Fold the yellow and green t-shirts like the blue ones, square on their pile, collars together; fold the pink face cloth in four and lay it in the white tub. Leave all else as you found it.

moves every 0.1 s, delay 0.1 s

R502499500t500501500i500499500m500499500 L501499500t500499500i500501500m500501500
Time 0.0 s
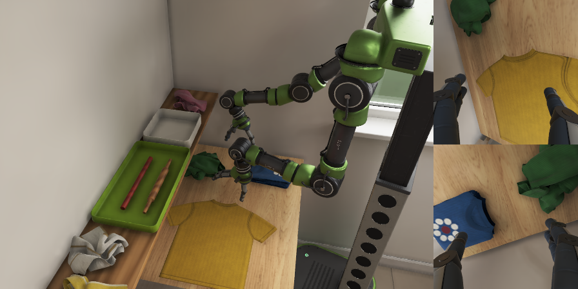C539 R525798625500600500413500549126t500425646i512574647m488574647e588713611 L509797545458588524576548457126t500575645i512426647m488426647e594739497

R502501499501502501500t500503501i500498501m500498501 L501499499500498500500t500497501i500502501m500502501
R502505497504504502500t500507503i500495502m500495502 L501499498501496499500t500493503i500505502m500505502
R503510494507508503500t500502501i500498501m500498501 L501499496502492499500t500498501i500502501m500502501
R504516492510512504500t500511503i500491502m500491502 L501499494503489498500t500489503i500509502m500509502
R505518490512515506500t500500498i500499499m500499499 L502499493503486498500t500500498i500501499m500501499
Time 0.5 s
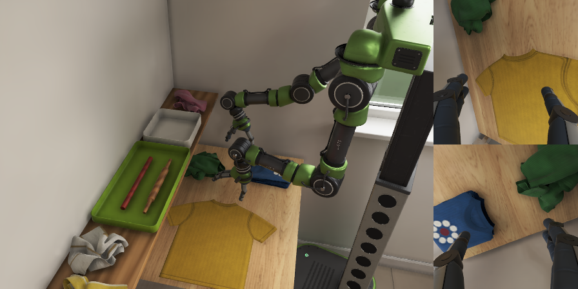C539 R525800625498600504415496553123t500430647i512570648m488570648e591716608 L509797544458588522579548461124t500570647i512429648m488429648e594739496

R507519489513517507500i500499498m500499498 L502499492503485497500t500500498i500501499m500501499
R509518487512519507500t500498497i500501498m500501498 L502499492503484497500t500502497i500500498m500500498
R511516487511520507500t500502499i500498499m500498499 L502499491503483497500t500498499i500502499m500502499
R512514486510520507500t500504500i500496500m500496500 L503500491503483497500t500496499i500503499m500503499
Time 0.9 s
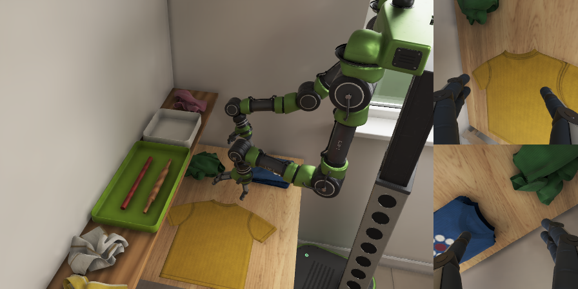C539 R527806622494598518427483566118t500432646i512567647m488567647e599723604 L509797542457588519585546476118t500568646i512433647m488433647e595739496

R514513485509520507500t500504500i500496500m500496500 L504500492503483496500t500495500i500504500m500504500
R516511485509520507500t500504500i500496500m500496500 L504500492503484496500t500495500i500504500m500504500
R518510484508521507500t500504500i500496500m500496500 L504499492503484496500t500497500i500502500m500502500
R519508483507521508500t500504500i500496500m500496500 L505499492503484496500t500490501i500507501m500507501
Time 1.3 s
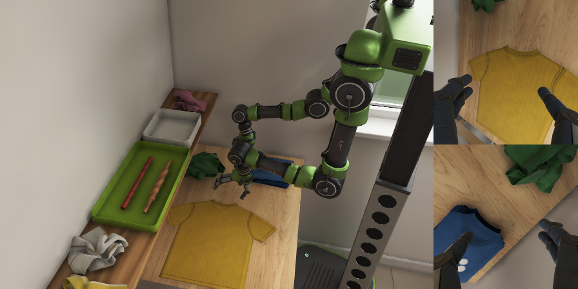C539 R531810618492595530444471578108t500437646i512562647m488562647e608729599 L510797539458590514590543493108t500563646i512437647m488437647e596739496

R521507482505522508500t500504500i500496500m500496500 L505499491503484495500t500496500i500503500m500503500
R522505482504522508500t500504500i500496500m500496500 L506499492503484495500t500496500i500504500m500504500
R524504482503522507500t500504500i500496500m500496500 L506499492502484495500t500498499i500503499m500503499
R525502481502522507500t500504500i500496500m500496500 L506499492502484495500t500496500i500504500m500504500
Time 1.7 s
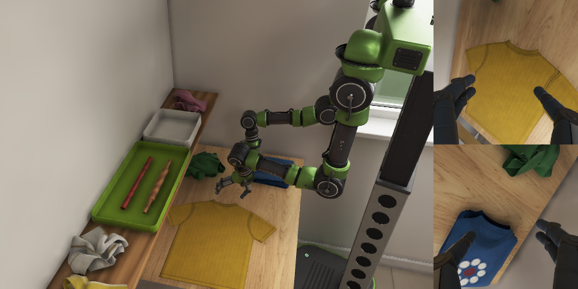C539 R537812612493593537466463586099t500442646i512558647m488558647e620734596 L511797536460591510592539510098t500557646i512442647m488442647e597739495

R526501480501522507500t500504500i500496500m500496500 L506499492502484494500t500496500i500504500m500504500
R527500479500522507500t500504500i500496500m500496500 L507499492502484494500t500496500i500505500m500505500
R528499479499523507500t500504500i500496500m500496500 L508499493502484494500t500496500
R529497479498523507500t500504500i500496500m500496500 L509499493502484494500t500495500i500504500m500504500
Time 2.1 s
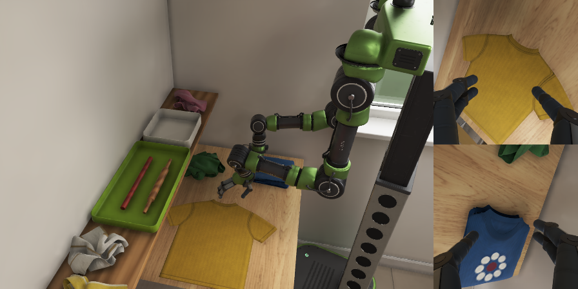C539 R544813606495592540490460591090t500446646i512553647m488553647e631737593 L513797534465593505591533526088t500552646i512447647m488447647e597739495

R530496478497523507500t500504500i500496500m500496500 L509498493502484494500i500505500m500505500
R530494477496522506500t500504500i500496500m500496500 L509498494502485494500t500495500i500505500m500505500
R530493477495522506500t500504500i500496500m500496500 L509498494502485493500t500496500i500505500m500505500
R530492476494521506500t500504500i500495500m500495500 L510498494502485493500t500495500i500505500m500505500
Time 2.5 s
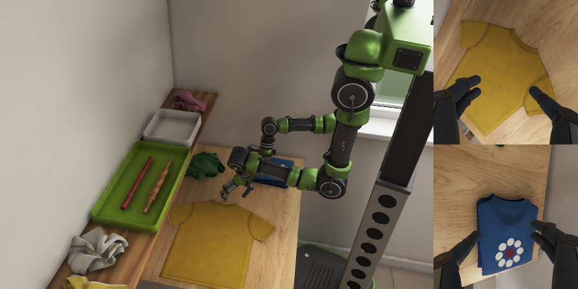C539 R552812601498592538512462592082t500450646i512549647m488549647e641739592 L515797532470595502587527540080t500548646i512451647m488451647e598739495

R530491476493522506500t500504500i500495500m500495500 L510498494502485492500t500496500i500505500m500505500
R530489476492521506500t500504500i500495500m500495500 L511498495502485492500t500495500i500505500m500505500
R530487476491521505500t500505500i500495500m500495500 L511498495502485492500t500495500i500505500m500505500
R530485475490521505500i500495500m500495500 L511498495502485492500t500495500i500505500m500505500
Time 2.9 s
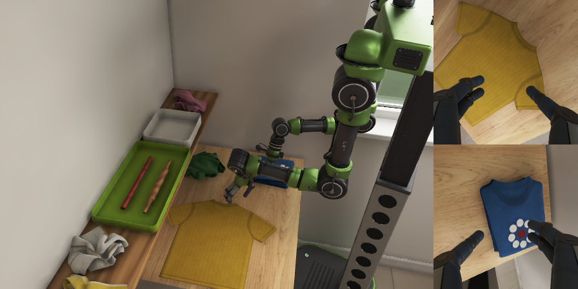C539 R562809592500595531538471588071t500455646i512543647m488543647e656739592 L518797530478598500581518556068t500542646i512457647m488457647e599739495

R530484475489521504500t500505500i500495500m500495500 L511497495502485492500t500496500i500505500m500505500
R530483475488520504500t500505500i500495500m500495500 L512497496502485492500t500495500i500505500m500505500
R529481475488519504500t500505500i500495500m500495500 L512496497502485492500t500495500i500505500m500505500
R529479474487519504500t500505500i500495500m500495500 L512496497502485491500t500495500i500505500m500505500
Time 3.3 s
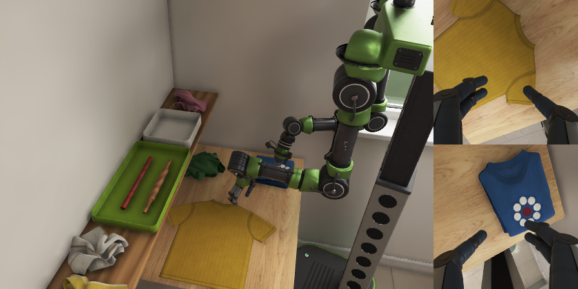C539 R571804584502598520558483580060t500461646i512538647m488538647e668738593 L522796529487599499572510569057t500537646i512463647m488463647e600739495

R528477474486519503500t500505500i500495500m500495500 L512495497502486491500t500496500i500505500m500505500
R525477476487517503500t500505500i500495500m500495500 L512495497502487491500t500497500i500505500m500505500
R521480481489514502500t500503499i500497499m500497499 L510496498501490493500t500493498i500505499m500505499
R515485486492509501500t500512497i500491498m500491498 L507497498501493495500t500485496i500511498m500511498
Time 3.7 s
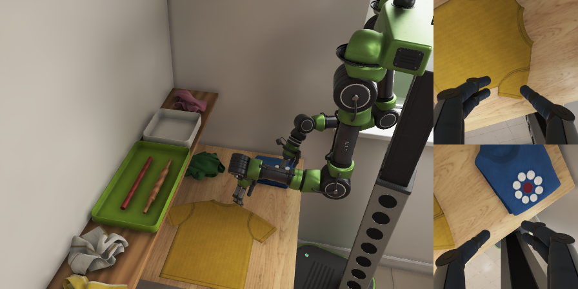C539 R578798577501600507571494570050t500466646i512533647m488533647e676736594 L525795528495600500563503578048t500532646i512468647m488468647e600739494

R509491492495505501500t500501500i500499500m500499500 Lt500496499i500503499m500503499
Rt500508498i500494499m500494499 Lt500504502i500499501m500499501
R502499499499501500500t500497501i500502501m500502501 L501500500t500508502
Li500497501m500497501
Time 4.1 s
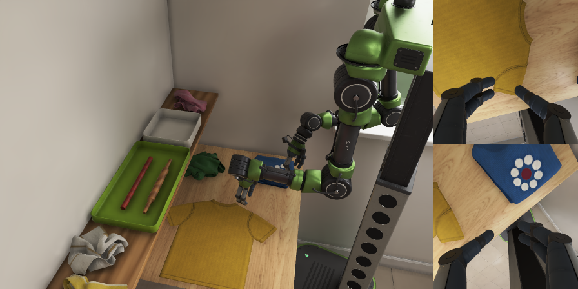C539 R582794574500600500577500564040t500472645i512529646m488529646e681734595 L527794528500600500558500581035t500525644i512473646m488473646e601739494

R501500500
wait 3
L502499499
hold
hold
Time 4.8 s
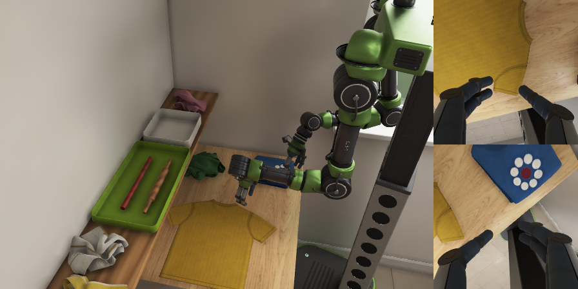C539 R582794574500600500577500564043t500470645i512530647m488530647e681734595 L527794528500600500558500581043t500531645i512470647m488470647e601739494

hold
hold
B501503505
B502511517
R501499499 B503522534
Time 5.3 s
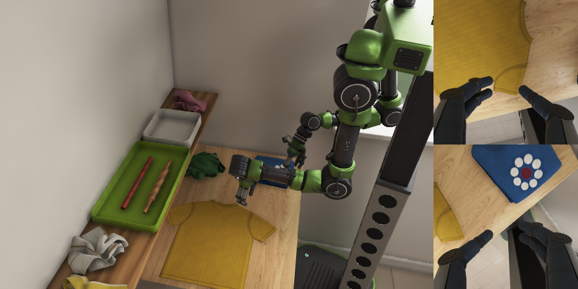C539 R581794573500600500576500565043t500470645i512530647m488530647e679734595 L527794526500600500557500582043t500531645i512470647m488470647e601739493

B504532550
B505540562
B506545570
B506547572
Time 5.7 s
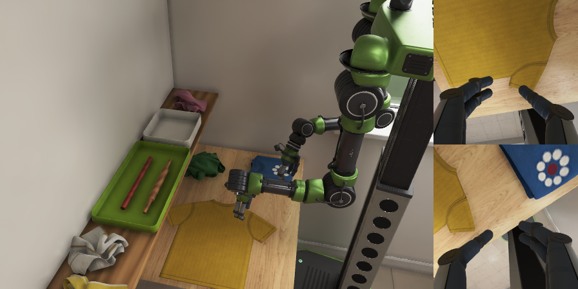C539 R568794552500600500566500575043t500470645i512530647m488530647e659734588 L521794498500600500545500589043t500531645i512470647m488470647e599739474

B505545570
B505540563
B504532552
B503522536
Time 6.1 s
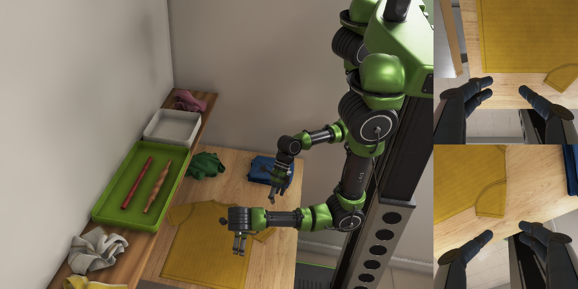C539 R556794522500600500550499586043t500470645i512530647m488530647e640734577 L520795460500600501527499596043t500531645i512470647m488470647e601739454

B501511518
hold
hold
hold
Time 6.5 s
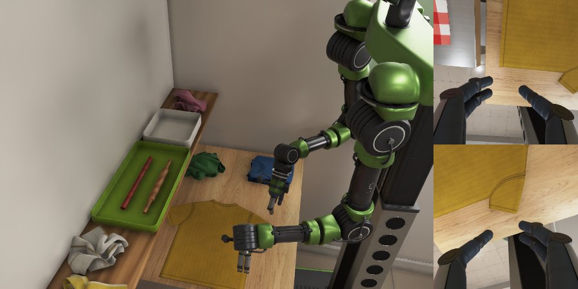C539 R554794515500600500546500589043t500470645i512530647m488530647e637734574 L521794452500600500522500598043t500531645i512470647m488470647e602739450

hold
R500500497
hold
hold
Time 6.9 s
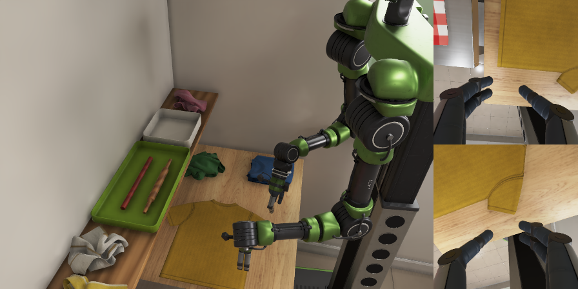C539 R554794516500600500546500589043t500470645i512530647m488530647e637734575 L521794453500600500522500598043t500531645i512470647m488470647e602739450

hold
hold
hold
R501503500 L501502500
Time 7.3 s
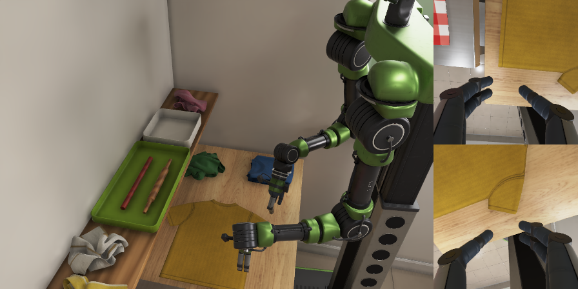C539 R554794516500600500546500589043t500470645i512530647m488530647e637734574 L521794452500600500522500598043t500531645i512470647m488470647e602739450

R501509500e500509500 L501509500e500509500
R501519499e500518500 L501519499e500518500
R501528500e500526500 L501528500e500526500
R501532500e500529500 L501532500e500529500
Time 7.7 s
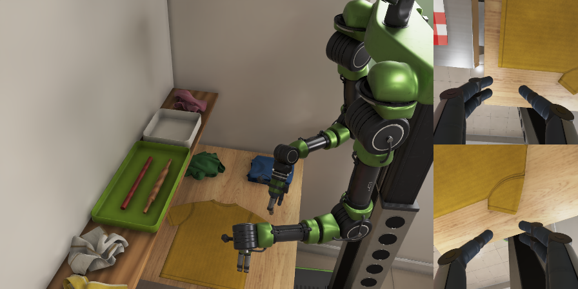C539 R554797516500600500546500589043t500470645i512530647m488530647e637736574 L521797452500600500522500598043t500531645i512470647m488470647e602741450

R500532500e500530500 L501532500e500529500
R500531500e500529500 L501531500e500529500
R500528500e500529500 L501529500e500529500
R501528500e500529500 L501529500e500529500
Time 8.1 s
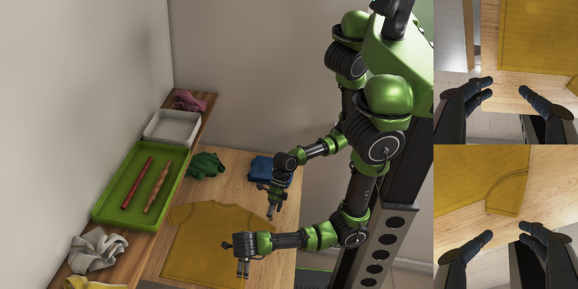C539 R554808516500600500546500589043t500470645i512530647m488530647e637747574 L521808452500600500522500598043t500531645i512470647m488470647e602752450

R501526500e500529500 L501526500e500529500
R501520500e501527500 L501519500e500527500
hold
hold
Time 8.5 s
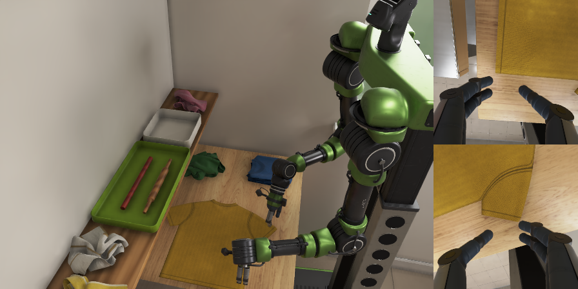C539 R554816516500600500546500589043t500470645i512530647m488530647e637755574 L521816452500600500522500598043t500531645i512470647m488470647e602760450

hold
hold
hold
R500506501 L500506501
R500512501 L499512502
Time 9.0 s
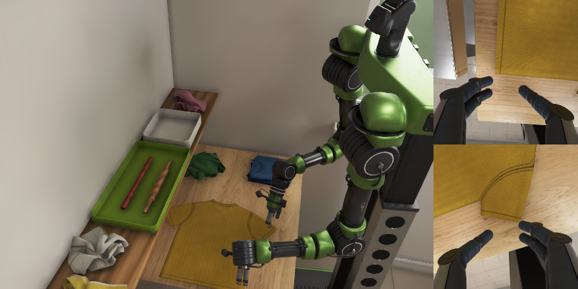C539 R554816516500600500546500589043t500470645i512530647m488530647e637756574 L521816452500600500522500598043t500531645i512470647m488470647e602761450

R498521502 L498522504
R497529502 L497529505
R496534503 L497534506
R496536503500501500500 L497536506
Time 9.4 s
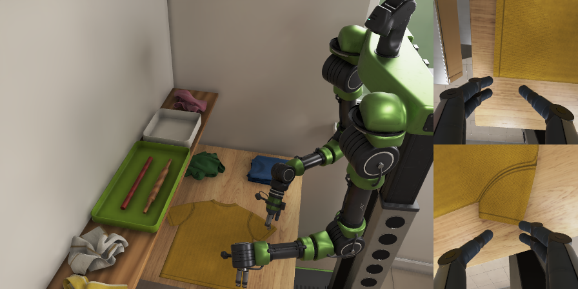C539 R553821516500600500546500589043t500470645i512530647m488530647e636756574 L520821453500600500522500598043t500531645i512470647m488470647e601761450

R497531503 L497532505
R499525503 L498525504
R500516502 L499516502
hold
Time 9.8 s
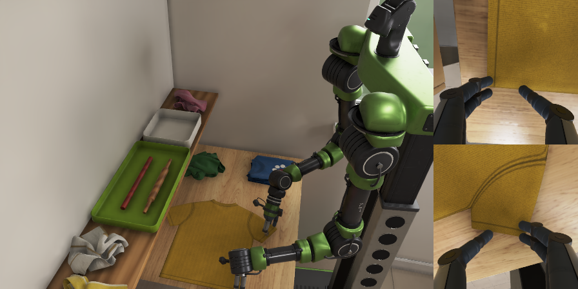C539 R552831517501600500547500588043t500470645i512530647m488530647e635757572 L519832454500600500522500598043t500531645i512470647m488470647e599761450

hold
hold
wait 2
R500501500 L501500500
L501501500
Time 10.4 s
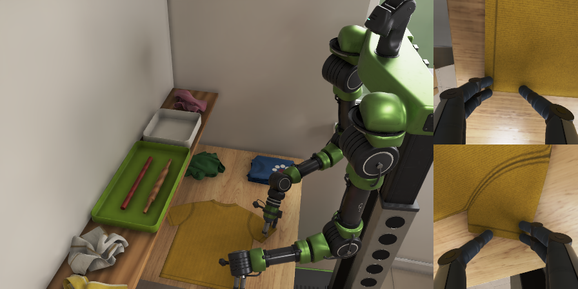C539 R552834517500600500547500588043t500470645i512530647m488530647e634757572 L519834455500600500522500598043t500531645i512470647m488470647e599761450

R500502500 L501502500
R501502500 L501503500
R501503500 L501503500
R501503500 L501503500
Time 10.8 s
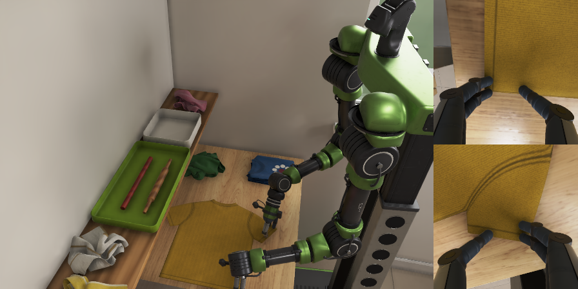C539 R552834517500600500547500588043t500470645i512530647m488530647e634757572 L519834455500600500522500598043t500531645i512470647m488470647e599761450

R501503500
R501503500
Rt500499500 L501502501
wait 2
Rt500499501 Lt500501501
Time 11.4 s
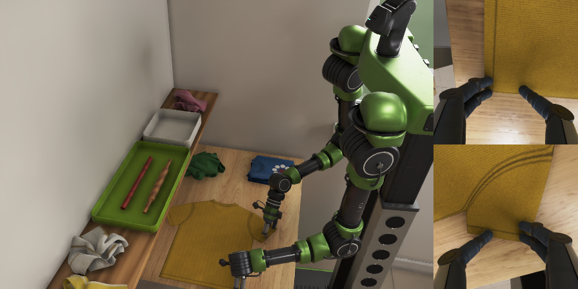C539 R552835517500600500547500588043t500470645i512530646m488530647e634757572 L519835455499600500522500598043t500530645i512470646m488470647e599761450

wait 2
Rt500503500i500497500m500497500 Lt500496499i500503499m500503499
R500502499t500512497i500490498m500490498 L501502501t500487497i500510498m500510498
Rt500522492i500482495m500482495 L501502502t500478492i500517495m500518495
R500502498t500530487i500476492m500476492 L501501503t500471488i500523493m500523493
R500501498t500524489i500479493m500479493 L502501504t500476489i500521494m500521493
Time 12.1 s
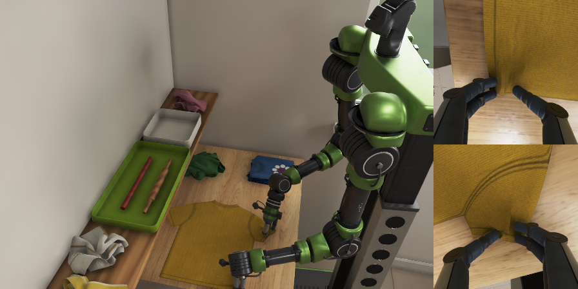C539 R552835517500600500547500588008t500490639i512514642m488514642e634757571 L519835455500600500522500598009t500511639i512485642m488486643e599761450

R500501498t500512496i500488497m500488497 L502500504t500487496i500513497m500512497
R500501498t500503502i500495500m500495500 L502501504t500495500i500508499m500507499
R500502498t500499504i500498501m500499502 L502502504t500498502i500505500m500504501
R500502498i500498501 Lt500497500i500506499m500506499
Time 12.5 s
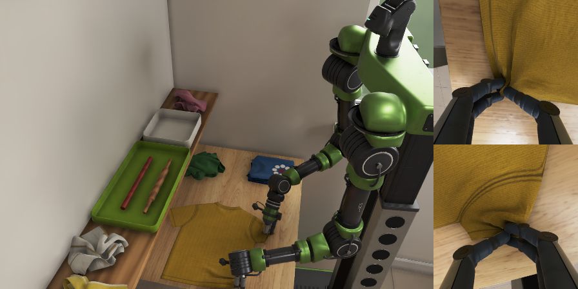C539 R552836516500600500547500588000t500498638i512507642m488506642e633757571 L519835456500600500522500598000t500505639i512490643m488491643e599761450

R499503498t500497503i500499501m500501501 L502502503t500497500i500505499m500505499
R499503498t500501501i500497500m500498500 L502502504t500492497i500509497m500509497
Rt500500501i500498500 L502502504
R500503498t500507497i500492498m500493498 L502502504t500486493i500515494m500514494
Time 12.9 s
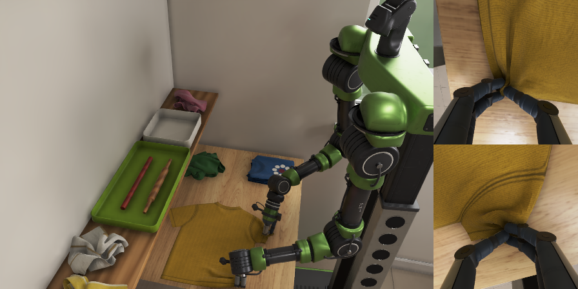C539 R551836516500600500547500588000t500497640i512507643m488506642e632758571 L520835457500600500522500598000t500505640i512490643m488491644e599761450

R500503498t500512493i500488495m500488495 L502503504t500484491i500517493m500516492
R499502497t500515491i500486494m500486494 L502503504
Rt500515491i500486494m500486494 L502502504t500484491
R499502498 L502502504
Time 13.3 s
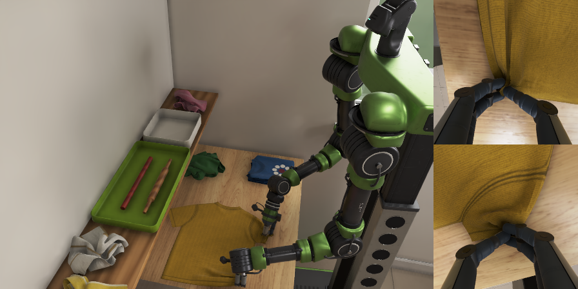C539 R551836515500600500547500588000t500499639i512504642m488504642e632758571 L520835458499600500522500598000t500504640i512491644m488492644e600761450

Lm500516493
Rt500515491
Rm500486494
Ri500487494 Li500517493m500516492
Lt500483491
Rt500516491 Li500517492
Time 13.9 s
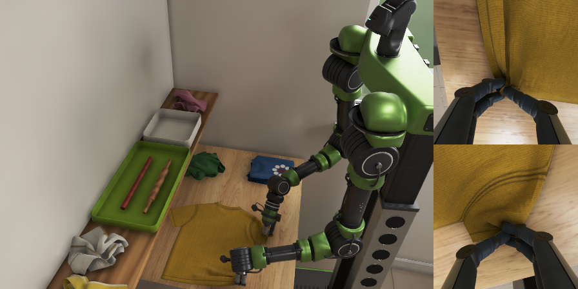C539 R551836515500600500547500588000t500499640i512503643m488503643e631758571 L520835459499600500522500598000t500504640i512491644m488492644e600761450

L501503500m500517492
Ri500486493
Rm500486493 Lt500483490i500518492
Rt500516490
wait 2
R503499500 L503499500500501499500
R505495500 L505495499
R509491500 L508491498
R512489499 L511489497
R517490499500500501500t500516490i500486493m500485493 L515490496
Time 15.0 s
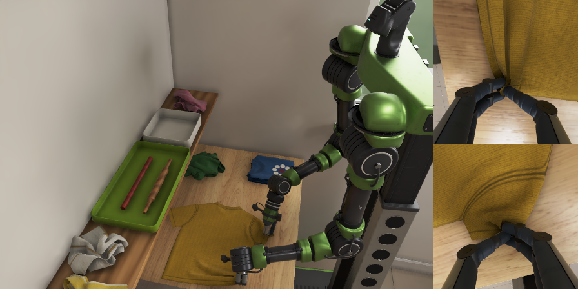C539 R552834515500600500547500588000t500499640i512503643m488503643e633757572 L521834459500600500523500597000t500504640i512491644m488493644e602761450

R519493499 L519493496t500482490
R522495498 L522496495
R524497498t500517490 L523497494
R526497496i500486492 L526499493500500499500i500518491
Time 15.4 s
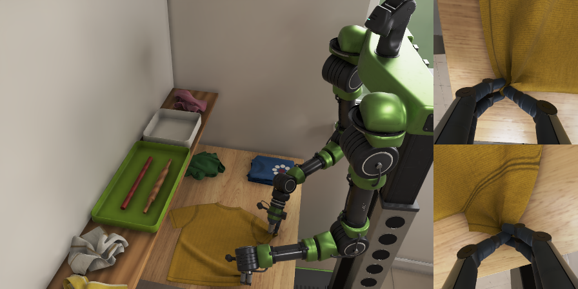C539 R557832514500600500547500588000t500499640i512502643m488502643e636756575 L526832458500600500523500597000t500504641i512491644m488492644e606761450

R528498496m500485492 L527498493m500518491
R526499496i500485492 L525499494
R522500497 L521499495
R515500498 L514500496
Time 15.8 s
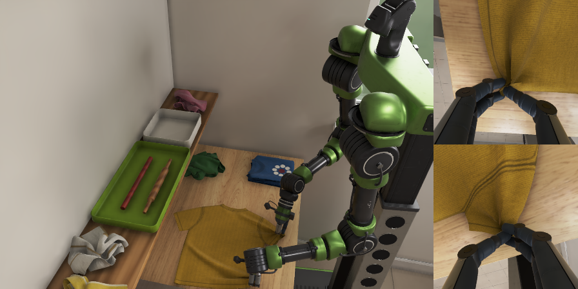C539 R566832513499600500547500588000t500500640i512502643m488503643e638754583 L534831455501600500523500597000t500504641i512491645m488493645e614760452

hold
Rt500517489
hold
hold
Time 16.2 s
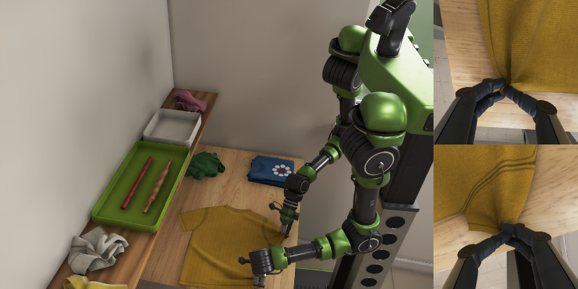C539 R568832513499600500547500588000t500500640i512502643m488503643e638753585 L537832455501600500523500597000t500504641i512491645m488493645e615759453

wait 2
R499493500499500498500 L500497500
R497486500499500497500 L499493500499500498500
R493476501499500495500 L497489501499500497500
R489470502499500494500 L495486501498500495500
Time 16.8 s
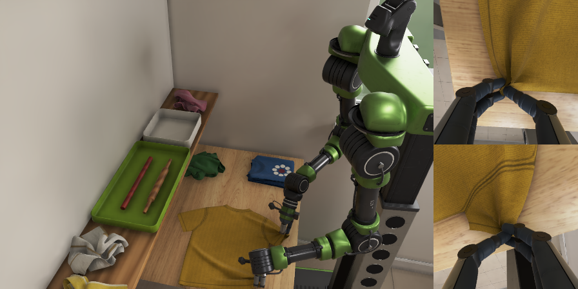C539 R568830513501600500547500588000t500500640i512502643m488503643e638753584 L537831455501600500523500597000t500504641i512491645m488493645e615759453

R484467504499500493500 L492485502499500495500
R480468505499500493500 L490485502499500494500
R475471506498500493500 L488486503499500494500
R470474506498500493500 L486487503499500494500
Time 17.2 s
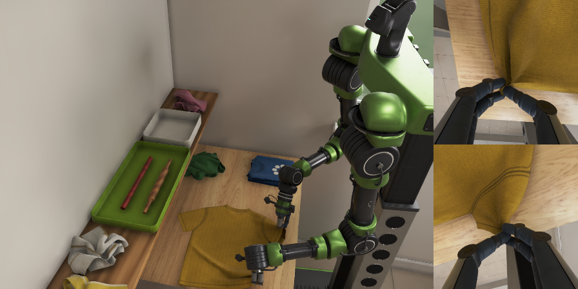C539 R563820514508600498547498588000t500500640i512502643m488503643e638755576 L534826455507600498523500597000t500504641i512491645m488493645e610760451

R467477507498500493500 L485490504498500494500
R464481508499500494500 L483491504499500495500
R463485509499500494500 L482493504499500495500
R462488509499500494500 L482494504499500495500
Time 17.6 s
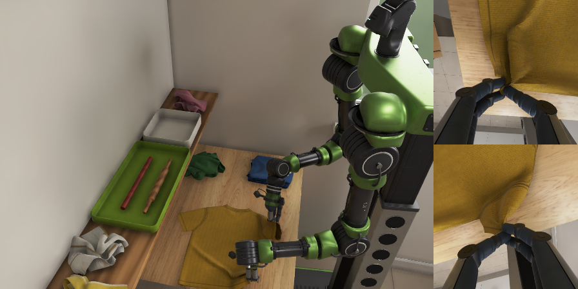C539 R555814516515599496547497588000t500500640i512502643m488503643e633758569 L530823456513599497523500597000t500504641i512491645m488493645e605761450

R462490509499500494500 L481495504499500495500
R461492510499500495500 L482497504499500495500
R461494510499500495500 L482498505499500495500
R461497510499500495500 L482499505499500495500
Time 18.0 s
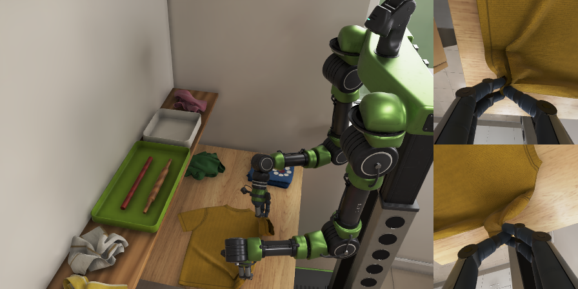C539 R541810519521598495547495588000t500500640i512502643m488502643e618761561 L524822457519598496523500597000t500504641i512491645m488493645e594761449

R461500509499500495500t500516490i500485492m500485492 L482500505499500496500
R461503509499500495500 L482501504499500496500
R466505508499500496500 L484502504499500496500
hold
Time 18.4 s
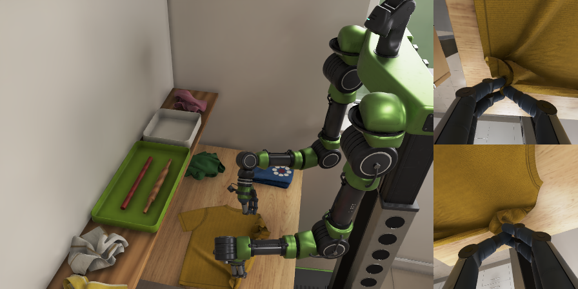C539 R529810521527596493546493588000t500501640i512502643m488502643e605761558 L518822459524597494523500597000t500504641i512491645m488493645e586760449

R490502503
hold
Rt500513493i500488494m500488494
Rt500507496i500493497m500493497 L501499500
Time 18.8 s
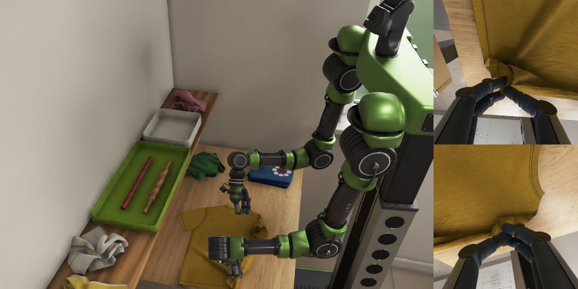C539 R525811522529595493546493588000t500501640i512502643m488502643e602761558 L516822459526596494523500597000t500504641i512491645m488493645e584760449

Rt500502499i500497499m500497499
Rt500496502i500502501m500502501
Rt500492503i500505502m500505502
hold
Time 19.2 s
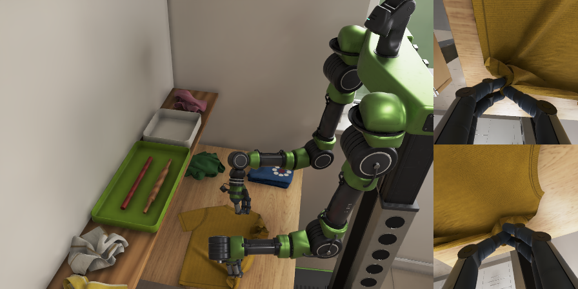C539 R525811522529596493546493588000t500498641i512504645m488504645e602761558 L516822459526596494523500597000t500504641i512491645m488493645e584760449

hold
R502499500500498501500t500497502
R504499499500495502500t500497502i500503501m500503501
R506499497500491504500t500493502i500506501m500506501
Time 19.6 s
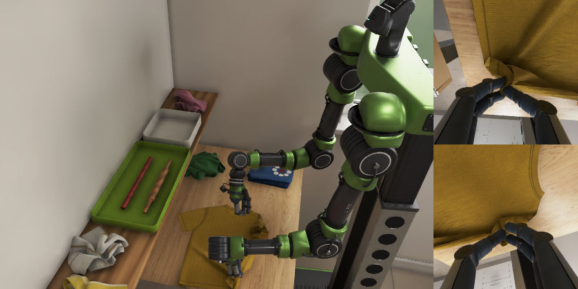C539 R525811522528596493546493589000t500492643i512507646m488507646e602761558 L516822459526597494523500597000t500504641i512491645m488493645e584760449

R508500496500486507500t500496501i500504501m500504501
R509500495501483509500t500491500i500508500m500509500
R511500495501481509500t500497500i500503500m500503500
R511501495501480509500t500492501i500508500m500508500
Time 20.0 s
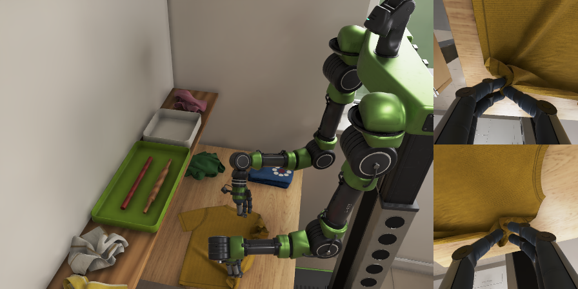C539 R526811521523597496535495593009t500486645i512512647m488512647e604761558 L516822459526596494523500597000t500504641i512491645m488493645e584760449

R511501495500480509500t500497501i500503500m500503500
R510501495500480510500t500491500i500509500m500509500
R511502495500480510500t500497500i500504500m500503500
R511502495501480510500t500493500i500508500m500508500
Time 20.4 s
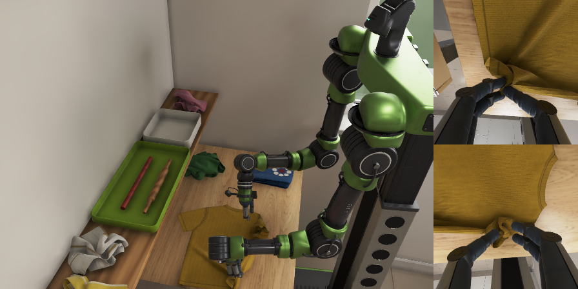C539 R529812520514599501515497599022t500480646i512519647m488519647e608761558 L516822459526597494523500597000t500504641i512491645m488493645e584760449

R511502495501480509500t500497500i500503500m500503500
R511502495501480509500t500492500i500508500m500509500
R510502495500480509500t500496500i500504500m500504500
R510503496500480509500t500493500i500508500m500508500
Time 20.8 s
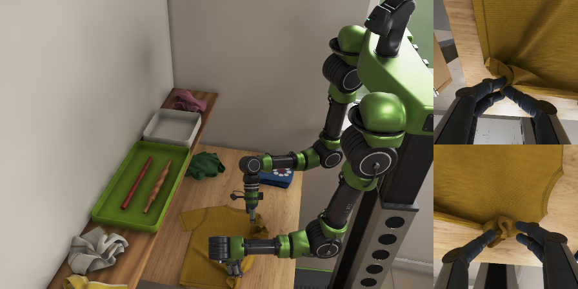C539 R532812518502600504492496600038t500472646i512527647m488527647e613761560 L516822459526597494523500597000t500504641i512491645m488493645e584760449

R510504496500480509500t500496500i500504500m500503500
R510504496501479509500t500492500i500508500m500508500
R510504496501479509500t500493500i500507500m500507500
R511506496502479508500
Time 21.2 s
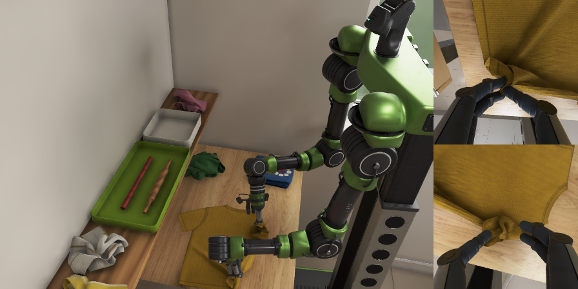C539 R535813517492600504474494596048t500467646i512532647m488532647e616761561 L516822459526597494523500597000t500504641i512491645m488493645e584760449

R511508495503479507500
R511511496504480506500
R509515496505480505500
R506520498504484503500
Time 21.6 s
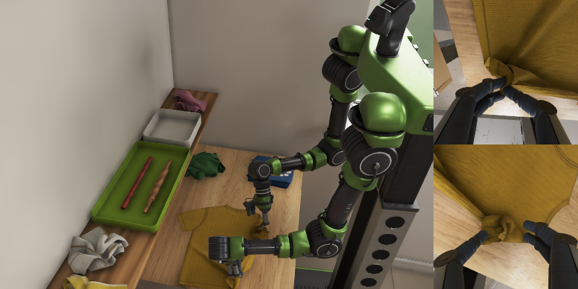C539 R537816516483599504453489588059t500461646i512537647m488537647e618761562 L516822459526597494523500597000t500504641i512491645m488493645e584760449

R502526499502489502500
R499529500
R497528501
R497521501
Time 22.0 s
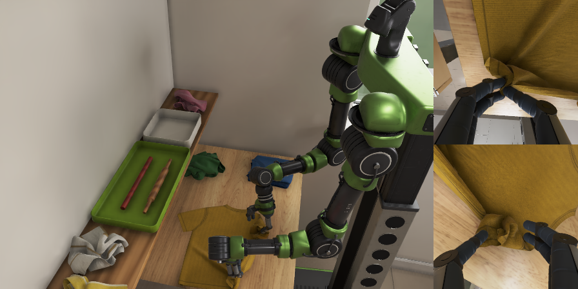C539 R538824515480598504442484580059t500461646i512537647m488537647e617761562 L516822459526597494523500597000t500504641i512491645m488493645e584760449

hold
hold
hold
R501500500
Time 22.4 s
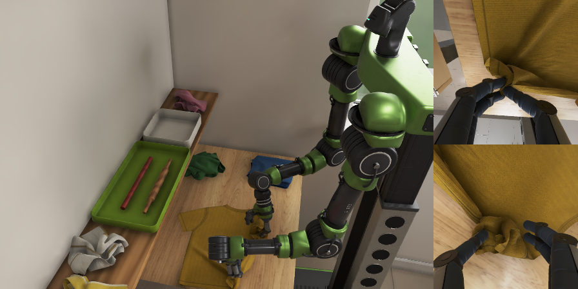C539 R537828515480598504441484580059t500461646i512537647m488537647e617761562 L516822459526597494523500597000t500504641i512491645m488493645e584760449

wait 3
R501501501t500503500i500498500m500498500
R501502501t500510498i500493499m500493499
R502503502t500505500i500495500m500495500
R502503502t500508499i500493499m500493499
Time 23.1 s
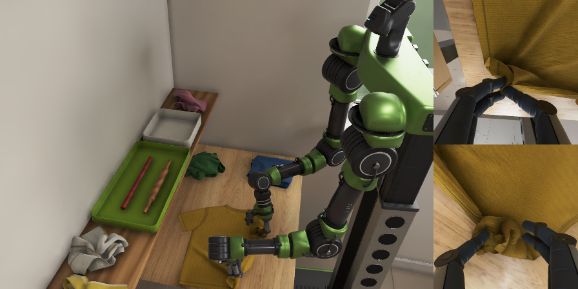C539 R537829516480598504442484580048t500468645i512533646m488533646e617761562 L516822459526597494523500597000t500504641i512491645m488493645e584760449

R502503502501500500500t500502501i500497500m500497500
R501503501t500506499i500496499m500496499
R501502501t500515496i500489498m500489498
R501502501t500503500i500496500m500496500
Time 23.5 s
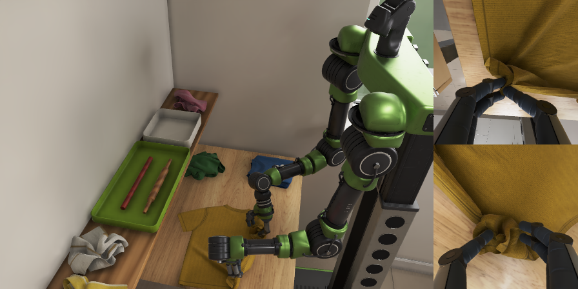C539 R538830516480598505442484580040t500472645i512529646m488529646e617761562 L516822459526597494523500597000t500504641i512491645m488493645e584760449

Rt500498501i500500501m500500501
Rt500508498i500493499m500493499
Rt500522492i500483495m500483495
Rt500529487i500477492m500477492
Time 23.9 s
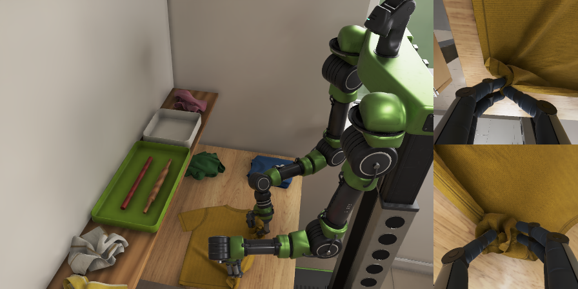C539 R538830516480598505441484579026t500480643i512523645m488523645e617761562 L516822459526597494523500597000t500504641i512491645m488493645e584760449

R501500500t500522489i500481493m500481493
Rt500514494i500487496m500486496
R501501500i500489497
Rm500487496
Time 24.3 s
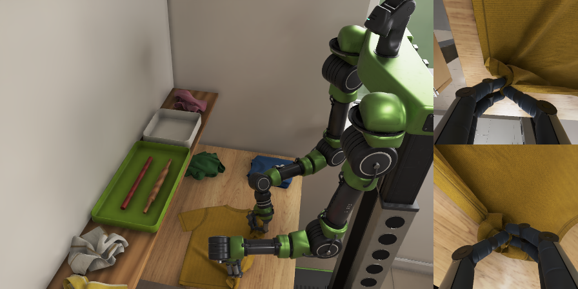C539 R538830516480598505441484579000t500497638i512508642m488510643e617761562 L516822459526597494523500597000t500504641i512491645m488493645e584760449

Rt500514494i500488496m500485494
R501500501t500514493i500487495
Rt500515492m500484493
Rt500516492i500486494m500483493
hold
Rt500516491m500482492
Rt500517490i500485492m500481491
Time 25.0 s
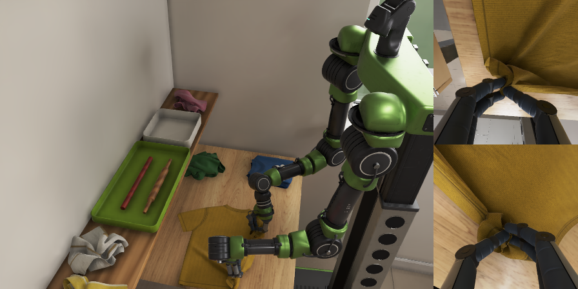C539 R538831516480598505441484579000t500497640i512507644m488510645e617761562 L516822459526597494523500597000t500504641i512491645m488493645e584760449

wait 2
R499493501499503499500i500485493
R496486503498506497500 L500499501500500499500
R491477505497511495500 L499499501
R487471507496514493500m500481491 L497499501499500498500
R483471508495517491500t500516490 L496500501
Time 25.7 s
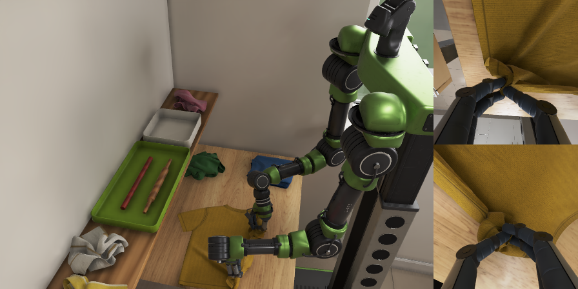C539 R536827517483599504447487584000t500498640i512503642m488510645e616761561 L516822459526596494523500597000t500504641i512491645m488493645e583760449

R482475509495518490500m500480491 L495500501499500498500
R481482509496519489500 L495500501499500498500
R479489509497519489500 L495500501499500497500
R478494509498519489500 L494501501499500497500
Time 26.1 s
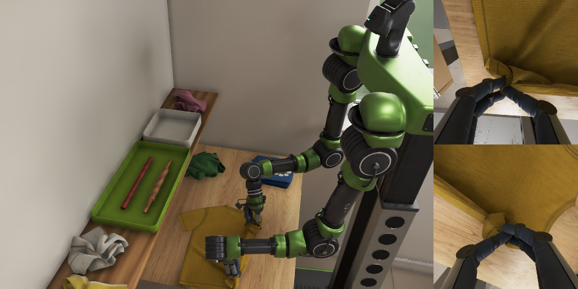C539 R531819520495600502463497593000t500498640i512503642m488510645e609761559 L514822460528596493523500597000t500504641i512491645m488493645e580759449

R476496509498519488500 L493502501499500496500
R475497508498519488500 L493504501
R474497509498519488500 L492504502499500496500
R474499509499518488500 L493505502
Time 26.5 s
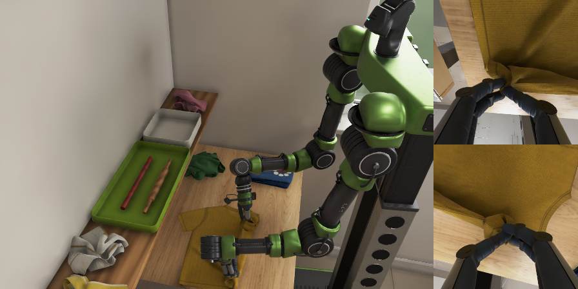C539 R525818522506600499479502598000t500498640i512503642m488510645e602761557 L512823460532594492523500597000t500504641i512491645m488493645e576759449

R474500509499518488500 L493505502499500496500
R475505509500517488500 L493506502499500496500
R475510508501517487500 L493507501499500496500
R474518509501516487500 L492509501499500496500
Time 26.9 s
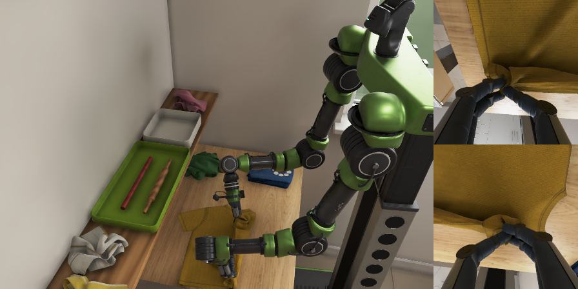C539 R517819524519598496499504600000t500499640i512503642m488510645e592759556 L510825460536593491523500597000t500504641i512491645m488493645e571757449

R474523509502516487500i500488494 L493510501499500496500
R478523508501514489500 L493509501
R483519506501511491500 L496507501500500497500
R490512504501507494500t500517490 L498504501
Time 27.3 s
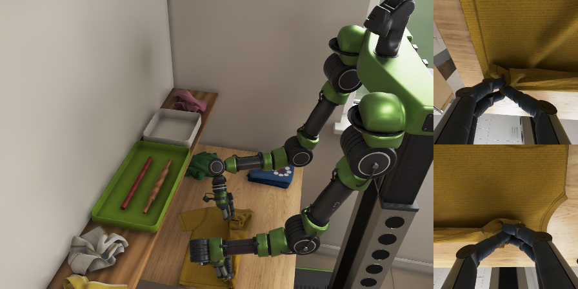C539 R508826527533594492518502598000t500498640i512502643m488510645e577755556 L507828461540591490523500597000t500504641i512491645m488493645e564755449

hold
hold
R500500501m500480490
hold
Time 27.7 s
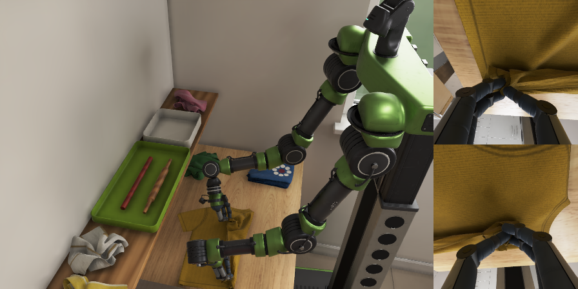C539 R506828528536593492523500597000t500499640i512502643m488510645e574754556 L507829461541591491523500597000t500504641i512491645m488493645e563755449

hold
R502500500 L502500499
R504501499 L504501499
R507502499499500499500 L508502498499499500500
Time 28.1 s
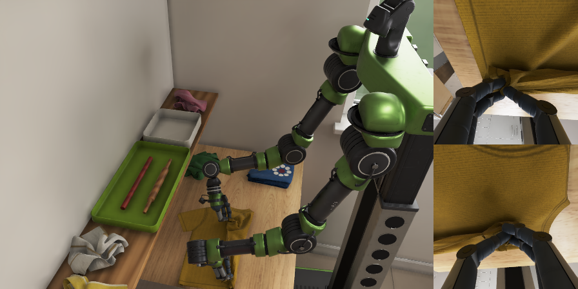C539 R506828528536593492523500597000t500499640i512502643m488510645e574754556 L507829461541591491523500597000t500504641i512491645m488493645e563755449

R509503498499500498500 L511503497
R510503498499500497500 L513503497
R510504498499500496500 L514504497
R509504499 L512503497
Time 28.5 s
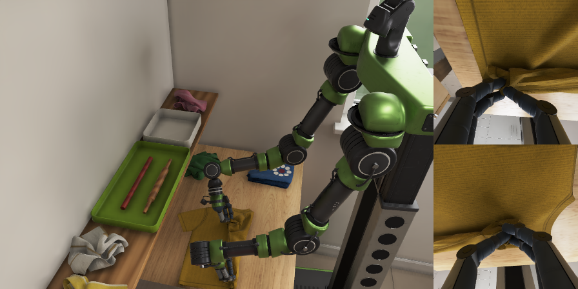C539 R509829527539592491523500597000t500499640i512502643m488510645e574754556 L510830460541591490522500598000t500504641i512491645m488493645e567756449

R508503499 L510503498
R505501499500500499500
hold
hold
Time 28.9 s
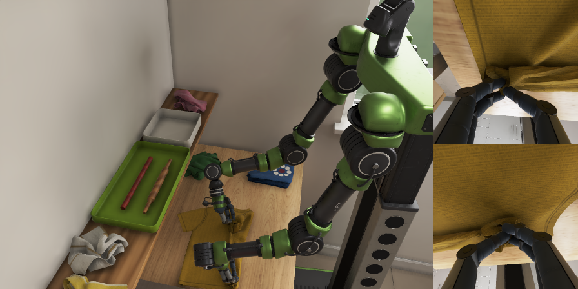C539 R511830527540591490523500597000t500499640i512502643m488510645e575754556 L512831459541590490522500598000t500504641i512491645m488493645e569757449

hold
L501499500
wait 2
Rt500509495i500495497m500487494 Lt500490494i500511495m500510495
Rt500490503i500511502m500503499 Lt500508502i500495500m500494500
Rt500475505i500523503m500516501 Lt500522505i500483502m500482502
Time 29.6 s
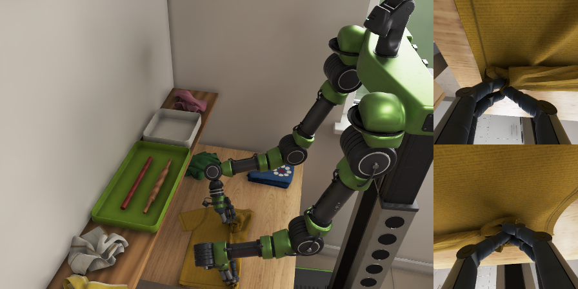C539 R511830527541591491522500597000t500498640i512504643m488510645e575754556 L513831459541590490522500598000t500505641i512491645m488492644e569757449

Rt500473505i500521503m500519501 Lt500525505i500480502m500479502
Rt500477504i500517503m500517502 Lt500520503i500483502
Rt500490501i500509501m500508501 Lt500509501i500492501m500492501
Rt500497500m500502500 Lt500502500
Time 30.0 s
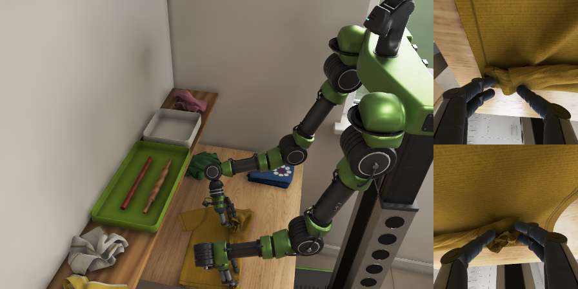C539 R511830527541591491523500597039t500470646i512526647m488528647e575754556 L513831459541590490522500598040t500529646i512472647m488473646e569757449

hold
Rt500501500
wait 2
R500495501500500502500m500501500 L500495500501500503500
R498490501501500505500t500498500i500502500m500502500 L499490501502500506500t500501500i500499500m500499500
R496483502502500510500 L497483501503500511500
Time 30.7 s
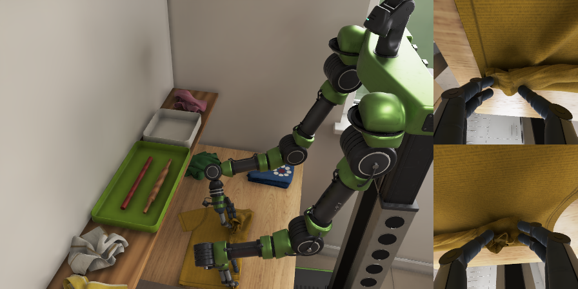C539 R510830527540591491522500597040t500471645i512528647m488528646e576754556 L512831459540591490522500598040t500529645i512472647m488472647e570757449

R495477502503500514500t500497500i500502500m500502500 L495477502504500515500t500502500i500498500m500497500
R493474503504500517500 L492474502504500517500t500502500i500498500m500498500
R492473503504501518500t500498500i500502500m500502500 L489473502504500518500t500503500i500497500m500497500
R491474504504501518500 L485473502504500518500t500502500
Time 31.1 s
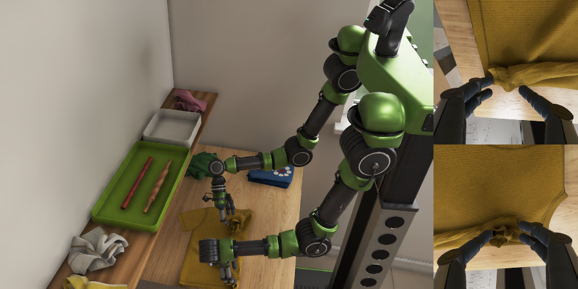C539 R509824527529596493522500597044t500468645i512530647m488530646e582757556 L510825460528596494522500597043t500531645i512470647m488470647e576759449

R490475505504500518500t500498500i500503500m500503500 L481474502504500519500t500502500i500497500m500498500
R490476507504500518500 L477475501504500519500i500498500
R490478508505500519500t500498500i500503500m500503500 L474476500504500519500t500502500i500498500m500498500
R490479509505500519500i500502500 L471477500504500519500t500502500
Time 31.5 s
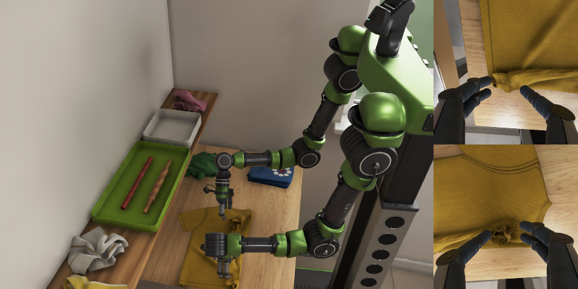C539 R504816529508600498523501597049t500467645i512532647m488532646e591759557 L503817460507600498522500597048t500533645i512468647m488468647e582760449

R489480510505500518500t500498500 L469478500504500518500t500502500i500498500m500498500
R491483509504500516500i500501500 L471481500504500516500
R492487508503500513500 L476485499503500513500
R495492505 L484490499
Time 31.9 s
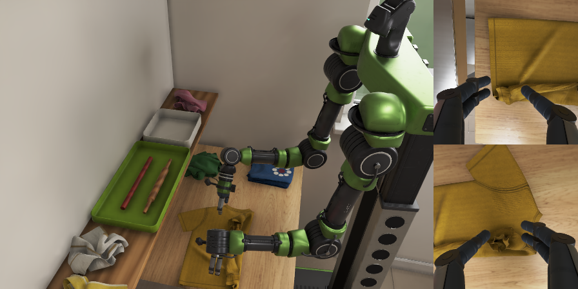C539 R501810532489599503523500597052t500465645i512534646m488534646e597760558 L494810460488599503522500598052t500535645i512466647m488466647e582760448

hold
hold
R501499501
hold
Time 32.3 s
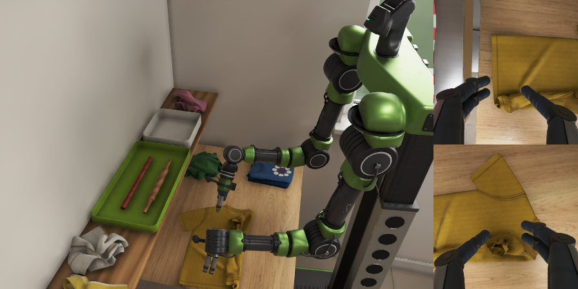C539 R499809533484599504523500597052t500465645i512534646m488534646e598760558 L490809460483599504522500597052t500535645i512466647m488466647e582760448

hold
R508500499t500502500i500498500m500499500 L508500500t500498500i500502500m500502500
R516500497500499499500t500508499i500494499m500494499 L517500499500500499500t500492499i500506499m500506499
R527501494500497498500t500505500i500495500m500495500 L528501498500500498500t500495500i500505500m500505500
R536502491500496497500t500504500i500495500 L537502496499500497500t500495500i500505500m500505500
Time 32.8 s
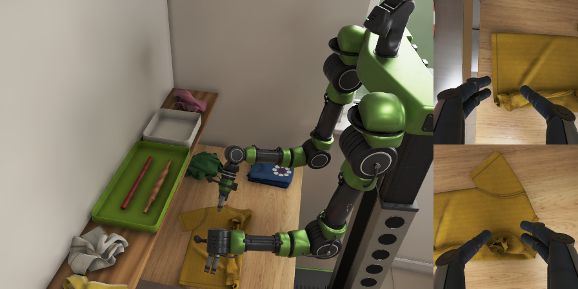C539 R502809532484599504522500597045t500469645i512531646m488531646e600760558 L493809460484599504522500597045t500531645i512469646m488469646e583760448

R541503490500496497500t500504501i500496501m500496501 L542505496499500497500t500496500i500505500m500505500
R542505489500496496500t500508500i500492500m500492500 L543507495499501496500t500496500i500508500m500505500
R541507490499496496500t500504499i500497499m500497499 L542509496499501496500t500496500i500505500m500505500
R539509490499495495500t500512497i500490498m500490498 L540511496499501496500t500496500i500505500m500505500
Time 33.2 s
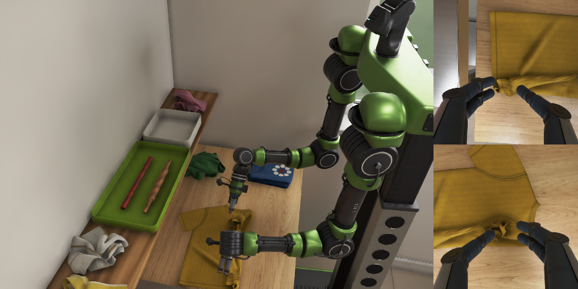C539 R515810529488599503518499598032t500476645i512524646m488524646e610761559 L507811458488599503523500597033t500526645i512476647m488475647e595761449

R538511489499495495500t500504500i500496500m500496500 L539514497499500495500t500496500i500505500m500505500
R537514489499494494500 L539517497499500494500t500496500i500505500m500505500
R536520489499493493500t500500502i500498501m500498501 L538522497498500493500t500496500i500505500m500505500
R533526490499492492500t500505499i500496499m500496499 L534526498498500493500t500496500i500504500m500504500
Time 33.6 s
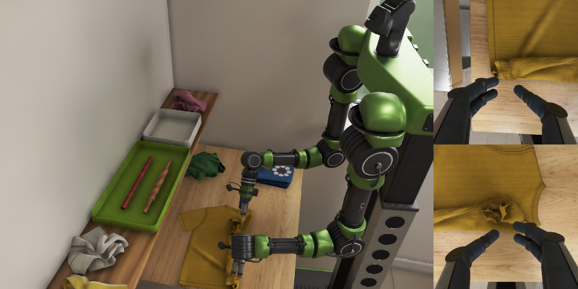C539 R525814526492600502513499599023t500480645i512520646m488520646e615761560 L517815458492600502523500597024t500522645i512481647m488480647e602761450

R523532492498494492500t500516494i500488496m500488496 L525532499498500494500t500498500i500502500
R513535493498495492500t500503499i500498500m500498500 L515535500499500495500t500491497i500507498m500507498
R504533495498498493500t500507498i500494499m500495499 L506533500t500498500i500501500m500501500
R499528496499499495500t500491504i500505503m500505503 L501528500t500496499i500504499m500504499
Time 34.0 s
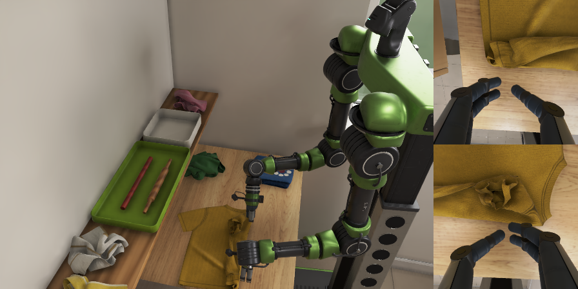C539 R532825523502600500506500600009t500488643i512514645m488514645e616761560 L525826457499600500523500597012t500515644i512486646m488486646e606761450

R499518498499500497500 L499519500t500503502i500498501m500498501
Lt500502501
R501503500
Rt500499500i500501500
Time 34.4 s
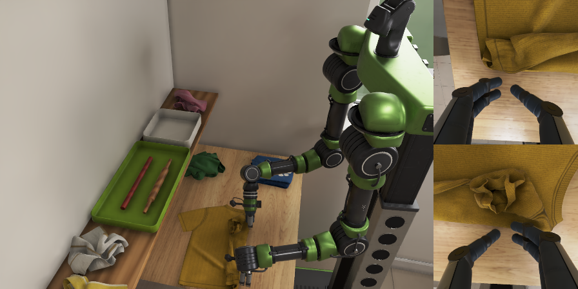C539 R532829523505600499506501600019t500481646i512517647m488518647e614761560 L524831457500600500523500597015t500517645i512485646m488485646e605761450

Li500499500
hold
hold
R497499500500500499500 L497499501
R493499500500500498500 L493499502
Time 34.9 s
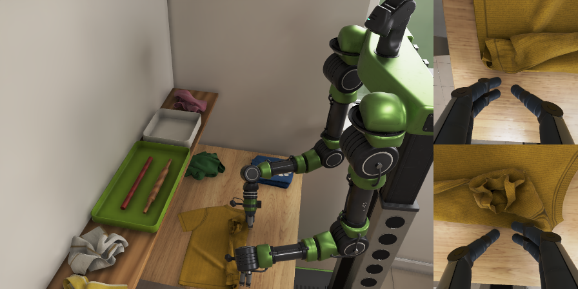C539 R532829523505600499506501600019t500481646i512518647m488518647e613761560 L524831457500600500523500597016t500517645i512484647m488484647e605761450

R487499499499500496500 L487499503
R483500499499499494500 L482500504
R479500498498499493500 L478500505
R477500498498500492500 L477500505
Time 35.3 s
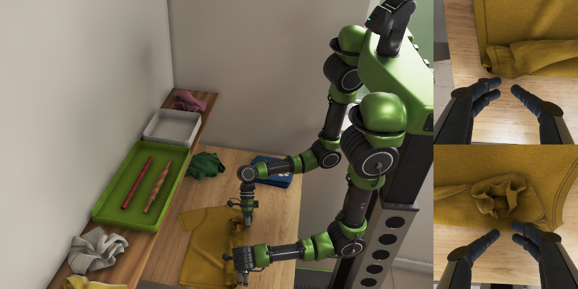C539 R529829522508600498506501600019t500481646i512518647m488518647e609761559 L521831458500600500523500597016t500517645i512484647m488484647e602761450

R477499498498500493500 L477499505499499499500
R477499499499500493500 L478499505499499498500
R477499499499500494500 L479499505499499497500
R476500499499500494500 L479499505499500496500
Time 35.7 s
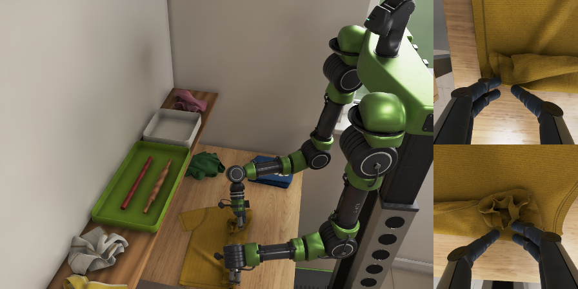C539 R521829522517598496505503600019t500481646i512518647m488518647e595760556 L513831459501600499522500597016t500517645i512484646m488484647e593761449

R476500498499500495500 L480499505499500495500
R476500498499500495500 L480499504499500495500
R480500499499500496500 L483499504499500496500
R484499499499500496500 L487499503499500497500
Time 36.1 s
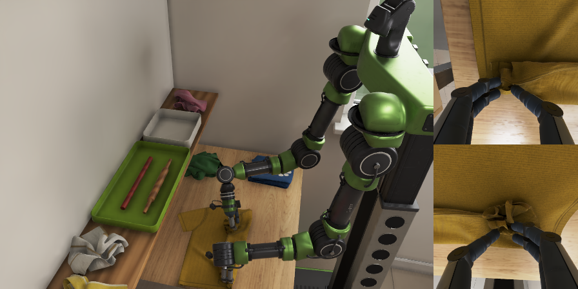C539 R513830521523597495506504600019t500481646i512518647m488518647e584757555 L507831461506600498522500598016t500517645i512484646m488484647e583760449

R490499500 L493499502
L497499501500500499500
hold
hold
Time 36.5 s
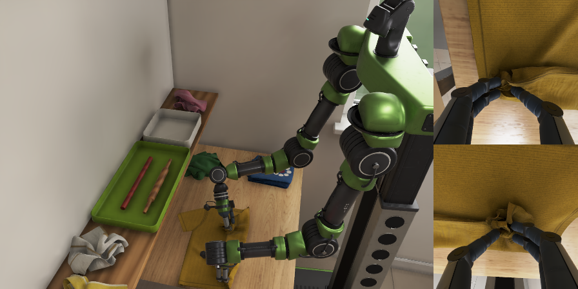C539 R510830521526596495506504600019t500481646i512518647m488518647e580756554 L504831461508600498522500597016t500517645i512484646m488484647e580760449

hold
R498500501500501500500 L496499501500500499500
R494500502500501499500 L491500502499500498500
R488500503499502497500 L484500504499500497500
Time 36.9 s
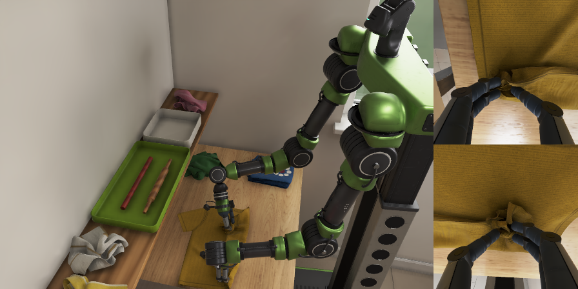C539 R510830521526596495506504600019t500481646i512518647m488518647e580756554 L504831461509600498522500597016t500517645i512484646m488484647e580759449

R482499504499503496500 L479501505499500495500
R478500506500504495500 L475501505499500495500
R475500507500505496500 L474501505499501496500
R474500507501505497500 L475500505499501497500
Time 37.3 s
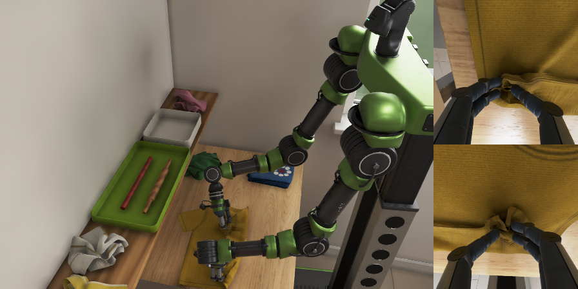C539 R504830522530595493509504599019t500481646i512518647m488518647e570752554 L497831463514599497522500597016t500517645i512484646m488484647e568757449

R474498507501506500500 L476498505
R474495508503506506500 L476493505501500502500
R476491508504506511500t500498500i500502500m500502500 L477488504501500506500t500501500i500498500m500498500
R482487507505505516500 L482483503502500509500
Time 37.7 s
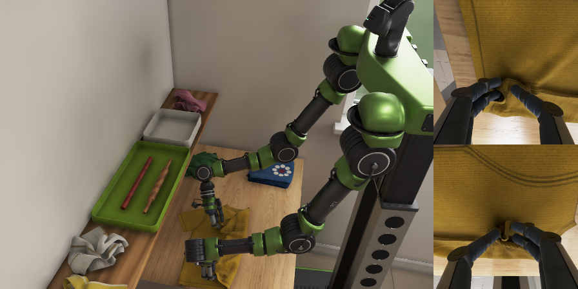C539 R497830524530595493515503599019t500481646i512518647m488518647e564749554 L490831464516599496523500597016t500517645i512484646m488484647e561754449

R490483506505504518500t500496500i500504500m500504500 L487480501502500510500t500504500i500496500m500495500
R497480505505503518500 L493478500503500511500
R502478506505503518500t500497500i500503500m500503500 L496477499503500511500t500504500i500496500m500496500
R504476507504502518500t500497500i500503500m500503500 L499476498503500512500t500504500i500496500m500496500
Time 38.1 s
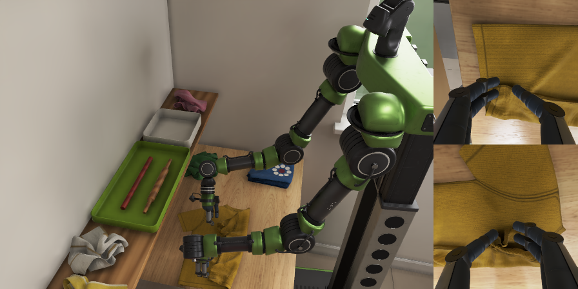C539 R492826526513599497519501598026t500478646i512521647m488521647e572753555 L484826465506600498523500597022t500520645i512481647m488481647e563754449

R506474508504502518500t500497500i500504500m500503500 L499474498503500512500t500504500i500496500m500496500
R507472509504502517500t500496500i500504500m500504500 L500473498503500512500t500505500i500495500m500495500
R508471510504502517500 L500472498503500511500
R508473509503501515500t500497500i500503500m500504500 L500475498502500510500t500504500i500496500m500496500
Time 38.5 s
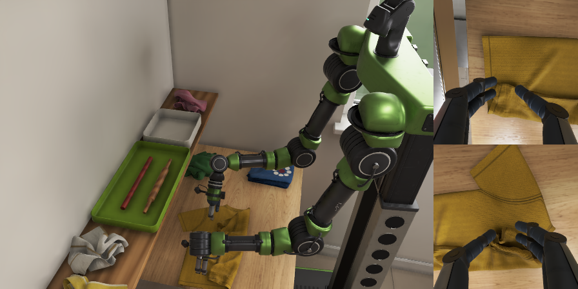C539 R492817529492600501521500598034t500474646i512525647m488525647e588758556 L483817464492600502523500597033t500526645i512476647m488475647e571757448

R507477508503501512500t500498500 L501479498501500508500
R505484505 L501486499
hold
hold
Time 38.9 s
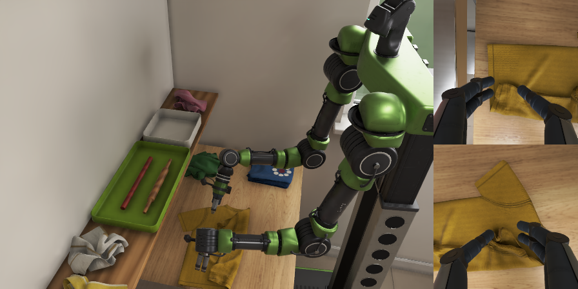C539 R494811531480598504522500597039t500472646i512527647m488528647e594760557 L483812463484599504523500597039t500529645i512473647m488472647e575758448

hold
hold
hold
R510500499499499499500t500499500i500501500 L507500501t500501500i500499500m500499500
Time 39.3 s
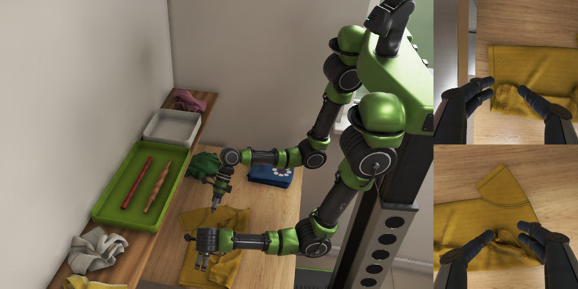C539 R494810531480598505523500597039t500471646i512527647m488528647e595760557 L483811463484599504523500597039t500529645i512472647m488472647e575758448

R520501497499499498500t500497500i500503500m500502500 L513500502500499498500t500504500i500496500m500496500
R534504494499498495500 L521503504500499496500
R543507493499497493500t500497500i500503500m500503500 L526505505499500494500t500504500i500496500m500496500
R547511492499496491500t500498500 L529510505499500493500t500503500i500496500m500497500
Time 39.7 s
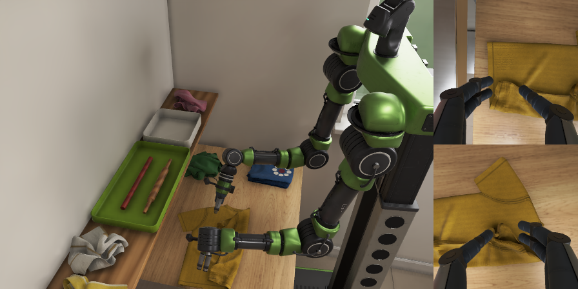C539 R500811530482598504521500598044t500469646i512530647m488530647e600761558 L487812464486599503522500597046t500532645i512469647m488469647e578759449

R545514493498496491500t500497500i500503500m500504500 L528513505498500493500t500504500i500496500m500496500
R539518494498496491500 L525517504498500493500t500504500i500496500m500496500
R533521494498496491500t500497500i500503500 L521519503498500493500t500504500i500496500m500496500
R525523495498497491500 L518521501499500493500t500503500m500496500
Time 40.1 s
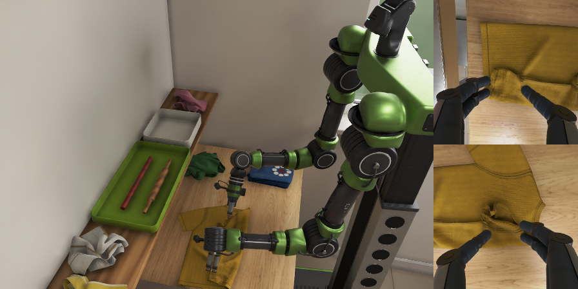C539 R512814528490600502518500598049t500467646i512532647m488533647e606761558 L494815465492600502522500597053t500535645i512466647m488466647e581760449

R520526496499497492500 L514524500499500494500
R514531498 L511530500i500498500
R510535498 L509534500t500501500i500499500
R507535499 L507534500500500499500
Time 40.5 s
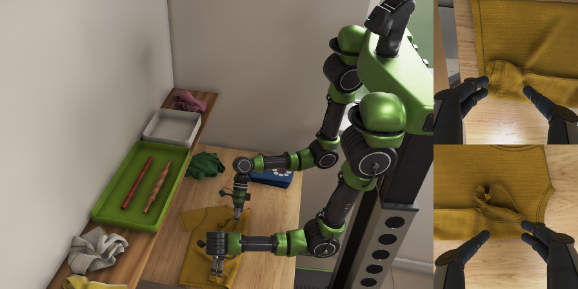C539 R519824527499600500514500599052t500465646i512534647m488533647e607761559 L499824465499600501522500597058t500538645i512463647m488462647e582760449

R504530499 L505530499
R502520500 L502520499
hold
hold
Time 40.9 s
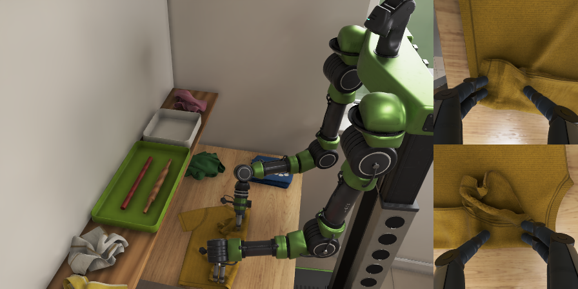C539 R521832526500600500514500599052t500465646i512534647m488533647e607761558 L501832465500600501522499597059t500539645i512463647m488462647e582760449

hold
hold
hold
R503500500 L503499500
R504500500 L506500499
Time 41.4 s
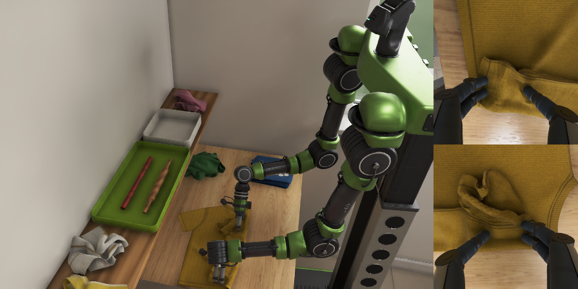C539 R520833526500600500514500599052t500465646i512534647m488534647e607761558 L500833465500600501522499597059t500539645i512463647m488462647e581760449

R507500499 L509500498
R509499499 L512500496
R510499499499500500500 L513499495
R510499499 L514499495
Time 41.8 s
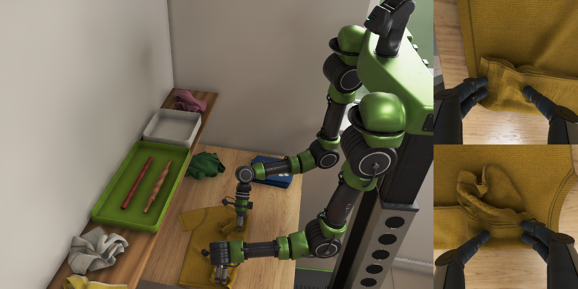C539 R523833526500600500514500599052t500465646i512534647m488534647e609761559 L503833464500600501523499597059t500539645i512463647m488462647e584760449

R510500499 L515499495
R511500499 L515500495499500500500
R511500498 L514500495
R510499498 L514500495
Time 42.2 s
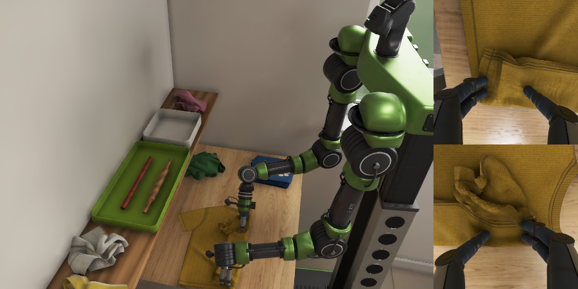C539 R526833526500600499514501599052t500465646i512534647m488533647e612761559 L508833463500600500522500597059t500539645i512463647m488462647e589761449

R509499499 L512499496
R508500499500500499500 L510499497
L507500498
hold
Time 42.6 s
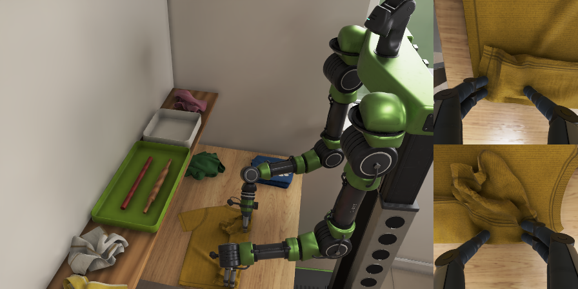C539 R528833525500600499514501599052t500465646i512534647m488533647e614761560 L511833462500600500523500597059t500539645i512463647m488462647e592761449

hold
hold
R502499500 L503499499
R503499500 L505499498
R506499500 L509499497
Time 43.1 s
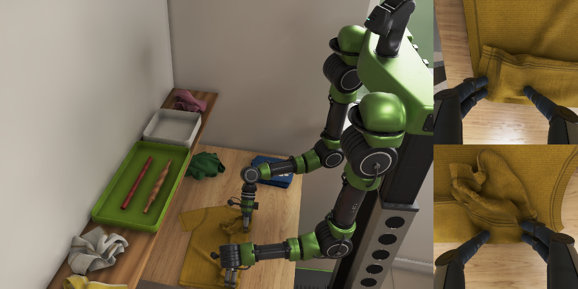C539 R528833525501600499514500599052t500465646i512534647m488533647e614761560 L511833461500600500523500597059t500539645i512463647m488462647e592761449

R507499500 L511499496
R508499500501500501500 L513499496
R508499500 L513499496
R508500500 L511499496
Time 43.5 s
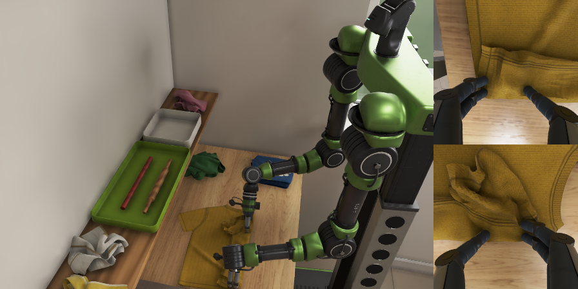C539 R530833525500600500514500599052t500465646i512534647m488533647e616761560 L515833460500600500523500597059t500539645i512463647m488462647e596761449

R507500500 L509499497
hold
L504500499
hold
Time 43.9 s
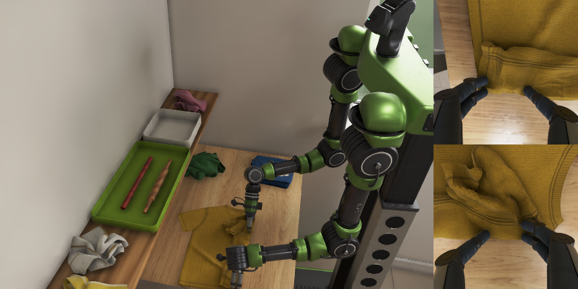C539 R532833525500600500514500599052t500465646i512534647m488533647e617761561 L517833459500600500523500597059t500539645i512463647m488462647e598761449

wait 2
R501498500 L501498500
R500492500 L501492500
R500485501500499500500t500501500i500499500 L500485500m500501500
R498477501499498500500 L499476501
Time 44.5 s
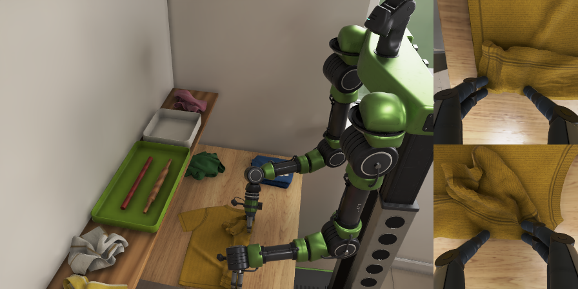C539 R532833525500600500514500599052t500465646i512534647m488534647e617761561 L517833459500600500523500597059t500539645i512463647m488462647e598761449

R497472501499497500500t500504500i500495500m500495500 L496470501t500497500i500503500m500503500
R493471500499493500500t500505500i500494500m500494500 L492468501501500501500t500493499i500505499m500505499
R488473499500488500500t500509500i500491500m500491500 L487470501501500502500t500497500i500503500m500503500
R481476498500485500500t500504499i500497499m500497499 L479473500501500504500t500495500i500504500m500504500
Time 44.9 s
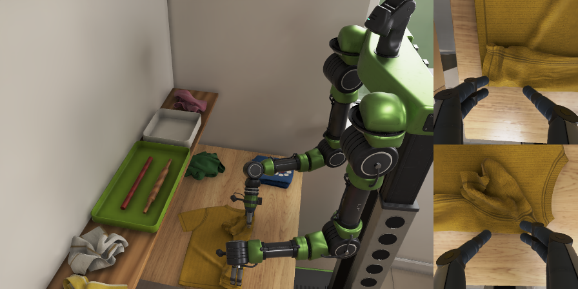C539 R530824525500600499510501600044t500469646i512529647m488529647e616761560 L515824459499600500523500597052t500535645i512466646m488465646e597761449

R474479496500483500500t500512497i500491498m500491498 L471475500501500504500t500487498i500510499m500511499
R467482495500483500500t500506500i500493500m500493500 L464478500501500504500t500499500i500501500m500501500
R463486494500483500500t500510500i500489500m500489500 L458481500501500504500t500491498i500508499m500508499
R464490494500485500500t500509502i500490501m500490501 L460487499501500504500t500502502i500501501m500500501
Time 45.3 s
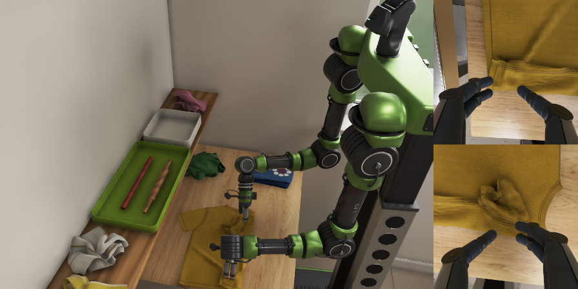C539 R524819524500600499495501600027t500478644i512522646m488522646e608761559 L508817459496600501523500597038t500527644i512472646m488472646e592761449

R469494494500488500500t500502499i500498499m500498499 L465491499t500494500i500504500m500505500
R480496496500492500500t500512496i500490497m500490497 L478495499t500503502i500499501m500499501
Rt500502499i500498499m500498499 L488497500t500502500m500499500
Rt500512496i500490497m500490497 L497498500500500501500
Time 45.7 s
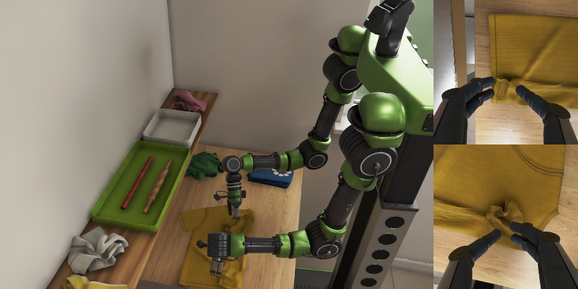C539 R513816523500600499481501598013t500485644i512514646m488515646e595760556 L496814459493600502523500597034t500525645i512474646m488474646e583760448

Rt500518491i500485494m500485494 L500499501
Rt500498501i500501501m500501501 Lt500501500
Rt500503499i500496499m500496499
Rt500489506i500507504m500507504
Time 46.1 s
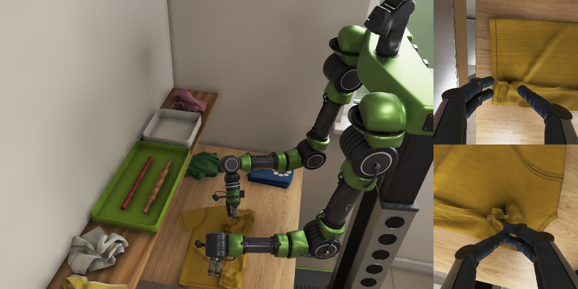C539 R512816522500600499479501598000t500495641i512506644m488506644e594760556 L495814459492600502522500597039t500529645i512473647m488472646e582760448

Rt500497502i500502501m500502501
R500503500t500504499i500497499m500497499 L501499500
R500508500500499500500t500497501i500503501m500503501
R498515499t500496502
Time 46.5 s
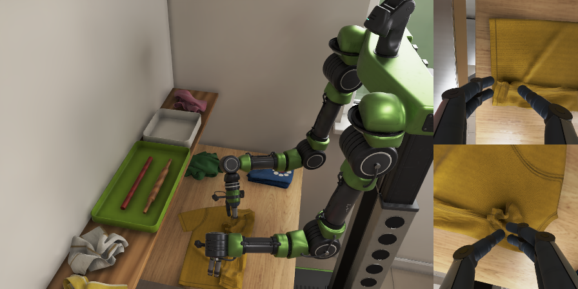C539 R512816522500600499479501598000t500493643i512507645m488507644e594760556 L495814459492600502523500597039t500529645i512473647m488472646e582760448

R497523499501498500500
R495529498501497500500
R495533498
R496531498500497500500
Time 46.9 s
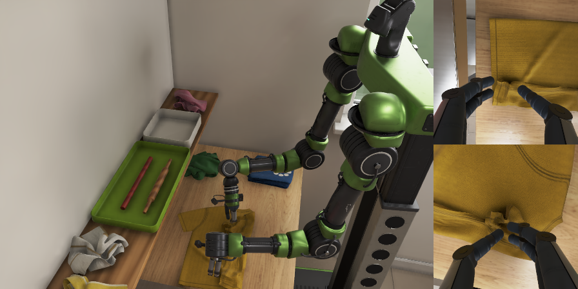C539 R511822522500600500477500597006t500488645i512511646m488511646e592759555 L495814459492600502523500597039t500529645i512473647m488472646e582760448

R496526498
R498519499500498501500
hold
hold
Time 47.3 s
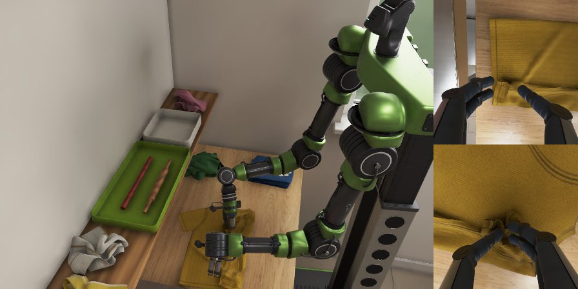C539 R510832521500600500475500597007t500488645i512511646m488511646e588758555 L495814459492600502523500597039t500529645i512473647m488472646e582760448

hold
hold
R500500500t500497500i500503500m500503500
R500500499t500495500i500505500m500505500
Rt500494500i500506500m500506500
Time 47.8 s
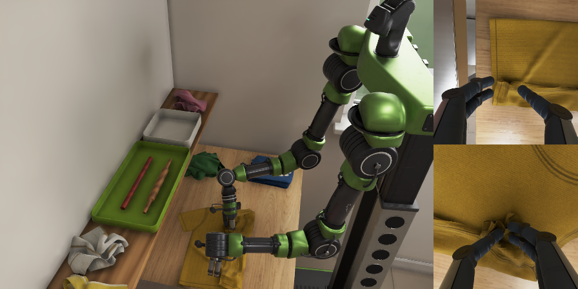C539 R509832521500600500474499597007t500487645i512512646m488512646e588758555 L495814459492600502523500597039t500529645i512473647m488472646e582760448

R500500499t500496500
Rt500495500i500505500m500505500
R500500500t500496500i500505500m500504500
R500500500t500494500i500506500m500506500
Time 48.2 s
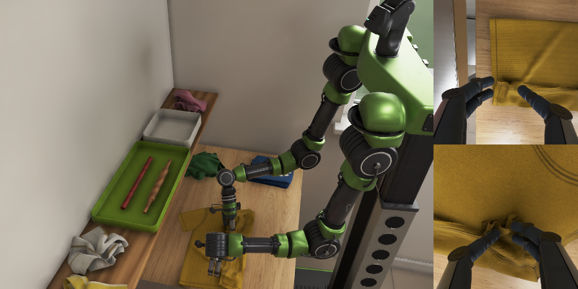C539 R509833521500600500474499597019t500481645i512517646m488518646e588758554 L495814459492600502523500597039t500529645i512473647m488472646e582760448

R499500500t500496500
Rt500494500i500506500m500506500
R500500500499500500500t500496500
R500500500t500493500i500507500m500506500
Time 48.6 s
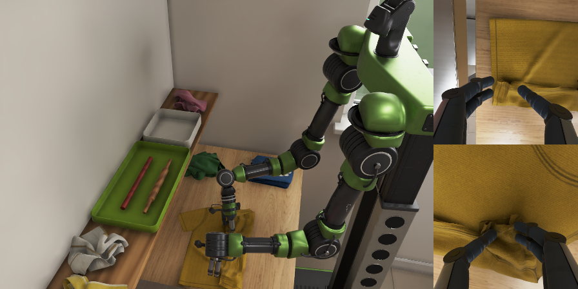C539 R509833521500600500474499597032t500475645i512524646m488524646e587758554 L495814459492600502523500597039t500529645i512473647m488472646e582760448

Rt500495500m500505500
hold
Rt500496500i500504500m500504500
Rt500496500i500504500m500504500
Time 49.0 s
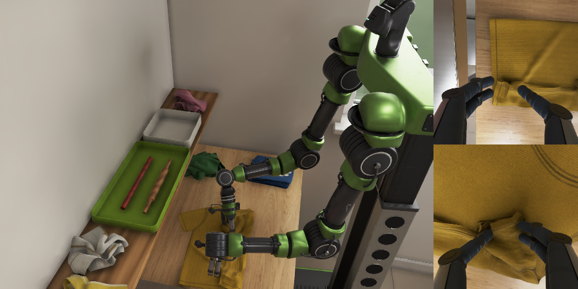C539 R508833521500600500474500597044t500469645i512530646m488530646e587758554 L495814459492600502523500597039t500529645i512473647m488472646e582760448

R500500499m500504500
hold
Rt500496500i500504500m500504500
Rt500495500i500505500m500505500
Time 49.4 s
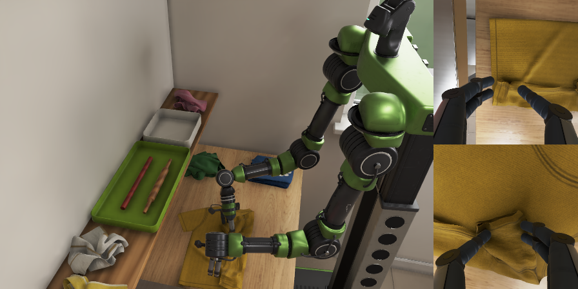C539 R508833521500600500474500597050t500466645i512533646m488533646e587758554 L495814459492600502523500597039t500529645i512473647m488472646e582760448

Rm500504500
hold
Rt500496500i500504500m500504500
R500499500t500496500i500504500m500504500
Rt500496500m500504500
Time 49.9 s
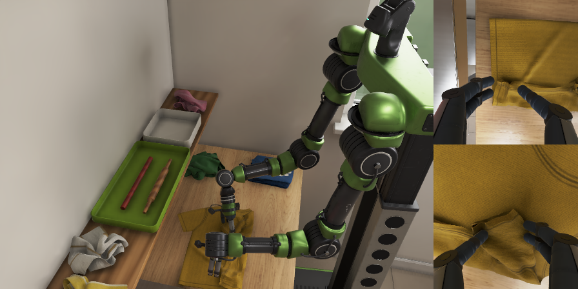C539 R508833520500600500474500597062t500460645i512539646m488539646e586758554 L495814459492600502523500597039t500529645i512473647m488472646e582760448

hold
Rt500496500i500504500m500504500
Rt500496500i500505500m500504500
R500500500t500496500m500504500
hold
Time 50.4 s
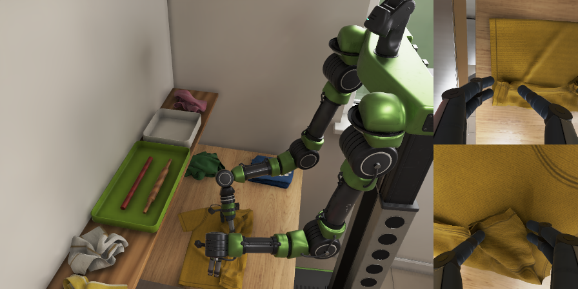C539 R508833520500600500474500597071t500455645i512543646m488543646e586758554 L495814459492600502523500597039t500529645i512473647m488472646e582760448

Rt500496500i500503500m500504500
Rt500496500i500504500m500504500
hold
Rm500502500
hold
Rt500499500
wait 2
R500492500t500498500i500502500m500502500
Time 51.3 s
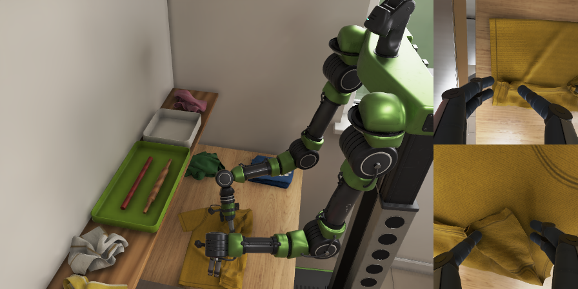C539 R508833520500600500474500597081t500450645i512548646m488548646e586758554 L495814459492600502523500597039t500529645i512473647m488472646e582760448

R500484501t500500501i500500501m500501500
R498473502501502502500t500501500m500500501
R496467504501505505500t500505500i500495500m500495500
R491464508502508509500
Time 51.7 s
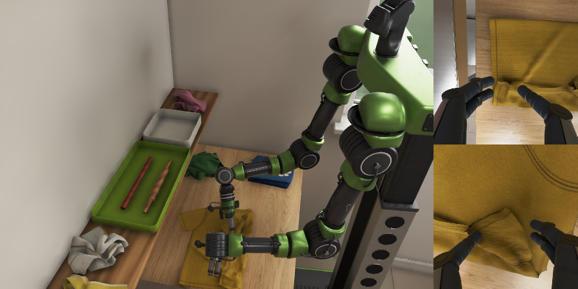C539 R507828521499600500475500597081t500450646i512549647m488549647e587758554 L495814459492600502523500597039t500529645i512473647m488472646e582760448

R486465513502511512500t500505500
R479467519502513515500t500505500i500495500m500495500
R473471524502513515500t500505500i500495500m500495500
R472477524501512514500t500505500i500495500m500495500
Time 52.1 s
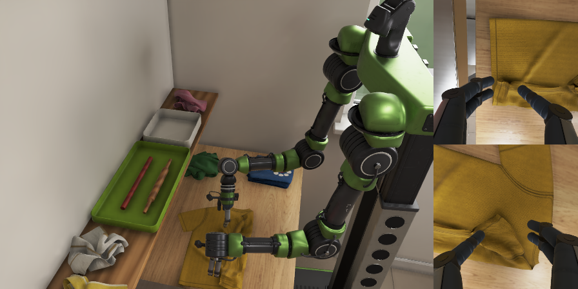C539 R501817525485599503488495599068t500457646i512542647m488542647e593759556 L495814459492600502523500597039t500529645i512473647m488472646e582760448

R475484522501509511500t500501500i500499500m500499500
R483490515501506507500t500508499i500494500m500494500
R491494509501503504500t500502500i500497500m500497500
Rt500509499i500493500m500493500
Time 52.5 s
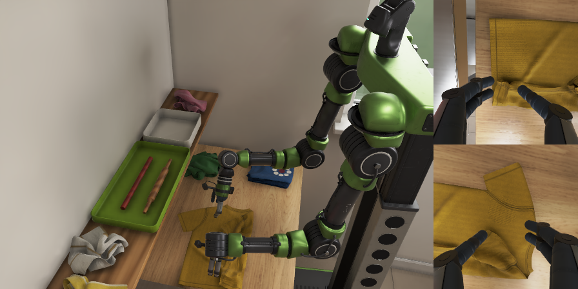C539 R494813531476597506497493600058t500463645i512538647m488538647e593759557 L495814459492600502523500597039t500529645i512473647m488472646e582760448

Rt500498500i500500501m500499500
Ri500501500m500501500
hold
hold
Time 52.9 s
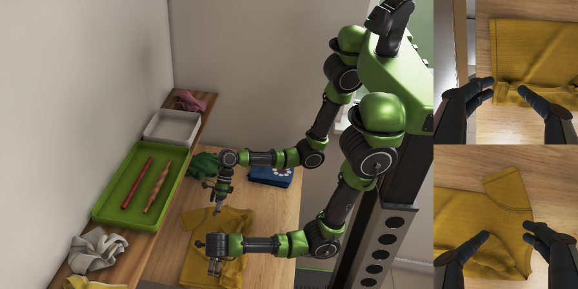C539 R494812531475597506497493600059t500461645i512538647m488537647e593759557 L495814459492600502523500597039t500529645i512473647m488472646e582760448

L501499500
R501499500e499506500 Le499506500
Re499512500 L501498500e499512500
Re498519500 Le498519500
Re498522500 Le498522500
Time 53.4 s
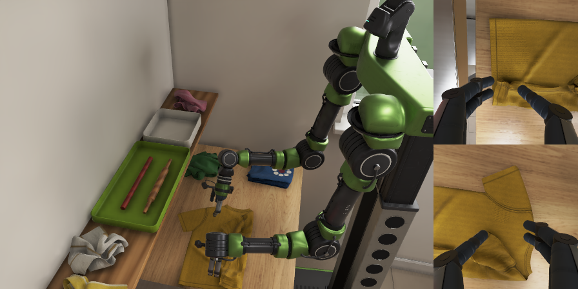C539 R494812531475597506497493600059t500461645i512538647m488538647e593761557 L495814459492600502523500597039t500529645i512473647m488472646e582761448

Re497524500 Le497524500
Re496525500 Le496525500
Re496524499 Le496524500
Re496521499 L501500501e496521500
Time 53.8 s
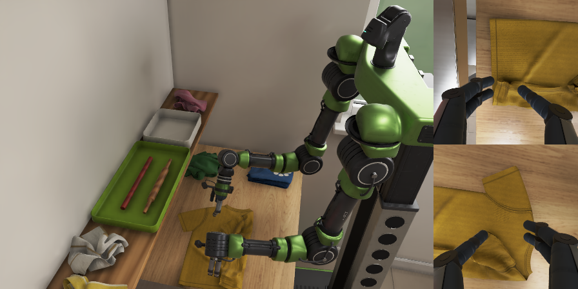C539 R494812531475597506497493600059t500461645i512538647m488538647e592770557 L495813459492600502522500597039t500529645i512473647m488472646e581770448

R501500500e497517500 Le496517500
Re497511500
L501500500
hold
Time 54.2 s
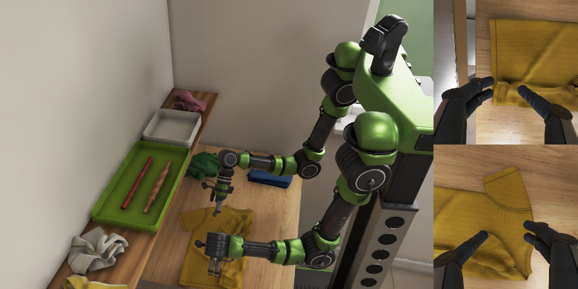C539 R494812531475597506497493600059t500461645i512538647m488538647e591774557 L495814459492600502522500597039t500529645i512473647m488472646e580774448

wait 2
R498501500499503501500t500501500i500499500m500499500 L497500501
R494502501498507501500t500500501m500499500 L493500502500500501500
R488504502497512502500t500505500i500496500m500496500 L487500503
R484506502495516502500t500503500i500497500m500497500 L483501503500500502500
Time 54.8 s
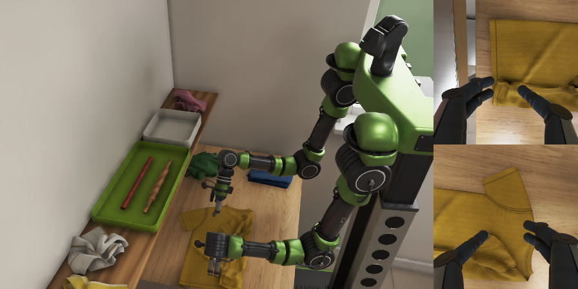C539 R493813531475597506499494600059t500461645i512537647m488537647e591774557 L494814459492600502522500597039t500529645i512473647m488472646e580774448

R480507502495519503500t500507499i500494499m500494499 L480502504
R480508502494520503500t500502500i500498500m500498500 L479503504t500499500i500501500m500501500
R479508503494520504500t500505500i500496500m500496500 L479504504501500502500
R480508503494520504500t500500501i500500501m500500501 L480505503
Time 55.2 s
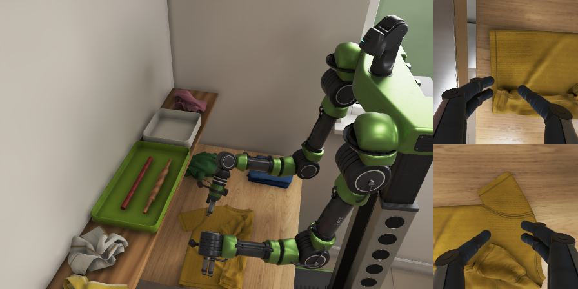C539 R487815532474596506520500598049t500467645i512533646m488533646e590774556 L488815460490600502523500597039t500529645i512473647m488472646e574773448

R480509503495521504500i500499500m500499500 L480505503501500502500
R481509503495521504500t500501500 L481505504500500502500i500501500
R481509502494521504500t500501500i500498500m500499500 L481506504500500502500i500500499
R481510502494520503500i500499500 L482506504500500502500i500500499
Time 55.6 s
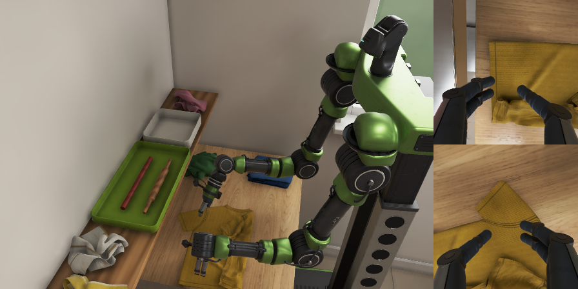C539 R480818533472596506541506591047t500468646i512532647m488532646e589773556 L481816461489599503523500597038t500528645i512474647m488473646e569772448

R481509502494520502500t500504499i500497500m500497500 L482507503i500499500
R481510502495520500500t500501500i500499500m500499500 L483507503
R481510502495519497500m500499500 L483508503500500499500
R482510503495519493500 L483509503499500497500
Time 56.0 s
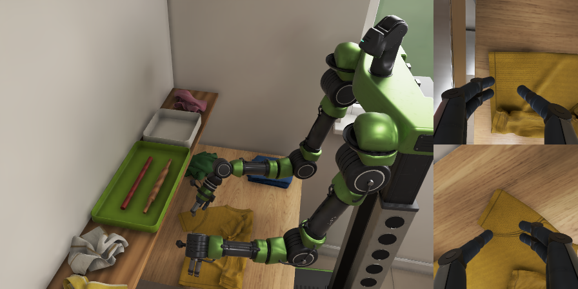C539 R474821533472596507560512579043t500470645i512530647m488530647e585773555 L475819462487599503523500597038t500528645i512473646m488473646e564770448

R482510503495518491500 L483511504499500496500
R482510503495518490500 L483512504499500495500i500501500
R482511503495518490500 L485513503499500495500
R482511503495518490500 L485514503499500495500
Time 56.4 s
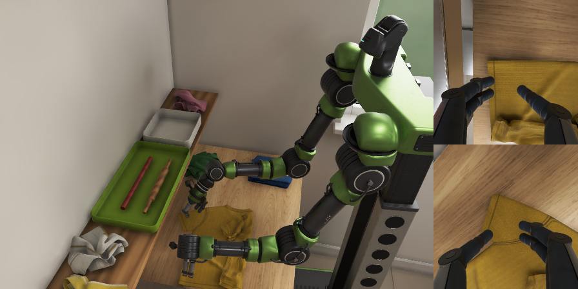C539 R468825534482598506575510566043t500469646i512530647m488530647e576769554 L470822463492600502523500597038t500528645i512473647m488473646e556767448

R483512503494518489500 L486515502499500495500
R483511503494517490500 L486515503499500495500
R486510503495515491500 L489514502499500496500
R489508502497512493500 L491511502499500497500
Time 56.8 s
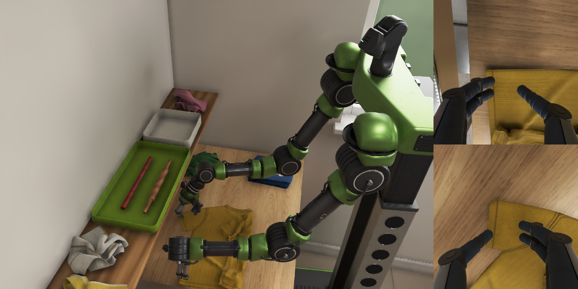C539 R463829535494600502586504550043t500469646i512530647m488530647e566765553 L465827464498600501523499597038t500528645i512474647m488473646e548762448

R494505501498508495500 L495507501
L498503501
hold
R501499501
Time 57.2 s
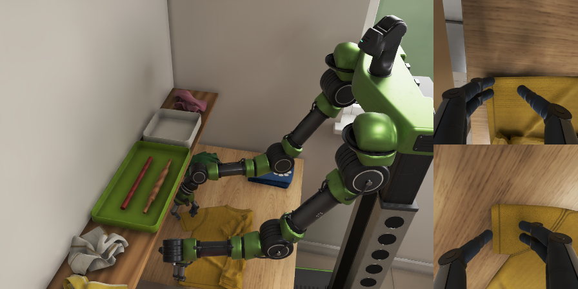C539 R461831535500600500591500542043t500469646i512530647m488530647e562763553 L463830464500600500523500597038t500528645i512474647m488473646e545760448

hold
hold
hold
R505505502 L500506500
R508510503500500501500 L500512500499500500500
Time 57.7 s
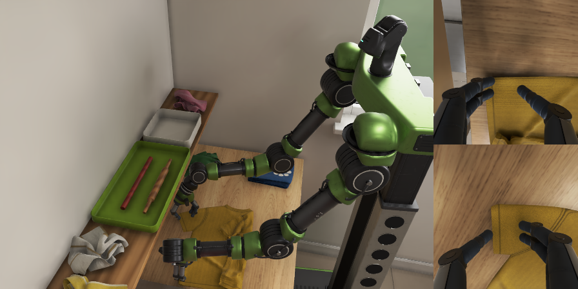C539 R461831535500600500591500542043t500469646i512530647m488530647e562763553 L463830464500600500523500597038t500528645i512474647m488473646e545760448

R508511503 L500512500
hold
R503502502
R502500501
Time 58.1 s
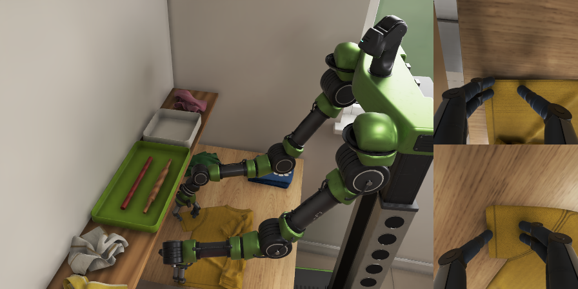C539 R462834536500600500591501542043t500469646i512530647m488530647e564764554 L463833464500600500523500597038t500528645i512474647m488473646e544760449

hold
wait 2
R501501500 L501501500
R501502500
R501504500 L501502500
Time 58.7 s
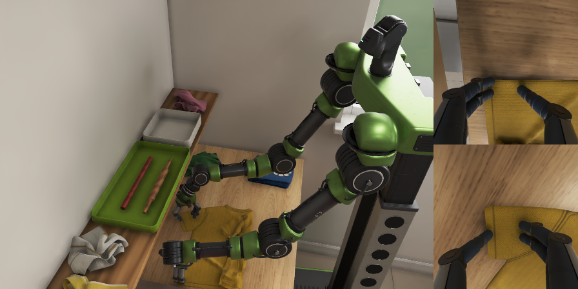C539 R463834536500600500591501542043t500469646i512530647m488530647e564764554 L463834464500600500523500597038t500528645i512474647m488473646e544760449

R501504500 L501502500
R501504501 L502502501
R501505501t500502500i500497500m500497500 L501503501t500497500i500502500m500503500
R502505501t500508498i500494499m500494499 L501503501t500492498i500507499m500506499
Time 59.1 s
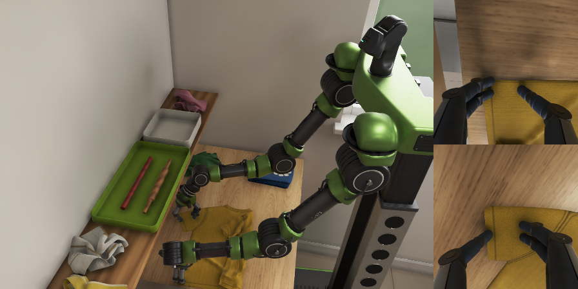C539 R462835536499600500591501542043t500470646i512530647m488530647e564763554 L463834464500600500523500597038t500528645i512474647m488473646e544759449

R503504501t500517495i500487497m500487497 L501503502t500482494i500514496m500514496
R504503502t500526490i500480494m500480494 L501502502t500473489i500522493m500522493
R504502502t500527488i500478493m500478493 L501501503t500475488i500521492m500521492
R504501502t500520492i500482495m500482495 L502500503t500483493i500515495m500515495
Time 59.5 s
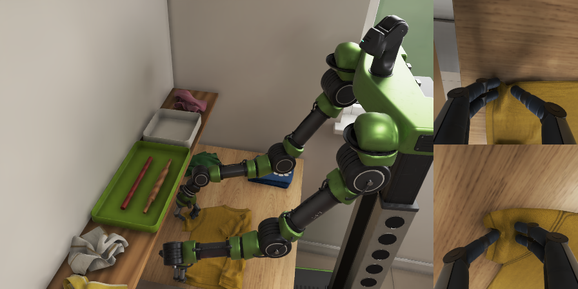C539 R463836536500600500591500542009t500489639i512515643m488516643e564764554 L463835465500600499523501597001t500508639i512490642m488489642e544759449

R505500502t500509498i500489498m500489498 L502500503t500493499i500508499m500508499
R505501502t500505500i500492499m500492499 Lt500496501i500505500m500506500
R505502502 L502501502t500494499i500506499m500507499
R505503502t500505499i500493498m500494498 L502502503t500494499
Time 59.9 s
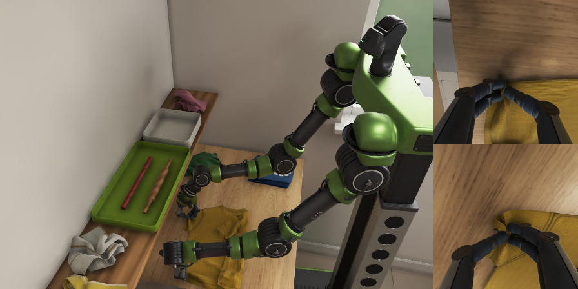C539 R464836537499600500591501542000t500494639i512510643m488510643e565764554 L463835465500600500523501597000t500505640i512492643m488491643e544759449

Rt500508498i500492498m500492498 Lt500493498i500508498m500508498
R505503502t500512495i500489496m500489496 L502502503i500508497
R505503502t500515493i500486495m500487495 L502502503t500490495i500511495m500511496
R506503502t500517491i500484493m500485494 L502502503t500485492i500515493m500515494
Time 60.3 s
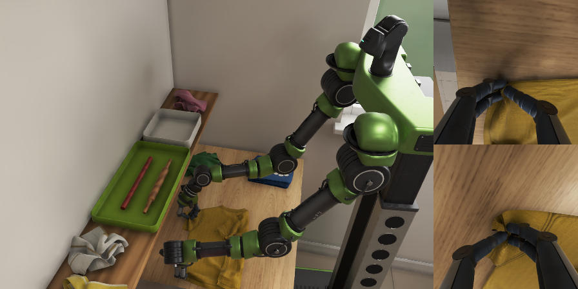C539 R464835537499600500591501542000t500494640i512509644m488508643e566765554 L463835466500600499523501597000t500505641i512492644m488492644e544759449

R505503503t500518490m500485493 L502502503t500484491i500516492m500516493
R505503503i500484492m500484493 L502502503t500483490i500517492m500517493
R505503503 L502502503t500482490
hold
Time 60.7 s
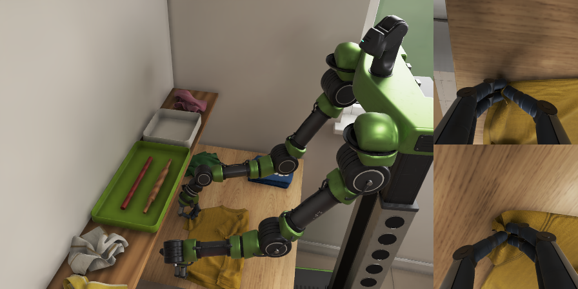C539 R465835537499600500591501542000t500494640i512508644m488508644e567765554 L463835467500600499523501597000t500505641i512493644m488493644e544759450

Li500517492m500517492
R503503501 Lt500482489
L502502501
Li500517491
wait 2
R503499500501498502500 L502500501501500502500
R504495500502497505500 L503498500502500505500
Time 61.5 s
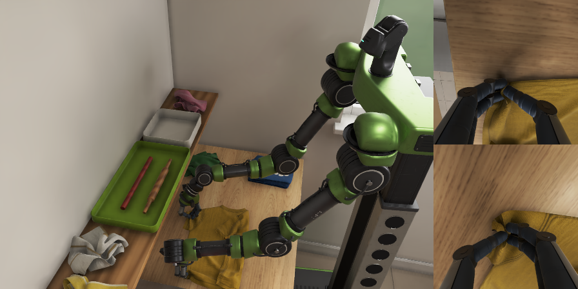C539 R466835538499600500591501542000t500494640i512508644m488507644e567766554 L464835467500600499523501597000t500505641i512494644m488493644e544760450

R506488499503495509500 L505494500503499510500
R509481498504493512500t500518490 L506490499504499514500
R513476497504492513500 L509487498504499517500
R516474496505491514500t500518490i500483492m500484492 L510486497504500518500
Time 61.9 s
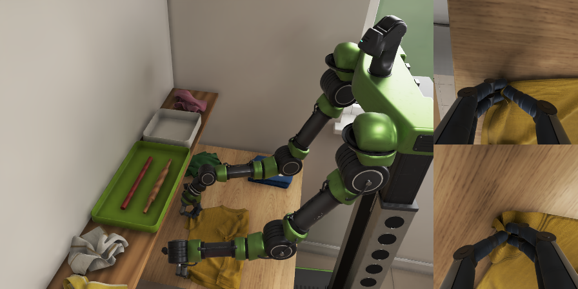C539 R467833538492600502589506546000t500495640i512508644m488508644e573768555 L464834467492600502522500597000t500505641i512494644m488494644e550764449

R519475495505491513500 L512487497504500518500
R521478494505491512500 L513488497504500518500
R524481493505492511500t500518490 L515489497504500518500t500481489
R526483493505492511500 L516490496504500518500
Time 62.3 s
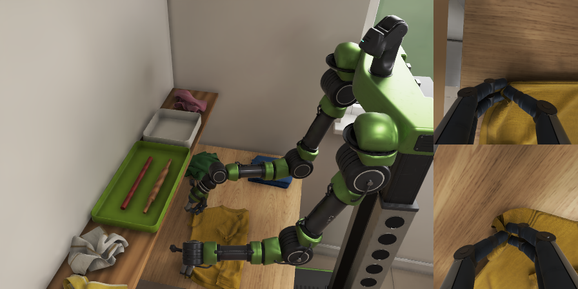C539 R472825536476597506581516556000t500495640i512508644m488508644e587773555 L467830466471596507522500598000t500505641i512494644m488494644e567771448

R529485492505492510500 L517491496504500518500
R530487492505492510500m500483492 L518493496504500517500
R531490492505492509500 L518494496504500517500
R531493491505493509500 L518496495504500516500
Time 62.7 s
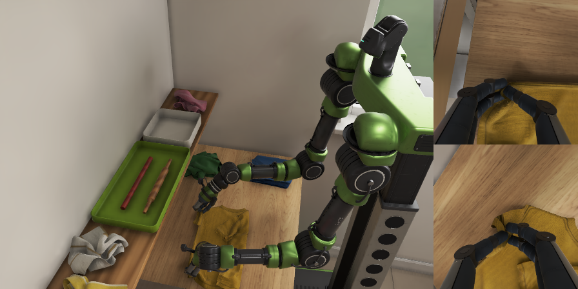C539 R479821534466594509575521562000t500495641i512508644m488508644e596775556 L471828465456589510522500598000t500504641i512494644m488493644e578774448

R531495491505493509500t500519489i500482491 L518497495504500516500
R531498491505493509500 L518498495503500517500
R531500491505493509500 L518499495503500517500
R532502492506493508500 L518500496504500517500
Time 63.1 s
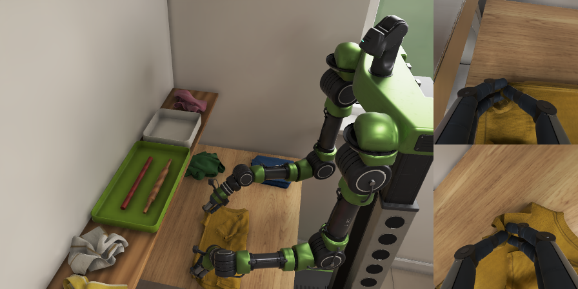C539 R489819531456589511567525570000t500496641i512508644m488508645e611776559 L477826464440579514522499597000t500504641i512494644m488493644e593776449

R532504492506492508500 L518502495504500518500m500517491
R531507492507492508500 L517503495504499518500
R529510492507492509500 L517504496504499519500
R527512492507493509500 L515505496504499518500
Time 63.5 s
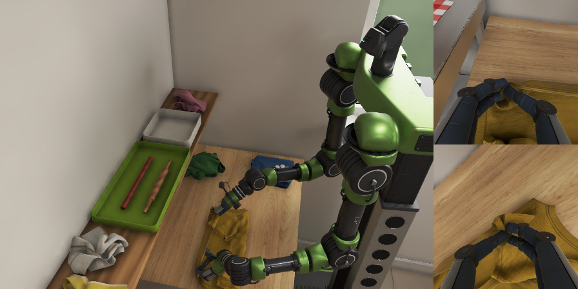C539 R498820529448585513560525576000t500496641i512508644m488508645e619776562 L481827463428567517522499597000t500504641i512494644m488494644e601776450

R524515493507493509500 L514507497504500519500
R521517494507493508500 L512508497504500519500
R517518495507493508500 L510509498504500519500
R513518497507493508500 L508509498504500518500
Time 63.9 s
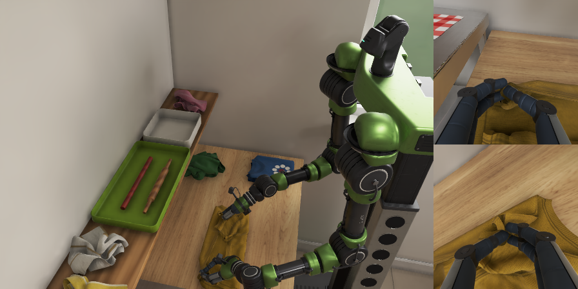C539 R505824526439578515551524583000t500496641i512508644m488508645e628774567 L485828462415549520522500597000t500504641i512494644m488494644e609775452

R509516498506494507500 L506508499503500516500
R506514499505495506500 L504506499503500513500
L502504499
R502505499502498502500 Li500517491
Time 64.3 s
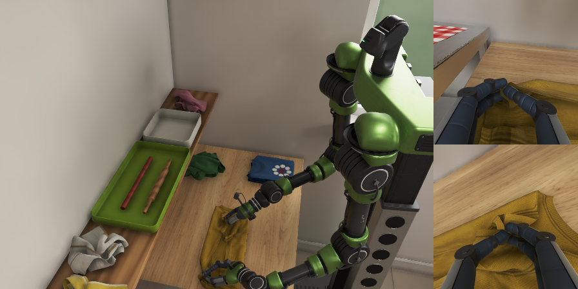C539 R508829525433572516544522587000t500496641i512508644m488508645e629774568 L487830461409535521522500597000t500504641i512494644m488494644e609775453

hold
R501500500
hold
hold
hold
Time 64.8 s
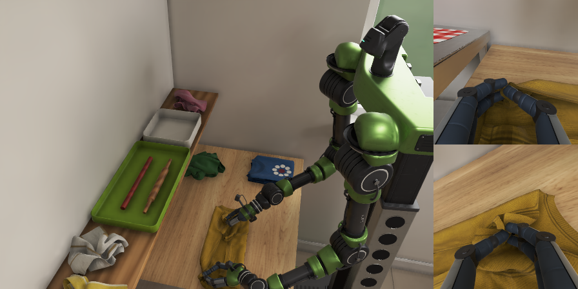C539 R508830525431571516542522588000t500496641i512508645m488508645e629774568 L487831461408532522522499597000t500504641i512494644m488493644e609775453

Rt500514492i500485493m500486493 Lt500486492i500514493m500513493
Rt500500499i500497498m500498498 Lt500500499i500500499m500500499
Rt500485504i500510501m500511501 Lt500516504i500486502m500486502
Rt500481505i500514502m500515502 Lt500521505i500482503m500482503
Rt500480505i500516503m500516503 Lt500523504i500481502m500482502
Rt500490502i500509501m500508501 Lt500512502i500490501m500491501
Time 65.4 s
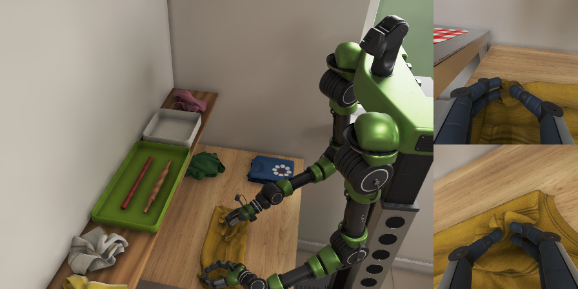C539 R508830525431571516542522588024t500479645i512520646m488520646e630774568 L487831461408532522522499597027t500522645i512479647m488479647e609775453

Rt500497500i500503500 Lt500504500i500497500
Lt500499500
Rt500501500
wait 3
R504499498500500497500 L504499499499500499500
R507499496500499493500 L507498499499500498500
R512498493500498488500 L512496498498500496500
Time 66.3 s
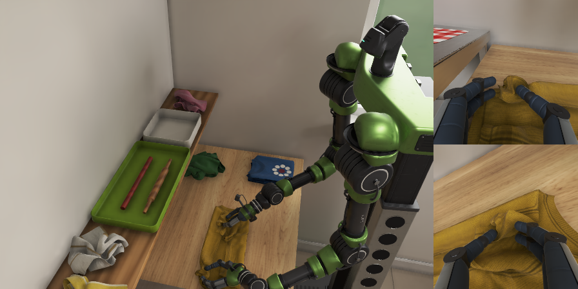C539 R508830525432572516543521588029t500476646i512523646m488522646e629774568 L487831461408532521522500597033t500526645i512475647m488476647e609775453

R517497491499497483500 L516495497498500494500
R522497488499495480500 L519494496498500492500
R525497486498494479500 L521494495498500491500
R526498485498494479500 L520493495498500490500
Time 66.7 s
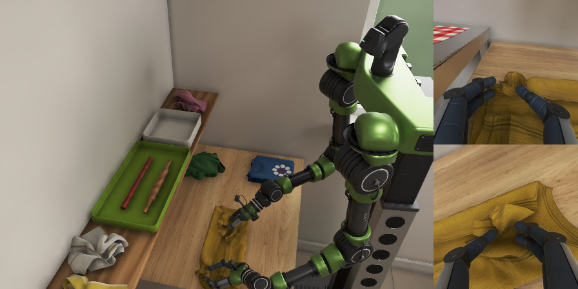C539 R514830522445582513543514589029t500476646i512523646m488522646e629774568 L491830460410538521523500597033t500526645i512475647m488476647e614774455

R525498485498494479500 L519493496497500489500m500501500
R520498489499494481500 L515492497497500487500
R514497492499494484500t500501500 L512491498496500485500
R508494496499494487500i500499500 L508489499496500482500t500496499i500503499m500503499
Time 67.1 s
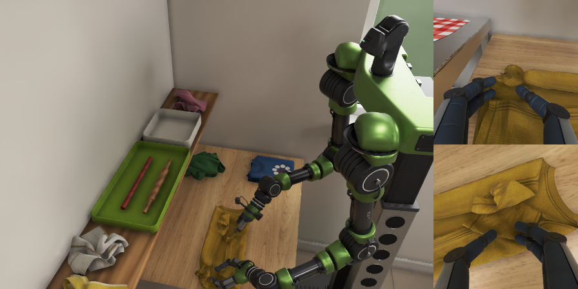C539 R521830518463592509539507592029t500476646i512523646m488522646e626774566 L497828459415549520523500597033t500526645i512475647m488476647e618773456

R506492498499493490500 L506488500495500480500t500498500i500502500m500501500
R504488499500493491500 L505487501495500479500t500496499i500503499m500503499
R503485499500494492500i500501500m500501500 L505486502495500479500t500500501i500501501m500500501
R503482499500494492500i500499500m500499500 L504484502495500479500t500497500i500502500m500503500
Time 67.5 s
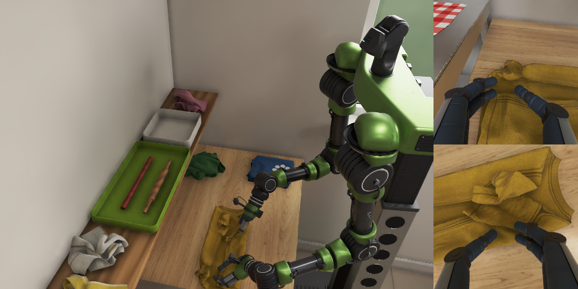C539 R523827517473596506533504594028t500477646i512522646m488522646e623775564 L499825459427567517523500597028t500523645i512478646m488478646e617774455

R502479499500494492500 L503483503495500479500t500500501i500500501m500500501
R501476500500494492500 L503482504495499478500
R501475500500494493500i500501500m500501500 L502481504495499479500
R501476500500495494500i500499500m500499500 L502483504496499481500
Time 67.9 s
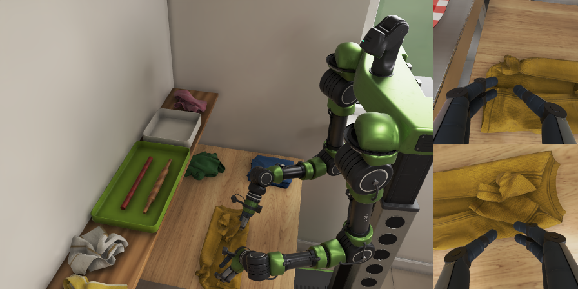C539 R524822517480598504528501596027t500477646i512522646m488522646e620775563 L500821459442580514523500597027t500522646i512478647m488479647e613775453

R501480500500496495500 L501486503496500485500
R501487500i500499500 L501490502
R501492500 L501494501499500495500
R501497500500499499500
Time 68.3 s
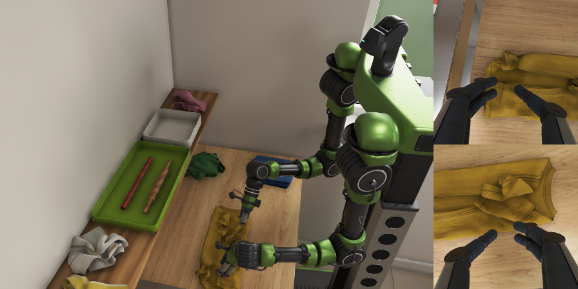C539 R524815517486599504523500597027t500477646i512521646m488521646e616776561 L501817460457590509522501597027t500522646i512478647m488478647e605776451

hold
hold
hold
R495500503m500501500 L496500502500500498500t500499500i500501500m500501500
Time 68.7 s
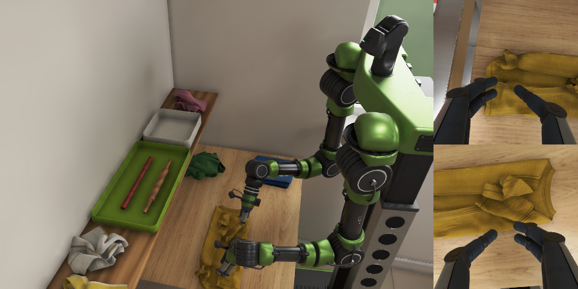C539 R524815517486599503523500597027t500477646i512521646m488521646e615776561 L501816460459591509522500598027t500522646i512478647m488478647e605776450

R488500505t500505499i500497500m500498500 L490500503499499496500t500496500i500504500m500504500
R477500509500500501500t500502500i500498501m500498501 L482500504499498493500t500493498i500506498m500506498
R468501511t500506498i500496499m500496499 L476500505499497491500t500496500i500504500m500504500
R462502513t500501500i500498500m500498500 L473501506499497489500t500495499i500504499m500504499
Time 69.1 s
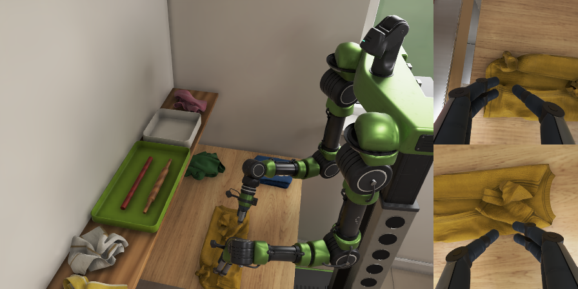C539 R518815519486599503523500597022t500480645i512519647m488519646e611776559 L497816461464593508521500598017t500517645i512482646m488483646e598776449

R460503514500500502500t500505499i500496499m500497499 L473502506498497488500t500490496i500508497m500508497
R461504514t500510497i500492498m500492498 L474503506498496488500t500499500i500502500m500501500
R461504514t500501500i500499500m500499500 L476504505498496488500t500494498i500505499m500505499
R461505514t500504499i500496499m500496499 L478505506498495487500t500502503i500499502m500499502
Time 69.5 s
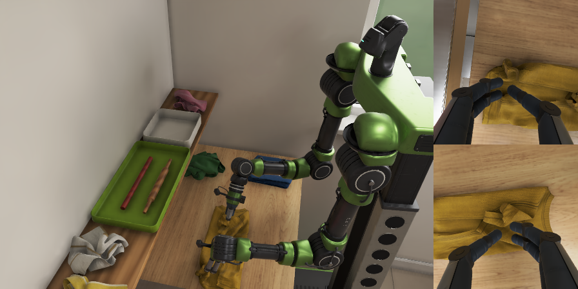C539 R506817523485599503523500597009t500488643i512513645m488514645e602776557 L488818463476597505517499599009t500512644i512487645m488487645e585775449

R460507514500500499500t500495503i500503502m500502502 L479507505498495486500t500498500i500502500m500502500
R459510515499500496500t500497502i500502501 L481512505498493485500t500488494i500510496m500510496
R460514514499500494500 L483518504498493485500t500498500i500501500m500502500
R469520511499500494500 L488524504498493487500t500493497i500506498m500506498
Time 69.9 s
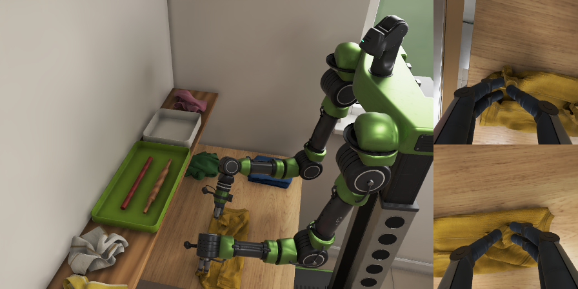C539 R493820527488599503523500597015t500484645i512515646m488516647e589774556 L482821464491600502510499599000t500505641i512493644m488493644e572773449

R481525507499500496500t500499500 L493528502498495490500t500505503i500497502m500497502
R493527503 L498529501t500507503i500497502m500496502
R500524501 L500526500
R503517500 L501518500
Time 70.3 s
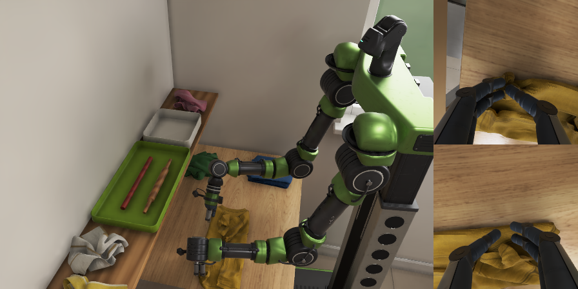C539 R488828529492600502523500597016t500483645i512516646m488516647e583772556 L480830465500600500506500600005t500511645i512490646m488490646e566771449

hold
hold
Li500499500
hold
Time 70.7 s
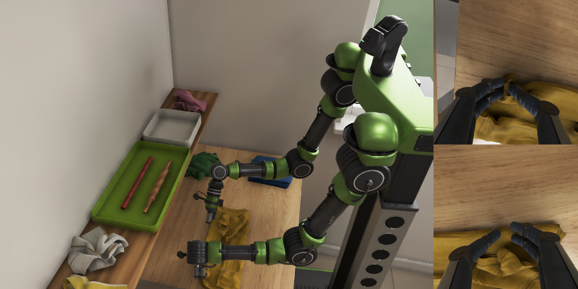C539 R489830529491600502523500597016t500483645i512516646m488516647e583772556 L480833465500600500506500600007t500513645i512489646m488489646e566771449

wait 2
R504499499 Lt500502500i500498500m500498500
R507499498 Lt500505500i500496500m500495500
R512499497500500501500 L502500500t500505500i500495500m500495500
R516498496
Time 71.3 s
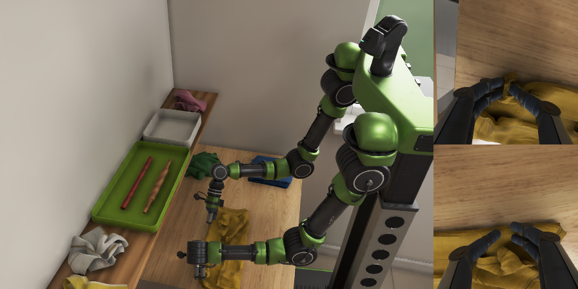C539 R490830528491600502523500597016t500483645i512516646m488516647e585772556 L480833465500600500506500600014t500516645i512485646m488485646e566771449

R519498495500500502500 Lt500505500i500494500m500494500
R521498494501500502500 L502499499500499500500
R521498494501500502500 L503499499t500507500i500493500m500491500
R521498494501500502500 Lt500504500i500496500
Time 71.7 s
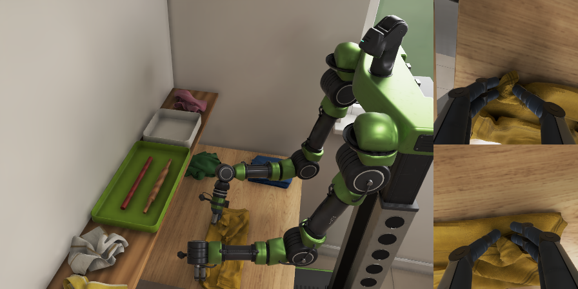C539 R496830526489599503523500597016t500483645i512516646m488516647e591774556 L481833465500600500505500600024t500521645i512479646m488480646e566771449

R520498494500500502500 L503500499t500507500i500493500m500491500
R521499494500500502500 Li500496500m500494500
R520499493500500503500 L502500499t500508500i500493500m500491500
R521500493501500504500 L502499499t500505500i500496500m500496500
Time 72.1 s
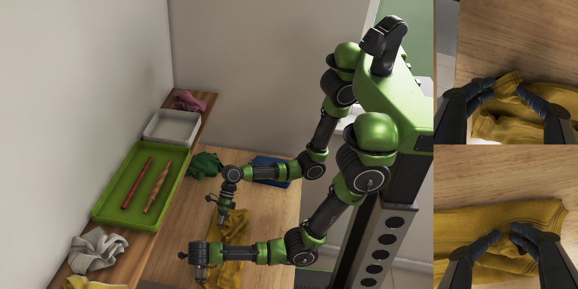C539 R502829525487599503523500597016t500483645i512516646m488516647e598775557 L481833464500600500505500600038t500528645i512473646m488472646e567771449

R521500493501500504500 L503499499t500507500i500493500m500494500
R521500493501500504500 L503499499m500497500
R521500493501500504500 L503500499t500507500i500493500m500494500
R521500493501500504500 L503500499t500504500i500496500m500496500
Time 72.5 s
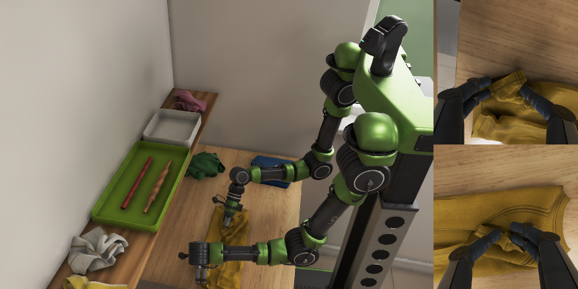C539 R508829522483598504523500597016t500483645i512516646m488516647e605776558 L482833464500600500505500600051t500535645i512467646m488467646e567771449

R520500493501500504500 L503500499t500506500i500494500m500494500
R520499492501500504500 L504499499
R520499492501500504500 Lt500507500i500493500m500493500
R520500492500500504500 L504500499i500496500m500496500
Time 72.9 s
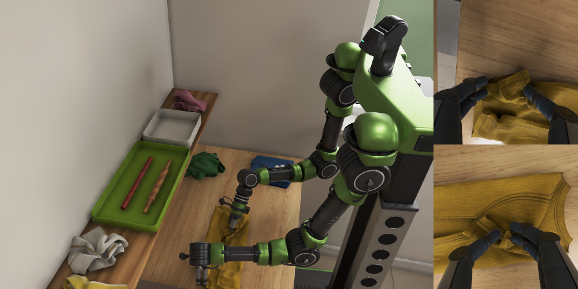C539 R514829520479598505523500597016t500483645i512516646m488516647e612776560 L483833463500600500505500600062t500540645i512461646m488461646e568771448

R518500494500500504500 Lt500506500i500495500m500495500
R514500495 Lt500503500
R510500497
R505500498500500501500 L501499500t500501500
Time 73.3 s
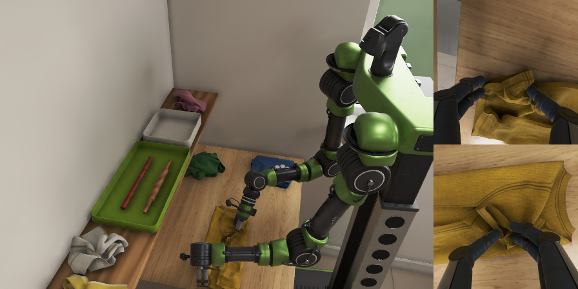C539 R518830518476597506523500597016t500483645i512516646m488516647e617776561 L483833463500600500505500600071t500545645i512457646m488457646e569772448

hold
hold
hold
R505497499 L501493500
R508494497i500501500 L502487500t500499500i500501500m500501500
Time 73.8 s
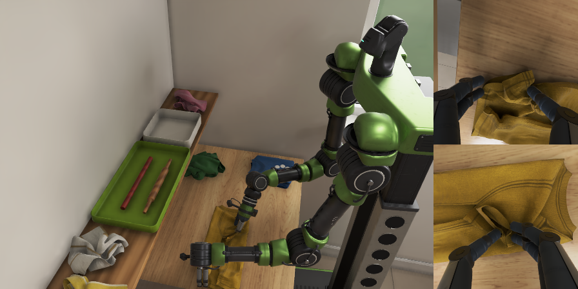C539 R519830518475597506523500597016t500483645i512516646m488516647e618776562 L483833463500600500505500600072t500545645i512456646m488456646e569772448

R511489497 L502478500500501501500
R511484498t500498500i500503500m500502500 L504472499500502502500t500496500i500504500m500505500
R507479501i500502500 L506468500501505505500t500495500i500505500m500505500
R503475505t500496500i500504500m500504500 L509467501501507509500t500491500i500509500m500509500
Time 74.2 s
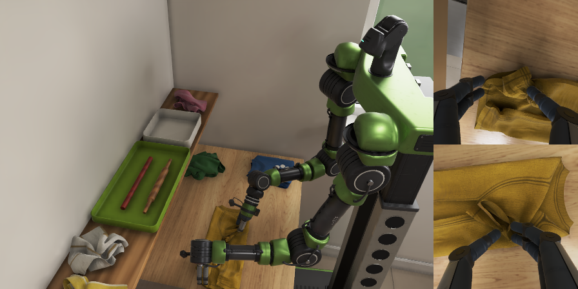C539 R521826517475597506523500597018t500482645i512517646m488517647e620775563 L484827463499600500506500600068t500543645i512458646m488458646e570772448

R497471510 L512468503502508512500t500497500i500503500m500503500
R493468514t500497500i500503500m500503500 L514470504502509513500t500488498i500509499m500509499
R490470516 L514475504502508512500t500495500i500505500m500505500
R490474515 L512481504502507509500i500505500
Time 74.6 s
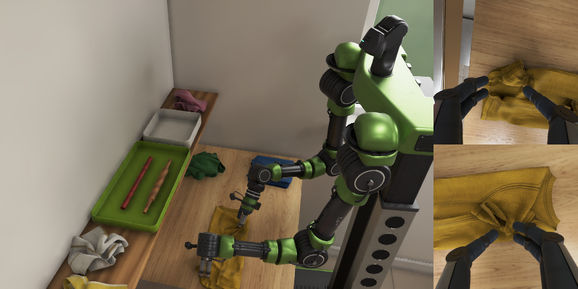C539 R521818520475597505523500597025t500479646i512521646m488520647e619776562 L487817464487599503515499599051t500534645i512466646m488466646e578774449

R492483511 L508488503501504506500t500497501i500504501m500504501
Li500504501m500504501
R499496503501500500500 Lt500492499i500506499m500505500
Lt500481494i500515496m500514496
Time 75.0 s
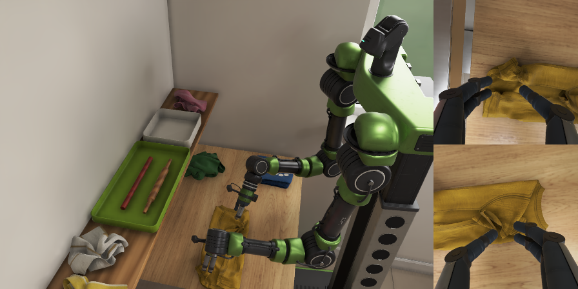C539 R518813523475597505523500597026t500478646i512521647m488521647e617776561 L489814465481598504519499598044t500531645i512470647m488470646e581775449

Lt500496499i500504499m500504499
Lt500505502i500497501m500498501
L500500500t500508503i500496502m500496502
L495502502500499499500i500498501
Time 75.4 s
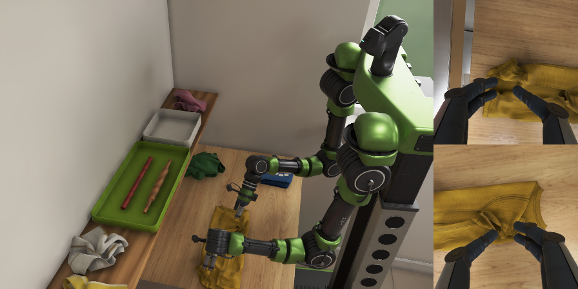C539 R518812523475597506523500597026t500478646i512521647m488521647e617776561 L489813465480598504519499598032t500525645i512476646m488475646e581775449

L488505506500497497500t500497500i500504500m500503500
L479509511500494495500t500496500i500505500m500504500
L472513516500492493500t500492500i500508500m500508500
L469517519499491493500t500498500i500502500m500502500
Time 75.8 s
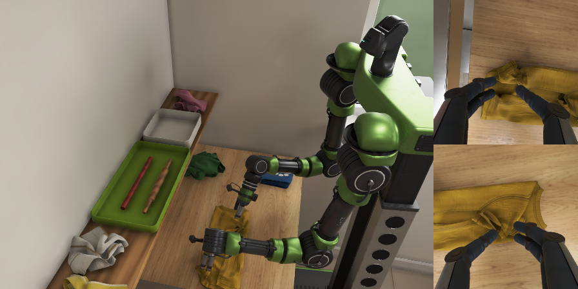C539 R518812523475597506523500597026t500478646i512521647m488521647e617776561 L485815467483599504516499599029t500524645i512478646m488477646e575773449

L469518522499491492500t500490497i500508498m500508498
L470520525499493492500t500496500i500505500m500504500
L471521527499495491500t500497501i500504501
L477525523498498492500t500499502i500502501m500502501
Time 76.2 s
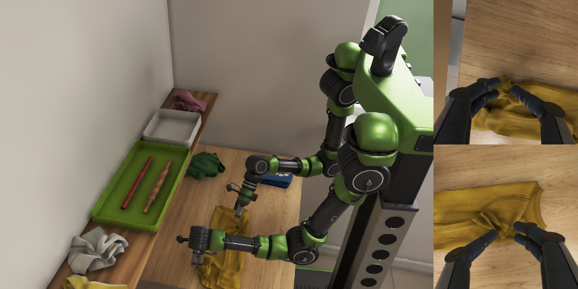C539 R518812523475597506523500597026t500478646i512521647m488521647e617776561 L476821472491600502508499600015t500516644i512484646m488483645e566771450

L484528518498499493500t500499500i500501500m500501500
L492528510t500488495i500510496m500509497
L497525505t500499500i500501500m500502500
L500517501t500495499i500504499m500504499
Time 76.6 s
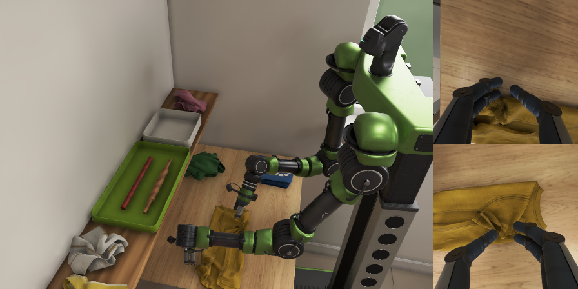C539 R518812523475597506523500597026t500478646i512521647m488521647e617776561 L470829478499600500505500600010t500514644i512487646m488486646e556766453

Lt500492497i500507498m500507498
Lt500503501i500497501m500499501
hold
Lt500508503m500495502
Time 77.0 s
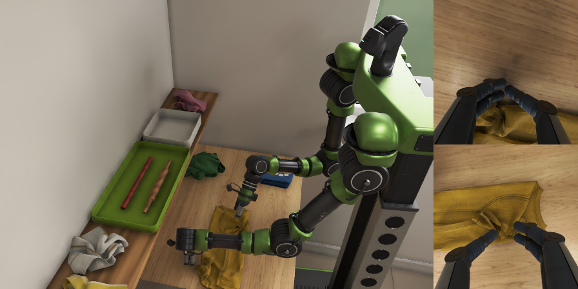C539 R518812523475597506523500597026t500478646i512521647m488521647e617776561 L470833479500600500505500600000t500509643i512491645m488491645e554766453

Li500497501
hold
L503498497
L505498494
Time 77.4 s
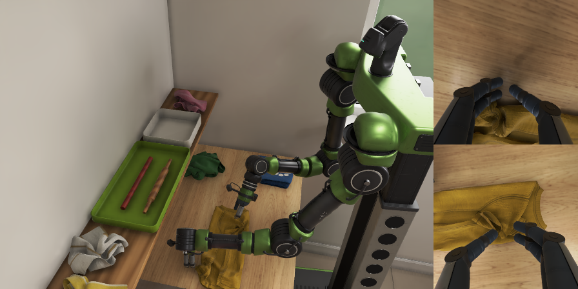C539 R518812523475597506523500597026t500478646i512521647m488521647e617776561 L470833479500600500505500600010t500514645i512487646m488487646e555766453

L509497489
L512496486
L514495484
L515495483499500501500
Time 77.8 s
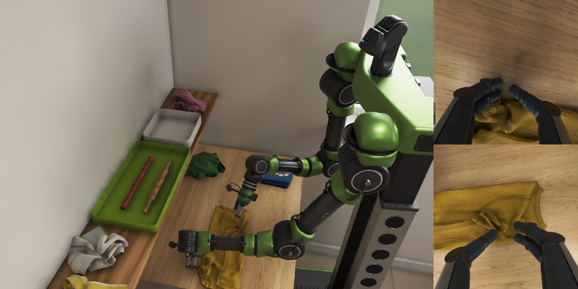C539 R518812523475597506523500597026t500478646i512521647m488521647e617776561 L472833475499600500505500600010t500514645i512487646m488487646e557767452

L515495482497500502500
L515496482496500503500
L515497482496500503500
L515497482496500504500
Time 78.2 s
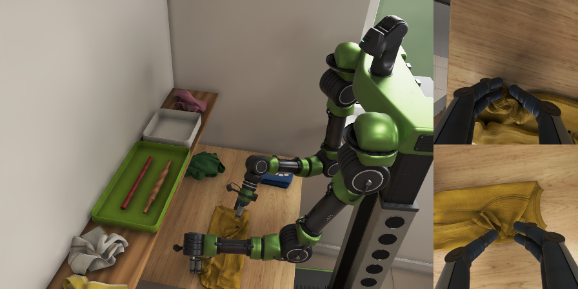C539 R518812523475597506523500597026t500478646i512521647m488521647e617776561 L476831470497600497505503600010t500514645i512487646m488487646e562769451

L515498482496500504500
L516498482495500504500
L517499481495501504500
L517500480495501505500
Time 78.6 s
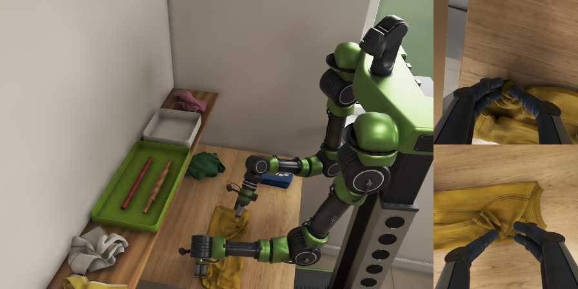C539 R518812523475597506523500597026t500478646i512521647m488521647e617776561 L481831464493599492505508600010t500514645i512487646m488487646e571772450

L518502479495501505500
L517502479495500505500
L517502481496501505500
L517502483496501505500
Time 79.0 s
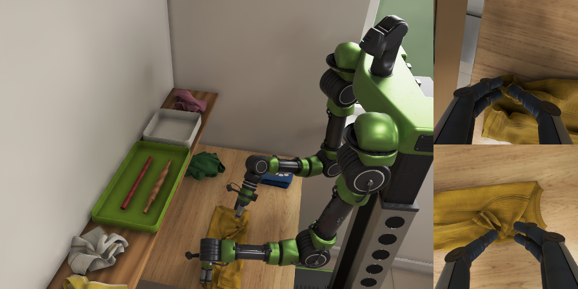C539 R518812523475597506523500597026t500478646i512521647m488521647e617776561 L486832457487598488505513599010t500514645i512487646m488487646e579774449

L516501485496501505500
L514499488496500504500
L513494491497500503500
L511487494t500501500i500499500m500499500
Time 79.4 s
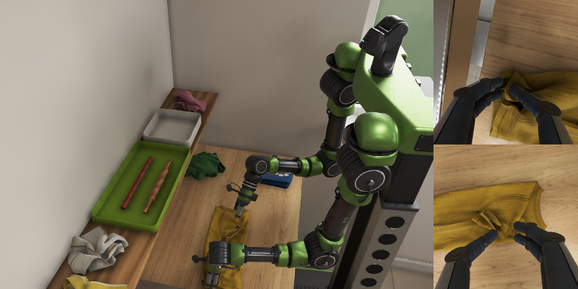C539 R518812523475597506523500597026t500478646i512521647m488521647e617776561 L490832453483597485506517598010t500514645i512487646m488487646e584775449

L510481496500500501500
L508478498501501501500t500504500i500496500m500496500
L508478500504502501500
L508479502506503502500t500504500i500495500m500495500
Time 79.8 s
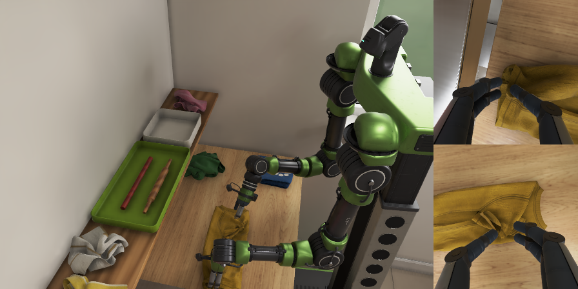C539 R518812523475597506523500597026t500478646i512521647m488521647e617776561 L493826452481597485506516598016t500517645i512484646m488484646e588776449

L508480504507503502500t500504500i500495500m500495500
L509481508508504502500t500504500i500495500m500495500
L509482511508504502500t500505500i500495500m500495500
L509483514508504503500t500504500i500496500m500496500
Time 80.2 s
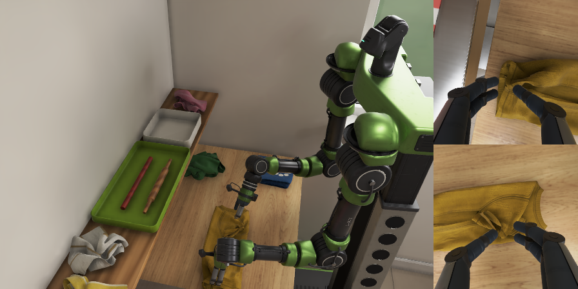C539 R518812523475597506523500597026t500478646i512521647m488521647e617776561 L495821453479597492509510599025t500521645i512479646m488480646e590776449

L509483517508504503500t500505500i500495500m500495500
L509484519508503503500t500504500i500496500m500496500
L508486519507503502500t500504500i500496500m500496500
L506490516506502501500m500497500
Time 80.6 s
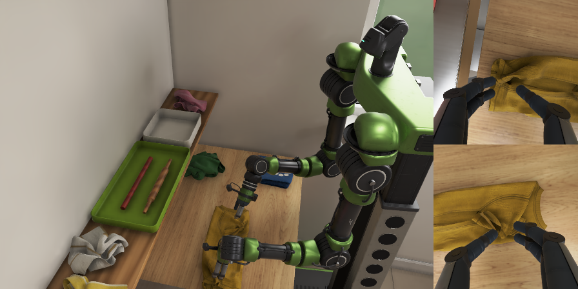C539 R518812523475597506523500597026t500478646i512521647m488521647e617776561 L498815459476597502513501599036t500527645i512474647m488474646e594776449

L504493511504502501500
hold
hold
hold
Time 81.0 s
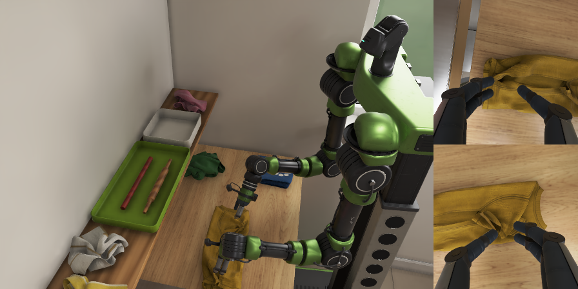C539 R518812523475597506523500597026t500478646i512521647m488521647e617776561 L498814462475597506515497599039t500529645i512473647m488472646e594776449

hold
L496505498499501497500
L491511495498502494500
L484521493496505489500
L481530492495506485500
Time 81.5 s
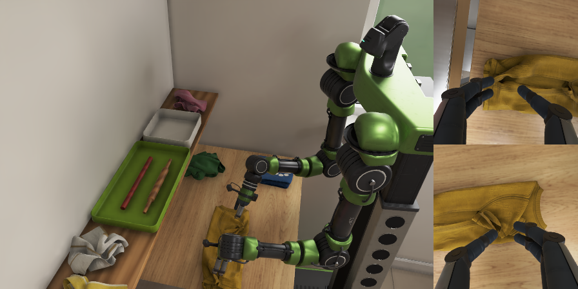C539 R518812523475597506523500597026t500478646i512521647m488521647e617776561 L496816461480598505516498599039t500529645i512473647m488472646e590776449

L482537495495506484500
L486540497496505485500
L492536500497503489500
L496530500498502492500
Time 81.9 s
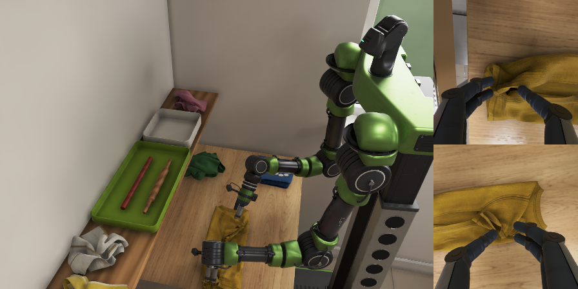C539 R518812523475597506523500597026t500478646i512521647m488521647e617776561 L492828460496600501522500598039t500529645i512473647m488472646e576774448

L499519500
L500510500
hold
hold
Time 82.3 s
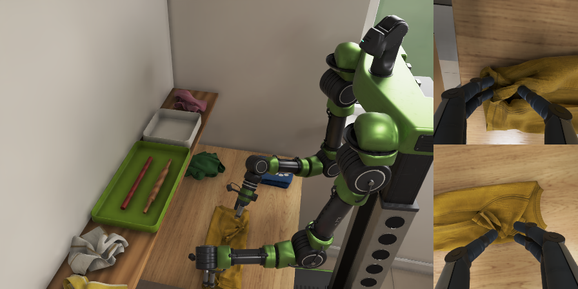C539 R518812523475597506523500597026t500478646i512521647m488521647e617776561 L491833460500600500523500597039t500529645i512473647m488472646e573773448

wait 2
L499500501
L496500502
L491500503t500501500
L488499503
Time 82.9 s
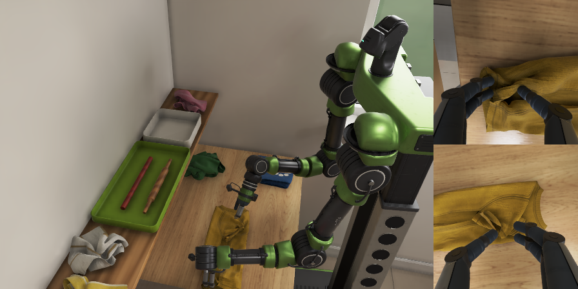C539 R518812523475597506523500597026t500478646i512521647m488521647e617776561 L491833460500600500523500597039t500528645i512473647m488472646e573773448

L485499504
L484499504
L484500504t500500501
L484500504
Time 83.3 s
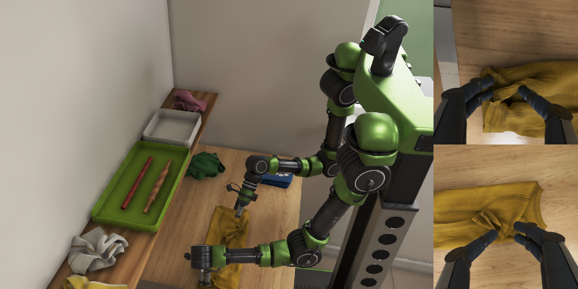C539 R518812523475597506523500597026t500478646i512521647m488521647e617776561 L486833461500600500523500597040t500529645i512473647m488472646e567771448

L485500504
L485499504
L487500504m500499501
L489499503
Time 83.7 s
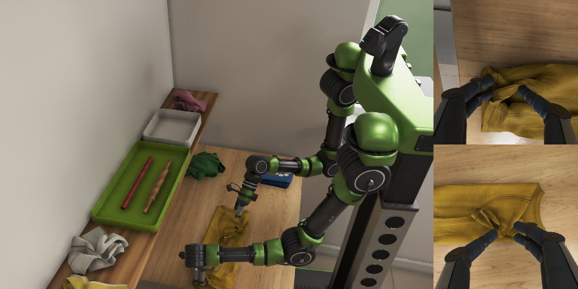C539 R518812523475597506523500597026t500478646i512521647m488521647e617776561 L482834462500600500523500597039t500529646i512473647m488472646e563770448

L493500502
Lt500500499
hold
hold
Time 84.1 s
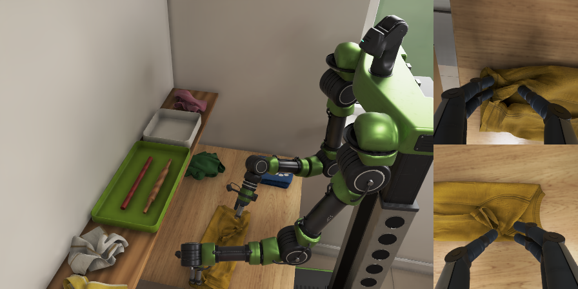C539 R518812523475597506523500597026t500478646i512521647m488521647e617776561 L478833463500600500523500597040t500529645i512473647m488472647e560768448

hold
L501492500500500502500
L502484499500500503500i500499500
L504473499501500506500t500501500m500500499
L507466500502500508500m500500499
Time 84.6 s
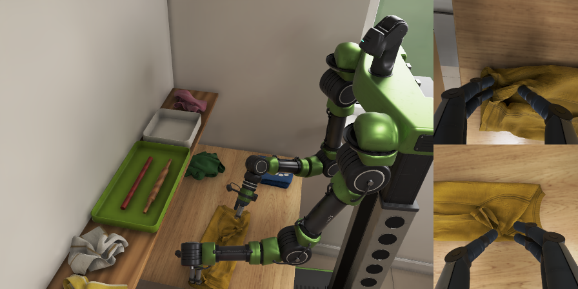C539 R518812523475597506523500597026t500478646i512521647m488521647e617776561 L478831463498600500523500597040t500529645i512472647m488472647e562769448

L515463501502500510500i500499500
L523463502503500512500t500501500i500499500m500499500
L534467503503500513500
L542471503503500513500i500499500m500499500
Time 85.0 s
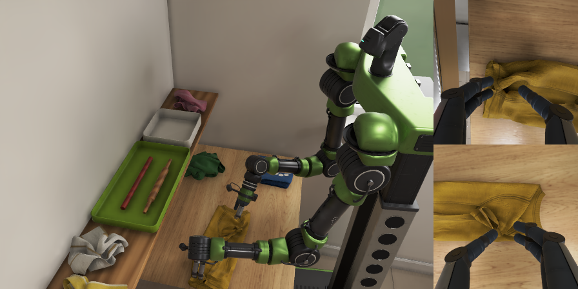C539 R518812523475597506523500597026t500478646i512521647m488521647e617776561 L481822463489599502523500597041t500530645i512471647m488472646e570772448

L543477504502500511500m500499500
L538483504502500509500
L526490503
hold
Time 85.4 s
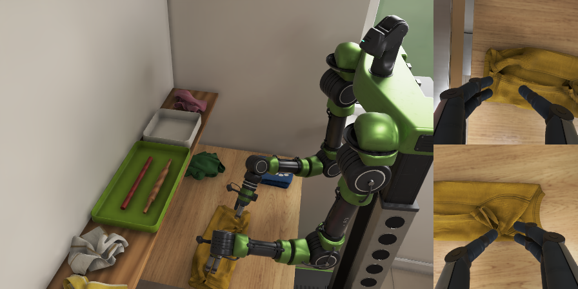C539 R518812523475597506523500597026t500478646i512521647m488521647e617776561 L493814464477597505523501597042t500530645i512471647m488471646e587775449

hold
L502499500
hold
hold
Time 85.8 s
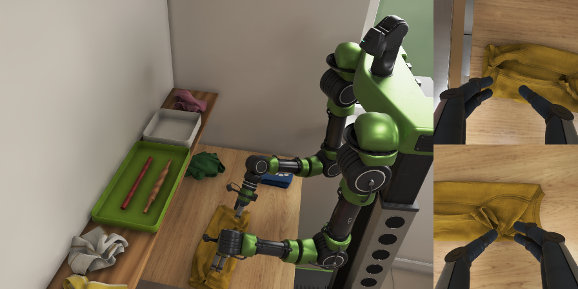C539 R518812523475597506523500597026t500478646i512521647m488521647e617776561 L496813464475597506523500597043t500530645i512471647m488471646e591776449

hold
R501494500e500495500 L501494500e500495500
R501486500e500487500 L501486500e500487500
R501476500e500478500 L500476500e499478500
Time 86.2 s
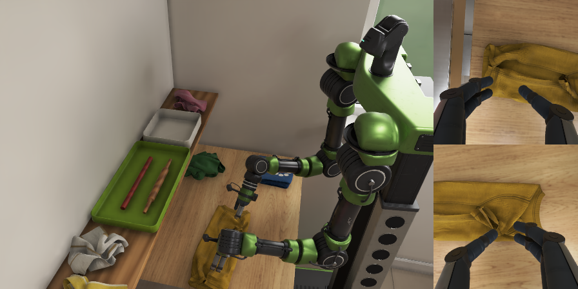C539 R518811523475597506523500597026t500478646i512521647m488521647e617775561 L496811464475597506523500597043t500530645i512471647m488471646e591775449

R501469500e500473500 L501469500e499473500
R501467500e499471500 L501467500e499471500
R501470500e500471500 L501470500e500471500
R501478500e501474500 L501477500e501474500
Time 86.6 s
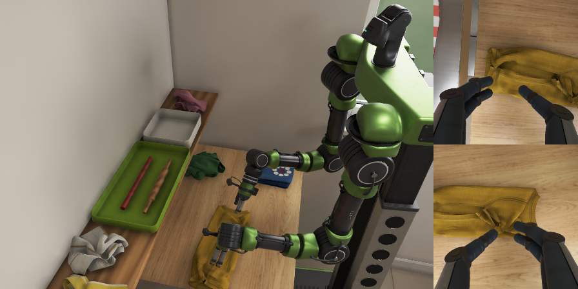C539 R518802523475597506523500597026t500478646i512521647m488521647e617766561 L496802464475597506523500597043t500530645i512471647m488471646e591766449

hold
hold
hold
hold
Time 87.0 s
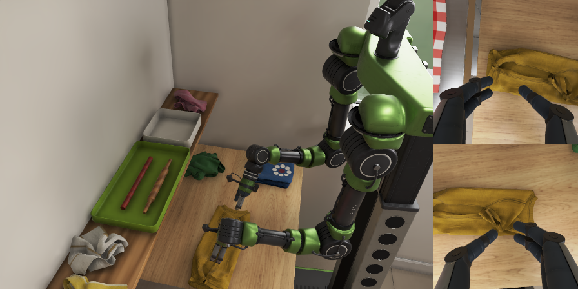C539 R518799523475597506523500597026t500478646i512521647m488521647e617762561 L496799464475597506523500597043t500530645i512471647m488471646e591762449

R501499509500501500500t500499500i500501500m500501500 L498504499500500499500
R502500518499501499500t500498500i500502500m500503500 L496509497500500498500i500501500
R503502532499502499500t500498500 L492517494500501496500i500501500
R505503543498503498500t500497500i500503500m500503500 L489522491500501495500
R505504550499504497500 L487525490500502493500t500499500m500501500
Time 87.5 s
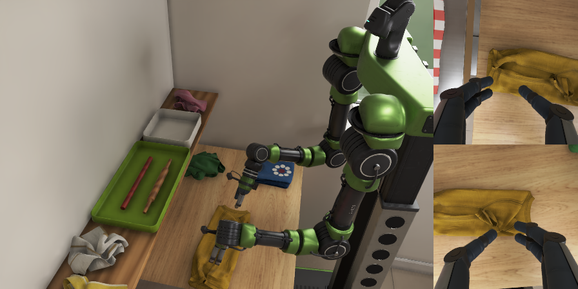C539 R518799529476597506524500597030t500476646i512523647m488523647e619762561 L495802463477597506523500597042t500530645i512471647m488471646e588762449

R505504553498504497500t500497500i500503500m500503500 L487526490500502493500t500500501m500501500
R505504554499504497500 L488526491501502493500t500497500i500503500m500503500
R506504555499503497500t500497500i500503500m500503500 L489525491501501493500t500500501i500501500m500500501
R506505555499503497500 L491524492501501493500t500499500m500501500
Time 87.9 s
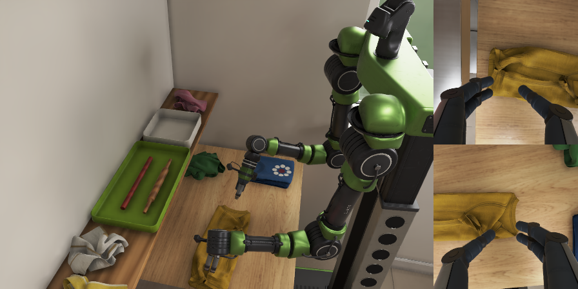C539 R520801545479598504528501596036t500473646i512526647m488526647e621762559 L491810460485599507525497597040t500529646i512473647m488472646e580761448

R506505555499503497500 L492522493500501493500
R506505555499504497500 L494521495501502493500
R506505555499504497500 L495520495501501494500
R506504555499504498500 L496519496502501495500
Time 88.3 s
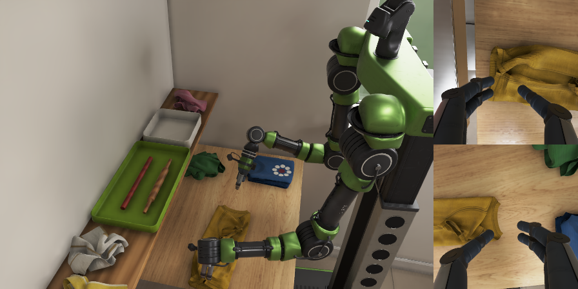C539 R521802562482598503531502595039t500471646i512528647m488527647e619762557 L488818458492599508526494596039t500529646i512473647m488473646e573759446

R506504555500504499500 L497518496502500496500
R507505554500504499500 L497517496503500496500
R507505554500504499500 L497516496503500496500
R507505554500504498500 L498515497503500496500
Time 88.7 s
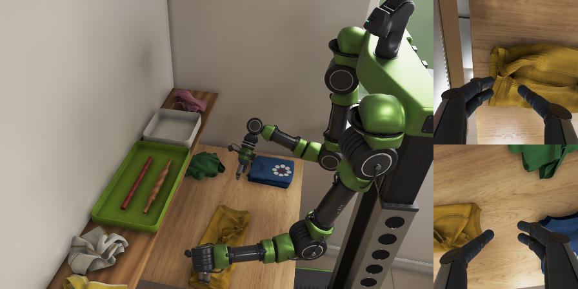C539 R523804576484599503534503594039t500471646i512528647m488527647e616762556 L487823457497599510526491596039t500529646i512473647m488473646e570758446

R506505553 L498514498502501496500
R505504547500503498500 L499512499502501497500
R505503537 L499509499502500497500
R503501524 L501505500501500498500
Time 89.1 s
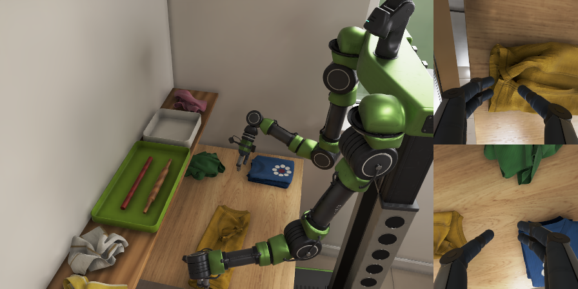C539 R524806593485599503538503593039t500471646i512528647m488527647e610762559 L486828456501599513526487596039t500529646i512473647m488473646e565756445

R502500512500501500500 L501502499
L501500499500500500500
hold
R501500500 L501499500
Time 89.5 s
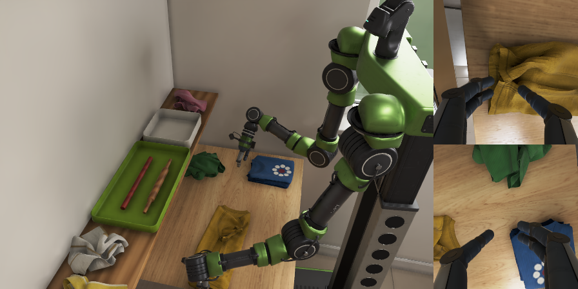C539 R525806599486599503539503592039t500471646i512528647m488527647e608762561 L486829456503599514526486596039t500529646i512473647m488473646e563756444

hold
L501500500
L500503499
L500507497
L499510496
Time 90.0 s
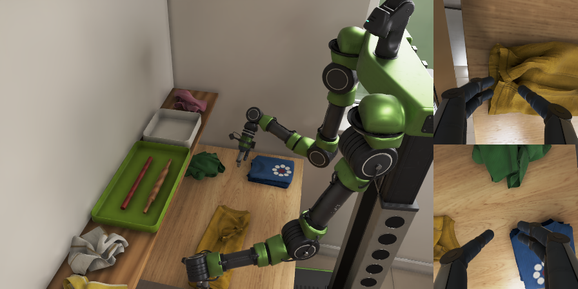C539 R525806599486599503539503592039t500471646i512528647m488527647e608762561 L486829456503599514526486596039t500529646i512473647m488473646e563756444

L500512495
L500509496
hold
hold
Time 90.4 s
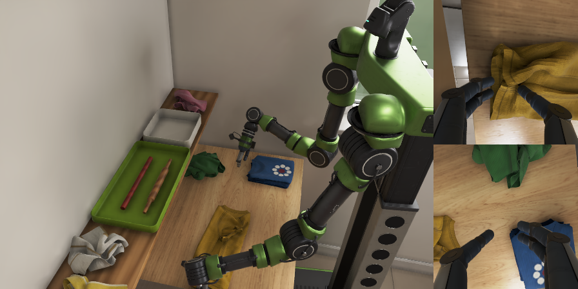C539 R525806599486599503539503592039t500471646i512528647m488527647e608762561 L486833455503599514526486596039t500529646i512473647m488473646e562755443

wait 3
L501500500
L501501500
hold
L501501500
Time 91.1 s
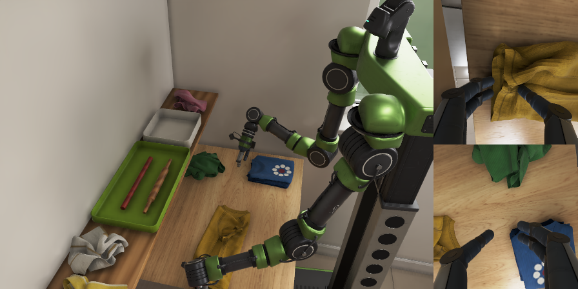C539 R525806599486599503539503592039t500471646i512528647m488527647e608762561 L486833454503599514526486596039t500529646i512473647m488473646e561755443

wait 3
L501500500t500499500
L501501501t500493498i500505499m500505499
Lt500485495i500511497m500511497
L501500502t500476491i500519495m500518495
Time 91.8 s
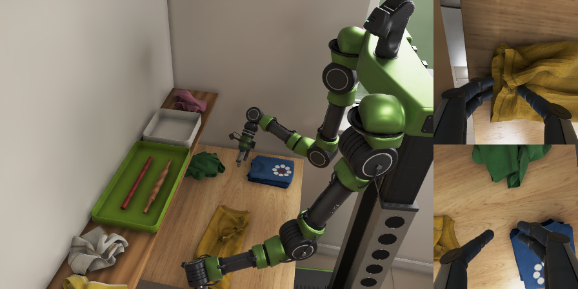C539 R525806599486599503539503592039t500471646i512528647m488527647e608762561 L486834455503599514526486596034t500526645i512475646m488475646e561755443

L501500502t500473488i500522493m500522493
L501500502t500480491i500518494m500518494
L501501502t500490497i500511497m500511497
L501501502t500497501i500504500m500506499
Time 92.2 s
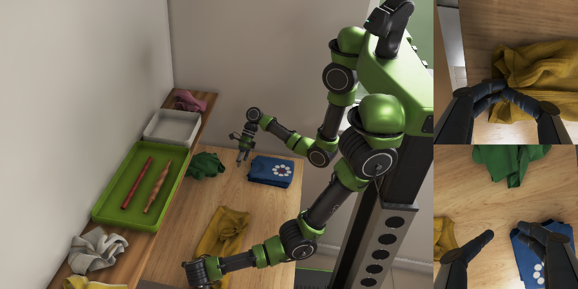C539 R525806599486599503539503592039t500471646i512528647m488527647e608762561 L486834455503599514526486596000t500502636i512495640m488492641e561755444

L501500502t500500503i500501501m500504500
L502500502i500501501m500504500
L502501502t500499501i500503500m500506499
L502501502t500497500i500504499m500507498
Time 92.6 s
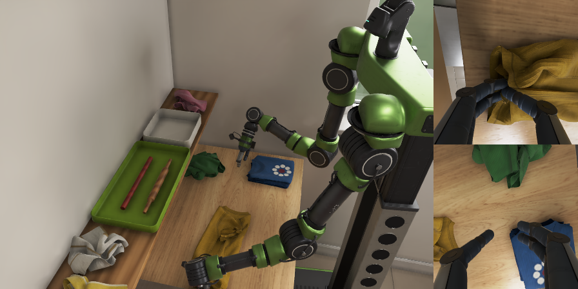C539 R525806599486599503539503592039t500471646i512528647m488527647e608762561 L486834456503599514526486596000t500502639i512494643m488492644e562755444

Lt500494499i500507498m500509497
L502500502t500490495i500510495m500513494
L502500502t500487493i500513494m500516493
L502501503t500485491i500514493m500518491
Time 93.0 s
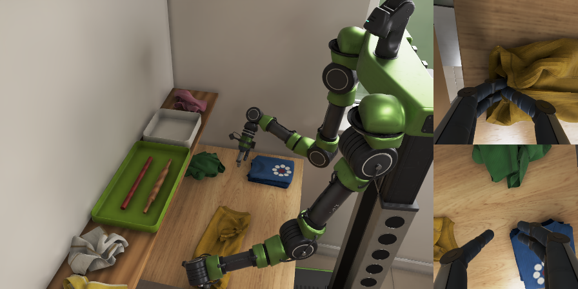C539 R525806599486599503539503592039t500471646i512528647m488527647e608762561 L486835456503599514526486596000t500502640i512496643m488492644e562755444

Lt500485491i500514493
Lt500485491m500518491
hold
L501501501
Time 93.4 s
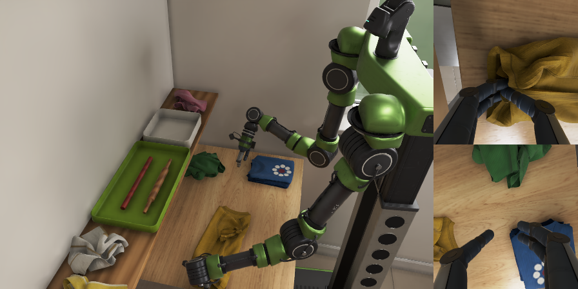C539 R525806599486599503539503592039t500471646i512528647m488527647e608762561 L486835457503599514526486596000t500501639i512498643m488493644e562755444

hold
hold
L501501500
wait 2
L501498499t500487493i500511495m500516493
L500497498t500498499i500502499m500506497
L500496497t500512505i500490503m500494501
L500496496t500515506i500488503m500492502
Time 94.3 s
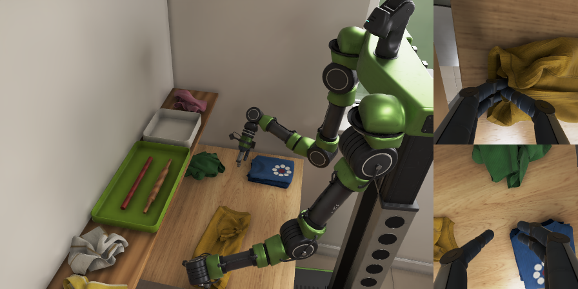C539 R525806599486599503539503592039t500471646i512528647m488527647e608762561 L486834457503599514526486596000t500502640i512495644m488493645e562755444

L500496496500501500500t500524506i500483503m500484502
L500496497t500513504i500492502m500492502
L500496497t500512501i500489501m500489501
L500496498t500503500i500495500m500496500
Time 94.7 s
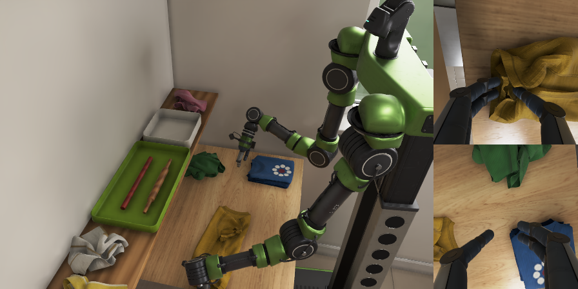C539 R525806599486599503539503592039t500471646i512528647m488527647e608762561 L486833456503599514526486595024t500522646i512481647m488480647e562755444

L500497498t500507500i500490500m500491500
L500497498t500502500i500496500m500497500
Lt500508500i500491500m500492500
hold
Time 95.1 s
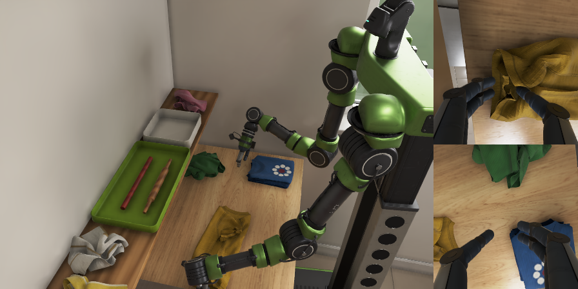C539 R525806599486599503539503592039t500471646i512528647m488527647e608762561 L486833455503599514526486595037t500527646i512473647m488474647e561755444

hold
hold
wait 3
L501501500
L501502500500499500500
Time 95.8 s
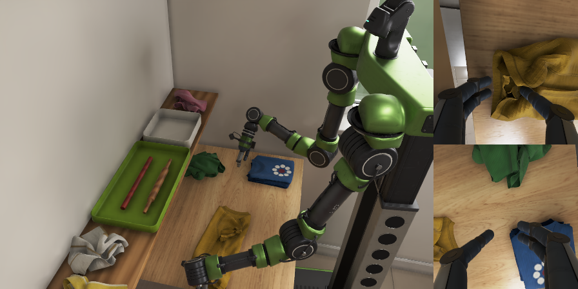C539 R525806599486599503539503592039t500471646i512528647m488527647e608762561 L486833455503599514526486595047t500533646i512468647m488469647e561755444

L501504500
L501504500
L501503500
hold
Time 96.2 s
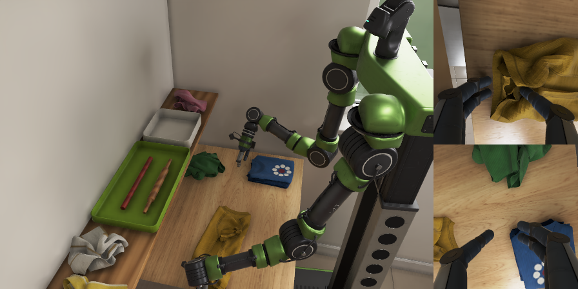C539 R525806599486599503539503592039t500471646i512528647m488527647e608762561 L486834455503599514526486596047t500533646i512468647m488469647e561755444

Lm500499500
hold
hold
hold
L501501500
L501502500m500498500
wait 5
Li500499501m500497501
hold
hold
Lt500499500i500500501m500499501
L501502501t500494499i500503500m500503500
Lt500488497i500508499m500508499
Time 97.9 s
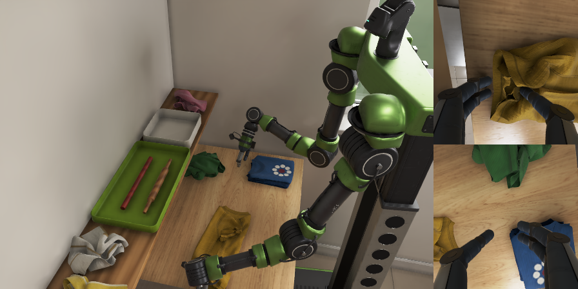C539 R525806599486599503539503592039t500471646i512528647m488527647e608762561 L486834455503599513525487596046t500532646i512469647m488469646e561755444

L501502502t500479493i500516496m500516496
L502501503t500480493i500517496m500517496
L502500503t500476490i500521493m500521493
L502500503t500486495i500514496m500514496
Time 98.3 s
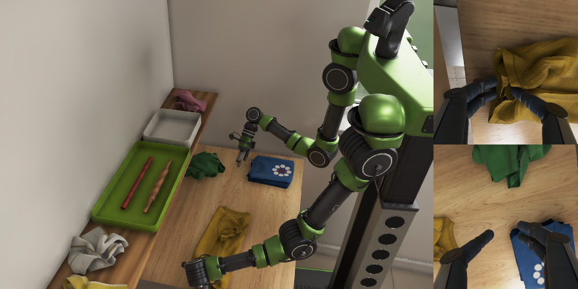C539 R525806599486599503539503592039t500471646i512528647m488527647e608762561 L486835455503599513526486596015t500514640i512481644m488482644e561755444

Lt500495500i500507499m500507499
L502501502t500502504i500501502m500501502
L501501502t500506504i500498502m500498502
L501501503t500510506i500494504m500495503
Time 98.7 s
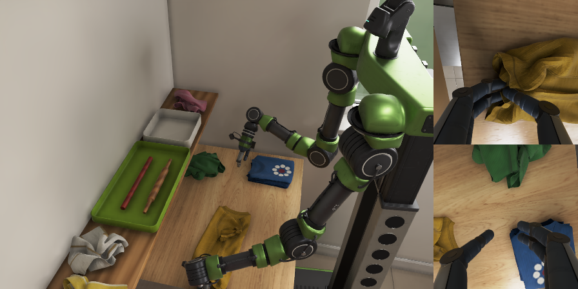C539 R525806599486599503539503592039t500471646i512528647m488527647e608762561 L486835456503599514526486596000t500505638i512491642m488490643e561755444

L501501503t500512506i500492504m500493504
L502501503t500508504i500494503m500495503
Lt500499500i500499501m500501500
L502502502t500490496i500505499m500506498
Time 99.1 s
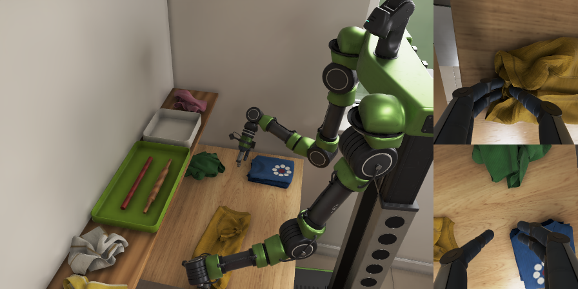C539 R525806599486599503539503592039t500471646i512528647m488527647e608762561 L486835457503599514526486596012t500516645i512487645m488486646e561755444

L502503502t500482492i500511496m500513495
L502502503t500477488i500517493m500518492
L502501503t500480489i500516493m500517492
hold
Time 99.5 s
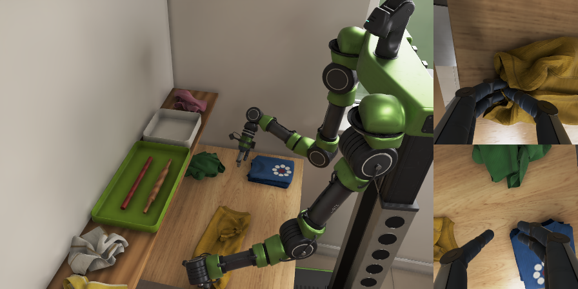C539 R525806599486599503539503592039t500471646i512528647m488527647e608762561 L486835458503599514526486596000t500505641i512493643m488492643e562755444

L502501502m500516493
L502501502i500515493
L502502502
Lt500482489m500516492
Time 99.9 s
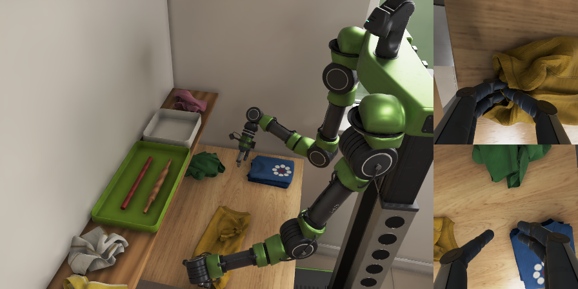C539 R525806599486599503539503592039t500471646i512528647m488527647e608762561 L487835458503599514526486596000t500505641i512494643m488493644e562755445

hold
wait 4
L501495501499500500500
L502490502498500500500
L503480504497500500500
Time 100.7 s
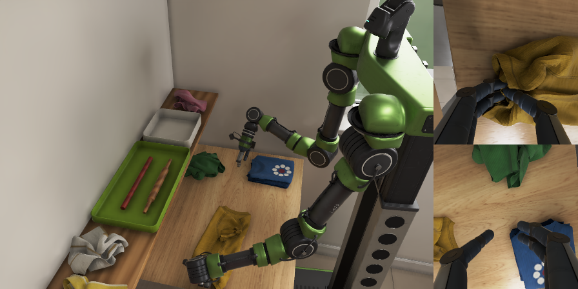C539 R525806599486599503539503592039t500471646i512528647m488527647e608762561 L487835459503599513526486596000t500505641i512494643m488493644e563756445

L504472507496500501500i500515493
L504466509495500501500
L505465512494500501500
L506465515493500501500
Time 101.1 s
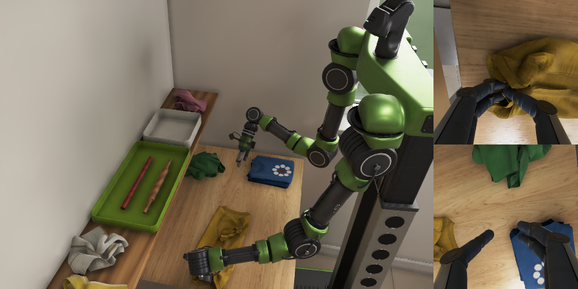C539 R525806599486599503539503592039t500471646i512528647m488527647e608762561 L487829460502600510526490596000t500504641i512494643m488494644e566757446

L506466518492500502500
L508468521491500502500
L508469524491500502500
L509472525491500502500
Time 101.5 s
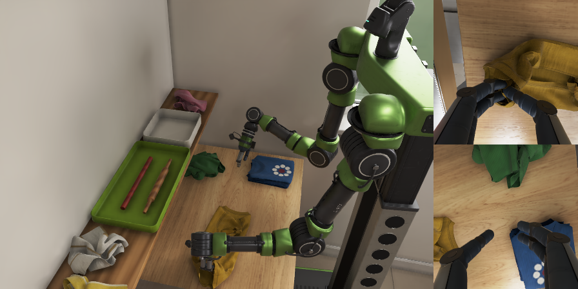C539 R525806599486599503539503592039t500471646i512528647m488527647e608762561 L489817466500600500526500597000t500504641i512494643m488494644e572759450

L509474526491500502500
L510476527491500502500
L510478528491500502500
L511480530491500502500
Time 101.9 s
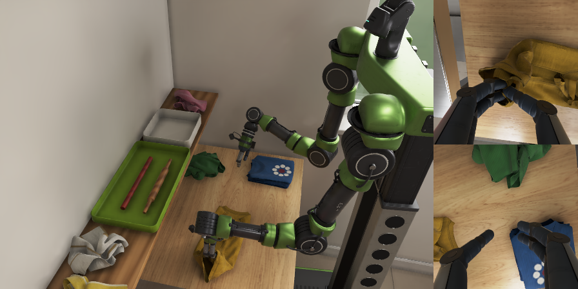C539 R525806599486599503539503592039t500471646i512528647m488527647e608762561 L492809474498600490526510596000t500504641i512494643m488494644e574759453

L511481532491500502500
L511483533490500502500
L511484534491500503500
L511487530492500502500
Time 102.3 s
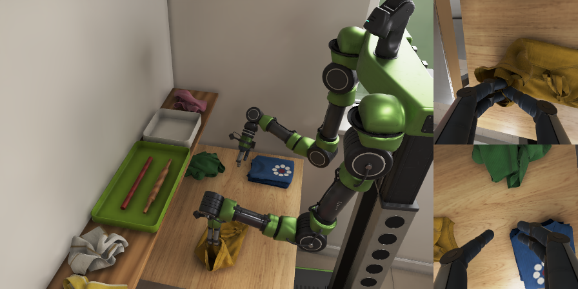C539 R525806599486599503539503592039t500471646i512528647m488527647e608762561 L494804482496598481526519595000t500504641i512494643m488494644e575759455

L509490525494500502500
L507494516
Li500515493
hold
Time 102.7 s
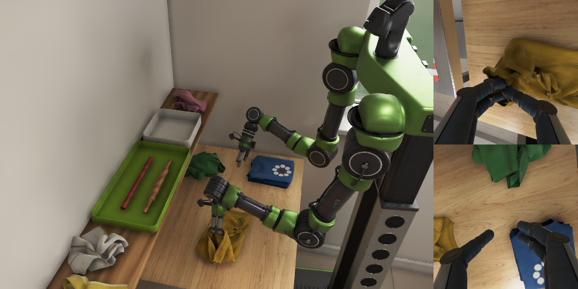C539 R525806599486599503539503592039t500471646i512528647m488527647e608762561 L497801491494596474525527593000t500504641i512494643m488494644e575759458

hold
hold
hold
hold
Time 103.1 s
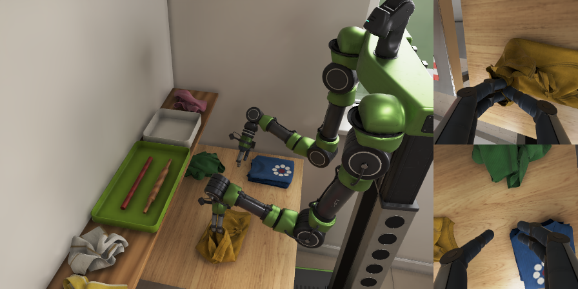C539 R525806599486599503539503592039t500471646i512528647m488527647e608762561 L497801491494596474525527593000t500504641i512494643m488494644e575759458

L500500498
hold
hold
hold
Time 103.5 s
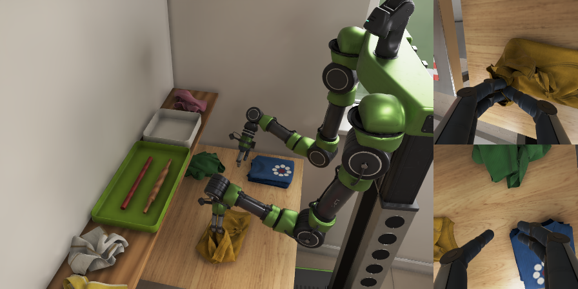C539 R525806599486599503539503592039t500471646i512528647m488527647e608762561 L497801491494596474525527593000t500504641i512494643m488494644e575759458

L501499499499500500500
hold
hold
hold
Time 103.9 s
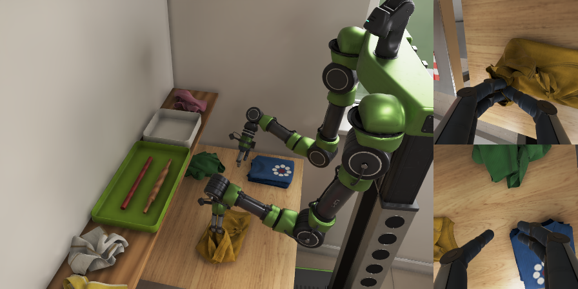C539 R525806599486599503539503592039t500471646i512528647m488527647e608762561 L497801491494596473525528593000t500504641i512494643m488494644e575759458

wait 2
L503500506499500501500
L506500513497500501500
L509501523494500502500
L512501531492501502500
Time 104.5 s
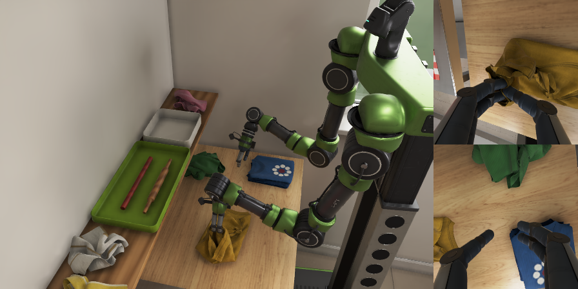C539 R525806599486599503539503592039t500471646i512528647m488527647e608762561 L498801492494596472525529592000t500504641i512494643m488494644e575759459

L513503536491500503500
L514503538490500503500
L514505539490500503500
L514506538490501503500
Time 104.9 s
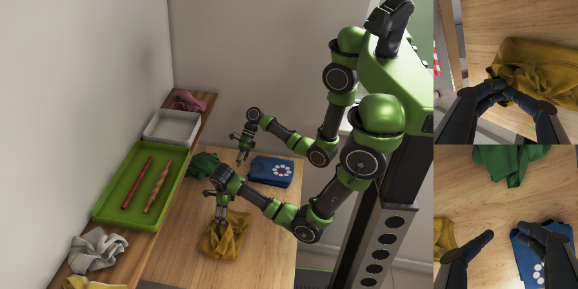C539 R525806599486599503539503592039t500471646i512528647m488527647e608762561 L502802504491592462524539589000t500504641i512494643m488494644e574758465

L513510537490501503500
L512512536491500503500
L513516535490500502500
L512519535491500502500
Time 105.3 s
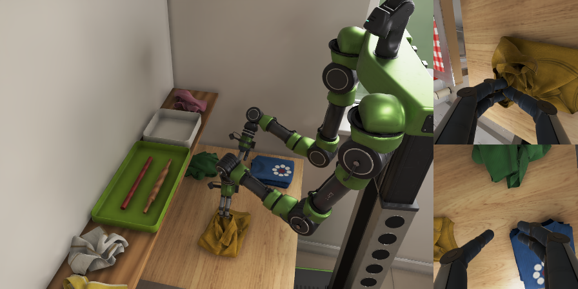C539 R525806599486599503539503592039t500471646i512528647m488527647e608762561 L505805515489587452523549584000t500504641i512494643m488494644e572756472

L512522534490500502500
L511523533491500503500
L511524531490500503500
L511525530490500503500
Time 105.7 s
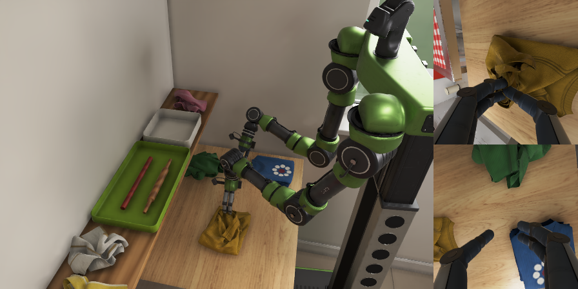C539 R525806599486599503539503592039t500471646i512528647m488527647e608762561 L508811525487581443522559578000t500504641i512494643m488494644e570752481

L511526528490500503500
L511527527491500502500
L509525522493500502500
L508520517494501502500
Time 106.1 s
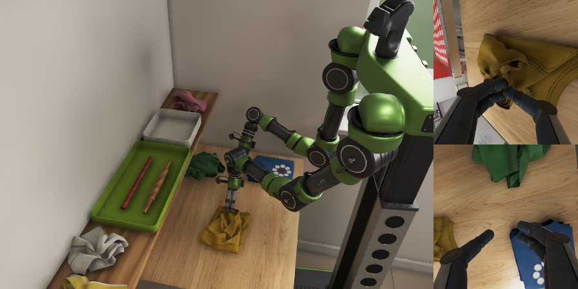C539 R525806599486599503539503592039t500471646i512528647m488527647e608762561 L511820534485573434520568571000t500504641i512494643m488494644e566746492

L505513510
hold
L502502501500500500500
hold
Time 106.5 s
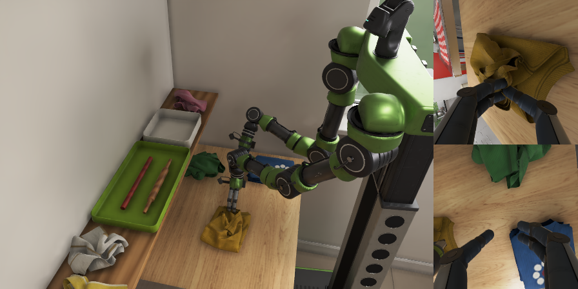C539 R525806599486599503539503592039t500471646i512528647m488527647e608762561 L513824538483570431519571567000t500504641i512494643m488494644e565742497

hold
R501499499
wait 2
L502502503
L504505508
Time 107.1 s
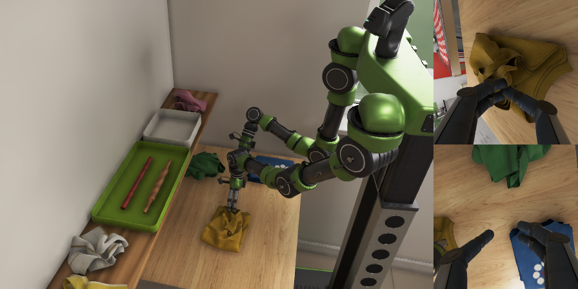C539 R525806599486599503539503592039t500471646i512528647m488527647e608762561 L513824538484570431520571568000t500504641i512494643m488494644e564742498

L505507512
L505507513
L504505510501499500500
hold
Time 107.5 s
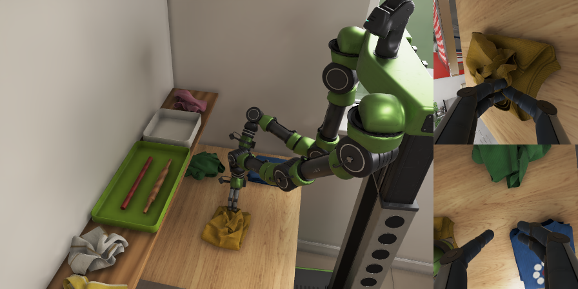C539 R525806599486599503539503592039t500471646i512528647m488527647e608762561 L514826542484570431519571568000t500504641i512494643m488494644e562737503

hold
hold
hold
hold
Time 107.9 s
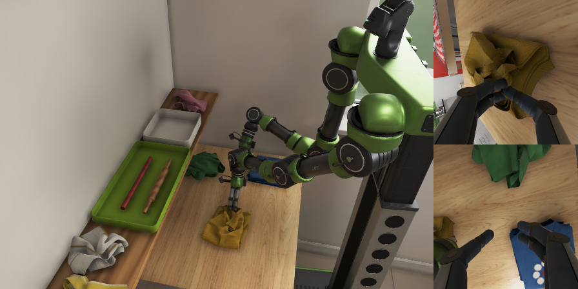C539 R525806599486599503539503592039t500471646i512528647m488527647e608762561 L514827543484571431519570568000t500504641i512494643m488494644e562736504

hold
Lt500485491i500513494m500513494
Lt500498499i500501499m500502499
Lt500513503i500488502m500489502
Lt500519505i500484503m500484503
Lt500521505i500483503m500483503
Lt500511503i500490502m500490502
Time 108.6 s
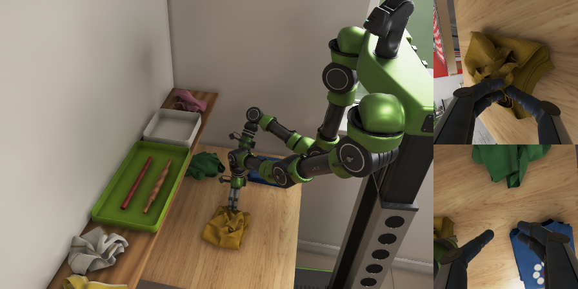C539 R525806599486599503539503592039t500471646i512528647m488527647e608762561 L514827543484571431519570568017t500517644i512483645m488483646e562736504

Li500496501
Lt500499500m500500499
Lm500501500
Li500501500
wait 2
R499499497 L504494506502501499500
R497498494 L506488512505501499500
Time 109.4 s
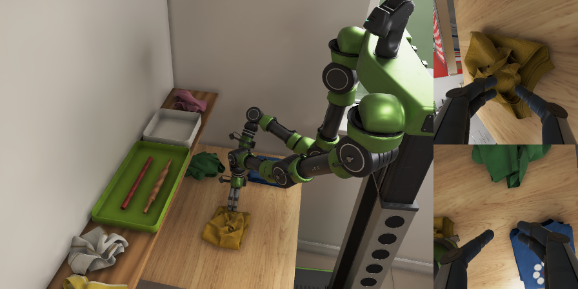C539 R525806599486599503539503592039t500471646i512528647m488527647e608762561 L514827543484571431519570568029t500524646i512478647m488478647e562736504

R495497490499499500500 L508479515509501499500
R494496487498498501500 L509471512513502499500t500501500i500499500m500499500
R493496485496497502500 L508465503516502500500
R493495484494497503500 L508462493519503501500m500498500
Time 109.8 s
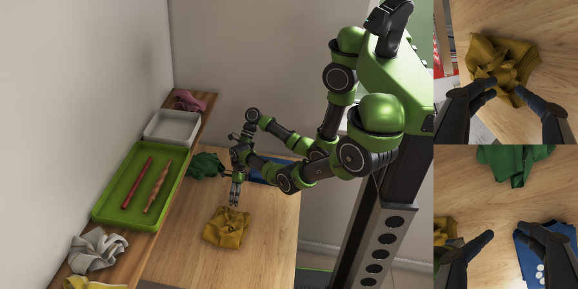C539 R523806596486599501538504592039t500471646i512528647m488527647e607762561 L516821547484577439521563574030t500524646i512477647m488478647e565741500

R494495483493496504500 L506462484520504501500i500499500
R494495482492496504500 L506464478520504502500t500501500i500499500
R495496481492495505500 L506468474520504502500i500499500
R495496479493496505500 L506474471519503503500t500502500i500498500m500499500
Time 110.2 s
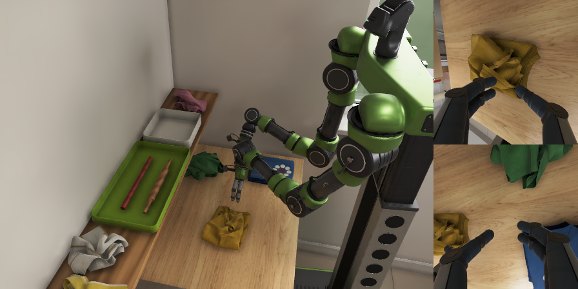C539 R521804591482598494534512593039t500471646i512528647m488527647e607762561 L518810544481588457523547585032t500525646i512476647m488476647e573752484

R495496477494496505500 L506480468518503504500
R495497475496497504500 L505485465517502505500m500498500
R495497472497497505500 L505489460517501506500
R495497470498497505500 L505491456517500506500t500501500i500499500
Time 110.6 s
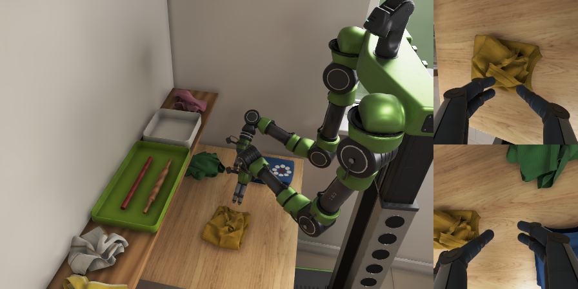C539 R519803583477596487529520594039t500471646i512528647m488527647e609762560 L519804534476594478524528593035t500527646i512475647m488474647e584760465

R494497467498497505500 L504493450516500506500
R494497465498497505500 L504493445516500507500t500502500i500498500m500498500
R493498463498497505500 L504495441516500507500
R492498462498498505500 L504496439516500507500
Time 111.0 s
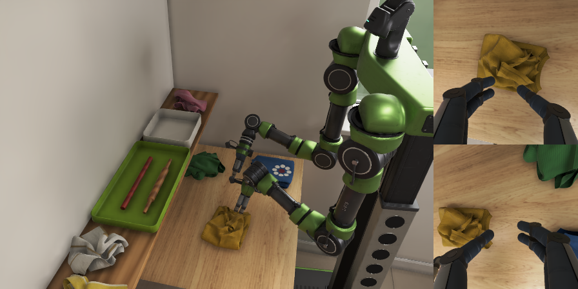C539 R517803574473595484525523594039t500471646i512528647m488527647e611762559 L520802520470595493523515596038t500528646i512473647m488473647e594762453

R493499466498498504500 L503497445514500506500
R495499472499498503500 L503497454511500505500
R497499482 L502498471
L501499484503500502500
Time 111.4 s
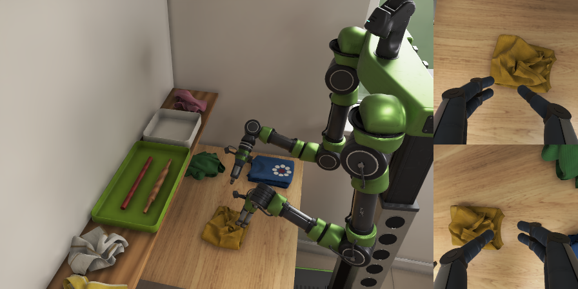C539 R514802564470594482522525594039t500471646i512528647m488527647e614762557 L521801503464593508523501597039t500529646i512473647m488472647e612761442

R500499496499500501500
hold
hold
hold
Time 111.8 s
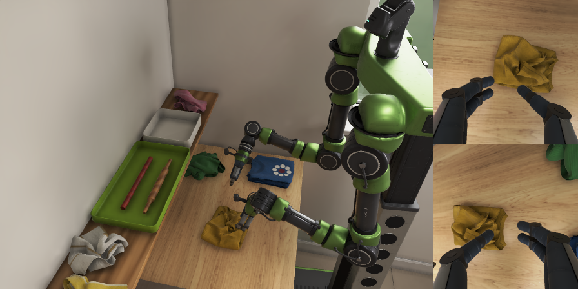C539 R514802563469593481522526594039t500471646i512528647m488527647e615762557 L521801502464593509523500597039t500529646i512473647m488472647e613761441

L501499500
R501495500e500495500 L501494500e500495500
R501487500e500487500 L501486500e500487500
R501476500e500478500 L501476500e500478500
R501468500e500473500 L501469500e500473500
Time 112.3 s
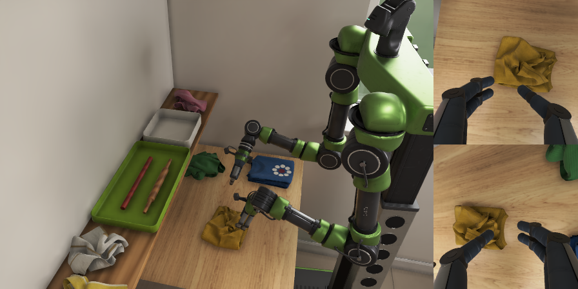C539 R514799563469593481522526594039t500471646i512528647m488527647e615759557 L520798502464593508523500597039t500529646i512473647m488472647e613758441

R501465500e500471500 L501466500e500471500
R501467500e500471500 L501467500e500471500
R501474500e500471500 L501473500e500471500
R501484500e500478500 Le501478500
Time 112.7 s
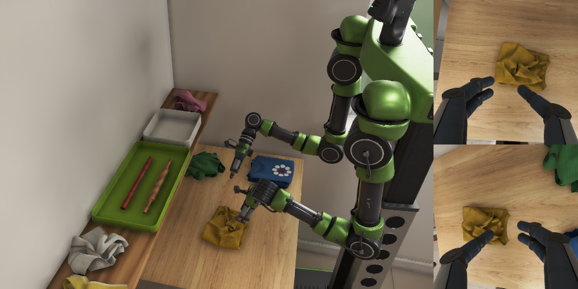C539 R514789563469593482522526594039t500471646i512528647m488527647e615750557 L521788502463593508523500597039t500529646i512473647m488472647e613749441

hold
hold
R501498499
hold
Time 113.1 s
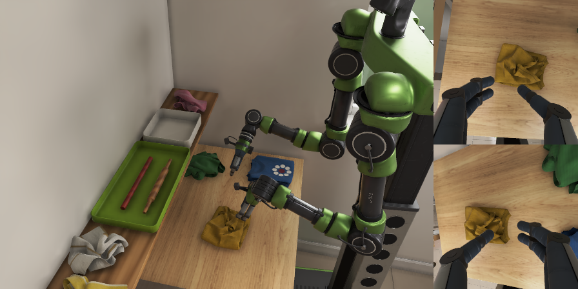C539 R514788563469593481522526594039t500471646i512528647m488527647e615747557 L521786502464593508523500597039t500529646i512473647m488472647e613746441

hold
L499502500498502501500
L497506500496506502500
L494512501493510503500
L491516502490514504500i500499500
L490518503488517505500
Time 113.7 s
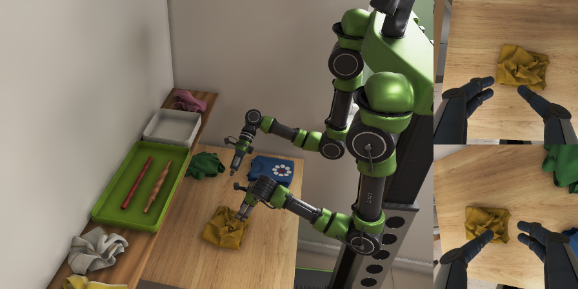C539 R514787563469593481522526594039t500471646i512528647m488527647e615747557 L520788502463592507527504596039t500529646i512473647m488472647e612746442

L489519504487519505500
L490519504488520505500
L489518505488520504500t500501500
L490517505489520504500
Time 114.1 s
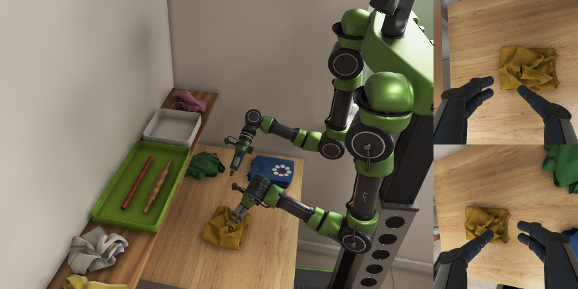C539 R514788563469593481522526594039t500471646i512528647m488527647e615747557 L516794503459591503544518588040t500529646i512472647m488472647e606747444

L490516506489520503500
L492516506489520503500
L492516507489520503500m500499500
L493516507489521502500
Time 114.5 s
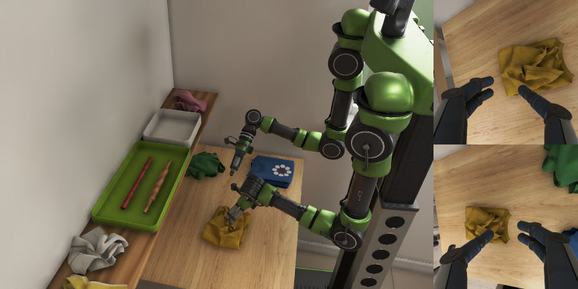C539 R514787563469593481522526594039t500471646i512528647m488527647e615747557 L512800505455589501563531572041t500530646i512472647m488472647e600747448

L493515508490521502500
L495514508490521501500
L495513508490521500500i500499500
L496513509490522500500
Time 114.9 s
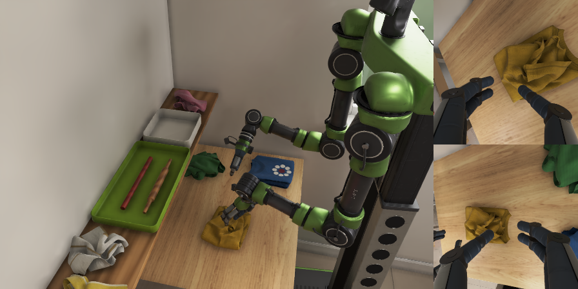C539 R514787563469593481522526594039t500471646i512528647m488527647e615747557 L510804507454589501574538555041t500530646i512472647m488471647e596747450

L496512509491522499500
L498512509491522498500
L498512509492521498500t500501500m500499500
L499511509492521498500
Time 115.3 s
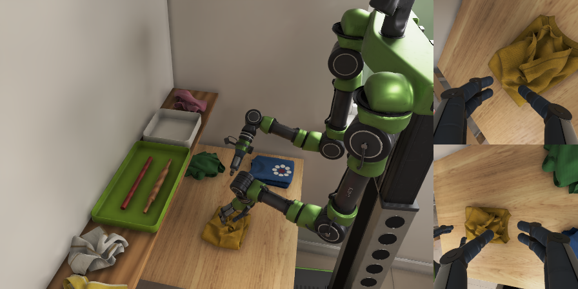C539 R514787563469593481522526594039t500471646i512528647m488527647e615747557 L509808510455589503585542532041t500530646i512471647m488471647e590747454

L501511509492522497500
L501510509492522497500
L502510509492522496500m500499499
L503509509492521495500
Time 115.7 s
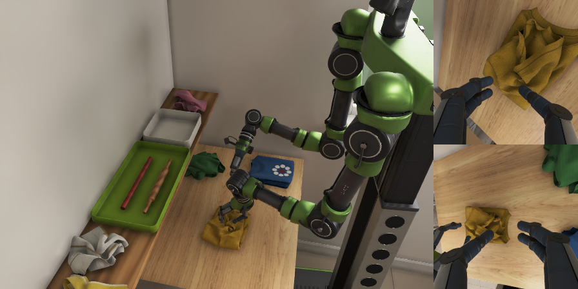C539 R514787563469593481522526594039t500471646i512528647m488527647e615747557 L508812513458591505591541505042t500530646i512471647m488471647e584746459

L504508509492521494500i500499500
L505507509492521494500
L505507507493521493500t500501499
L506506507493521493500
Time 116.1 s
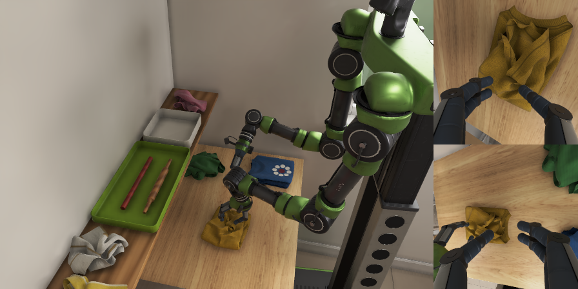C539 R514787563469593481522526594039t500471646i512528647m488527647e615747557 L509815516464593506592536484043t500530646i512470647m488470646e581745463

L507505507493521493500
L507503506494518493500
L506502504495514494500
L504501502497509496500
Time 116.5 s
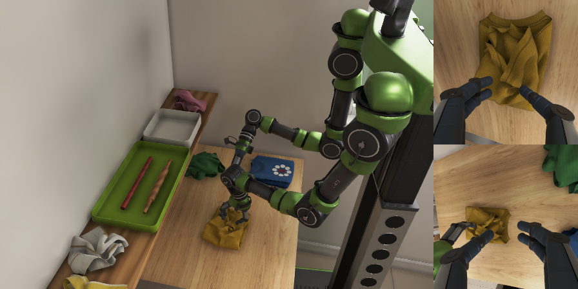C539 R514787563469593481522526594039t500471646i512528647m488527647e615747557 L511817519473596506587527460044t500531645i512470647m488470646e576743468

hold
hold
hold
hold
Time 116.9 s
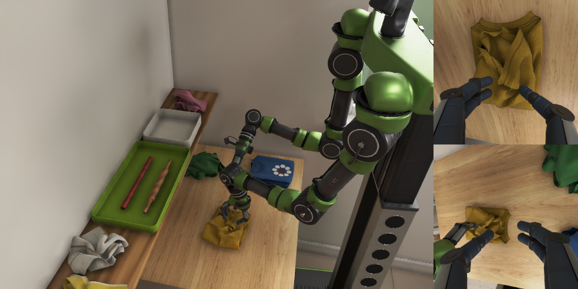C539 R514787563469593481522526594039t500471646i512528647m488527647e615747557 L512817519476597505586523454044t500531645i512470647m488470646e575742469

L501502500
L500506500t500501500i500499499m500499500
L500511501
L499515501i500498500
L500518501
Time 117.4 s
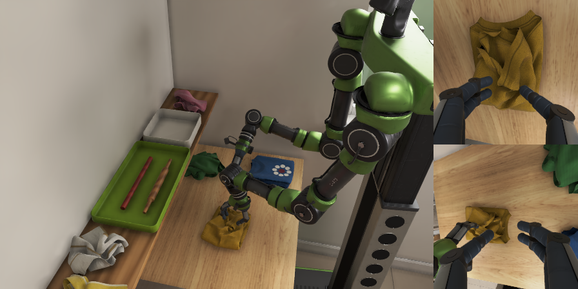C539 R514787563469593481522526594039t500471646i512528647m488527647e615747557 L512819519476597506586524454045t500532645i512470646m488469646e574742469

L499518502
L499516502
L499513501
L500508500
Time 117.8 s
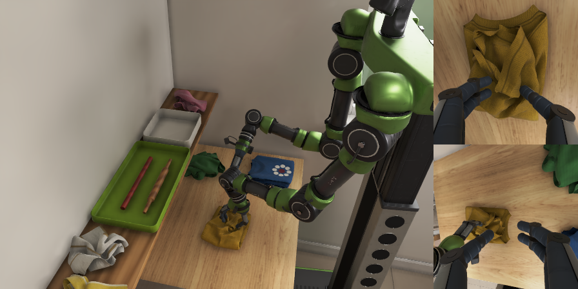C539 R514787563469593481522526594039t500471646i512528647m488527647e615747557 L511824520476597505586523454046t500532645i512468647m488469646e572741471

hold
hold
L501500500
hold
hold
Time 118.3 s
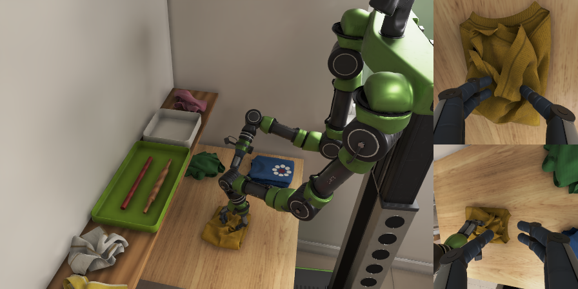C539 R514787563469593481522526594039t500471646i512528647m488527647e615747557 L511826520476597505586523454046t500532645i512468647m488469646e572741472

hold
Lt500496499i500504499m500503499
Lt500484496i500513497m500512498
Lt500473491i500522494m500521495
Lt500474490i500522494m500522494
Lt500480493i500518495m500518495
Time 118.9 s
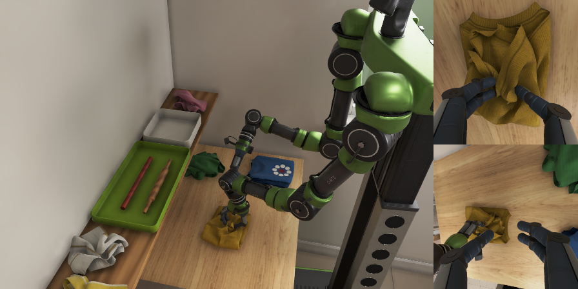C539 R514787563469593481522526594039t500471646i512528647m488527647e615747557 L511826520476597505586523454013t500513640i512483643m488483643e572741472

Lt500493499i500509498m500509498
Lt500500503i500503501m500504501
Lt500503504i500500502m500502501
Lt500497501i500505500m500506499
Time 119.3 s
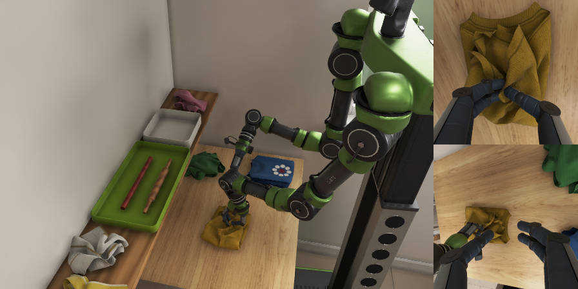C539 R514787563469593481522526594039t500471646i512528647m488527647e615747557 L511826520476597505586523454000t500506639i512491643m488489643e572741472

Lm500506498
Lt500487494i500512495m500512495
Lt500484491i500515493m500516493
Lt500483490i500515493m500517493
Lt500483490i500515493m500517493
Li500515493
Lm500517492
Lt500482490i500515493
hold
hold
Li500516493
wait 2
L501495500500501501500i500516492m500518492
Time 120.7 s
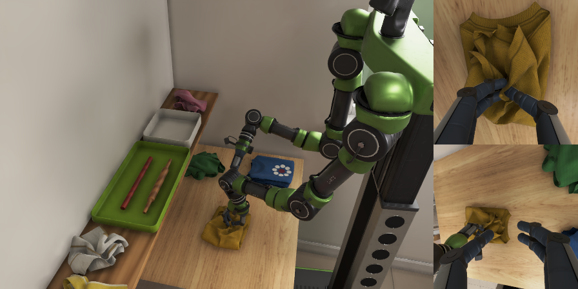C539 R514787563469593481522526594039t500471646i512528647m488527647e615747557 L511826520476597505586523454000t500505640i512494644m488492644e572741472

L502490500500501502500
L504483501501501504500
L507479502501500505500t500481489
L510479503502499506500m500518491
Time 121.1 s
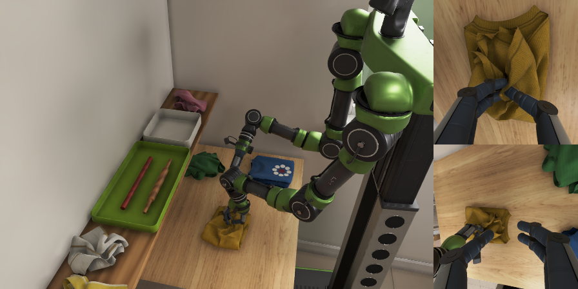C539 R514787563469593481522526594039t500471646i512528647m488527647e615747557 L512823521473596506584526453000t500505641i512494644m488492645e574742470

L512480505502499507500
L515483505503497508500
L517484507504496509500
L521487507505495510500
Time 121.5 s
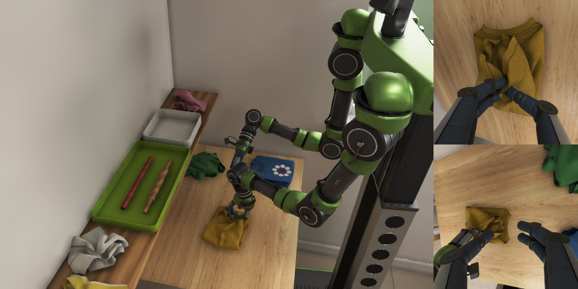C539 R514787563469593481522526594039t500471646i512528647m488527647e615747557 L516817523466594508583534456000t500505641i512494644m488492645e581744466

L524489508505495510500
L523492507504496509500
L520494506503497507500
L513496504
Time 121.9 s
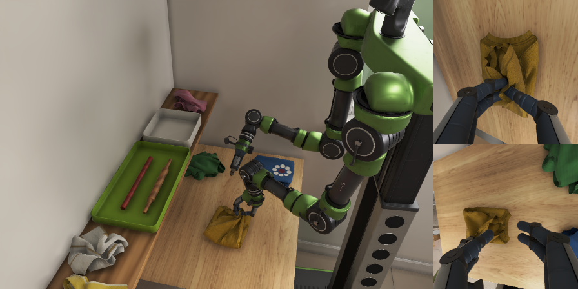C539 R514787563469593481522526594039t500471646i512528647m488527647e615747557 L521814525457590510581543461000t500505641i512494644m488492645e586746462

hold
L503499501501499501500
hold
hold
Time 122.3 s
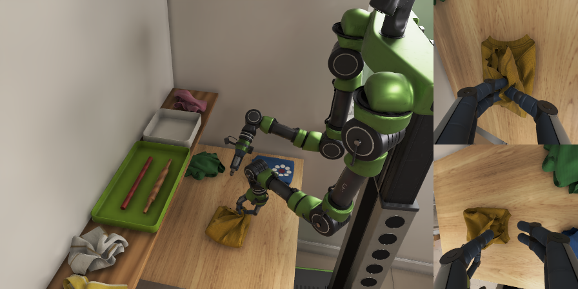C539 R514788563469593481522526594039t500471646i512528647m488527647e615747557 L524814526454588510581546463000t500505641i512494644m488492645e589746460

hold
L501499499
L500499497 B500499499
L500499494 B500497498
L499500491 B499494496
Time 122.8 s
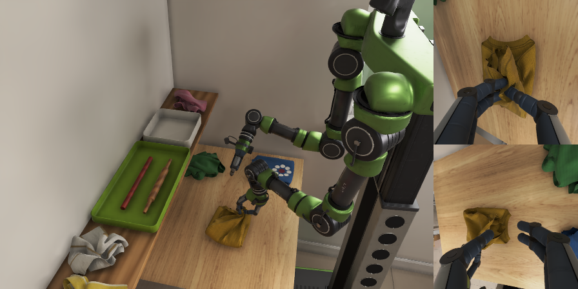C539 R514787563469593482522526594039t500471646i512528647m488527647e615747557 L524814526454588511581546463000t500505641i512494644m488492645e589746460

L498500487500499500500 B499492495
L497500484 B499490494
L497499480500498500500 B499489493
L496499476500498501500 B499487491
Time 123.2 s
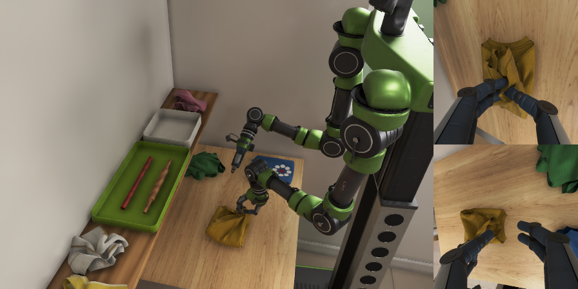C539 R516787568469593482524526594039t500471646i512528647m488527647e616747560 L524814527455588511581546463000t500505641i512494644m488492645e590747461

L495499473500497501500 B498486490
L495500471500497501500 B498484490
L494499470500497500500 B498484489
L495500468499497500500 B499483489
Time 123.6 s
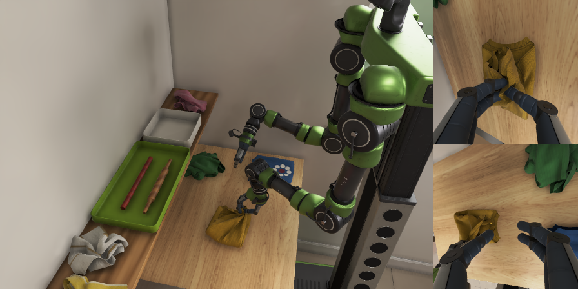C539 R520787578468593483527526593039t500471646i512528647m488527647e620747568 L524814527454588511580546463000t500505641i512494644m488492645e594747465

L494499468499497500500 B498483489
L494500468499497500500 B498483489
L494499469500497500500 B498485489
L495499471500497500500 B499486490
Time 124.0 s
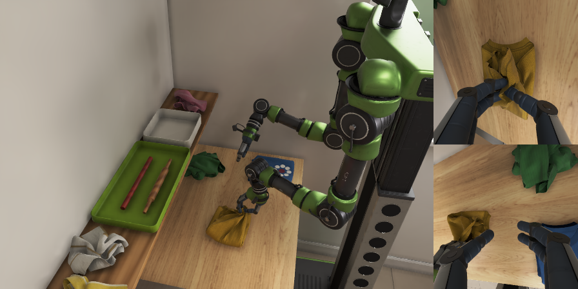C539 R523788587468593484529526592039t500471646i512528647m488527647e623747573 L524814528454588511580546462000t500505641i512494644m488492645e597747468

L495499472500497500500 B499487491
L495500475 B499488492
L496500479500498501500 B499490493
L497500482500498501500 B499492495
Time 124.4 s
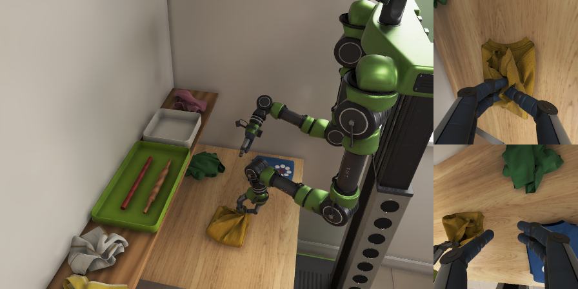C539 R527787595468593485532526591039t500471646i512528647m488527647e626747579 L524814527455588511581546462000t500505641i512494644m488492645e600747472

L498499486 B499494496
R501499499 L499499490 B500496498
hold
L500500496
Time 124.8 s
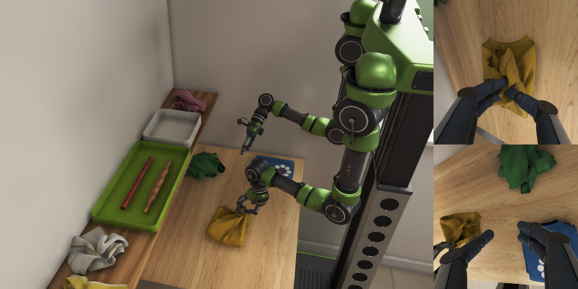C539 R528787598467593485532526591039t500471646i512528647m488527647e627747581 L524814526454588511580546463000t500505641i512494644m488492645e602747473

L500500498
hold
hold
hold
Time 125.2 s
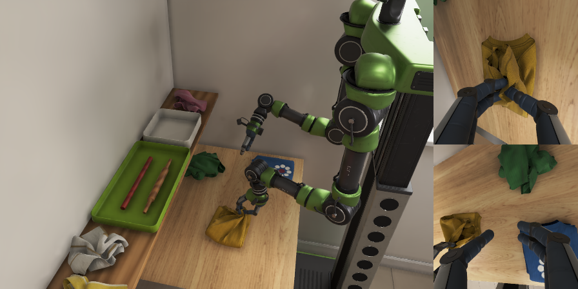C539 R528787597467593485532526591039t500471646i512528647m488527647e627747581 L523814526454588511580546463000t500505641i512494644m488492645e602747473

hold
hold
R501499501501501499500 L499500502498499499500
R501499502502501497500 L497501505495499498500
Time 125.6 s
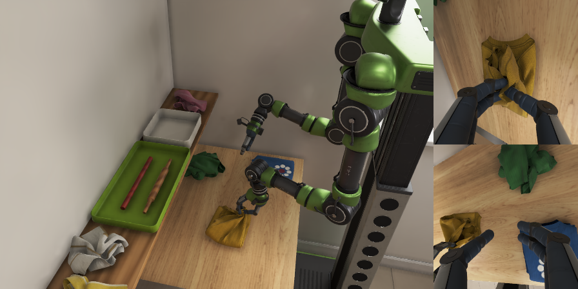C539 R528787598468593485532526591039t500471646i512528647m488527647e627747581 L523814526454588510581546463000t500505641i512494644m488492645e602747473

R502499505503502495500 L494502511492498497500
R502499507503502494500 L492504515489497496500
R502499509504503493500 L491505518487496495500
R502499510505503492500 L491506519486495495500
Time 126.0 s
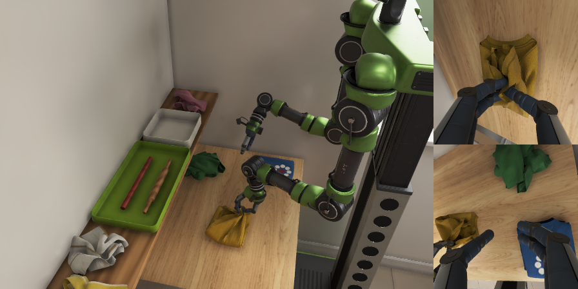C539 R528787600473596489536521591039t500471646i512528647m488527647e626747582 L521815529457590500583539461000t500505641i512494644m488492645e594747479

R500500512506502493500 L492507520485495496500
R498501513506501493500 L493509520485494497500
R495503514507500494500 L494510521485494497500
R494504515507500494500 L495512521486493498500
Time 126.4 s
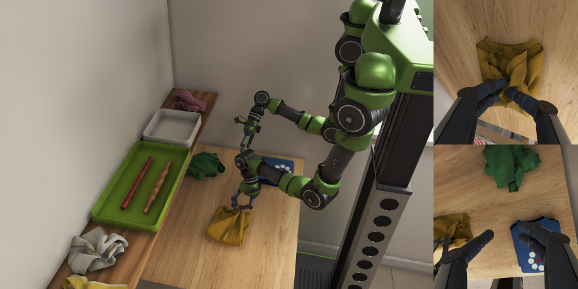C539 R528788604480598495539512591039t500471646i512528647m488527647e622747584 L519818535461591483587530460000t500505641i512494644m488492645e584745491

R494505514507500494500 L496513521486493498500
R495506514507500495500 L497515521486493498500
R498507512505500496500 L498516520486493498500
R501508511 L499517520487493499500
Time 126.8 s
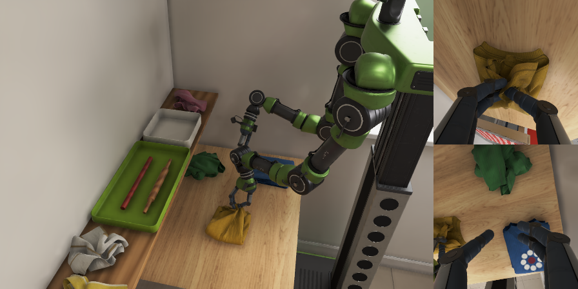C539 R526790608485599502539504592039t500471646i512528647m488527647e619747585 L517822541465588469590523463000t500505641i512494644m488492645e576741501

R502507509 L500516517489493500500
R502506507 L502512513491494500500
R502504504 L503507507
hold
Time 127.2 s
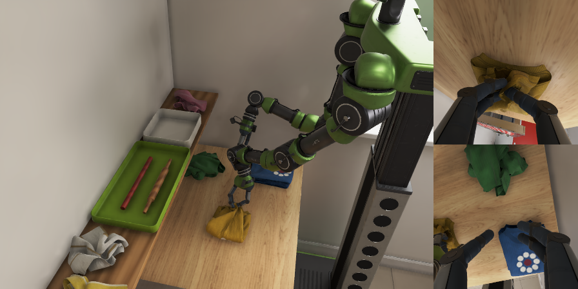C539 R526792611487599503539503592039t500471646i512528647m488527647e617747586 L517827546468583455593518467000t500505641i512494644m488492645e562727522

hold
L502499498500500500500
R501499498
hold
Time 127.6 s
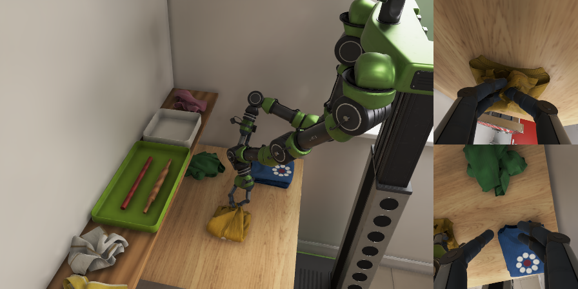C539 R526792611487599503539502592039t500471646i512528647m488527647e617747586 L517827547468583454593518467000t500505641i512494644m488492645e561726523

hold
hold
hold
R500499498
hold
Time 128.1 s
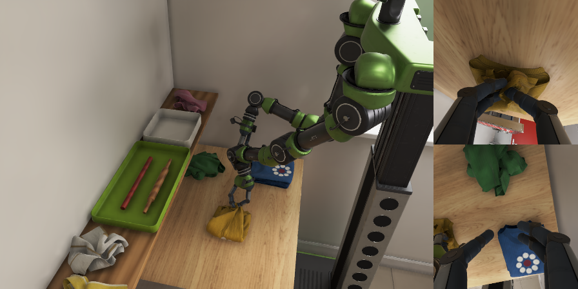C539 R526793611487599503539502592039t500471646i512528647m488527647e617747586 L517827547468583454593518467000t500505641i512494644m488492645e561726523

hold
hold
R501499499
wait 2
L500500497501500499500
L499501496501499499500
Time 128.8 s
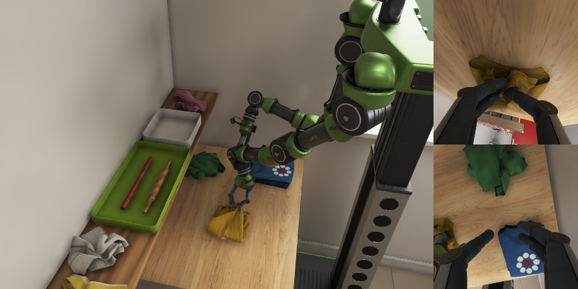C539 R526792611487599503539502592039t500471646i512528647m488527647e617747586 L517827546468583454593517467000t500505641i512494644m488492645e561726523

L498502493502499497500
L498503491503498497500
L497503489504498496500
L497503488504498496500
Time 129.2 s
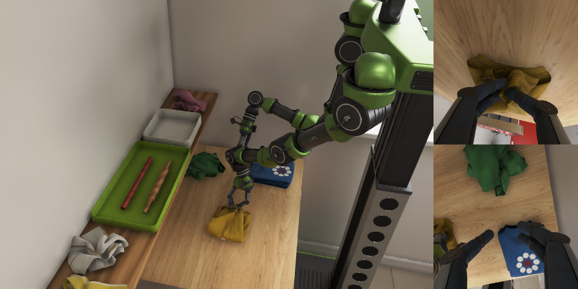C539 R526792611487599503539502592039t500471646i512528647m488527647e617747586 L517828545472585456594515469000t500505641i512494644m488492645e561727521

L498503489503498496500
L499502491
L499501494501499498500
hold
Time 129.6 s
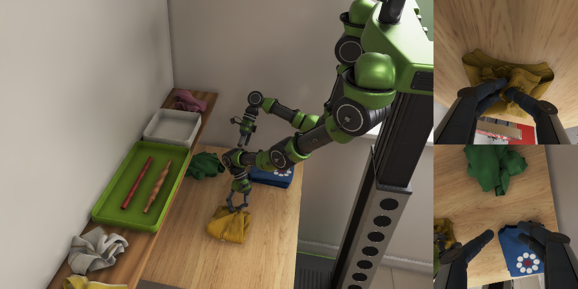C539 R526792611487599503539502592039t500471646i512528647m488527647e617747586 L516829542475587458595513471000t500505641i512494644m488492645e560728518

hold
hold
L501499498502500499500t500483491i500514493m500516492
L501499498503499499500t500485493i500513494m500514493
L500499497503499498500t500491496i500508496m500510495
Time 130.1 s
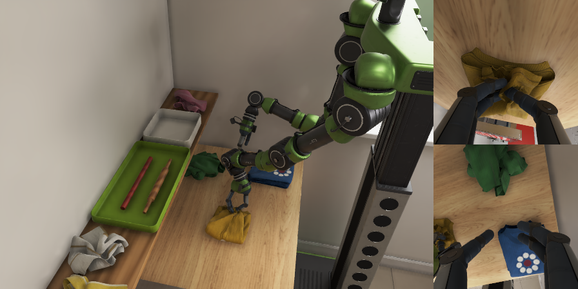C539 R526792611487599503539502592039t500471646i512528647m488527647e617747586 L516829542476588458595512471000t500505641i512494644m488492645e560729517

L500500497503499498500t500503502i500498501m500499500
L500500497503499498500t500512504i500491502m500492501
L500500498504500498500t500513505i500490503m500491502
L500500498504500498500t500516504i500487502m500489502
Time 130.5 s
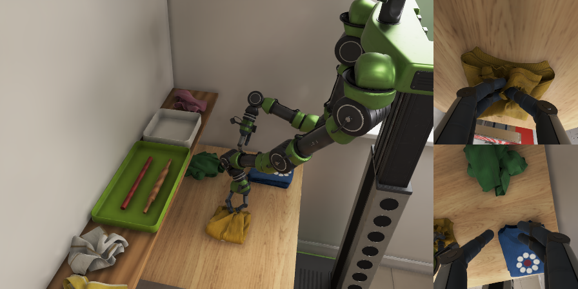C539 R526792611487599503539502592039t500471646i512528647m488527647e617747586 L516830541479590461596511473005t500511643i512489645m488488645e560730515

L500499498504499498500t500507502i500494501m500494501
L500500497504499498500t500507500i500493500m500493500
L500500497504499498500t500502500i500497500m500497500
L500500497504499498500t500506500i500494500m500494500
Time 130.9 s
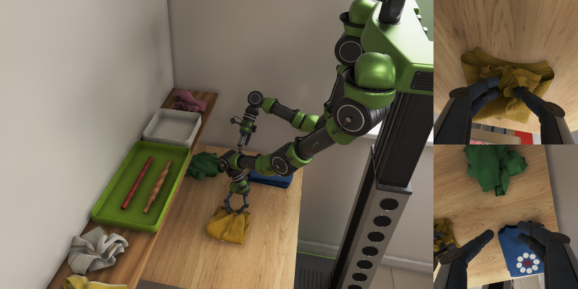C539 R526792611487599503539502592039t500471646i512528647m488527647e617747586 L515830541481592465596510474025t500522646i512480647m488479647e561731513

L500500498503499498500t500503500i500497500m500497500
L500500498503500498500t500507500i500493500m500493500
L500500498503500498500t500502500i500497500m500497500
L500499497504500498500t500509500i500490500m500491500
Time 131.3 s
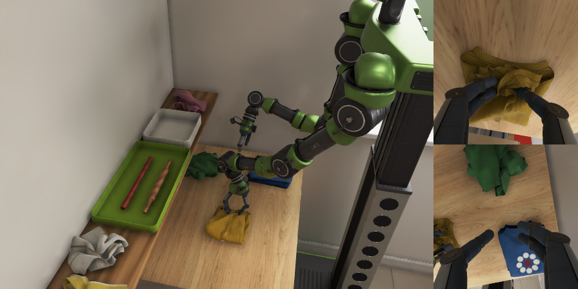C539 R526792611487599503539502592039t500471646i512528647m488527647e617747586 L515830541483593467596509475033t500526646i512476647m488475647e561732512

L500499497504500498500t500503500i500497500m500497500
L500500497504500498500t500510500i500490500m500490500
L500500498504500499500t500503500i500497500m500497500
L500500498504499499500t500512500i500490500m500490500
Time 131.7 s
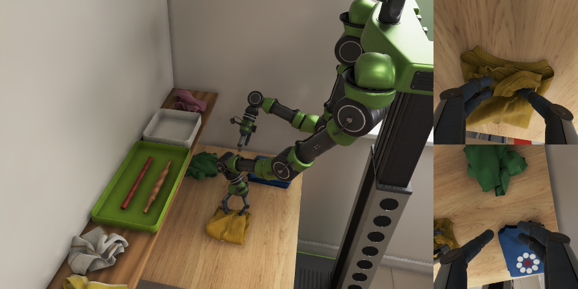C539 R526792611487599503539502592039t500471646i512528647m488527647e617747586 L515830540485595472597508475049t500534646i512468647m488467647e562733509

L500500498504499499500t500506499i500497500m500497500
L500500498504500499500t500514499i500489500m500490500
L500500498504500499500t500507499i500496500m500496500
L500500498504500499500t500515499i500489500m500489500
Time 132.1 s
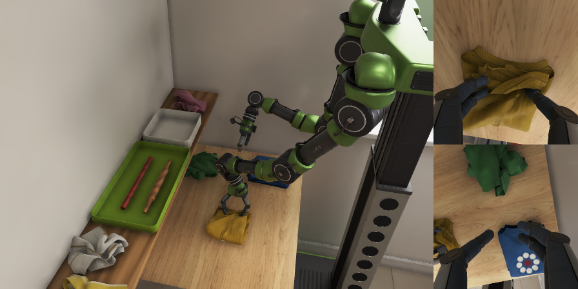C539 R526792611487599503539502592039t500471646i512528647m488527647e617747586 L515830540486596475597508476063t500542645i512462647m488462647e562734508

L500499498504500499500t500507500i500495500m500495500
L500499498504500498500t500514499i500488500m500488500
L500500497504500498500t500514499i500488500m500488500
L500500498t500513499
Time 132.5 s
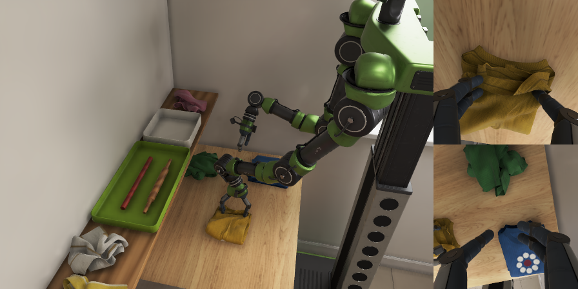C539 R526792611487599503539502592039t500471646i512528647m488527647e617747586 L515830540488597479597507476088t500556645i512451647m488451647e563735505

Lt500509499i500494499
L501499499501500500500
Lt500495502i500501500m500501500
Lt500486502i500505500m500506500
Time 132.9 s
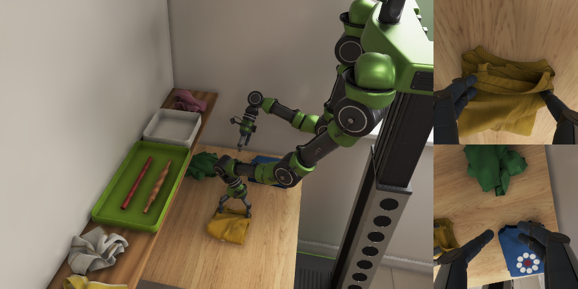C539 R526792611487599503539502592039t500471646i512528647m488527647e617747586 L514830540489598481597507476106t500566644i512444647m488443647e563736505

Lt500479503i500511501m500511501
Lt500480501i500512500m500513500
Lt500488500
L501492499502500503500t500494499i500506499m500507499
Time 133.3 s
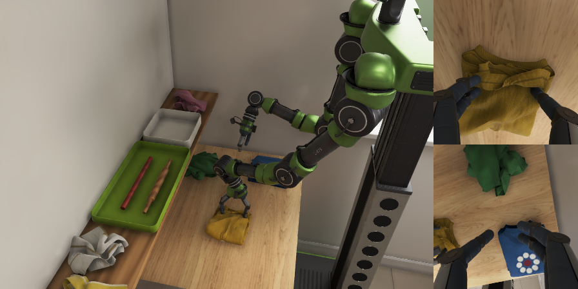C539 R526792611487599503539502592039t500471646i512528647m488527647e617747586 L514830539489598482597507476079t500548647i512452647m488452648e563736505

L502484499503501505500t500497498i500505499m500505499
L503475497505501509500t500502499i500499500m500499500
L506468495507500511500i500498500
L508466490510497512500t500513500i500487500m500487500
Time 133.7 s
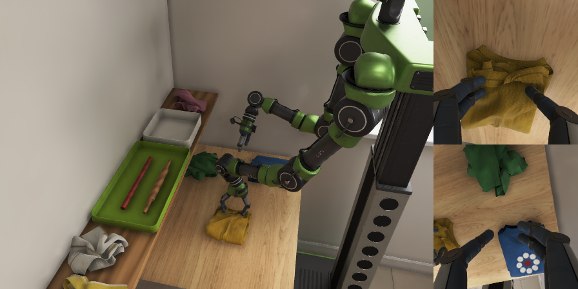C539 R526792611487599503539502592039t500471646i512528647m488527647e617747586 L515826539483597485596513476068t500543645i512458647m488458647e571740498

L509465485511494512500t500504500i500497500m500496500
L511467478512492511500t500508500i500493500m500492500
L512469473512492511500t500502500i500499500m500498500
L514472466513492510500i500498500
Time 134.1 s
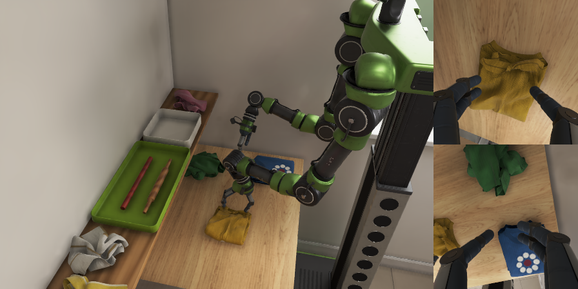C539 R526792611487599503539502592039t500471646i512528647m488527647e617747586 L516817536473596494595525482082t500550646i512451647m488451647e581745489

L516475460513492510500m500499500
L518479453513491510500t500494500i500504500m500504500
L519482450512491510500t500497500i500503500m500502500
L518487453510492509500t500494500i500504500m500504500
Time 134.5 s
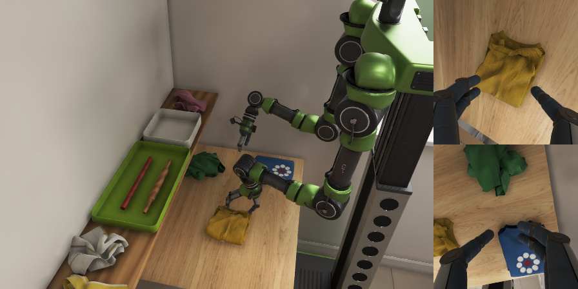C539 R526792611487599503539502592039t500471646i512528647m488527647e617747586 L521809525463593504593537495084t500551646i512450647m488449647e597747476

L516491461508494508500t500486499i500512499m500511499
L511495474t500501500i500500499m500501500
L506497486t500504500i500498500
Lm500495500
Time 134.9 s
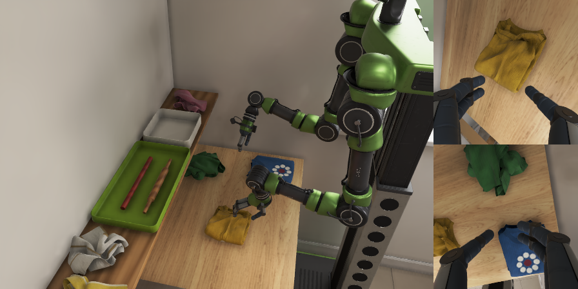C539 R526792611487599503539502592039t500471646i512528647m488527647e617747586 L525805513455589510589544505066t500541645i512458646m488457647e612746469

hold
hold
Li500499500
L501500500501499500500t500501500
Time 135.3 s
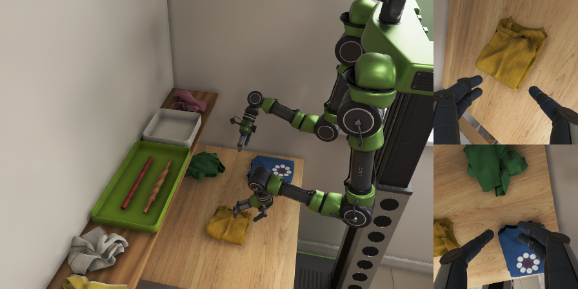C539 R526792611487599503539502592039t500471646i512528647m488527647e617747586 L526805511454588510589545506079t500548646i512453647m488452647e614746468

L499502501501497500500i500499500
L495505502502493499500t500502500i500498500m500498500
L491509504503488497500
L487512506504484496500t500502500i500497500m500497500
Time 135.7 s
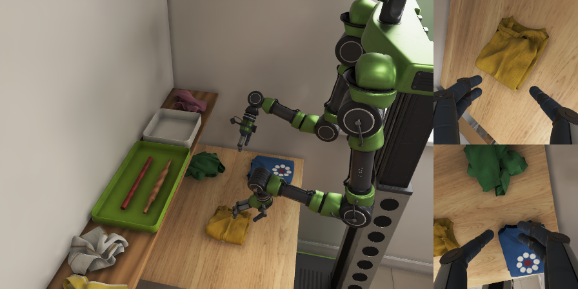C539 R526792611487599503539502592039t500471646i512528647m488527647e617747586 L525806512454588509589545510081t500549646i512452647m488452647e613746469

L486513507505481495500t500502500m500498500
L486513508505480495500t500503500i500497500m500498500
L487513507505479494500t500502500
L487513508505479494500t500502500i500497500m500498500
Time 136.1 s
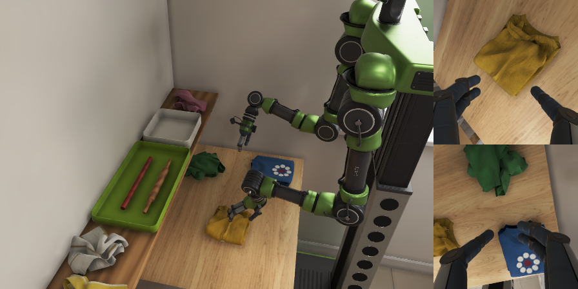C539 R526792611487599503539502592039t500471646i512528647m488527647e617747586 L520811514458591504587538532086t500552646i512449647m488449647e607747472

L488513508505479493500i500498500m500498500
L488512508504479493500t500502500i500498500m500497500
L489511507504480493500t500502500
L490511507504480492500t500503500i500498500m500497500
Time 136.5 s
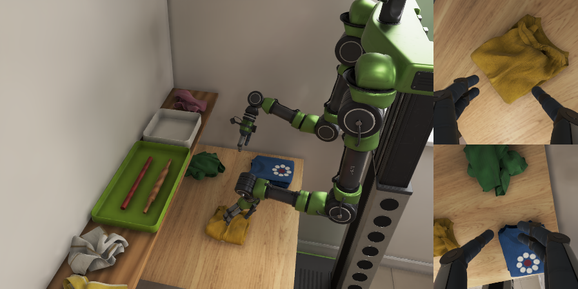C539 R526792611487599503539502592039t500471646i512528647m488527647e617747586 L516814516464593500581531550089t500554646i512447647m488447647e603747474

L491510508505480492500m500498500
L492510508504480492500t500502500i500497500m500498500
L492509508504480492500i500498500
L492508508504480491500t500502500i500497500m500498500
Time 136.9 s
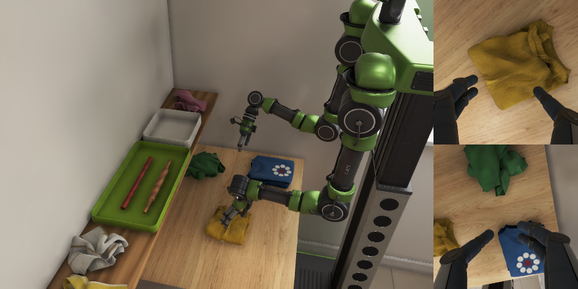C539 R526792611487599503539502592039t500471646i512528647m488527647e617747586 L513818519473596497569521569094t500556646i512445647m488445647e596747477

L492507508504480491500
L493507509504480490500t500503500i500498500m500498500
L494506509504481490500t500502500
L494505509504481490500t500502500i500498500m500498500
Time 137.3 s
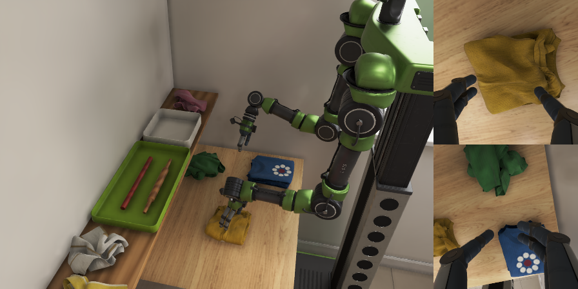C539 R526792611487599503539502592039t500471646i512528647m488527647e617747586 L511821522484599497554512583099t500559646i512443647m488443647e590747479

L494504509504481490500
L495504510504481489500t500502500i500498500m500498500
L495503509504484491500
L497502507503487492500
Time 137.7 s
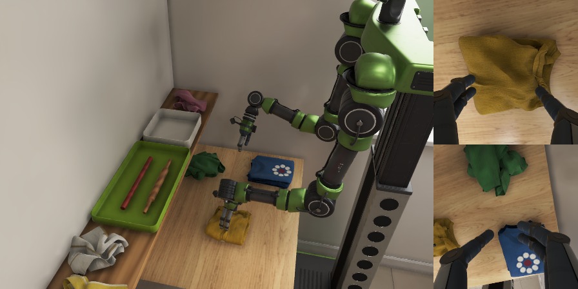C539 R526792611487599503539502592039t500471646i512528647m488527647e617747586 L509822525496600499537503593102t500560646i512441647m488441647e585746481

hold
hold
hold
hold
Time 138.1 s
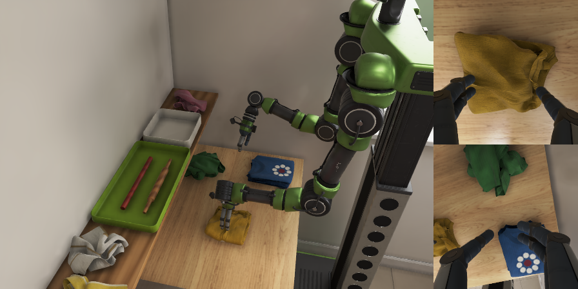C539 R526792611487599503539502592039t500471646i512528647m488527647e617747586 L509822526500600500531500595103t500561646i512441647m488441647e583746481

hold
L500502500
L500505500
L500509500
L501512500
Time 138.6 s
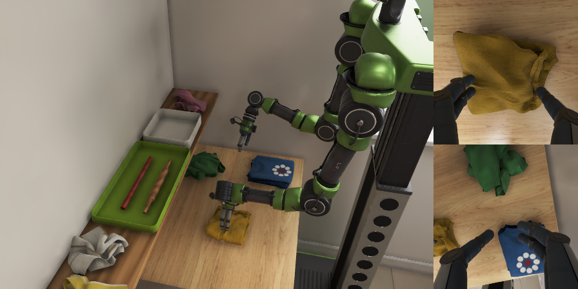C539 R526792611487599503539502592039t500471646i512528647m488527647e617747586 L509823526500600500531500595103t500561646i512441647m488441647e583746481

L501514500
L501514500
L500513500
L500510500
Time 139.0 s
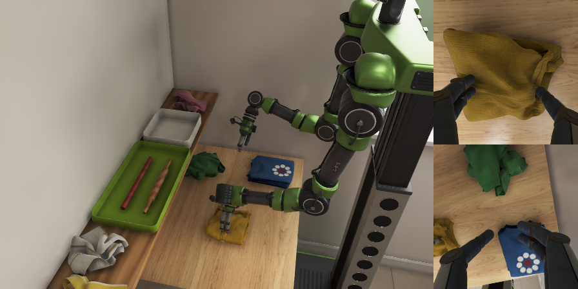C539 R526792611487599503539502592039t500471646i512528647m488527647e617747586 L509828526500600500531500595103t500561646i512441647m488441647e581746482

L501507500
hold
hold
hold
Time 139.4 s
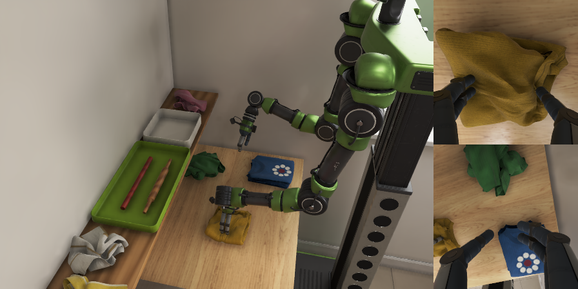C539 R526792611487599503539502592039t500471646i512528647m488527647e617747586 L509830526500600500531500595103t500561646i512441647m488441647e580745482

hold
hold
hold
L501500499
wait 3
L500501500
hold
L500500500
hold
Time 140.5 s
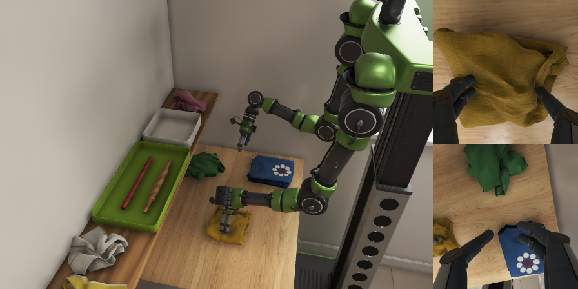C539 R526792611487599503539502592039t500471646i512528647m488527647e617747586 L509830526500600500531500595103t500561646i512441647m488441647e580745482

hold
L501500499
hold
Lm500499499
L501500500
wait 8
Lm500500501
hold
hold
hold
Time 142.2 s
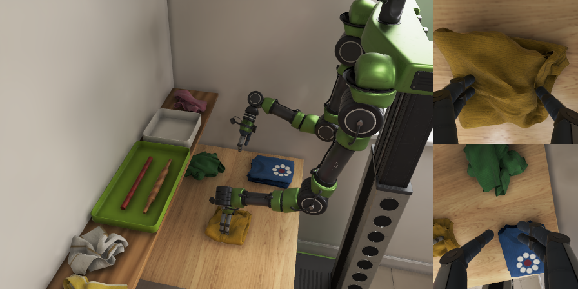C539 R526792611487599503539502592039t500471646i512528647m488527647e617747586 L509830526500600500531500595103t500561646i512441647m488440647e580745482

Lt500499500i500501500
Lt500495500i500503500m500504500
Lt500491501i500506501m500507501
Lt500491501i500507501m500507501
Lt500495500i500505500m500505500
Lt500499500
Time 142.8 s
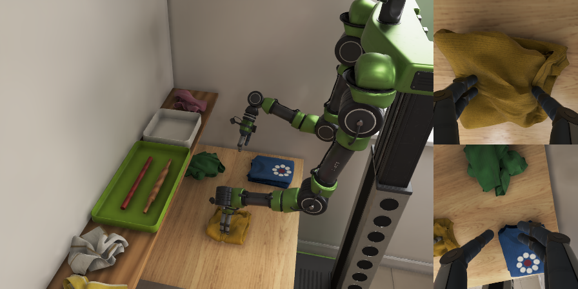C539 R526792611487599503539502592039t500471646i512528647m488527647e617747586 L509830526500600500531500595090t500553647i512446648m488446648e580745482

Lt500501499
Li500501500
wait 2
L501500499
L501501499
L501502499
L501503500
L501503500
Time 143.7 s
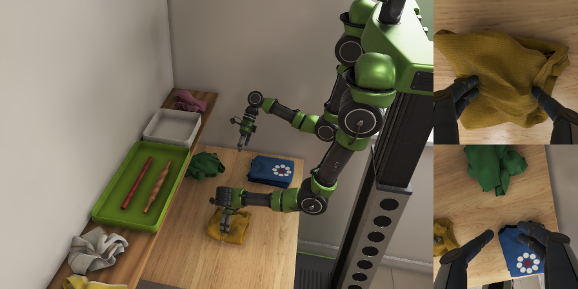C539 R526792611487599503539502592039t500471646i512528647m488527647e617747586 L509831526500600500531500595088t500553646i512447647m488447647e580745482

L501503500
L501503500
L501503500
L501503500
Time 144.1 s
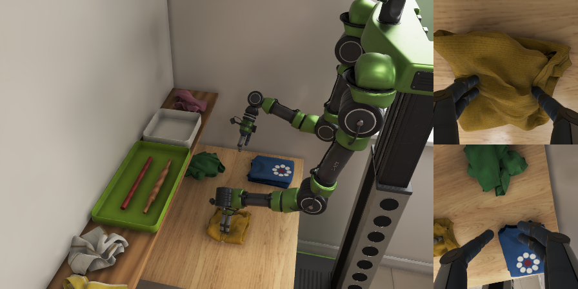C539 R526792611487599503539502592039t500471646i512528647m488527647e617747586 L509832526500600500531500595089t500553646i512447647m488447647e580745482

L501503500
L501504500
L501499500
Li500501500
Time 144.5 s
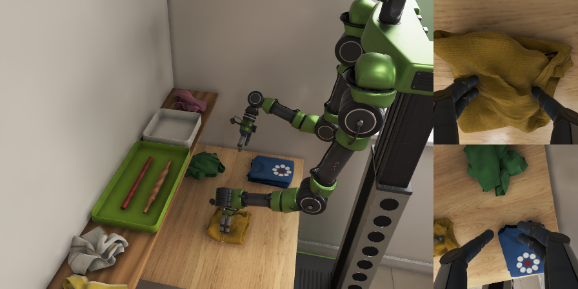C539 R526792611487599503539502592039t500471646i512528647m488527647e617747586 L509832526500600499531501595089t500553646i512447647m488447647e579745482

hold
hold
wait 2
L502500500501502500500
L505500502501504500500
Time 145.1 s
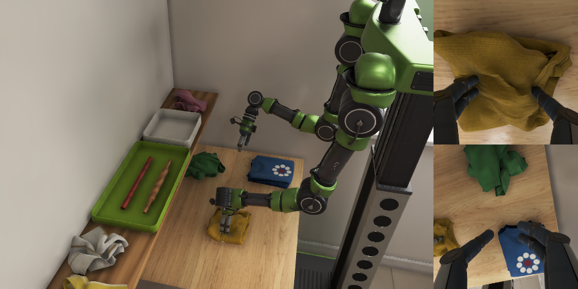C539 R526792611487599503539502592039t500471646i512528647m488527647e617747586 L509832526500600500531500595089t500553646i512447647m488447647e580745482

L508500504501508500500
L511500506501511500500
L513500507500513500500
L514500507500514500500
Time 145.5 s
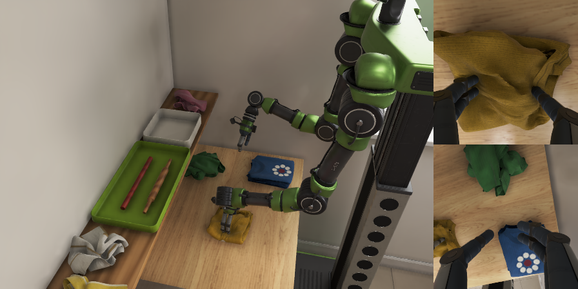C539 R526792611487599503539502592039t500471646i512528647m488527647e617747586 L511832527499600500539500592089t500553646i512447647m488447647e580745482

L515500507500515500500
L515500507501515499500
L515500507501515499500
L515500507501514499500
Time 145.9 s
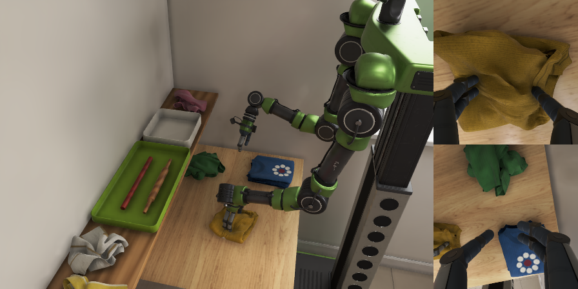C539 R526792611487599503539502592039t500471646i512528647m488527647e617747586 L515832530500600500553500585089t500553646i512447647m488447647e581745483

L515500508501514500500
L516500508500514500500
L515500507500515500500
L516500507500515500500
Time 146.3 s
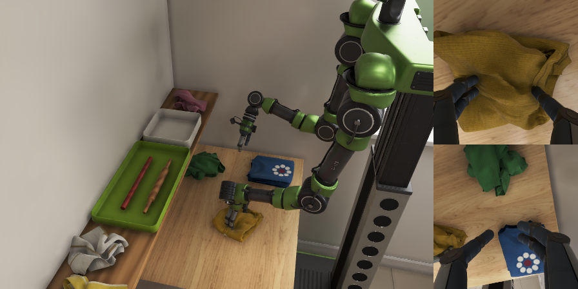C539 R526792611487599503539502592039t500471646i512528647m488527647e617747586 L520832532500600500566500575089t500553646i512447647m488447647e581745484

L515500507501515499500
L516500507501515499500
L516500507501514499500
L516500507500514500500
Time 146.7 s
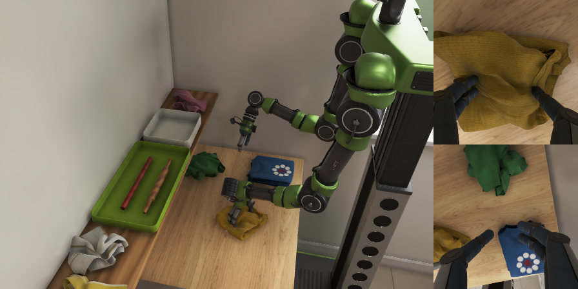C539 R526792611487599503539502592039t500471646i512528647m488527647e617747586 L524832534500600501576500565089t500553646i512447647m488447647e582745484

L516500507500514500500
L516500507500515500500
L516500507501515500500
L517500507501515499500
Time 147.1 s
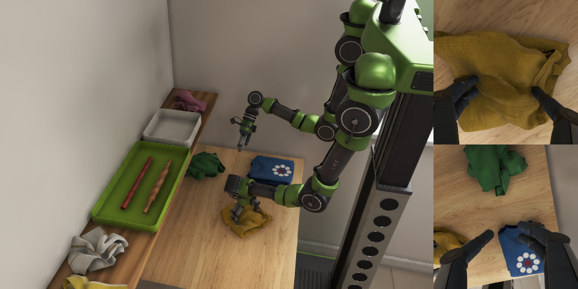C539 R526792611487599503539502592039t500471646i512528647m488527647e617747586 L529832537500600500585500553089t500553646i512447647m488447647e583746485

L517500507501515499500
L517500507500515499500
L517500506500514500500
L517500506500514500500
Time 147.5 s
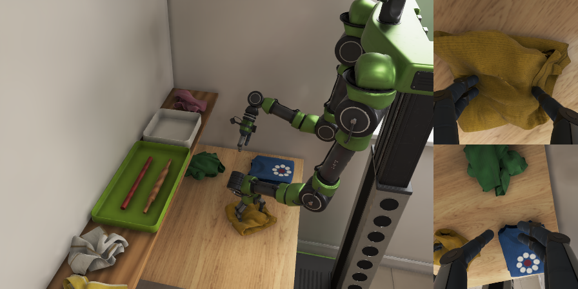C539 R526792611487599503539502592039t500471646i512528647m488527647e617747586 L534832539500600501593500537089t500553646i512447647m488447647e584746486

L518500506500514500500
L518500507500515500500
L518500507500515500500
L518500507500515500500
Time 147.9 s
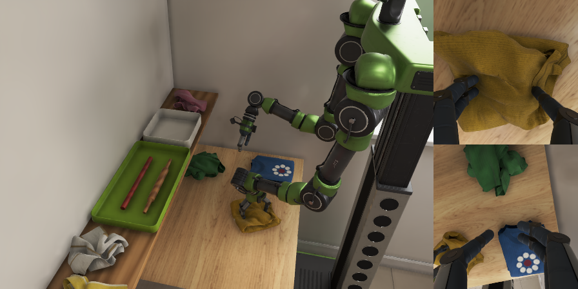C539 R526792611487599503539502592039t500471646i512528647m488527647e617747586 L539832541500600500597500524089t500553646i512447647m488447647e585746486

L518500506501515499500
L519500506500515499500
L519500506500515499500
L519500506500514500500
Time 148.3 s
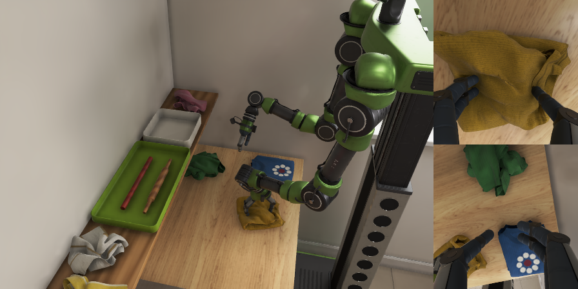C539 R526792611487599503539502592039t500471646i512528647m488527647e617747586 L545832543500600501600500506089t500553646i512447647m488447647e586746487

L519500506500514500500
L519500506501514500500
L519500506500515500500
L519500506500515499500
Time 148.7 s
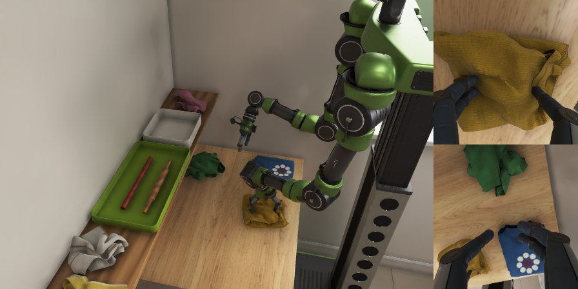C539 R526792611487599503539502592039t500471646i512528647m488527647e617747586 L550832545500600501600500493089t500553646i512447647m488447647e587746487

L516500505500513499500
L513500504500510499500
hold
L505500501
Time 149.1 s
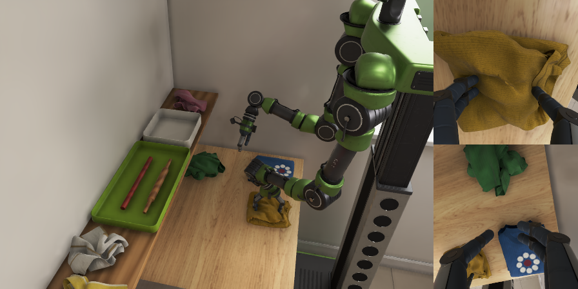C539 R526792611487599503539502592039t500471646i512528647m488527647e617747586 L554832547500600501598500479089t500553646i512447647m488447647e588746487

hold
L502500500500501500500
hold
hold
hold
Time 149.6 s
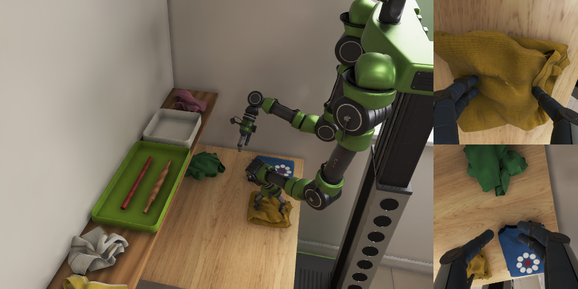C539 R526792611487599503539502592039t500471646i512528647m488527647e617747586 L555832547500600500598500478089t500553646i512447647m488447647e589746487

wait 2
R501496499 L500497499
R501489499e499491500 L500490499e500491500
R501480499e499482500 L501481499e500482500
R501473499e499474500 L501474500e500474500
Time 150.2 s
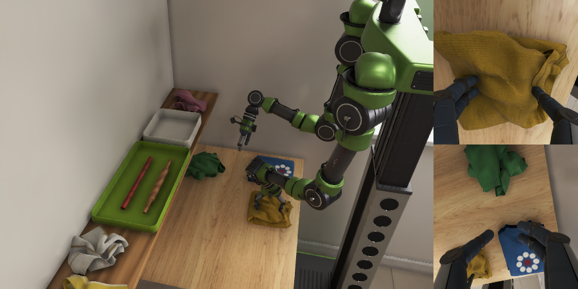C539 R526790611487599503539502592039t500471646i512528647m488527647e617745586 L555830547500600500597500478089t500553646i512447647m488447647e589744487

R501473499e499471500 L501473500e499471501
R501478499e500475500 L501478500t500508500i500493500m500493500e499475501
hold
hold
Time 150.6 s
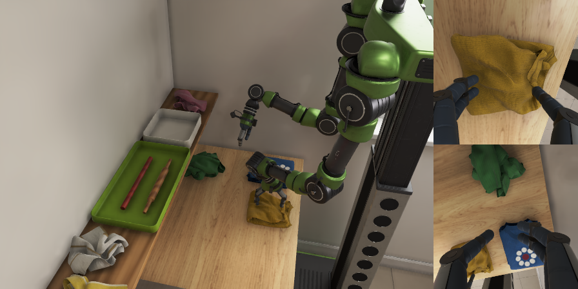C539 R526783611487599503539502592039t500471646i512528647m488527647e617739586 L555823547500600501598500478095t500556646i512445647m488445647e589738487

L500497499
hold
hold
hold
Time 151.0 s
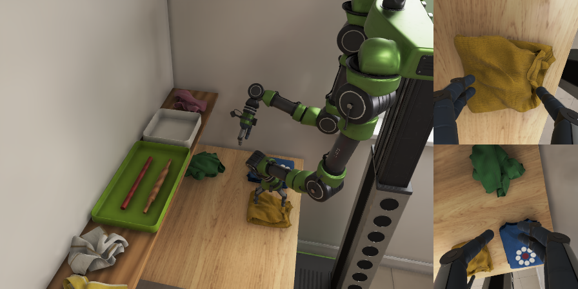C539 R526783611487599503539502592039t500471646i512528647m488527647e617737586 L555822547500600500597500478103t500561646i512441647m488441647e588736488

R505504497501497500500 L500500498501499500500t500499500i500501500m500501500
R510509494503493500500t500499500i500501500m500501500 L498500498501498499500t500496500i500502500m500502500
R515517490505487501500 L496500496502497499500t500498500
R518522487507483501500 L494500495502497498500t500493501i500505501m500504501
R518524485507480501500t500499500i500501500 L493500494502496498500t500483501i500513501m500513501
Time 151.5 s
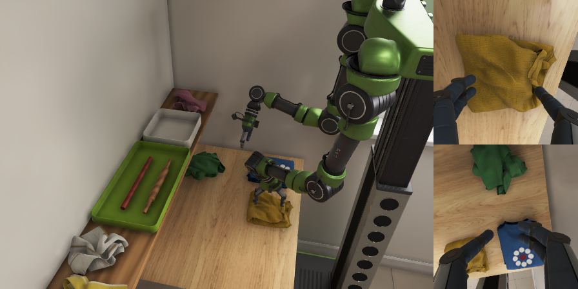C539 R529786610486599505532500595040t500471646i512528647m488528647e619737585 L554822547501600502598499480099t500558646i512442647m488442647e588736487

R518524484507478501500t500499500i500501500m500501500 L492500494502496498500t500497500i500504500m500503500
R515522484507477501500 L492499494502496498500t500502499i500498499m500497499
R513521484506477501500t500499500i500501500m500502500 L492499494502496498500t500505499i500498499m500499499
R511520484506477501500i500501500 L492500494502495498500m500501499
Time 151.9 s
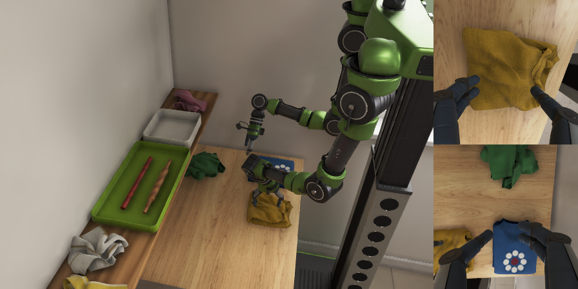C539 R534794604483598509506492599042t500470646i512529647m488529647e624737583 L551822545504600504599497484090t500553646i512447647m488446647e588736487

R510519484505477501500t500499500i500501500 L492500494502495499500t500498500i500503500
R509518483505477501500i500501500 L492500494503495499500t500497500i500502500m500501500
R509517483505477501500t500499500i500501500 L492500493503496499500t500489500i500508500m500507500
R508516482504477500500i500501500 L492500493503496498500t500498500i500502500m500503500
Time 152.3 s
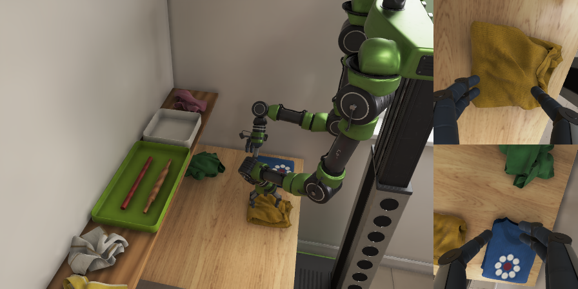C539 R537799600480597510485487598044t500469646i512530647m488530647e626737582 L549822543505600507599496489085t500551646i512449647m488448647e587736486

R508516482504476500500t500499500i500501500m500501500 L492499493502496498500t500489499i500509500m500511500
R508516482503476500500t500499500i500501500 L492499494502495498500t500501500i500501500m500502500
R508515482503476500500t500499500i500501500 L492499494502495499500t500499500i500502500m500502500
R509515482502477499500i500501500 L493500494503496499500t500503500
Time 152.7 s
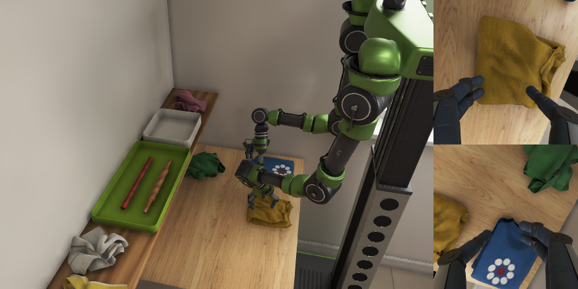C539 R539804595477597509461482590046t500468646i512531647m488531647e627737582 L546822542507599509600494493071t500544646i512455647m488456647e586736486

R510515482502477499500 L493500493503496499500t500499500
R509515481501477498500 L493500493503496499500t500495500i500503500m500503500
R508515481501476498500 L492499493502495499500t500497500
R506514481501476498500 L493499493502495498500t500494500i500505500m500505500
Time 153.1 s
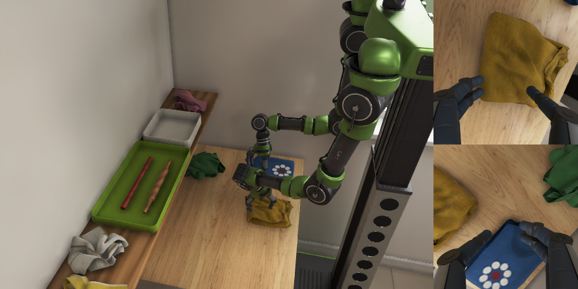C539 R542810589477597504437482576046t500468646i512531647m488531647e627737582 L544822539507599513600493498068t500542646i512457647m488457647e586736485

R505514481501476497500 L492499493502495498500t500487498i500511499m500511499
R504513481500477497500 L493499493503496499500t500498500i500502500m500502500
R503513481500477496500 L492499493503496499500t500493499i500506499m500507499
R502512480500477496500 L493499493503496499500t500505500i500499500m500499500
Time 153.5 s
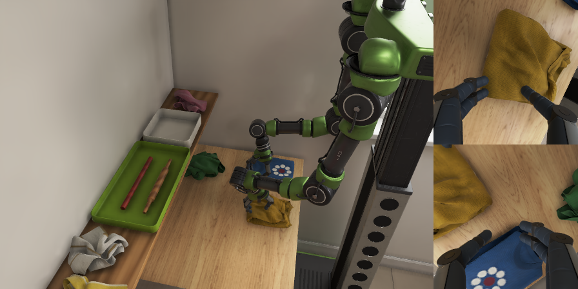C539 R543814583479598499420483558046t500468646i512531647m488531647e624737583 L541822538509598516600491503056t500536645i512463646m488463646e586736484

R500512480500477496500 L493499493503496499500t500501500i500501500m500501500
R500511479500476496500 L493499493503495499500
R499511479499477495500 L493499493503495499500
R499509479499477495500 L493499493502495499500t500496500i500503500m500503500
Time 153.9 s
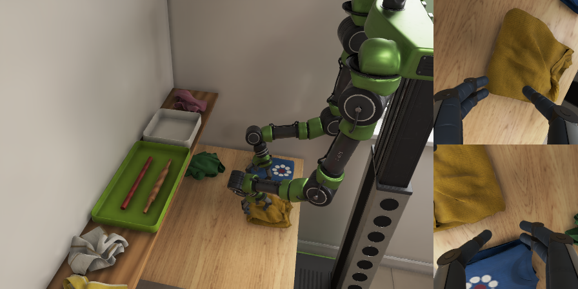C539 R543818577483598495409486539046t500468646i512531647m488531647e620737583 L539822536509598519599490507056t500537645i512463646m488464646e585736483

R500508479499477494500 L493499493502496499500t500497500
R500507479499477494500 L493499493502496499500t500494500i500505500m500505500
R500506479499477494500 L493499493503496499500t500487497i500511498m500510498
R500505481500481495500 L494499494503496500500t500498500i500502500m500502500
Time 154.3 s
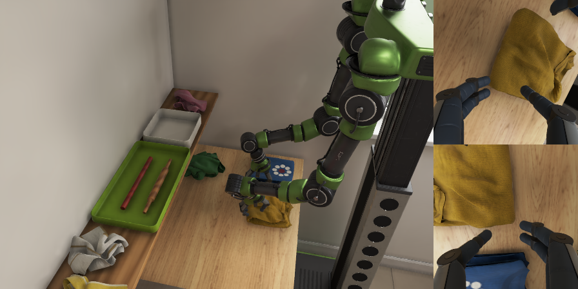C539 R542821570492599491401493512046t500468646i512531647m488531647e611737583 L536822534509597522599488511044t500530645i512469646m488469646e585736483

R501503485500484496500 L496500495502497500500t500503501
R501501490500490497500 L498500496
R501500495
hold
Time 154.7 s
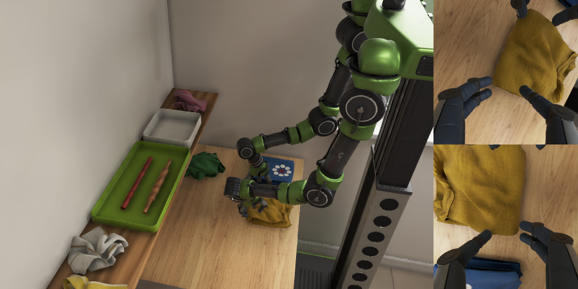C539 R542821566497599490400497499046t500468646i512531647m488531647e608736581 L535822532509597524598488514046t500532645i512469646m488469646e585736482

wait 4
L501499501
hold
hold
hold
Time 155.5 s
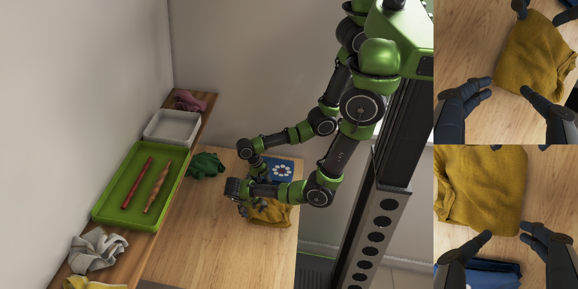C539 R542822566498599490400497498046t500468646i512531647m488531647e607736581 L535822532509597524598488514047t500533646i512468646m488469646e585736482

hold
R499502500500500499500t500499500m500501500 L499502502500500499500m500499500
R496505501i500501500m500502500 L498505504t500501500i500499500m500498500
R493509501500500497500 L497509507501500497500
R491513502500500496500t500499500i500502500 L496513508501501497500
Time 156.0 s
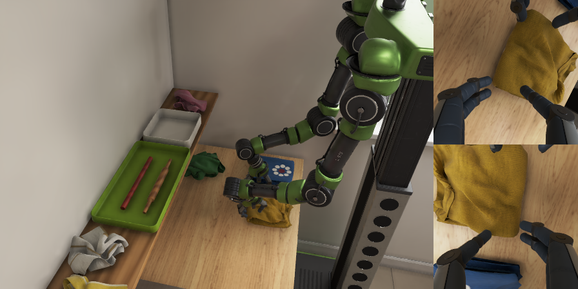C539 R541823566499599490400498498048t500467646i512532647m488532647e604735581 L534823533510596524598486514048t500533646i512468646m488468646e582736483

R492516502500500495500t500499500i500501500 L496515508501501496500t500501500i500499500
R494517501500499495500 L498517507500501496500
R497519501500499494500 L500517506500501496500
R499518500500499493500 L501517504501501497500
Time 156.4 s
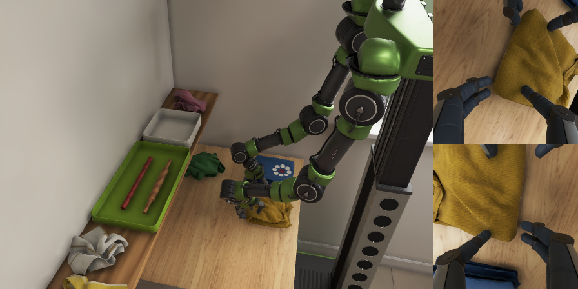C539 R539827567504599490400503498049t500466646i512533647m488533647e598734580 L533827536514596525598482513050t500534646i512467646m488467646e577734486

R500516500500499493500 L502515502501500497500
R501513500500499494500 L502512501
L501508500500500499500
L502504500
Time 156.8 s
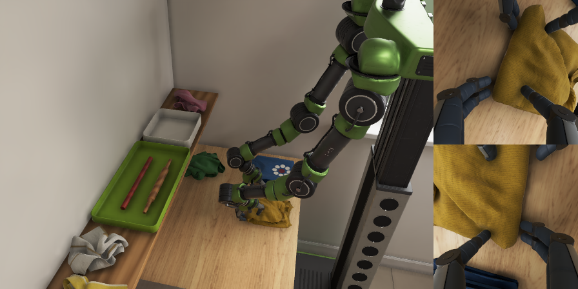C539 R539833567511599490401511497049t500466646i512533647m488533647e586729579 L534832536517595526597479512050t500534646i512467646m488467646e570732489

hold
hold
Lm500499501
Rt500499500
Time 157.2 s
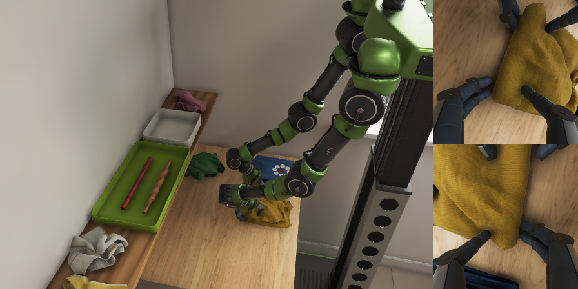C539 R539833567512599490401512497049t500466646i512533647m488533647e585729579 L534833536517595525597479512050t500534646i512467646m488467646e570732490

hold
hold
Lm500499501
R501500501
Lm500498501
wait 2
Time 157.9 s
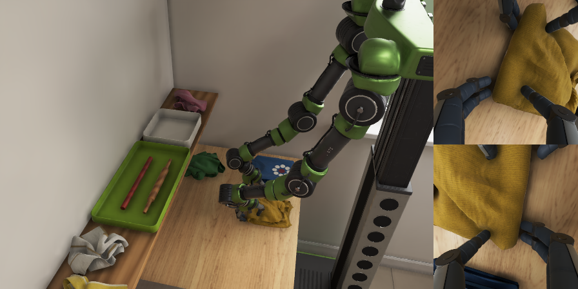C539 R539833567512599490401512497050t500465646i512533647m488533647e585729579 L534833536517595525597480512050t500534646i512467646m488468647e570732490

hold
R501501500
L501501500
R501502499t500501500
R501503499 Lm500497500
L502502500
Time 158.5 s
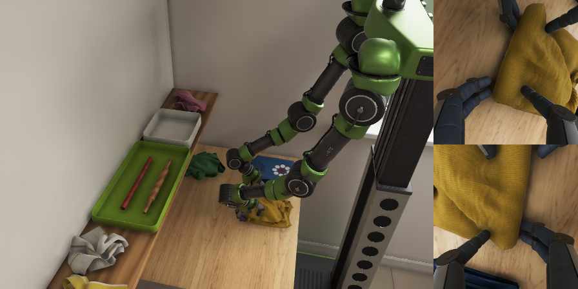C539 R539834567512599490401511497050t500466646i512533647m488532647e584729579 L533833536517595525597480512049t500534646i512467646m488468647e570732490

R502503500m500501500
Rm500502500 L501501500m500497501
R502502500
R502501500 L501501500
R502501500m500502501
hold
R502502500m500503501 Lm500496501
hold
Lm500496502
Lm500495502
hold
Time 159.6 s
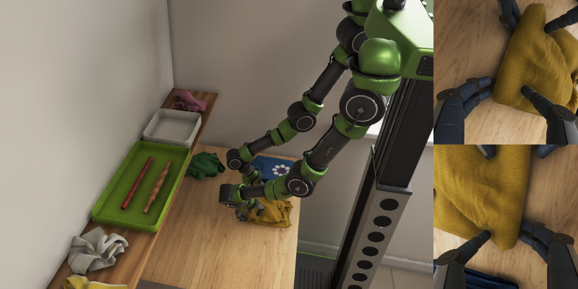C539 R539834567511599490401511497050t500466646i512533647m488532646e584729579 L534833536517595525597480512050t500534646i512467646m488468647e569732490

Rm500504501
hold
Lt500501499
hold
Rt500503500i500498500m500500501 Lt500497499i500501500m500501500
Rt500509498i500493499m500494500 L502502500t500490499i500506499m500507499
R502501500t500516496i500488497m500489498 L502501500t500483497i500513498m500513498
Rt500516496i500487497m500487498 Lt500479494i500517496m500517496
R503501500t500516495i500487497m500486497 Lt500476492i500520495m500520495
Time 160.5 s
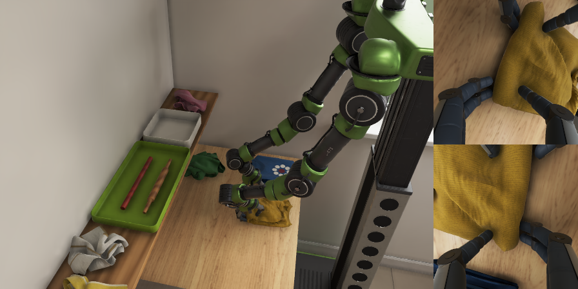C539 R539834567511599490401511497033t500476643i512525645m488526645e584729579 L534833536517595525597480512031t500523643i512475645m488476645e569732490

Rt500508498i500492499m500492499 L502500500t500486496i500513497m500513497
R502501500t500502501i500497501 Lt500497501i500504500m500505500
Rt500498503m500500502 L502501500t500505504i500498503m500499502
Rt500497503i500501502m500501502 Lt500507504i500496503m500497502
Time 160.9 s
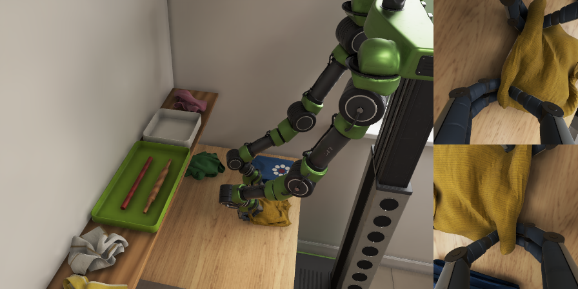C539 R540835567512599490401511497016t500484642i512517644m488517644e584729579 L534833537517595525597479512009t500512641i512486643m488486644e569732490

R502501500t500497502i500501501m500502501 L501501501
R502502500m500500501 Lt500503502i500499501m500499501
Rm500501501 L502501501
Rt500497502 L502501500
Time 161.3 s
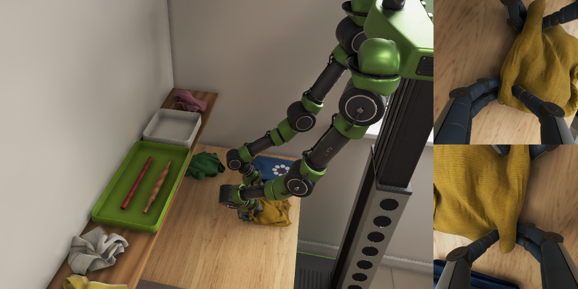C539 R539835567512599490401511497018t500483643i512518646m488518645e583729579 L534834537517595525597479512017t500517644i512483646m488483646e569732490

Ri500501501
Rm500502501 L501501500
L501502500t500501501
R503501500 Li500499501m500500501
Ri500499500 Lm500499501
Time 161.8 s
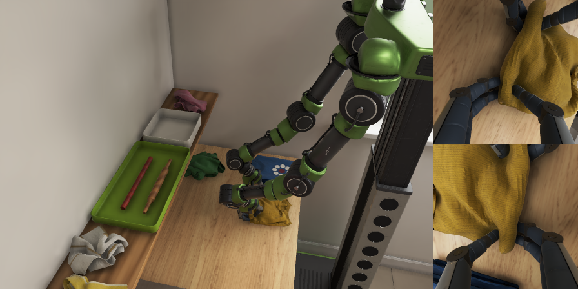C539 R539834567512599490401511497019t500483644i512519647m488518646e583728579 L534834537517595525597479512017t500517645i512483646m488484645e569731490

Lm500499501
R502502500 Li500501500m500499501
Rt500497501i500501500 Lt500501500i500500499m500498501
Rt500494501i500503500m500504501 L503501500t500504500i500497499m500495501
R503502500t500492501i500506500m500507501 Lt500508500i500493500m500491501
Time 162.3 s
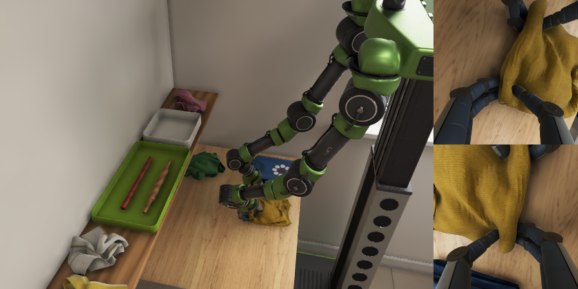C539 R539834567512599490401512497019t500483644i512519647m488518646e584729579 L534834537517595525597479512017t500518645i512482647m488484645e569731490

Rt500491501i500506500m500508501 Lt500508500i500493500m500490501
R503501500t500492501m500509501 Lt500508501m500489502
Rt500493501m500509501 Lm500489502
Rm500509502 Lt500504500m500488502
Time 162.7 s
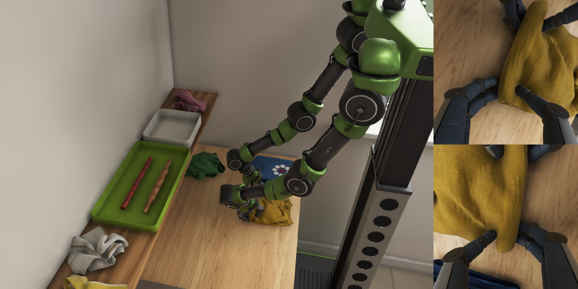C539 R540834567512599490401512497030t500476645i512525647m488520645e584729579 L534834537517595525597479512029t500525645i512476646m488482645e569731490

R501502499m500508502 L501502500t500503500m500487503
Rt500502500i500497499m500501501 Lt500498499i500501500m500496502
Rt500513496i500489497m500492498 Lt500489498i500506499m500503501
Rt500523492i500482495m500485496 L501501500t500480494i500514496m500510498
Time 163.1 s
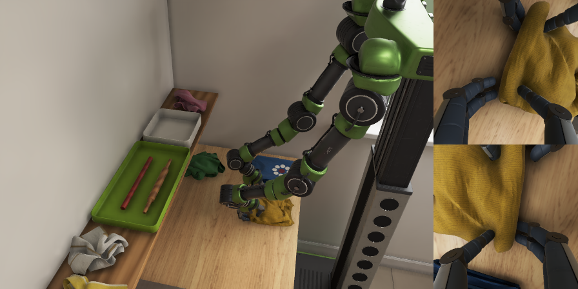C539 R540834567512599490401511497030t500475644i512523646m488522645e584729579 L534834537517595525597480512030t500526645i512476646m488480644e569731490

R502501500t500525490i500481494m500482494 Lt500474489i500519493m500516495
R501500500t500515495i500488497m500488497 Lt500484494i500513496m500512497
R502500500t500504500i500495499m500495500 L501500500t500496500i500504500m500505500
R502501500t500500502i500498500m500498501 L501501500t500503503i500498503m500500502
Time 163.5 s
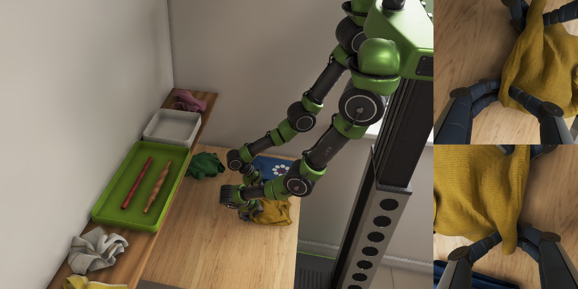C539 R540835567512599490401511497006t500489640i512513644m488512643e584729579 L534834537517595525597479512007t500511641i512487643m488488644e569732490

Rt500498502i500499501m500500501 Lt500506504i500495503m500497502
R502502500t500497502i500500501m500500501 L501501500t500504503i500497502m500498502
Rt500496502i500501501m500501501
Rt500496503m500501501
R502502500t500496503i500501501m500502501 L502502501
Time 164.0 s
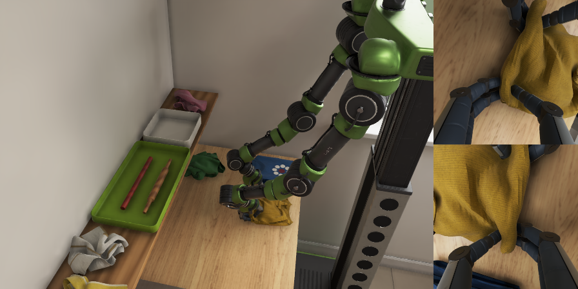C539 R540835567512599490401511497010t500487643i512514645m488513645e584729579 L534834537517595525597479512013t500516644i512483646m488488645e569731490

Rt500496502 Lt500502500
Rt500494502i500503501m500504501 L502501500t500503501i500498501m500495502
R503502500t500492502i500505500m500506501 Lt500505501i500497501m500492502
Ri500505500m500507501 Lt500505501i500496500m500491502
Rt500492502m500507501 L502501500t500505501m500490502
R502501500t500492503m500507502 Lt500505501m500489503
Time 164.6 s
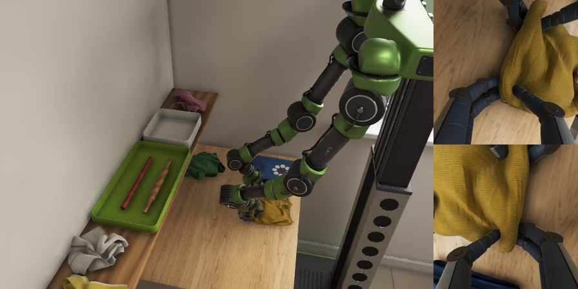C539 R540835567512599490401512497018t500483644i512519646m488516645e584729579 L535834537517595525597479512018t500519645i512481647m488487645e569731490

Rt500499501i500498500m500501501 Lt500499500i500503500m500497502
R502502500t500507498i500492498m500495499 L501502500t500493498i500506499m500501501
Rt500516494i500486496m500488497 Lt500487496i500511497m500506499
Rt500518493i500486495m500486496 L502501500t500484494i500512496m500509498
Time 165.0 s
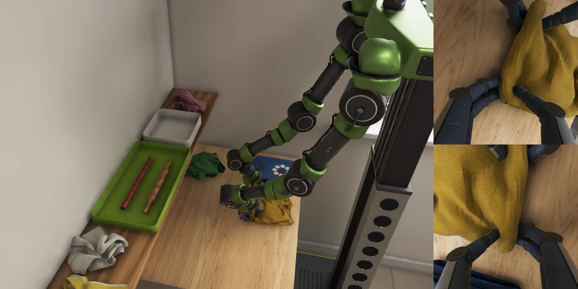C539 R540835567512599490401512497015t500483644i512516645m488516645e584729579 L535834537517595525597479512016t500518644i512483646m488487645e569731490

R501501500t500520490i500484493m500484493 Lt500481491i500515494m500513495
Rt500517493i500487495m500487495 L502501500t500485493i500511496m500511496
R502501500t500514494i500489496m500489496 L502501500t500488495i500508498m500509497
Rt500511495i500491497m500491497 Lt500490496i500506498m500508497
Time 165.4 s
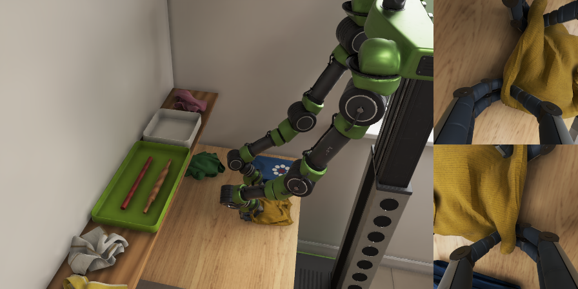C539 R540835567512599490401512497004t500489642i512511644m488511644e584729579 L535834537517595525597479512006t500512643i512490644m488489644e569732490

Rt500510496i500492497m500492497 Lt500491497i500505499m500507498
Rt500508497i500494498m500493498 L502502501t500492498i500504499m500506499
R501502500t500506498m500495498 Lt500493498i500503499m500505499
Rt500506499i500495499m500495499 Lt500494498i500503499m500504499
Rt500512495i500490496m500490496 L502501500t500488495i500508497m500508497
R502502500t500519490i500484493m500484493 Lt500484492i500512495m500512495
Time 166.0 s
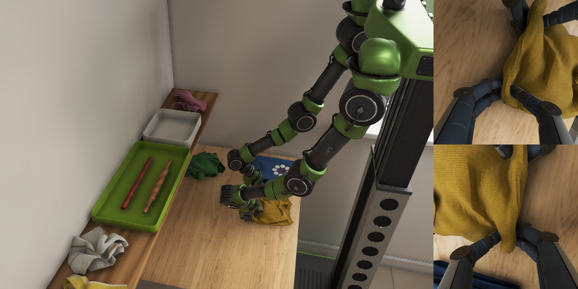C539 R540835567512599490401512497005t500489642i512512645m488511645e584729579 L535834537517595525597479512006t500513643i512489645m488490644e569731490

Rt500522488i500482492m500482492 Lt500477488i500517493m500517493
R502501500i500482492m500482492 L502501500t500476487i500517492m500519492
R502501500 Li500517492
L503502500
R503502500
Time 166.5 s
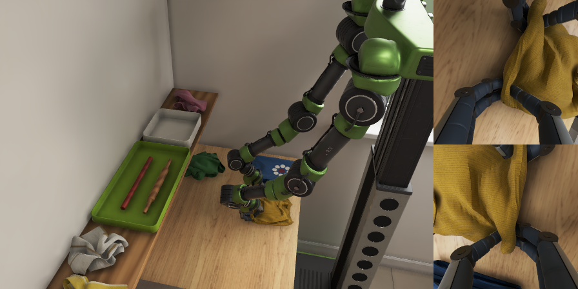C539 R541835567512599490401512497004t500490642i512511644m488510644e585729579 L535834537517595525597479512005t500512643i512490644m488490644e569732490

L503501500
hold
R502501500
hold
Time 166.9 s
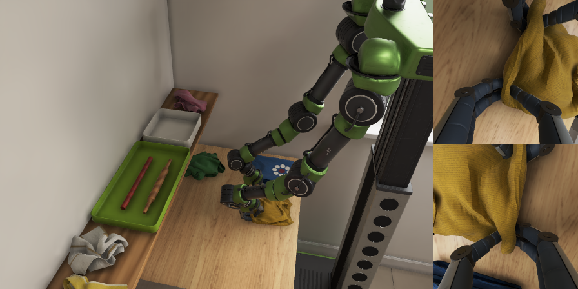C539 R541835567512599490401511497004t500490642i512511644m488510644e585729579 L535834537517595525597479512005t500512643i512490644m488490644e570732490

L502502500
R503502500
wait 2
R503498500500501503500 L502497500500500501500
R504492500500501506500 L503492500499499503500
R505484499500501510500 L505483500499499507500m500519491
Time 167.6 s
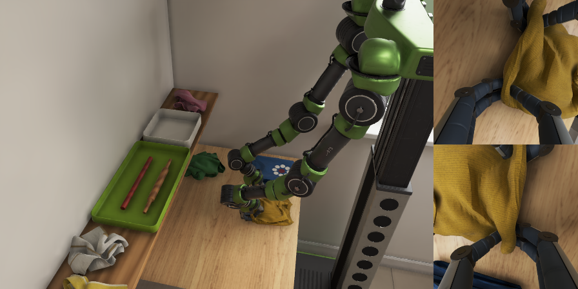C539 R541835567511599490401510497004t500490642i512511644m488510644e586729579 L535834537517595525597480512005t500512643i512490644m488490645e570732490

R507476499501501513500 L506475500499498510500
R509470498501501515500m500482492 L508470498501499513500
R510468498502501515500i500482492 L508469497502499514500t500481490i500513494m500515493
R510468498503500515500 L508469496503499515500t500481491m500515494
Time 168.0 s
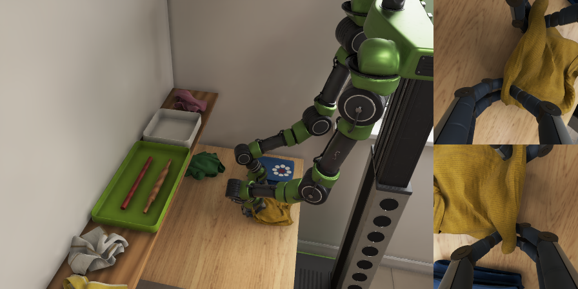C539 R542828566497600491400497498004t500490642i512511645m488510645e601735581 L537827537507597525599490513005t500512643i512490644m488490645e581735485

R510469498503500515500t500520490i500483493m500483493 L508469496503499515500t500486494i500509497m500511496
R511469498503500515500t500517492i500485494m500485494 L508470496503499515500t500491497i500505499m500507498
R512470497503500514500t500512495i500490496m500490496 L508471495503499515500i500506498m500508497
R512474497502500513500t500507498i500493498m500493498 L508475495502500513500t500490496
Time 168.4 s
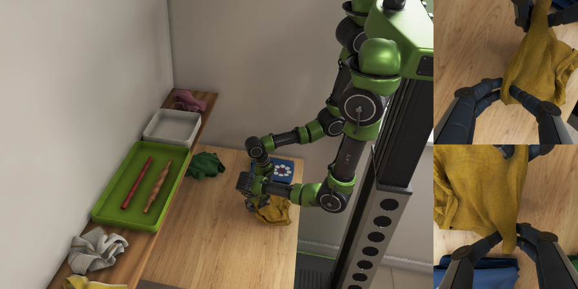C539 R545817566480598494402480498004t500490642i512512645m488511645e621737583 L539817536489595528599507514006t500512644i512489645m488489646e598737475

R510479497502500510500m500493497 L507480496502500511500
R507487499t500508497i500492497 L505487497m500509497
Rt500509497m500492497
L501497499
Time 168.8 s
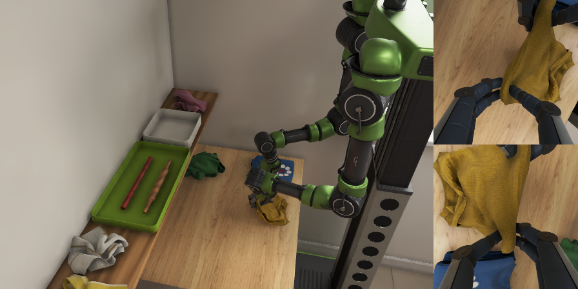C539 R547812565472596496404471497005t500490643i512512646m488511645e629737585 L540812535480593530598516515006t500512643i512489645m488489646e605737471

R501499500500500501500 L500499500
Ri500491497
Rt500509496m500491497
hold
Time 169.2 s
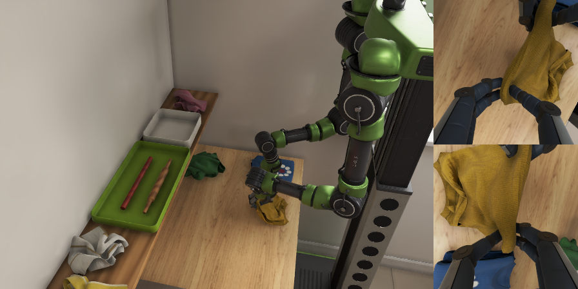C539 R547812565471596496404471497005t500490643i512512646m488511646e630737585 L540812535480593530598516515006t500512643i512489645m488489646e605737471

hold
Ri500490496
hold
hold
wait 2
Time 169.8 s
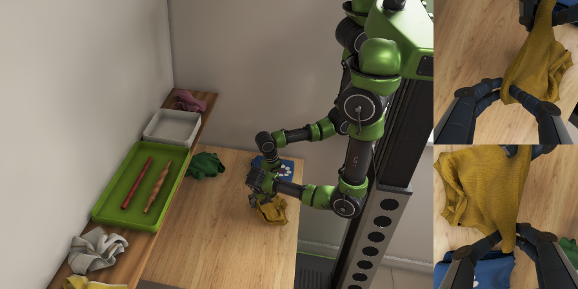C539 R547812565471596496404471497005t500490643i512512646m488511646e630737585 L540812535480593530598516515006t500512643i512489645m488489646e605737471

R502495500501500502500 L503495500500500503500
R504489501501500505500 L505489500501500505500
R507480502502500508500 L508480502502500509500
R509473503502500511500 L509473503503500512500
R509468504503500513500 L510469504503500514500
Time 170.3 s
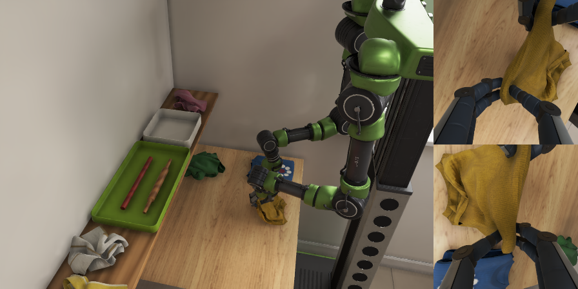C539 R548809566467594497406467497005t500490643i512512646m488511646e632737585 L540809535476592530597520515006t500512643i512489645m488489646e608737469

R509467506503500515500 L509467505504499515500
R507467506504500515500 L507467506504500515500
R506467508503500515500 L506466507504500515500
R504467508503500514500 L504467508503500514500
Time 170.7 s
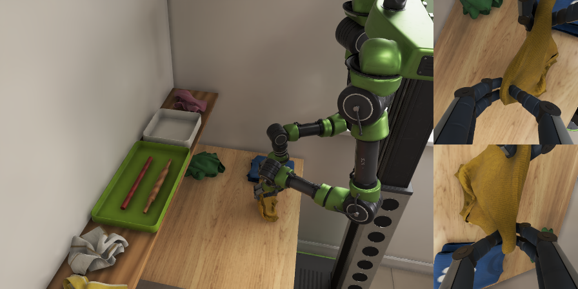C539 R550799567454589500411454496005t500490643i512512646m488511646e643735589 L543800537463587533593534516006t500512643i512489645m488489646e615735463

R503467509503500513500 L503467509503500513500
R501467510503500512500 L501468510503500512500
R499468511503500511500 L499468511503500511500
R497468512503500511500t500509496 L497468512503500511500
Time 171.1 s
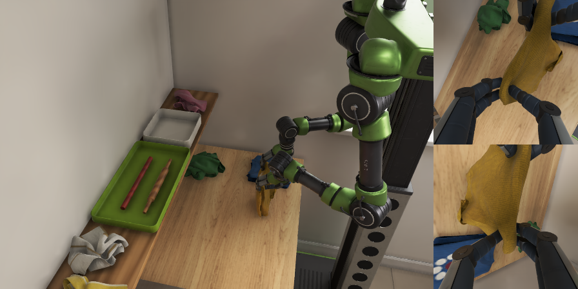C539 R550788570441581503419441494004t500490643i512512646m488511646e652732592 L543788540450578536586547517006t500511643i512489645m488489646e618733456

R496469513503500511500 L496469513502500511500
R496473512502500510500 L496473512502500509500
R496478510502500508500 L496478510502500507500
R498486507 L497486506501500505500
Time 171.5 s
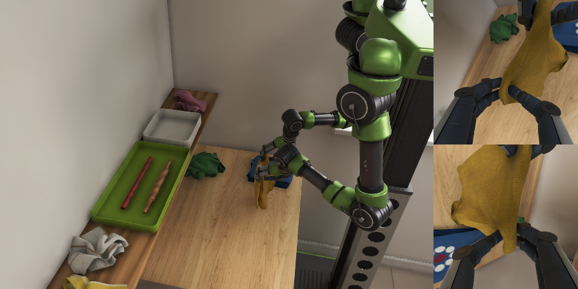C539 R549780574433574505425434492004t500490643i512512646m488511646e656731592 L542780543442572538581555519006t500511643i512489646m488489646e617733454

hold
L500497501
R500499500
hold
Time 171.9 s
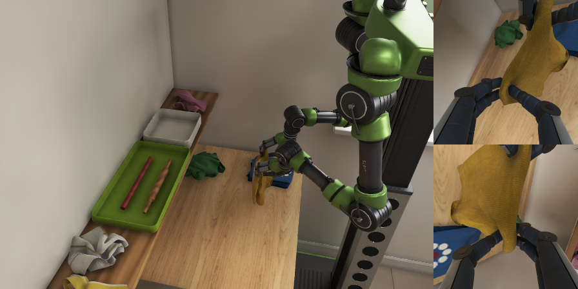C539 R548776575430572505428431492004t500490643i512512646m488511646e658730592 L541776545439570538579558519005t500511643i512489646m488489646e616733454

hold
hold
hold
hold
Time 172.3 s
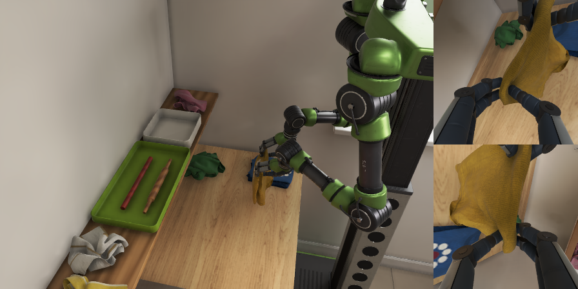C539 R548776575430572506428431492004t500490643i512512646m488511646e658730592 L541776545439570538579558519005t500511643i512489646m488489646e616733454

hold
hold
hold
hold
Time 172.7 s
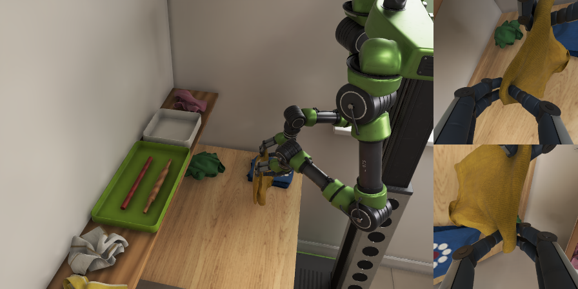C539 R548776575430572506428431492004t500490643i512512646m488511646e658730592 L541776545439570538579558519005t500511643i512489646m488489646e616733454

hold
B498498497
B491490484
B480479466
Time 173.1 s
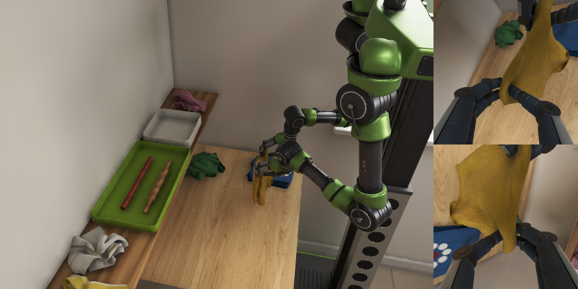C539 R549776576431572506428431492004t500490643i512512646m488511646e660730593 L542776545440570539579558519005t500511643i512489646m488489646e616733455

B469468449
B464464442
B466465445
B474473458
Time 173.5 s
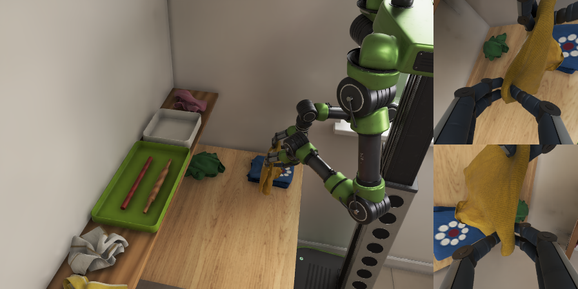C539 R572776596432572516428431502004t500490643i512512646m488511646e687730597 L561776567446570547581558507005t500511643i512489646m488489646e622733467

B486485477
hold
Lt500490496i500508496
Lt500491497i500508497
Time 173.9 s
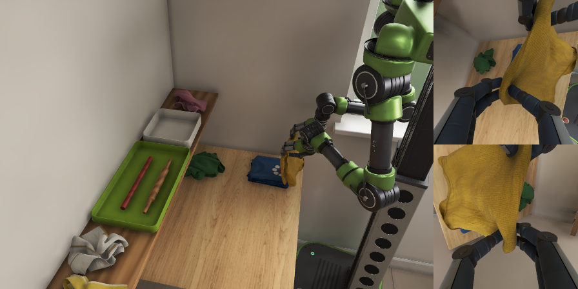C539 R584776604433571520428430507004t500490643i512512646m488511646e693730598 L571776575448569550581559502005t500511643i512489646m488489646e625733471

hold
hold
Lt500490496m500510496
hold
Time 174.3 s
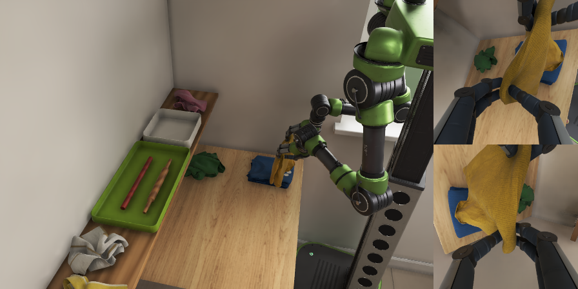C539 R581776603433572520428431506004t500490643i512512646m488511646e693730598 L568777574449570550581558503005t500511643i512489646m488489646e624733470

hold
hold
hold
hold
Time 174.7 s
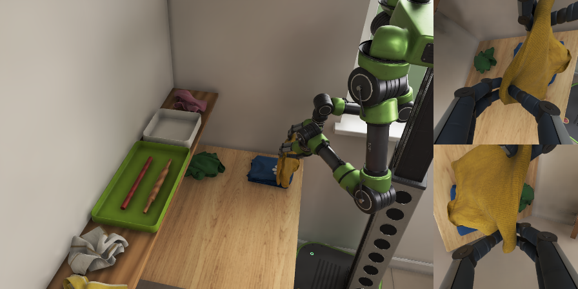C539 R583776604433572520428431506004t500490643i512512646m488511646e693730598 L570776575448570550581558502005t500511643i512489646m488489646e624733471

hold
hold
hold
hold
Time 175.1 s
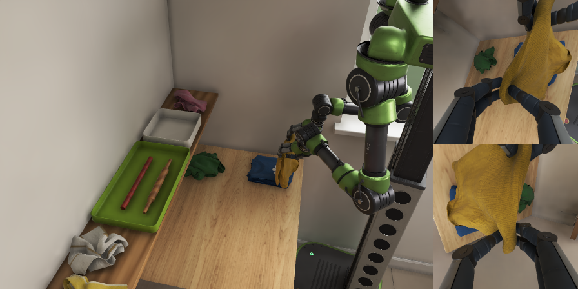C539 R583776603433572520428431506004t500490643i512512646m488511646e693730598 L570776575448570550581558503005t500511643i512489646m488489646e624733470

hold
hold
hold
hold
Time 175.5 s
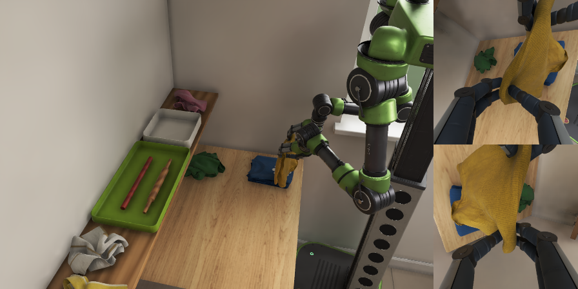C539 R583776603433572520428431506004t500490643i512512646m488511646e693730598 L570776575448570550581558503005t500511643i512489646m488489646e624733470

hold
hold
hold
hold
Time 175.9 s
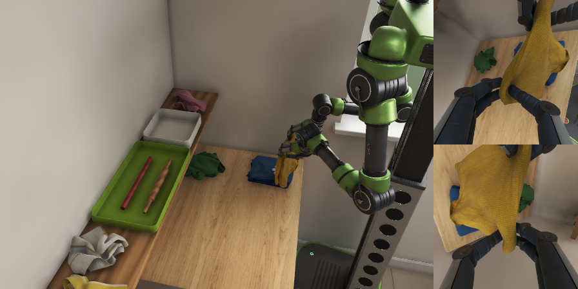C539 R583776603433572520428431506004t500490643i512512646m488511646e693730598 L570776575448570550581558502005t500511643i512489646m488489646e624733470

hold
hold
hold
hold
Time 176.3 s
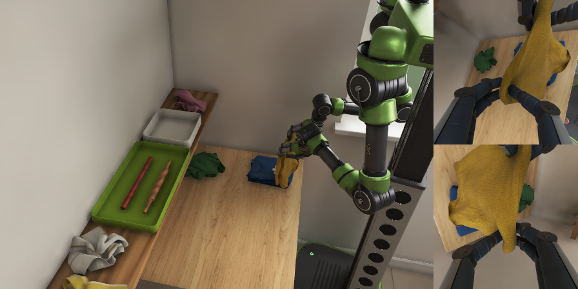C539 R583776603433572520428431506004t500490643i512512646m488511646e693730598 L570776575448570550581558503005t500511643i512489646m488489646e624733470

hold
hold
hold
hold
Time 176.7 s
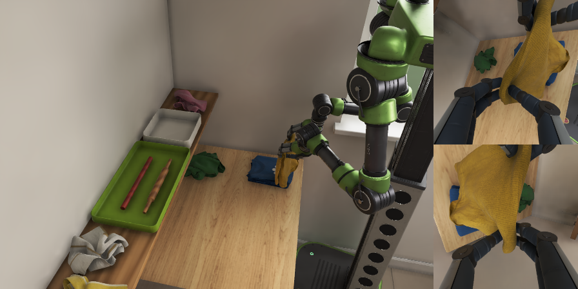C539 R583776603433572520428431506004t500490643i512512646m488511646e693730598 L570776575448570550581558503005t500511643i512489646m488489646e624733470

hold
hold
hold
R496499503500499500500 L497499502500499500500
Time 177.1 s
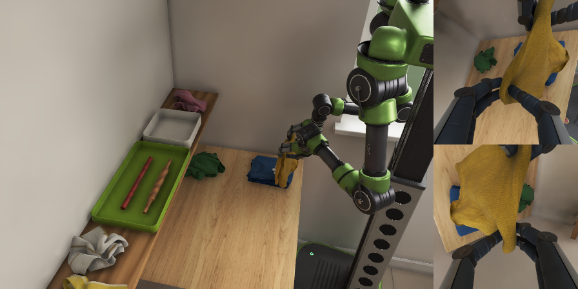C539 R583776603433572520428431506004t500490643i512512646m488511646e693730598 L570776575448570550581558503005t500511643i512489646m488489646e624733470

R491498507500498500500 L494498505500498500500
R483498513500496501500 L488498510500496500500
R476497517500495501500 L484497514500495501500
R472498520500494501500 L480497517500494501500
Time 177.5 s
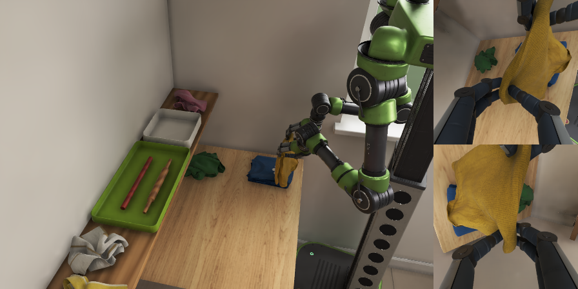C539 R580776606432571518428431505004t500490643i512512646m488511646e690732595 L568776577447570549581558504005t500511643i512489646m488489646e623734474

R470497521500494501500 L478498518500494501500
R470498521500494501500 L477498519500494500500
R470498521501494502500 L476498519501494500500
R470499521501494502500 L476498518501494500500
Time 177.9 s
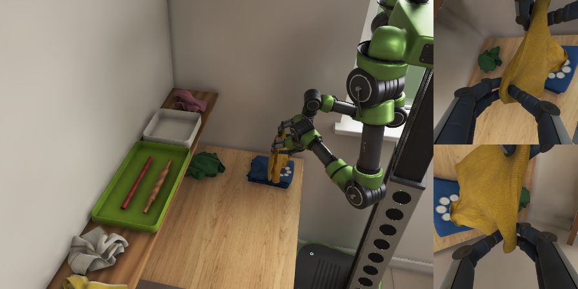C539 R570775612431571513429430500004t500490643i512512646m488511646e680734593 L561775582444569545580559510005t500511643i512489646m488489646e619736481

R470499521501494502500 L476498518501494501500
R470498521500493501500 L475499519500493501500
R470499521500494501500 L475499519500493501500
R470499521500495501500 L474499519
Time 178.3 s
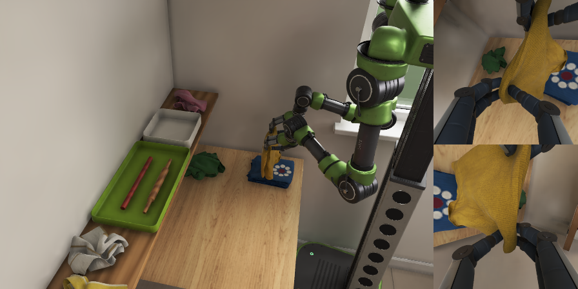C539 R561775618429570509430429495004t500490643i512512646m488511646e670736593 L553775588441569542579559515005t500511643i512488646m488489646e615737489

R470499521500496501500 L473499519500496500500
R470499521 L472500520
R470500521 L471500520
R470501521 L470501521
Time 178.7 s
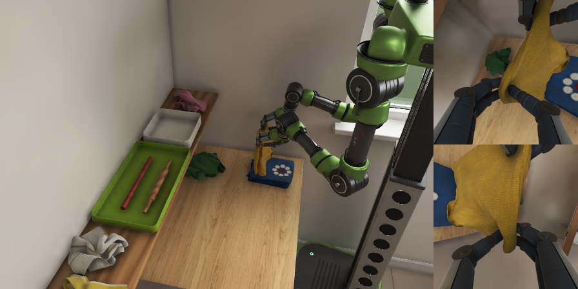C539 R551775625428569505431428492004t500490643i512512646m488511646e659737595 L544775594439569539578559519005t500511643i512488646m488488646e610737498

R470502521 L469502520
R470502519 L469503520
R470503518 L469504518
R471507516501500501500 L470507516501500501500
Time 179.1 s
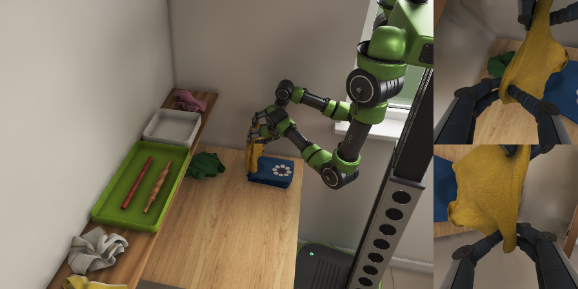C539 R541776631428569505431428492004t500490643i512512646m488511646e649737599 L534776601439569539579559519005t500511643i512488646m488488646e603736506

R472511514 L472510513501500502500
R477513510 L477512510
R482512507501500501500 L483512507
R489508504 L490509504
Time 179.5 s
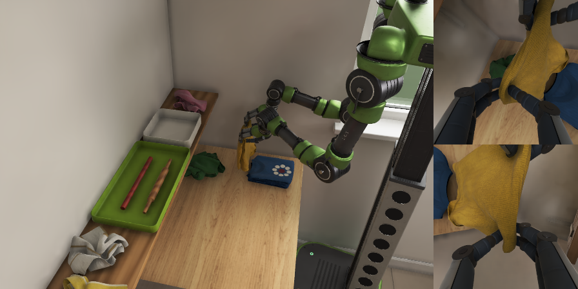C539 R534779636427569506431428492004t500490643i512512646m488511646e643736601 L527779605438568539578560519005t500511643i512488646m488488646e600735511

R495505501500500501500 L495505501500500501500
R499501500
hold
hold
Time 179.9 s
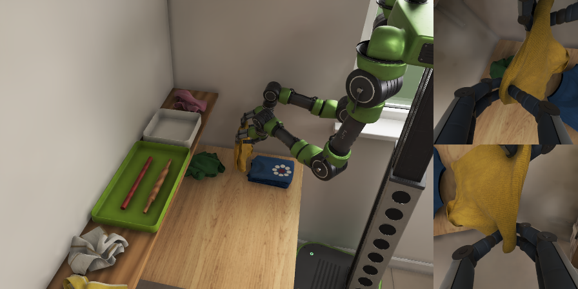C539 R531781637427568506432427491004t500490643i512512646m488511646e641736602 L524781606437567539577561519005t500511643i512488646m488488646e598735512

hold
hold
hold
R503503499 L503503498
R506507498500500501500 L506506497
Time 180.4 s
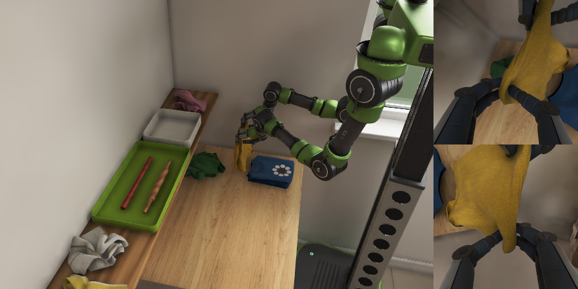C539 R531781637427568506432427491004t500490643i512512646m488511646e641736602 L524781606437567539577561519005t500511643i512488646m488488646e598735512

R511512496 L511512496501499501500
R515515495501499502500 L515515495
R519515494501499502500 L519516495501499502500
R522515494501499503500 L522515494
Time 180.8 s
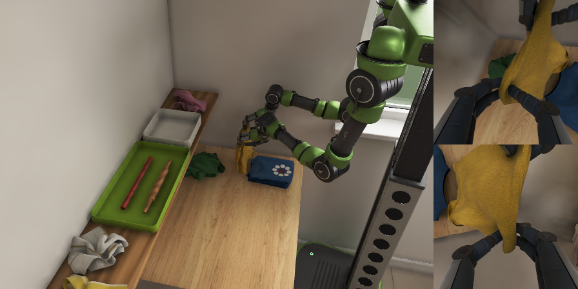C539 R534786636426567506433426491004t500490643i512512646m488511646e645736600 L527786605437567539577561520005t500511643i512488646m488488646e601736510

R524513494501500503500 L524513494500500503500
R525512494 L525512493501500503500
R526512494501500503500 L526512493501500503500
R525512494 L525512493501500503500
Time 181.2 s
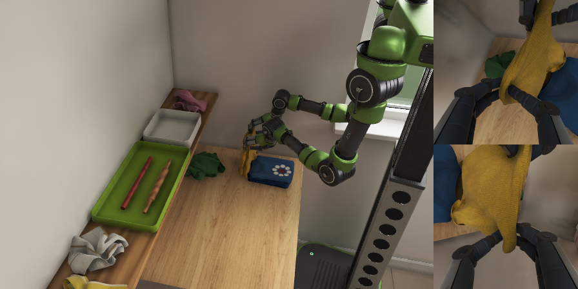C539 R542790634424565506435425490004t500490643i512512646m488511646e653737598 L534790603435565539575563520005t500511643i512488646m488488646e605737505

R525513494501500503500 L524513494
R524514494500500503500 L524514494501500503500
R524515494500500503500 L523514494
R523515494500500503500 L523515494501500503500
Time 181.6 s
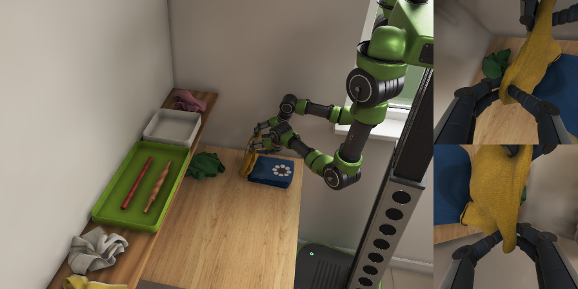C539 R548793633422563506437423490004t500490643i512512646m488511646e659737595 L541793602433563540573565521005t500511643i512488646m488488646e607737502

R523516494501500503500 L523516494
R523516494 L523517494500500503500
R522517495501500503500 L523518494500500503500
R521517495 L522517495501500503500
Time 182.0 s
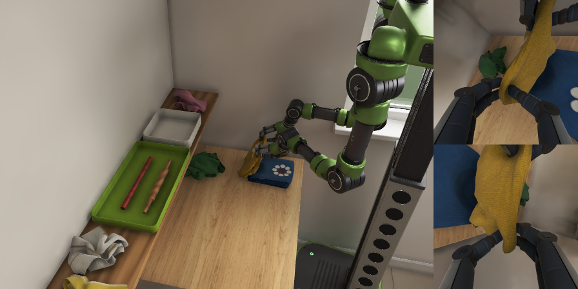C539 R555799631420560507439421489004t500490643i512512646m488511646e667737592 L548799600431560540571567521005t500511643i512488646m488488646e610737497

R518516495 L518515495
R515513496501500502500 L515513496
R510508497 L509508497500500501500
hold
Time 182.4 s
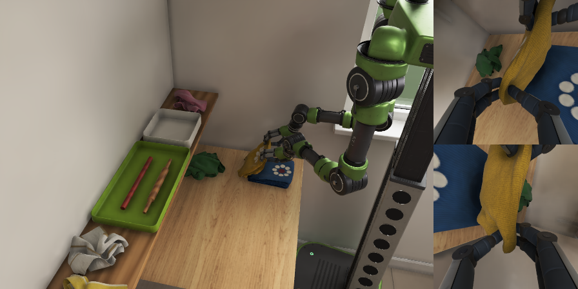C539 R560804630419559507441420489004t500490643i512512646m488511646e671736590 L553804599430559540570568522005t500511643i512488646m488488647e611737495

hold
hold
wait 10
R505500499 L505500498
R509500497500500501500 L509500497501500501500
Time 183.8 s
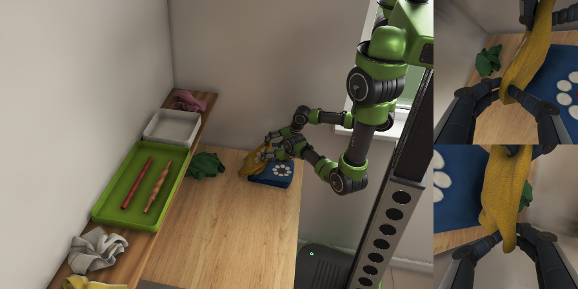C539 R561804630419558507441420488004t500490643i512512646m488511646e672736589 L554804599430559540570568522005t500511643i512488646m488488647e611737495

R516502496 L516502495501501502500
R521503494500500502500 L521503494501501503500
R524505494500501503500 L524505493501501503500
R525506494 L524506493501500503500
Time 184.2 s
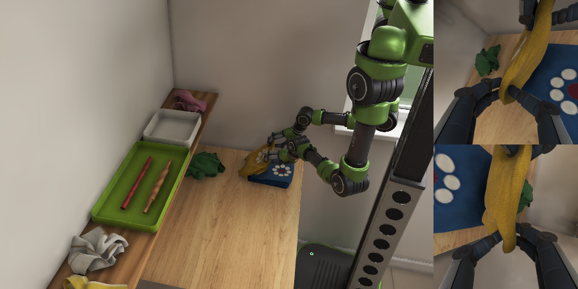C539 R566805628418557507443419489004t500490643i512512646m488511646e677735587 L559805598429557541568570522005t500511643i512488646m488488647e612737492

R524507494501501503500 L524507493501500503500
R524508494501500503500 L523508493501500503500
R523509494501500503500 L523509494501501503500
R523510494501500503500 L522511495501501503500
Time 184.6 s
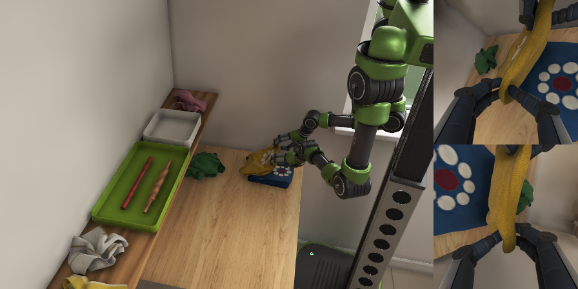C539 R573807627416554508445417488004t500490643i512512646m488511646e682733583 L566807596427554542566572522005t500511643i512488646m488488647e612737489

R522512494501500503500 L522513494501501503500
R522514494501500504500 L521515494501500504500
R520516495501500504500 L520516495501500504500
R520517495501500504500 L520517495501500504500
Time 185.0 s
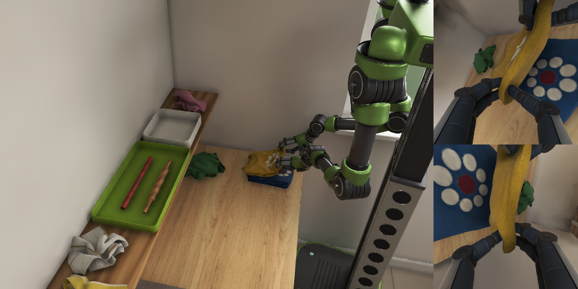C539 R580811625415551509448415488004t500490643i512512646m488511646e686731580 L572812594425551542563574523005t500510643i512488646m488488647e612737487

R518518496501500504500 L519518496501500504500
R518519496501500504500 L518519495
R517519495 L516520495501500503500
R516519496501500503500 L515519496501500503500
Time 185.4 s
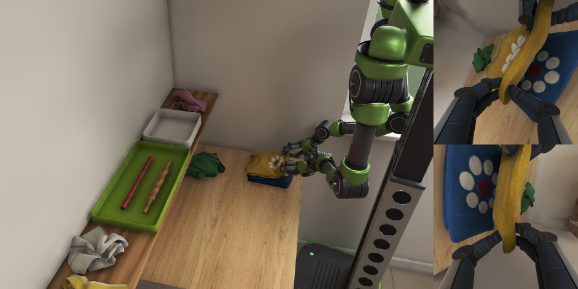C539 R585817624412548509452413487004t500490643i512512646m488511646e687730577 L578817593423548543560576524005t500510643i512488646m488488647e611737489

R513517496 L512517497
R510514498500500502500 L510514498500500502500
R506510498
R503505499
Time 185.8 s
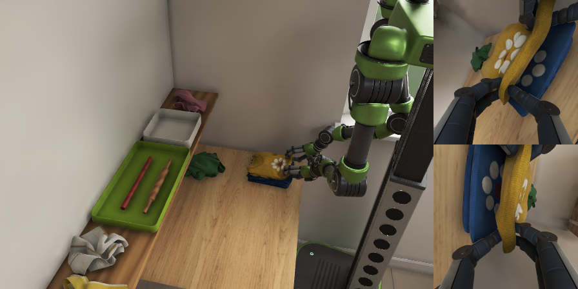C539 R588821623412546509453413486004t500490643i512512646m488511646e687730576 L581822592422546543559577524005t500510643i512488646m488488647e611737491

L502502499
hold
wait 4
L499500499
R500500499
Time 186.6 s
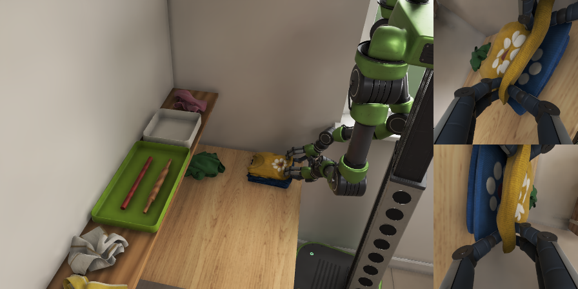C539 R588822623411545509454412487004t500490643i512512646m488511646e686730576 L581822592422546543558578524005t500510643i512488646m488488647e611737491

hold
hold
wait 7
R501500500501500501500 L501500499501500501500
R503501499 L503501499
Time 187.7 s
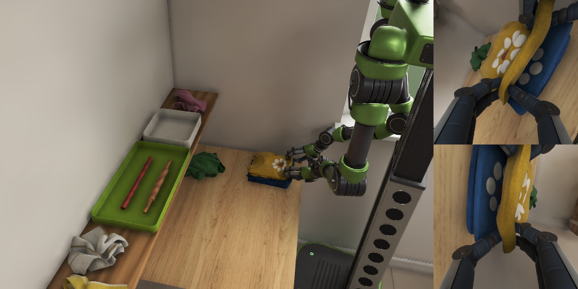C539 R588822623411546509454412487004t500490643i512512646m488511646e686730576 L581823592422546543558578524005t500510643i512488646m488488647e611737491

R504502499501500502500 L504501498
R505502498 L505501498500500501500
Rt500510496i500489496m500489496
Rt500513494i500486494m500487494 L502501499500500501500
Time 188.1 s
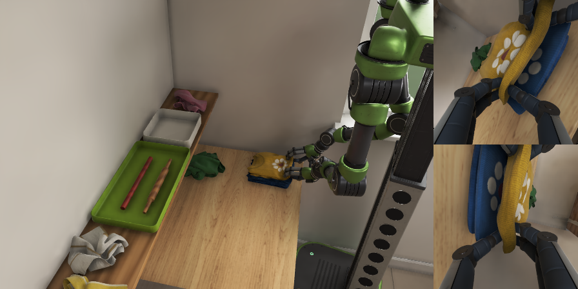C539 R589823623411544510455412486004t500491643i512513646m488511646e687730575 L582823592422544543558578524005t500510643i512488646m488488647e610737491

Rt500515493i500484493m500484493
Rt500518490i500481491m500482491 L501500500
Rt500517491i500482492m500483492
Rt500511495i500487494m500488495
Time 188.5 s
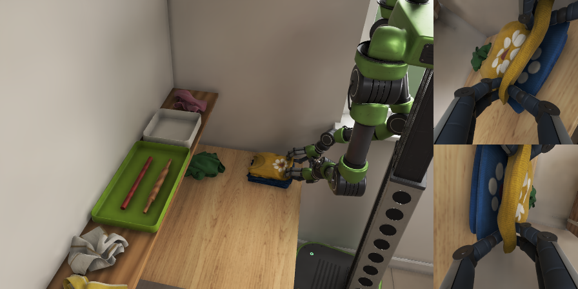C539 R589823622411544510455412486004t500491643i512513647m488511646e687730575 L582823592421544543557578524005t500510643i512488646m488488647e610737492

Rt500508497i500489496m500490496
hold
Rt500509496i500488495
Rt500506498i500492496m500493497 Lt500495498i500506498m500507497
R500499500t500496501i500500499m500501499 L500498499t500503501i500498500m500499499
R500498500t500488502i500507500m500508500 Lt500510502i500492500m500492499
Rt500487502i500508500m500509500 Lt500512502i500490500m500491500
Rt500486502i500508500m500509500 Lt500511502m500491501
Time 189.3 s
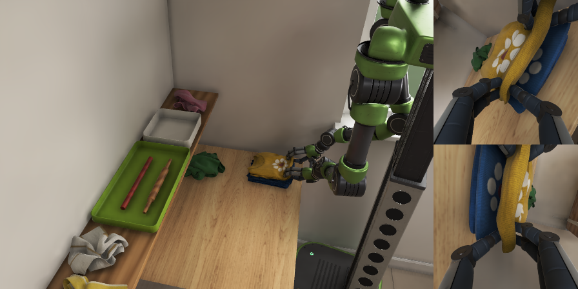C539 R589822622411544510455412486012t500487644i512517647m488515646e687730575 L582823592421544543557578524015t500516644i512485646m488484646e610737491

Rt500487502i500504500m500505500 Lt500506501i500496501m500496501
Rt500488502i500501500m500502500 Lt500505501
Rt500489502 Lt500504501
Rt500490502 Lt500504501
Rt500490502
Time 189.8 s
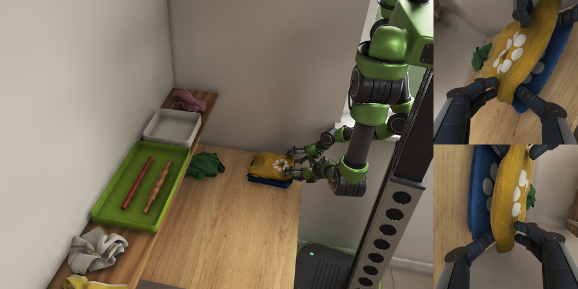C539 R589822623411544510455412486026t500479645i512522647m488522646e687730575 L582822592421544543557578524027t500522645i512479647m488478647e610737491

Rt500491502
Rt500488502i500502500m500502500 Lt500505501i500499500m500499500
R500501499t500485502i500505500m500505501 L499499500t500509501i500495500m500495500
R498499498t500487502i500502500m500502501 L497497499t500506501i500498500m500499500
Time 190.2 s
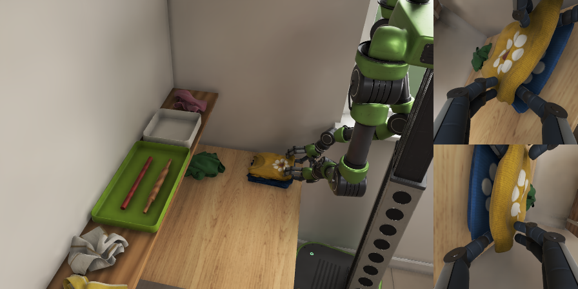C539 R589822623411544510455412486028t500477645i512522647m488522646e687730575 L582822592421544543557578525028t500523646i512478647m488478647e610737491

R497497498t500479500i500509500m500509500 L496495498t500515500i500491500m500491500
R497496497t500479500i500507500m500507500 L495494498t500515500
R498497498500500501500t500480500 L496495498t500515499
R499499498t500483500
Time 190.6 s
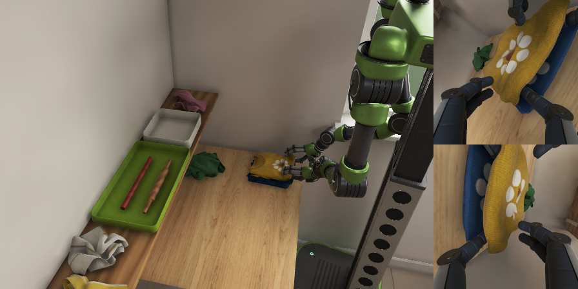C539 R588820622411544510455412486046t500467645i512530647m488530647e688730575 L581821591421544543557578524044t500532645i512470647m488470647e610737490

Lt500510500
Rt500487500
Rt500489500 Lt500507501
Lt500506501
Rt500490501
Rt500491501 Lt500505501
R503503498499500499500t500492501 L501501500
R506504498499500497500 L504501499499500498500t500504501
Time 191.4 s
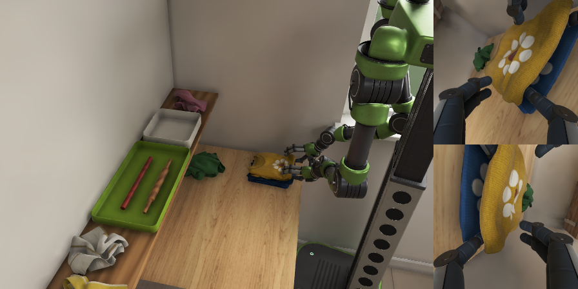C539 R588819622410543510456411485050t500464645i512532647m488531647e688730575 L581820591421544543557578525050t500535645i512469647m488469647e610737489

R510504496498500495500t500493501 L508500499498500496500t500504501
R515504494497499492500 L513500497497500493500t500504501
R519503492497499490500t500492501 L517499496497500491500t500504501
R522502490497500489500t500492501 L520499494497500490500t500503501
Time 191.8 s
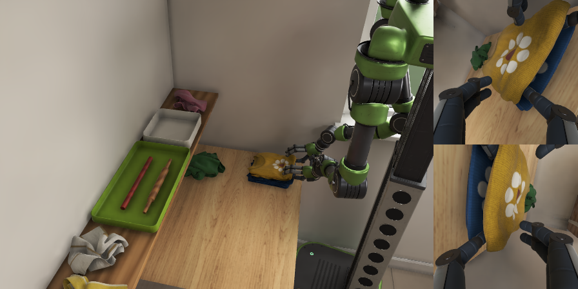C539 R591820621413549509450414487048t500467645i512532647m488531647e689729574 L584820590424549542562575523049t500535646i512469647m488469647e610737488

R522501490497500489500 L520498492497500490500
R519500490497500489500 L518497491497500490500t500502500
R515497491498500490500 L514495492498500490500t500498500
R509492493498500492500t500503500 L509492492498500492500t500496499
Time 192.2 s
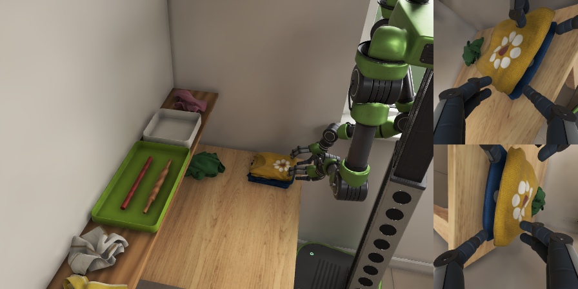C539 R597820618419559507441420489055t500459646i512532647m488531647e693727573 L590820588430558541569569521051t500537646i512469647m488469647e610737485

R506488493499500493500t500507499 L506489492499500493500
R504485494499500494500t500508499 L504485492499500494500
R502481494499500495500 L502481491499500495500
R502477494499500495500 L501477491499500495500
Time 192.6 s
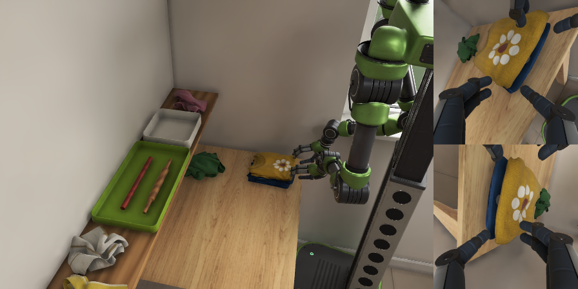C539 R599816616424564506435424490048t500466645i512532647m488531647e696726574 L591816585434564540574564520048t500533645i512469647m488469647e610736480

R501476494499500496500 L500476491499500496500
R500478495499500496500 L499478492499500496500
R499483496 L499483494
R499489498
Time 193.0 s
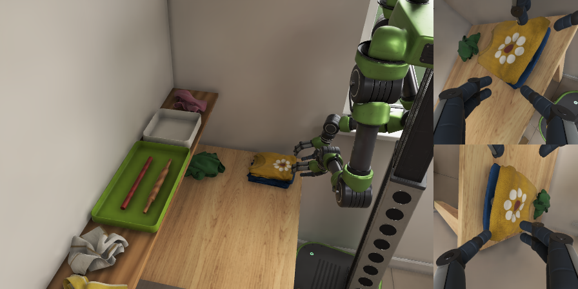C539 R599810615427568506432427491047t500467645i512532647m488531647e700725576 L591809583437567539577561519048t500533645i512469647m488469647e610735475

L500495498
hold
hold
hold
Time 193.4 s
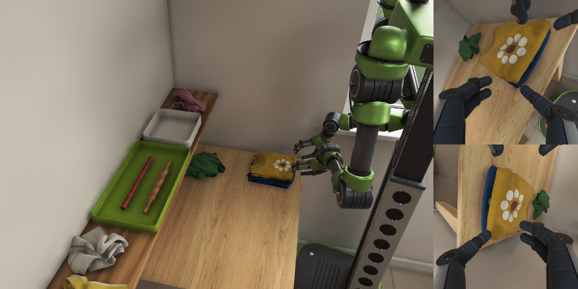C539 R599808615427568506432427491047t500467645i512532647m488531647e700725576 L591808582437567539577561519048t500533645i512469647m488469647e610735475

R496494502498503500500 L496498500
R491488504496507499500i500499500m500499500 L492496500499499499500
R484478506493512498500t500504499i500496499m500496499 L486493499
R479471507490515498500t500503500i500497500m500498500 L482490499498498499500i500499500m500499500
R476466508488518498500t500506499i500495499m500495499 L479488498498497499500
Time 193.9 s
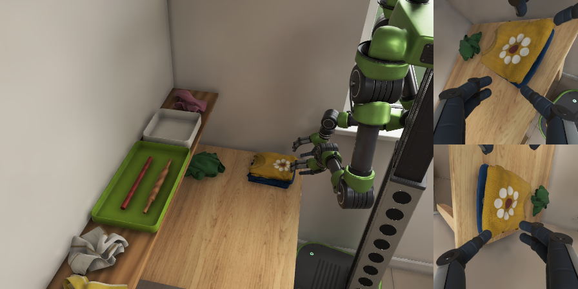C539 R595803616428569509431428502043t500469645i512529646m488529646e698726577 L588806582437568538577560519048t500533645i512469647m488468647e611735475

R475465508487519498500t500502500i500499500m500499500 L477487498498497498500
R471466509487520500500t500504499i500497499m500496499 L477486497498498498500
R468469510488520503500t500499501i500500501m500500501 L477486497498498498500
R464472511489520506500 L478486496
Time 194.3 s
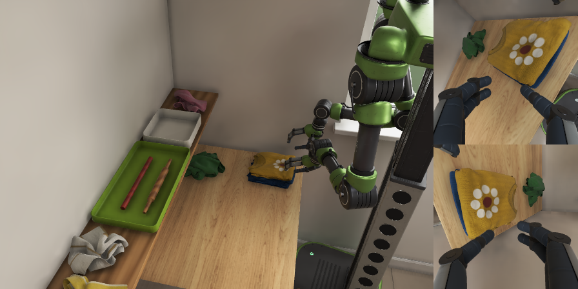C539 R587793619431571514433430526037t500473645i512527646m488526646e691729580 L581802581438570535578559520048t500533645i512468647m488468647e614735475

R462474512489520508500 L478486496499498498500
R462477513489520509500 L478486495499498498500
R463478514489520509500 L478485494499499498500t500501500i500499500
R465480515489519508500 L478485494499499498500
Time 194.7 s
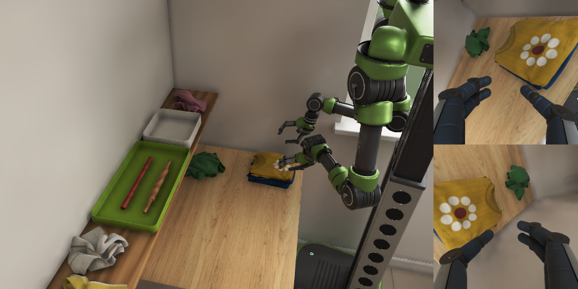C539 R577786623429568520445430545040t500471646i512527647m488528647e686732583 L575799580439572533579558521048t500533645i512468647m488468647e616735476

R466481515488519508500 L478484494500499498500
R468484515487519507500 L479484494500499498500
R470485515486519506500 L479484493500500498500m500499500
R471487515486518505500 L480484492501500498500
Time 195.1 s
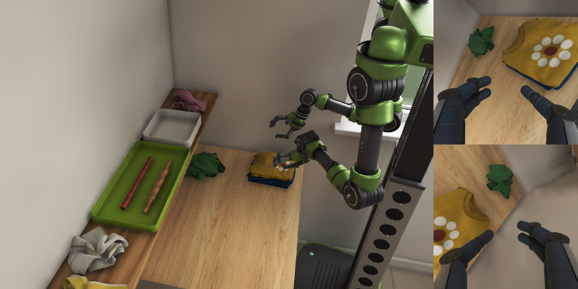C539 R565780628429565527464434566040t500471646i512527647m488528647e676735587 L568793578441574532580556521050t500534645i512467647m488468647e618735477

R473489516485518505500 L480484491501500498500
R474492516484518504500 L481483491501500498500
R476494516484518503500 L481483491501500498500t500501500i500499500m500499500
R477496516483517502500 L482482491
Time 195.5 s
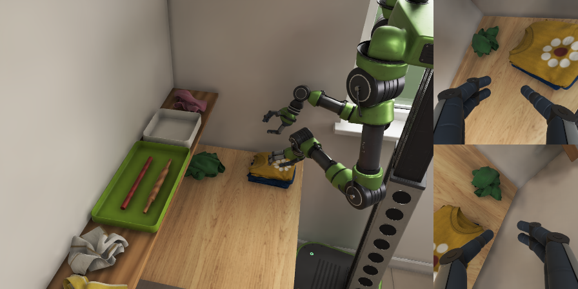C539 R557777633432567529481445581040t500471646i512527647m488528647e667737591 L561788576443575533582553521050t500534645i512467647m488467647e621735478

R479497516483517501500 L482483490502501499500
R480500516483516500500 L483482490502501499500
R482502515483516500500 L483482489502501499500
R483504515482516499500 L484481489502501499500
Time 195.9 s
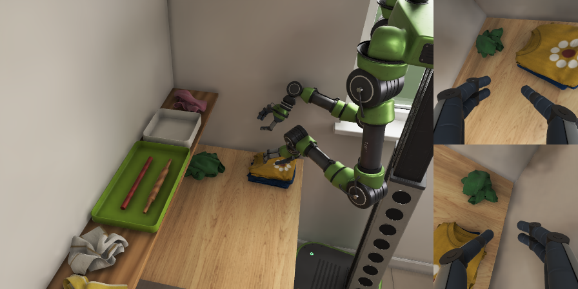C539 R550777638437572529496460592040t500471646i512527647m488528647e659737595 L556783573444575535583552521051t500535645i512467647m488467647e623735479

R484505515482516499500 L485481488503502499500
R486506515481515498500 L485481488503502499500
R501500500500500500500 L505504504499500501500
L510510507498499501500
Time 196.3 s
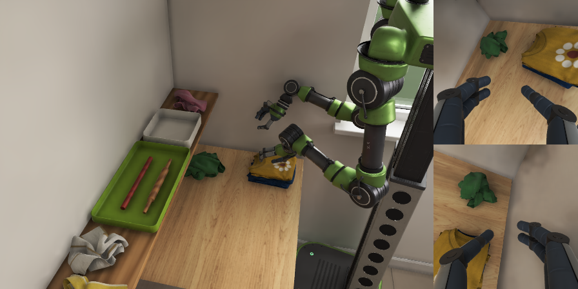C539 R549778639438573528501465594040t500471646i512527647m488528647e657737596 L551778570446575538584550521051t500535645i512467647m488467647e624735481

L512512508
hold
hold
B502503503
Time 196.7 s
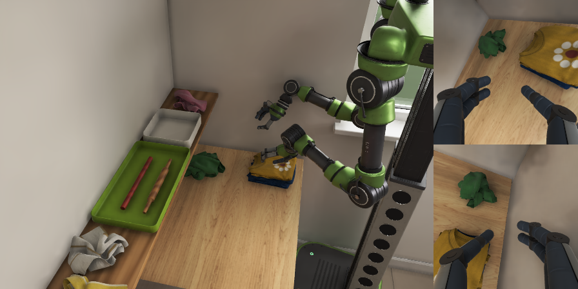C539 R549778639438574528501465594040t500471646i512527647m488528647e657737596 L554781572445575536583551521051t500535645i512467647m488467647e623735480

B508513512
B516526525
B523537535
B525540538
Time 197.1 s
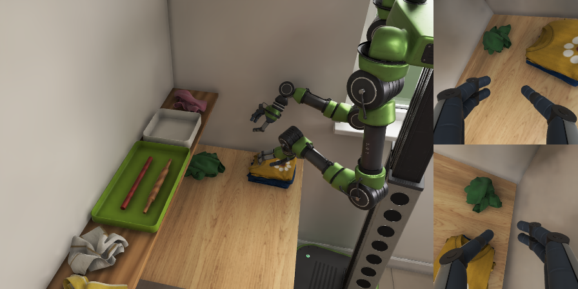C539 R536778628436573524495466594040t500471646i512527647m488528647e645737591 L545781561442575532581552526051t500535645i512467647m488467647e618735473

B522536532
B514523521
hold
hold
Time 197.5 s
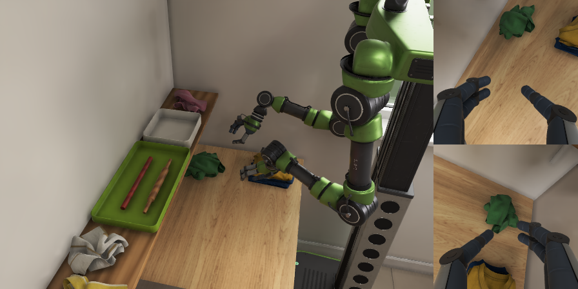C539 R516778610436574520489464593040t500471646i512527647m488528647e632737583 L530782544441575529580550532051t500535645i512467647m488467647e612735463

hold
hold
hold
hold
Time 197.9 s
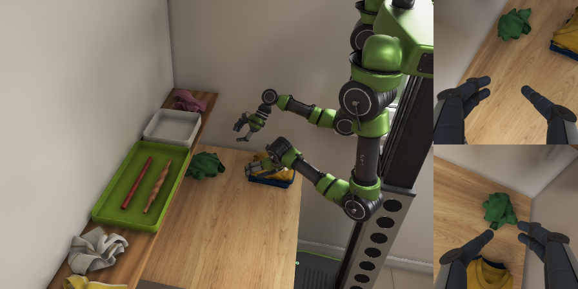C539 R521778614435573520489466593040t500471646i512527647m488528647e632737584 L534781548440575529580552531051t500535645i512467647m488467647e613735464

hold
hold
hold
hold
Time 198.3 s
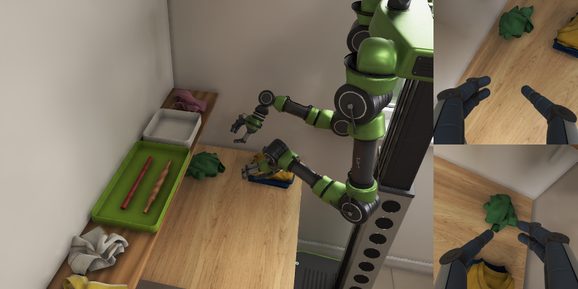C539 R518778612435574520489465593040t500471646i512527647m488528647e632737583 L532782546441575529580551531051t500535645i512467647m488467647e612735464

hold
hold
hold
hold
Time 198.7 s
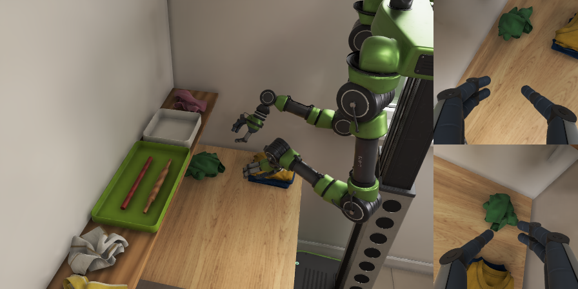C539 R519778613435574520489465593040t500471646i512527647m488528647e632737583 L533781547440575529580551531051t500535645i512467647m488467647e612735464

R501501499 L501501499
R502506499e500506500 L502506500e500506500
R502514500e500515500 L502514500e500515500
R501523500e500523500 L501523500e500523500
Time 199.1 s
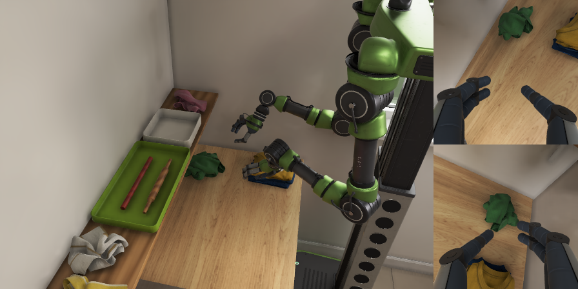C539 R519780613435574520489465593040t500471646i512527647m488528647e632738583 L533783547441575529580551531051t500535645i512467647m488467647e612736464

R501531500e500528500 L500531500e500528500
R500533500e500529500 L500533499e500529500
R501533499e500529500 L501533499e500529500
R501530499e500529500 L501531499e500529500
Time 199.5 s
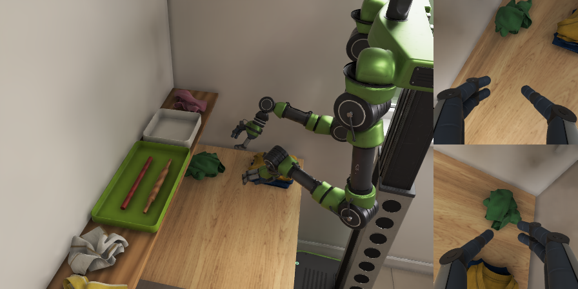C539 R519788613435574520489465593040t500471646i512527647m488528647e632745583 L532792547441575529580551531051t500535645i512467647m488467647e612743464

R502529499e500529500 L502530499e500529500
R501528499e500529500 L501529500e500529500
R501527500e500529500 L501527500e500529500
R501528500e499529500 L501527500e500529500
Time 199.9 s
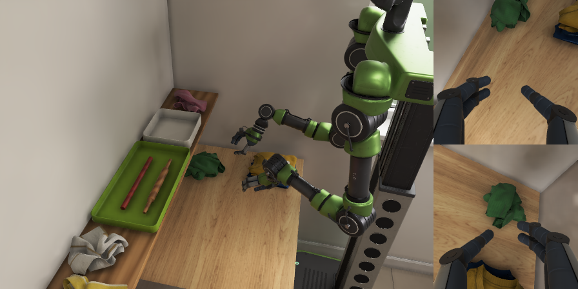C539 R519798613435574520489465593040t500471646i512527647m488528647e632756583 L533802547441575529580551531051t500535645i512467647m488467647e613754464

R501525500e499529500 L501524500e500529500
R501519500e499526500 L501519499e500526500
hold
L501504499
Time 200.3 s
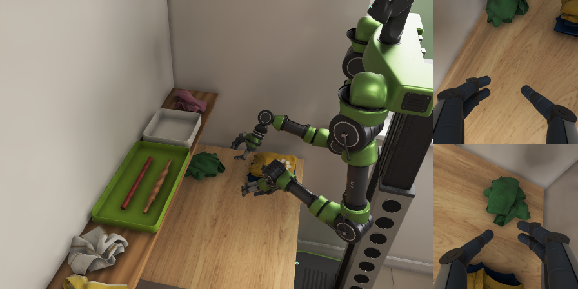C539 R519805613435574520489465593040t500471646i512527647m488528647e632763583 L533808547441575529580551531051t500535645i512467647m488467647e612760464

hold
hold
R498501501498502501500t500501500
R496503503495504501500i500499500m500499500
R492505507491507502500
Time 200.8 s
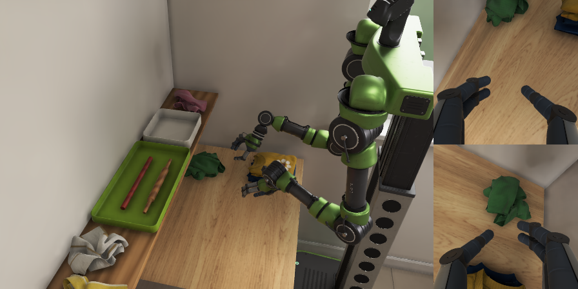C539 R518806613435573520491467594039t500471646i512527647m488527647e632765584 L533809547441575529580551531051t500535645i512467647m488467647e612762464

R489508509487509502500t500501500
R487509511485510503500t500501500i500499500m500499500
R486509512484511503500m500498500
R487510512484511504500t500504499i500496499m500496499
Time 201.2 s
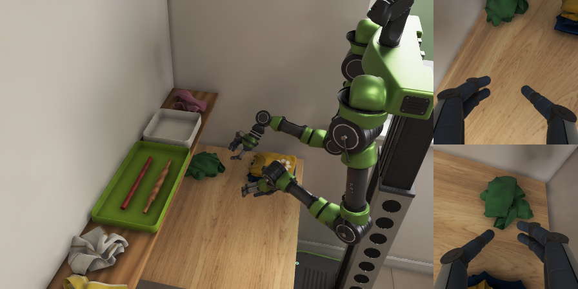C539 R515808616435575515501480598037t500472646i512526647m488526647e628765586 L533809547441575529580551531051t500535645i512467647m488467647e612762464

R486509512484511504500t500501500i500499500m500499500
R486510512484511504500t500504499i500496499m500497499
R486509511484511503500t500499500i500499500m500499500
R488508510486510503500t500503499i500497499m500497499
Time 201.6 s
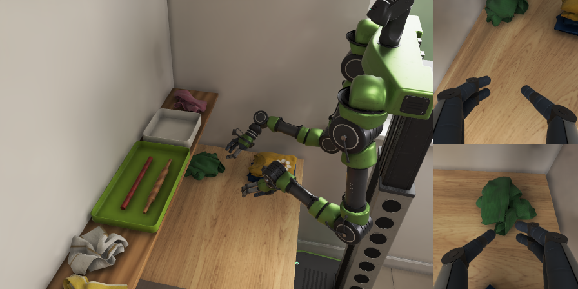C539 R510812620434574510513498599031t500475645i512523646m488524646e624764588 L533809547441575529580551531051t500535645i512467647m488467647e613762464

R491506508489508502500t500500501i500501500m500501500
R494504505493505502500i500501500m500501500
hold
hold
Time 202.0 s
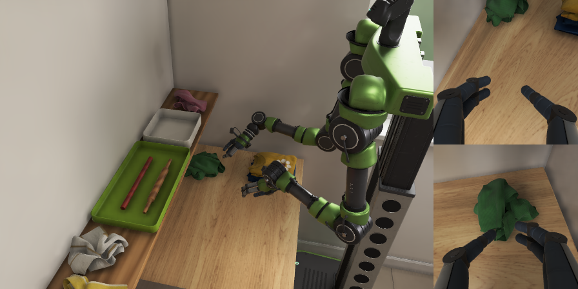C539 R507813622433574508519507598031t500475646i512524646m488524646e622764590 L533809547441575529580551531051t500535645i512467647m488467647e613762464

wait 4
R502499499
hold
hold
hold
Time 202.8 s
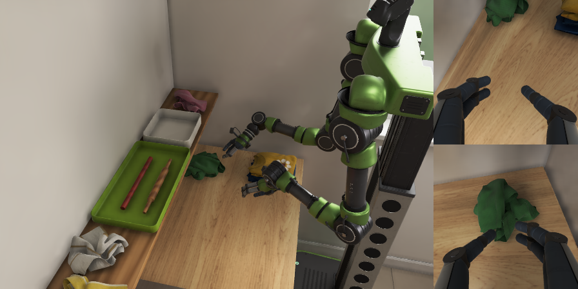C539 R507813622433574507520508598032t500475646i512524646m488524646e622764590 L533809547441575529580551531051t500535645i512467647m488467647e613762464

hold
R498501500
R495503501501500500500
R491506501502500499500
R488508502
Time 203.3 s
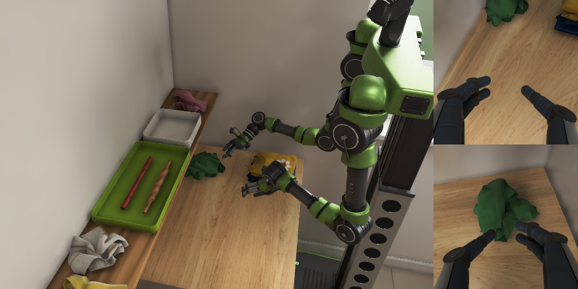C539 R507814622433574508520508598032t500475646i512524646m488524646e620764590 L533809547441575529580551531051t500535645i512467647m488467647e613762464

R487508502503500499500
R487508502
R488508501503500500500
R489508501503500499500
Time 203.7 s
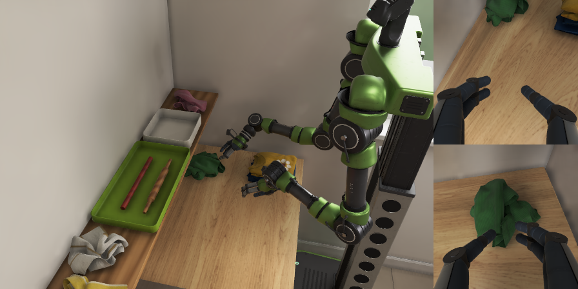C539 R503817623434574510520505598032t500475646i512524646m488524646e617763592 L533809547441575529580551531051t500535645i512467647m488467647e613762464

R490507502503500499500
R492507502503500499500
R494505504
R495505506
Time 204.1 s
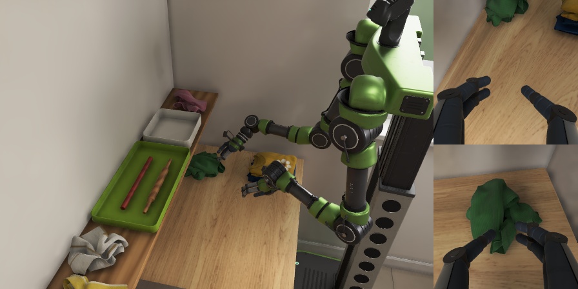C539 R499819623434575512520502598032t500475646i512524646m488524646e614762593 L533809547441575529580551531051t500535645i512467647m488467647e613762464

R497504510
R499505512
R500506511
R501509508
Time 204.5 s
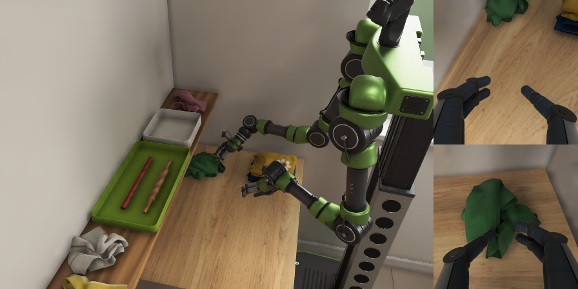C539 R498821626434574512520501598032t500475646i512524646m488524646e612762595 L533809547441575529580551531051t500535645i512467647m488467647e613762464

R501510505
R501509502
R500506501
hold
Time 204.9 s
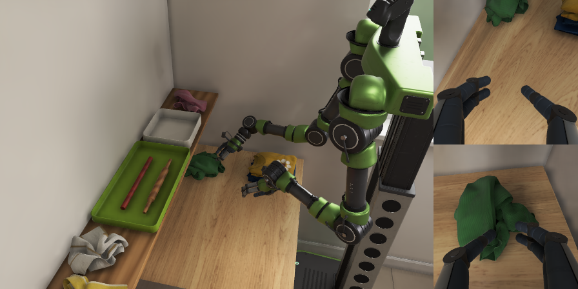C539 R498824628434574512520501598032t500475646i512524646m488524646e610761596 L533809547441575529580551531051t500535645i512467647m488467647e613762464

hold
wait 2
R502501500
R503503500
R504506500
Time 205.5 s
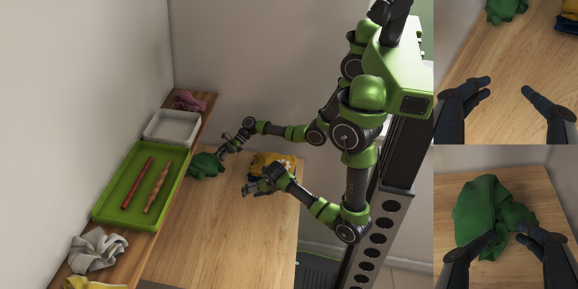C539 R498825628434574512520501598032t500475646i512524646m488524646e610761596 L533809547441575529580551531051t500535645i512467647m488467647e613762464

R505508500
R504510500
R503510499
R502509498
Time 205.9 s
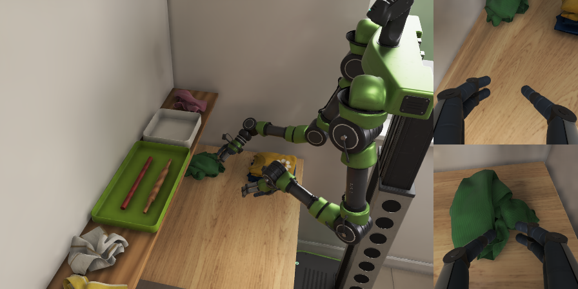C539 R499828628434575512520501598032t500475646i512524646m488524646e610761596 L533809547441575529580551531051t500535645i512467647m488467647e613762464

R501507498
R501505498
hold
hold
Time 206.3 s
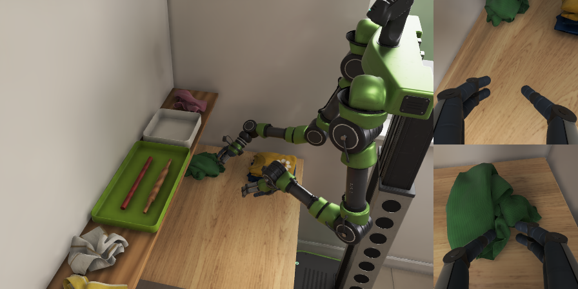C539 R499830628434574512520501598032t500475646i512524646m488524646e610761597 L533809547441575529580551531051t500535645i512467647m488467647e613762464

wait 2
R500499499t500503499i500498500m500497500
R500499498t500506498i500497499
Rt500504499i500498500
R500499498t500504500i500496500m500496500
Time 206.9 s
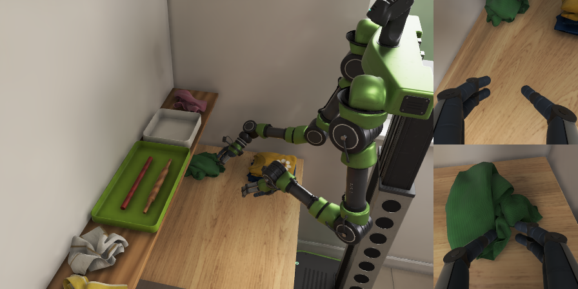C539 R499830628434574512520501598026t500478645i512522646m488522646e610761596 L533809547441575529580551531051t500535645i512467647m488467647e613762464

R501499498t500503501i500497501m500496501
R501499497t500503501i500496501
R501499497t500504500i500496500m500495500
R500499497t500505500i500495500m500494500
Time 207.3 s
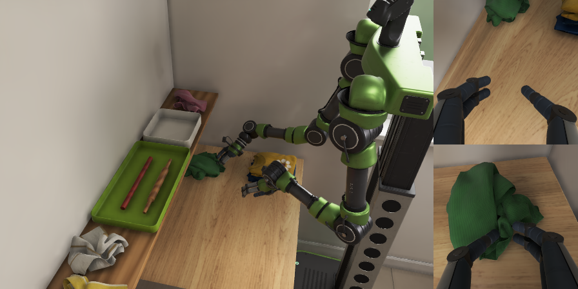C539 R499830627434575512520501598020t500482646i512519647m488518647e610761596 L533809547441575529580551531051t500535645i512467647m488467647e613762464

Rt500505500i500495500m500494500
R500499498t500505500i500495500m500494500
R500499498t500505500i500495500m500494500
R500499497t500505500i500495500m500494500
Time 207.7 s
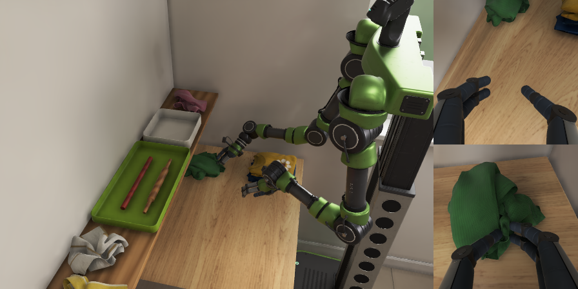C539 R499830627434575512520501598009t500487646i512514647m488512647e610761596 L533809547441575529580551531051t500535645i512467647m488467647e613762464

Rt500505500i500495500m500494500
Rt500505500i500495500m500494500
Rt500506500i500494500m500494500
Rt500506500i500494500m500494499
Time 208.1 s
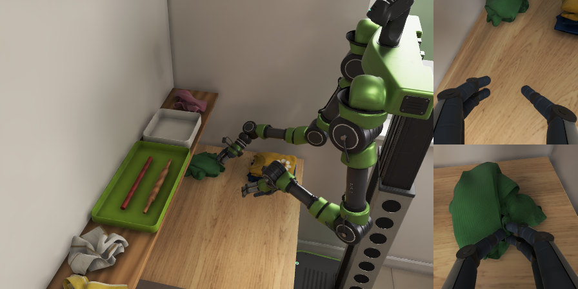C539 R499830626434574512520501598000t500492646i512509647m488506647e610761596 L533809547441575529580551531051t500535645i512467647m488467647e613762464

Rt500506500i500494500
Rt500505498i500496499
Rt500517491i500487494m500484493
Rt500528483i500478488m500476487
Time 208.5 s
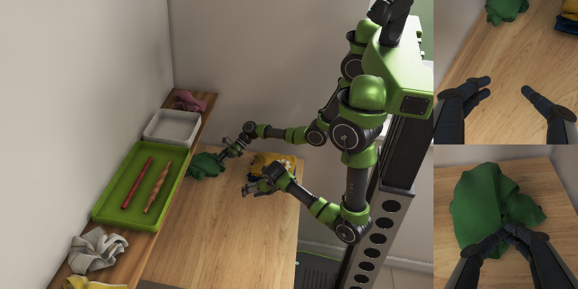C539 R499830626434574512520501598000t500494647i512506648m488505648e610761596 L533809547441575529580551531051t500535645i512467647m488467647e613762464

Rt500532478i500474485m500472484
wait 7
Rm500476485
hold
hold
hold
hold
R502497500501500499500t500529480
R503493500501500497500t500523485i500480489m500482489
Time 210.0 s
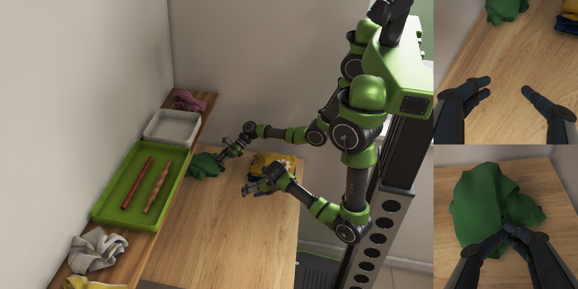C539 R499830626435575512520501598000t500497646i512505647m488501647e610761596 L533809547441575529580551531051t500535645i512467647m488467647e613762464

R504488500501500494500t500504495i500497496m500499496
R505484499501500491500t500498499i500500499m500503499
R506482498500500488500t500488500i500511500m500514500
R506481498499500486500t500491502i500507501m500510501
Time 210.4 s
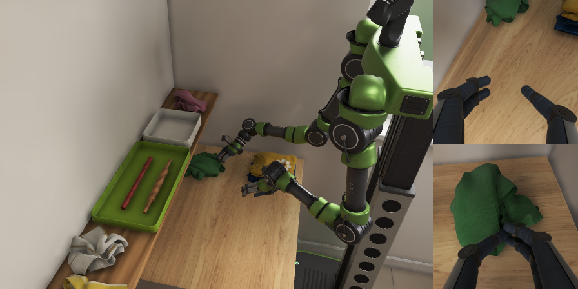C539 R500827626439578513520499598000t500495644i512506646m488504646e611761595 L533809547441575529580551531051t500535645i512467647m488467647e613762464

R506481496498501485500t500483501i500514500m500517500
R506482495497501484500t500495500i500504500m500506500
R506484495497500486500t500490500i500510500m500510500
R505488495497500488500t500487500i500514500m500513500
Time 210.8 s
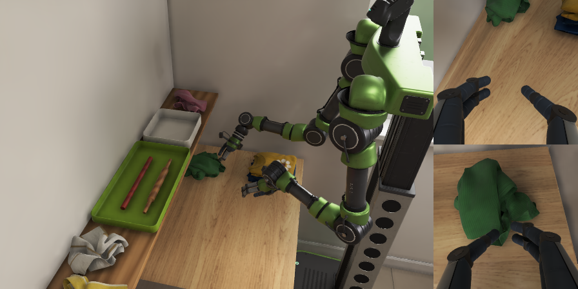C539 R502821625454588511520498598020t500481645i512517647m488518646e608761596 L533809547441575529580551531051t500535645i512467647m488467647e613762464

R504492497
R502495498499500496500t500492500m500509500
hold
hold
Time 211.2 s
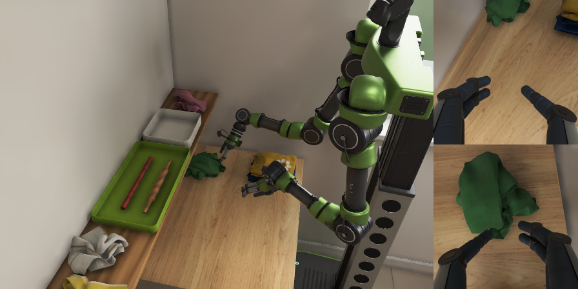C539 R503819624460591510520498598043t500469646i512529647m488530646e606760597 L533809547441575529580551531051t500535645i512467647m488467647e613762464

R501499499
hold
Rt500499500
R501501497500498498500
R502503496501495495500i500501500m500501500
R502507493501490492500t500499500
R502511492502487489500t500498500i500502500m500502500
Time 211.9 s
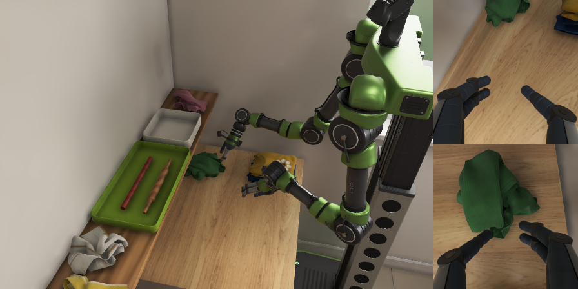C539 R504820623462592509517497598046t500468646i512531647m488531646e604759597 L533809547441575529580551531051t500535645i512467647m488467647e613762464

R500515492502485487500
R500518493502484486500t500499500
R499521495502484487500
R498524496502485489500
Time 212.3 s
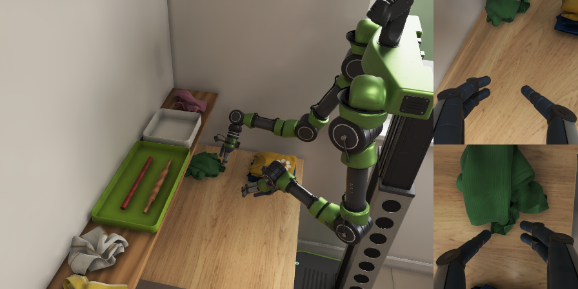C539 R504824621472596506503494600048t500466646i512532647m488532646e598757599 L533809547441575529580551531051t500535645i512467647m488467647e613762464

R498523498501487491500
R498520499501490494500
R499512499500493496500
R500506499
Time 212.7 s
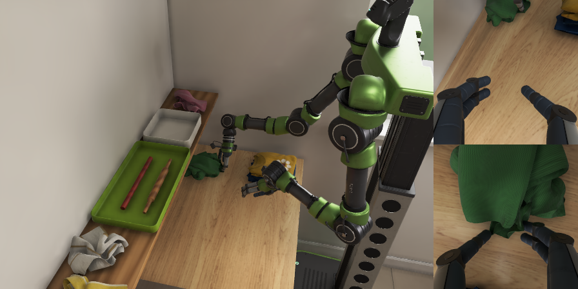C539 R503832621482598504487494599049t500467646i512532647m488532646e586750603 L533809547441575529580551531051t500535645i512467647m488467647e613762464

hold
hold
hold
hold
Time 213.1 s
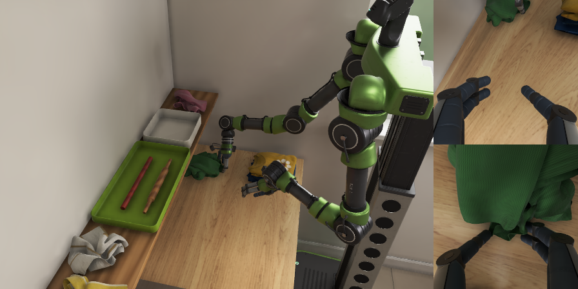C539 R503833620483599504484494599049t500467646i512532646m488532646e585750603 L533809547441575529580551531051t500535645i512467647m488467647e613762464

hold
R501501500
R501502500
R500502500
R500502500
R500502499
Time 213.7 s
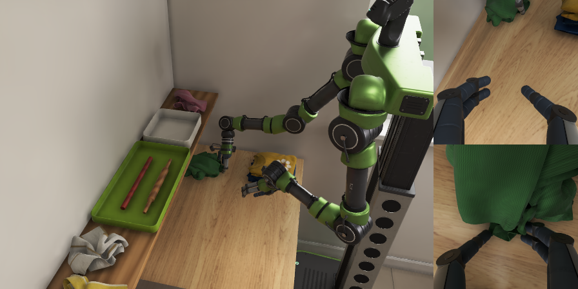C539 R503834621483599504485494599049t500467646i512532646m488532646e585749604 L533809547441575529580551531051t500535645i512467647m488467647e613762464

R500503499
R500503499
Rt500502500i500498500m500497500
Rt500508498i500494499m500494499
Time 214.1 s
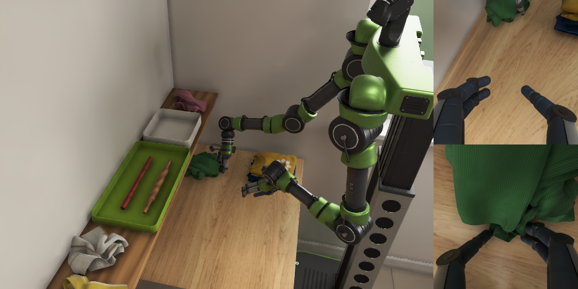C539 R503834620483599503484494599048t500467645i512532646m488532646e584749604 L533809547440575529580551531051t500535645i512467647m488467647e613762464

Rt500516496i500488498m500488498
Rt500521494i500484496m500485497
R501500500t500519494i500485496m500485496
R501499500t500510498i500490498m500491498
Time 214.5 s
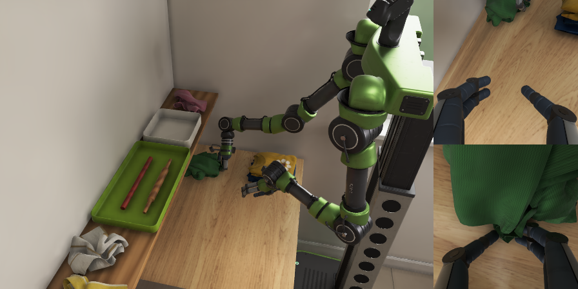C539 R502835620483599503484494599014t500487640i512517643m488518644e584749604 L533809547441575529580551531051t500535645i512467647m488467647e613762464

R501500500t500501502i500497501m500497501
R501501500t500492505i500503503m500504503
R500502500i500504503
R500503500t500495503i500502502m500503502
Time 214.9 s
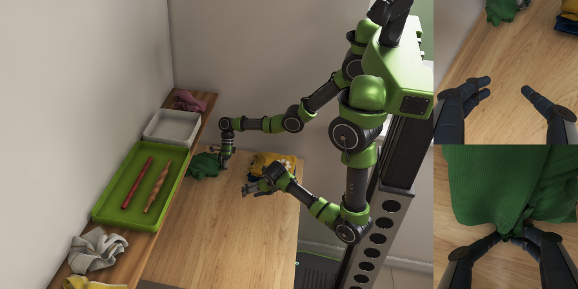C539 R503835620483599504484494599012t500486642i512516645m488515644e584749604 L533809547440575529580551531051t500535645i512467647m488467647e613762464

hold
R501503499
R501502499
Rt500495502i500502500m500504502
Rt500492502i500505500m500507502
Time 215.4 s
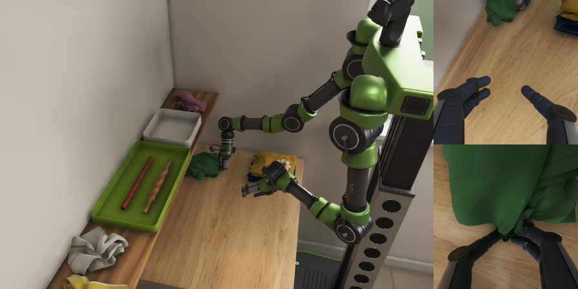C539 R502835621483599503484494599014t500486643i512517646m488515645e583748604 L533809547440575529580551531051t500535645i512467647m488467647e613762464

Rt500489502i500507501m500509502
Rt500489502m500509502
Rt500489502m500509501
Rt500489502i500502500m500507501
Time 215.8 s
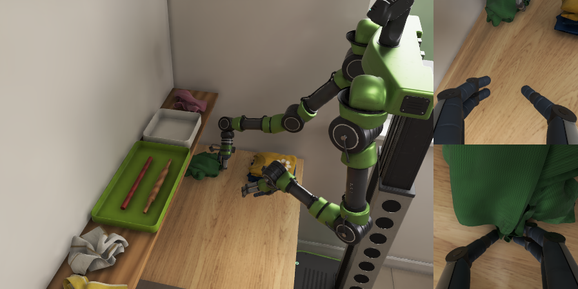C539 R502835621483598504485494599024t500480644i512523647m488521646e583748604 L533809547441575529580551531051t500535645i512467647m488467647e613762464

Rt500489503m500506502
R502502499t500495502i500498500m500499501
Rt500504500i500494499m500495499
Rt500513496i500487496m500488496
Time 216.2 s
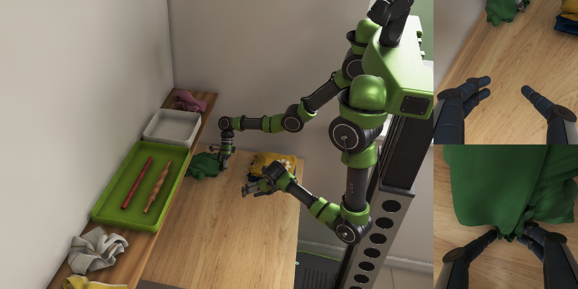C539 R502835621483598503485494599029t500477645i512522647m488525647e583748604 L533809547441575529580551531051t500535645i512467647m488467647e613762464

Rt500520492i500483494m500483494
Rt500518493i500486495m500486496
Ri500490497m500490498
R501500499t500503500i500495500m500496500
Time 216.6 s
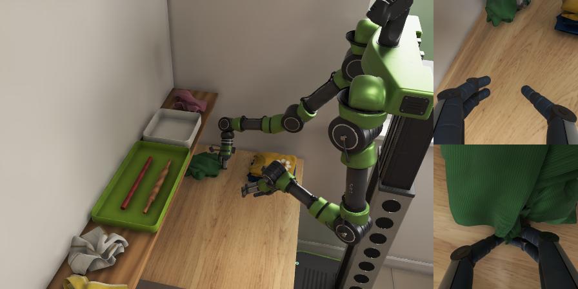C539 R502836621483599503484494599000t500493639i512510642m488511642e583748604 L533809547441575529580551531051t500535645i512467647m488467647e613763464

R501501499t500498503i500500502m500501502
R501502499t500496504i500501502m500502502
hold
Rt500497502i500501501m500503502
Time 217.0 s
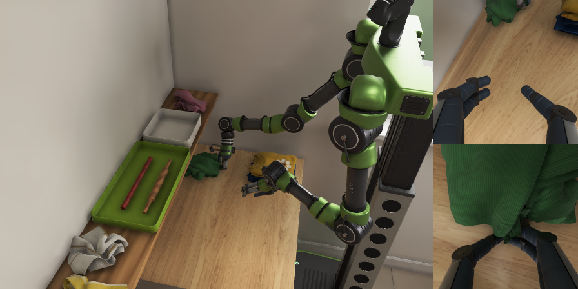C539 R502835621483598504485494599002t500491642i512510645m488511643e583748604 L533809547441575529580551531051t500535645i512467647m488467647e613762464

Rt500497502
Ri500501501m500503502
Rt500495502i500502500m500504502
Rt500495503i500502501m500503503
Rt500498501i500499500m500503502
Rt500502500i500496499m500500501
R501502499t500505498i500493498m500498500
Rt500507497i500493497m500497499
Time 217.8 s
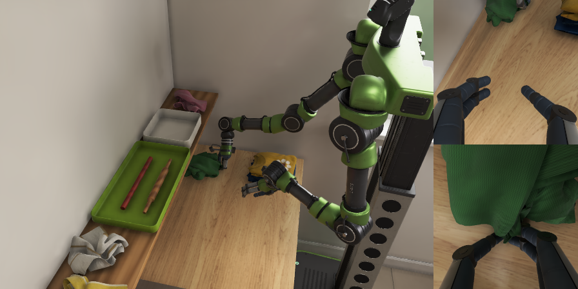C539 R502835621483599504485494599001t500491643i512510645m488510644e583748604 L533809547441575529580551531051t500535645i512467647m488467647e613762464

Rt500513494i500488495m500490497
Rt500519489i500483492m500485494
R502502498t500521488i500482491m500484493
R502502498t500520488i500481491m500484493
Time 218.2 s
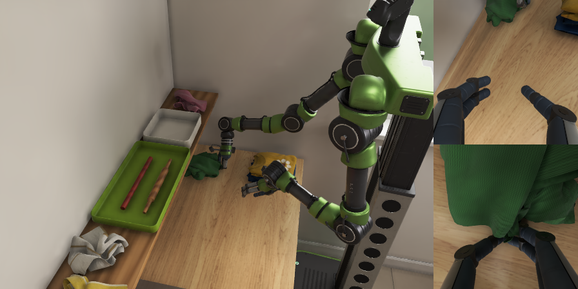C539 R502835621483599504485493599000t500495641i512508645m488508643e583748604 L533809547441575529580551531051t500535645i512467647m488467647e613762464

hold
hold
R501503499
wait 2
R502502498
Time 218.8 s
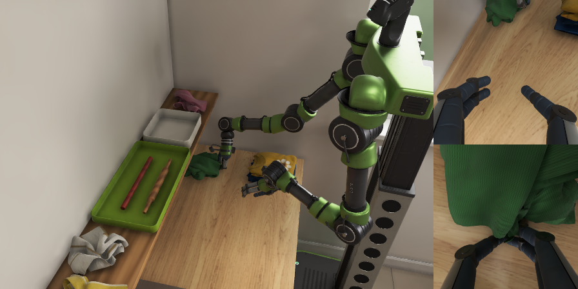C539 R502836621483598504485493599000t500495641i512508645m488507643e583748604 L533809547440575529580551531051t500535645i512467647m488467647e613762464

hold
hold
hold
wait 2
R502498497500500501500 L498497495501499500500t500502500i500498500m500498500
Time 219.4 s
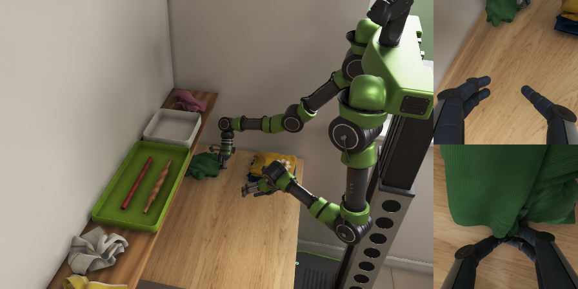C539 R502835621483598504485493599000t500495641i512508645m488507643e583748604 L533809547441575529580551531051t500535645i512467647m488467647e613762464

R502493496500501502500 L495494490502498500500t500504500i500496500m500496500
R503486493501501504500 L491489482503496500500i500496500
R503478491501501506500 L488486477504494500500t500503500i500496500m500496500
R504474488501500507500t500515492i500485493m500489495 L486483473504493500500t500504500i500496500m500496500
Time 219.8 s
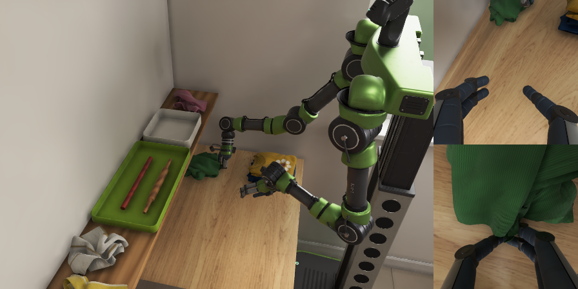C539 R503833619480598505485492599000t500495641i512508645m488507643e588752602 L530807543440574529579550535058t500538645i512463647m488463647e615762464

R504471486501500507500t500510496i500489496m500493498 L485482471505493500500i500496500m500496500
R504471484501500508500t500505498i500493497m500497499 L485482471505493501500t500504500i500496500m500496500
R504472483500501509500t500506498i500492497 L485482472506493501500t500504500i500496500m500496500
R504473481500501510500m500496499 L485482473506492502500t500503500
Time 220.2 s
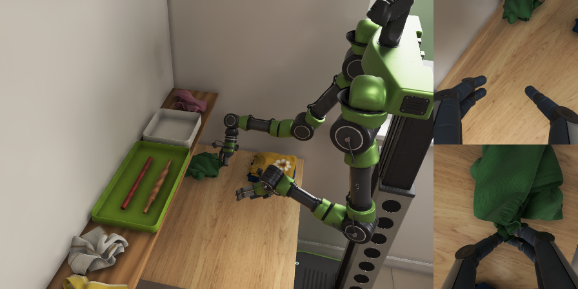C539 R503825616473596506486490599000t500495642i512508645m488507644e594755599 L526802535438573528577548542066t500542645i512459647m488459647e619761464

R504473479499501510500 L486482473507492502500t500503500i500497500m500497500
R504473477499501510500t500507497 L486481473507492503500
R503473475499502510500i500491497m500495498 L486481474507492502500t500503500i500497500m500497500
R503473473499502510500 L485481474507493503500t500502500
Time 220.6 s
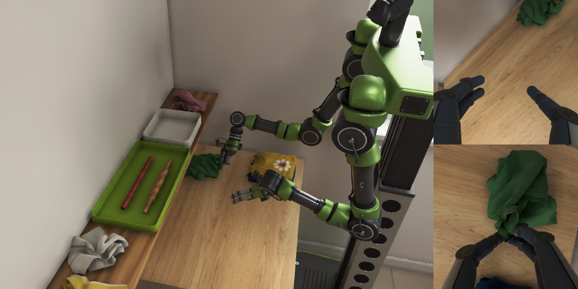C539 R504816608462593506489490599000t500495642i512508646m488508645e604760593 L521795526434569529571546553072t500545645i512456647m488456647e624760467

R503473471499502511500 L485482475507493502500t500503500i500497500m500497500
R503474469498501511500i500491496m500494498 L486482475507493503500
R503475469498501511500 L487482476507493502500i500498500m500498500
R503478471499501509500 L489484479506493502500
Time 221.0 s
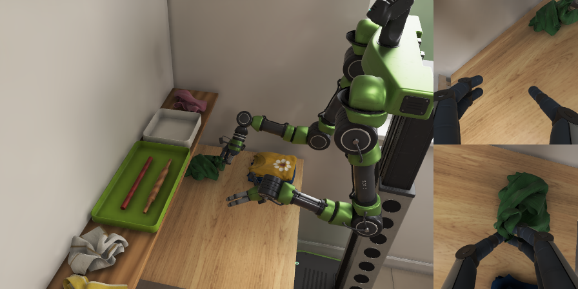C539 R504809600454588505492490599000t500495642i512508646m488507645e610762590 L516790519431566529567544560077t500548645i512454647m488454647e626760471

R503482476499501507500t500508497 L491487484505495502500
R502488484 L494491490
R502494492499500503500 L497495494502498501500
Ri500490496
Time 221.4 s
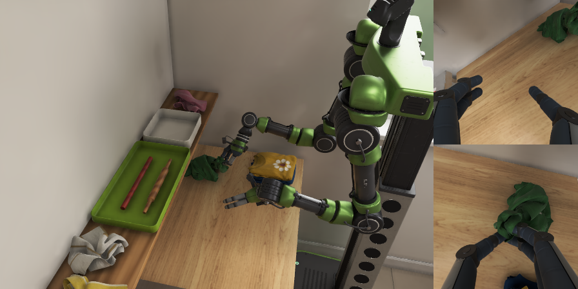C539 R505803593447585505493490599000t500495643i512508646m488508645e616763587 L513787514428563528563541566078t500548645i512453647m488453647e626760474

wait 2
Rt500508496
Rm500493497
L502500501
hold
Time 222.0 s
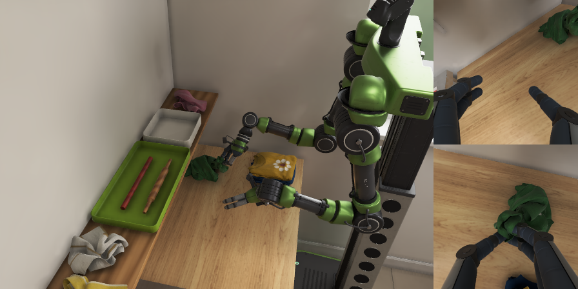C539 R505803593447584504493490599000t500495643i512508646m488508645e617763587 L513786514428563528562541567078t500548645i512453647m488453647e627760474

hold
L502499500
hold
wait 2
B499501500
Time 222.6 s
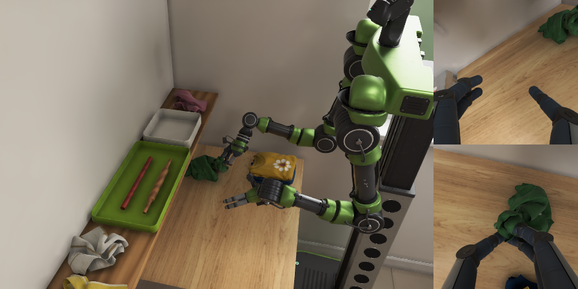C539 R505803593447584504493491599000t500495643i512508646m488508645e617763587 L514786514428563528562541567078t500548645i512453647m488453647e627760474

B495508503
B487520509
B479533516
B473543520
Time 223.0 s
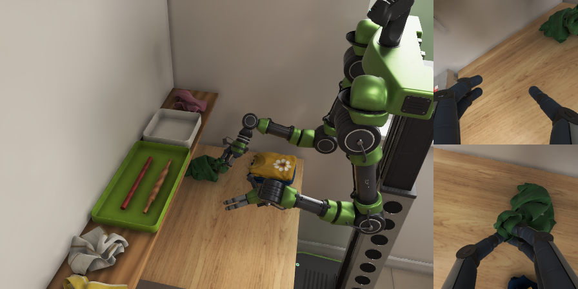C539 R505804590447584503492491599000t500495643i512508646m488508645e617763583 L514786511428563527561541567078t500548645i512453647m488453647e628760470

B470547522
B472544520
B478534516
B488520509
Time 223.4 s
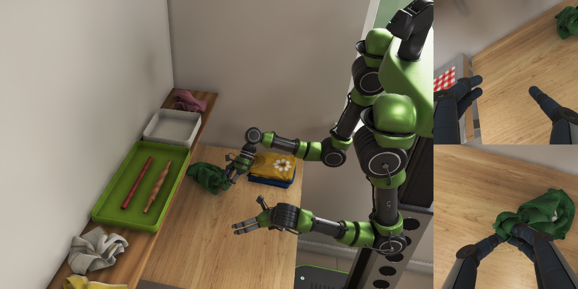C539 R508803558446584501486490599000t500495643i512508646m488508645e620763562 L522786480426563524557541571078t500548645i512453647m488453647e638760449

hold
hold
hold
hold
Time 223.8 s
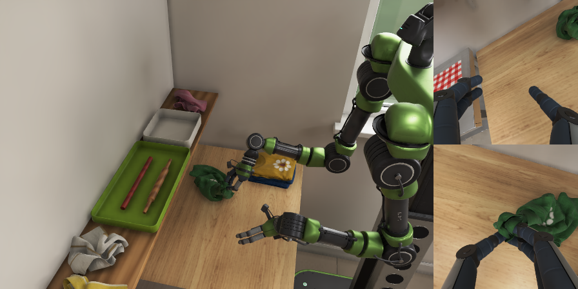C539 R508803553446584500485491598000t500495643i512508646m488508645e620763556 L524786475426563522556541572078t500548645i512453647m488453647e640760444

hold
hold
hold
hold
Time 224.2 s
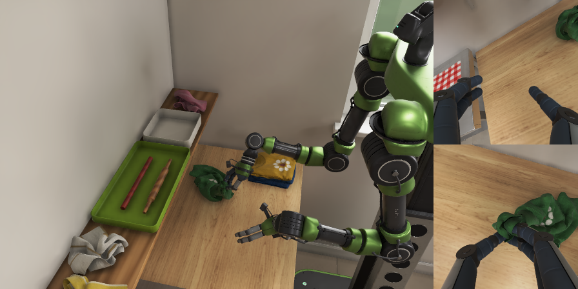C539 R508803552446584500485490598000t500495643i512508646m488508645e620763556 L524786474426563522556541572078t500548645i512453647m488453647e640760444

hold
hold
hold
hold
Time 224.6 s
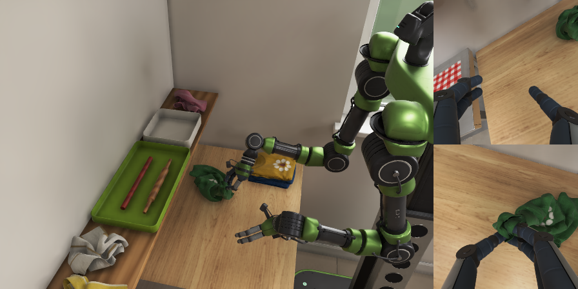C539 R508803552446584500485491598000t500495643i512508646m488508645e620763556 L523786475426563522556541572078t500548645i512453647m488453647e640760444

hold
hold
hold
R501494498500501501500
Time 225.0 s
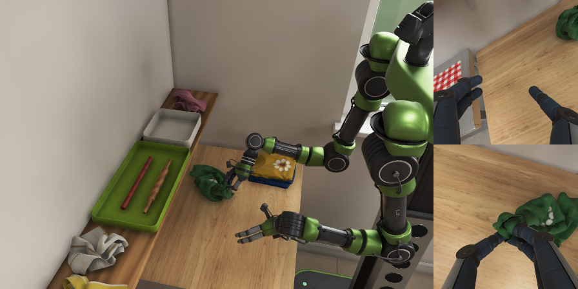C539 R508803552446584500485490598000t500495643i512508646m488508645e620763556 L524786474426563522556541572078t500548645i512453647m488453647e640760444

R502487494500501503500
R503477489501503505500
R503469485501504507500
R503463483501504508500
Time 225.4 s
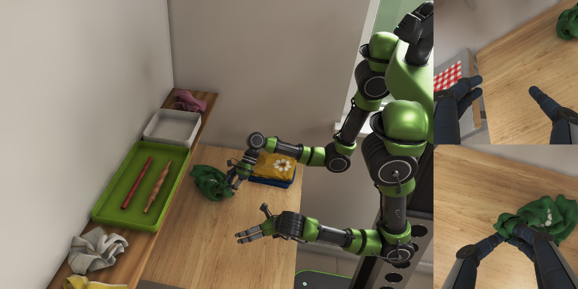C539 R508798550443582502488489599000t500495643i512508646m488508645e623764555 L523786474426563522556541572078t500548645i512453647m488453647e640760444

R503461482501504508500
R504460483501504508500
R504460483500505508500
R505460484500505508500
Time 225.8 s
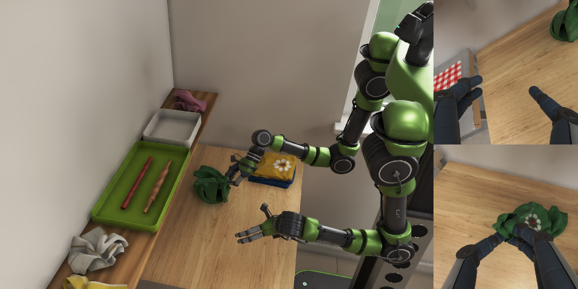C539 R509786545437577505493487599000t500495643i512508646m488508645e626764554 L524786474426563522556541572078t500548645i512453647m488453647e640760444

R505460484500504508500
R506460484499503509500
R506460485499503509500
R506460485498503509500
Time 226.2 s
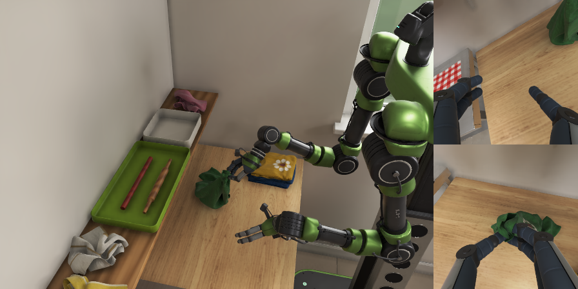C539 R510774540430571508498488599000t500495643i512508646m488508645e629764553 L524786474426563522556541572078t500548645i512453647m488453647e640760444

R506460485499503509500
R506460485499503509500t500511494i500487494m500491496
R507459486499503509500t500514493i500485493m500489495
R507459487498503509500t500516491i500483492m500487494
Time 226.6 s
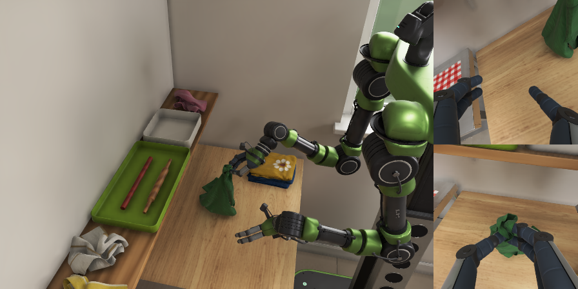C539 R511763536425566509502489599000t500495643i512508646m488508645e630764553 L523786474426563522556541572078t500548645i512453647m488453647e640760444

R507459487498503508500t500519489i500481490m500485493
R506459488498503508500t500521487i500479489m500483491
R506458489498503509500t500522486i500478488m500482491
R506458490499502509500
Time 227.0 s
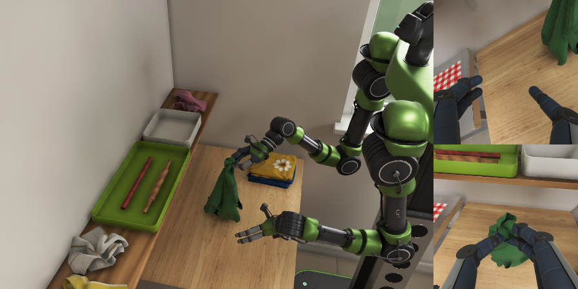C539 R513751532420559511506491599000t500496642i512508646m488507645e629764553 L523786474426563522556541572078t500548645i512453647m488453647e640760444

R506458491499502508500
R506458492499502508500
R506458493499503508500
R506458493499503508500
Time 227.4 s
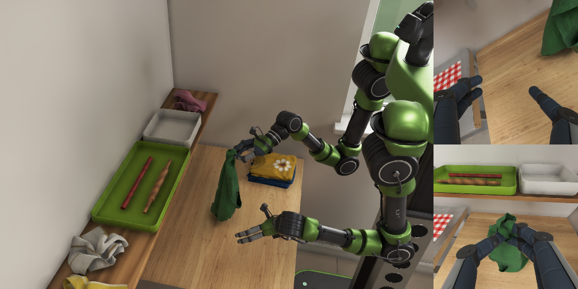C539 R514736529415551512510493599000t500496642i512508646m488507645e626764551 L523786474426563522556541572078t500548645i512453647m488453647e640760444

R505458493499502508500
R505458494499502508500
R505457495499502508500
R505457495499503508500
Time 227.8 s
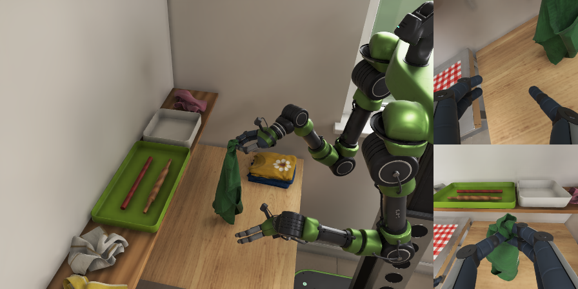C539 R515723527411544514513495599000t500496642i512508646m488507645e621763550 L523786474426563522556541572078t500548645i512453647m488453647e640760444

R505458496499503507500
R504463496499502506500
R503471498499501505500
R502481499
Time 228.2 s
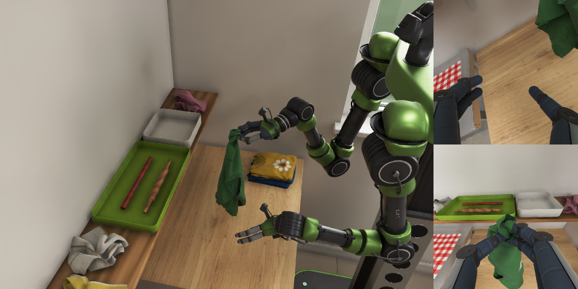C539 R516713526409539516516497599000t500496642i512508646m488507645e616762548 L523786474426563522556541572078t500548645i512453647m488453647e640760444

hold
hold
hold
hold
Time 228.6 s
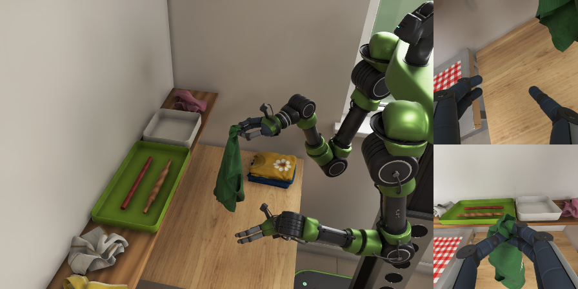C539 R516709526408537516516498599000t500496642i512508646m488507645e613762547 L523786474426563522556541572078t500548645i512453647m488453647e640760444

hold
hold
hold
hold
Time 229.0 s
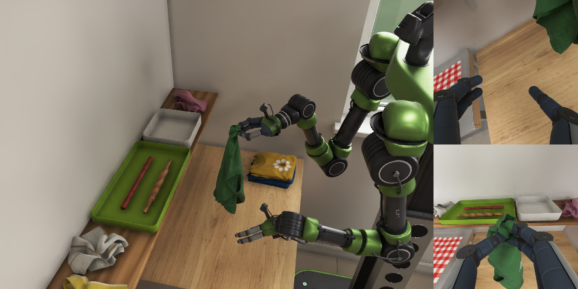C539 R516709526408537515516498599000t500496642i512508646m488507645e613762547 L523786474426563522556541572078t500548645i512453647m488453647e640760444

hold
hold
hold
hold
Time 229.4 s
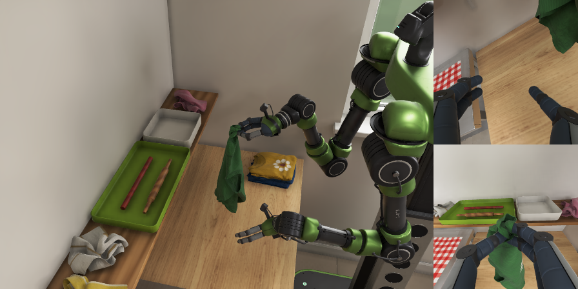C539 R516709526408537515516498599000t500496642i512508646m488507645e613762547 L523786474426563522556541572078t500548645i512453647m488453647e640760444

hold
hold
hold
hold
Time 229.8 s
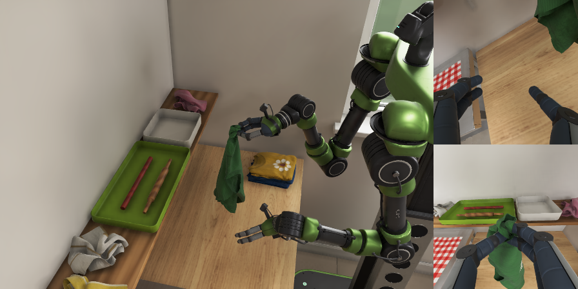C539 R516709526409537515516498599000t500496642i512508646m488507645e613762547 L523786474426563522556541572078t500548645i512453647m488453647e640760444

hold
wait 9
L502503505502503499500
L503507511504506498500
L504513519508511497500t500495500i500503500m500503500
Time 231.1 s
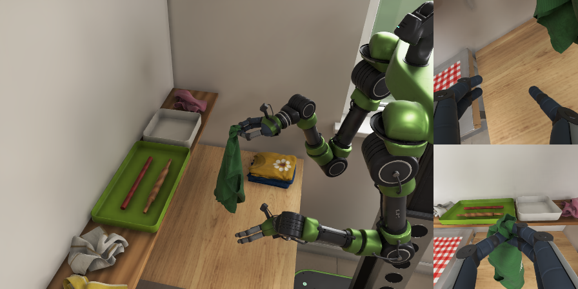C539 R516709526409537515516498599000t500496642i512508646m488507645e613762547 L524787475426563523557540571078t500548645i512453647m488453647e640760444

L506516525511515497500t500497500
L507516529514517497500t500492500i500505500m500505500
L508514530516518497500t500499500i500502500m500502500
L508510528518517498500t500495500i500503500m500503500
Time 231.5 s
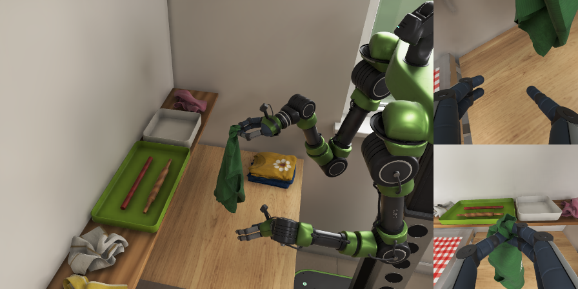C539 R516709526409537515516498599000t500496642i512508646m488507645e613762547 L525792483433562541569530566070t500543645i512456647m488456647e637761444

L508507526518516499500t500501500i500500499m500500499
L507503524519515500500i500501500m500501500
L507499523520515501500t500499500
L506496520521514502500t500499500i500502500m500502500
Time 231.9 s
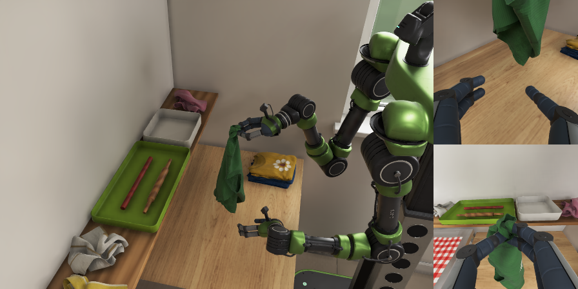C539 R516709526408537515516498599000t500496642i512508646m488507645e613762547 L528794492444551565581516557068t500543645i512457647m488457647e631762445

L505493517521513502500t500498500i500503500m500503500
L504490514522511503500t500495500i500504500m500504500
L503487511522510504500t500498500
L502485508523509505500t500494499i500505499m500505499
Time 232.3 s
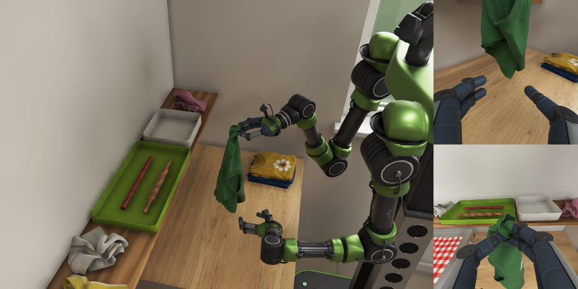C539 R516709526409537515516498599000t500496642i512508646m488507645e613762547 L529791498453533582587506548061t500539646i512461647m488461647e626763446

L501484505522507505500t500499500i500501500m500501500
L501485503519505505500t500501500i500501500m500501500
L501487501516504504500
L500491500t500501500
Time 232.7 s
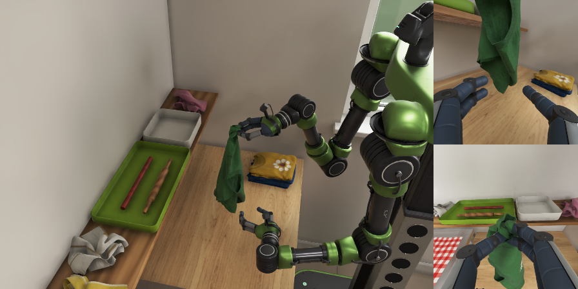C539 R516709526409537515516498599000t500496642i512508646m488507645e613762547 L529786499457512590590501543059t500538645i512462647m488462647e622764446

hold
L501498500502500501500
L501499500
hold
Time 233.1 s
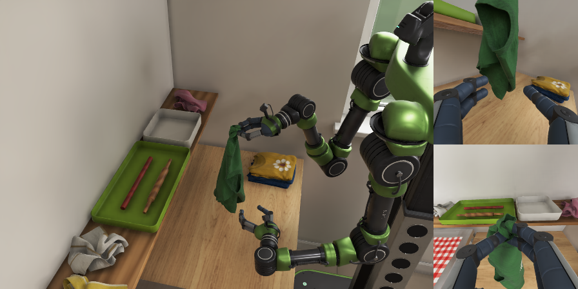C539 R516709526408537515516498599000t500496642i512508646m488507645e613762547 L529785499458507590591500542059t500539645i512463647m488463647e621764446

hold
L497500504500501500500t500499500i500501500m500501500
R501499500 L493500508500502500500i500501500
L487500515501504500500t500494500i500504500m500504500
L483501521501505500500t500497500i500503500m500503500
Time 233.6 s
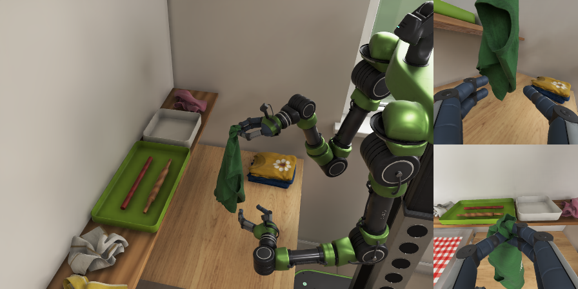C539 R516709526408537515516498599000t500496642i512508646m488507645e613762547 L527785501459507591591500541057t500537645i512464647m488464647e619764446

L483501525501506500500t500494499i500505499m500505499
L485501527501506501500t500489498i500509499m500509499
L490501528501506501500t500498500i500502500m500502500
L494501529501506501500t500502501
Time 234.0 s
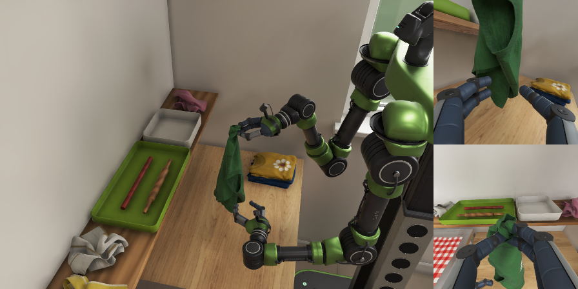C539 R516709526409537516516498599000t500496642i512508646m488507645e613762547 L522785509465505594594500535041t500528644i512470646m488470646e610765446

L497501529501507500500
L499501530501507500500
L501501532501507500500
L502501533501507500500
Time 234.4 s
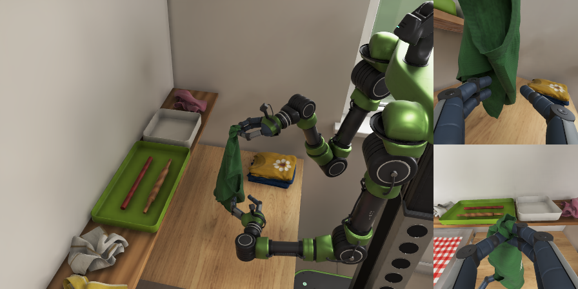C539 R516709526408537515516498599000t500496642i512508646m488507645e613762547 L521786518472504596596500528048t500533646i512468646m488468646e604764447

L503500529
L504500524500504500500
L504500515500503500500
hold
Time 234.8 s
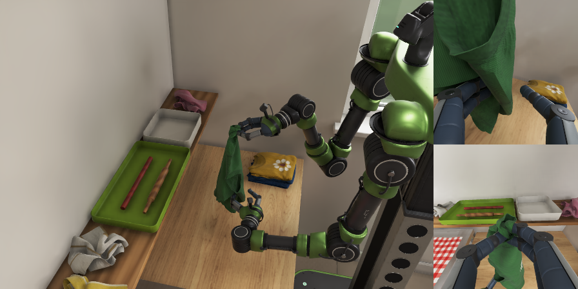C539 R516709526409537515516498599000t500496642i512508646m488507645e613762547 L522786526477504597597499523048t500533646i512468646m488468646e600764448

hold
hold
hold
hold
hold
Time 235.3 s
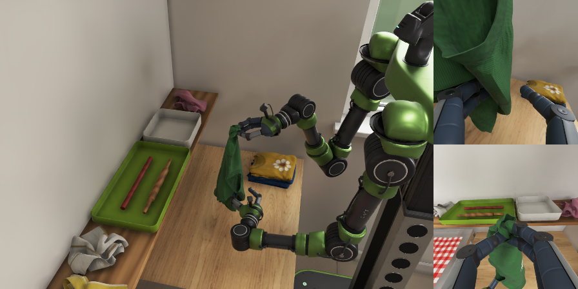C539 R516709526408537515516498599000t500496642i512508646m488507645e613762547 L522786527478503597597499522048t500533646i512468646m488468646e599764448

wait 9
Lt500498500i500501500m500501500
Lt500496499i500503500m500503500
Lt500499500i500501500m500501500
Lt500494499i500504500m500504500
Lt500500501i500501500m500501500
L500499501t500498500i500502500m500502500
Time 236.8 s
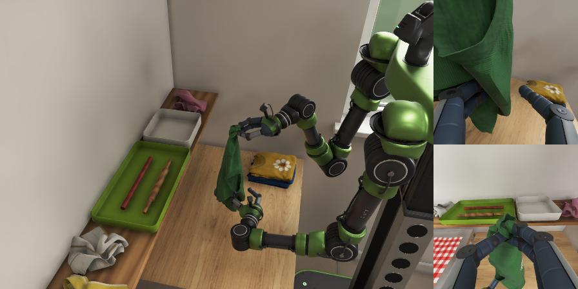C539 R516709526408537515516498599000t500496642i512508646m488507645e613762547 L522786527478504597597499522041t500529645i512471646m488471646e599764448

Lt500488497i500510498m500510498
Lt500499500i500501500m500501500
Lt500491498i500507499m500507499
Lt500501502i500501501m500501501
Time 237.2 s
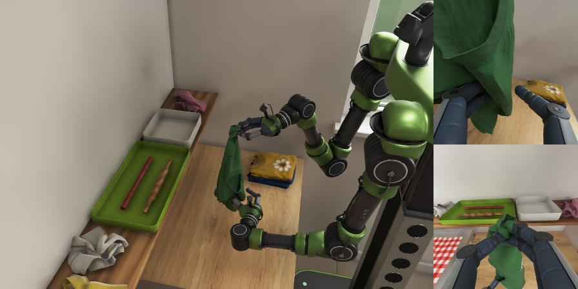C539 R516709526408537515516498599000t500496642i512508646m488507645e613762547 L522786527478503597597499522029t500523644i512476646m488476646e599764449

Lt500495500i500504500m500504500
Lt500502501i500499501m500499501
Li500500501m500500501
Lt500501500i500499500m500499500
Lt500494499i500504499m500504499
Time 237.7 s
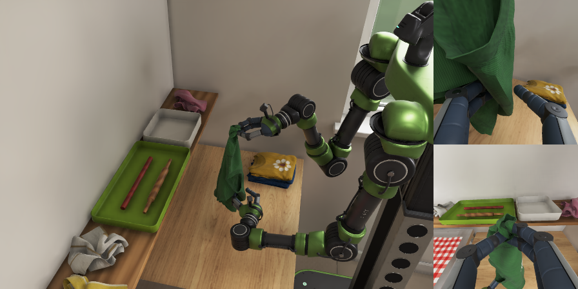C539 R516709526408537515516498599000t500496642i512508646m488507645e613762547 L522786527478504597597499522028t500523645i512477647m488477647e599764449

L501500501t500499500i500502500m500502500
Lt500492497i500507498m500507498
Lt500499501i500503501m500503501
L500499501t500495499i500504499m500504499
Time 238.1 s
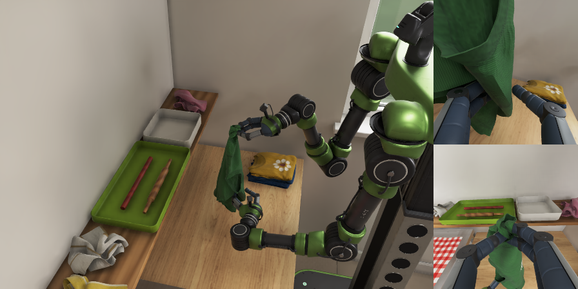C539 R516709526408537515516498599000t500496642i512508646m488507645e613762547 L522786527478504597597499522017t500517644i512482646m488482646e599764449

Lt500486495i500510497m500510497
Lt500477489i500518493m500518493
Lt500481491
Lt500487494i500512495m500513495
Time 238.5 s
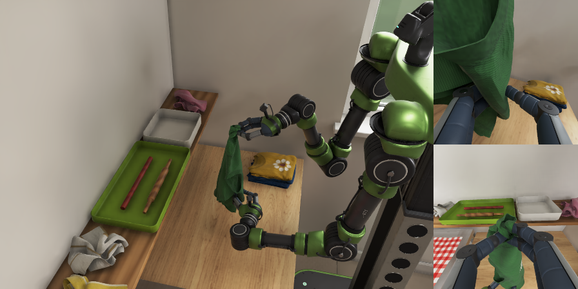C539 R516709526408537515516498599000t500496642i512508646m488507645e613762547 L522786528478504597597499522000t500504639i512492643m488492643e599764449

Lt500490495i500510496m500510496
Lt500485492i500514494m500514494
Lt500484492i500515494m500515494
L500500501t500484491m500515493
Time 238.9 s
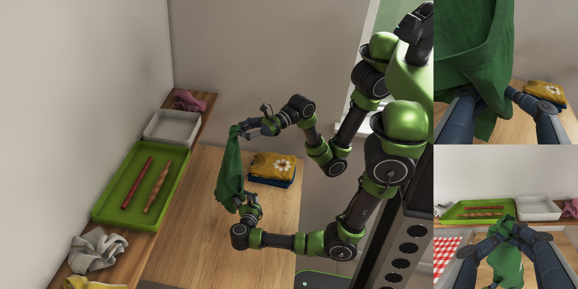C539 R516709526408537515516498599000t500496642i512508646m488507645e613762547 L522786528478504597597499522000t500504640i512492643m488492643e599764449

Li500516493m500516493
Lt500483490
hold
L501499500i500516492m500516492
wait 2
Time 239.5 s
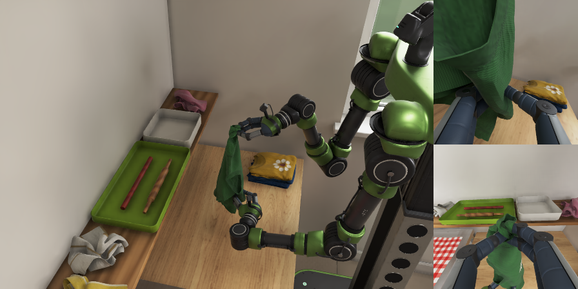C539 R516709526408537515516498599000t500496642i512508646m488507645e613762547 L522786528478504597597499522000t500504640i512492644m488492644e598764449

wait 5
R502497500 L501497500
R502491500e500492500 L501491500e499492500
R502483500e501483500 L501483500e499483500
R501473500e500475500 L501474500e499475500
R501466500e496470498 L501466500e500471500
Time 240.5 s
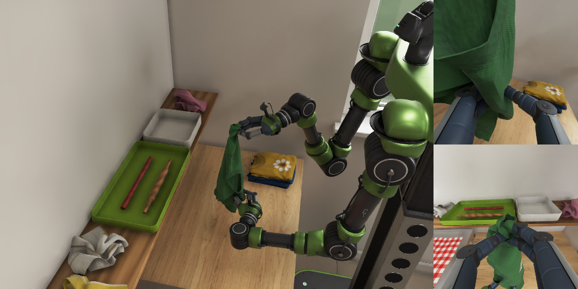C539 R516706526408537515516498599000t500496642i512508646m488507645e613758547 L522783528478503597597499522000t500504640i512492644m488492644e598760449

R501464500e494468498 L501464500e500470500
R502465500e495468498 L501465500e500470500
R501467500e498470499 L501468500e500470500
R501469500e500470500 L501470500e500470500
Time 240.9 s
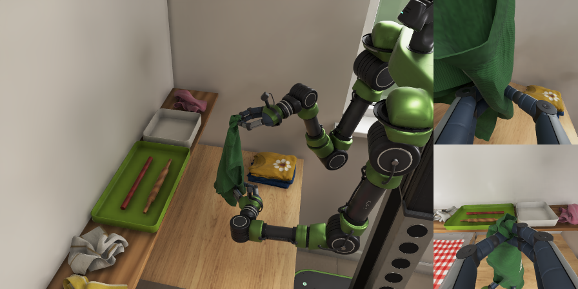C539 R516697526408537515516498599000t500496642i512508646m488507645e611751546 L522774528478504597597499522000t500504640i512492644m488492644e599753449

R501469500e500470500 L502470500e499470500
R502470500e501470500 L502470500e499470500
R502470500e501470500 L502470500e499470500
R502470500e501470500 L501469500e499470500
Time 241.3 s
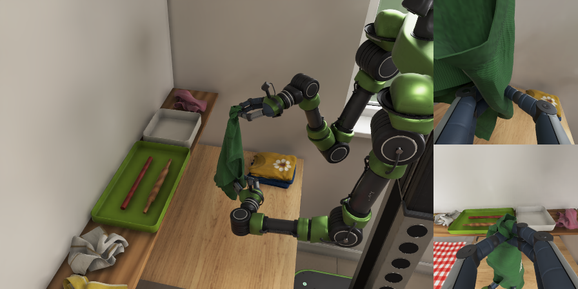C539 R516688526408537515516498599000t500496642i512508646m488507645e611741546 L522765528478504597597499522000t500504640i512492644m488492644e599744449

R502473500e504471501 L501472500e498470501
R501479500e508475502 L501479501e497473501
R501487500 L501487501
hold
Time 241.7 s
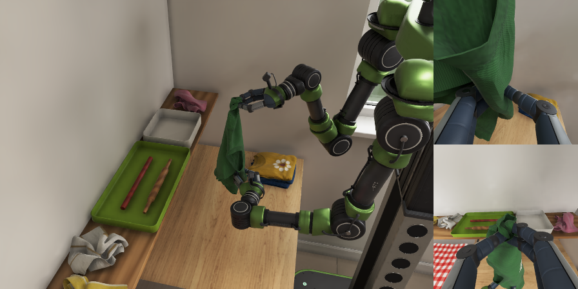C539 R516679526408537515516498599000t500496642i512508646m488507645e613731547 L522756528478503597597499522000t500504640i512492644m488492644e598733449

hold
hold
hold
hold
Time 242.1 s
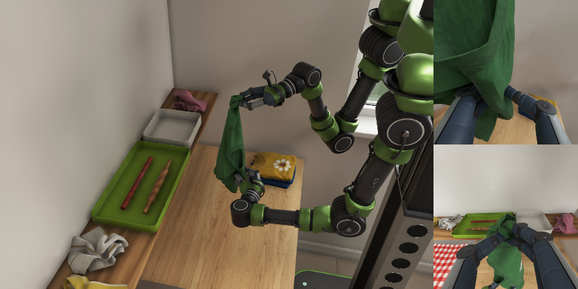C539 R516678526409537515516498599000t500496642i512508646m488507645e613730547 L522755528478504597597499522000t500504640i512492644m488492644e598733449

R501500503 L499497496498498502500
R499501506 L496495491495496504500
R496504511500499500500 L492492484491493506500
R494506514500498500500 L488489480488491508500
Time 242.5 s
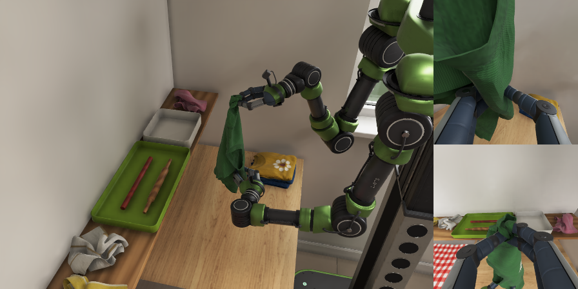C539 R516678527408537515516498599000t500496642i512508646m488507645e613731547 L521754527475506597597502524000t500504640i512492644m488492644e600733448

R493508517500497501500 L486487477486490510500
R493509518500497501500 L485486476485489510500
R493510519500497501500 L484485475484489510500
R494511520500497500500 L485484476484489510500
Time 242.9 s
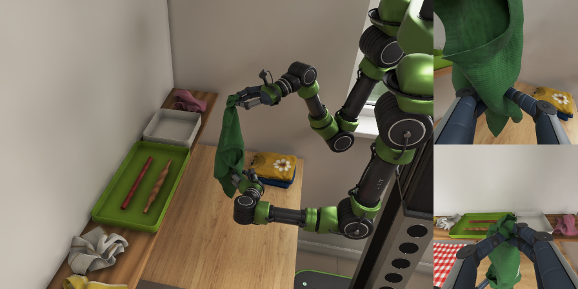C539 R513681532408537513513498599000t500496642i512508646m488507645e615731550 L516751520465517592593516533000t500504640i512492644m488492644e605733447

R495513520500497500500 L485483476484489511500
R496513520500497500500 L485482477484488511500
R497514520500496500500 L485482477484488511500
R498515521500496500500 L486481477484488510500
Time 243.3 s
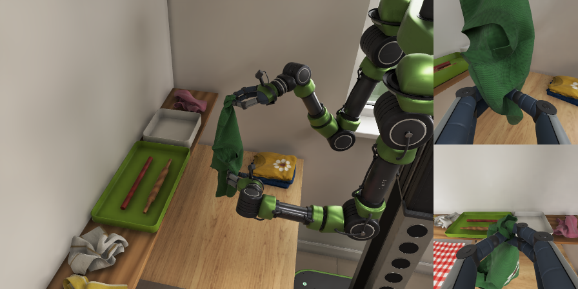C539 R511685537408537510509498600000t500496642i512508646m488507645e618732553 L511747512452527583586532540000t500503640i512492644m488493644e608733446

R499517521500496500500 L486481477484489510500
R500518522500496500500 L486479478484489510500
R500520522500496500500 L486479479484489511500
R500521522500496500500 L486478479485488511500
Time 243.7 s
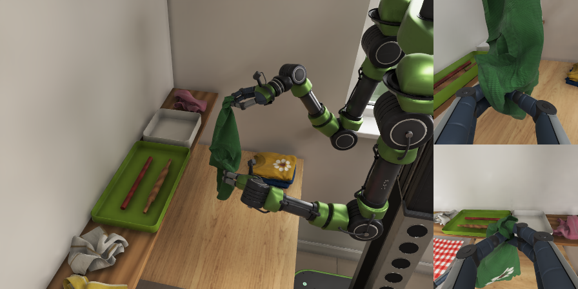C539 R510689543407537506506498600000t500496642i512508646m488507645e621732554 L506742506441534573578546542000t500503640i512492644m488493644e609733446

R500522522500496500500 L486477479485488511500
R500523521500496500500 L486476480485488511500
R501524521500496500500 L486475481484489510500
R500524520500496500500 L486475481484489510500
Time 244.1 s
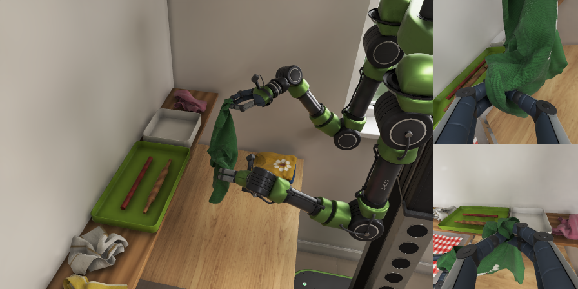C539 R510697550407537501500498600000t500496642i512508646m488507645e626733555 L501735498427537557565563542000t500503640i512492644m488493644e609733446

R501525519500496500500 L486474481484489510500
R500527518500496500500 L485473482484488511500
R501528518500496500500 L485472483484488511500
R501528517500496500500 L486472484485488511500
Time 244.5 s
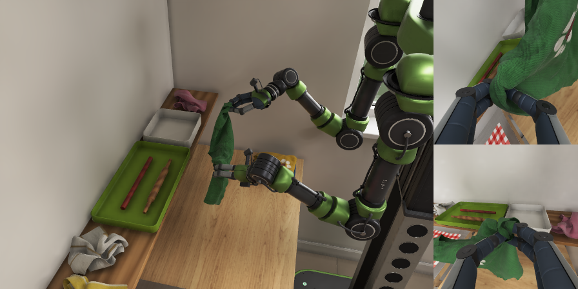C539 R510704556407537498497498600000t500496642i512508646m488507645e628733555 L496728493419538544555574538000t500503640i512492644m488493644e607733446

R501525515500497500500 L488474486487490509500
R501521511 L491479489489492507500
R501513507500499500500 L495485493
L498492496
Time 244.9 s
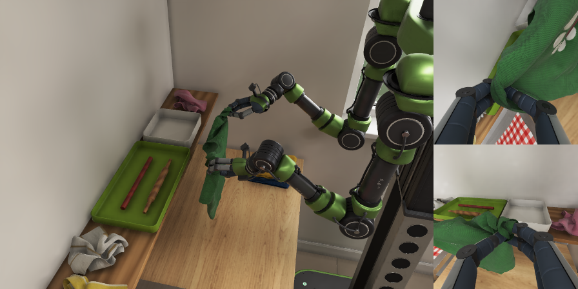C539 R509713561407537494493498600000t500496642i512508646m488507645e631733555 L491719488410534528542585531000t500503640i512492644m488493644e603733448

hold
hold
L501499499
hold
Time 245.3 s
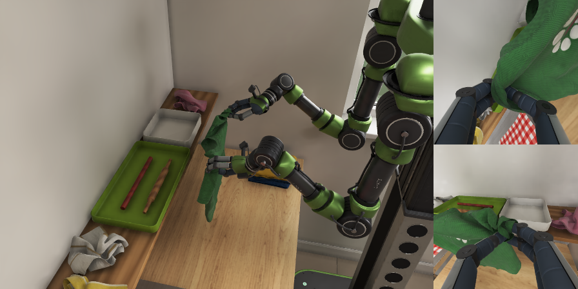C539 R509714561407537494492498600000t500496642i512508646m488507645e631733555 L491718487410534526541586530000t500503640i512492644m488493644e603733448

hold
hold
hold
hold
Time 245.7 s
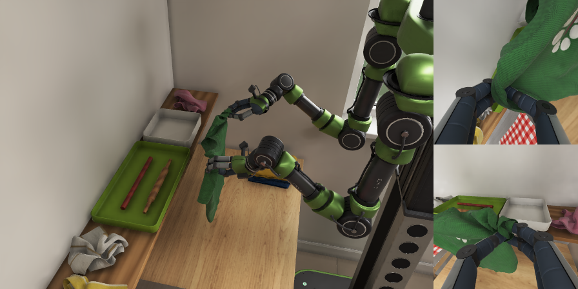C539 R509714561407537494492498600000t500496642i512508646m488507645e631733555 L491718487410534526541586530000t500503640i512492644m488493644e603733448

hold
hold
hold
hold
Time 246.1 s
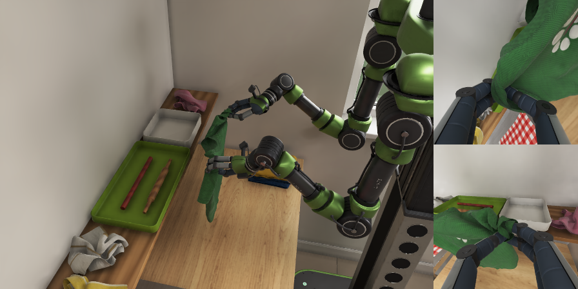C539 R509714561407537494492498600000t500496642i512508646m488507645e631733555 L491718487410534526541586530000t500503640i512492644m488493644e603733448

hold
hold
hold
hold
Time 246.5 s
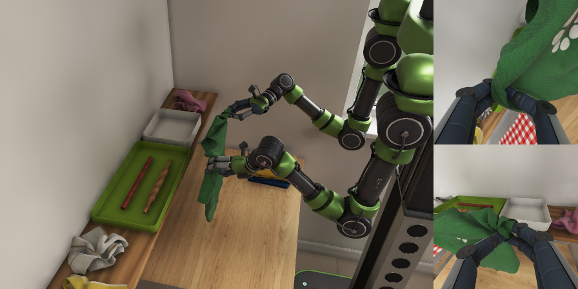C539 R509714561407537494492498600000t500496642i512508646m488507645e631733555 L491718487410534526541586530000t500503640i512492644m488493644e603733448

hold
hold
hold
hold
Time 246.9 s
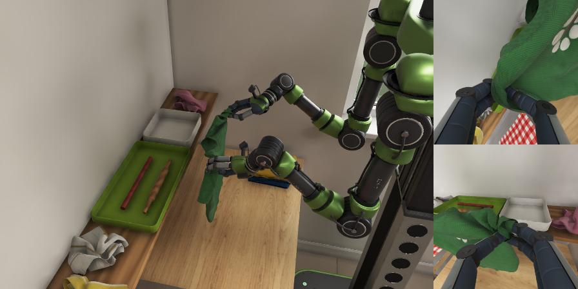C539 R509714561407537494492498600000t500496642i512508646m488507645e631733555 L491718487410534526541586530000t500503640i512492644m488493644e603733448

hold
hold
hold
R503506500500497502500 L503496502500500501500
R505513499499495503500 L505493504500499502500
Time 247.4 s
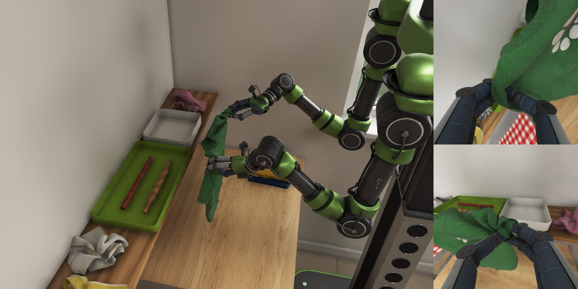C539 R509714561407537493492498600000t500496642i512508646m488507645e631733555 L491718487410534526541586530000t500503640i512492644m488493644e603733448

R508524498498491504500 L507488507500499503500
R510531497498489505500 L509484510501499503500
R512536496498487506500 L510482512501500503500
R512538495497486506500 L511481513501500503500
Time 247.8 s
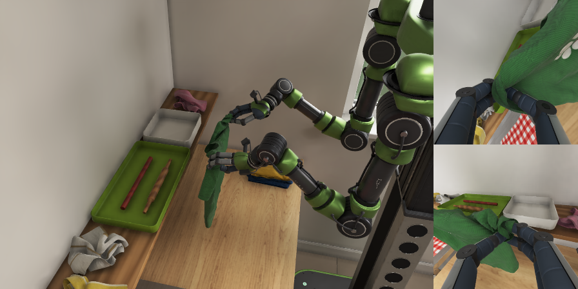C539 R512723560407533483482499598000t500496642i512508646m488507645e635733554 L493714490408531525538587531000t500503640i512492644m488493644e603733448

R512538493497486506500 L511482513501500504500
R512538492497486506500 L511483513
R512537491497486506500 L510484513501499504500
R513536490497486506500 L510484513
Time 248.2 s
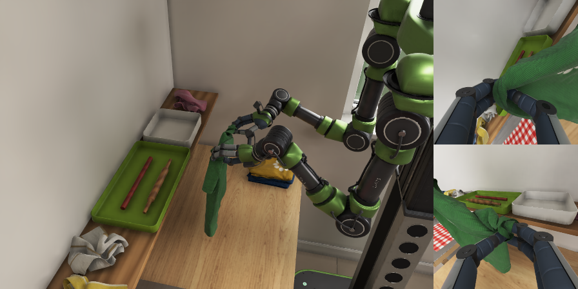C539 R515733558408527470469500595000t500496642i512508646m488507645e636733553 L495709493407528525535588531000t500503640i512492644m488493644e603733449

R512535487497487506500 L510485513500499503500
R512534484497487506500 L511486513
R511533481498488505500 L511487513500500502500
R511532478498487505500 L511488513501500502500
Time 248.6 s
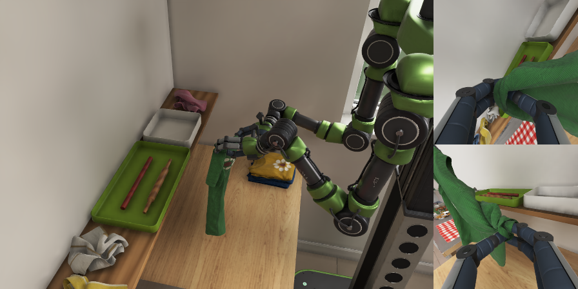C539 R518744554412519457456501590000t500496642i512508646m488507645e636733553 L498705498407526525533589532000t500503640i512492644m488493644e602733450

R510532475498487505500 L510488513501500503500
R510530473498488505500 L510489513
R509526475498489504500 L509491511501500502500
R507520480498492504500 L507493509
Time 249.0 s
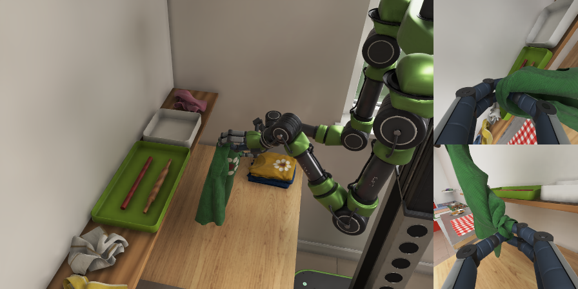C539 R521755546418513444444500583000t500496642i512508646m488507645e634733554 L501701502406523525530590532000t500503640i512492644m488493644e602733451

R505512486499494502500
R503506492 L503498503500500501500
hold
hold
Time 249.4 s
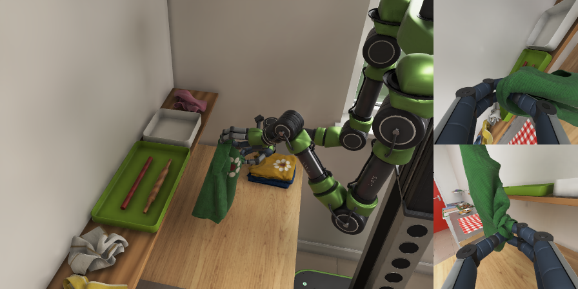C539 R522758542421511440439500580000t500496642i512508646m488507645e633733555 L502701504406522525530590533000t500503640i512492644m488493644e602733451

hold
L501499499
R501500500500500501500t500516490i500483491m500487493
Rt500496499i500502498m500505499
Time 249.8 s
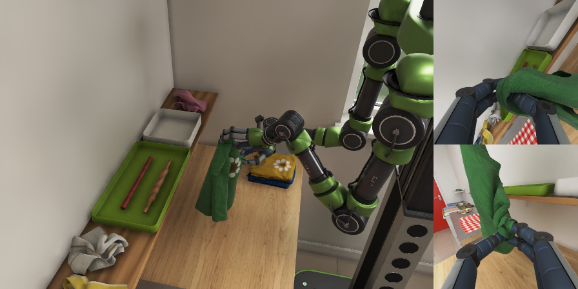C539 R522758542421511440439500579000t500496642i512508646m488507645e633733555 L502701504406522525529590533000t500503640i512492644m488493644e602733451

Rt500474503i500522501m500523502
Rt500469503i500526501m500527502
Rt500470503i500527501m500526502
Rt500485501i500514500m500514501
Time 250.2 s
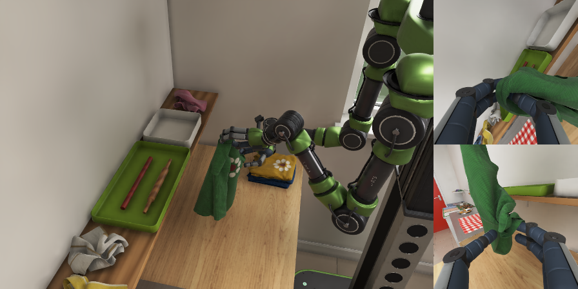C539 R522758542421510440439499579045t500468645i512530647m488530646e633733555 L502701504406522525529590533000t500503640i512492644m488493644e602733451

Rm500506500
Rt500499500i500501500
hold
hold
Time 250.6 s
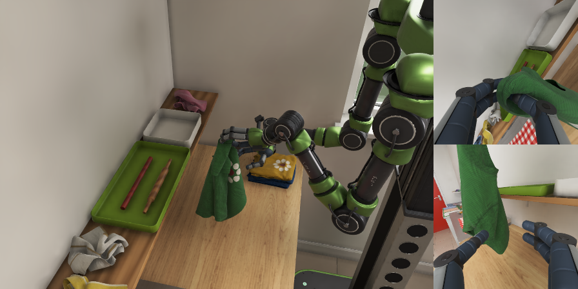C539 R522758542421510440439499579056t500463645i512536647m488536647e633733555 L502700504406522525529590533000t500503640i512492644m488493644e602733451

hold
hold
hold
hold
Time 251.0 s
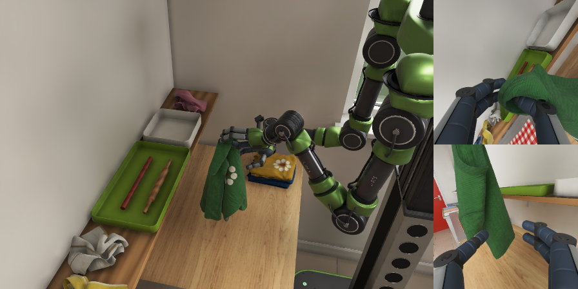C539 R522758542421510440439499579056t500463645i512536647m488536646e633733555 L502700504406522525529590533000t500503640i512492644m488493644e602733451

hold
hold
hold
hold
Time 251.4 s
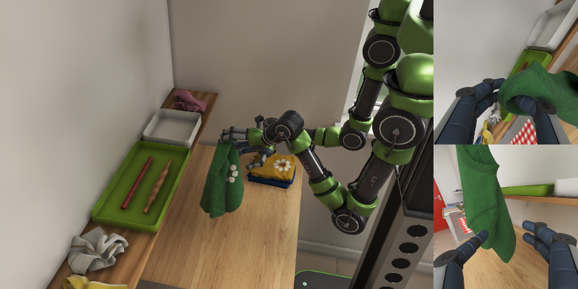C539 R522758542421510440439499579056t500463645i512536647m488536646e633733555 L502700504406522525529590533000t500503640i512492644m488493644e602733451

hold
hold
hold
hold
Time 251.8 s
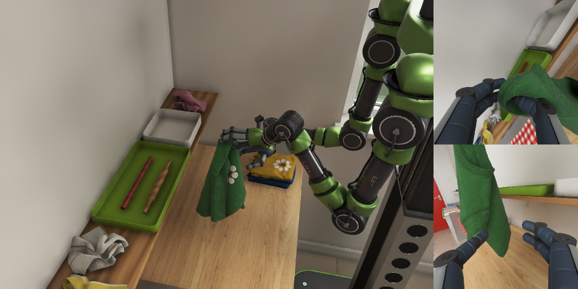C539 R522758542421510440439499579056t500463645i512536647m488536646e633733555 L502700504406522525529590533000t500503640i512492644m488493644e602733451

hold
hold
hold
hold
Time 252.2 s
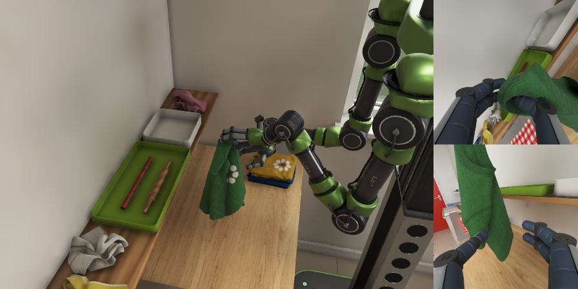C539 R522758542421510440439499579056t500463645i512536647m488536646e633733555 L502700504406522525529590533000t500503640i512492644m488493644e602733451

hold
hold
hold
hold
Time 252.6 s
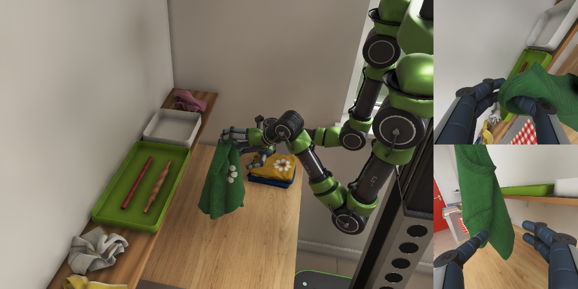C539 R522758542421510440439499579056t500463645i512536647m488536646e633733555 L502700504406522525529590533000t500503640i512492644m488493644e602733451

hold
hold
hold
hold
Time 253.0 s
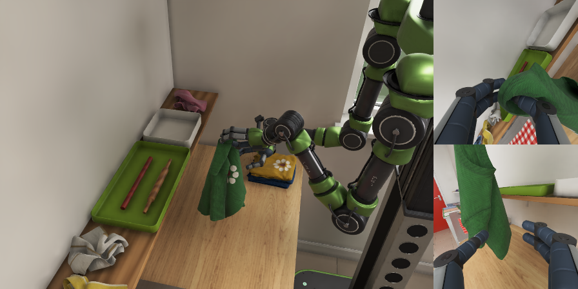C539 R522758542421510440439499579056t500463645i512536647m488536646e633733555 L502700504406522525529590533000t500503640i512492644m488493644e602733451

hold
hold
hold
hold
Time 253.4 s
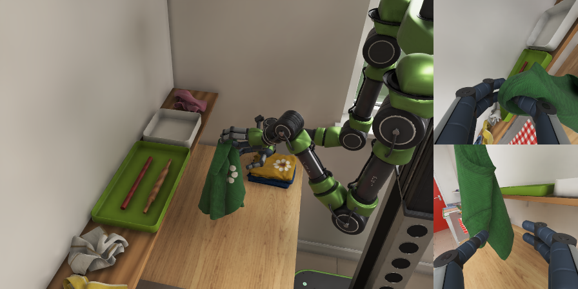C539 R522758542421510440439499579056t500463645i512536647m488536646e633733555 L502700504406522525529590533000t500503640i512492644m488493644e602733451

hold
hold
hold
hold
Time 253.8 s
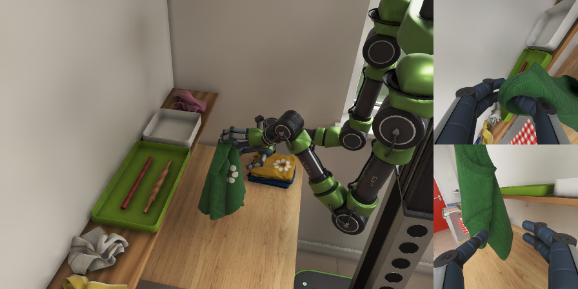C539 R522758542421510440439499579056t500463645i512536647m488536646e633733555 L502700504406522525529590533000t500503640i512492644m488493644e602733451

hold
hold
hold
hold
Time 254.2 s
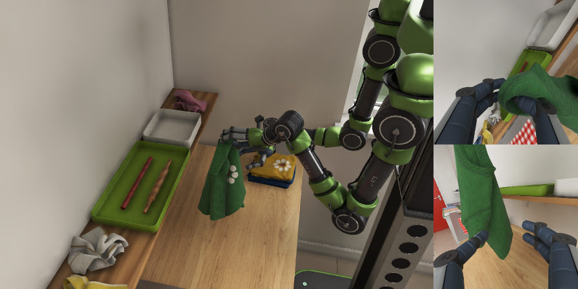C539 R522758542421510440439499579056t500463645i512536647m488536646e633733555 L502700504406522525529590533000t500503640i512492644m488493644e602733451

hold
hold
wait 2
L501500500501502500500
L500500500501505501500
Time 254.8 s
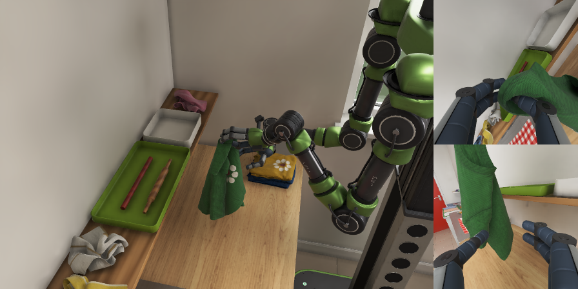C539 R522758542421510440439499579056t500463645i512536647m488536646e633733555 L502700504406522525529590533000t500503640i512492644m488493644e602733451

L498501501501510501500
L497501501501513502500
L496502502502515502500
L496503502502516502500
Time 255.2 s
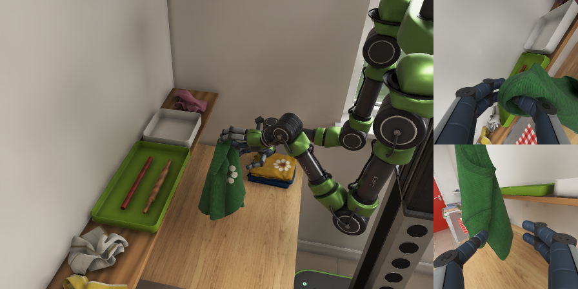C539 R522758542421510440439499579056t500463645i512536647m488536646e633733555 L501701505408521534531590531000t500503640i512492644m488493644e602733450

L496503502502517502500
L496502502502517502500
L495502502502517502500
L495502502502516502500
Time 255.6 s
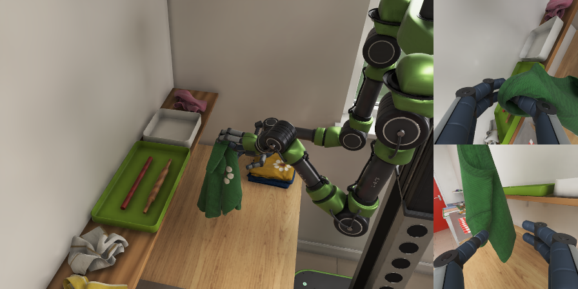C539 R522758542421510440439499579056t500463645i512536647m488536646e633733555 L500702506414518548534590527000t500503640i512492644m488492644e602733449

L495502503502516502500
L495502503502516502500
L495502503502517502500
L495503502502517502500
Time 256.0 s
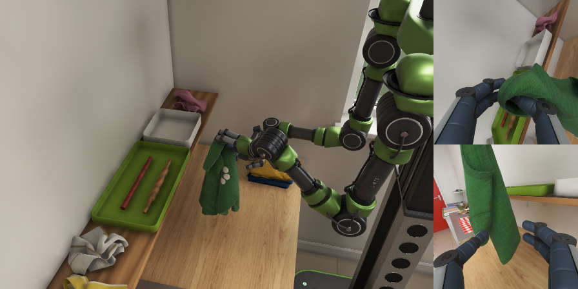C539 R522758542421510440439499579056t500463645i512536647m488536646e633733555 L498703507425515564537590522000t500503640i512492644m488492644e598732449

L495502503502517502500
L495502503502517502500
L495502503502517502500
L495502503502516502500
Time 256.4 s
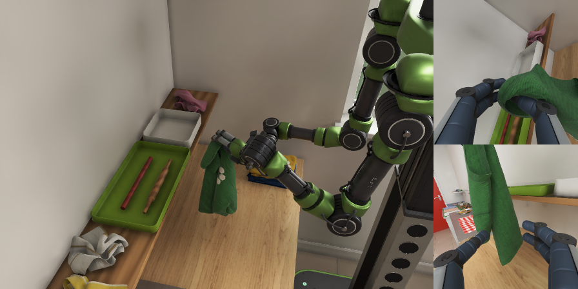C539 R522758542421510440439499579056t500463645i512536647m488536646e633733555 L496704509437513577539590517000t500503640i512492644m488492644e592732449

L495503503501516501500
L495502503501516502500
L495503503501517502500
L494502503502517502500
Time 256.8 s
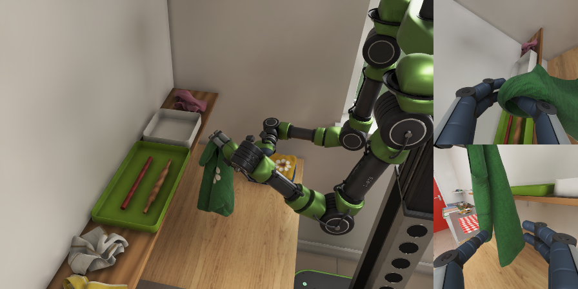C539 R522758542421510440439499579056t500463645i512536647m488536646e633733555 L495705510450511586540591512000t500503640i512492644m488492644e587730449

L494503503502517501500
L494502503502516501500
L496502503502514501500
L497501503501511502500
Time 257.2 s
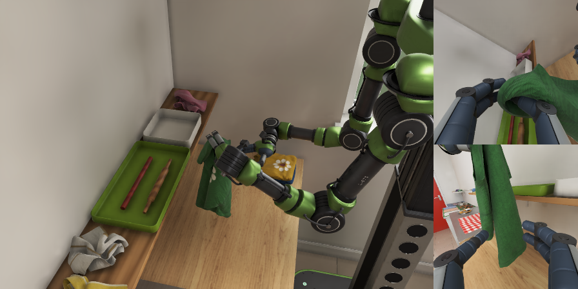C539 R522758542421510440439499579056t500463645i512536647m488536646e633733555 L493706511468508594540591506000t500503640i512492644m488492644e578727449

L499500502501507501500
L500499501
Lm500517492
hold
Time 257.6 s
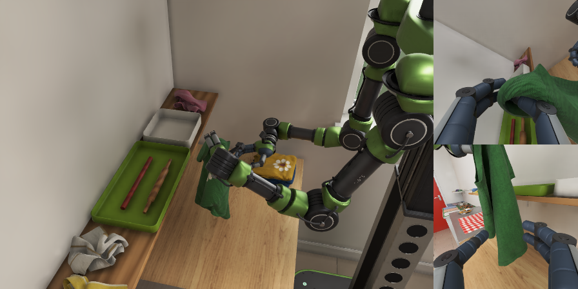C539 R522758542421510440439499579056t500463645i512536647m488536646e633733555 L492706512475506597540592504000t500503640i512492644m488492644e575726449

hold
Lt500483490i500517492
hold
hold
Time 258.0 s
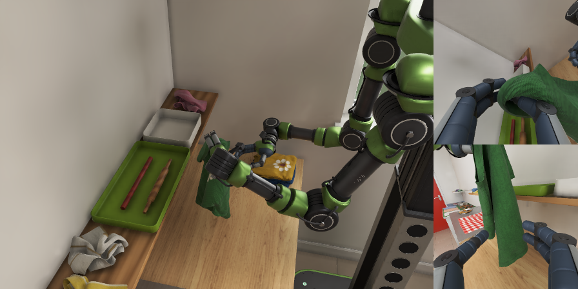C539 R522758542421510440439499579056t500463645i512536647m488536646e633733555 L492706512475506597540592504000t500503640i512493644m488493644e575726449

hold
hold
hold
hold
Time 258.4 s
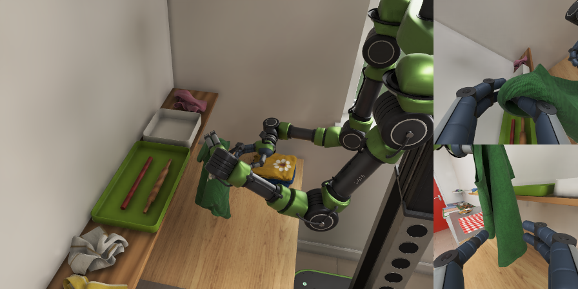C539 R522758542421510440439499579056t500463645i512536647m488536646e633733555 L492706512475506597540592504000t500503640i512493644m488493644e575726449

hold
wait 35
R501498495500499500500t500501500
R500498489499497500500t500505500i500496500m500496500
R499497480499495501500t500503500i500498500m500497500
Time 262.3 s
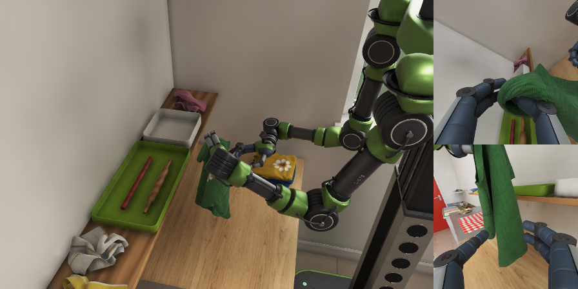C539 R522758542421510439439499579056t500463645i512536647m488536646e633733555 L492706512475506597540592504000t500503640i512493644m488493644e575726449

R497496474498493501500t500507499i500495499m500495499
R496495470498492502500t500501500i500498500m500498500
R495495468498491502500t500507499i500495499m500495499
R494496468498491502500t500500501i500498501m500498501
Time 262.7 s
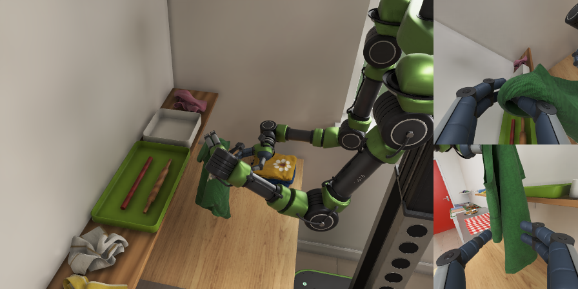C539 R521757534425508434434500575047t500468645i512532646m488532646e631733555 L492706512475507597540592504000t500503640i512493644m488493644e575726449

R494497469499491501500t500505500i500497500m500497500
R494498469499492501500t500499501i500499501m500499501
R493498470499492501500
R492499471499494501500
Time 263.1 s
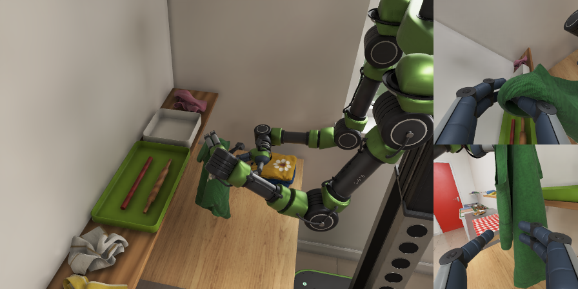C539 R519756523432506427426500568042t500470646i512529647m488529647e626733556 L492706512475507597540592504000t500503640i512493644m488493644e575726449

R489499472499496501500
R486500473499497501500
R482500474
R478500476499498501500
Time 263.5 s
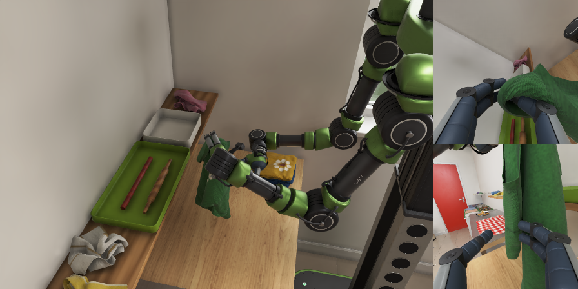C539 R515756514435505424424500565042t500470646i512529647m488529647e620732556 L492706512475506597540592504000t500503640i512493644m488493644e576726449

R477501477
R478500481
R483501485500499500500
R489500490
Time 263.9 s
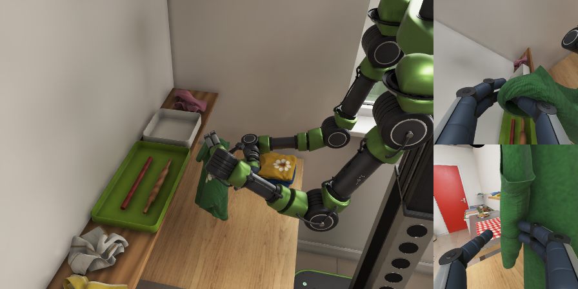C539 R508756508436504423423500564042t500470646i512529647m488529647e614731555 L492706512475507597540592504000t500503640i512493644m488493644e576726449

hold
hold
hold
hold
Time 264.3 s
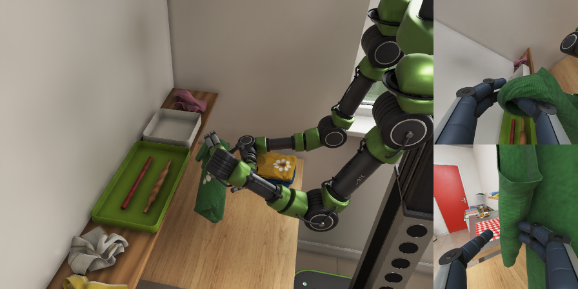C539 R506757507437504423423500563042t500470646i512529647m488529647e611730555 L492706512475506597540592504000t500503640i512493644m488493644e576726449

hold
hold
hold
R501499501
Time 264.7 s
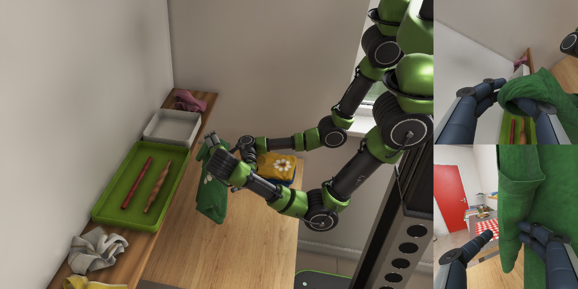C539 R506757507437504423423500563042t500470646i512529647m488529647e611730555 L492706512475506597540592504000t500503640i512493644m488493644e576726449

hold
hold
hold
hold
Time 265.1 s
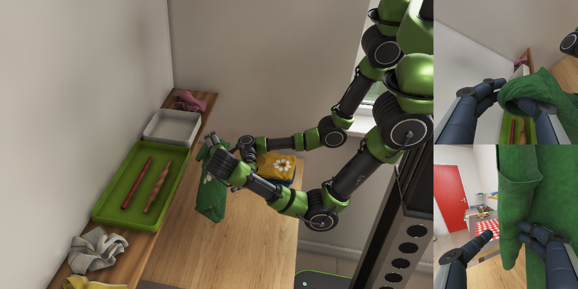C539 R506757507437504423423500563042t500470646i512529647m488529647e611730555 L492706512475506597540592504000t500503640i512493644m488493644e576726449

hold
hold
hold
hold
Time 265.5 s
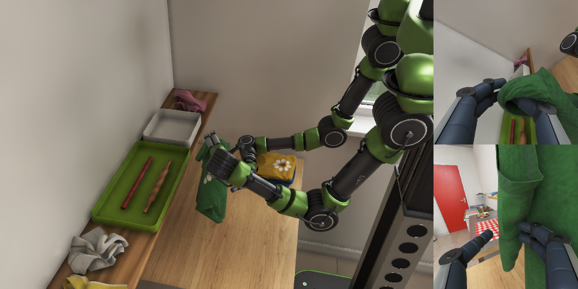C539 R506757507437504423423500563042t500470646i512529647m488529647e611730555 L492706512475506597540592504000t500503640i512493644m488493644e576726449

hold
hold
hold
hold
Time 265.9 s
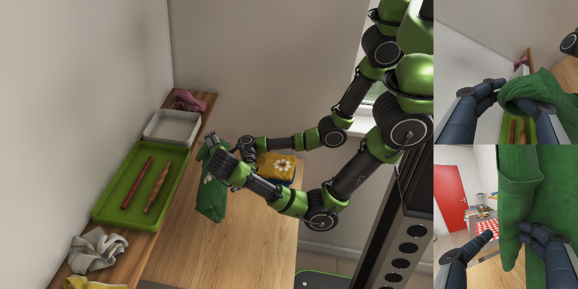C539 R506757507437504423423500563042t500470646i512529647m488529647e611730555 L492706512475506597540592504000t500503640i512493644m488493644e576726449

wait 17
R501499501t500497500i500504500m500504500
R500499501
R499499501t500490500i500510500m500510500
R497499500
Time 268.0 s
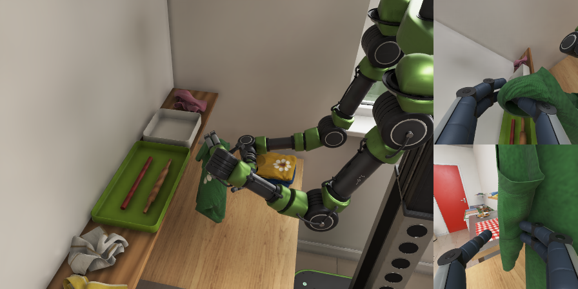C539 R506757507437504423423500563047t500467646i512532647m488532647e610730555 L492706512475506597540592504000t500503640i512493644m488493644e576726449

R497500498
R496500496
R496500495
R496499495
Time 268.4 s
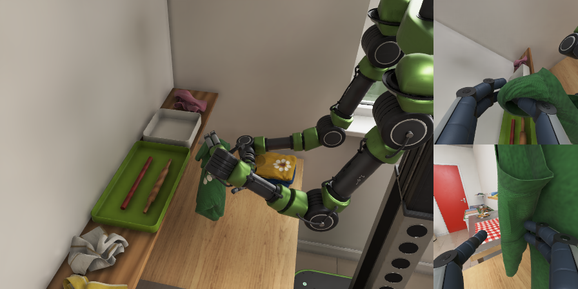C539 R504757506437504423423500563062t500460646i512539647m488539647e609730555 L492706512475506597540592504000t500503640i512493644m488493644e576726449

R498499496
hold
hold
hold
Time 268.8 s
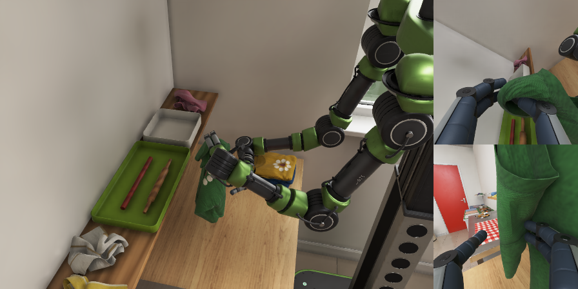C539 R503757505437504423423500563062t500460646i512539647m488539647e608729555 L492706512475506597540592504000t500503640i512493644m488493644e576726449

hold
hold
hold
hold
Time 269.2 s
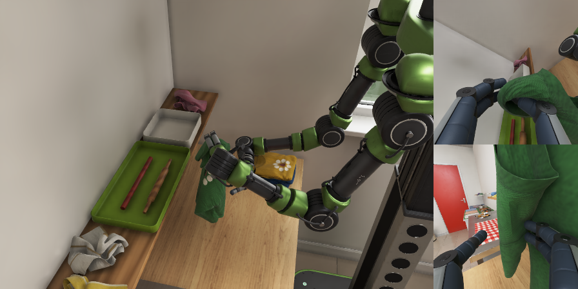C539 R503757505437504423423500563062t500460646i512539647m488539647e608729555 L492706512475506597540592504000t500503640i512493644m488493644e576726449

hold
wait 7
R500500499500503500500
R500499498500507500500
R499499496500513500500
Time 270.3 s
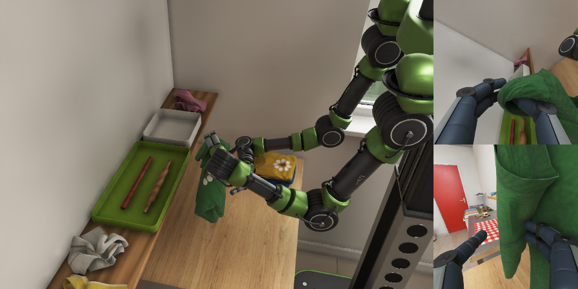C539 R503757505436504423423500564062t500460646i512539647m488539647e609730555 L492706512475506597540592504000t500503640i512493644m488493644e576726449

R499499494500518500500
R498499493499521501500
R498499493499522501500
R498499493500523500500
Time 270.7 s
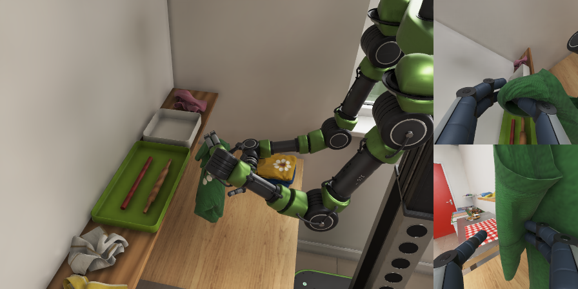C539 R502757504425504434434500575062t500460646i512539647m488539647e616731553 L492706512475506597540592504000t500503640i512493644m488493644e576726449

R498499494500522500500
R498499495500520500500
R499499496500516500500
hold
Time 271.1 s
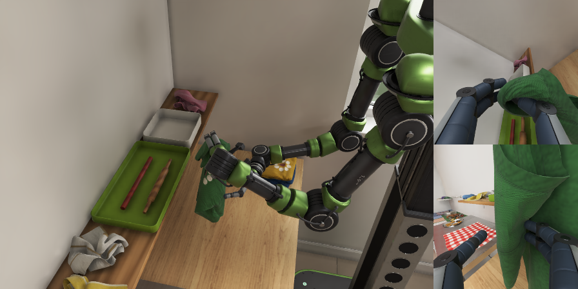C539 R500757502411504455455500589062t500460646i512539647m488539647e626733552 L492706512475506597540592504000t500503640i512493644m488493644e575726449

R501500498500505500500
hold
R501499500
hold
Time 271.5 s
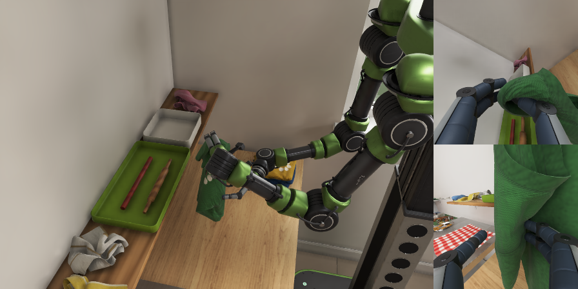C539 R500757502408504461461500592062t500460646i512539647m488539647e627733552 L492706512475506597540592504000t500503640i512493644m488493644e575726449

hold
hold
hold
hold
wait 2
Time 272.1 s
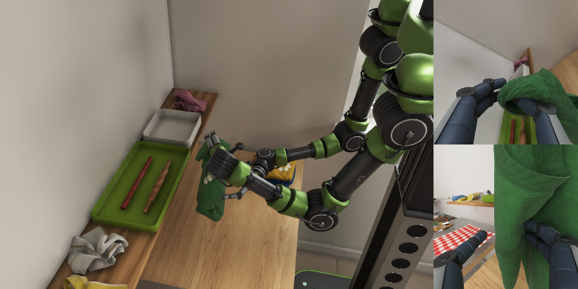C539 R500757502408504461461500592062t500460646i512539647m488539647e628733552 L492706512475506597540592504000t500503640i512493644m488493644e575726449

Rt500502500i500498500m500498500
R500499501t500509499i500493499m500493499
Rt500505500i500495500m500495500
R500499502t500505500i500495500m500495500
Rt500501500i500499500m500499500
R500499502t500509498i500494499m500494499
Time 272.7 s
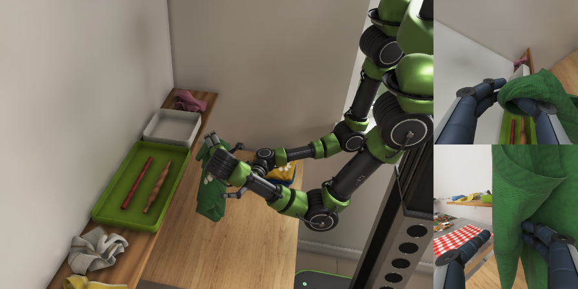C539 R500757502408504461461500592051t500466646i512534647m488534647e627733552 L492706512475506597540592504000t500503640i512493644m488493644e575726449

Rt500503500i500497500m500497500
R500499502t500505500i500495500m500495500
Rt500503501i500496501m500496501
R500500502t500504500i500495500m500495500
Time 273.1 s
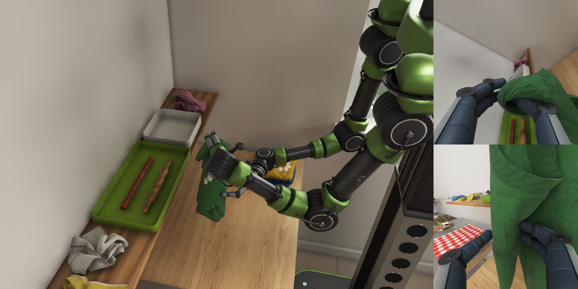C539 R499757502408504461461500592040t500472645i512529647m488529647e627733552 L492706512475506597540592504000t500503640i512493644m488493644e575726449

Rt500505500i500495500m500495500
R500500502t500505500i500495500m500495500
Rt500505500i500495500m500495500
R500499502t500505500i500491500m500492500
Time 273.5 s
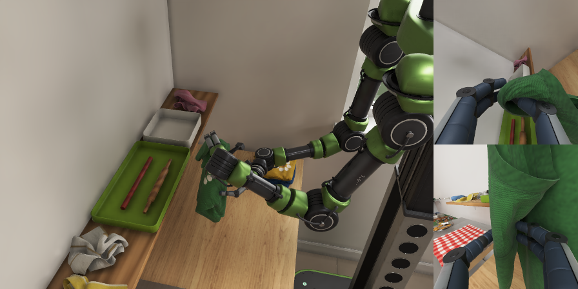C539 R499757503408504461461500592029t500477645i512523647m488523647e627733552 L492706512475506597540592504000t500503640i512493644m488493644e575726449

Rt500505500i500495500m500495500
R500499502t500505500i500495500m500495500
Rt500505500i500495500m500495500
R500499502t500505500i500495500m500495500
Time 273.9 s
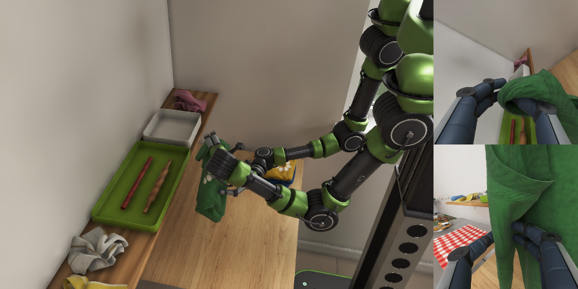C539 R499757503408504461461500592017t500483645i512517647m488517647e626733552 L492706512475506597540592504000t500503640i512493644m488493644e575726449

Rt500505500i500495500m500495500
R500499501t500505500i500495500m500495500
R500500501t500505500i500495500m500495500
Rt500505500i500494500m500495500
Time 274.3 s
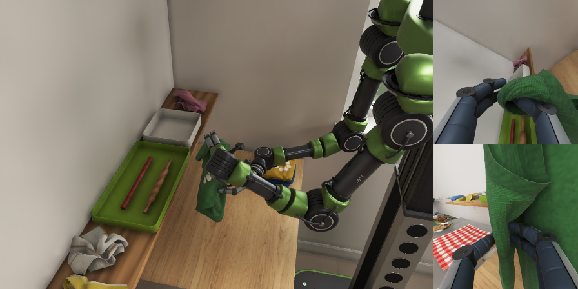C539 R498757504408504461461500592005t500489645i512511647m488511647e626733552 L492706512475506597540592504000t500503640i512493644m488493644e575726449

Rt500505500i500494500m500495500
Rt500505500i500494500m500494500
Rt500506500i500493500m500494500
Rt500502499i500492499m500493499
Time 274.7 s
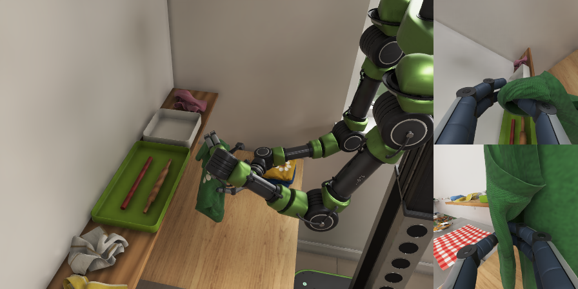C539 R498757504408504461461500592000t500491646i512508648m488508648e626733552 L492706512475506597540592504000t500503640i512493644m488493644e575726449

Rt500505498i500494498m500495498
Rt500518491i500485492m500485493
Rt500529483i500478487m500478488
Rt500533479i500473484m500474485
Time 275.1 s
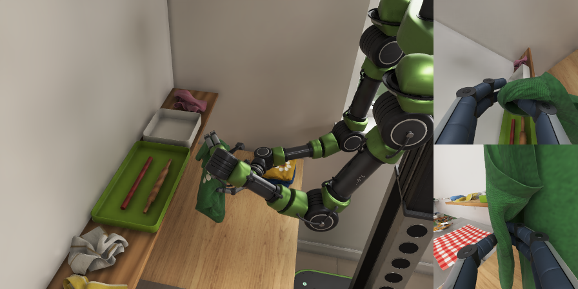C539 R498757504408504461461500592000t500492646i512505648m488506648e626733552 L492706512475506597540592504000t500503640i512493644m488493644e575726449

Ri500474485
hold
hold
hold
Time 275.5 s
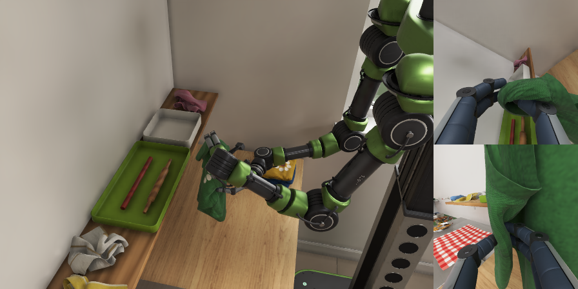C539 R498757504408504461461500592000t500492646i512504647m488506647e626733552 L492706512475506597540592504000t500503640i512493644m488493644e575726449

hold
hold
hold
hold
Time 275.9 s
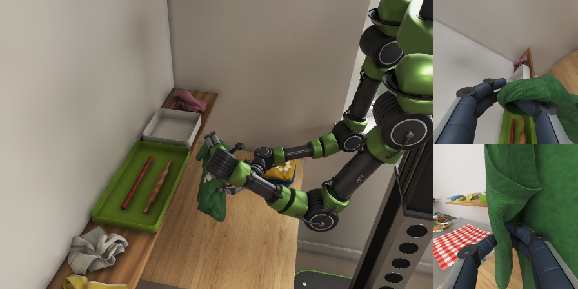C539 R498757504408504461461500592000t500492646i512504647m488506647e626733552 L492706512475506597540592504000t500503640i512493644m488493644e575726449

R502498506502501500500 L502499499499498501500
R503497512504502500500 L502500498498495501500
R504496521508502500500 L502500497496491502500
R505494528511502500500 L502500496495488502500
R505492533513503500500 L502500495494486502500
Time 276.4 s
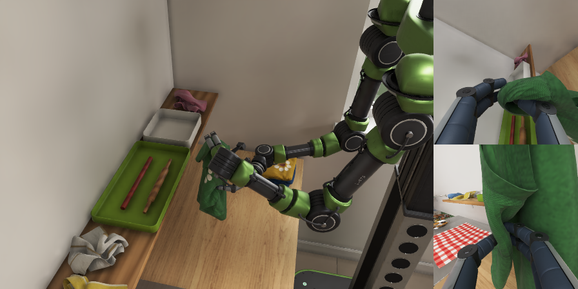C539 R499756508408506462462496592000t500492646i512504647m488506647e628733552 L492706511470508595538592504000t500503640i512493644m488493644e577727449

R505491534514503500500 L502501494494485502500
R504491534515504500500 L501501494493484503500
R504490532515504500500 L501502494493484503500
R504489531515504500500 L501502495493484503500
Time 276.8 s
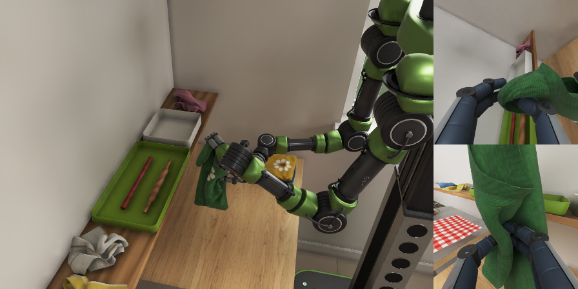C539 R500754518406511466465482592000t500493646i512504647m488506647e631733553 L492707509455514588536593503000t500503640i512493644m488493644e582729449

R504489530515503499500 L501502495494484503500t500482490
R504488529514503499500 L502501495494484502500
R504487528514503499500 L501501495494484503500
R504487527515504500500 L501502495494486502500m500517491
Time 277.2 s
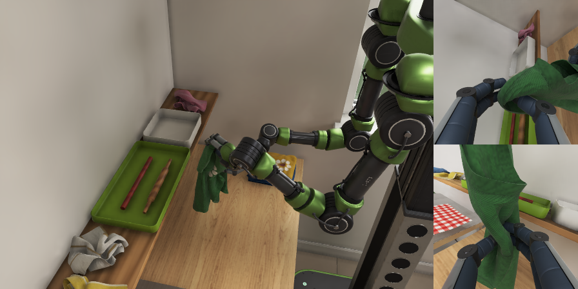C539 R501751527406517472468468589000t500493646i512504647m488506647e634733553 L491708507440518578533595503000t500503640i512492644m488493644e588731450

R504486526517504500500 L501502496494487502500
R503485525518504500500 L501502495495488502500i500518491
R503483524518504499500 L501502495495488502500
R503482523518504499500 L501502495495488502500
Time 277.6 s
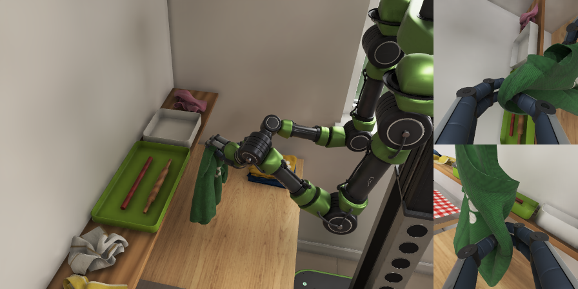C539 R502746536405522480471451582000t500493646i512504647m488506647e635733553 L491709505428521566530595501000t500503641i512492644m488493644e593732450

R503480523518505500500 L501503496495489502500
R503480522518504500500 L500503496495489502500t500482489
R503479521518504500500 L500503496495489502500
R503478520518504500500 L500502496496488502500
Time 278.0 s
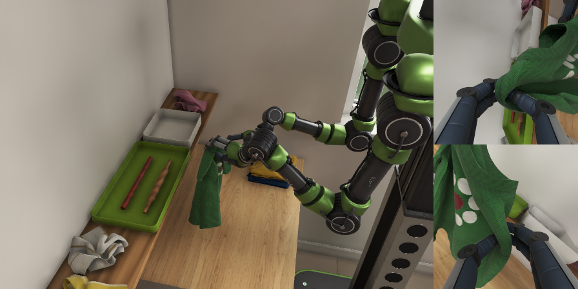C539 R502741543404525488474436573000t500493646i512504647m488506647e635733553 L490710504421523556528596500000t500503640i512492644m488493644e595732451

R503477518518505499500 L500503496496488502500
R502477517518505500500 L500503496495488502500
R502477515518505500500 L500503496495489502500
R502477514518504500500 L501502497495490502500
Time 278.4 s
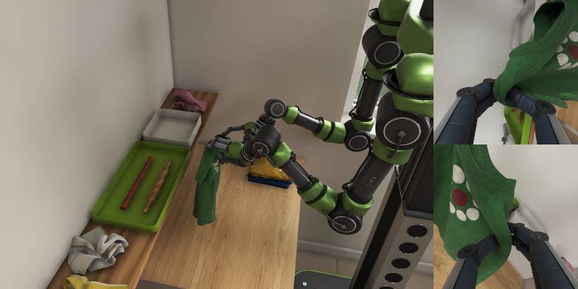C539 R503735549404527496477425562000t500493646i512504647m488506647e634733553 L490711503415524546527596499000t500503640i512492644m488493644e597732451

R501476512518504499500 L500502497496490502500
R501475511518504499500 L500502497496491502500
R501475510518504499500 L500502496497491502500
R501475510518504500500 L500503497497491501500
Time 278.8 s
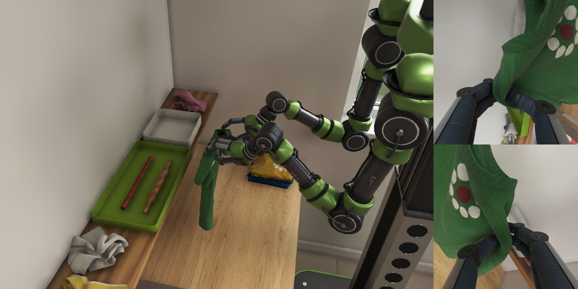C539 R503727553404528507478414546000t500493646i512504647m488506647e630733553 L489712502409524535525597497000t500503640i512492645m488493644e598732452

R500474509518504500500 L500503497497491501500
R500474508518504500500 L500503497496491501500
R500473507518504500500 L499503497496492501500
R500476505515504500500 L500503497497493501500
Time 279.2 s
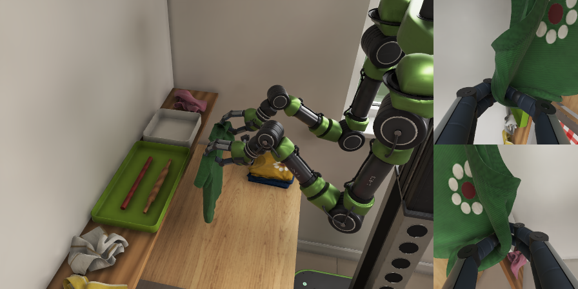C539 R502719556405526515480407529000t500493646i512504647m488506647e626733553 L489713500406524525524597495000t500503640i512492645m488493644e599732453

R501480504512504500500 L500502498498494501500
R501487502508502500500
L501500499499498501500
hold
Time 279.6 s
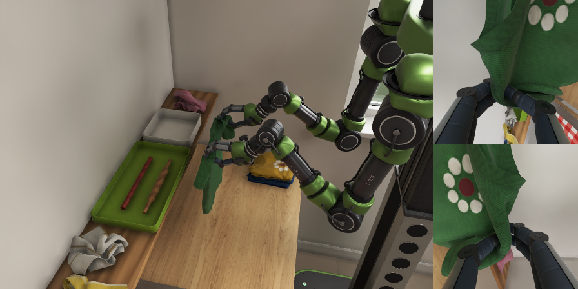C539 R502714557405524521480404520000t500493646i512504647m488506647e623733553 L489714500405524520524597495000t500503640i512492645m488493644e599732453

hold
hold
hold
hold
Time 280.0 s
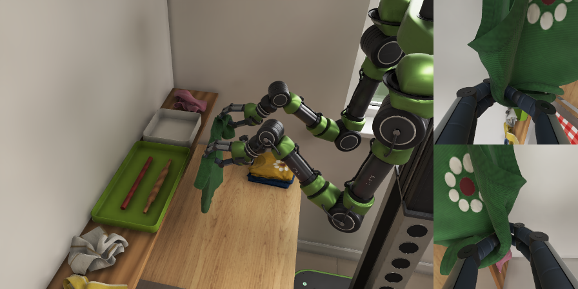C539 R502714557405524521480404519000t500493646i512504647m488506647e623733553 L489714500405524520523597495000t500503640i512492645m488493644e599732453

hold
hold
hold
hold
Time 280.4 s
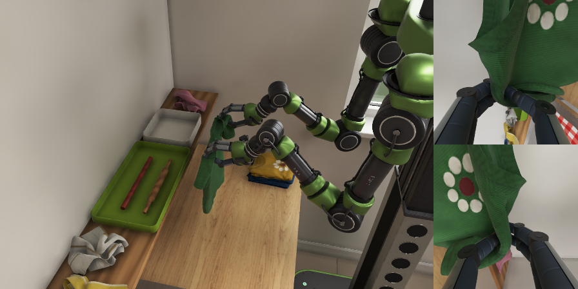C539 R502714557405524521480404519000t500493646i512504647m488506647e623733553 L489714500405524520523597495000t500503640i512492645m488493644e599732453

hold
hold
hold
hold
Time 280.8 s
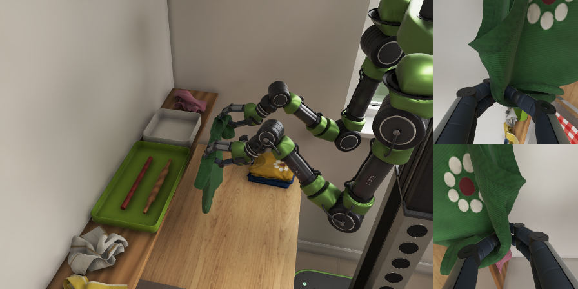C539 R502714557405524521480404519000t500493646i512504647m488506647e623733553 L489714500405524520523597495000t500503640i512492645m488493644e599732453

hold
hold
hold
hold
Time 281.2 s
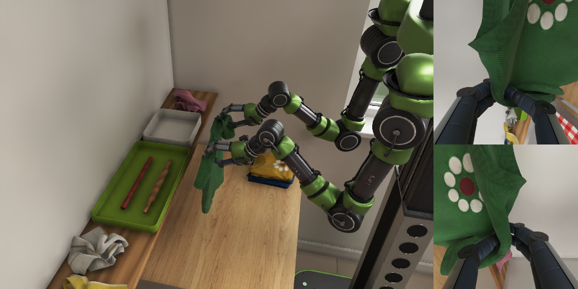C539 R502714557405524521480404519000t500493646i512504647m488506647e623733553 L489714500405524520523597495000t500503640i512492645m488493644e599732453

hold
hold
hold
hold
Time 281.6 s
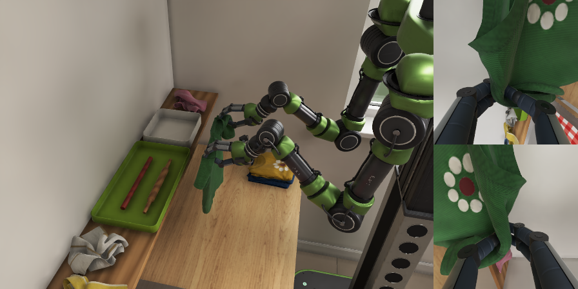C539 R502714557405524521480404519000t500493646i512504647m488506647e623733553 L489714500405524520523597495000t500503640i512492645m488493644e599732453

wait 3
R497503499501500500500 L497503499
R491508499 L492508499501500500500
R484515498502500499500 L485515499502500499500
R479521498503500499500 L480521498
R479526498504500499500 L480526498502500499500
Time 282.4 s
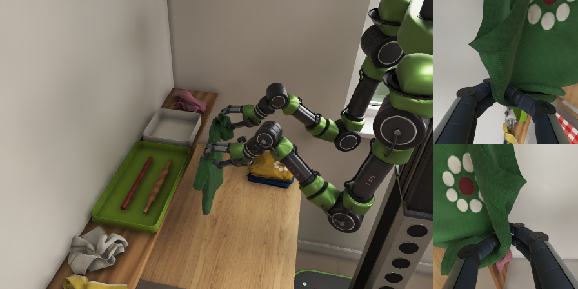C539 R500716557405524521480404518000t500493646i512504647m488506647e622732552 L486716500405524520523597495000t500503640i512492645m488493644e598732453

R482529498504500499500 L482529497502500499500
R487532497503500499500 L487532497
R491533498 L491533497
R494535498501500499500 L494535497
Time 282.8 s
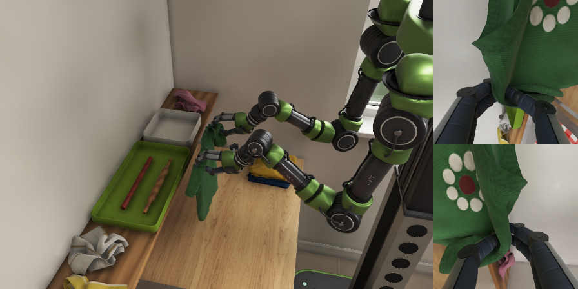C539 R493725556405524522479403515000t500493646i512504647m488506647e620732552 L480725499405525521525597497000t500503640i512492645m488493644e598732453

R496536498500500498500 L496536498500500499500
R497537498 L497537498
R499537498 L499537498500500498500
R503537498499500498500 L504537498500500498500
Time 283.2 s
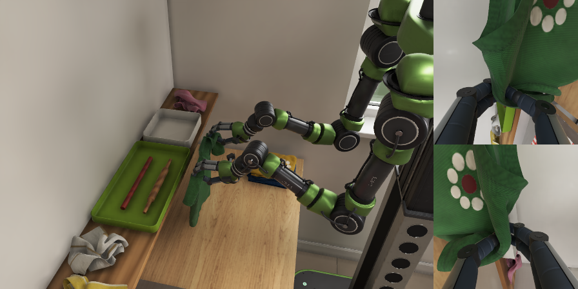C539 R491736556406525522477404514000t500493646i512504647m488506647e622732552 L478736499405525521525597497000t500503640i512492645m488493644e600733451

R508536498 L509536497500500498500
R514534497499499497500 L514534497499500497500
R518533496 L518533496
R521531496500500497500 L521531495499500497500
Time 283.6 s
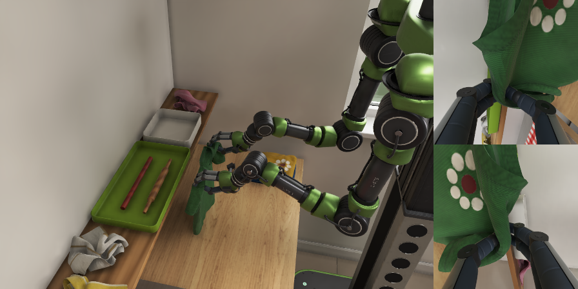C539 R492747555406527522476404515000t500493646i512504647m488506647e625733552 L479747498406527520527596497000t500503640i512492645m488493644e603733449

R523530495500500497500 L523529495499500497500
R525527495499500496500 L525527495499499497500
R527525495 L526526495499499497500
R528524495499500497500 L528524495500500497500
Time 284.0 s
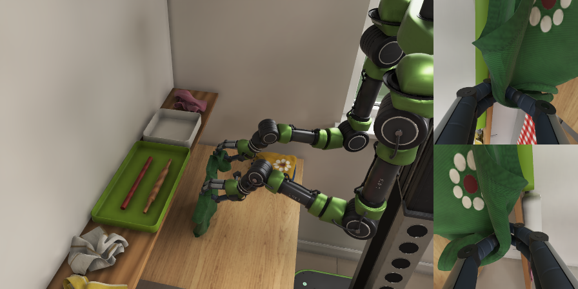C539 R499757554407531522472405515000t500493646i512504647m488506647e631733553 L486757496407531520531595496000t500503640i512492645m488493644e609733447

R530524495499500497500 L530524494500500496500
R530523495499500497500 L531523494500500496500
R530524495499500496500 L530524494499500496500
R530525495 L529524495499500497500
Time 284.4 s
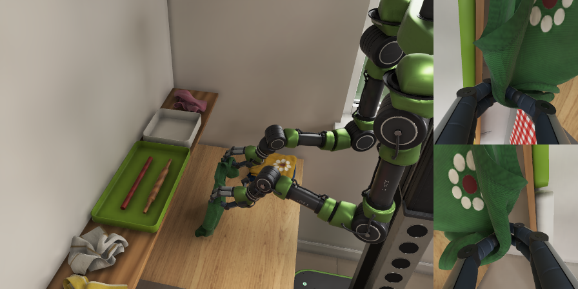C539 R509765552408534521469406516000t500493646i512504647m488506647e641733554 L496765495408535519535594496000t500503640i512492645m488493644e617733442

R529525495500500496500 L528524495499500497500
R529525495500500497500 L528525494499500497500
R528525495500500496500 L528524495499500497500
R528525495499500497500 L529525494499500497500
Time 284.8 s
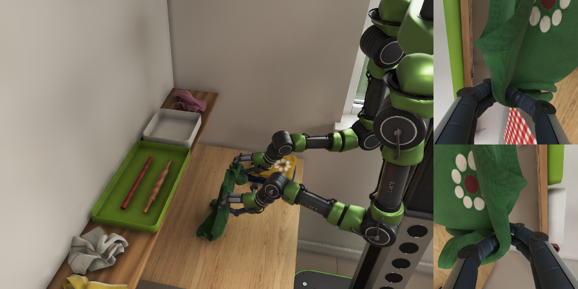C539 R516772551410537521466408517000t500493646i512504647m488506647e646733555 L503772493409537519537593495000t500503640i512492645m488493644e621733439

R528525495499500497500 L529525494499500497500
R528524495499500497500 L528525494499500497500
R529525495499500497500 L528525495499500497500
R528525495499500497500 L528525495500500497500
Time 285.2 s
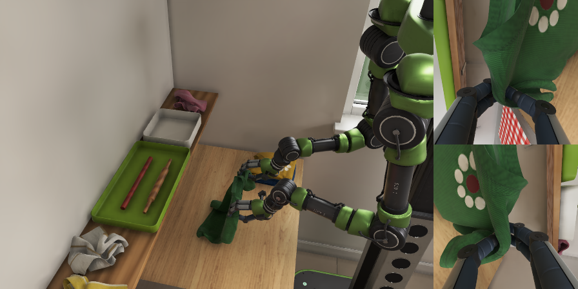C539 R525780549411541521463409518000t500493646i512504647m488506647e652732556 L511780492411541519540591494000t500503640i512492645m488493644e626732436

R528526495499500496500 L528525494500499497500
R528525495 L528526494499500496500
R528525495500500497500 L527525494499500496500
R528525495500500497500 L527526495499500496500
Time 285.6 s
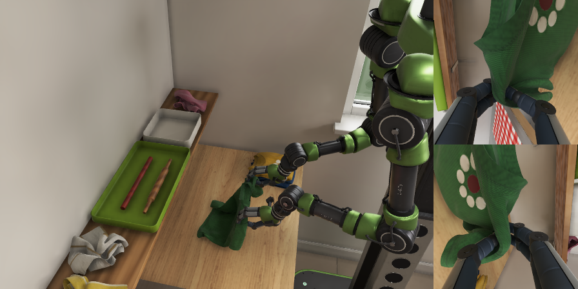C539 R533788547413544521459411519000t500493646i512504647m488506647e657731558 L520788490412544518543590494000t500503640i512492645m488493644e630731432

R527526495499500496500 L527526495
R527526495499500496500 L527526495499500497500
R526526495499500496500 L527526495499500497500
R527527495 L527526495499500496500
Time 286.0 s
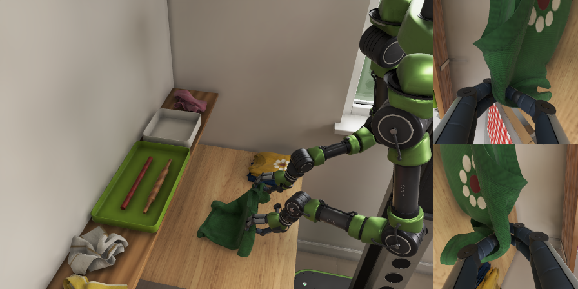C539 R541796546414547520456412519000t500493646i512504647m488506647e661730560 L528796489413547517546588493000t500503640i512492645m488493644e632729428

R526526495499499497500 L527526495
R527527496499499497500 L527527494499500496500
R527526496499500496500 L526526495
R527527496499500496500 L526527494499500496500
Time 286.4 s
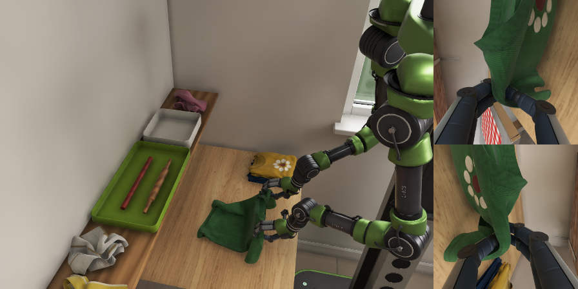C539 R549805544416550520453414520000t500493646i512504647m488506647e663729563 L536804487415550517550587492000t500503640i512492645m488493644e633728425

R526526495 L526526495
R527526495499500497500 L527526494500500496500
R527526495499500497500 L527526495500500496500
R527526495499500496500 L527526495500500496500
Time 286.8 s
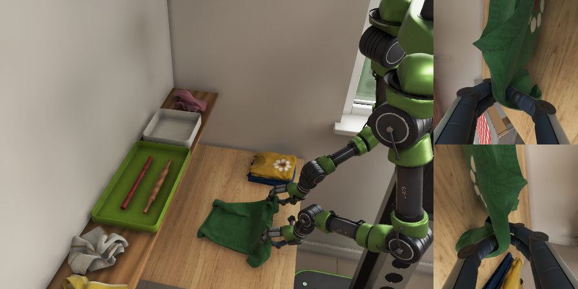C539 R558814543418553519450416521000t500493646i512504647m488506647e665728566 L545814485417554516553584492000t500503640i512492645m488493644e633728421

R528526496499500496500 L527526495499500497500
R527526495499500496500 L527525495499500497500
R528525495 L528525494499500497500
R528524495499499497500 L528524494499499496500
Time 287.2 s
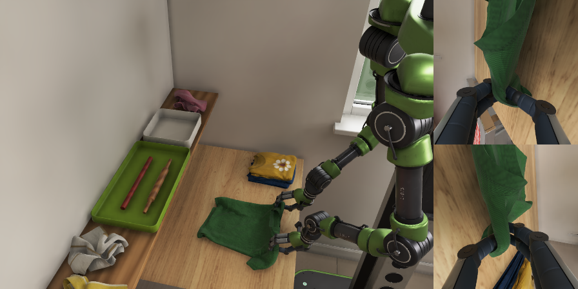C539 R565821541420556519448418522000t500493646i512504647m488506647e664728569 L552821484419556516555583491000t500503640i512492645m488493644e631727419

R528522494499499497500 L528523493
R525519495499500497500 L525519494499500497500
R521514496500500497500 L521514494
R514509497 L514509497500500498500
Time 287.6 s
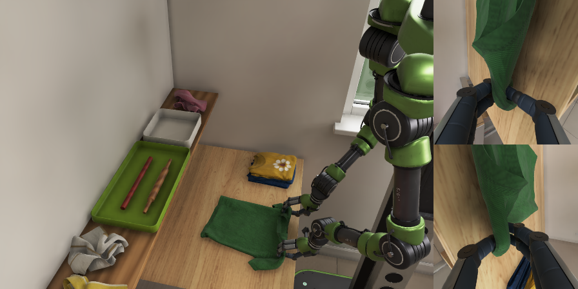C539 R574828540421559518445419522000t500493646i512504647m488506647e663727573 L561828482420559515558581491000t500503640i512492645m488493644e627727416

hold
hold
L501500500
hold
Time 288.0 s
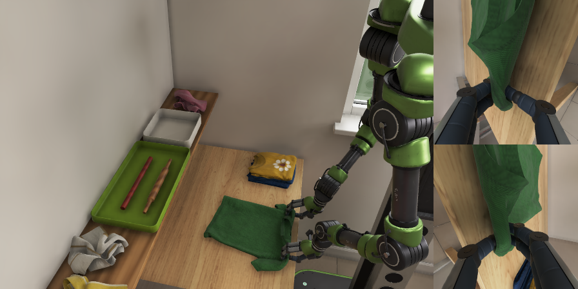C539 R577831539422560518444420522000t500493646i512504647m488506647e661727575 L564830482421560515559580491000t500503640i512492645m488493644e625727415

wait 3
R500500500 L499500500
hold
hold
R500500499
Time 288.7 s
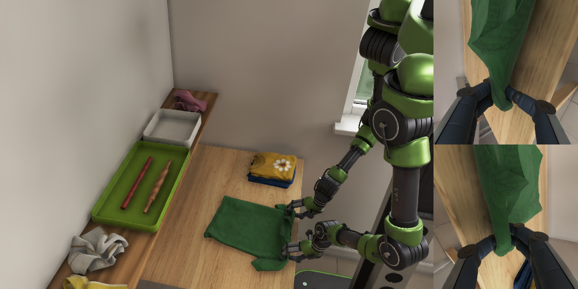C539 R577831539422560518444420522000t500493646i512504647m488506647e661727575 L564830482421560515559580491000t500503640i512492645m488493644e625727415

hold
hold
R500500500
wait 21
R501500500500498500500 L501500500500503500500
R501500500500495500500 L501500500500506500500
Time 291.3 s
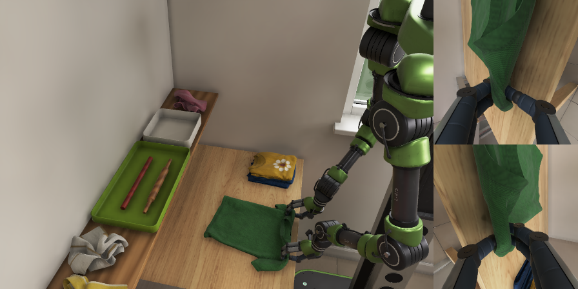C539 R577831539422560518444420522000t500493646i512504647m488506647e661727574 L564830482421560515559580491000t500503640i512492645m488493644e625727415

R501500500501491500500 L501500500499510500500
R501500500502488500500 L501500500499513500500
R501500499502487500500 L501500500499515500500
R502500499502486500500 L500500501500516500500
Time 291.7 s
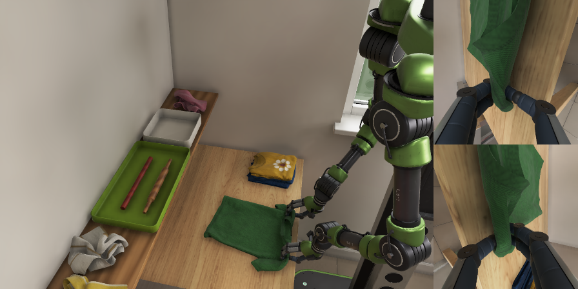C539 R577831539421560512442420516000t500493646i512504647m488506647e663727574 L564831482423560522558580484000t500503640i512493645m488493644e628727415

R502500499502485500500 L500500501500517501500
R501500499502485500500 L500501501500517501500
R501500499502485500500 L501501501500517501500
R501501499502485500500 L501501501500517500500
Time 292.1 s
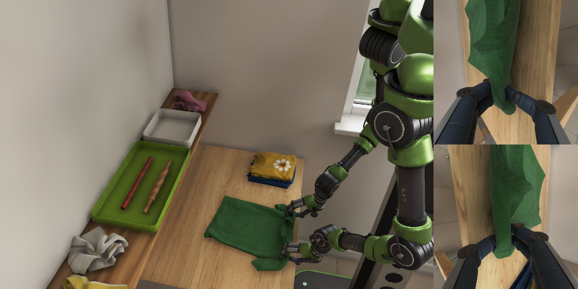C539 R578831538420560501440420505000t500493646i512504647m488506647e667726572 L564831482428560535554580474000t500503640i512493645m488493644e634726416

R501501500502485500500 L500500501499517500500
R501501500502486500500 L500500501499517500500
R501500500502488500500 L500500502499515500500
R500500499502490500500 L500500501500512500500
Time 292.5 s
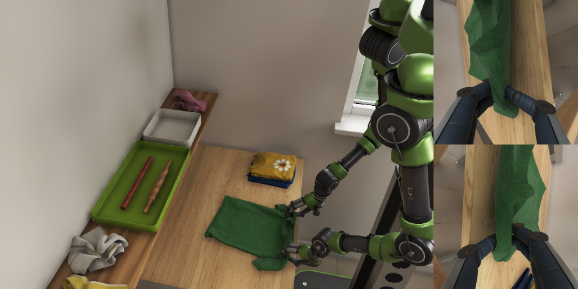C539 R578831538421560490440420494000t500493646i512504647m488506647e670726568 L564831483436560547549580464000t500503640i512493644m488493644e640725421

R500500499501493500500 L500500501500508500500
hold
R500500500
hold
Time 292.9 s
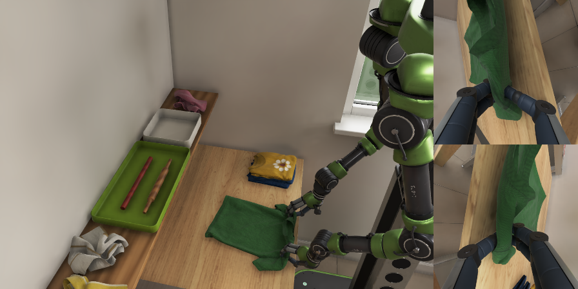C539 R578831537422560485441420489000t500493646i512504647m488506647e671726567 L565831483440560552546580460000t500503640i512493644m488493644e641726423

hold
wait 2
R499498500t500530481i500476486m500475486 L499499501t500483490i500517492
R498497500t500522487i500483490m500482490 L498498502t500490495i500510495m500511495
R497496500t500502496i500502497m500500497 L498496502t500505502i500498500m500498500
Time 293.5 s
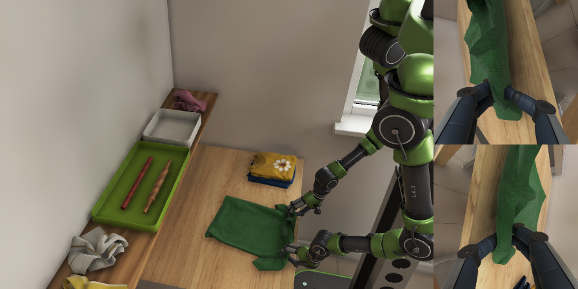C539 R578831537422560484441420489000t500493646i512504647m488506647e671726567 L564831483440560553545580460000t500503640i512493645m488493644e641726423

R497496499t500498500i500504499m500502499 L498495502t500513505i500492502m500492502
R497495499t500488501i500514500m500511500 L498495502t500521505i500485502m500485502
R497495499t500491502i500509501m500507501 L498496502t500515504i500491502m500491502
R497495499t500485500i500515500m500514500 L497496502t500513501i500488501m500488501
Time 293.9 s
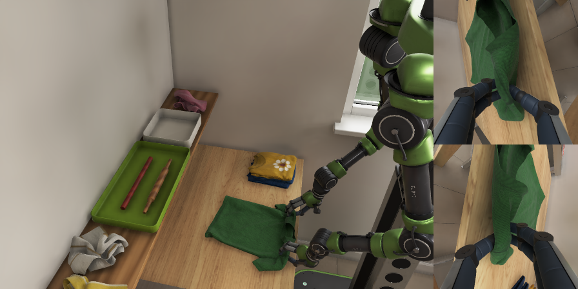C539 R577830537422560484441420489002t500490645i512509646m488509646e671726566 L564830484440560553545580460010t500514644i512486646m488486646e641725423

R497496500t500488500i500512500m500512500 L497496502i500493500m500493500
R497497500i500509500 L498496502
R498498500t500496500
hold
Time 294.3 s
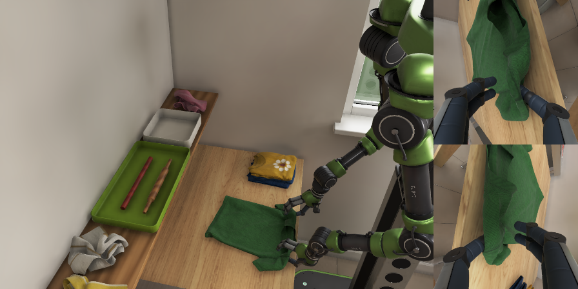C539 R576829537422560484441420489032t500475646i512524647m488523647e671726566 L563829485440560553545580460033t500526646i512476647m488476647e641726423

hold
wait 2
R504500501 L503500497
R509501502 L507501493
R517501503 L512501488
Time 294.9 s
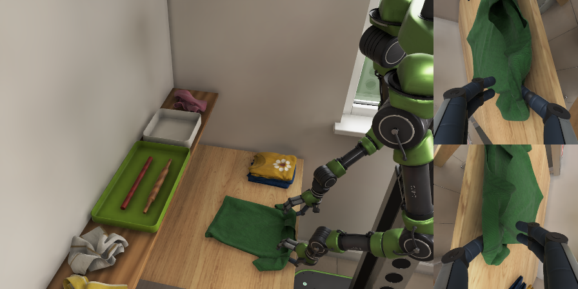C539 R576828537422560484441420489034t500474646i512525647m488525647e671726566 L563828485440560553545580460035t500527645i512475647m488475647e641725423

R522500504 L517500485
R526498504 L520498483
R527495505 L521495483
R523494504 L518494484
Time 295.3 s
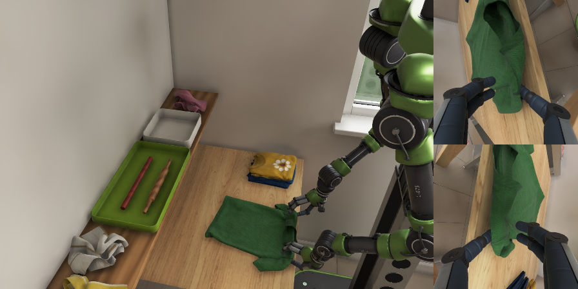C539 R583828538422560485441420489034t500474646i512525647m488525647e674724569 L568828480440560553545580460035t500527645i512475647m488475647e645724421

R519494504 L514493488
R511495503 L509495492
hold
hold
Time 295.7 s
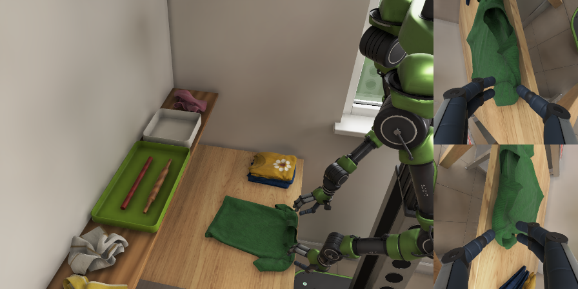C539 R588826539422560484441420489034t500474646i512525647m488525647e678721575 L573826476440560553545580460035t500527645i512475647m488475647e651720419

hold
hold
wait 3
R499495501499503499500 L497495499500497498500
R496489503497506497500t500499500i500501500m500501500 L494488499501494496500t500501500i500499500m500499500
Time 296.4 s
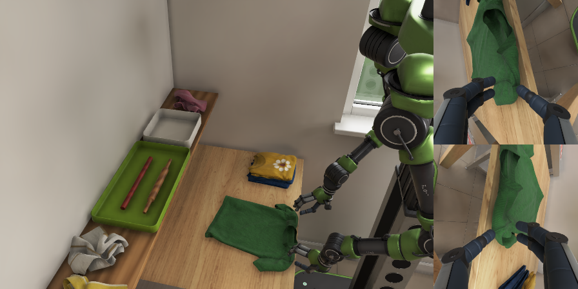C539 R588826539422560485441420489034t500474646i512525647m488525647e678720575 L573826476440561552546580460035t500527645i512475647m488475647e651720420

R493479506495511495500 L490479498501489493500
R490472508494514493500t500498500i500502500 L487473497502486491500
R488467509493516491500t500499500m500501500 L485468497502483489500i500499500m500499500
R486467510492517491500t500499500m500502500 L484467497503482488500t500501500i500498500m500498500
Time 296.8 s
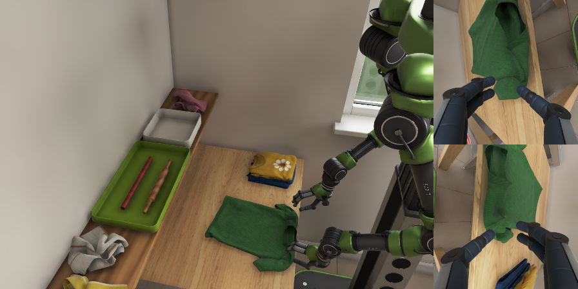C539 R586819542424565491435424501037t500472646i512527647m488526647e683719569 L569819475439565545557576468036t500527646i512474647m488474647e654719421

R486468510492518490500 L483468498503481488500
R485471510492518491500t500499500i500501500 L482471498503481488500t500501500
R484474509491517491500 L481474500503482488500t500501500
R483477510490517492500t500499500i500501500 L481477501504482488500t500501500
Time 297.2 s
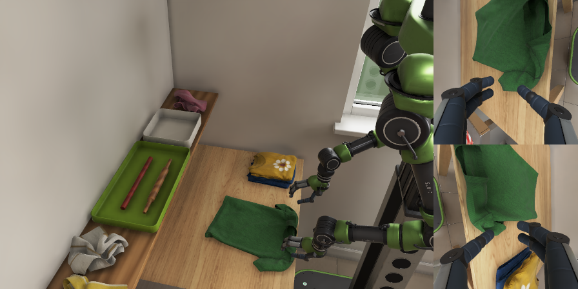C539 R583811545429571498430431518039t500472646i512527647m488528647e685719563 L565811474439571536570569481039t500528646i512472647m488472647e655719424

R483480510489517492500 L480480502506482488500
R483481510488517493500t500499500i500501500m500501500 L480482502508482488500t500501500i500499500m500499500
R483483509487517494500 L480483502509483488500
R483483509487517494500 L480483503509483488500t500501500
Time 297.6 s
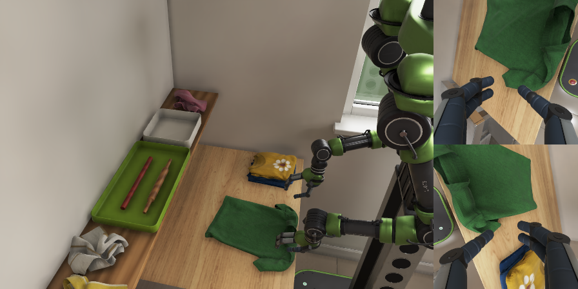C539 R578805548436577502430440539040t500471646i512528647m488528647e682721554 L559805475443576530580560500040t500529646i512472647m488472647e653722429

R482483509487516494500 L480483503509483488500
R482483510487516494500t500499500i500501500m500501500 L479483503509483489500i500499500m500499500
R482484510486516494500 L479484503509483489500
R482485510486516494500 L479484503509483489500t500501500
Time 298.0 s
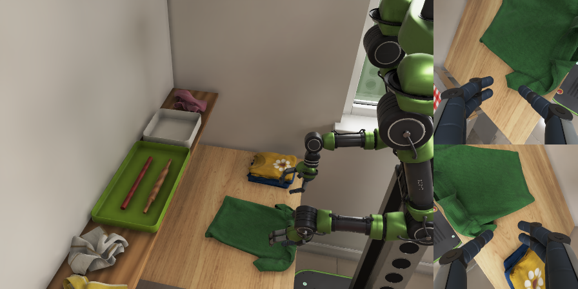C539 R572800550441581502435451558042t500470646i512529647m488529647e677724548 L553800475447580527585549520042t500530646i512471647m488471647e649725435

R482485509486517494500 L478485504509483489500
R481485509487517495500t500499500i500501500m500501500 L478486503509483489500i500499500m500499500
R481486509487517495500 L478486504510483489500
R481487510487516495500 L478487504510483488500t500501500
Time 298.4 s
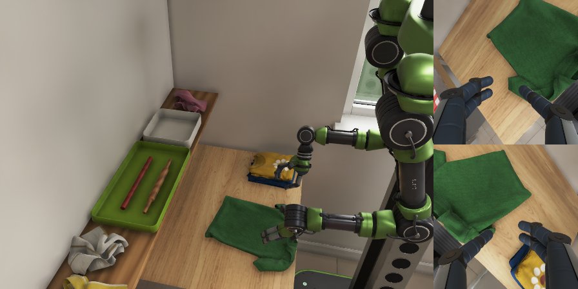C539 R566795554447585500446466577043t500469646i512530647m488530647e668727544 L545795476453584525584534542043t500531646i512470647m488470647e641728441

R481488510487516494500 L478487504510483488500
R481488509487516494500t500499500i500501500 L477488504509483488500m500499500
R481489509487516494500 L477489504509483489500
R481490509486517494500 L477490504509483489500
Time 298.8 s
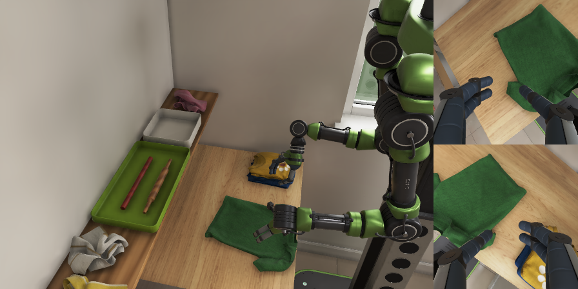C539 R560791556452588496459481589044t500469646i512530647m488530647e660730544 L539791478459587526578519560044t500531646i512470647m488470647e633731443

R480491509486517494500 L477491504509482489500
R479492509487517494500i500501500m500501500 L476492504509482489500t500501500i500499500m500499500
R480493508487516494500 L476493504509483489500
R479494508487516495500t500499500m500502500 L476494504509483489500i500498500
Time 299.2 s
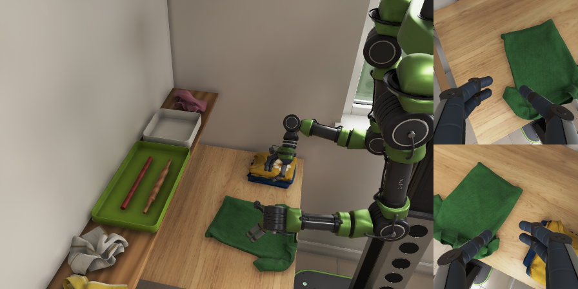C539 R554789559457590492475497597045t500468646i512531647m488530647e652732546 L531789479465589527566504575046t500532646i512470647m488469647e625732445

R479495508487516495500m500501500 L475495505509483489500i500499500
R479496508487516495500 L476496505509483489500
R482497507489514495500 L479497504508485490500
R486498505491511496500 L483498503506488492500
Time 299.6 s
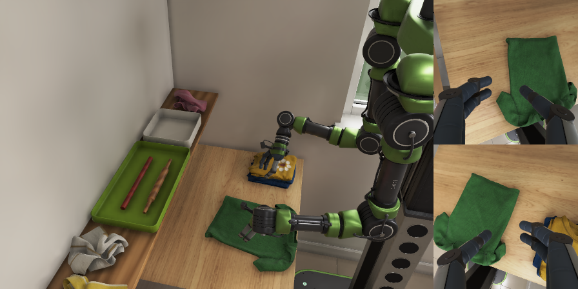C539 R548788561460591487489510599047t500468646i512531647m488531647e647733548 L524788481470591529554491584046t500532646i512469647m488469647e619733445

R492498503494507498500 L489498502504492495500
R496499501497504499500
hold
hold
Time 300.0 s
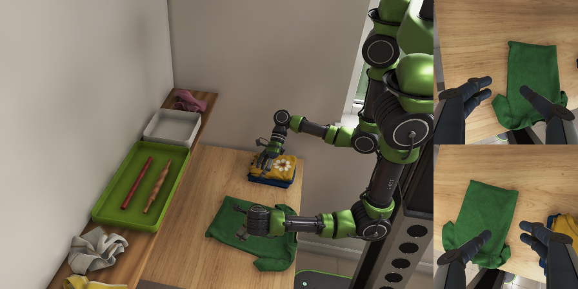C539 R545788562461591484498516599047t500468646i512531647m488531647e643733549 L521787481472591531545484588046t500532646i512469647m488469647e614733445

R501499500
R501499500
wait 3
R502499500
hold
hold
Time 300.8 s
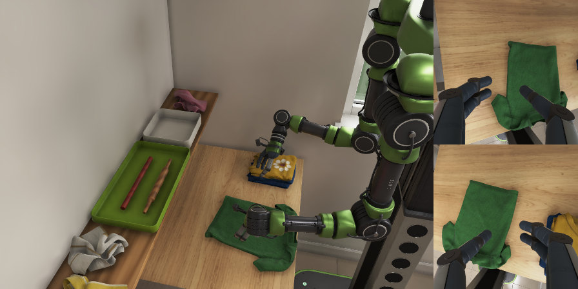C539 R545787562461591484498516599047t500468646i512531647m488531647e643733549 L521787481472591531545484588046t500532646i512469647m488469647e614733445

hold
B501500500
B508497500
B521493500
B535490500
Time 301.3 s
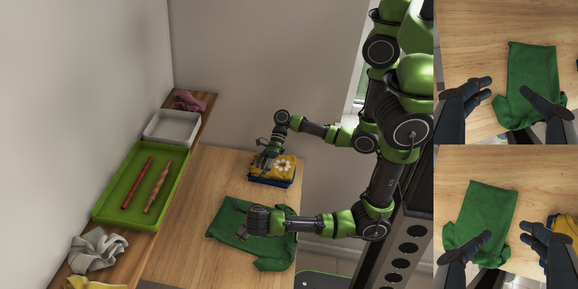C539 R545787562461591484498516599047t500467646i512531647m488531647e643733550 L520787482472591531545484588046t500532646i512469647m488469647e614733446

B542488500
B540488500
B530491500
B515496500
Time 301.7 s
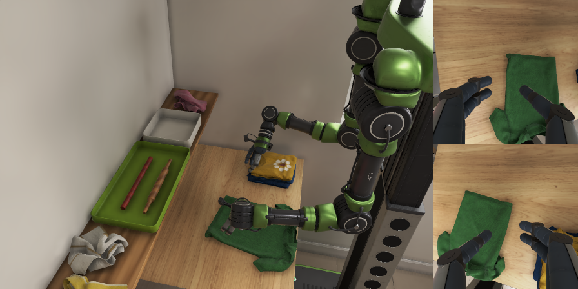C539 R530788571461591484498516599047t500467646i512531647m488531647e629733558 L506788490472591531545484588046t500532646i512469647m488469647e600733454

hold
hold
hold
hold
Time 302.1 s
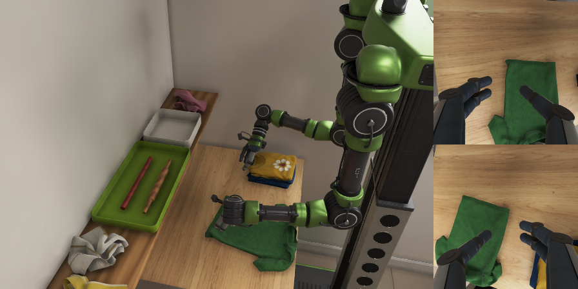C539 R529787572461591484498516599047t500467646i512531647m488531647e626733559 L504787491472591531545484588046t500532646i512469647m488469647e598733456

hold
hold
hold
hold
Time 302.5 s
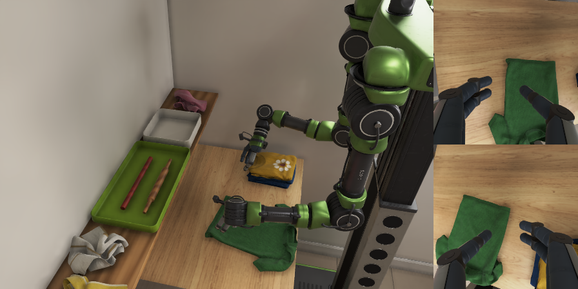C539 R527787572461591484498516599047t500467646i512531647m488531647e625733559 L503788491472591531545484588046t500532646i512469647m488469647e597733455

hold
hold
hold
hold
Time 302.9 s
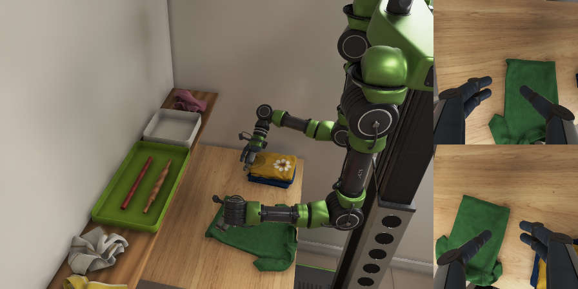C539 R528787572461591484498516599047t500467646i512531647m488531647e626733559 L503787491472591531545484588046t500532646i512469647m488469647e597733456

hold
R500501500 L500501500
R502506500e500507500 L502506500e500507500
R503514499e500515500 L502514499e501515500
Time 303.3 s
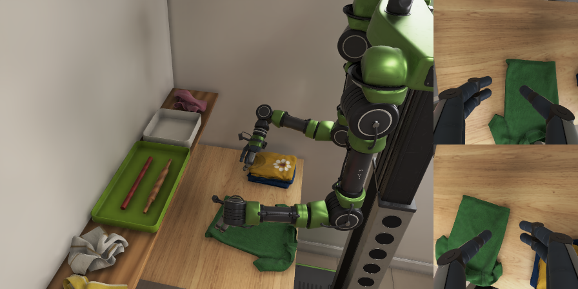C539 R527787572461591484498516599047t500467646i512531647m488531647e625733559 L503788492472591531545484588046t500532646i512469647m488469647e596733456

R502524499e500523500 L502524499e500523500
R501532500e499527500 L501532500e499527500
R500533500e499529501 L500533500e499529500
R500532500e499530500 L500532500e500529500
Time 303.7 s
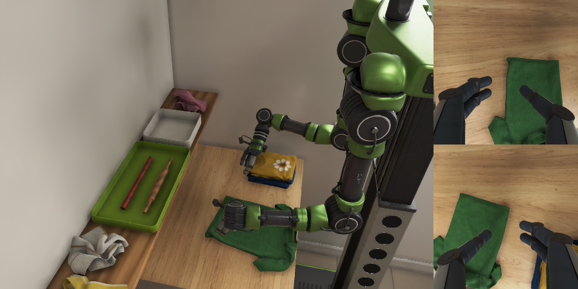C539 R528793572461591484498516599047t500467646i512531647m488531647e626738559 L503794491472591531545484588046t500532646i512469647m488469647e597739456

R501530500e500530500 L501530500e500530500
R501530500e500530500 L502529500e500530500
R502529500e500530500 L502528500e500530500
R501528500e500530500 L501528500e500530500
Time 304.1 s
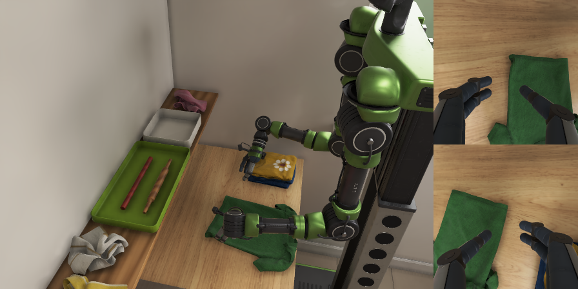C539 R527804572461591484498516599047t500467646i512531647m488531647e625748559 L503804491472591531545484588046t500532646i512469647m488469647e596748456

R501526500e500530500 L501526500e500530500
R501521500e500528500 L500521500e500528500
R501513500e500520500 L500513499e500520500
hold
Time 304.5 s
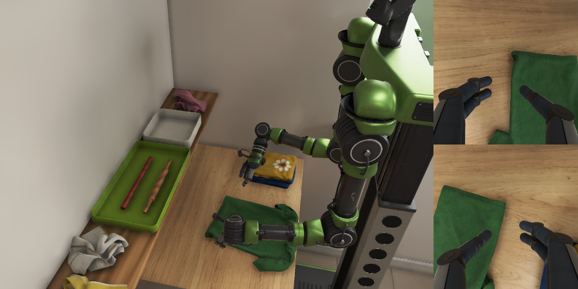C539 R527813572461591484498516599047t500467646i512531647m488531647e626758559 L503813492472591531545484588046t500532646i512469647m488469647e597759456

hold
L502501500
hold
hold
hold
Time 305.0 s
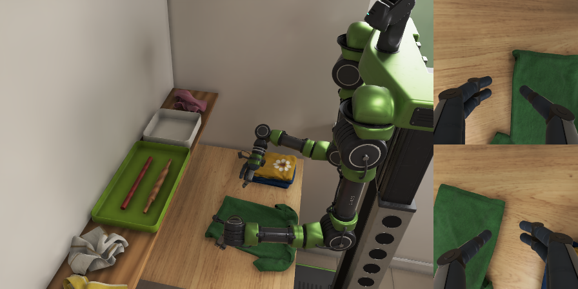C539 R528813572461591484498516599047t500467646i512531647m488531647e626759559 L503814491472591531545484588046t500532646i512469647m488469647e597760456

R494502499500502498500 L496502504499499499500
R486505498500504495500 L490504509497499497500
R474509497501506491500 L482508517495498495500
R465513497501509488500 L475511522494497493500
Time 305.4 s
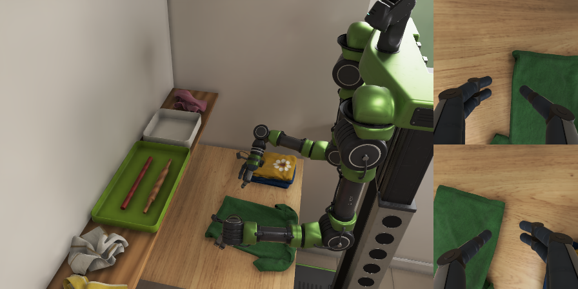C539 R524815572464592486502516599047t500467646i512531647m488531647e622760561 L501815493474592529544485589046t500532646i512469647m488469647e593760456

R459515496501510486500 L471514527493496491500
R457516495501511485500 L469514528492496491500
R456515495501511485500 L469514529492496490500
R456515495501511485500 L469514529492496491500
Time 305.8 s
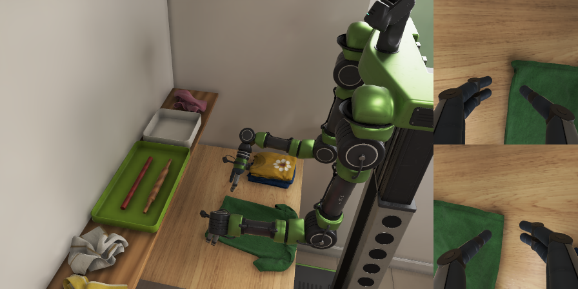C539 R511820571478597490515514598047t500467646i512531647m488531647e608759567 L491819502482596520539488591046t500532646i512469647m488469647e579759458

R456515495501511485500 L469514529492496491500
R457515496501511485500 L470514528492496491500
R463513496501510487500 L474512524493497492500
R470510497501508490500 L479509519495497494500
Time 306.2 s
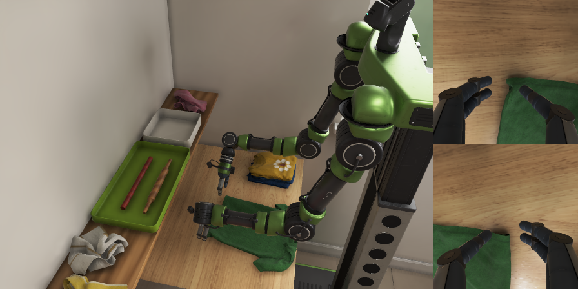C539 R498825570493599492528509596047t500467646i512531647m488531647e590755570 L482824510492599511534492594046t500532646i512469647m488469647e563754464

R482506498501505494500 L487505512497498496500
hold
hold
hold
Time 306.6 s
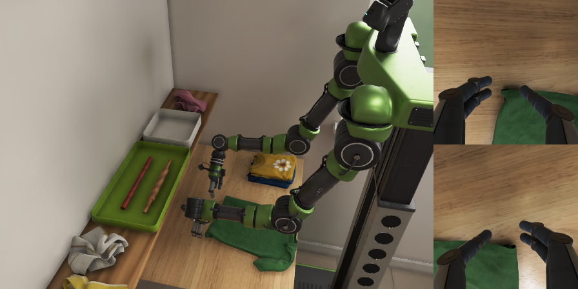C539 R494827569498600493532507594047t500467646i512531647m488531647e583753571 L479826513495600508532494594046t500532646i512469647m488469647e557752467

hold
hold
R502500495 L503500503499501500500
R505499488501501500500t500501500i500499500m500499500 L507500505t500499500i500501500m500501500
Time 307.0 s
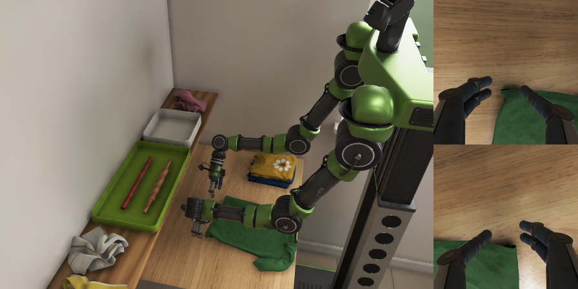C539 R494827569498600494533507594047t500467646i512531647m488531647e583753571 L479826513495600508532494594046t500532646i512469647m488469647e557752467

R510499480502501499500 L513500509497502499500
R514499474503502499500 L518500511496502498500
R516500471503502499500t500501500i500499500m500499500 L520501512495502497500t500499500i500501500m500501500
R516501471503502499500 L520502510495502497500
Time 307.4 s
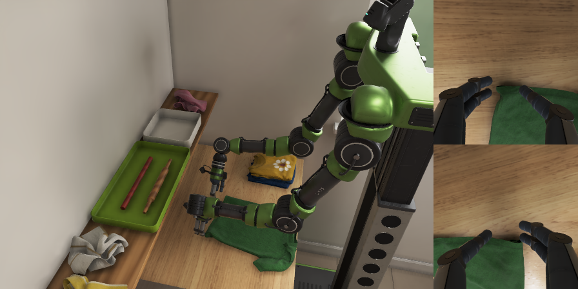C539 R497827562499600496534504594045t500468646i512530647m488530647e588755568 L483826516497600505534497594045t500531646i512470647m488470647e559752468

R516501473503502499500t500505499i500496499m500496499 L519504508496502497500t500496499i500503499m500503499
R517503475503501499500t500501500i500499500m500499500 L519506506497502498500t500499500i500501500m500501500
R517508478502501500500 L519511504
R518514480 L518515502
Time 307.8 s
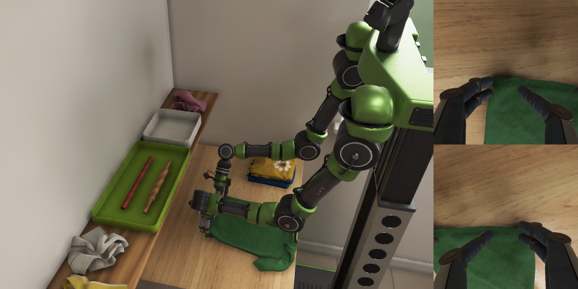C539 R502828555500600499536501593041t500470645i512529647m488529647e593756565 L489828518499600501536499593042t500530645i512471647m488471646e561753469

R515516484 L516517500499500500500
R513516488 L512516499
R508511493 L508511499
hold
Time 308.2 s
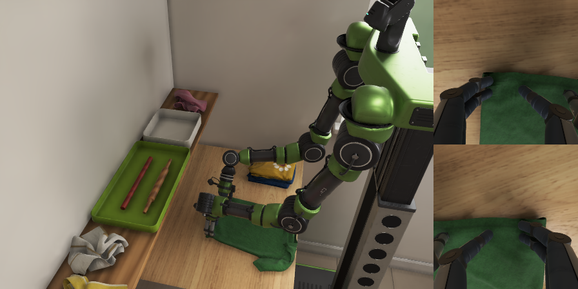C539 R505832551500600500536500593042t500470646i512529647m488529647e596757564 L492832518499600500536500593042t500530645i512471647m488471647e563754469

hold
hold
hold
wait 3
L501499499
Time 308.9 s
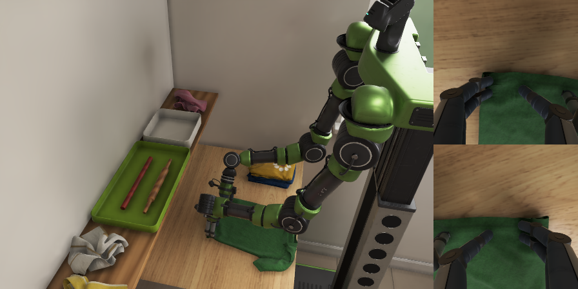C539 R506833550500600499536501593042t500470646i512529647m488529647e597757564 L493833518499600500536500593042t500530645i512471647m488471647e564754469

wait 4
R501500500 L501500500
R501501500
R501502500
L501500500
R501502499
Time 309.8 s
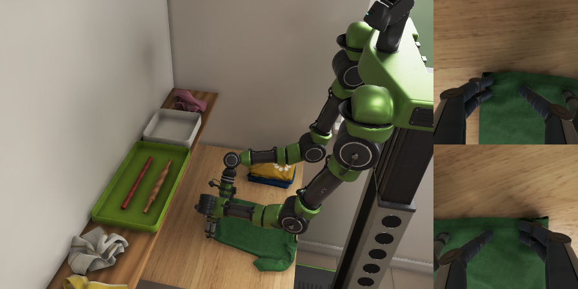C539 R506834550500600499536501593042t500470646i512529647m488529647e597757564 L493834518499600500536500593042t500530645i512471647m488471647e564754468

L501501500
R501502499
R500502500 L500500500
R496502501 L497500501
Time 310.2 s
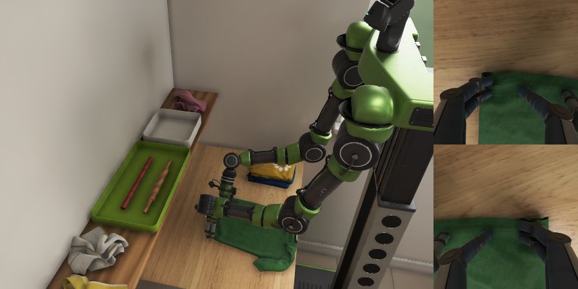C539 R506834550500600500536500593042t500470646i512529647m488529647e596757564 L493834518499600500536500593042t500530645i512471647m488471647e564754469

R492502502 L492500502
R488501503 L488500503
R486501503 L486500503
R485501503 L485500503
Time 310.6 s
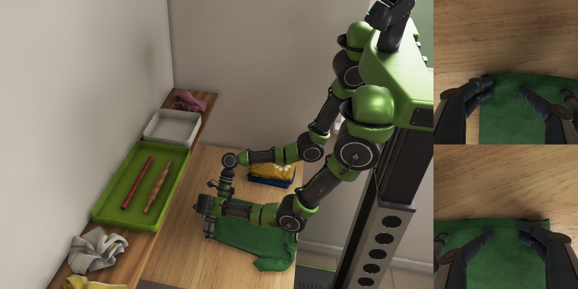C539 R504835551500600500536500593042t500470646i512529647m488529647e594757564 L491834519499600500536500593042t500530645i512471647m488471647e561753469

R485501503 L486500503
R485500503 L485500504
R485500503i500501500 L486500504
R485500503 L485500504
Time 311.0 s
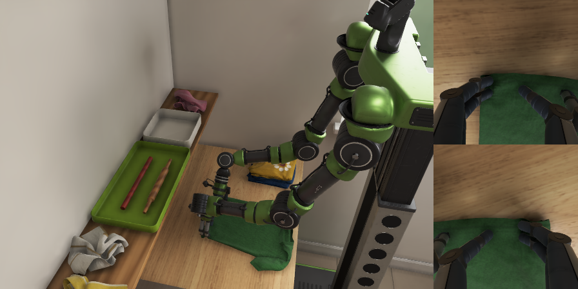C539 R498835552500600500536500593042t500470646i512529647m488529647e588755565 L485834520499600500536500593042t500530645i512471647m488471647e555750472

R485501503 L485500503
R485500504 L485500503
R485500504 L486500503
R485500504 L486500503
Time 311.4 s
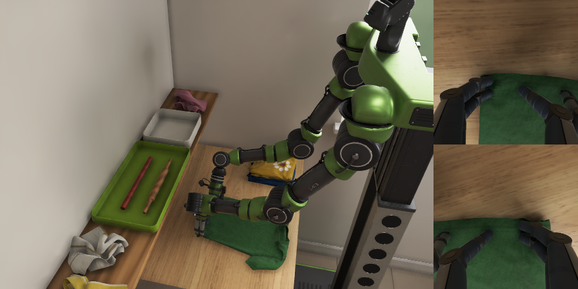C539 R494835552500600500536500593042t500470646i512529646m488529647e584753565 L481834521500600500536500593042t500530645i512471647m488471646e551748473

R486500503m500501500 L486500503
R490500502 L490500502
R494501501
hold
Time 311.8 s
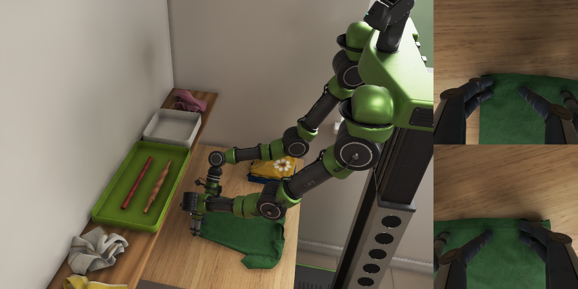C539 R490835553500600500536500593042t500470646i512529646m488529646e578751565 L477834522500600500536500593042t500530645i512471647m488471646e545744476

Rt500500499
hold
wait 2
Rt500500501i500500501
R502495500500500500500t500499501i500501501m500501500
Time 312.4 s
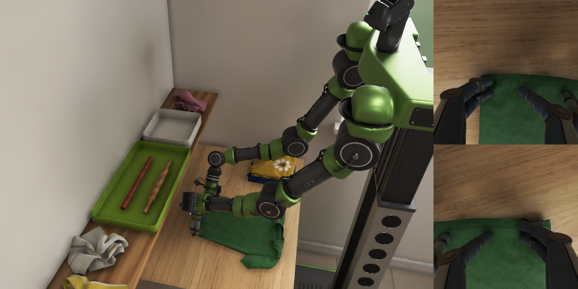C539 R490835553500600500536500593042t500470645i512529646m488529646e578751565 L477834522499600500536500593042t500530645i512471647m488471646e544744476

R503486500 Lm500499501
R507479498t500495500i500507500m500507500
R512474495500499500500t500495500i500505500m500505500
R521476490t500492500i500507499m500507500
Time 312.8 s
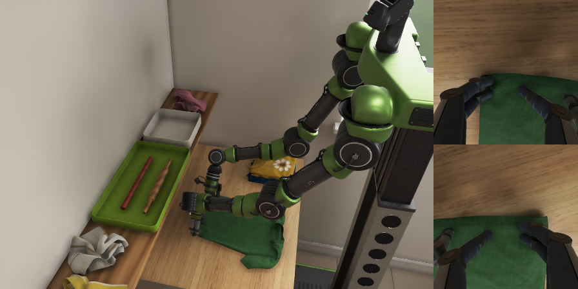C539 R491830553500600500536500593050t500466646i512534647m488534646e581752565 L477834522499600500536500593042t500530645i512471647m488471647e545744476

R530479484500498500500t500492500i500507499m500507500 Li500501500
R539483478t500493500i500507500m500507500
R546486473500498500500t500491500i500509500m500509500
R551489469500498500500
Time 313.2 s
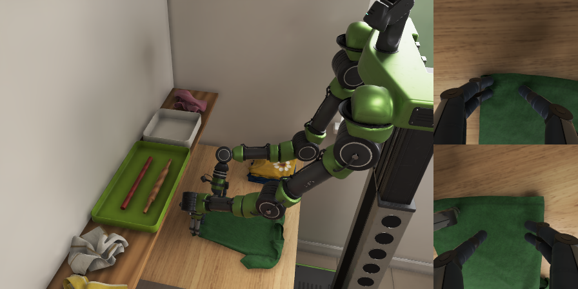C539 R501824547500600500534500594067t500458646i512541647m488541646e593757563 L477834522499600500536500593042t500530645i512471647m488471647e544744476

R555491466500498500500t500489500i500510500m500511500
R556493466500498500500t500494500i500506500m500506500 L501500500
R556495468500498500500t500489500i500512500m500512500 Li500500499
R554498471t500494500i500506500m500506500
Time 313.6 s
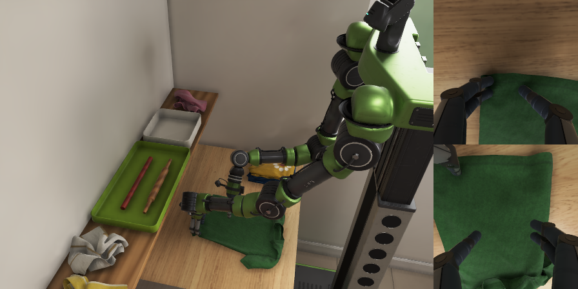C539 R518822537500600500532500595086t500448646i512551647m488551647e609759562 L477834522499600500536500593042t500530645i512471647m488471647e544744476

R552502473t500492500i500508500m500508500 Li500499500
R551507475t500494500i500506500m500506500 Lm500498500
R551513476t500495500
R549518478t500496500i500505500m500504500
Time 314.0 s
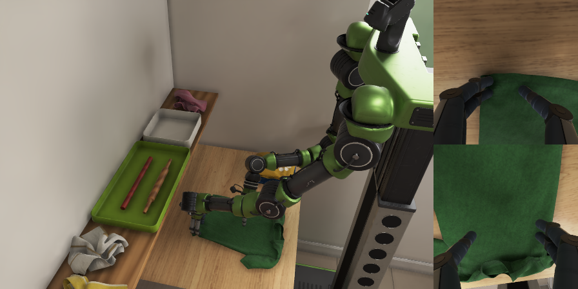C539 R533823529499600500531500595103t500439646i512559647m488559647e623760565 L477834522499600500536500593042t500530645i512471646m488471647e544744476

R547523481
R541524485 Lm500499500
R533524489
R523520493
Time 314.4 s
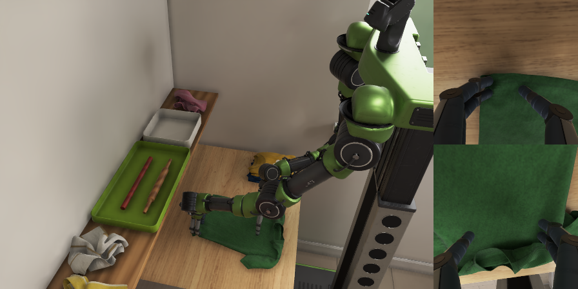C539 R545829524500600500531500595108t500437646i512562647m488561647e631759568 L477834522499600500536500593042t500530645i512471646m488471646e544744476

hold
hold
hold
hold
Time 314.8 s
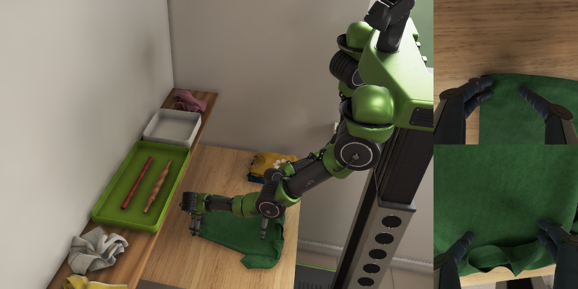C539 R549834523500600500531500595108t500437646i512562647m488561647e634758569 L477834522499600500536500593042t500530645i512471646m488471646e544744476

hold
R504500499
R509500497
R515500495500499500500 Li500501501m500499501
R520500493
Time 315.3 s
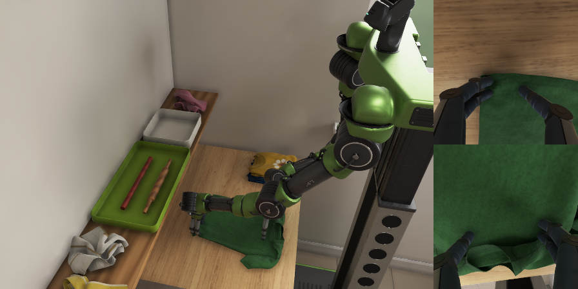C539 R551834522500600500531500595108t500437646i512562647m488561647e635758570 L477834522499600500536500593042t500530645i512471647m488471646e544744476

R522500492
R524500491
R524499491
R525499491 Li500500499
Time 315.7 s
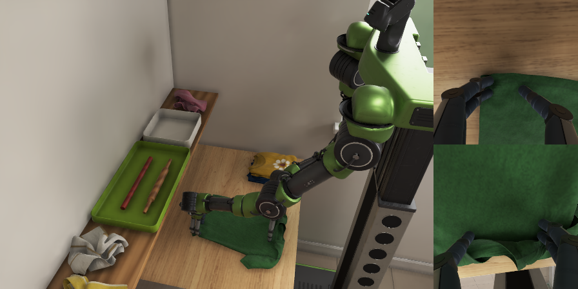C539 R558834520500600500531500595108t500437646i512562647m488561647e639757574 L477834522499600500536500593042t500530645i512471647m488471647e544744476

R525500491500500499500
R525500490 Lm500499500
R525500491
R525500491
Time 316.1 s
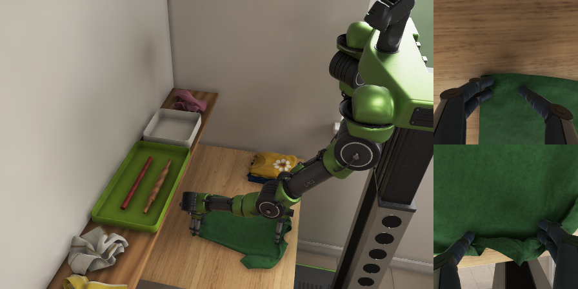C539 R565834517500600500531500595108t500437646i512562647m488561647e641756577 L477834522499600500536500593042t500530645i512471646m488471647e544744476

R525499491
R525499491
R525499491
R525500491
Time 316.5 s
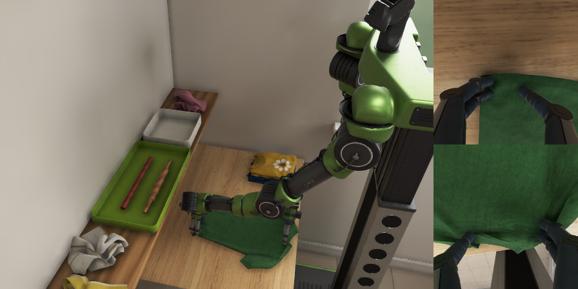C539 R573834514500600500531500595108t500437646i512562647m488561647e642754584 L477834522499600500536500593042t500530645i512471646m488471647e544743476

R522500493
R517500494
R511500496
hold
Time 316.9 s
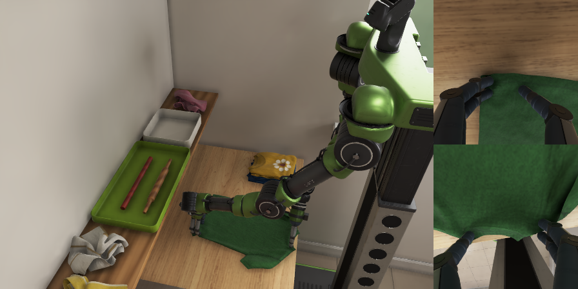C539 R579834513500600500530500595108t500437646i512562647m488561647e642753588 L477834522499600500536500593042t500530645i512471646m488471647e544743476

hold
hold
hold
R501491500t500502500i500499500m500498500
R500482501t500510501i500493501m500493501
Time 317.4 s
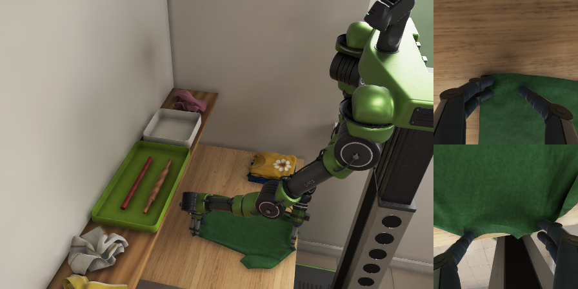C539 R579833512501600500531500595107t500437646i512562647m488561647e642753588 L477834522499600500536500593042t500530645i512471646m488471647e544743476

R498473506500500501500t500522502i500484502m500484502
R495468512t500534499i500474501m500474501 Lm500500501
R490468523t500532496i500474499m500474499
R489474526t500490498i500504498m500505498
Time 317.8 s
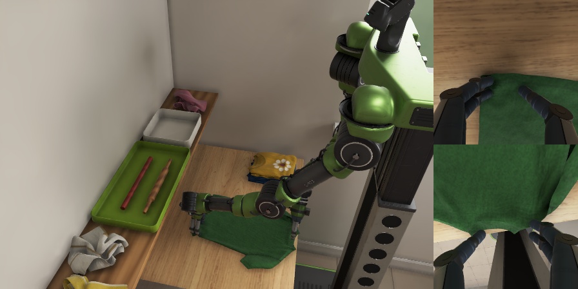C539 R578826514500600500531500595063t500463647i512544649m488543648e644752589 L477834522499600500536500593042t500530645i512471646m488471647e544743476

R491483521t500485499i500506498m500507498
R496492511t500477500i500515499m500516499
R499497504500500500500
Lm500500499
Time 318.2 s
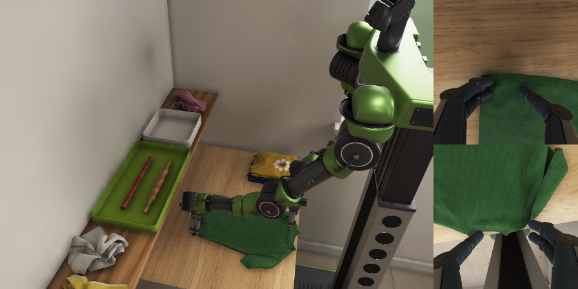C539 R576821521500600500531500595083t500449645i512549647m488549647e651751587 L477834522499600500536501593042t500530645i512471646m488471647e544743476

hold
hold
R497498506499500501500t500502500i500499500m500499500 L501499500
R493497514t500508500i500495500m500495500
R486494525498500503500t500504500i500497500m500497500
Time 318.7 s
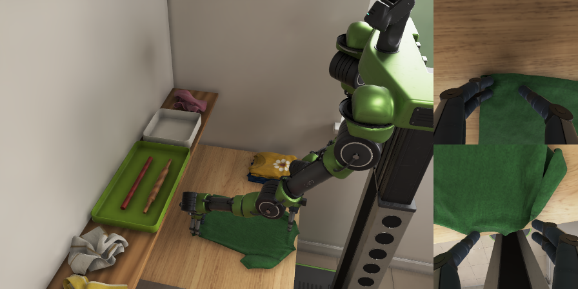C539 R575821521500600500531501595087t500447645i512551647m488551647e651751586 L477834522499600500536500593042t500530645i512471646m488471646e544743476

R481493533497500503500t500506500i500495500m500495500 Lm500499501
R477491539496501504500t500505500i500495500m500495500
R476491542496501504500t500506500m500495500 Lm500500501
R476491544496501505500t500506500i500495500m500495500
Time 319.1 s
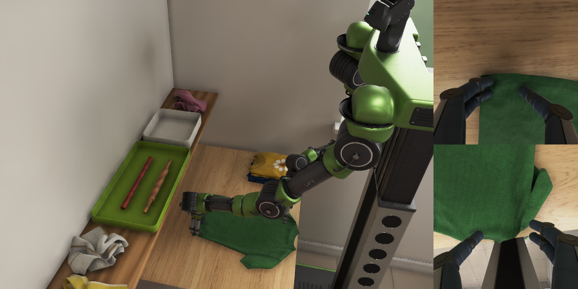C539 R569818531497600496531505595073t500455645i512545647m488545647e658750574 L477834522499600500536500593042t500530645i512471646m488470647e544744476

R475491544496500505500t500505500i500492500m500495500
R475491544496500505500t500505500i500495500m500495500
R475491543497500505500t500505500i500495500m500495500
R479492538497500504500t500505500i500495500m500495500
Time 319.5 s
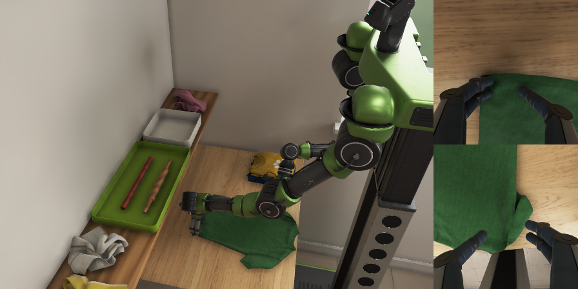C539 R561816545492599491531511594061t500461645i512539647m488540647e656752559 L477834522499600500536500593042t500530645i512471646m488471647e544743476

R483493531498500503500i500495500m500495500
R490495519i500496500m500495500
R495497510t500507499i500495499m500495499 Lm500500499
Rt500501500i500498500m500498500
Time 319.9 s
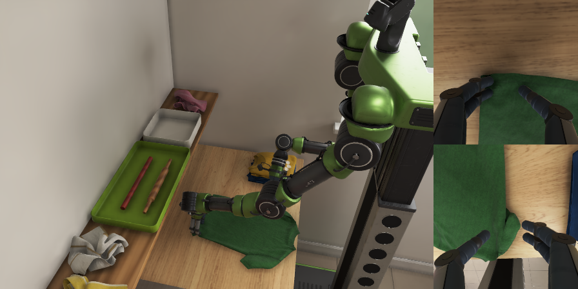C539 R556814553489599488530515594053t500465645i512535647m488535647e651753554 L477834522499600500536500593042t500530645i512471646m488471647e544744476

hold
hold
R503507500501503499500t500501500i500498500m500497500 L501497499500500501500
R504515500502507497500t500505499i500496499 L502495499500500502500
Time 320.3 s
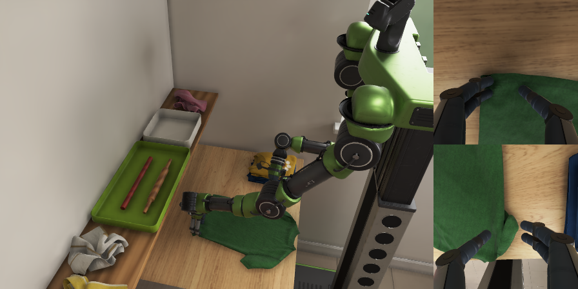C539 R556814554488599489531514594049t500467645i512533647m488533647e650753554 L477834522499600500536500593042t500530645i512471646m488471646e544744476

R507524500504511495500t500503500i500497500 L504491497501500503500m500500501
R508529500505515493500t500504500i500495500m500495500 L507488495501500504500
R509529499505516493500t500504501 L513486488503499505500
R508527499505515493500i500495500m500495500 L520484480504498506500
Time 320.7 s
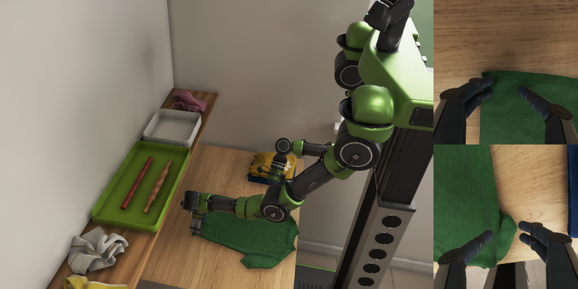C539 R558822555494600494544508589039t500472645i512528646m488528646e652753556 L478831521496600501536501593042t500530645i512471646m488471647e550748473

R506522499505514494500t500501500i500499500m500498500 L529483469505497507500
R504517499505512495500t500508498i500493499m500493499 L536482461505497507500
R503513499503509497500t500502500i500498500m500498500 L539481457504497505500
R502509499t500506499i500495499m500496499 L538481457503497503500
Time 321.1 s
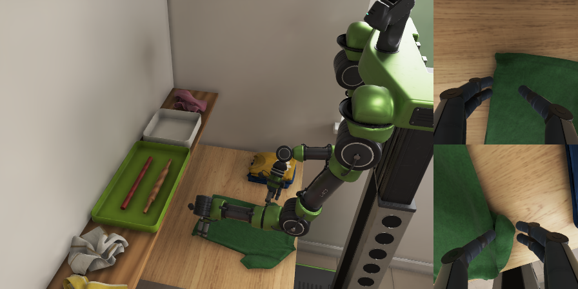C539 R559828555500600499556501583029t500477644i512523646m488523646e653753559 L487826511488599506533498594042t500530645i512471646m488471647e569756464

R502507499t500498501i500501501m500501501 L537481457503497501500
R501505500501501500500 L536481458
R501505500 L536482458502498499500
R501504500i500501500 L536483459502498499500
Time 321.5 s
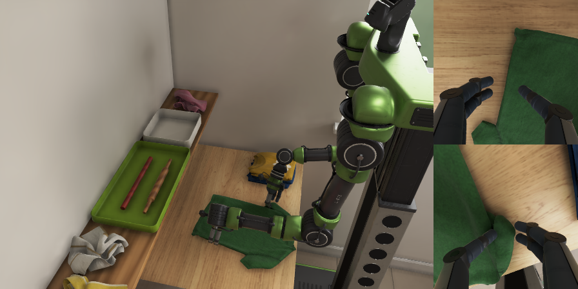C539 R559830554500600500558500582031t500476645i512524647m488524647e653753559 L498820498487599509531496595042t500530645i512471646m488471647e584759458

R502504500 L536484459502497499500
R502504500 L537486460503496499500
R502505500 L538488460503495499500
R501505499 L539489461503495498500
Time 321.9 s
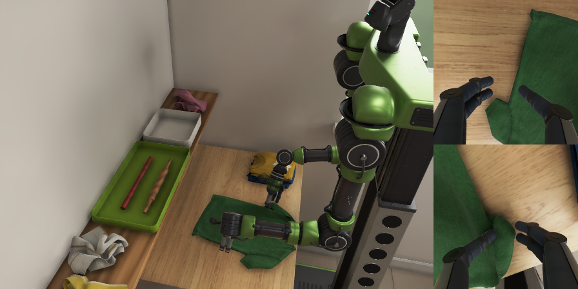C539 R560831554500600500558500582031t500476645i512524647m488524647e653753559 L508816487488599511528493596042t500530645i512471646m488471647e594760456

R501504500 L535491466502496499500
R501503500 L528493473502497499500
R501502500 L518496483501498499500
hold
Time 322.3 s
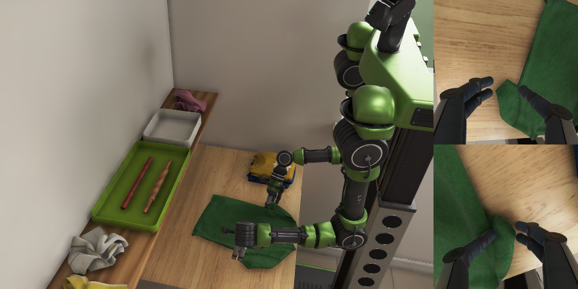C539 R560833554500600500558500582031t500476645i512524647m488524647e652753559 L518814477488598513523490597042t500530645i512471646m488471647e606759456

hold
hold
hold
hold
R501501500
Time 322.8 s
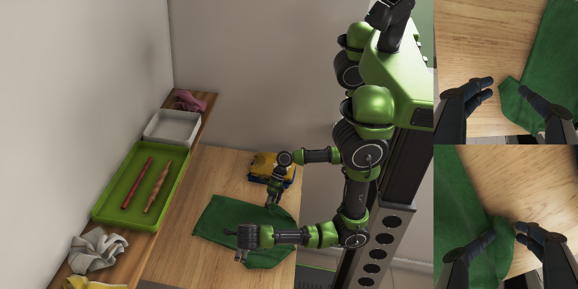C539 R560833554500600500558500582031t500476645i512524647m488524647e652753559 L519813475489598513523489597042t500530645i512471646m488471647e608759457

R501502500
hold
R500503500
hold
Rm500499500
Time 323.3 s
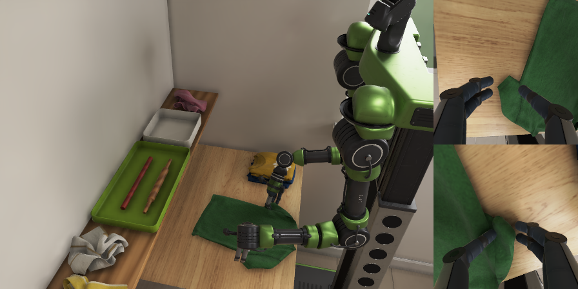C539 R560834554500600500558500582031t500476645i512524647m488524647e652753559 L519813475489599513523489597042t500530645i512471646m488471647e607759457

R501501500t500504499i500496499m500496499
Rt500503500i500496500m500496500
R502501501t500506499i500495499m500494499
Rt500517494i500487496m500486496
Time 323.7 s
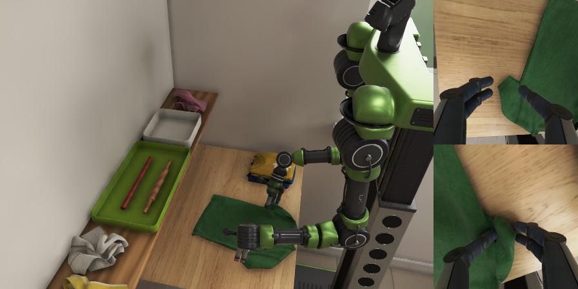C539 R560834554500600500558500582027t500478645i512522646m488522647e652753559 L519813475489599513523489597042t500530645i512471646m488471647e607759457

Rt500526488i500479492m500479492
R501501501t500519491i500484494m500484494
Rt500506499i500494499m500494499
R500501500t500500502i500498501m500499501
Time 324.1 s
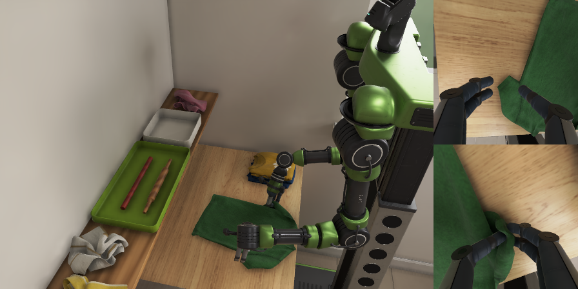C539 R560834555500600500558500582000t500494639i512510643m488508643e652753559 L519813475489599513523489597042t500530645i512471646m488471647e607759457

R500501500t500497503i500500502m500501502
Rm500501501
R501501500t500497502i500500501m500501501
R501501500t500497502m500501501
Rt500497502i500501501m500502501
R501502500t500497502
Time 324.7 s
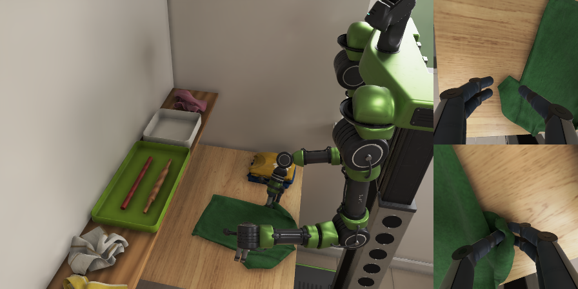C539 R560835555500600500558500582005t500490643i512512646m488512646e652753559 L519813475489598513523489597042t500530645i512471646m488471647e607759457

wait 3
R500501500t500496502
R501501500t500495502i500501500m500502501
Rt500493502i500503500m500504501
Rt500492502i500504501m500505501
Rt500492502i500504500m500504500
Rt500493502
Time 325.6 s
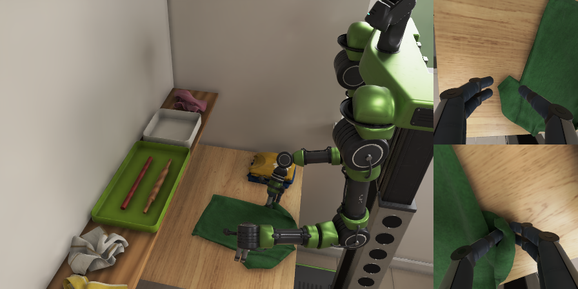C539 R560835555500600500558500582012t500487644i512515647m488516647e652753559 L519813475489598513523489597042t500530645i512471646m488471647e607759457

Rt500495502i500499500m500499500
R501502501t500500501i500497499m500497499
Rt500505498i500493498m500493498
Rt500510496i500490497m500490497
Rt500513494i500489496m500489496
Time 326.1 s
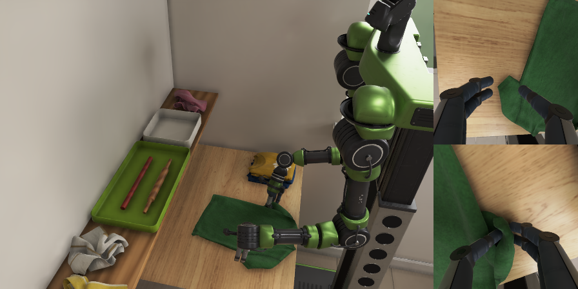C539 R560835555500600500558500582008t500487644i512513645m488513646e652753559 L519813475489598513523489597042t500530645i512471646m488471647e607759457

R501501501t500516492i500487494m500487494
Rt500513494i500489495m500490496
R501501501t500510496i500491497m500493497
Rt500508497i500492497m500494498
R501502500
Rt500506498i500493498m500495499
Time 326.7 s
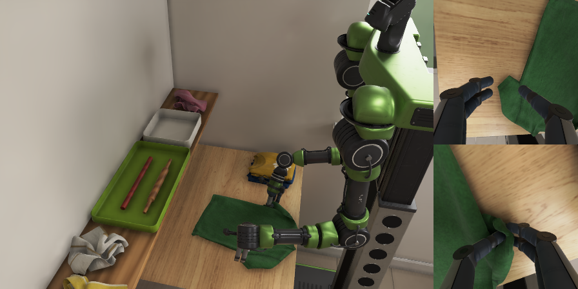C539 R560835555500600500558500582000t500493642i512509644m488508644e652753559 L519813475489598513523489597042t500530645i512471646m488471647e607759457

Rt500505499i500494499m500496499
Rt500504499i500495499m500497499
Rt500503499
Rt500505499i500494498m500496499
Rt500510496i500489496m500491497
R501501501t500515492i500486493m500488494
R502502501t500521488i500480491m500482491
Rt500522487i500480490
R502501501m500482491
hold
R501502501
hold
R501502500
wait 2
R501497502500500499500
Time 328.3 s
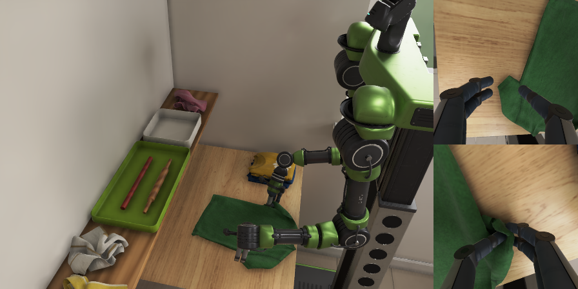C539 R561835556500600500558500582000t500494642i512508645m488507644e652753558 L519813475489598513523489597042t500530645i512471646m488471647e607759457

R503493505499501498500
R504487509499501497500
R506483512498502496500
R507480515499502495500
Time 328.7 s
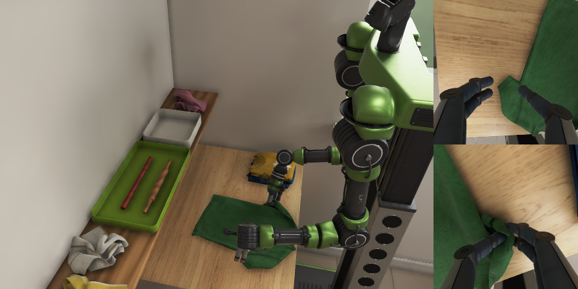C539 R562832558502600499558499581000t500494642i512508645m488507644e652753557 L519813475489599513523489597042t500530645i512471646m488471647e607759457

R509480517499503495500
R510481518499504495500
R511483519499505495500
R513484520499505494500
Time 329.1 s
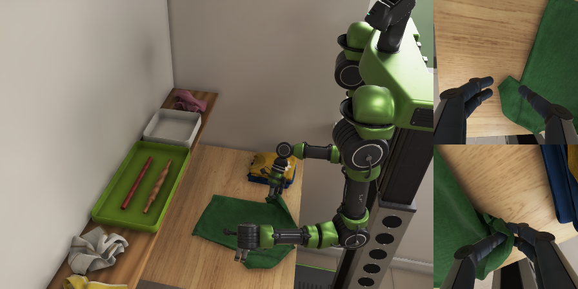C539 R565827563507600498561497579000t500494642i512508645m488507644e652753552 L519813475489598513523489597042t500530645i512471646m488471647e607759457

R514486521500504494500
R513488519500504495500
R511491515500503496500
R508495510
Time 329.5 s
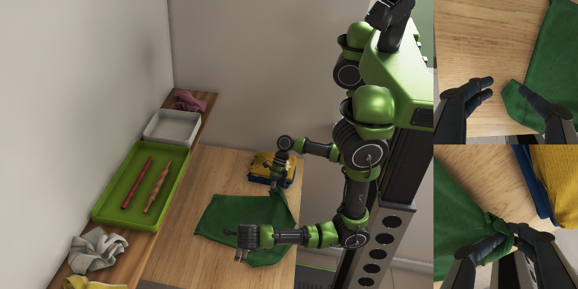C539 R568823568512599497564495576000t500494642i512508645m488507644e650753549 L519813475489599513523489597042t500530645i512471646m488471647e607759457

hold
R502499502
hold
hold
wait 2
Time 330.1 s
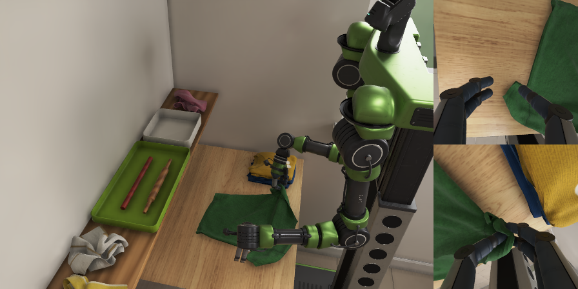C539 R569822570514599497565494576000t500494642i512508645m488507645e650753548 L519813475489599513523489597042t500530645i512471646m488471647e607759457

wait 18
L500500502
L499499509
L497497518499500500500
L495496532499501500500
L493495544499502500500
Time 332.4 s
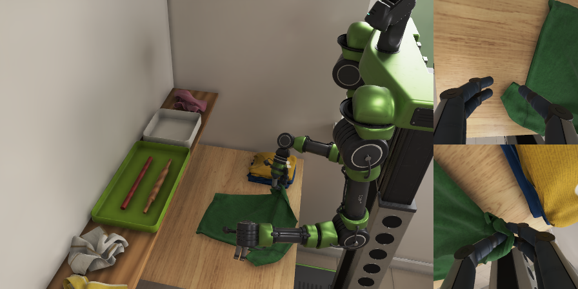C539 R569822570514599497565493576000t500494642i512508645m488507645e650753548 L519813478489599513523490597042t500530645i512471646m488471647e607759456

L492495552499502500500
L492496556499502500500
L492496557499502500500
L493497558499503499500
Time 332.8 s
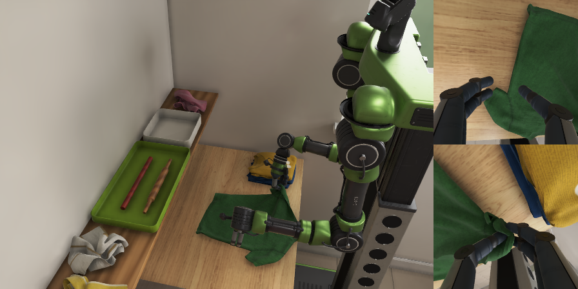C539 R569822570514599497565493576000t500494642i512508645m488507645e650753548 L516812496490599511525492597042t500530645i512471646m488471647e601759454

L493497558499503500500
L494498557499503499500
L495499557499502500500
L495499557499502499500
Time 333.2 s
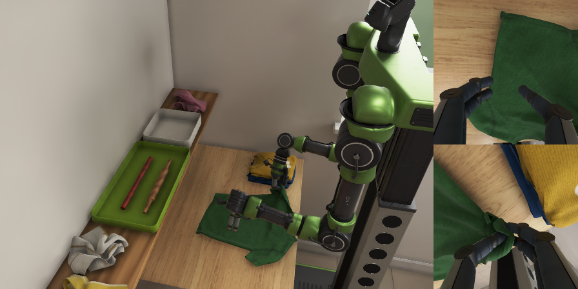C539 R569822570514599497565493576000t500494642i512508645m488507645e650753548 L514811513491599509528493596042t500530645i512471646m488471647e592760456

L496500557499502499500
L496501557499502498500
L496503557499502498500
L496505556498502497500
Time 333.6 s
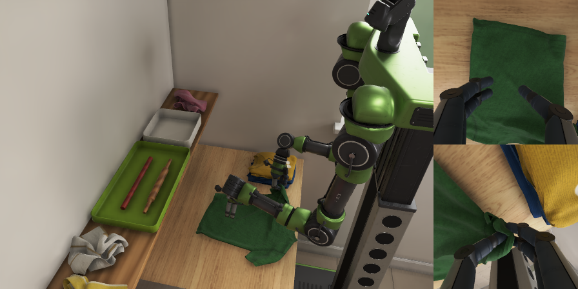C539 R569822570514599497565493576000t500494642i512508645m488507645e650753548 L512812529492599508529495595042t500530645i512471646m488471647e585759460

L497507556
L498509556499501497500t500499500m500501500
L498512556499501497500
L498514556499501497500
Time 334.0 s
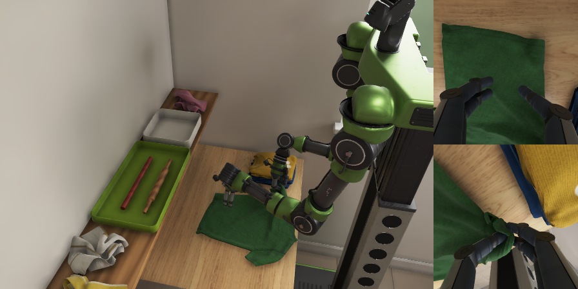C539 R569822570514599497565493576000t500494642i512508645m488507645e650753548 L511815548496600506531496595041t500529645i512471646m488471647e573756472

L499515556498501497500
L500516554498501497500m500501500
L500514547i500501500
L500512537499501498500
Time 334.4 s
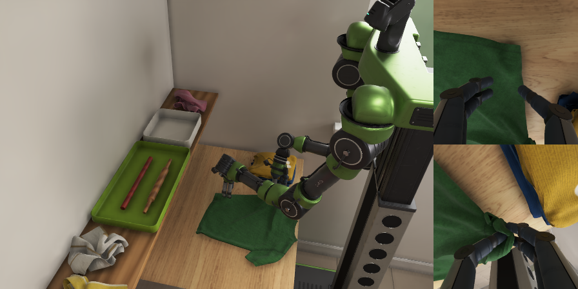C539 R569822570514599497565493576000t500494642i512508645m488507645e650753548 L510819563499600503531497595041t500529645i512471646m488472647e566752482

L501507523500501499500
L501503512
hold
hold
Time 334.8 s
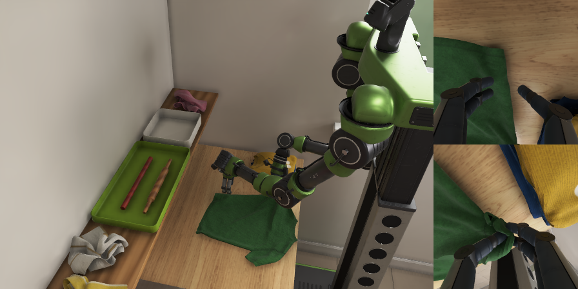C539 R569822570514599497565494576000t500494642i512508645m488507645e650753547 L510822571501600503532497595040t500529645i512472646m488472647e561747491

hold
hold
L502503499500498500500
L504507499499496500500
L506513498498492500500
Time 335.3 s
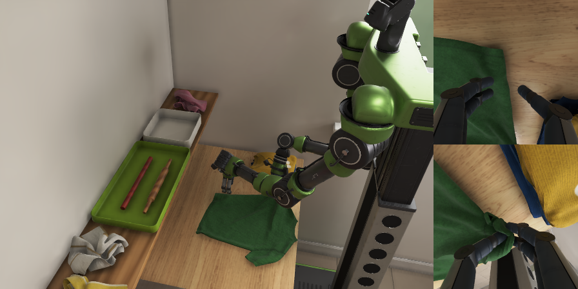C539 R569822570514599497565494576000t500494642i512508645m488507645e650753547 L510822571501600503532497595040t500529645i512472646m488472647e561747491

L507517498498490501500
L507520498498488501500
L506522498499488501500
L505520498499489500500
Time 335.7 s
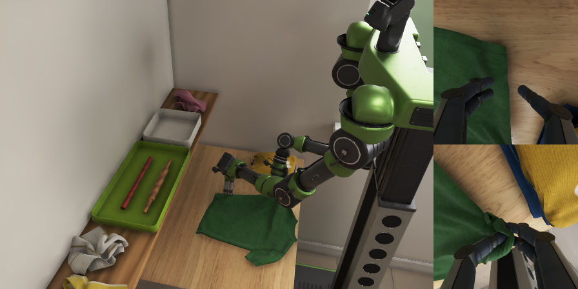C539 R569822570514599497565494576000t500494642i512508645m488507645e650753547 L512828571500600501522499598040t500529645i512472646m488472647e563748491

L503516498500492500500
L502510499500495500500
hold
hold
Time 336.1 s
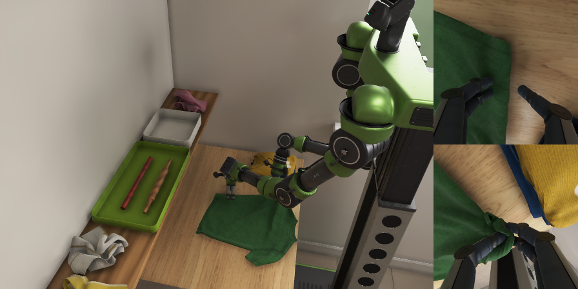C539 R569822570514599497565494576000t500494642i512508645m488507645e650753548 L513833571500600500513500599040t500529645i512472646m488472647e563748491

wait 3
L501500499
L501501499
L501502499
hold
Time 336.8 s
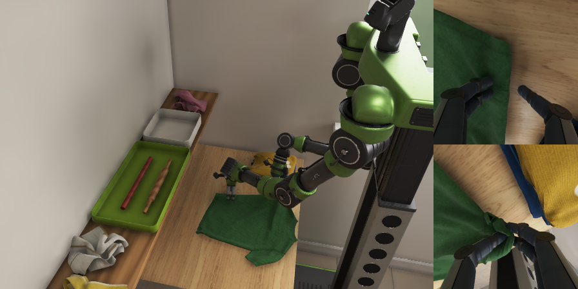C539 R569822570514599497565494576000t500494642i512508645m488507645e650753547 L513833571500600500513500599040t500529645i512472646m488472647e563748491

hold
L500501499
hold
L501501499t500497500i500503500m500502500
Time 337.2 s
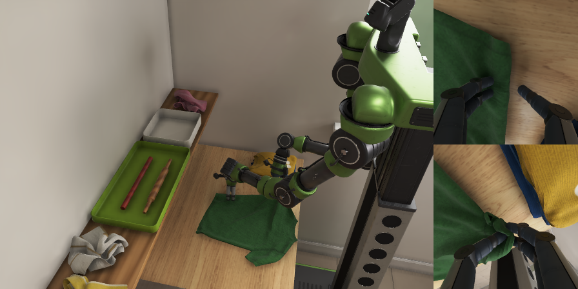C539 R569822570514599497565494576000t500494642i512508645m488507645e650753547 L513834571500600500513500599040t500529645i512472646m488472647e563748491

L501501499t500495499m500505499
L501502499t500498500m500502500
Lt500494499i500504500m500506499
Lt500498500m500502500
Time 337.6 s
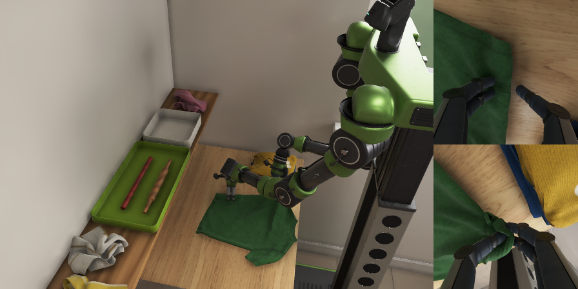C539 R569822570514599497565494576000t500494642i512508645m488507645e650753548 L513834571500600500513500599033t500525645i512475646m488475646e563747491

Lt500495499m500504499
L501501499t500498500m500502500
L501501498t500496499i500503499m500504499
Lt500487496i500511497m500511497
Lt500499500i500501500m500501500
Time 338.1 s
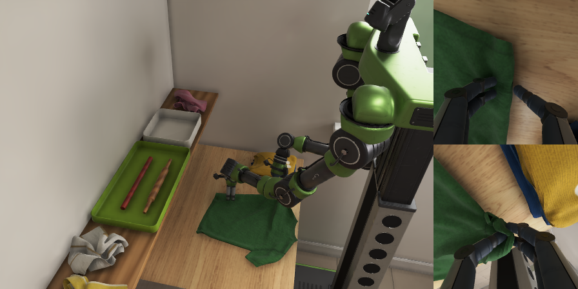C539 R569822570514599497565494576000t500494642i512508645m488507645e650753548 L513834571500600500513500599026t500521645i512477646m488478646e563747491

L501501499t500493498i500506499m500506499
L500501499t500491497i500507498m500507498
Lt500493498i500505499m500505499
L500501499t500498500i500502500m500502500
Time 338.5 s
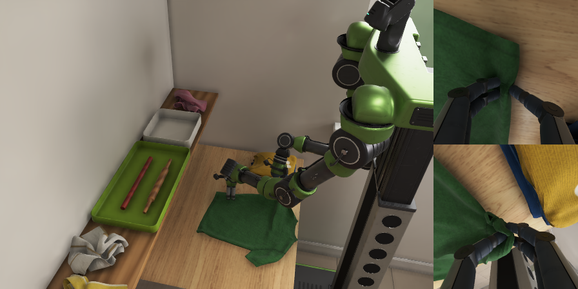C539 R569822570514599497565494576000t500494642i512508645m488507645e650753548 L513835570500600500513500599011t500513642i512484644m488485644e563747491

L501501500t500503503i500499502m500499502
Lt500504503i500498502m500498502
Lt500504502
L501502499
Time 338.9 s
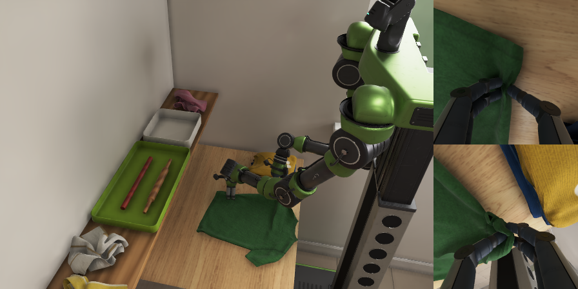C539 R569822570514599497565494576000t500494642i512508645m488507645e650753548 L513835570500600500513500599008t500512643i512486644m488487645e563747491

Lt500502501
Lt500502501m500498501
L501502498t500502501i500499502m500498502
L501501498t500498499i500499501m500500501
Lt500493497i500503499m500504499
L500502498t500490497i500505499m500505499
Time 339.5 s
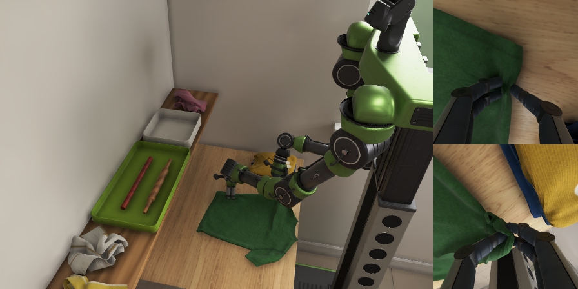C539 R569822570514599497565494576000t500494642i512508645m488507645e650753548 L513834570500600500513500599011t500514644i512486645m488487645e563747491

Lt500491496i500506498m500506498
L501501498t500486494i500511497m500511496
L501501498t500482490i500514494m500515493
Lt500481489i500515493m500517492
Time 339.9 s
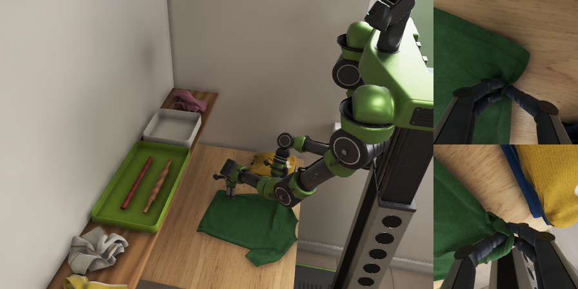C539 R569822570514599497565494576000t500494642i512508645m488507645e650753548 L513835570500600500513500599000t500506641i512491644m488491644e563747491

L501501498t500481489i500516493m500518492
hold
L501502498
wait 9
R500495497500498501500 L501498498
R498491494500496502500 L501494498501501500500
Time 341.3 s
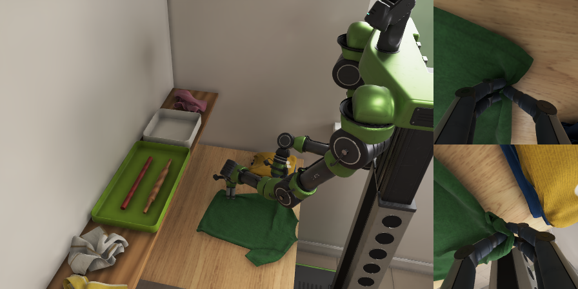C539 R569822570514599497565494576000t500494642i512508645m488507645e650753548 L513835570500600500513500599000t500504641i512492644m488491644e563748491

R496485489500492503500 L501488497503502499500
R494481484500489504500 L500482497504502499500t500481489i500516493
R493480480502487505500 L499478496507503499500m500518491
R492482477505485505500 L499476495509504499500
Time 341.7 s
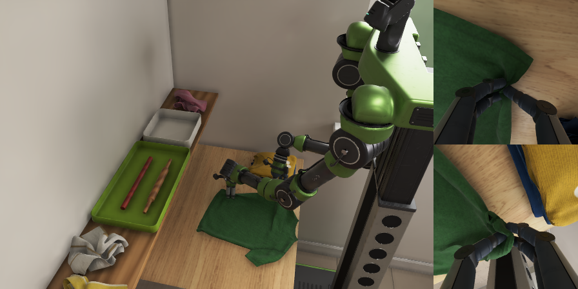C539 R568818567511599498559495581000t500494642i512508645m488507645e652752550 L513831569501600503514497599000t500504641i512492644m488491644e564749488

R491484475508485505500 L499477492512505498500i500516492
R491486473511484505500 L498477490514506498500
R490488472512484505500 L497479487515506497500
R489489471513484505500 L496480485515506498500
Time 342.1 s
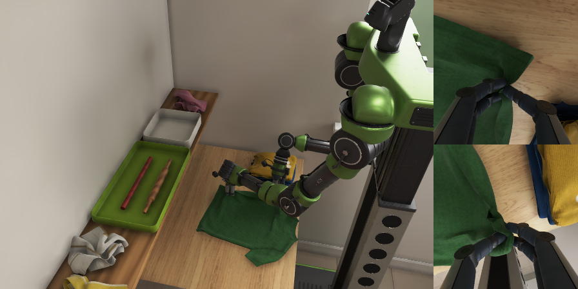C539 R565814561506600506547492588000t500494642i512508645m488507645e654752556 L512825568503599513518487597000t500504641i512492644m488491644e566752483

R490492474511486504500 L496482486513505498500
R492494478509488504500 L497486488511504498500
L498490492507503499500
R498498492
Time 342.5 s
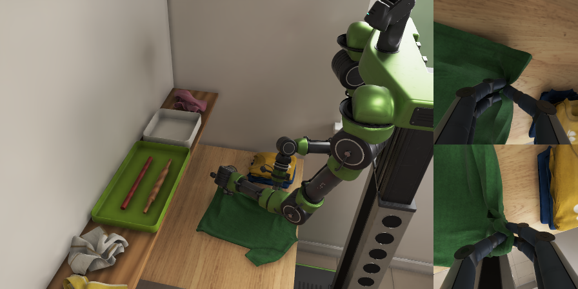C539 R562811553500598519534482592000t500494642i512508645m488507645e654753567 L511820564506596527523473593000t500504641i512492644m488492644e568754477

hold
hold
hold
hold
hold
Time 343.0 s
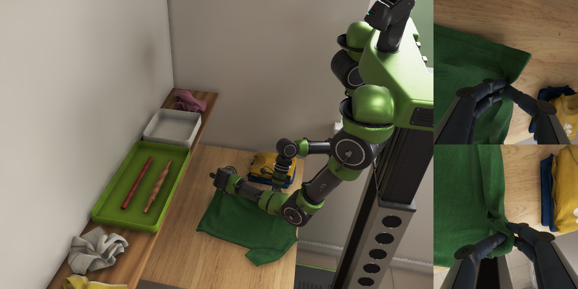C539 R561811552498598521531481593000t500494642i512508645m488507645e653753568 L511819563507595530525469592000t500504641i512492644m488492644e568754476

hold
R499501495502497500500 L499500496503499499500
R497503489504494500500 L498500492507499499500
R495506482507490500500 L497502486512499498500
R493509477509486499500 L496503482516499498500
R492512474510484499500 L495505480518498498500
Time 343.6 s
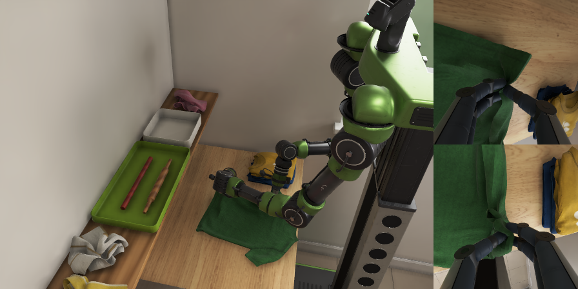C539 R560812549496597525525476594000t500494642i512508645m488507645e649754572 L510819561508593537524463590000t500504641i512492644m488492644e569755473

R492513473511483499500 L495506480519497497500
R493515474511483499500 L495507481519496498500
R494517476511483499500 L495508482519495498500
R494519477510484499500 L496510483519494498500
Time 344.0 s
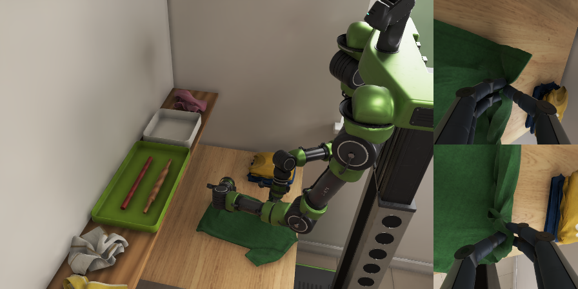C539 R557816541492593535508465593000t500494642i512508645m488507645e640756574 L508821556509583554520445581000t500504641i512492644m488492644e571756469

R495521479510485499500 L496512485518493498500
R495523480510485499500 L497515486518492499500
R496524482510486499500 L497517487517491499500
R497523485509488499500 L498516489515492499500
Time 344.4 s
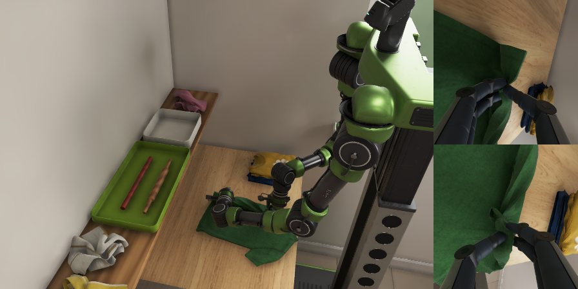C539 R555822535487589544492455589000t500494642i512508645m488507645e632758573 L507824551506571570513430570000t500504641i512492644m488492644e570756467

R498519488507490499500 L498513492511494499500
R499512493 L499508495507496500500
hold
hold
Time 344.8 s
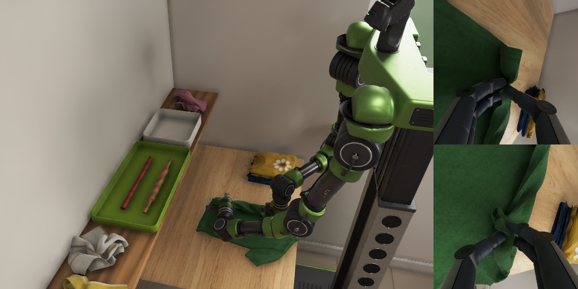C539 R554828532483586549483449584000t500494642i512508645m488507645e628759571 L506828549502563578508422562000t500504641i512492644m488492644e567755467

hold
hold
hold
R500500501t500519489i500482491m500484492
Rt500508496i500491496m500493497
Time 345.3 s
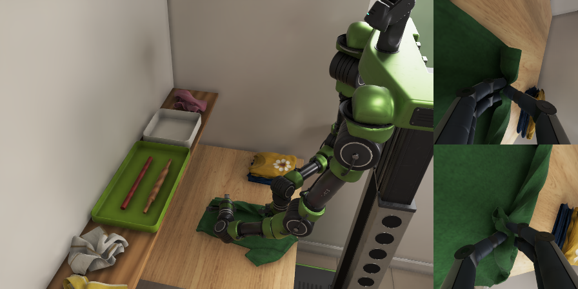C539 R554828532483585549482448584000t500494642i512508645m488507645e628759571 L506828549501562579508421561000t500504641i512492644m488492644e567755467

R500500502t500493502i500505500m500506501
R500500503t500489504i500507502m500509502
R500499503t500479504i500516501m500518502
R501498503t500489502i500508501m500509501
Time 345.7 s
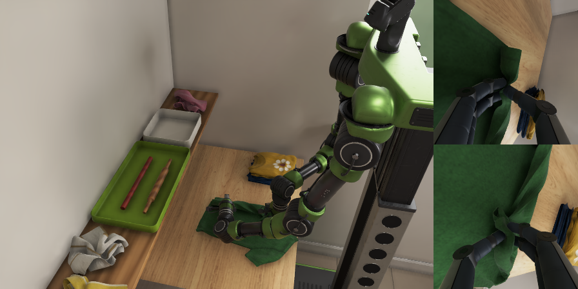C539 R554828532483585549482448584009t500487644i512513646m488513646e628759571 L506828549501562579508421561000t500504641i512492644m488492644e567755467

Rt500489500i500510500m500511500
R501499501t500496500m500505500
hold
Rt500499500
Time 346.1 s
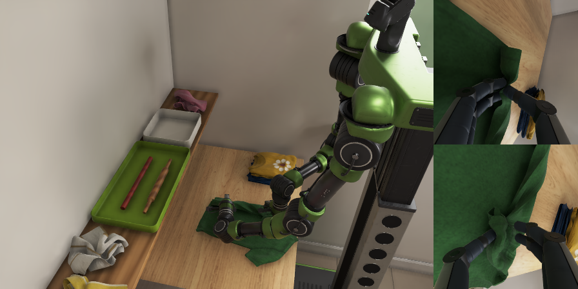C539 R554828533483585549482448584033t500474646i512524646m488524647e629759572 L506828549501562579508421561000t500504641i512492644m488492644e567755467

hold
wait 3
R503491494
R505482489
R507472484
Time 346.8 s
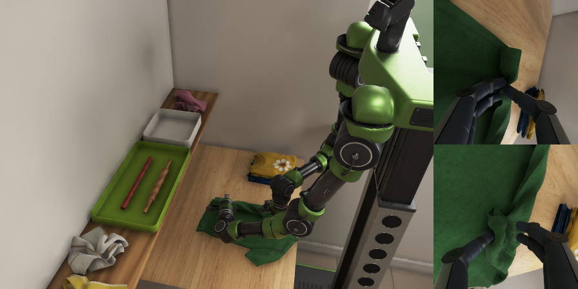C539 R554826532483585549482448584034t500474645i512525646m488525647e628759572 L506828549501562579508421561000t500504641i512492644m488492644e567755467

R507467483499501500500t500501500i500499500m500499500
R504468490494504501500
R500472499489507502500
R495477511484509502500
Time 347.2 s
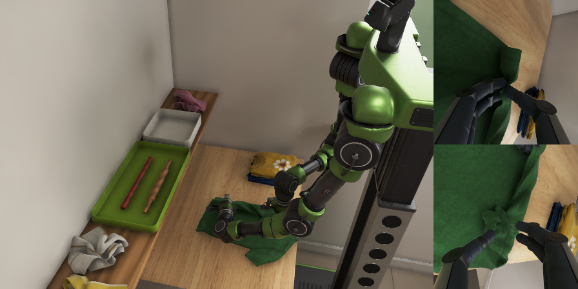C539 R555817528483587545485452587033t500475645i512525646m488524647e629759572 L506828549501562579508421561000t500504641i512492644m488492644e567755467

R492481520482510503500
R488484527482511503500i500499500
R485486532482511503500i500499500
R482488536482511503500t500504499i500497499m500497499
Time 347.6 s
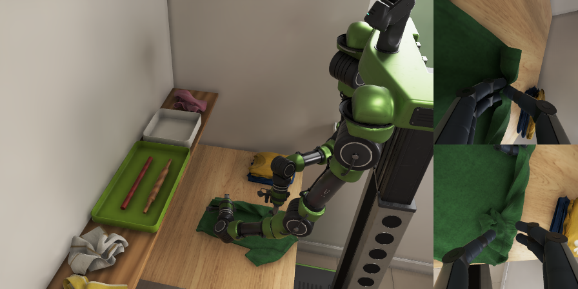C539 R553812533485594532495467594032t500475645i512524646m488524647e635758574 L506828549501562579508421561000t500504641i512492644m488492644e567755467

R480489538482511504500t500501500i500501500m500499500
R479492539482511504500t500504499i500497499m500497499
R478494538482511504500t500501501i500498501m500499501
R476497538482510503500t500505499i500497500m500497500
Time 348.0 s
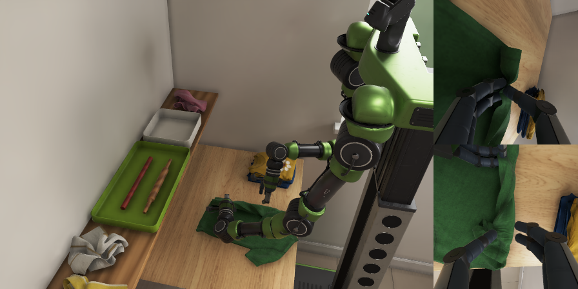C539 R546809546485598512508489599027t500478645i512522646m488522646e641757566 L506828549501562579508421561000t500504641i512492644m488492644e567755467

R474499537482508502500t500502501i500499501
R471503539483507501500t500504499i500497499m500496499
R469507540483506501500t500510497i500492498m500492498
R465510542483505500500t500502500i500498500m500499500
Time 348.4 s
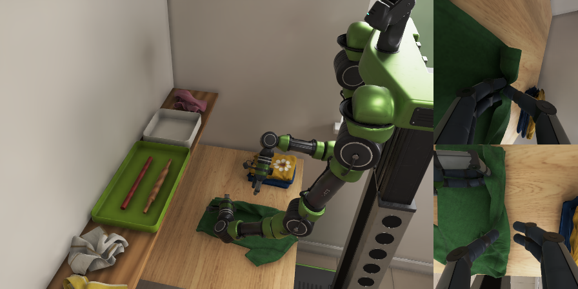C539 R537810557484598494517509598018t500483644i512519646m488518646e634758560 L506828549501562579508421561000t500504641i512492644m488492644e567755467

R462513543482505500500t500507498i500494499m500495499
R459515541482505500500t500497502i500500501m500500501
R458516537482505500500t500503500i500497500m500497500
R457517529484504500500t500510496i500491497m500491497
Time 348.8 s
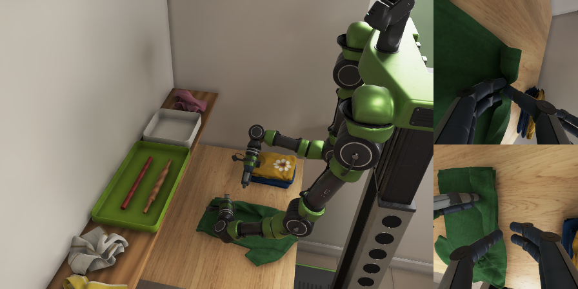C539 R525814569483596476522527594013t500485645i512515646m488515646e617760564 L506828549501562579508421561000t500504641i512492644m488492644e567755467

R456517522485504499500t500499500i500500501m500500501
R455518515487502498500t500505498i500496499m500496499
R454519510488502497500t500496503i500501502m500502502
R452522505489501496500t500501501i500498500m500499500
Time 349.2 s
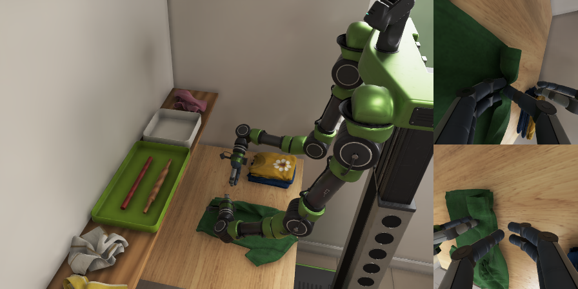C539 R511820575484591462525541588004t500490643i512511645m488511645e599757573 L506828549501562579508422561000t500504641i512492644m488492644e567755467

R453523501490500495500t500508496i500492497m500492497
R459521497492500496500t500499500i500499500m500500501
R467516496494500496500t500506498i500495499m500495499
R480510495t500494504i500503503m500503503
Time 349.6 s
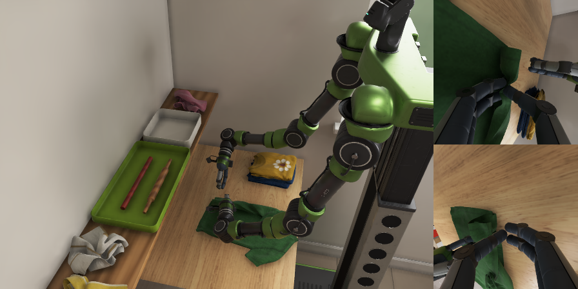C539 R497827575488587453527549583000t500492643i512508645m488509645e579750582 L506828549501562579508422561000t500504641i512492644m488492644e567756467

R490505497498500499500t500501500i500498500m500498499
Rt500495502i500503501m500503501
R500499499 L501499499
Rt500497502i500503501
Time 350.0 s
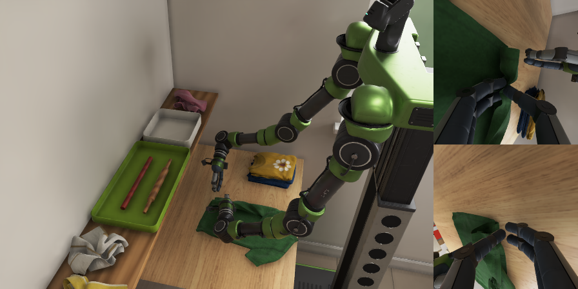C539 R494828574489587451528550582002t500490644i512509646m488510646e574746584 L506828549501562579508421561000t500504641i512492644m488492644e567756467

R501499499m500501501
hold
hold
R504498503498503501500t500498500i500502500m500502500 L502496502498501500500
R506497507496505502500t500496500i500504500m500504500 L503492504496502501500
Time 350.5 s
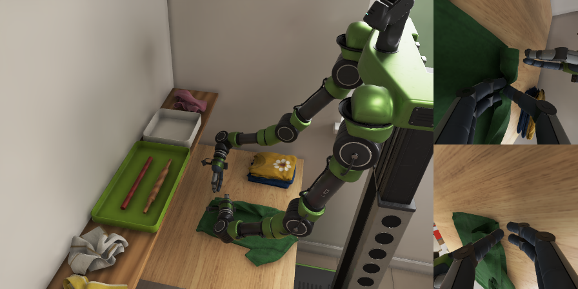C539 R494828574489586451528550582006t500488646i512511647m488511647e574747584 L506828549501562579508422562000t500504641i512492644m488492644e567756467

R511497512492509504500t500495500i500505500m500505500 L504486508493503503500
R513496515490512505500m500503500 L505483511491504504500
R516495517488515506500t500493500i500507500m500507500 L506481513489504506500
R517495517487516507500t500497500i500504500m500504500 L506482514488503507500
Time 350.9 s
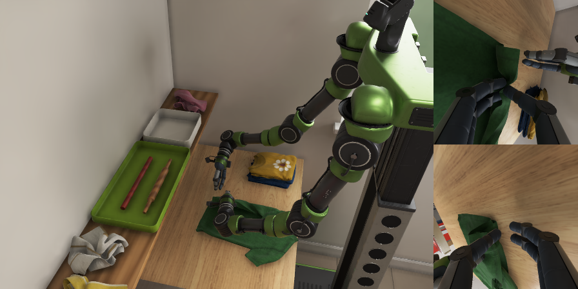C539 R497827578479581445534559573016t500483646i512516647m488516647e580749585 L507824552502568573513428568000t500504641i512492644m488492644e572757466

R518494515487516508500t500491500i500509500m500510500 L507484514488502508500
R517494513488516508500t500497500i500504500m500503500 L506486514489501508500
R515494510490514507500t500492500i500508500m500508500 L506489512491500507500
R512496508492512506500i500506500 L504491509493500506500
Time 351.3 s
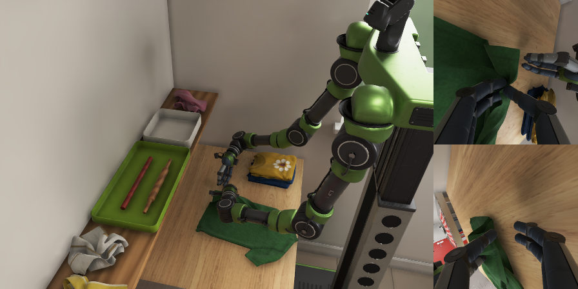C539 R502826583463571440540570559030t500476646i512523647m488523647e590753584 L509820556497577564520438576000t500504641i512492644m488492644e576758466

R508497505
L502497502498500503500
hold
hold
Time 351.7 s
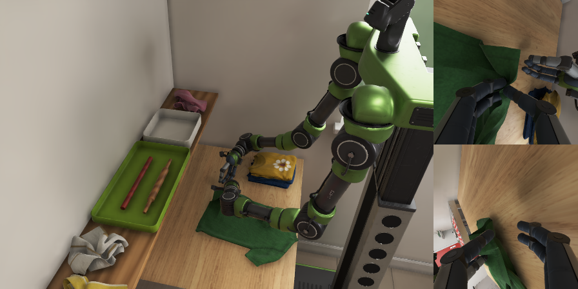C539 R504825584457567439541574553039t500472646i512528647m488527647e593754583 L509819558495579561522442578000t500504641i512492644m488492644e578758466

R501499499
L501499499500500500500
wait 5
R500499498
hold
hold
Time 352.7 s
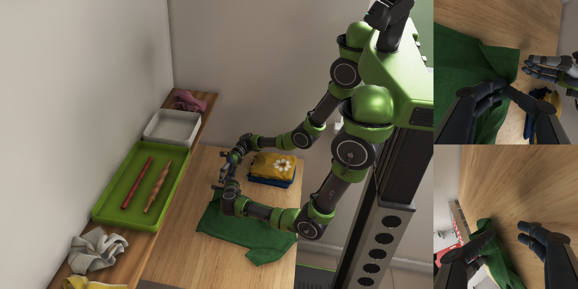C539 R504825584457567439541574553039t500472646i512528647m488527647e593754582 L509819558494579561522442578000t500504641i512492644m488492644e578758465

R501499499
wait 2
R499496496t500503499i500498499m500498499
R498493492t500508498i500495499m500494499
R495489486t500505500i500495500m500495500 L501500499500500499500
R494486482t500504501i500492501 L501500498501500499500
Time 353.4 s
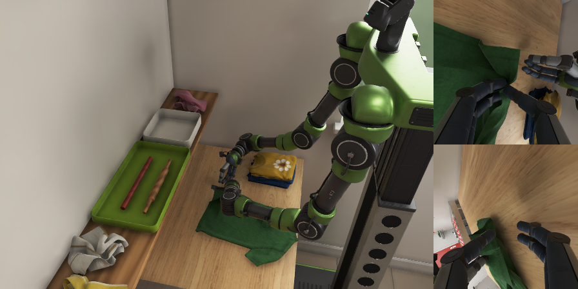C539 R503824583457567440541574553035t500474645i512526646m488526646e593755582 L509819558494579561522442578000t500504641i512492644m488492644e578758465

R492485478t500503501i500496501m500496501 L501500497501500498500
R491486477t500504500i500493500m500492500 L500500496
R491489476499500500500t500505500i500494500m500495500 L500500496501500498500
R491492476t500505500m500494500 L500501496
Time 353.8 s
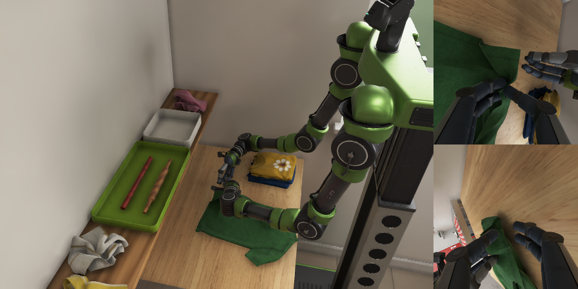C539 R500820577457567440542574553022t500480646i512519647m488519647e596756577 L509819557496579561521441578000t500504641i512492644m488492644e578758465

R491494475501499499500t500505500i500495500m500495500 L500501496502500498500
R491496475503497499500t500505500i500495500m500495500 L500502495503500498500
R491499474505496497500t500507498i500494498m500495498 L499503494505500497500
R491501474507494496500t500514494i500489496m500489496 L499503492506500497500
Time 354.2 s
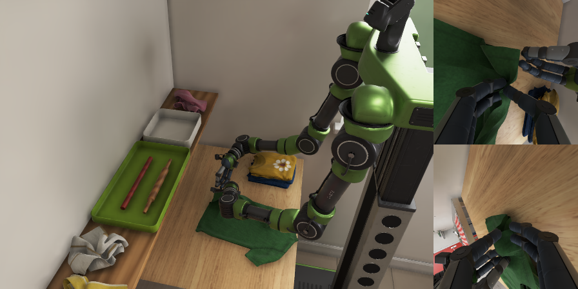C539 R497818569459569440541573555010t500486646i512513647m488513647e596757575 L509820556497578563520439576000t500504641i512492644m488492644e577758465

R491503473508494495500t500503499i500497499m500497499 L498504491506500496500
R491504474508493496500t500505498i500495499m500495499 L498505490506500496500
R492506474508493496500t500493503i500505502m500504502 L497505490506499496500
R492507475508494496500m500504502 L498506490507499496500
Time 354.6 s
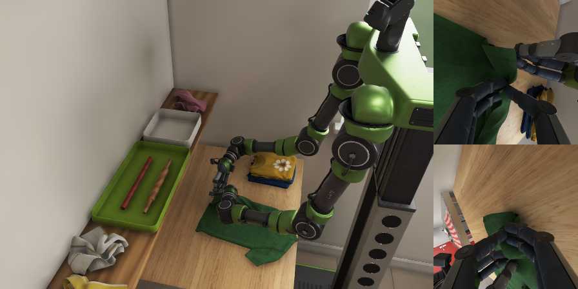C539 R495820561467575443541566563000t500493643i512506645m488507645e594756573 L509821554501574568517433572000t500504641i512492644m488492644e575758465

R493509476507495496500 L498508490507498496500
R494512478507496496500 L498510490508498497500
R494515479506496497500 L498512490508497497500
R495517480506496497500 L498514490508497497500
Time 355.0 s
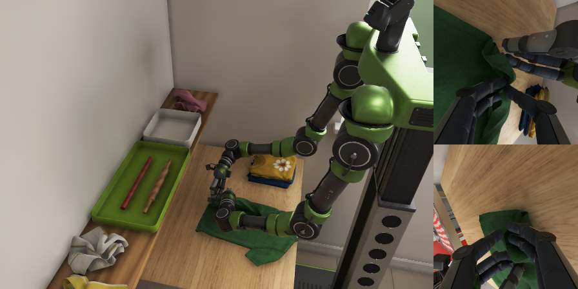C539 R493822555472580447540560569006t500488645i512511646m488511647e591756572 L508823551502569572514428568000t500504641i512492644m488492644e573757465

R496516484505497497500 L498513491507497497500
R498514487505498498500 L499511492505497498500
hold
R500504495
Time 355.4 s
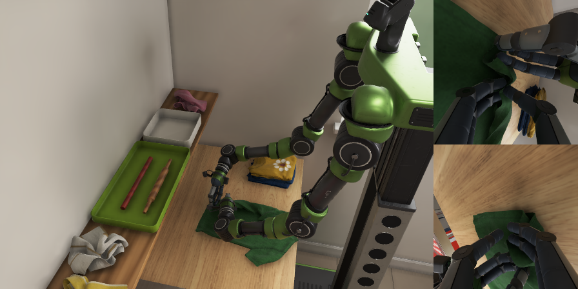C539 R491828549477584451539554574006t500488645i512511646m488511647e587754571 L507828548502563578509422562000t500504641i512492644m488492644e569756466

hold
hold
hold
hold
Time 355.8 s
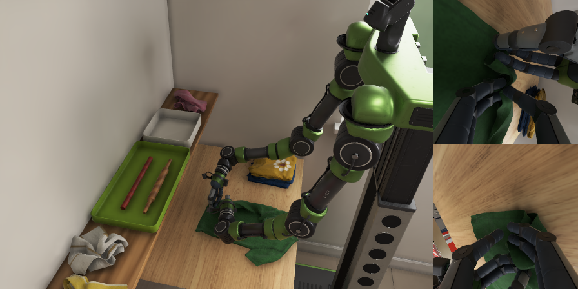C539 R491829549477585452539553575006t500488645i512511646m488511647e587754571 L507828548501562578508422562000t500504641i512492644m488492644e569756466

L500498501t500488494i500510496m500512495
R501499500 Lt500503501i500498500m500499500
L501497502501500500500t500512504i500492503m500493502
L502497501t500521505i500484503m500485502
L502497502t500514504i500491502m500491502
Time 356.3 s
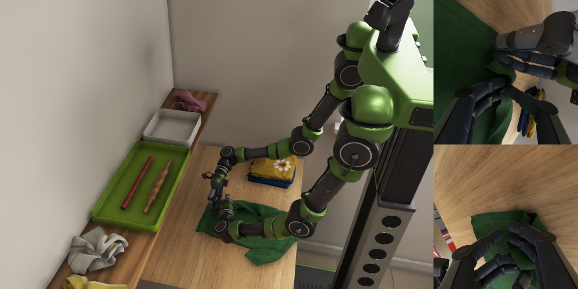C539 R491829549477585452539553575006t500488645i512511646m488511647e587754571 L507828548501562578508422562005t500510643i512488645m488488645e569756466

Lt500512502i500490501m500490501
Lt500505500i500495500
hold
hold
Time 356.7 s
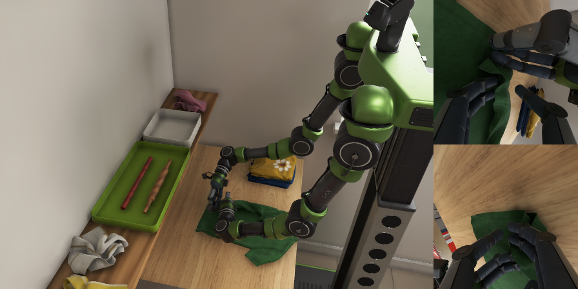C539 R491829549477585452539553575006t500488645i512511646m488511647e587754571 L507827549501562579508421561032t500525646i512476647m488476647e569756466

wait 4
R500496501501499499500 L501495495
R500492502503497498500 L501490490
R499485504505496497500 L501485482
R500481505507494497500t500497500i500503500m500503500 L500481477499500500500
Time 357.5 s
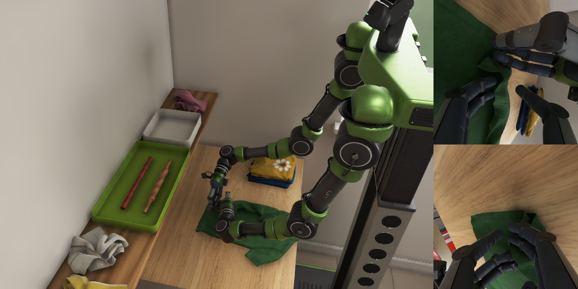C539 R491828549479586453539552576006t500488645i512511646m488511647e587754571 L507826547501562579508421561032t500525646i512476647m488476647e570757465

R501480506509494497500 L500480473497501501500
R502481507510495497500t500496500i500505500m500505500 L500480473494502502500t500501500i500499500m500499500
R503482508511497497500t500493500i500507500m500507500 L499481473490503503500
R504483510512498497500t500496500i500505500m500505500 L498483474486503505500i500498500m500498500
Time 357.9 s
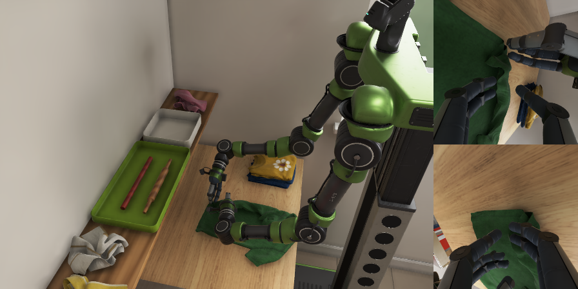C539 R491822552485591461536542584015t500483645i512516646m488516647e587754570 L507820538501566575510425565033t500526646i512475647m488476647e578758461

R505484511513499497500t500490500i500511500m500511500 L498484474483504506500t500501500
R506485511513499497500t500496500i500505500m500505500 L498485474481504506500t500502500i500498500m500498500
R508486512513499498500t500489500i500511500m500511500 L497486474481504506500
R509487512513499498500t500496500i500504500m500504500 L497487475481504506500m500498500
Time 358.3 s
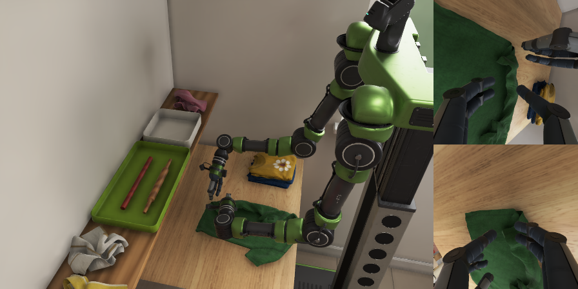C539 R492817555488596474536529589032t500475645i512524646m488524647e589755569 L506815530500578562517439577037t500528646i512474647m488474647e583759459

R510488513513499498500t500489500i500511500m500511500 L496489475481505507500i500499500
R510490513512500498500t500496500i500504500m500504500 L497491476481505507500t500501500
R511492512511500498500t500489500i500511500m500511500 L497493479483504506500
R509495510509500498500t500490500i500510500m500510500 L498495484487503504500
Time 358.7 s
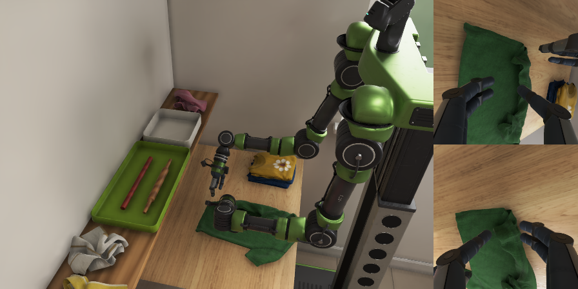C539 R495814560490599486536516592049t500466645i512532646m488532647e592756568 L504813522496589546525457586039t500529646i512473647m488472647e585759458

R506496507 L499497490492502503500
L499498494
R502499501 L500499498498500501500
L500499499499500500500
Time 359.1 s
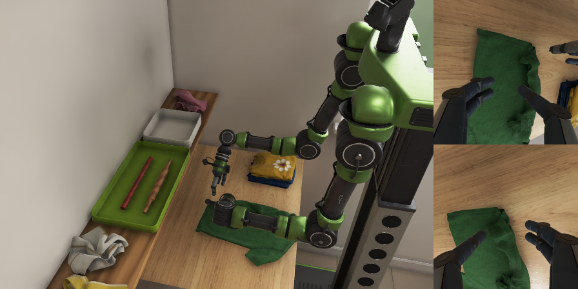C539 R497814562491599491536511593066t500458645i512541646m488541647e593756568 L504812520495592539528463589039t500529646i512473647m488472647e585759458

hold
hold
R503501499501500499500t500501500i500499500m500499500 L497502502497501500500t500499500i500501500m500501500
R504504498t500506500i500496500m500496500 L493506504494501499500t500496500i500504500m500504500
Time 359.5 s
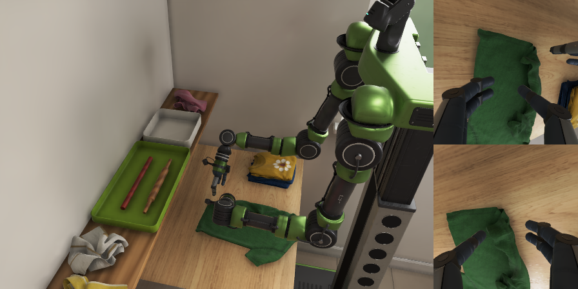C539 R497814562491599491536511593066t500458645i512541646m488541647e593756568 L504812520495592539528464589039t500529646i512473647m488472647e584759458

R506509497503500497500t500504500m500497500 L487512507490502498500t500492498i500506498m500506498
R507513497504500496500t500506500i500495500m500495500 L483517509486503498500t500496500i500504500m500504500
R508516497505500496500t500516497i500487498m500487498 L482520510483503498500t500495499i500504499m500505499
R508518497505500496500t500505500i500495500m500495500 L483522510482504498500t500488496i500509498m500510498
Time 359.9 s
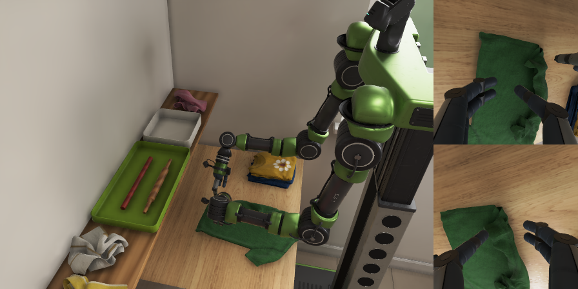C539 R499817561495600495536507593052t500466645i512535646m488535647e593756567 L499817522498596527529475592028t500523645i512478646m488477646e576758462

R507520497505500496500t500503500i500496500m500495500 L486524509482504498500t500496500i500504500m500505500
R506521497504500496500t500502500i500498500m500497500 L489525508484503498500t500498501i500503501m500503501
R505523498503500497500t500501501i500498501m500497500 L492528506488502498500t500502502i500499501m500500501
R504524499t500505500i500496500m500496500 L494529504t500492497i500506498m500507498
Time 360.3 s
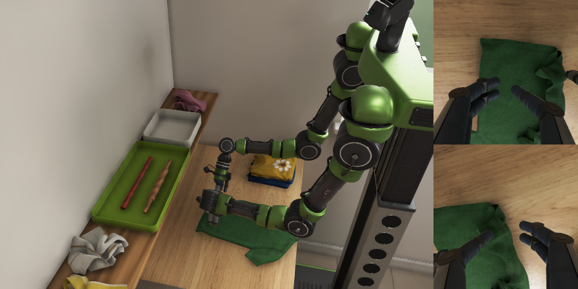C539 R500823560499600499536501593042t500471644i512530646m488530646e593756566 L495824524501599511532489594018t500518645i512482646m488483646e568756466

R503522499t500500501i500498501m500499501 L496527502t500498500i500502500m500502500
R502518499t500506499i500495499m500495499 L498522501t500493497i500506498m500506498
Rt500498500i500499500m500500501 L500514501t500502502i500499501m500499501
Rm500501500 L501507500t500503502i500499501m500498501
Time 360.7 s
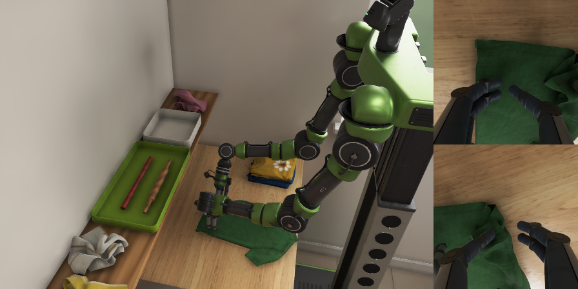C539 R501830560500600500536500593035t500474645i512526646m488526646e592756566 L494832525502600507532493594009t500513643i512486645m488487645e563754470

R501501500i500502501
Rm500501500
R501500500i500501500
hold
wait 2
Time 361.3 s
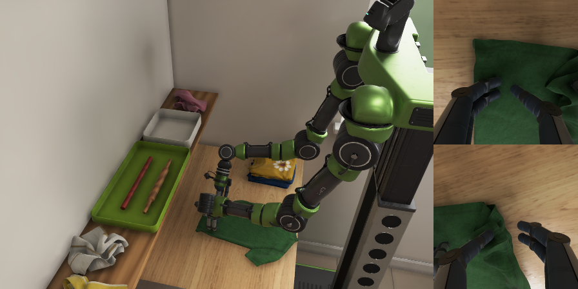C539 R501831560500600500536500593040t500471645i512528646m488528647e592756566 L494833525502600507532493594015t500516646i512485646m488485647e562754470

hold
R501500500
L501500500
R501501500
R501501500
hold
R501501500 L501500500
R501501499
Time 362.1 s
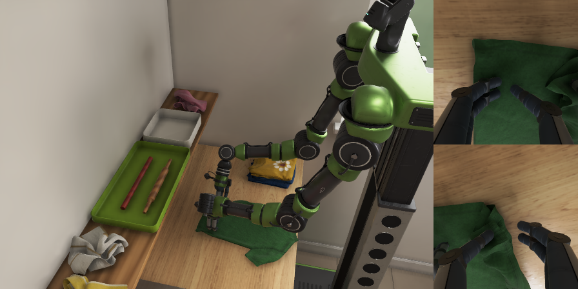C539 R501831560500600500536500593040t500471645i512528646m488528647e591756566 L494834525502600507532493594015t500516646i512485646m488485647e562753470

R501502500 L501501500
R501501503
R502501507
R502501511
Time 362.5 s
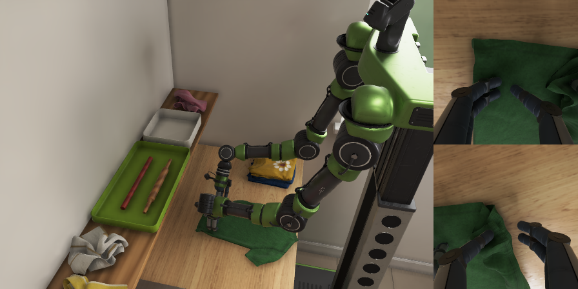C539 R501832561500600500536500593040t500471645i512528646m488528647e591756567 L494834525502600507532493594015t500516646i512485646m488485647e562753470

R503501512
R503501513
R503501513 L501500500
R503501513
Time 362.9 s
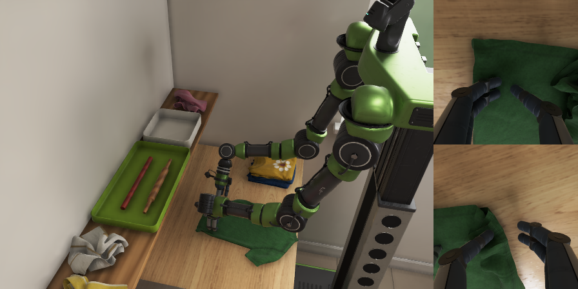C539 R502832565500600500536500593040t500471645i512528646m488528647e591756568 L494834525502600507532493594015t500516646i512485646m488485647e562753470

R502501513
R502501512
R503501512
R503501512 L500501499
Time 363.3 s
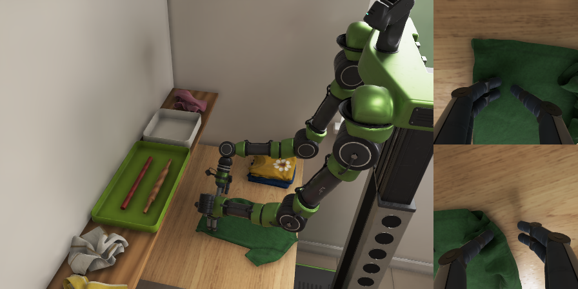C539 R502833569500600500536500593040t500471645i512528646m488528647e591756569 L494834525502600507532493594015t500516646i512485646m488484647e562753470

R503501513 Lm500499500
R502501513 L501500499
R502501513 L501500500
R502501513 Li500499501
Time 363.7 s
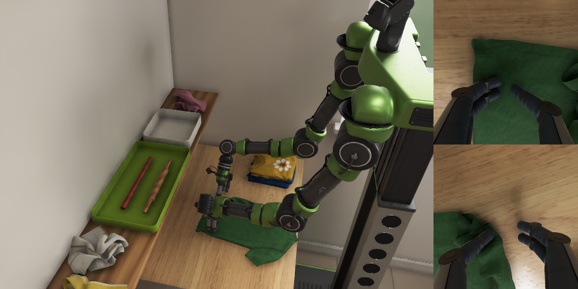C539 R503833572500600500536500593040t500471645i512528646m488528647e591756569 L494834525502600507532493594015t500516646i512485646m488485646e562753470

R502501512
R503501513
R503501512
R502501509 Li500499500
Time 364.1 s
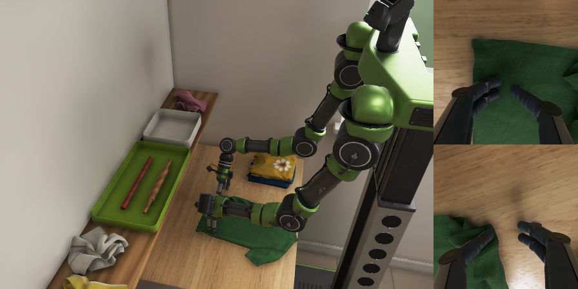C539 R503834576500600500536500593040t500471645i512528646m488528647e591755571 L494834525502600507532493594015t500516646i512485647m488484646e562753470

hold
Lm500499501
hold
Li500499501
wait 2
Li500498500
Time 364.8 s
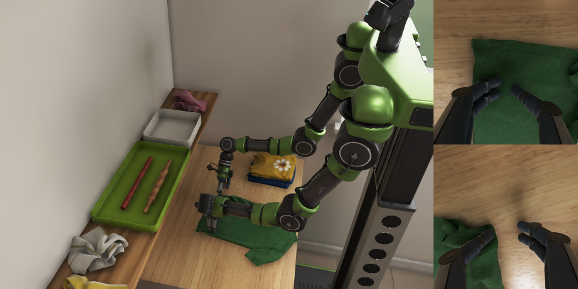C539 R503834578500600500536500593040t500471645i512528646m488528647e590755571 L494834525502600507532493594015t500516646i512484647m488484647e562753470

R501498499
R501495499500499500500
R501492497500498500500 Lm500498500
R501490495
R502490491500497500500t500501500i500499500m500498500
R503492486500497500500t500505499i500496499m500495499 Li500499501
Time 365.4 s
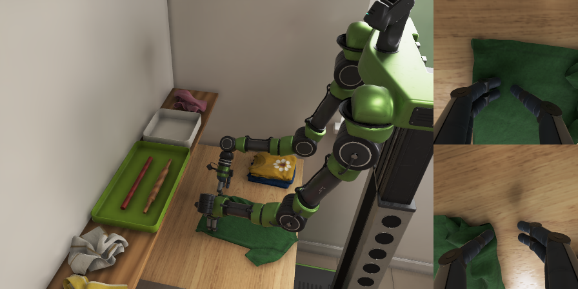C539 R504832577500600500535500594040t500471645i512528646m488528647e591756571 L494834525502600507532493594016t500516646i512484646m488484646e562753470

R503495484500496500500t500501500i500499500m500498500
R503499486t500500501m500501500 Lm500499501
R503503491m500502500
R502507495
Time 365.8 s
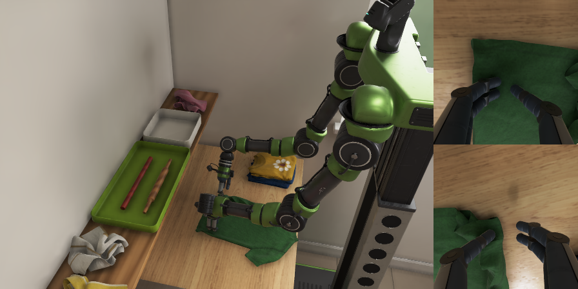C539 R504831573500600500532500595036t500473645i512526646m488525646e592756570 L494834525502600507532493594016t500516646i512484647m488484646e562753470

R502508498
R501506499
hold
hold
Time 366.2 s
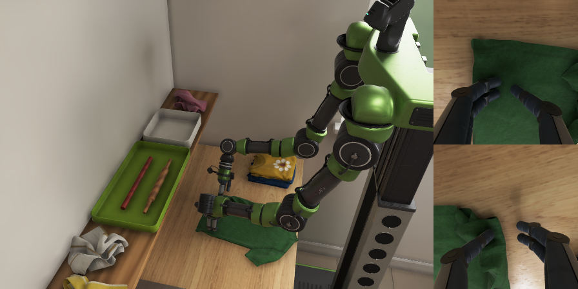C539 R504833572500600500531500595037t500472646i512526646m488527646e592756570 L494834525502600507532493594015t500516646i512484647m488484647e562753470

hold
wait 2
R501501500 Li500499500
R501502500
R500503500
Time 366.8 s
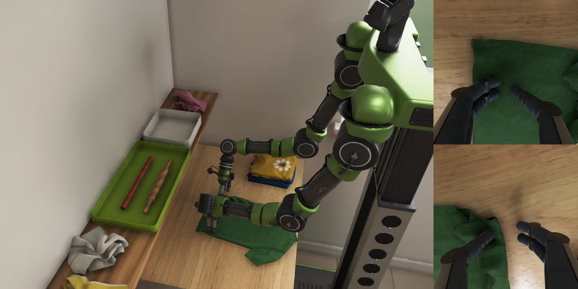C539 R505834572500600500531500595037t500472646i512526646m488527646e592756570 L494834525502600507532493594015t500516646i512484647m488484647e562753470

R500503499
R500504499 Li500500501
R501504499t500503499i500499500m500499500
Rt500509498i500494499m500494499
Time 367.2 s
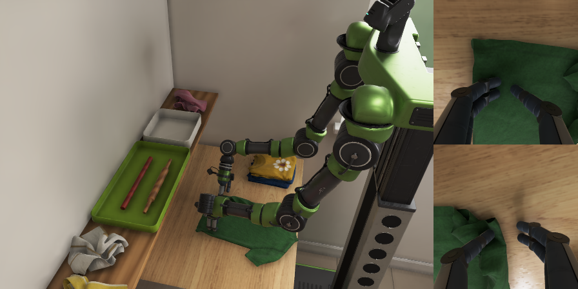C539 R504835572500600500531500595037t500472646i512526646m488527646e591756570 L494834525502600507532493594015t500516646i512484647m488484647e562753470

R501503499t500505500i500496500m500496500
R500502499i500496500m500496500 Li500499500m500499500
R500501498t500504499i500496499m500496499
Rt500500501i500499501m500499501
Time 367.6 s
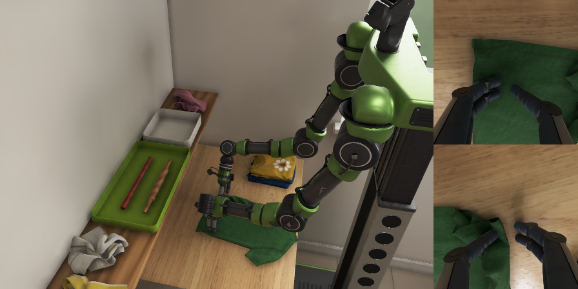C539 R504835572500600500531500595026t500479645i512521646m488522646e591756570 L494834525502600507532493594015t500516646i512484647m488484646e562753470

Rt500503501i500496501m500496501 Li500499500
R501501498i500497501m500497501
Rt500503501i500495500m500495500
R501502498t500504501i500494500m500494500
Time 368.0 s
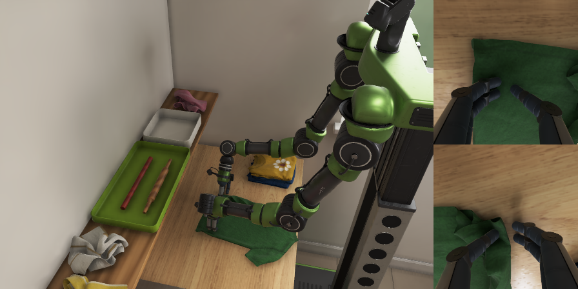C539 R504835571500600500531500595021t500481645i512518647m488519647e591756570 L494834525502600507532493594015t500516646i512484647m488484646e562753470

R501502498t500504500i500495500m500495500 Lm500499501
Rt500505500i500495500m500495500
R501502499t500505500i500494500m500494500
R501502499t500505500i500494500m500494500
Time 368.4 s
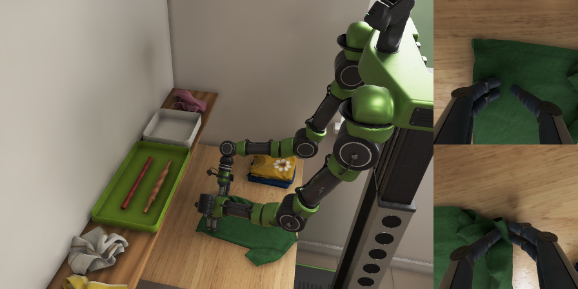C539 R504835571499600500531501595011t500485645i512513647m488513647e591756569 L494834525502600507532493594015t500516646i512484646m488484647e562753470

R501502499t500505500i500494500m500494500
R501503499t500505500i500494500m500494500
Rt500505500i500494499m500494499
Rt500504500i500494499m500494499
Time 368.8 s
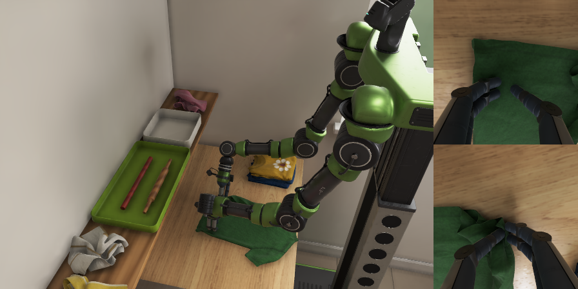C539 R504835570499600500531500595000t500491645i512506647m488507647e591756569 L494834525502600507532493594015t500516646i512484646m488484647e562753470

Rt500501500i500496499
Rt500512494i500489495m500489495
Rt500523487i500481490m500480490
R502502500t500529482i500476486m500476486
Rt500528482
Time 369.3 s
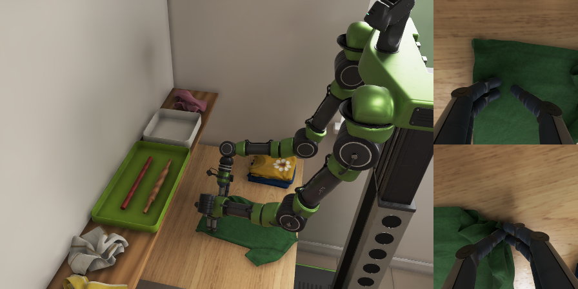C539 R504835570500600500531500595000t500493644i512503646m488504647e591756569 L494834525502600507532493594015t500516646i512484646m488484647e562753470

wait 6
R501501501
R501501504 Lm500498500
R501501509
R501501512
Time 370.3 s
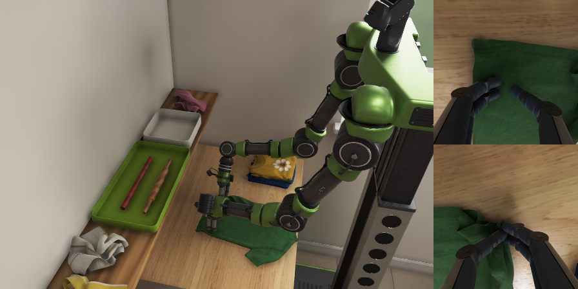C539 R504835571500600500531500595000t500493644i512503646m488504646e591756569 L494834525502600507532493594015t500516646i512484646m488484646e562753470

R501501515
R501501515t500526484 Li500499501
R501500516
R501501516
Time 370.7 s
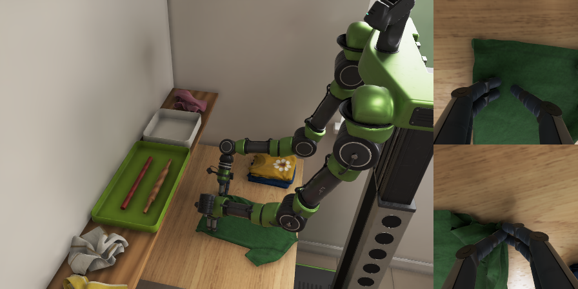C539 R504835575500600500531500595000t500493644i512503646m488504646e590755570 L494834525502600507532493594015t500516646i512484647m488484646e562753470

R501501516 Lm500499501
R500501516
R500501516
R500501515
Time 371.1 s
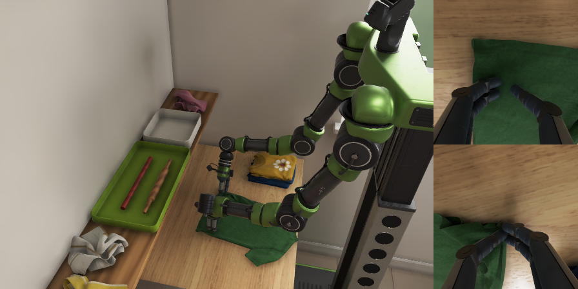C539 R504835580500600500531500595000t500493644i512503646m488504646e589755572 L494834525502600507532493594015t500516646i512484647m488484647e562753470

R501501516
R501501516
R501501516
R501501516 Li500499500m500499500
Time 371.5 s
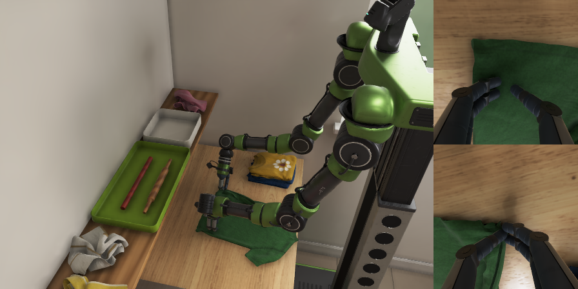C539 R503835585500600500531500595000t500493644i512503646m488504646e587754574 L494834525502600507532493594015t500516646i512484647m488484647e562753470

R501501515
R501501512
hold
hold
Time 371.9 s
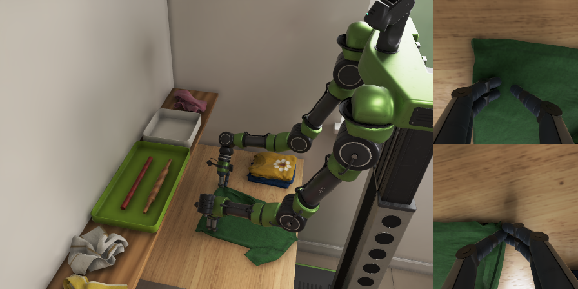C539 R503835589500600500531500595000t500493644i512503646m488504646e586753576 L494834525502600507532493594015t500516646i512484647m488484646e562753470

Lm500500501
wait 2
Li500498500
hold
R501499500t500525485i500479488m500478488 Lm500499500
R501499501t500516491i500488493m500487493
R501498502t500502498i500501498m500500498
R502496503t500486501i500517500m500516500 Li500500501
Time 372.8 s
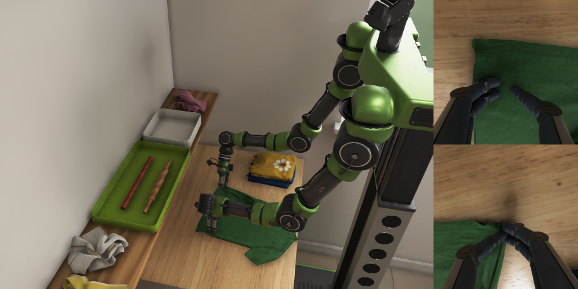C539 R504835589500600500531500595000t500493644i512503646m488504646e586754576 L494834525502600507532493594016t500516646i512483646m488484647e562753470

R502494503t500492502i500510501m500509500
R502492502t500484503i500518501m500517501
R501492501t500494501i500507501m500507501
R500492500t500488500i500512500m500512500
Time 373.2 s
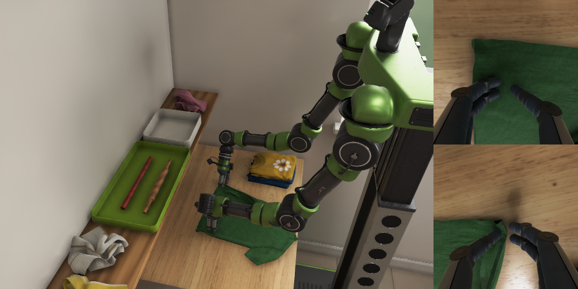C539 R504834590500600500531500595019t500481646i512518647m488517646e587754576 L494834525502600507532493594016t500516646i512484647m488484647e562753470

R500494500t500489500i500511500m500512500
Rm500510500
hold
hold
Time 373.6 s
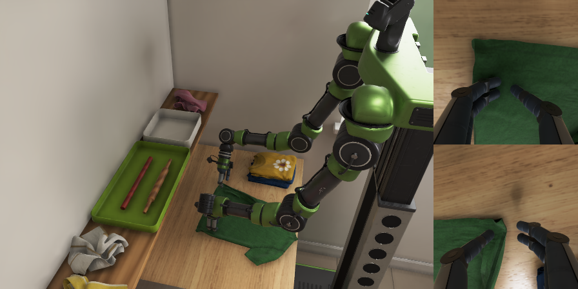C539 R504832590500600500531500595042t500470646i512529647m488529647e587754576 L494834525502600507532493594016t500516646i512484647m488484647e562753470

R501499499
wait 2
R501497497500502500500 L503491498501500501500t500502500i500499500m500499500
R501494495500504500500 L505482498501500502500t500504500i500497500m500496500
R501493493500507500500 L510472496501500503500i500496500
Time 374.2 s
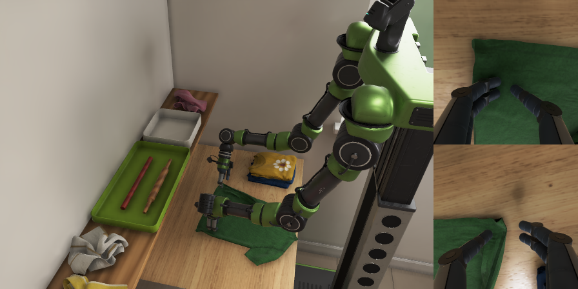C539 R504832590500600500531500595044t500469646i512530647m488530647e587754576 L494834525502600507532493594016t500517646i512484647m488484647e562753470

R502493493500508500500 L516467495501500503500t500503500
R501494495500507500500 L522467495501500503500t500504500i500496500m500497500
R501496497500505500500 L528470495t500504500m500497500
R501497498500503500500 L533474496502500502500t500505500i500495500m500495500
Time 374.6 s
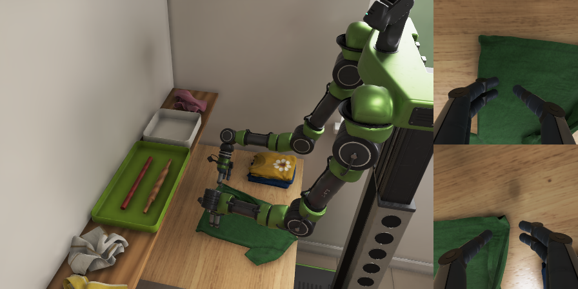C539 R504830588500600500538500592044t500469646i512530647m488530647e590755574 L497825524499600508533493594024t500521646i512480647m488480647e570756467

R501499498500503500500 L538476497i500497500
L544479497t500505500i500495500m500495500
R501498499500502500500 L549481498t500503500
R501498499500502500500 L555483499501500500500t500505500i500494500m500494500
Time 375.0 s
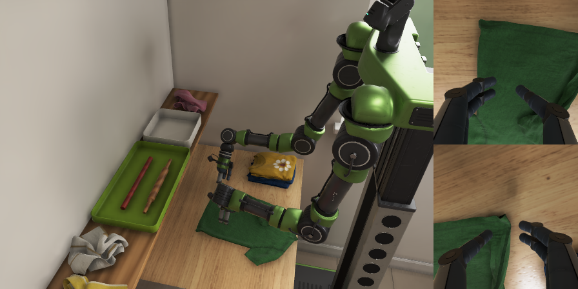C539 R504829588500600500541500591044t500469646i512530647m488530647e590755574 L508818523497599509533492594034t500526646i512475647m488475647e581759462

R501498499500502500500 L560485499502500500500t500503500i500497500m500497500
R501499499500502500500 L566488500502500501500t500506500i500494500m500494500
R500499499500502500500 L569491500t500503500i500497500m500497500
R500499499500502500500 L564494500t500505500i500495500m500495500
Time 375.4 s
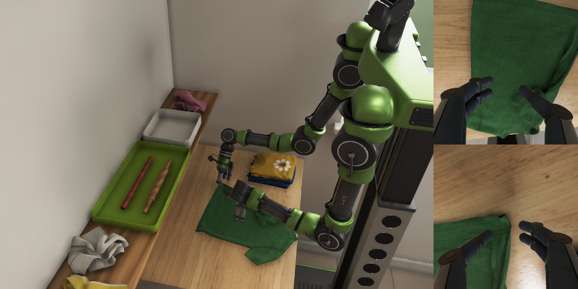C539 R504829587500600500543500590044t500469646i512530647m488530647e591755574 L525813523496599511533491594044t500531646i512470647m488470647e595760454

L553497500501500500500t500503500
R501499500 L535498500
L519499500
hold
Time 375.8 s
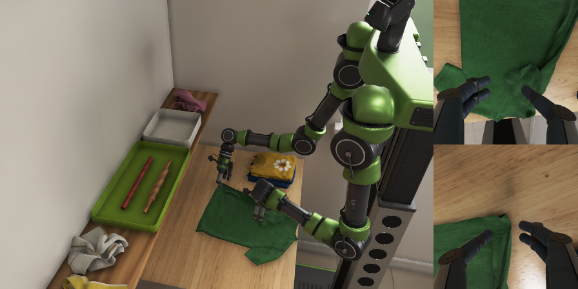C539 R504829587500600500545500589044t500469646i512530647m488530647e591755574 L544811523495599512533491594052t500535646i512466647m488466647e607758444

hold
hold
R501504499
R501508499500501501500
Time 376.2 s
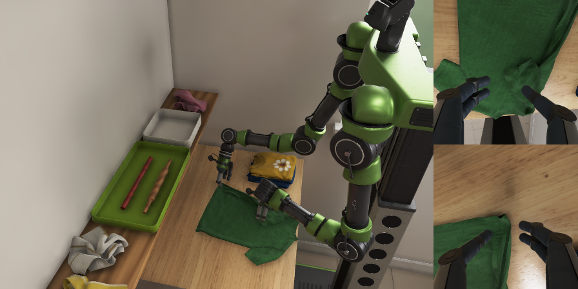C539 R504829588500600500545500589044t500469646i512530647m488530647e591755574 L544811523496599512533490594053t500535646i512466647m488466647e607758444

R501512500 L501500499
R501512500
R502509500
hold
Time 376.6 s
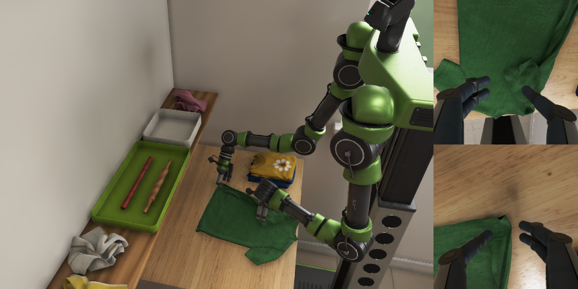C539 R504832587500600500545500589044t500469646i512530647m488530647e591755574 L545811523496599512533490594053t500535646i512466647m488466647e607758444

hold
hold
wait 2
R500501500
R500502500
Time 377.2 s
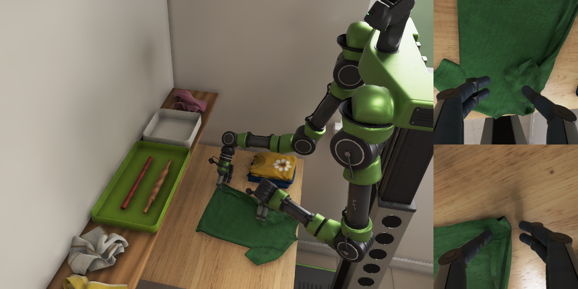C539 R504833587500600500546500589044t500469646i512530647m488530647e591755574 L545811523496599512533490594053t500535646i512466647m488466647e607758444

R500503500
R501503500
R501503499
hold
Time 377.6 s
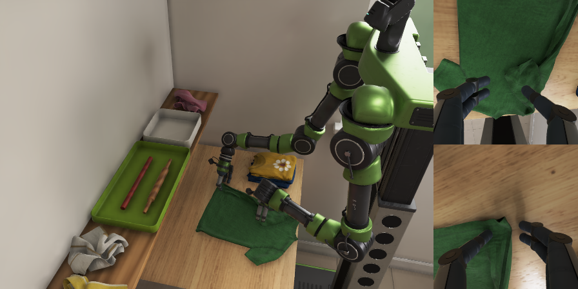C539 R504834588500600500546500589044t500469646i512530647m488530647e590755574 L545811523496599512533490594053t500535646i512466647m488466647e607758444

R501502499
Rt500501500
Rt500505498i500496499m500496499
R501501499t500502500i500497500m500498500
Rt500506499i500495499m500495499
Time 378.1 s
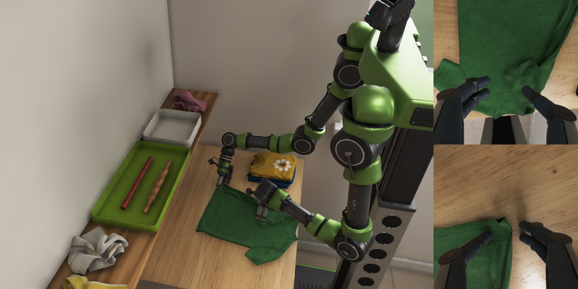C539 R504835587499600499546501589041t500471645i512529646m488529646e590755574 L545811523496599512533490594053t500535646i512466647m488466647e607758444

R501501499t500502501i500498501m500498501
R501502499t500504499i500496499m500496499
Rt500513496i500489497m500489497
Rt500503499i500497499m500497499
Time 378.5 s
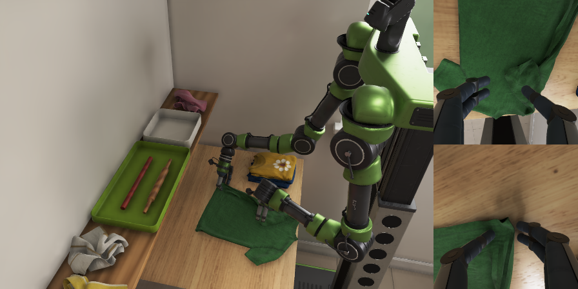C539 R504835587499600499546501589034t500474645i512525646m488525646e590755574 L545811523496599512533490594053t500535646i512466647m488466647e607758444

Rt500508498i500494499m500494499
R500500499501500500500t500497502i500502502m500502502
R500501499t500507499i500494499m500494499
Rt500515495i500488496m500488496
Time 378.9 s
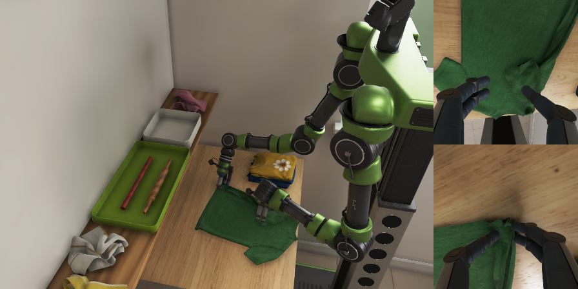C539 R504835587500600500546501589021t500481643i512520645m488520645e590755574 L545811523496599512533490594053t500535646i512466647m488466647e607758444

R500502499t500513496i500488497m500488497
Rt500506499i500495499m500495499
Rt500498503i500500502m500500502
R501501499t500496503i500502502m500502502
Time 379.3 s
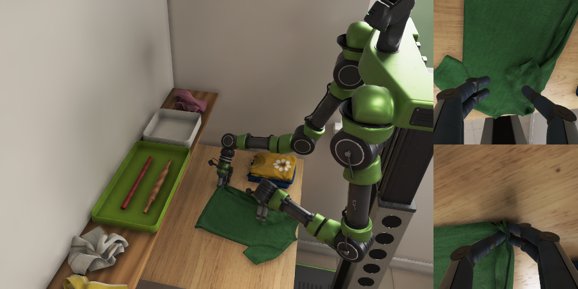C539 R504836587500600500546500589002t500492640i512511643m488511643e590755574 L544811523496599512533490594053t500535646i512466647m488466647e607758444

Rt500496503i500502502m500502502
Rt500496502
Rt500496502
Rt500496502i500502501m500503501
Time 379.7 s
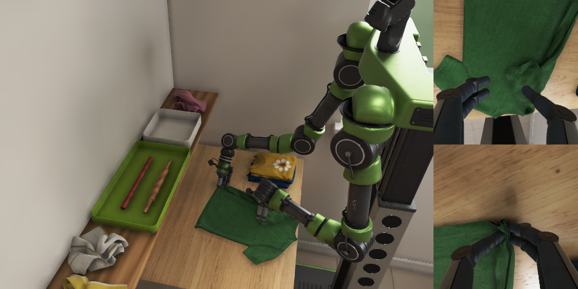C539 R504835587499600500546500589006t500489643i512512645m488512645e590755574 L545811523496599512533490594053t500535646i512466647m488466647e607758444

Rt500495502
Rt500494503i500504502m500504502
R501503499t500492503i500506502m500506502
Rt500491503i500507502m500507502
Rt500491502i500507501
R502503499t500490502i500507501m500507501
Rt500490502i500507501m500506501
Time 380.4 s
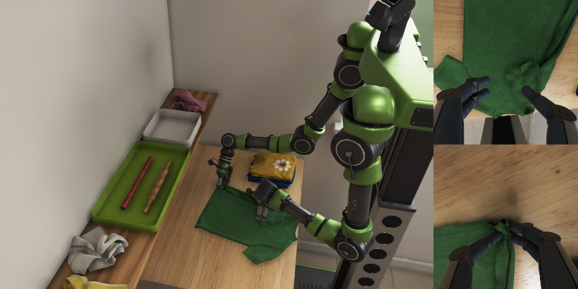C539 R503835587499600500546500589014t500485644i512516646m488516646e589755574 L545811523496599512533490594053t500535646i512466647m488466647e607758444

R502502500t500491503m500506502
Rt500497502i500500501m500501501
R502503499t500504499i500496499m500496499
Rt500515494i500487496m500488496
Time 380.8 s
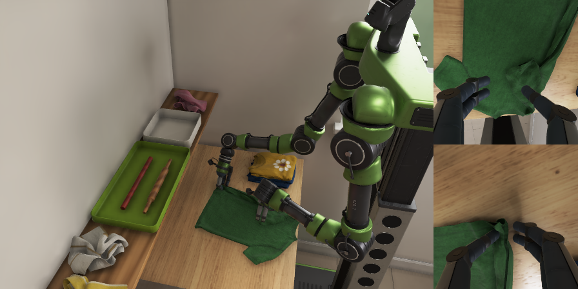C539 R503835587499600500546500589021t500481645i512520647m488519646e590755574 L545811523496599512533490594053t500535646i512466647m488466647e607758444

R501503498t500525488i500479492m500480492
R501501499
R501500499t500509496i500491497m500491497
Rt500503500i500497500m500496500
R501501500t500497503i500501502m500501502
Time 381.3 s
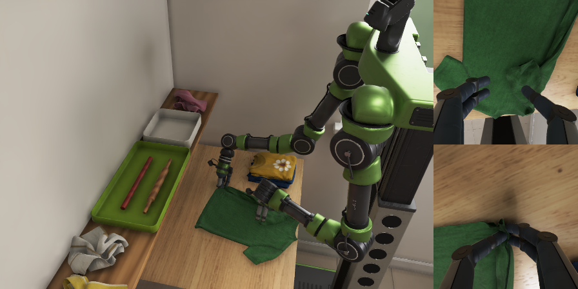C539 R504836586500600500546500589000t500493640i512509643m488509644e590755574 L545811523496599512533490594053t500535646i512466647m488466647e607758444

R501502500t500496503i500503502m500502502
Rt500496503
Rt500498502i500501501m500501501
R501502499t500499501i500500501m500500501
Rt500502500i500497500m500498500
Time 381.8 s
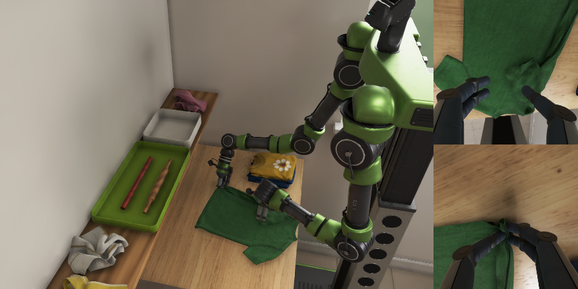C539 R503835586499600500546500589001t500492642i512510645m488509645e589755574 L545811523496599512533490594053t500535646i512466647m488466647e607758444

Rt500509496i500491497m500492497
R501503498t500517491i500485493m500485493
R500502498t500521488i500482491m500482491
Rm500482491
Rt500520488
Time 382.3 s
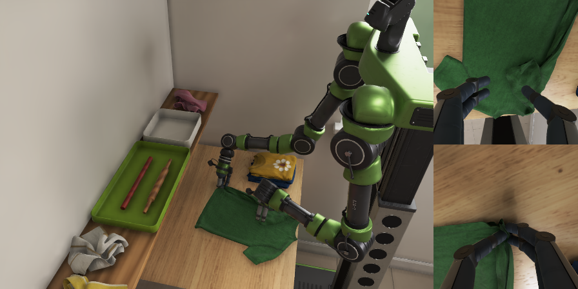C539 R503836586500600500546500589000t500494642i512508644m488508644e589755574 L545811523496599512533490594053t500535646i512466647m488466647e607758444

hold
R501502499
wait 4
L503503508m500501500
L505506516499501500500t500499500i500501500
L508513528498502499500t500495499i500504499m500503499
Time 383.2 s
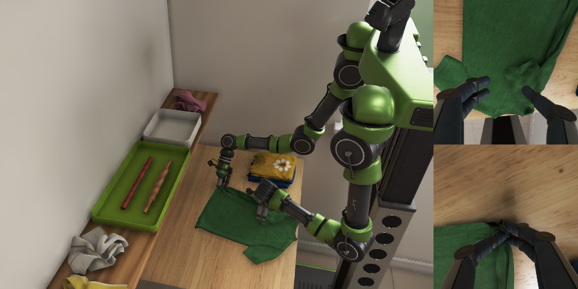C539 R503836586500600500546500589000t500494641i512508644m488508644e589755574 L545812524496599512533490594052t500535646i512466647m488466647e607758444

L510520535496502499500t500498500i500502500m500502500
L511526538496503499500t500495499i500504499m500504499
L511530538496503499500t500499500i500501500m500501500
Rm500482492 L509534534495502498500t500497500i500503500m500502500
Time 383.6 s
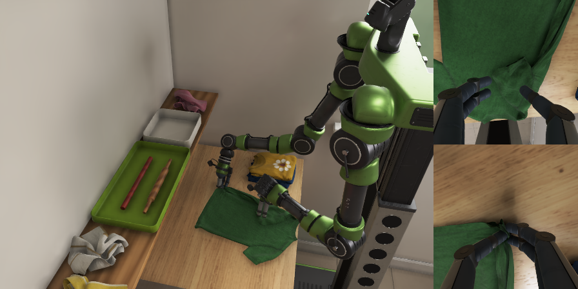C539 R503836586500600500546500589000t500494641i512508644m488508644e589755574 L547818534497600508535494594046t500531645i512469646m488469646e601759447

L508537530494501498500t500500501i500500501m500500501
L506535523494500498500t500501500
L504530516496500498500
L503520509498500499500
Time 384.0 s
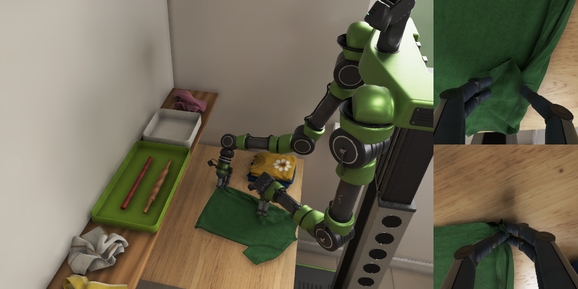C539 R503836586500600500546500589000t500494641i512508644m488508644e589755574 L550829543499600502536499593045t500531646i512469647m488469647e594760455

Li500500499
hold
hold
hold
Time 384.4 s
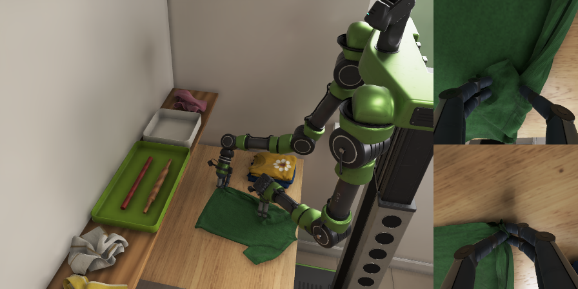C539 R503836586500600500546500589000t500494641i512508644m488508644e589755574 L550833545500600500536500593046t500532645i512469646m488469647e592760458

hold
L499500497
L498500494
L497500489
L496500486
L495500484
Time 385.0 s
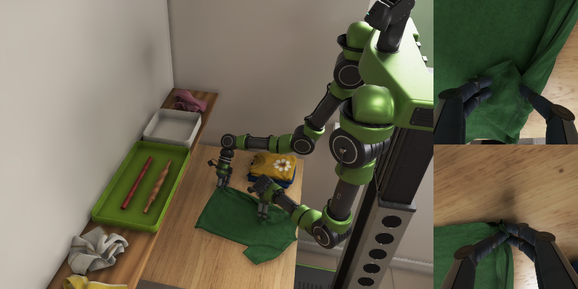C539 R503836586500600500546500589000t500494641i512508644m488508644e589755574 L549833542500600501536500593046t500532645i512469646m488469647e592760457

L494500482
L494500482
L494500482499500500500
L495500485
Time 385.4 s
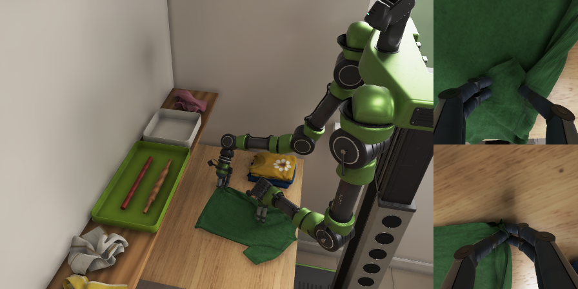C539 R503836586500600500546500589000t500494641i512508644m488508644e589755574 L547833537500600501536500593046t500532645i512469646m488469647e594760454

L496500488
L497500492
hold
hold
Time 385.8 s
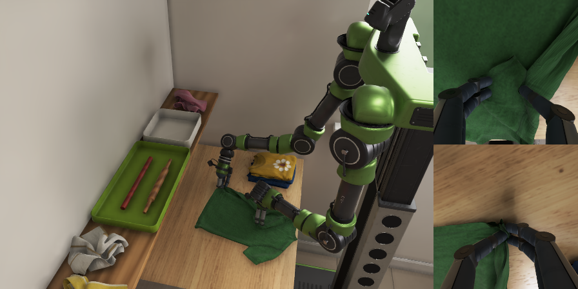C539 R503836586500600500546500589000t500494641i512508644m488508644e589755574 L546833534500600500536500593046t500532645i512469646m488469647e595760454

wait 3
R501496498502499499500 L500500497t500499501
R502489497504499499500 L499499494
R501481495508497498500i500482491 L497499489
R500474492511496497500 L496497486
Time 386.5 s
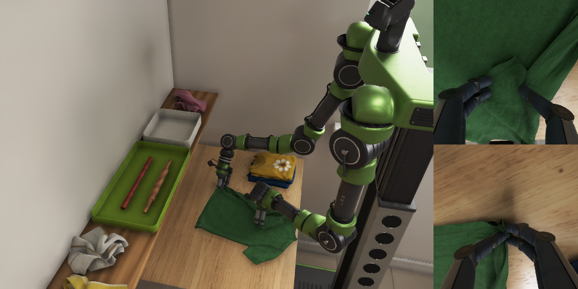C539 R503835586500600502545498589000t500494641i512508644m488507644e590755573 L546833534500600500536500593045t500532646i512469646m488469647e595760453

R498472489515495496500t500520488 L495493485
R497473487517495495500m500482491 L495489485t500500499
R495477485519496494500 L495483485
R494481484519496494500 L495480485
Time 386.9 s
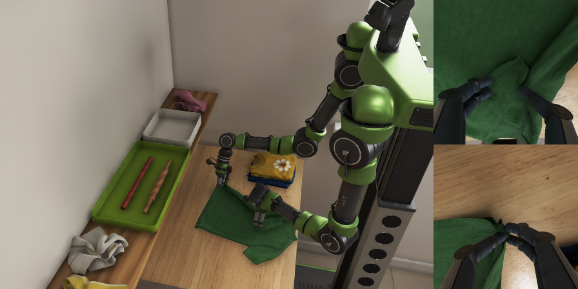C539 R503826583504598518540482590000t500494641i512508644m488507645e591756569 L544831529500600500536500593045t500531646i512469646m488469647e597760451

R494487483519496495500 L494478484
R494492484518496496500 L494478482500501500500t500501500
R495496484517496496500 L493478479499501500500
R495499485516496497500 L492478476499502500500
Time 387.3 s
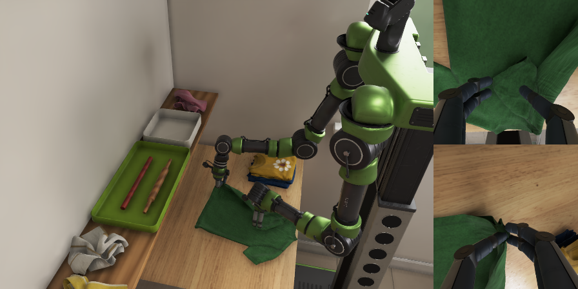C539 R501823578508593537535462586000t500494641i512508644m488507645e588755565 L542824524500600500536500593045t500532645i512469646m488469647e600759450

R495500484516496497500 L491478473498502500500
R495501484515496497500 L490479470t500501500i500499500m500499499
R495501484515496498500 L490480468498502500500
R496502484515496498500 L490482467t500501500
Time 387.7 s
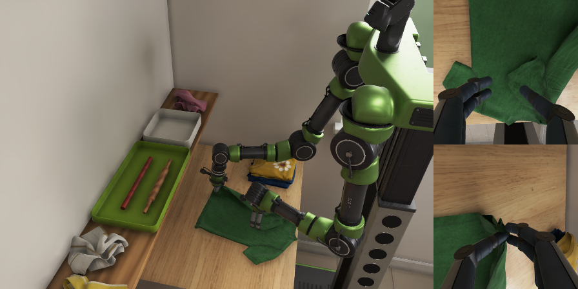C539 R499823574510585552529447580000t500494641i512508644m488507645e584754562 L539818516500600499538501592046t500532645i512469646m488469647e603759449

R496504484516496498500 L490485467497502501500i500499500m500499500
R495507484516495497500 L490487468497502501500t500501500i500499500
R495512483517495496500 L491490467497503501500
R494516483516494496500 L491492467497503501500m500499500
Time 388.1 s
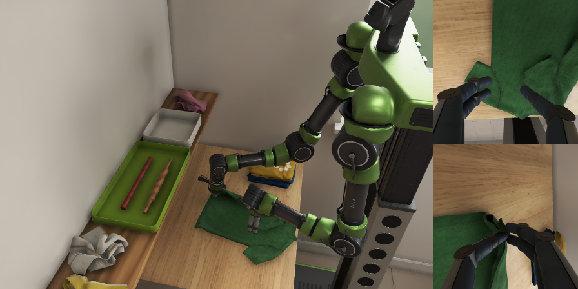C539 R498824570509574566524434571000t500495641i512508644m488507645e579751557 L536813506499600497540503592048t500533645i512468646m488468646e605759449

R495517485514495497500 L492494471
R496514488511495498500 L494496476497502500500
R498509492507497499500 L497497485498501500500
R500504496504498499500
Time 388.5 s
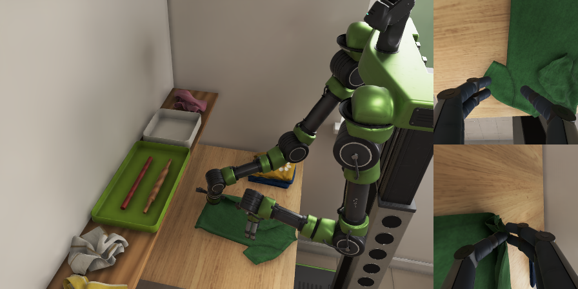C539 R496828566508564576519424562000t500495641i512508644m488507645e573748553 L533812497499600495542505591049t500533645i512468646m488467646e606759450

hold
hold
L501500500
hold
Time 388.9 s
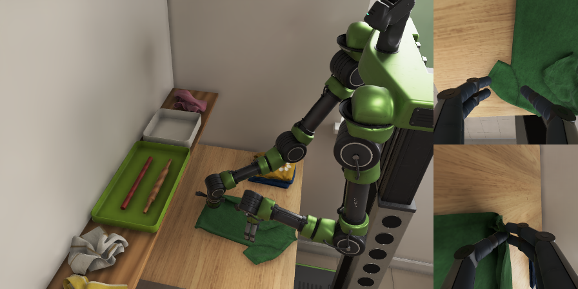C539 R495829565508561579517421559000t500495641i512508644m488507645e571746551 L533811495499600494542506590049t500533645i512468646m488467646e606759450

hold
hold
R501500501
hold
hold
R501499501
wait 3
R502500502499501501500
R503501505497502502500
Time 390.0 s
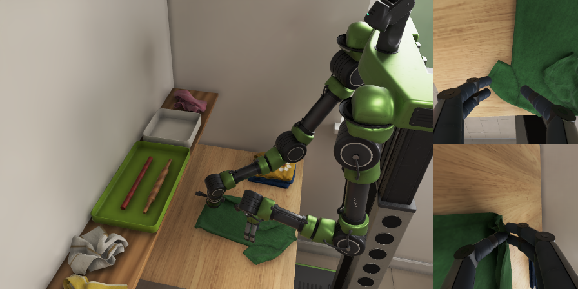C539 R495829565508561579517422560000t500495641i512508644m488507645e571746551 L533811495499600494542506590049t500533645i512468646m488467646e606759450

R504503509495503503500
R505504512494503503500
R506504513492504504500
R506504514490504504500
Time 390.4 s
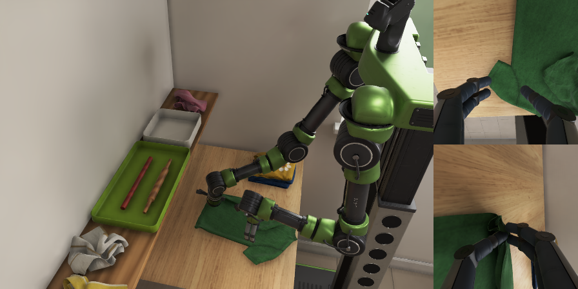C539 R496830567508565576520424562000t500495641i512508644m488507645e573748553 L533811495499600494542506590049t500533645i512468646m488467646e606759450

R505504512490504504500
R505503510491503503500
hold
R503501503497501501500
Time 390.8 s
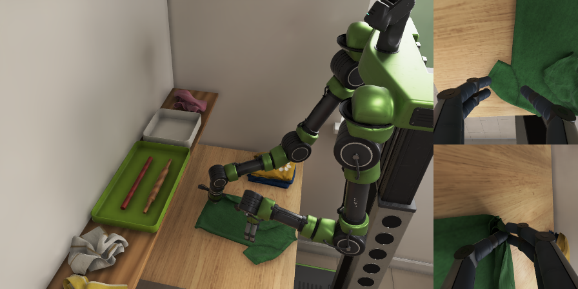C539 R498832571509573568526433569000t500495641i512508644m488507645e579751558 L533811495499600494542506590049t500533645i512468646m488467646e606759450

R501500501
hold
hold
R501499501t500516491i500485493m500485492
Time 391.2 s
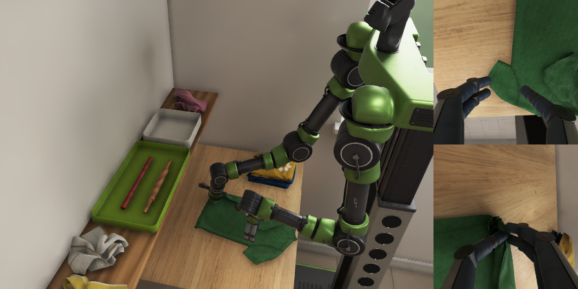C539 R498832571509574567527434570000t500495641i512508644m488507645e579751558 L533811495499600494542506590049t500533645i512468646m488467646e606759450

R501498501t500514492i500487494m500487493
R502497502t500509496i500491497m500491496
R502497502t500497501i500501500m500501500
R502496503t500485504i500512502m500513502
R502496503t500488504i500509502m500509502
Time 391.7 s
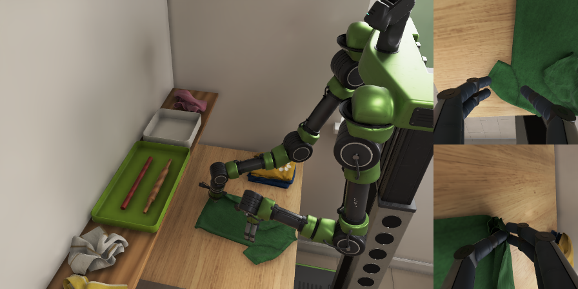C539 R498832572509574567527434570002t500491642i512510645m488510645e580752558 L533811495499600494542506590049t500533645i512468646m488467646e606759450

Rt500482504i500515502m500516502
R502497502t500490501m500509500
Ri500506500
Rt500496500m500502500
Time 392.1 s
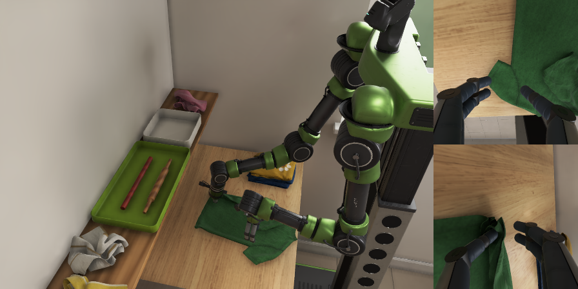C539 R498831572509574567527434570028t500477645i512523647m488523647e580752558 L533811495499600494542506590049t500533645i512468646m488467646e606759450

Rt500496500
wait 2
R501495497t500496501i500501500
R500489494t500495501i500502500m500501500
R500483489498500501500
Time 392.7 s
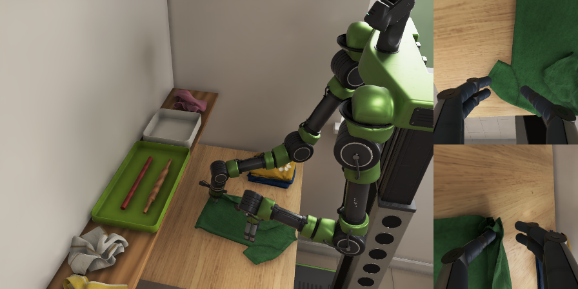C539 R499830572509574567527434570034t500473645i512524647m488524647e581752558 L533811495499600494542506590049t500533645i512468646m488467646e606759450

R499478485496500502500t500496501i500502500m500502500
R499476482491499503500t500501500
R500477481487499505500t500501500i500502500m500503500
R501479481484498506500m500502500
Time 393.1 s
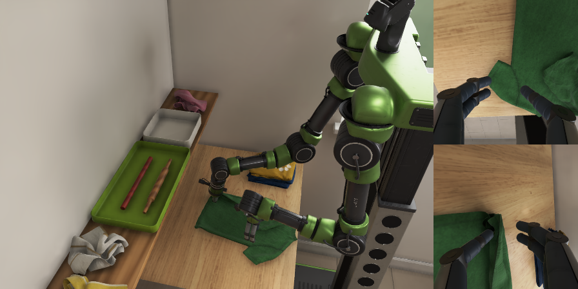C539 R498823567506579561528440575038t500471646i512526647m488526647e584753558 L533811495499600494542506590049t500533645i512468646m488467646e606759450

R501482481482498506500i500502500
R501486483484499505500i500501500
R501490486487499504500
R501494491492500503500
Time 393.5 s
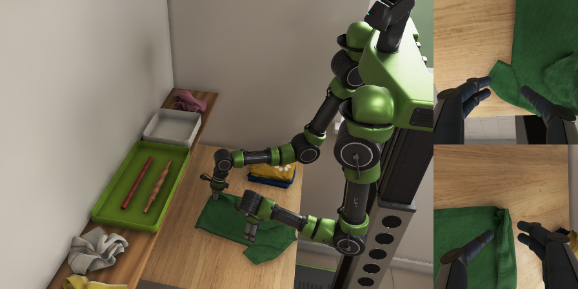C539 R498819561500588547530455584039t500471646i512528647m488527647e589755560 L533811495499600494542506590049t500533645i512468646m488467646e606759450

hold
R501499498498500501500
hold
hold
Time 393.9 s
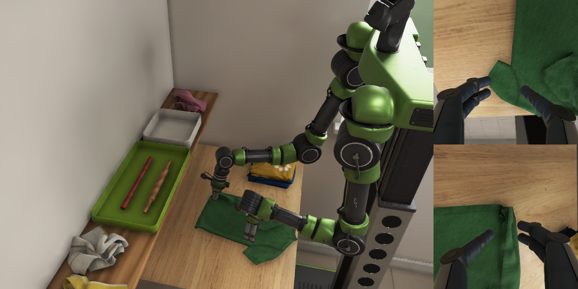C539 R498818560499590543531459586039t500471646i512528647m488527647e590755560 L533811495499600494542506590049t500533645i512468646m488467646e606759450

hold
R498499493498500500500 L501499498
R495499485497500501500t500499500i500501500m500501500 L500500496500501500500
R490499474494501502500 L500501493
R487500466492501502500 L499502490501501500500
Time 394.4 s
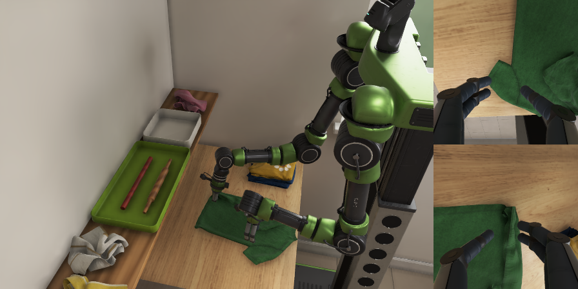C539 R496818556498591541531462587040t500471646i512528647m488528647e588755560 L533811494499600494543506590049t500533645i512468646m488467646e606759451

R485501462490501502500 L499504488501501500500
R484501461489501503500m500501500 L499506488501502500500
R485502462489501503500 L500508488
R485503464489501503500t500499500i500501500 L500509488501502500500
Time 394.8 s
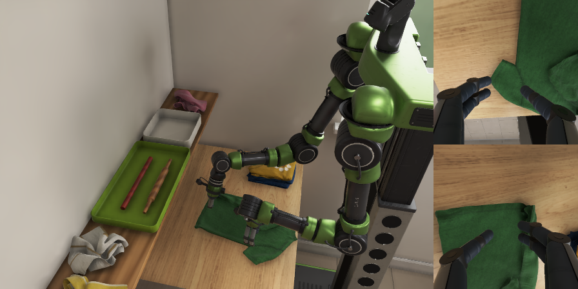C539 R492819546497595532533470590041t500470646i512528647m488528647e585754558 L532813491499600495544505590049t500533645i512468646m488467646e607759451

R486503466489501503500 L500510487m500501500
R486504469489501503500m500501500 L500511487501502500500
R487504471489501503500i500501500 L500513487
R487506474489501503500 L500515487501502500500
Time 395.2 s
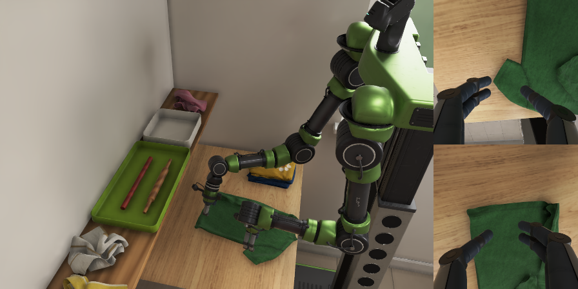C539 R487820534494598520535483592042t500470646i512529647m488529647e580752556 L532817487499600496546504589048t500533645i512468646m488468646e608759452

R488509476490501503500 L500517487
R488513479492501502500 L500521487502502500500
R488520481493500502500 L500527486
R490527483494500502500 L501532486502501499500
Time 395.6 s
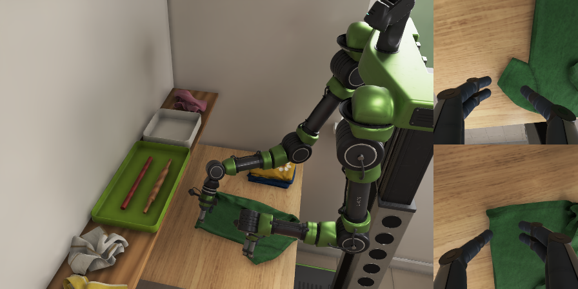C539 R483823528492599512536491593043t500470646i512530647m488529647e578750555 L531822483499600497547503588048t500533645i512468646m488468646e608758453

R491528486495500502500 L501532488502501499500
R494524490496500501500 L501527490
R496515495497500501500 L501518494501501500500
R499508498
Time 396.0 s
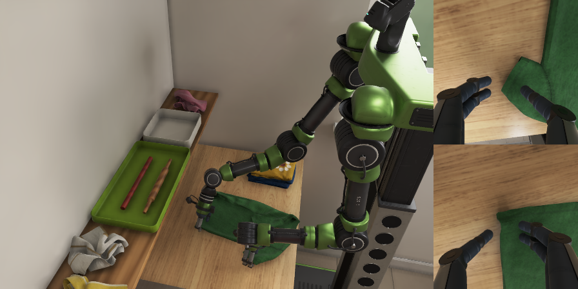C539 R480832523491599507536497593043t500470646i512530647m488529647e572747553 L531831480500600499548500588048t500533645i512468646m488468646e607759454

hold
hold
hold
hold
R501500500
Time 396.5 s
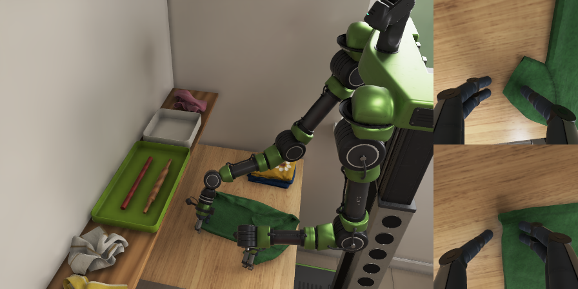C539 R480833523491599506536498593043t500470646i512530647m488529647e570746553 L531833479500600500549500587048t500533645i512468646m488468646e607759454

R501501500 L501501500
R501502500
R501503501 L501501501
R501503501 L501501501
R500504501
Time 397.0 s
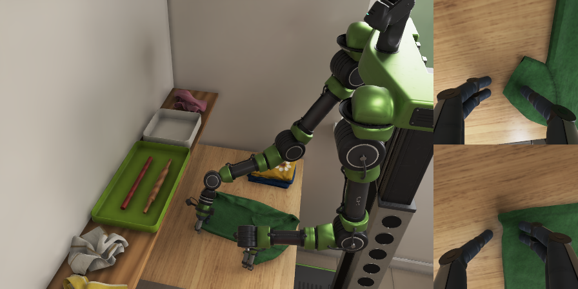C539 R480834523491599506536498593043t500470646i512530647m488529647e570746553 L531833479500600500549500587048t500533645i512468646m488468646e607759454

R500503501
R500503501 L500501500
R501503501t500503499i500498499m500498499 Lt500498500i500501500m500501500
Rt500507498i500495499m500495499 L501501501t500489498i500508499m500508499
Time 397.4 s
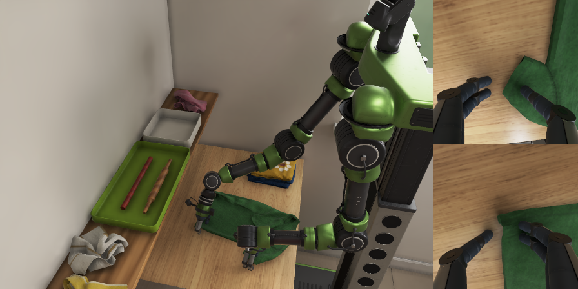C539 R480835523491599506536498593042t500470646i512529647m488529646e569745553 L532834479500600500549500587048t500533645i512468646m488468646e607759454

R501502502t500503499i500498500m500499500 L501500502t500495500i500504500m500504500
R502501502t500511497i500492498m500492499 L502500503i500504501m500504501
R502501502t500517495i500487497m500486498 L502499503t500498501i500503501m500503501
R502501502t500500501i500498500m500499501 L503499503t500497500i500503500m500503500
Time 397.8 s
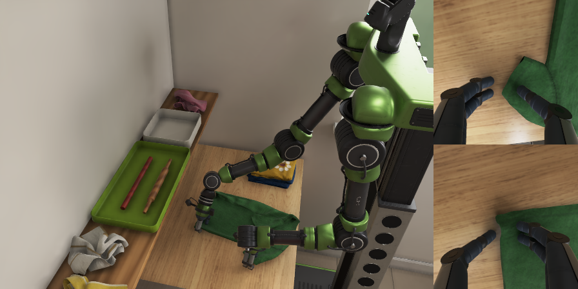C539 R480835523491599506536498593024t500481643i512522645m488523645e569746553 L532834480500600500549500587037t500527645i512473647m488473647e607759454

R502501502t500498503i500499502m500498502 L503499503t500488497i500509498m500509498
R502500503t500498502i500501501m500500501 Lt500498500i500502500m500502500
R502501503t500514495i500490497m500491498 L502500503t500493499i500506499m500507499
R502502503t500526488i500480493m500482494 L502500503t500501502i500501501m500501501
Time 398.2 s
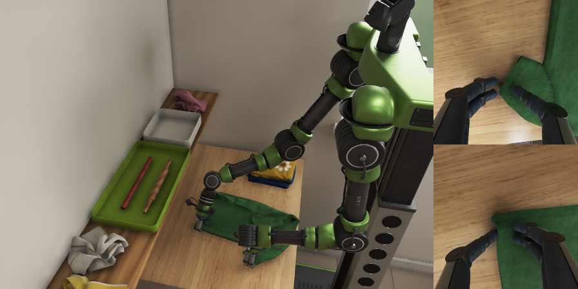C539 R480835524491599506536498593022t500481645i512520646m488519645e569746553 L532834480500600500549500587026t500521644i512478646m488478646e607759454

R502502503t500526487i500479492m500481493 L502499503t500498501i500504500m500504500
R502501503i500484494m500484494 L502499503t500498501i500503501m500503501
R502501503t500513494i500487495m500486495 L502500503t500496500i500504500m500504500
Ri500487495 L503501503t500496500i500504500m500504500
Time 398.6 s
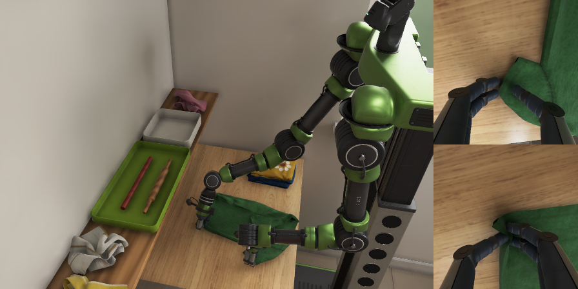C539 R480835525491599506536498593000t500497638i512508642m488509642e570746554 L532834481500600500549500587020t500519645i512482646m488482647e607759454

R502502503t500514493i500486495 L503502503t500496500i500505500m500505500
Rt500515492m500486494 L502502503t500496500i500505500m500505500
R502503503i500485494m500485494 L502503503t500496500i500505500m500505500
R503503503t500516492i500485493 L502503503t500496500i500505500m500505500
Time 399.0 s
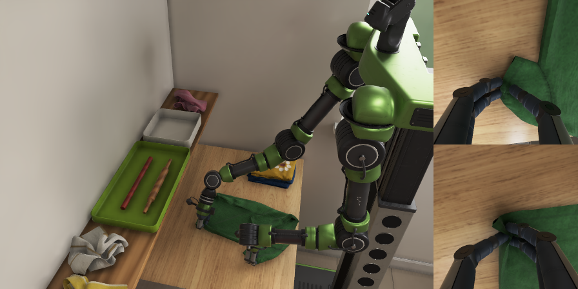C539 R480835525490599506536498593000t500497639i512508644m488508643e570746554 L533835482500600500549500587009t500513645i512487647m488488647e607759453

Lt500496500i500505500m500505500
R503503503t500517491 Lt500496500i500505500m500505500
Ri500484492m500485493 Lt500496501i500505500m500505500
R502503502 Lt500496501i500505500m500506500
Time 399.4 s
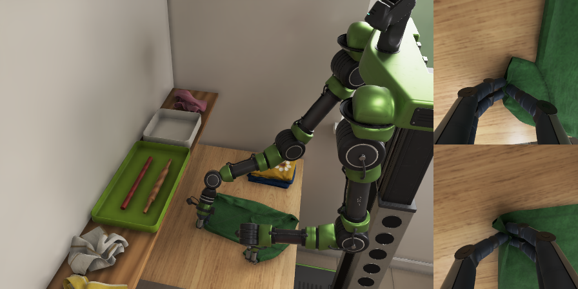C539 R480835525490599506536498593000t500497640i512508644m488508643e570746554 L533835483500600500549500587000t500509645i512493647m488492647e607759453

Lt500501501i500505500m500506500
Lt500502500i500506500m500507499
Lt500493497i500505498m500508497
L501502500t500481491i500513493m500515492
Lt500472483i500520487m500522486
Lt500470481i500522486m500524485
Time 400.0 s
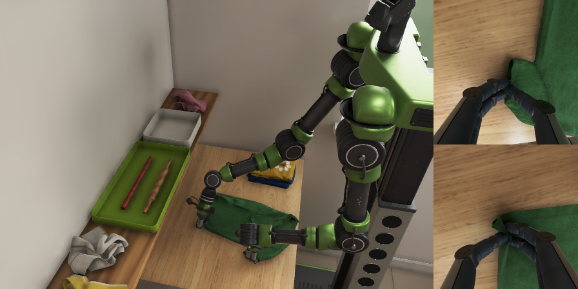C539 R480835525490599506536498593000t500497640i512508644m488508643e570746554 L533835483500600500549500587000t500507644i512497646m488495647e607759453

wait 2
Lt500472483
R502502502
R502501502499500500500 L501498500
R502499502 L501495501499499501500
R503497502497500500500 L502490502
R503494502496500500500m500484493 L502485504498499502500
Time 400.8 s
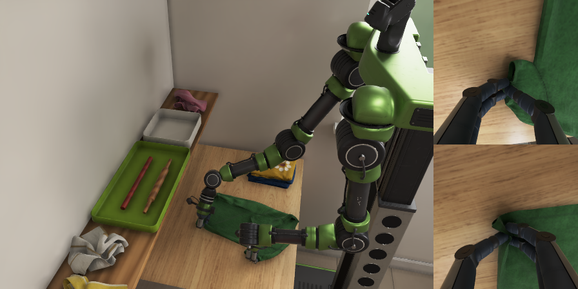C539 R480835526491599505536499593000t500497640i512508644m488508643e570747554 L533834483500600500549500587000t500506644i512497646m488495647e608759453

R503491502495500500500 L503482504497499502500
R502489502495500501500t500517490 L503481505497499502500
R502490502495500501500 L503484504
R502492502 L502487503498499501500
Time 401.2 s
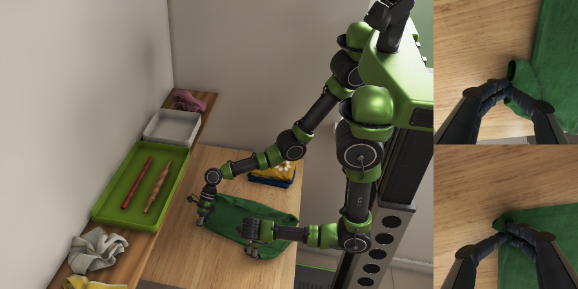C539 R481833526490600500536503593000t500497640i512508644m488508644e573748556 L534829484498600497547504588000t500506644i512497646m488495647e610758452

R501495501497500500500
L501495501
hold
R501499500
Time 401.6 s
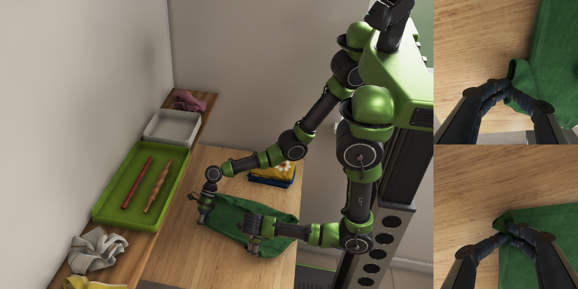C539 R481832526490599497536506593000t500497640i512508644m488508644e574749557 L534827484497600495547505588000t500506644i512497646m488495647e611758451

hold
hold
R502496501499500500500 L502495503499500501500
R502493502497500501500 L503489506498500503500
R503489504494500501500 L505481511496500504500
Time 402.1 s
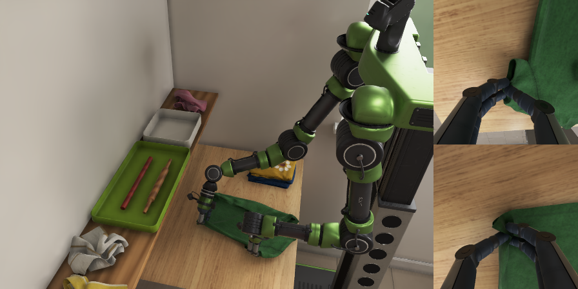C539 R481831526490599496536507593000t500497640i512508644m488508644e574749557 L534826485497600495547506588000t500506644i512497646m488495647e611758451

R503486506492500502500 L507475516494499506500
R504485507491500502500 L509474520493499506500
R504486508490500502500 L510474524493499507500i500521488
R504488508489499502500i500483492 L511476527493499507500
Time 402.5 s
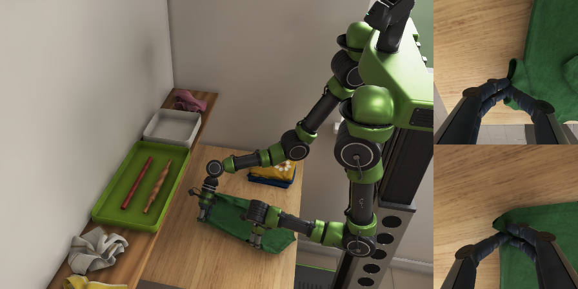C539 R482827528488599487535516592000t500497640i512508644m488508644e577751559 L536818490490599488545515588000t500506644i512497646m488495647e613757447

R504490510489499502500 L512478529492499507500
R504491510489499502500 L512482531492499507500
R504492511489499502500m500483492 L513485533492499508500
R505495511489498502500 L513491534492498508500
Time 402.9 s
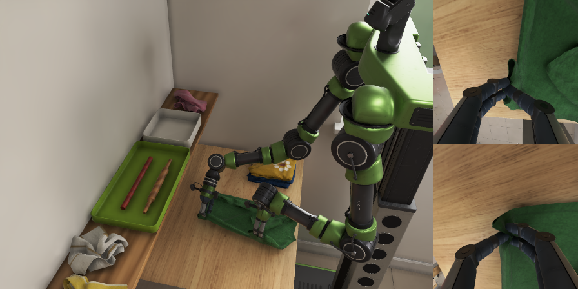C539 R483824530487596477534526590000t500497640i512508644m488508644e579751562 L539813498484597480543525587000t500506644i512497646m488495647e611757444

R505497512489498502500 L514496534492498509500
R506500512489498502500 L514502534493498509500
R506501512489499502500t500518490 L514507534493499510500
R506502512490499502500 L514511535493499510500
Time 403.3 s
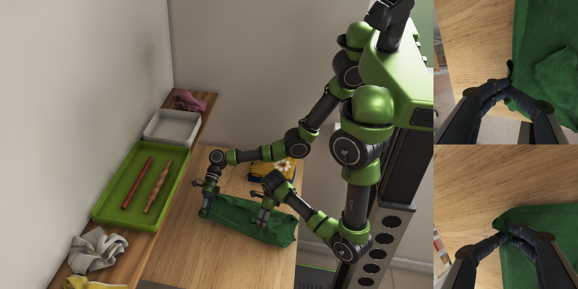C539 R484823534485592464532538587000t500497640i512508644m488508644e580752565 L543812509475592470538538584000t500506644i512497646m488495647e603758443

R505503512490499502500 L514514534493499510500
R505504512490499502500 L514515532494499509500
R504505511490499502500i500482491 L513517530495499509500
R505507510491499502500 L512520528496500508500
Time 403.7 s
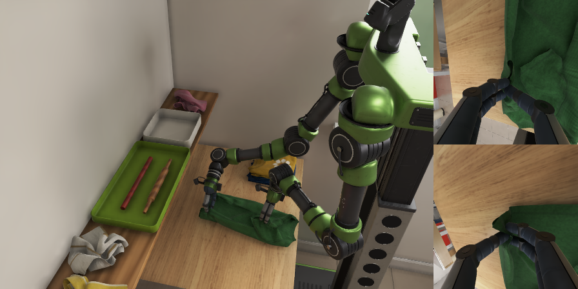C539 R485824537484588456530547583000t500497640i512508645m488508644e580752567 L546815518467587464533547582000t500506644i512497646m488495647e598759446

R504508509491500502500 L511522527496500507500
R504508508492500502500t500518489 L509522522497500506500
R503507506494500501500 L507518517498500505500
R502505504496500501500 L505512510
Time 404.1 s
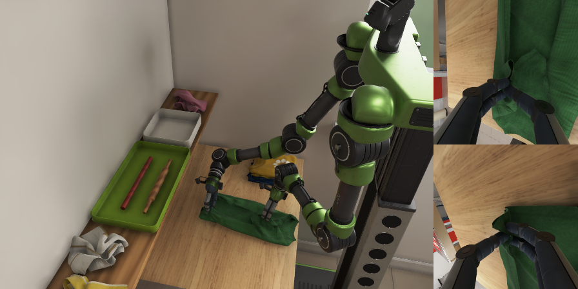C539 R486827540482583447529556578000t500497640i512508645m488508644e577750570 L549823527460582460529553580000t500506644i512497646m488495647e594760453

hold
hold
hold
hold
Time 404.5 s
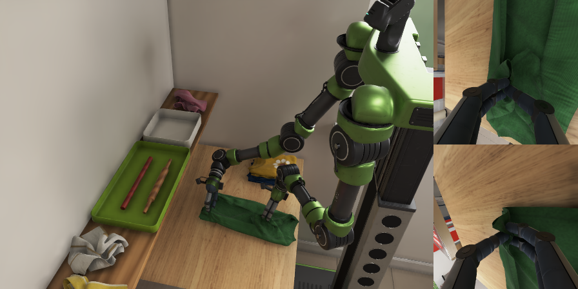C539 R486828540482582445528557577000t500497640i512508645m488508644e576749571 L550824528459582460528554580000t500506644i512497646m488495647e593760454

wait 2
R502500500 L502500502
R502501501 L503501505
R502502502499500500500 L505502510500500501500
R502503503 L506504513500500502500
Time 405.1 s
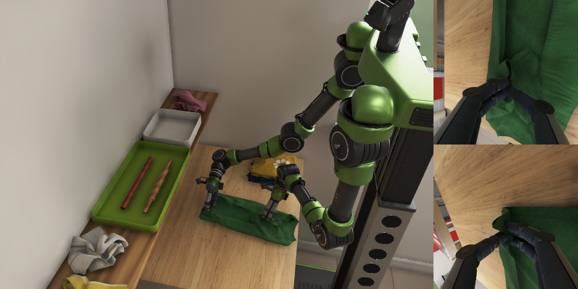C539 R487828541482582445529557577000t500497640i512508645m488508644e576749571 L550825529459582460528554580000t500506644i512497646m488495647e593760455

R502503503 L506505515
R503504503499500500500 L507506515500500502500
R502504503 L507506516501500502500
R502504503 L507506515
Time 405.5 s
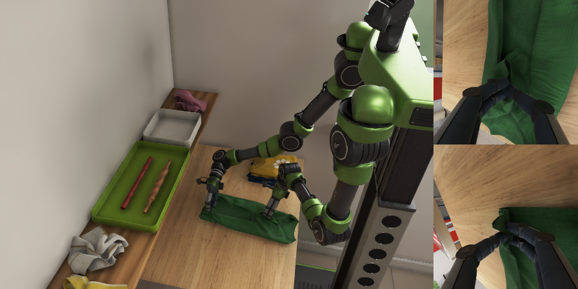C539 R487830542482581444529558576000t500497640i512508645m488508644e574749572 L552826534457581460527554579000t500506644i512497646m488495647e592760459

R501503502 L506506513501499502500
R501502501 L505506510
hold
hold
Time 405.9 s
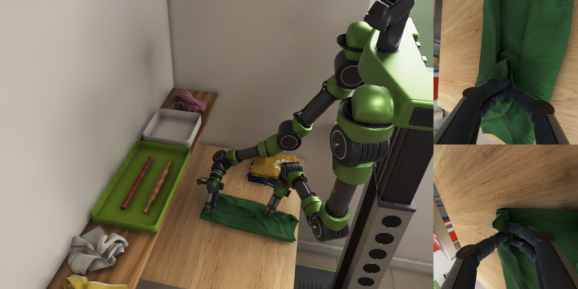C539 R487831543482581444529559576000t500497640i512508645m488508644e573748573 L554828538456580460526554580000t500506644i512497646m488495647e592760463

L501500500501500500500
hold
hold
hold
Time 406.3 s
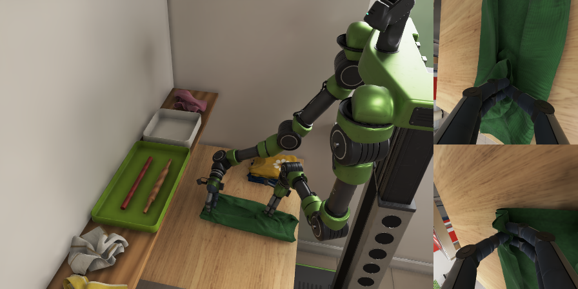C539 R487831543482581444529559576000t500497640i512508645m488508644e573748573 L554828538456581460526554580000t500506644i512497646m488495647e592760463

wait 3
R501499499
hold
hold
L501500498
R501500499 L502501497
L502502495500500501500
R500500498501500501500 L503503494
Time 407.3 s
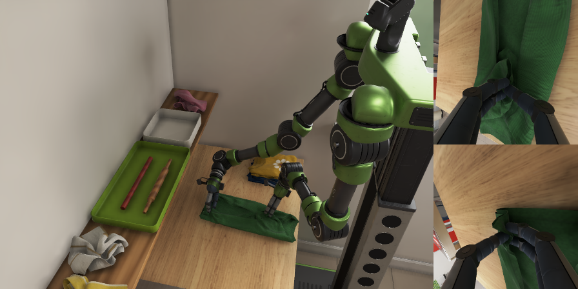C539 R487831542482581444529559576000t500497640i512508645m488508644e573748572 L554829537456581460526554580000t500506644i512497646m488495647e592760462

L503503493
R500500498 L503503493
L503503494
L502502495
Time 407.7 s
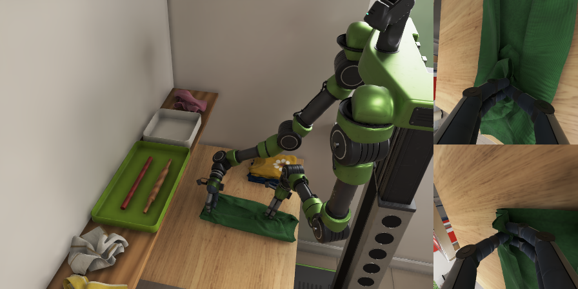C539 R487831542481581445528558576000t500497640i512508645m488508644e573748572 L554830536455580460525554580000t500506644i512497646m488495647e592760460

R501500499 L502502496
hold
L501500498
R501499499
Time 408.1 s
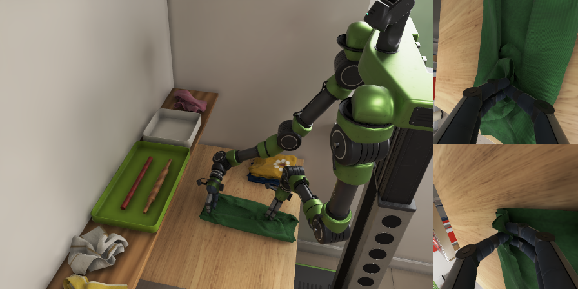C539 R487831542481581445528558576000t500497640i512508645m488508644e573748572 L555830535455580460525554580000t500506644i512497646m488495647e592760459

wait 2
Rt500514492i500486493m500486493 Lt500476485i500519489m500522487
R500498499t500512494i500487494m500487495 L500499499t500486493i500509495m500512493
R500497498t500506497i500492496m500492496 L500498498t500504500i500493500m500496499
R500496497t500495502i500501500m500501500 L500497497t500505501m500495499
R500496496t500482505i500512502m500511502 L500497497t500516502i500483501m500486500
R500496496t500485505i500508502m500508502 L500497497t500509502i500491501m500493500
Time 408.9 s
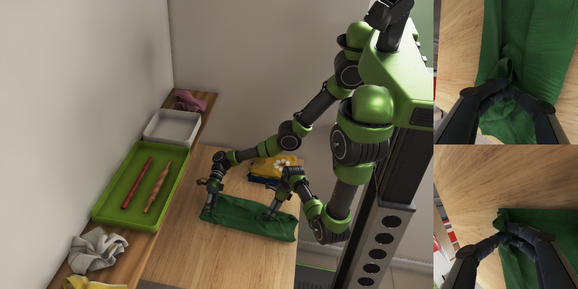C539 R487831541481581445528558576000t500495641i512509645m488509645e573748572 L555830534455580460525554580000t500509644i512492646m488492646e592760459

R500496497t500481504i500514502m500514502 L500497497t500512500i500488500m500489500
R500497498t500490501i500508501m500509501 Lt500506500i500494500
Rt500494500i500506500m500506500
hold
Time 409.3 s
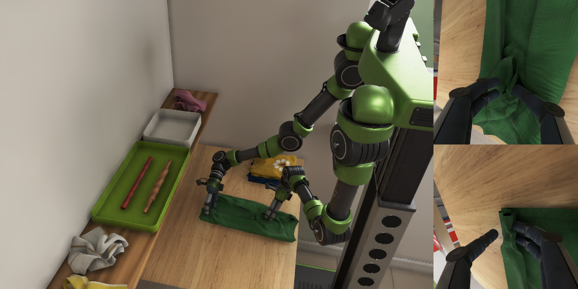C539 R487830541481581445528558576027t500477646i512521647m488521647e574749571 L554829533455580460525554580023t500521645i512481646m488481646e593760458

hold
hold
R501494501i500501500 L503494502i500499500
R502489504501500500500t500499500i500502500m500502500 L505489503t500502500i500498500m500498500
R504483508 L507482505501500499500
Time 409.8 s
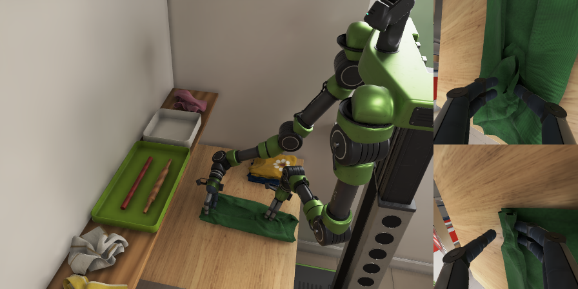C539 R486829541481581445528558576031t500475646i512523647m488523646e575749571 L555828534455580460525554580027t500522646i512479646m488479646e593760458

R506480511503500500500t500498500i500502500m500503500 L507477505502500498500t500503500i500497500m500497500
R508480513507501500500 L505475503506499495500
R509481514512501500500t500497500i500502500m500502500 L503475501509499492500t500503500i500497500m500497500
R510483515516502499500t500498500i500502500 L500476498512498489500t500502500
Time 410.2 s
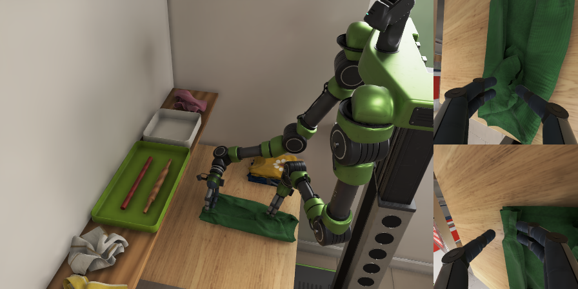C539 R488824544481583447528556578035t500474646i512525647m488526647e580751571 L556823535457582462526552582032t500525646i512476646m488476646e593760457

R511484516518502499500t500497500i500503500m500502500 L498478495513498488500t500503500i500497500m500497500
R512486517519502499500m500502500 L496480493514498488500
R513488518518502500500i500502500m500502500 L495482490513499488500i500498500m500498500
R512491516516502500500 L494486490512499490500
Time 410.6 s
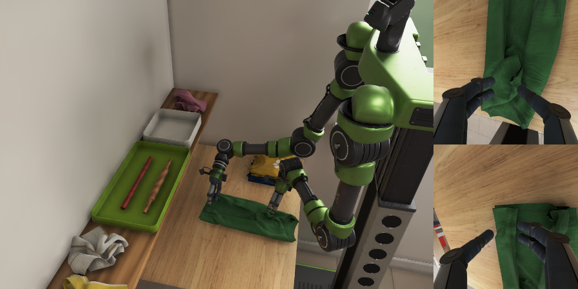C539 R491819550481592465530539587041t500470646i512528647m488528647e591756568 L556816534470592474530535589038t500528646i512473647m488473646e595760450

R510494514512501500500 L495489491509499492500
R507497509508501500500 L496493494506499495500
hold
hold
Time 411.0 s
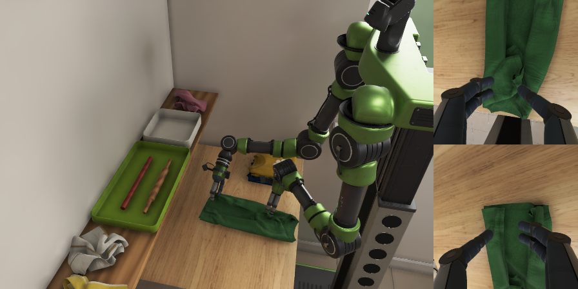C539 R494818554481595477531528591042t500470646i512529647m488529647e594757568 L554813532477596483532524592039t500529646i512472647m488472646e597759447

hold
L501500499
hold
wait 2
L501504495502500498500t500499500i500501500m500501500
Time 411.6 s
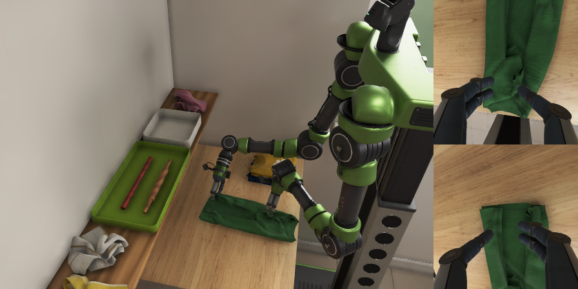C539 R494818555481596478532527591042t500470646i512529647m488529647e595757567 L554812532478596484532523592039t500529646i512472647m488472646e597759446

L501508491504499496500t500498500i500502500m500503500
L501515484506498493500t500495498i500503499
L500521481508498491500t500497500i500503500
L500526481509497489500t500495499i500503500m500503500
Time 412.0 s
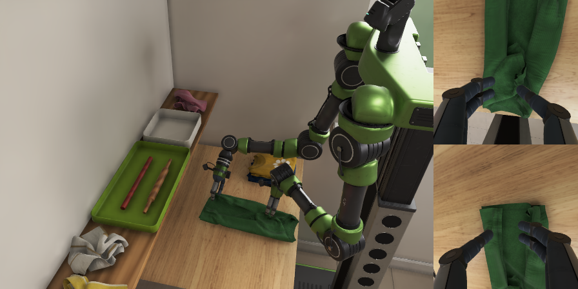C539 R494818555481596478532527591042t500470646i512529647m488529647e595757567 L554816528484598488532516593033t500525645i512475646m488475646e600759443

L500529484510498489500t500490497i500508498m500507498
L501531488509498490500t500498500i500502500m500502500
L501532491507499492500t500503501i500499500m500499500
L501528494505499494500i500497501m500497501
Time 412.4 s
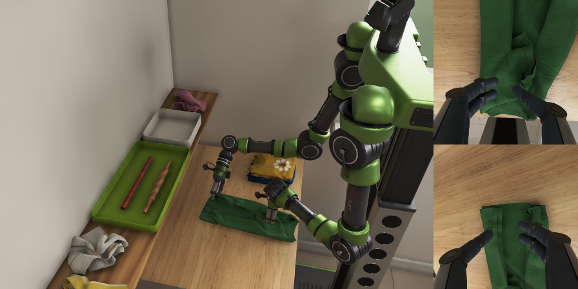C539 R494818554481596478532527591042t500470646i512529647m488529647e595757567 L554825524496600497531504595026t500521644i512478646m488478646e604758441

L501523497503500496500
L501514499502500497500
L501508500
hold
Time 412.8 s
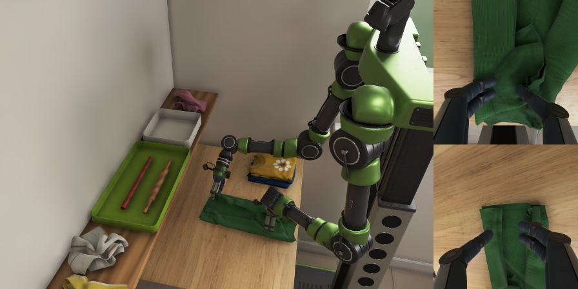C539 R494818555481596478532527591042t500470646i512529647m488529647e595757567 L555831524500600500531500595031t500525645i512477646m488476646e604758442

hold
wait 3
Lt500503500i500497500m500497500
L501499501t500505500i500495500m500495500
L501499502t500507500i500492500m500493500
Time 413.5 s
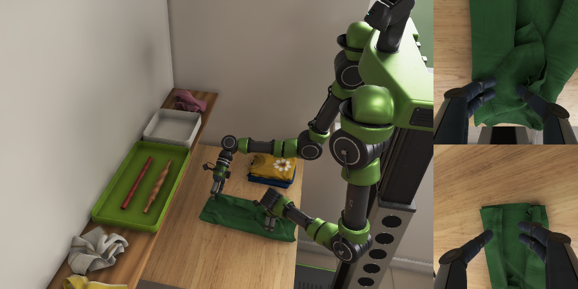C539 R494818555481596478532527591042t500470646i512529647m488529647e595757567 L555832524500600500531500595035t500527645i512475646m488474646e604758443

L502500503t500504500i500496500m500496500
L502500504t500509500i500491500m500491500
L502500504t500504500i500496500m500496500
L502500504t500511500i500489500m500489500
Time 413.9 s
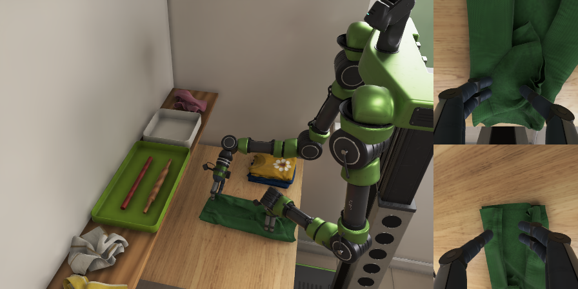C539 R494818555481596478532527591042t500470646i512529647m488529647e595757567 L555832525500600500531500595051t500535645i512467646m488467646e604758443

L502500504499500501500t500503500i500496500m500496500
L503501504t500510500i500489500m500489500
L503501504t500503500i500496500m500496500
L502501504t500511500i500489500m500489500
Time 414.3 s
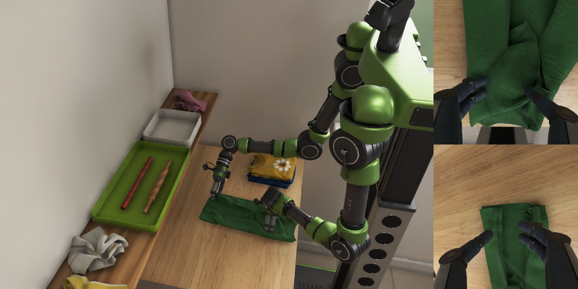C539 R494818555481596478532527591042t500470646i512529647m488529647e595757567 L555832526499600499531501595065t500541646i512460646m488459647e603758443

L502501504t500504500i500497500m500497500
L502501504t500511500i500489500m500490500
L502501504t500504500i500496500m500497500
L502501504t500511500i500489500m500489500
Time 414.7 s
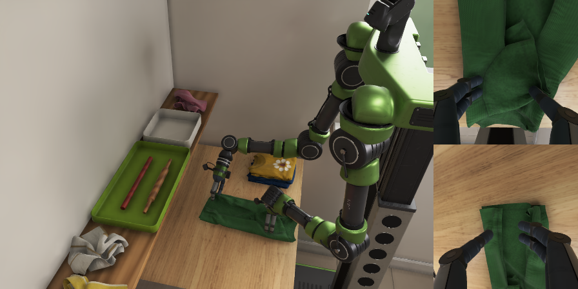C539 R494818555481596478532527591042t500470646i512529647m488529647e595757567 L556833527499600499531501595084t500551646i512450647m488450647e602759444

L502501503t500511500i500489500m500489500
hold
Lt500507500
hold
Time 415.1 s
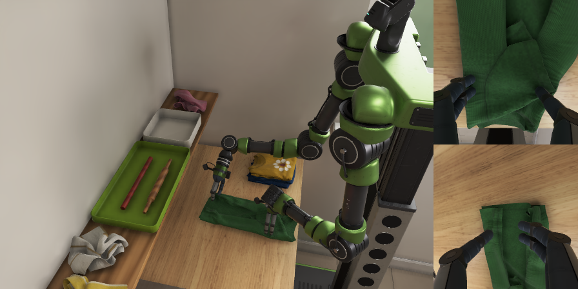C539 R494818555481596478532527591042t500470646i512529647m488529647e595757567 L556833528499600499531501595104t500561646i512440647m488440647e602759444

Lt500503499
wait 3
L500500498
L499500495500500499500
L499500493
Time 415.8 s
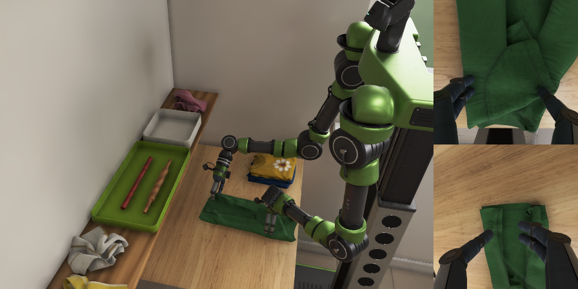C539 R494818555481596478532527591042t500470646i512529647m488529647e595757567 L556833528499600499531501595106t500563645i512440647m488440647e602759444

L499500492t500499500
L499500492501500500500
L499500492
hold
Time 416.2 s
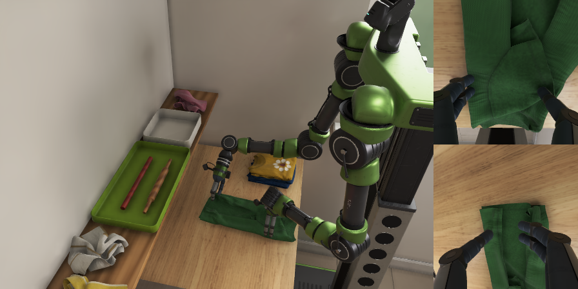C539 R494818555481596478532527591042t500470646i512529647m488529647e595757567 L555833525500600500531500595106t500563645i512440647m488440647e603758443

hold
hold
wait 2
R503500501502498500500 L500488499
R504500503504496500500t500499500i500501500m500501500 L499477498500501502500t500498501
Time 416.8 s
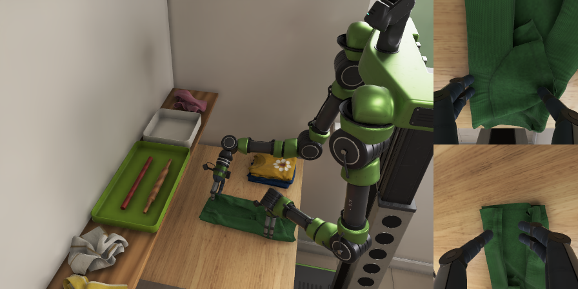C539 R494818555481596478532527591042t500470646i512529647m488529647e595757567 L555833525500600500531500595106t500563645i512440647m488440647e604758443

R507500506506493500500 L494466497500503503500t500492502i500505501m500504501
R508499509508491500500t500498500i500502500m500502500 L489462496500505504500t500485502i500510501m500510501
R509499511508489500500 L475464497500508504500t500498500i500503500m500502500
R510500512509488500500m500502500 L462470498500511505500t500496499i500506499m500505499
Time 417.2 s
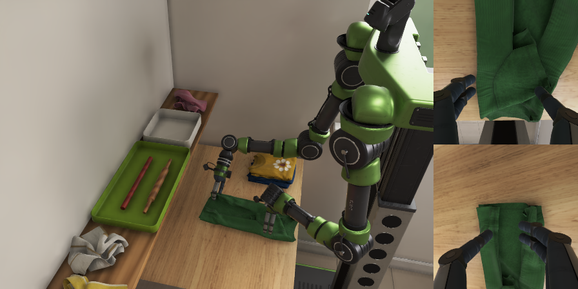C539 R496818557482597483525521594044t500469646i512530647m488530647e595757567 L553824524497600501534500594091t500553647i512445647m488445648e605758442

R510500511508487500500 L447477500500514505500i500502499
R511500511508487500500t500499500i500501500 L438482501500515505500t500494499i500507499m500507499
R511500510508487500500m500501500 L433488501500515504500t500498500i500503500m500502500
R511500510509487500500t500498500i500502500m500501500 L433492501499515504500t500490500i500509500m500509500
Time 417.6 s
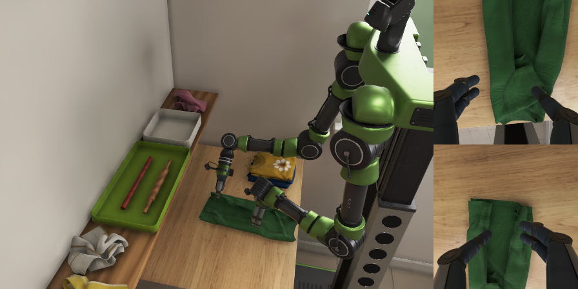C539 R499818560484598489512513598046t500468646i512531647m488531647e595757568 L537816524492600502547502588084t500551646i512450646m488450646e597760452

R512501509509487499500t500499500i500501500 L435497501499514504500t500497500i500504500m500504500
R512501508509487499500t500499500i500501500m500501500 L438500502499514503500t500490500i500509500m500511500
R513502507509487499500i500501500 L439505503499514503500t500497499i500503500m500503500
R512502506509487499500 L441508503499514503500t500489499i500509500m500508500
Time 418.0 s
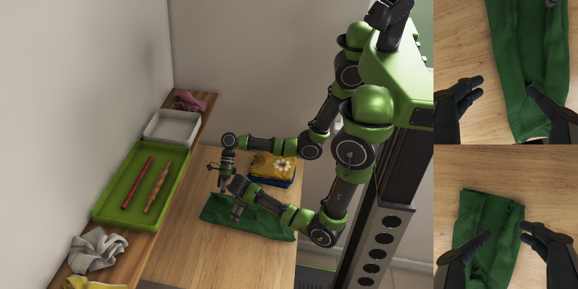C539 R502819563485599496498504600048t500467646i512532647m488532647e595757567 L517816524489599502560504580069t500543646i512457646m488457647e583759462

R511502505508488499500 L449509502499512503500t500498500i500503500m500503500
R509502504506490499500 L459509502499509502500t500495500i500505500m500505500
L474506501t500496500i500505500m500505500
R504500501502497499500 L487503501500503501500m500505500
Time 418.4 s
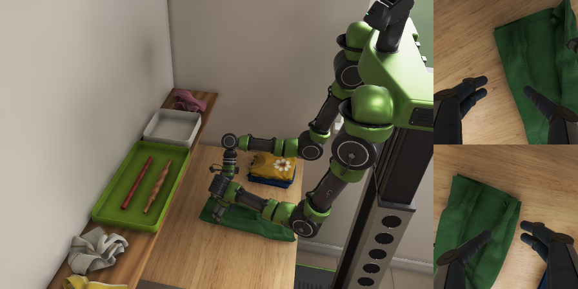C539 R505820565486599502486496599049t500467646i512533647m488532647e596757567 L501819525487599503569507572059t500538645i512462647m488462647e570756469

Lt500495500
Lt500484497i500512498m500512498
Lt500496500i500504500m500504500
Lt500503500i500499500m500499500
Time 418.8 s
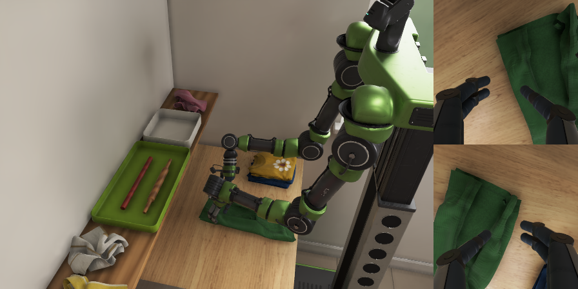C539 R506820565487599503484495599049t500467646i512533647m488532647e596757567 L499819525487599503570507571040t500527644i512470646m488470646e569756469

Lm500496501
Lt500506501 B504498500
B513493500
B520489499
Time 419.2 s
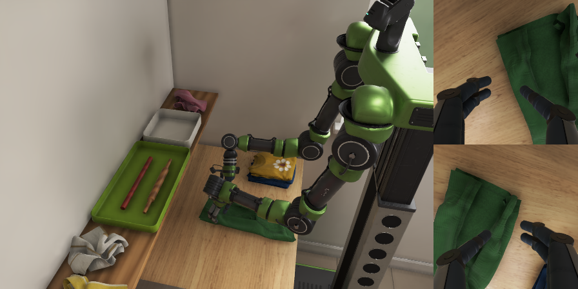C539 R505819566487599503485494599049t500467646i512533647m488532647e594757568 L498819526487599503570507571049t500534645i512467646m488468647e568756470

B520489499
L498501502
hold
hold
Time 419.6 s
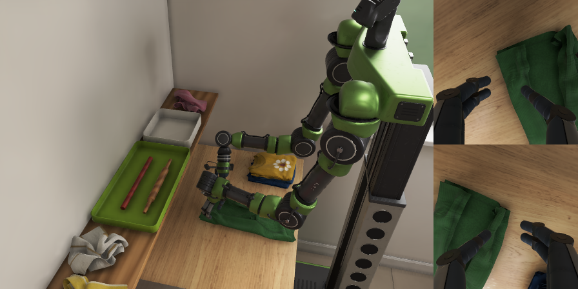C539 R498821572487599503485495599049t500467646i512533647m488532647e589757573 L491820532487599503570507571050t500534646i512467646m488467647e563756475

hold
hold
hold
hold
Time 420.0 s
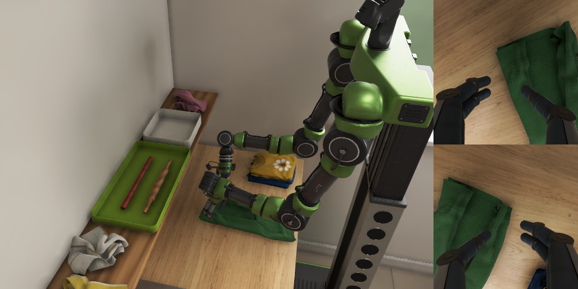C539 R501819570486599504485494599049t500467646i512533647m488532647e590757572 L494819530486599504570507571050t500534646i512467646m488467647e564756474

hold
hold
hold
hold
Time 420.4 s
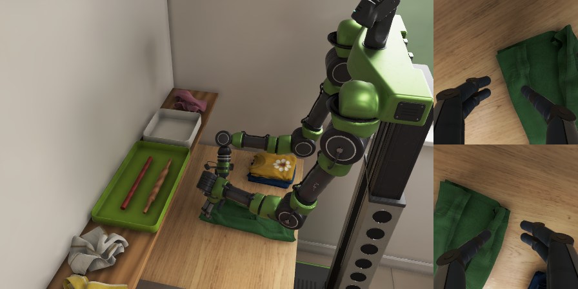C539 R499820571487599503485495599049t500467646i512533647m488532647e590757572 L493819531487599503570507571050t500534646i512467646m488467647e563756474

hold
hold
Lt500499500
R500501500 L498502500500499500500i500501500
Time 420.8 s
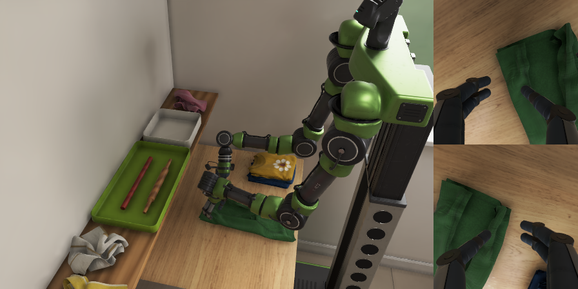C539 R500820571487599503485495599049t500467646i512533647m488532647e590757572 L493819531487599503570507571050t500534646i512467646m488467647e563756474

R499502500t500501500i500499500m500499500 L496504501501498501500i500500501
R498505501 L492507502501497502500t500496499i500503500m500504499
R496507502500499500500 L488510503501496503500t500497500i500503500m500502500
R495509503t500505499i500496499m500497499 L485512504501495503500t500494499i500505499m500505499
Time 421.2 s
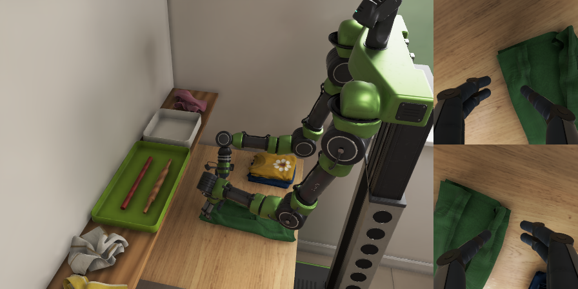C539 R499820571487599503485495599048t500467646i512532647m488532647e589757572 L492820531486599504569507572048t500533646i512467647m488468647e563756474

R494510503t500501500i500499500m500499500 L484513505502494503500t500499500i500502500m500502500
R494511503500499500500t500504499i500496499m500497499 L485513506502494502500t500496500i500503500m500503500
R493512503500499499500t500501500i500498500m500498500 L485513506501495501500t500500501i500501501m500501501
R492512503499498497500t500505499i500497500m500497500 L485513506500497499500t500497500i500502500m500502500
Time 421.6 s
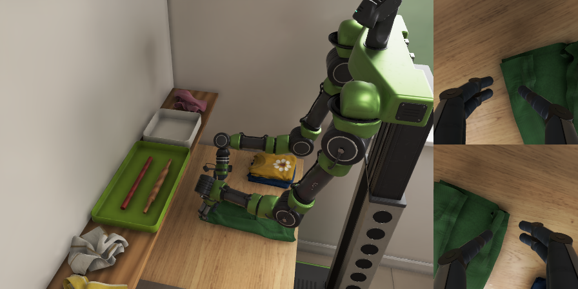C539 R497824572487599503484495599042t500470645i512529646m488530646e586756573 L486825533483598504564508576040t500528645i512471646m488472646e559754476

R492514503498498494500t500500501 L484514507500498496500t500501500i500501500m500500501
R492515503496498492500t500503500i500498500m500498500 L486515506500499492500
R494516504494499490500t500499500i500500501m500500501 L488514505501500489500
R496515503493499491500t500499500 L492512502501500488500m500500499
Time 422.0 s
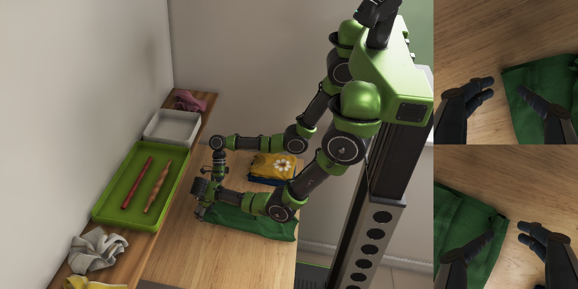C539 R495828573492600501482497598038t500472645i512527646m488527646e580754574 L482829535486599504563506578039t500528645i512472647m488472647e553751479

R498512502493499493500i500501500 L495509501502500489500m500500499
R500508501495500495500
L501502499501500496500
L502500499
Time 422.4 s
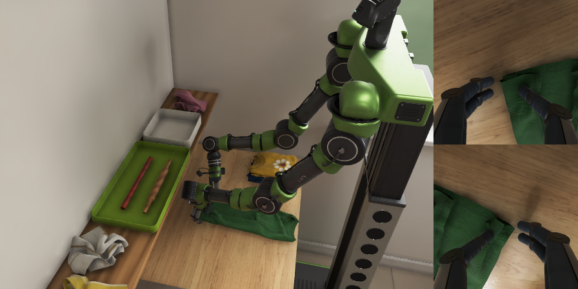C539 R494832574501600494481506598039t500471645i512528647m488528647e571750577 L480833536498600505563497578040t500529645i512472647m488472646e542745483

R501499500500500500500
hold
hold
R501500499
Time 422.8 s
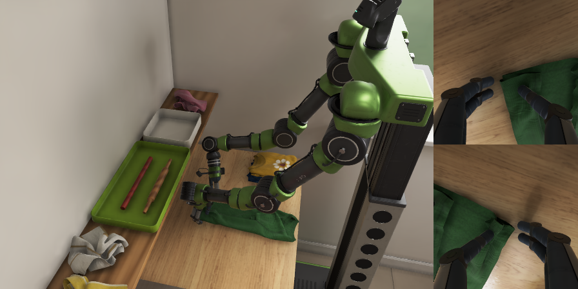C539 R494833574501600493481507598040t500471645i512528647m488528647e570749578 L480833536500600505563496578040t500529645i512472647m488472646e541745483

R501501499 L501500499
L501501499
R501501499 L501502499
R501501500 L501502500
L501502500
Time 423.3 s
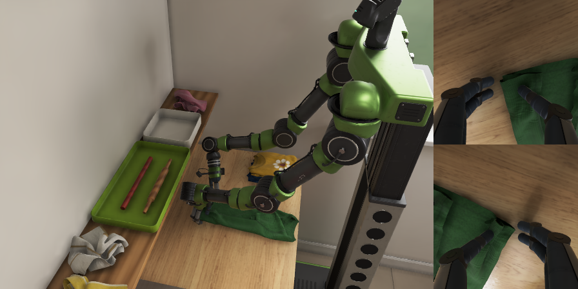C539 R494833574501600493481507598040t500471645i512528647m488528647e569749578 L480833535500600505563496578040t500529645i512472647m488472646e541745484

R501501500
L501501500
hold
R501501499
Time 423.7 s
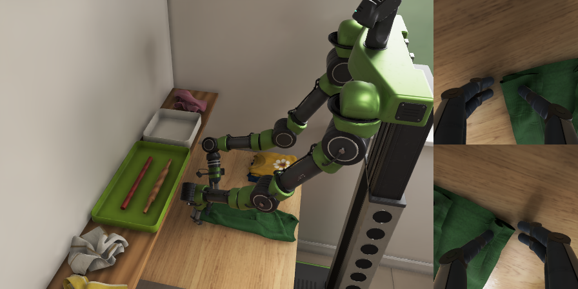C539 R494834574501600493481507598040t500471645i512528647m488528647e569749578 L480834536500600505563496578040t500529645i512472647m488472646e541744484

Rt500502500i500498500m500497499 L501501500t500498500i500501500m500501500
R501501498t500508498i500494499m500493498 Lt500492498i500506499m500506499
R501500498t500501500i500499500m500498500 L502501500t500499500i500501500m500501500
R501500498t500510497i500492498m500492498 L502500500t500490497i500508498m500508498
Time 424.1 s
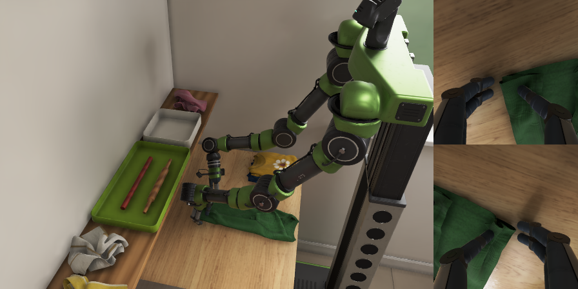C539 R494834573501600493481507598033t500475645i512525646m488524646e569749578 L480835536500600505563496578034t500525645i512475646m488475646e540744484

R501500498t500501501i500498501m500499501 L502500501t500499501i500502501m500502501
R501499498t500505499i500495499m500496499 Lt500496500i500503500m500503500
R501500497t500515495i500488497m500488497 L502500501t500489497i500509498m500509498
R502501497t500527488i500479492m500478492 Lt500477490i500519493m500519493
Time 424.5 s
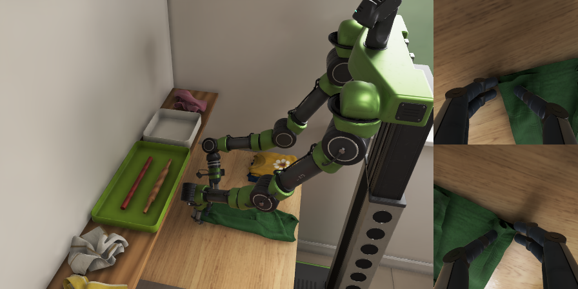C539 R494834573501600493481507598025t500479644i512521646m488521646e569749577 L480835536500600505563496578026t500521644i512478646m488478646e540744484

Rt500525488i500479492m500479492 L502501501t500473487i500522491m500522492
R502501498t500517492i500485494m500485494 Lt500480490i500518493m500517493
R501500498t500512495i500487496m500487496 L502500501t500487495i500514496m500513496
R501501497i500488496m500488496 L502500501i500513496m500512496
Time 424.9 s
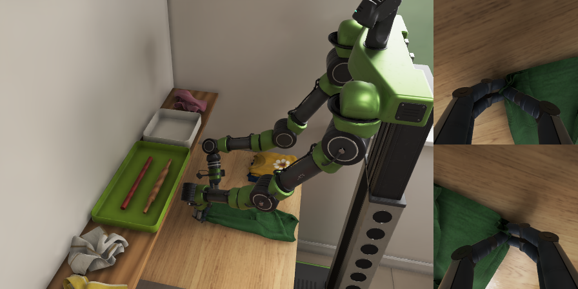C539 R494835572501600493481507598000t500495638i512509642m488508642e569749577 L481835536500600505563496578000t500505638i512491642m488491642e540744484

R501501497t500514494i500486495m500486495 L502501501t500487494i500514494m500513495
Rt500515493i500485494m500485494 L502501501t500485492i500515493m500514494
R501501497t500516492 L502501501i500516493m500515494
Ri500484493m500484493 Lt500485492
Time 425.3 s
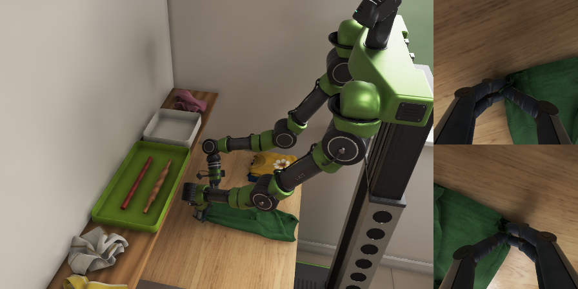C539 R494835572501600493481507598000t500495640i512508644m488508643e569749577 L481835537500600505563496578000t500505639i512491643m488492643e540744485

R502501497t500517491 L502501501m500515493
Ri500483492m500483492 L502501501t500484492i500516493m500515493
R502502498 Li500517492
Rt500517490 Lt500484491m500516493
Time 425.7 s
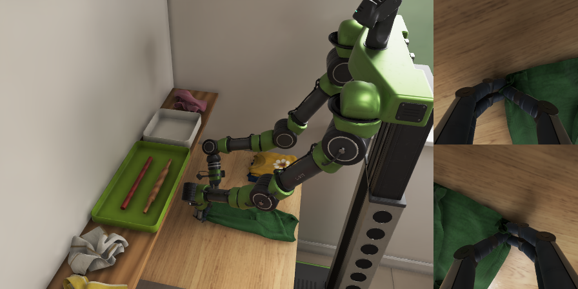C539 R494835571501600493481507598000t500495640i512508644m488507644e569749577 L481836537499600505563496578000t500504640i512492644m488492644e540744485

L502502500t500483491
hold
R502502499 L502501500
Lm500517492
Li500518491
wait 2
R504497499501500503500 L504496498501501503500
R507491498502500506500 L508490497502502506500
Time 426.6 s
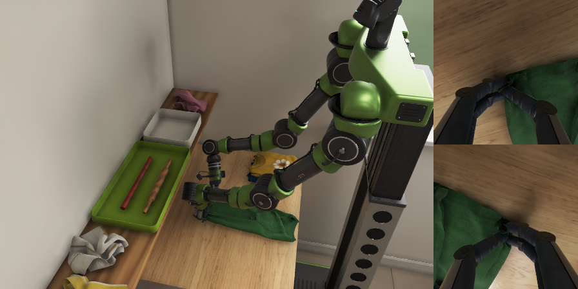C539 R494835571501600493481507598000t500495640i512508644m488507644e570750577 L481835538499600505563496578000t500504640i512491644m488492644e541744485

R513482495504499511500 L514480495502503510500
R519473493505498515500 L520472493503505513500
R525468491505497517500 L526467490502507515500t500483490
R529467489505496517500 L530466488502509515500
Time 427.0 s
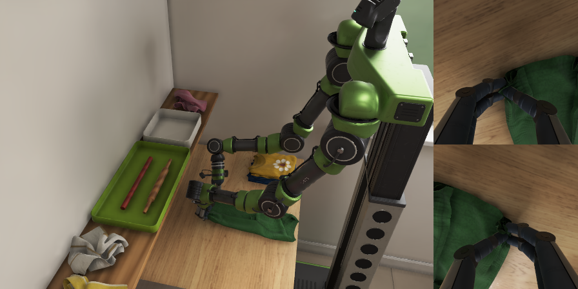C539 R496831570493600496480502598000t500495640i512508644m488507644e580754574 L484831537492599507565500576000t500504640i512491644m488492644e551750480

R530470489505495515500 L532469488501510514500
R531473488505495513500 L532472488500510512500
R532475488504495511500 L533475487500509511500
R534477487504494509500 L534477487499509509500
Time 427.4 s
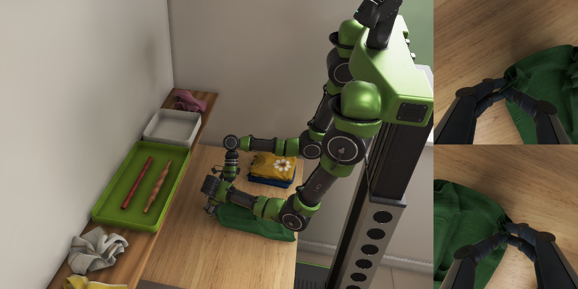C539 R506821566474597501475492597000t500495640i512508644m488507644e603759570 L494820533476596511572510568000t500504640i512491644m488492644e571758471

R536478487503494508500 L537479486499509508500
R538480486504494507500 L538480486499509508500
R539482486504494507500 L539482485499508508500
R539484486504495506500 L540485486499508508500
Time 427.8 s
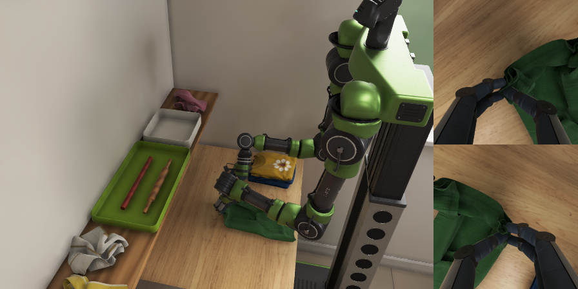C539 R516814563466594503470486594000t500495640i512508644m488507644e618760568 L504814529468594513577518561000t500504640i512491644m488492644e583760464

R535488487503495505500 L536488487499507507500
R529491490502496504500 L529491490499506506500
R519495494 L519495493
hold
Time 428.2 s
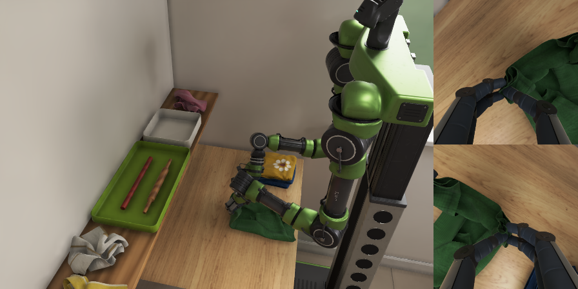C539 R526811559461592504467481592000t500495640i512508644m488507644e628758568 L514810525463592514580524556000t500504640i512491644m488492644e591760458

R505499499500500501500
hold
hold
hold
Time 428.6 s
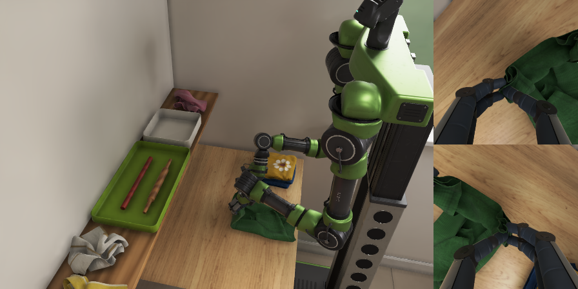C539 R528810558460591504466481592000t500495640i512508644m488507644e631758567 L516810525461591514580525554000t500504640i512491644m488492644e593759456

hold
hold
B498500500
B489500500
B474501500
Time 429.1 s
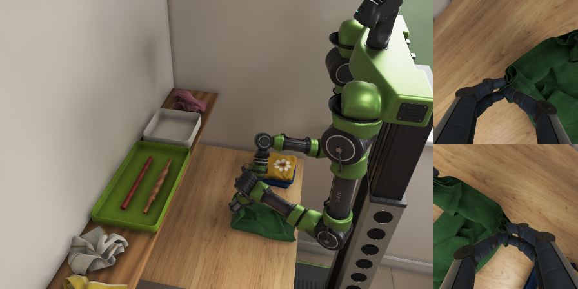C539 R529810558460591504466481592000t500495640i512508644m488507644e633758567 L517810524462591514580525554000t500504640i512491644m488492644e595759456

B462501500
R506497498 B460502501
B469501501
hold
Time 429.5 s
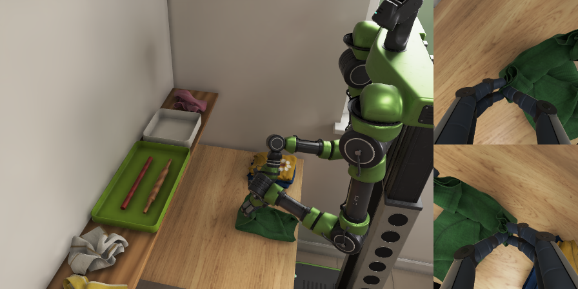C539 R546809554459591504466480592000t500495640i512508644m488507644e647758563 L534809520461591514580526555000t500504640i512491644m488492644e609759452

hold
hold
R493503502
hold
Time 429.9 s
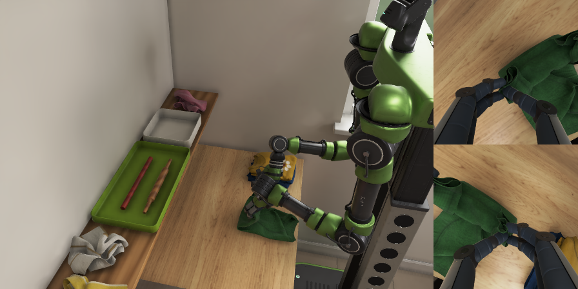C539 R542811554460592504466481592000t500495640i512508644m488507644e646758563 L530811521462591514580525555000t500504640i512491644m488492644e609760452

hold
hold
hold
hold
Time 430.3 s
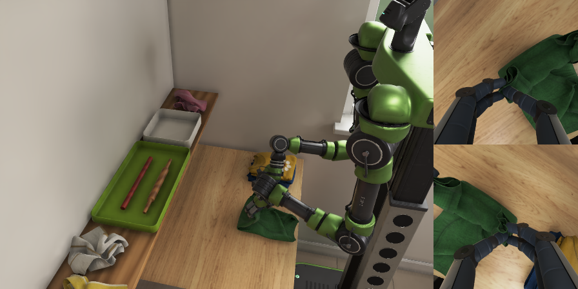C539 R545810554459591504466480592000t500495640i512508644m488507644e647758563 L533810520461591514580525555000t500504640i512491644m488492644e610759452

hold
hold
hold
hold
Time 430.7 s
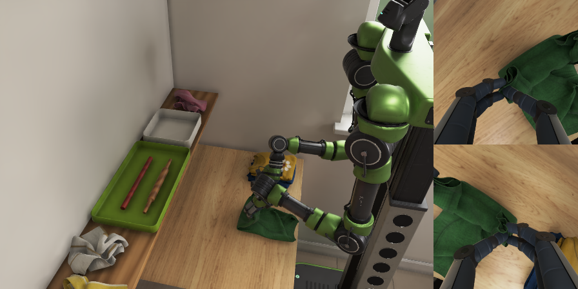C539 R544810554460591504466481592000t500495640i512508644m488507644e647758563 L532810520462591514580525554000t500504640i512491644m488492644e609759452

hold
hold
R500496500e499496500 L500496500e499496500
R500489500e500489500 L500489500e500489500
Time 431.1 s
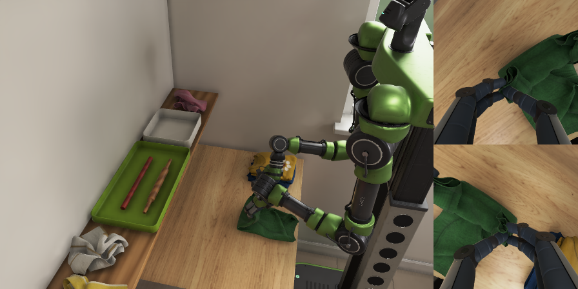C539 R544810554459591504466481592000t500495640i512508644m488507644e647758563 L532810520462591514580525555000t500504640i512491644m488492644e609759452

R500478500e500480500 L500478500e500480500
R501469500e500474500 L501469500e500474500
R501465500e500471500 L501465500e500471500
R501466499e500470500 L501466499e500470500
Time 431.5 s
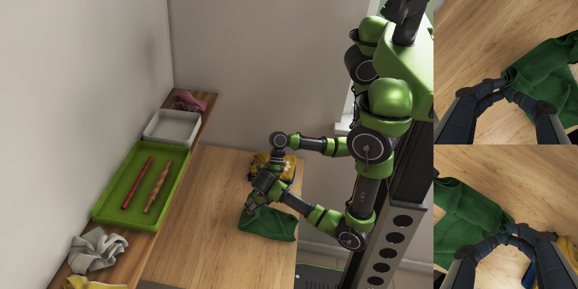C539 R544802554459591504466481592000t500495640i512508644m488507644e647751563 L532802520461591514580525555000t500504640i512491644m488492644e609753452

R501468499e500470500 L501468499e500470500
R501473499e500470500 L501473499e500470500
R501481500e500475500 L501481500e500476500
hold
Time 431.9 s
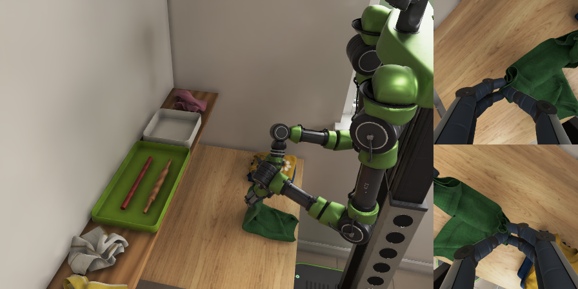C539 R544793554459591504466481592000t500495640i512508644m488507644e647742563 L532793520462591514580525555000t500504640i512491644m488492644e609744452

hold
hold
hold
R508500497501499502500 L508500497500502502500
R516502494502497503500 L516502493500504504500
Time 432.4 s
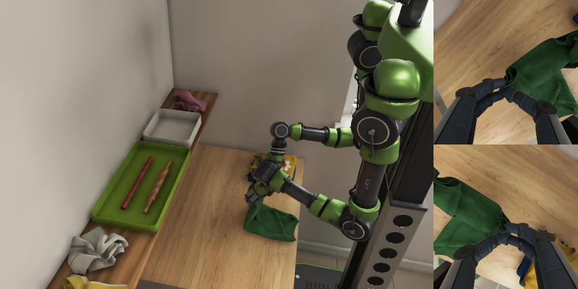C539 R544793554459591504466481592000t500495640i512508644m488507644e647740563 L532793520462591514580525555000t500504640i512491644m488492644e609742452

R527506490503495505500 L528506488499506506500
R536509487504493507500 L537510485499508509500
R541514485505492509500 L542514483498510510500
R542516485505491510500 L543517483498511511500
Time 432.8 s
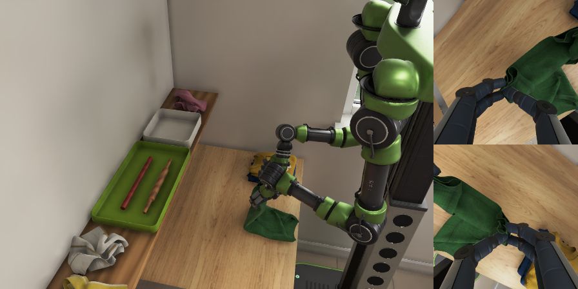C539 R551795551455589505463476590000t500495640i512508644m488507644e659737565 L540795517457589516581531549000t500504640i512491645m488492644e619740444

R540520485505492510500 L541519484498510511500
R538523486505492509500 L539523485498509511500
R536528487506493509500 L537527486498508510500
R535531488506493509500 L535531487499507510500
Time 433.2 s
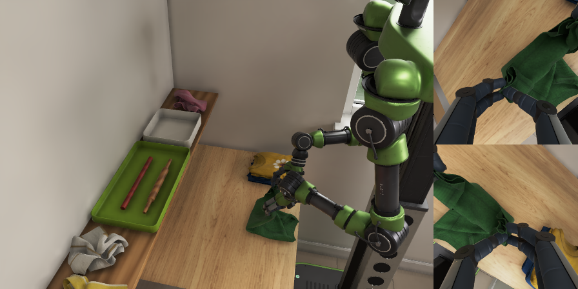C539 R562800547446584505459468585000t500495640i512508644m488507644e669733569 L551800513449584519582540541000t500504640i512491645m488492644e625737435

R534535488506493509500 L534535487499507510500
R533536489506493508500 L532537487499507510500
R531538489505494508500 L531538487499506510500i500519491
R529537490505494507500 L529537488499506509500
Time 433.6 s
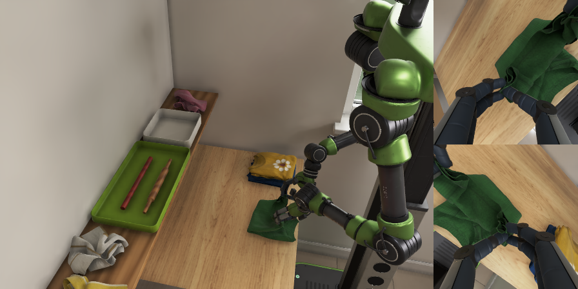C539 R573811543437578507456457579000t500495640i512508644m488507644e674728585 L562811509441578522579551533000t500504640i512491645m488492644e625732421

R524533491503495506500 L525533490499505507500
R518526493502496505500 L519526492500504506500m500518491
R511517495 L512517495
Lt500483490
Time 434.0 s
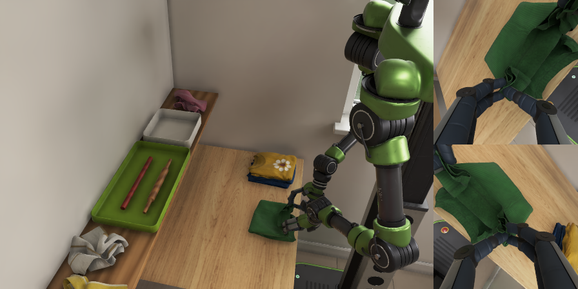C539 R581821540432573507455452575000t500495640i512508644m488507644e666727598 L569821506436573524577557529000t500504640i512492645m488492644e618731415

R503503499
hold
hold
hold
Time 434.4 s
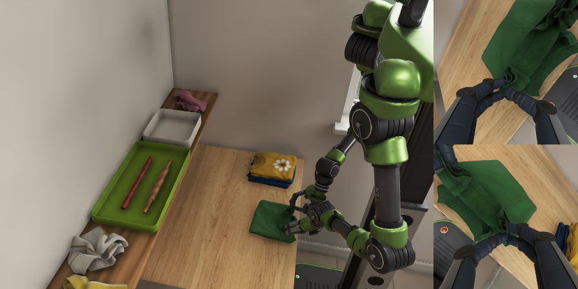C539 R581822540432573506455451575000t500495640i512508644m488507644e665727599 L570822505435572525576558529000t500504640i512492645m488492644e617731414

hold
hold
R499500500501500500500 L499500500
R499501500
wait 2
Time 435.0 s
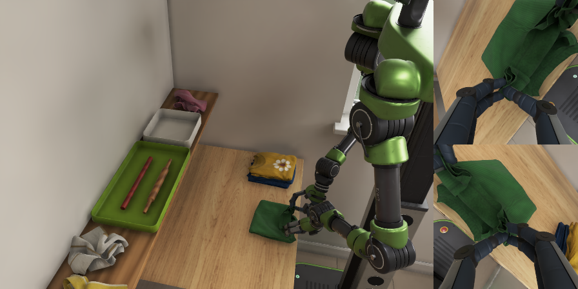C539 R581823540432573507455451574000t500495640i512508644m488507644e665727599 L570822505436572525576558529000t500504640i512492645m488492644e617731415

hold
R499496501 L499497500
R496492501499501501500 L497493501500499501500
R493487503499502502500 L495488502500498501500
R489484503499502503500 L493485503501498502500
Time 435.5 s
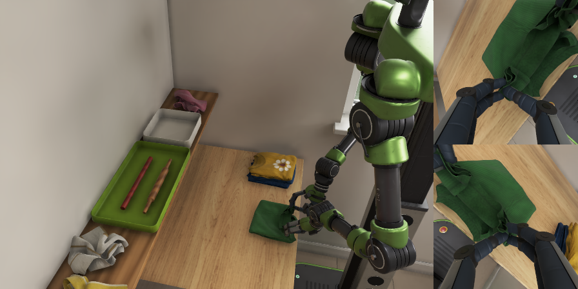C539 R581822540432573507455451574000t500495640i512508644m488507644e666727598 L570822505435572525576558529000t500504640i512492645m488492644e618731414

R487486504499502503500 L490486503502497502500
R484489505499502504500 L488489504502497502500
R482494506499503504500 L485494505503497503500
R479498507499503505500 L483498506503497504500
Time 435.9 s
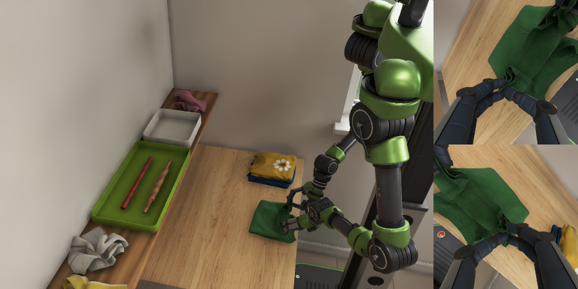C539 R577818541430571507458450576000t500495640i512508644m488507644e669727595 L567818506433571524574559532000t500504640i512492645m488492644e619731415

R481501507498503505500 L484502505503497504500
R485504506498503505500 L487504504504497504500
R490510505498503505500 L492510503504497504500
R494515503498503504500 L496515501
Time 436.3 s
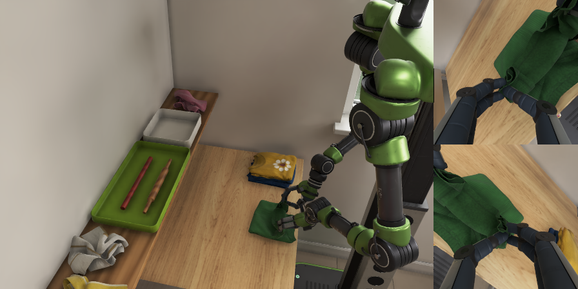C539 R571817543426567508463450578000t500495640i512508644m488507644e671728588 L563818508430567524571561536000t500504640i512492645m488492644e621732417

R497518502499503503500 L498518501503498503500
R499517501499502503500 L499517500
R500512500 L500512500
hold
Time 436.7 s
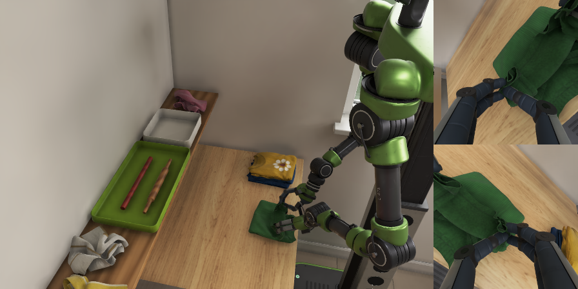C539 R570822544424564510467449580000t500495640i512508644m488507644e669729587 L561822508427564524568562540000t500504640i512492645m488492644e619733419

hold
R500501500
hold
hold
R503500499 L502500499
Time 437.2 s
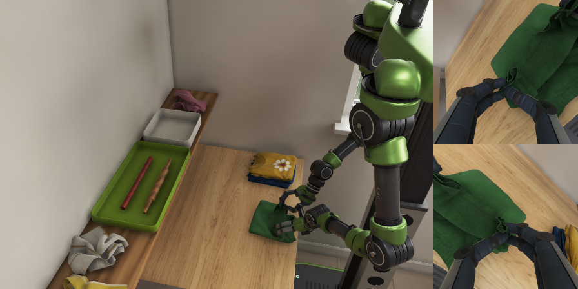C539 R570824544423563510468449580000t500495640i512508644m488507644e669730587 L561824508427564524568562540000t500504640i512492645m488492644e619733419

R506500498501499499500 L505500498
R511500496502498499500 L509500496499501500500
R515500494502498499500 L513500495498502501500
R518501493502498499500 L515501495498502501500
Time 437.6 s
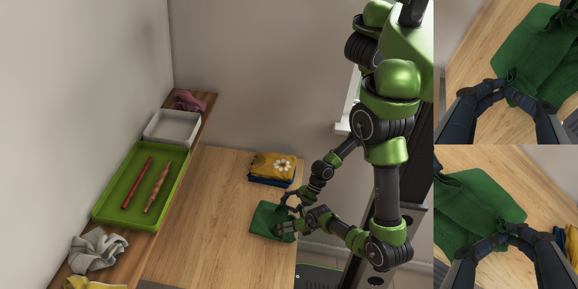C539 R572824543424564510467448579000t500495640i512508644m488507644e667729591 L563824507427564524568562539000t500504640i512492645m488492644e617733418

R518503493502498500500 L516503495498502501500
R516504493 L514504496
R512504494501499500500 L511504496
R508503496 L507503498
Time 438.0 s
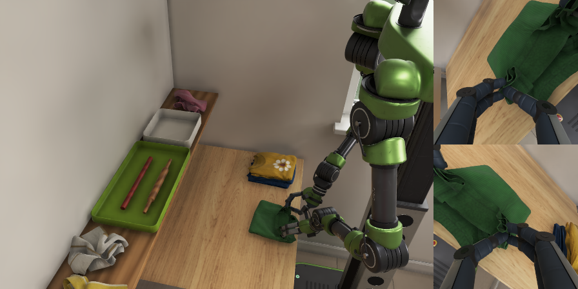C539 R578825541424564509465447577000t500495640i512508644m488507644e661729600 L568825506427564524568563537000t500504640i512492645m488492644e612732415

hold
hold
hold
hold
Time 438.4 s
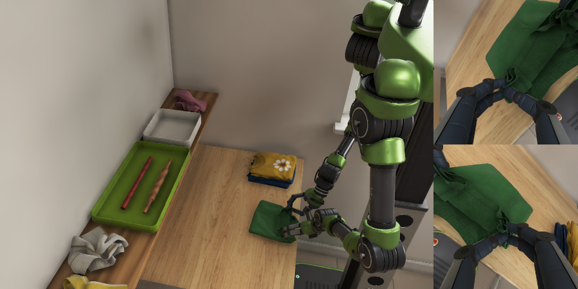C539 R579825541424564509465447577000t500495640i512508644m488507644e659729602 L569825506427564525568563537000t500504640i512492645m488492644e611732414

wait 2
Rt500516491i500484492m500484492 Lt500485492i500517492m500516493
R500499501t500515492i500486493m500485493 L499499499t500486493i500515492m500514493
R499499502t500509496i500491496m500491496 L499498499t500492497i500510495m500509496
R499498503t500496502i500501500m500502500 L498498498t500504502i500500499m500499500
R499498503t500482505i500514502m500514502 L498497498t500518505i500487502m500487502
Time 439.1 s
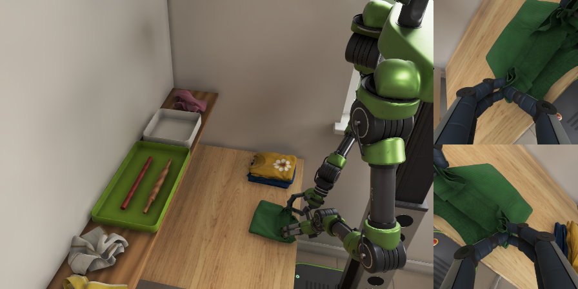C539 R578825541424564509465447577000t500495641i512508644m488508645e660728601 L568825505427564525568563537000t500504641i512491645m488492645e612732414

R499497503t500486505i500510502m500510502 L497497498t500514505i500492501m500491502
R499498503t500480504i500517502m500517502 Lt500521504i500484502m500484502
Rt500490501i500510501m500510501 L498498499t500511501i500490500m500490500
R499499502i500507500 Li500493500m500493500
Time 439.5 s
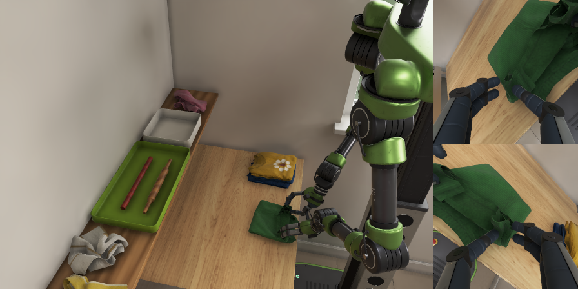C539 R578825542424564509465447577031t500475646i512523647m488523647e662728600 L568824505427564525568563537030t500525646i512477647m488477647e613731414

Ri500502500
hold
hold
hold
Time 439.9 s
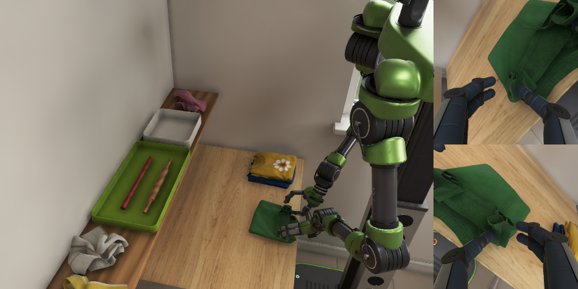C539 R578824542424564509465447577035t500474645i512525647m488525647e663728600 L568824505427564525568563537034t500527646i512475646m488475647e613731414

hold
R506498500500500497500 L504498498499500498500i500499500m500499500
R510495500499500494500t500499500i500501500m500501500 L509495496498500495500t500501500i500498500m500498500
R513491501498501490500 L511491493498500490500
R512487501496502487500t500498500i500502500m500502500 L511487492498499486500t500502500
R508483501493504485500m500501500 L507483493500497483500t500501500
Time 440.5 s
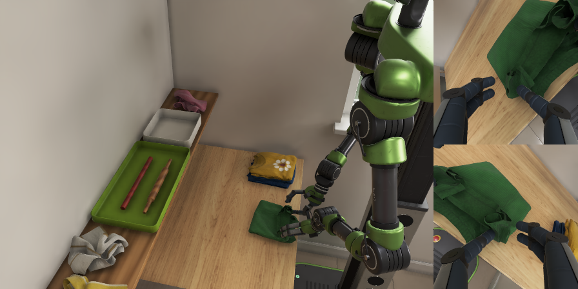C539 R580823543427568509463449578036t500473645i512526647m488526647e664727601 L569823504430567524570561536036t500527646i512474647m488474647e614731413

R503481501490505484500m500501500 L503481494501495481500t500501500i500499500m500499500
R497478501488506484500 L499479495503494480500
R492477501488506484500 L497478496503494480500
R490479501489505486500 L496480497503495483500
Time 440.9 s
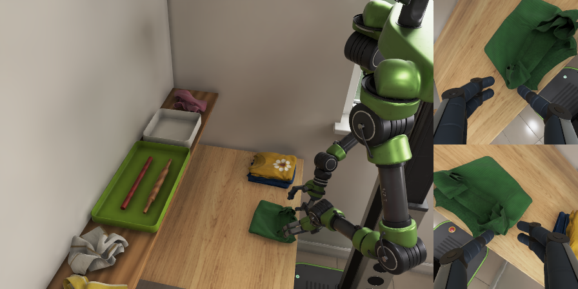C539 R582818543441581506459465584038t500472645i512527647m488527647e677726585 L571817501445581521580545540039t500528646i512473647m488473647e629729416

R489483502492504489500 L496483498503496486500
R492489503495503493500
R495494502 L498494500
hold
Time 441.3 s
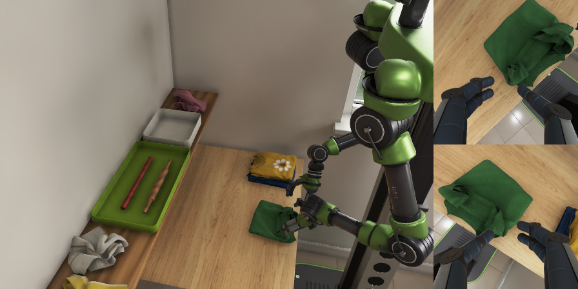C539 R579813543451587501460477588039t500472645i512527647m488527647e678727574 L571813501456587521584532545039t500528646i512473647m488473647e636729422

hold
hold
hold
R499500500500496499500 L499500500500503499500
R498500501500493498500m500499500 L498500500500506498500t500499500
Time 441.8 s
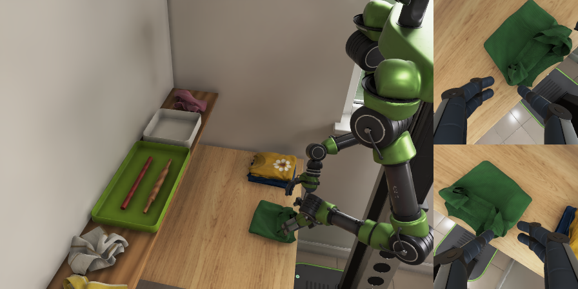C539 R579812544452588501460477589039t500472645i512527647m488527647e678727574 L570812501456587521584531545039t500528646i512473647m488473647e636729422

R496500502500487498500t500505499i500496499m500496499 L495500501499511496500t500495499i500504499m500504499
R494501502501483497500t500503500i500497500m500496500 L494500502499515495500t500496500i500503500m500503500
R492501502501480497500t500506499i500495499m500495499 L491501503499518494500t500494498i500505499m500505499
R490501502501479496500t500513496i500490497m500489497 L490501504499519494500t500487496i500510498m500511498
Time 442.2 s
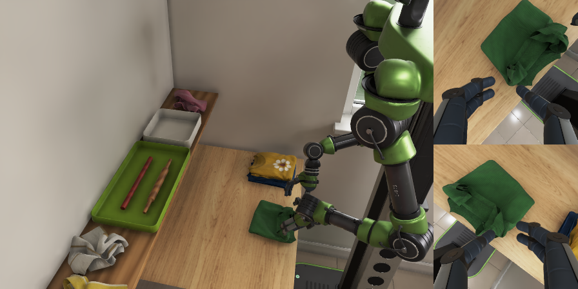C539 R578813544454589495448478583033t500475645i512525646m488524647e674730568 L569812501462589525590528535033t500525645i512475646m488475646e637732429

R489501502501478496500t500502500i500499500m500498500 L488502505499520494500t500498500i500501500m500501500
R488502503501478496500t500507498i500494499m500493499 L487502506499520494500t500493499i500506499m500506499
R487503502501478496500t500497503i500501502m500502502 L486502507499520495500t500504502i500500501m500499501
R486503502501478496500t500502500i500499500m500498500 L486503507499520495500t500498500i500503500m500503500
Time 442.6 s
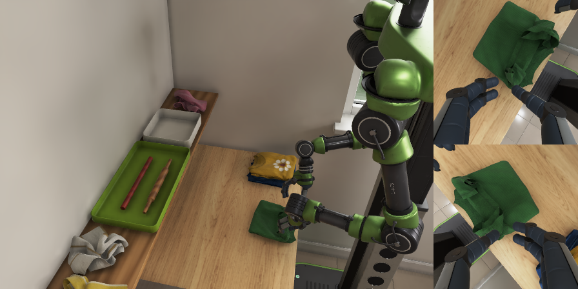C539 R575813544460590486430479568019t500482643i512519645m488518646e666734564 L566813503474591531596523515020t500518644i512481645m488481645e632736438

R485504502501478496500t500510497i500492498m500492498 L485503508499520495500t500502502i500500501m500500501
R484504502501478496500t500500501i500500501m500499500 L485504509499520494500t500497500i500502500m500503500
R484505502502478496500t500505499i500496500m500496499 L484504510499520494500t500487495i500509497m500509497
R483505502501478496500t500497503i500501502m500501502 L483505510499519494500t500499500i500500501m500501500
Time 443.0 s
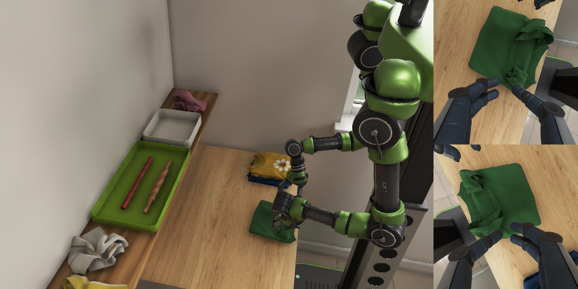C539 R571814545467592478415482550012t500486644i512516645m488514645e656738564 L562814505486593535598517494018t500517645i512482646m488483646e623739445

R482508501500482494500t500501500i500499500m500499500 L481508511498516492500t500494498i500505499m500505499
R480511501499487491500t500507497i500494498m500494498 L480512513498511490500t500504503i500499502m500499502
R477518501498493488500t500501500i500499500m500499500 L478518516497507488500t500500501i500501500m500501501
R475524501498496487500t500505498i500495499m500496499 L477525518497503487500t500493497i500507498m500506498
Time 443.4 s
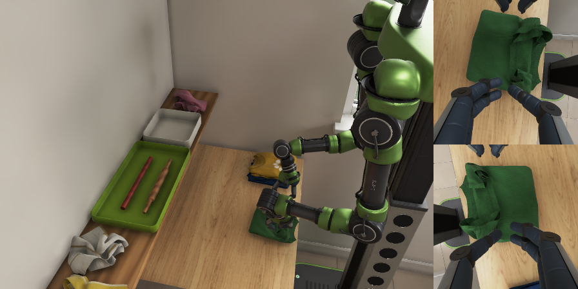C539 R565817545478594473406488533007t500489643i512513645m488512645e642741564 L557817509500594535597509477009t500513644i512486646m488486646e610742453

R480530500497499487500t500497502i500501501m500502501 L482530516497501487500t500500501i500501500m500501500
R487533499498499489500t500505499i500495499m500496499 L488533512497500488500t500495498i500505498m500505498
R494531499498500491500t500498502i500501501m500501501 L495530507498500491500t500503502i500498501m500498501
R498525498t500504498i500496499m500496499 L499525504t500504502i500498502m500498502
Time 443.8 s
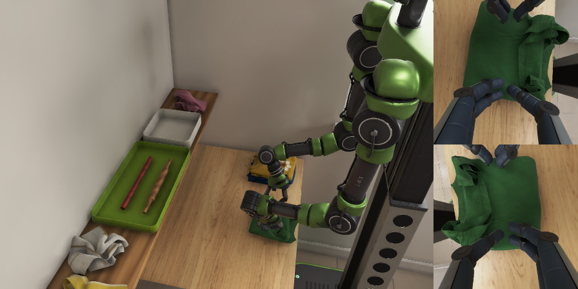C539 R559825545490595470405500531006t500489644i512512645m488511645e629742564 L551825513512594532597496475004t500510644i512489645m488489645e598742460

R500516499t500495502i500502502m500503502 L501516502i500497502m500497502
R501508499500500499500i500502501
hold
Rm500503501 L501501499m500499500
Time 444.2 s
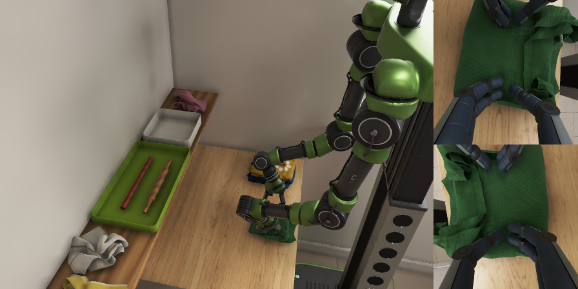C539 R559832545495595469405505531006t500488645i512512646m488511646e623742564 L551832514516594531597491475009t500514645i512487647m488488646e592741463

Rt500498501
Rm500504501 Lm500498500
Rt500497501 Lm500498501
Rm500504501
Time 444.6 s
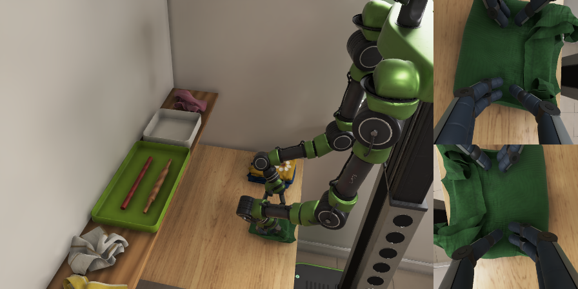C539 R559832545495595469405505531010t500486645i512513647m488513646e623742564 L551832514516594531597491476010t500514645i512487647m488487646e592741463

hold
L501500500
hold
Rm500503501
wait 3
Lm500498501
hold
Rt500500499
Rm500502501
hold
Rt500501500
Rt500499500m500501500
Rt500503499i500497499m500497499
Rt500506498i500494498m500494498
Rt500507498i500494498m500494498
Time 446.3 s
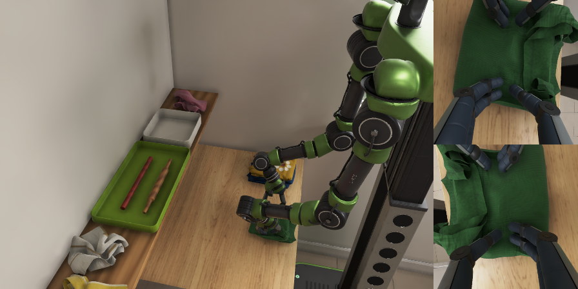C539 R559832545495595469405505531009t500486645i512512646m488513646e623742564 L551832514516594531597491476010t500514645i512487647m488487647e592741463

hold
Rt500502500
Rt500499501i500500501m500499501
Rt500498501i500501501m500500501
Rt500498501
hold
Rt500498501
Ri500501501m500501501
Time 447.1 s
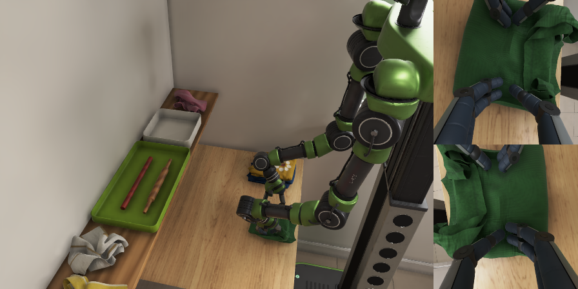C539 R559832545495595469405505531002t500489645i512508646m488509646e623742564 L551832514516594531597491476010t500514645i512487647m488487647e592741463

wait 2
Lt500502500i500498500m500496501
Rt500499500i500501500m500501500 L502499500t500504500i500496500m500493501
R502499499t500495501i500506500m500506500 Lt500506500i500494500m500490501
R502498499t500496501i500505500m500505500 L503498499t500504500i500496500
R503498499t500488500i500513500m500514500 L503498499t500508500i500493500m500487500
R503497499t500496500i500505500m500507501 L504498499t500504500i500496500m500490500
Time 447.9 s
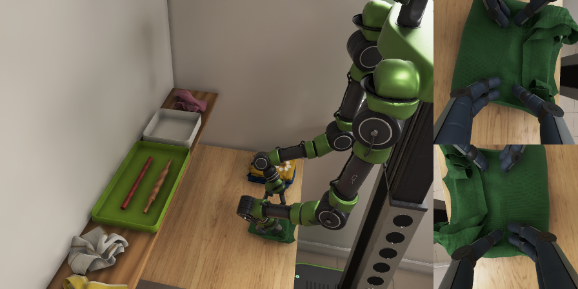C539 R559832545495595469405505531011t500485645i512513646m488513646e623742564 L552831514516594531597491476021t500519645i512482647m488480647e592742463

Rt500490500i500511500m500515500 L504498499t500509500i500491500m500485499
R503498499t500496500i500504500m500510500 L504498499t500504500i500495500m500490500
Rt500486500i500512500m500518500 Lt500509500i500490500m500486499
R503499499t500495500i500504500m500510500 L503498500t500505500i500495500m500492500
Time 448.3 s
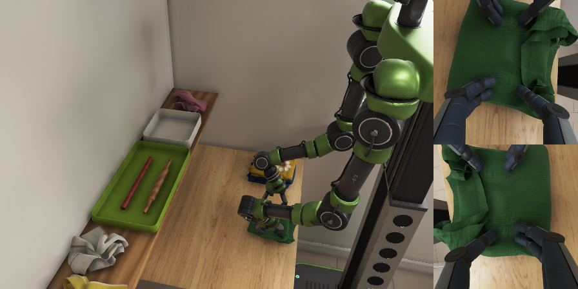C539 R560831544495595469405505531029t500477645i512522646m488524646e624742564 L552831514516594531597491476038t500527646i512475647m488469646e593742462

R503499499t500489500i500511500m500510500 L503499500t500510500i500490500m500487499
R503499499t500496500i500505500m500504500 L504499499t500505500i500495500m500493500
R503499499t500489500i500512500m500511500 L504499499t500509500i500491500m500489499
R503499499t500496500i500505500m500506500 L504499499t500505500i500495500m500494500
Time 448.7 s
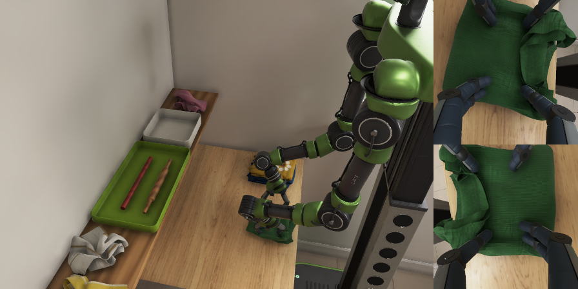C539 R560831544495595469405505531050t500467645i512532647m488536646e625742564 L553831514516594531597491476057t500535646i512466647m488457646e594742462

Rt500489500i500512500m500514500 L504500499t500510500i500489500m500489500
R502499499t500495500i500505500m500507500 L504500499t500505500i500495500m500494500
R502500499t500488500i500512500m500514499 Lt500511500i500489500m500488500
R503500499t500495500i500504500m500507500 L503500499t500505500i500495500m500494500
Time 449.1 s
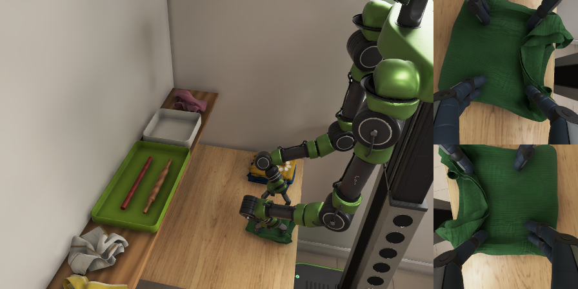C539 R561831544495595469405505531068t500458645i512541647m488546646e625742564 L554831514516594531597491476073t500543646i512458647m488449646e595742461

Rt500489500i500511500m500514499 L503500499t500512500i500488500m500487499
R503500499t500495500i500505500m500507500 L504501499t500505500i500495500m500494500
R502501499t500488500i500512500m500514499 Lt500512500i500488500m500487499
R503501499t500495500i500505500m500507499 L503501499t500505500i500494500m500494500
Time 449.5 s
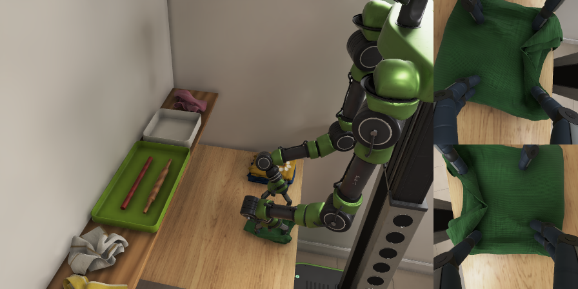C539 R562831544495595469405505531089t500448646i512550647m488558646e626742564 L555831513516594531597491476093t500554646i512448647m488439646e596742461

R503502499t500489500i500512500m500514498 L503501499t500512500i500488500m500487499
Rt500495500i500506500m500508499 L503502499t500506499i500494499m500494499
R502502499t500487500i500512500m500514498 L504502499t500513500i500488500m500487498
R502502499t500494499i500505499m500507499 L504502499t500506500i500494500m500494499
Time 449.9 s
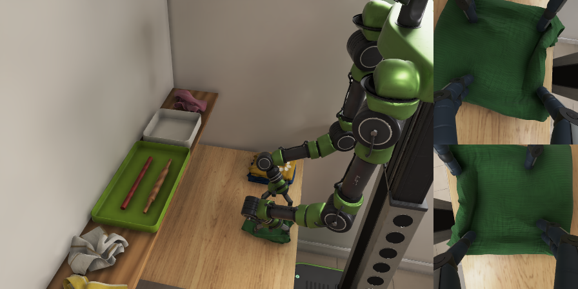C539 R562831543495595469405505531110t500439646i512561647m488570645e626742564 L556831513516594531597492476115t500564646i512437647m488428645e596742461

R502502499t500488499i500511499m500512498 L503502499500500499500t500509500i500491500m500490498
R502502499t500492500 L502502499m500495499
Ri500507500m500506499 Lm500497500
Rt500498500m500500501 Li500499500m500501501
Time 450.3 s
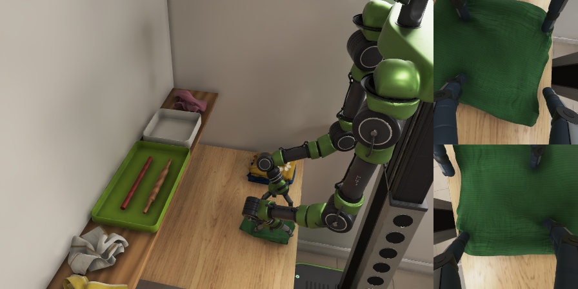C539 R563832543495595469405505531126t500426645i512573646m488583643e626742564 L557832513516594531597491475126t500574646i512426647m488418643e597742460

Rm500497502 Lm500503502
Rm500496503 Lm500504502
Rm500495503 Lm500505503
Rm500493503 Lm500506503
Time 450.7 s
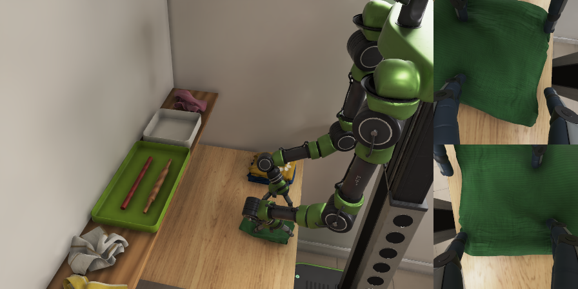C539 R563832543495595469405505531126t500425645i512574647m488582644e626742564 L556832513516594531597492476126t500575646i512426647m488419644e597742460

L502501499m500507503
Rm500493502 Lm500508503
Rm500493501 Lm500509503
Rm500492501 Lm500509503
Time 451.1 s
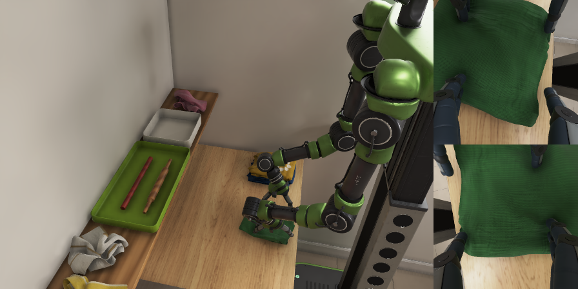C539 R563832543495595469405505531126t500425645i512574647m488577646e627742564 L556832513516594531597492476126t500575646i512426647m488421645e597742460

Lm500510503
Rm500494502
Lm500509503
hold
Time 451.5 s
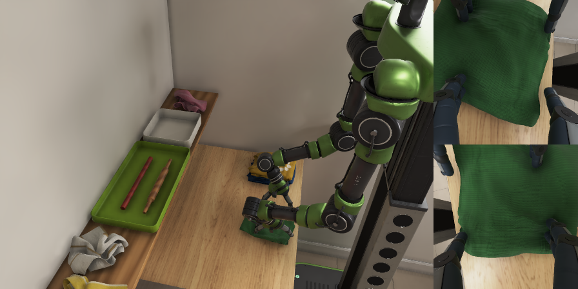C539 R563832543495595469405505531126t500425645i512574647m488573646e627742564 L556832513515594531597492476126t500575646i512426647m488425646e597742460

Rm500496502 Lm500508503
hold
Rm500497502
Lm500508503
Lm500509503
hold
hold
Rm500497501 Lm500508503
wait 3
Rm500498501 Lm500507503
R501499500 L502501499
R501493501500501500500 L502495498500500499500
R501486502500501502500 L501487497500500501500
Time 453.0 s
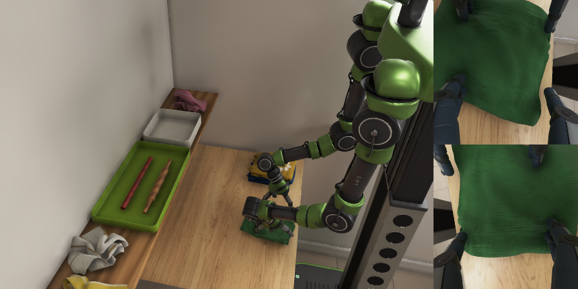C539 R563832543495595469405505531126t500425645i512574647m488573647e627742564 L556831513515594531597492476126t500575646i512426647m488427647e597742460

R500477504501500504500 L500478496500500503500
R499469506502500507500m500500499 L496470496501500506500m500504501
R496467508504500511500m500502499 L492467497501499510500m500497499
R495468509505501515500 L488468498502498513500m500494498
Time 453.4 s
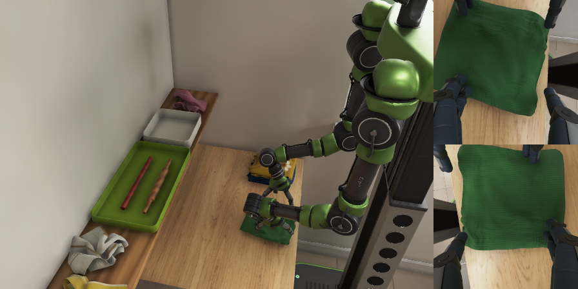C539 R562824545489595471405498531126t500425645i512574647m488572647e633742564 L555824512510594532597498476126t500575646i512426647m488433649e602742457

R492471511506502517500 L481471501502497515500
R489474511507502518500 L476475503502497516500m500496498
R488480511507502517500 L475482504501497515500
R489486510506501514500 L477488504501498512500
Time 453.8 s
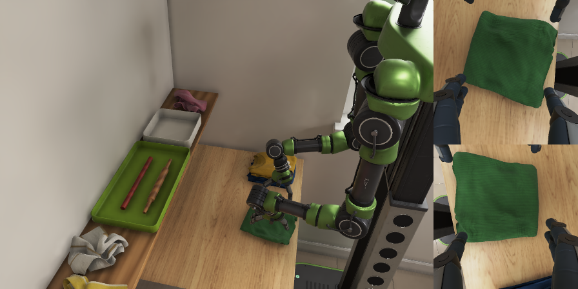C539 R559816548473594477407482532126t500425645i512574647m488574647e641741564 L549816512496594534597512478126t500575646i512426647m488427647e606742455

R492492507 L484493503501499508500
hold
hold
R501500500500500501500
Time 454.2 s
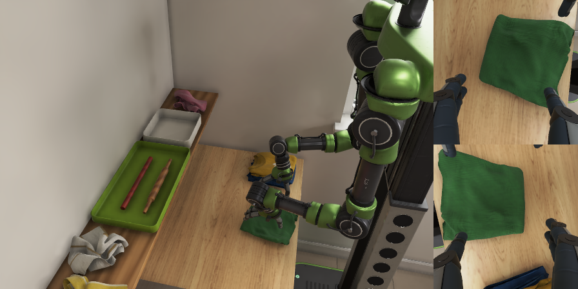C539 R556814550464591481410471532126t500425645i512574647m488574647e645741564 L544814513488593534596520480126t500575646i512426647m488426646e607742454

hold
hold
hold
hold
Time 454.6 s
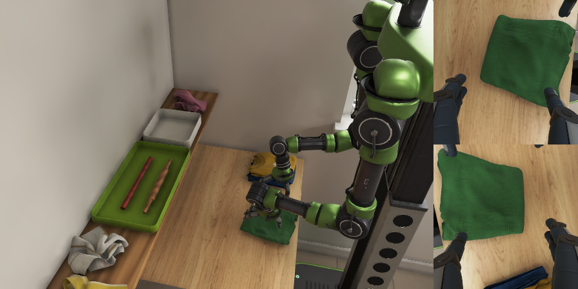C539 R556814550464591481410471532126t500425645i512574647m488574647e645741564 L544814513488593534596520480126t500575646i512426647m488426646e607742454

hold
L502499500
R502500499
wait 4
B502499496
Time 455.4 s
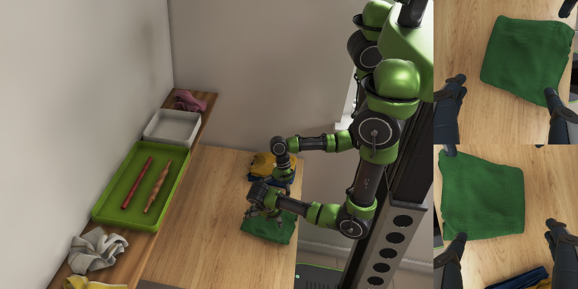C539 R557814550464591481410471532126t500425645i512574647m488574647e645741564 L544814513488593534596520480126t500575646i512426647m488426646e607742454

B507494484
B512489471
R499500502 B514487466
B511491475
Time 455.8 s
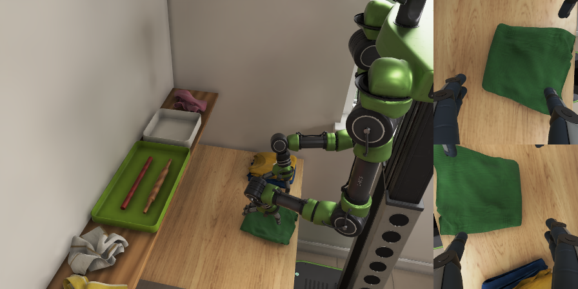C539 R557813557463591483412471537126t500425645i512574647m488574647e646741566 L543814521489593536594521475126t500575646i512426647m488426646e603742458

hold
hold
hold
hold
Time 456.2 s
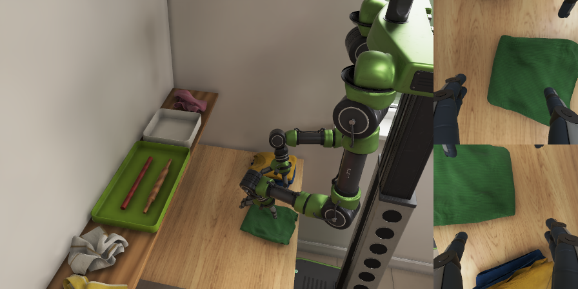C539 R557814562462591484413471539126t500425645i512574647m488574647e647741568 L541814527490593535594520472126t500575646i512426647m488426646e599742462

hold
hold
hold
L500500501
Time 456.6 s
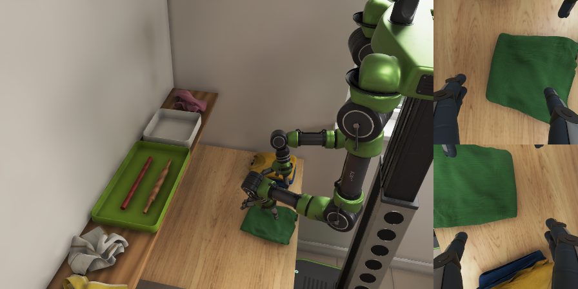C539 R557814562462591484413471539126t500425645i512574647m488574647e646741568 L541814526491593535594520472126t500575646i512426647m488426646e599742462

hold
hold
hold
hold
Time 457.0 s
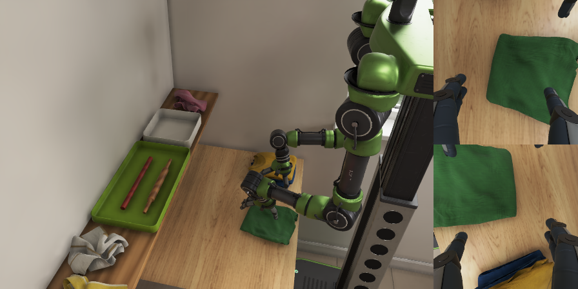C539 R557814562462591484413471539126t500425645i512574647m488574647e646741568 L541814526490593535594520472126t500575646i512426647m488426646e599742462

hold
hold
R497501498501498498500t500502500i500499500m500499500 L497500500499498498500t500498500i500501500m500501500
R492501496502496496500t500508503i500493502m500494502 L493501499498496497500t500492503i500506502m500507502
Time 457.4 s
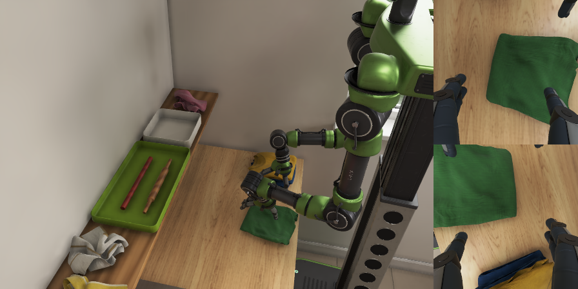C539 R557814562462591484413471539126t500425645i512574647m488574647e646741568 L541814526491593535594520472126t500575646i512426647m488426646e599742462

R485504493504493492500t500503500i500497500m500497500 L488503498497493494500t500497500i500503500m500504500
R479506491506491489500t500510500i500490500m500490500 L483506497496491492500t500491500i500510500m500510500
R476510489507489487500t500509499i500491499m500491499 L480509497496490490500t500492498i500509499m500510499
R475512489508489487500t500510499i500490499m500490499 L479512498496489489500t500491499i500509499m500510499
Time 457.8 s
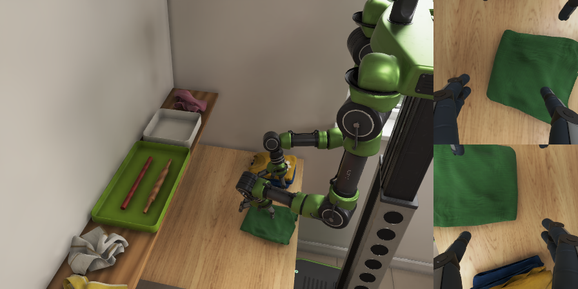C539 R551816560473595486407478530111t500435646i512564647m488564647e635742570 L537816526495595531597512479111t500565646i512436647m488437647e593742466

R475514488507489487500t500510499i500490499m500490499 L480514499495488489500t500491499i500509499m500510499
R477515488507489487500t500510500i500489500m500489500 L481516499495489489500t500489500i500510500m500511500
R477517488505491486500t500511500i500488500m500488500 L481518499495491489500t500489500i500511500m500512500
R478520488502494486500t500512500i500488500m500488500 L481521499496494488500t500489500i500512500m500513500
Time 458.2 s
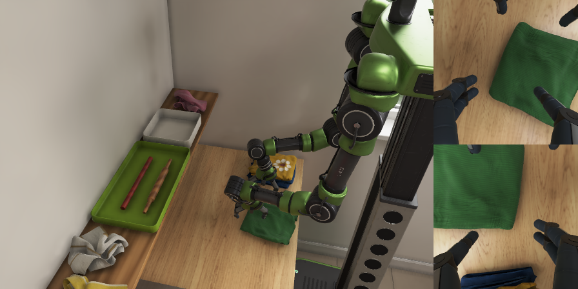C539 R544821556488599491402490518087t500447646i512551647m488552647e617742569 L530821525503596526600499490087t500553646i512447647m488450647e583741472

R480523489499497485500t500511500i500488500m500488500 L483524500496497487500t500489500i500511500m500512500
R485526492498499486500t500511500i500488500m500488500 L487526500496499486500t500489500i500512500m500512500
R490525495497499487500t500511500i500489500m500489500 L492525501497500487500t500489500i500512500m500505500
R496521498498500490500t500509499i500494500m500494500 L497520500497500490500t500495500i500505500m500505500
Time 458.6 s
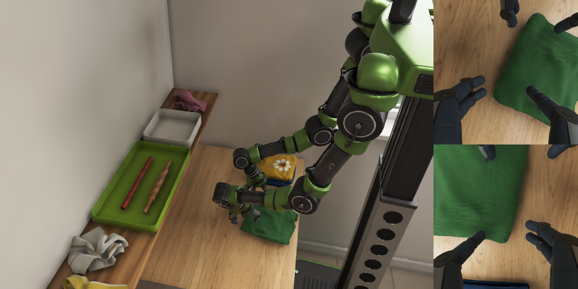C539 R539829554504599490401505515060t500461646i512538647m488538647e597737568 L526829525516596523599485493061t500540646i512461647m488463647e567737479

R500513499498500493500t500502500 L500513500t500495500i500505500m500504500
Rt500507499i500494499m500494499 L502506499499500497500t500495499i500504499m500504500
Rt500516496i500486497m500486497 Lt500485497i500511498m500511498
Rt500504500i500497500m500497500 Lt500496500i500503500m500503500
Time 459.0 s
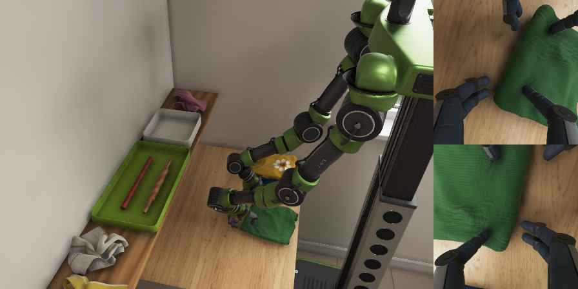C539 R539832553510599488402512515043t500470645i512530646m488530646e590734568 L525832525522595521598479493048t500533645i512468646m488467646e561734482

Rt500496501i500503501m500503501 Lt500501501i500499501m500499501
Lt500507501m500496501
Lt500504500i500498500
hold
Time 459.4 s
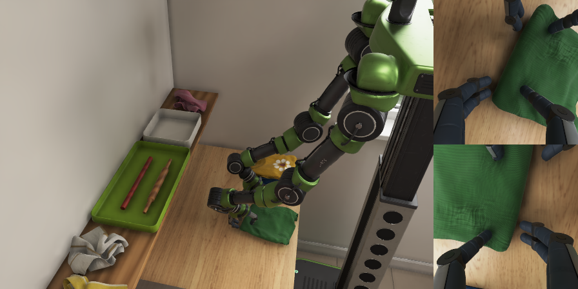C539 R539832553510599488402512515048t500467645i512532647m488532647e589734568 L526832525522595521598479493049t500534645i512467647m488467647e561734482

R501499500
hold
R501498500
hold
hold
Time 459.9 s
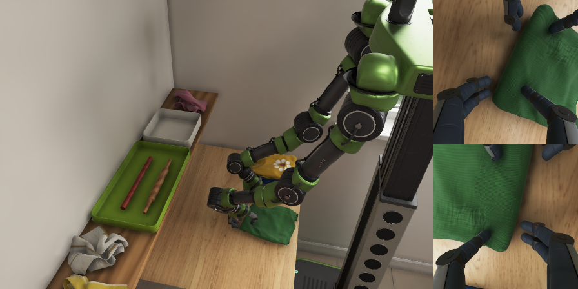C539 R539832553510599488402512515049t500466646i512533647m488533647e590734568 L526832525522595521598479493050t500534645i512467646m488467647e561734482

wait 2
R501500500
R501501500 L501500500
R501502500 L502501500
R501502500 L502502501
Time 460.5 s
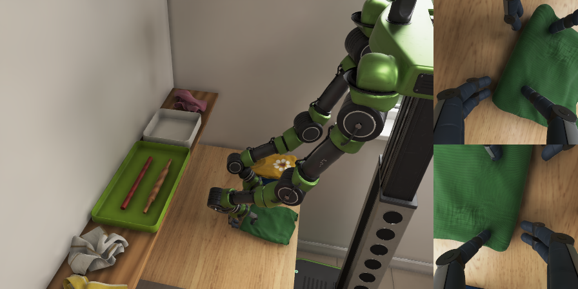C539 R538832553510599488402512515050t500466646i512533647m488533647e589734568 L526832525522595521598479493050t500534645i512467646m488467647e561734482

R501502500 L502502501
R501502500 L502502501
R502503499 L502502500
R502503499
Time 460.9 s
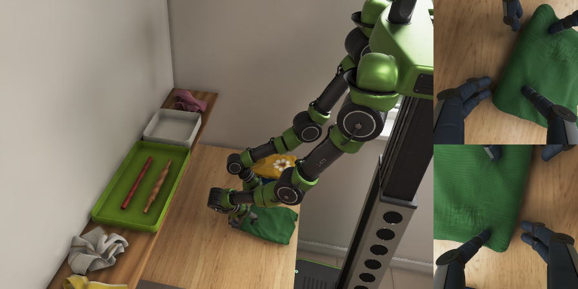C539 R538833553510599488402512515050t500466646i512533647m488533647e588733567 L526833525521595521598480493050t500534645i512467646m488468646e560734483

R502503499
R501503500 L502501500t500500501
R501503500i500499500m500499500 Lt500497501i500502500m500501501
R502503500t500505499i500496499m500496499 Lt500494499i500504499m500504500
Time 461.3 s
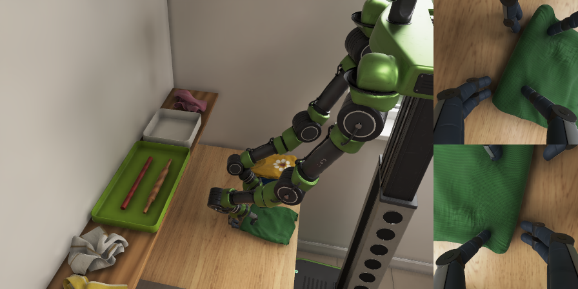C539 R538834553510599488402512515049t500466646i512533647m488533646e588733567 L526833525521595521598480493050t500534646i512467646m488468646e560734483

Rt500511498i500491499m500492499 Lt500486496i500511498m500510498
Rt500517496i500487498m500488498 Lt500481494i500515497m500516497
R503501500t500515496i500489498m500488498 L502501500t500500501i500501501m500501501
Rt500495502i500502501m500502502 Lt500501502i500499501m500500501
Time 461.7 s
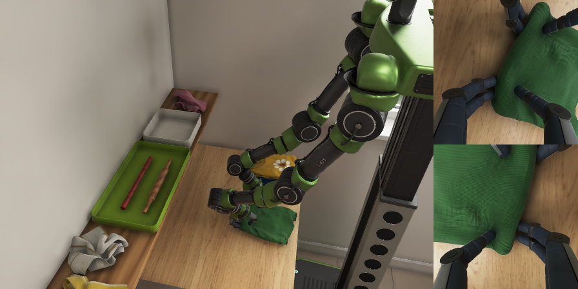C539 R539834553510599488402511515029t500478643i512524645m488524645e588733567 L526833525522595521598479493025t500520642i512478644m488478644e560734483

Rt500489503m500506502 L502500500t500499502i500501501m500501501
R502500500t500486504i500507502 L502501500t500497500i500502500m500502500
Rt500490502m500506501 Lt500499500i500501500m500500501
Lt500499500i500501500m500501500
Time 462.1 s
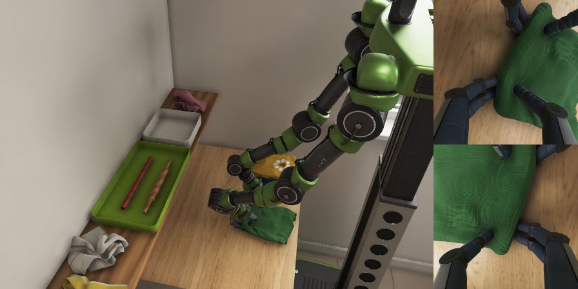C539 R539834553510599488402512515038t500470645i512527647m488525646e588733567 L526833525522595521598479493026t500521644i512478646m488478645e560734483

Rt500496501m500506502 Lt500500501m500500501
R502502500m500506502 L501501500i500500501
Rt500499501m500507502 Lm500499501
Lm500499501
Rt500504500i500497500m500503502 L502502500
Rt500505498i500496499m500500501 Lt500501500m500498501
R502501500t500512496i500491498m500494499 L502501500t500503500i500498500m500496501
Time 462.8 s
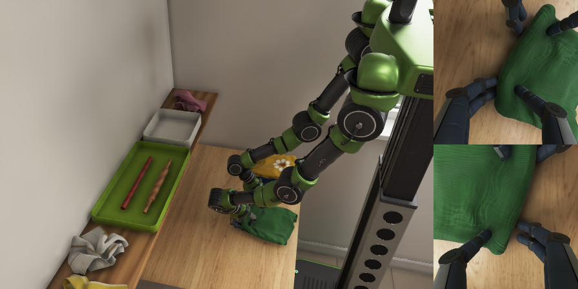C539 R539834553510599488402512515042t500468647i512528647m488525646e588733567 L526834525521595521598480493027t500522645i512478647m488479646e560733483

Rt500518494i500487496m500488497 Lt500504500i500497500m500495501
Rt500511497i500492498m500492498
R501501500t500505500m500495500 Lt500503500m500494502
R501501500t500499502i500500501 Lt500503500m500493502
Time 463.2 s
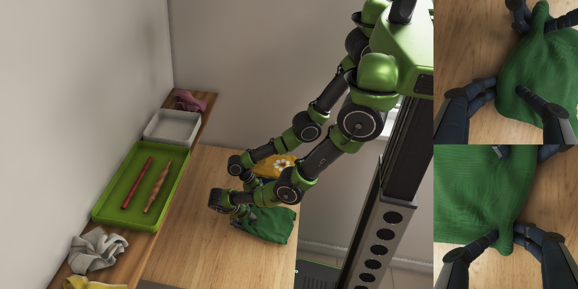C539 R539835553510599488402512515018t500482642i512517644m488517644e588733567 L526834526521595521598479493031t500525645i512475647m488479645e560734483

Rt500498502m500501502 L502501500m500492502
Ri500501501 Lm500491502
R501502499i500500501
Rt500498501i500500501 Lt500497500i500502500m500496502
R502502499t500497502i500501501m500502501 L502501500t500492498i500507498m500503500
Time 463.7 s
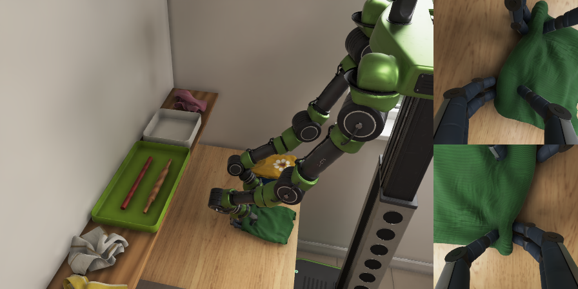C539 R539835553510599488402512515019t500481644i512518646m488516645e587733567 L526834526521595521598479494034t500527645i512475647m488478645e560734483

Rt500496502i500503501m500505501 Lt500483495i500513496m500510498
R503501500t500495501i500504500m500507501 Lt500478491i500518494m500516495
Rt500495501i500504500m500507501 Lt500485495i500512497m500512497
Rt500494501m500507501 L501500500t500495500i500505500m500505500
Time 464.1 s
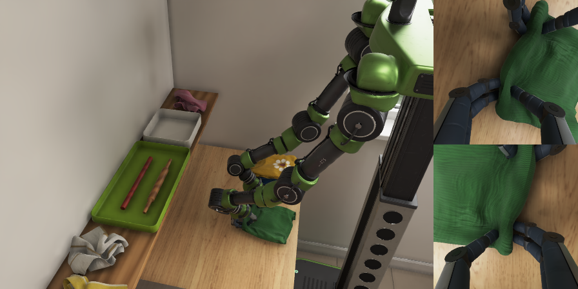C539 R539834553510599488402512515024t500479644i512522646m488519645e588733567 L527834526522595521598479493006t500511640i512488643m488488643e560734483

R502502500t500495502m500507502 Lt500504503i500498502m500499502
Rt500495502m500507502 L501501500t500506503i500496502m500497502
Rm500507502 Lt500505502i500498501m500499501
R502502500 L502502500t500503502i500499501
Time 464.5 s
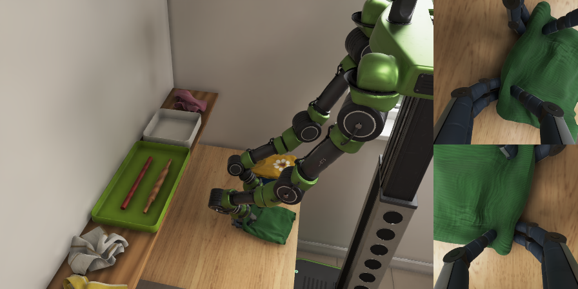C539 R539834553510599488402512515028t500476645i512523646m488520646e588733567 L527834526522595521598479493013t500516643i512485645m488486645e559733483

R502501500t500496501m500508502
L502501500m500499501
R502502500t500501501i500498500m500502502 Lt500502501m500498501
Rt500508498i500494499m500496500 Lt500503501i500498500m500497501
R503502500t500517494i500488496m500488497 L503501500t500504501i500496500m500495501
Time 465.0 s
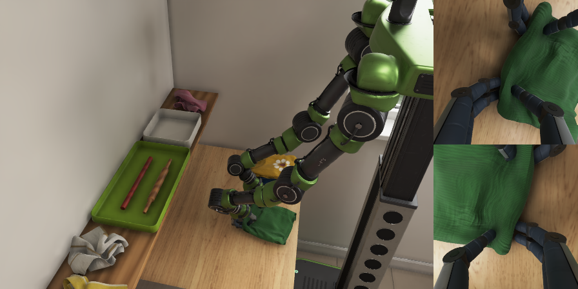C539 R539834553510599488402512515029t500476646i512522646m488522646e588733567 L526834526522595521598479493014t500517644i512485646m488487645e559733483

R503502500t500524490i500483494m500482494 Lt500505501i500495500m500493501
R502501500t500516494i500488496m500487496 Li500496501m500493502
Rt500505499i500496500m500496499 L502502500t500504501m500492502
R501501500t500500501i500499501m500499501 Lt500504501m500491502
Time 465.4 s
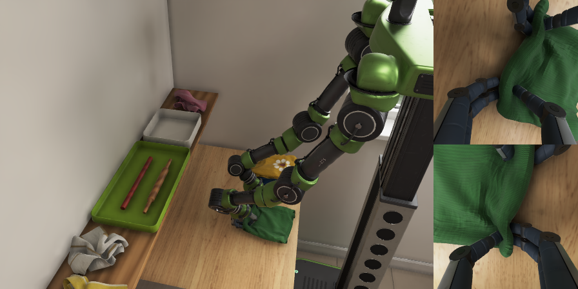C539 R539835553510599488402512515007t500489642i512513644m488513644e588733567 L527834526522595521598479493022t500521645i512479647m488485644e560734483

Rt500499502i500501501m500500501 Lm500490503
Rt500498502i500501501m500501501 L501501500t500503502m500489504
R502502500t500497502i500501501m500501501 Lm500488504
Ri500501501m500501501 Lm500487504
Rt500496502m500501501 Lm500487504
Lt500499500i500501500m500492503
Rt500495502i500501500m500502500 L502501499t500493498i500505499m500500501
Rt500494503i500502501m500503501 Lt500488495i500509497m500505499
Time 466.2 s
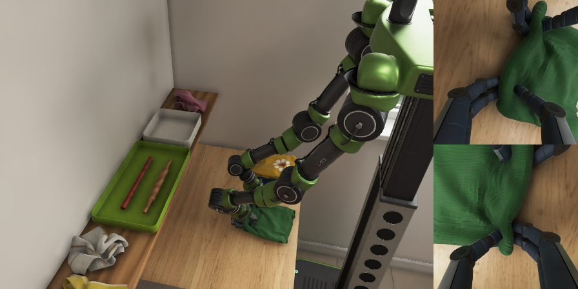C539 R539835553510599488402512515010t500488643i512515646m488514646e588733567 L527834526522595521598479493023t500522646i512480647m488484645e560733483

R502501500t500493503i500503501m500504501 Lt500486494i500511496m500507498
Rt500495502i500501500m500502501 Lt500487495i500510497m500509498
R504502499t500501500i500496499m500498500 Lt500484493i500512496m500512496
Rt500506498i500493497m500494498 L502501500m500511496
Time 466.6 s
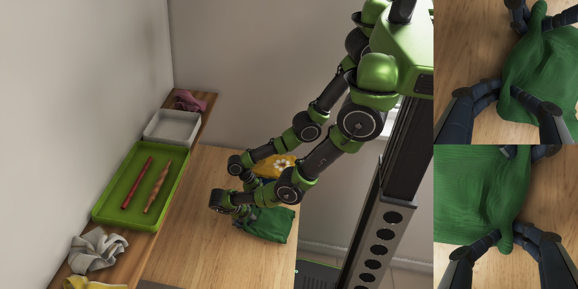C539 R539834553510599488402512515013t500486644i512517646m488516646e588733567 L527834526522595521598479493006t500511642i512489644m488489644e560734483

Rt500509497i500491497m500491497 Lt500487495i500509497
Rt500506498m500493498 Lt500490497i500507498m500507498
R501501500t500504499i500495499m500496499 Lt500491497i500505498m500506498
R501501500t500502500i500497500m500498500 L501501500t500493498i500505499m500505499
R501502500t500501500i500498500m500499500 Lt500495499i500503499m500504499
Rt500503499i500497499m500497499 L501502500t500494498i500504499m500505499
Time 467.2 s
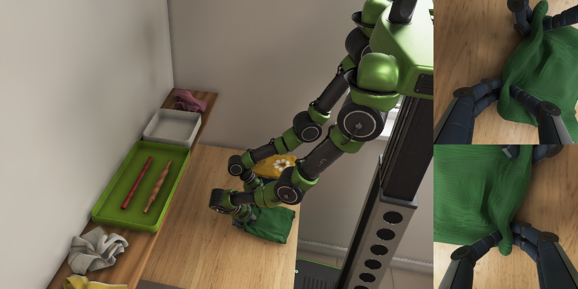C539 R540835553510599488402512515007t500488643i512513645m488512645e588733567 L527834526522595521598479493006t500511643i512488645m488489645e560734483

R502502500t500509496i500492497m500492497 Lt500487494i500510496m500510496
Rt500516493i500487495m500487495 L502501500t500482491i500514494m500515494
R502502500t500522488i500481492m500482492 Lt500477488i500518492m500518492
R502502500t500523487i500482491m500482491 L502501500t500477488i500518492
R503502500i500482491m500481491 L502501500t500477487m500518492
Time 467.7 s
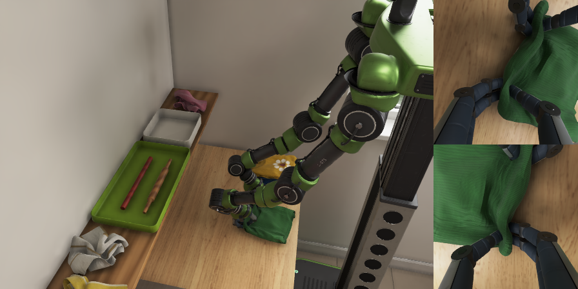C539 R540835553510599488402512515003t500490642i512510645m488510645e588733567 L527834526522595521598479493004t500511643i512489644m488489645e560734483

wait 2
L502502500
hold
L502501500
R502502500 Lm500518491
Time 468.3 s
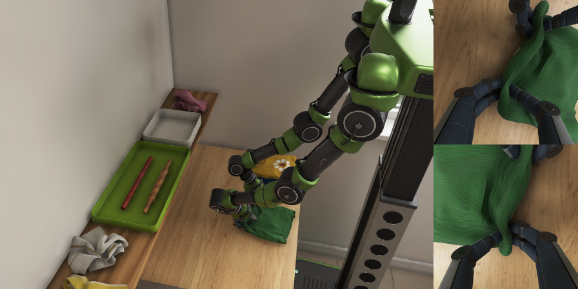C539 R540835553510599488402512515003t500490642i512510644m488510645e589733567 L528834526522595522598479493004t500510643i512489644m488490645e560734483

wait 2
R502499500501500504500 L502499499500499503500
R503495500502500507500 L503495499501499506500
R504488499504501513500 L504488499502499510500
R506480499505502517500 L506481499503499514500
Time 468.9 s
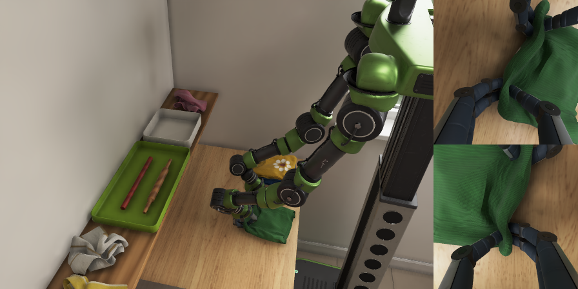C539 R540834553504599489401506515003t500490642i512510644m488510645e595736567 L528833526517596522598484494004t500510643i512489645m488490645e566736480

R507472499506501520500 L507473499504498517500
R507466500506501521500 L508467499505498519500
R508460501507499521500 L510461499506497519500
R508455501507498521500 L511456499507497520500
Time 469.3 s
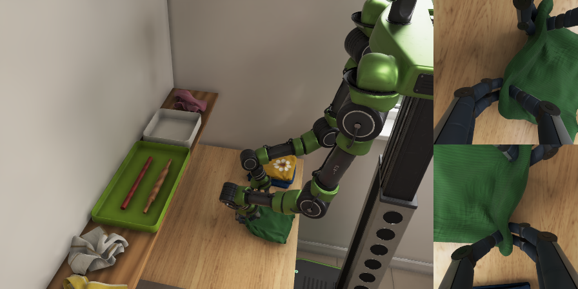C539 R541825553483599496403484516003t500491642i512510645m488511645e615741568 L529824526499596527600502496004t500510642i512489645m488489645e583741472

R509450502508497521500 L512451499508496520500
R508447502508497521500 L512447500509496520500
R507446504508496520500 L510445501508496520500
R506446505507495520500 L508445503508495520500
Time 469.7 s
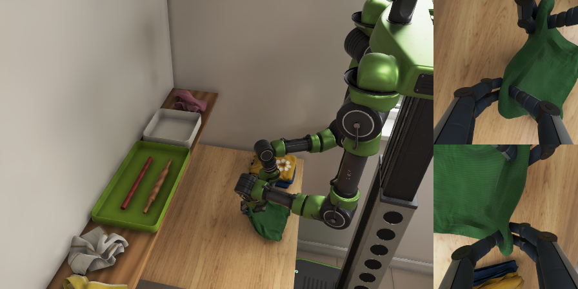C539 R543809554462593503408462511003t500491642i512511645m488511645e632742571 L532809526478591534597523501004t500510642i512489645m488489645e600742462

R503446508507494519500 L506445505507494519500i500519491
R500446510506493519500 L505446506507494519500m500519491
R497446512506493519500 L504446508506493519500
R496447513506493518500 L503447509506493519500t500481490i500517492m500517492
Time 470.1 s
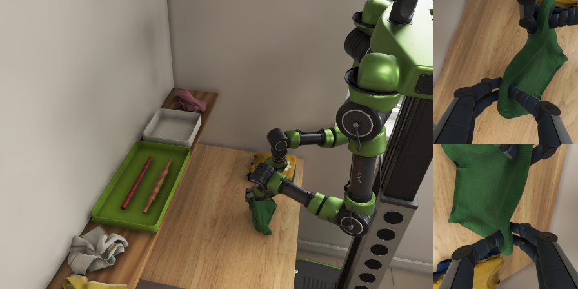C539 R543794556446584506416446503002t500491642i512511645m488511645e641741573 L533794527460584538591540508003t500509642i512489645m488489645e608741456

R494449515506493517500i500481491 L502448511505492517500t500483492i500515493m500515493
R491450516505492516500 L500450513505492516500t500486494i500512495m500513495
R486452519504491515500 L496452516504491515500t500491497i500508497m500509497
R483454521503491514500 L492454519504491514500t500493498i500507497m500508497
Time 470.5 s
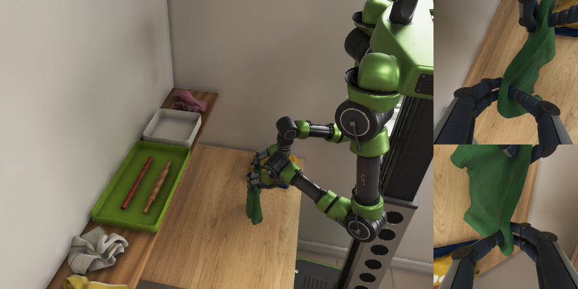C539 R540776561430571505428431492002t500492641i512511645m488511645e649740574 L533776531441571537580557519004t500509642i512488645m488488646e613739448

R483461520503492512500 L491461519503492512500
R485470517502494510500 L492469516502494509500t500492497i500508497
R490481511502496506500t500520489 L495481511501496506500
R495490506
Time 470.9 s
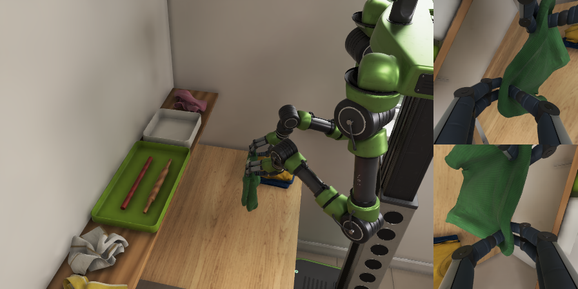C539 R535766567423563500437424485002t500492641i512511645m488511646e649740572 L530766537431564534572564526005t500510643i512488646m488488646e609740448

R498495502
L500498500
hold
hold
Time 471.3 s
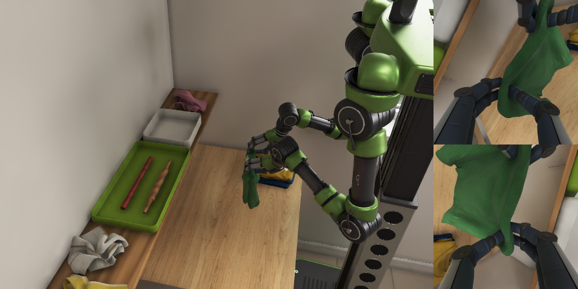C539 R534765567422563500438423484002t500492641i512511645m488511646e649740572 L529765537430563534571565527005t500510643i512488646m488488646e608740449

hold
R501500500
hold
hold
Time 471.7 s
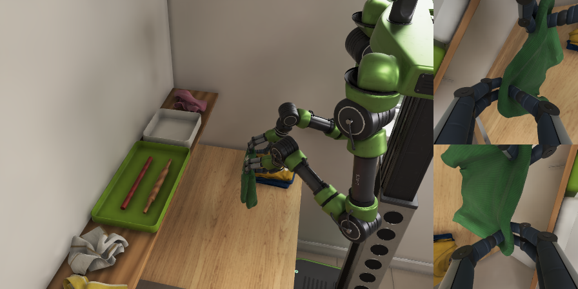C539 R534765567422563500438423484002t500492641i512511645m488511646e649740572 L529765537430563534571565527005t500510643i512488646m488488646e608740449

hold
hold
hold
hold
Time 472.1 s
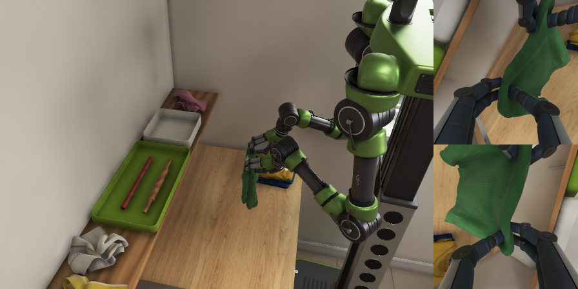C539 R534765567422563500438423484002t500492641i512511645m488511646e649740572 L529765537430563534571565527005t500510643i512488646m488488646e608740449

hold
hold
hold
hold
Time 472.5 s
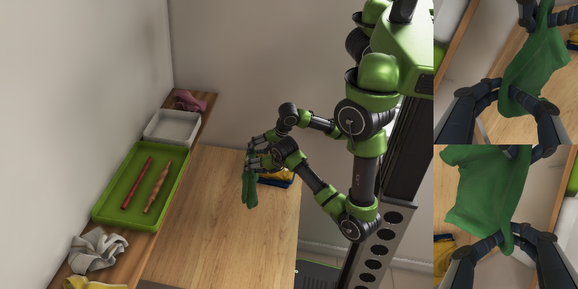C539 R534765567422563500438423484002t500492641i512511645m488511646e649740572 L529765537430563534571565527005t500510643i512488646m488488646e608740449

hold
hold
hold
hold
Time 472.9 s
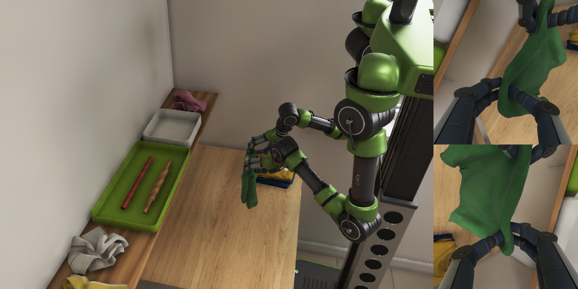C539 R534765567422563500438423484002t500492641i512511645m488511646e649740572 L529765537430563534571565527005t500510643i512488646m488488646e608740449

hold
hold
hold
hold
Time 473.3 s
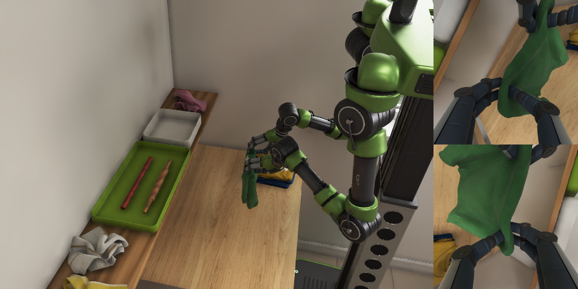C539 R534765567422563500438423484002t500492641i512511645m488511646e649740572 L529765537430563534571565527005t500510643i512488646m488488646e608740449

hold
hold
hold
hold
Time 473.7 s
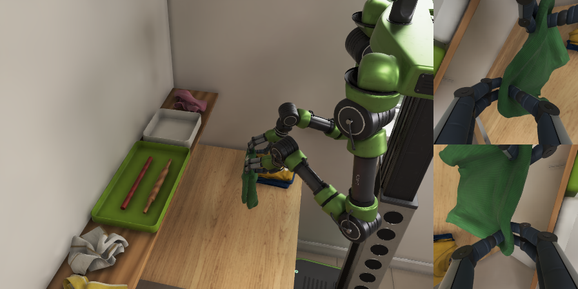C539 R534765567422563500438423484002t500492641i512511645m488511646e649740572 L529765537430563534571565527005t500510643i512488646m488488646e608740449

hold
hold
hold
B500499499
B497490494
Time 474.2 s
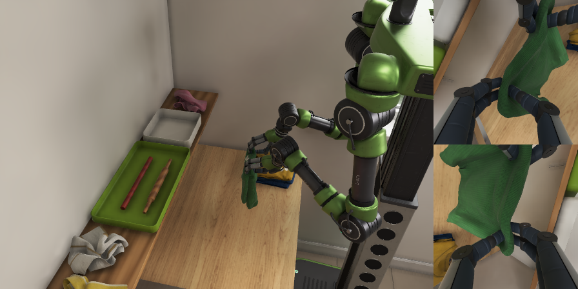C539 R534765567422563500438423484002t500492641i512511645m488511646e649740572 L529765537430563534571565527005t500510643i512488646m488488646e608740449

B492476485
B486460476
B482451469
B481447467
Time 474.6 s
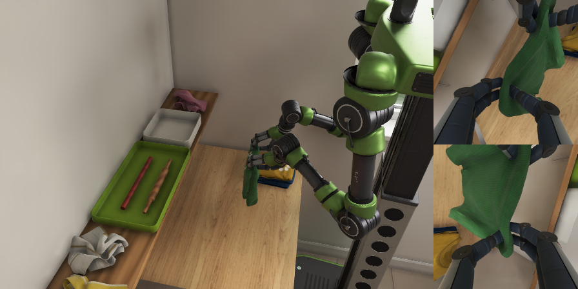C539 R542765580423563505437423487002t500492641i512511645m488511646e662740582 L536765550432563538573565523005t500510643i512488646m488488646e613740462

B483451470
B487461476
B492478485
hold
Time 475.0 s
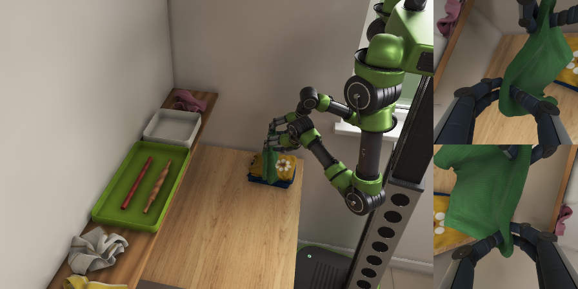C539 R562765604422562509437423492002t500492641i512511645m488511646e675740593 L554765575434563542573566517005t500510643i512488646m488488646e620740475

hold
hold
hold
hold
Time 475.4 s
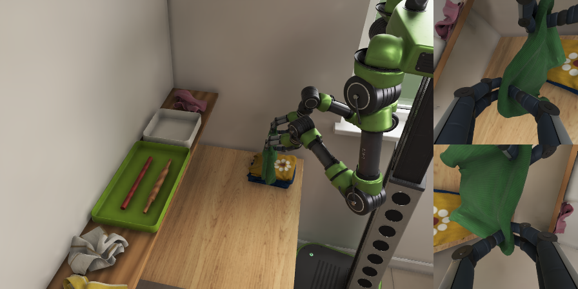C539 R561765602423563511436423492002t500492641i512511645m488511646e677740593 L553765573435563543574565517005t500510643i512488646m488488646e620740476

hold
hold
hold
hold
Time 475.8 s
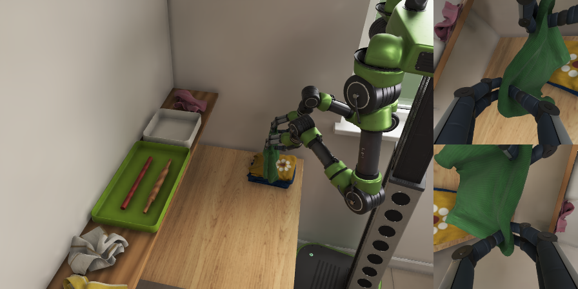C539 R563765605423563511437423493002t500492641i512511645m488511646e677740594 L554765575435563543574565517005t500510643i512488646m488488646e620740477

hold
hold
hold
hold
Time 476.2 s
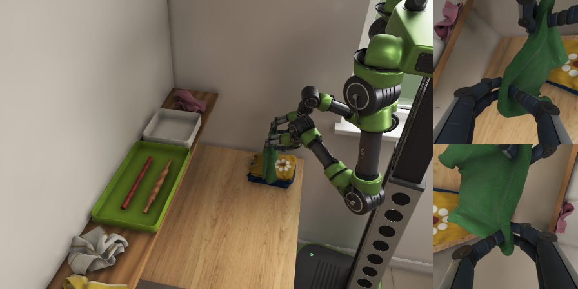C539 R562765604423563511436423492002t500492641i512511645m488511646e677740594 L553765574435563543574565517005t500510643i512488646m488488646e620740476

hold
hold
R498499506 L498499505
R494499513500499500500 L496499512500499500500
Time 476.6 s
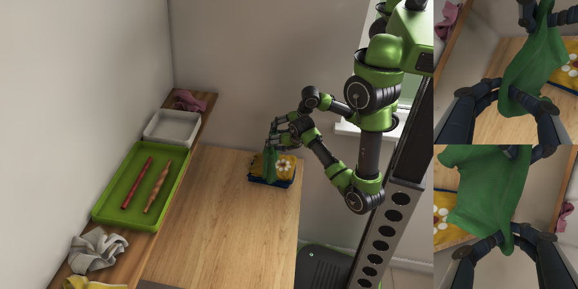C539 R562765604423563511437423493002t500492641i512511645m488511646e677740594 L554765575435563543574565517005t500510643i512488646m488488646e620740477

R489498523500498500500 L491498522500498500500
R484498532500497500500 L488498530
R480498537 L483498535500497500500
R477499538500497500500 L481499536
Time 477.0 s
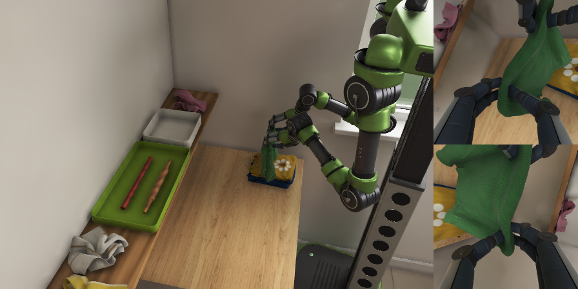C539 R559765609423563509437423492002t500492641i512511645m488511646e673741592 L552764580434563542574565518005t500510643i512488646m488488646e617741482

R475499537 L478499535501498500500
R474499535 L476500534t500490496i500510496m500510496
R472501534500499501500 L473501532501499501500
R472502531 L472502531t500487494i500512495m500513495
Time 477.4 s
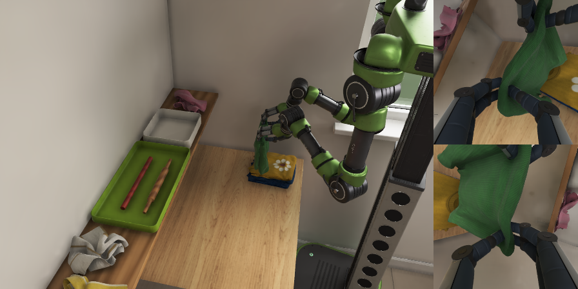C539 R551765622423563507437423490002t500492641i512511645m488511646e660742593 L544765592433563541573565520004t500510643i512488646m488488646e609742496

R474503526 L474503526t500485493i500514494m500515494
R479503520 L478502520500500500500t500482491i500516493m500517492
R486502513 L486501512t500479489i500519491m500519491
Lt500480489i500518491
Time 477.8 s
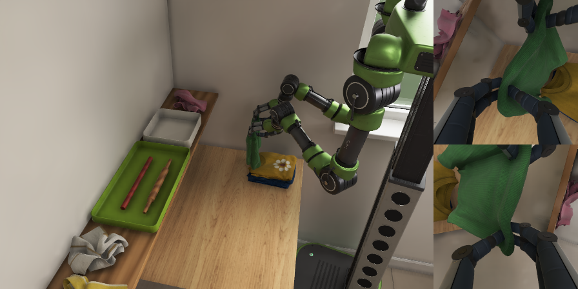C539 R543766630422562506437423490002t500492641i512511645m488511646e653742596 L536766600433562540573565520004t500509643i512488646m488488646e605742502

Lt500486494i500514495m500514494
Lt500492497i500509497m500509496
hold
Lm500510496
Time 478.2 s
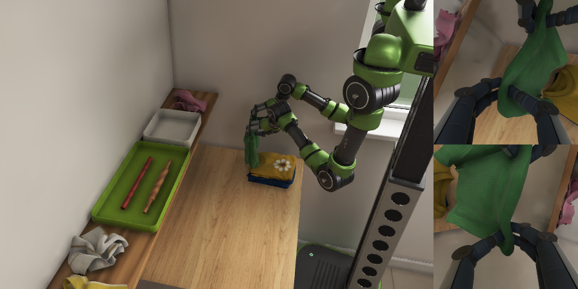C539 R541766631422562507437423490002t500492641i512511645m488511646e651742596 L535766602433562540573565520004t500509643i512488646m488488646e603742504

hold
hold
hold
hold
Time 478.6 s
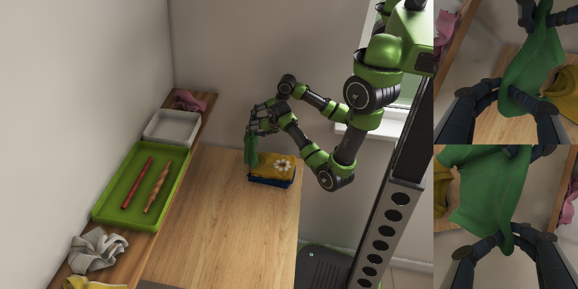C539 R541766632422562507437423490002t500492641i512511645m488511646e651742596 L534766602433562540573565520004t500509643i512488646m488488646e603742504

hold
L501500499
hold
hold
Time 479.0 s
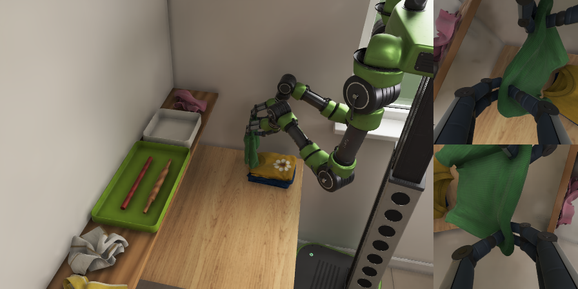C539 R541766631422562507437423490002t500492641i512511645m488511646e651742596 L535766602433562540573565520004t500509643i512488646m488488646e603742504

hold
hold
hold
hold
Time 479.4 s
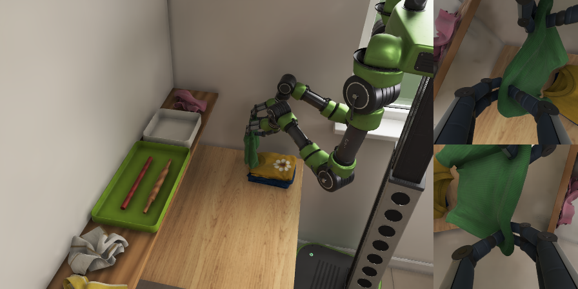C539 R541766632422562507437423490002t500492641i512511645m488511646e651742596 L535766602433562540573565520004t500509643i512488646m488488646e603742504

hold
hold
hold
hold
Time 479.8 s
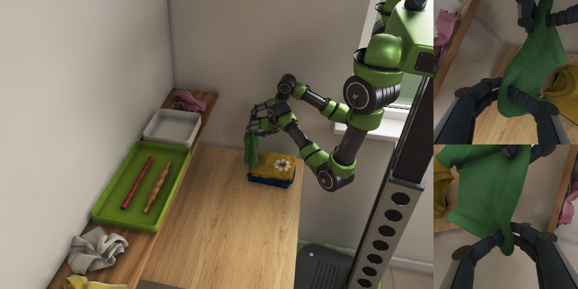C539 R541766631422562507437423490002t500492641i512511645m488511646e651742596 L535766602433562540573565520004t500509643i512488646m488488646e603742504

hold
L500500499
R498503501 L497503501
R495508502 L494508502
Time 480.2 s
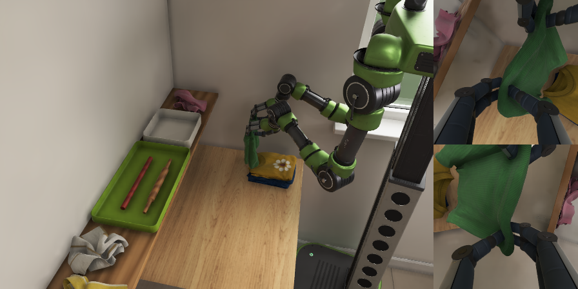C539 R541766632422562507437423490002t500492641i512511645m488511646e651742596 L534766602433562540573565520004t500509643i512488646m488488646e603742505

R493515504500500499500 L493515503500499500500
R493521504 L493522503
R499525502501500500500 L499526501500499501500
R507527499501500501500 L506527499500500502500
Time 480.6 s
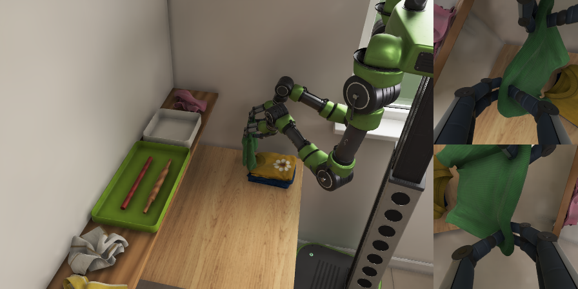C539 R539772633422563507437423490002t500492641i512511645m488511646e650742597 L532772603433562540573565521004t500509643i512488646m488488646e603741505

R515524496501500502500 L515525496t500489495i500511495m500511495
R521520495501500503500 L521520494501500503500t500491496i500509496m500510496
R525515494 L526516493
R529513493501500503500 L529513492501500503500
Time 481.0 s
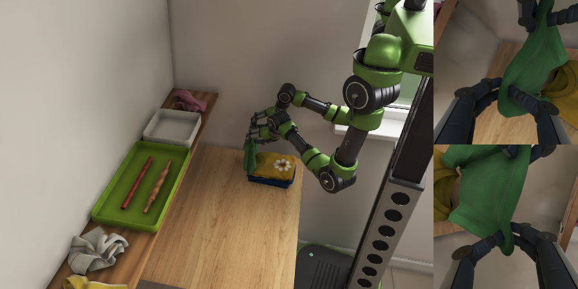C539 R544779632421561507439422489002t500492641i512512645m488511646e657742594 L537779602431561540571567521004t500509643i512488646m488488646e606742501

R530512492 L530512493
R531512492500499503500 L530512492501500503500
R530513493500499503500 L529513493501500503500
R529513493501500504500 L528514493501500503500
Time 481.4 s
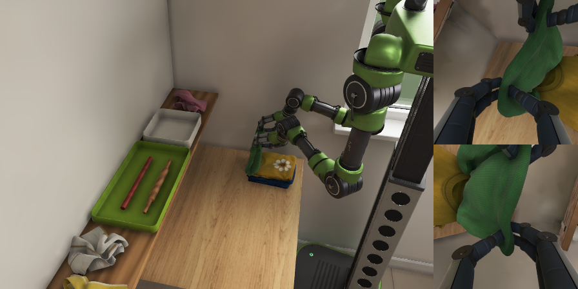C539 R552782630420559507440420489002t500492641i512512645m488511646e664742591 L545782600430559540570568522004t500509643i512488646m488488646e608742497

R528515493 L528515493501500503500
R527516493501500504500 L528516493501500503500
R527517494501500504500 L527518493501500504500
R526518494501500504500t500520489 L525518493501500504500
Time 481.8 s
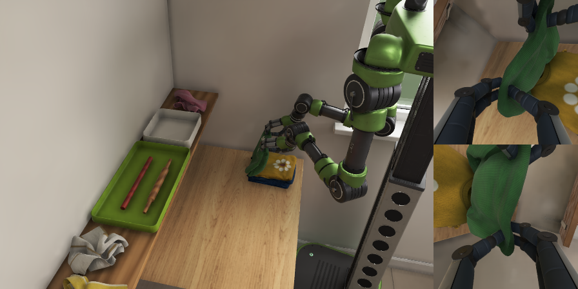C539 R561788628417556508444418488002t500492641i512512645m488511646e676740586 L554788598428555541567571522004t500509643i512488646m488488646e611742490

R523516495501500503500 L522517494
R518513495 L518513495
R511508497 L512509497500501501500
R506505498 L506505498500500501500
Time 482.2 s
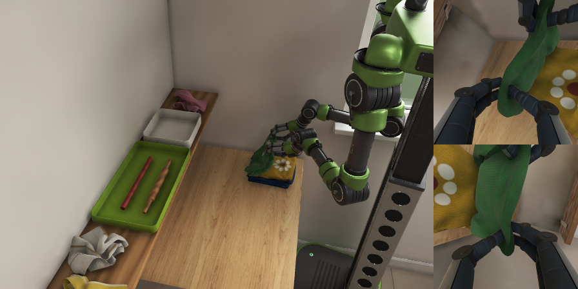C539 R567792626416553508446417488002t500492641i512512645m488512646e681738582 L560792597426553541565572523004t500509643i512488646m488488646e612742487

hold
hold
hold
R501499499
hold
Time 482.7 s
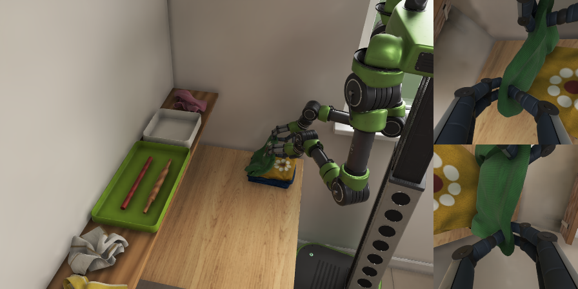C539 R567793626416553508446417488002t500492641i512512645m488512646e682738582 L560793597426553541565573523004t500509643i512488646m488488646e611742486

R503501499500500501500 L502501498
R506504498 L506503497500500501500
R512509497501500502500 L512508496
R517513496501500503500 L517513495501501502500
R522517495501500503500 L522517494501501503500
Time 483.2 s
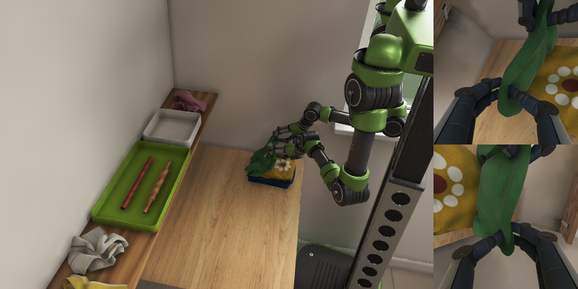C539 R570795626415552508447416487002t500492641i512512646m488512646e684737581 L563795596425552541564573523004t500509643i512488646m488488646e611742485

R524519494501500503500 L524519494501501503500
R525521494501500503500 L524520493501500503500
R524521494501500504500 L524521494501500503500
R523522494501500504500 L523522494501500503500
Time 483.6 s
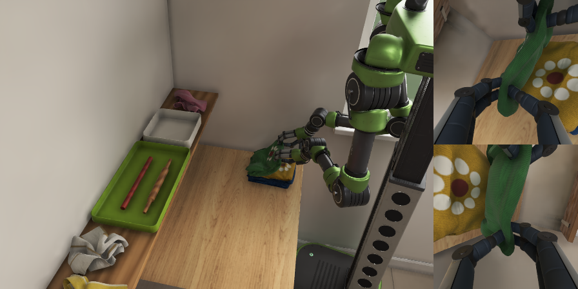C539 R576800624414550509450415487002t500492641i512512646m488512646e688735577 L569800594424550542562575523004t500509643i512488646m488488646e611742483

R523522494501500504500 L523522494501501503500
R523522494 L523522494501501503500
R523523494501500503500 L523523494501500503500
R521521495501500503500 L521521495500500503500
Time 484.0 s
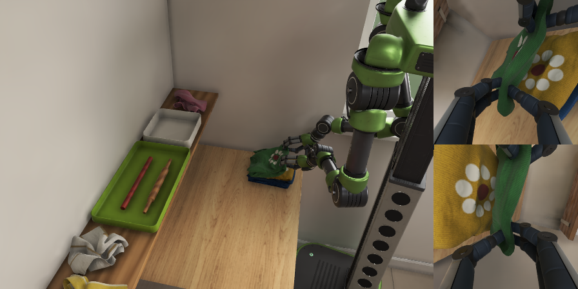C539 R584808623412546509453413486002t500492641i512512646m488512646e691733572 L577808593422546543559577524004t500509643i512488646m488488646e609741482

R518518496501500503500 L517518496501500503500
R513513497i500480490 L512513497
hold
hold
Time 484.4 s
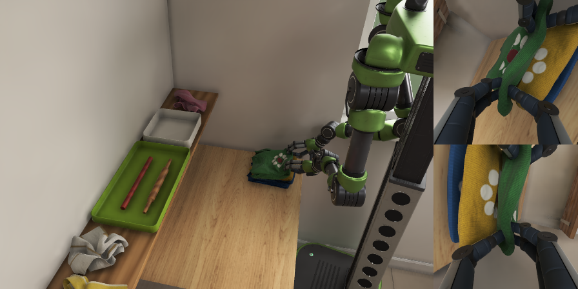C539 R588813621410543509456412485002t500492641i512512646m488512646e692732569 L581812592421544543557578524004t500509643i512488646m488488646e608742484

R501501500
L501500499
hold
hold
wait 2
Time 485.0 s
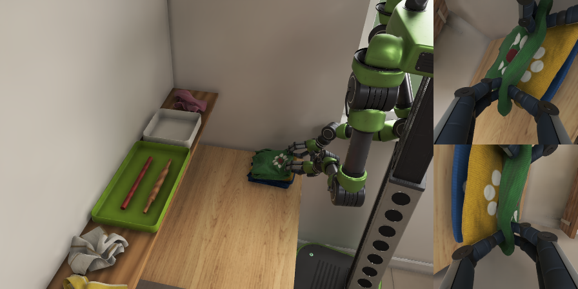C539 R589813622410543509456412485002t500492641i512512646m488512646e691732569 L582813592421544543557578524004t500509643i512488646m488488646e608742484

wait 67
R503503500 L503504499499500500500
R505506500499500500500 L505507499
L505507500
hold
hold
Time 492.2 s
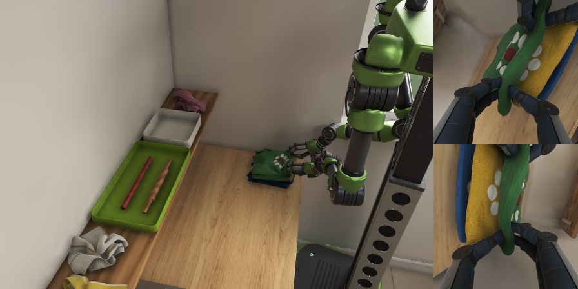C539 R590815622410544509456411486002t500492641i512512646m488512646e691732568 L583815591421544543557579524004t500509643i512488646m488488646e608742485

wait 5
L500499499t500492497m500509496
R500499499t500519490i500481491 Lt500493498i500507497m500508497
R499498499t500513494i500486493m500486493 L499498498t500497499i500505498m500505498
R499497499t500499501i500498498m500498498 L498497498t500504501i500499499m500500499
R499496499t500485504i500510501m500510501 L497496498t500513502i500490500m500490500
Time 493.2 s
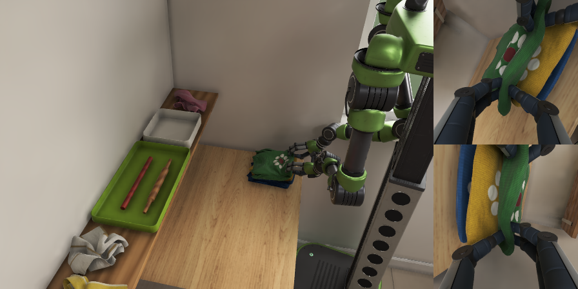C539 R589814621410544509456411486003t500492642i512512646m488512646e691732568 L583814591421544543557579524006t500511644i512488646m488487646e608742484

R499496499t500487504i500507501m500507501 L497496499t500508502i500494501m500495500
R498496499t500479503i500515501m500516501 L497496499t500515501i500487501m500487500
R498496499t500493501i500505500m500506500 L498497499t500505500i500495500m500496500
R498496499t500490500i500511500m500511500 L498497498t500511500i500489500m500489500
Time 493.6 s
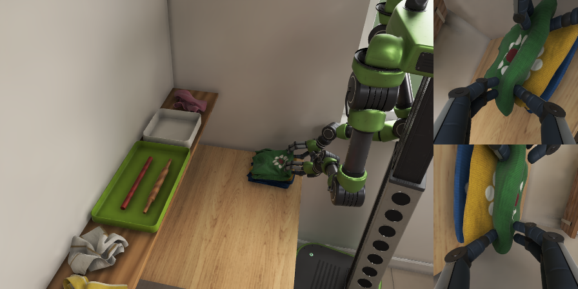C539 R589813621410544509455412486034t500473646i512524647m488524647e691732568 L582813591421544543557579524031t500525646i512477647m488477646e608742484

Rt500494500i500508500m500508500 Lt500508500i500491500m500491500
Ri500507500m500507500 L499498499
hold
R500499500m500501500
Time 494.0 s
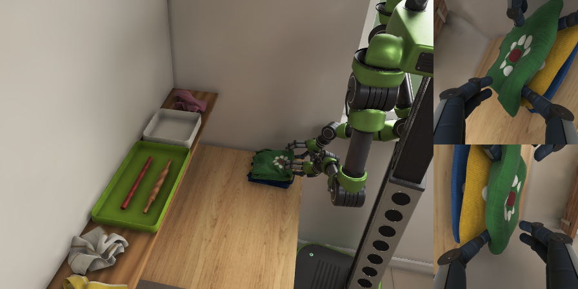C539 R589812621410544509456412486047t500468646i512532647m488532647e692732568 L581813591421544543557579524047t500532646i512469647m488469646e608742483

hold
R500499500
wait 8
R503499499500500497500 L504499499500499497500
R507498499499500494500 L508498498499499493500
R513497498498500489500 L513497497498499488500
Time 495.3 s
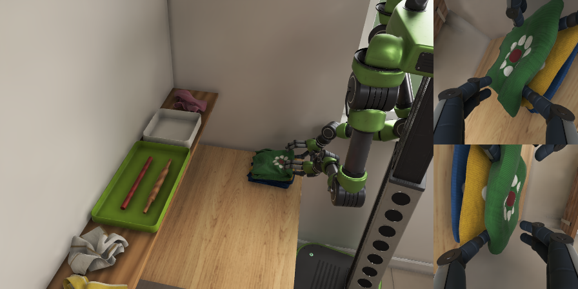C539 R589812621411545509455412486047t500467646i512532647m488532647e692732568 L582813591422545543558578524047t500533646i512469647m488468646e608742483

R517497498497500484500 L517495495497500484500
R519495496496500481500 L518494493496500482500
R518494495496500480500 L517493490496500481500
R515490495496501481500 L513490489496500482500
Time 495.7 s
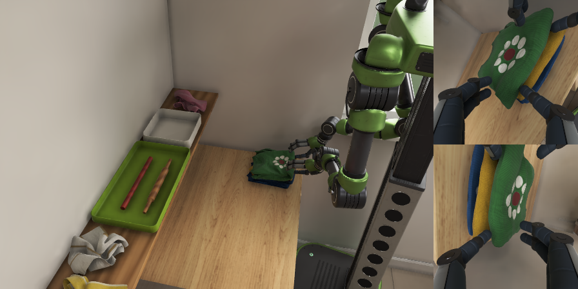C539 R595811620421561507439421489047t500467646i512532646m488532647e693731569 L587811589431560540571567521047t500533646i512469647m488468646e609741480

R511485496496500483500 L510486489496500483500
R507478497497500485500 L506478489497500485500
R504473497497500487500 L503473488497500486500
R501470497497500488500 L500470488497500488500
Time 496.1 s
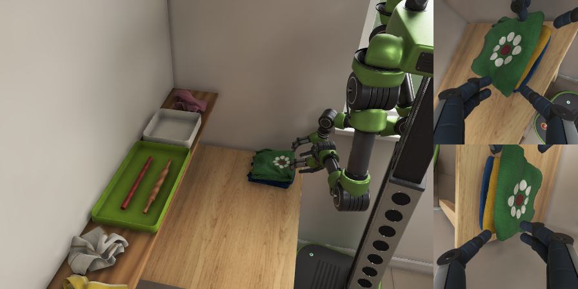C539 R598806619432573505427433492047t500467646i512532646m488532647e694732572 L590806585443573538582554519047t500533646i512469647m488468646e610740476

R499471498497500489500 L497470488498500489500
R497472499498500491500 L494472488498500491500
R494474500498500492500 L491474488498500492500
R490475501498500492500 L487475489498500493500
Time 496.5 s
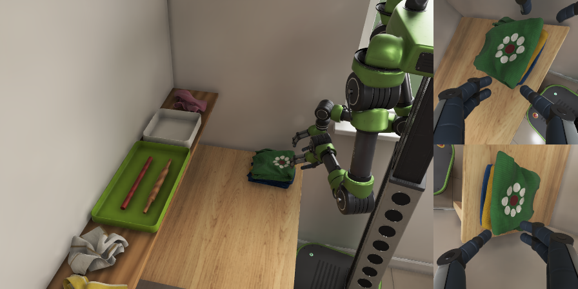C539 R597798618440580503420441494047t500467646i512532646m488532647e692733575 L589798582451579536587546518047t500533646i512469647m488468646e612740473

R488476502498500493500 L485477489498500493500
R488480502498500494500 L485480490499500494500
R489484501499500495500 L487485491499500495500
R492490501 L491490494
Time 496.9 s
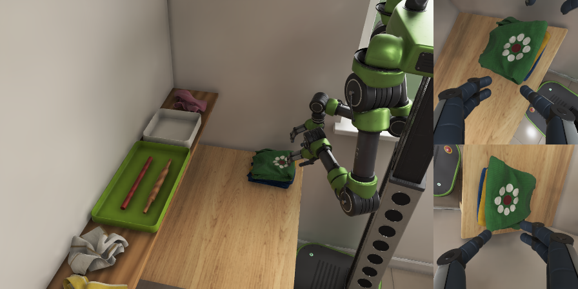C539 R594791619446584501416446495047t500467646i512532646m488532647e687736580 L585791578457583535590539517047t500533646i512469647m488468646e615740473

hold
hold
hold
hold
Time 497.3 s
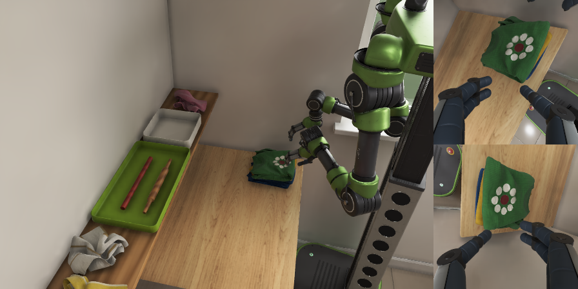C539 R593790619447585501415448495047t500467646i512532646m488532647e685737581 L583790578458584535591538517047t500533646i512469647m488468646e616740473

R498500499501497499500t500497500i500502500m500502500
R494500500502494498500t500496500i500504500m500504500
R489500500505490496500t500493500i500507500m500507500
R485501501506486494500t500497500i500504500m500504500
R482501501508483493500t500491500i500509500m500509500
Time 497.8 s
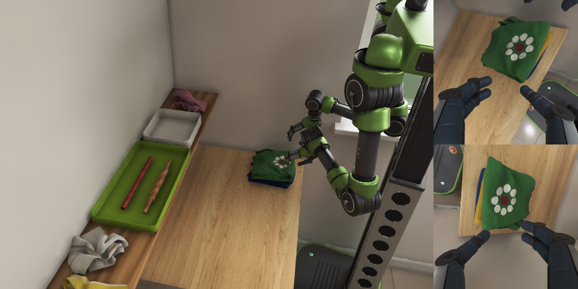C539 R591790619450586500414450488056t500463646i512536647m488536647e682738584 L583790578458584535591538517047t500533646i512469647m488468646e616740473

R481502501508482492500t500496500i500504500m500504500
R481503501508482492500t500489500i500511500m500511500
R480503501508482492500t500497500i500504500m500504500
R480504501508482492500t500490500i500511500m500511500
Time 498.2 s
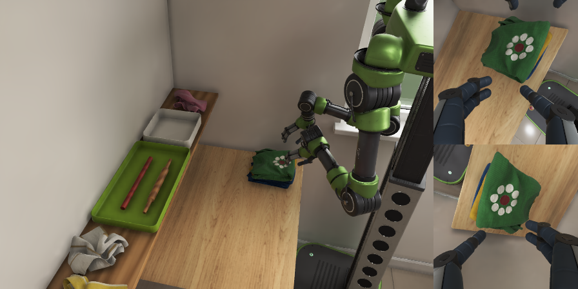C539 R585791620457590499415459468072t500455646i512544647m488544647e675740589 L583790578458584534591538517047t500533646i512469647m488468646e616740473

R480504501508482493500t500496500i500504500m500504500
R481504502507481493500t500489500i500511500m500511500
R481505502506481493500t500496500i500504500m500504500
R481506502504480493500t500490500i500510500m500510500
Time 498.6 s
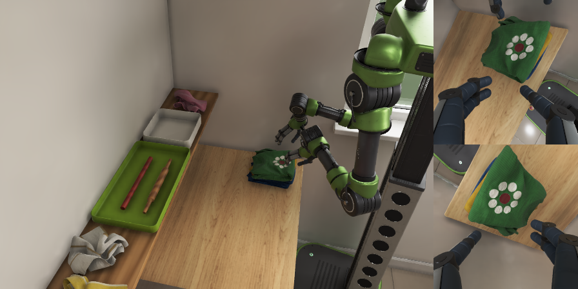C539 R580792620464593499419468451085t500448646i512551647m488551647e669741591 L583790578458584534591538517047t500533646i512469647m488468646e616740473

R480507502503480493500t500495500i500505500m500505500
R480508502503480493500t500490500i500510500m500510500
R480509502503480493500t500495499i500505499m500505499
R480510502502480493500t500491499i500509499m500509499
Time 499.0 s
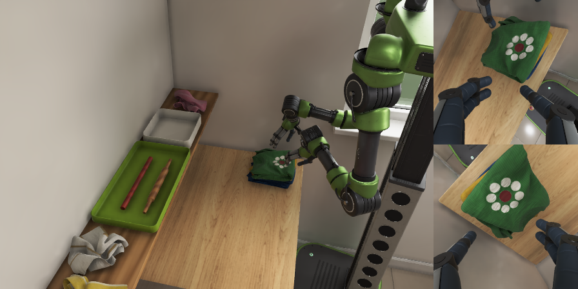C539 R573795621473596495431477432107t500438646i512561647m488561647e659742594 L583790578458584534591538517047t500533646i512469647m488468646e616740473

R480511503502480494500t500495500i500505500m500505500
R481513503502480494500t500492500i500508500m500508500
R481514503503480494500t500497500i500503500m500503500
R481516502502480493500t500494500i500506500m500506500
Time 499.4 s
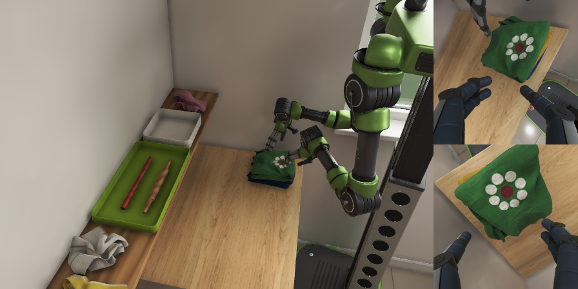C539 R568798622480598492443482420121t500431646i512568647m488568647e654742595 L583790578458584534591538517047t500533646i512469647m488468646e616740473

R481518502502481493500
R482523502501481492500i500503500m500503500
R482527503500481492500
R486531502500484493500
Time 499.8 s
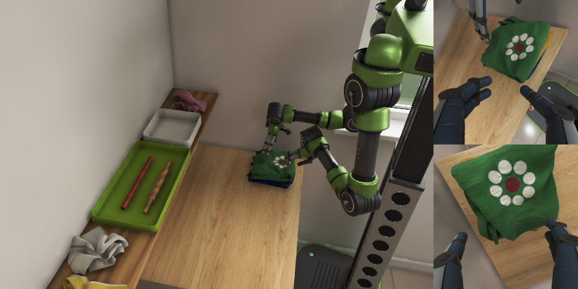C539 R561805623491599491462488408126t500425646i512574646m488574646e643741597 L583790578458584534591538517047t500533646i512469647m488468646e616740473

R492533501500488495500
R497530500
R499524500500496499500
R501515500
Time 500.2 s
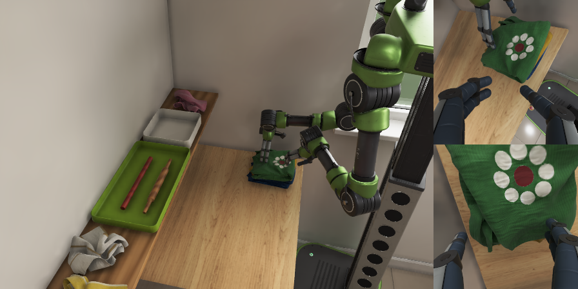C539 R558814623498599490473490404126t500425646i512574646m488574647e639741597 L583790578458584534591538517047t500533646i512469647m488468646e616740473

R501508500
hold
hold
hold
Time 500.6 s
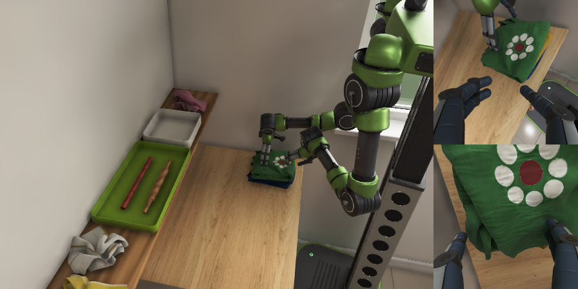C539 R558818623498599490475490404126t500425646i512574646m488574647e638740598 L583790578458584535591538517047t500533646i512469647m488468646e616740473

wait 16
Rt500502500i500499500
Rt500506502i500495502m500495502
Rt500511504i500491503m500491503
Rt500514504i500488503m500488503
Rt500514504i500489503m500489503
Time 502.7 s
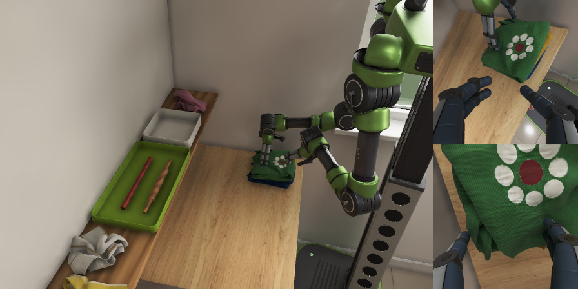C539 R558818623498599490475490404115t500434649i512567649m488567649e638740598 L583790578458584535591538517047t500533646i512469647m488468646e616740473

Rt500522503i500483503m500483503
R501499501t500527501i500479503m500479503
Rt500524499i500481501m500481501
Rt500517497i500485499m500486499
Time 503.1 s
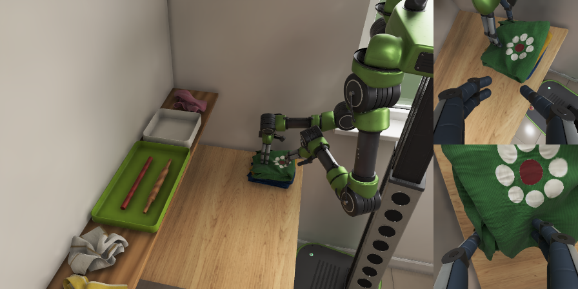C539 R558818623498599490475490404074t500458652i512550652m488549652e638740598 L583790578458584535591538517047t500533646i512469647m488468646e616740473

R501499501500500501500t500511496i500489498m500490498
Rt500518492i500471490m500472490
R501500502t500506495i500483494m500484494
Rt500504497i500488495m500488495
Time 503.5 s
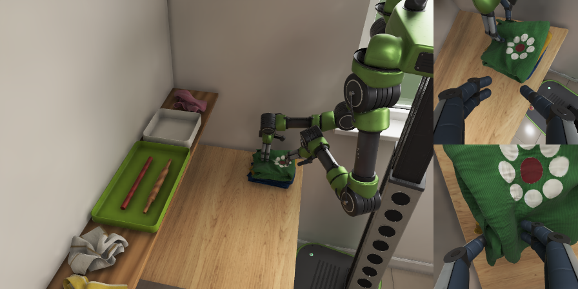C539 R558818624497599490475489404027t500478645i512523645m488523646e638740598 L583790578458584535591538517047t500533646i512469647m488468646e616740473

Rt500487501i500511501m500511501
R501499501500501500500t500479501i500522502m500521502
Rt500493501i500507502m500506502
Rt500494500i500507500m500507500
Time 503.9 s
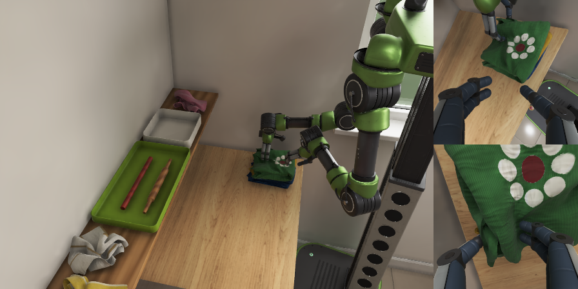C539 R558818624497599490474489404057t500463646i512537647m488536647e638740598 L583790578458584534591538517047t500533646i512469647m488468646e616740473

Rt500491500i500509500m500510500
R501499500t500481500i500519500m500520500
Ri500516500m500517500
hold
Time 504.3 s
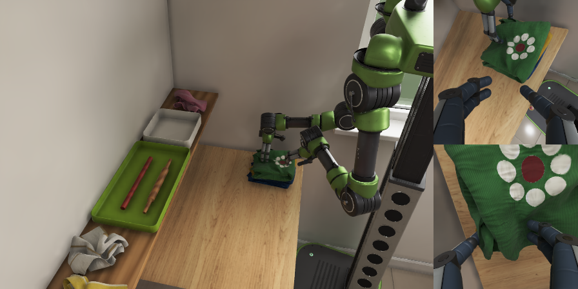C539 R558818624497599490474489404084t500449646i512550647m488550647e638740598 L583790578458584535591538517047t500533646i512469647m488468646e616740473

hold
hold
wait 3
R501493500t500499500i500502500m500501500
R501485501t500498500i500503500m500502500
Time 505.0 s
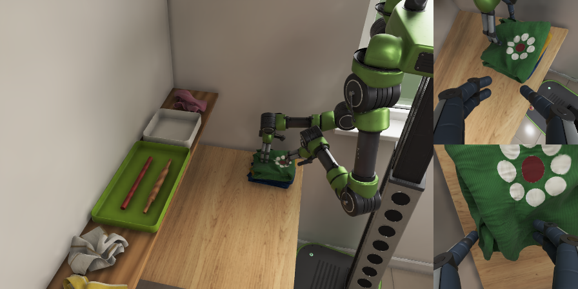C539 R558817624497599490474489404091t500445646i512553647m488553647e638740598 L583790578458584535591538517047t500533646i512469647m488468646e616740473

R501473501500500501500
R501464501501501503500
R499458500502502506500
R498456499503504508500
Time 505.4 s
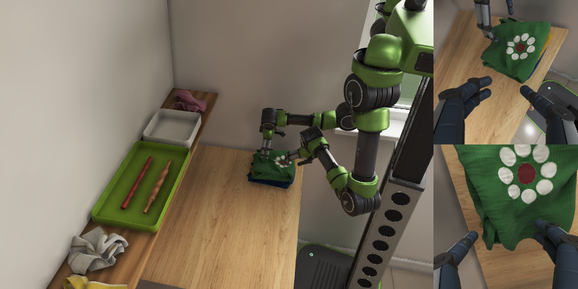C539 R558808625495599490474489404094t500444646i512555647m488555647e641741597 L583790578458584535591538517047t500533646i512469647m488468646e616740473

R495456498504505509500
R493456497504506510500
R489456496505506510500
R487457496504506510500
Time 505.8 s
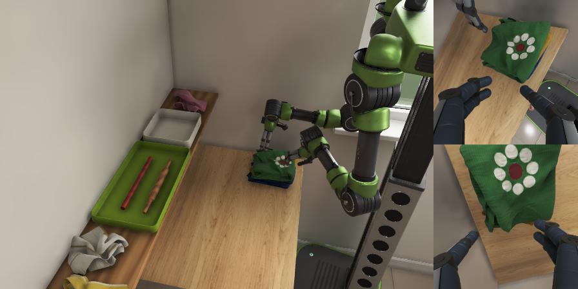C539 R556795624484599495469491405094t500444646i512556647m488555647e644741596 L583790578458584535591538517047t500533646i512469647m488468646e616740473

R487463495504505509500
R489470496503504507500
R493481497
hold
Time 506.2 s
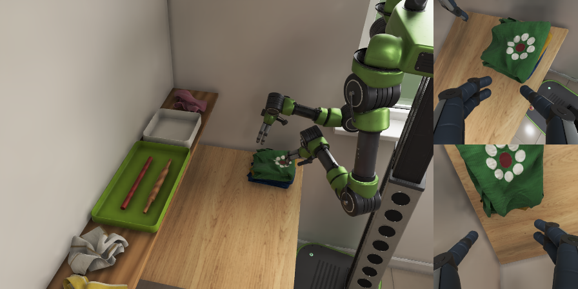C539 R552785623476597500465492407094t500444646i512556647m488555647e644741596 L583790578458584535591538517047t500533646i512469647m488468646e616740473

hold
R500498499500500501500
hold
hold
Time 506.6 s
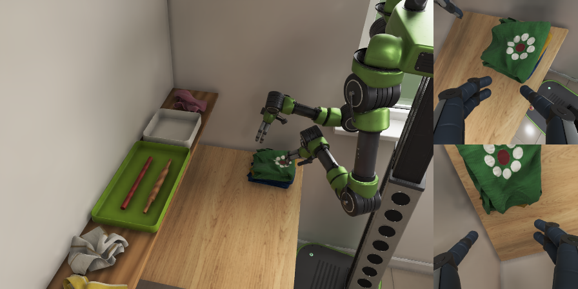C539 R551784623475597500465491407094t500444646i512556647m488555647e644741596 L583790578458584535591538517047t500533646i512469647m488468646e616740473

R497493500500501502500 L497500493501499500500
R493485501501502504500t500505500i500496500m500496500 L493501486501498500500
R485473502502503507500t500503500i500497500m500498500 L487502476502496500500
R480465502503503509500t500504500i500495500m500496500 L483503468503494500500
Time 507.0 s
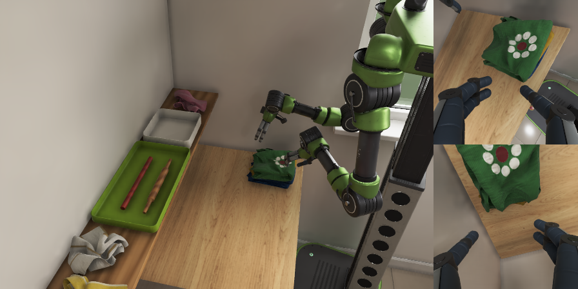C539 R550781623473596501464491407091t500446646i512554647m488553647e643741596 L582790575458584535591538518047t500533646i512469647m488468646e617739472

R476459503503504510500t500504500i500495500m500496500 L480504463504493500500
R474457503503504511500t500504500i500495500 L478504460504493501500
R473456504503504511500t500504500i500495500m500496500 L477505460504493501500
R472456505503504511500t500504500i500495500m500492500 L477505461503494501500
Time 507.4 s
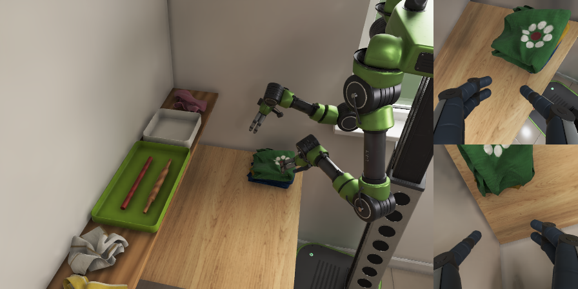C539 R542769624463593505462490408082t500450646i512549647m488550647e639741596 L576792565456583535589537526047t500533646i512469647m488468646e624736465

R472456505502504510500t500504500i500495500m500496500 L478505462503496501500
R471456506502504510500t500508500i500492500m500493500 L478505463502498502500
R470457506501503510500t500505500i500495500 L478505463502499503500
R470458506501503509500t500508500i500492500m500492500 L478506464501500503500
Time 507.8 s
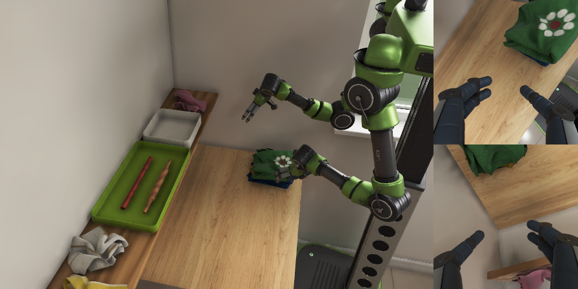C539 R532754627453588509459487410067t500457646i512541647m488542647e629738597 L567793552453581536588537530047t500533646i512469647m488468646e638733465

R470458506501503509500t500505500i500495500m500495500 L478506464501500503500
R471459506501503509500t500505500i500495500m500495500 L479507466501500503500
R474464505501503508500t500505500i500495500m500495500 L481506470501500503500
R479471504501502506500t500505500i500495500m500495500 L485505477
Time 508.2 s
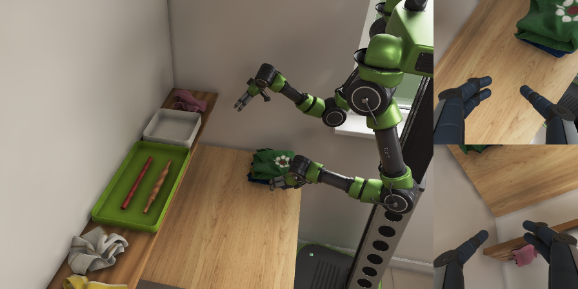C539 R523743628446583511458485411057t500462646i512536647m488537647e622736598 L561795542451579537587539531047t500533646i512469647m488468646e646732471

R487481503t500504499m500497499 L491503485
Rt500513497i500490498m500490498 L496501492500500501500
Rt500504499i500497499m500496499 L499500497
R501498500500500501500t500499500i500501500m500500501
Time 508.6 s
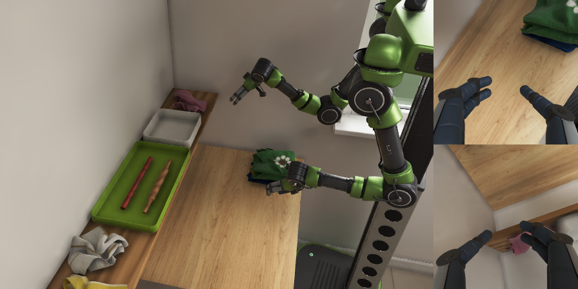C539 R518737629443581513457484411041t500471644i512529646m488530646e617733599 L558796537450578538586540531047t500533646i512469647m488468646e649732478

Rt500494502m500503501
Rt500496501
R501499500 L501499500
R501494500e500495500 L501494500e500495500
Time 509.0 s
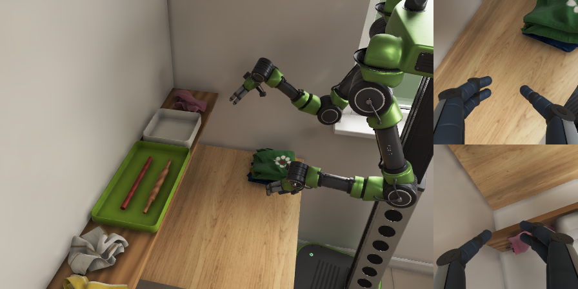C539 R519737629443581513457483411047t500467645i512531646m488531647e617733599 L558796537450578538586541531047t500533646i512469647m488468646e649732478

R501486500e500486500 L501486500e500486500
R501477500e500477500 L501477500e500478500
R501472500e500472500 L501472500e500472500
R501474500e500473500 L501474500e499474500
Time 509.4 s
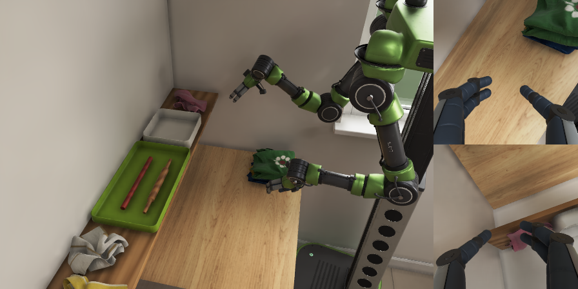C539 R518732629442581513457483411047t500467645i512532646m488531647e617728599 L558791537450578538586540531047t500533646i512469647m488468646e649727478

R501481500e500481500 L501481500e499481500
L501490500
hold
hold
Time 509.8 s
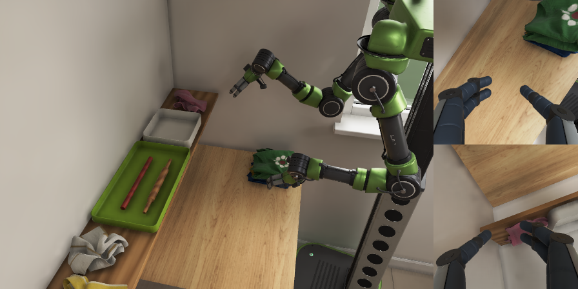C539 R518728629442581513457483411047t500467645i512532646m488531647e617723599 L558786537450578538586540531047t500533646i512469647m488468646e649722478

hold
R502499499 B502501500
B511502500
B524505500
B535508500
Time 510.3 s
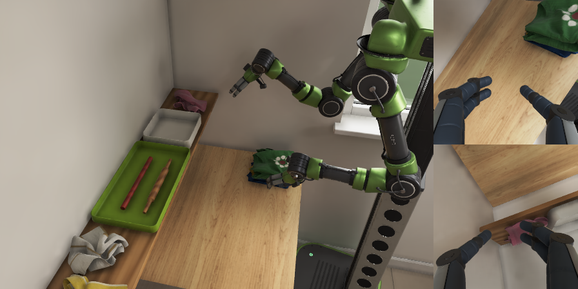C539 R517727629442580513457483411047t500467645i512532646m488531647e613723600 L556786538450578538586541531047t500533646i512469647m488468646e645722479

B537509500
B530507501
B516503501
hold
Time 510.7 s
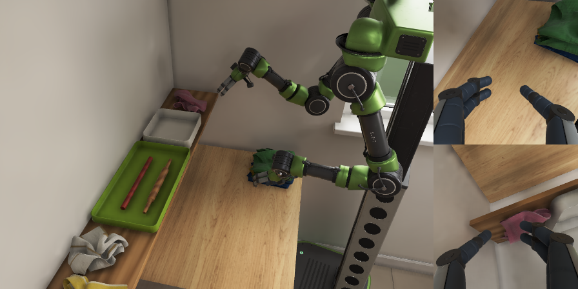C539 R500729633443581512457484411047t500467645i512532646m488531647e600723602 L540787541450578537586540531047t500533646i512469647m488468646e633722482

hold
hold
L502499500
hold
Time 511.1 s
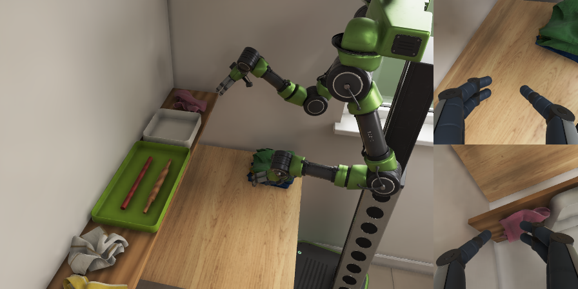C539 R504726632442580513457483411047t500467645i512532646m488531647e602724602 L543786540449578538586541531047t500533646i512469647m488468646e634721481

hold
hold
hold
hold
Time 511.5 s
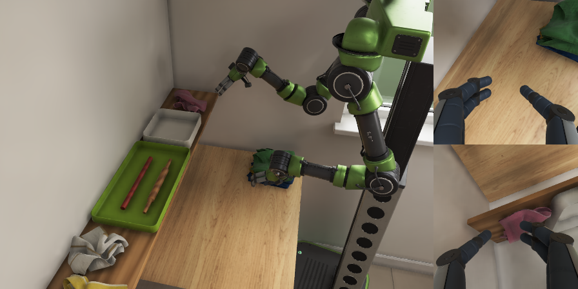C539 R501728633443581513457483411047t500467645i512532646m488531647e601723602 L541787541450578537586540531047t500533646i512469647m488468646e633722482

hold
hold
hold
hold
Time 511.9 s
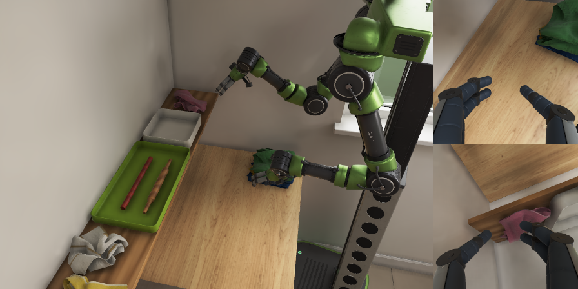C539 R503727632442581513457483411047t500467645i512532646m488531647e601723602 L542786541450578537586541531047t500533646i512469647m488468646e633722482

R494501502499500497500
R490502505498501494500m500499500
R483504508496502489500t500504500i500497500m500497500
R477506511495502485500t500502500i500498500m500498500
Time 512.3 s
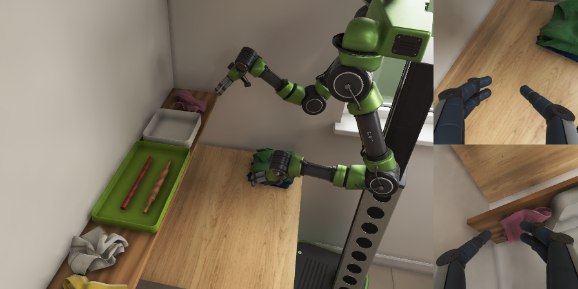C539 R501728633444582512457484411047t500467645i512532646m488531647e599722602 L541786541450578537586540531047t500533646i512469647m488468646e633722482

R472509514494502482500t500505499i500496499m500496499
R470511515494503481500t500501500i500499500m500499500
R471513515493503481500
R472514515493503481500
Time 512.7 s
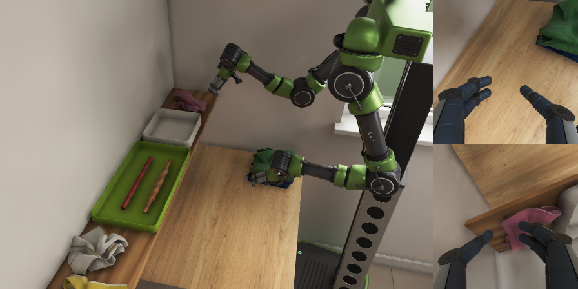C539 R493731637459591508452487413040t500471645i512529646m488528646e585714606 L542786541450578537586541531047t500533646i512469647m488468646e633722482

R474516515492503481500t500503500i500498500m500497500
R475518515492504482500t500501500i500499500m500499500
R480522513492504482500t500503500i500498500m500497500
R485525511493504484500t500499500i500499500m500501500
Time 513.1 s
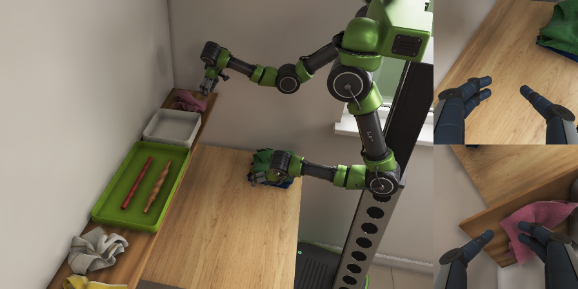C539 R485736641479598502447490416039t500472645i512528646m488527646e570699610 L542786541450578537586540531047t500533646i512469647m488468646e633722481

R492525507495503487500
R498521503497503490500m500501500
R502514501498502494500
hold
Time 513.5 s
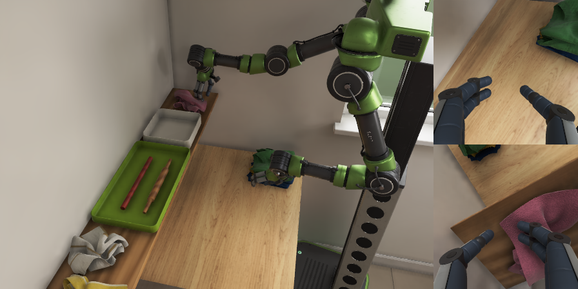C539 R480745644496600496442494419039t500471645i512528646m488528647e557678615 L541786541450578537586540531047t500533646i512469647m488468646e633722481

R503502499
hold
hold
hold
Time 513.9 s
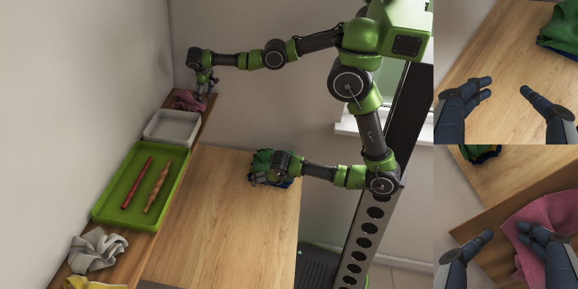C539 R481746644497600495441494419039t500471645i512527646m488528647e556676615 L542786541450578537586541531047t500533646i512469647m488468646e634722481

hold
hold
R503499500
hold
hold
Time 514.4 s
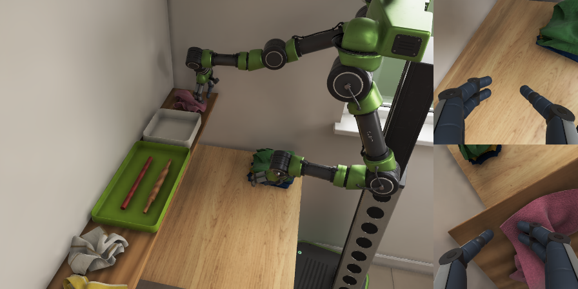C539 R481746644497600495441494419039t500471645i512527646m488528647e556677615 L542786541450578537586540531047t500533646i512469647m488468646e633722481

R503498500
hold
hold
hold
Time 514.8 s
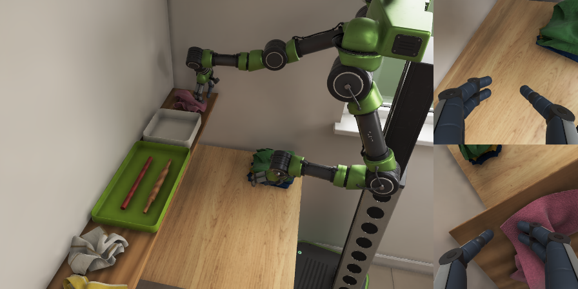C539 R481746644497600495441494419039t500471645i512527646m488528647e557677615 L542786541450578537586540531047t500533646i512469647m488468646e633722481

hold
R502500499
R502501499
R502503499
R502503500
R502504500
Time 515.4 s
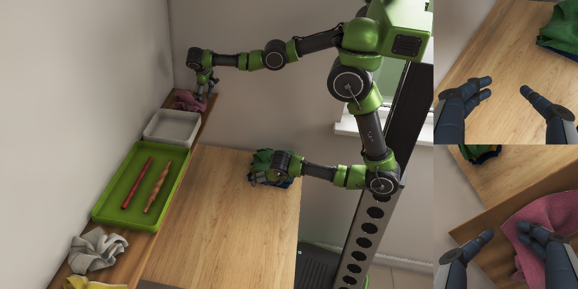C539 R481746644497600495441494419039t500471645i512527646m488528647e556677615 L542786541450578537586540531047t500533646i512469647m488468646e633722481

R502503500
R502503500
hold
hold
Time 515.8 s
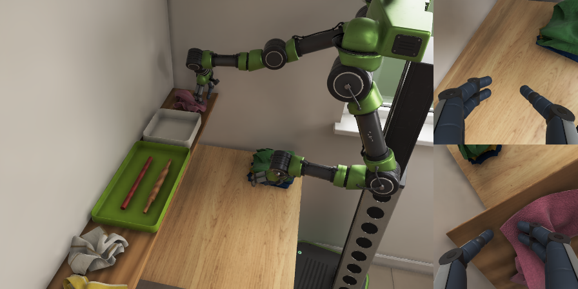C539 R481747644497600495441494419039t500471645i512528646m488528646e556676615 L542786541450578537586541531047t500533646i512469647m488468646e633722481

hold
Rt500502500i500499500m500499500
R502502499t500508498i500494499m500493499
Rt500516495i500488497m500488497
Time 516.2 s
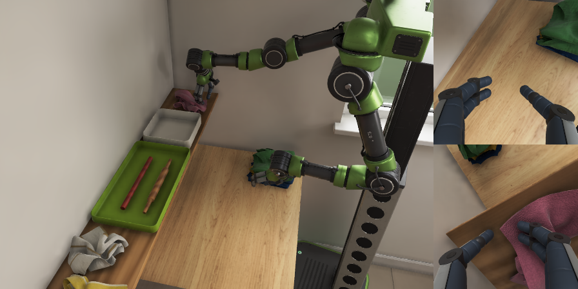C539 R481747644497600495441494419037t500473645i512527646m488527646e556675615 L542786541450578537586540531047t500533646i512469647m488468646e633722482

Rt500520493i500484496m500484496
Rt500515495i500487497m500487497
Rt500504500i500494500m500494500
R502500499t500496504i500501502m500501502
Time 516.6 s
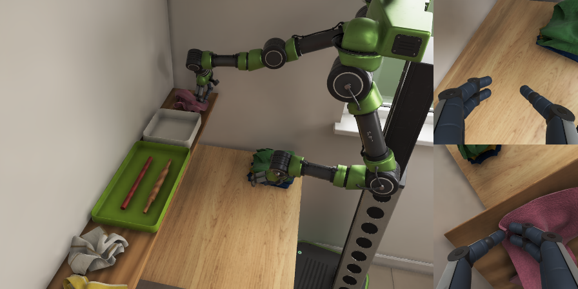C539 R481748644497600495441494419004t500491639i512512643m488512643e556675615 L542786541450578537586540531047t500533646i512469647m488468646e633722481

R502501499t500494504
Rt500495503m500503502
Rt500497502i500502502
Rt500497502i500503502m500503502
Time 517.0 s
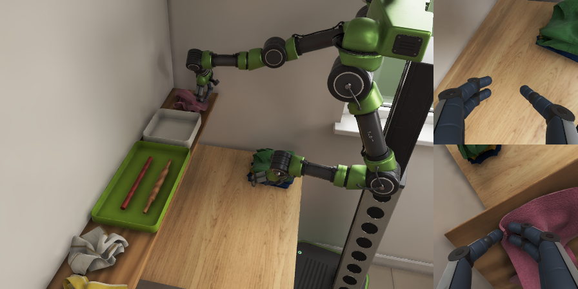C539 R481748644497600495441494419010t500485643i512513644m488513644e555674615 L542786541450578537586541531047t500533646i512469647m488468646e633722481

Rm500504502
Rt500497501i500504502
Rt500496501i500505502m500506502
Rt500494501i500507501m500507502
Rt500494501i500508501m500508502
Rt500493502i500508502m500508502
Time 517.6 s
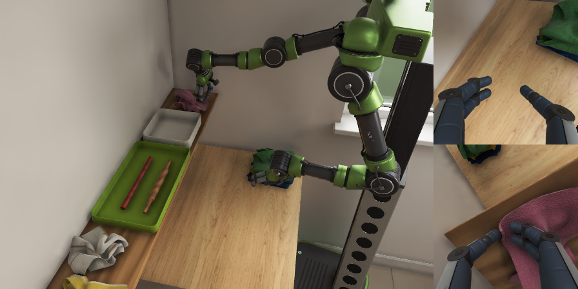C539 R481748643497600495441494419017t500482644i512517645m488516645e555674615 L542786541450578537586541531047t500533646i512469647m488468646e633722482

R502501499i500507502m500508502
Rt500500501i500500501m500501501
Rt500505498i500496499m500496499
Rt500509497i500492498m500492498
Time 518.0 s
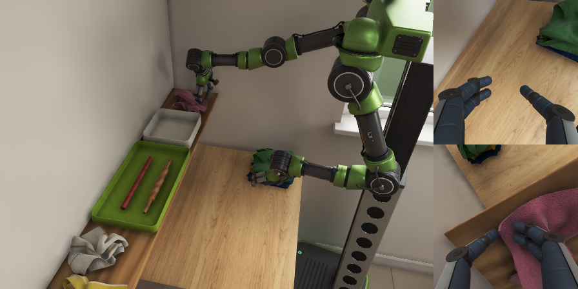C539 R480747643497600495441494419021t500481645i512519646m488519646e555674615 L542786541450578537586540531047t500533646i512469647m488468646e633722482

Rt500509497i500492498m500492498
Rt500511496i500490497m500490497
R503501499t500512495i500489497m500489497
Rt500514494i500487496m500487496
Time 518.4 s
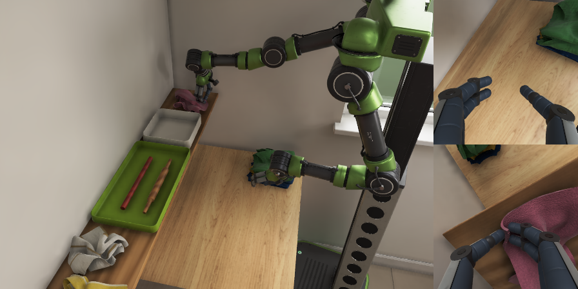C539 R480748643497600495441494419002t500492641i512511644m488510643e555674615 L542786541450578537586540531047t500533646i512469647m488468646e633722482

Rt500510496i500491497m500491497
R502500499t500507498i500493498m500493498
R502501499t500503499i500496499m500496499
Rt500500501i500499500m500498500
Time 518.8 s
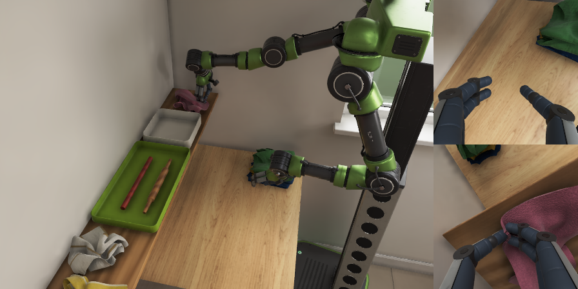C539 R480748643497600495441494419000t500494641i512508644m488508644e555673615 L542786541450578537586541531047t500533646i512469647m488468646e633722481

Rt500498502i500500501m500500501
Rt500502500i500497500m500497500
Rt500504499i500496499m500496499
Rt500511495i500491496m500490496
R502502499t500514493i500488495m500488495
R502501499t500519489i500484492m500483492
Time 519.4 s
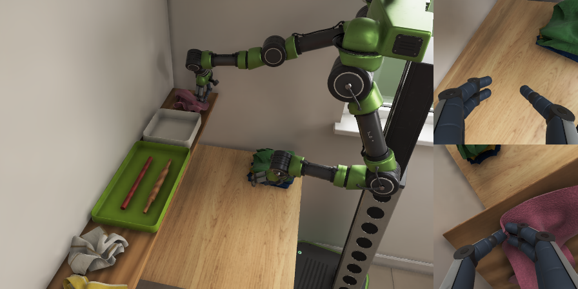C539 R480748643497600495441494419000t500494642i512508644m488507644e555673615 L542786541450578537586541531047t500533646i512469647m488468646e633722482

R502501498t500520488i500483492m500483492
Rt500520488m500483492
R502501499
Ri500484492m500483492
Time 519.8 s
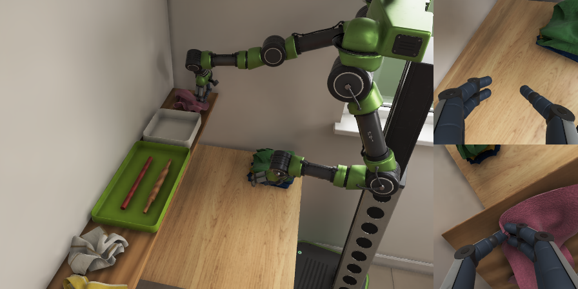C539 R480748643497600495441494419000t500495641i512506644m488506644e554672615 L542786541450578537586540531047t500533646i512469647m488468646e633722482

hold
R502502499
hold
hold
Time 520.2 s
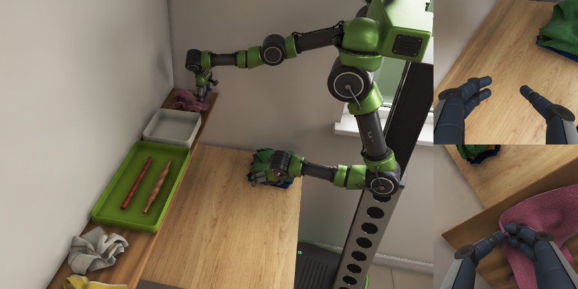C539 R480748643497600495441494419000t500495641i512506644m488506644e554671615 L542786541450578537586541531047t500533646i512469647m488468646e633722482

hold
hold
R501495500501500503500
R504489499502500506500
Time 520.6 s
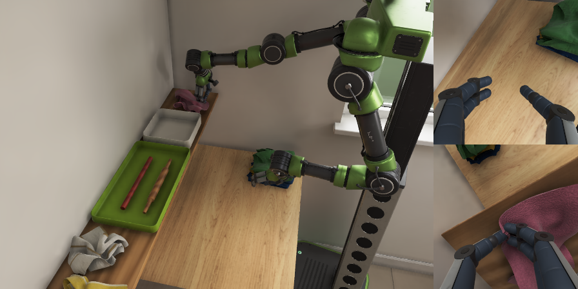C539 R480748643497600495441494419000t500495641i512506644m488506644e554671615 L542786541450578537586541531047t500533646i512469647m488468646e633722482

R507480499503500512500
R510471498504501516500i500484492
R513467497504502520500m500483491
R513466496504503521500
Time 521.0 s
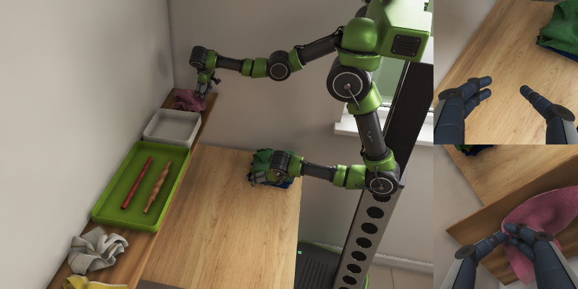C539 R481741642483598499442489419000t500496641i512505644m488505644e565693612 L541786541450578537586540531047t500533646i512469647m488468646e633722481

R512469496504503521500t500520488
R510471496504504521500
R509474497504504521500
R509475497504504521500
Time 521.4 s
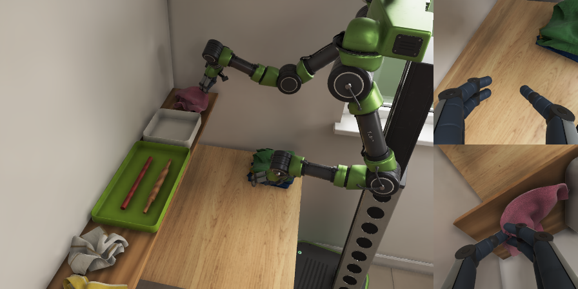C539 R483732641461592504442479421000t500496641i512505644m488506644e575705610 L542786541450578537586540531047t500533646i512469647m488468646e633722482

R510475496504504521500
R510475495503504521500
R510474495503504521500
R510474495502504521500
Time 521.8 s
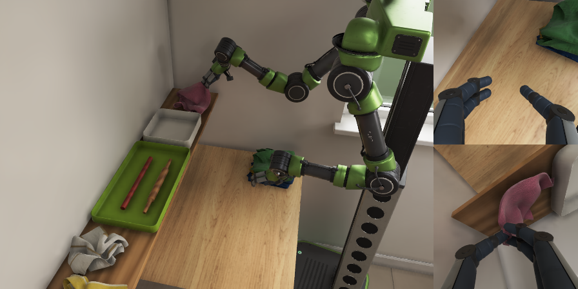C539 R485725640444583509444471422000t500496641i512505644m488506644e582711608 L542786541450578537586540531047t500533646i512469647m488468646e633722482

R511473495501505521500
R511472495500505522500
R512472495499505522500
R512471495499505522500
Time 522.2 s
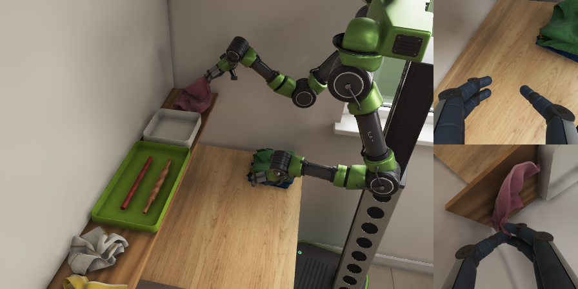C539 R488715639426566514449458425000t500496641i512505644m488506644e592718606 L542786541450578537586540531047t500533646i512469647m488468646e633722482

R513471494498505521500
R513471494498505521500
R513471493498505521500
R513470493498505521500
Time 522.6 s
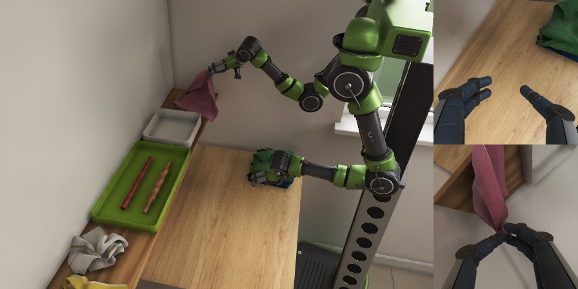C539 R491706637414548517456446428000t500496641i512505644m488506644e599722605 L542786541450578537586540531047t500533646i512469647m488468646e633722482

R513471493498505521500
R513471493497505521500
R513470493494504521500
R513470493492503520500
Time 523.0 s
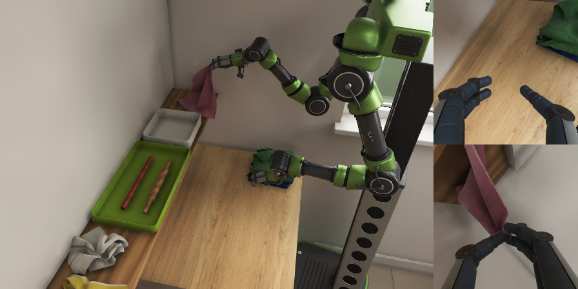C539 R494697635406529520465435432000t500496641i512505644m488506644e606725603 L542786541450578537586540531047t500533646i512469647m488468646e633722482

R514470493490502519500
R514470493489501519500
R514470493488501518500
R514469492488501518500
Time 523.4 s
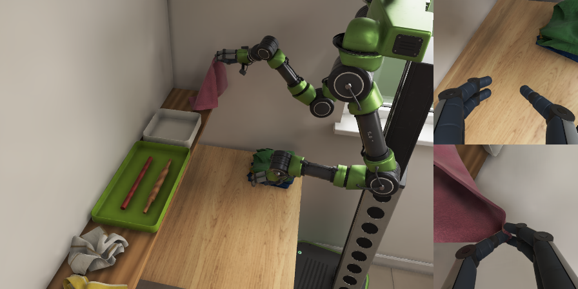C539 R497689633403514520477424439000t500496641i512505644m488506644e609727603 L542786541450578537586540531047t500533646i512469647m488468646e633722482

R514469491488501518500
R514470491488502518500
R512474492490501516500
R510479493492501513500
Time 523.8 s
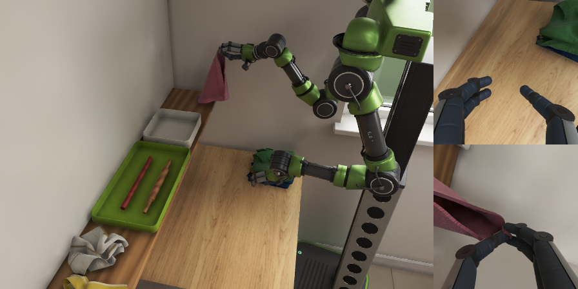C539 R502678631402496521493413451000t500496641i512505644m488506644e613728602 L542786541450578537586540531047t500533646i512469647m488468646e633722482

R507486495495500509500
R505492497
hold
hold
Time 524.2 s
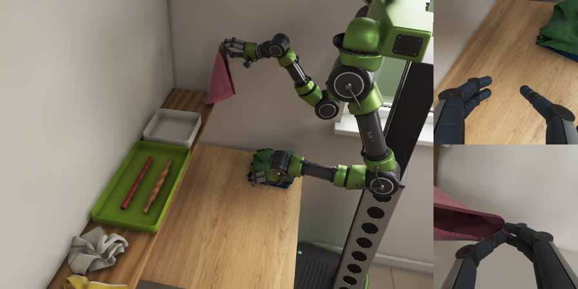C539 R503675629403490522499411455000t500496641i512505644m488506644e614729602 L542786541450578537586540531047t500533646i512469647m488468646e633722482

hold
hold
hold
hold
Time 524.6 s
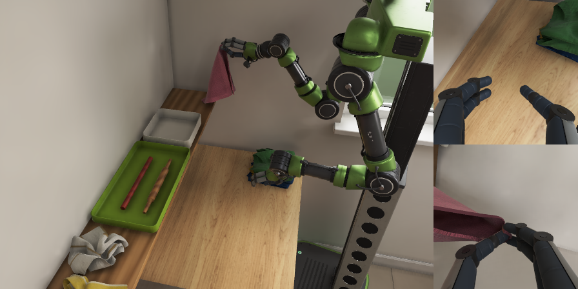C539 R503675630403490522499411455000t500496641i512505644m488506644e615729602 L542786541450578537586540531047t500533646i512469647m488468646e633722482

hold
hold
hold
hold
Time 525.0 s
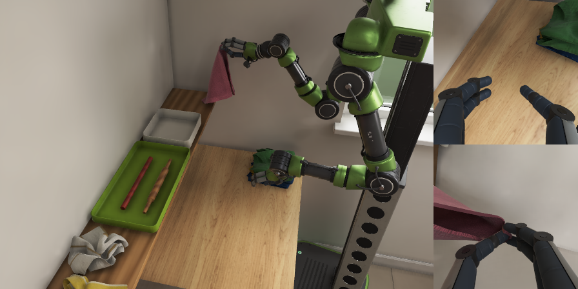C539 R503675630403490522499411455000t500496641i512505644m488506644e615729602 L542786541450578537586540531047t500533646i512469647m488468646e633722482

hold
hold
hold
hold
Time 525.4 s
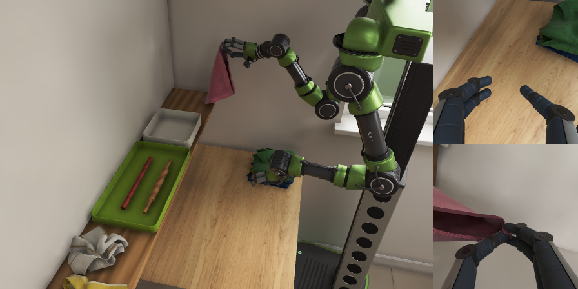C539 R503675630403490521499411455000t500496641i512505644m488506644e615729602 L542786541450578537586540531047t500533646i512469647m488468646e633722482

hold
hold
hold
hold
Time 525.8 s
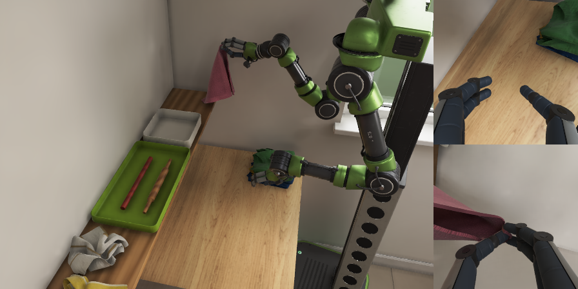C539 R503675630403490521499411455000t500496641i512505644m488506644e615729602 L542786541450578537586540531047t500533646i512469647m488468646e633722482

hold
hold
hold
hold
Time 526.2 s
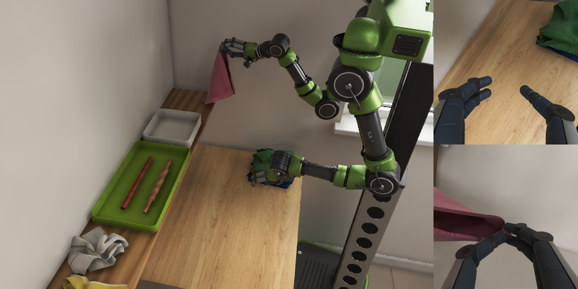C539 R503675630403490521499411455000t500496641i512505644m488506644e615729602 L542786541450578537586540531047t500533646i512469647m488468646e633722482

hold
hold
hold
hold
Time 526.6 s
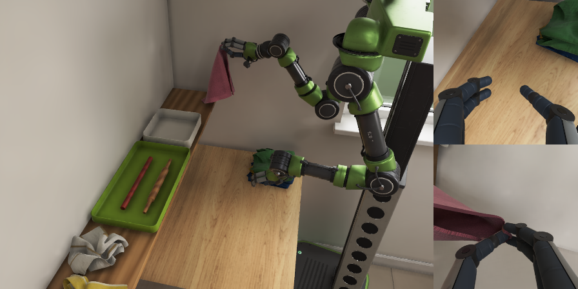C539 R503675630403490522499411455000t500496641i512505644m488506644e615729602 L542786541450578537586540531047t500533646i512469647m488468646e633722482

hold
hold
hold
B499500500
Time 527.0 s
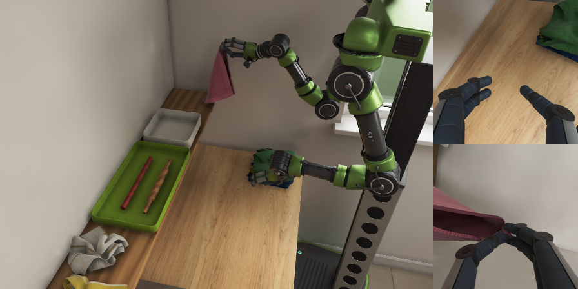C539 R503675630403490522499411455000t500496641i512505644m488506644e615729602 L542786541450578537586540531047t500533646i512469647m488468646e633722482

B490501502
B475502505
B460504508
B452505510
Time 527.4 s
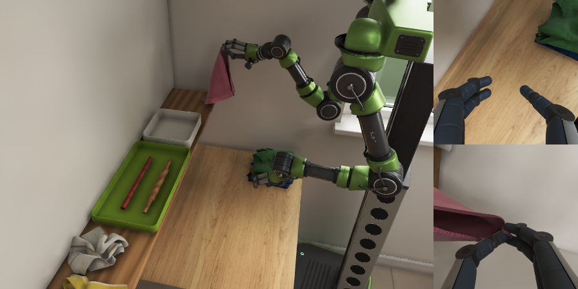C539 R507676625403491520499410456000t500496641i512505644m488506644e622729597 L548787536450578537586540532047t500533646i512469647m488468646e642722477

B453505510
B462504508
B480502504
B494506508
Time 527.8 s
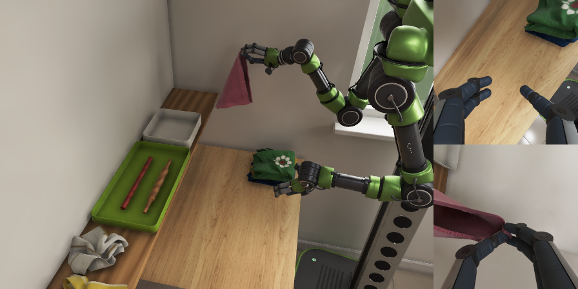C539 R525673610402489518502411455000t500496641i512505644m488506644e634729588 L565785524448577536584541534047t500533646i512469647m488468646e656722469

B501517523
B499532541
B497541553
L505499488 B495542553
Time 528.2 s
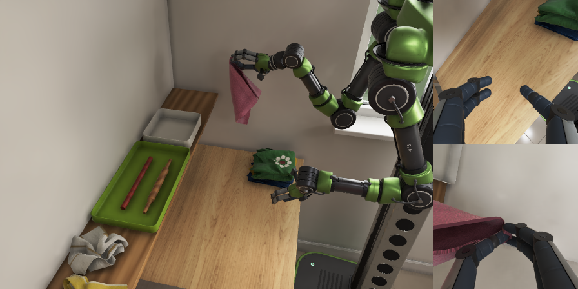C539 R508676593401491509505410456000t500496641i512505644m488506644e624729576 L558787509446579530582541541047t500533646i512469647m488468646e658722460

B495534543
B496520524
hold
hold
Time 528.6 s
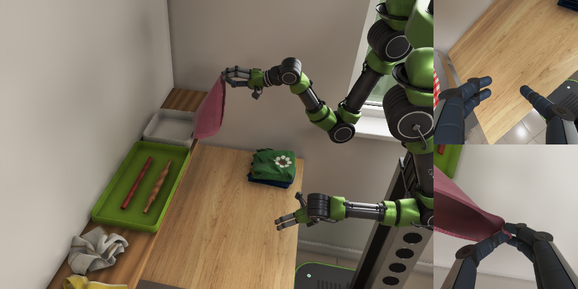C539 R504674563401490500509411455000t500496641i512505644m488506644e618729564 L560786486443578527577540549047t500533646i512469647m488468646e662722449

hold
hold
hold
hold
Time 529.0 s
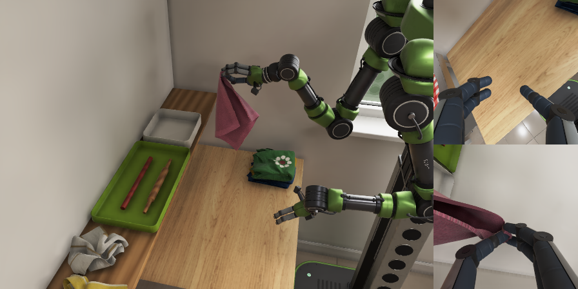C539 R503675572401490501509410457000t500496641i512505644m488506644e618729565 L559786492443578525578541548047t500533646i512469647m488468646e661722451

hold
hold
hold
hold
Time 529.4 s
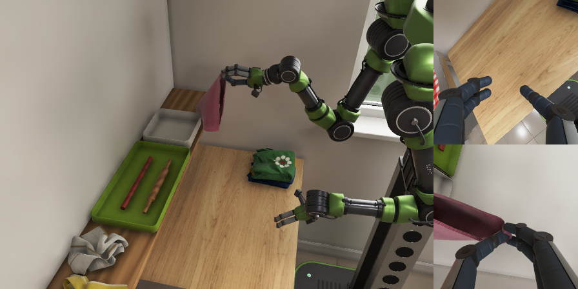C539 R503674567401490500509411456000t500496641i512505644m488506644e618729564 L559786489443578526578540549047t500533646i512469647m488468646e661722451

hold
hold
hold
hold
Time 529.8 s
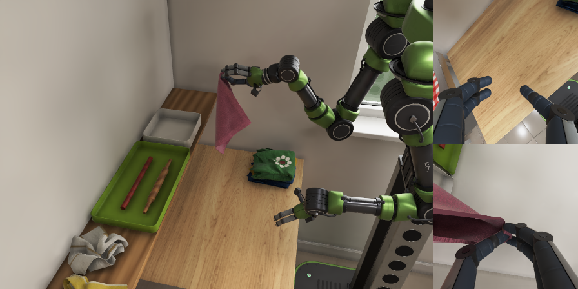C539 R503675569401490501509411456000t500496641i512505644m488506644e618729564 L559786490443578526578541548047t500533646i512469647m488468646e661722451

hold
hold
hold
hold
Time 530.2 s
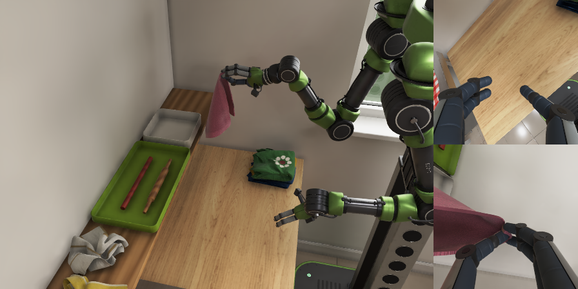C539 R503675568401490501509411456000t500496641i512505644m488506644e618729564 L559786489443578526578540548047t500533646i512469647m488468646e661722451

hold
hold
hold
hold
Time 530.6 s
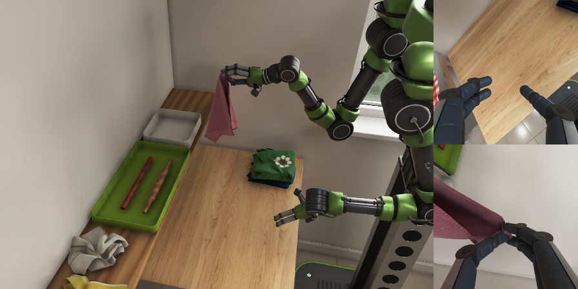C539 R503675568401490501509411456000t500496641i512505644m488506644e618729564 L559786490443578526578540548047t500533646i512469647m488468646e661722451

hold
hold
hold
hold
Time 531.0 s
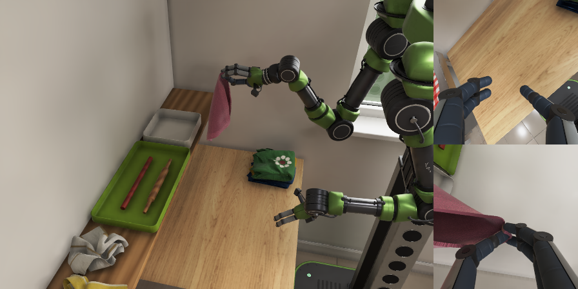C539 R503675568401490501509411456000t500496641i512505644m488506644e618729564 L559786490443578526578540548047t500533646i512469647m488468646e661722451

hold
hold
hold
hold
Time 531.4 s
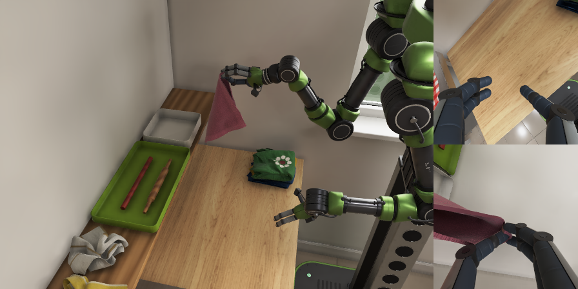C539 R503675568401490501509411456000t500496641i512505644m488506644e618729564 L559786490443578526578540548047t500533646i512469647m488468646e661722451

hold
hold
hold
hold
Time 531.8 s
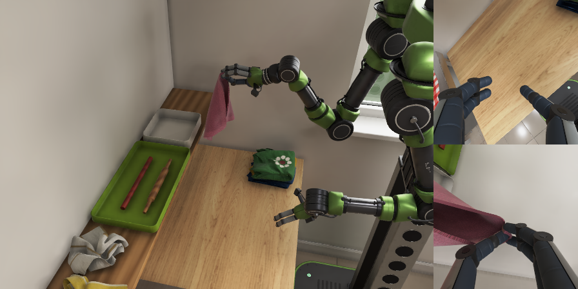C539 R503675568401490501509411456000t500496641i512505644m488506644e618729564 L559786490443578526578540548047t500533646i512469647m488468646e661722451

hold
hold
hold
hold
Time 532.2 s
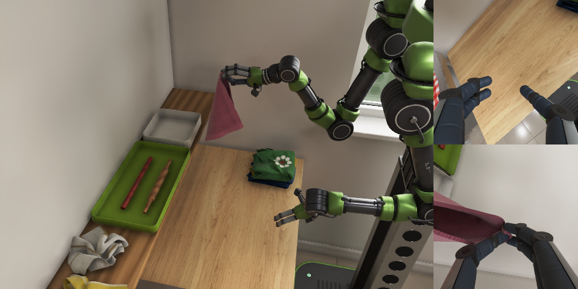C539 R503675568401490501509411456000t500496641i512505644m488506644e618729564 L559786490443578526578540548047t500533646i512469647m488468646e661722451

hold
hold
R504506498498501499500 L501499504502498501500
R506514497495503499500 L501498509505495502500t500501500i500499500
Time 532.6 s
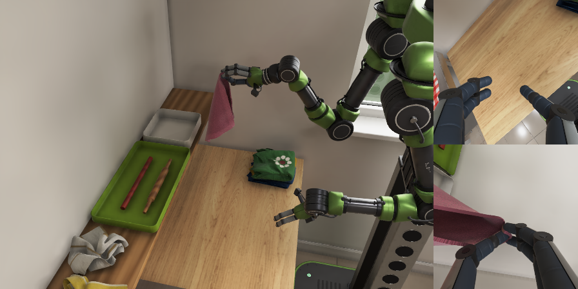C539 R503675568401490501509410456000t500496641i512505644m488506644e618729564 L559786490443578526577540549047t500533646i512469647m488468646e661722451

R510525494491506497500 L501498517508492503500
R513533492488508497500 L501497523511489504500m500499500
R515539490485509496500 L501496527513488505500
R516541489484510495500 L501496529514487505500i500499500
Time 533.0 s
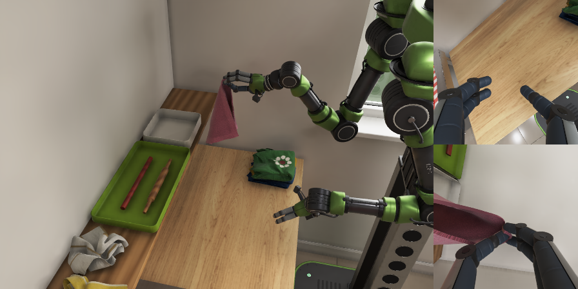C539 R505682567401493507504407464000t500496641i512505644m488506644e622730564 L559786495439574527572538558048t500533646i512468647m488468646e662721448

R516542490484510495500 L501496529514486505500
R515541490484509495500 L501496529515486505500t500501500i500499500m500499500
R514541490486508494500 L501496529515486505500
R514541490489506493500 L501496528515486505500i500499500
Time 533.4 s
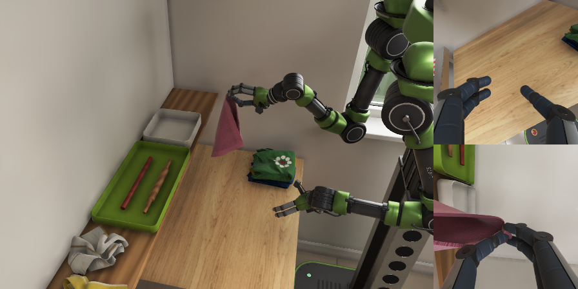C539 R510697563402501519495402482000t500497641i512505644m488506644e631731564 L559784505430566528559531575050t500534646i512467647m488467646e660720436

R514540490491503493500 L502496528515485505500
R514539491493501492500 L502497528515485505500t500501500i500499500m500499500
R514538492494500492500 L502497528515485506500
R513537492495500491500 L502497528515485505500t500501500i500499500
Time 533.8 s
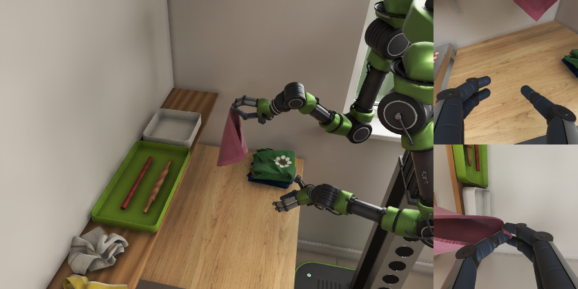C539 R514710560403511521487401491000t500497641i512505644m488506644e637732565 L558783513422558525544521587051t500535645i512467647m488467646e652720426

R511531493496500492500 L502496524513487505500
R509525495496500494500 L502495521512490504500
R507520496497500495500 L503497517510492503500
R507518497497500496500 L503497516509493502500
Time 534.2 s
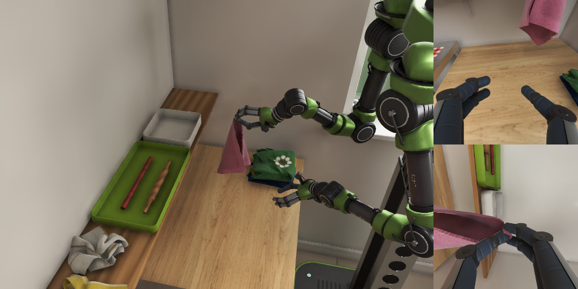C539 R517718559404518521480402495000t500497641i512505644m488506644e640732565 L558782519417552522533513594052t500535645i512466647m488466646e643721422

R507517496497500496500 L503498515508494502500
R507516496497500496500 L503497515507494502500
R506513497 L502498512506495502500
hold
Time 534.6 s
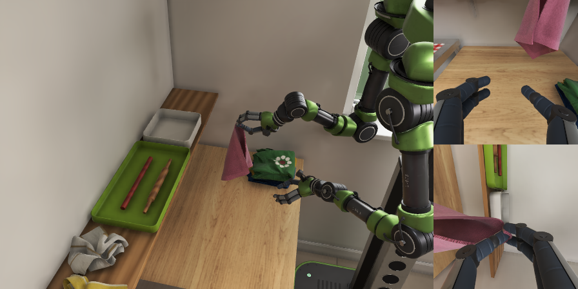C539 R519723557405523520476403498000t500497641i512505644m488506644e642732566 L559782523415548520526506596052t500535645i512466647m488466646e637723422

R502504499 L501498504503498501500
hold
hold
hold
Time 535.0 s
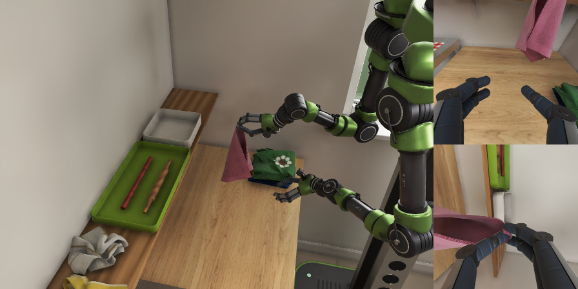C539 R519725557405524520475403498000t500497641i512505644m488506644e643732566 L559781525414547520524503597052t500535645i512466647m488466646e634724423

hold
hold
hold
hold
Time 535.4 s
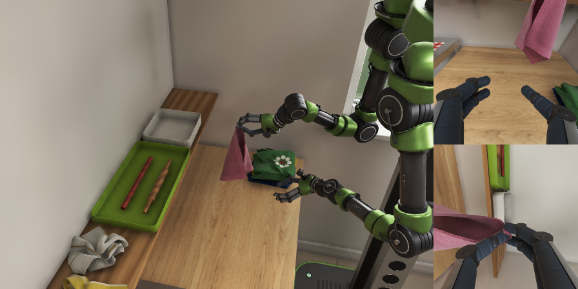C539 R519725557405524520475403498000t500497641i512505644m488506644e643732566 L559781525414547520524503597052t500535645i512466647m488466646e634724423

hold
R500500500
hold
hold
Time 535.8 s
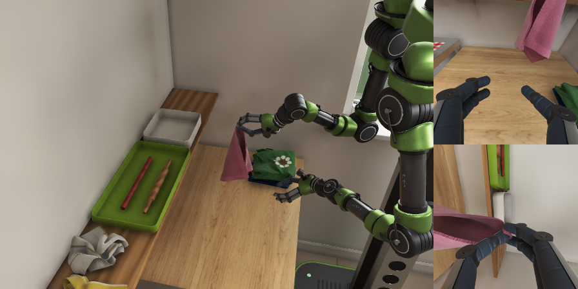C539 R519725557405524520475403498000t500497641i512505644m488506644e642732566 L559781525414547520524503597052t500535645i512466647m488466646e634724423

R501499501
hold
hold
hold
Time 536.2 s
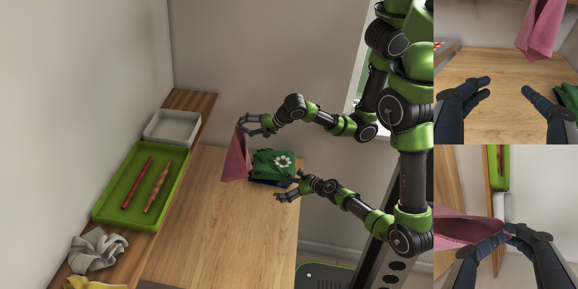C539 R519725557405524520475403498000t500497641i512505644m488506644e642732566 L559781525414547520524503597052t500535645i512466647m488466646e634724423

hold
hold
hold
hold
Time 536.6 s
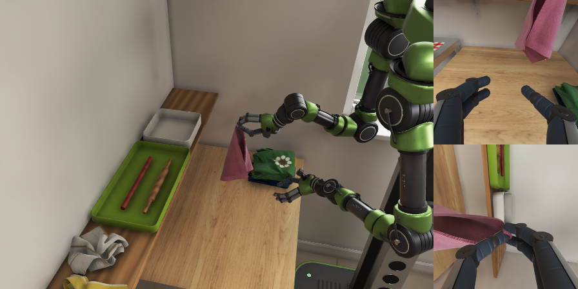C539 R519725557405524520475403498000t500497641i512505644m488506644e642732566 L559781525414547520524503597052t500535645i512466647m488466646e634724423

hold
hold
hold
hold
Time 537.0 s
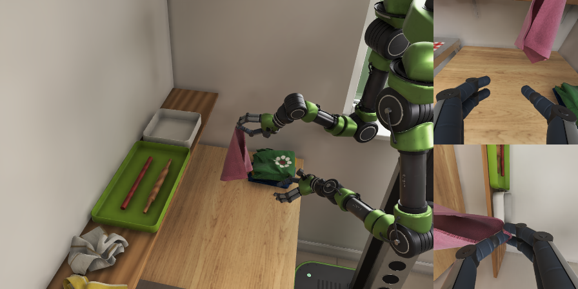C539 R519725557405524520475403498000t500497641i512505644m488506644e642732566 L559781525414547520524503597052t500535645i512466647m488466646e634724423

hold
hold
hold
hold
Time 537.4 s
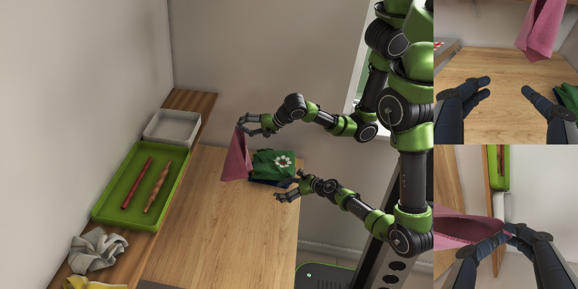C539 R519725557405524520475403498000t500497641i512505644m488506644e642732566 L559781525414547520524503597052t500535645i512466647m488466646e634724423

hold
hold
hold
hold
hold
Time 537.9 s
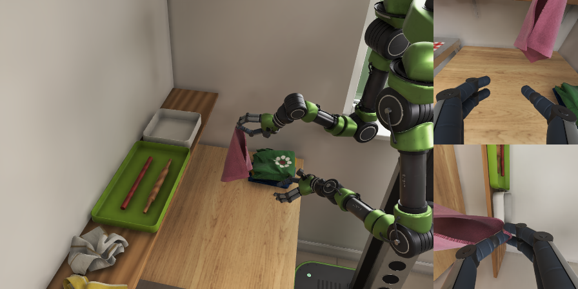C539 R519725557405524520475403498000t500497641i512505644m488506644e642732566 L559781525414547520524503597052t500535645i512466647m488466646e634724423

hold
hold
hold
hold
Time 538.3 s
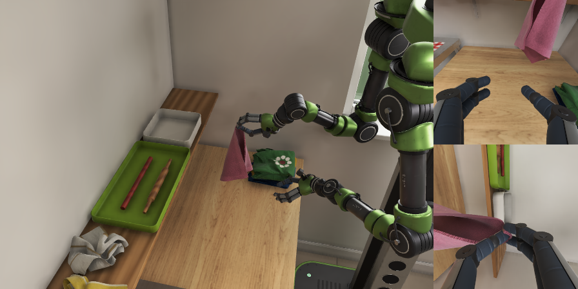C539 R519725557405524520475403498000t500497641i512505644m488506644e642732566 L559781525414547520524503597052t500535645i512466647m488466646e634724423

hold
L500499501
L498495505500500501500
L494490510501500502500t500499500i500501500
L488483516501500503500t500495500i500503500m500503500
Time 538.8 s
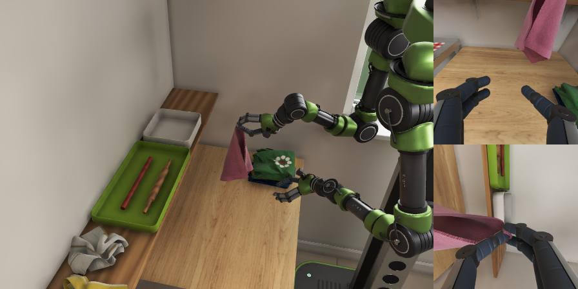C539 R519725557405524520475403498000t500497641i512505644m488506644e642732566 L558780526414546520524503597052t500535645i512466647m488466646e634724423

L483479521501500504500t500497500
L479478524501500505500t500493498i500506499m500506499
L476481525501500505500t500499500i500503500m500503500
L473485523501500505500t500495500i500503500m500503500
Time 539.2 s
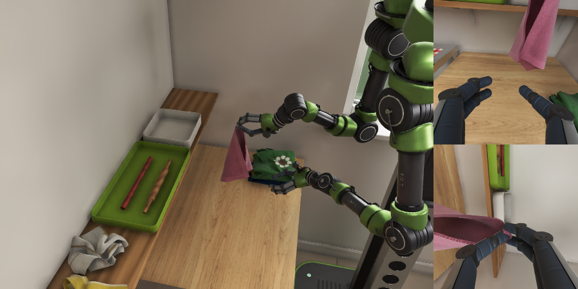C539 R519725557405524520475403498000t500497641i512505644m488506644e642732566 L552774532412542520524503597042t500529645i512471646m488471646e633726429

L472489521501500505500t500500501m500501501
L470494519t500497500i500503500m500502500
L469498518t500500501i500501500m500500501
L467502516t500501500
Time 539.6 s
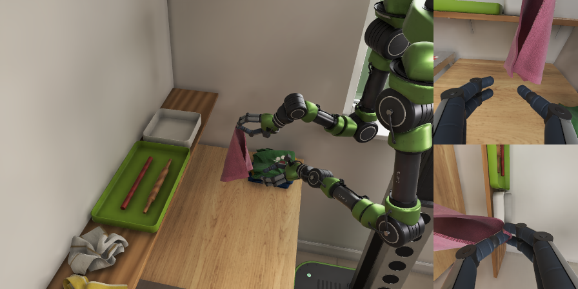C539 R519725557405524520475403498000t500497641i512505644m488506644e642732566 L543772539410538521524503597038t500528645i512473646m488472646e631729438

L465505513500500501500
L464507511m500501500
L465508510
L470508508
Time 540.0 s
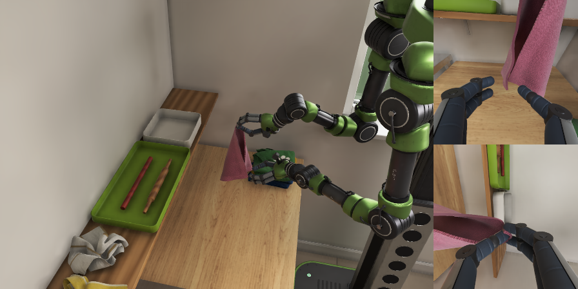C539 R519725557405524520475403498000t500497641i512505644m488506644e642732566 L532774543410538521523503597040t500529645i512473646m488472647e628731447

L476508506
L485505503
hold
hold
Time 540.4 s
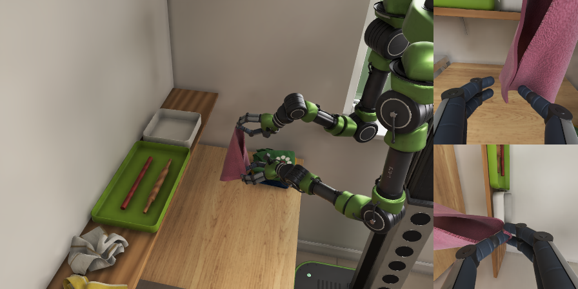C539 R519725557405524520475403498000t500497641i512505644m488506644e642732566 L525776544410538521524503597040t500529645i512473646m488472647e625732451

hold
hold
hold
hold
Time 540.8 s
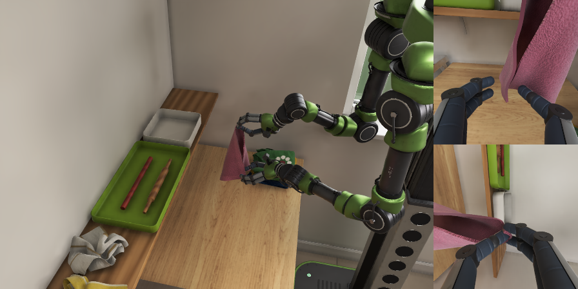C539 R519725557405524520475403498000t500497641i512505644m488506644e642732566 L525776544410538521524503597040t500529645i512473646m488472647e625732452

hold
hold
hold
hold
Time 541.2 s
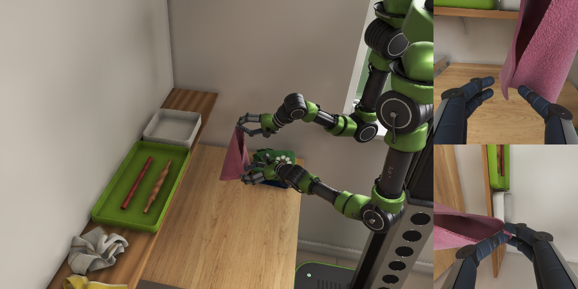C539 R519725557405524520475403498000t500497641i512505644m488506644e642732566 L525776544410538521524503597040t500529645i512473646m488472647e625732452

hold
hold
hold
hold
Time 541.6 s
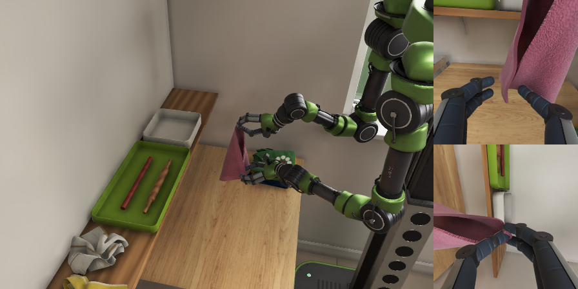C539 R519725557405524520475403498000t500497641i512505644m488506644e642732566 L525776544410538521524503597040t500529645i512473646m488472647e625732452

hold
hold
hold
hold
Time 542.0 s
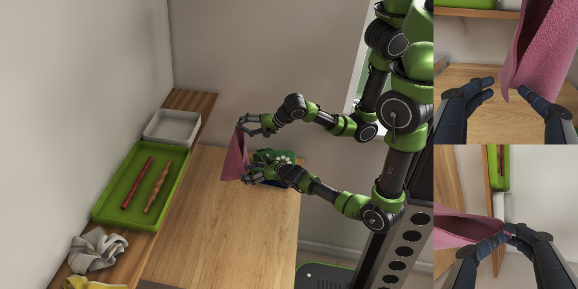C539 R519725557405524520475403498000t500497641i512505644m488506644e642732566 L525776544410538521524503597040t500529645i512473646m488472647e625732452

hold
hold
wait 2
Lt500497500i500503500m500503499
Lt500495499m500505499
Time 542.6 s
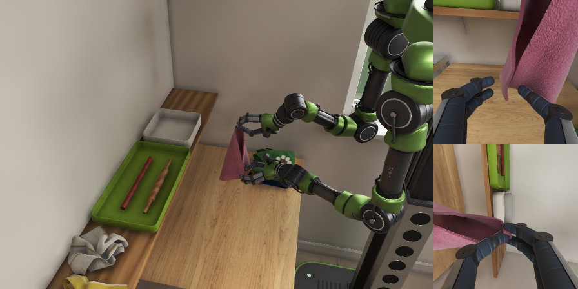C539 R519725557405524520475403498000t500497641i512505644m488506644e642732566 L525776544410538521524503597039t500529645i512473646m488473647e625732452

Lt500498500i500502500m500503500
L501500500t500494499i500505499m500505499
Lt500487496i500511497m500510497
Lt500499500i500501500m500501500
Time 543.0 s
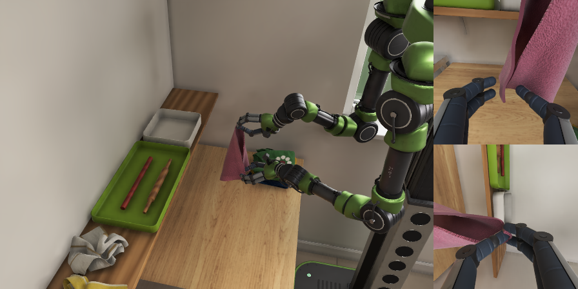C539 R519725557405524520475403498000t500497641i512505644m488506644e642732566 L525776544410538521524503597030t500524645i512477646m488477646e625732452

L500499500t500493498i500506499m500507499
Lt500491497i500507498m500508498
Lt500490497i500508498m500509498
Lt500506503i500496502m500495502
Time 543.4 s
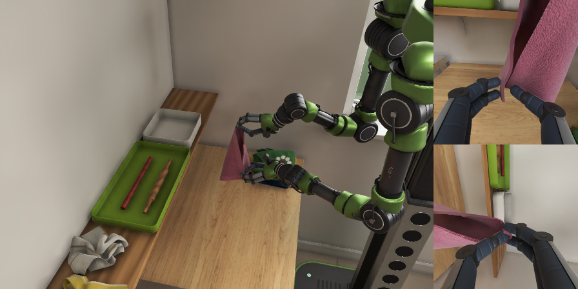C539 R519725557405524520475403498000t500497641i512505644m488506644e642732566 L525776544410538521524503597008t500512641i512486644m488487644e625732452

Lt500507504i500496503m500495503
Lt500503502i500498501m500499501
L501500500t500492497i500506498m500507498
Lt500500501i500501501m500502501
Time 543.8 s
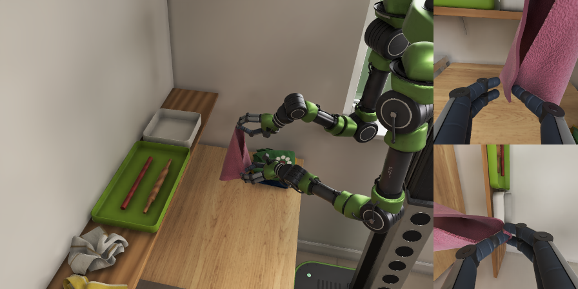C539 R519725557405524520475403498000t500497641i512505644m488506644e642732566 L525776544410538521524503597014t500516644i512484645m488485645e625732452

Lt500498500i500502500m500502500
Lt500489496i500509497m500509497
Lt500498501i500504500m500503500
L500499500t500500502i500502501m500501501
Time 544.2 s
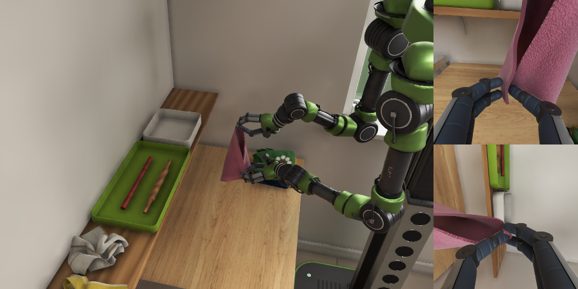C539 R519725557405524520475403498000t500497641i512505644m488506644e642732566 L525776544410538521524503597002t500509642i512490644m488491644e625732452

Lt500497500i500503500m500503500
Lt500483492i500513495m500514495
Lt500479489i500516493m500517493
Lt500486493i500511496m500512495
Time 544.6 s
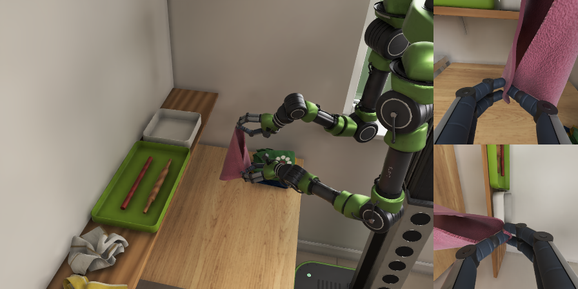C539 R519725557405524520475403498000t500497641i512505644m488506644e642732566 L525776544410538521524503597000t500508643i512492645m488492645e625732452

L501500500t500481489i500515493m500516492
Lt500477486i500518491m500519490
Li500519491m500520490
hold
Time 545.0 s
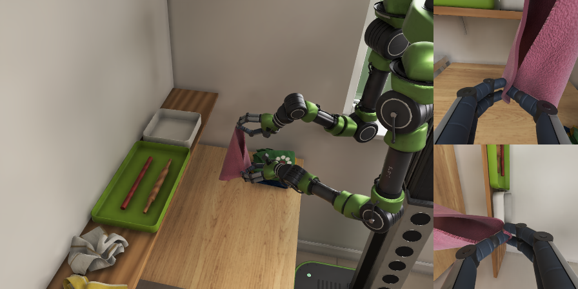C539 R519725557405524520475403498000t500497641i512505644m488506644e642732566 L525776544410538521524503597000t500507643i512493645m488493645e625732452

Li500518491
Lt500477486
hold
hold
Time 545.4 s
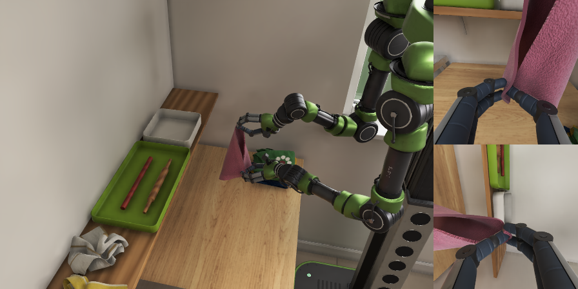C539 R519725557405524520475403498000t500497641i512505644m488506644e642732566 L525777544410538521524503597000t500507643i512493645m488493645e625732452

hold
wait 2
R504501501500499499500 L501499495497501500500
R507503502499497498500 L501498489494503500500
R512506505498495497500 L501497481489506500500
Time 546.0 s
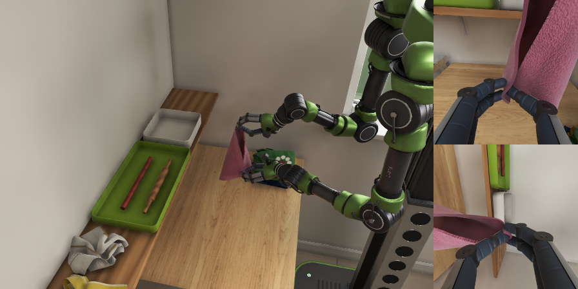C539 R519726557405525519475403498000t500497641i512505644m488506644e643732566 L525776543410538521525506597000t500507643i512493645m488493645e625732452

R516508507497494496500 L502496475485508500500
R519510507496493496500 L504496471482510500500
R520512506496493496500 L506496470481511499500
R521514505496493495500 L507496470481511499500
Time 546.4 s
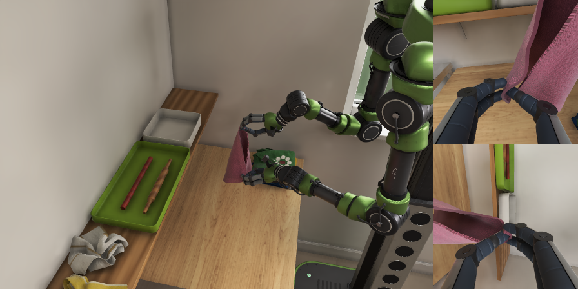C539 R524729559405529512471404500000t500497641i512505644m488506644e649732567 L525776536412542522534521592000t500507643i512493645m488493645e630731448

R522515504496493495500 L508496470481511499500
R523517502496493495500 L509496471481511500500
R524519501495494495500 L510496471481511501500
R525521500494495495500 L512495471481512501500
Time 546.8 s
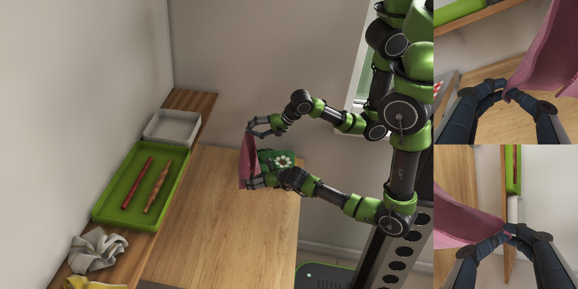C539 R531734560406534503466406502000t500497641i512505644m488506644e656732568 L528775527415547524544539581000t500507643i512493645m488493645e635730446

R527524499494495495500 L514495471481512501500
R528525498494495494500 L516495471481513501500
R528527497494495494500 L518496472481513501500
R529527496493496494500 L519495473482512501500
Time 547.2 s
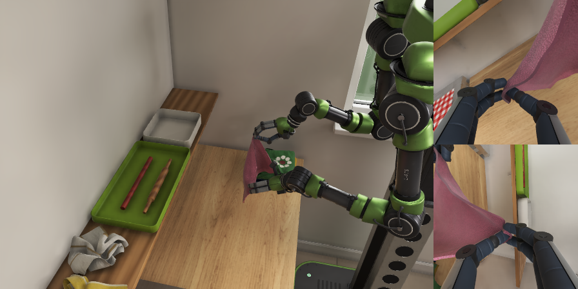C539 R538741560408539497461408505000t500497641i512505644m488506644e662730568 L532774519417550525553552567000t500507643i512493645m488494645e639729445

R529527496493496494500 L520495475482512501500
R529526495494496495500 L521495478482513501500
R528525495495496495500 L521495480482514501500
R528525494496497494500 L521495482483515502500
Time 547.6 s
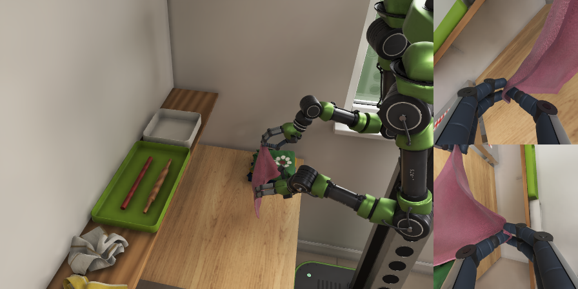C539 R547750558411545489454412510000t500497641i512505644m488506644e673728567 L538772511421555527561565545000t500507643i512493645m488494645e645727443

R528524494496497494500 L522495483484515502500
R528523493496498494500 L522496483484515502500
R528522493497498494500 L522495484484515503500
R528522492497498494500 L523495485484516503500
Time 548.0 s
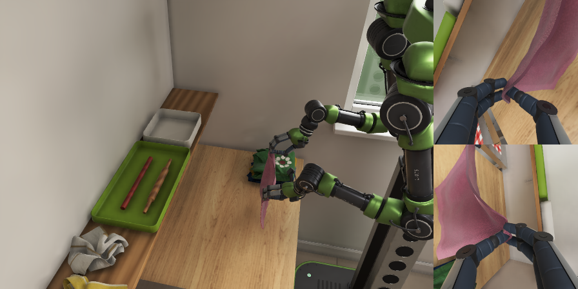C539 R555757556414549486449415512000t500497641i512505644m488506644e678726566 L544771506424558529564572526000t500507643i512493645m488494645e649726441

R527521492497498494500 L524495486485516503500
R528521492497498494500 L524495487485516502500
R527520492497498494500 L524494489485515502500
R524518492498498495500 L521495491486513502500
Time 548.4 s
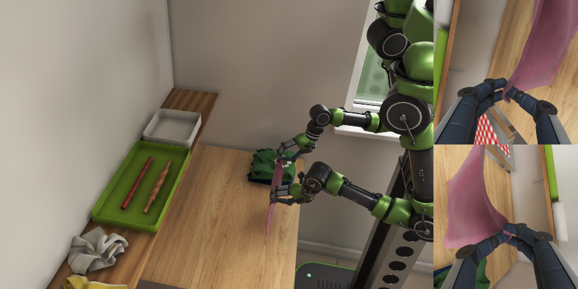C539 R564764553418554482443419513000t500497641i512505644m488506644e686722567 L552769502428561533564576500000t500507643i512493645m488494645e654723436

R519514493498498496500 L517496494489511502500
R512509496499499497500 L511498496493507501500
hold
hold
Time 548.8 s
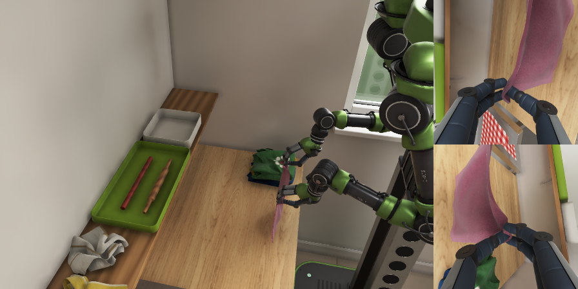C539 R569768552420557480440421514000t500497641i512505644m488506644e689721568 L557768500430563534563577487000t500507643i512493645m488494645e655721433

hold
hold
hold
hold
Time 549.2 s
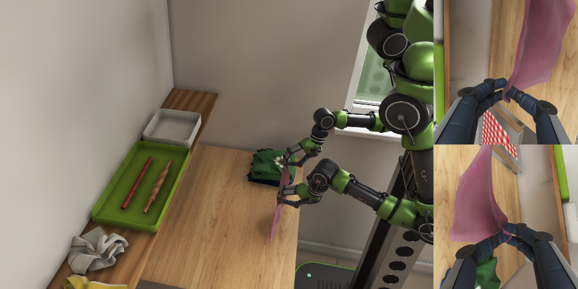C539 R569768552421557480440421514000t500497641i512505644m488506644e689721568 L557768500430563534563577486000t500507643i512493645m488494645e655721433

R500500499
L500500501
hold
R499500500
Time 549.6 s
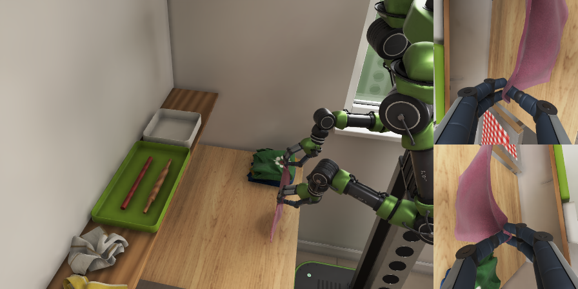C539 R569768551421557480440421514000t500497641i512505644m488506644e689721568 L557768500430563534563577486000t500507643i512493645m488494645e654721433

hold
hold
hold
hold
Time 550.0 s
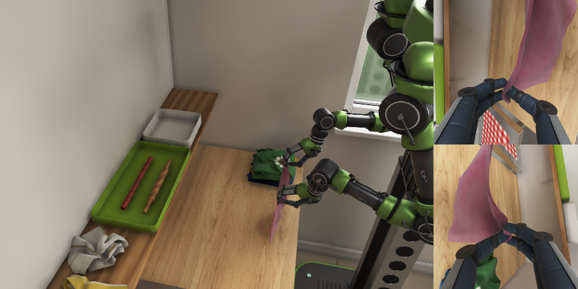C539 R569768551421557480440421514000t500497641i512505644m488506644e689721568 L557769500430563534563577486000t500507643i512493645m488494645e654722433

hold
hold
hold
hold
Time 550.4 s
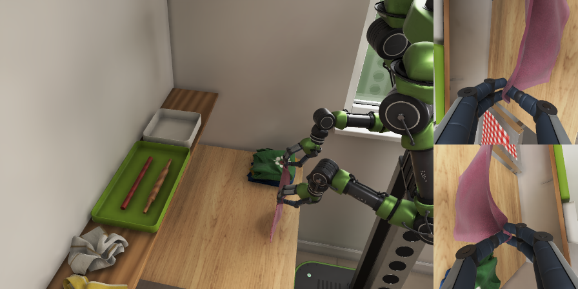C539 R569768551421557480440421514000t500497641i512505644m488506644e689721568 L557769500430563534563577486000t500507643i512493645m488494645e654722433

hold
hold
hold
hold
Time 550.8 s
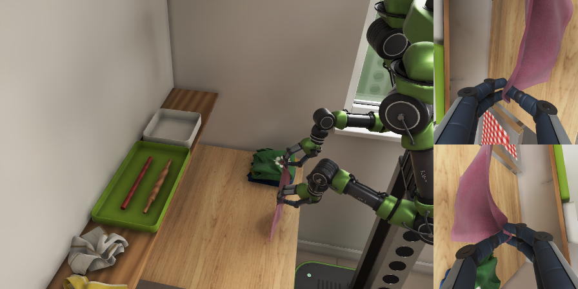C539 R569768551421557480440421514000t500497641i512505644m488506644e689721568 L557769500430563534563577486000t500507643i512493645m488494645e654722433

hold
hold
hold
hold
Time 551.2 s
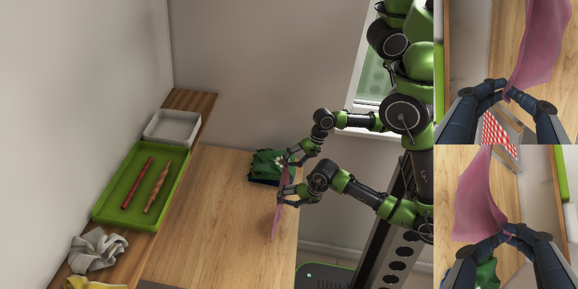C539 R569768551421557480440421514000t500497641i512505644m488506644e689721568 L557769500430563534563577486000t500507643i512493645m488494645e654722433

hold
hold
hold
hold
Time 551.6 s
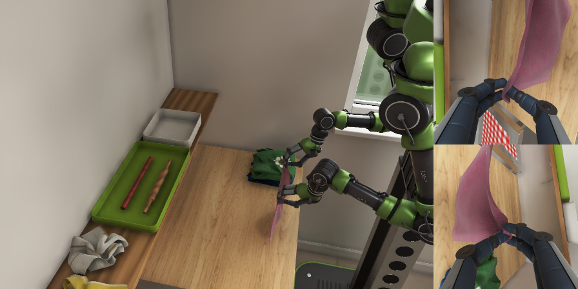C539 R569768551421557480440421514000t500497641i512505644m488506644e689721568 L557769500430563534563577486000t500507643i512493645m488494645e654722433

hold
R504505502500500499500 L505504498500500499500
R507510503499500497500 L510509497
R509517506499500495500 L513516496499501497500
R507522508498500494500 L512522496499501497500
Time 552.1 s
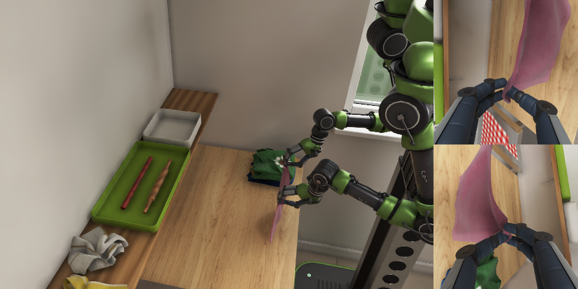C539 R570770552421558480439422514000t500497641i512505644m488506644e689721567 L558770500431564534563576486000t500507643i512493645m488494645e655721432

R500525509498500493500 L502525499498501496500
R491526510498500494500 L491526502498500495500
R483525509499500494500 L480524505499500495500
R478524508499500494500 L475524505499500494500
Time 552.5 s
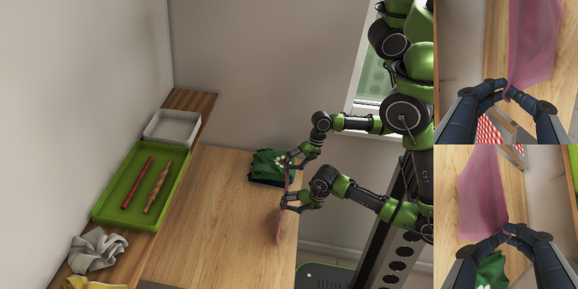C539 R570777555425563478434427515000t500497641i512505644m488506644e684723563 L559777499434567533566573484000t500507643i512493645m488494645e653722435

R476522507499500495500 L472522506499500495500
R476521507499500495500 L472521506499500495500
R476521506499500495500 L472520506499500495500
R476520506499500495500 L473520506499500495500
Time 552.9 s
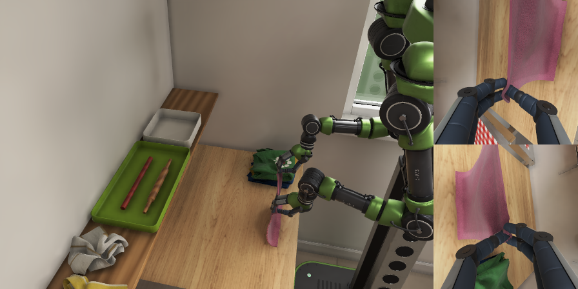C539 R564784557429566478430430516000t500497641i512505644m488506644e677726563 L552784501437570533570570484000t500507643i512493645m488494645e648726441

R476521505499500495500 L473520506499500496500
R475522506499500496500 L473521506499500496500
R475522506499500496500 L474522506499500496500
R475523506500500496500m500482491 L475523506499500496500
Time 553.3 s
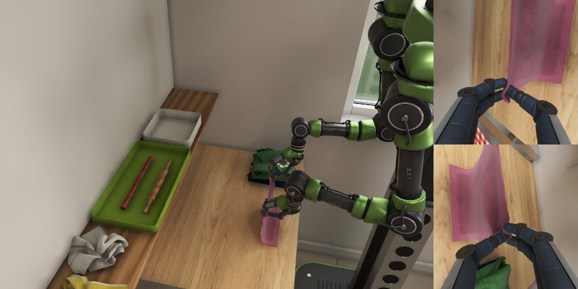C539 R555791558432570477427434517000t500497641i512505644m488506644e664730564 L542791503441574532573566483000t500507643i512493645m488494645e637730449

R475523506500500496500 L475523505499500496500
R475523506500500496500 L476523505499500496500
R475523506499500496500 L476523505499500497500
R476523506 L476524505499500497500
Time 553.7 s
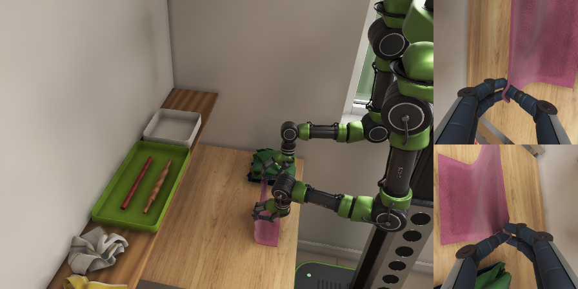C539 R547799560435572476424437517000t500497641i512505644m488506644e653732565 L535799505444577531576562483000t500507643i512493645m488494645e628732454

R476523506499500497500 L476524505499500497500
R477523506500500497500 L477523505499500497500
R480520505 L480519504
R484516504500501498500 L484515503499500498500
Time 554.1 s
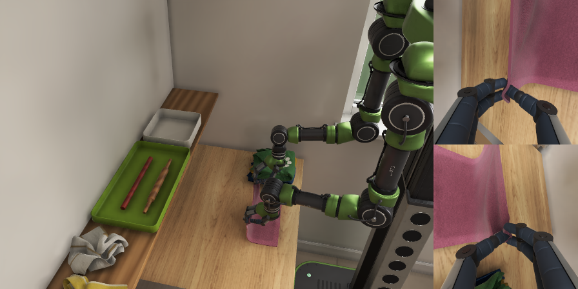C539 R539806562438574475422440517000t500497641i512505644m488506644e642732567 L527806507446579530578560482000t500507643i512493645m488494645e619732459

R491510502 L490509502
hold
hold
hold
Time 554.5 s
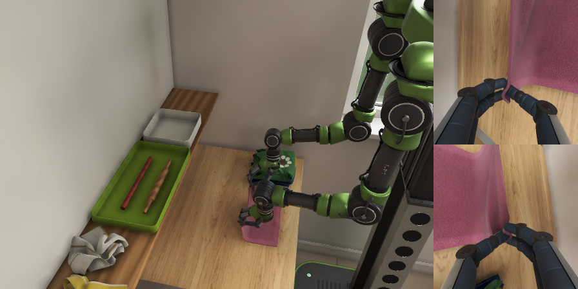C539 R536810563438575476421441518000t500497641i512505644m488506644e638732567 L523809508448580530579559481000t500507643i512493645m488494645e615732460

R501499500
hold
R501499500 L501500500
R506500500500500501500 L506500499501500502500
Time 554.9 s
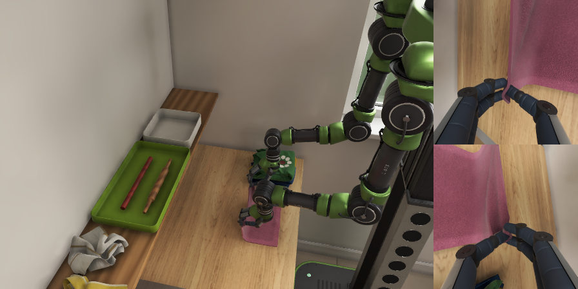C539 R536810563438575476421441518000t500497641i512505644m488506644e638732567 L523810508448580530579559481000t500507643i512493645m488494645e615732461

R512500500501500503500 L512501499501500504500
R520501500501500506500 L522502498502500506500
R527502500502500508500 L528503497502500508500
R531504499502500509500 L533505496502500509500
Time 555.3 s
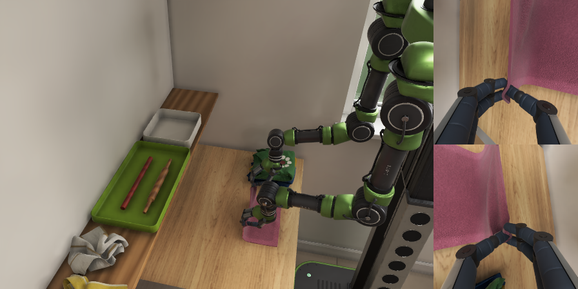C539 R539810563436573476423438518000t500497641i512505644m488506644e642732567 L527810507445577531577562482000t500507643i512493645m488494645e619732459

R532507498502500509500 L533507496502500509500
R532510497502500508500 L532510495502500508500
R531513497502500507500 L531514495502500507500
R530516497502500506500 L530516495502500507500
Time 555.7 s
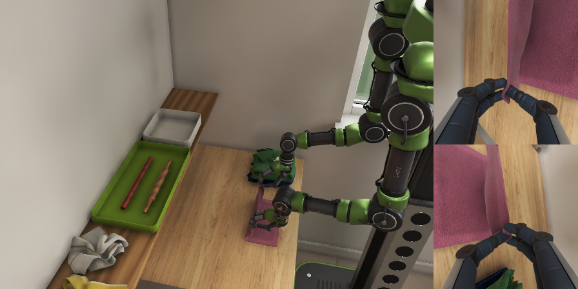C539 R550813562429567478430431516000t500497641i512505644m488506644e656731564 L538813506437571532570569484000t500507643i512493645m488494645e631731452

R530518496502500506500 L530518495502500506500
R529520496501500506500 L529520495502500506500
R528521496501500506500 L528521495501500506500
R527522497501500505500 L527523495501500505500
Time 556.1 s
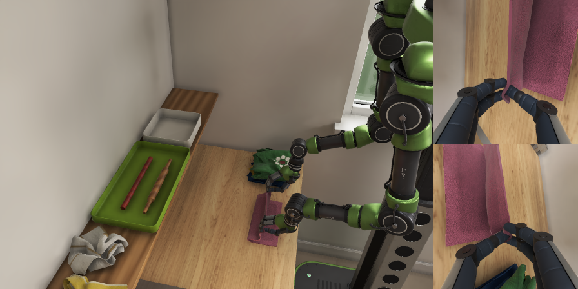C539 R558818561425563478434426515000t500497641i512505644m488506644e664730563 L546819505433566533565574485000t500507643i512493645m488494645e637730447

R525523497501500505500 L525524495501500505500
R524525498501500504500 L524526495
R522526498501500503500 L522526496501500503500
R519523498 L518523497
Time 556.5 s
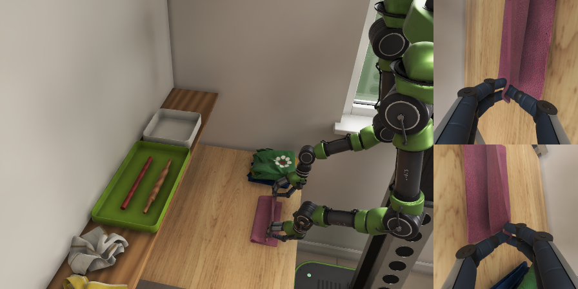C539 R565826560422559479438423514000t500497641i512505644m488506644e667729562 L553826504430563534562577486000t500507643i512493645m488494645e638729444

R514519499 L514519497
R509512499 L509512498
hold
hold
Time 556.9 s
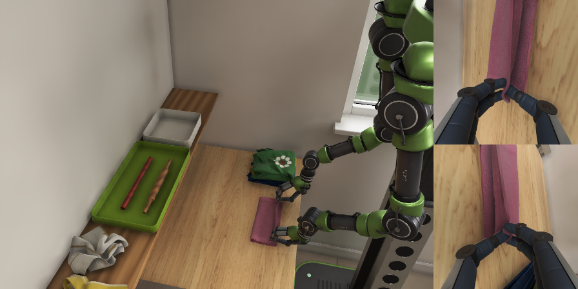C539 R569830560422559479438423514000t500497641i512505644m488506644e667729562 L557831503429562534561578486000t500507643i512493645m488494645e638729443

hold
hold
R496497501 L496497500
R492492501 L492493501
R485486502500500499500 L484486502499500499500
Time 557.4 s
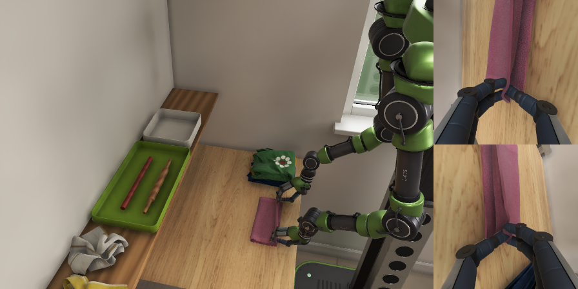C539 R568830560422559479438423514000t500497641i512505644m488506644e667729562 L556830503429562534561578486000t500507643i512493645m488494645e638729444

R480481502 L479481503499500498500
R475478503500501498500 L474478504499500497500
R473477503499501498500 L473477505
R472477504499501497500 L472477505499500497500
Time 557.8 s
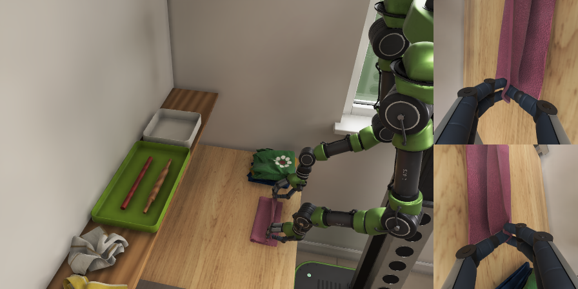C539 R563825560423560479437423514000t500497641i512505644m488506644e666730563 L550825504431563534563576486000t500507643i512493645m488494645e637730445

R472476505499500497500 L472476505499500497500
R472475506499500496500 L471475506499500496500
R472475506499500495500 L471475506499500495500
R470476507499500495500 L471476506499500495500
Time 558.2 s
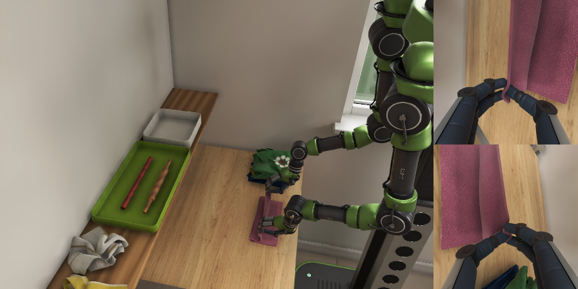C539 R553817562425563479434426515000t500497641i512505644m488506644e660731564 L541817506433567533566573485000t500507643i512493645m488494645e633731450

R470479506499500495500 L470479506499500495500
R469484507499500495500 L469485506499500495500
R469490506499500495500 L469490506498500495500
R472495506499500495500 L472495505498500495500
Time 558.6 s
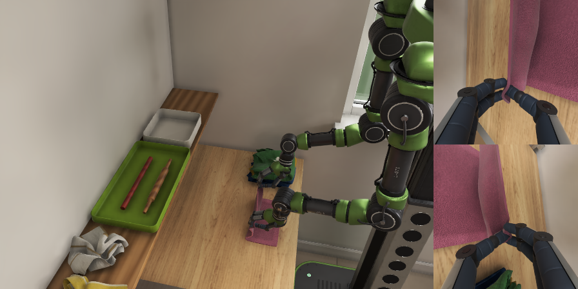C539 R545812564428566478431430516000t500497641i512505644m488506644e654732565 L532812508437570533570570484000t500507643i512493645m488494645e628732454

R477498505499500496500 L477497504
R485498503 L485498502
L493499501500500499500
hold
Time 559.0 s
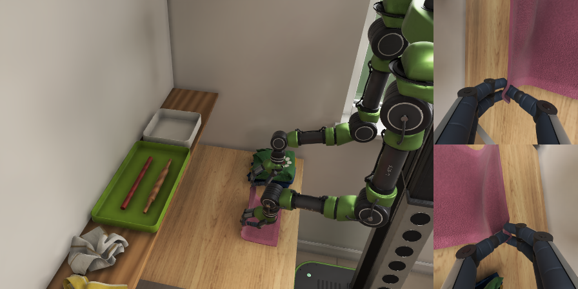C539 R538811565431569477428433517000t500497641i512505644m488506644e644732566 L525812509440573532572567483000t500507643i512493645m488494645e620732458

hold
hold
hold
hold
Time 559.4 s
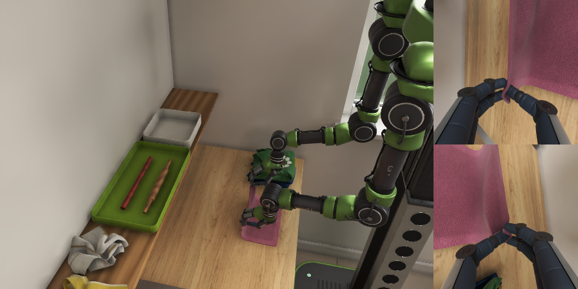C539 R538811565431569477428433517000t500497641i512505644m488506644e644732566 L525812509440573532572567483000t500507643i512493645m488494645e620732458

R505501499500500501500 L504500499500500501500
R510502498501500503500 L509501497501500503500
R518504496501500505500 L517503496501499505500
R522506495502500506500 L522505494502499507500
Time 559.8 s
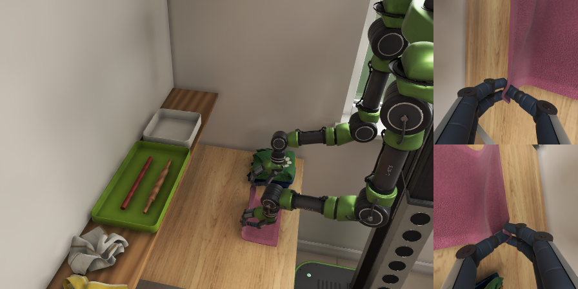C539 R539812565429567478429431516000t500497641i512505644m488506644e646732566 L527812509438572532571568484000t500507643i512493645m488494645e622732457

R525509494502500507500 L525508494502500507500
R525512494502500507500 L525512494502500507500
R524516495502500507500 L524515494501500507500
R523518495501500506500 L523518495501500507500
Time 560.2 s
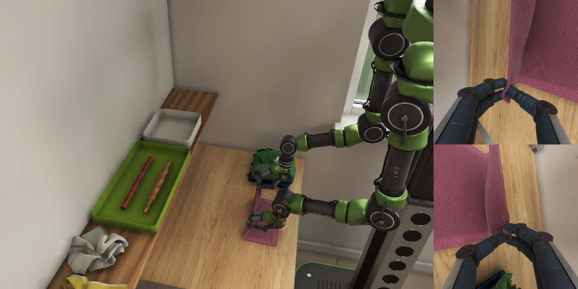C539 R547815563425563479434426515000t500497641i512505644m488506644e655732565 L534815507433566533566574485000t500507643i512493645m488494645e629732453

R522519496501500505500 L523519495501500506500
R523519495501500504500 L522518495
R523518495501500504500 L523518494501500503500
R524518495 L522518494501500503500
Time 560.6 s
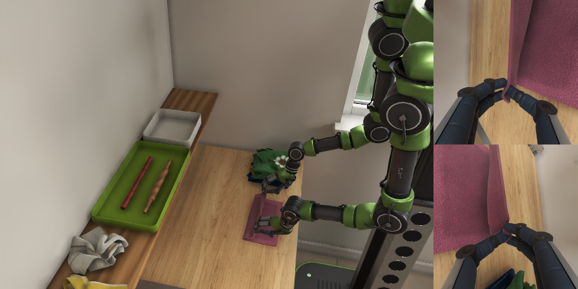C539 R553821561422559479438423514000t500497641i512505644m488506644e659731564 L540821506430563533562577486000t500507643i512493645m488494645e633731450

R523518495 L523519494
R522518495500500502500 L522518495
R522519495 L522518495
R521518496 L521518495
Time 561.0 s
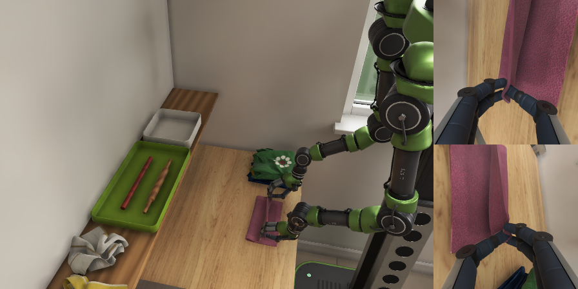C539 R560827560421557480440421514000t500497641i512505644m488505644e663730564 L547826505428561534560579487000t500507643i512493645m488494645e635730448

R518516496 L519516495
R515512497 L515513496
R510508498 L510508498
hold
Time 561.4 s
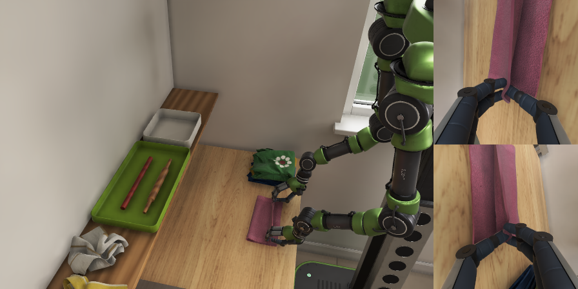C539 R565831559420557479440421514000t500497641i512505644m488505644e664730564 L552831503428561534560579487000t500507643i512493645m488494645e636730446

hold
hold
hold
R501499500501500500500 L503500499
L506500498500501501500
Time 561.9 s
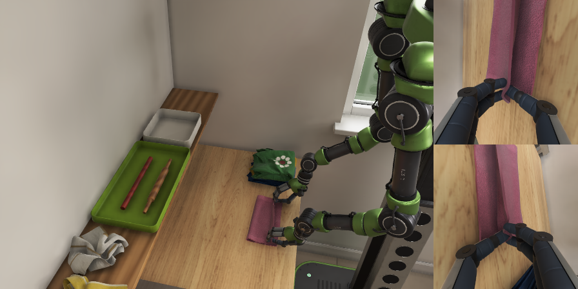C539 R565832559420557480440421514000t500497641i512505644m488506644e664730564 L553831503428561534561578487000t500507643i512493645m488494645e636730446

L509500498
R501500501 L510500498
hold
hold
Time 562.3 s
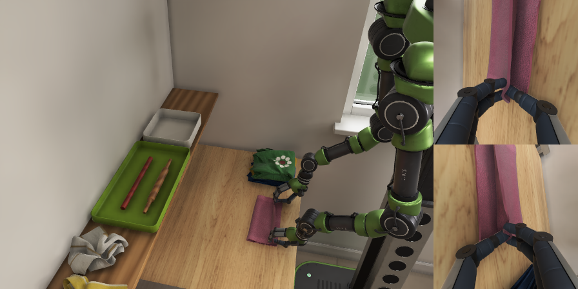C539 R565832559420557480440421513000t500497641i512505644m488505644e664730564 L555832503428561534560579486000t500507643i512493645m488494645e637729445

L502500499
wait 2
R500499500t500517490i500486492m500484492 L500499500t500482490i500514493m500515493
R499498500t500505497i500495497m500494497 Lt500485493i500511495m500512495
R499497500t500492503i500506501m500506501 L499497500t500490496i500507497m500508497
R498496501t500487504i500510502m500509502 L498496500t500501500i500498500m500499500
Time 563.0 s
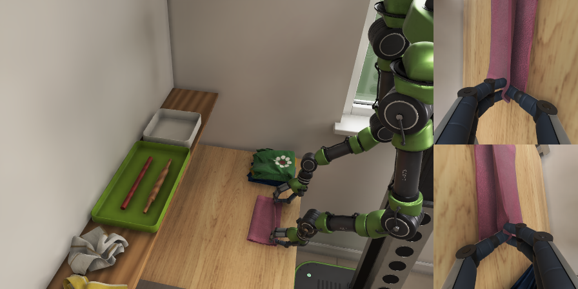C539 R565831559420557480440421513000t500496641i512505644m488506644e664730564 L555831503428560534560579486000t500507643i512493645m488493645e637729444

R498496501t500480505i500516503m500516503 L497495500t500513502i500488501m500488501
R497496501t500487503i500510502m500510502 L497495501t500509503i500492502m500492501
R498496501t500490501i500510501m500510501 L497496501t500516502i500486501m500485501
R498497500i500505500m500505500 L498497501t500509501i500491501m500491501
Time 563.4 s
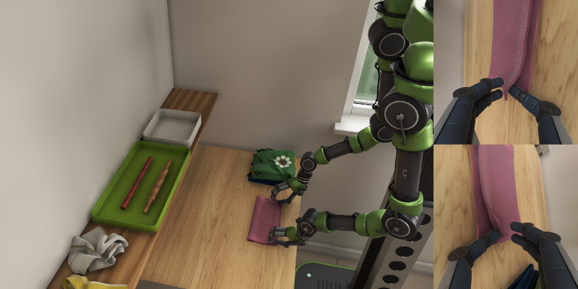C539 R564830559420557480440421513023t500479646i512519647m488519647e664730564 L554830503428561534560579486014t500516645i512485646m488485646e637729444

Rt500498500i500503500 Lt500506500i500494500m500494500
hold
R500499500
hold
hold
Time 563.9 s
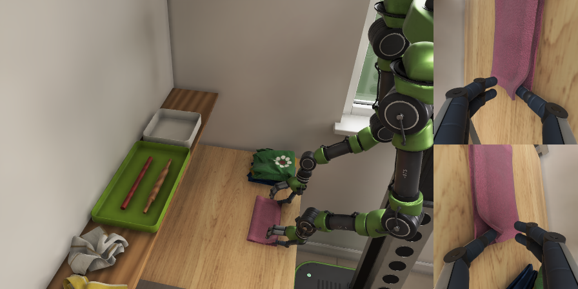C539 R564830559420557480440421513029t500476646i512522647m488523647e664730564 L554830503428560534560579486029t500524646i512478646m488478647e637729445

R505499500t500499500i500501500 L504499498t500501500i500499500m500499500
R509499499t500498500i500502500m500502500 L508499497t500502500i500498500m500498500
R516498498 L514498495
R522497497500501499500t500498500i500502500 L519497493t500502500i500498500m500498500
R527496497501502497500 L523495490500500498500m500498500
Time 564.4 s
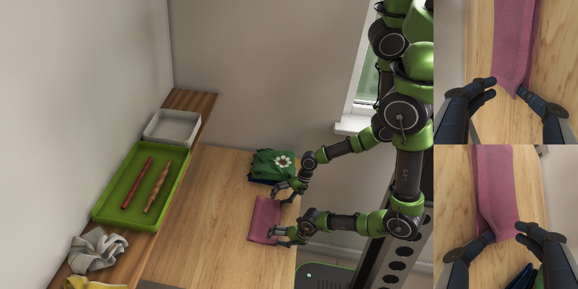C539 R566829559420557480440421513032t500475646i512524647m488524647e668729563 L556829502428561534560579486032t500525646i512476647m488476647e639729442

R530494496502504495500t500498500i500502500m500502500 L524494488499499495500t500502500i500498500m500498500
R526493496502505493500t500499500 L520493488500499493500t500501500
R520492496502505492500t500499500 L514493489501497491500t500501500
R513491497502504492500 L507491490503494489500i500499500m500499500
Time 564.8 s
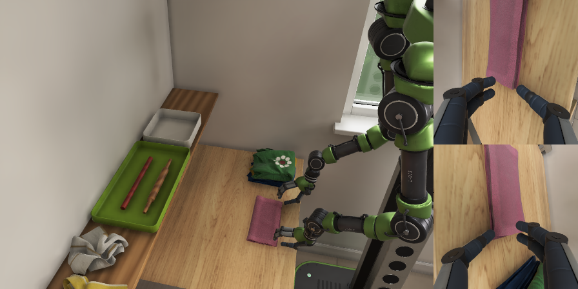C539 R574828558422561483437424514036t500473646i512526647m488526647e674727564 L562828499430563534563577486035t500527646i512474647m488474647e643727439

R507489498502504491500t500499500i500501500 L502489492505491487500t500501500i500499500m500499500
R504485498502504491500 L499487493507489486500
R501482498502504491500t500499500i500501500m500501500 L499484494508488485500t500501500i500499500m500499500
R501480497502504491500 L499482495509488485500m500499500
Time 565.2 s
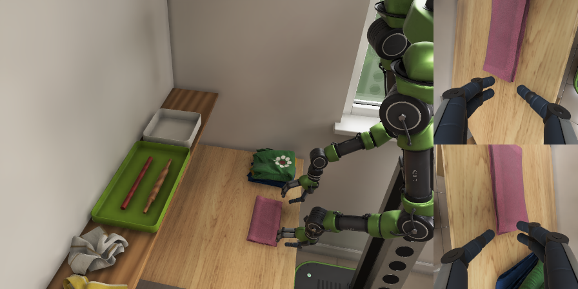C539 R578824557429569489430430516037t500472646i512527647m488526647e677726567 L564825496437571531574567496037t500528646i512473647m488474647e648726442

R500478497502503491500 L499480495508488485500
R500480497502503492500 L499482496507490487500
R500482497501502494500 L499485497506492489500
L499490498
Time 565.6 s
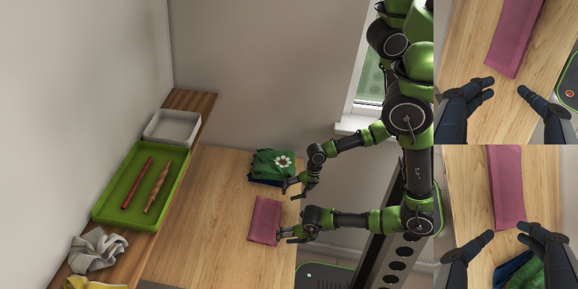C539 R578818556435575493425437517038t500472646i512527647m488527647e678726569 L564819494445578530583555511038t500528646i512473647m488473647e650726446

R500494499500501498500
hold
R500499499 L500499500500499500500
hold
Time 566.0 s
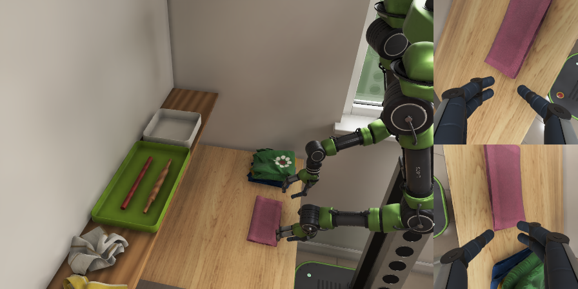C539 R578816556437577493423438518038t500472646i512527647m488527647e678726569 L564817494447579531585551515038t500528646i512473647m488473647e650726447

hold
hold
B501500500
B508502500
B522505500
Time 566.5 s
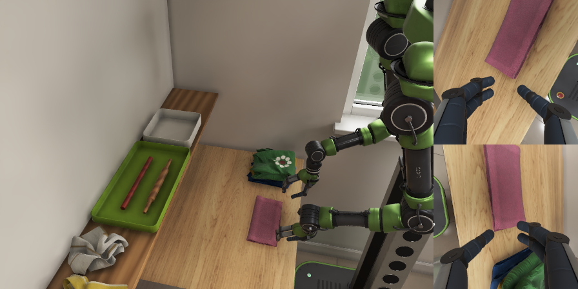C539 R578816556437577493423438518038t500472646i512527647m488527647e677726569 L564817494447579530585551515038t500528646i512473647m488473647e650726447

B537509501
B548512501
B553513501
B551512501
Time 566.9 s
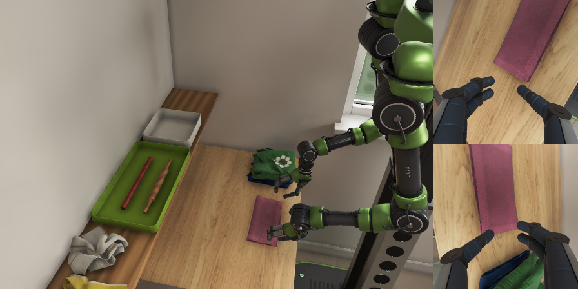C539 R566816556436577493424438518038t500472646i512527647m488527647e664726569 L552817494447579530584551515038t500528646i512473647m488473647e637726447

B541510501
B527507500
hold
hold
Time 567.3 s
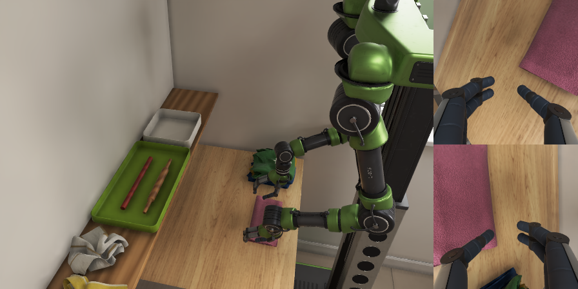C539 R544817555437578493423439518038t500472646i512527647m488527647e646726569 L530818493448580530585550515038t500528646i512473647m488473647e619726446

hold
hold
hold
hold
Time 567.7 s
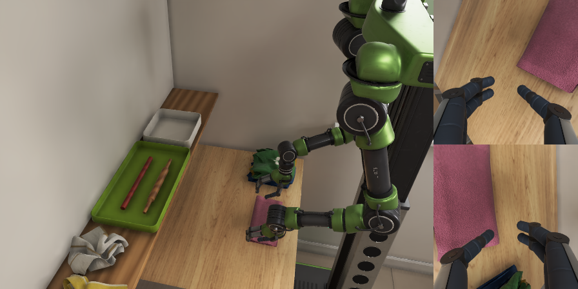C539 R548816555436577493424438518038t500472646i512527647m488527647e646726569 L534817493447579530584551515038t500528646i512473647m488473647e619726446

hold
hold
hold
hold
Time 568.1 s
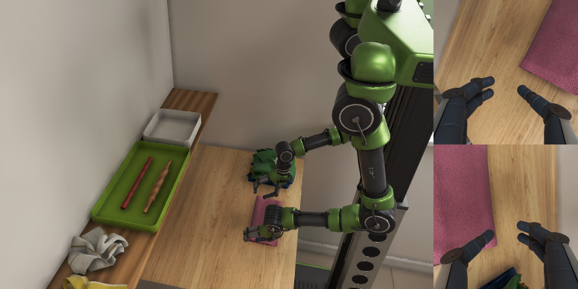C539 R546816555437577493423439518038t500472646i512527647m488527647e646726569 L532818493447579530585551515038t500528646i512473647m488473647e619726446

hold
hold
hold
hold
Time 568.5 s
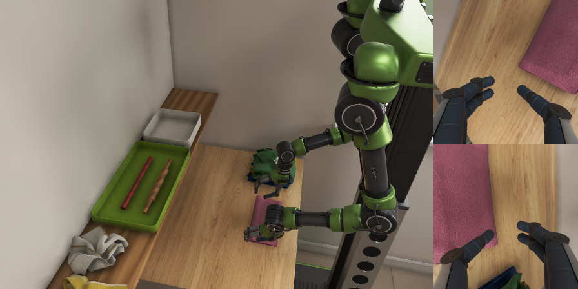C539 R546816555437577493423438518038t500472646i512527647m488527647e646726569 L533817493447579530585551515038t500528646i512473647m488473647e619726446

R500500500499503499500t500499500i500501500 L500500498501499499500
R501499501497506497500 L500499495501497498500
R502499501495510495500 L500498491503495497500
R503499502493514493500m500501500 L499497488503493495500
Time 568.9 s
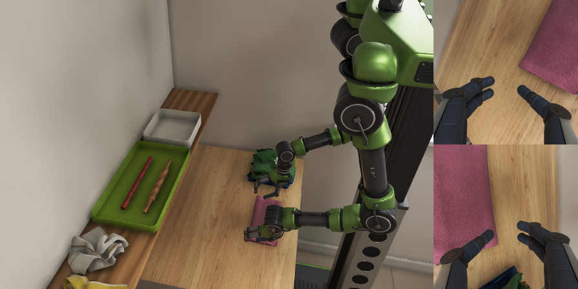C539 R546816555438578494423440521039t500471646i512528647m488527647e646726569 L532817493447580530585550517038t500528646i512473647m488473647e620726447

R503499502492516492500 L499497486504492495500
R503499503491517492500 L498497486504492494500
R503499503491517491500 L498497485505492494500
R503499503491518491500i500501500 L498497485505492494500
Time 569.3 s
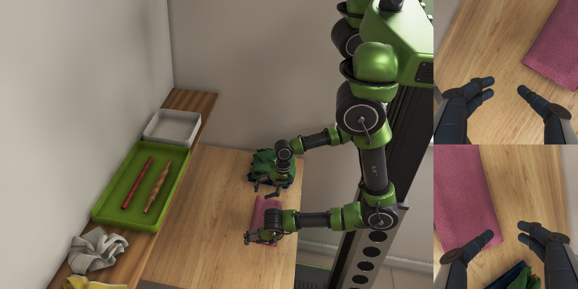C539 R547816556443582497423449538040t500471646i512528647m488528647e644727567 L532817489450581529586544526038t500528646i512473647m488473647e621726452

R504499503491518491500 L499497485505491494500
R504499503491518491500 L499497484504491494500
R504499503491518492500 L499497484504491494500
R504499503491518491500t500499500m500501500 L499496484504492494500
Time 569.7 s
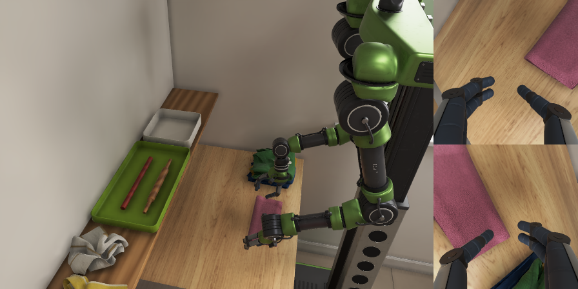C539 R548816557450587499427459555040t500471646i512528647m488528647e643727565 L532816485452583529586538535038t500528646i512473647m488473647e621726455

R504499503491517492500 L499496484504492494500
R504499504491517491500 L499496484504492494500
R504500504491517491500 L499497484504491494500
R504500504491518491500 L499497484504491494500
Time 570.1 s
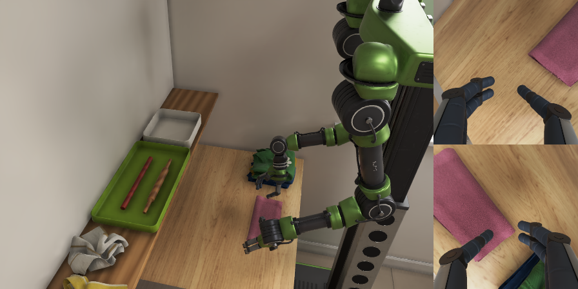C539 R550816558459591499437473573041t500470646i512529647m488529647e641728562 L531815479455585528584530545038t500528646i512473647m488473647e619727461

R505500503492518492500 L499497484504492494500
R505499503493518492500 L499496484504492494500
R505500503494519492500 L499496484504493494500
R506500504495519492500 L500497485503493495500
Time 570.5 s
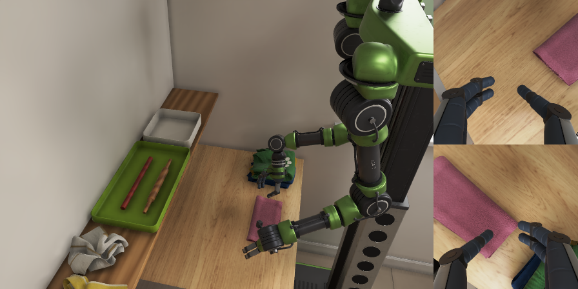C539 R551816559466594498449484584041t500470646i512529647m488529647e640728561 L531814475458586528582523552038t500528646i512473647m488473647e618727464

R506502504496520492500 L499497485503494495500
R507502504496520492500 L500497485503494495500
R507504504496520492500 L500497485503495495500
R508504504496520492500 L500497486503495495500
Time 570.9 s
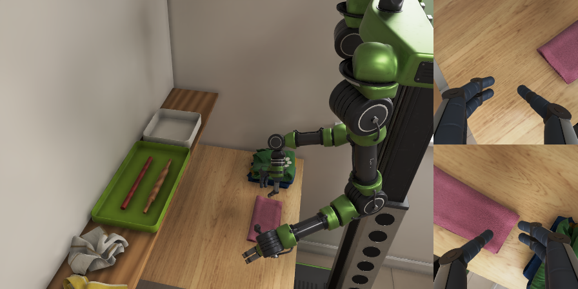C539 R553816560475597499469493595041t500470646i512529647m488529647e639728560 L531813469461588529579516559038t500528646i512473647m488473647e614728467

R508506505496520492500 L500497485503494495500
R507506505497520492500t500501500i500499500m500499500 L500496485503494495500
R507507504497520492500 L500496483503494495500
R506508504497519492500 L500496482502494495500
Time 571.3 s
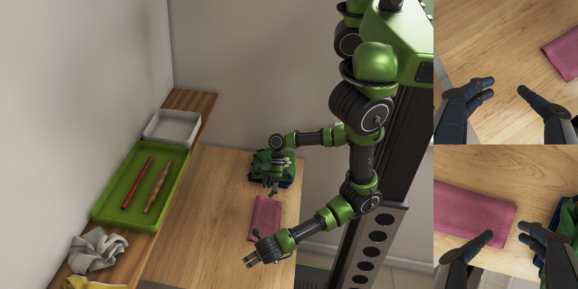C539 R556818562483599500487498599041t500470646i512529647m488529647e639728559 L531812465464588529576510564038t500528646i512473647m488473647e612729468

R506509503496520492500 L500496481502494495500
R505511503496519492500 L500495479503494494500
R504513503495517492500 L499494476503493494500
R503516503494514493500 L499494474504493493500
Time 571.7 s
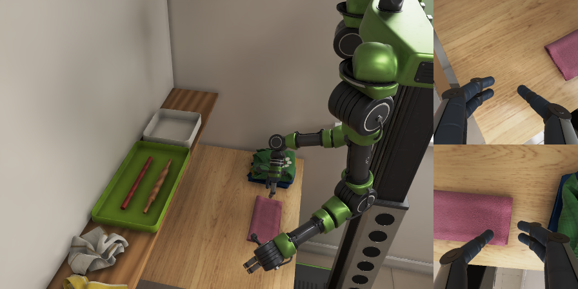C539 R558821563491600499508502600040t500471646i512528647m488528647e638728558 L531811460467589530573504569038t500528646i512473647m488473647e608730469

R502518502494510495500 L499495474504493493500
R502517501495507497500 L499497478503493494500
R501512501496504498500 L499498485
L500499492
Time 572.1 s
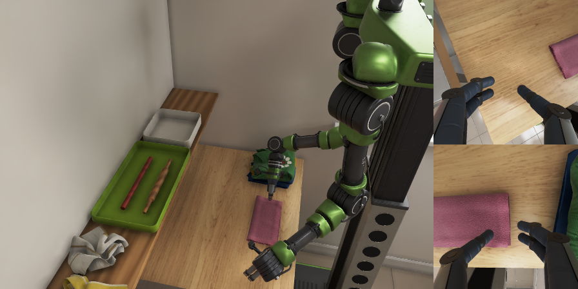C539 R558826563497600493521507598040t500471646i512528647m488528647e634729558 L530809452471590531567496574038t500528646i512473647m488473647e602731468

L500499497500499499500
hold
R500500500
hold
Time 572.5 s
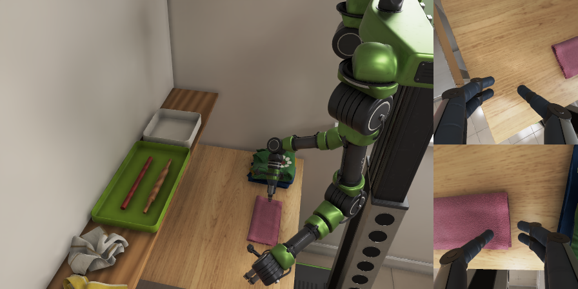C539 R559828563498600491522509597040t500471646i512528647m488528647e632730558 L530809450472591531565495576038t500528646i512473647m488473647e600731467

R500500500
hold
R501502500 L501500500
R501507501
R501511501
R502514501
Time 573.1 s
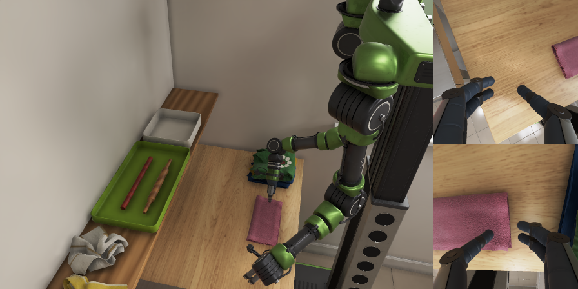C539 R558829564498600491522509597040t500471646i512528647m488528647e631730558 L530809450472591531565495576038t500528646i512473647m488473647e600731467

R502512501
R502508500501500501500
R501504500
hold
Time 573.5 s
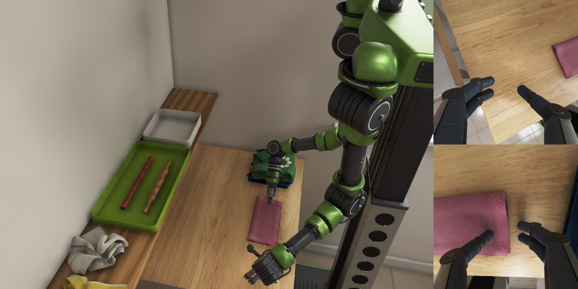C539 R559832564498600492522509597040t500471646i512528647m488528647e630730559 L530809450472591531565495576038t500528646i512473647m488473647e600731467

hold
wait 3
R500501500
hold
R500502500
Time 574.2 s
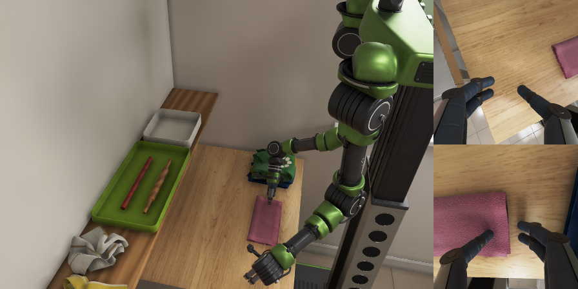C539 R559833564498600492522508597040t500471646i512528647m488528647e630730559 L530809450472591531565495576038t500528646i512473647m488473647e600731467

hold
hold
hold
R501501500
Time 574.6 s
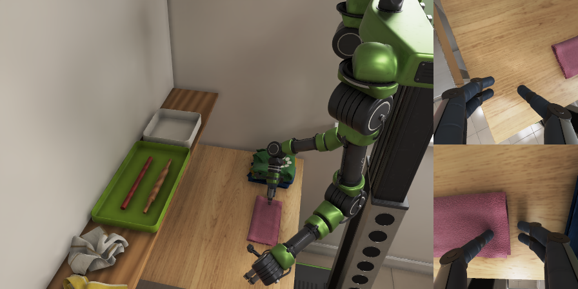C539 R559833564498600492522508597040t500471646i512528647m488528647e630730559 L530809450472591531565495576038t500528646i512473647m488473647e600731467

Rt500503499i500498499m500497499
R501501499t500507498i500495498m500494498
R500501499t500502499i500498499m500498499
R500500498t500510497i500492498m500492498
R500500498t500501501i500499501m500499501
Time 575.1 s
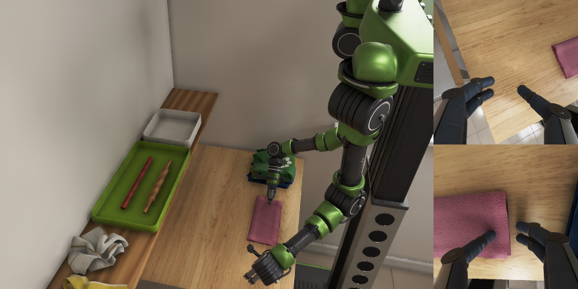C539 R559834563498600492522508597032t500475645i512525645m488524646e630730559 L530809450472591531565495576038t500528646i512473647m488473647e600731467

R500500498t500502501i500497501m500498501
R500500498t500501502i500498501m500498501
R500499498t500500501i500499500m500499500
R500499498t500508497i500494498m500493498
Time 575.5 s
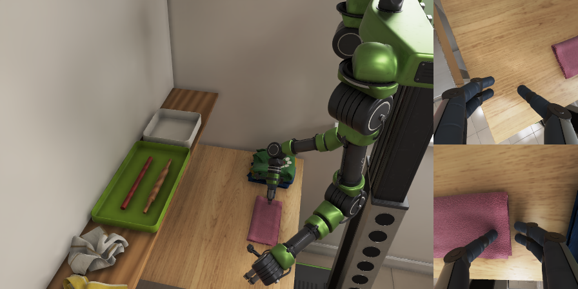C539 R559834563498600492522508597025t500479645i512521646m488521646e630730559 L530809450472591531565495576038t500528646i512473647m488473647e600731467

R500499497t500503500i500498500m500497500
Rt500504501i500497501m500496501
R500500497i500498501m500497501
Rt500503501i500497501m500496501
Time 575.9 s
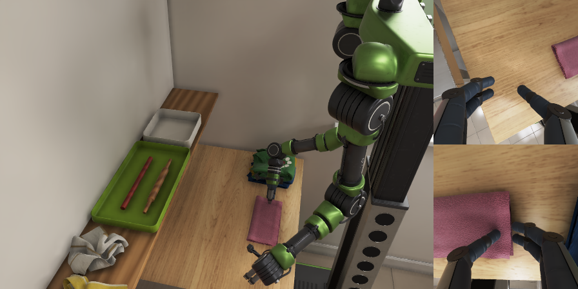C539 R558833562498600492522508597018t500483645i512518646m488517647e630730559 L530809450472591531565495576038t500528646i512473647m488473647e600731467

R500502498t500503500i500495500m500496500
R500502498t500505500i500495500m500495500
R500503497i500495500
R500503497t500506500i500495500m500494500
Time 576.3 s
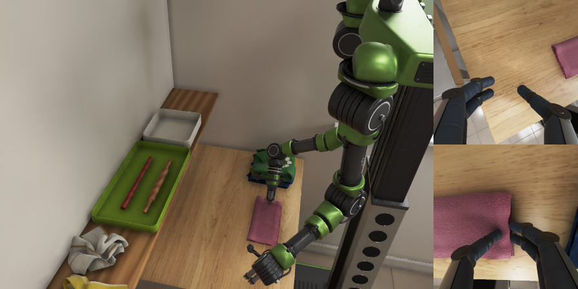C539 R558834562498600492522508597011t500486646i512515647m488513647e630730560 L530809450472591531565495576038t500528646i512473647m488473647e600731467

Rt500506500i500495500m500494500
R500502498t500507499i500494499m500493499
Rt500501499i500493499m500497499
Ri500493499
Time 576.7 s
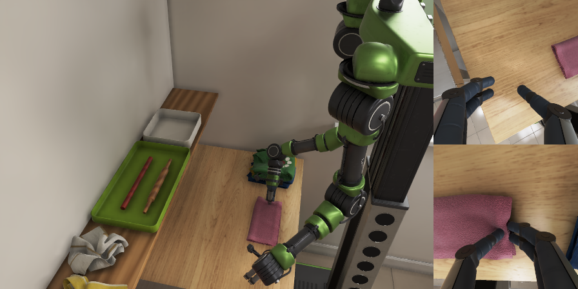C539 R558834561497600492522508597005t500489647i512511647m488511648e630730560 L530809450472591531565495576038t500528646i512473647m488473647e600731467

Ri500494500
Ri500493499
R501501499i500493499
Rt500505498i500495498m500495498
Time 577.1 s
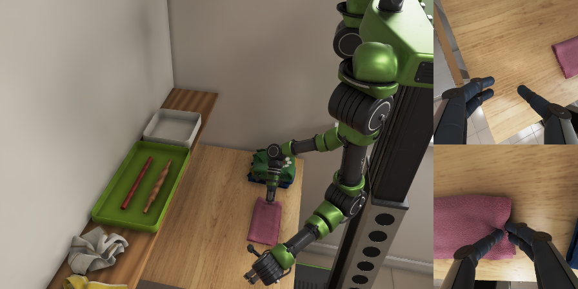C539 R558834561497600492522508597004t500488646i512507648m488511648e630730560 L530809450472591531565495576038t500528646i512473647m488473647e600731467

Rt500516492i500487493m500486494
Rt500526485i500479488m500478489
Rt500528483i500478487m500476487
R501501500
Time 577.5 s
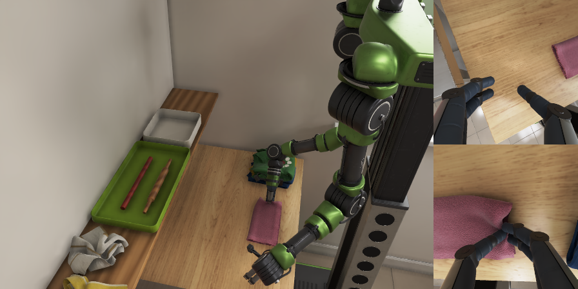C539 R558834560497600492522508597000t500494643i512500644m488508646e630730560 L530809450472591531565495576038t500528646i512473647m488473647e600731467

hold
Rt500523486
R501500500t500521488i500486492m500480490
R501500501t500511495i500496497m500488495
R501499502499499500500t500495501i500511502m500502500
R501498503t500490503i500516503m500507501
R501497503498500500500t500487503i500519503m500510501
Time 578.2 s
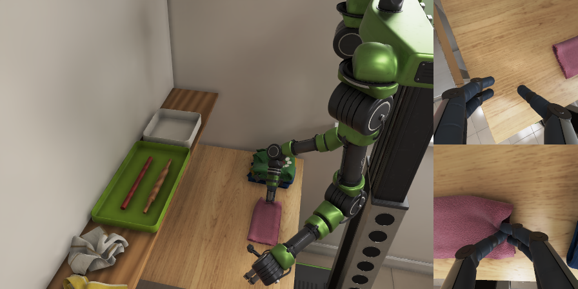C539 R558834561498600492522508597000t500494643i512501644m488508646e630730560 L530809450472591531565495576038t500528646i512473647m488473647e600731467

R501497503t500485502i500519502m500512500
R501497502498500499500t500487501i500512501m500508500
R501497501t500490500i500508500m500508500
R500497501t500495500m500506500
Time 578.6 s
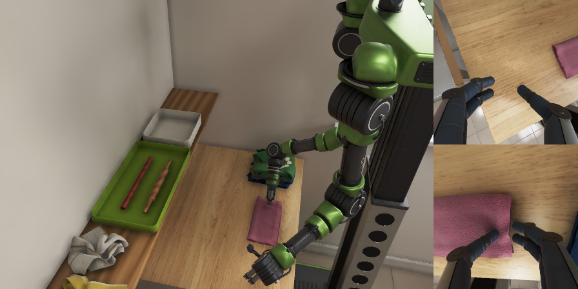C539 R558833561498599490522510597025t500478646i512521647m488519646e630730559 L530809450472591531565495576038t500528646i512473647m488473647e600731467

R500497500t500495500i500506500m500508500
R499497500t500495500i500507500m500508500
R499497500t500493500i500508500m500509500
Rt500494500i500506500
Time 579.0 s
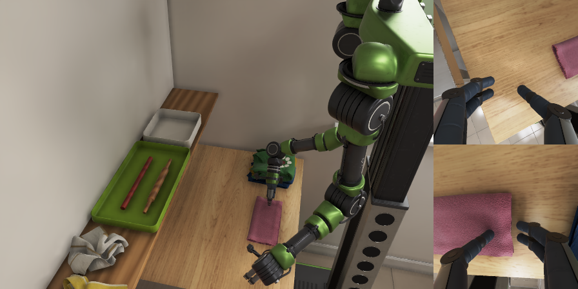C539 R558832562498599489522511597041t500470646i512529647m488528647e630730559 L530809450472591531565495576038t500528646i512473647m488473647e600731467

Rt500494500i500506500m500506500
R500499500
hold
hold
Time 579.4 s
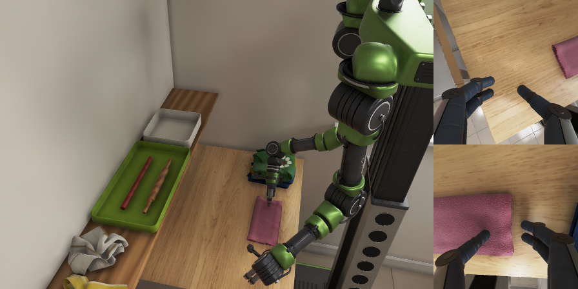C539 R558832562499599489522511597053t500464646i512534647m488534647e630730559 L530809450472591531565495576038t500528646i512473647m488473647e600731467

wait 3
R500501500
R500504500
R500507500
R501509499
R501509499
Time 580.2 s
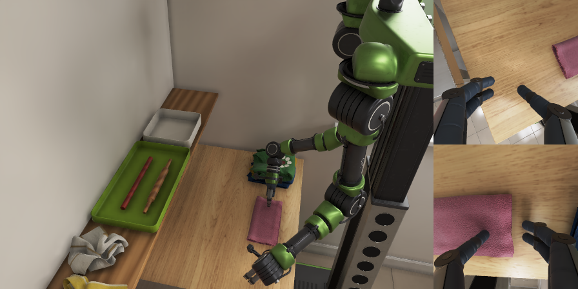C539 R558833562498599489522511597055t500463646i512535647m488535647e629731560 L530809450472591531565495576038t500528646i512473647m488473647e600731467

R501507499
R501506499
R501504499
R501503500
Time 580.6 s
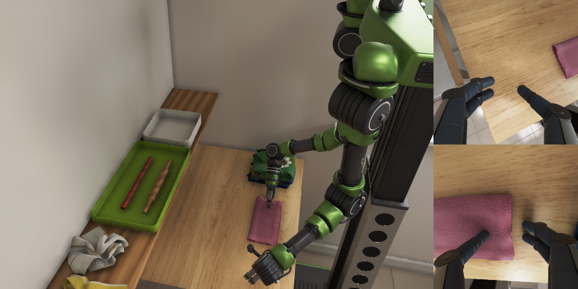C539 R558834561498600490522510597055t500463646i512535646m488535646e628731560 L530809450472591531565495576038t500528646i512473647m488473647e600731467

R501502500
hold
Ri500501501m500501501
hold
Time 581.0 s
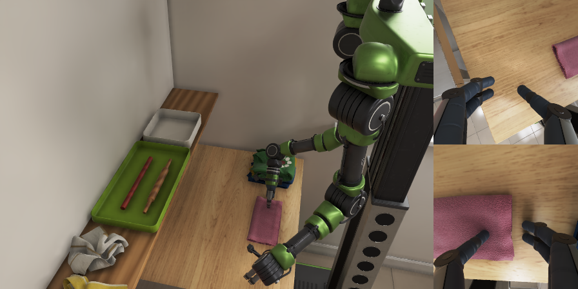C539 R558834561498600490522510597055t500463646i512535646m488535646e628731560 L530809450472591531565495576038t500528646i512473647m488473647e600731467

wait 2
R501502500t500500499m500502500
Ri500502500
hold
Ri500502501
Ri500502501
Rm500502501
Rt500500501
hold
R501502500500500500500
R501502500501500500500
R501503499502500500500
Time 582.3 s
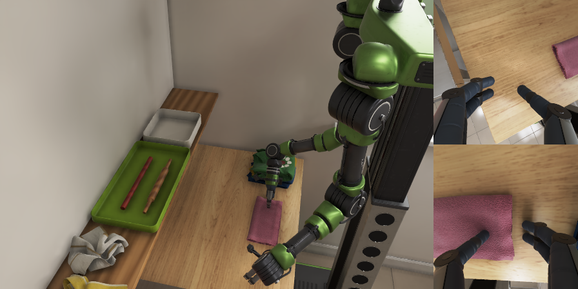C539 R558834561498600490522510597055t500463646i512535647m488535647e628731560 L530809450472591531565495576038t500528646i512473647m488473647e600731467

R501503499503500499500
Ri500503501
R501502500
R501502500501500500500
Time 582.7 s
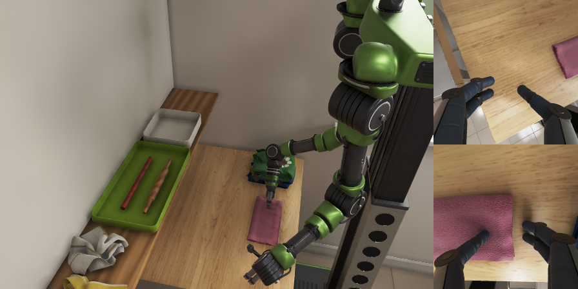C539 R557834561499600493522507597055t500464646i512536647m488536647e629731560 L530809450472591531565495576038t500528646i512473647m488473647e600731467

Rt500499500m500502500
R501503500t500502500i500499500m500498500
Rt500507499i500494499m500494499
Rt500515497i500488498m500488498
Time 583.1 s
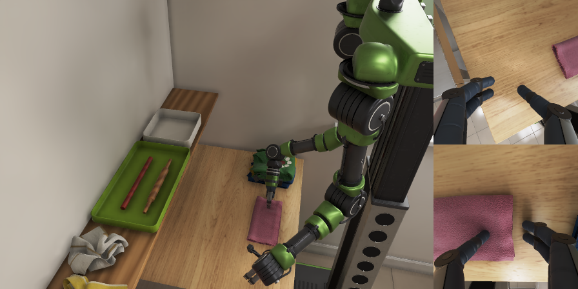C539 R557834561499600494522506597053t500465645i512535647m488535647e629731561 L530809450472591531565495576038t500528646i512473647m488473647e600731467

R501503499t500525493i500480496m500480496
Rt500527491i500479495m500479495
Rt500491503i500506502m500505502
Rt500479506m500512503
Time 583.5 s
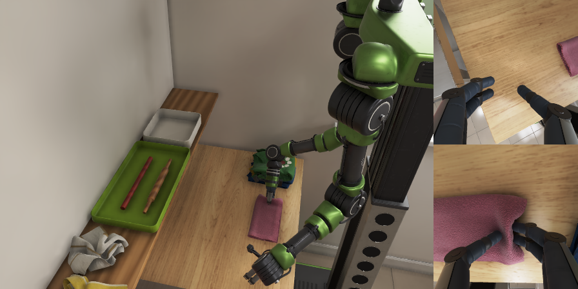C539 R558835561499600494522506597013t500487640i512517644m488517643e629731561 L530809450472591531565495576038t500528646i512473647m488473647e600731467

Rt500473507i500516503m500516503
Rt500479503i500509501
Rt500485502i500506501m500506501
Rt500493501i500502500m500501500
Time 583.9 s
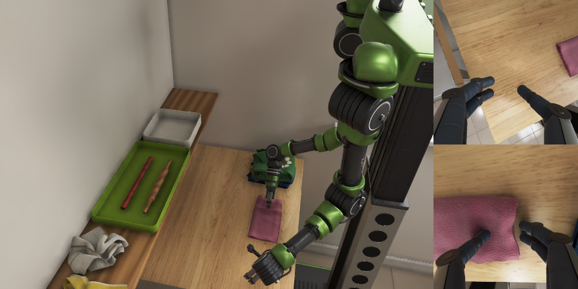C539 R557835561499600494522507597051t500463646i512531646m488531646e629731561 L530809450472591531565495576038t500528646i512473647m488473647e600731467

R501503499t500499501i500501501m500499501
Rt500502501i500500501
Rt500504500
R501503500t500506500i500499500m500497500
R501503500t500508499i500498500
Rt500509499m500496500
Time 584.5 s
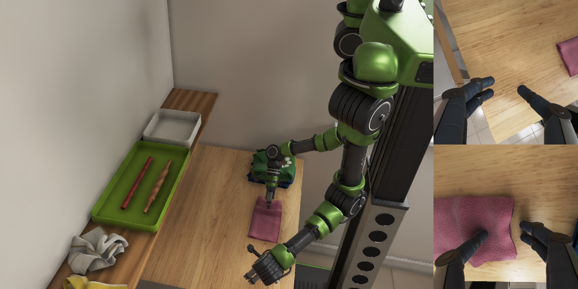C539 R557834561499600494522506597051t500463647i512531647m488531647e629731561 L530809450472591531565495576038t500528646i512473647m488473647e600731467

R501502500t500509499i500497500m500497500
Rt500508499
Ri500497500
R501503500t500503499i500497499m500497499
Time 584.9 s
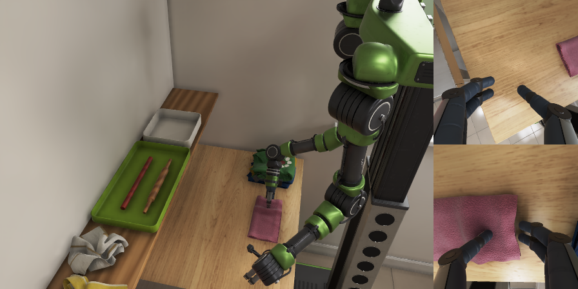C539 R557834561499600494522507597041t500470645i512530647m488528647e629731561 L530809450472591531565495576038t500528646i512473647m488473647e600731467

Rt500508498i500493498m500493498
Rt500513496i500489497m500488497
R501502500t500514496i500489497m500489497
R501502500t500509498i500493499m500492499
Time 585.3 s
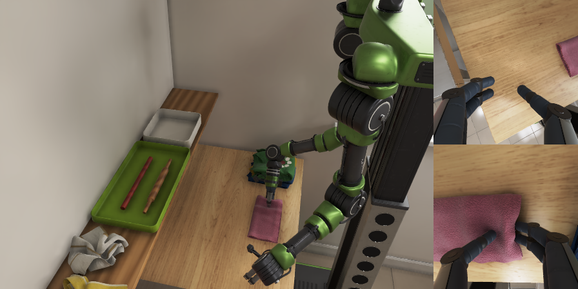C539 R557835560499600493522507597022t500481642i512520644m488518644e629731561 L530809450472591531565495576038t500528646i512473647m488473647e600731467

R501502500t500503500m500497500
R501502500t500499502i500500501m500500501
Rt500498502i500501501m500501501
R501503500t500497502i500502501m500502501
Rt500496502i500501501m500501501
Ri500501501m500501501
Rt500494503i500503501m500503501
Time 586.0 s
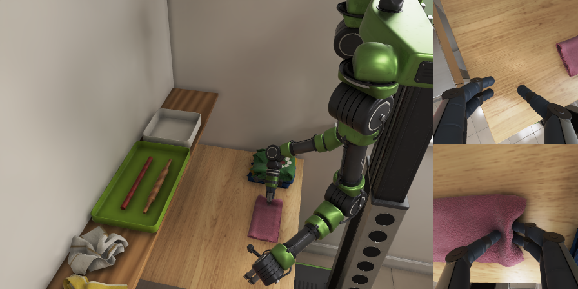C539 R557835560499600493522507597018t500483643i512519645m488517646e629731561 L530809450472591531565495576038t500528646i512473647m488473647e600731467

R501503499t500492503i500504501m500506501
Ri500505501m500507501
R501503499t500490503i500505501m500507501
Rt500490503i500505501m500506501
R501502500t500489503m500506501
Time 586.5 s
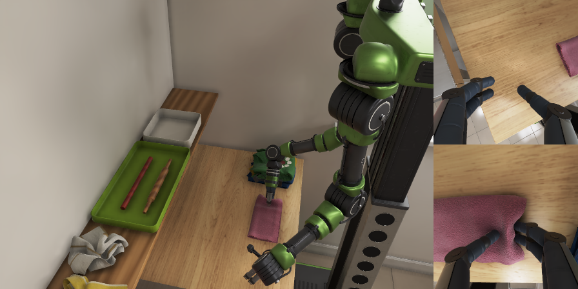C539 R557835560499600494522507597026t500479644i512523646m488522646e629731561 L530809450472591531565495576038t500528646i512473647m488473647e600731467

Rt500490503i500504501m500505501
Rt500499501i500499500m500499500
R501503499t500508498i500493498m500492498
Rt500516494i500487496m500486496
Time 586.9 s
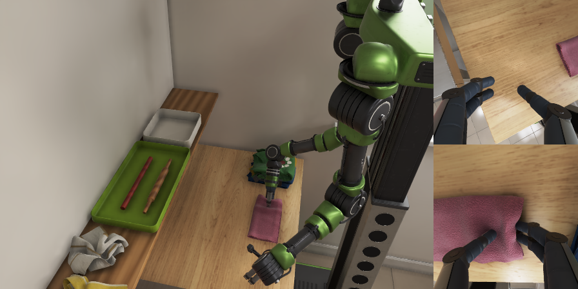C539 R557835560499600493522507597031t500476645i512524647m488525647e629731561 L530809450472591531565495576038t500528646i512473647m488473647e600731467

Rt500520492i500485495m500484495
Rt500521491i500483495m500484495
R501502500t500513495i500489497
Rt500507499i500494499m500493499
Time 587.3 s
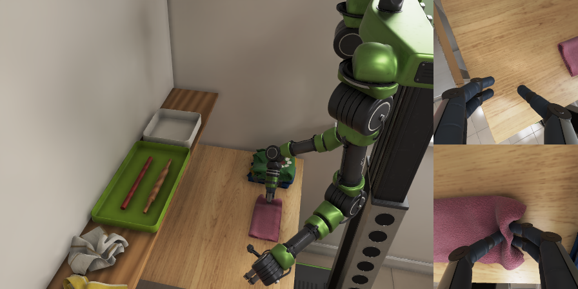C539 R557835560499600494522506597005t500490640i512512643m488512643e629731561 L530809450472591531565495576038t500528646i512473647m488473647e600731467

R501502499t500503500i500497500m500497500
Rt500501502i500499501m500499501
R501503499t500499502i500500501m500499501
Rm500499500
Rt500498502
R501503499t500501501i500496499m500495499
Rt500505499i500493498m500492498
R501503498t500512495i500487495m500486495
Rt500518490i500481492m500480492
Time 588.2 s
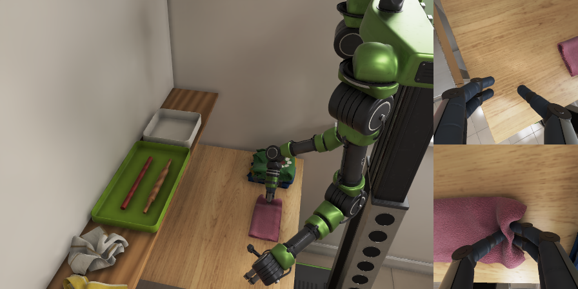C539 R557835560499600494522506597006t500491642i512514645m488514646e629731561 L530809450472591531565495576038t500528646i512473647m488473647e600731467

R501503498t500520489i500480491m500479491
Rt500520489
Rm500480491
R501502498i500482492
R501503498
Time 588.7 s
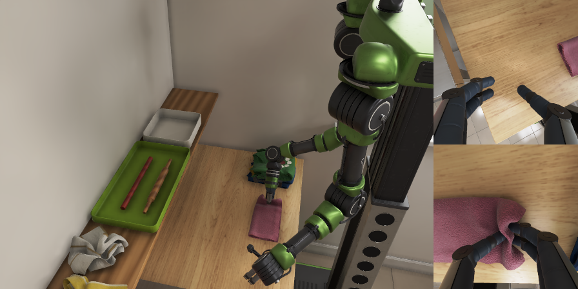C539 R557835559499600494522506597002t500493641i512511645m488512645e629731561 L530809450472591531565495576038t500528646i512473647m488473647e600731467

hold
hold
R501502499
hold
R501503499
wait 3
R501498499501500500500
R501494499503500499500
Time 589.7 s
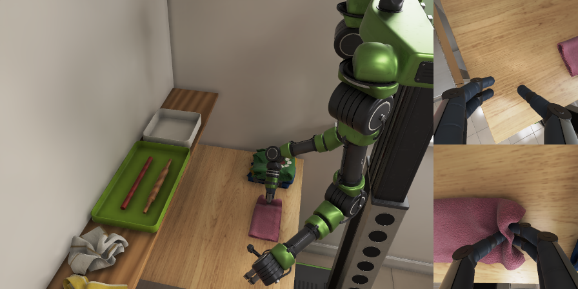C539 R557835559499600494522506597002t500493641i512511645m488512645e629731561 L530809450472591531565495576038t500528646i512473647m488473647e600731467

R501489498506500499500
R500484497508500498500i500482492
R500480496509500498500
R500478495510500498500t500519489m500480491
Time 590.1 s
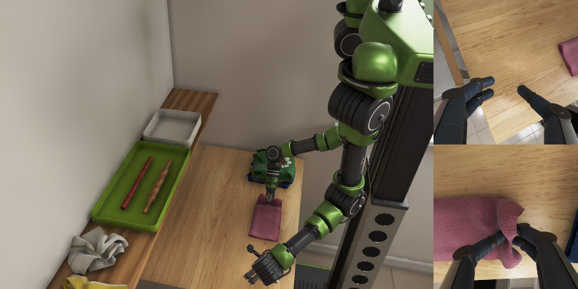C539 R557832559500600500522500598000t500493641i512510645m488511645e632730562 L530809450472591531565495576038t500528646i512473647m488473647e600731467

R500478494510501498500
R499479493510501498500t500520489
R498480491510500498500
R498480489511500498500
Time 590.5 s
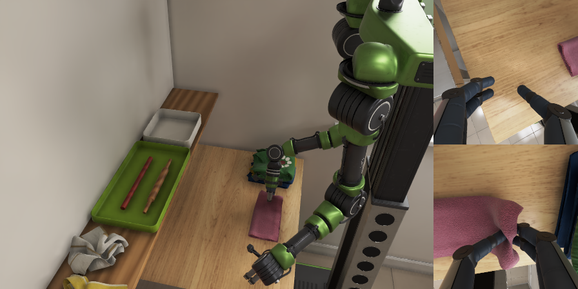C539 R557825557503599512522488597000t500493641i512510645m488511645e636729565 L530809450472591531565495576038t500528646i512473647m488473647e600731467

R497481486511500498500i500482491
R497482484511500498500
R496483482511500497500
R496483481510500497500
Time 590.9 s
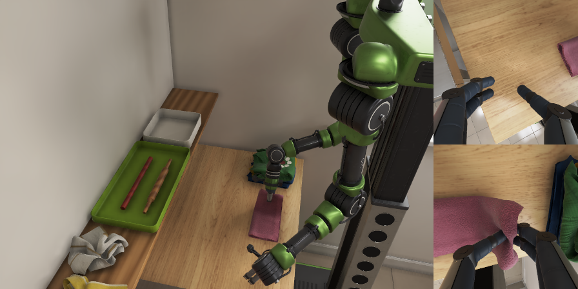C539 R556819552505597524521476595000t500494641i512510645m488511645e636729570 L530809450472591531565495576038t500528646i512473647m488473647e600731467

R496486483509500498500
R497489485507500499500
R499493490505500499500
Rm500479490
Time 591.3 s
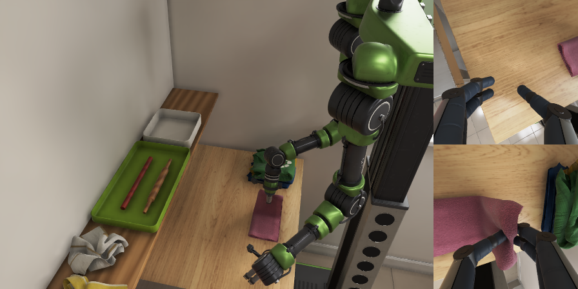C539 R555815548507594532521467592000t500494641i512510645m488512646e632730573 L530809450472591531565495576038t500528646i512473647m488473647e600731467

hold
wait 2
R500500500
R499498497501500500500
R498496493503500499500
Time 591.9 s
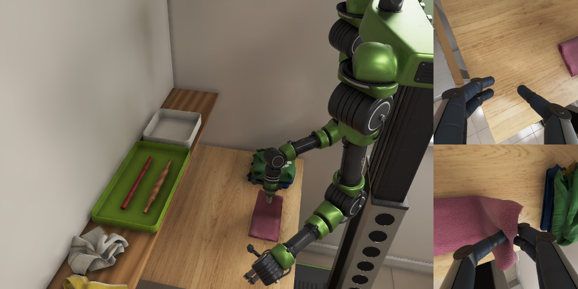C539 R554815547508594533521466592000t500494641i512510645m488512646e631730573 L530809450472591531565495576038t500528646i512473647m488473647e600731467

R497493487506500499500
R496492483508501498500
R496492480509501498500
R495493479509501498500
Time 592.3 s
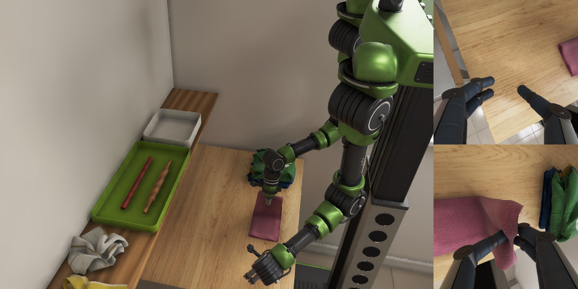C539 R553813543509591540520459589000t500494641i512510645m488512646e626731573 L530809450472591531565495576038t500528646i512473647m488473647e600731467

R495495479509500498500
R496497479509500498500
R496501480508500498500
R497504481508500498500
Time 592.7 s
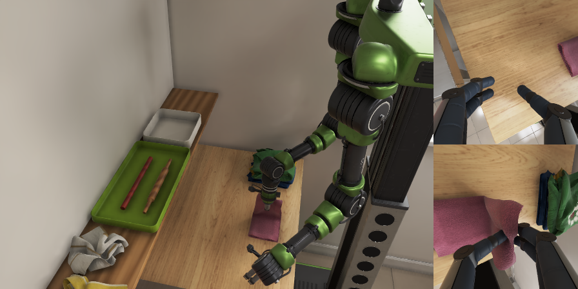C539 R552812537511587548519450585000t500495641i512510645m488512646e619732570 L530809450472591531565495576038t500528646i512473647m488473647e600731467

R497508482507500498500
R497511482507500499500
R497514482507500499500
R497517483508500499500
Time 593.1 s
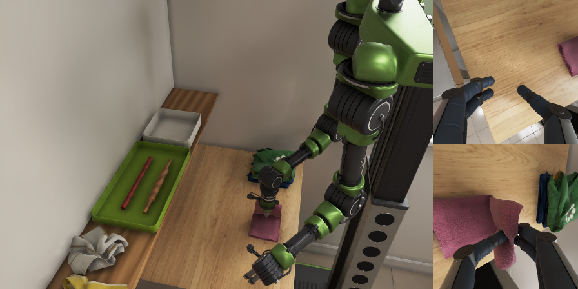C539 R551815531513582555518443580000t500495641i512510645m488512646e611732565 L530809450472591531565495576038t500528646i512473647m488473647e600731467

R497518483508500498500
R497518483507500498500i500481490
R497517483506500498500
R497516484506500499500
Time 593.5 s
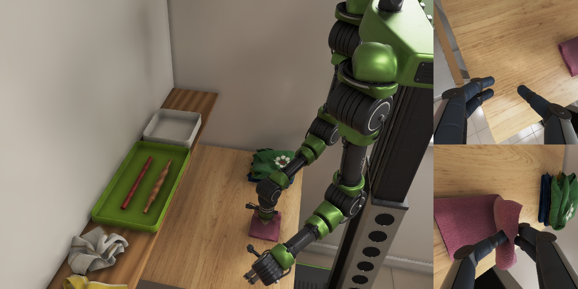C539 R549820526515577562517437575000t500495640i512510645m488512646e603732558 L530809450472591531565495576038t500528646i512473647m488473647e600731467

R497515484506500499500
R497515484506500499500
R497515484506500499500
R497515484505500499500
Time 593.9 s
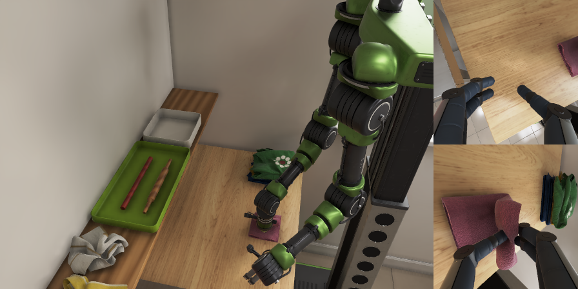C539 R548825521515573567516431571000t500495640i512510645m488512646e596729549 L530809450472591531565495576038t500528646i512473647m488473647e600731467

R498513486504500499500
R498510489503500499500
hold
hold
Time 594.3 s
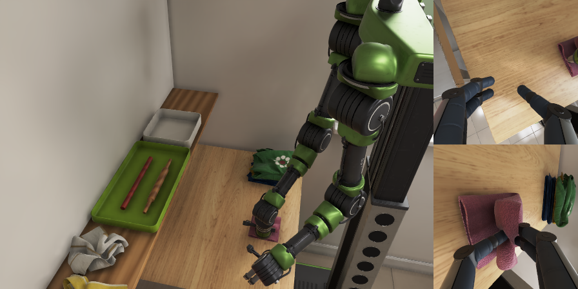C539 R547828518516570570515428568000t500495640i512510645m488512646e590726542 L530809450472591531565495576038t500528646i512473647m488473647e600731467

hold
R501500500
hold
hold
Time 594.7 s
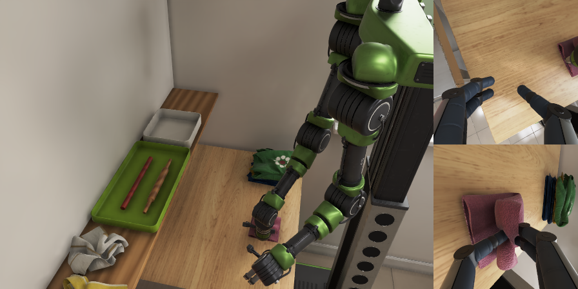C539 R547829517516569570515428568000t500495640i512510645m488512646e588725540 L530809450472591531565495576038t500528646i512473647m488473647e600731467

R501500500
R501501499501500500500
R501503497
R500504496502500500500
R500504494502500500500
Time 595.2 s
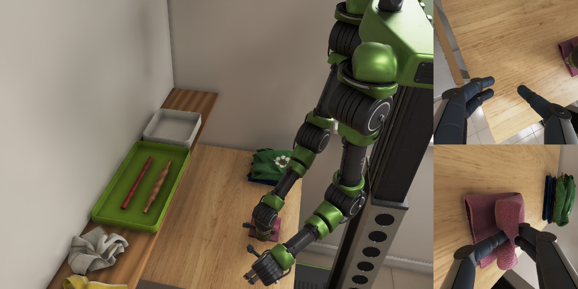C539 R547830516517569571515427567000t500495640i512510645m488512646e586724538 L530809450472591531565495576038t500528646i512473647m488473647e600731467

R500504494502500500500
R500503495
R501503497501500500500
hold
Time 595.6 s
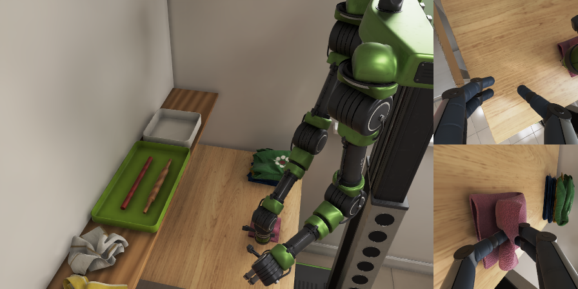C539 R547831515517567572515426566000t500495640i512510645m488512646e583722534 L530809450472591531565495576038t500528646i512473647m488473647e600731467

hold
R501500500
hold
hold
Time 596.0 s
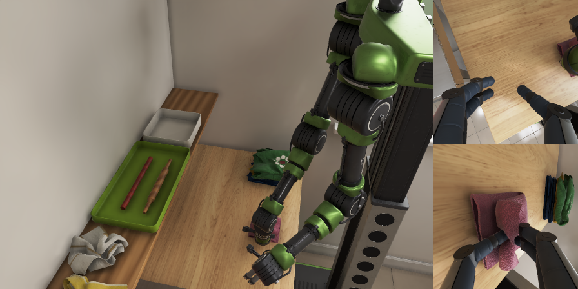C539 R547831514517567572515426565000t500495640i512510645m488512646e582720532 L530809450472591531565495576038t500528646i512473647m488473647e600731467

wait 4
R502500501
hold
hold
R502499502t500516492i500483492m500480491
R502498502t500505498i500492496m500490495
R502497503t500492504i500502500m500501499
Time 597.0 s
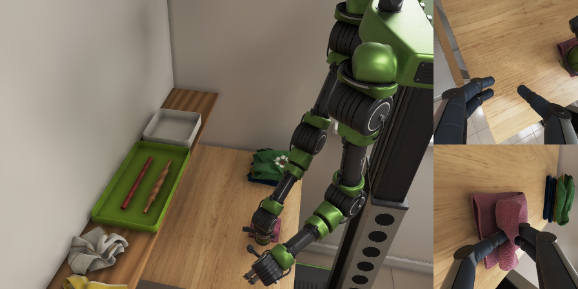C539 R547831515517567572515426565000t500495640i512511646m488512646e582721532 L530809450472591531565495576038t500528646i512473647m488473647e600731467

R501497503t500486505i500507501m500505500
R501497503t500483505i500509501m500507500
R501497503t500486504
R502497503t500493501i500505500m500505500
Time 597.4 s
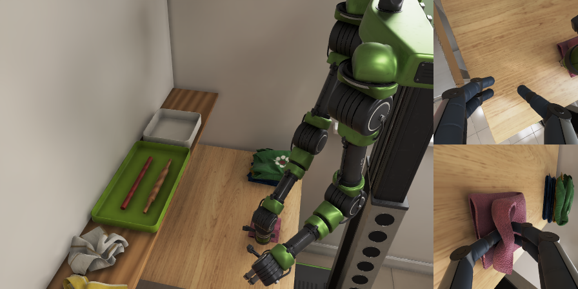C539 R547830515517567572515426565019t500482645i512517647m488518646e584722534 L530809450472591531565495576038t500528646i512473647m488473647e600731467

R502497503t500495500i500504500m500504500
R502497503t500496500
Rt500496500
R501498502
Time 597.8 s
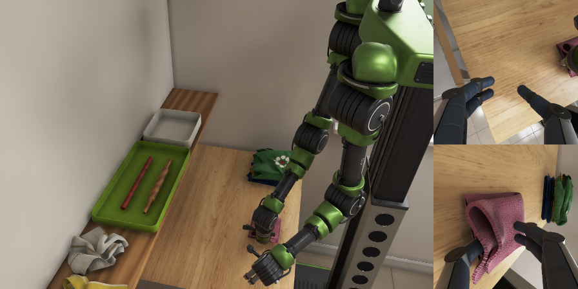C539 R547830516517567572515426565028t500476646i512522647m488522646e585723536 L530809450472591531565495576038t500528646i512473647m488473647e600731467

hold
R501499501
hold
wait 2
R501500499t500500499
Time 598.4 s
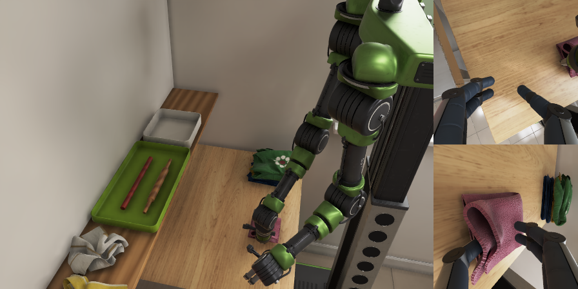C539 R547829516517567572515426565030t500475646i512522647m488522646e585723536 L530809450472591531565495576038t500528646i512473647m488473647e600731467

R500500496t500500499
R499499493500500501500t500501500
R499499490
R499498489499500501500t500500501
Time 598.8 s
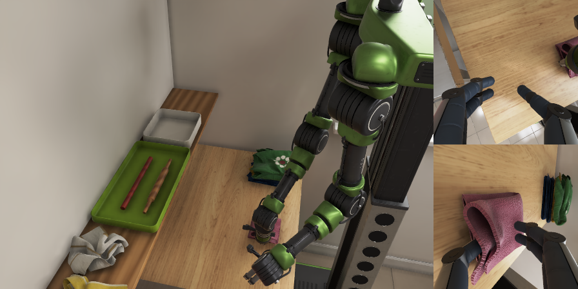C539 R547829514516567572515426565029t500476645i512522647m488522646e584722534 L530809450472591531565495576038t500528646i512473647m488473647e600731467

R498498488
R498498488
R498498488498500501500
R498498488
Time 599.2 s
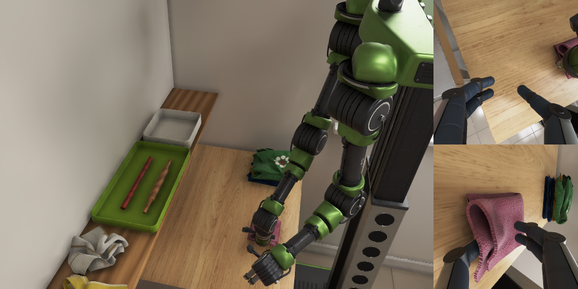C539 R546829510516568572516427566030t500476646i512522647m488522646e582720531 L530809450472591531565495576038t500528646i512473647m488473647e600731467

R499497488497500501500t500501500
R498496488497500501500
R498496488496500501500
R499496490
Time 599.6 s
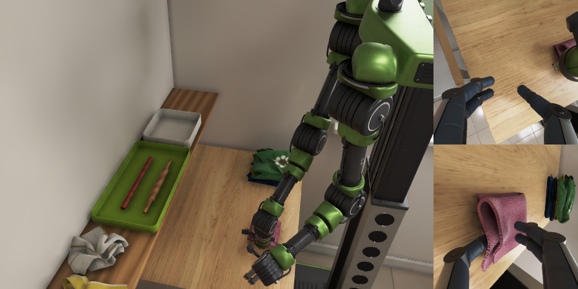C539 R545828507515570570516429568029t500477646i512522647m488522646e581719529 L530809450472591531565495576038t500528646i512473647m488473647e600731467

R499497492497500500500
hold
hold
hold
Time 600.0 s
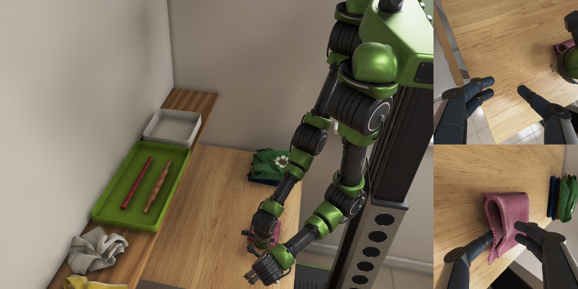C539 R545827504515572568516430570029t500477646i512522647m488522646e582719529 L530809450472591531565495576038t500528646i512473647m488473647e600731467

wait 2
R501492500497500501500t500499500i500501500m500501500
R501484500494500502500t500497500i500503500m500503500
R502474501488500503500
R503468503484500504500t500497500i500503500m500503500
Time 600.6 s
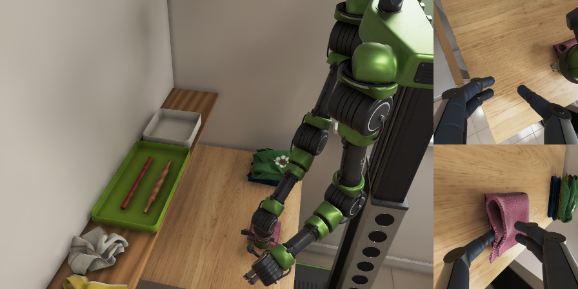C539 R544826504515573566517432571030t500476646i512523647m488523646e584722533 L530810450472591531565495576038t500528646i512473647m488473647e600731467

R503466507481500504500t500498500
R504468512480500504500t500497500i500503500m500503500
R505472520480500504500
R507476528480500504500t500497500i500503500m500503500
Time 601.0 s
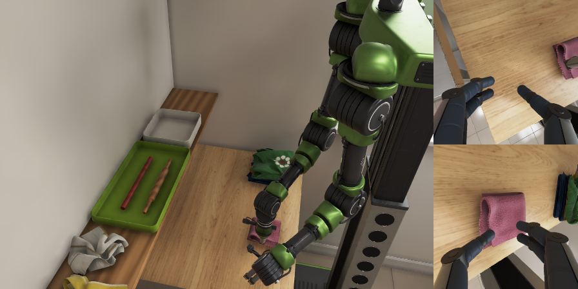C539 R545816505511586549519449584038t500472646i512527647m488527646e600731553 L530809450472591531565495575038t500528646i512473647m488473647e600731467

R508481534480500505500
R509487537480500505500t500498500i500502500m500502500
R510493539480500505500
R510498539481500505500t500498500i500502500m500502500
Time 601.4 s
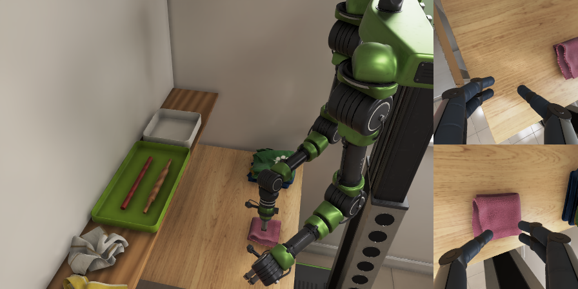C539 R547811515507595530521469593043t500470646i512529647m488529646e615732568 L530809450472591531565495576038t500528646i512473647m488473647e600731467

R510503541481500505500
R510506541482500505500t500498500i500502500m500502500
R509508536484500504500
R508508529487500504500
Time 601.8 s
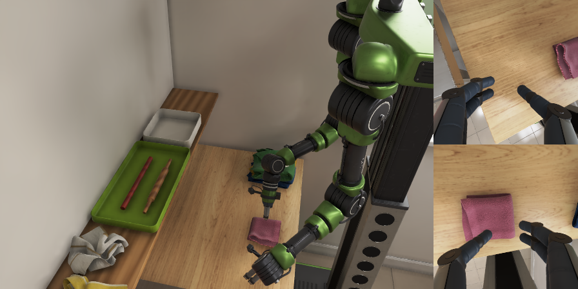C539 R549811525503599512522488597046t500468646i512531647m488531646e626731573 L530809450472591531565495575038t500528646i512473647m488473647e600731467

R505506519491500503500
R503504510
hold
hold
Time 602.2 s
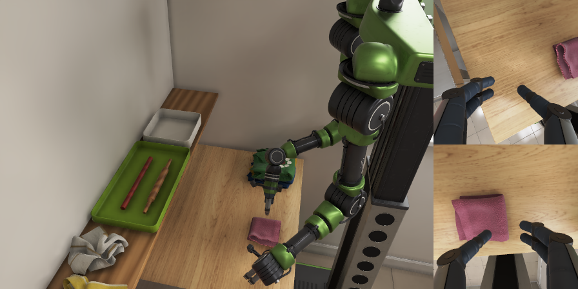C539 R551813532500600500522500597047t500467646i512531647m488531646e634730572 L530809450472591531565495576038t500528646i512473647m488473647e600731467

hold
hold
R501504501499500500500t500501500
R501508501496501501500i500499500
R501514501493501501500t500504499i500496499m500497500
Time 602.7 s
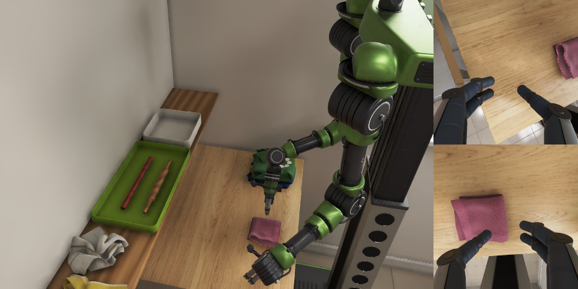C539 R551814532499600499522502597047t500468646i512531647m488531646e634730572 L530809450472591531565495576038t500528646i512473647m488473647e600731467

R501519501490500502500t500503500i500497500
R501522501489500502500t500506498i500495499m500495499
R501524501488500503500t500502500i500498500m500498500
R500524501489500503500t500505499i500496499m500496499
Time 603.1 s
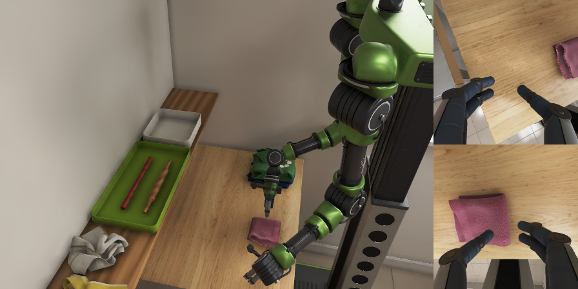C539 R551821532498599488522512597038t500473644i512527646m488528646e633730570 L530809450472591531565495576038t500528646i512473647m488473647e600731467

R500524500490500503500t500500501i500499501m500499501
R500524499491500502500t500503500i500497500m500497500
R500524498492500502500t500499501i500500501m500499501
R500521497494500501500
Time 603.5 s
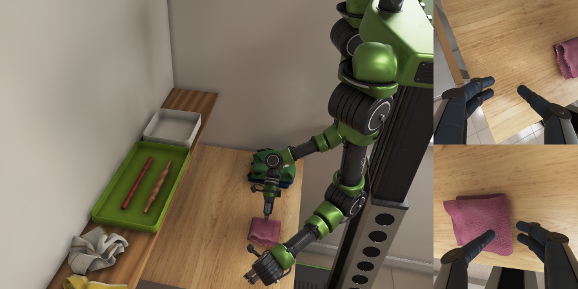C539 R551828532495597478522523595034t500474645i512525647m488525646e630731567 L530809450472591531565495576038t500528646i512473647m488473647e600731467

R500516497496500501500
R500510498
R500505499
hold
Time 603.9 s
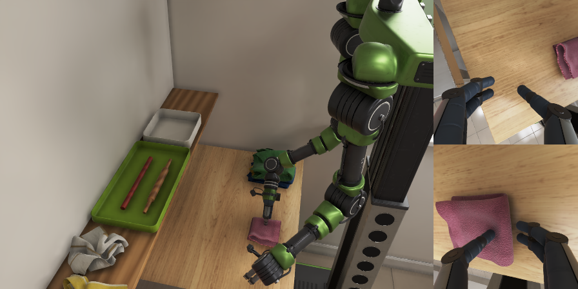C539 R551832531494596474522526594035t500473646i512526647m488525647e626731567 L530809450472591531565495576038t500528646i512473647m488473647e600731467

hold
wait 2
R501500500499500500500
hold
R501502500
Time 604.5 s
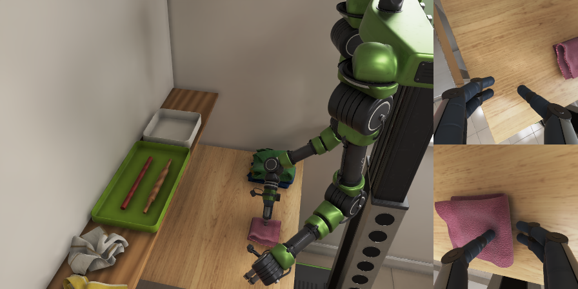C539 R551833531494596474522527594035t500473646i512526647m488525647e626731567 L530809450472591531565495576038t500528646i512473647m488473647e600731467

R501503499
R500504499t500499500
R500504499
R500504499
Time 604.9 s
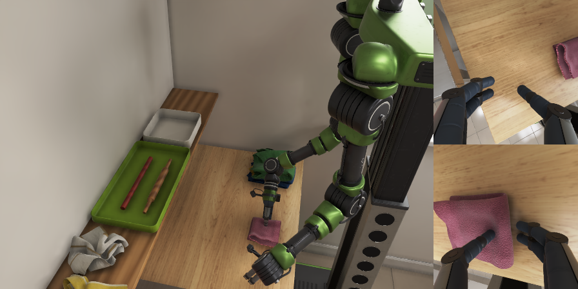C539 R551833531494596473522527594035t500473645i512526647m488525647e626731567 L530809450472591531565495576038t500528646i512473647m488473647e600731467

hold
Ri500501500m500501500
R500502499
hold
R500501499
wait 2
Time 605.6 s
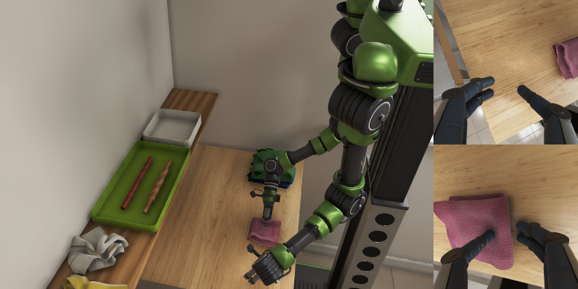C539 R551833531494596474522527594035t500473645i512526647m488525647e625731567 L530809450472591531565495576038t500528646i512473647m488473647e600731467

Ri500501501m500501501
hold
Rm500502501
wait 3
R501502500
hold
hold
Rt500502500i500499500m500499500
R500502499t500507498i500495499m500494499
R500503498t500515495i500489497m500489497
R500502497499500501500t500523491i500482494m500482494
Rt500522491i500482494m500482494
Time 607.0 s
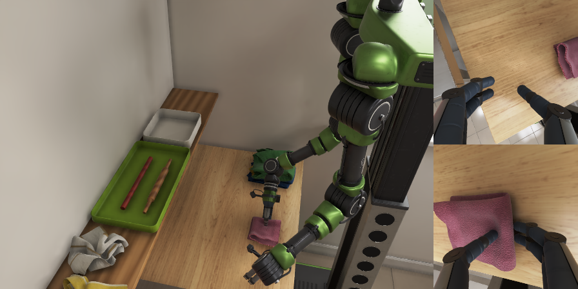C539 R551834530494596473522527594015t500485642i512517644m488516644e625731567 L530809450472591531565495576038t500528646i512473647m488473647e600731467

R500501498498500501500t500520491i500483494m500483494
R500502498i500485495m500485495
R500502497t500513495i500487496m500487496
R500502497499500500500t500516493i500485494m500485494
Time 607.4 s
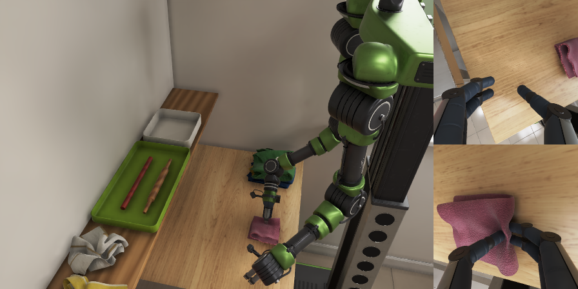C539 R551834530493596472521529593005t500490640i512513644m488512644e625731567 L530809450472591531565495576038t500528646i512473647m488473647e600731467

Ri500484494m500485494
R500502497499500500500t500518492i500483493m500483493
R500502497499500501500
R500502497t500518491i500482493
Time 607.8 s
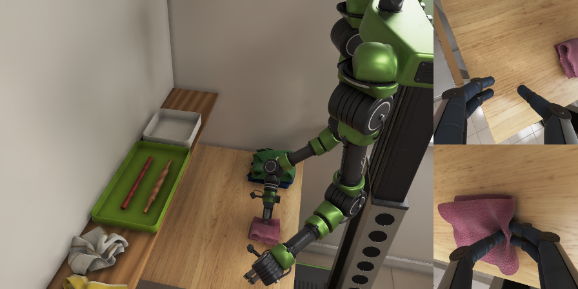C539 R550834529493595471521530593005t500491641i512513644m488512644e624732567 L530809450472591531565495576038t500528646i512473647m488473647e600731467

R500502497499500501500i500482492m500482492
Rt500518490
R500502498499500500500i500482492
R500502497499500500500
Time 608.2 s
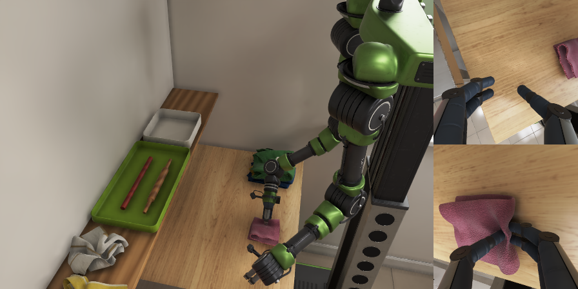C539 R550834528493595470521531593004t500491641i512512645m488512644e624732567 L530809450472591531565495576038t500528646i512473647m488473647e600731467

hold
R500502497499500500500t500519491
hold
R500501499
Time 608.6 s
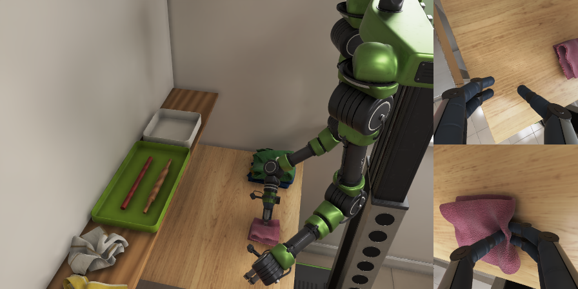C539 R550834528493595469521532592004t500491641i512512645m488512644e624732567 L530809450472591531565495576038t500528646i512473647m488473647e600731467

Ri500482492
R500502500t500519490
Rm500481492
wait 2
R500498497
R499493493500500501500
R499486489
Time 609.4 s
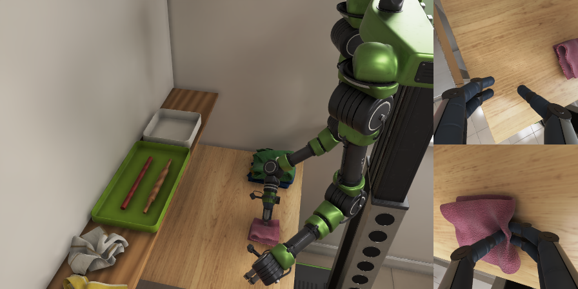C539 R550834527493595468521532592004t500491641i512512645m488512644e624732567 L530809450472591531565495576038t500528646i512473647m488473647e600731467

R498479486i500481492
R498474486
R498471487
R499470490t500520489
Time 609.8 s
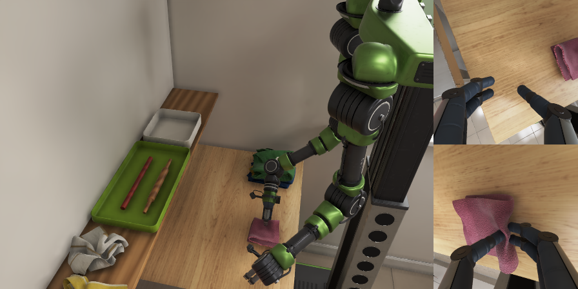C539 R549829524492595469521532592004t500491641i512512645m488511644e626731568 L530809450472591531565495576038t500528646i512473647m488473647e600731467

R498469492499500500500
R498469493
R498469495
R497468496
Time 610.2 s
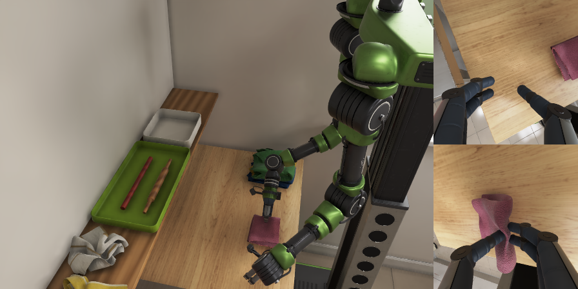C539 R549820521492594468521533592003t500491641i512511645m488511644e630730570 L530809450472591531565495576038t500528646i512473647m488473647e600731467

R497468497499500500500
R497468497
R497468498
R497471499499500501500
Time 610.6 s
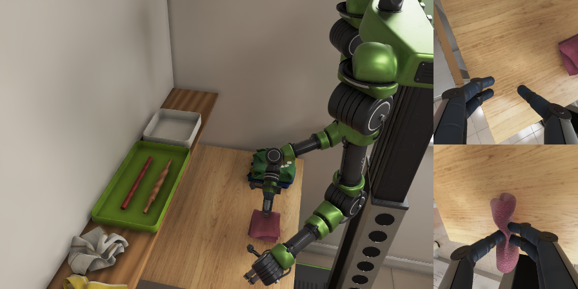C539 R547809520492594468521533592003t500491641i512511645m488511644e634730571 L530809450472591531565495576038t500528646i512473647m488473647e600731467

R498477500
R499485500
hold
hold
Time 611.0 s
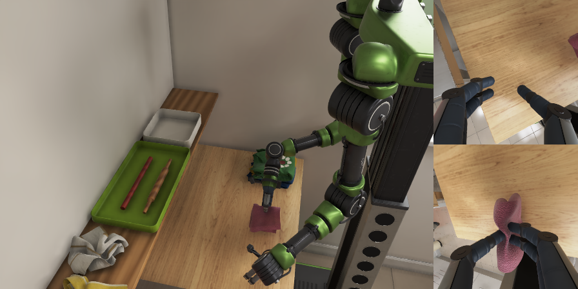C539 R546802519491594467521534592003t500491641i512511645m488511644e635729571 L530809450472591531565495576038t500528646i512473647m488473647e600731467

hold
hold
hold
hold
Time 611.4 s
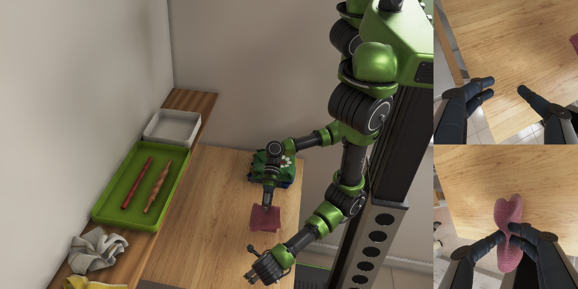C539 R546802519492594467521534592003t500491641i512511645m488511644e635729571 L530809450472591531565495576038t500528646i512473647m488473647e600731467

R500500500
hold
hold
hold
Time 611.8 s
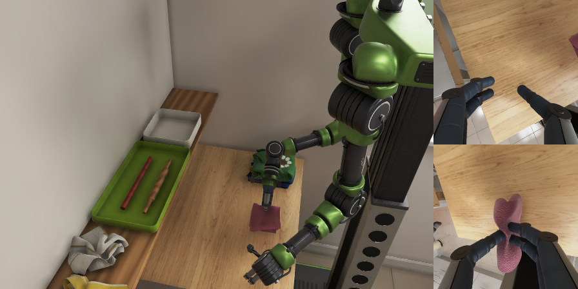C539 R546802519491594467521534592003t500491641i512511645m488511644e635729571 L530809450472591531565495576038t500528646i512473647m488473647e600731467

R500499500
hold
hold
hold
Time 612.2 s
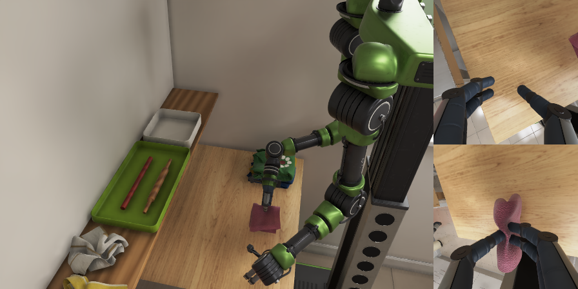C539 R546802519492594467521534592003t500491641i512511645m488511644e635729571 L530809450472591531565495576038t500528646i512473647m488473647e600731467

R501500500
hold
hold
hold
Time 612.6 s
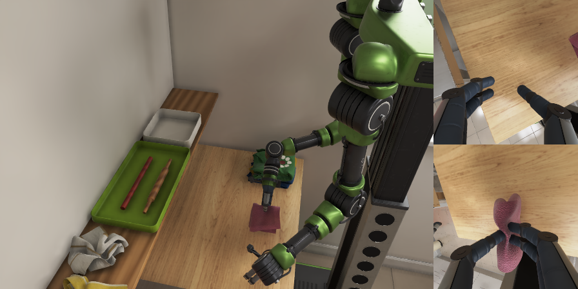C539 R546802519491594467521534592003t500491641i512511645m488511644e635729571 L530809450472591531565495576038t500528646i512473647m488473647e600731467

hold
hold
hold
hold
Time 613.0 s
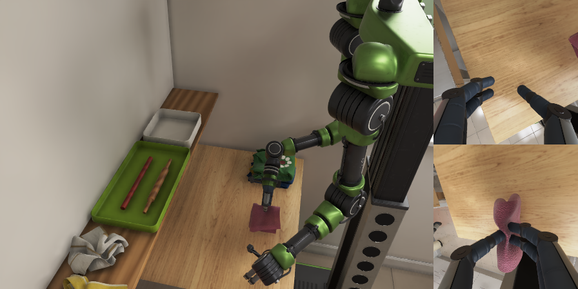C539 R546802519491594467521534592003t500491641i512511645m488511644e635729571 L530809450472591531565495576038t500528646i512473647m488473647e600731467

hold
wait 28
R499494501
R497487503499500500500
R493477506
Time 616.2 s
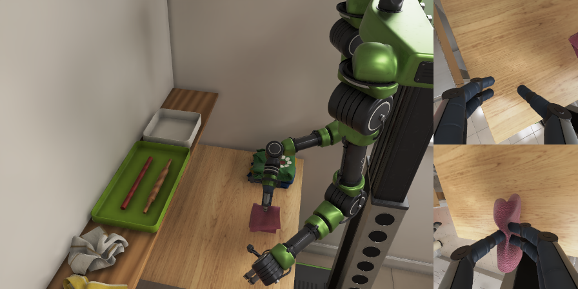C539 R546801519492594467521534592003t500491641i512511645m488511644e635729571 L530809450472591531565495576038t500528646i512473647m488473647e600731467

R491470508498500500500
R489465509
R488463509498499500500m500482492
R488462510498499500500
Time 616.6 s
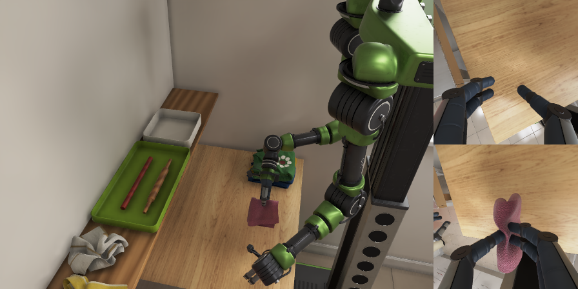C539 R543792522492593465521536591003t500491641i512511645m488511644e635729569 L530809450472591531565495576038t500528646i512473647m488473647e600731467

R488462510
R488463510498500500500
R487463510498500500500
R487463510
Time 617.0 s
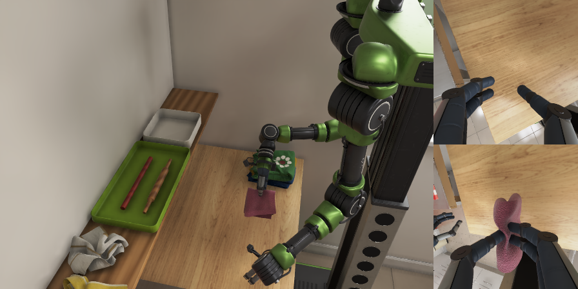C539 R539781525492593463520538590003t500490641i512511645m488511645e633730567 L530809450472591531565495576038t500528646i512473647m488473647e600731467

R487462511498500500500
R487462511498500500500
R487462511
R487463510498500501500
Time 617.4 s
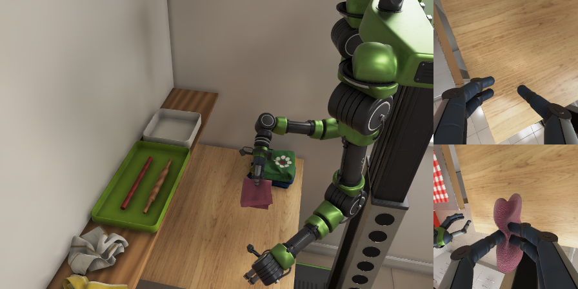C539 R535771527492592462521539590003t500490641i512511645m488511644e630731566 L530809450472591531565495576038t500528646i512473647m488473647e600731467

R487463510
R486462510498500501500
R486462511498500500500t500521489
R487461511498500500500
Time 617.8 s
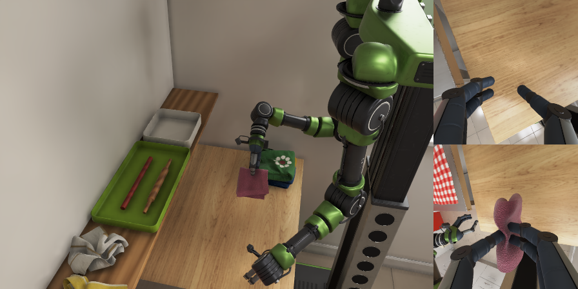C539 R530758531491591460520541589003t500490642i512511645m488511644e623732565 L530809450472591531565495576038t500528646i512473647m488473647e600731467

R487461511498500500500m500482492
R487460510498500500500i500481491
R487460510498500501500
R487461510m500481491
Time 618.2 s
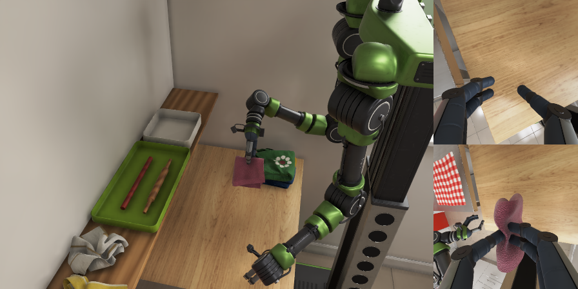C539 R526748534491590458520543588003t500490642i512511645m488511645e617732566 L530809450472591531565495576038t500528646i512473647m488473647e600731467

R487461510498499501500
R486461511
R486462511498500500500
R486463511498500500500
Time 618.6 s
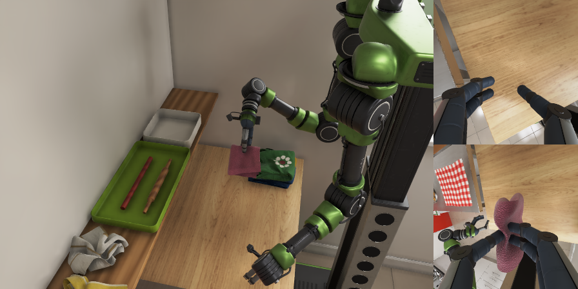C539 R522736537490589456520545587003t500490642i512511645m488511645e607732567 L530809450472591531565495576038t500528646i512473647m488473647e600731467

R485463511
R484465512498500501500
R483466512498500501500
R483468512498500501500
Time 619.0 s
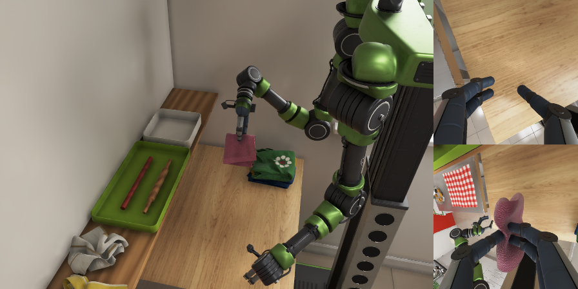C539 R517724540490589455520546586003t500490642i512511645m488510645e597731569 L530809450472591531565495576038t500528646i512473647m488473647e600731467

R482469513498500500500
R480471513
R479472514
R476472515
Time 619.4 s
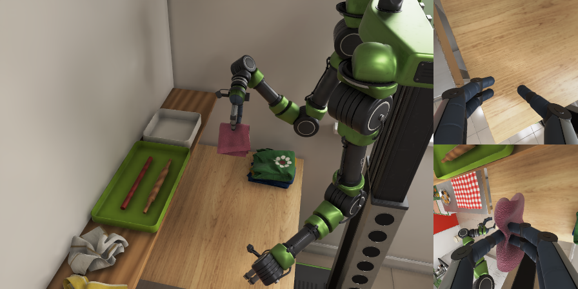C539 R510714544490588453519548585003t500490642i512511645m488510645e583728572 L530809450472591531565495576038t500528646i512473647m488473647e600731467

R475473516501500500500
R473473516
R471474517
R469475517501500501500
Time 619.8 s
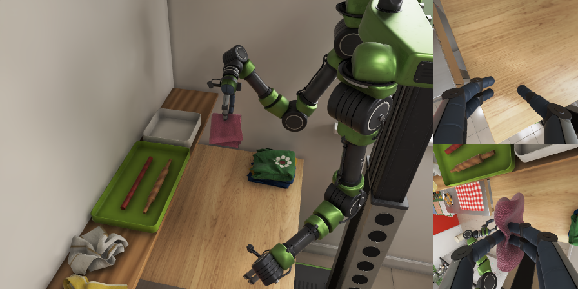C539 R502706549490588453519548586003t500490642i512511645m488510645e572722576 L530809450472591531565495576038t500528646i512473647m488473647e600731468

R468477518
R467479518501500500500
R467483518501500500500
R467487517502500500500
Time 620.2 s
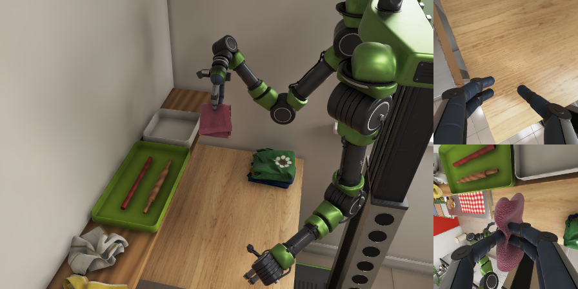C539 R493700554490588454519547586003t500490642i512511645m488510645e563718579 L530809450472591531565495576038t500528646i512473647m488473647e600731468

R467491516
R466495516503501500500
R464497516503501500500
R462499517504501500500
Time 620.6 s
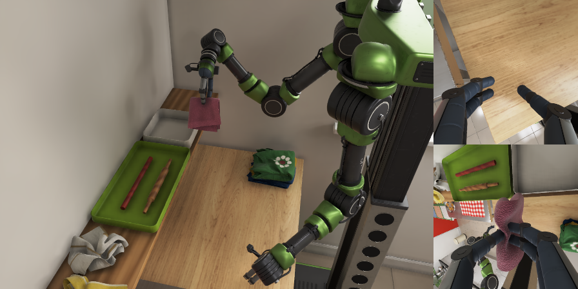C539 R481697560491589456520545587003t500490642i512511645m488510645e553709582 L530809450472591531565495576038t500528646i512473647m488473647e600731468

R461499517504500500500
R460500517504500500500
R461500516504500500500
R462501515504500500500
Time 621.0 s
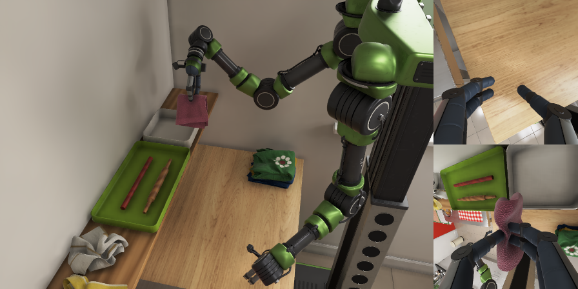C539 R470697565491591459520542589003t500490642i512511645m488511645e547703584 L530809450472591531565495576038t500528646i512473647m488473647e600731468

R464501514504500500500
R466502512504500500500
R469504511504501500500
R473512509504501500500
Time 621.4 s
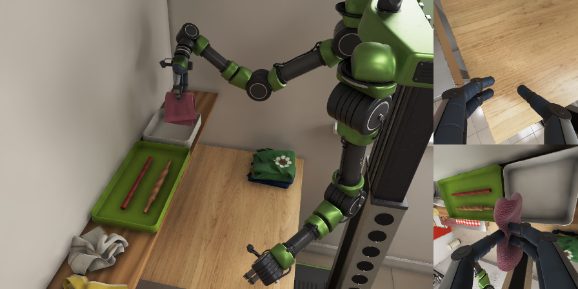C539 R457698570492593463520538590003t500491642i512511645m488511645e538692586 L530809450472591531565495576038t500528646i512473647m488473647e600731468

R477520508504500499500
R482524506504500500500t500521488
R487523504503500500500
R493516502
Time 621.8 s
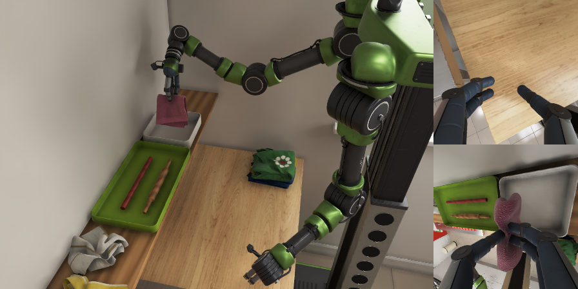C539 R450703572493594466521534592003t500491642i512511645m488511645e535688586 L530809450472591531565495576038t500528646i512473647m488473647e600731468

hold
hold
R501500500
hold
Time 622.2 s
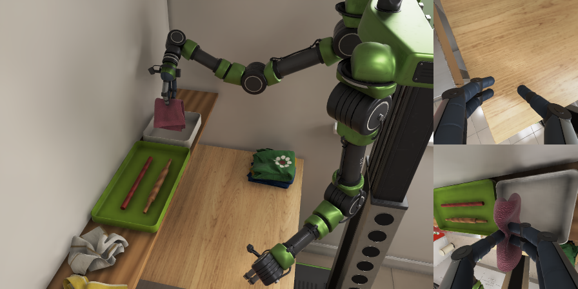C539 R448707573493594468521533592003t500491642i512511645m488511645e535688586 L530809450472591531565495576038t500528646i512473647m488473647e600731468

hold
hold
hold
R502498500
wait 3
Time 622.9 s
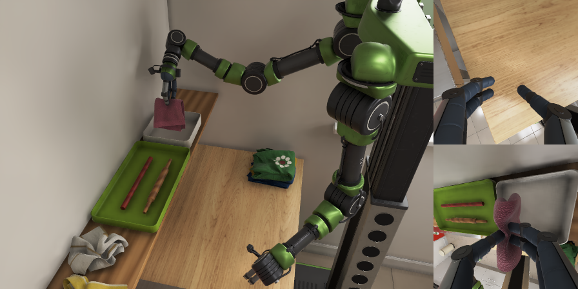C539 R448707573493594468521533592003t500491642i512511645m488511645e535688586 L530809450472591531565495576038t500528646i512473647m488473647e600731468

R502499500
R502500499
R501503499
R501507498
R500512497
R500515497
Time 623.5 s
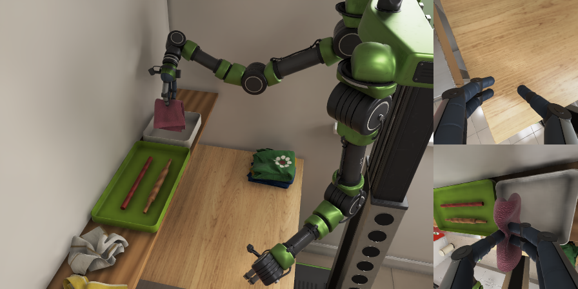C539 R448708572493594468521533592003t500491642i512511645m488511645e535688586 L530809450472591531565495576038t500528646i512473647m488473647e600731468

R500517498
R500517499
R501517499
R501516500
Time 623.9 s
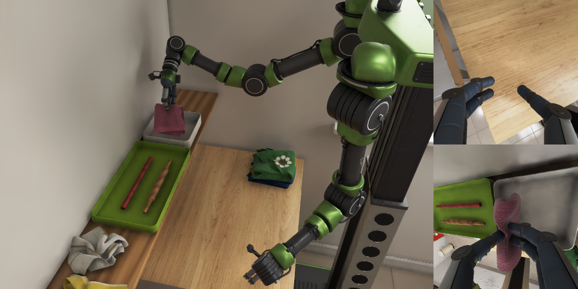C539 R447714572493594468521533592003t500491642i512511645m488511645e536690585 L530809450472591531565495576038t500528646i512473647m488473647e600731468

R502516501
R502516503
R503516506
R503515508501500500500
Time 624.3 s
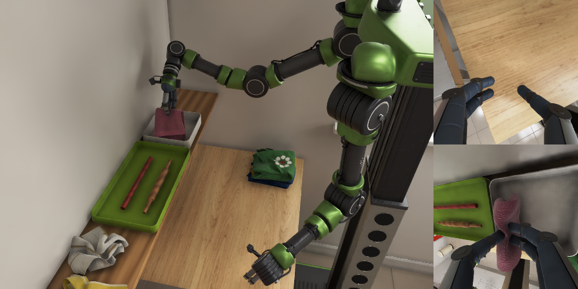C539 R447719572493594468521533592003t500491642i512511645m488511645e537691585 L530809450472591531565495576038t500528646i512473647m488473647e600731468

R504515509
R504514509502500500500
R504514510502500499500
R504513510503500499500
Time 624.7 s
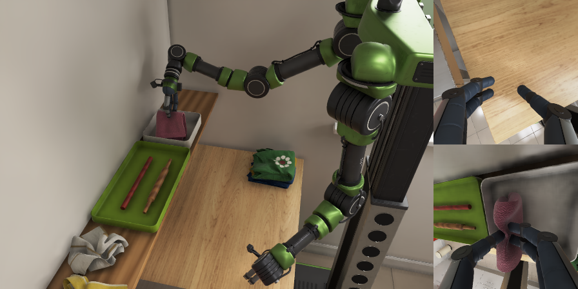C539 R448723575493595469521532592003t500491642i512511645m488511645e538692586 L530809450472591531565495576038t500528646i512473647m488473647e600731468

R504513510503500499500
R504513511503500500500
R504513511503500499500
R504512511503501499500
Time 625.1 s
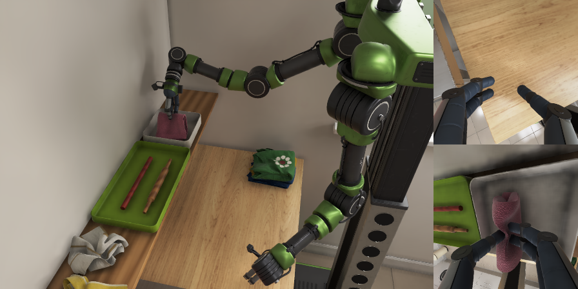C539 R449728578494596472521529593003t500491642i512511645m488511645e538692587 L530809450472591531565495576038t500528646i512473647m488473647e600731468

R504509510503500499500
R503506507
R503503504502500500500
hold
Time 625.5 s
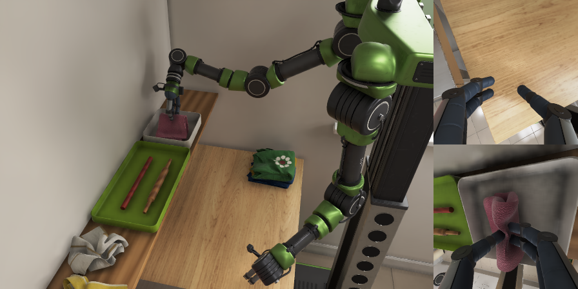C539 R449731581495596474521526594003t500491642i512512645m488511645e539693588 L530809450472591531565495576038t500528646i512473647m488473647e600731468

hold
hold
hold
R501501501
R501503503501500500500
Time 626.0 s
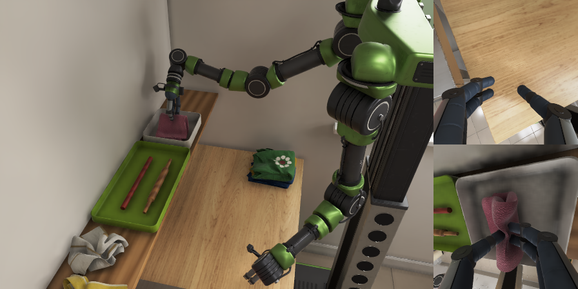C539 R450731581495597475522525594003t500491642i512512645m488511645e539693588 L530809450472591531565495576038t500528646i512473647m488473647e600731468

R502505506502500500500
R503507507503500500500
R503509508503500500500
R503510509503500500500
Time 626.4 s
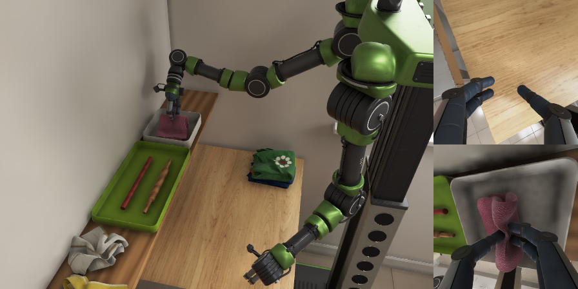C539 R450733583495597477522524595003t500491642i512512645m488511645e539693588 L530809450472591531565495576038t500528646i512473647m488473647e600731468

R503511509503500499500
R503510509504500499500
R503510509505500499500
R504511509506500499500
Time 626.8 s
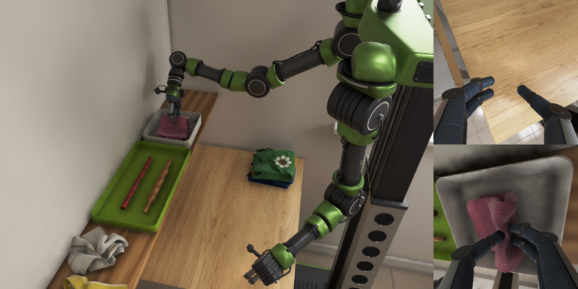C539 R450737586496598481522519596003t500491641i512512645m488511645e539693588 L530809450472591531565495576038t500528646i512473647m488473647e600731468

R504511509506500499500
R504511508506500499500
R503509507505500499500
R503507505504500499500
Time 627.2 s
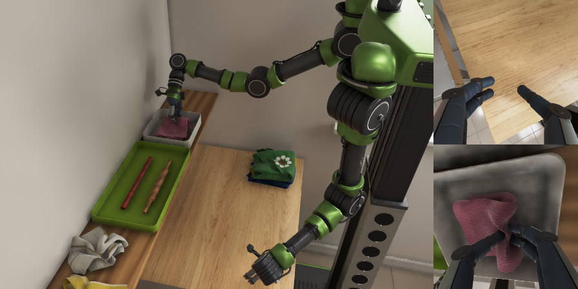C539 R451740589497599486522514597003t500491641i512512645m488511645e539693588 L530809450472591531565495576038t500528646i512473647m488473647e600731468

R502504503
hold
hold
hold
R501500500501500500500
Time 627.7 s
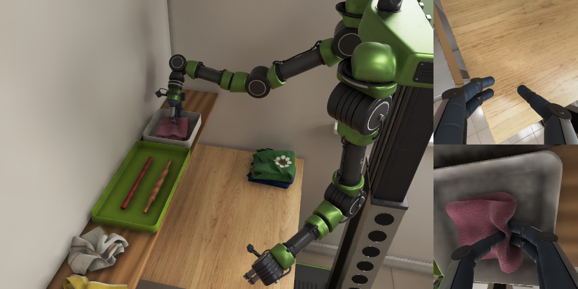C539 R451741590498599489522511597003t500491641i512512645m488511645e539693588 L530809450472591531565495576038t500528646i512473647m488473647e600731468

R502499501502500500500t500513494i500486494m500486494
R502498501t500500501i500497499m500498499
R502498501502500500500t500489504i500506501m500507501
R502497501502500500500t500487504i500509501m500509501
R502497501502500499500t500488504m500508501
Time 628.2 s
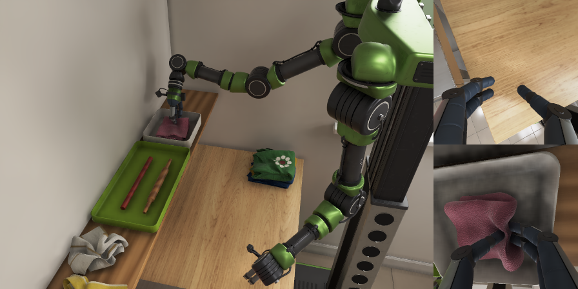C539 R451741590498600491522510597008t500488643i512514646m488513646e539694588 L530809450472591531565495576038t500528646i512473647m488473647e600731468

R502497502502500499500t500489501i500507500m500507500
R501497502502500499500t500496500i500503500m500504500
Rm500502500
R501498500t500501500
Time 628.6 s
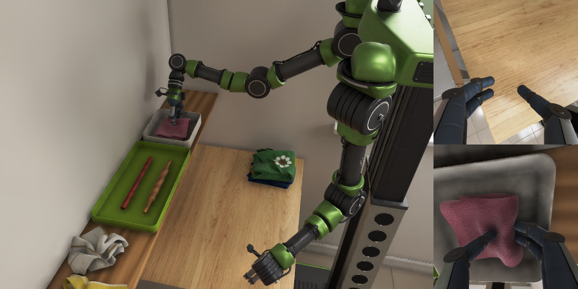C539 R451741591499600493522507597030t500475646i512522647m488522646e539693588 L530809450472591531565495576038t500528646i512473647m488473647e600731468

Rt500501500
hold
hold
R502496500t500498500i500502500m500502500
R502493500501501501500t500496500i500504500m500504500
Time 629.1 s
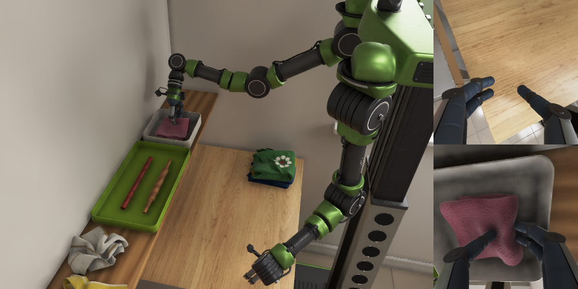C539 R451740591499600493522507597030t500476646i512523647m488523647e539693588 L530809450472591531565495576038t500528646i512473647m488473647e600731468

R502488499t500495500i500506500m500505500
R502485499t500497500i500504500
R502482498t500495500i500505500m500505500
R502481498
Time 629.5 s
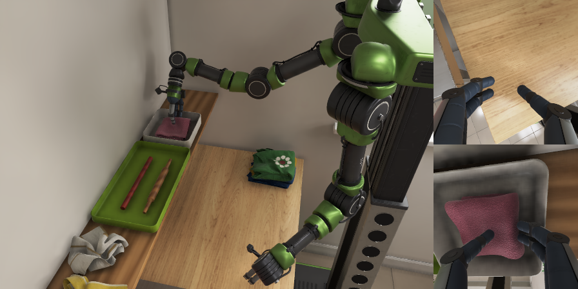C539 R452737591498600494523506597039t500472646i512527647m488527647e539694587 L530809450472591531565495576038t500528646i512473647m488473647e600731468

R502480497499500500500t500496500i500504500m500504500
R502480497498500500500t500497500i500503500m500503500
R502480496t500497500i500503500m500503500
R502481496497500501500t500497500i500503500m500503500
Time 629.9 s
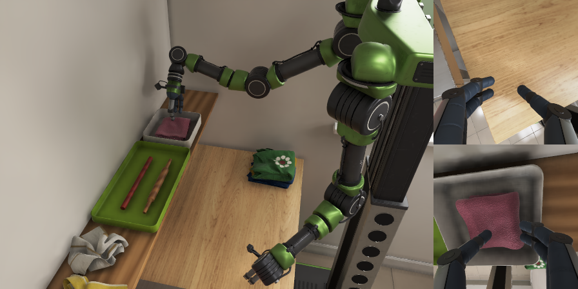C539 R452731590498600493523507597048t500467646i512532647m488532647e539693587 L530809450472591531565495576038t500528646i512473647m488473647e600731468

R502481495
R502481495497500501500t500498500i500502500m500502500
R502481495497500501500
R503481495497500500500i500502500
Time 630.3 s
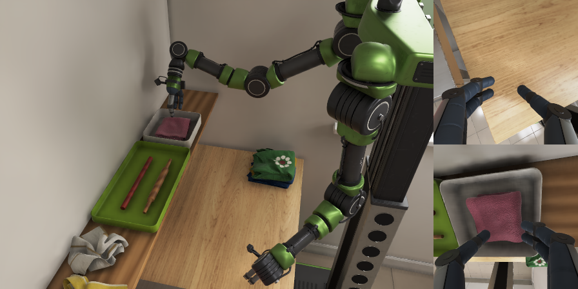C539 R452725589497599490523510597052t500465646i512534647m488534647e538692588 L530809450472591531565495576038t500528646i512473647m488473647e600731468

R503481495496500501500t500499500i500501500m500501500
R504481495i500501500m500501500
R504481495496500501500
R504481495496499501500
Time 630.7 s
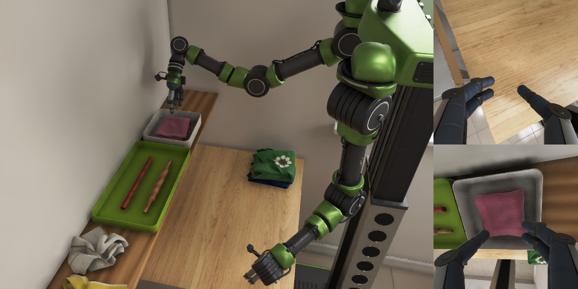C539 R452720587496599487523514596054t500464646i512535647m488535647e538692588 L530809450472591531565495576038t500528646i512473647m488473647e600731468

R504484496
R503486496
R503491497499500500500
R502495498499500500500
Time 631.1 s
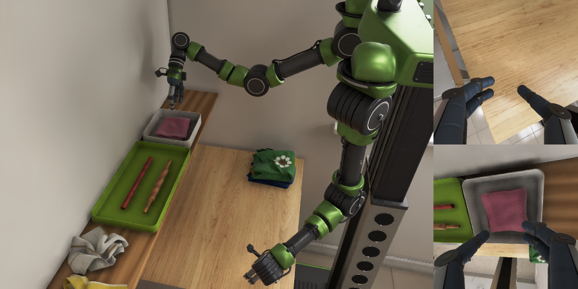C539 R453716586496599484522516596054t500464646i512535647m488535647e538692588 L530809450472591531565495576038t500528646i512473647m488473647e600731468

hold
hold
hold
R508498497498501501500t500498500i500502500m500502500 Lt500504500i500495500m500496500
R516497493496501501500t500496500i500504500m500504500 Li500496500
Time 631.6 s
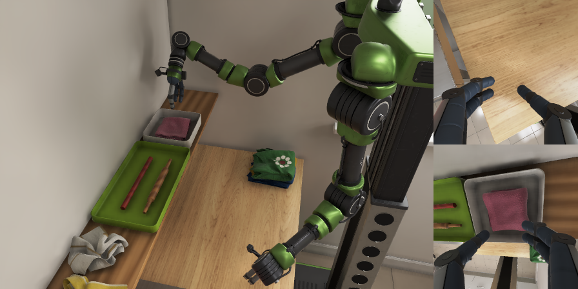C539 R453715585496598483522517596054t500464646i512535647m488535647e538692588 L530809450472591531565495576040t500529646i512472647m488472647e600731468

R527496488493501502500t500495500i500505500m500505500 Lt500508500i500492500m500492500
R535496484491502502500 Lt500503500i500497500m500497500
R541497481489502502500t500495500i500506500m500506500 Lt500508500i500492500m500492500
R543498480489502502500i500504500m500504500 Lt500503500i500497500m500496500
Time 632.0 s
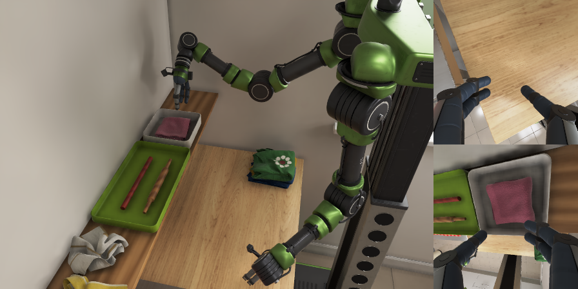C539 R462714581493597475523526594064t500459646i512540647m488540647e545701588 L530809450472591531565495576052t500535646i512466647m488466647e600731468

R544500480490502502500t500493500i500507500m500507500 Lt500509500i500491500m500491500
R544502479492502502500t500496500i500504500m500504500 Lt500503500i500497500m500497500
R544505479494501501500t500492500i500508500m500508500 Lt500510500i500490500m500491500
R544508478495501501500t500496500i500504500m500504500 Lt500503500i500496500m500496500
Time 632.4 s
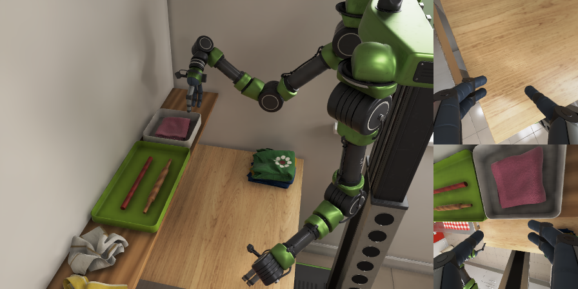C539 R475714575490594467525535590077t500452646i512546647m488546647e556711585 L530809450472591531565495576066t500542646i512459647m488459647e600731468

R544511479496501500500t500491500i500509500m500509500 Lt500510500i500490500m500490500
R543514479496501500500t500496500i500504500m500504500 Lt500504500i500496500m500496500
R542516480496501500500t500490500i500510500m500510500 Lt500510500i500490500m500490500
R541518481497501501500t500496500i500504500m500504500 Lt500504500i500496500m500495500
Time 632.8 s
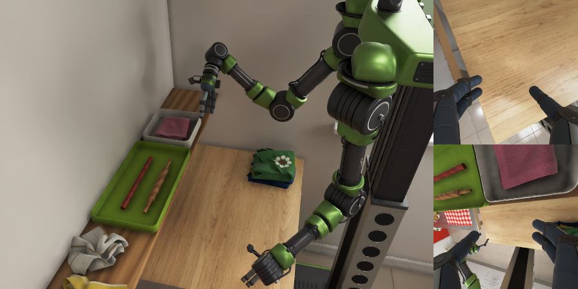C539 R486718569489592464526538589090t500446646i512553647m488553647e565718582 L530809450472591531565495576080t500549646i512452647m488452647e600731468

R540520483498502501500t500491500i500509500m500509500 Lt500509500i500490500m500490500
R539521484499502500500t500496500i500505500m500505500 Lt500505500i500495500m500495500
R538523485t500492500i500508500m500509500 Lt500509499i500490499m500491499
R537525486500501499500t500495500m500505500 Lt500505499i500495499m500495499
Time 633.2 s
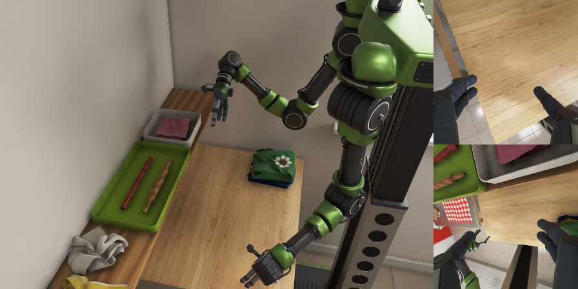C539 R500725563488592462527540587108t500437646i512562647m488562647e581726577 L530809450472591531565495576099t500558646i512443647m488443647e600731468

R536528487501501499500t500493500i500507500m500507500 Lt500509500i500491500m500491500
R534531488 Lt500504500i500496500m500496500
R534534488501502499500t500494500i500506500m500506500 Lt500509500i500492500m500492500
R532535489t500495500i500505500 Lt500504500i500496500m500496500
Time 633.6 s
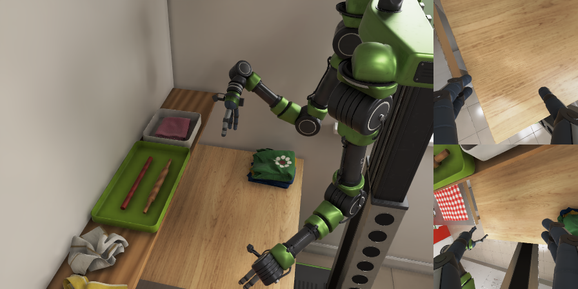C539 R509732560488592463528539587122t500430646i512569647m488569647e591730573 L530809450472591531565495576113t500566646i512435647m488435647e600731468

R528532491502502500500t500496500i500504500m500504500 Lt500509500i500491500m500491500
R522526494 Li500494500
R514517496 Lt500504500
hold
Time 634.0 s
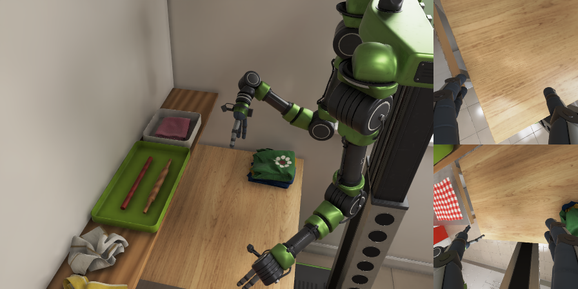C539 R517743557487593464530538588126t500425646i512574647m488574647e605732568 L530809450472591531565495576126t500575646i512426646m488426647e600731467

hold
R502501500
hold
hold
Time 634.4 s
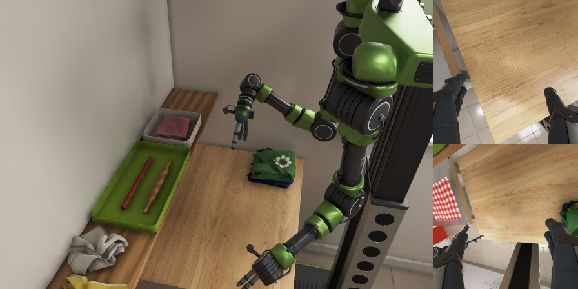C539 R518744557487593465530538588126t500425646i512574647m488574647e606732568 L530809450472591531565495576126t500575646i512426646m488426647e600731467

hold
hold
hold
L501499499
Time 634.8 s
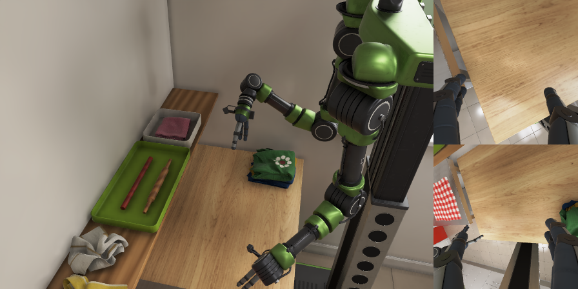C539 R518744557487593465530538588126t500425646i512574647m488574647e606732568 L530809450472591531565495576126t500575646i512426646m488426647e600731467

hold
hold
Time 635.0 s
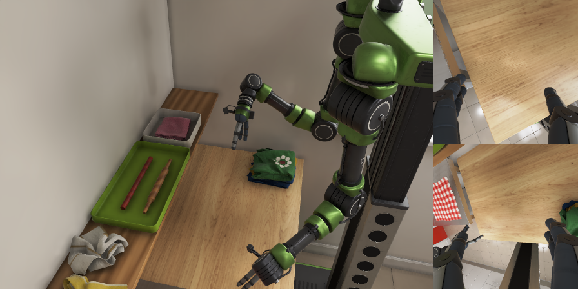C539 R518744557487593465530538588126t500425646i512574647m488574647e606732568 L530809450472591531565495576126t500575646i512426646m488426647e600731467

hold
hold
hold
hold
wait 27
done
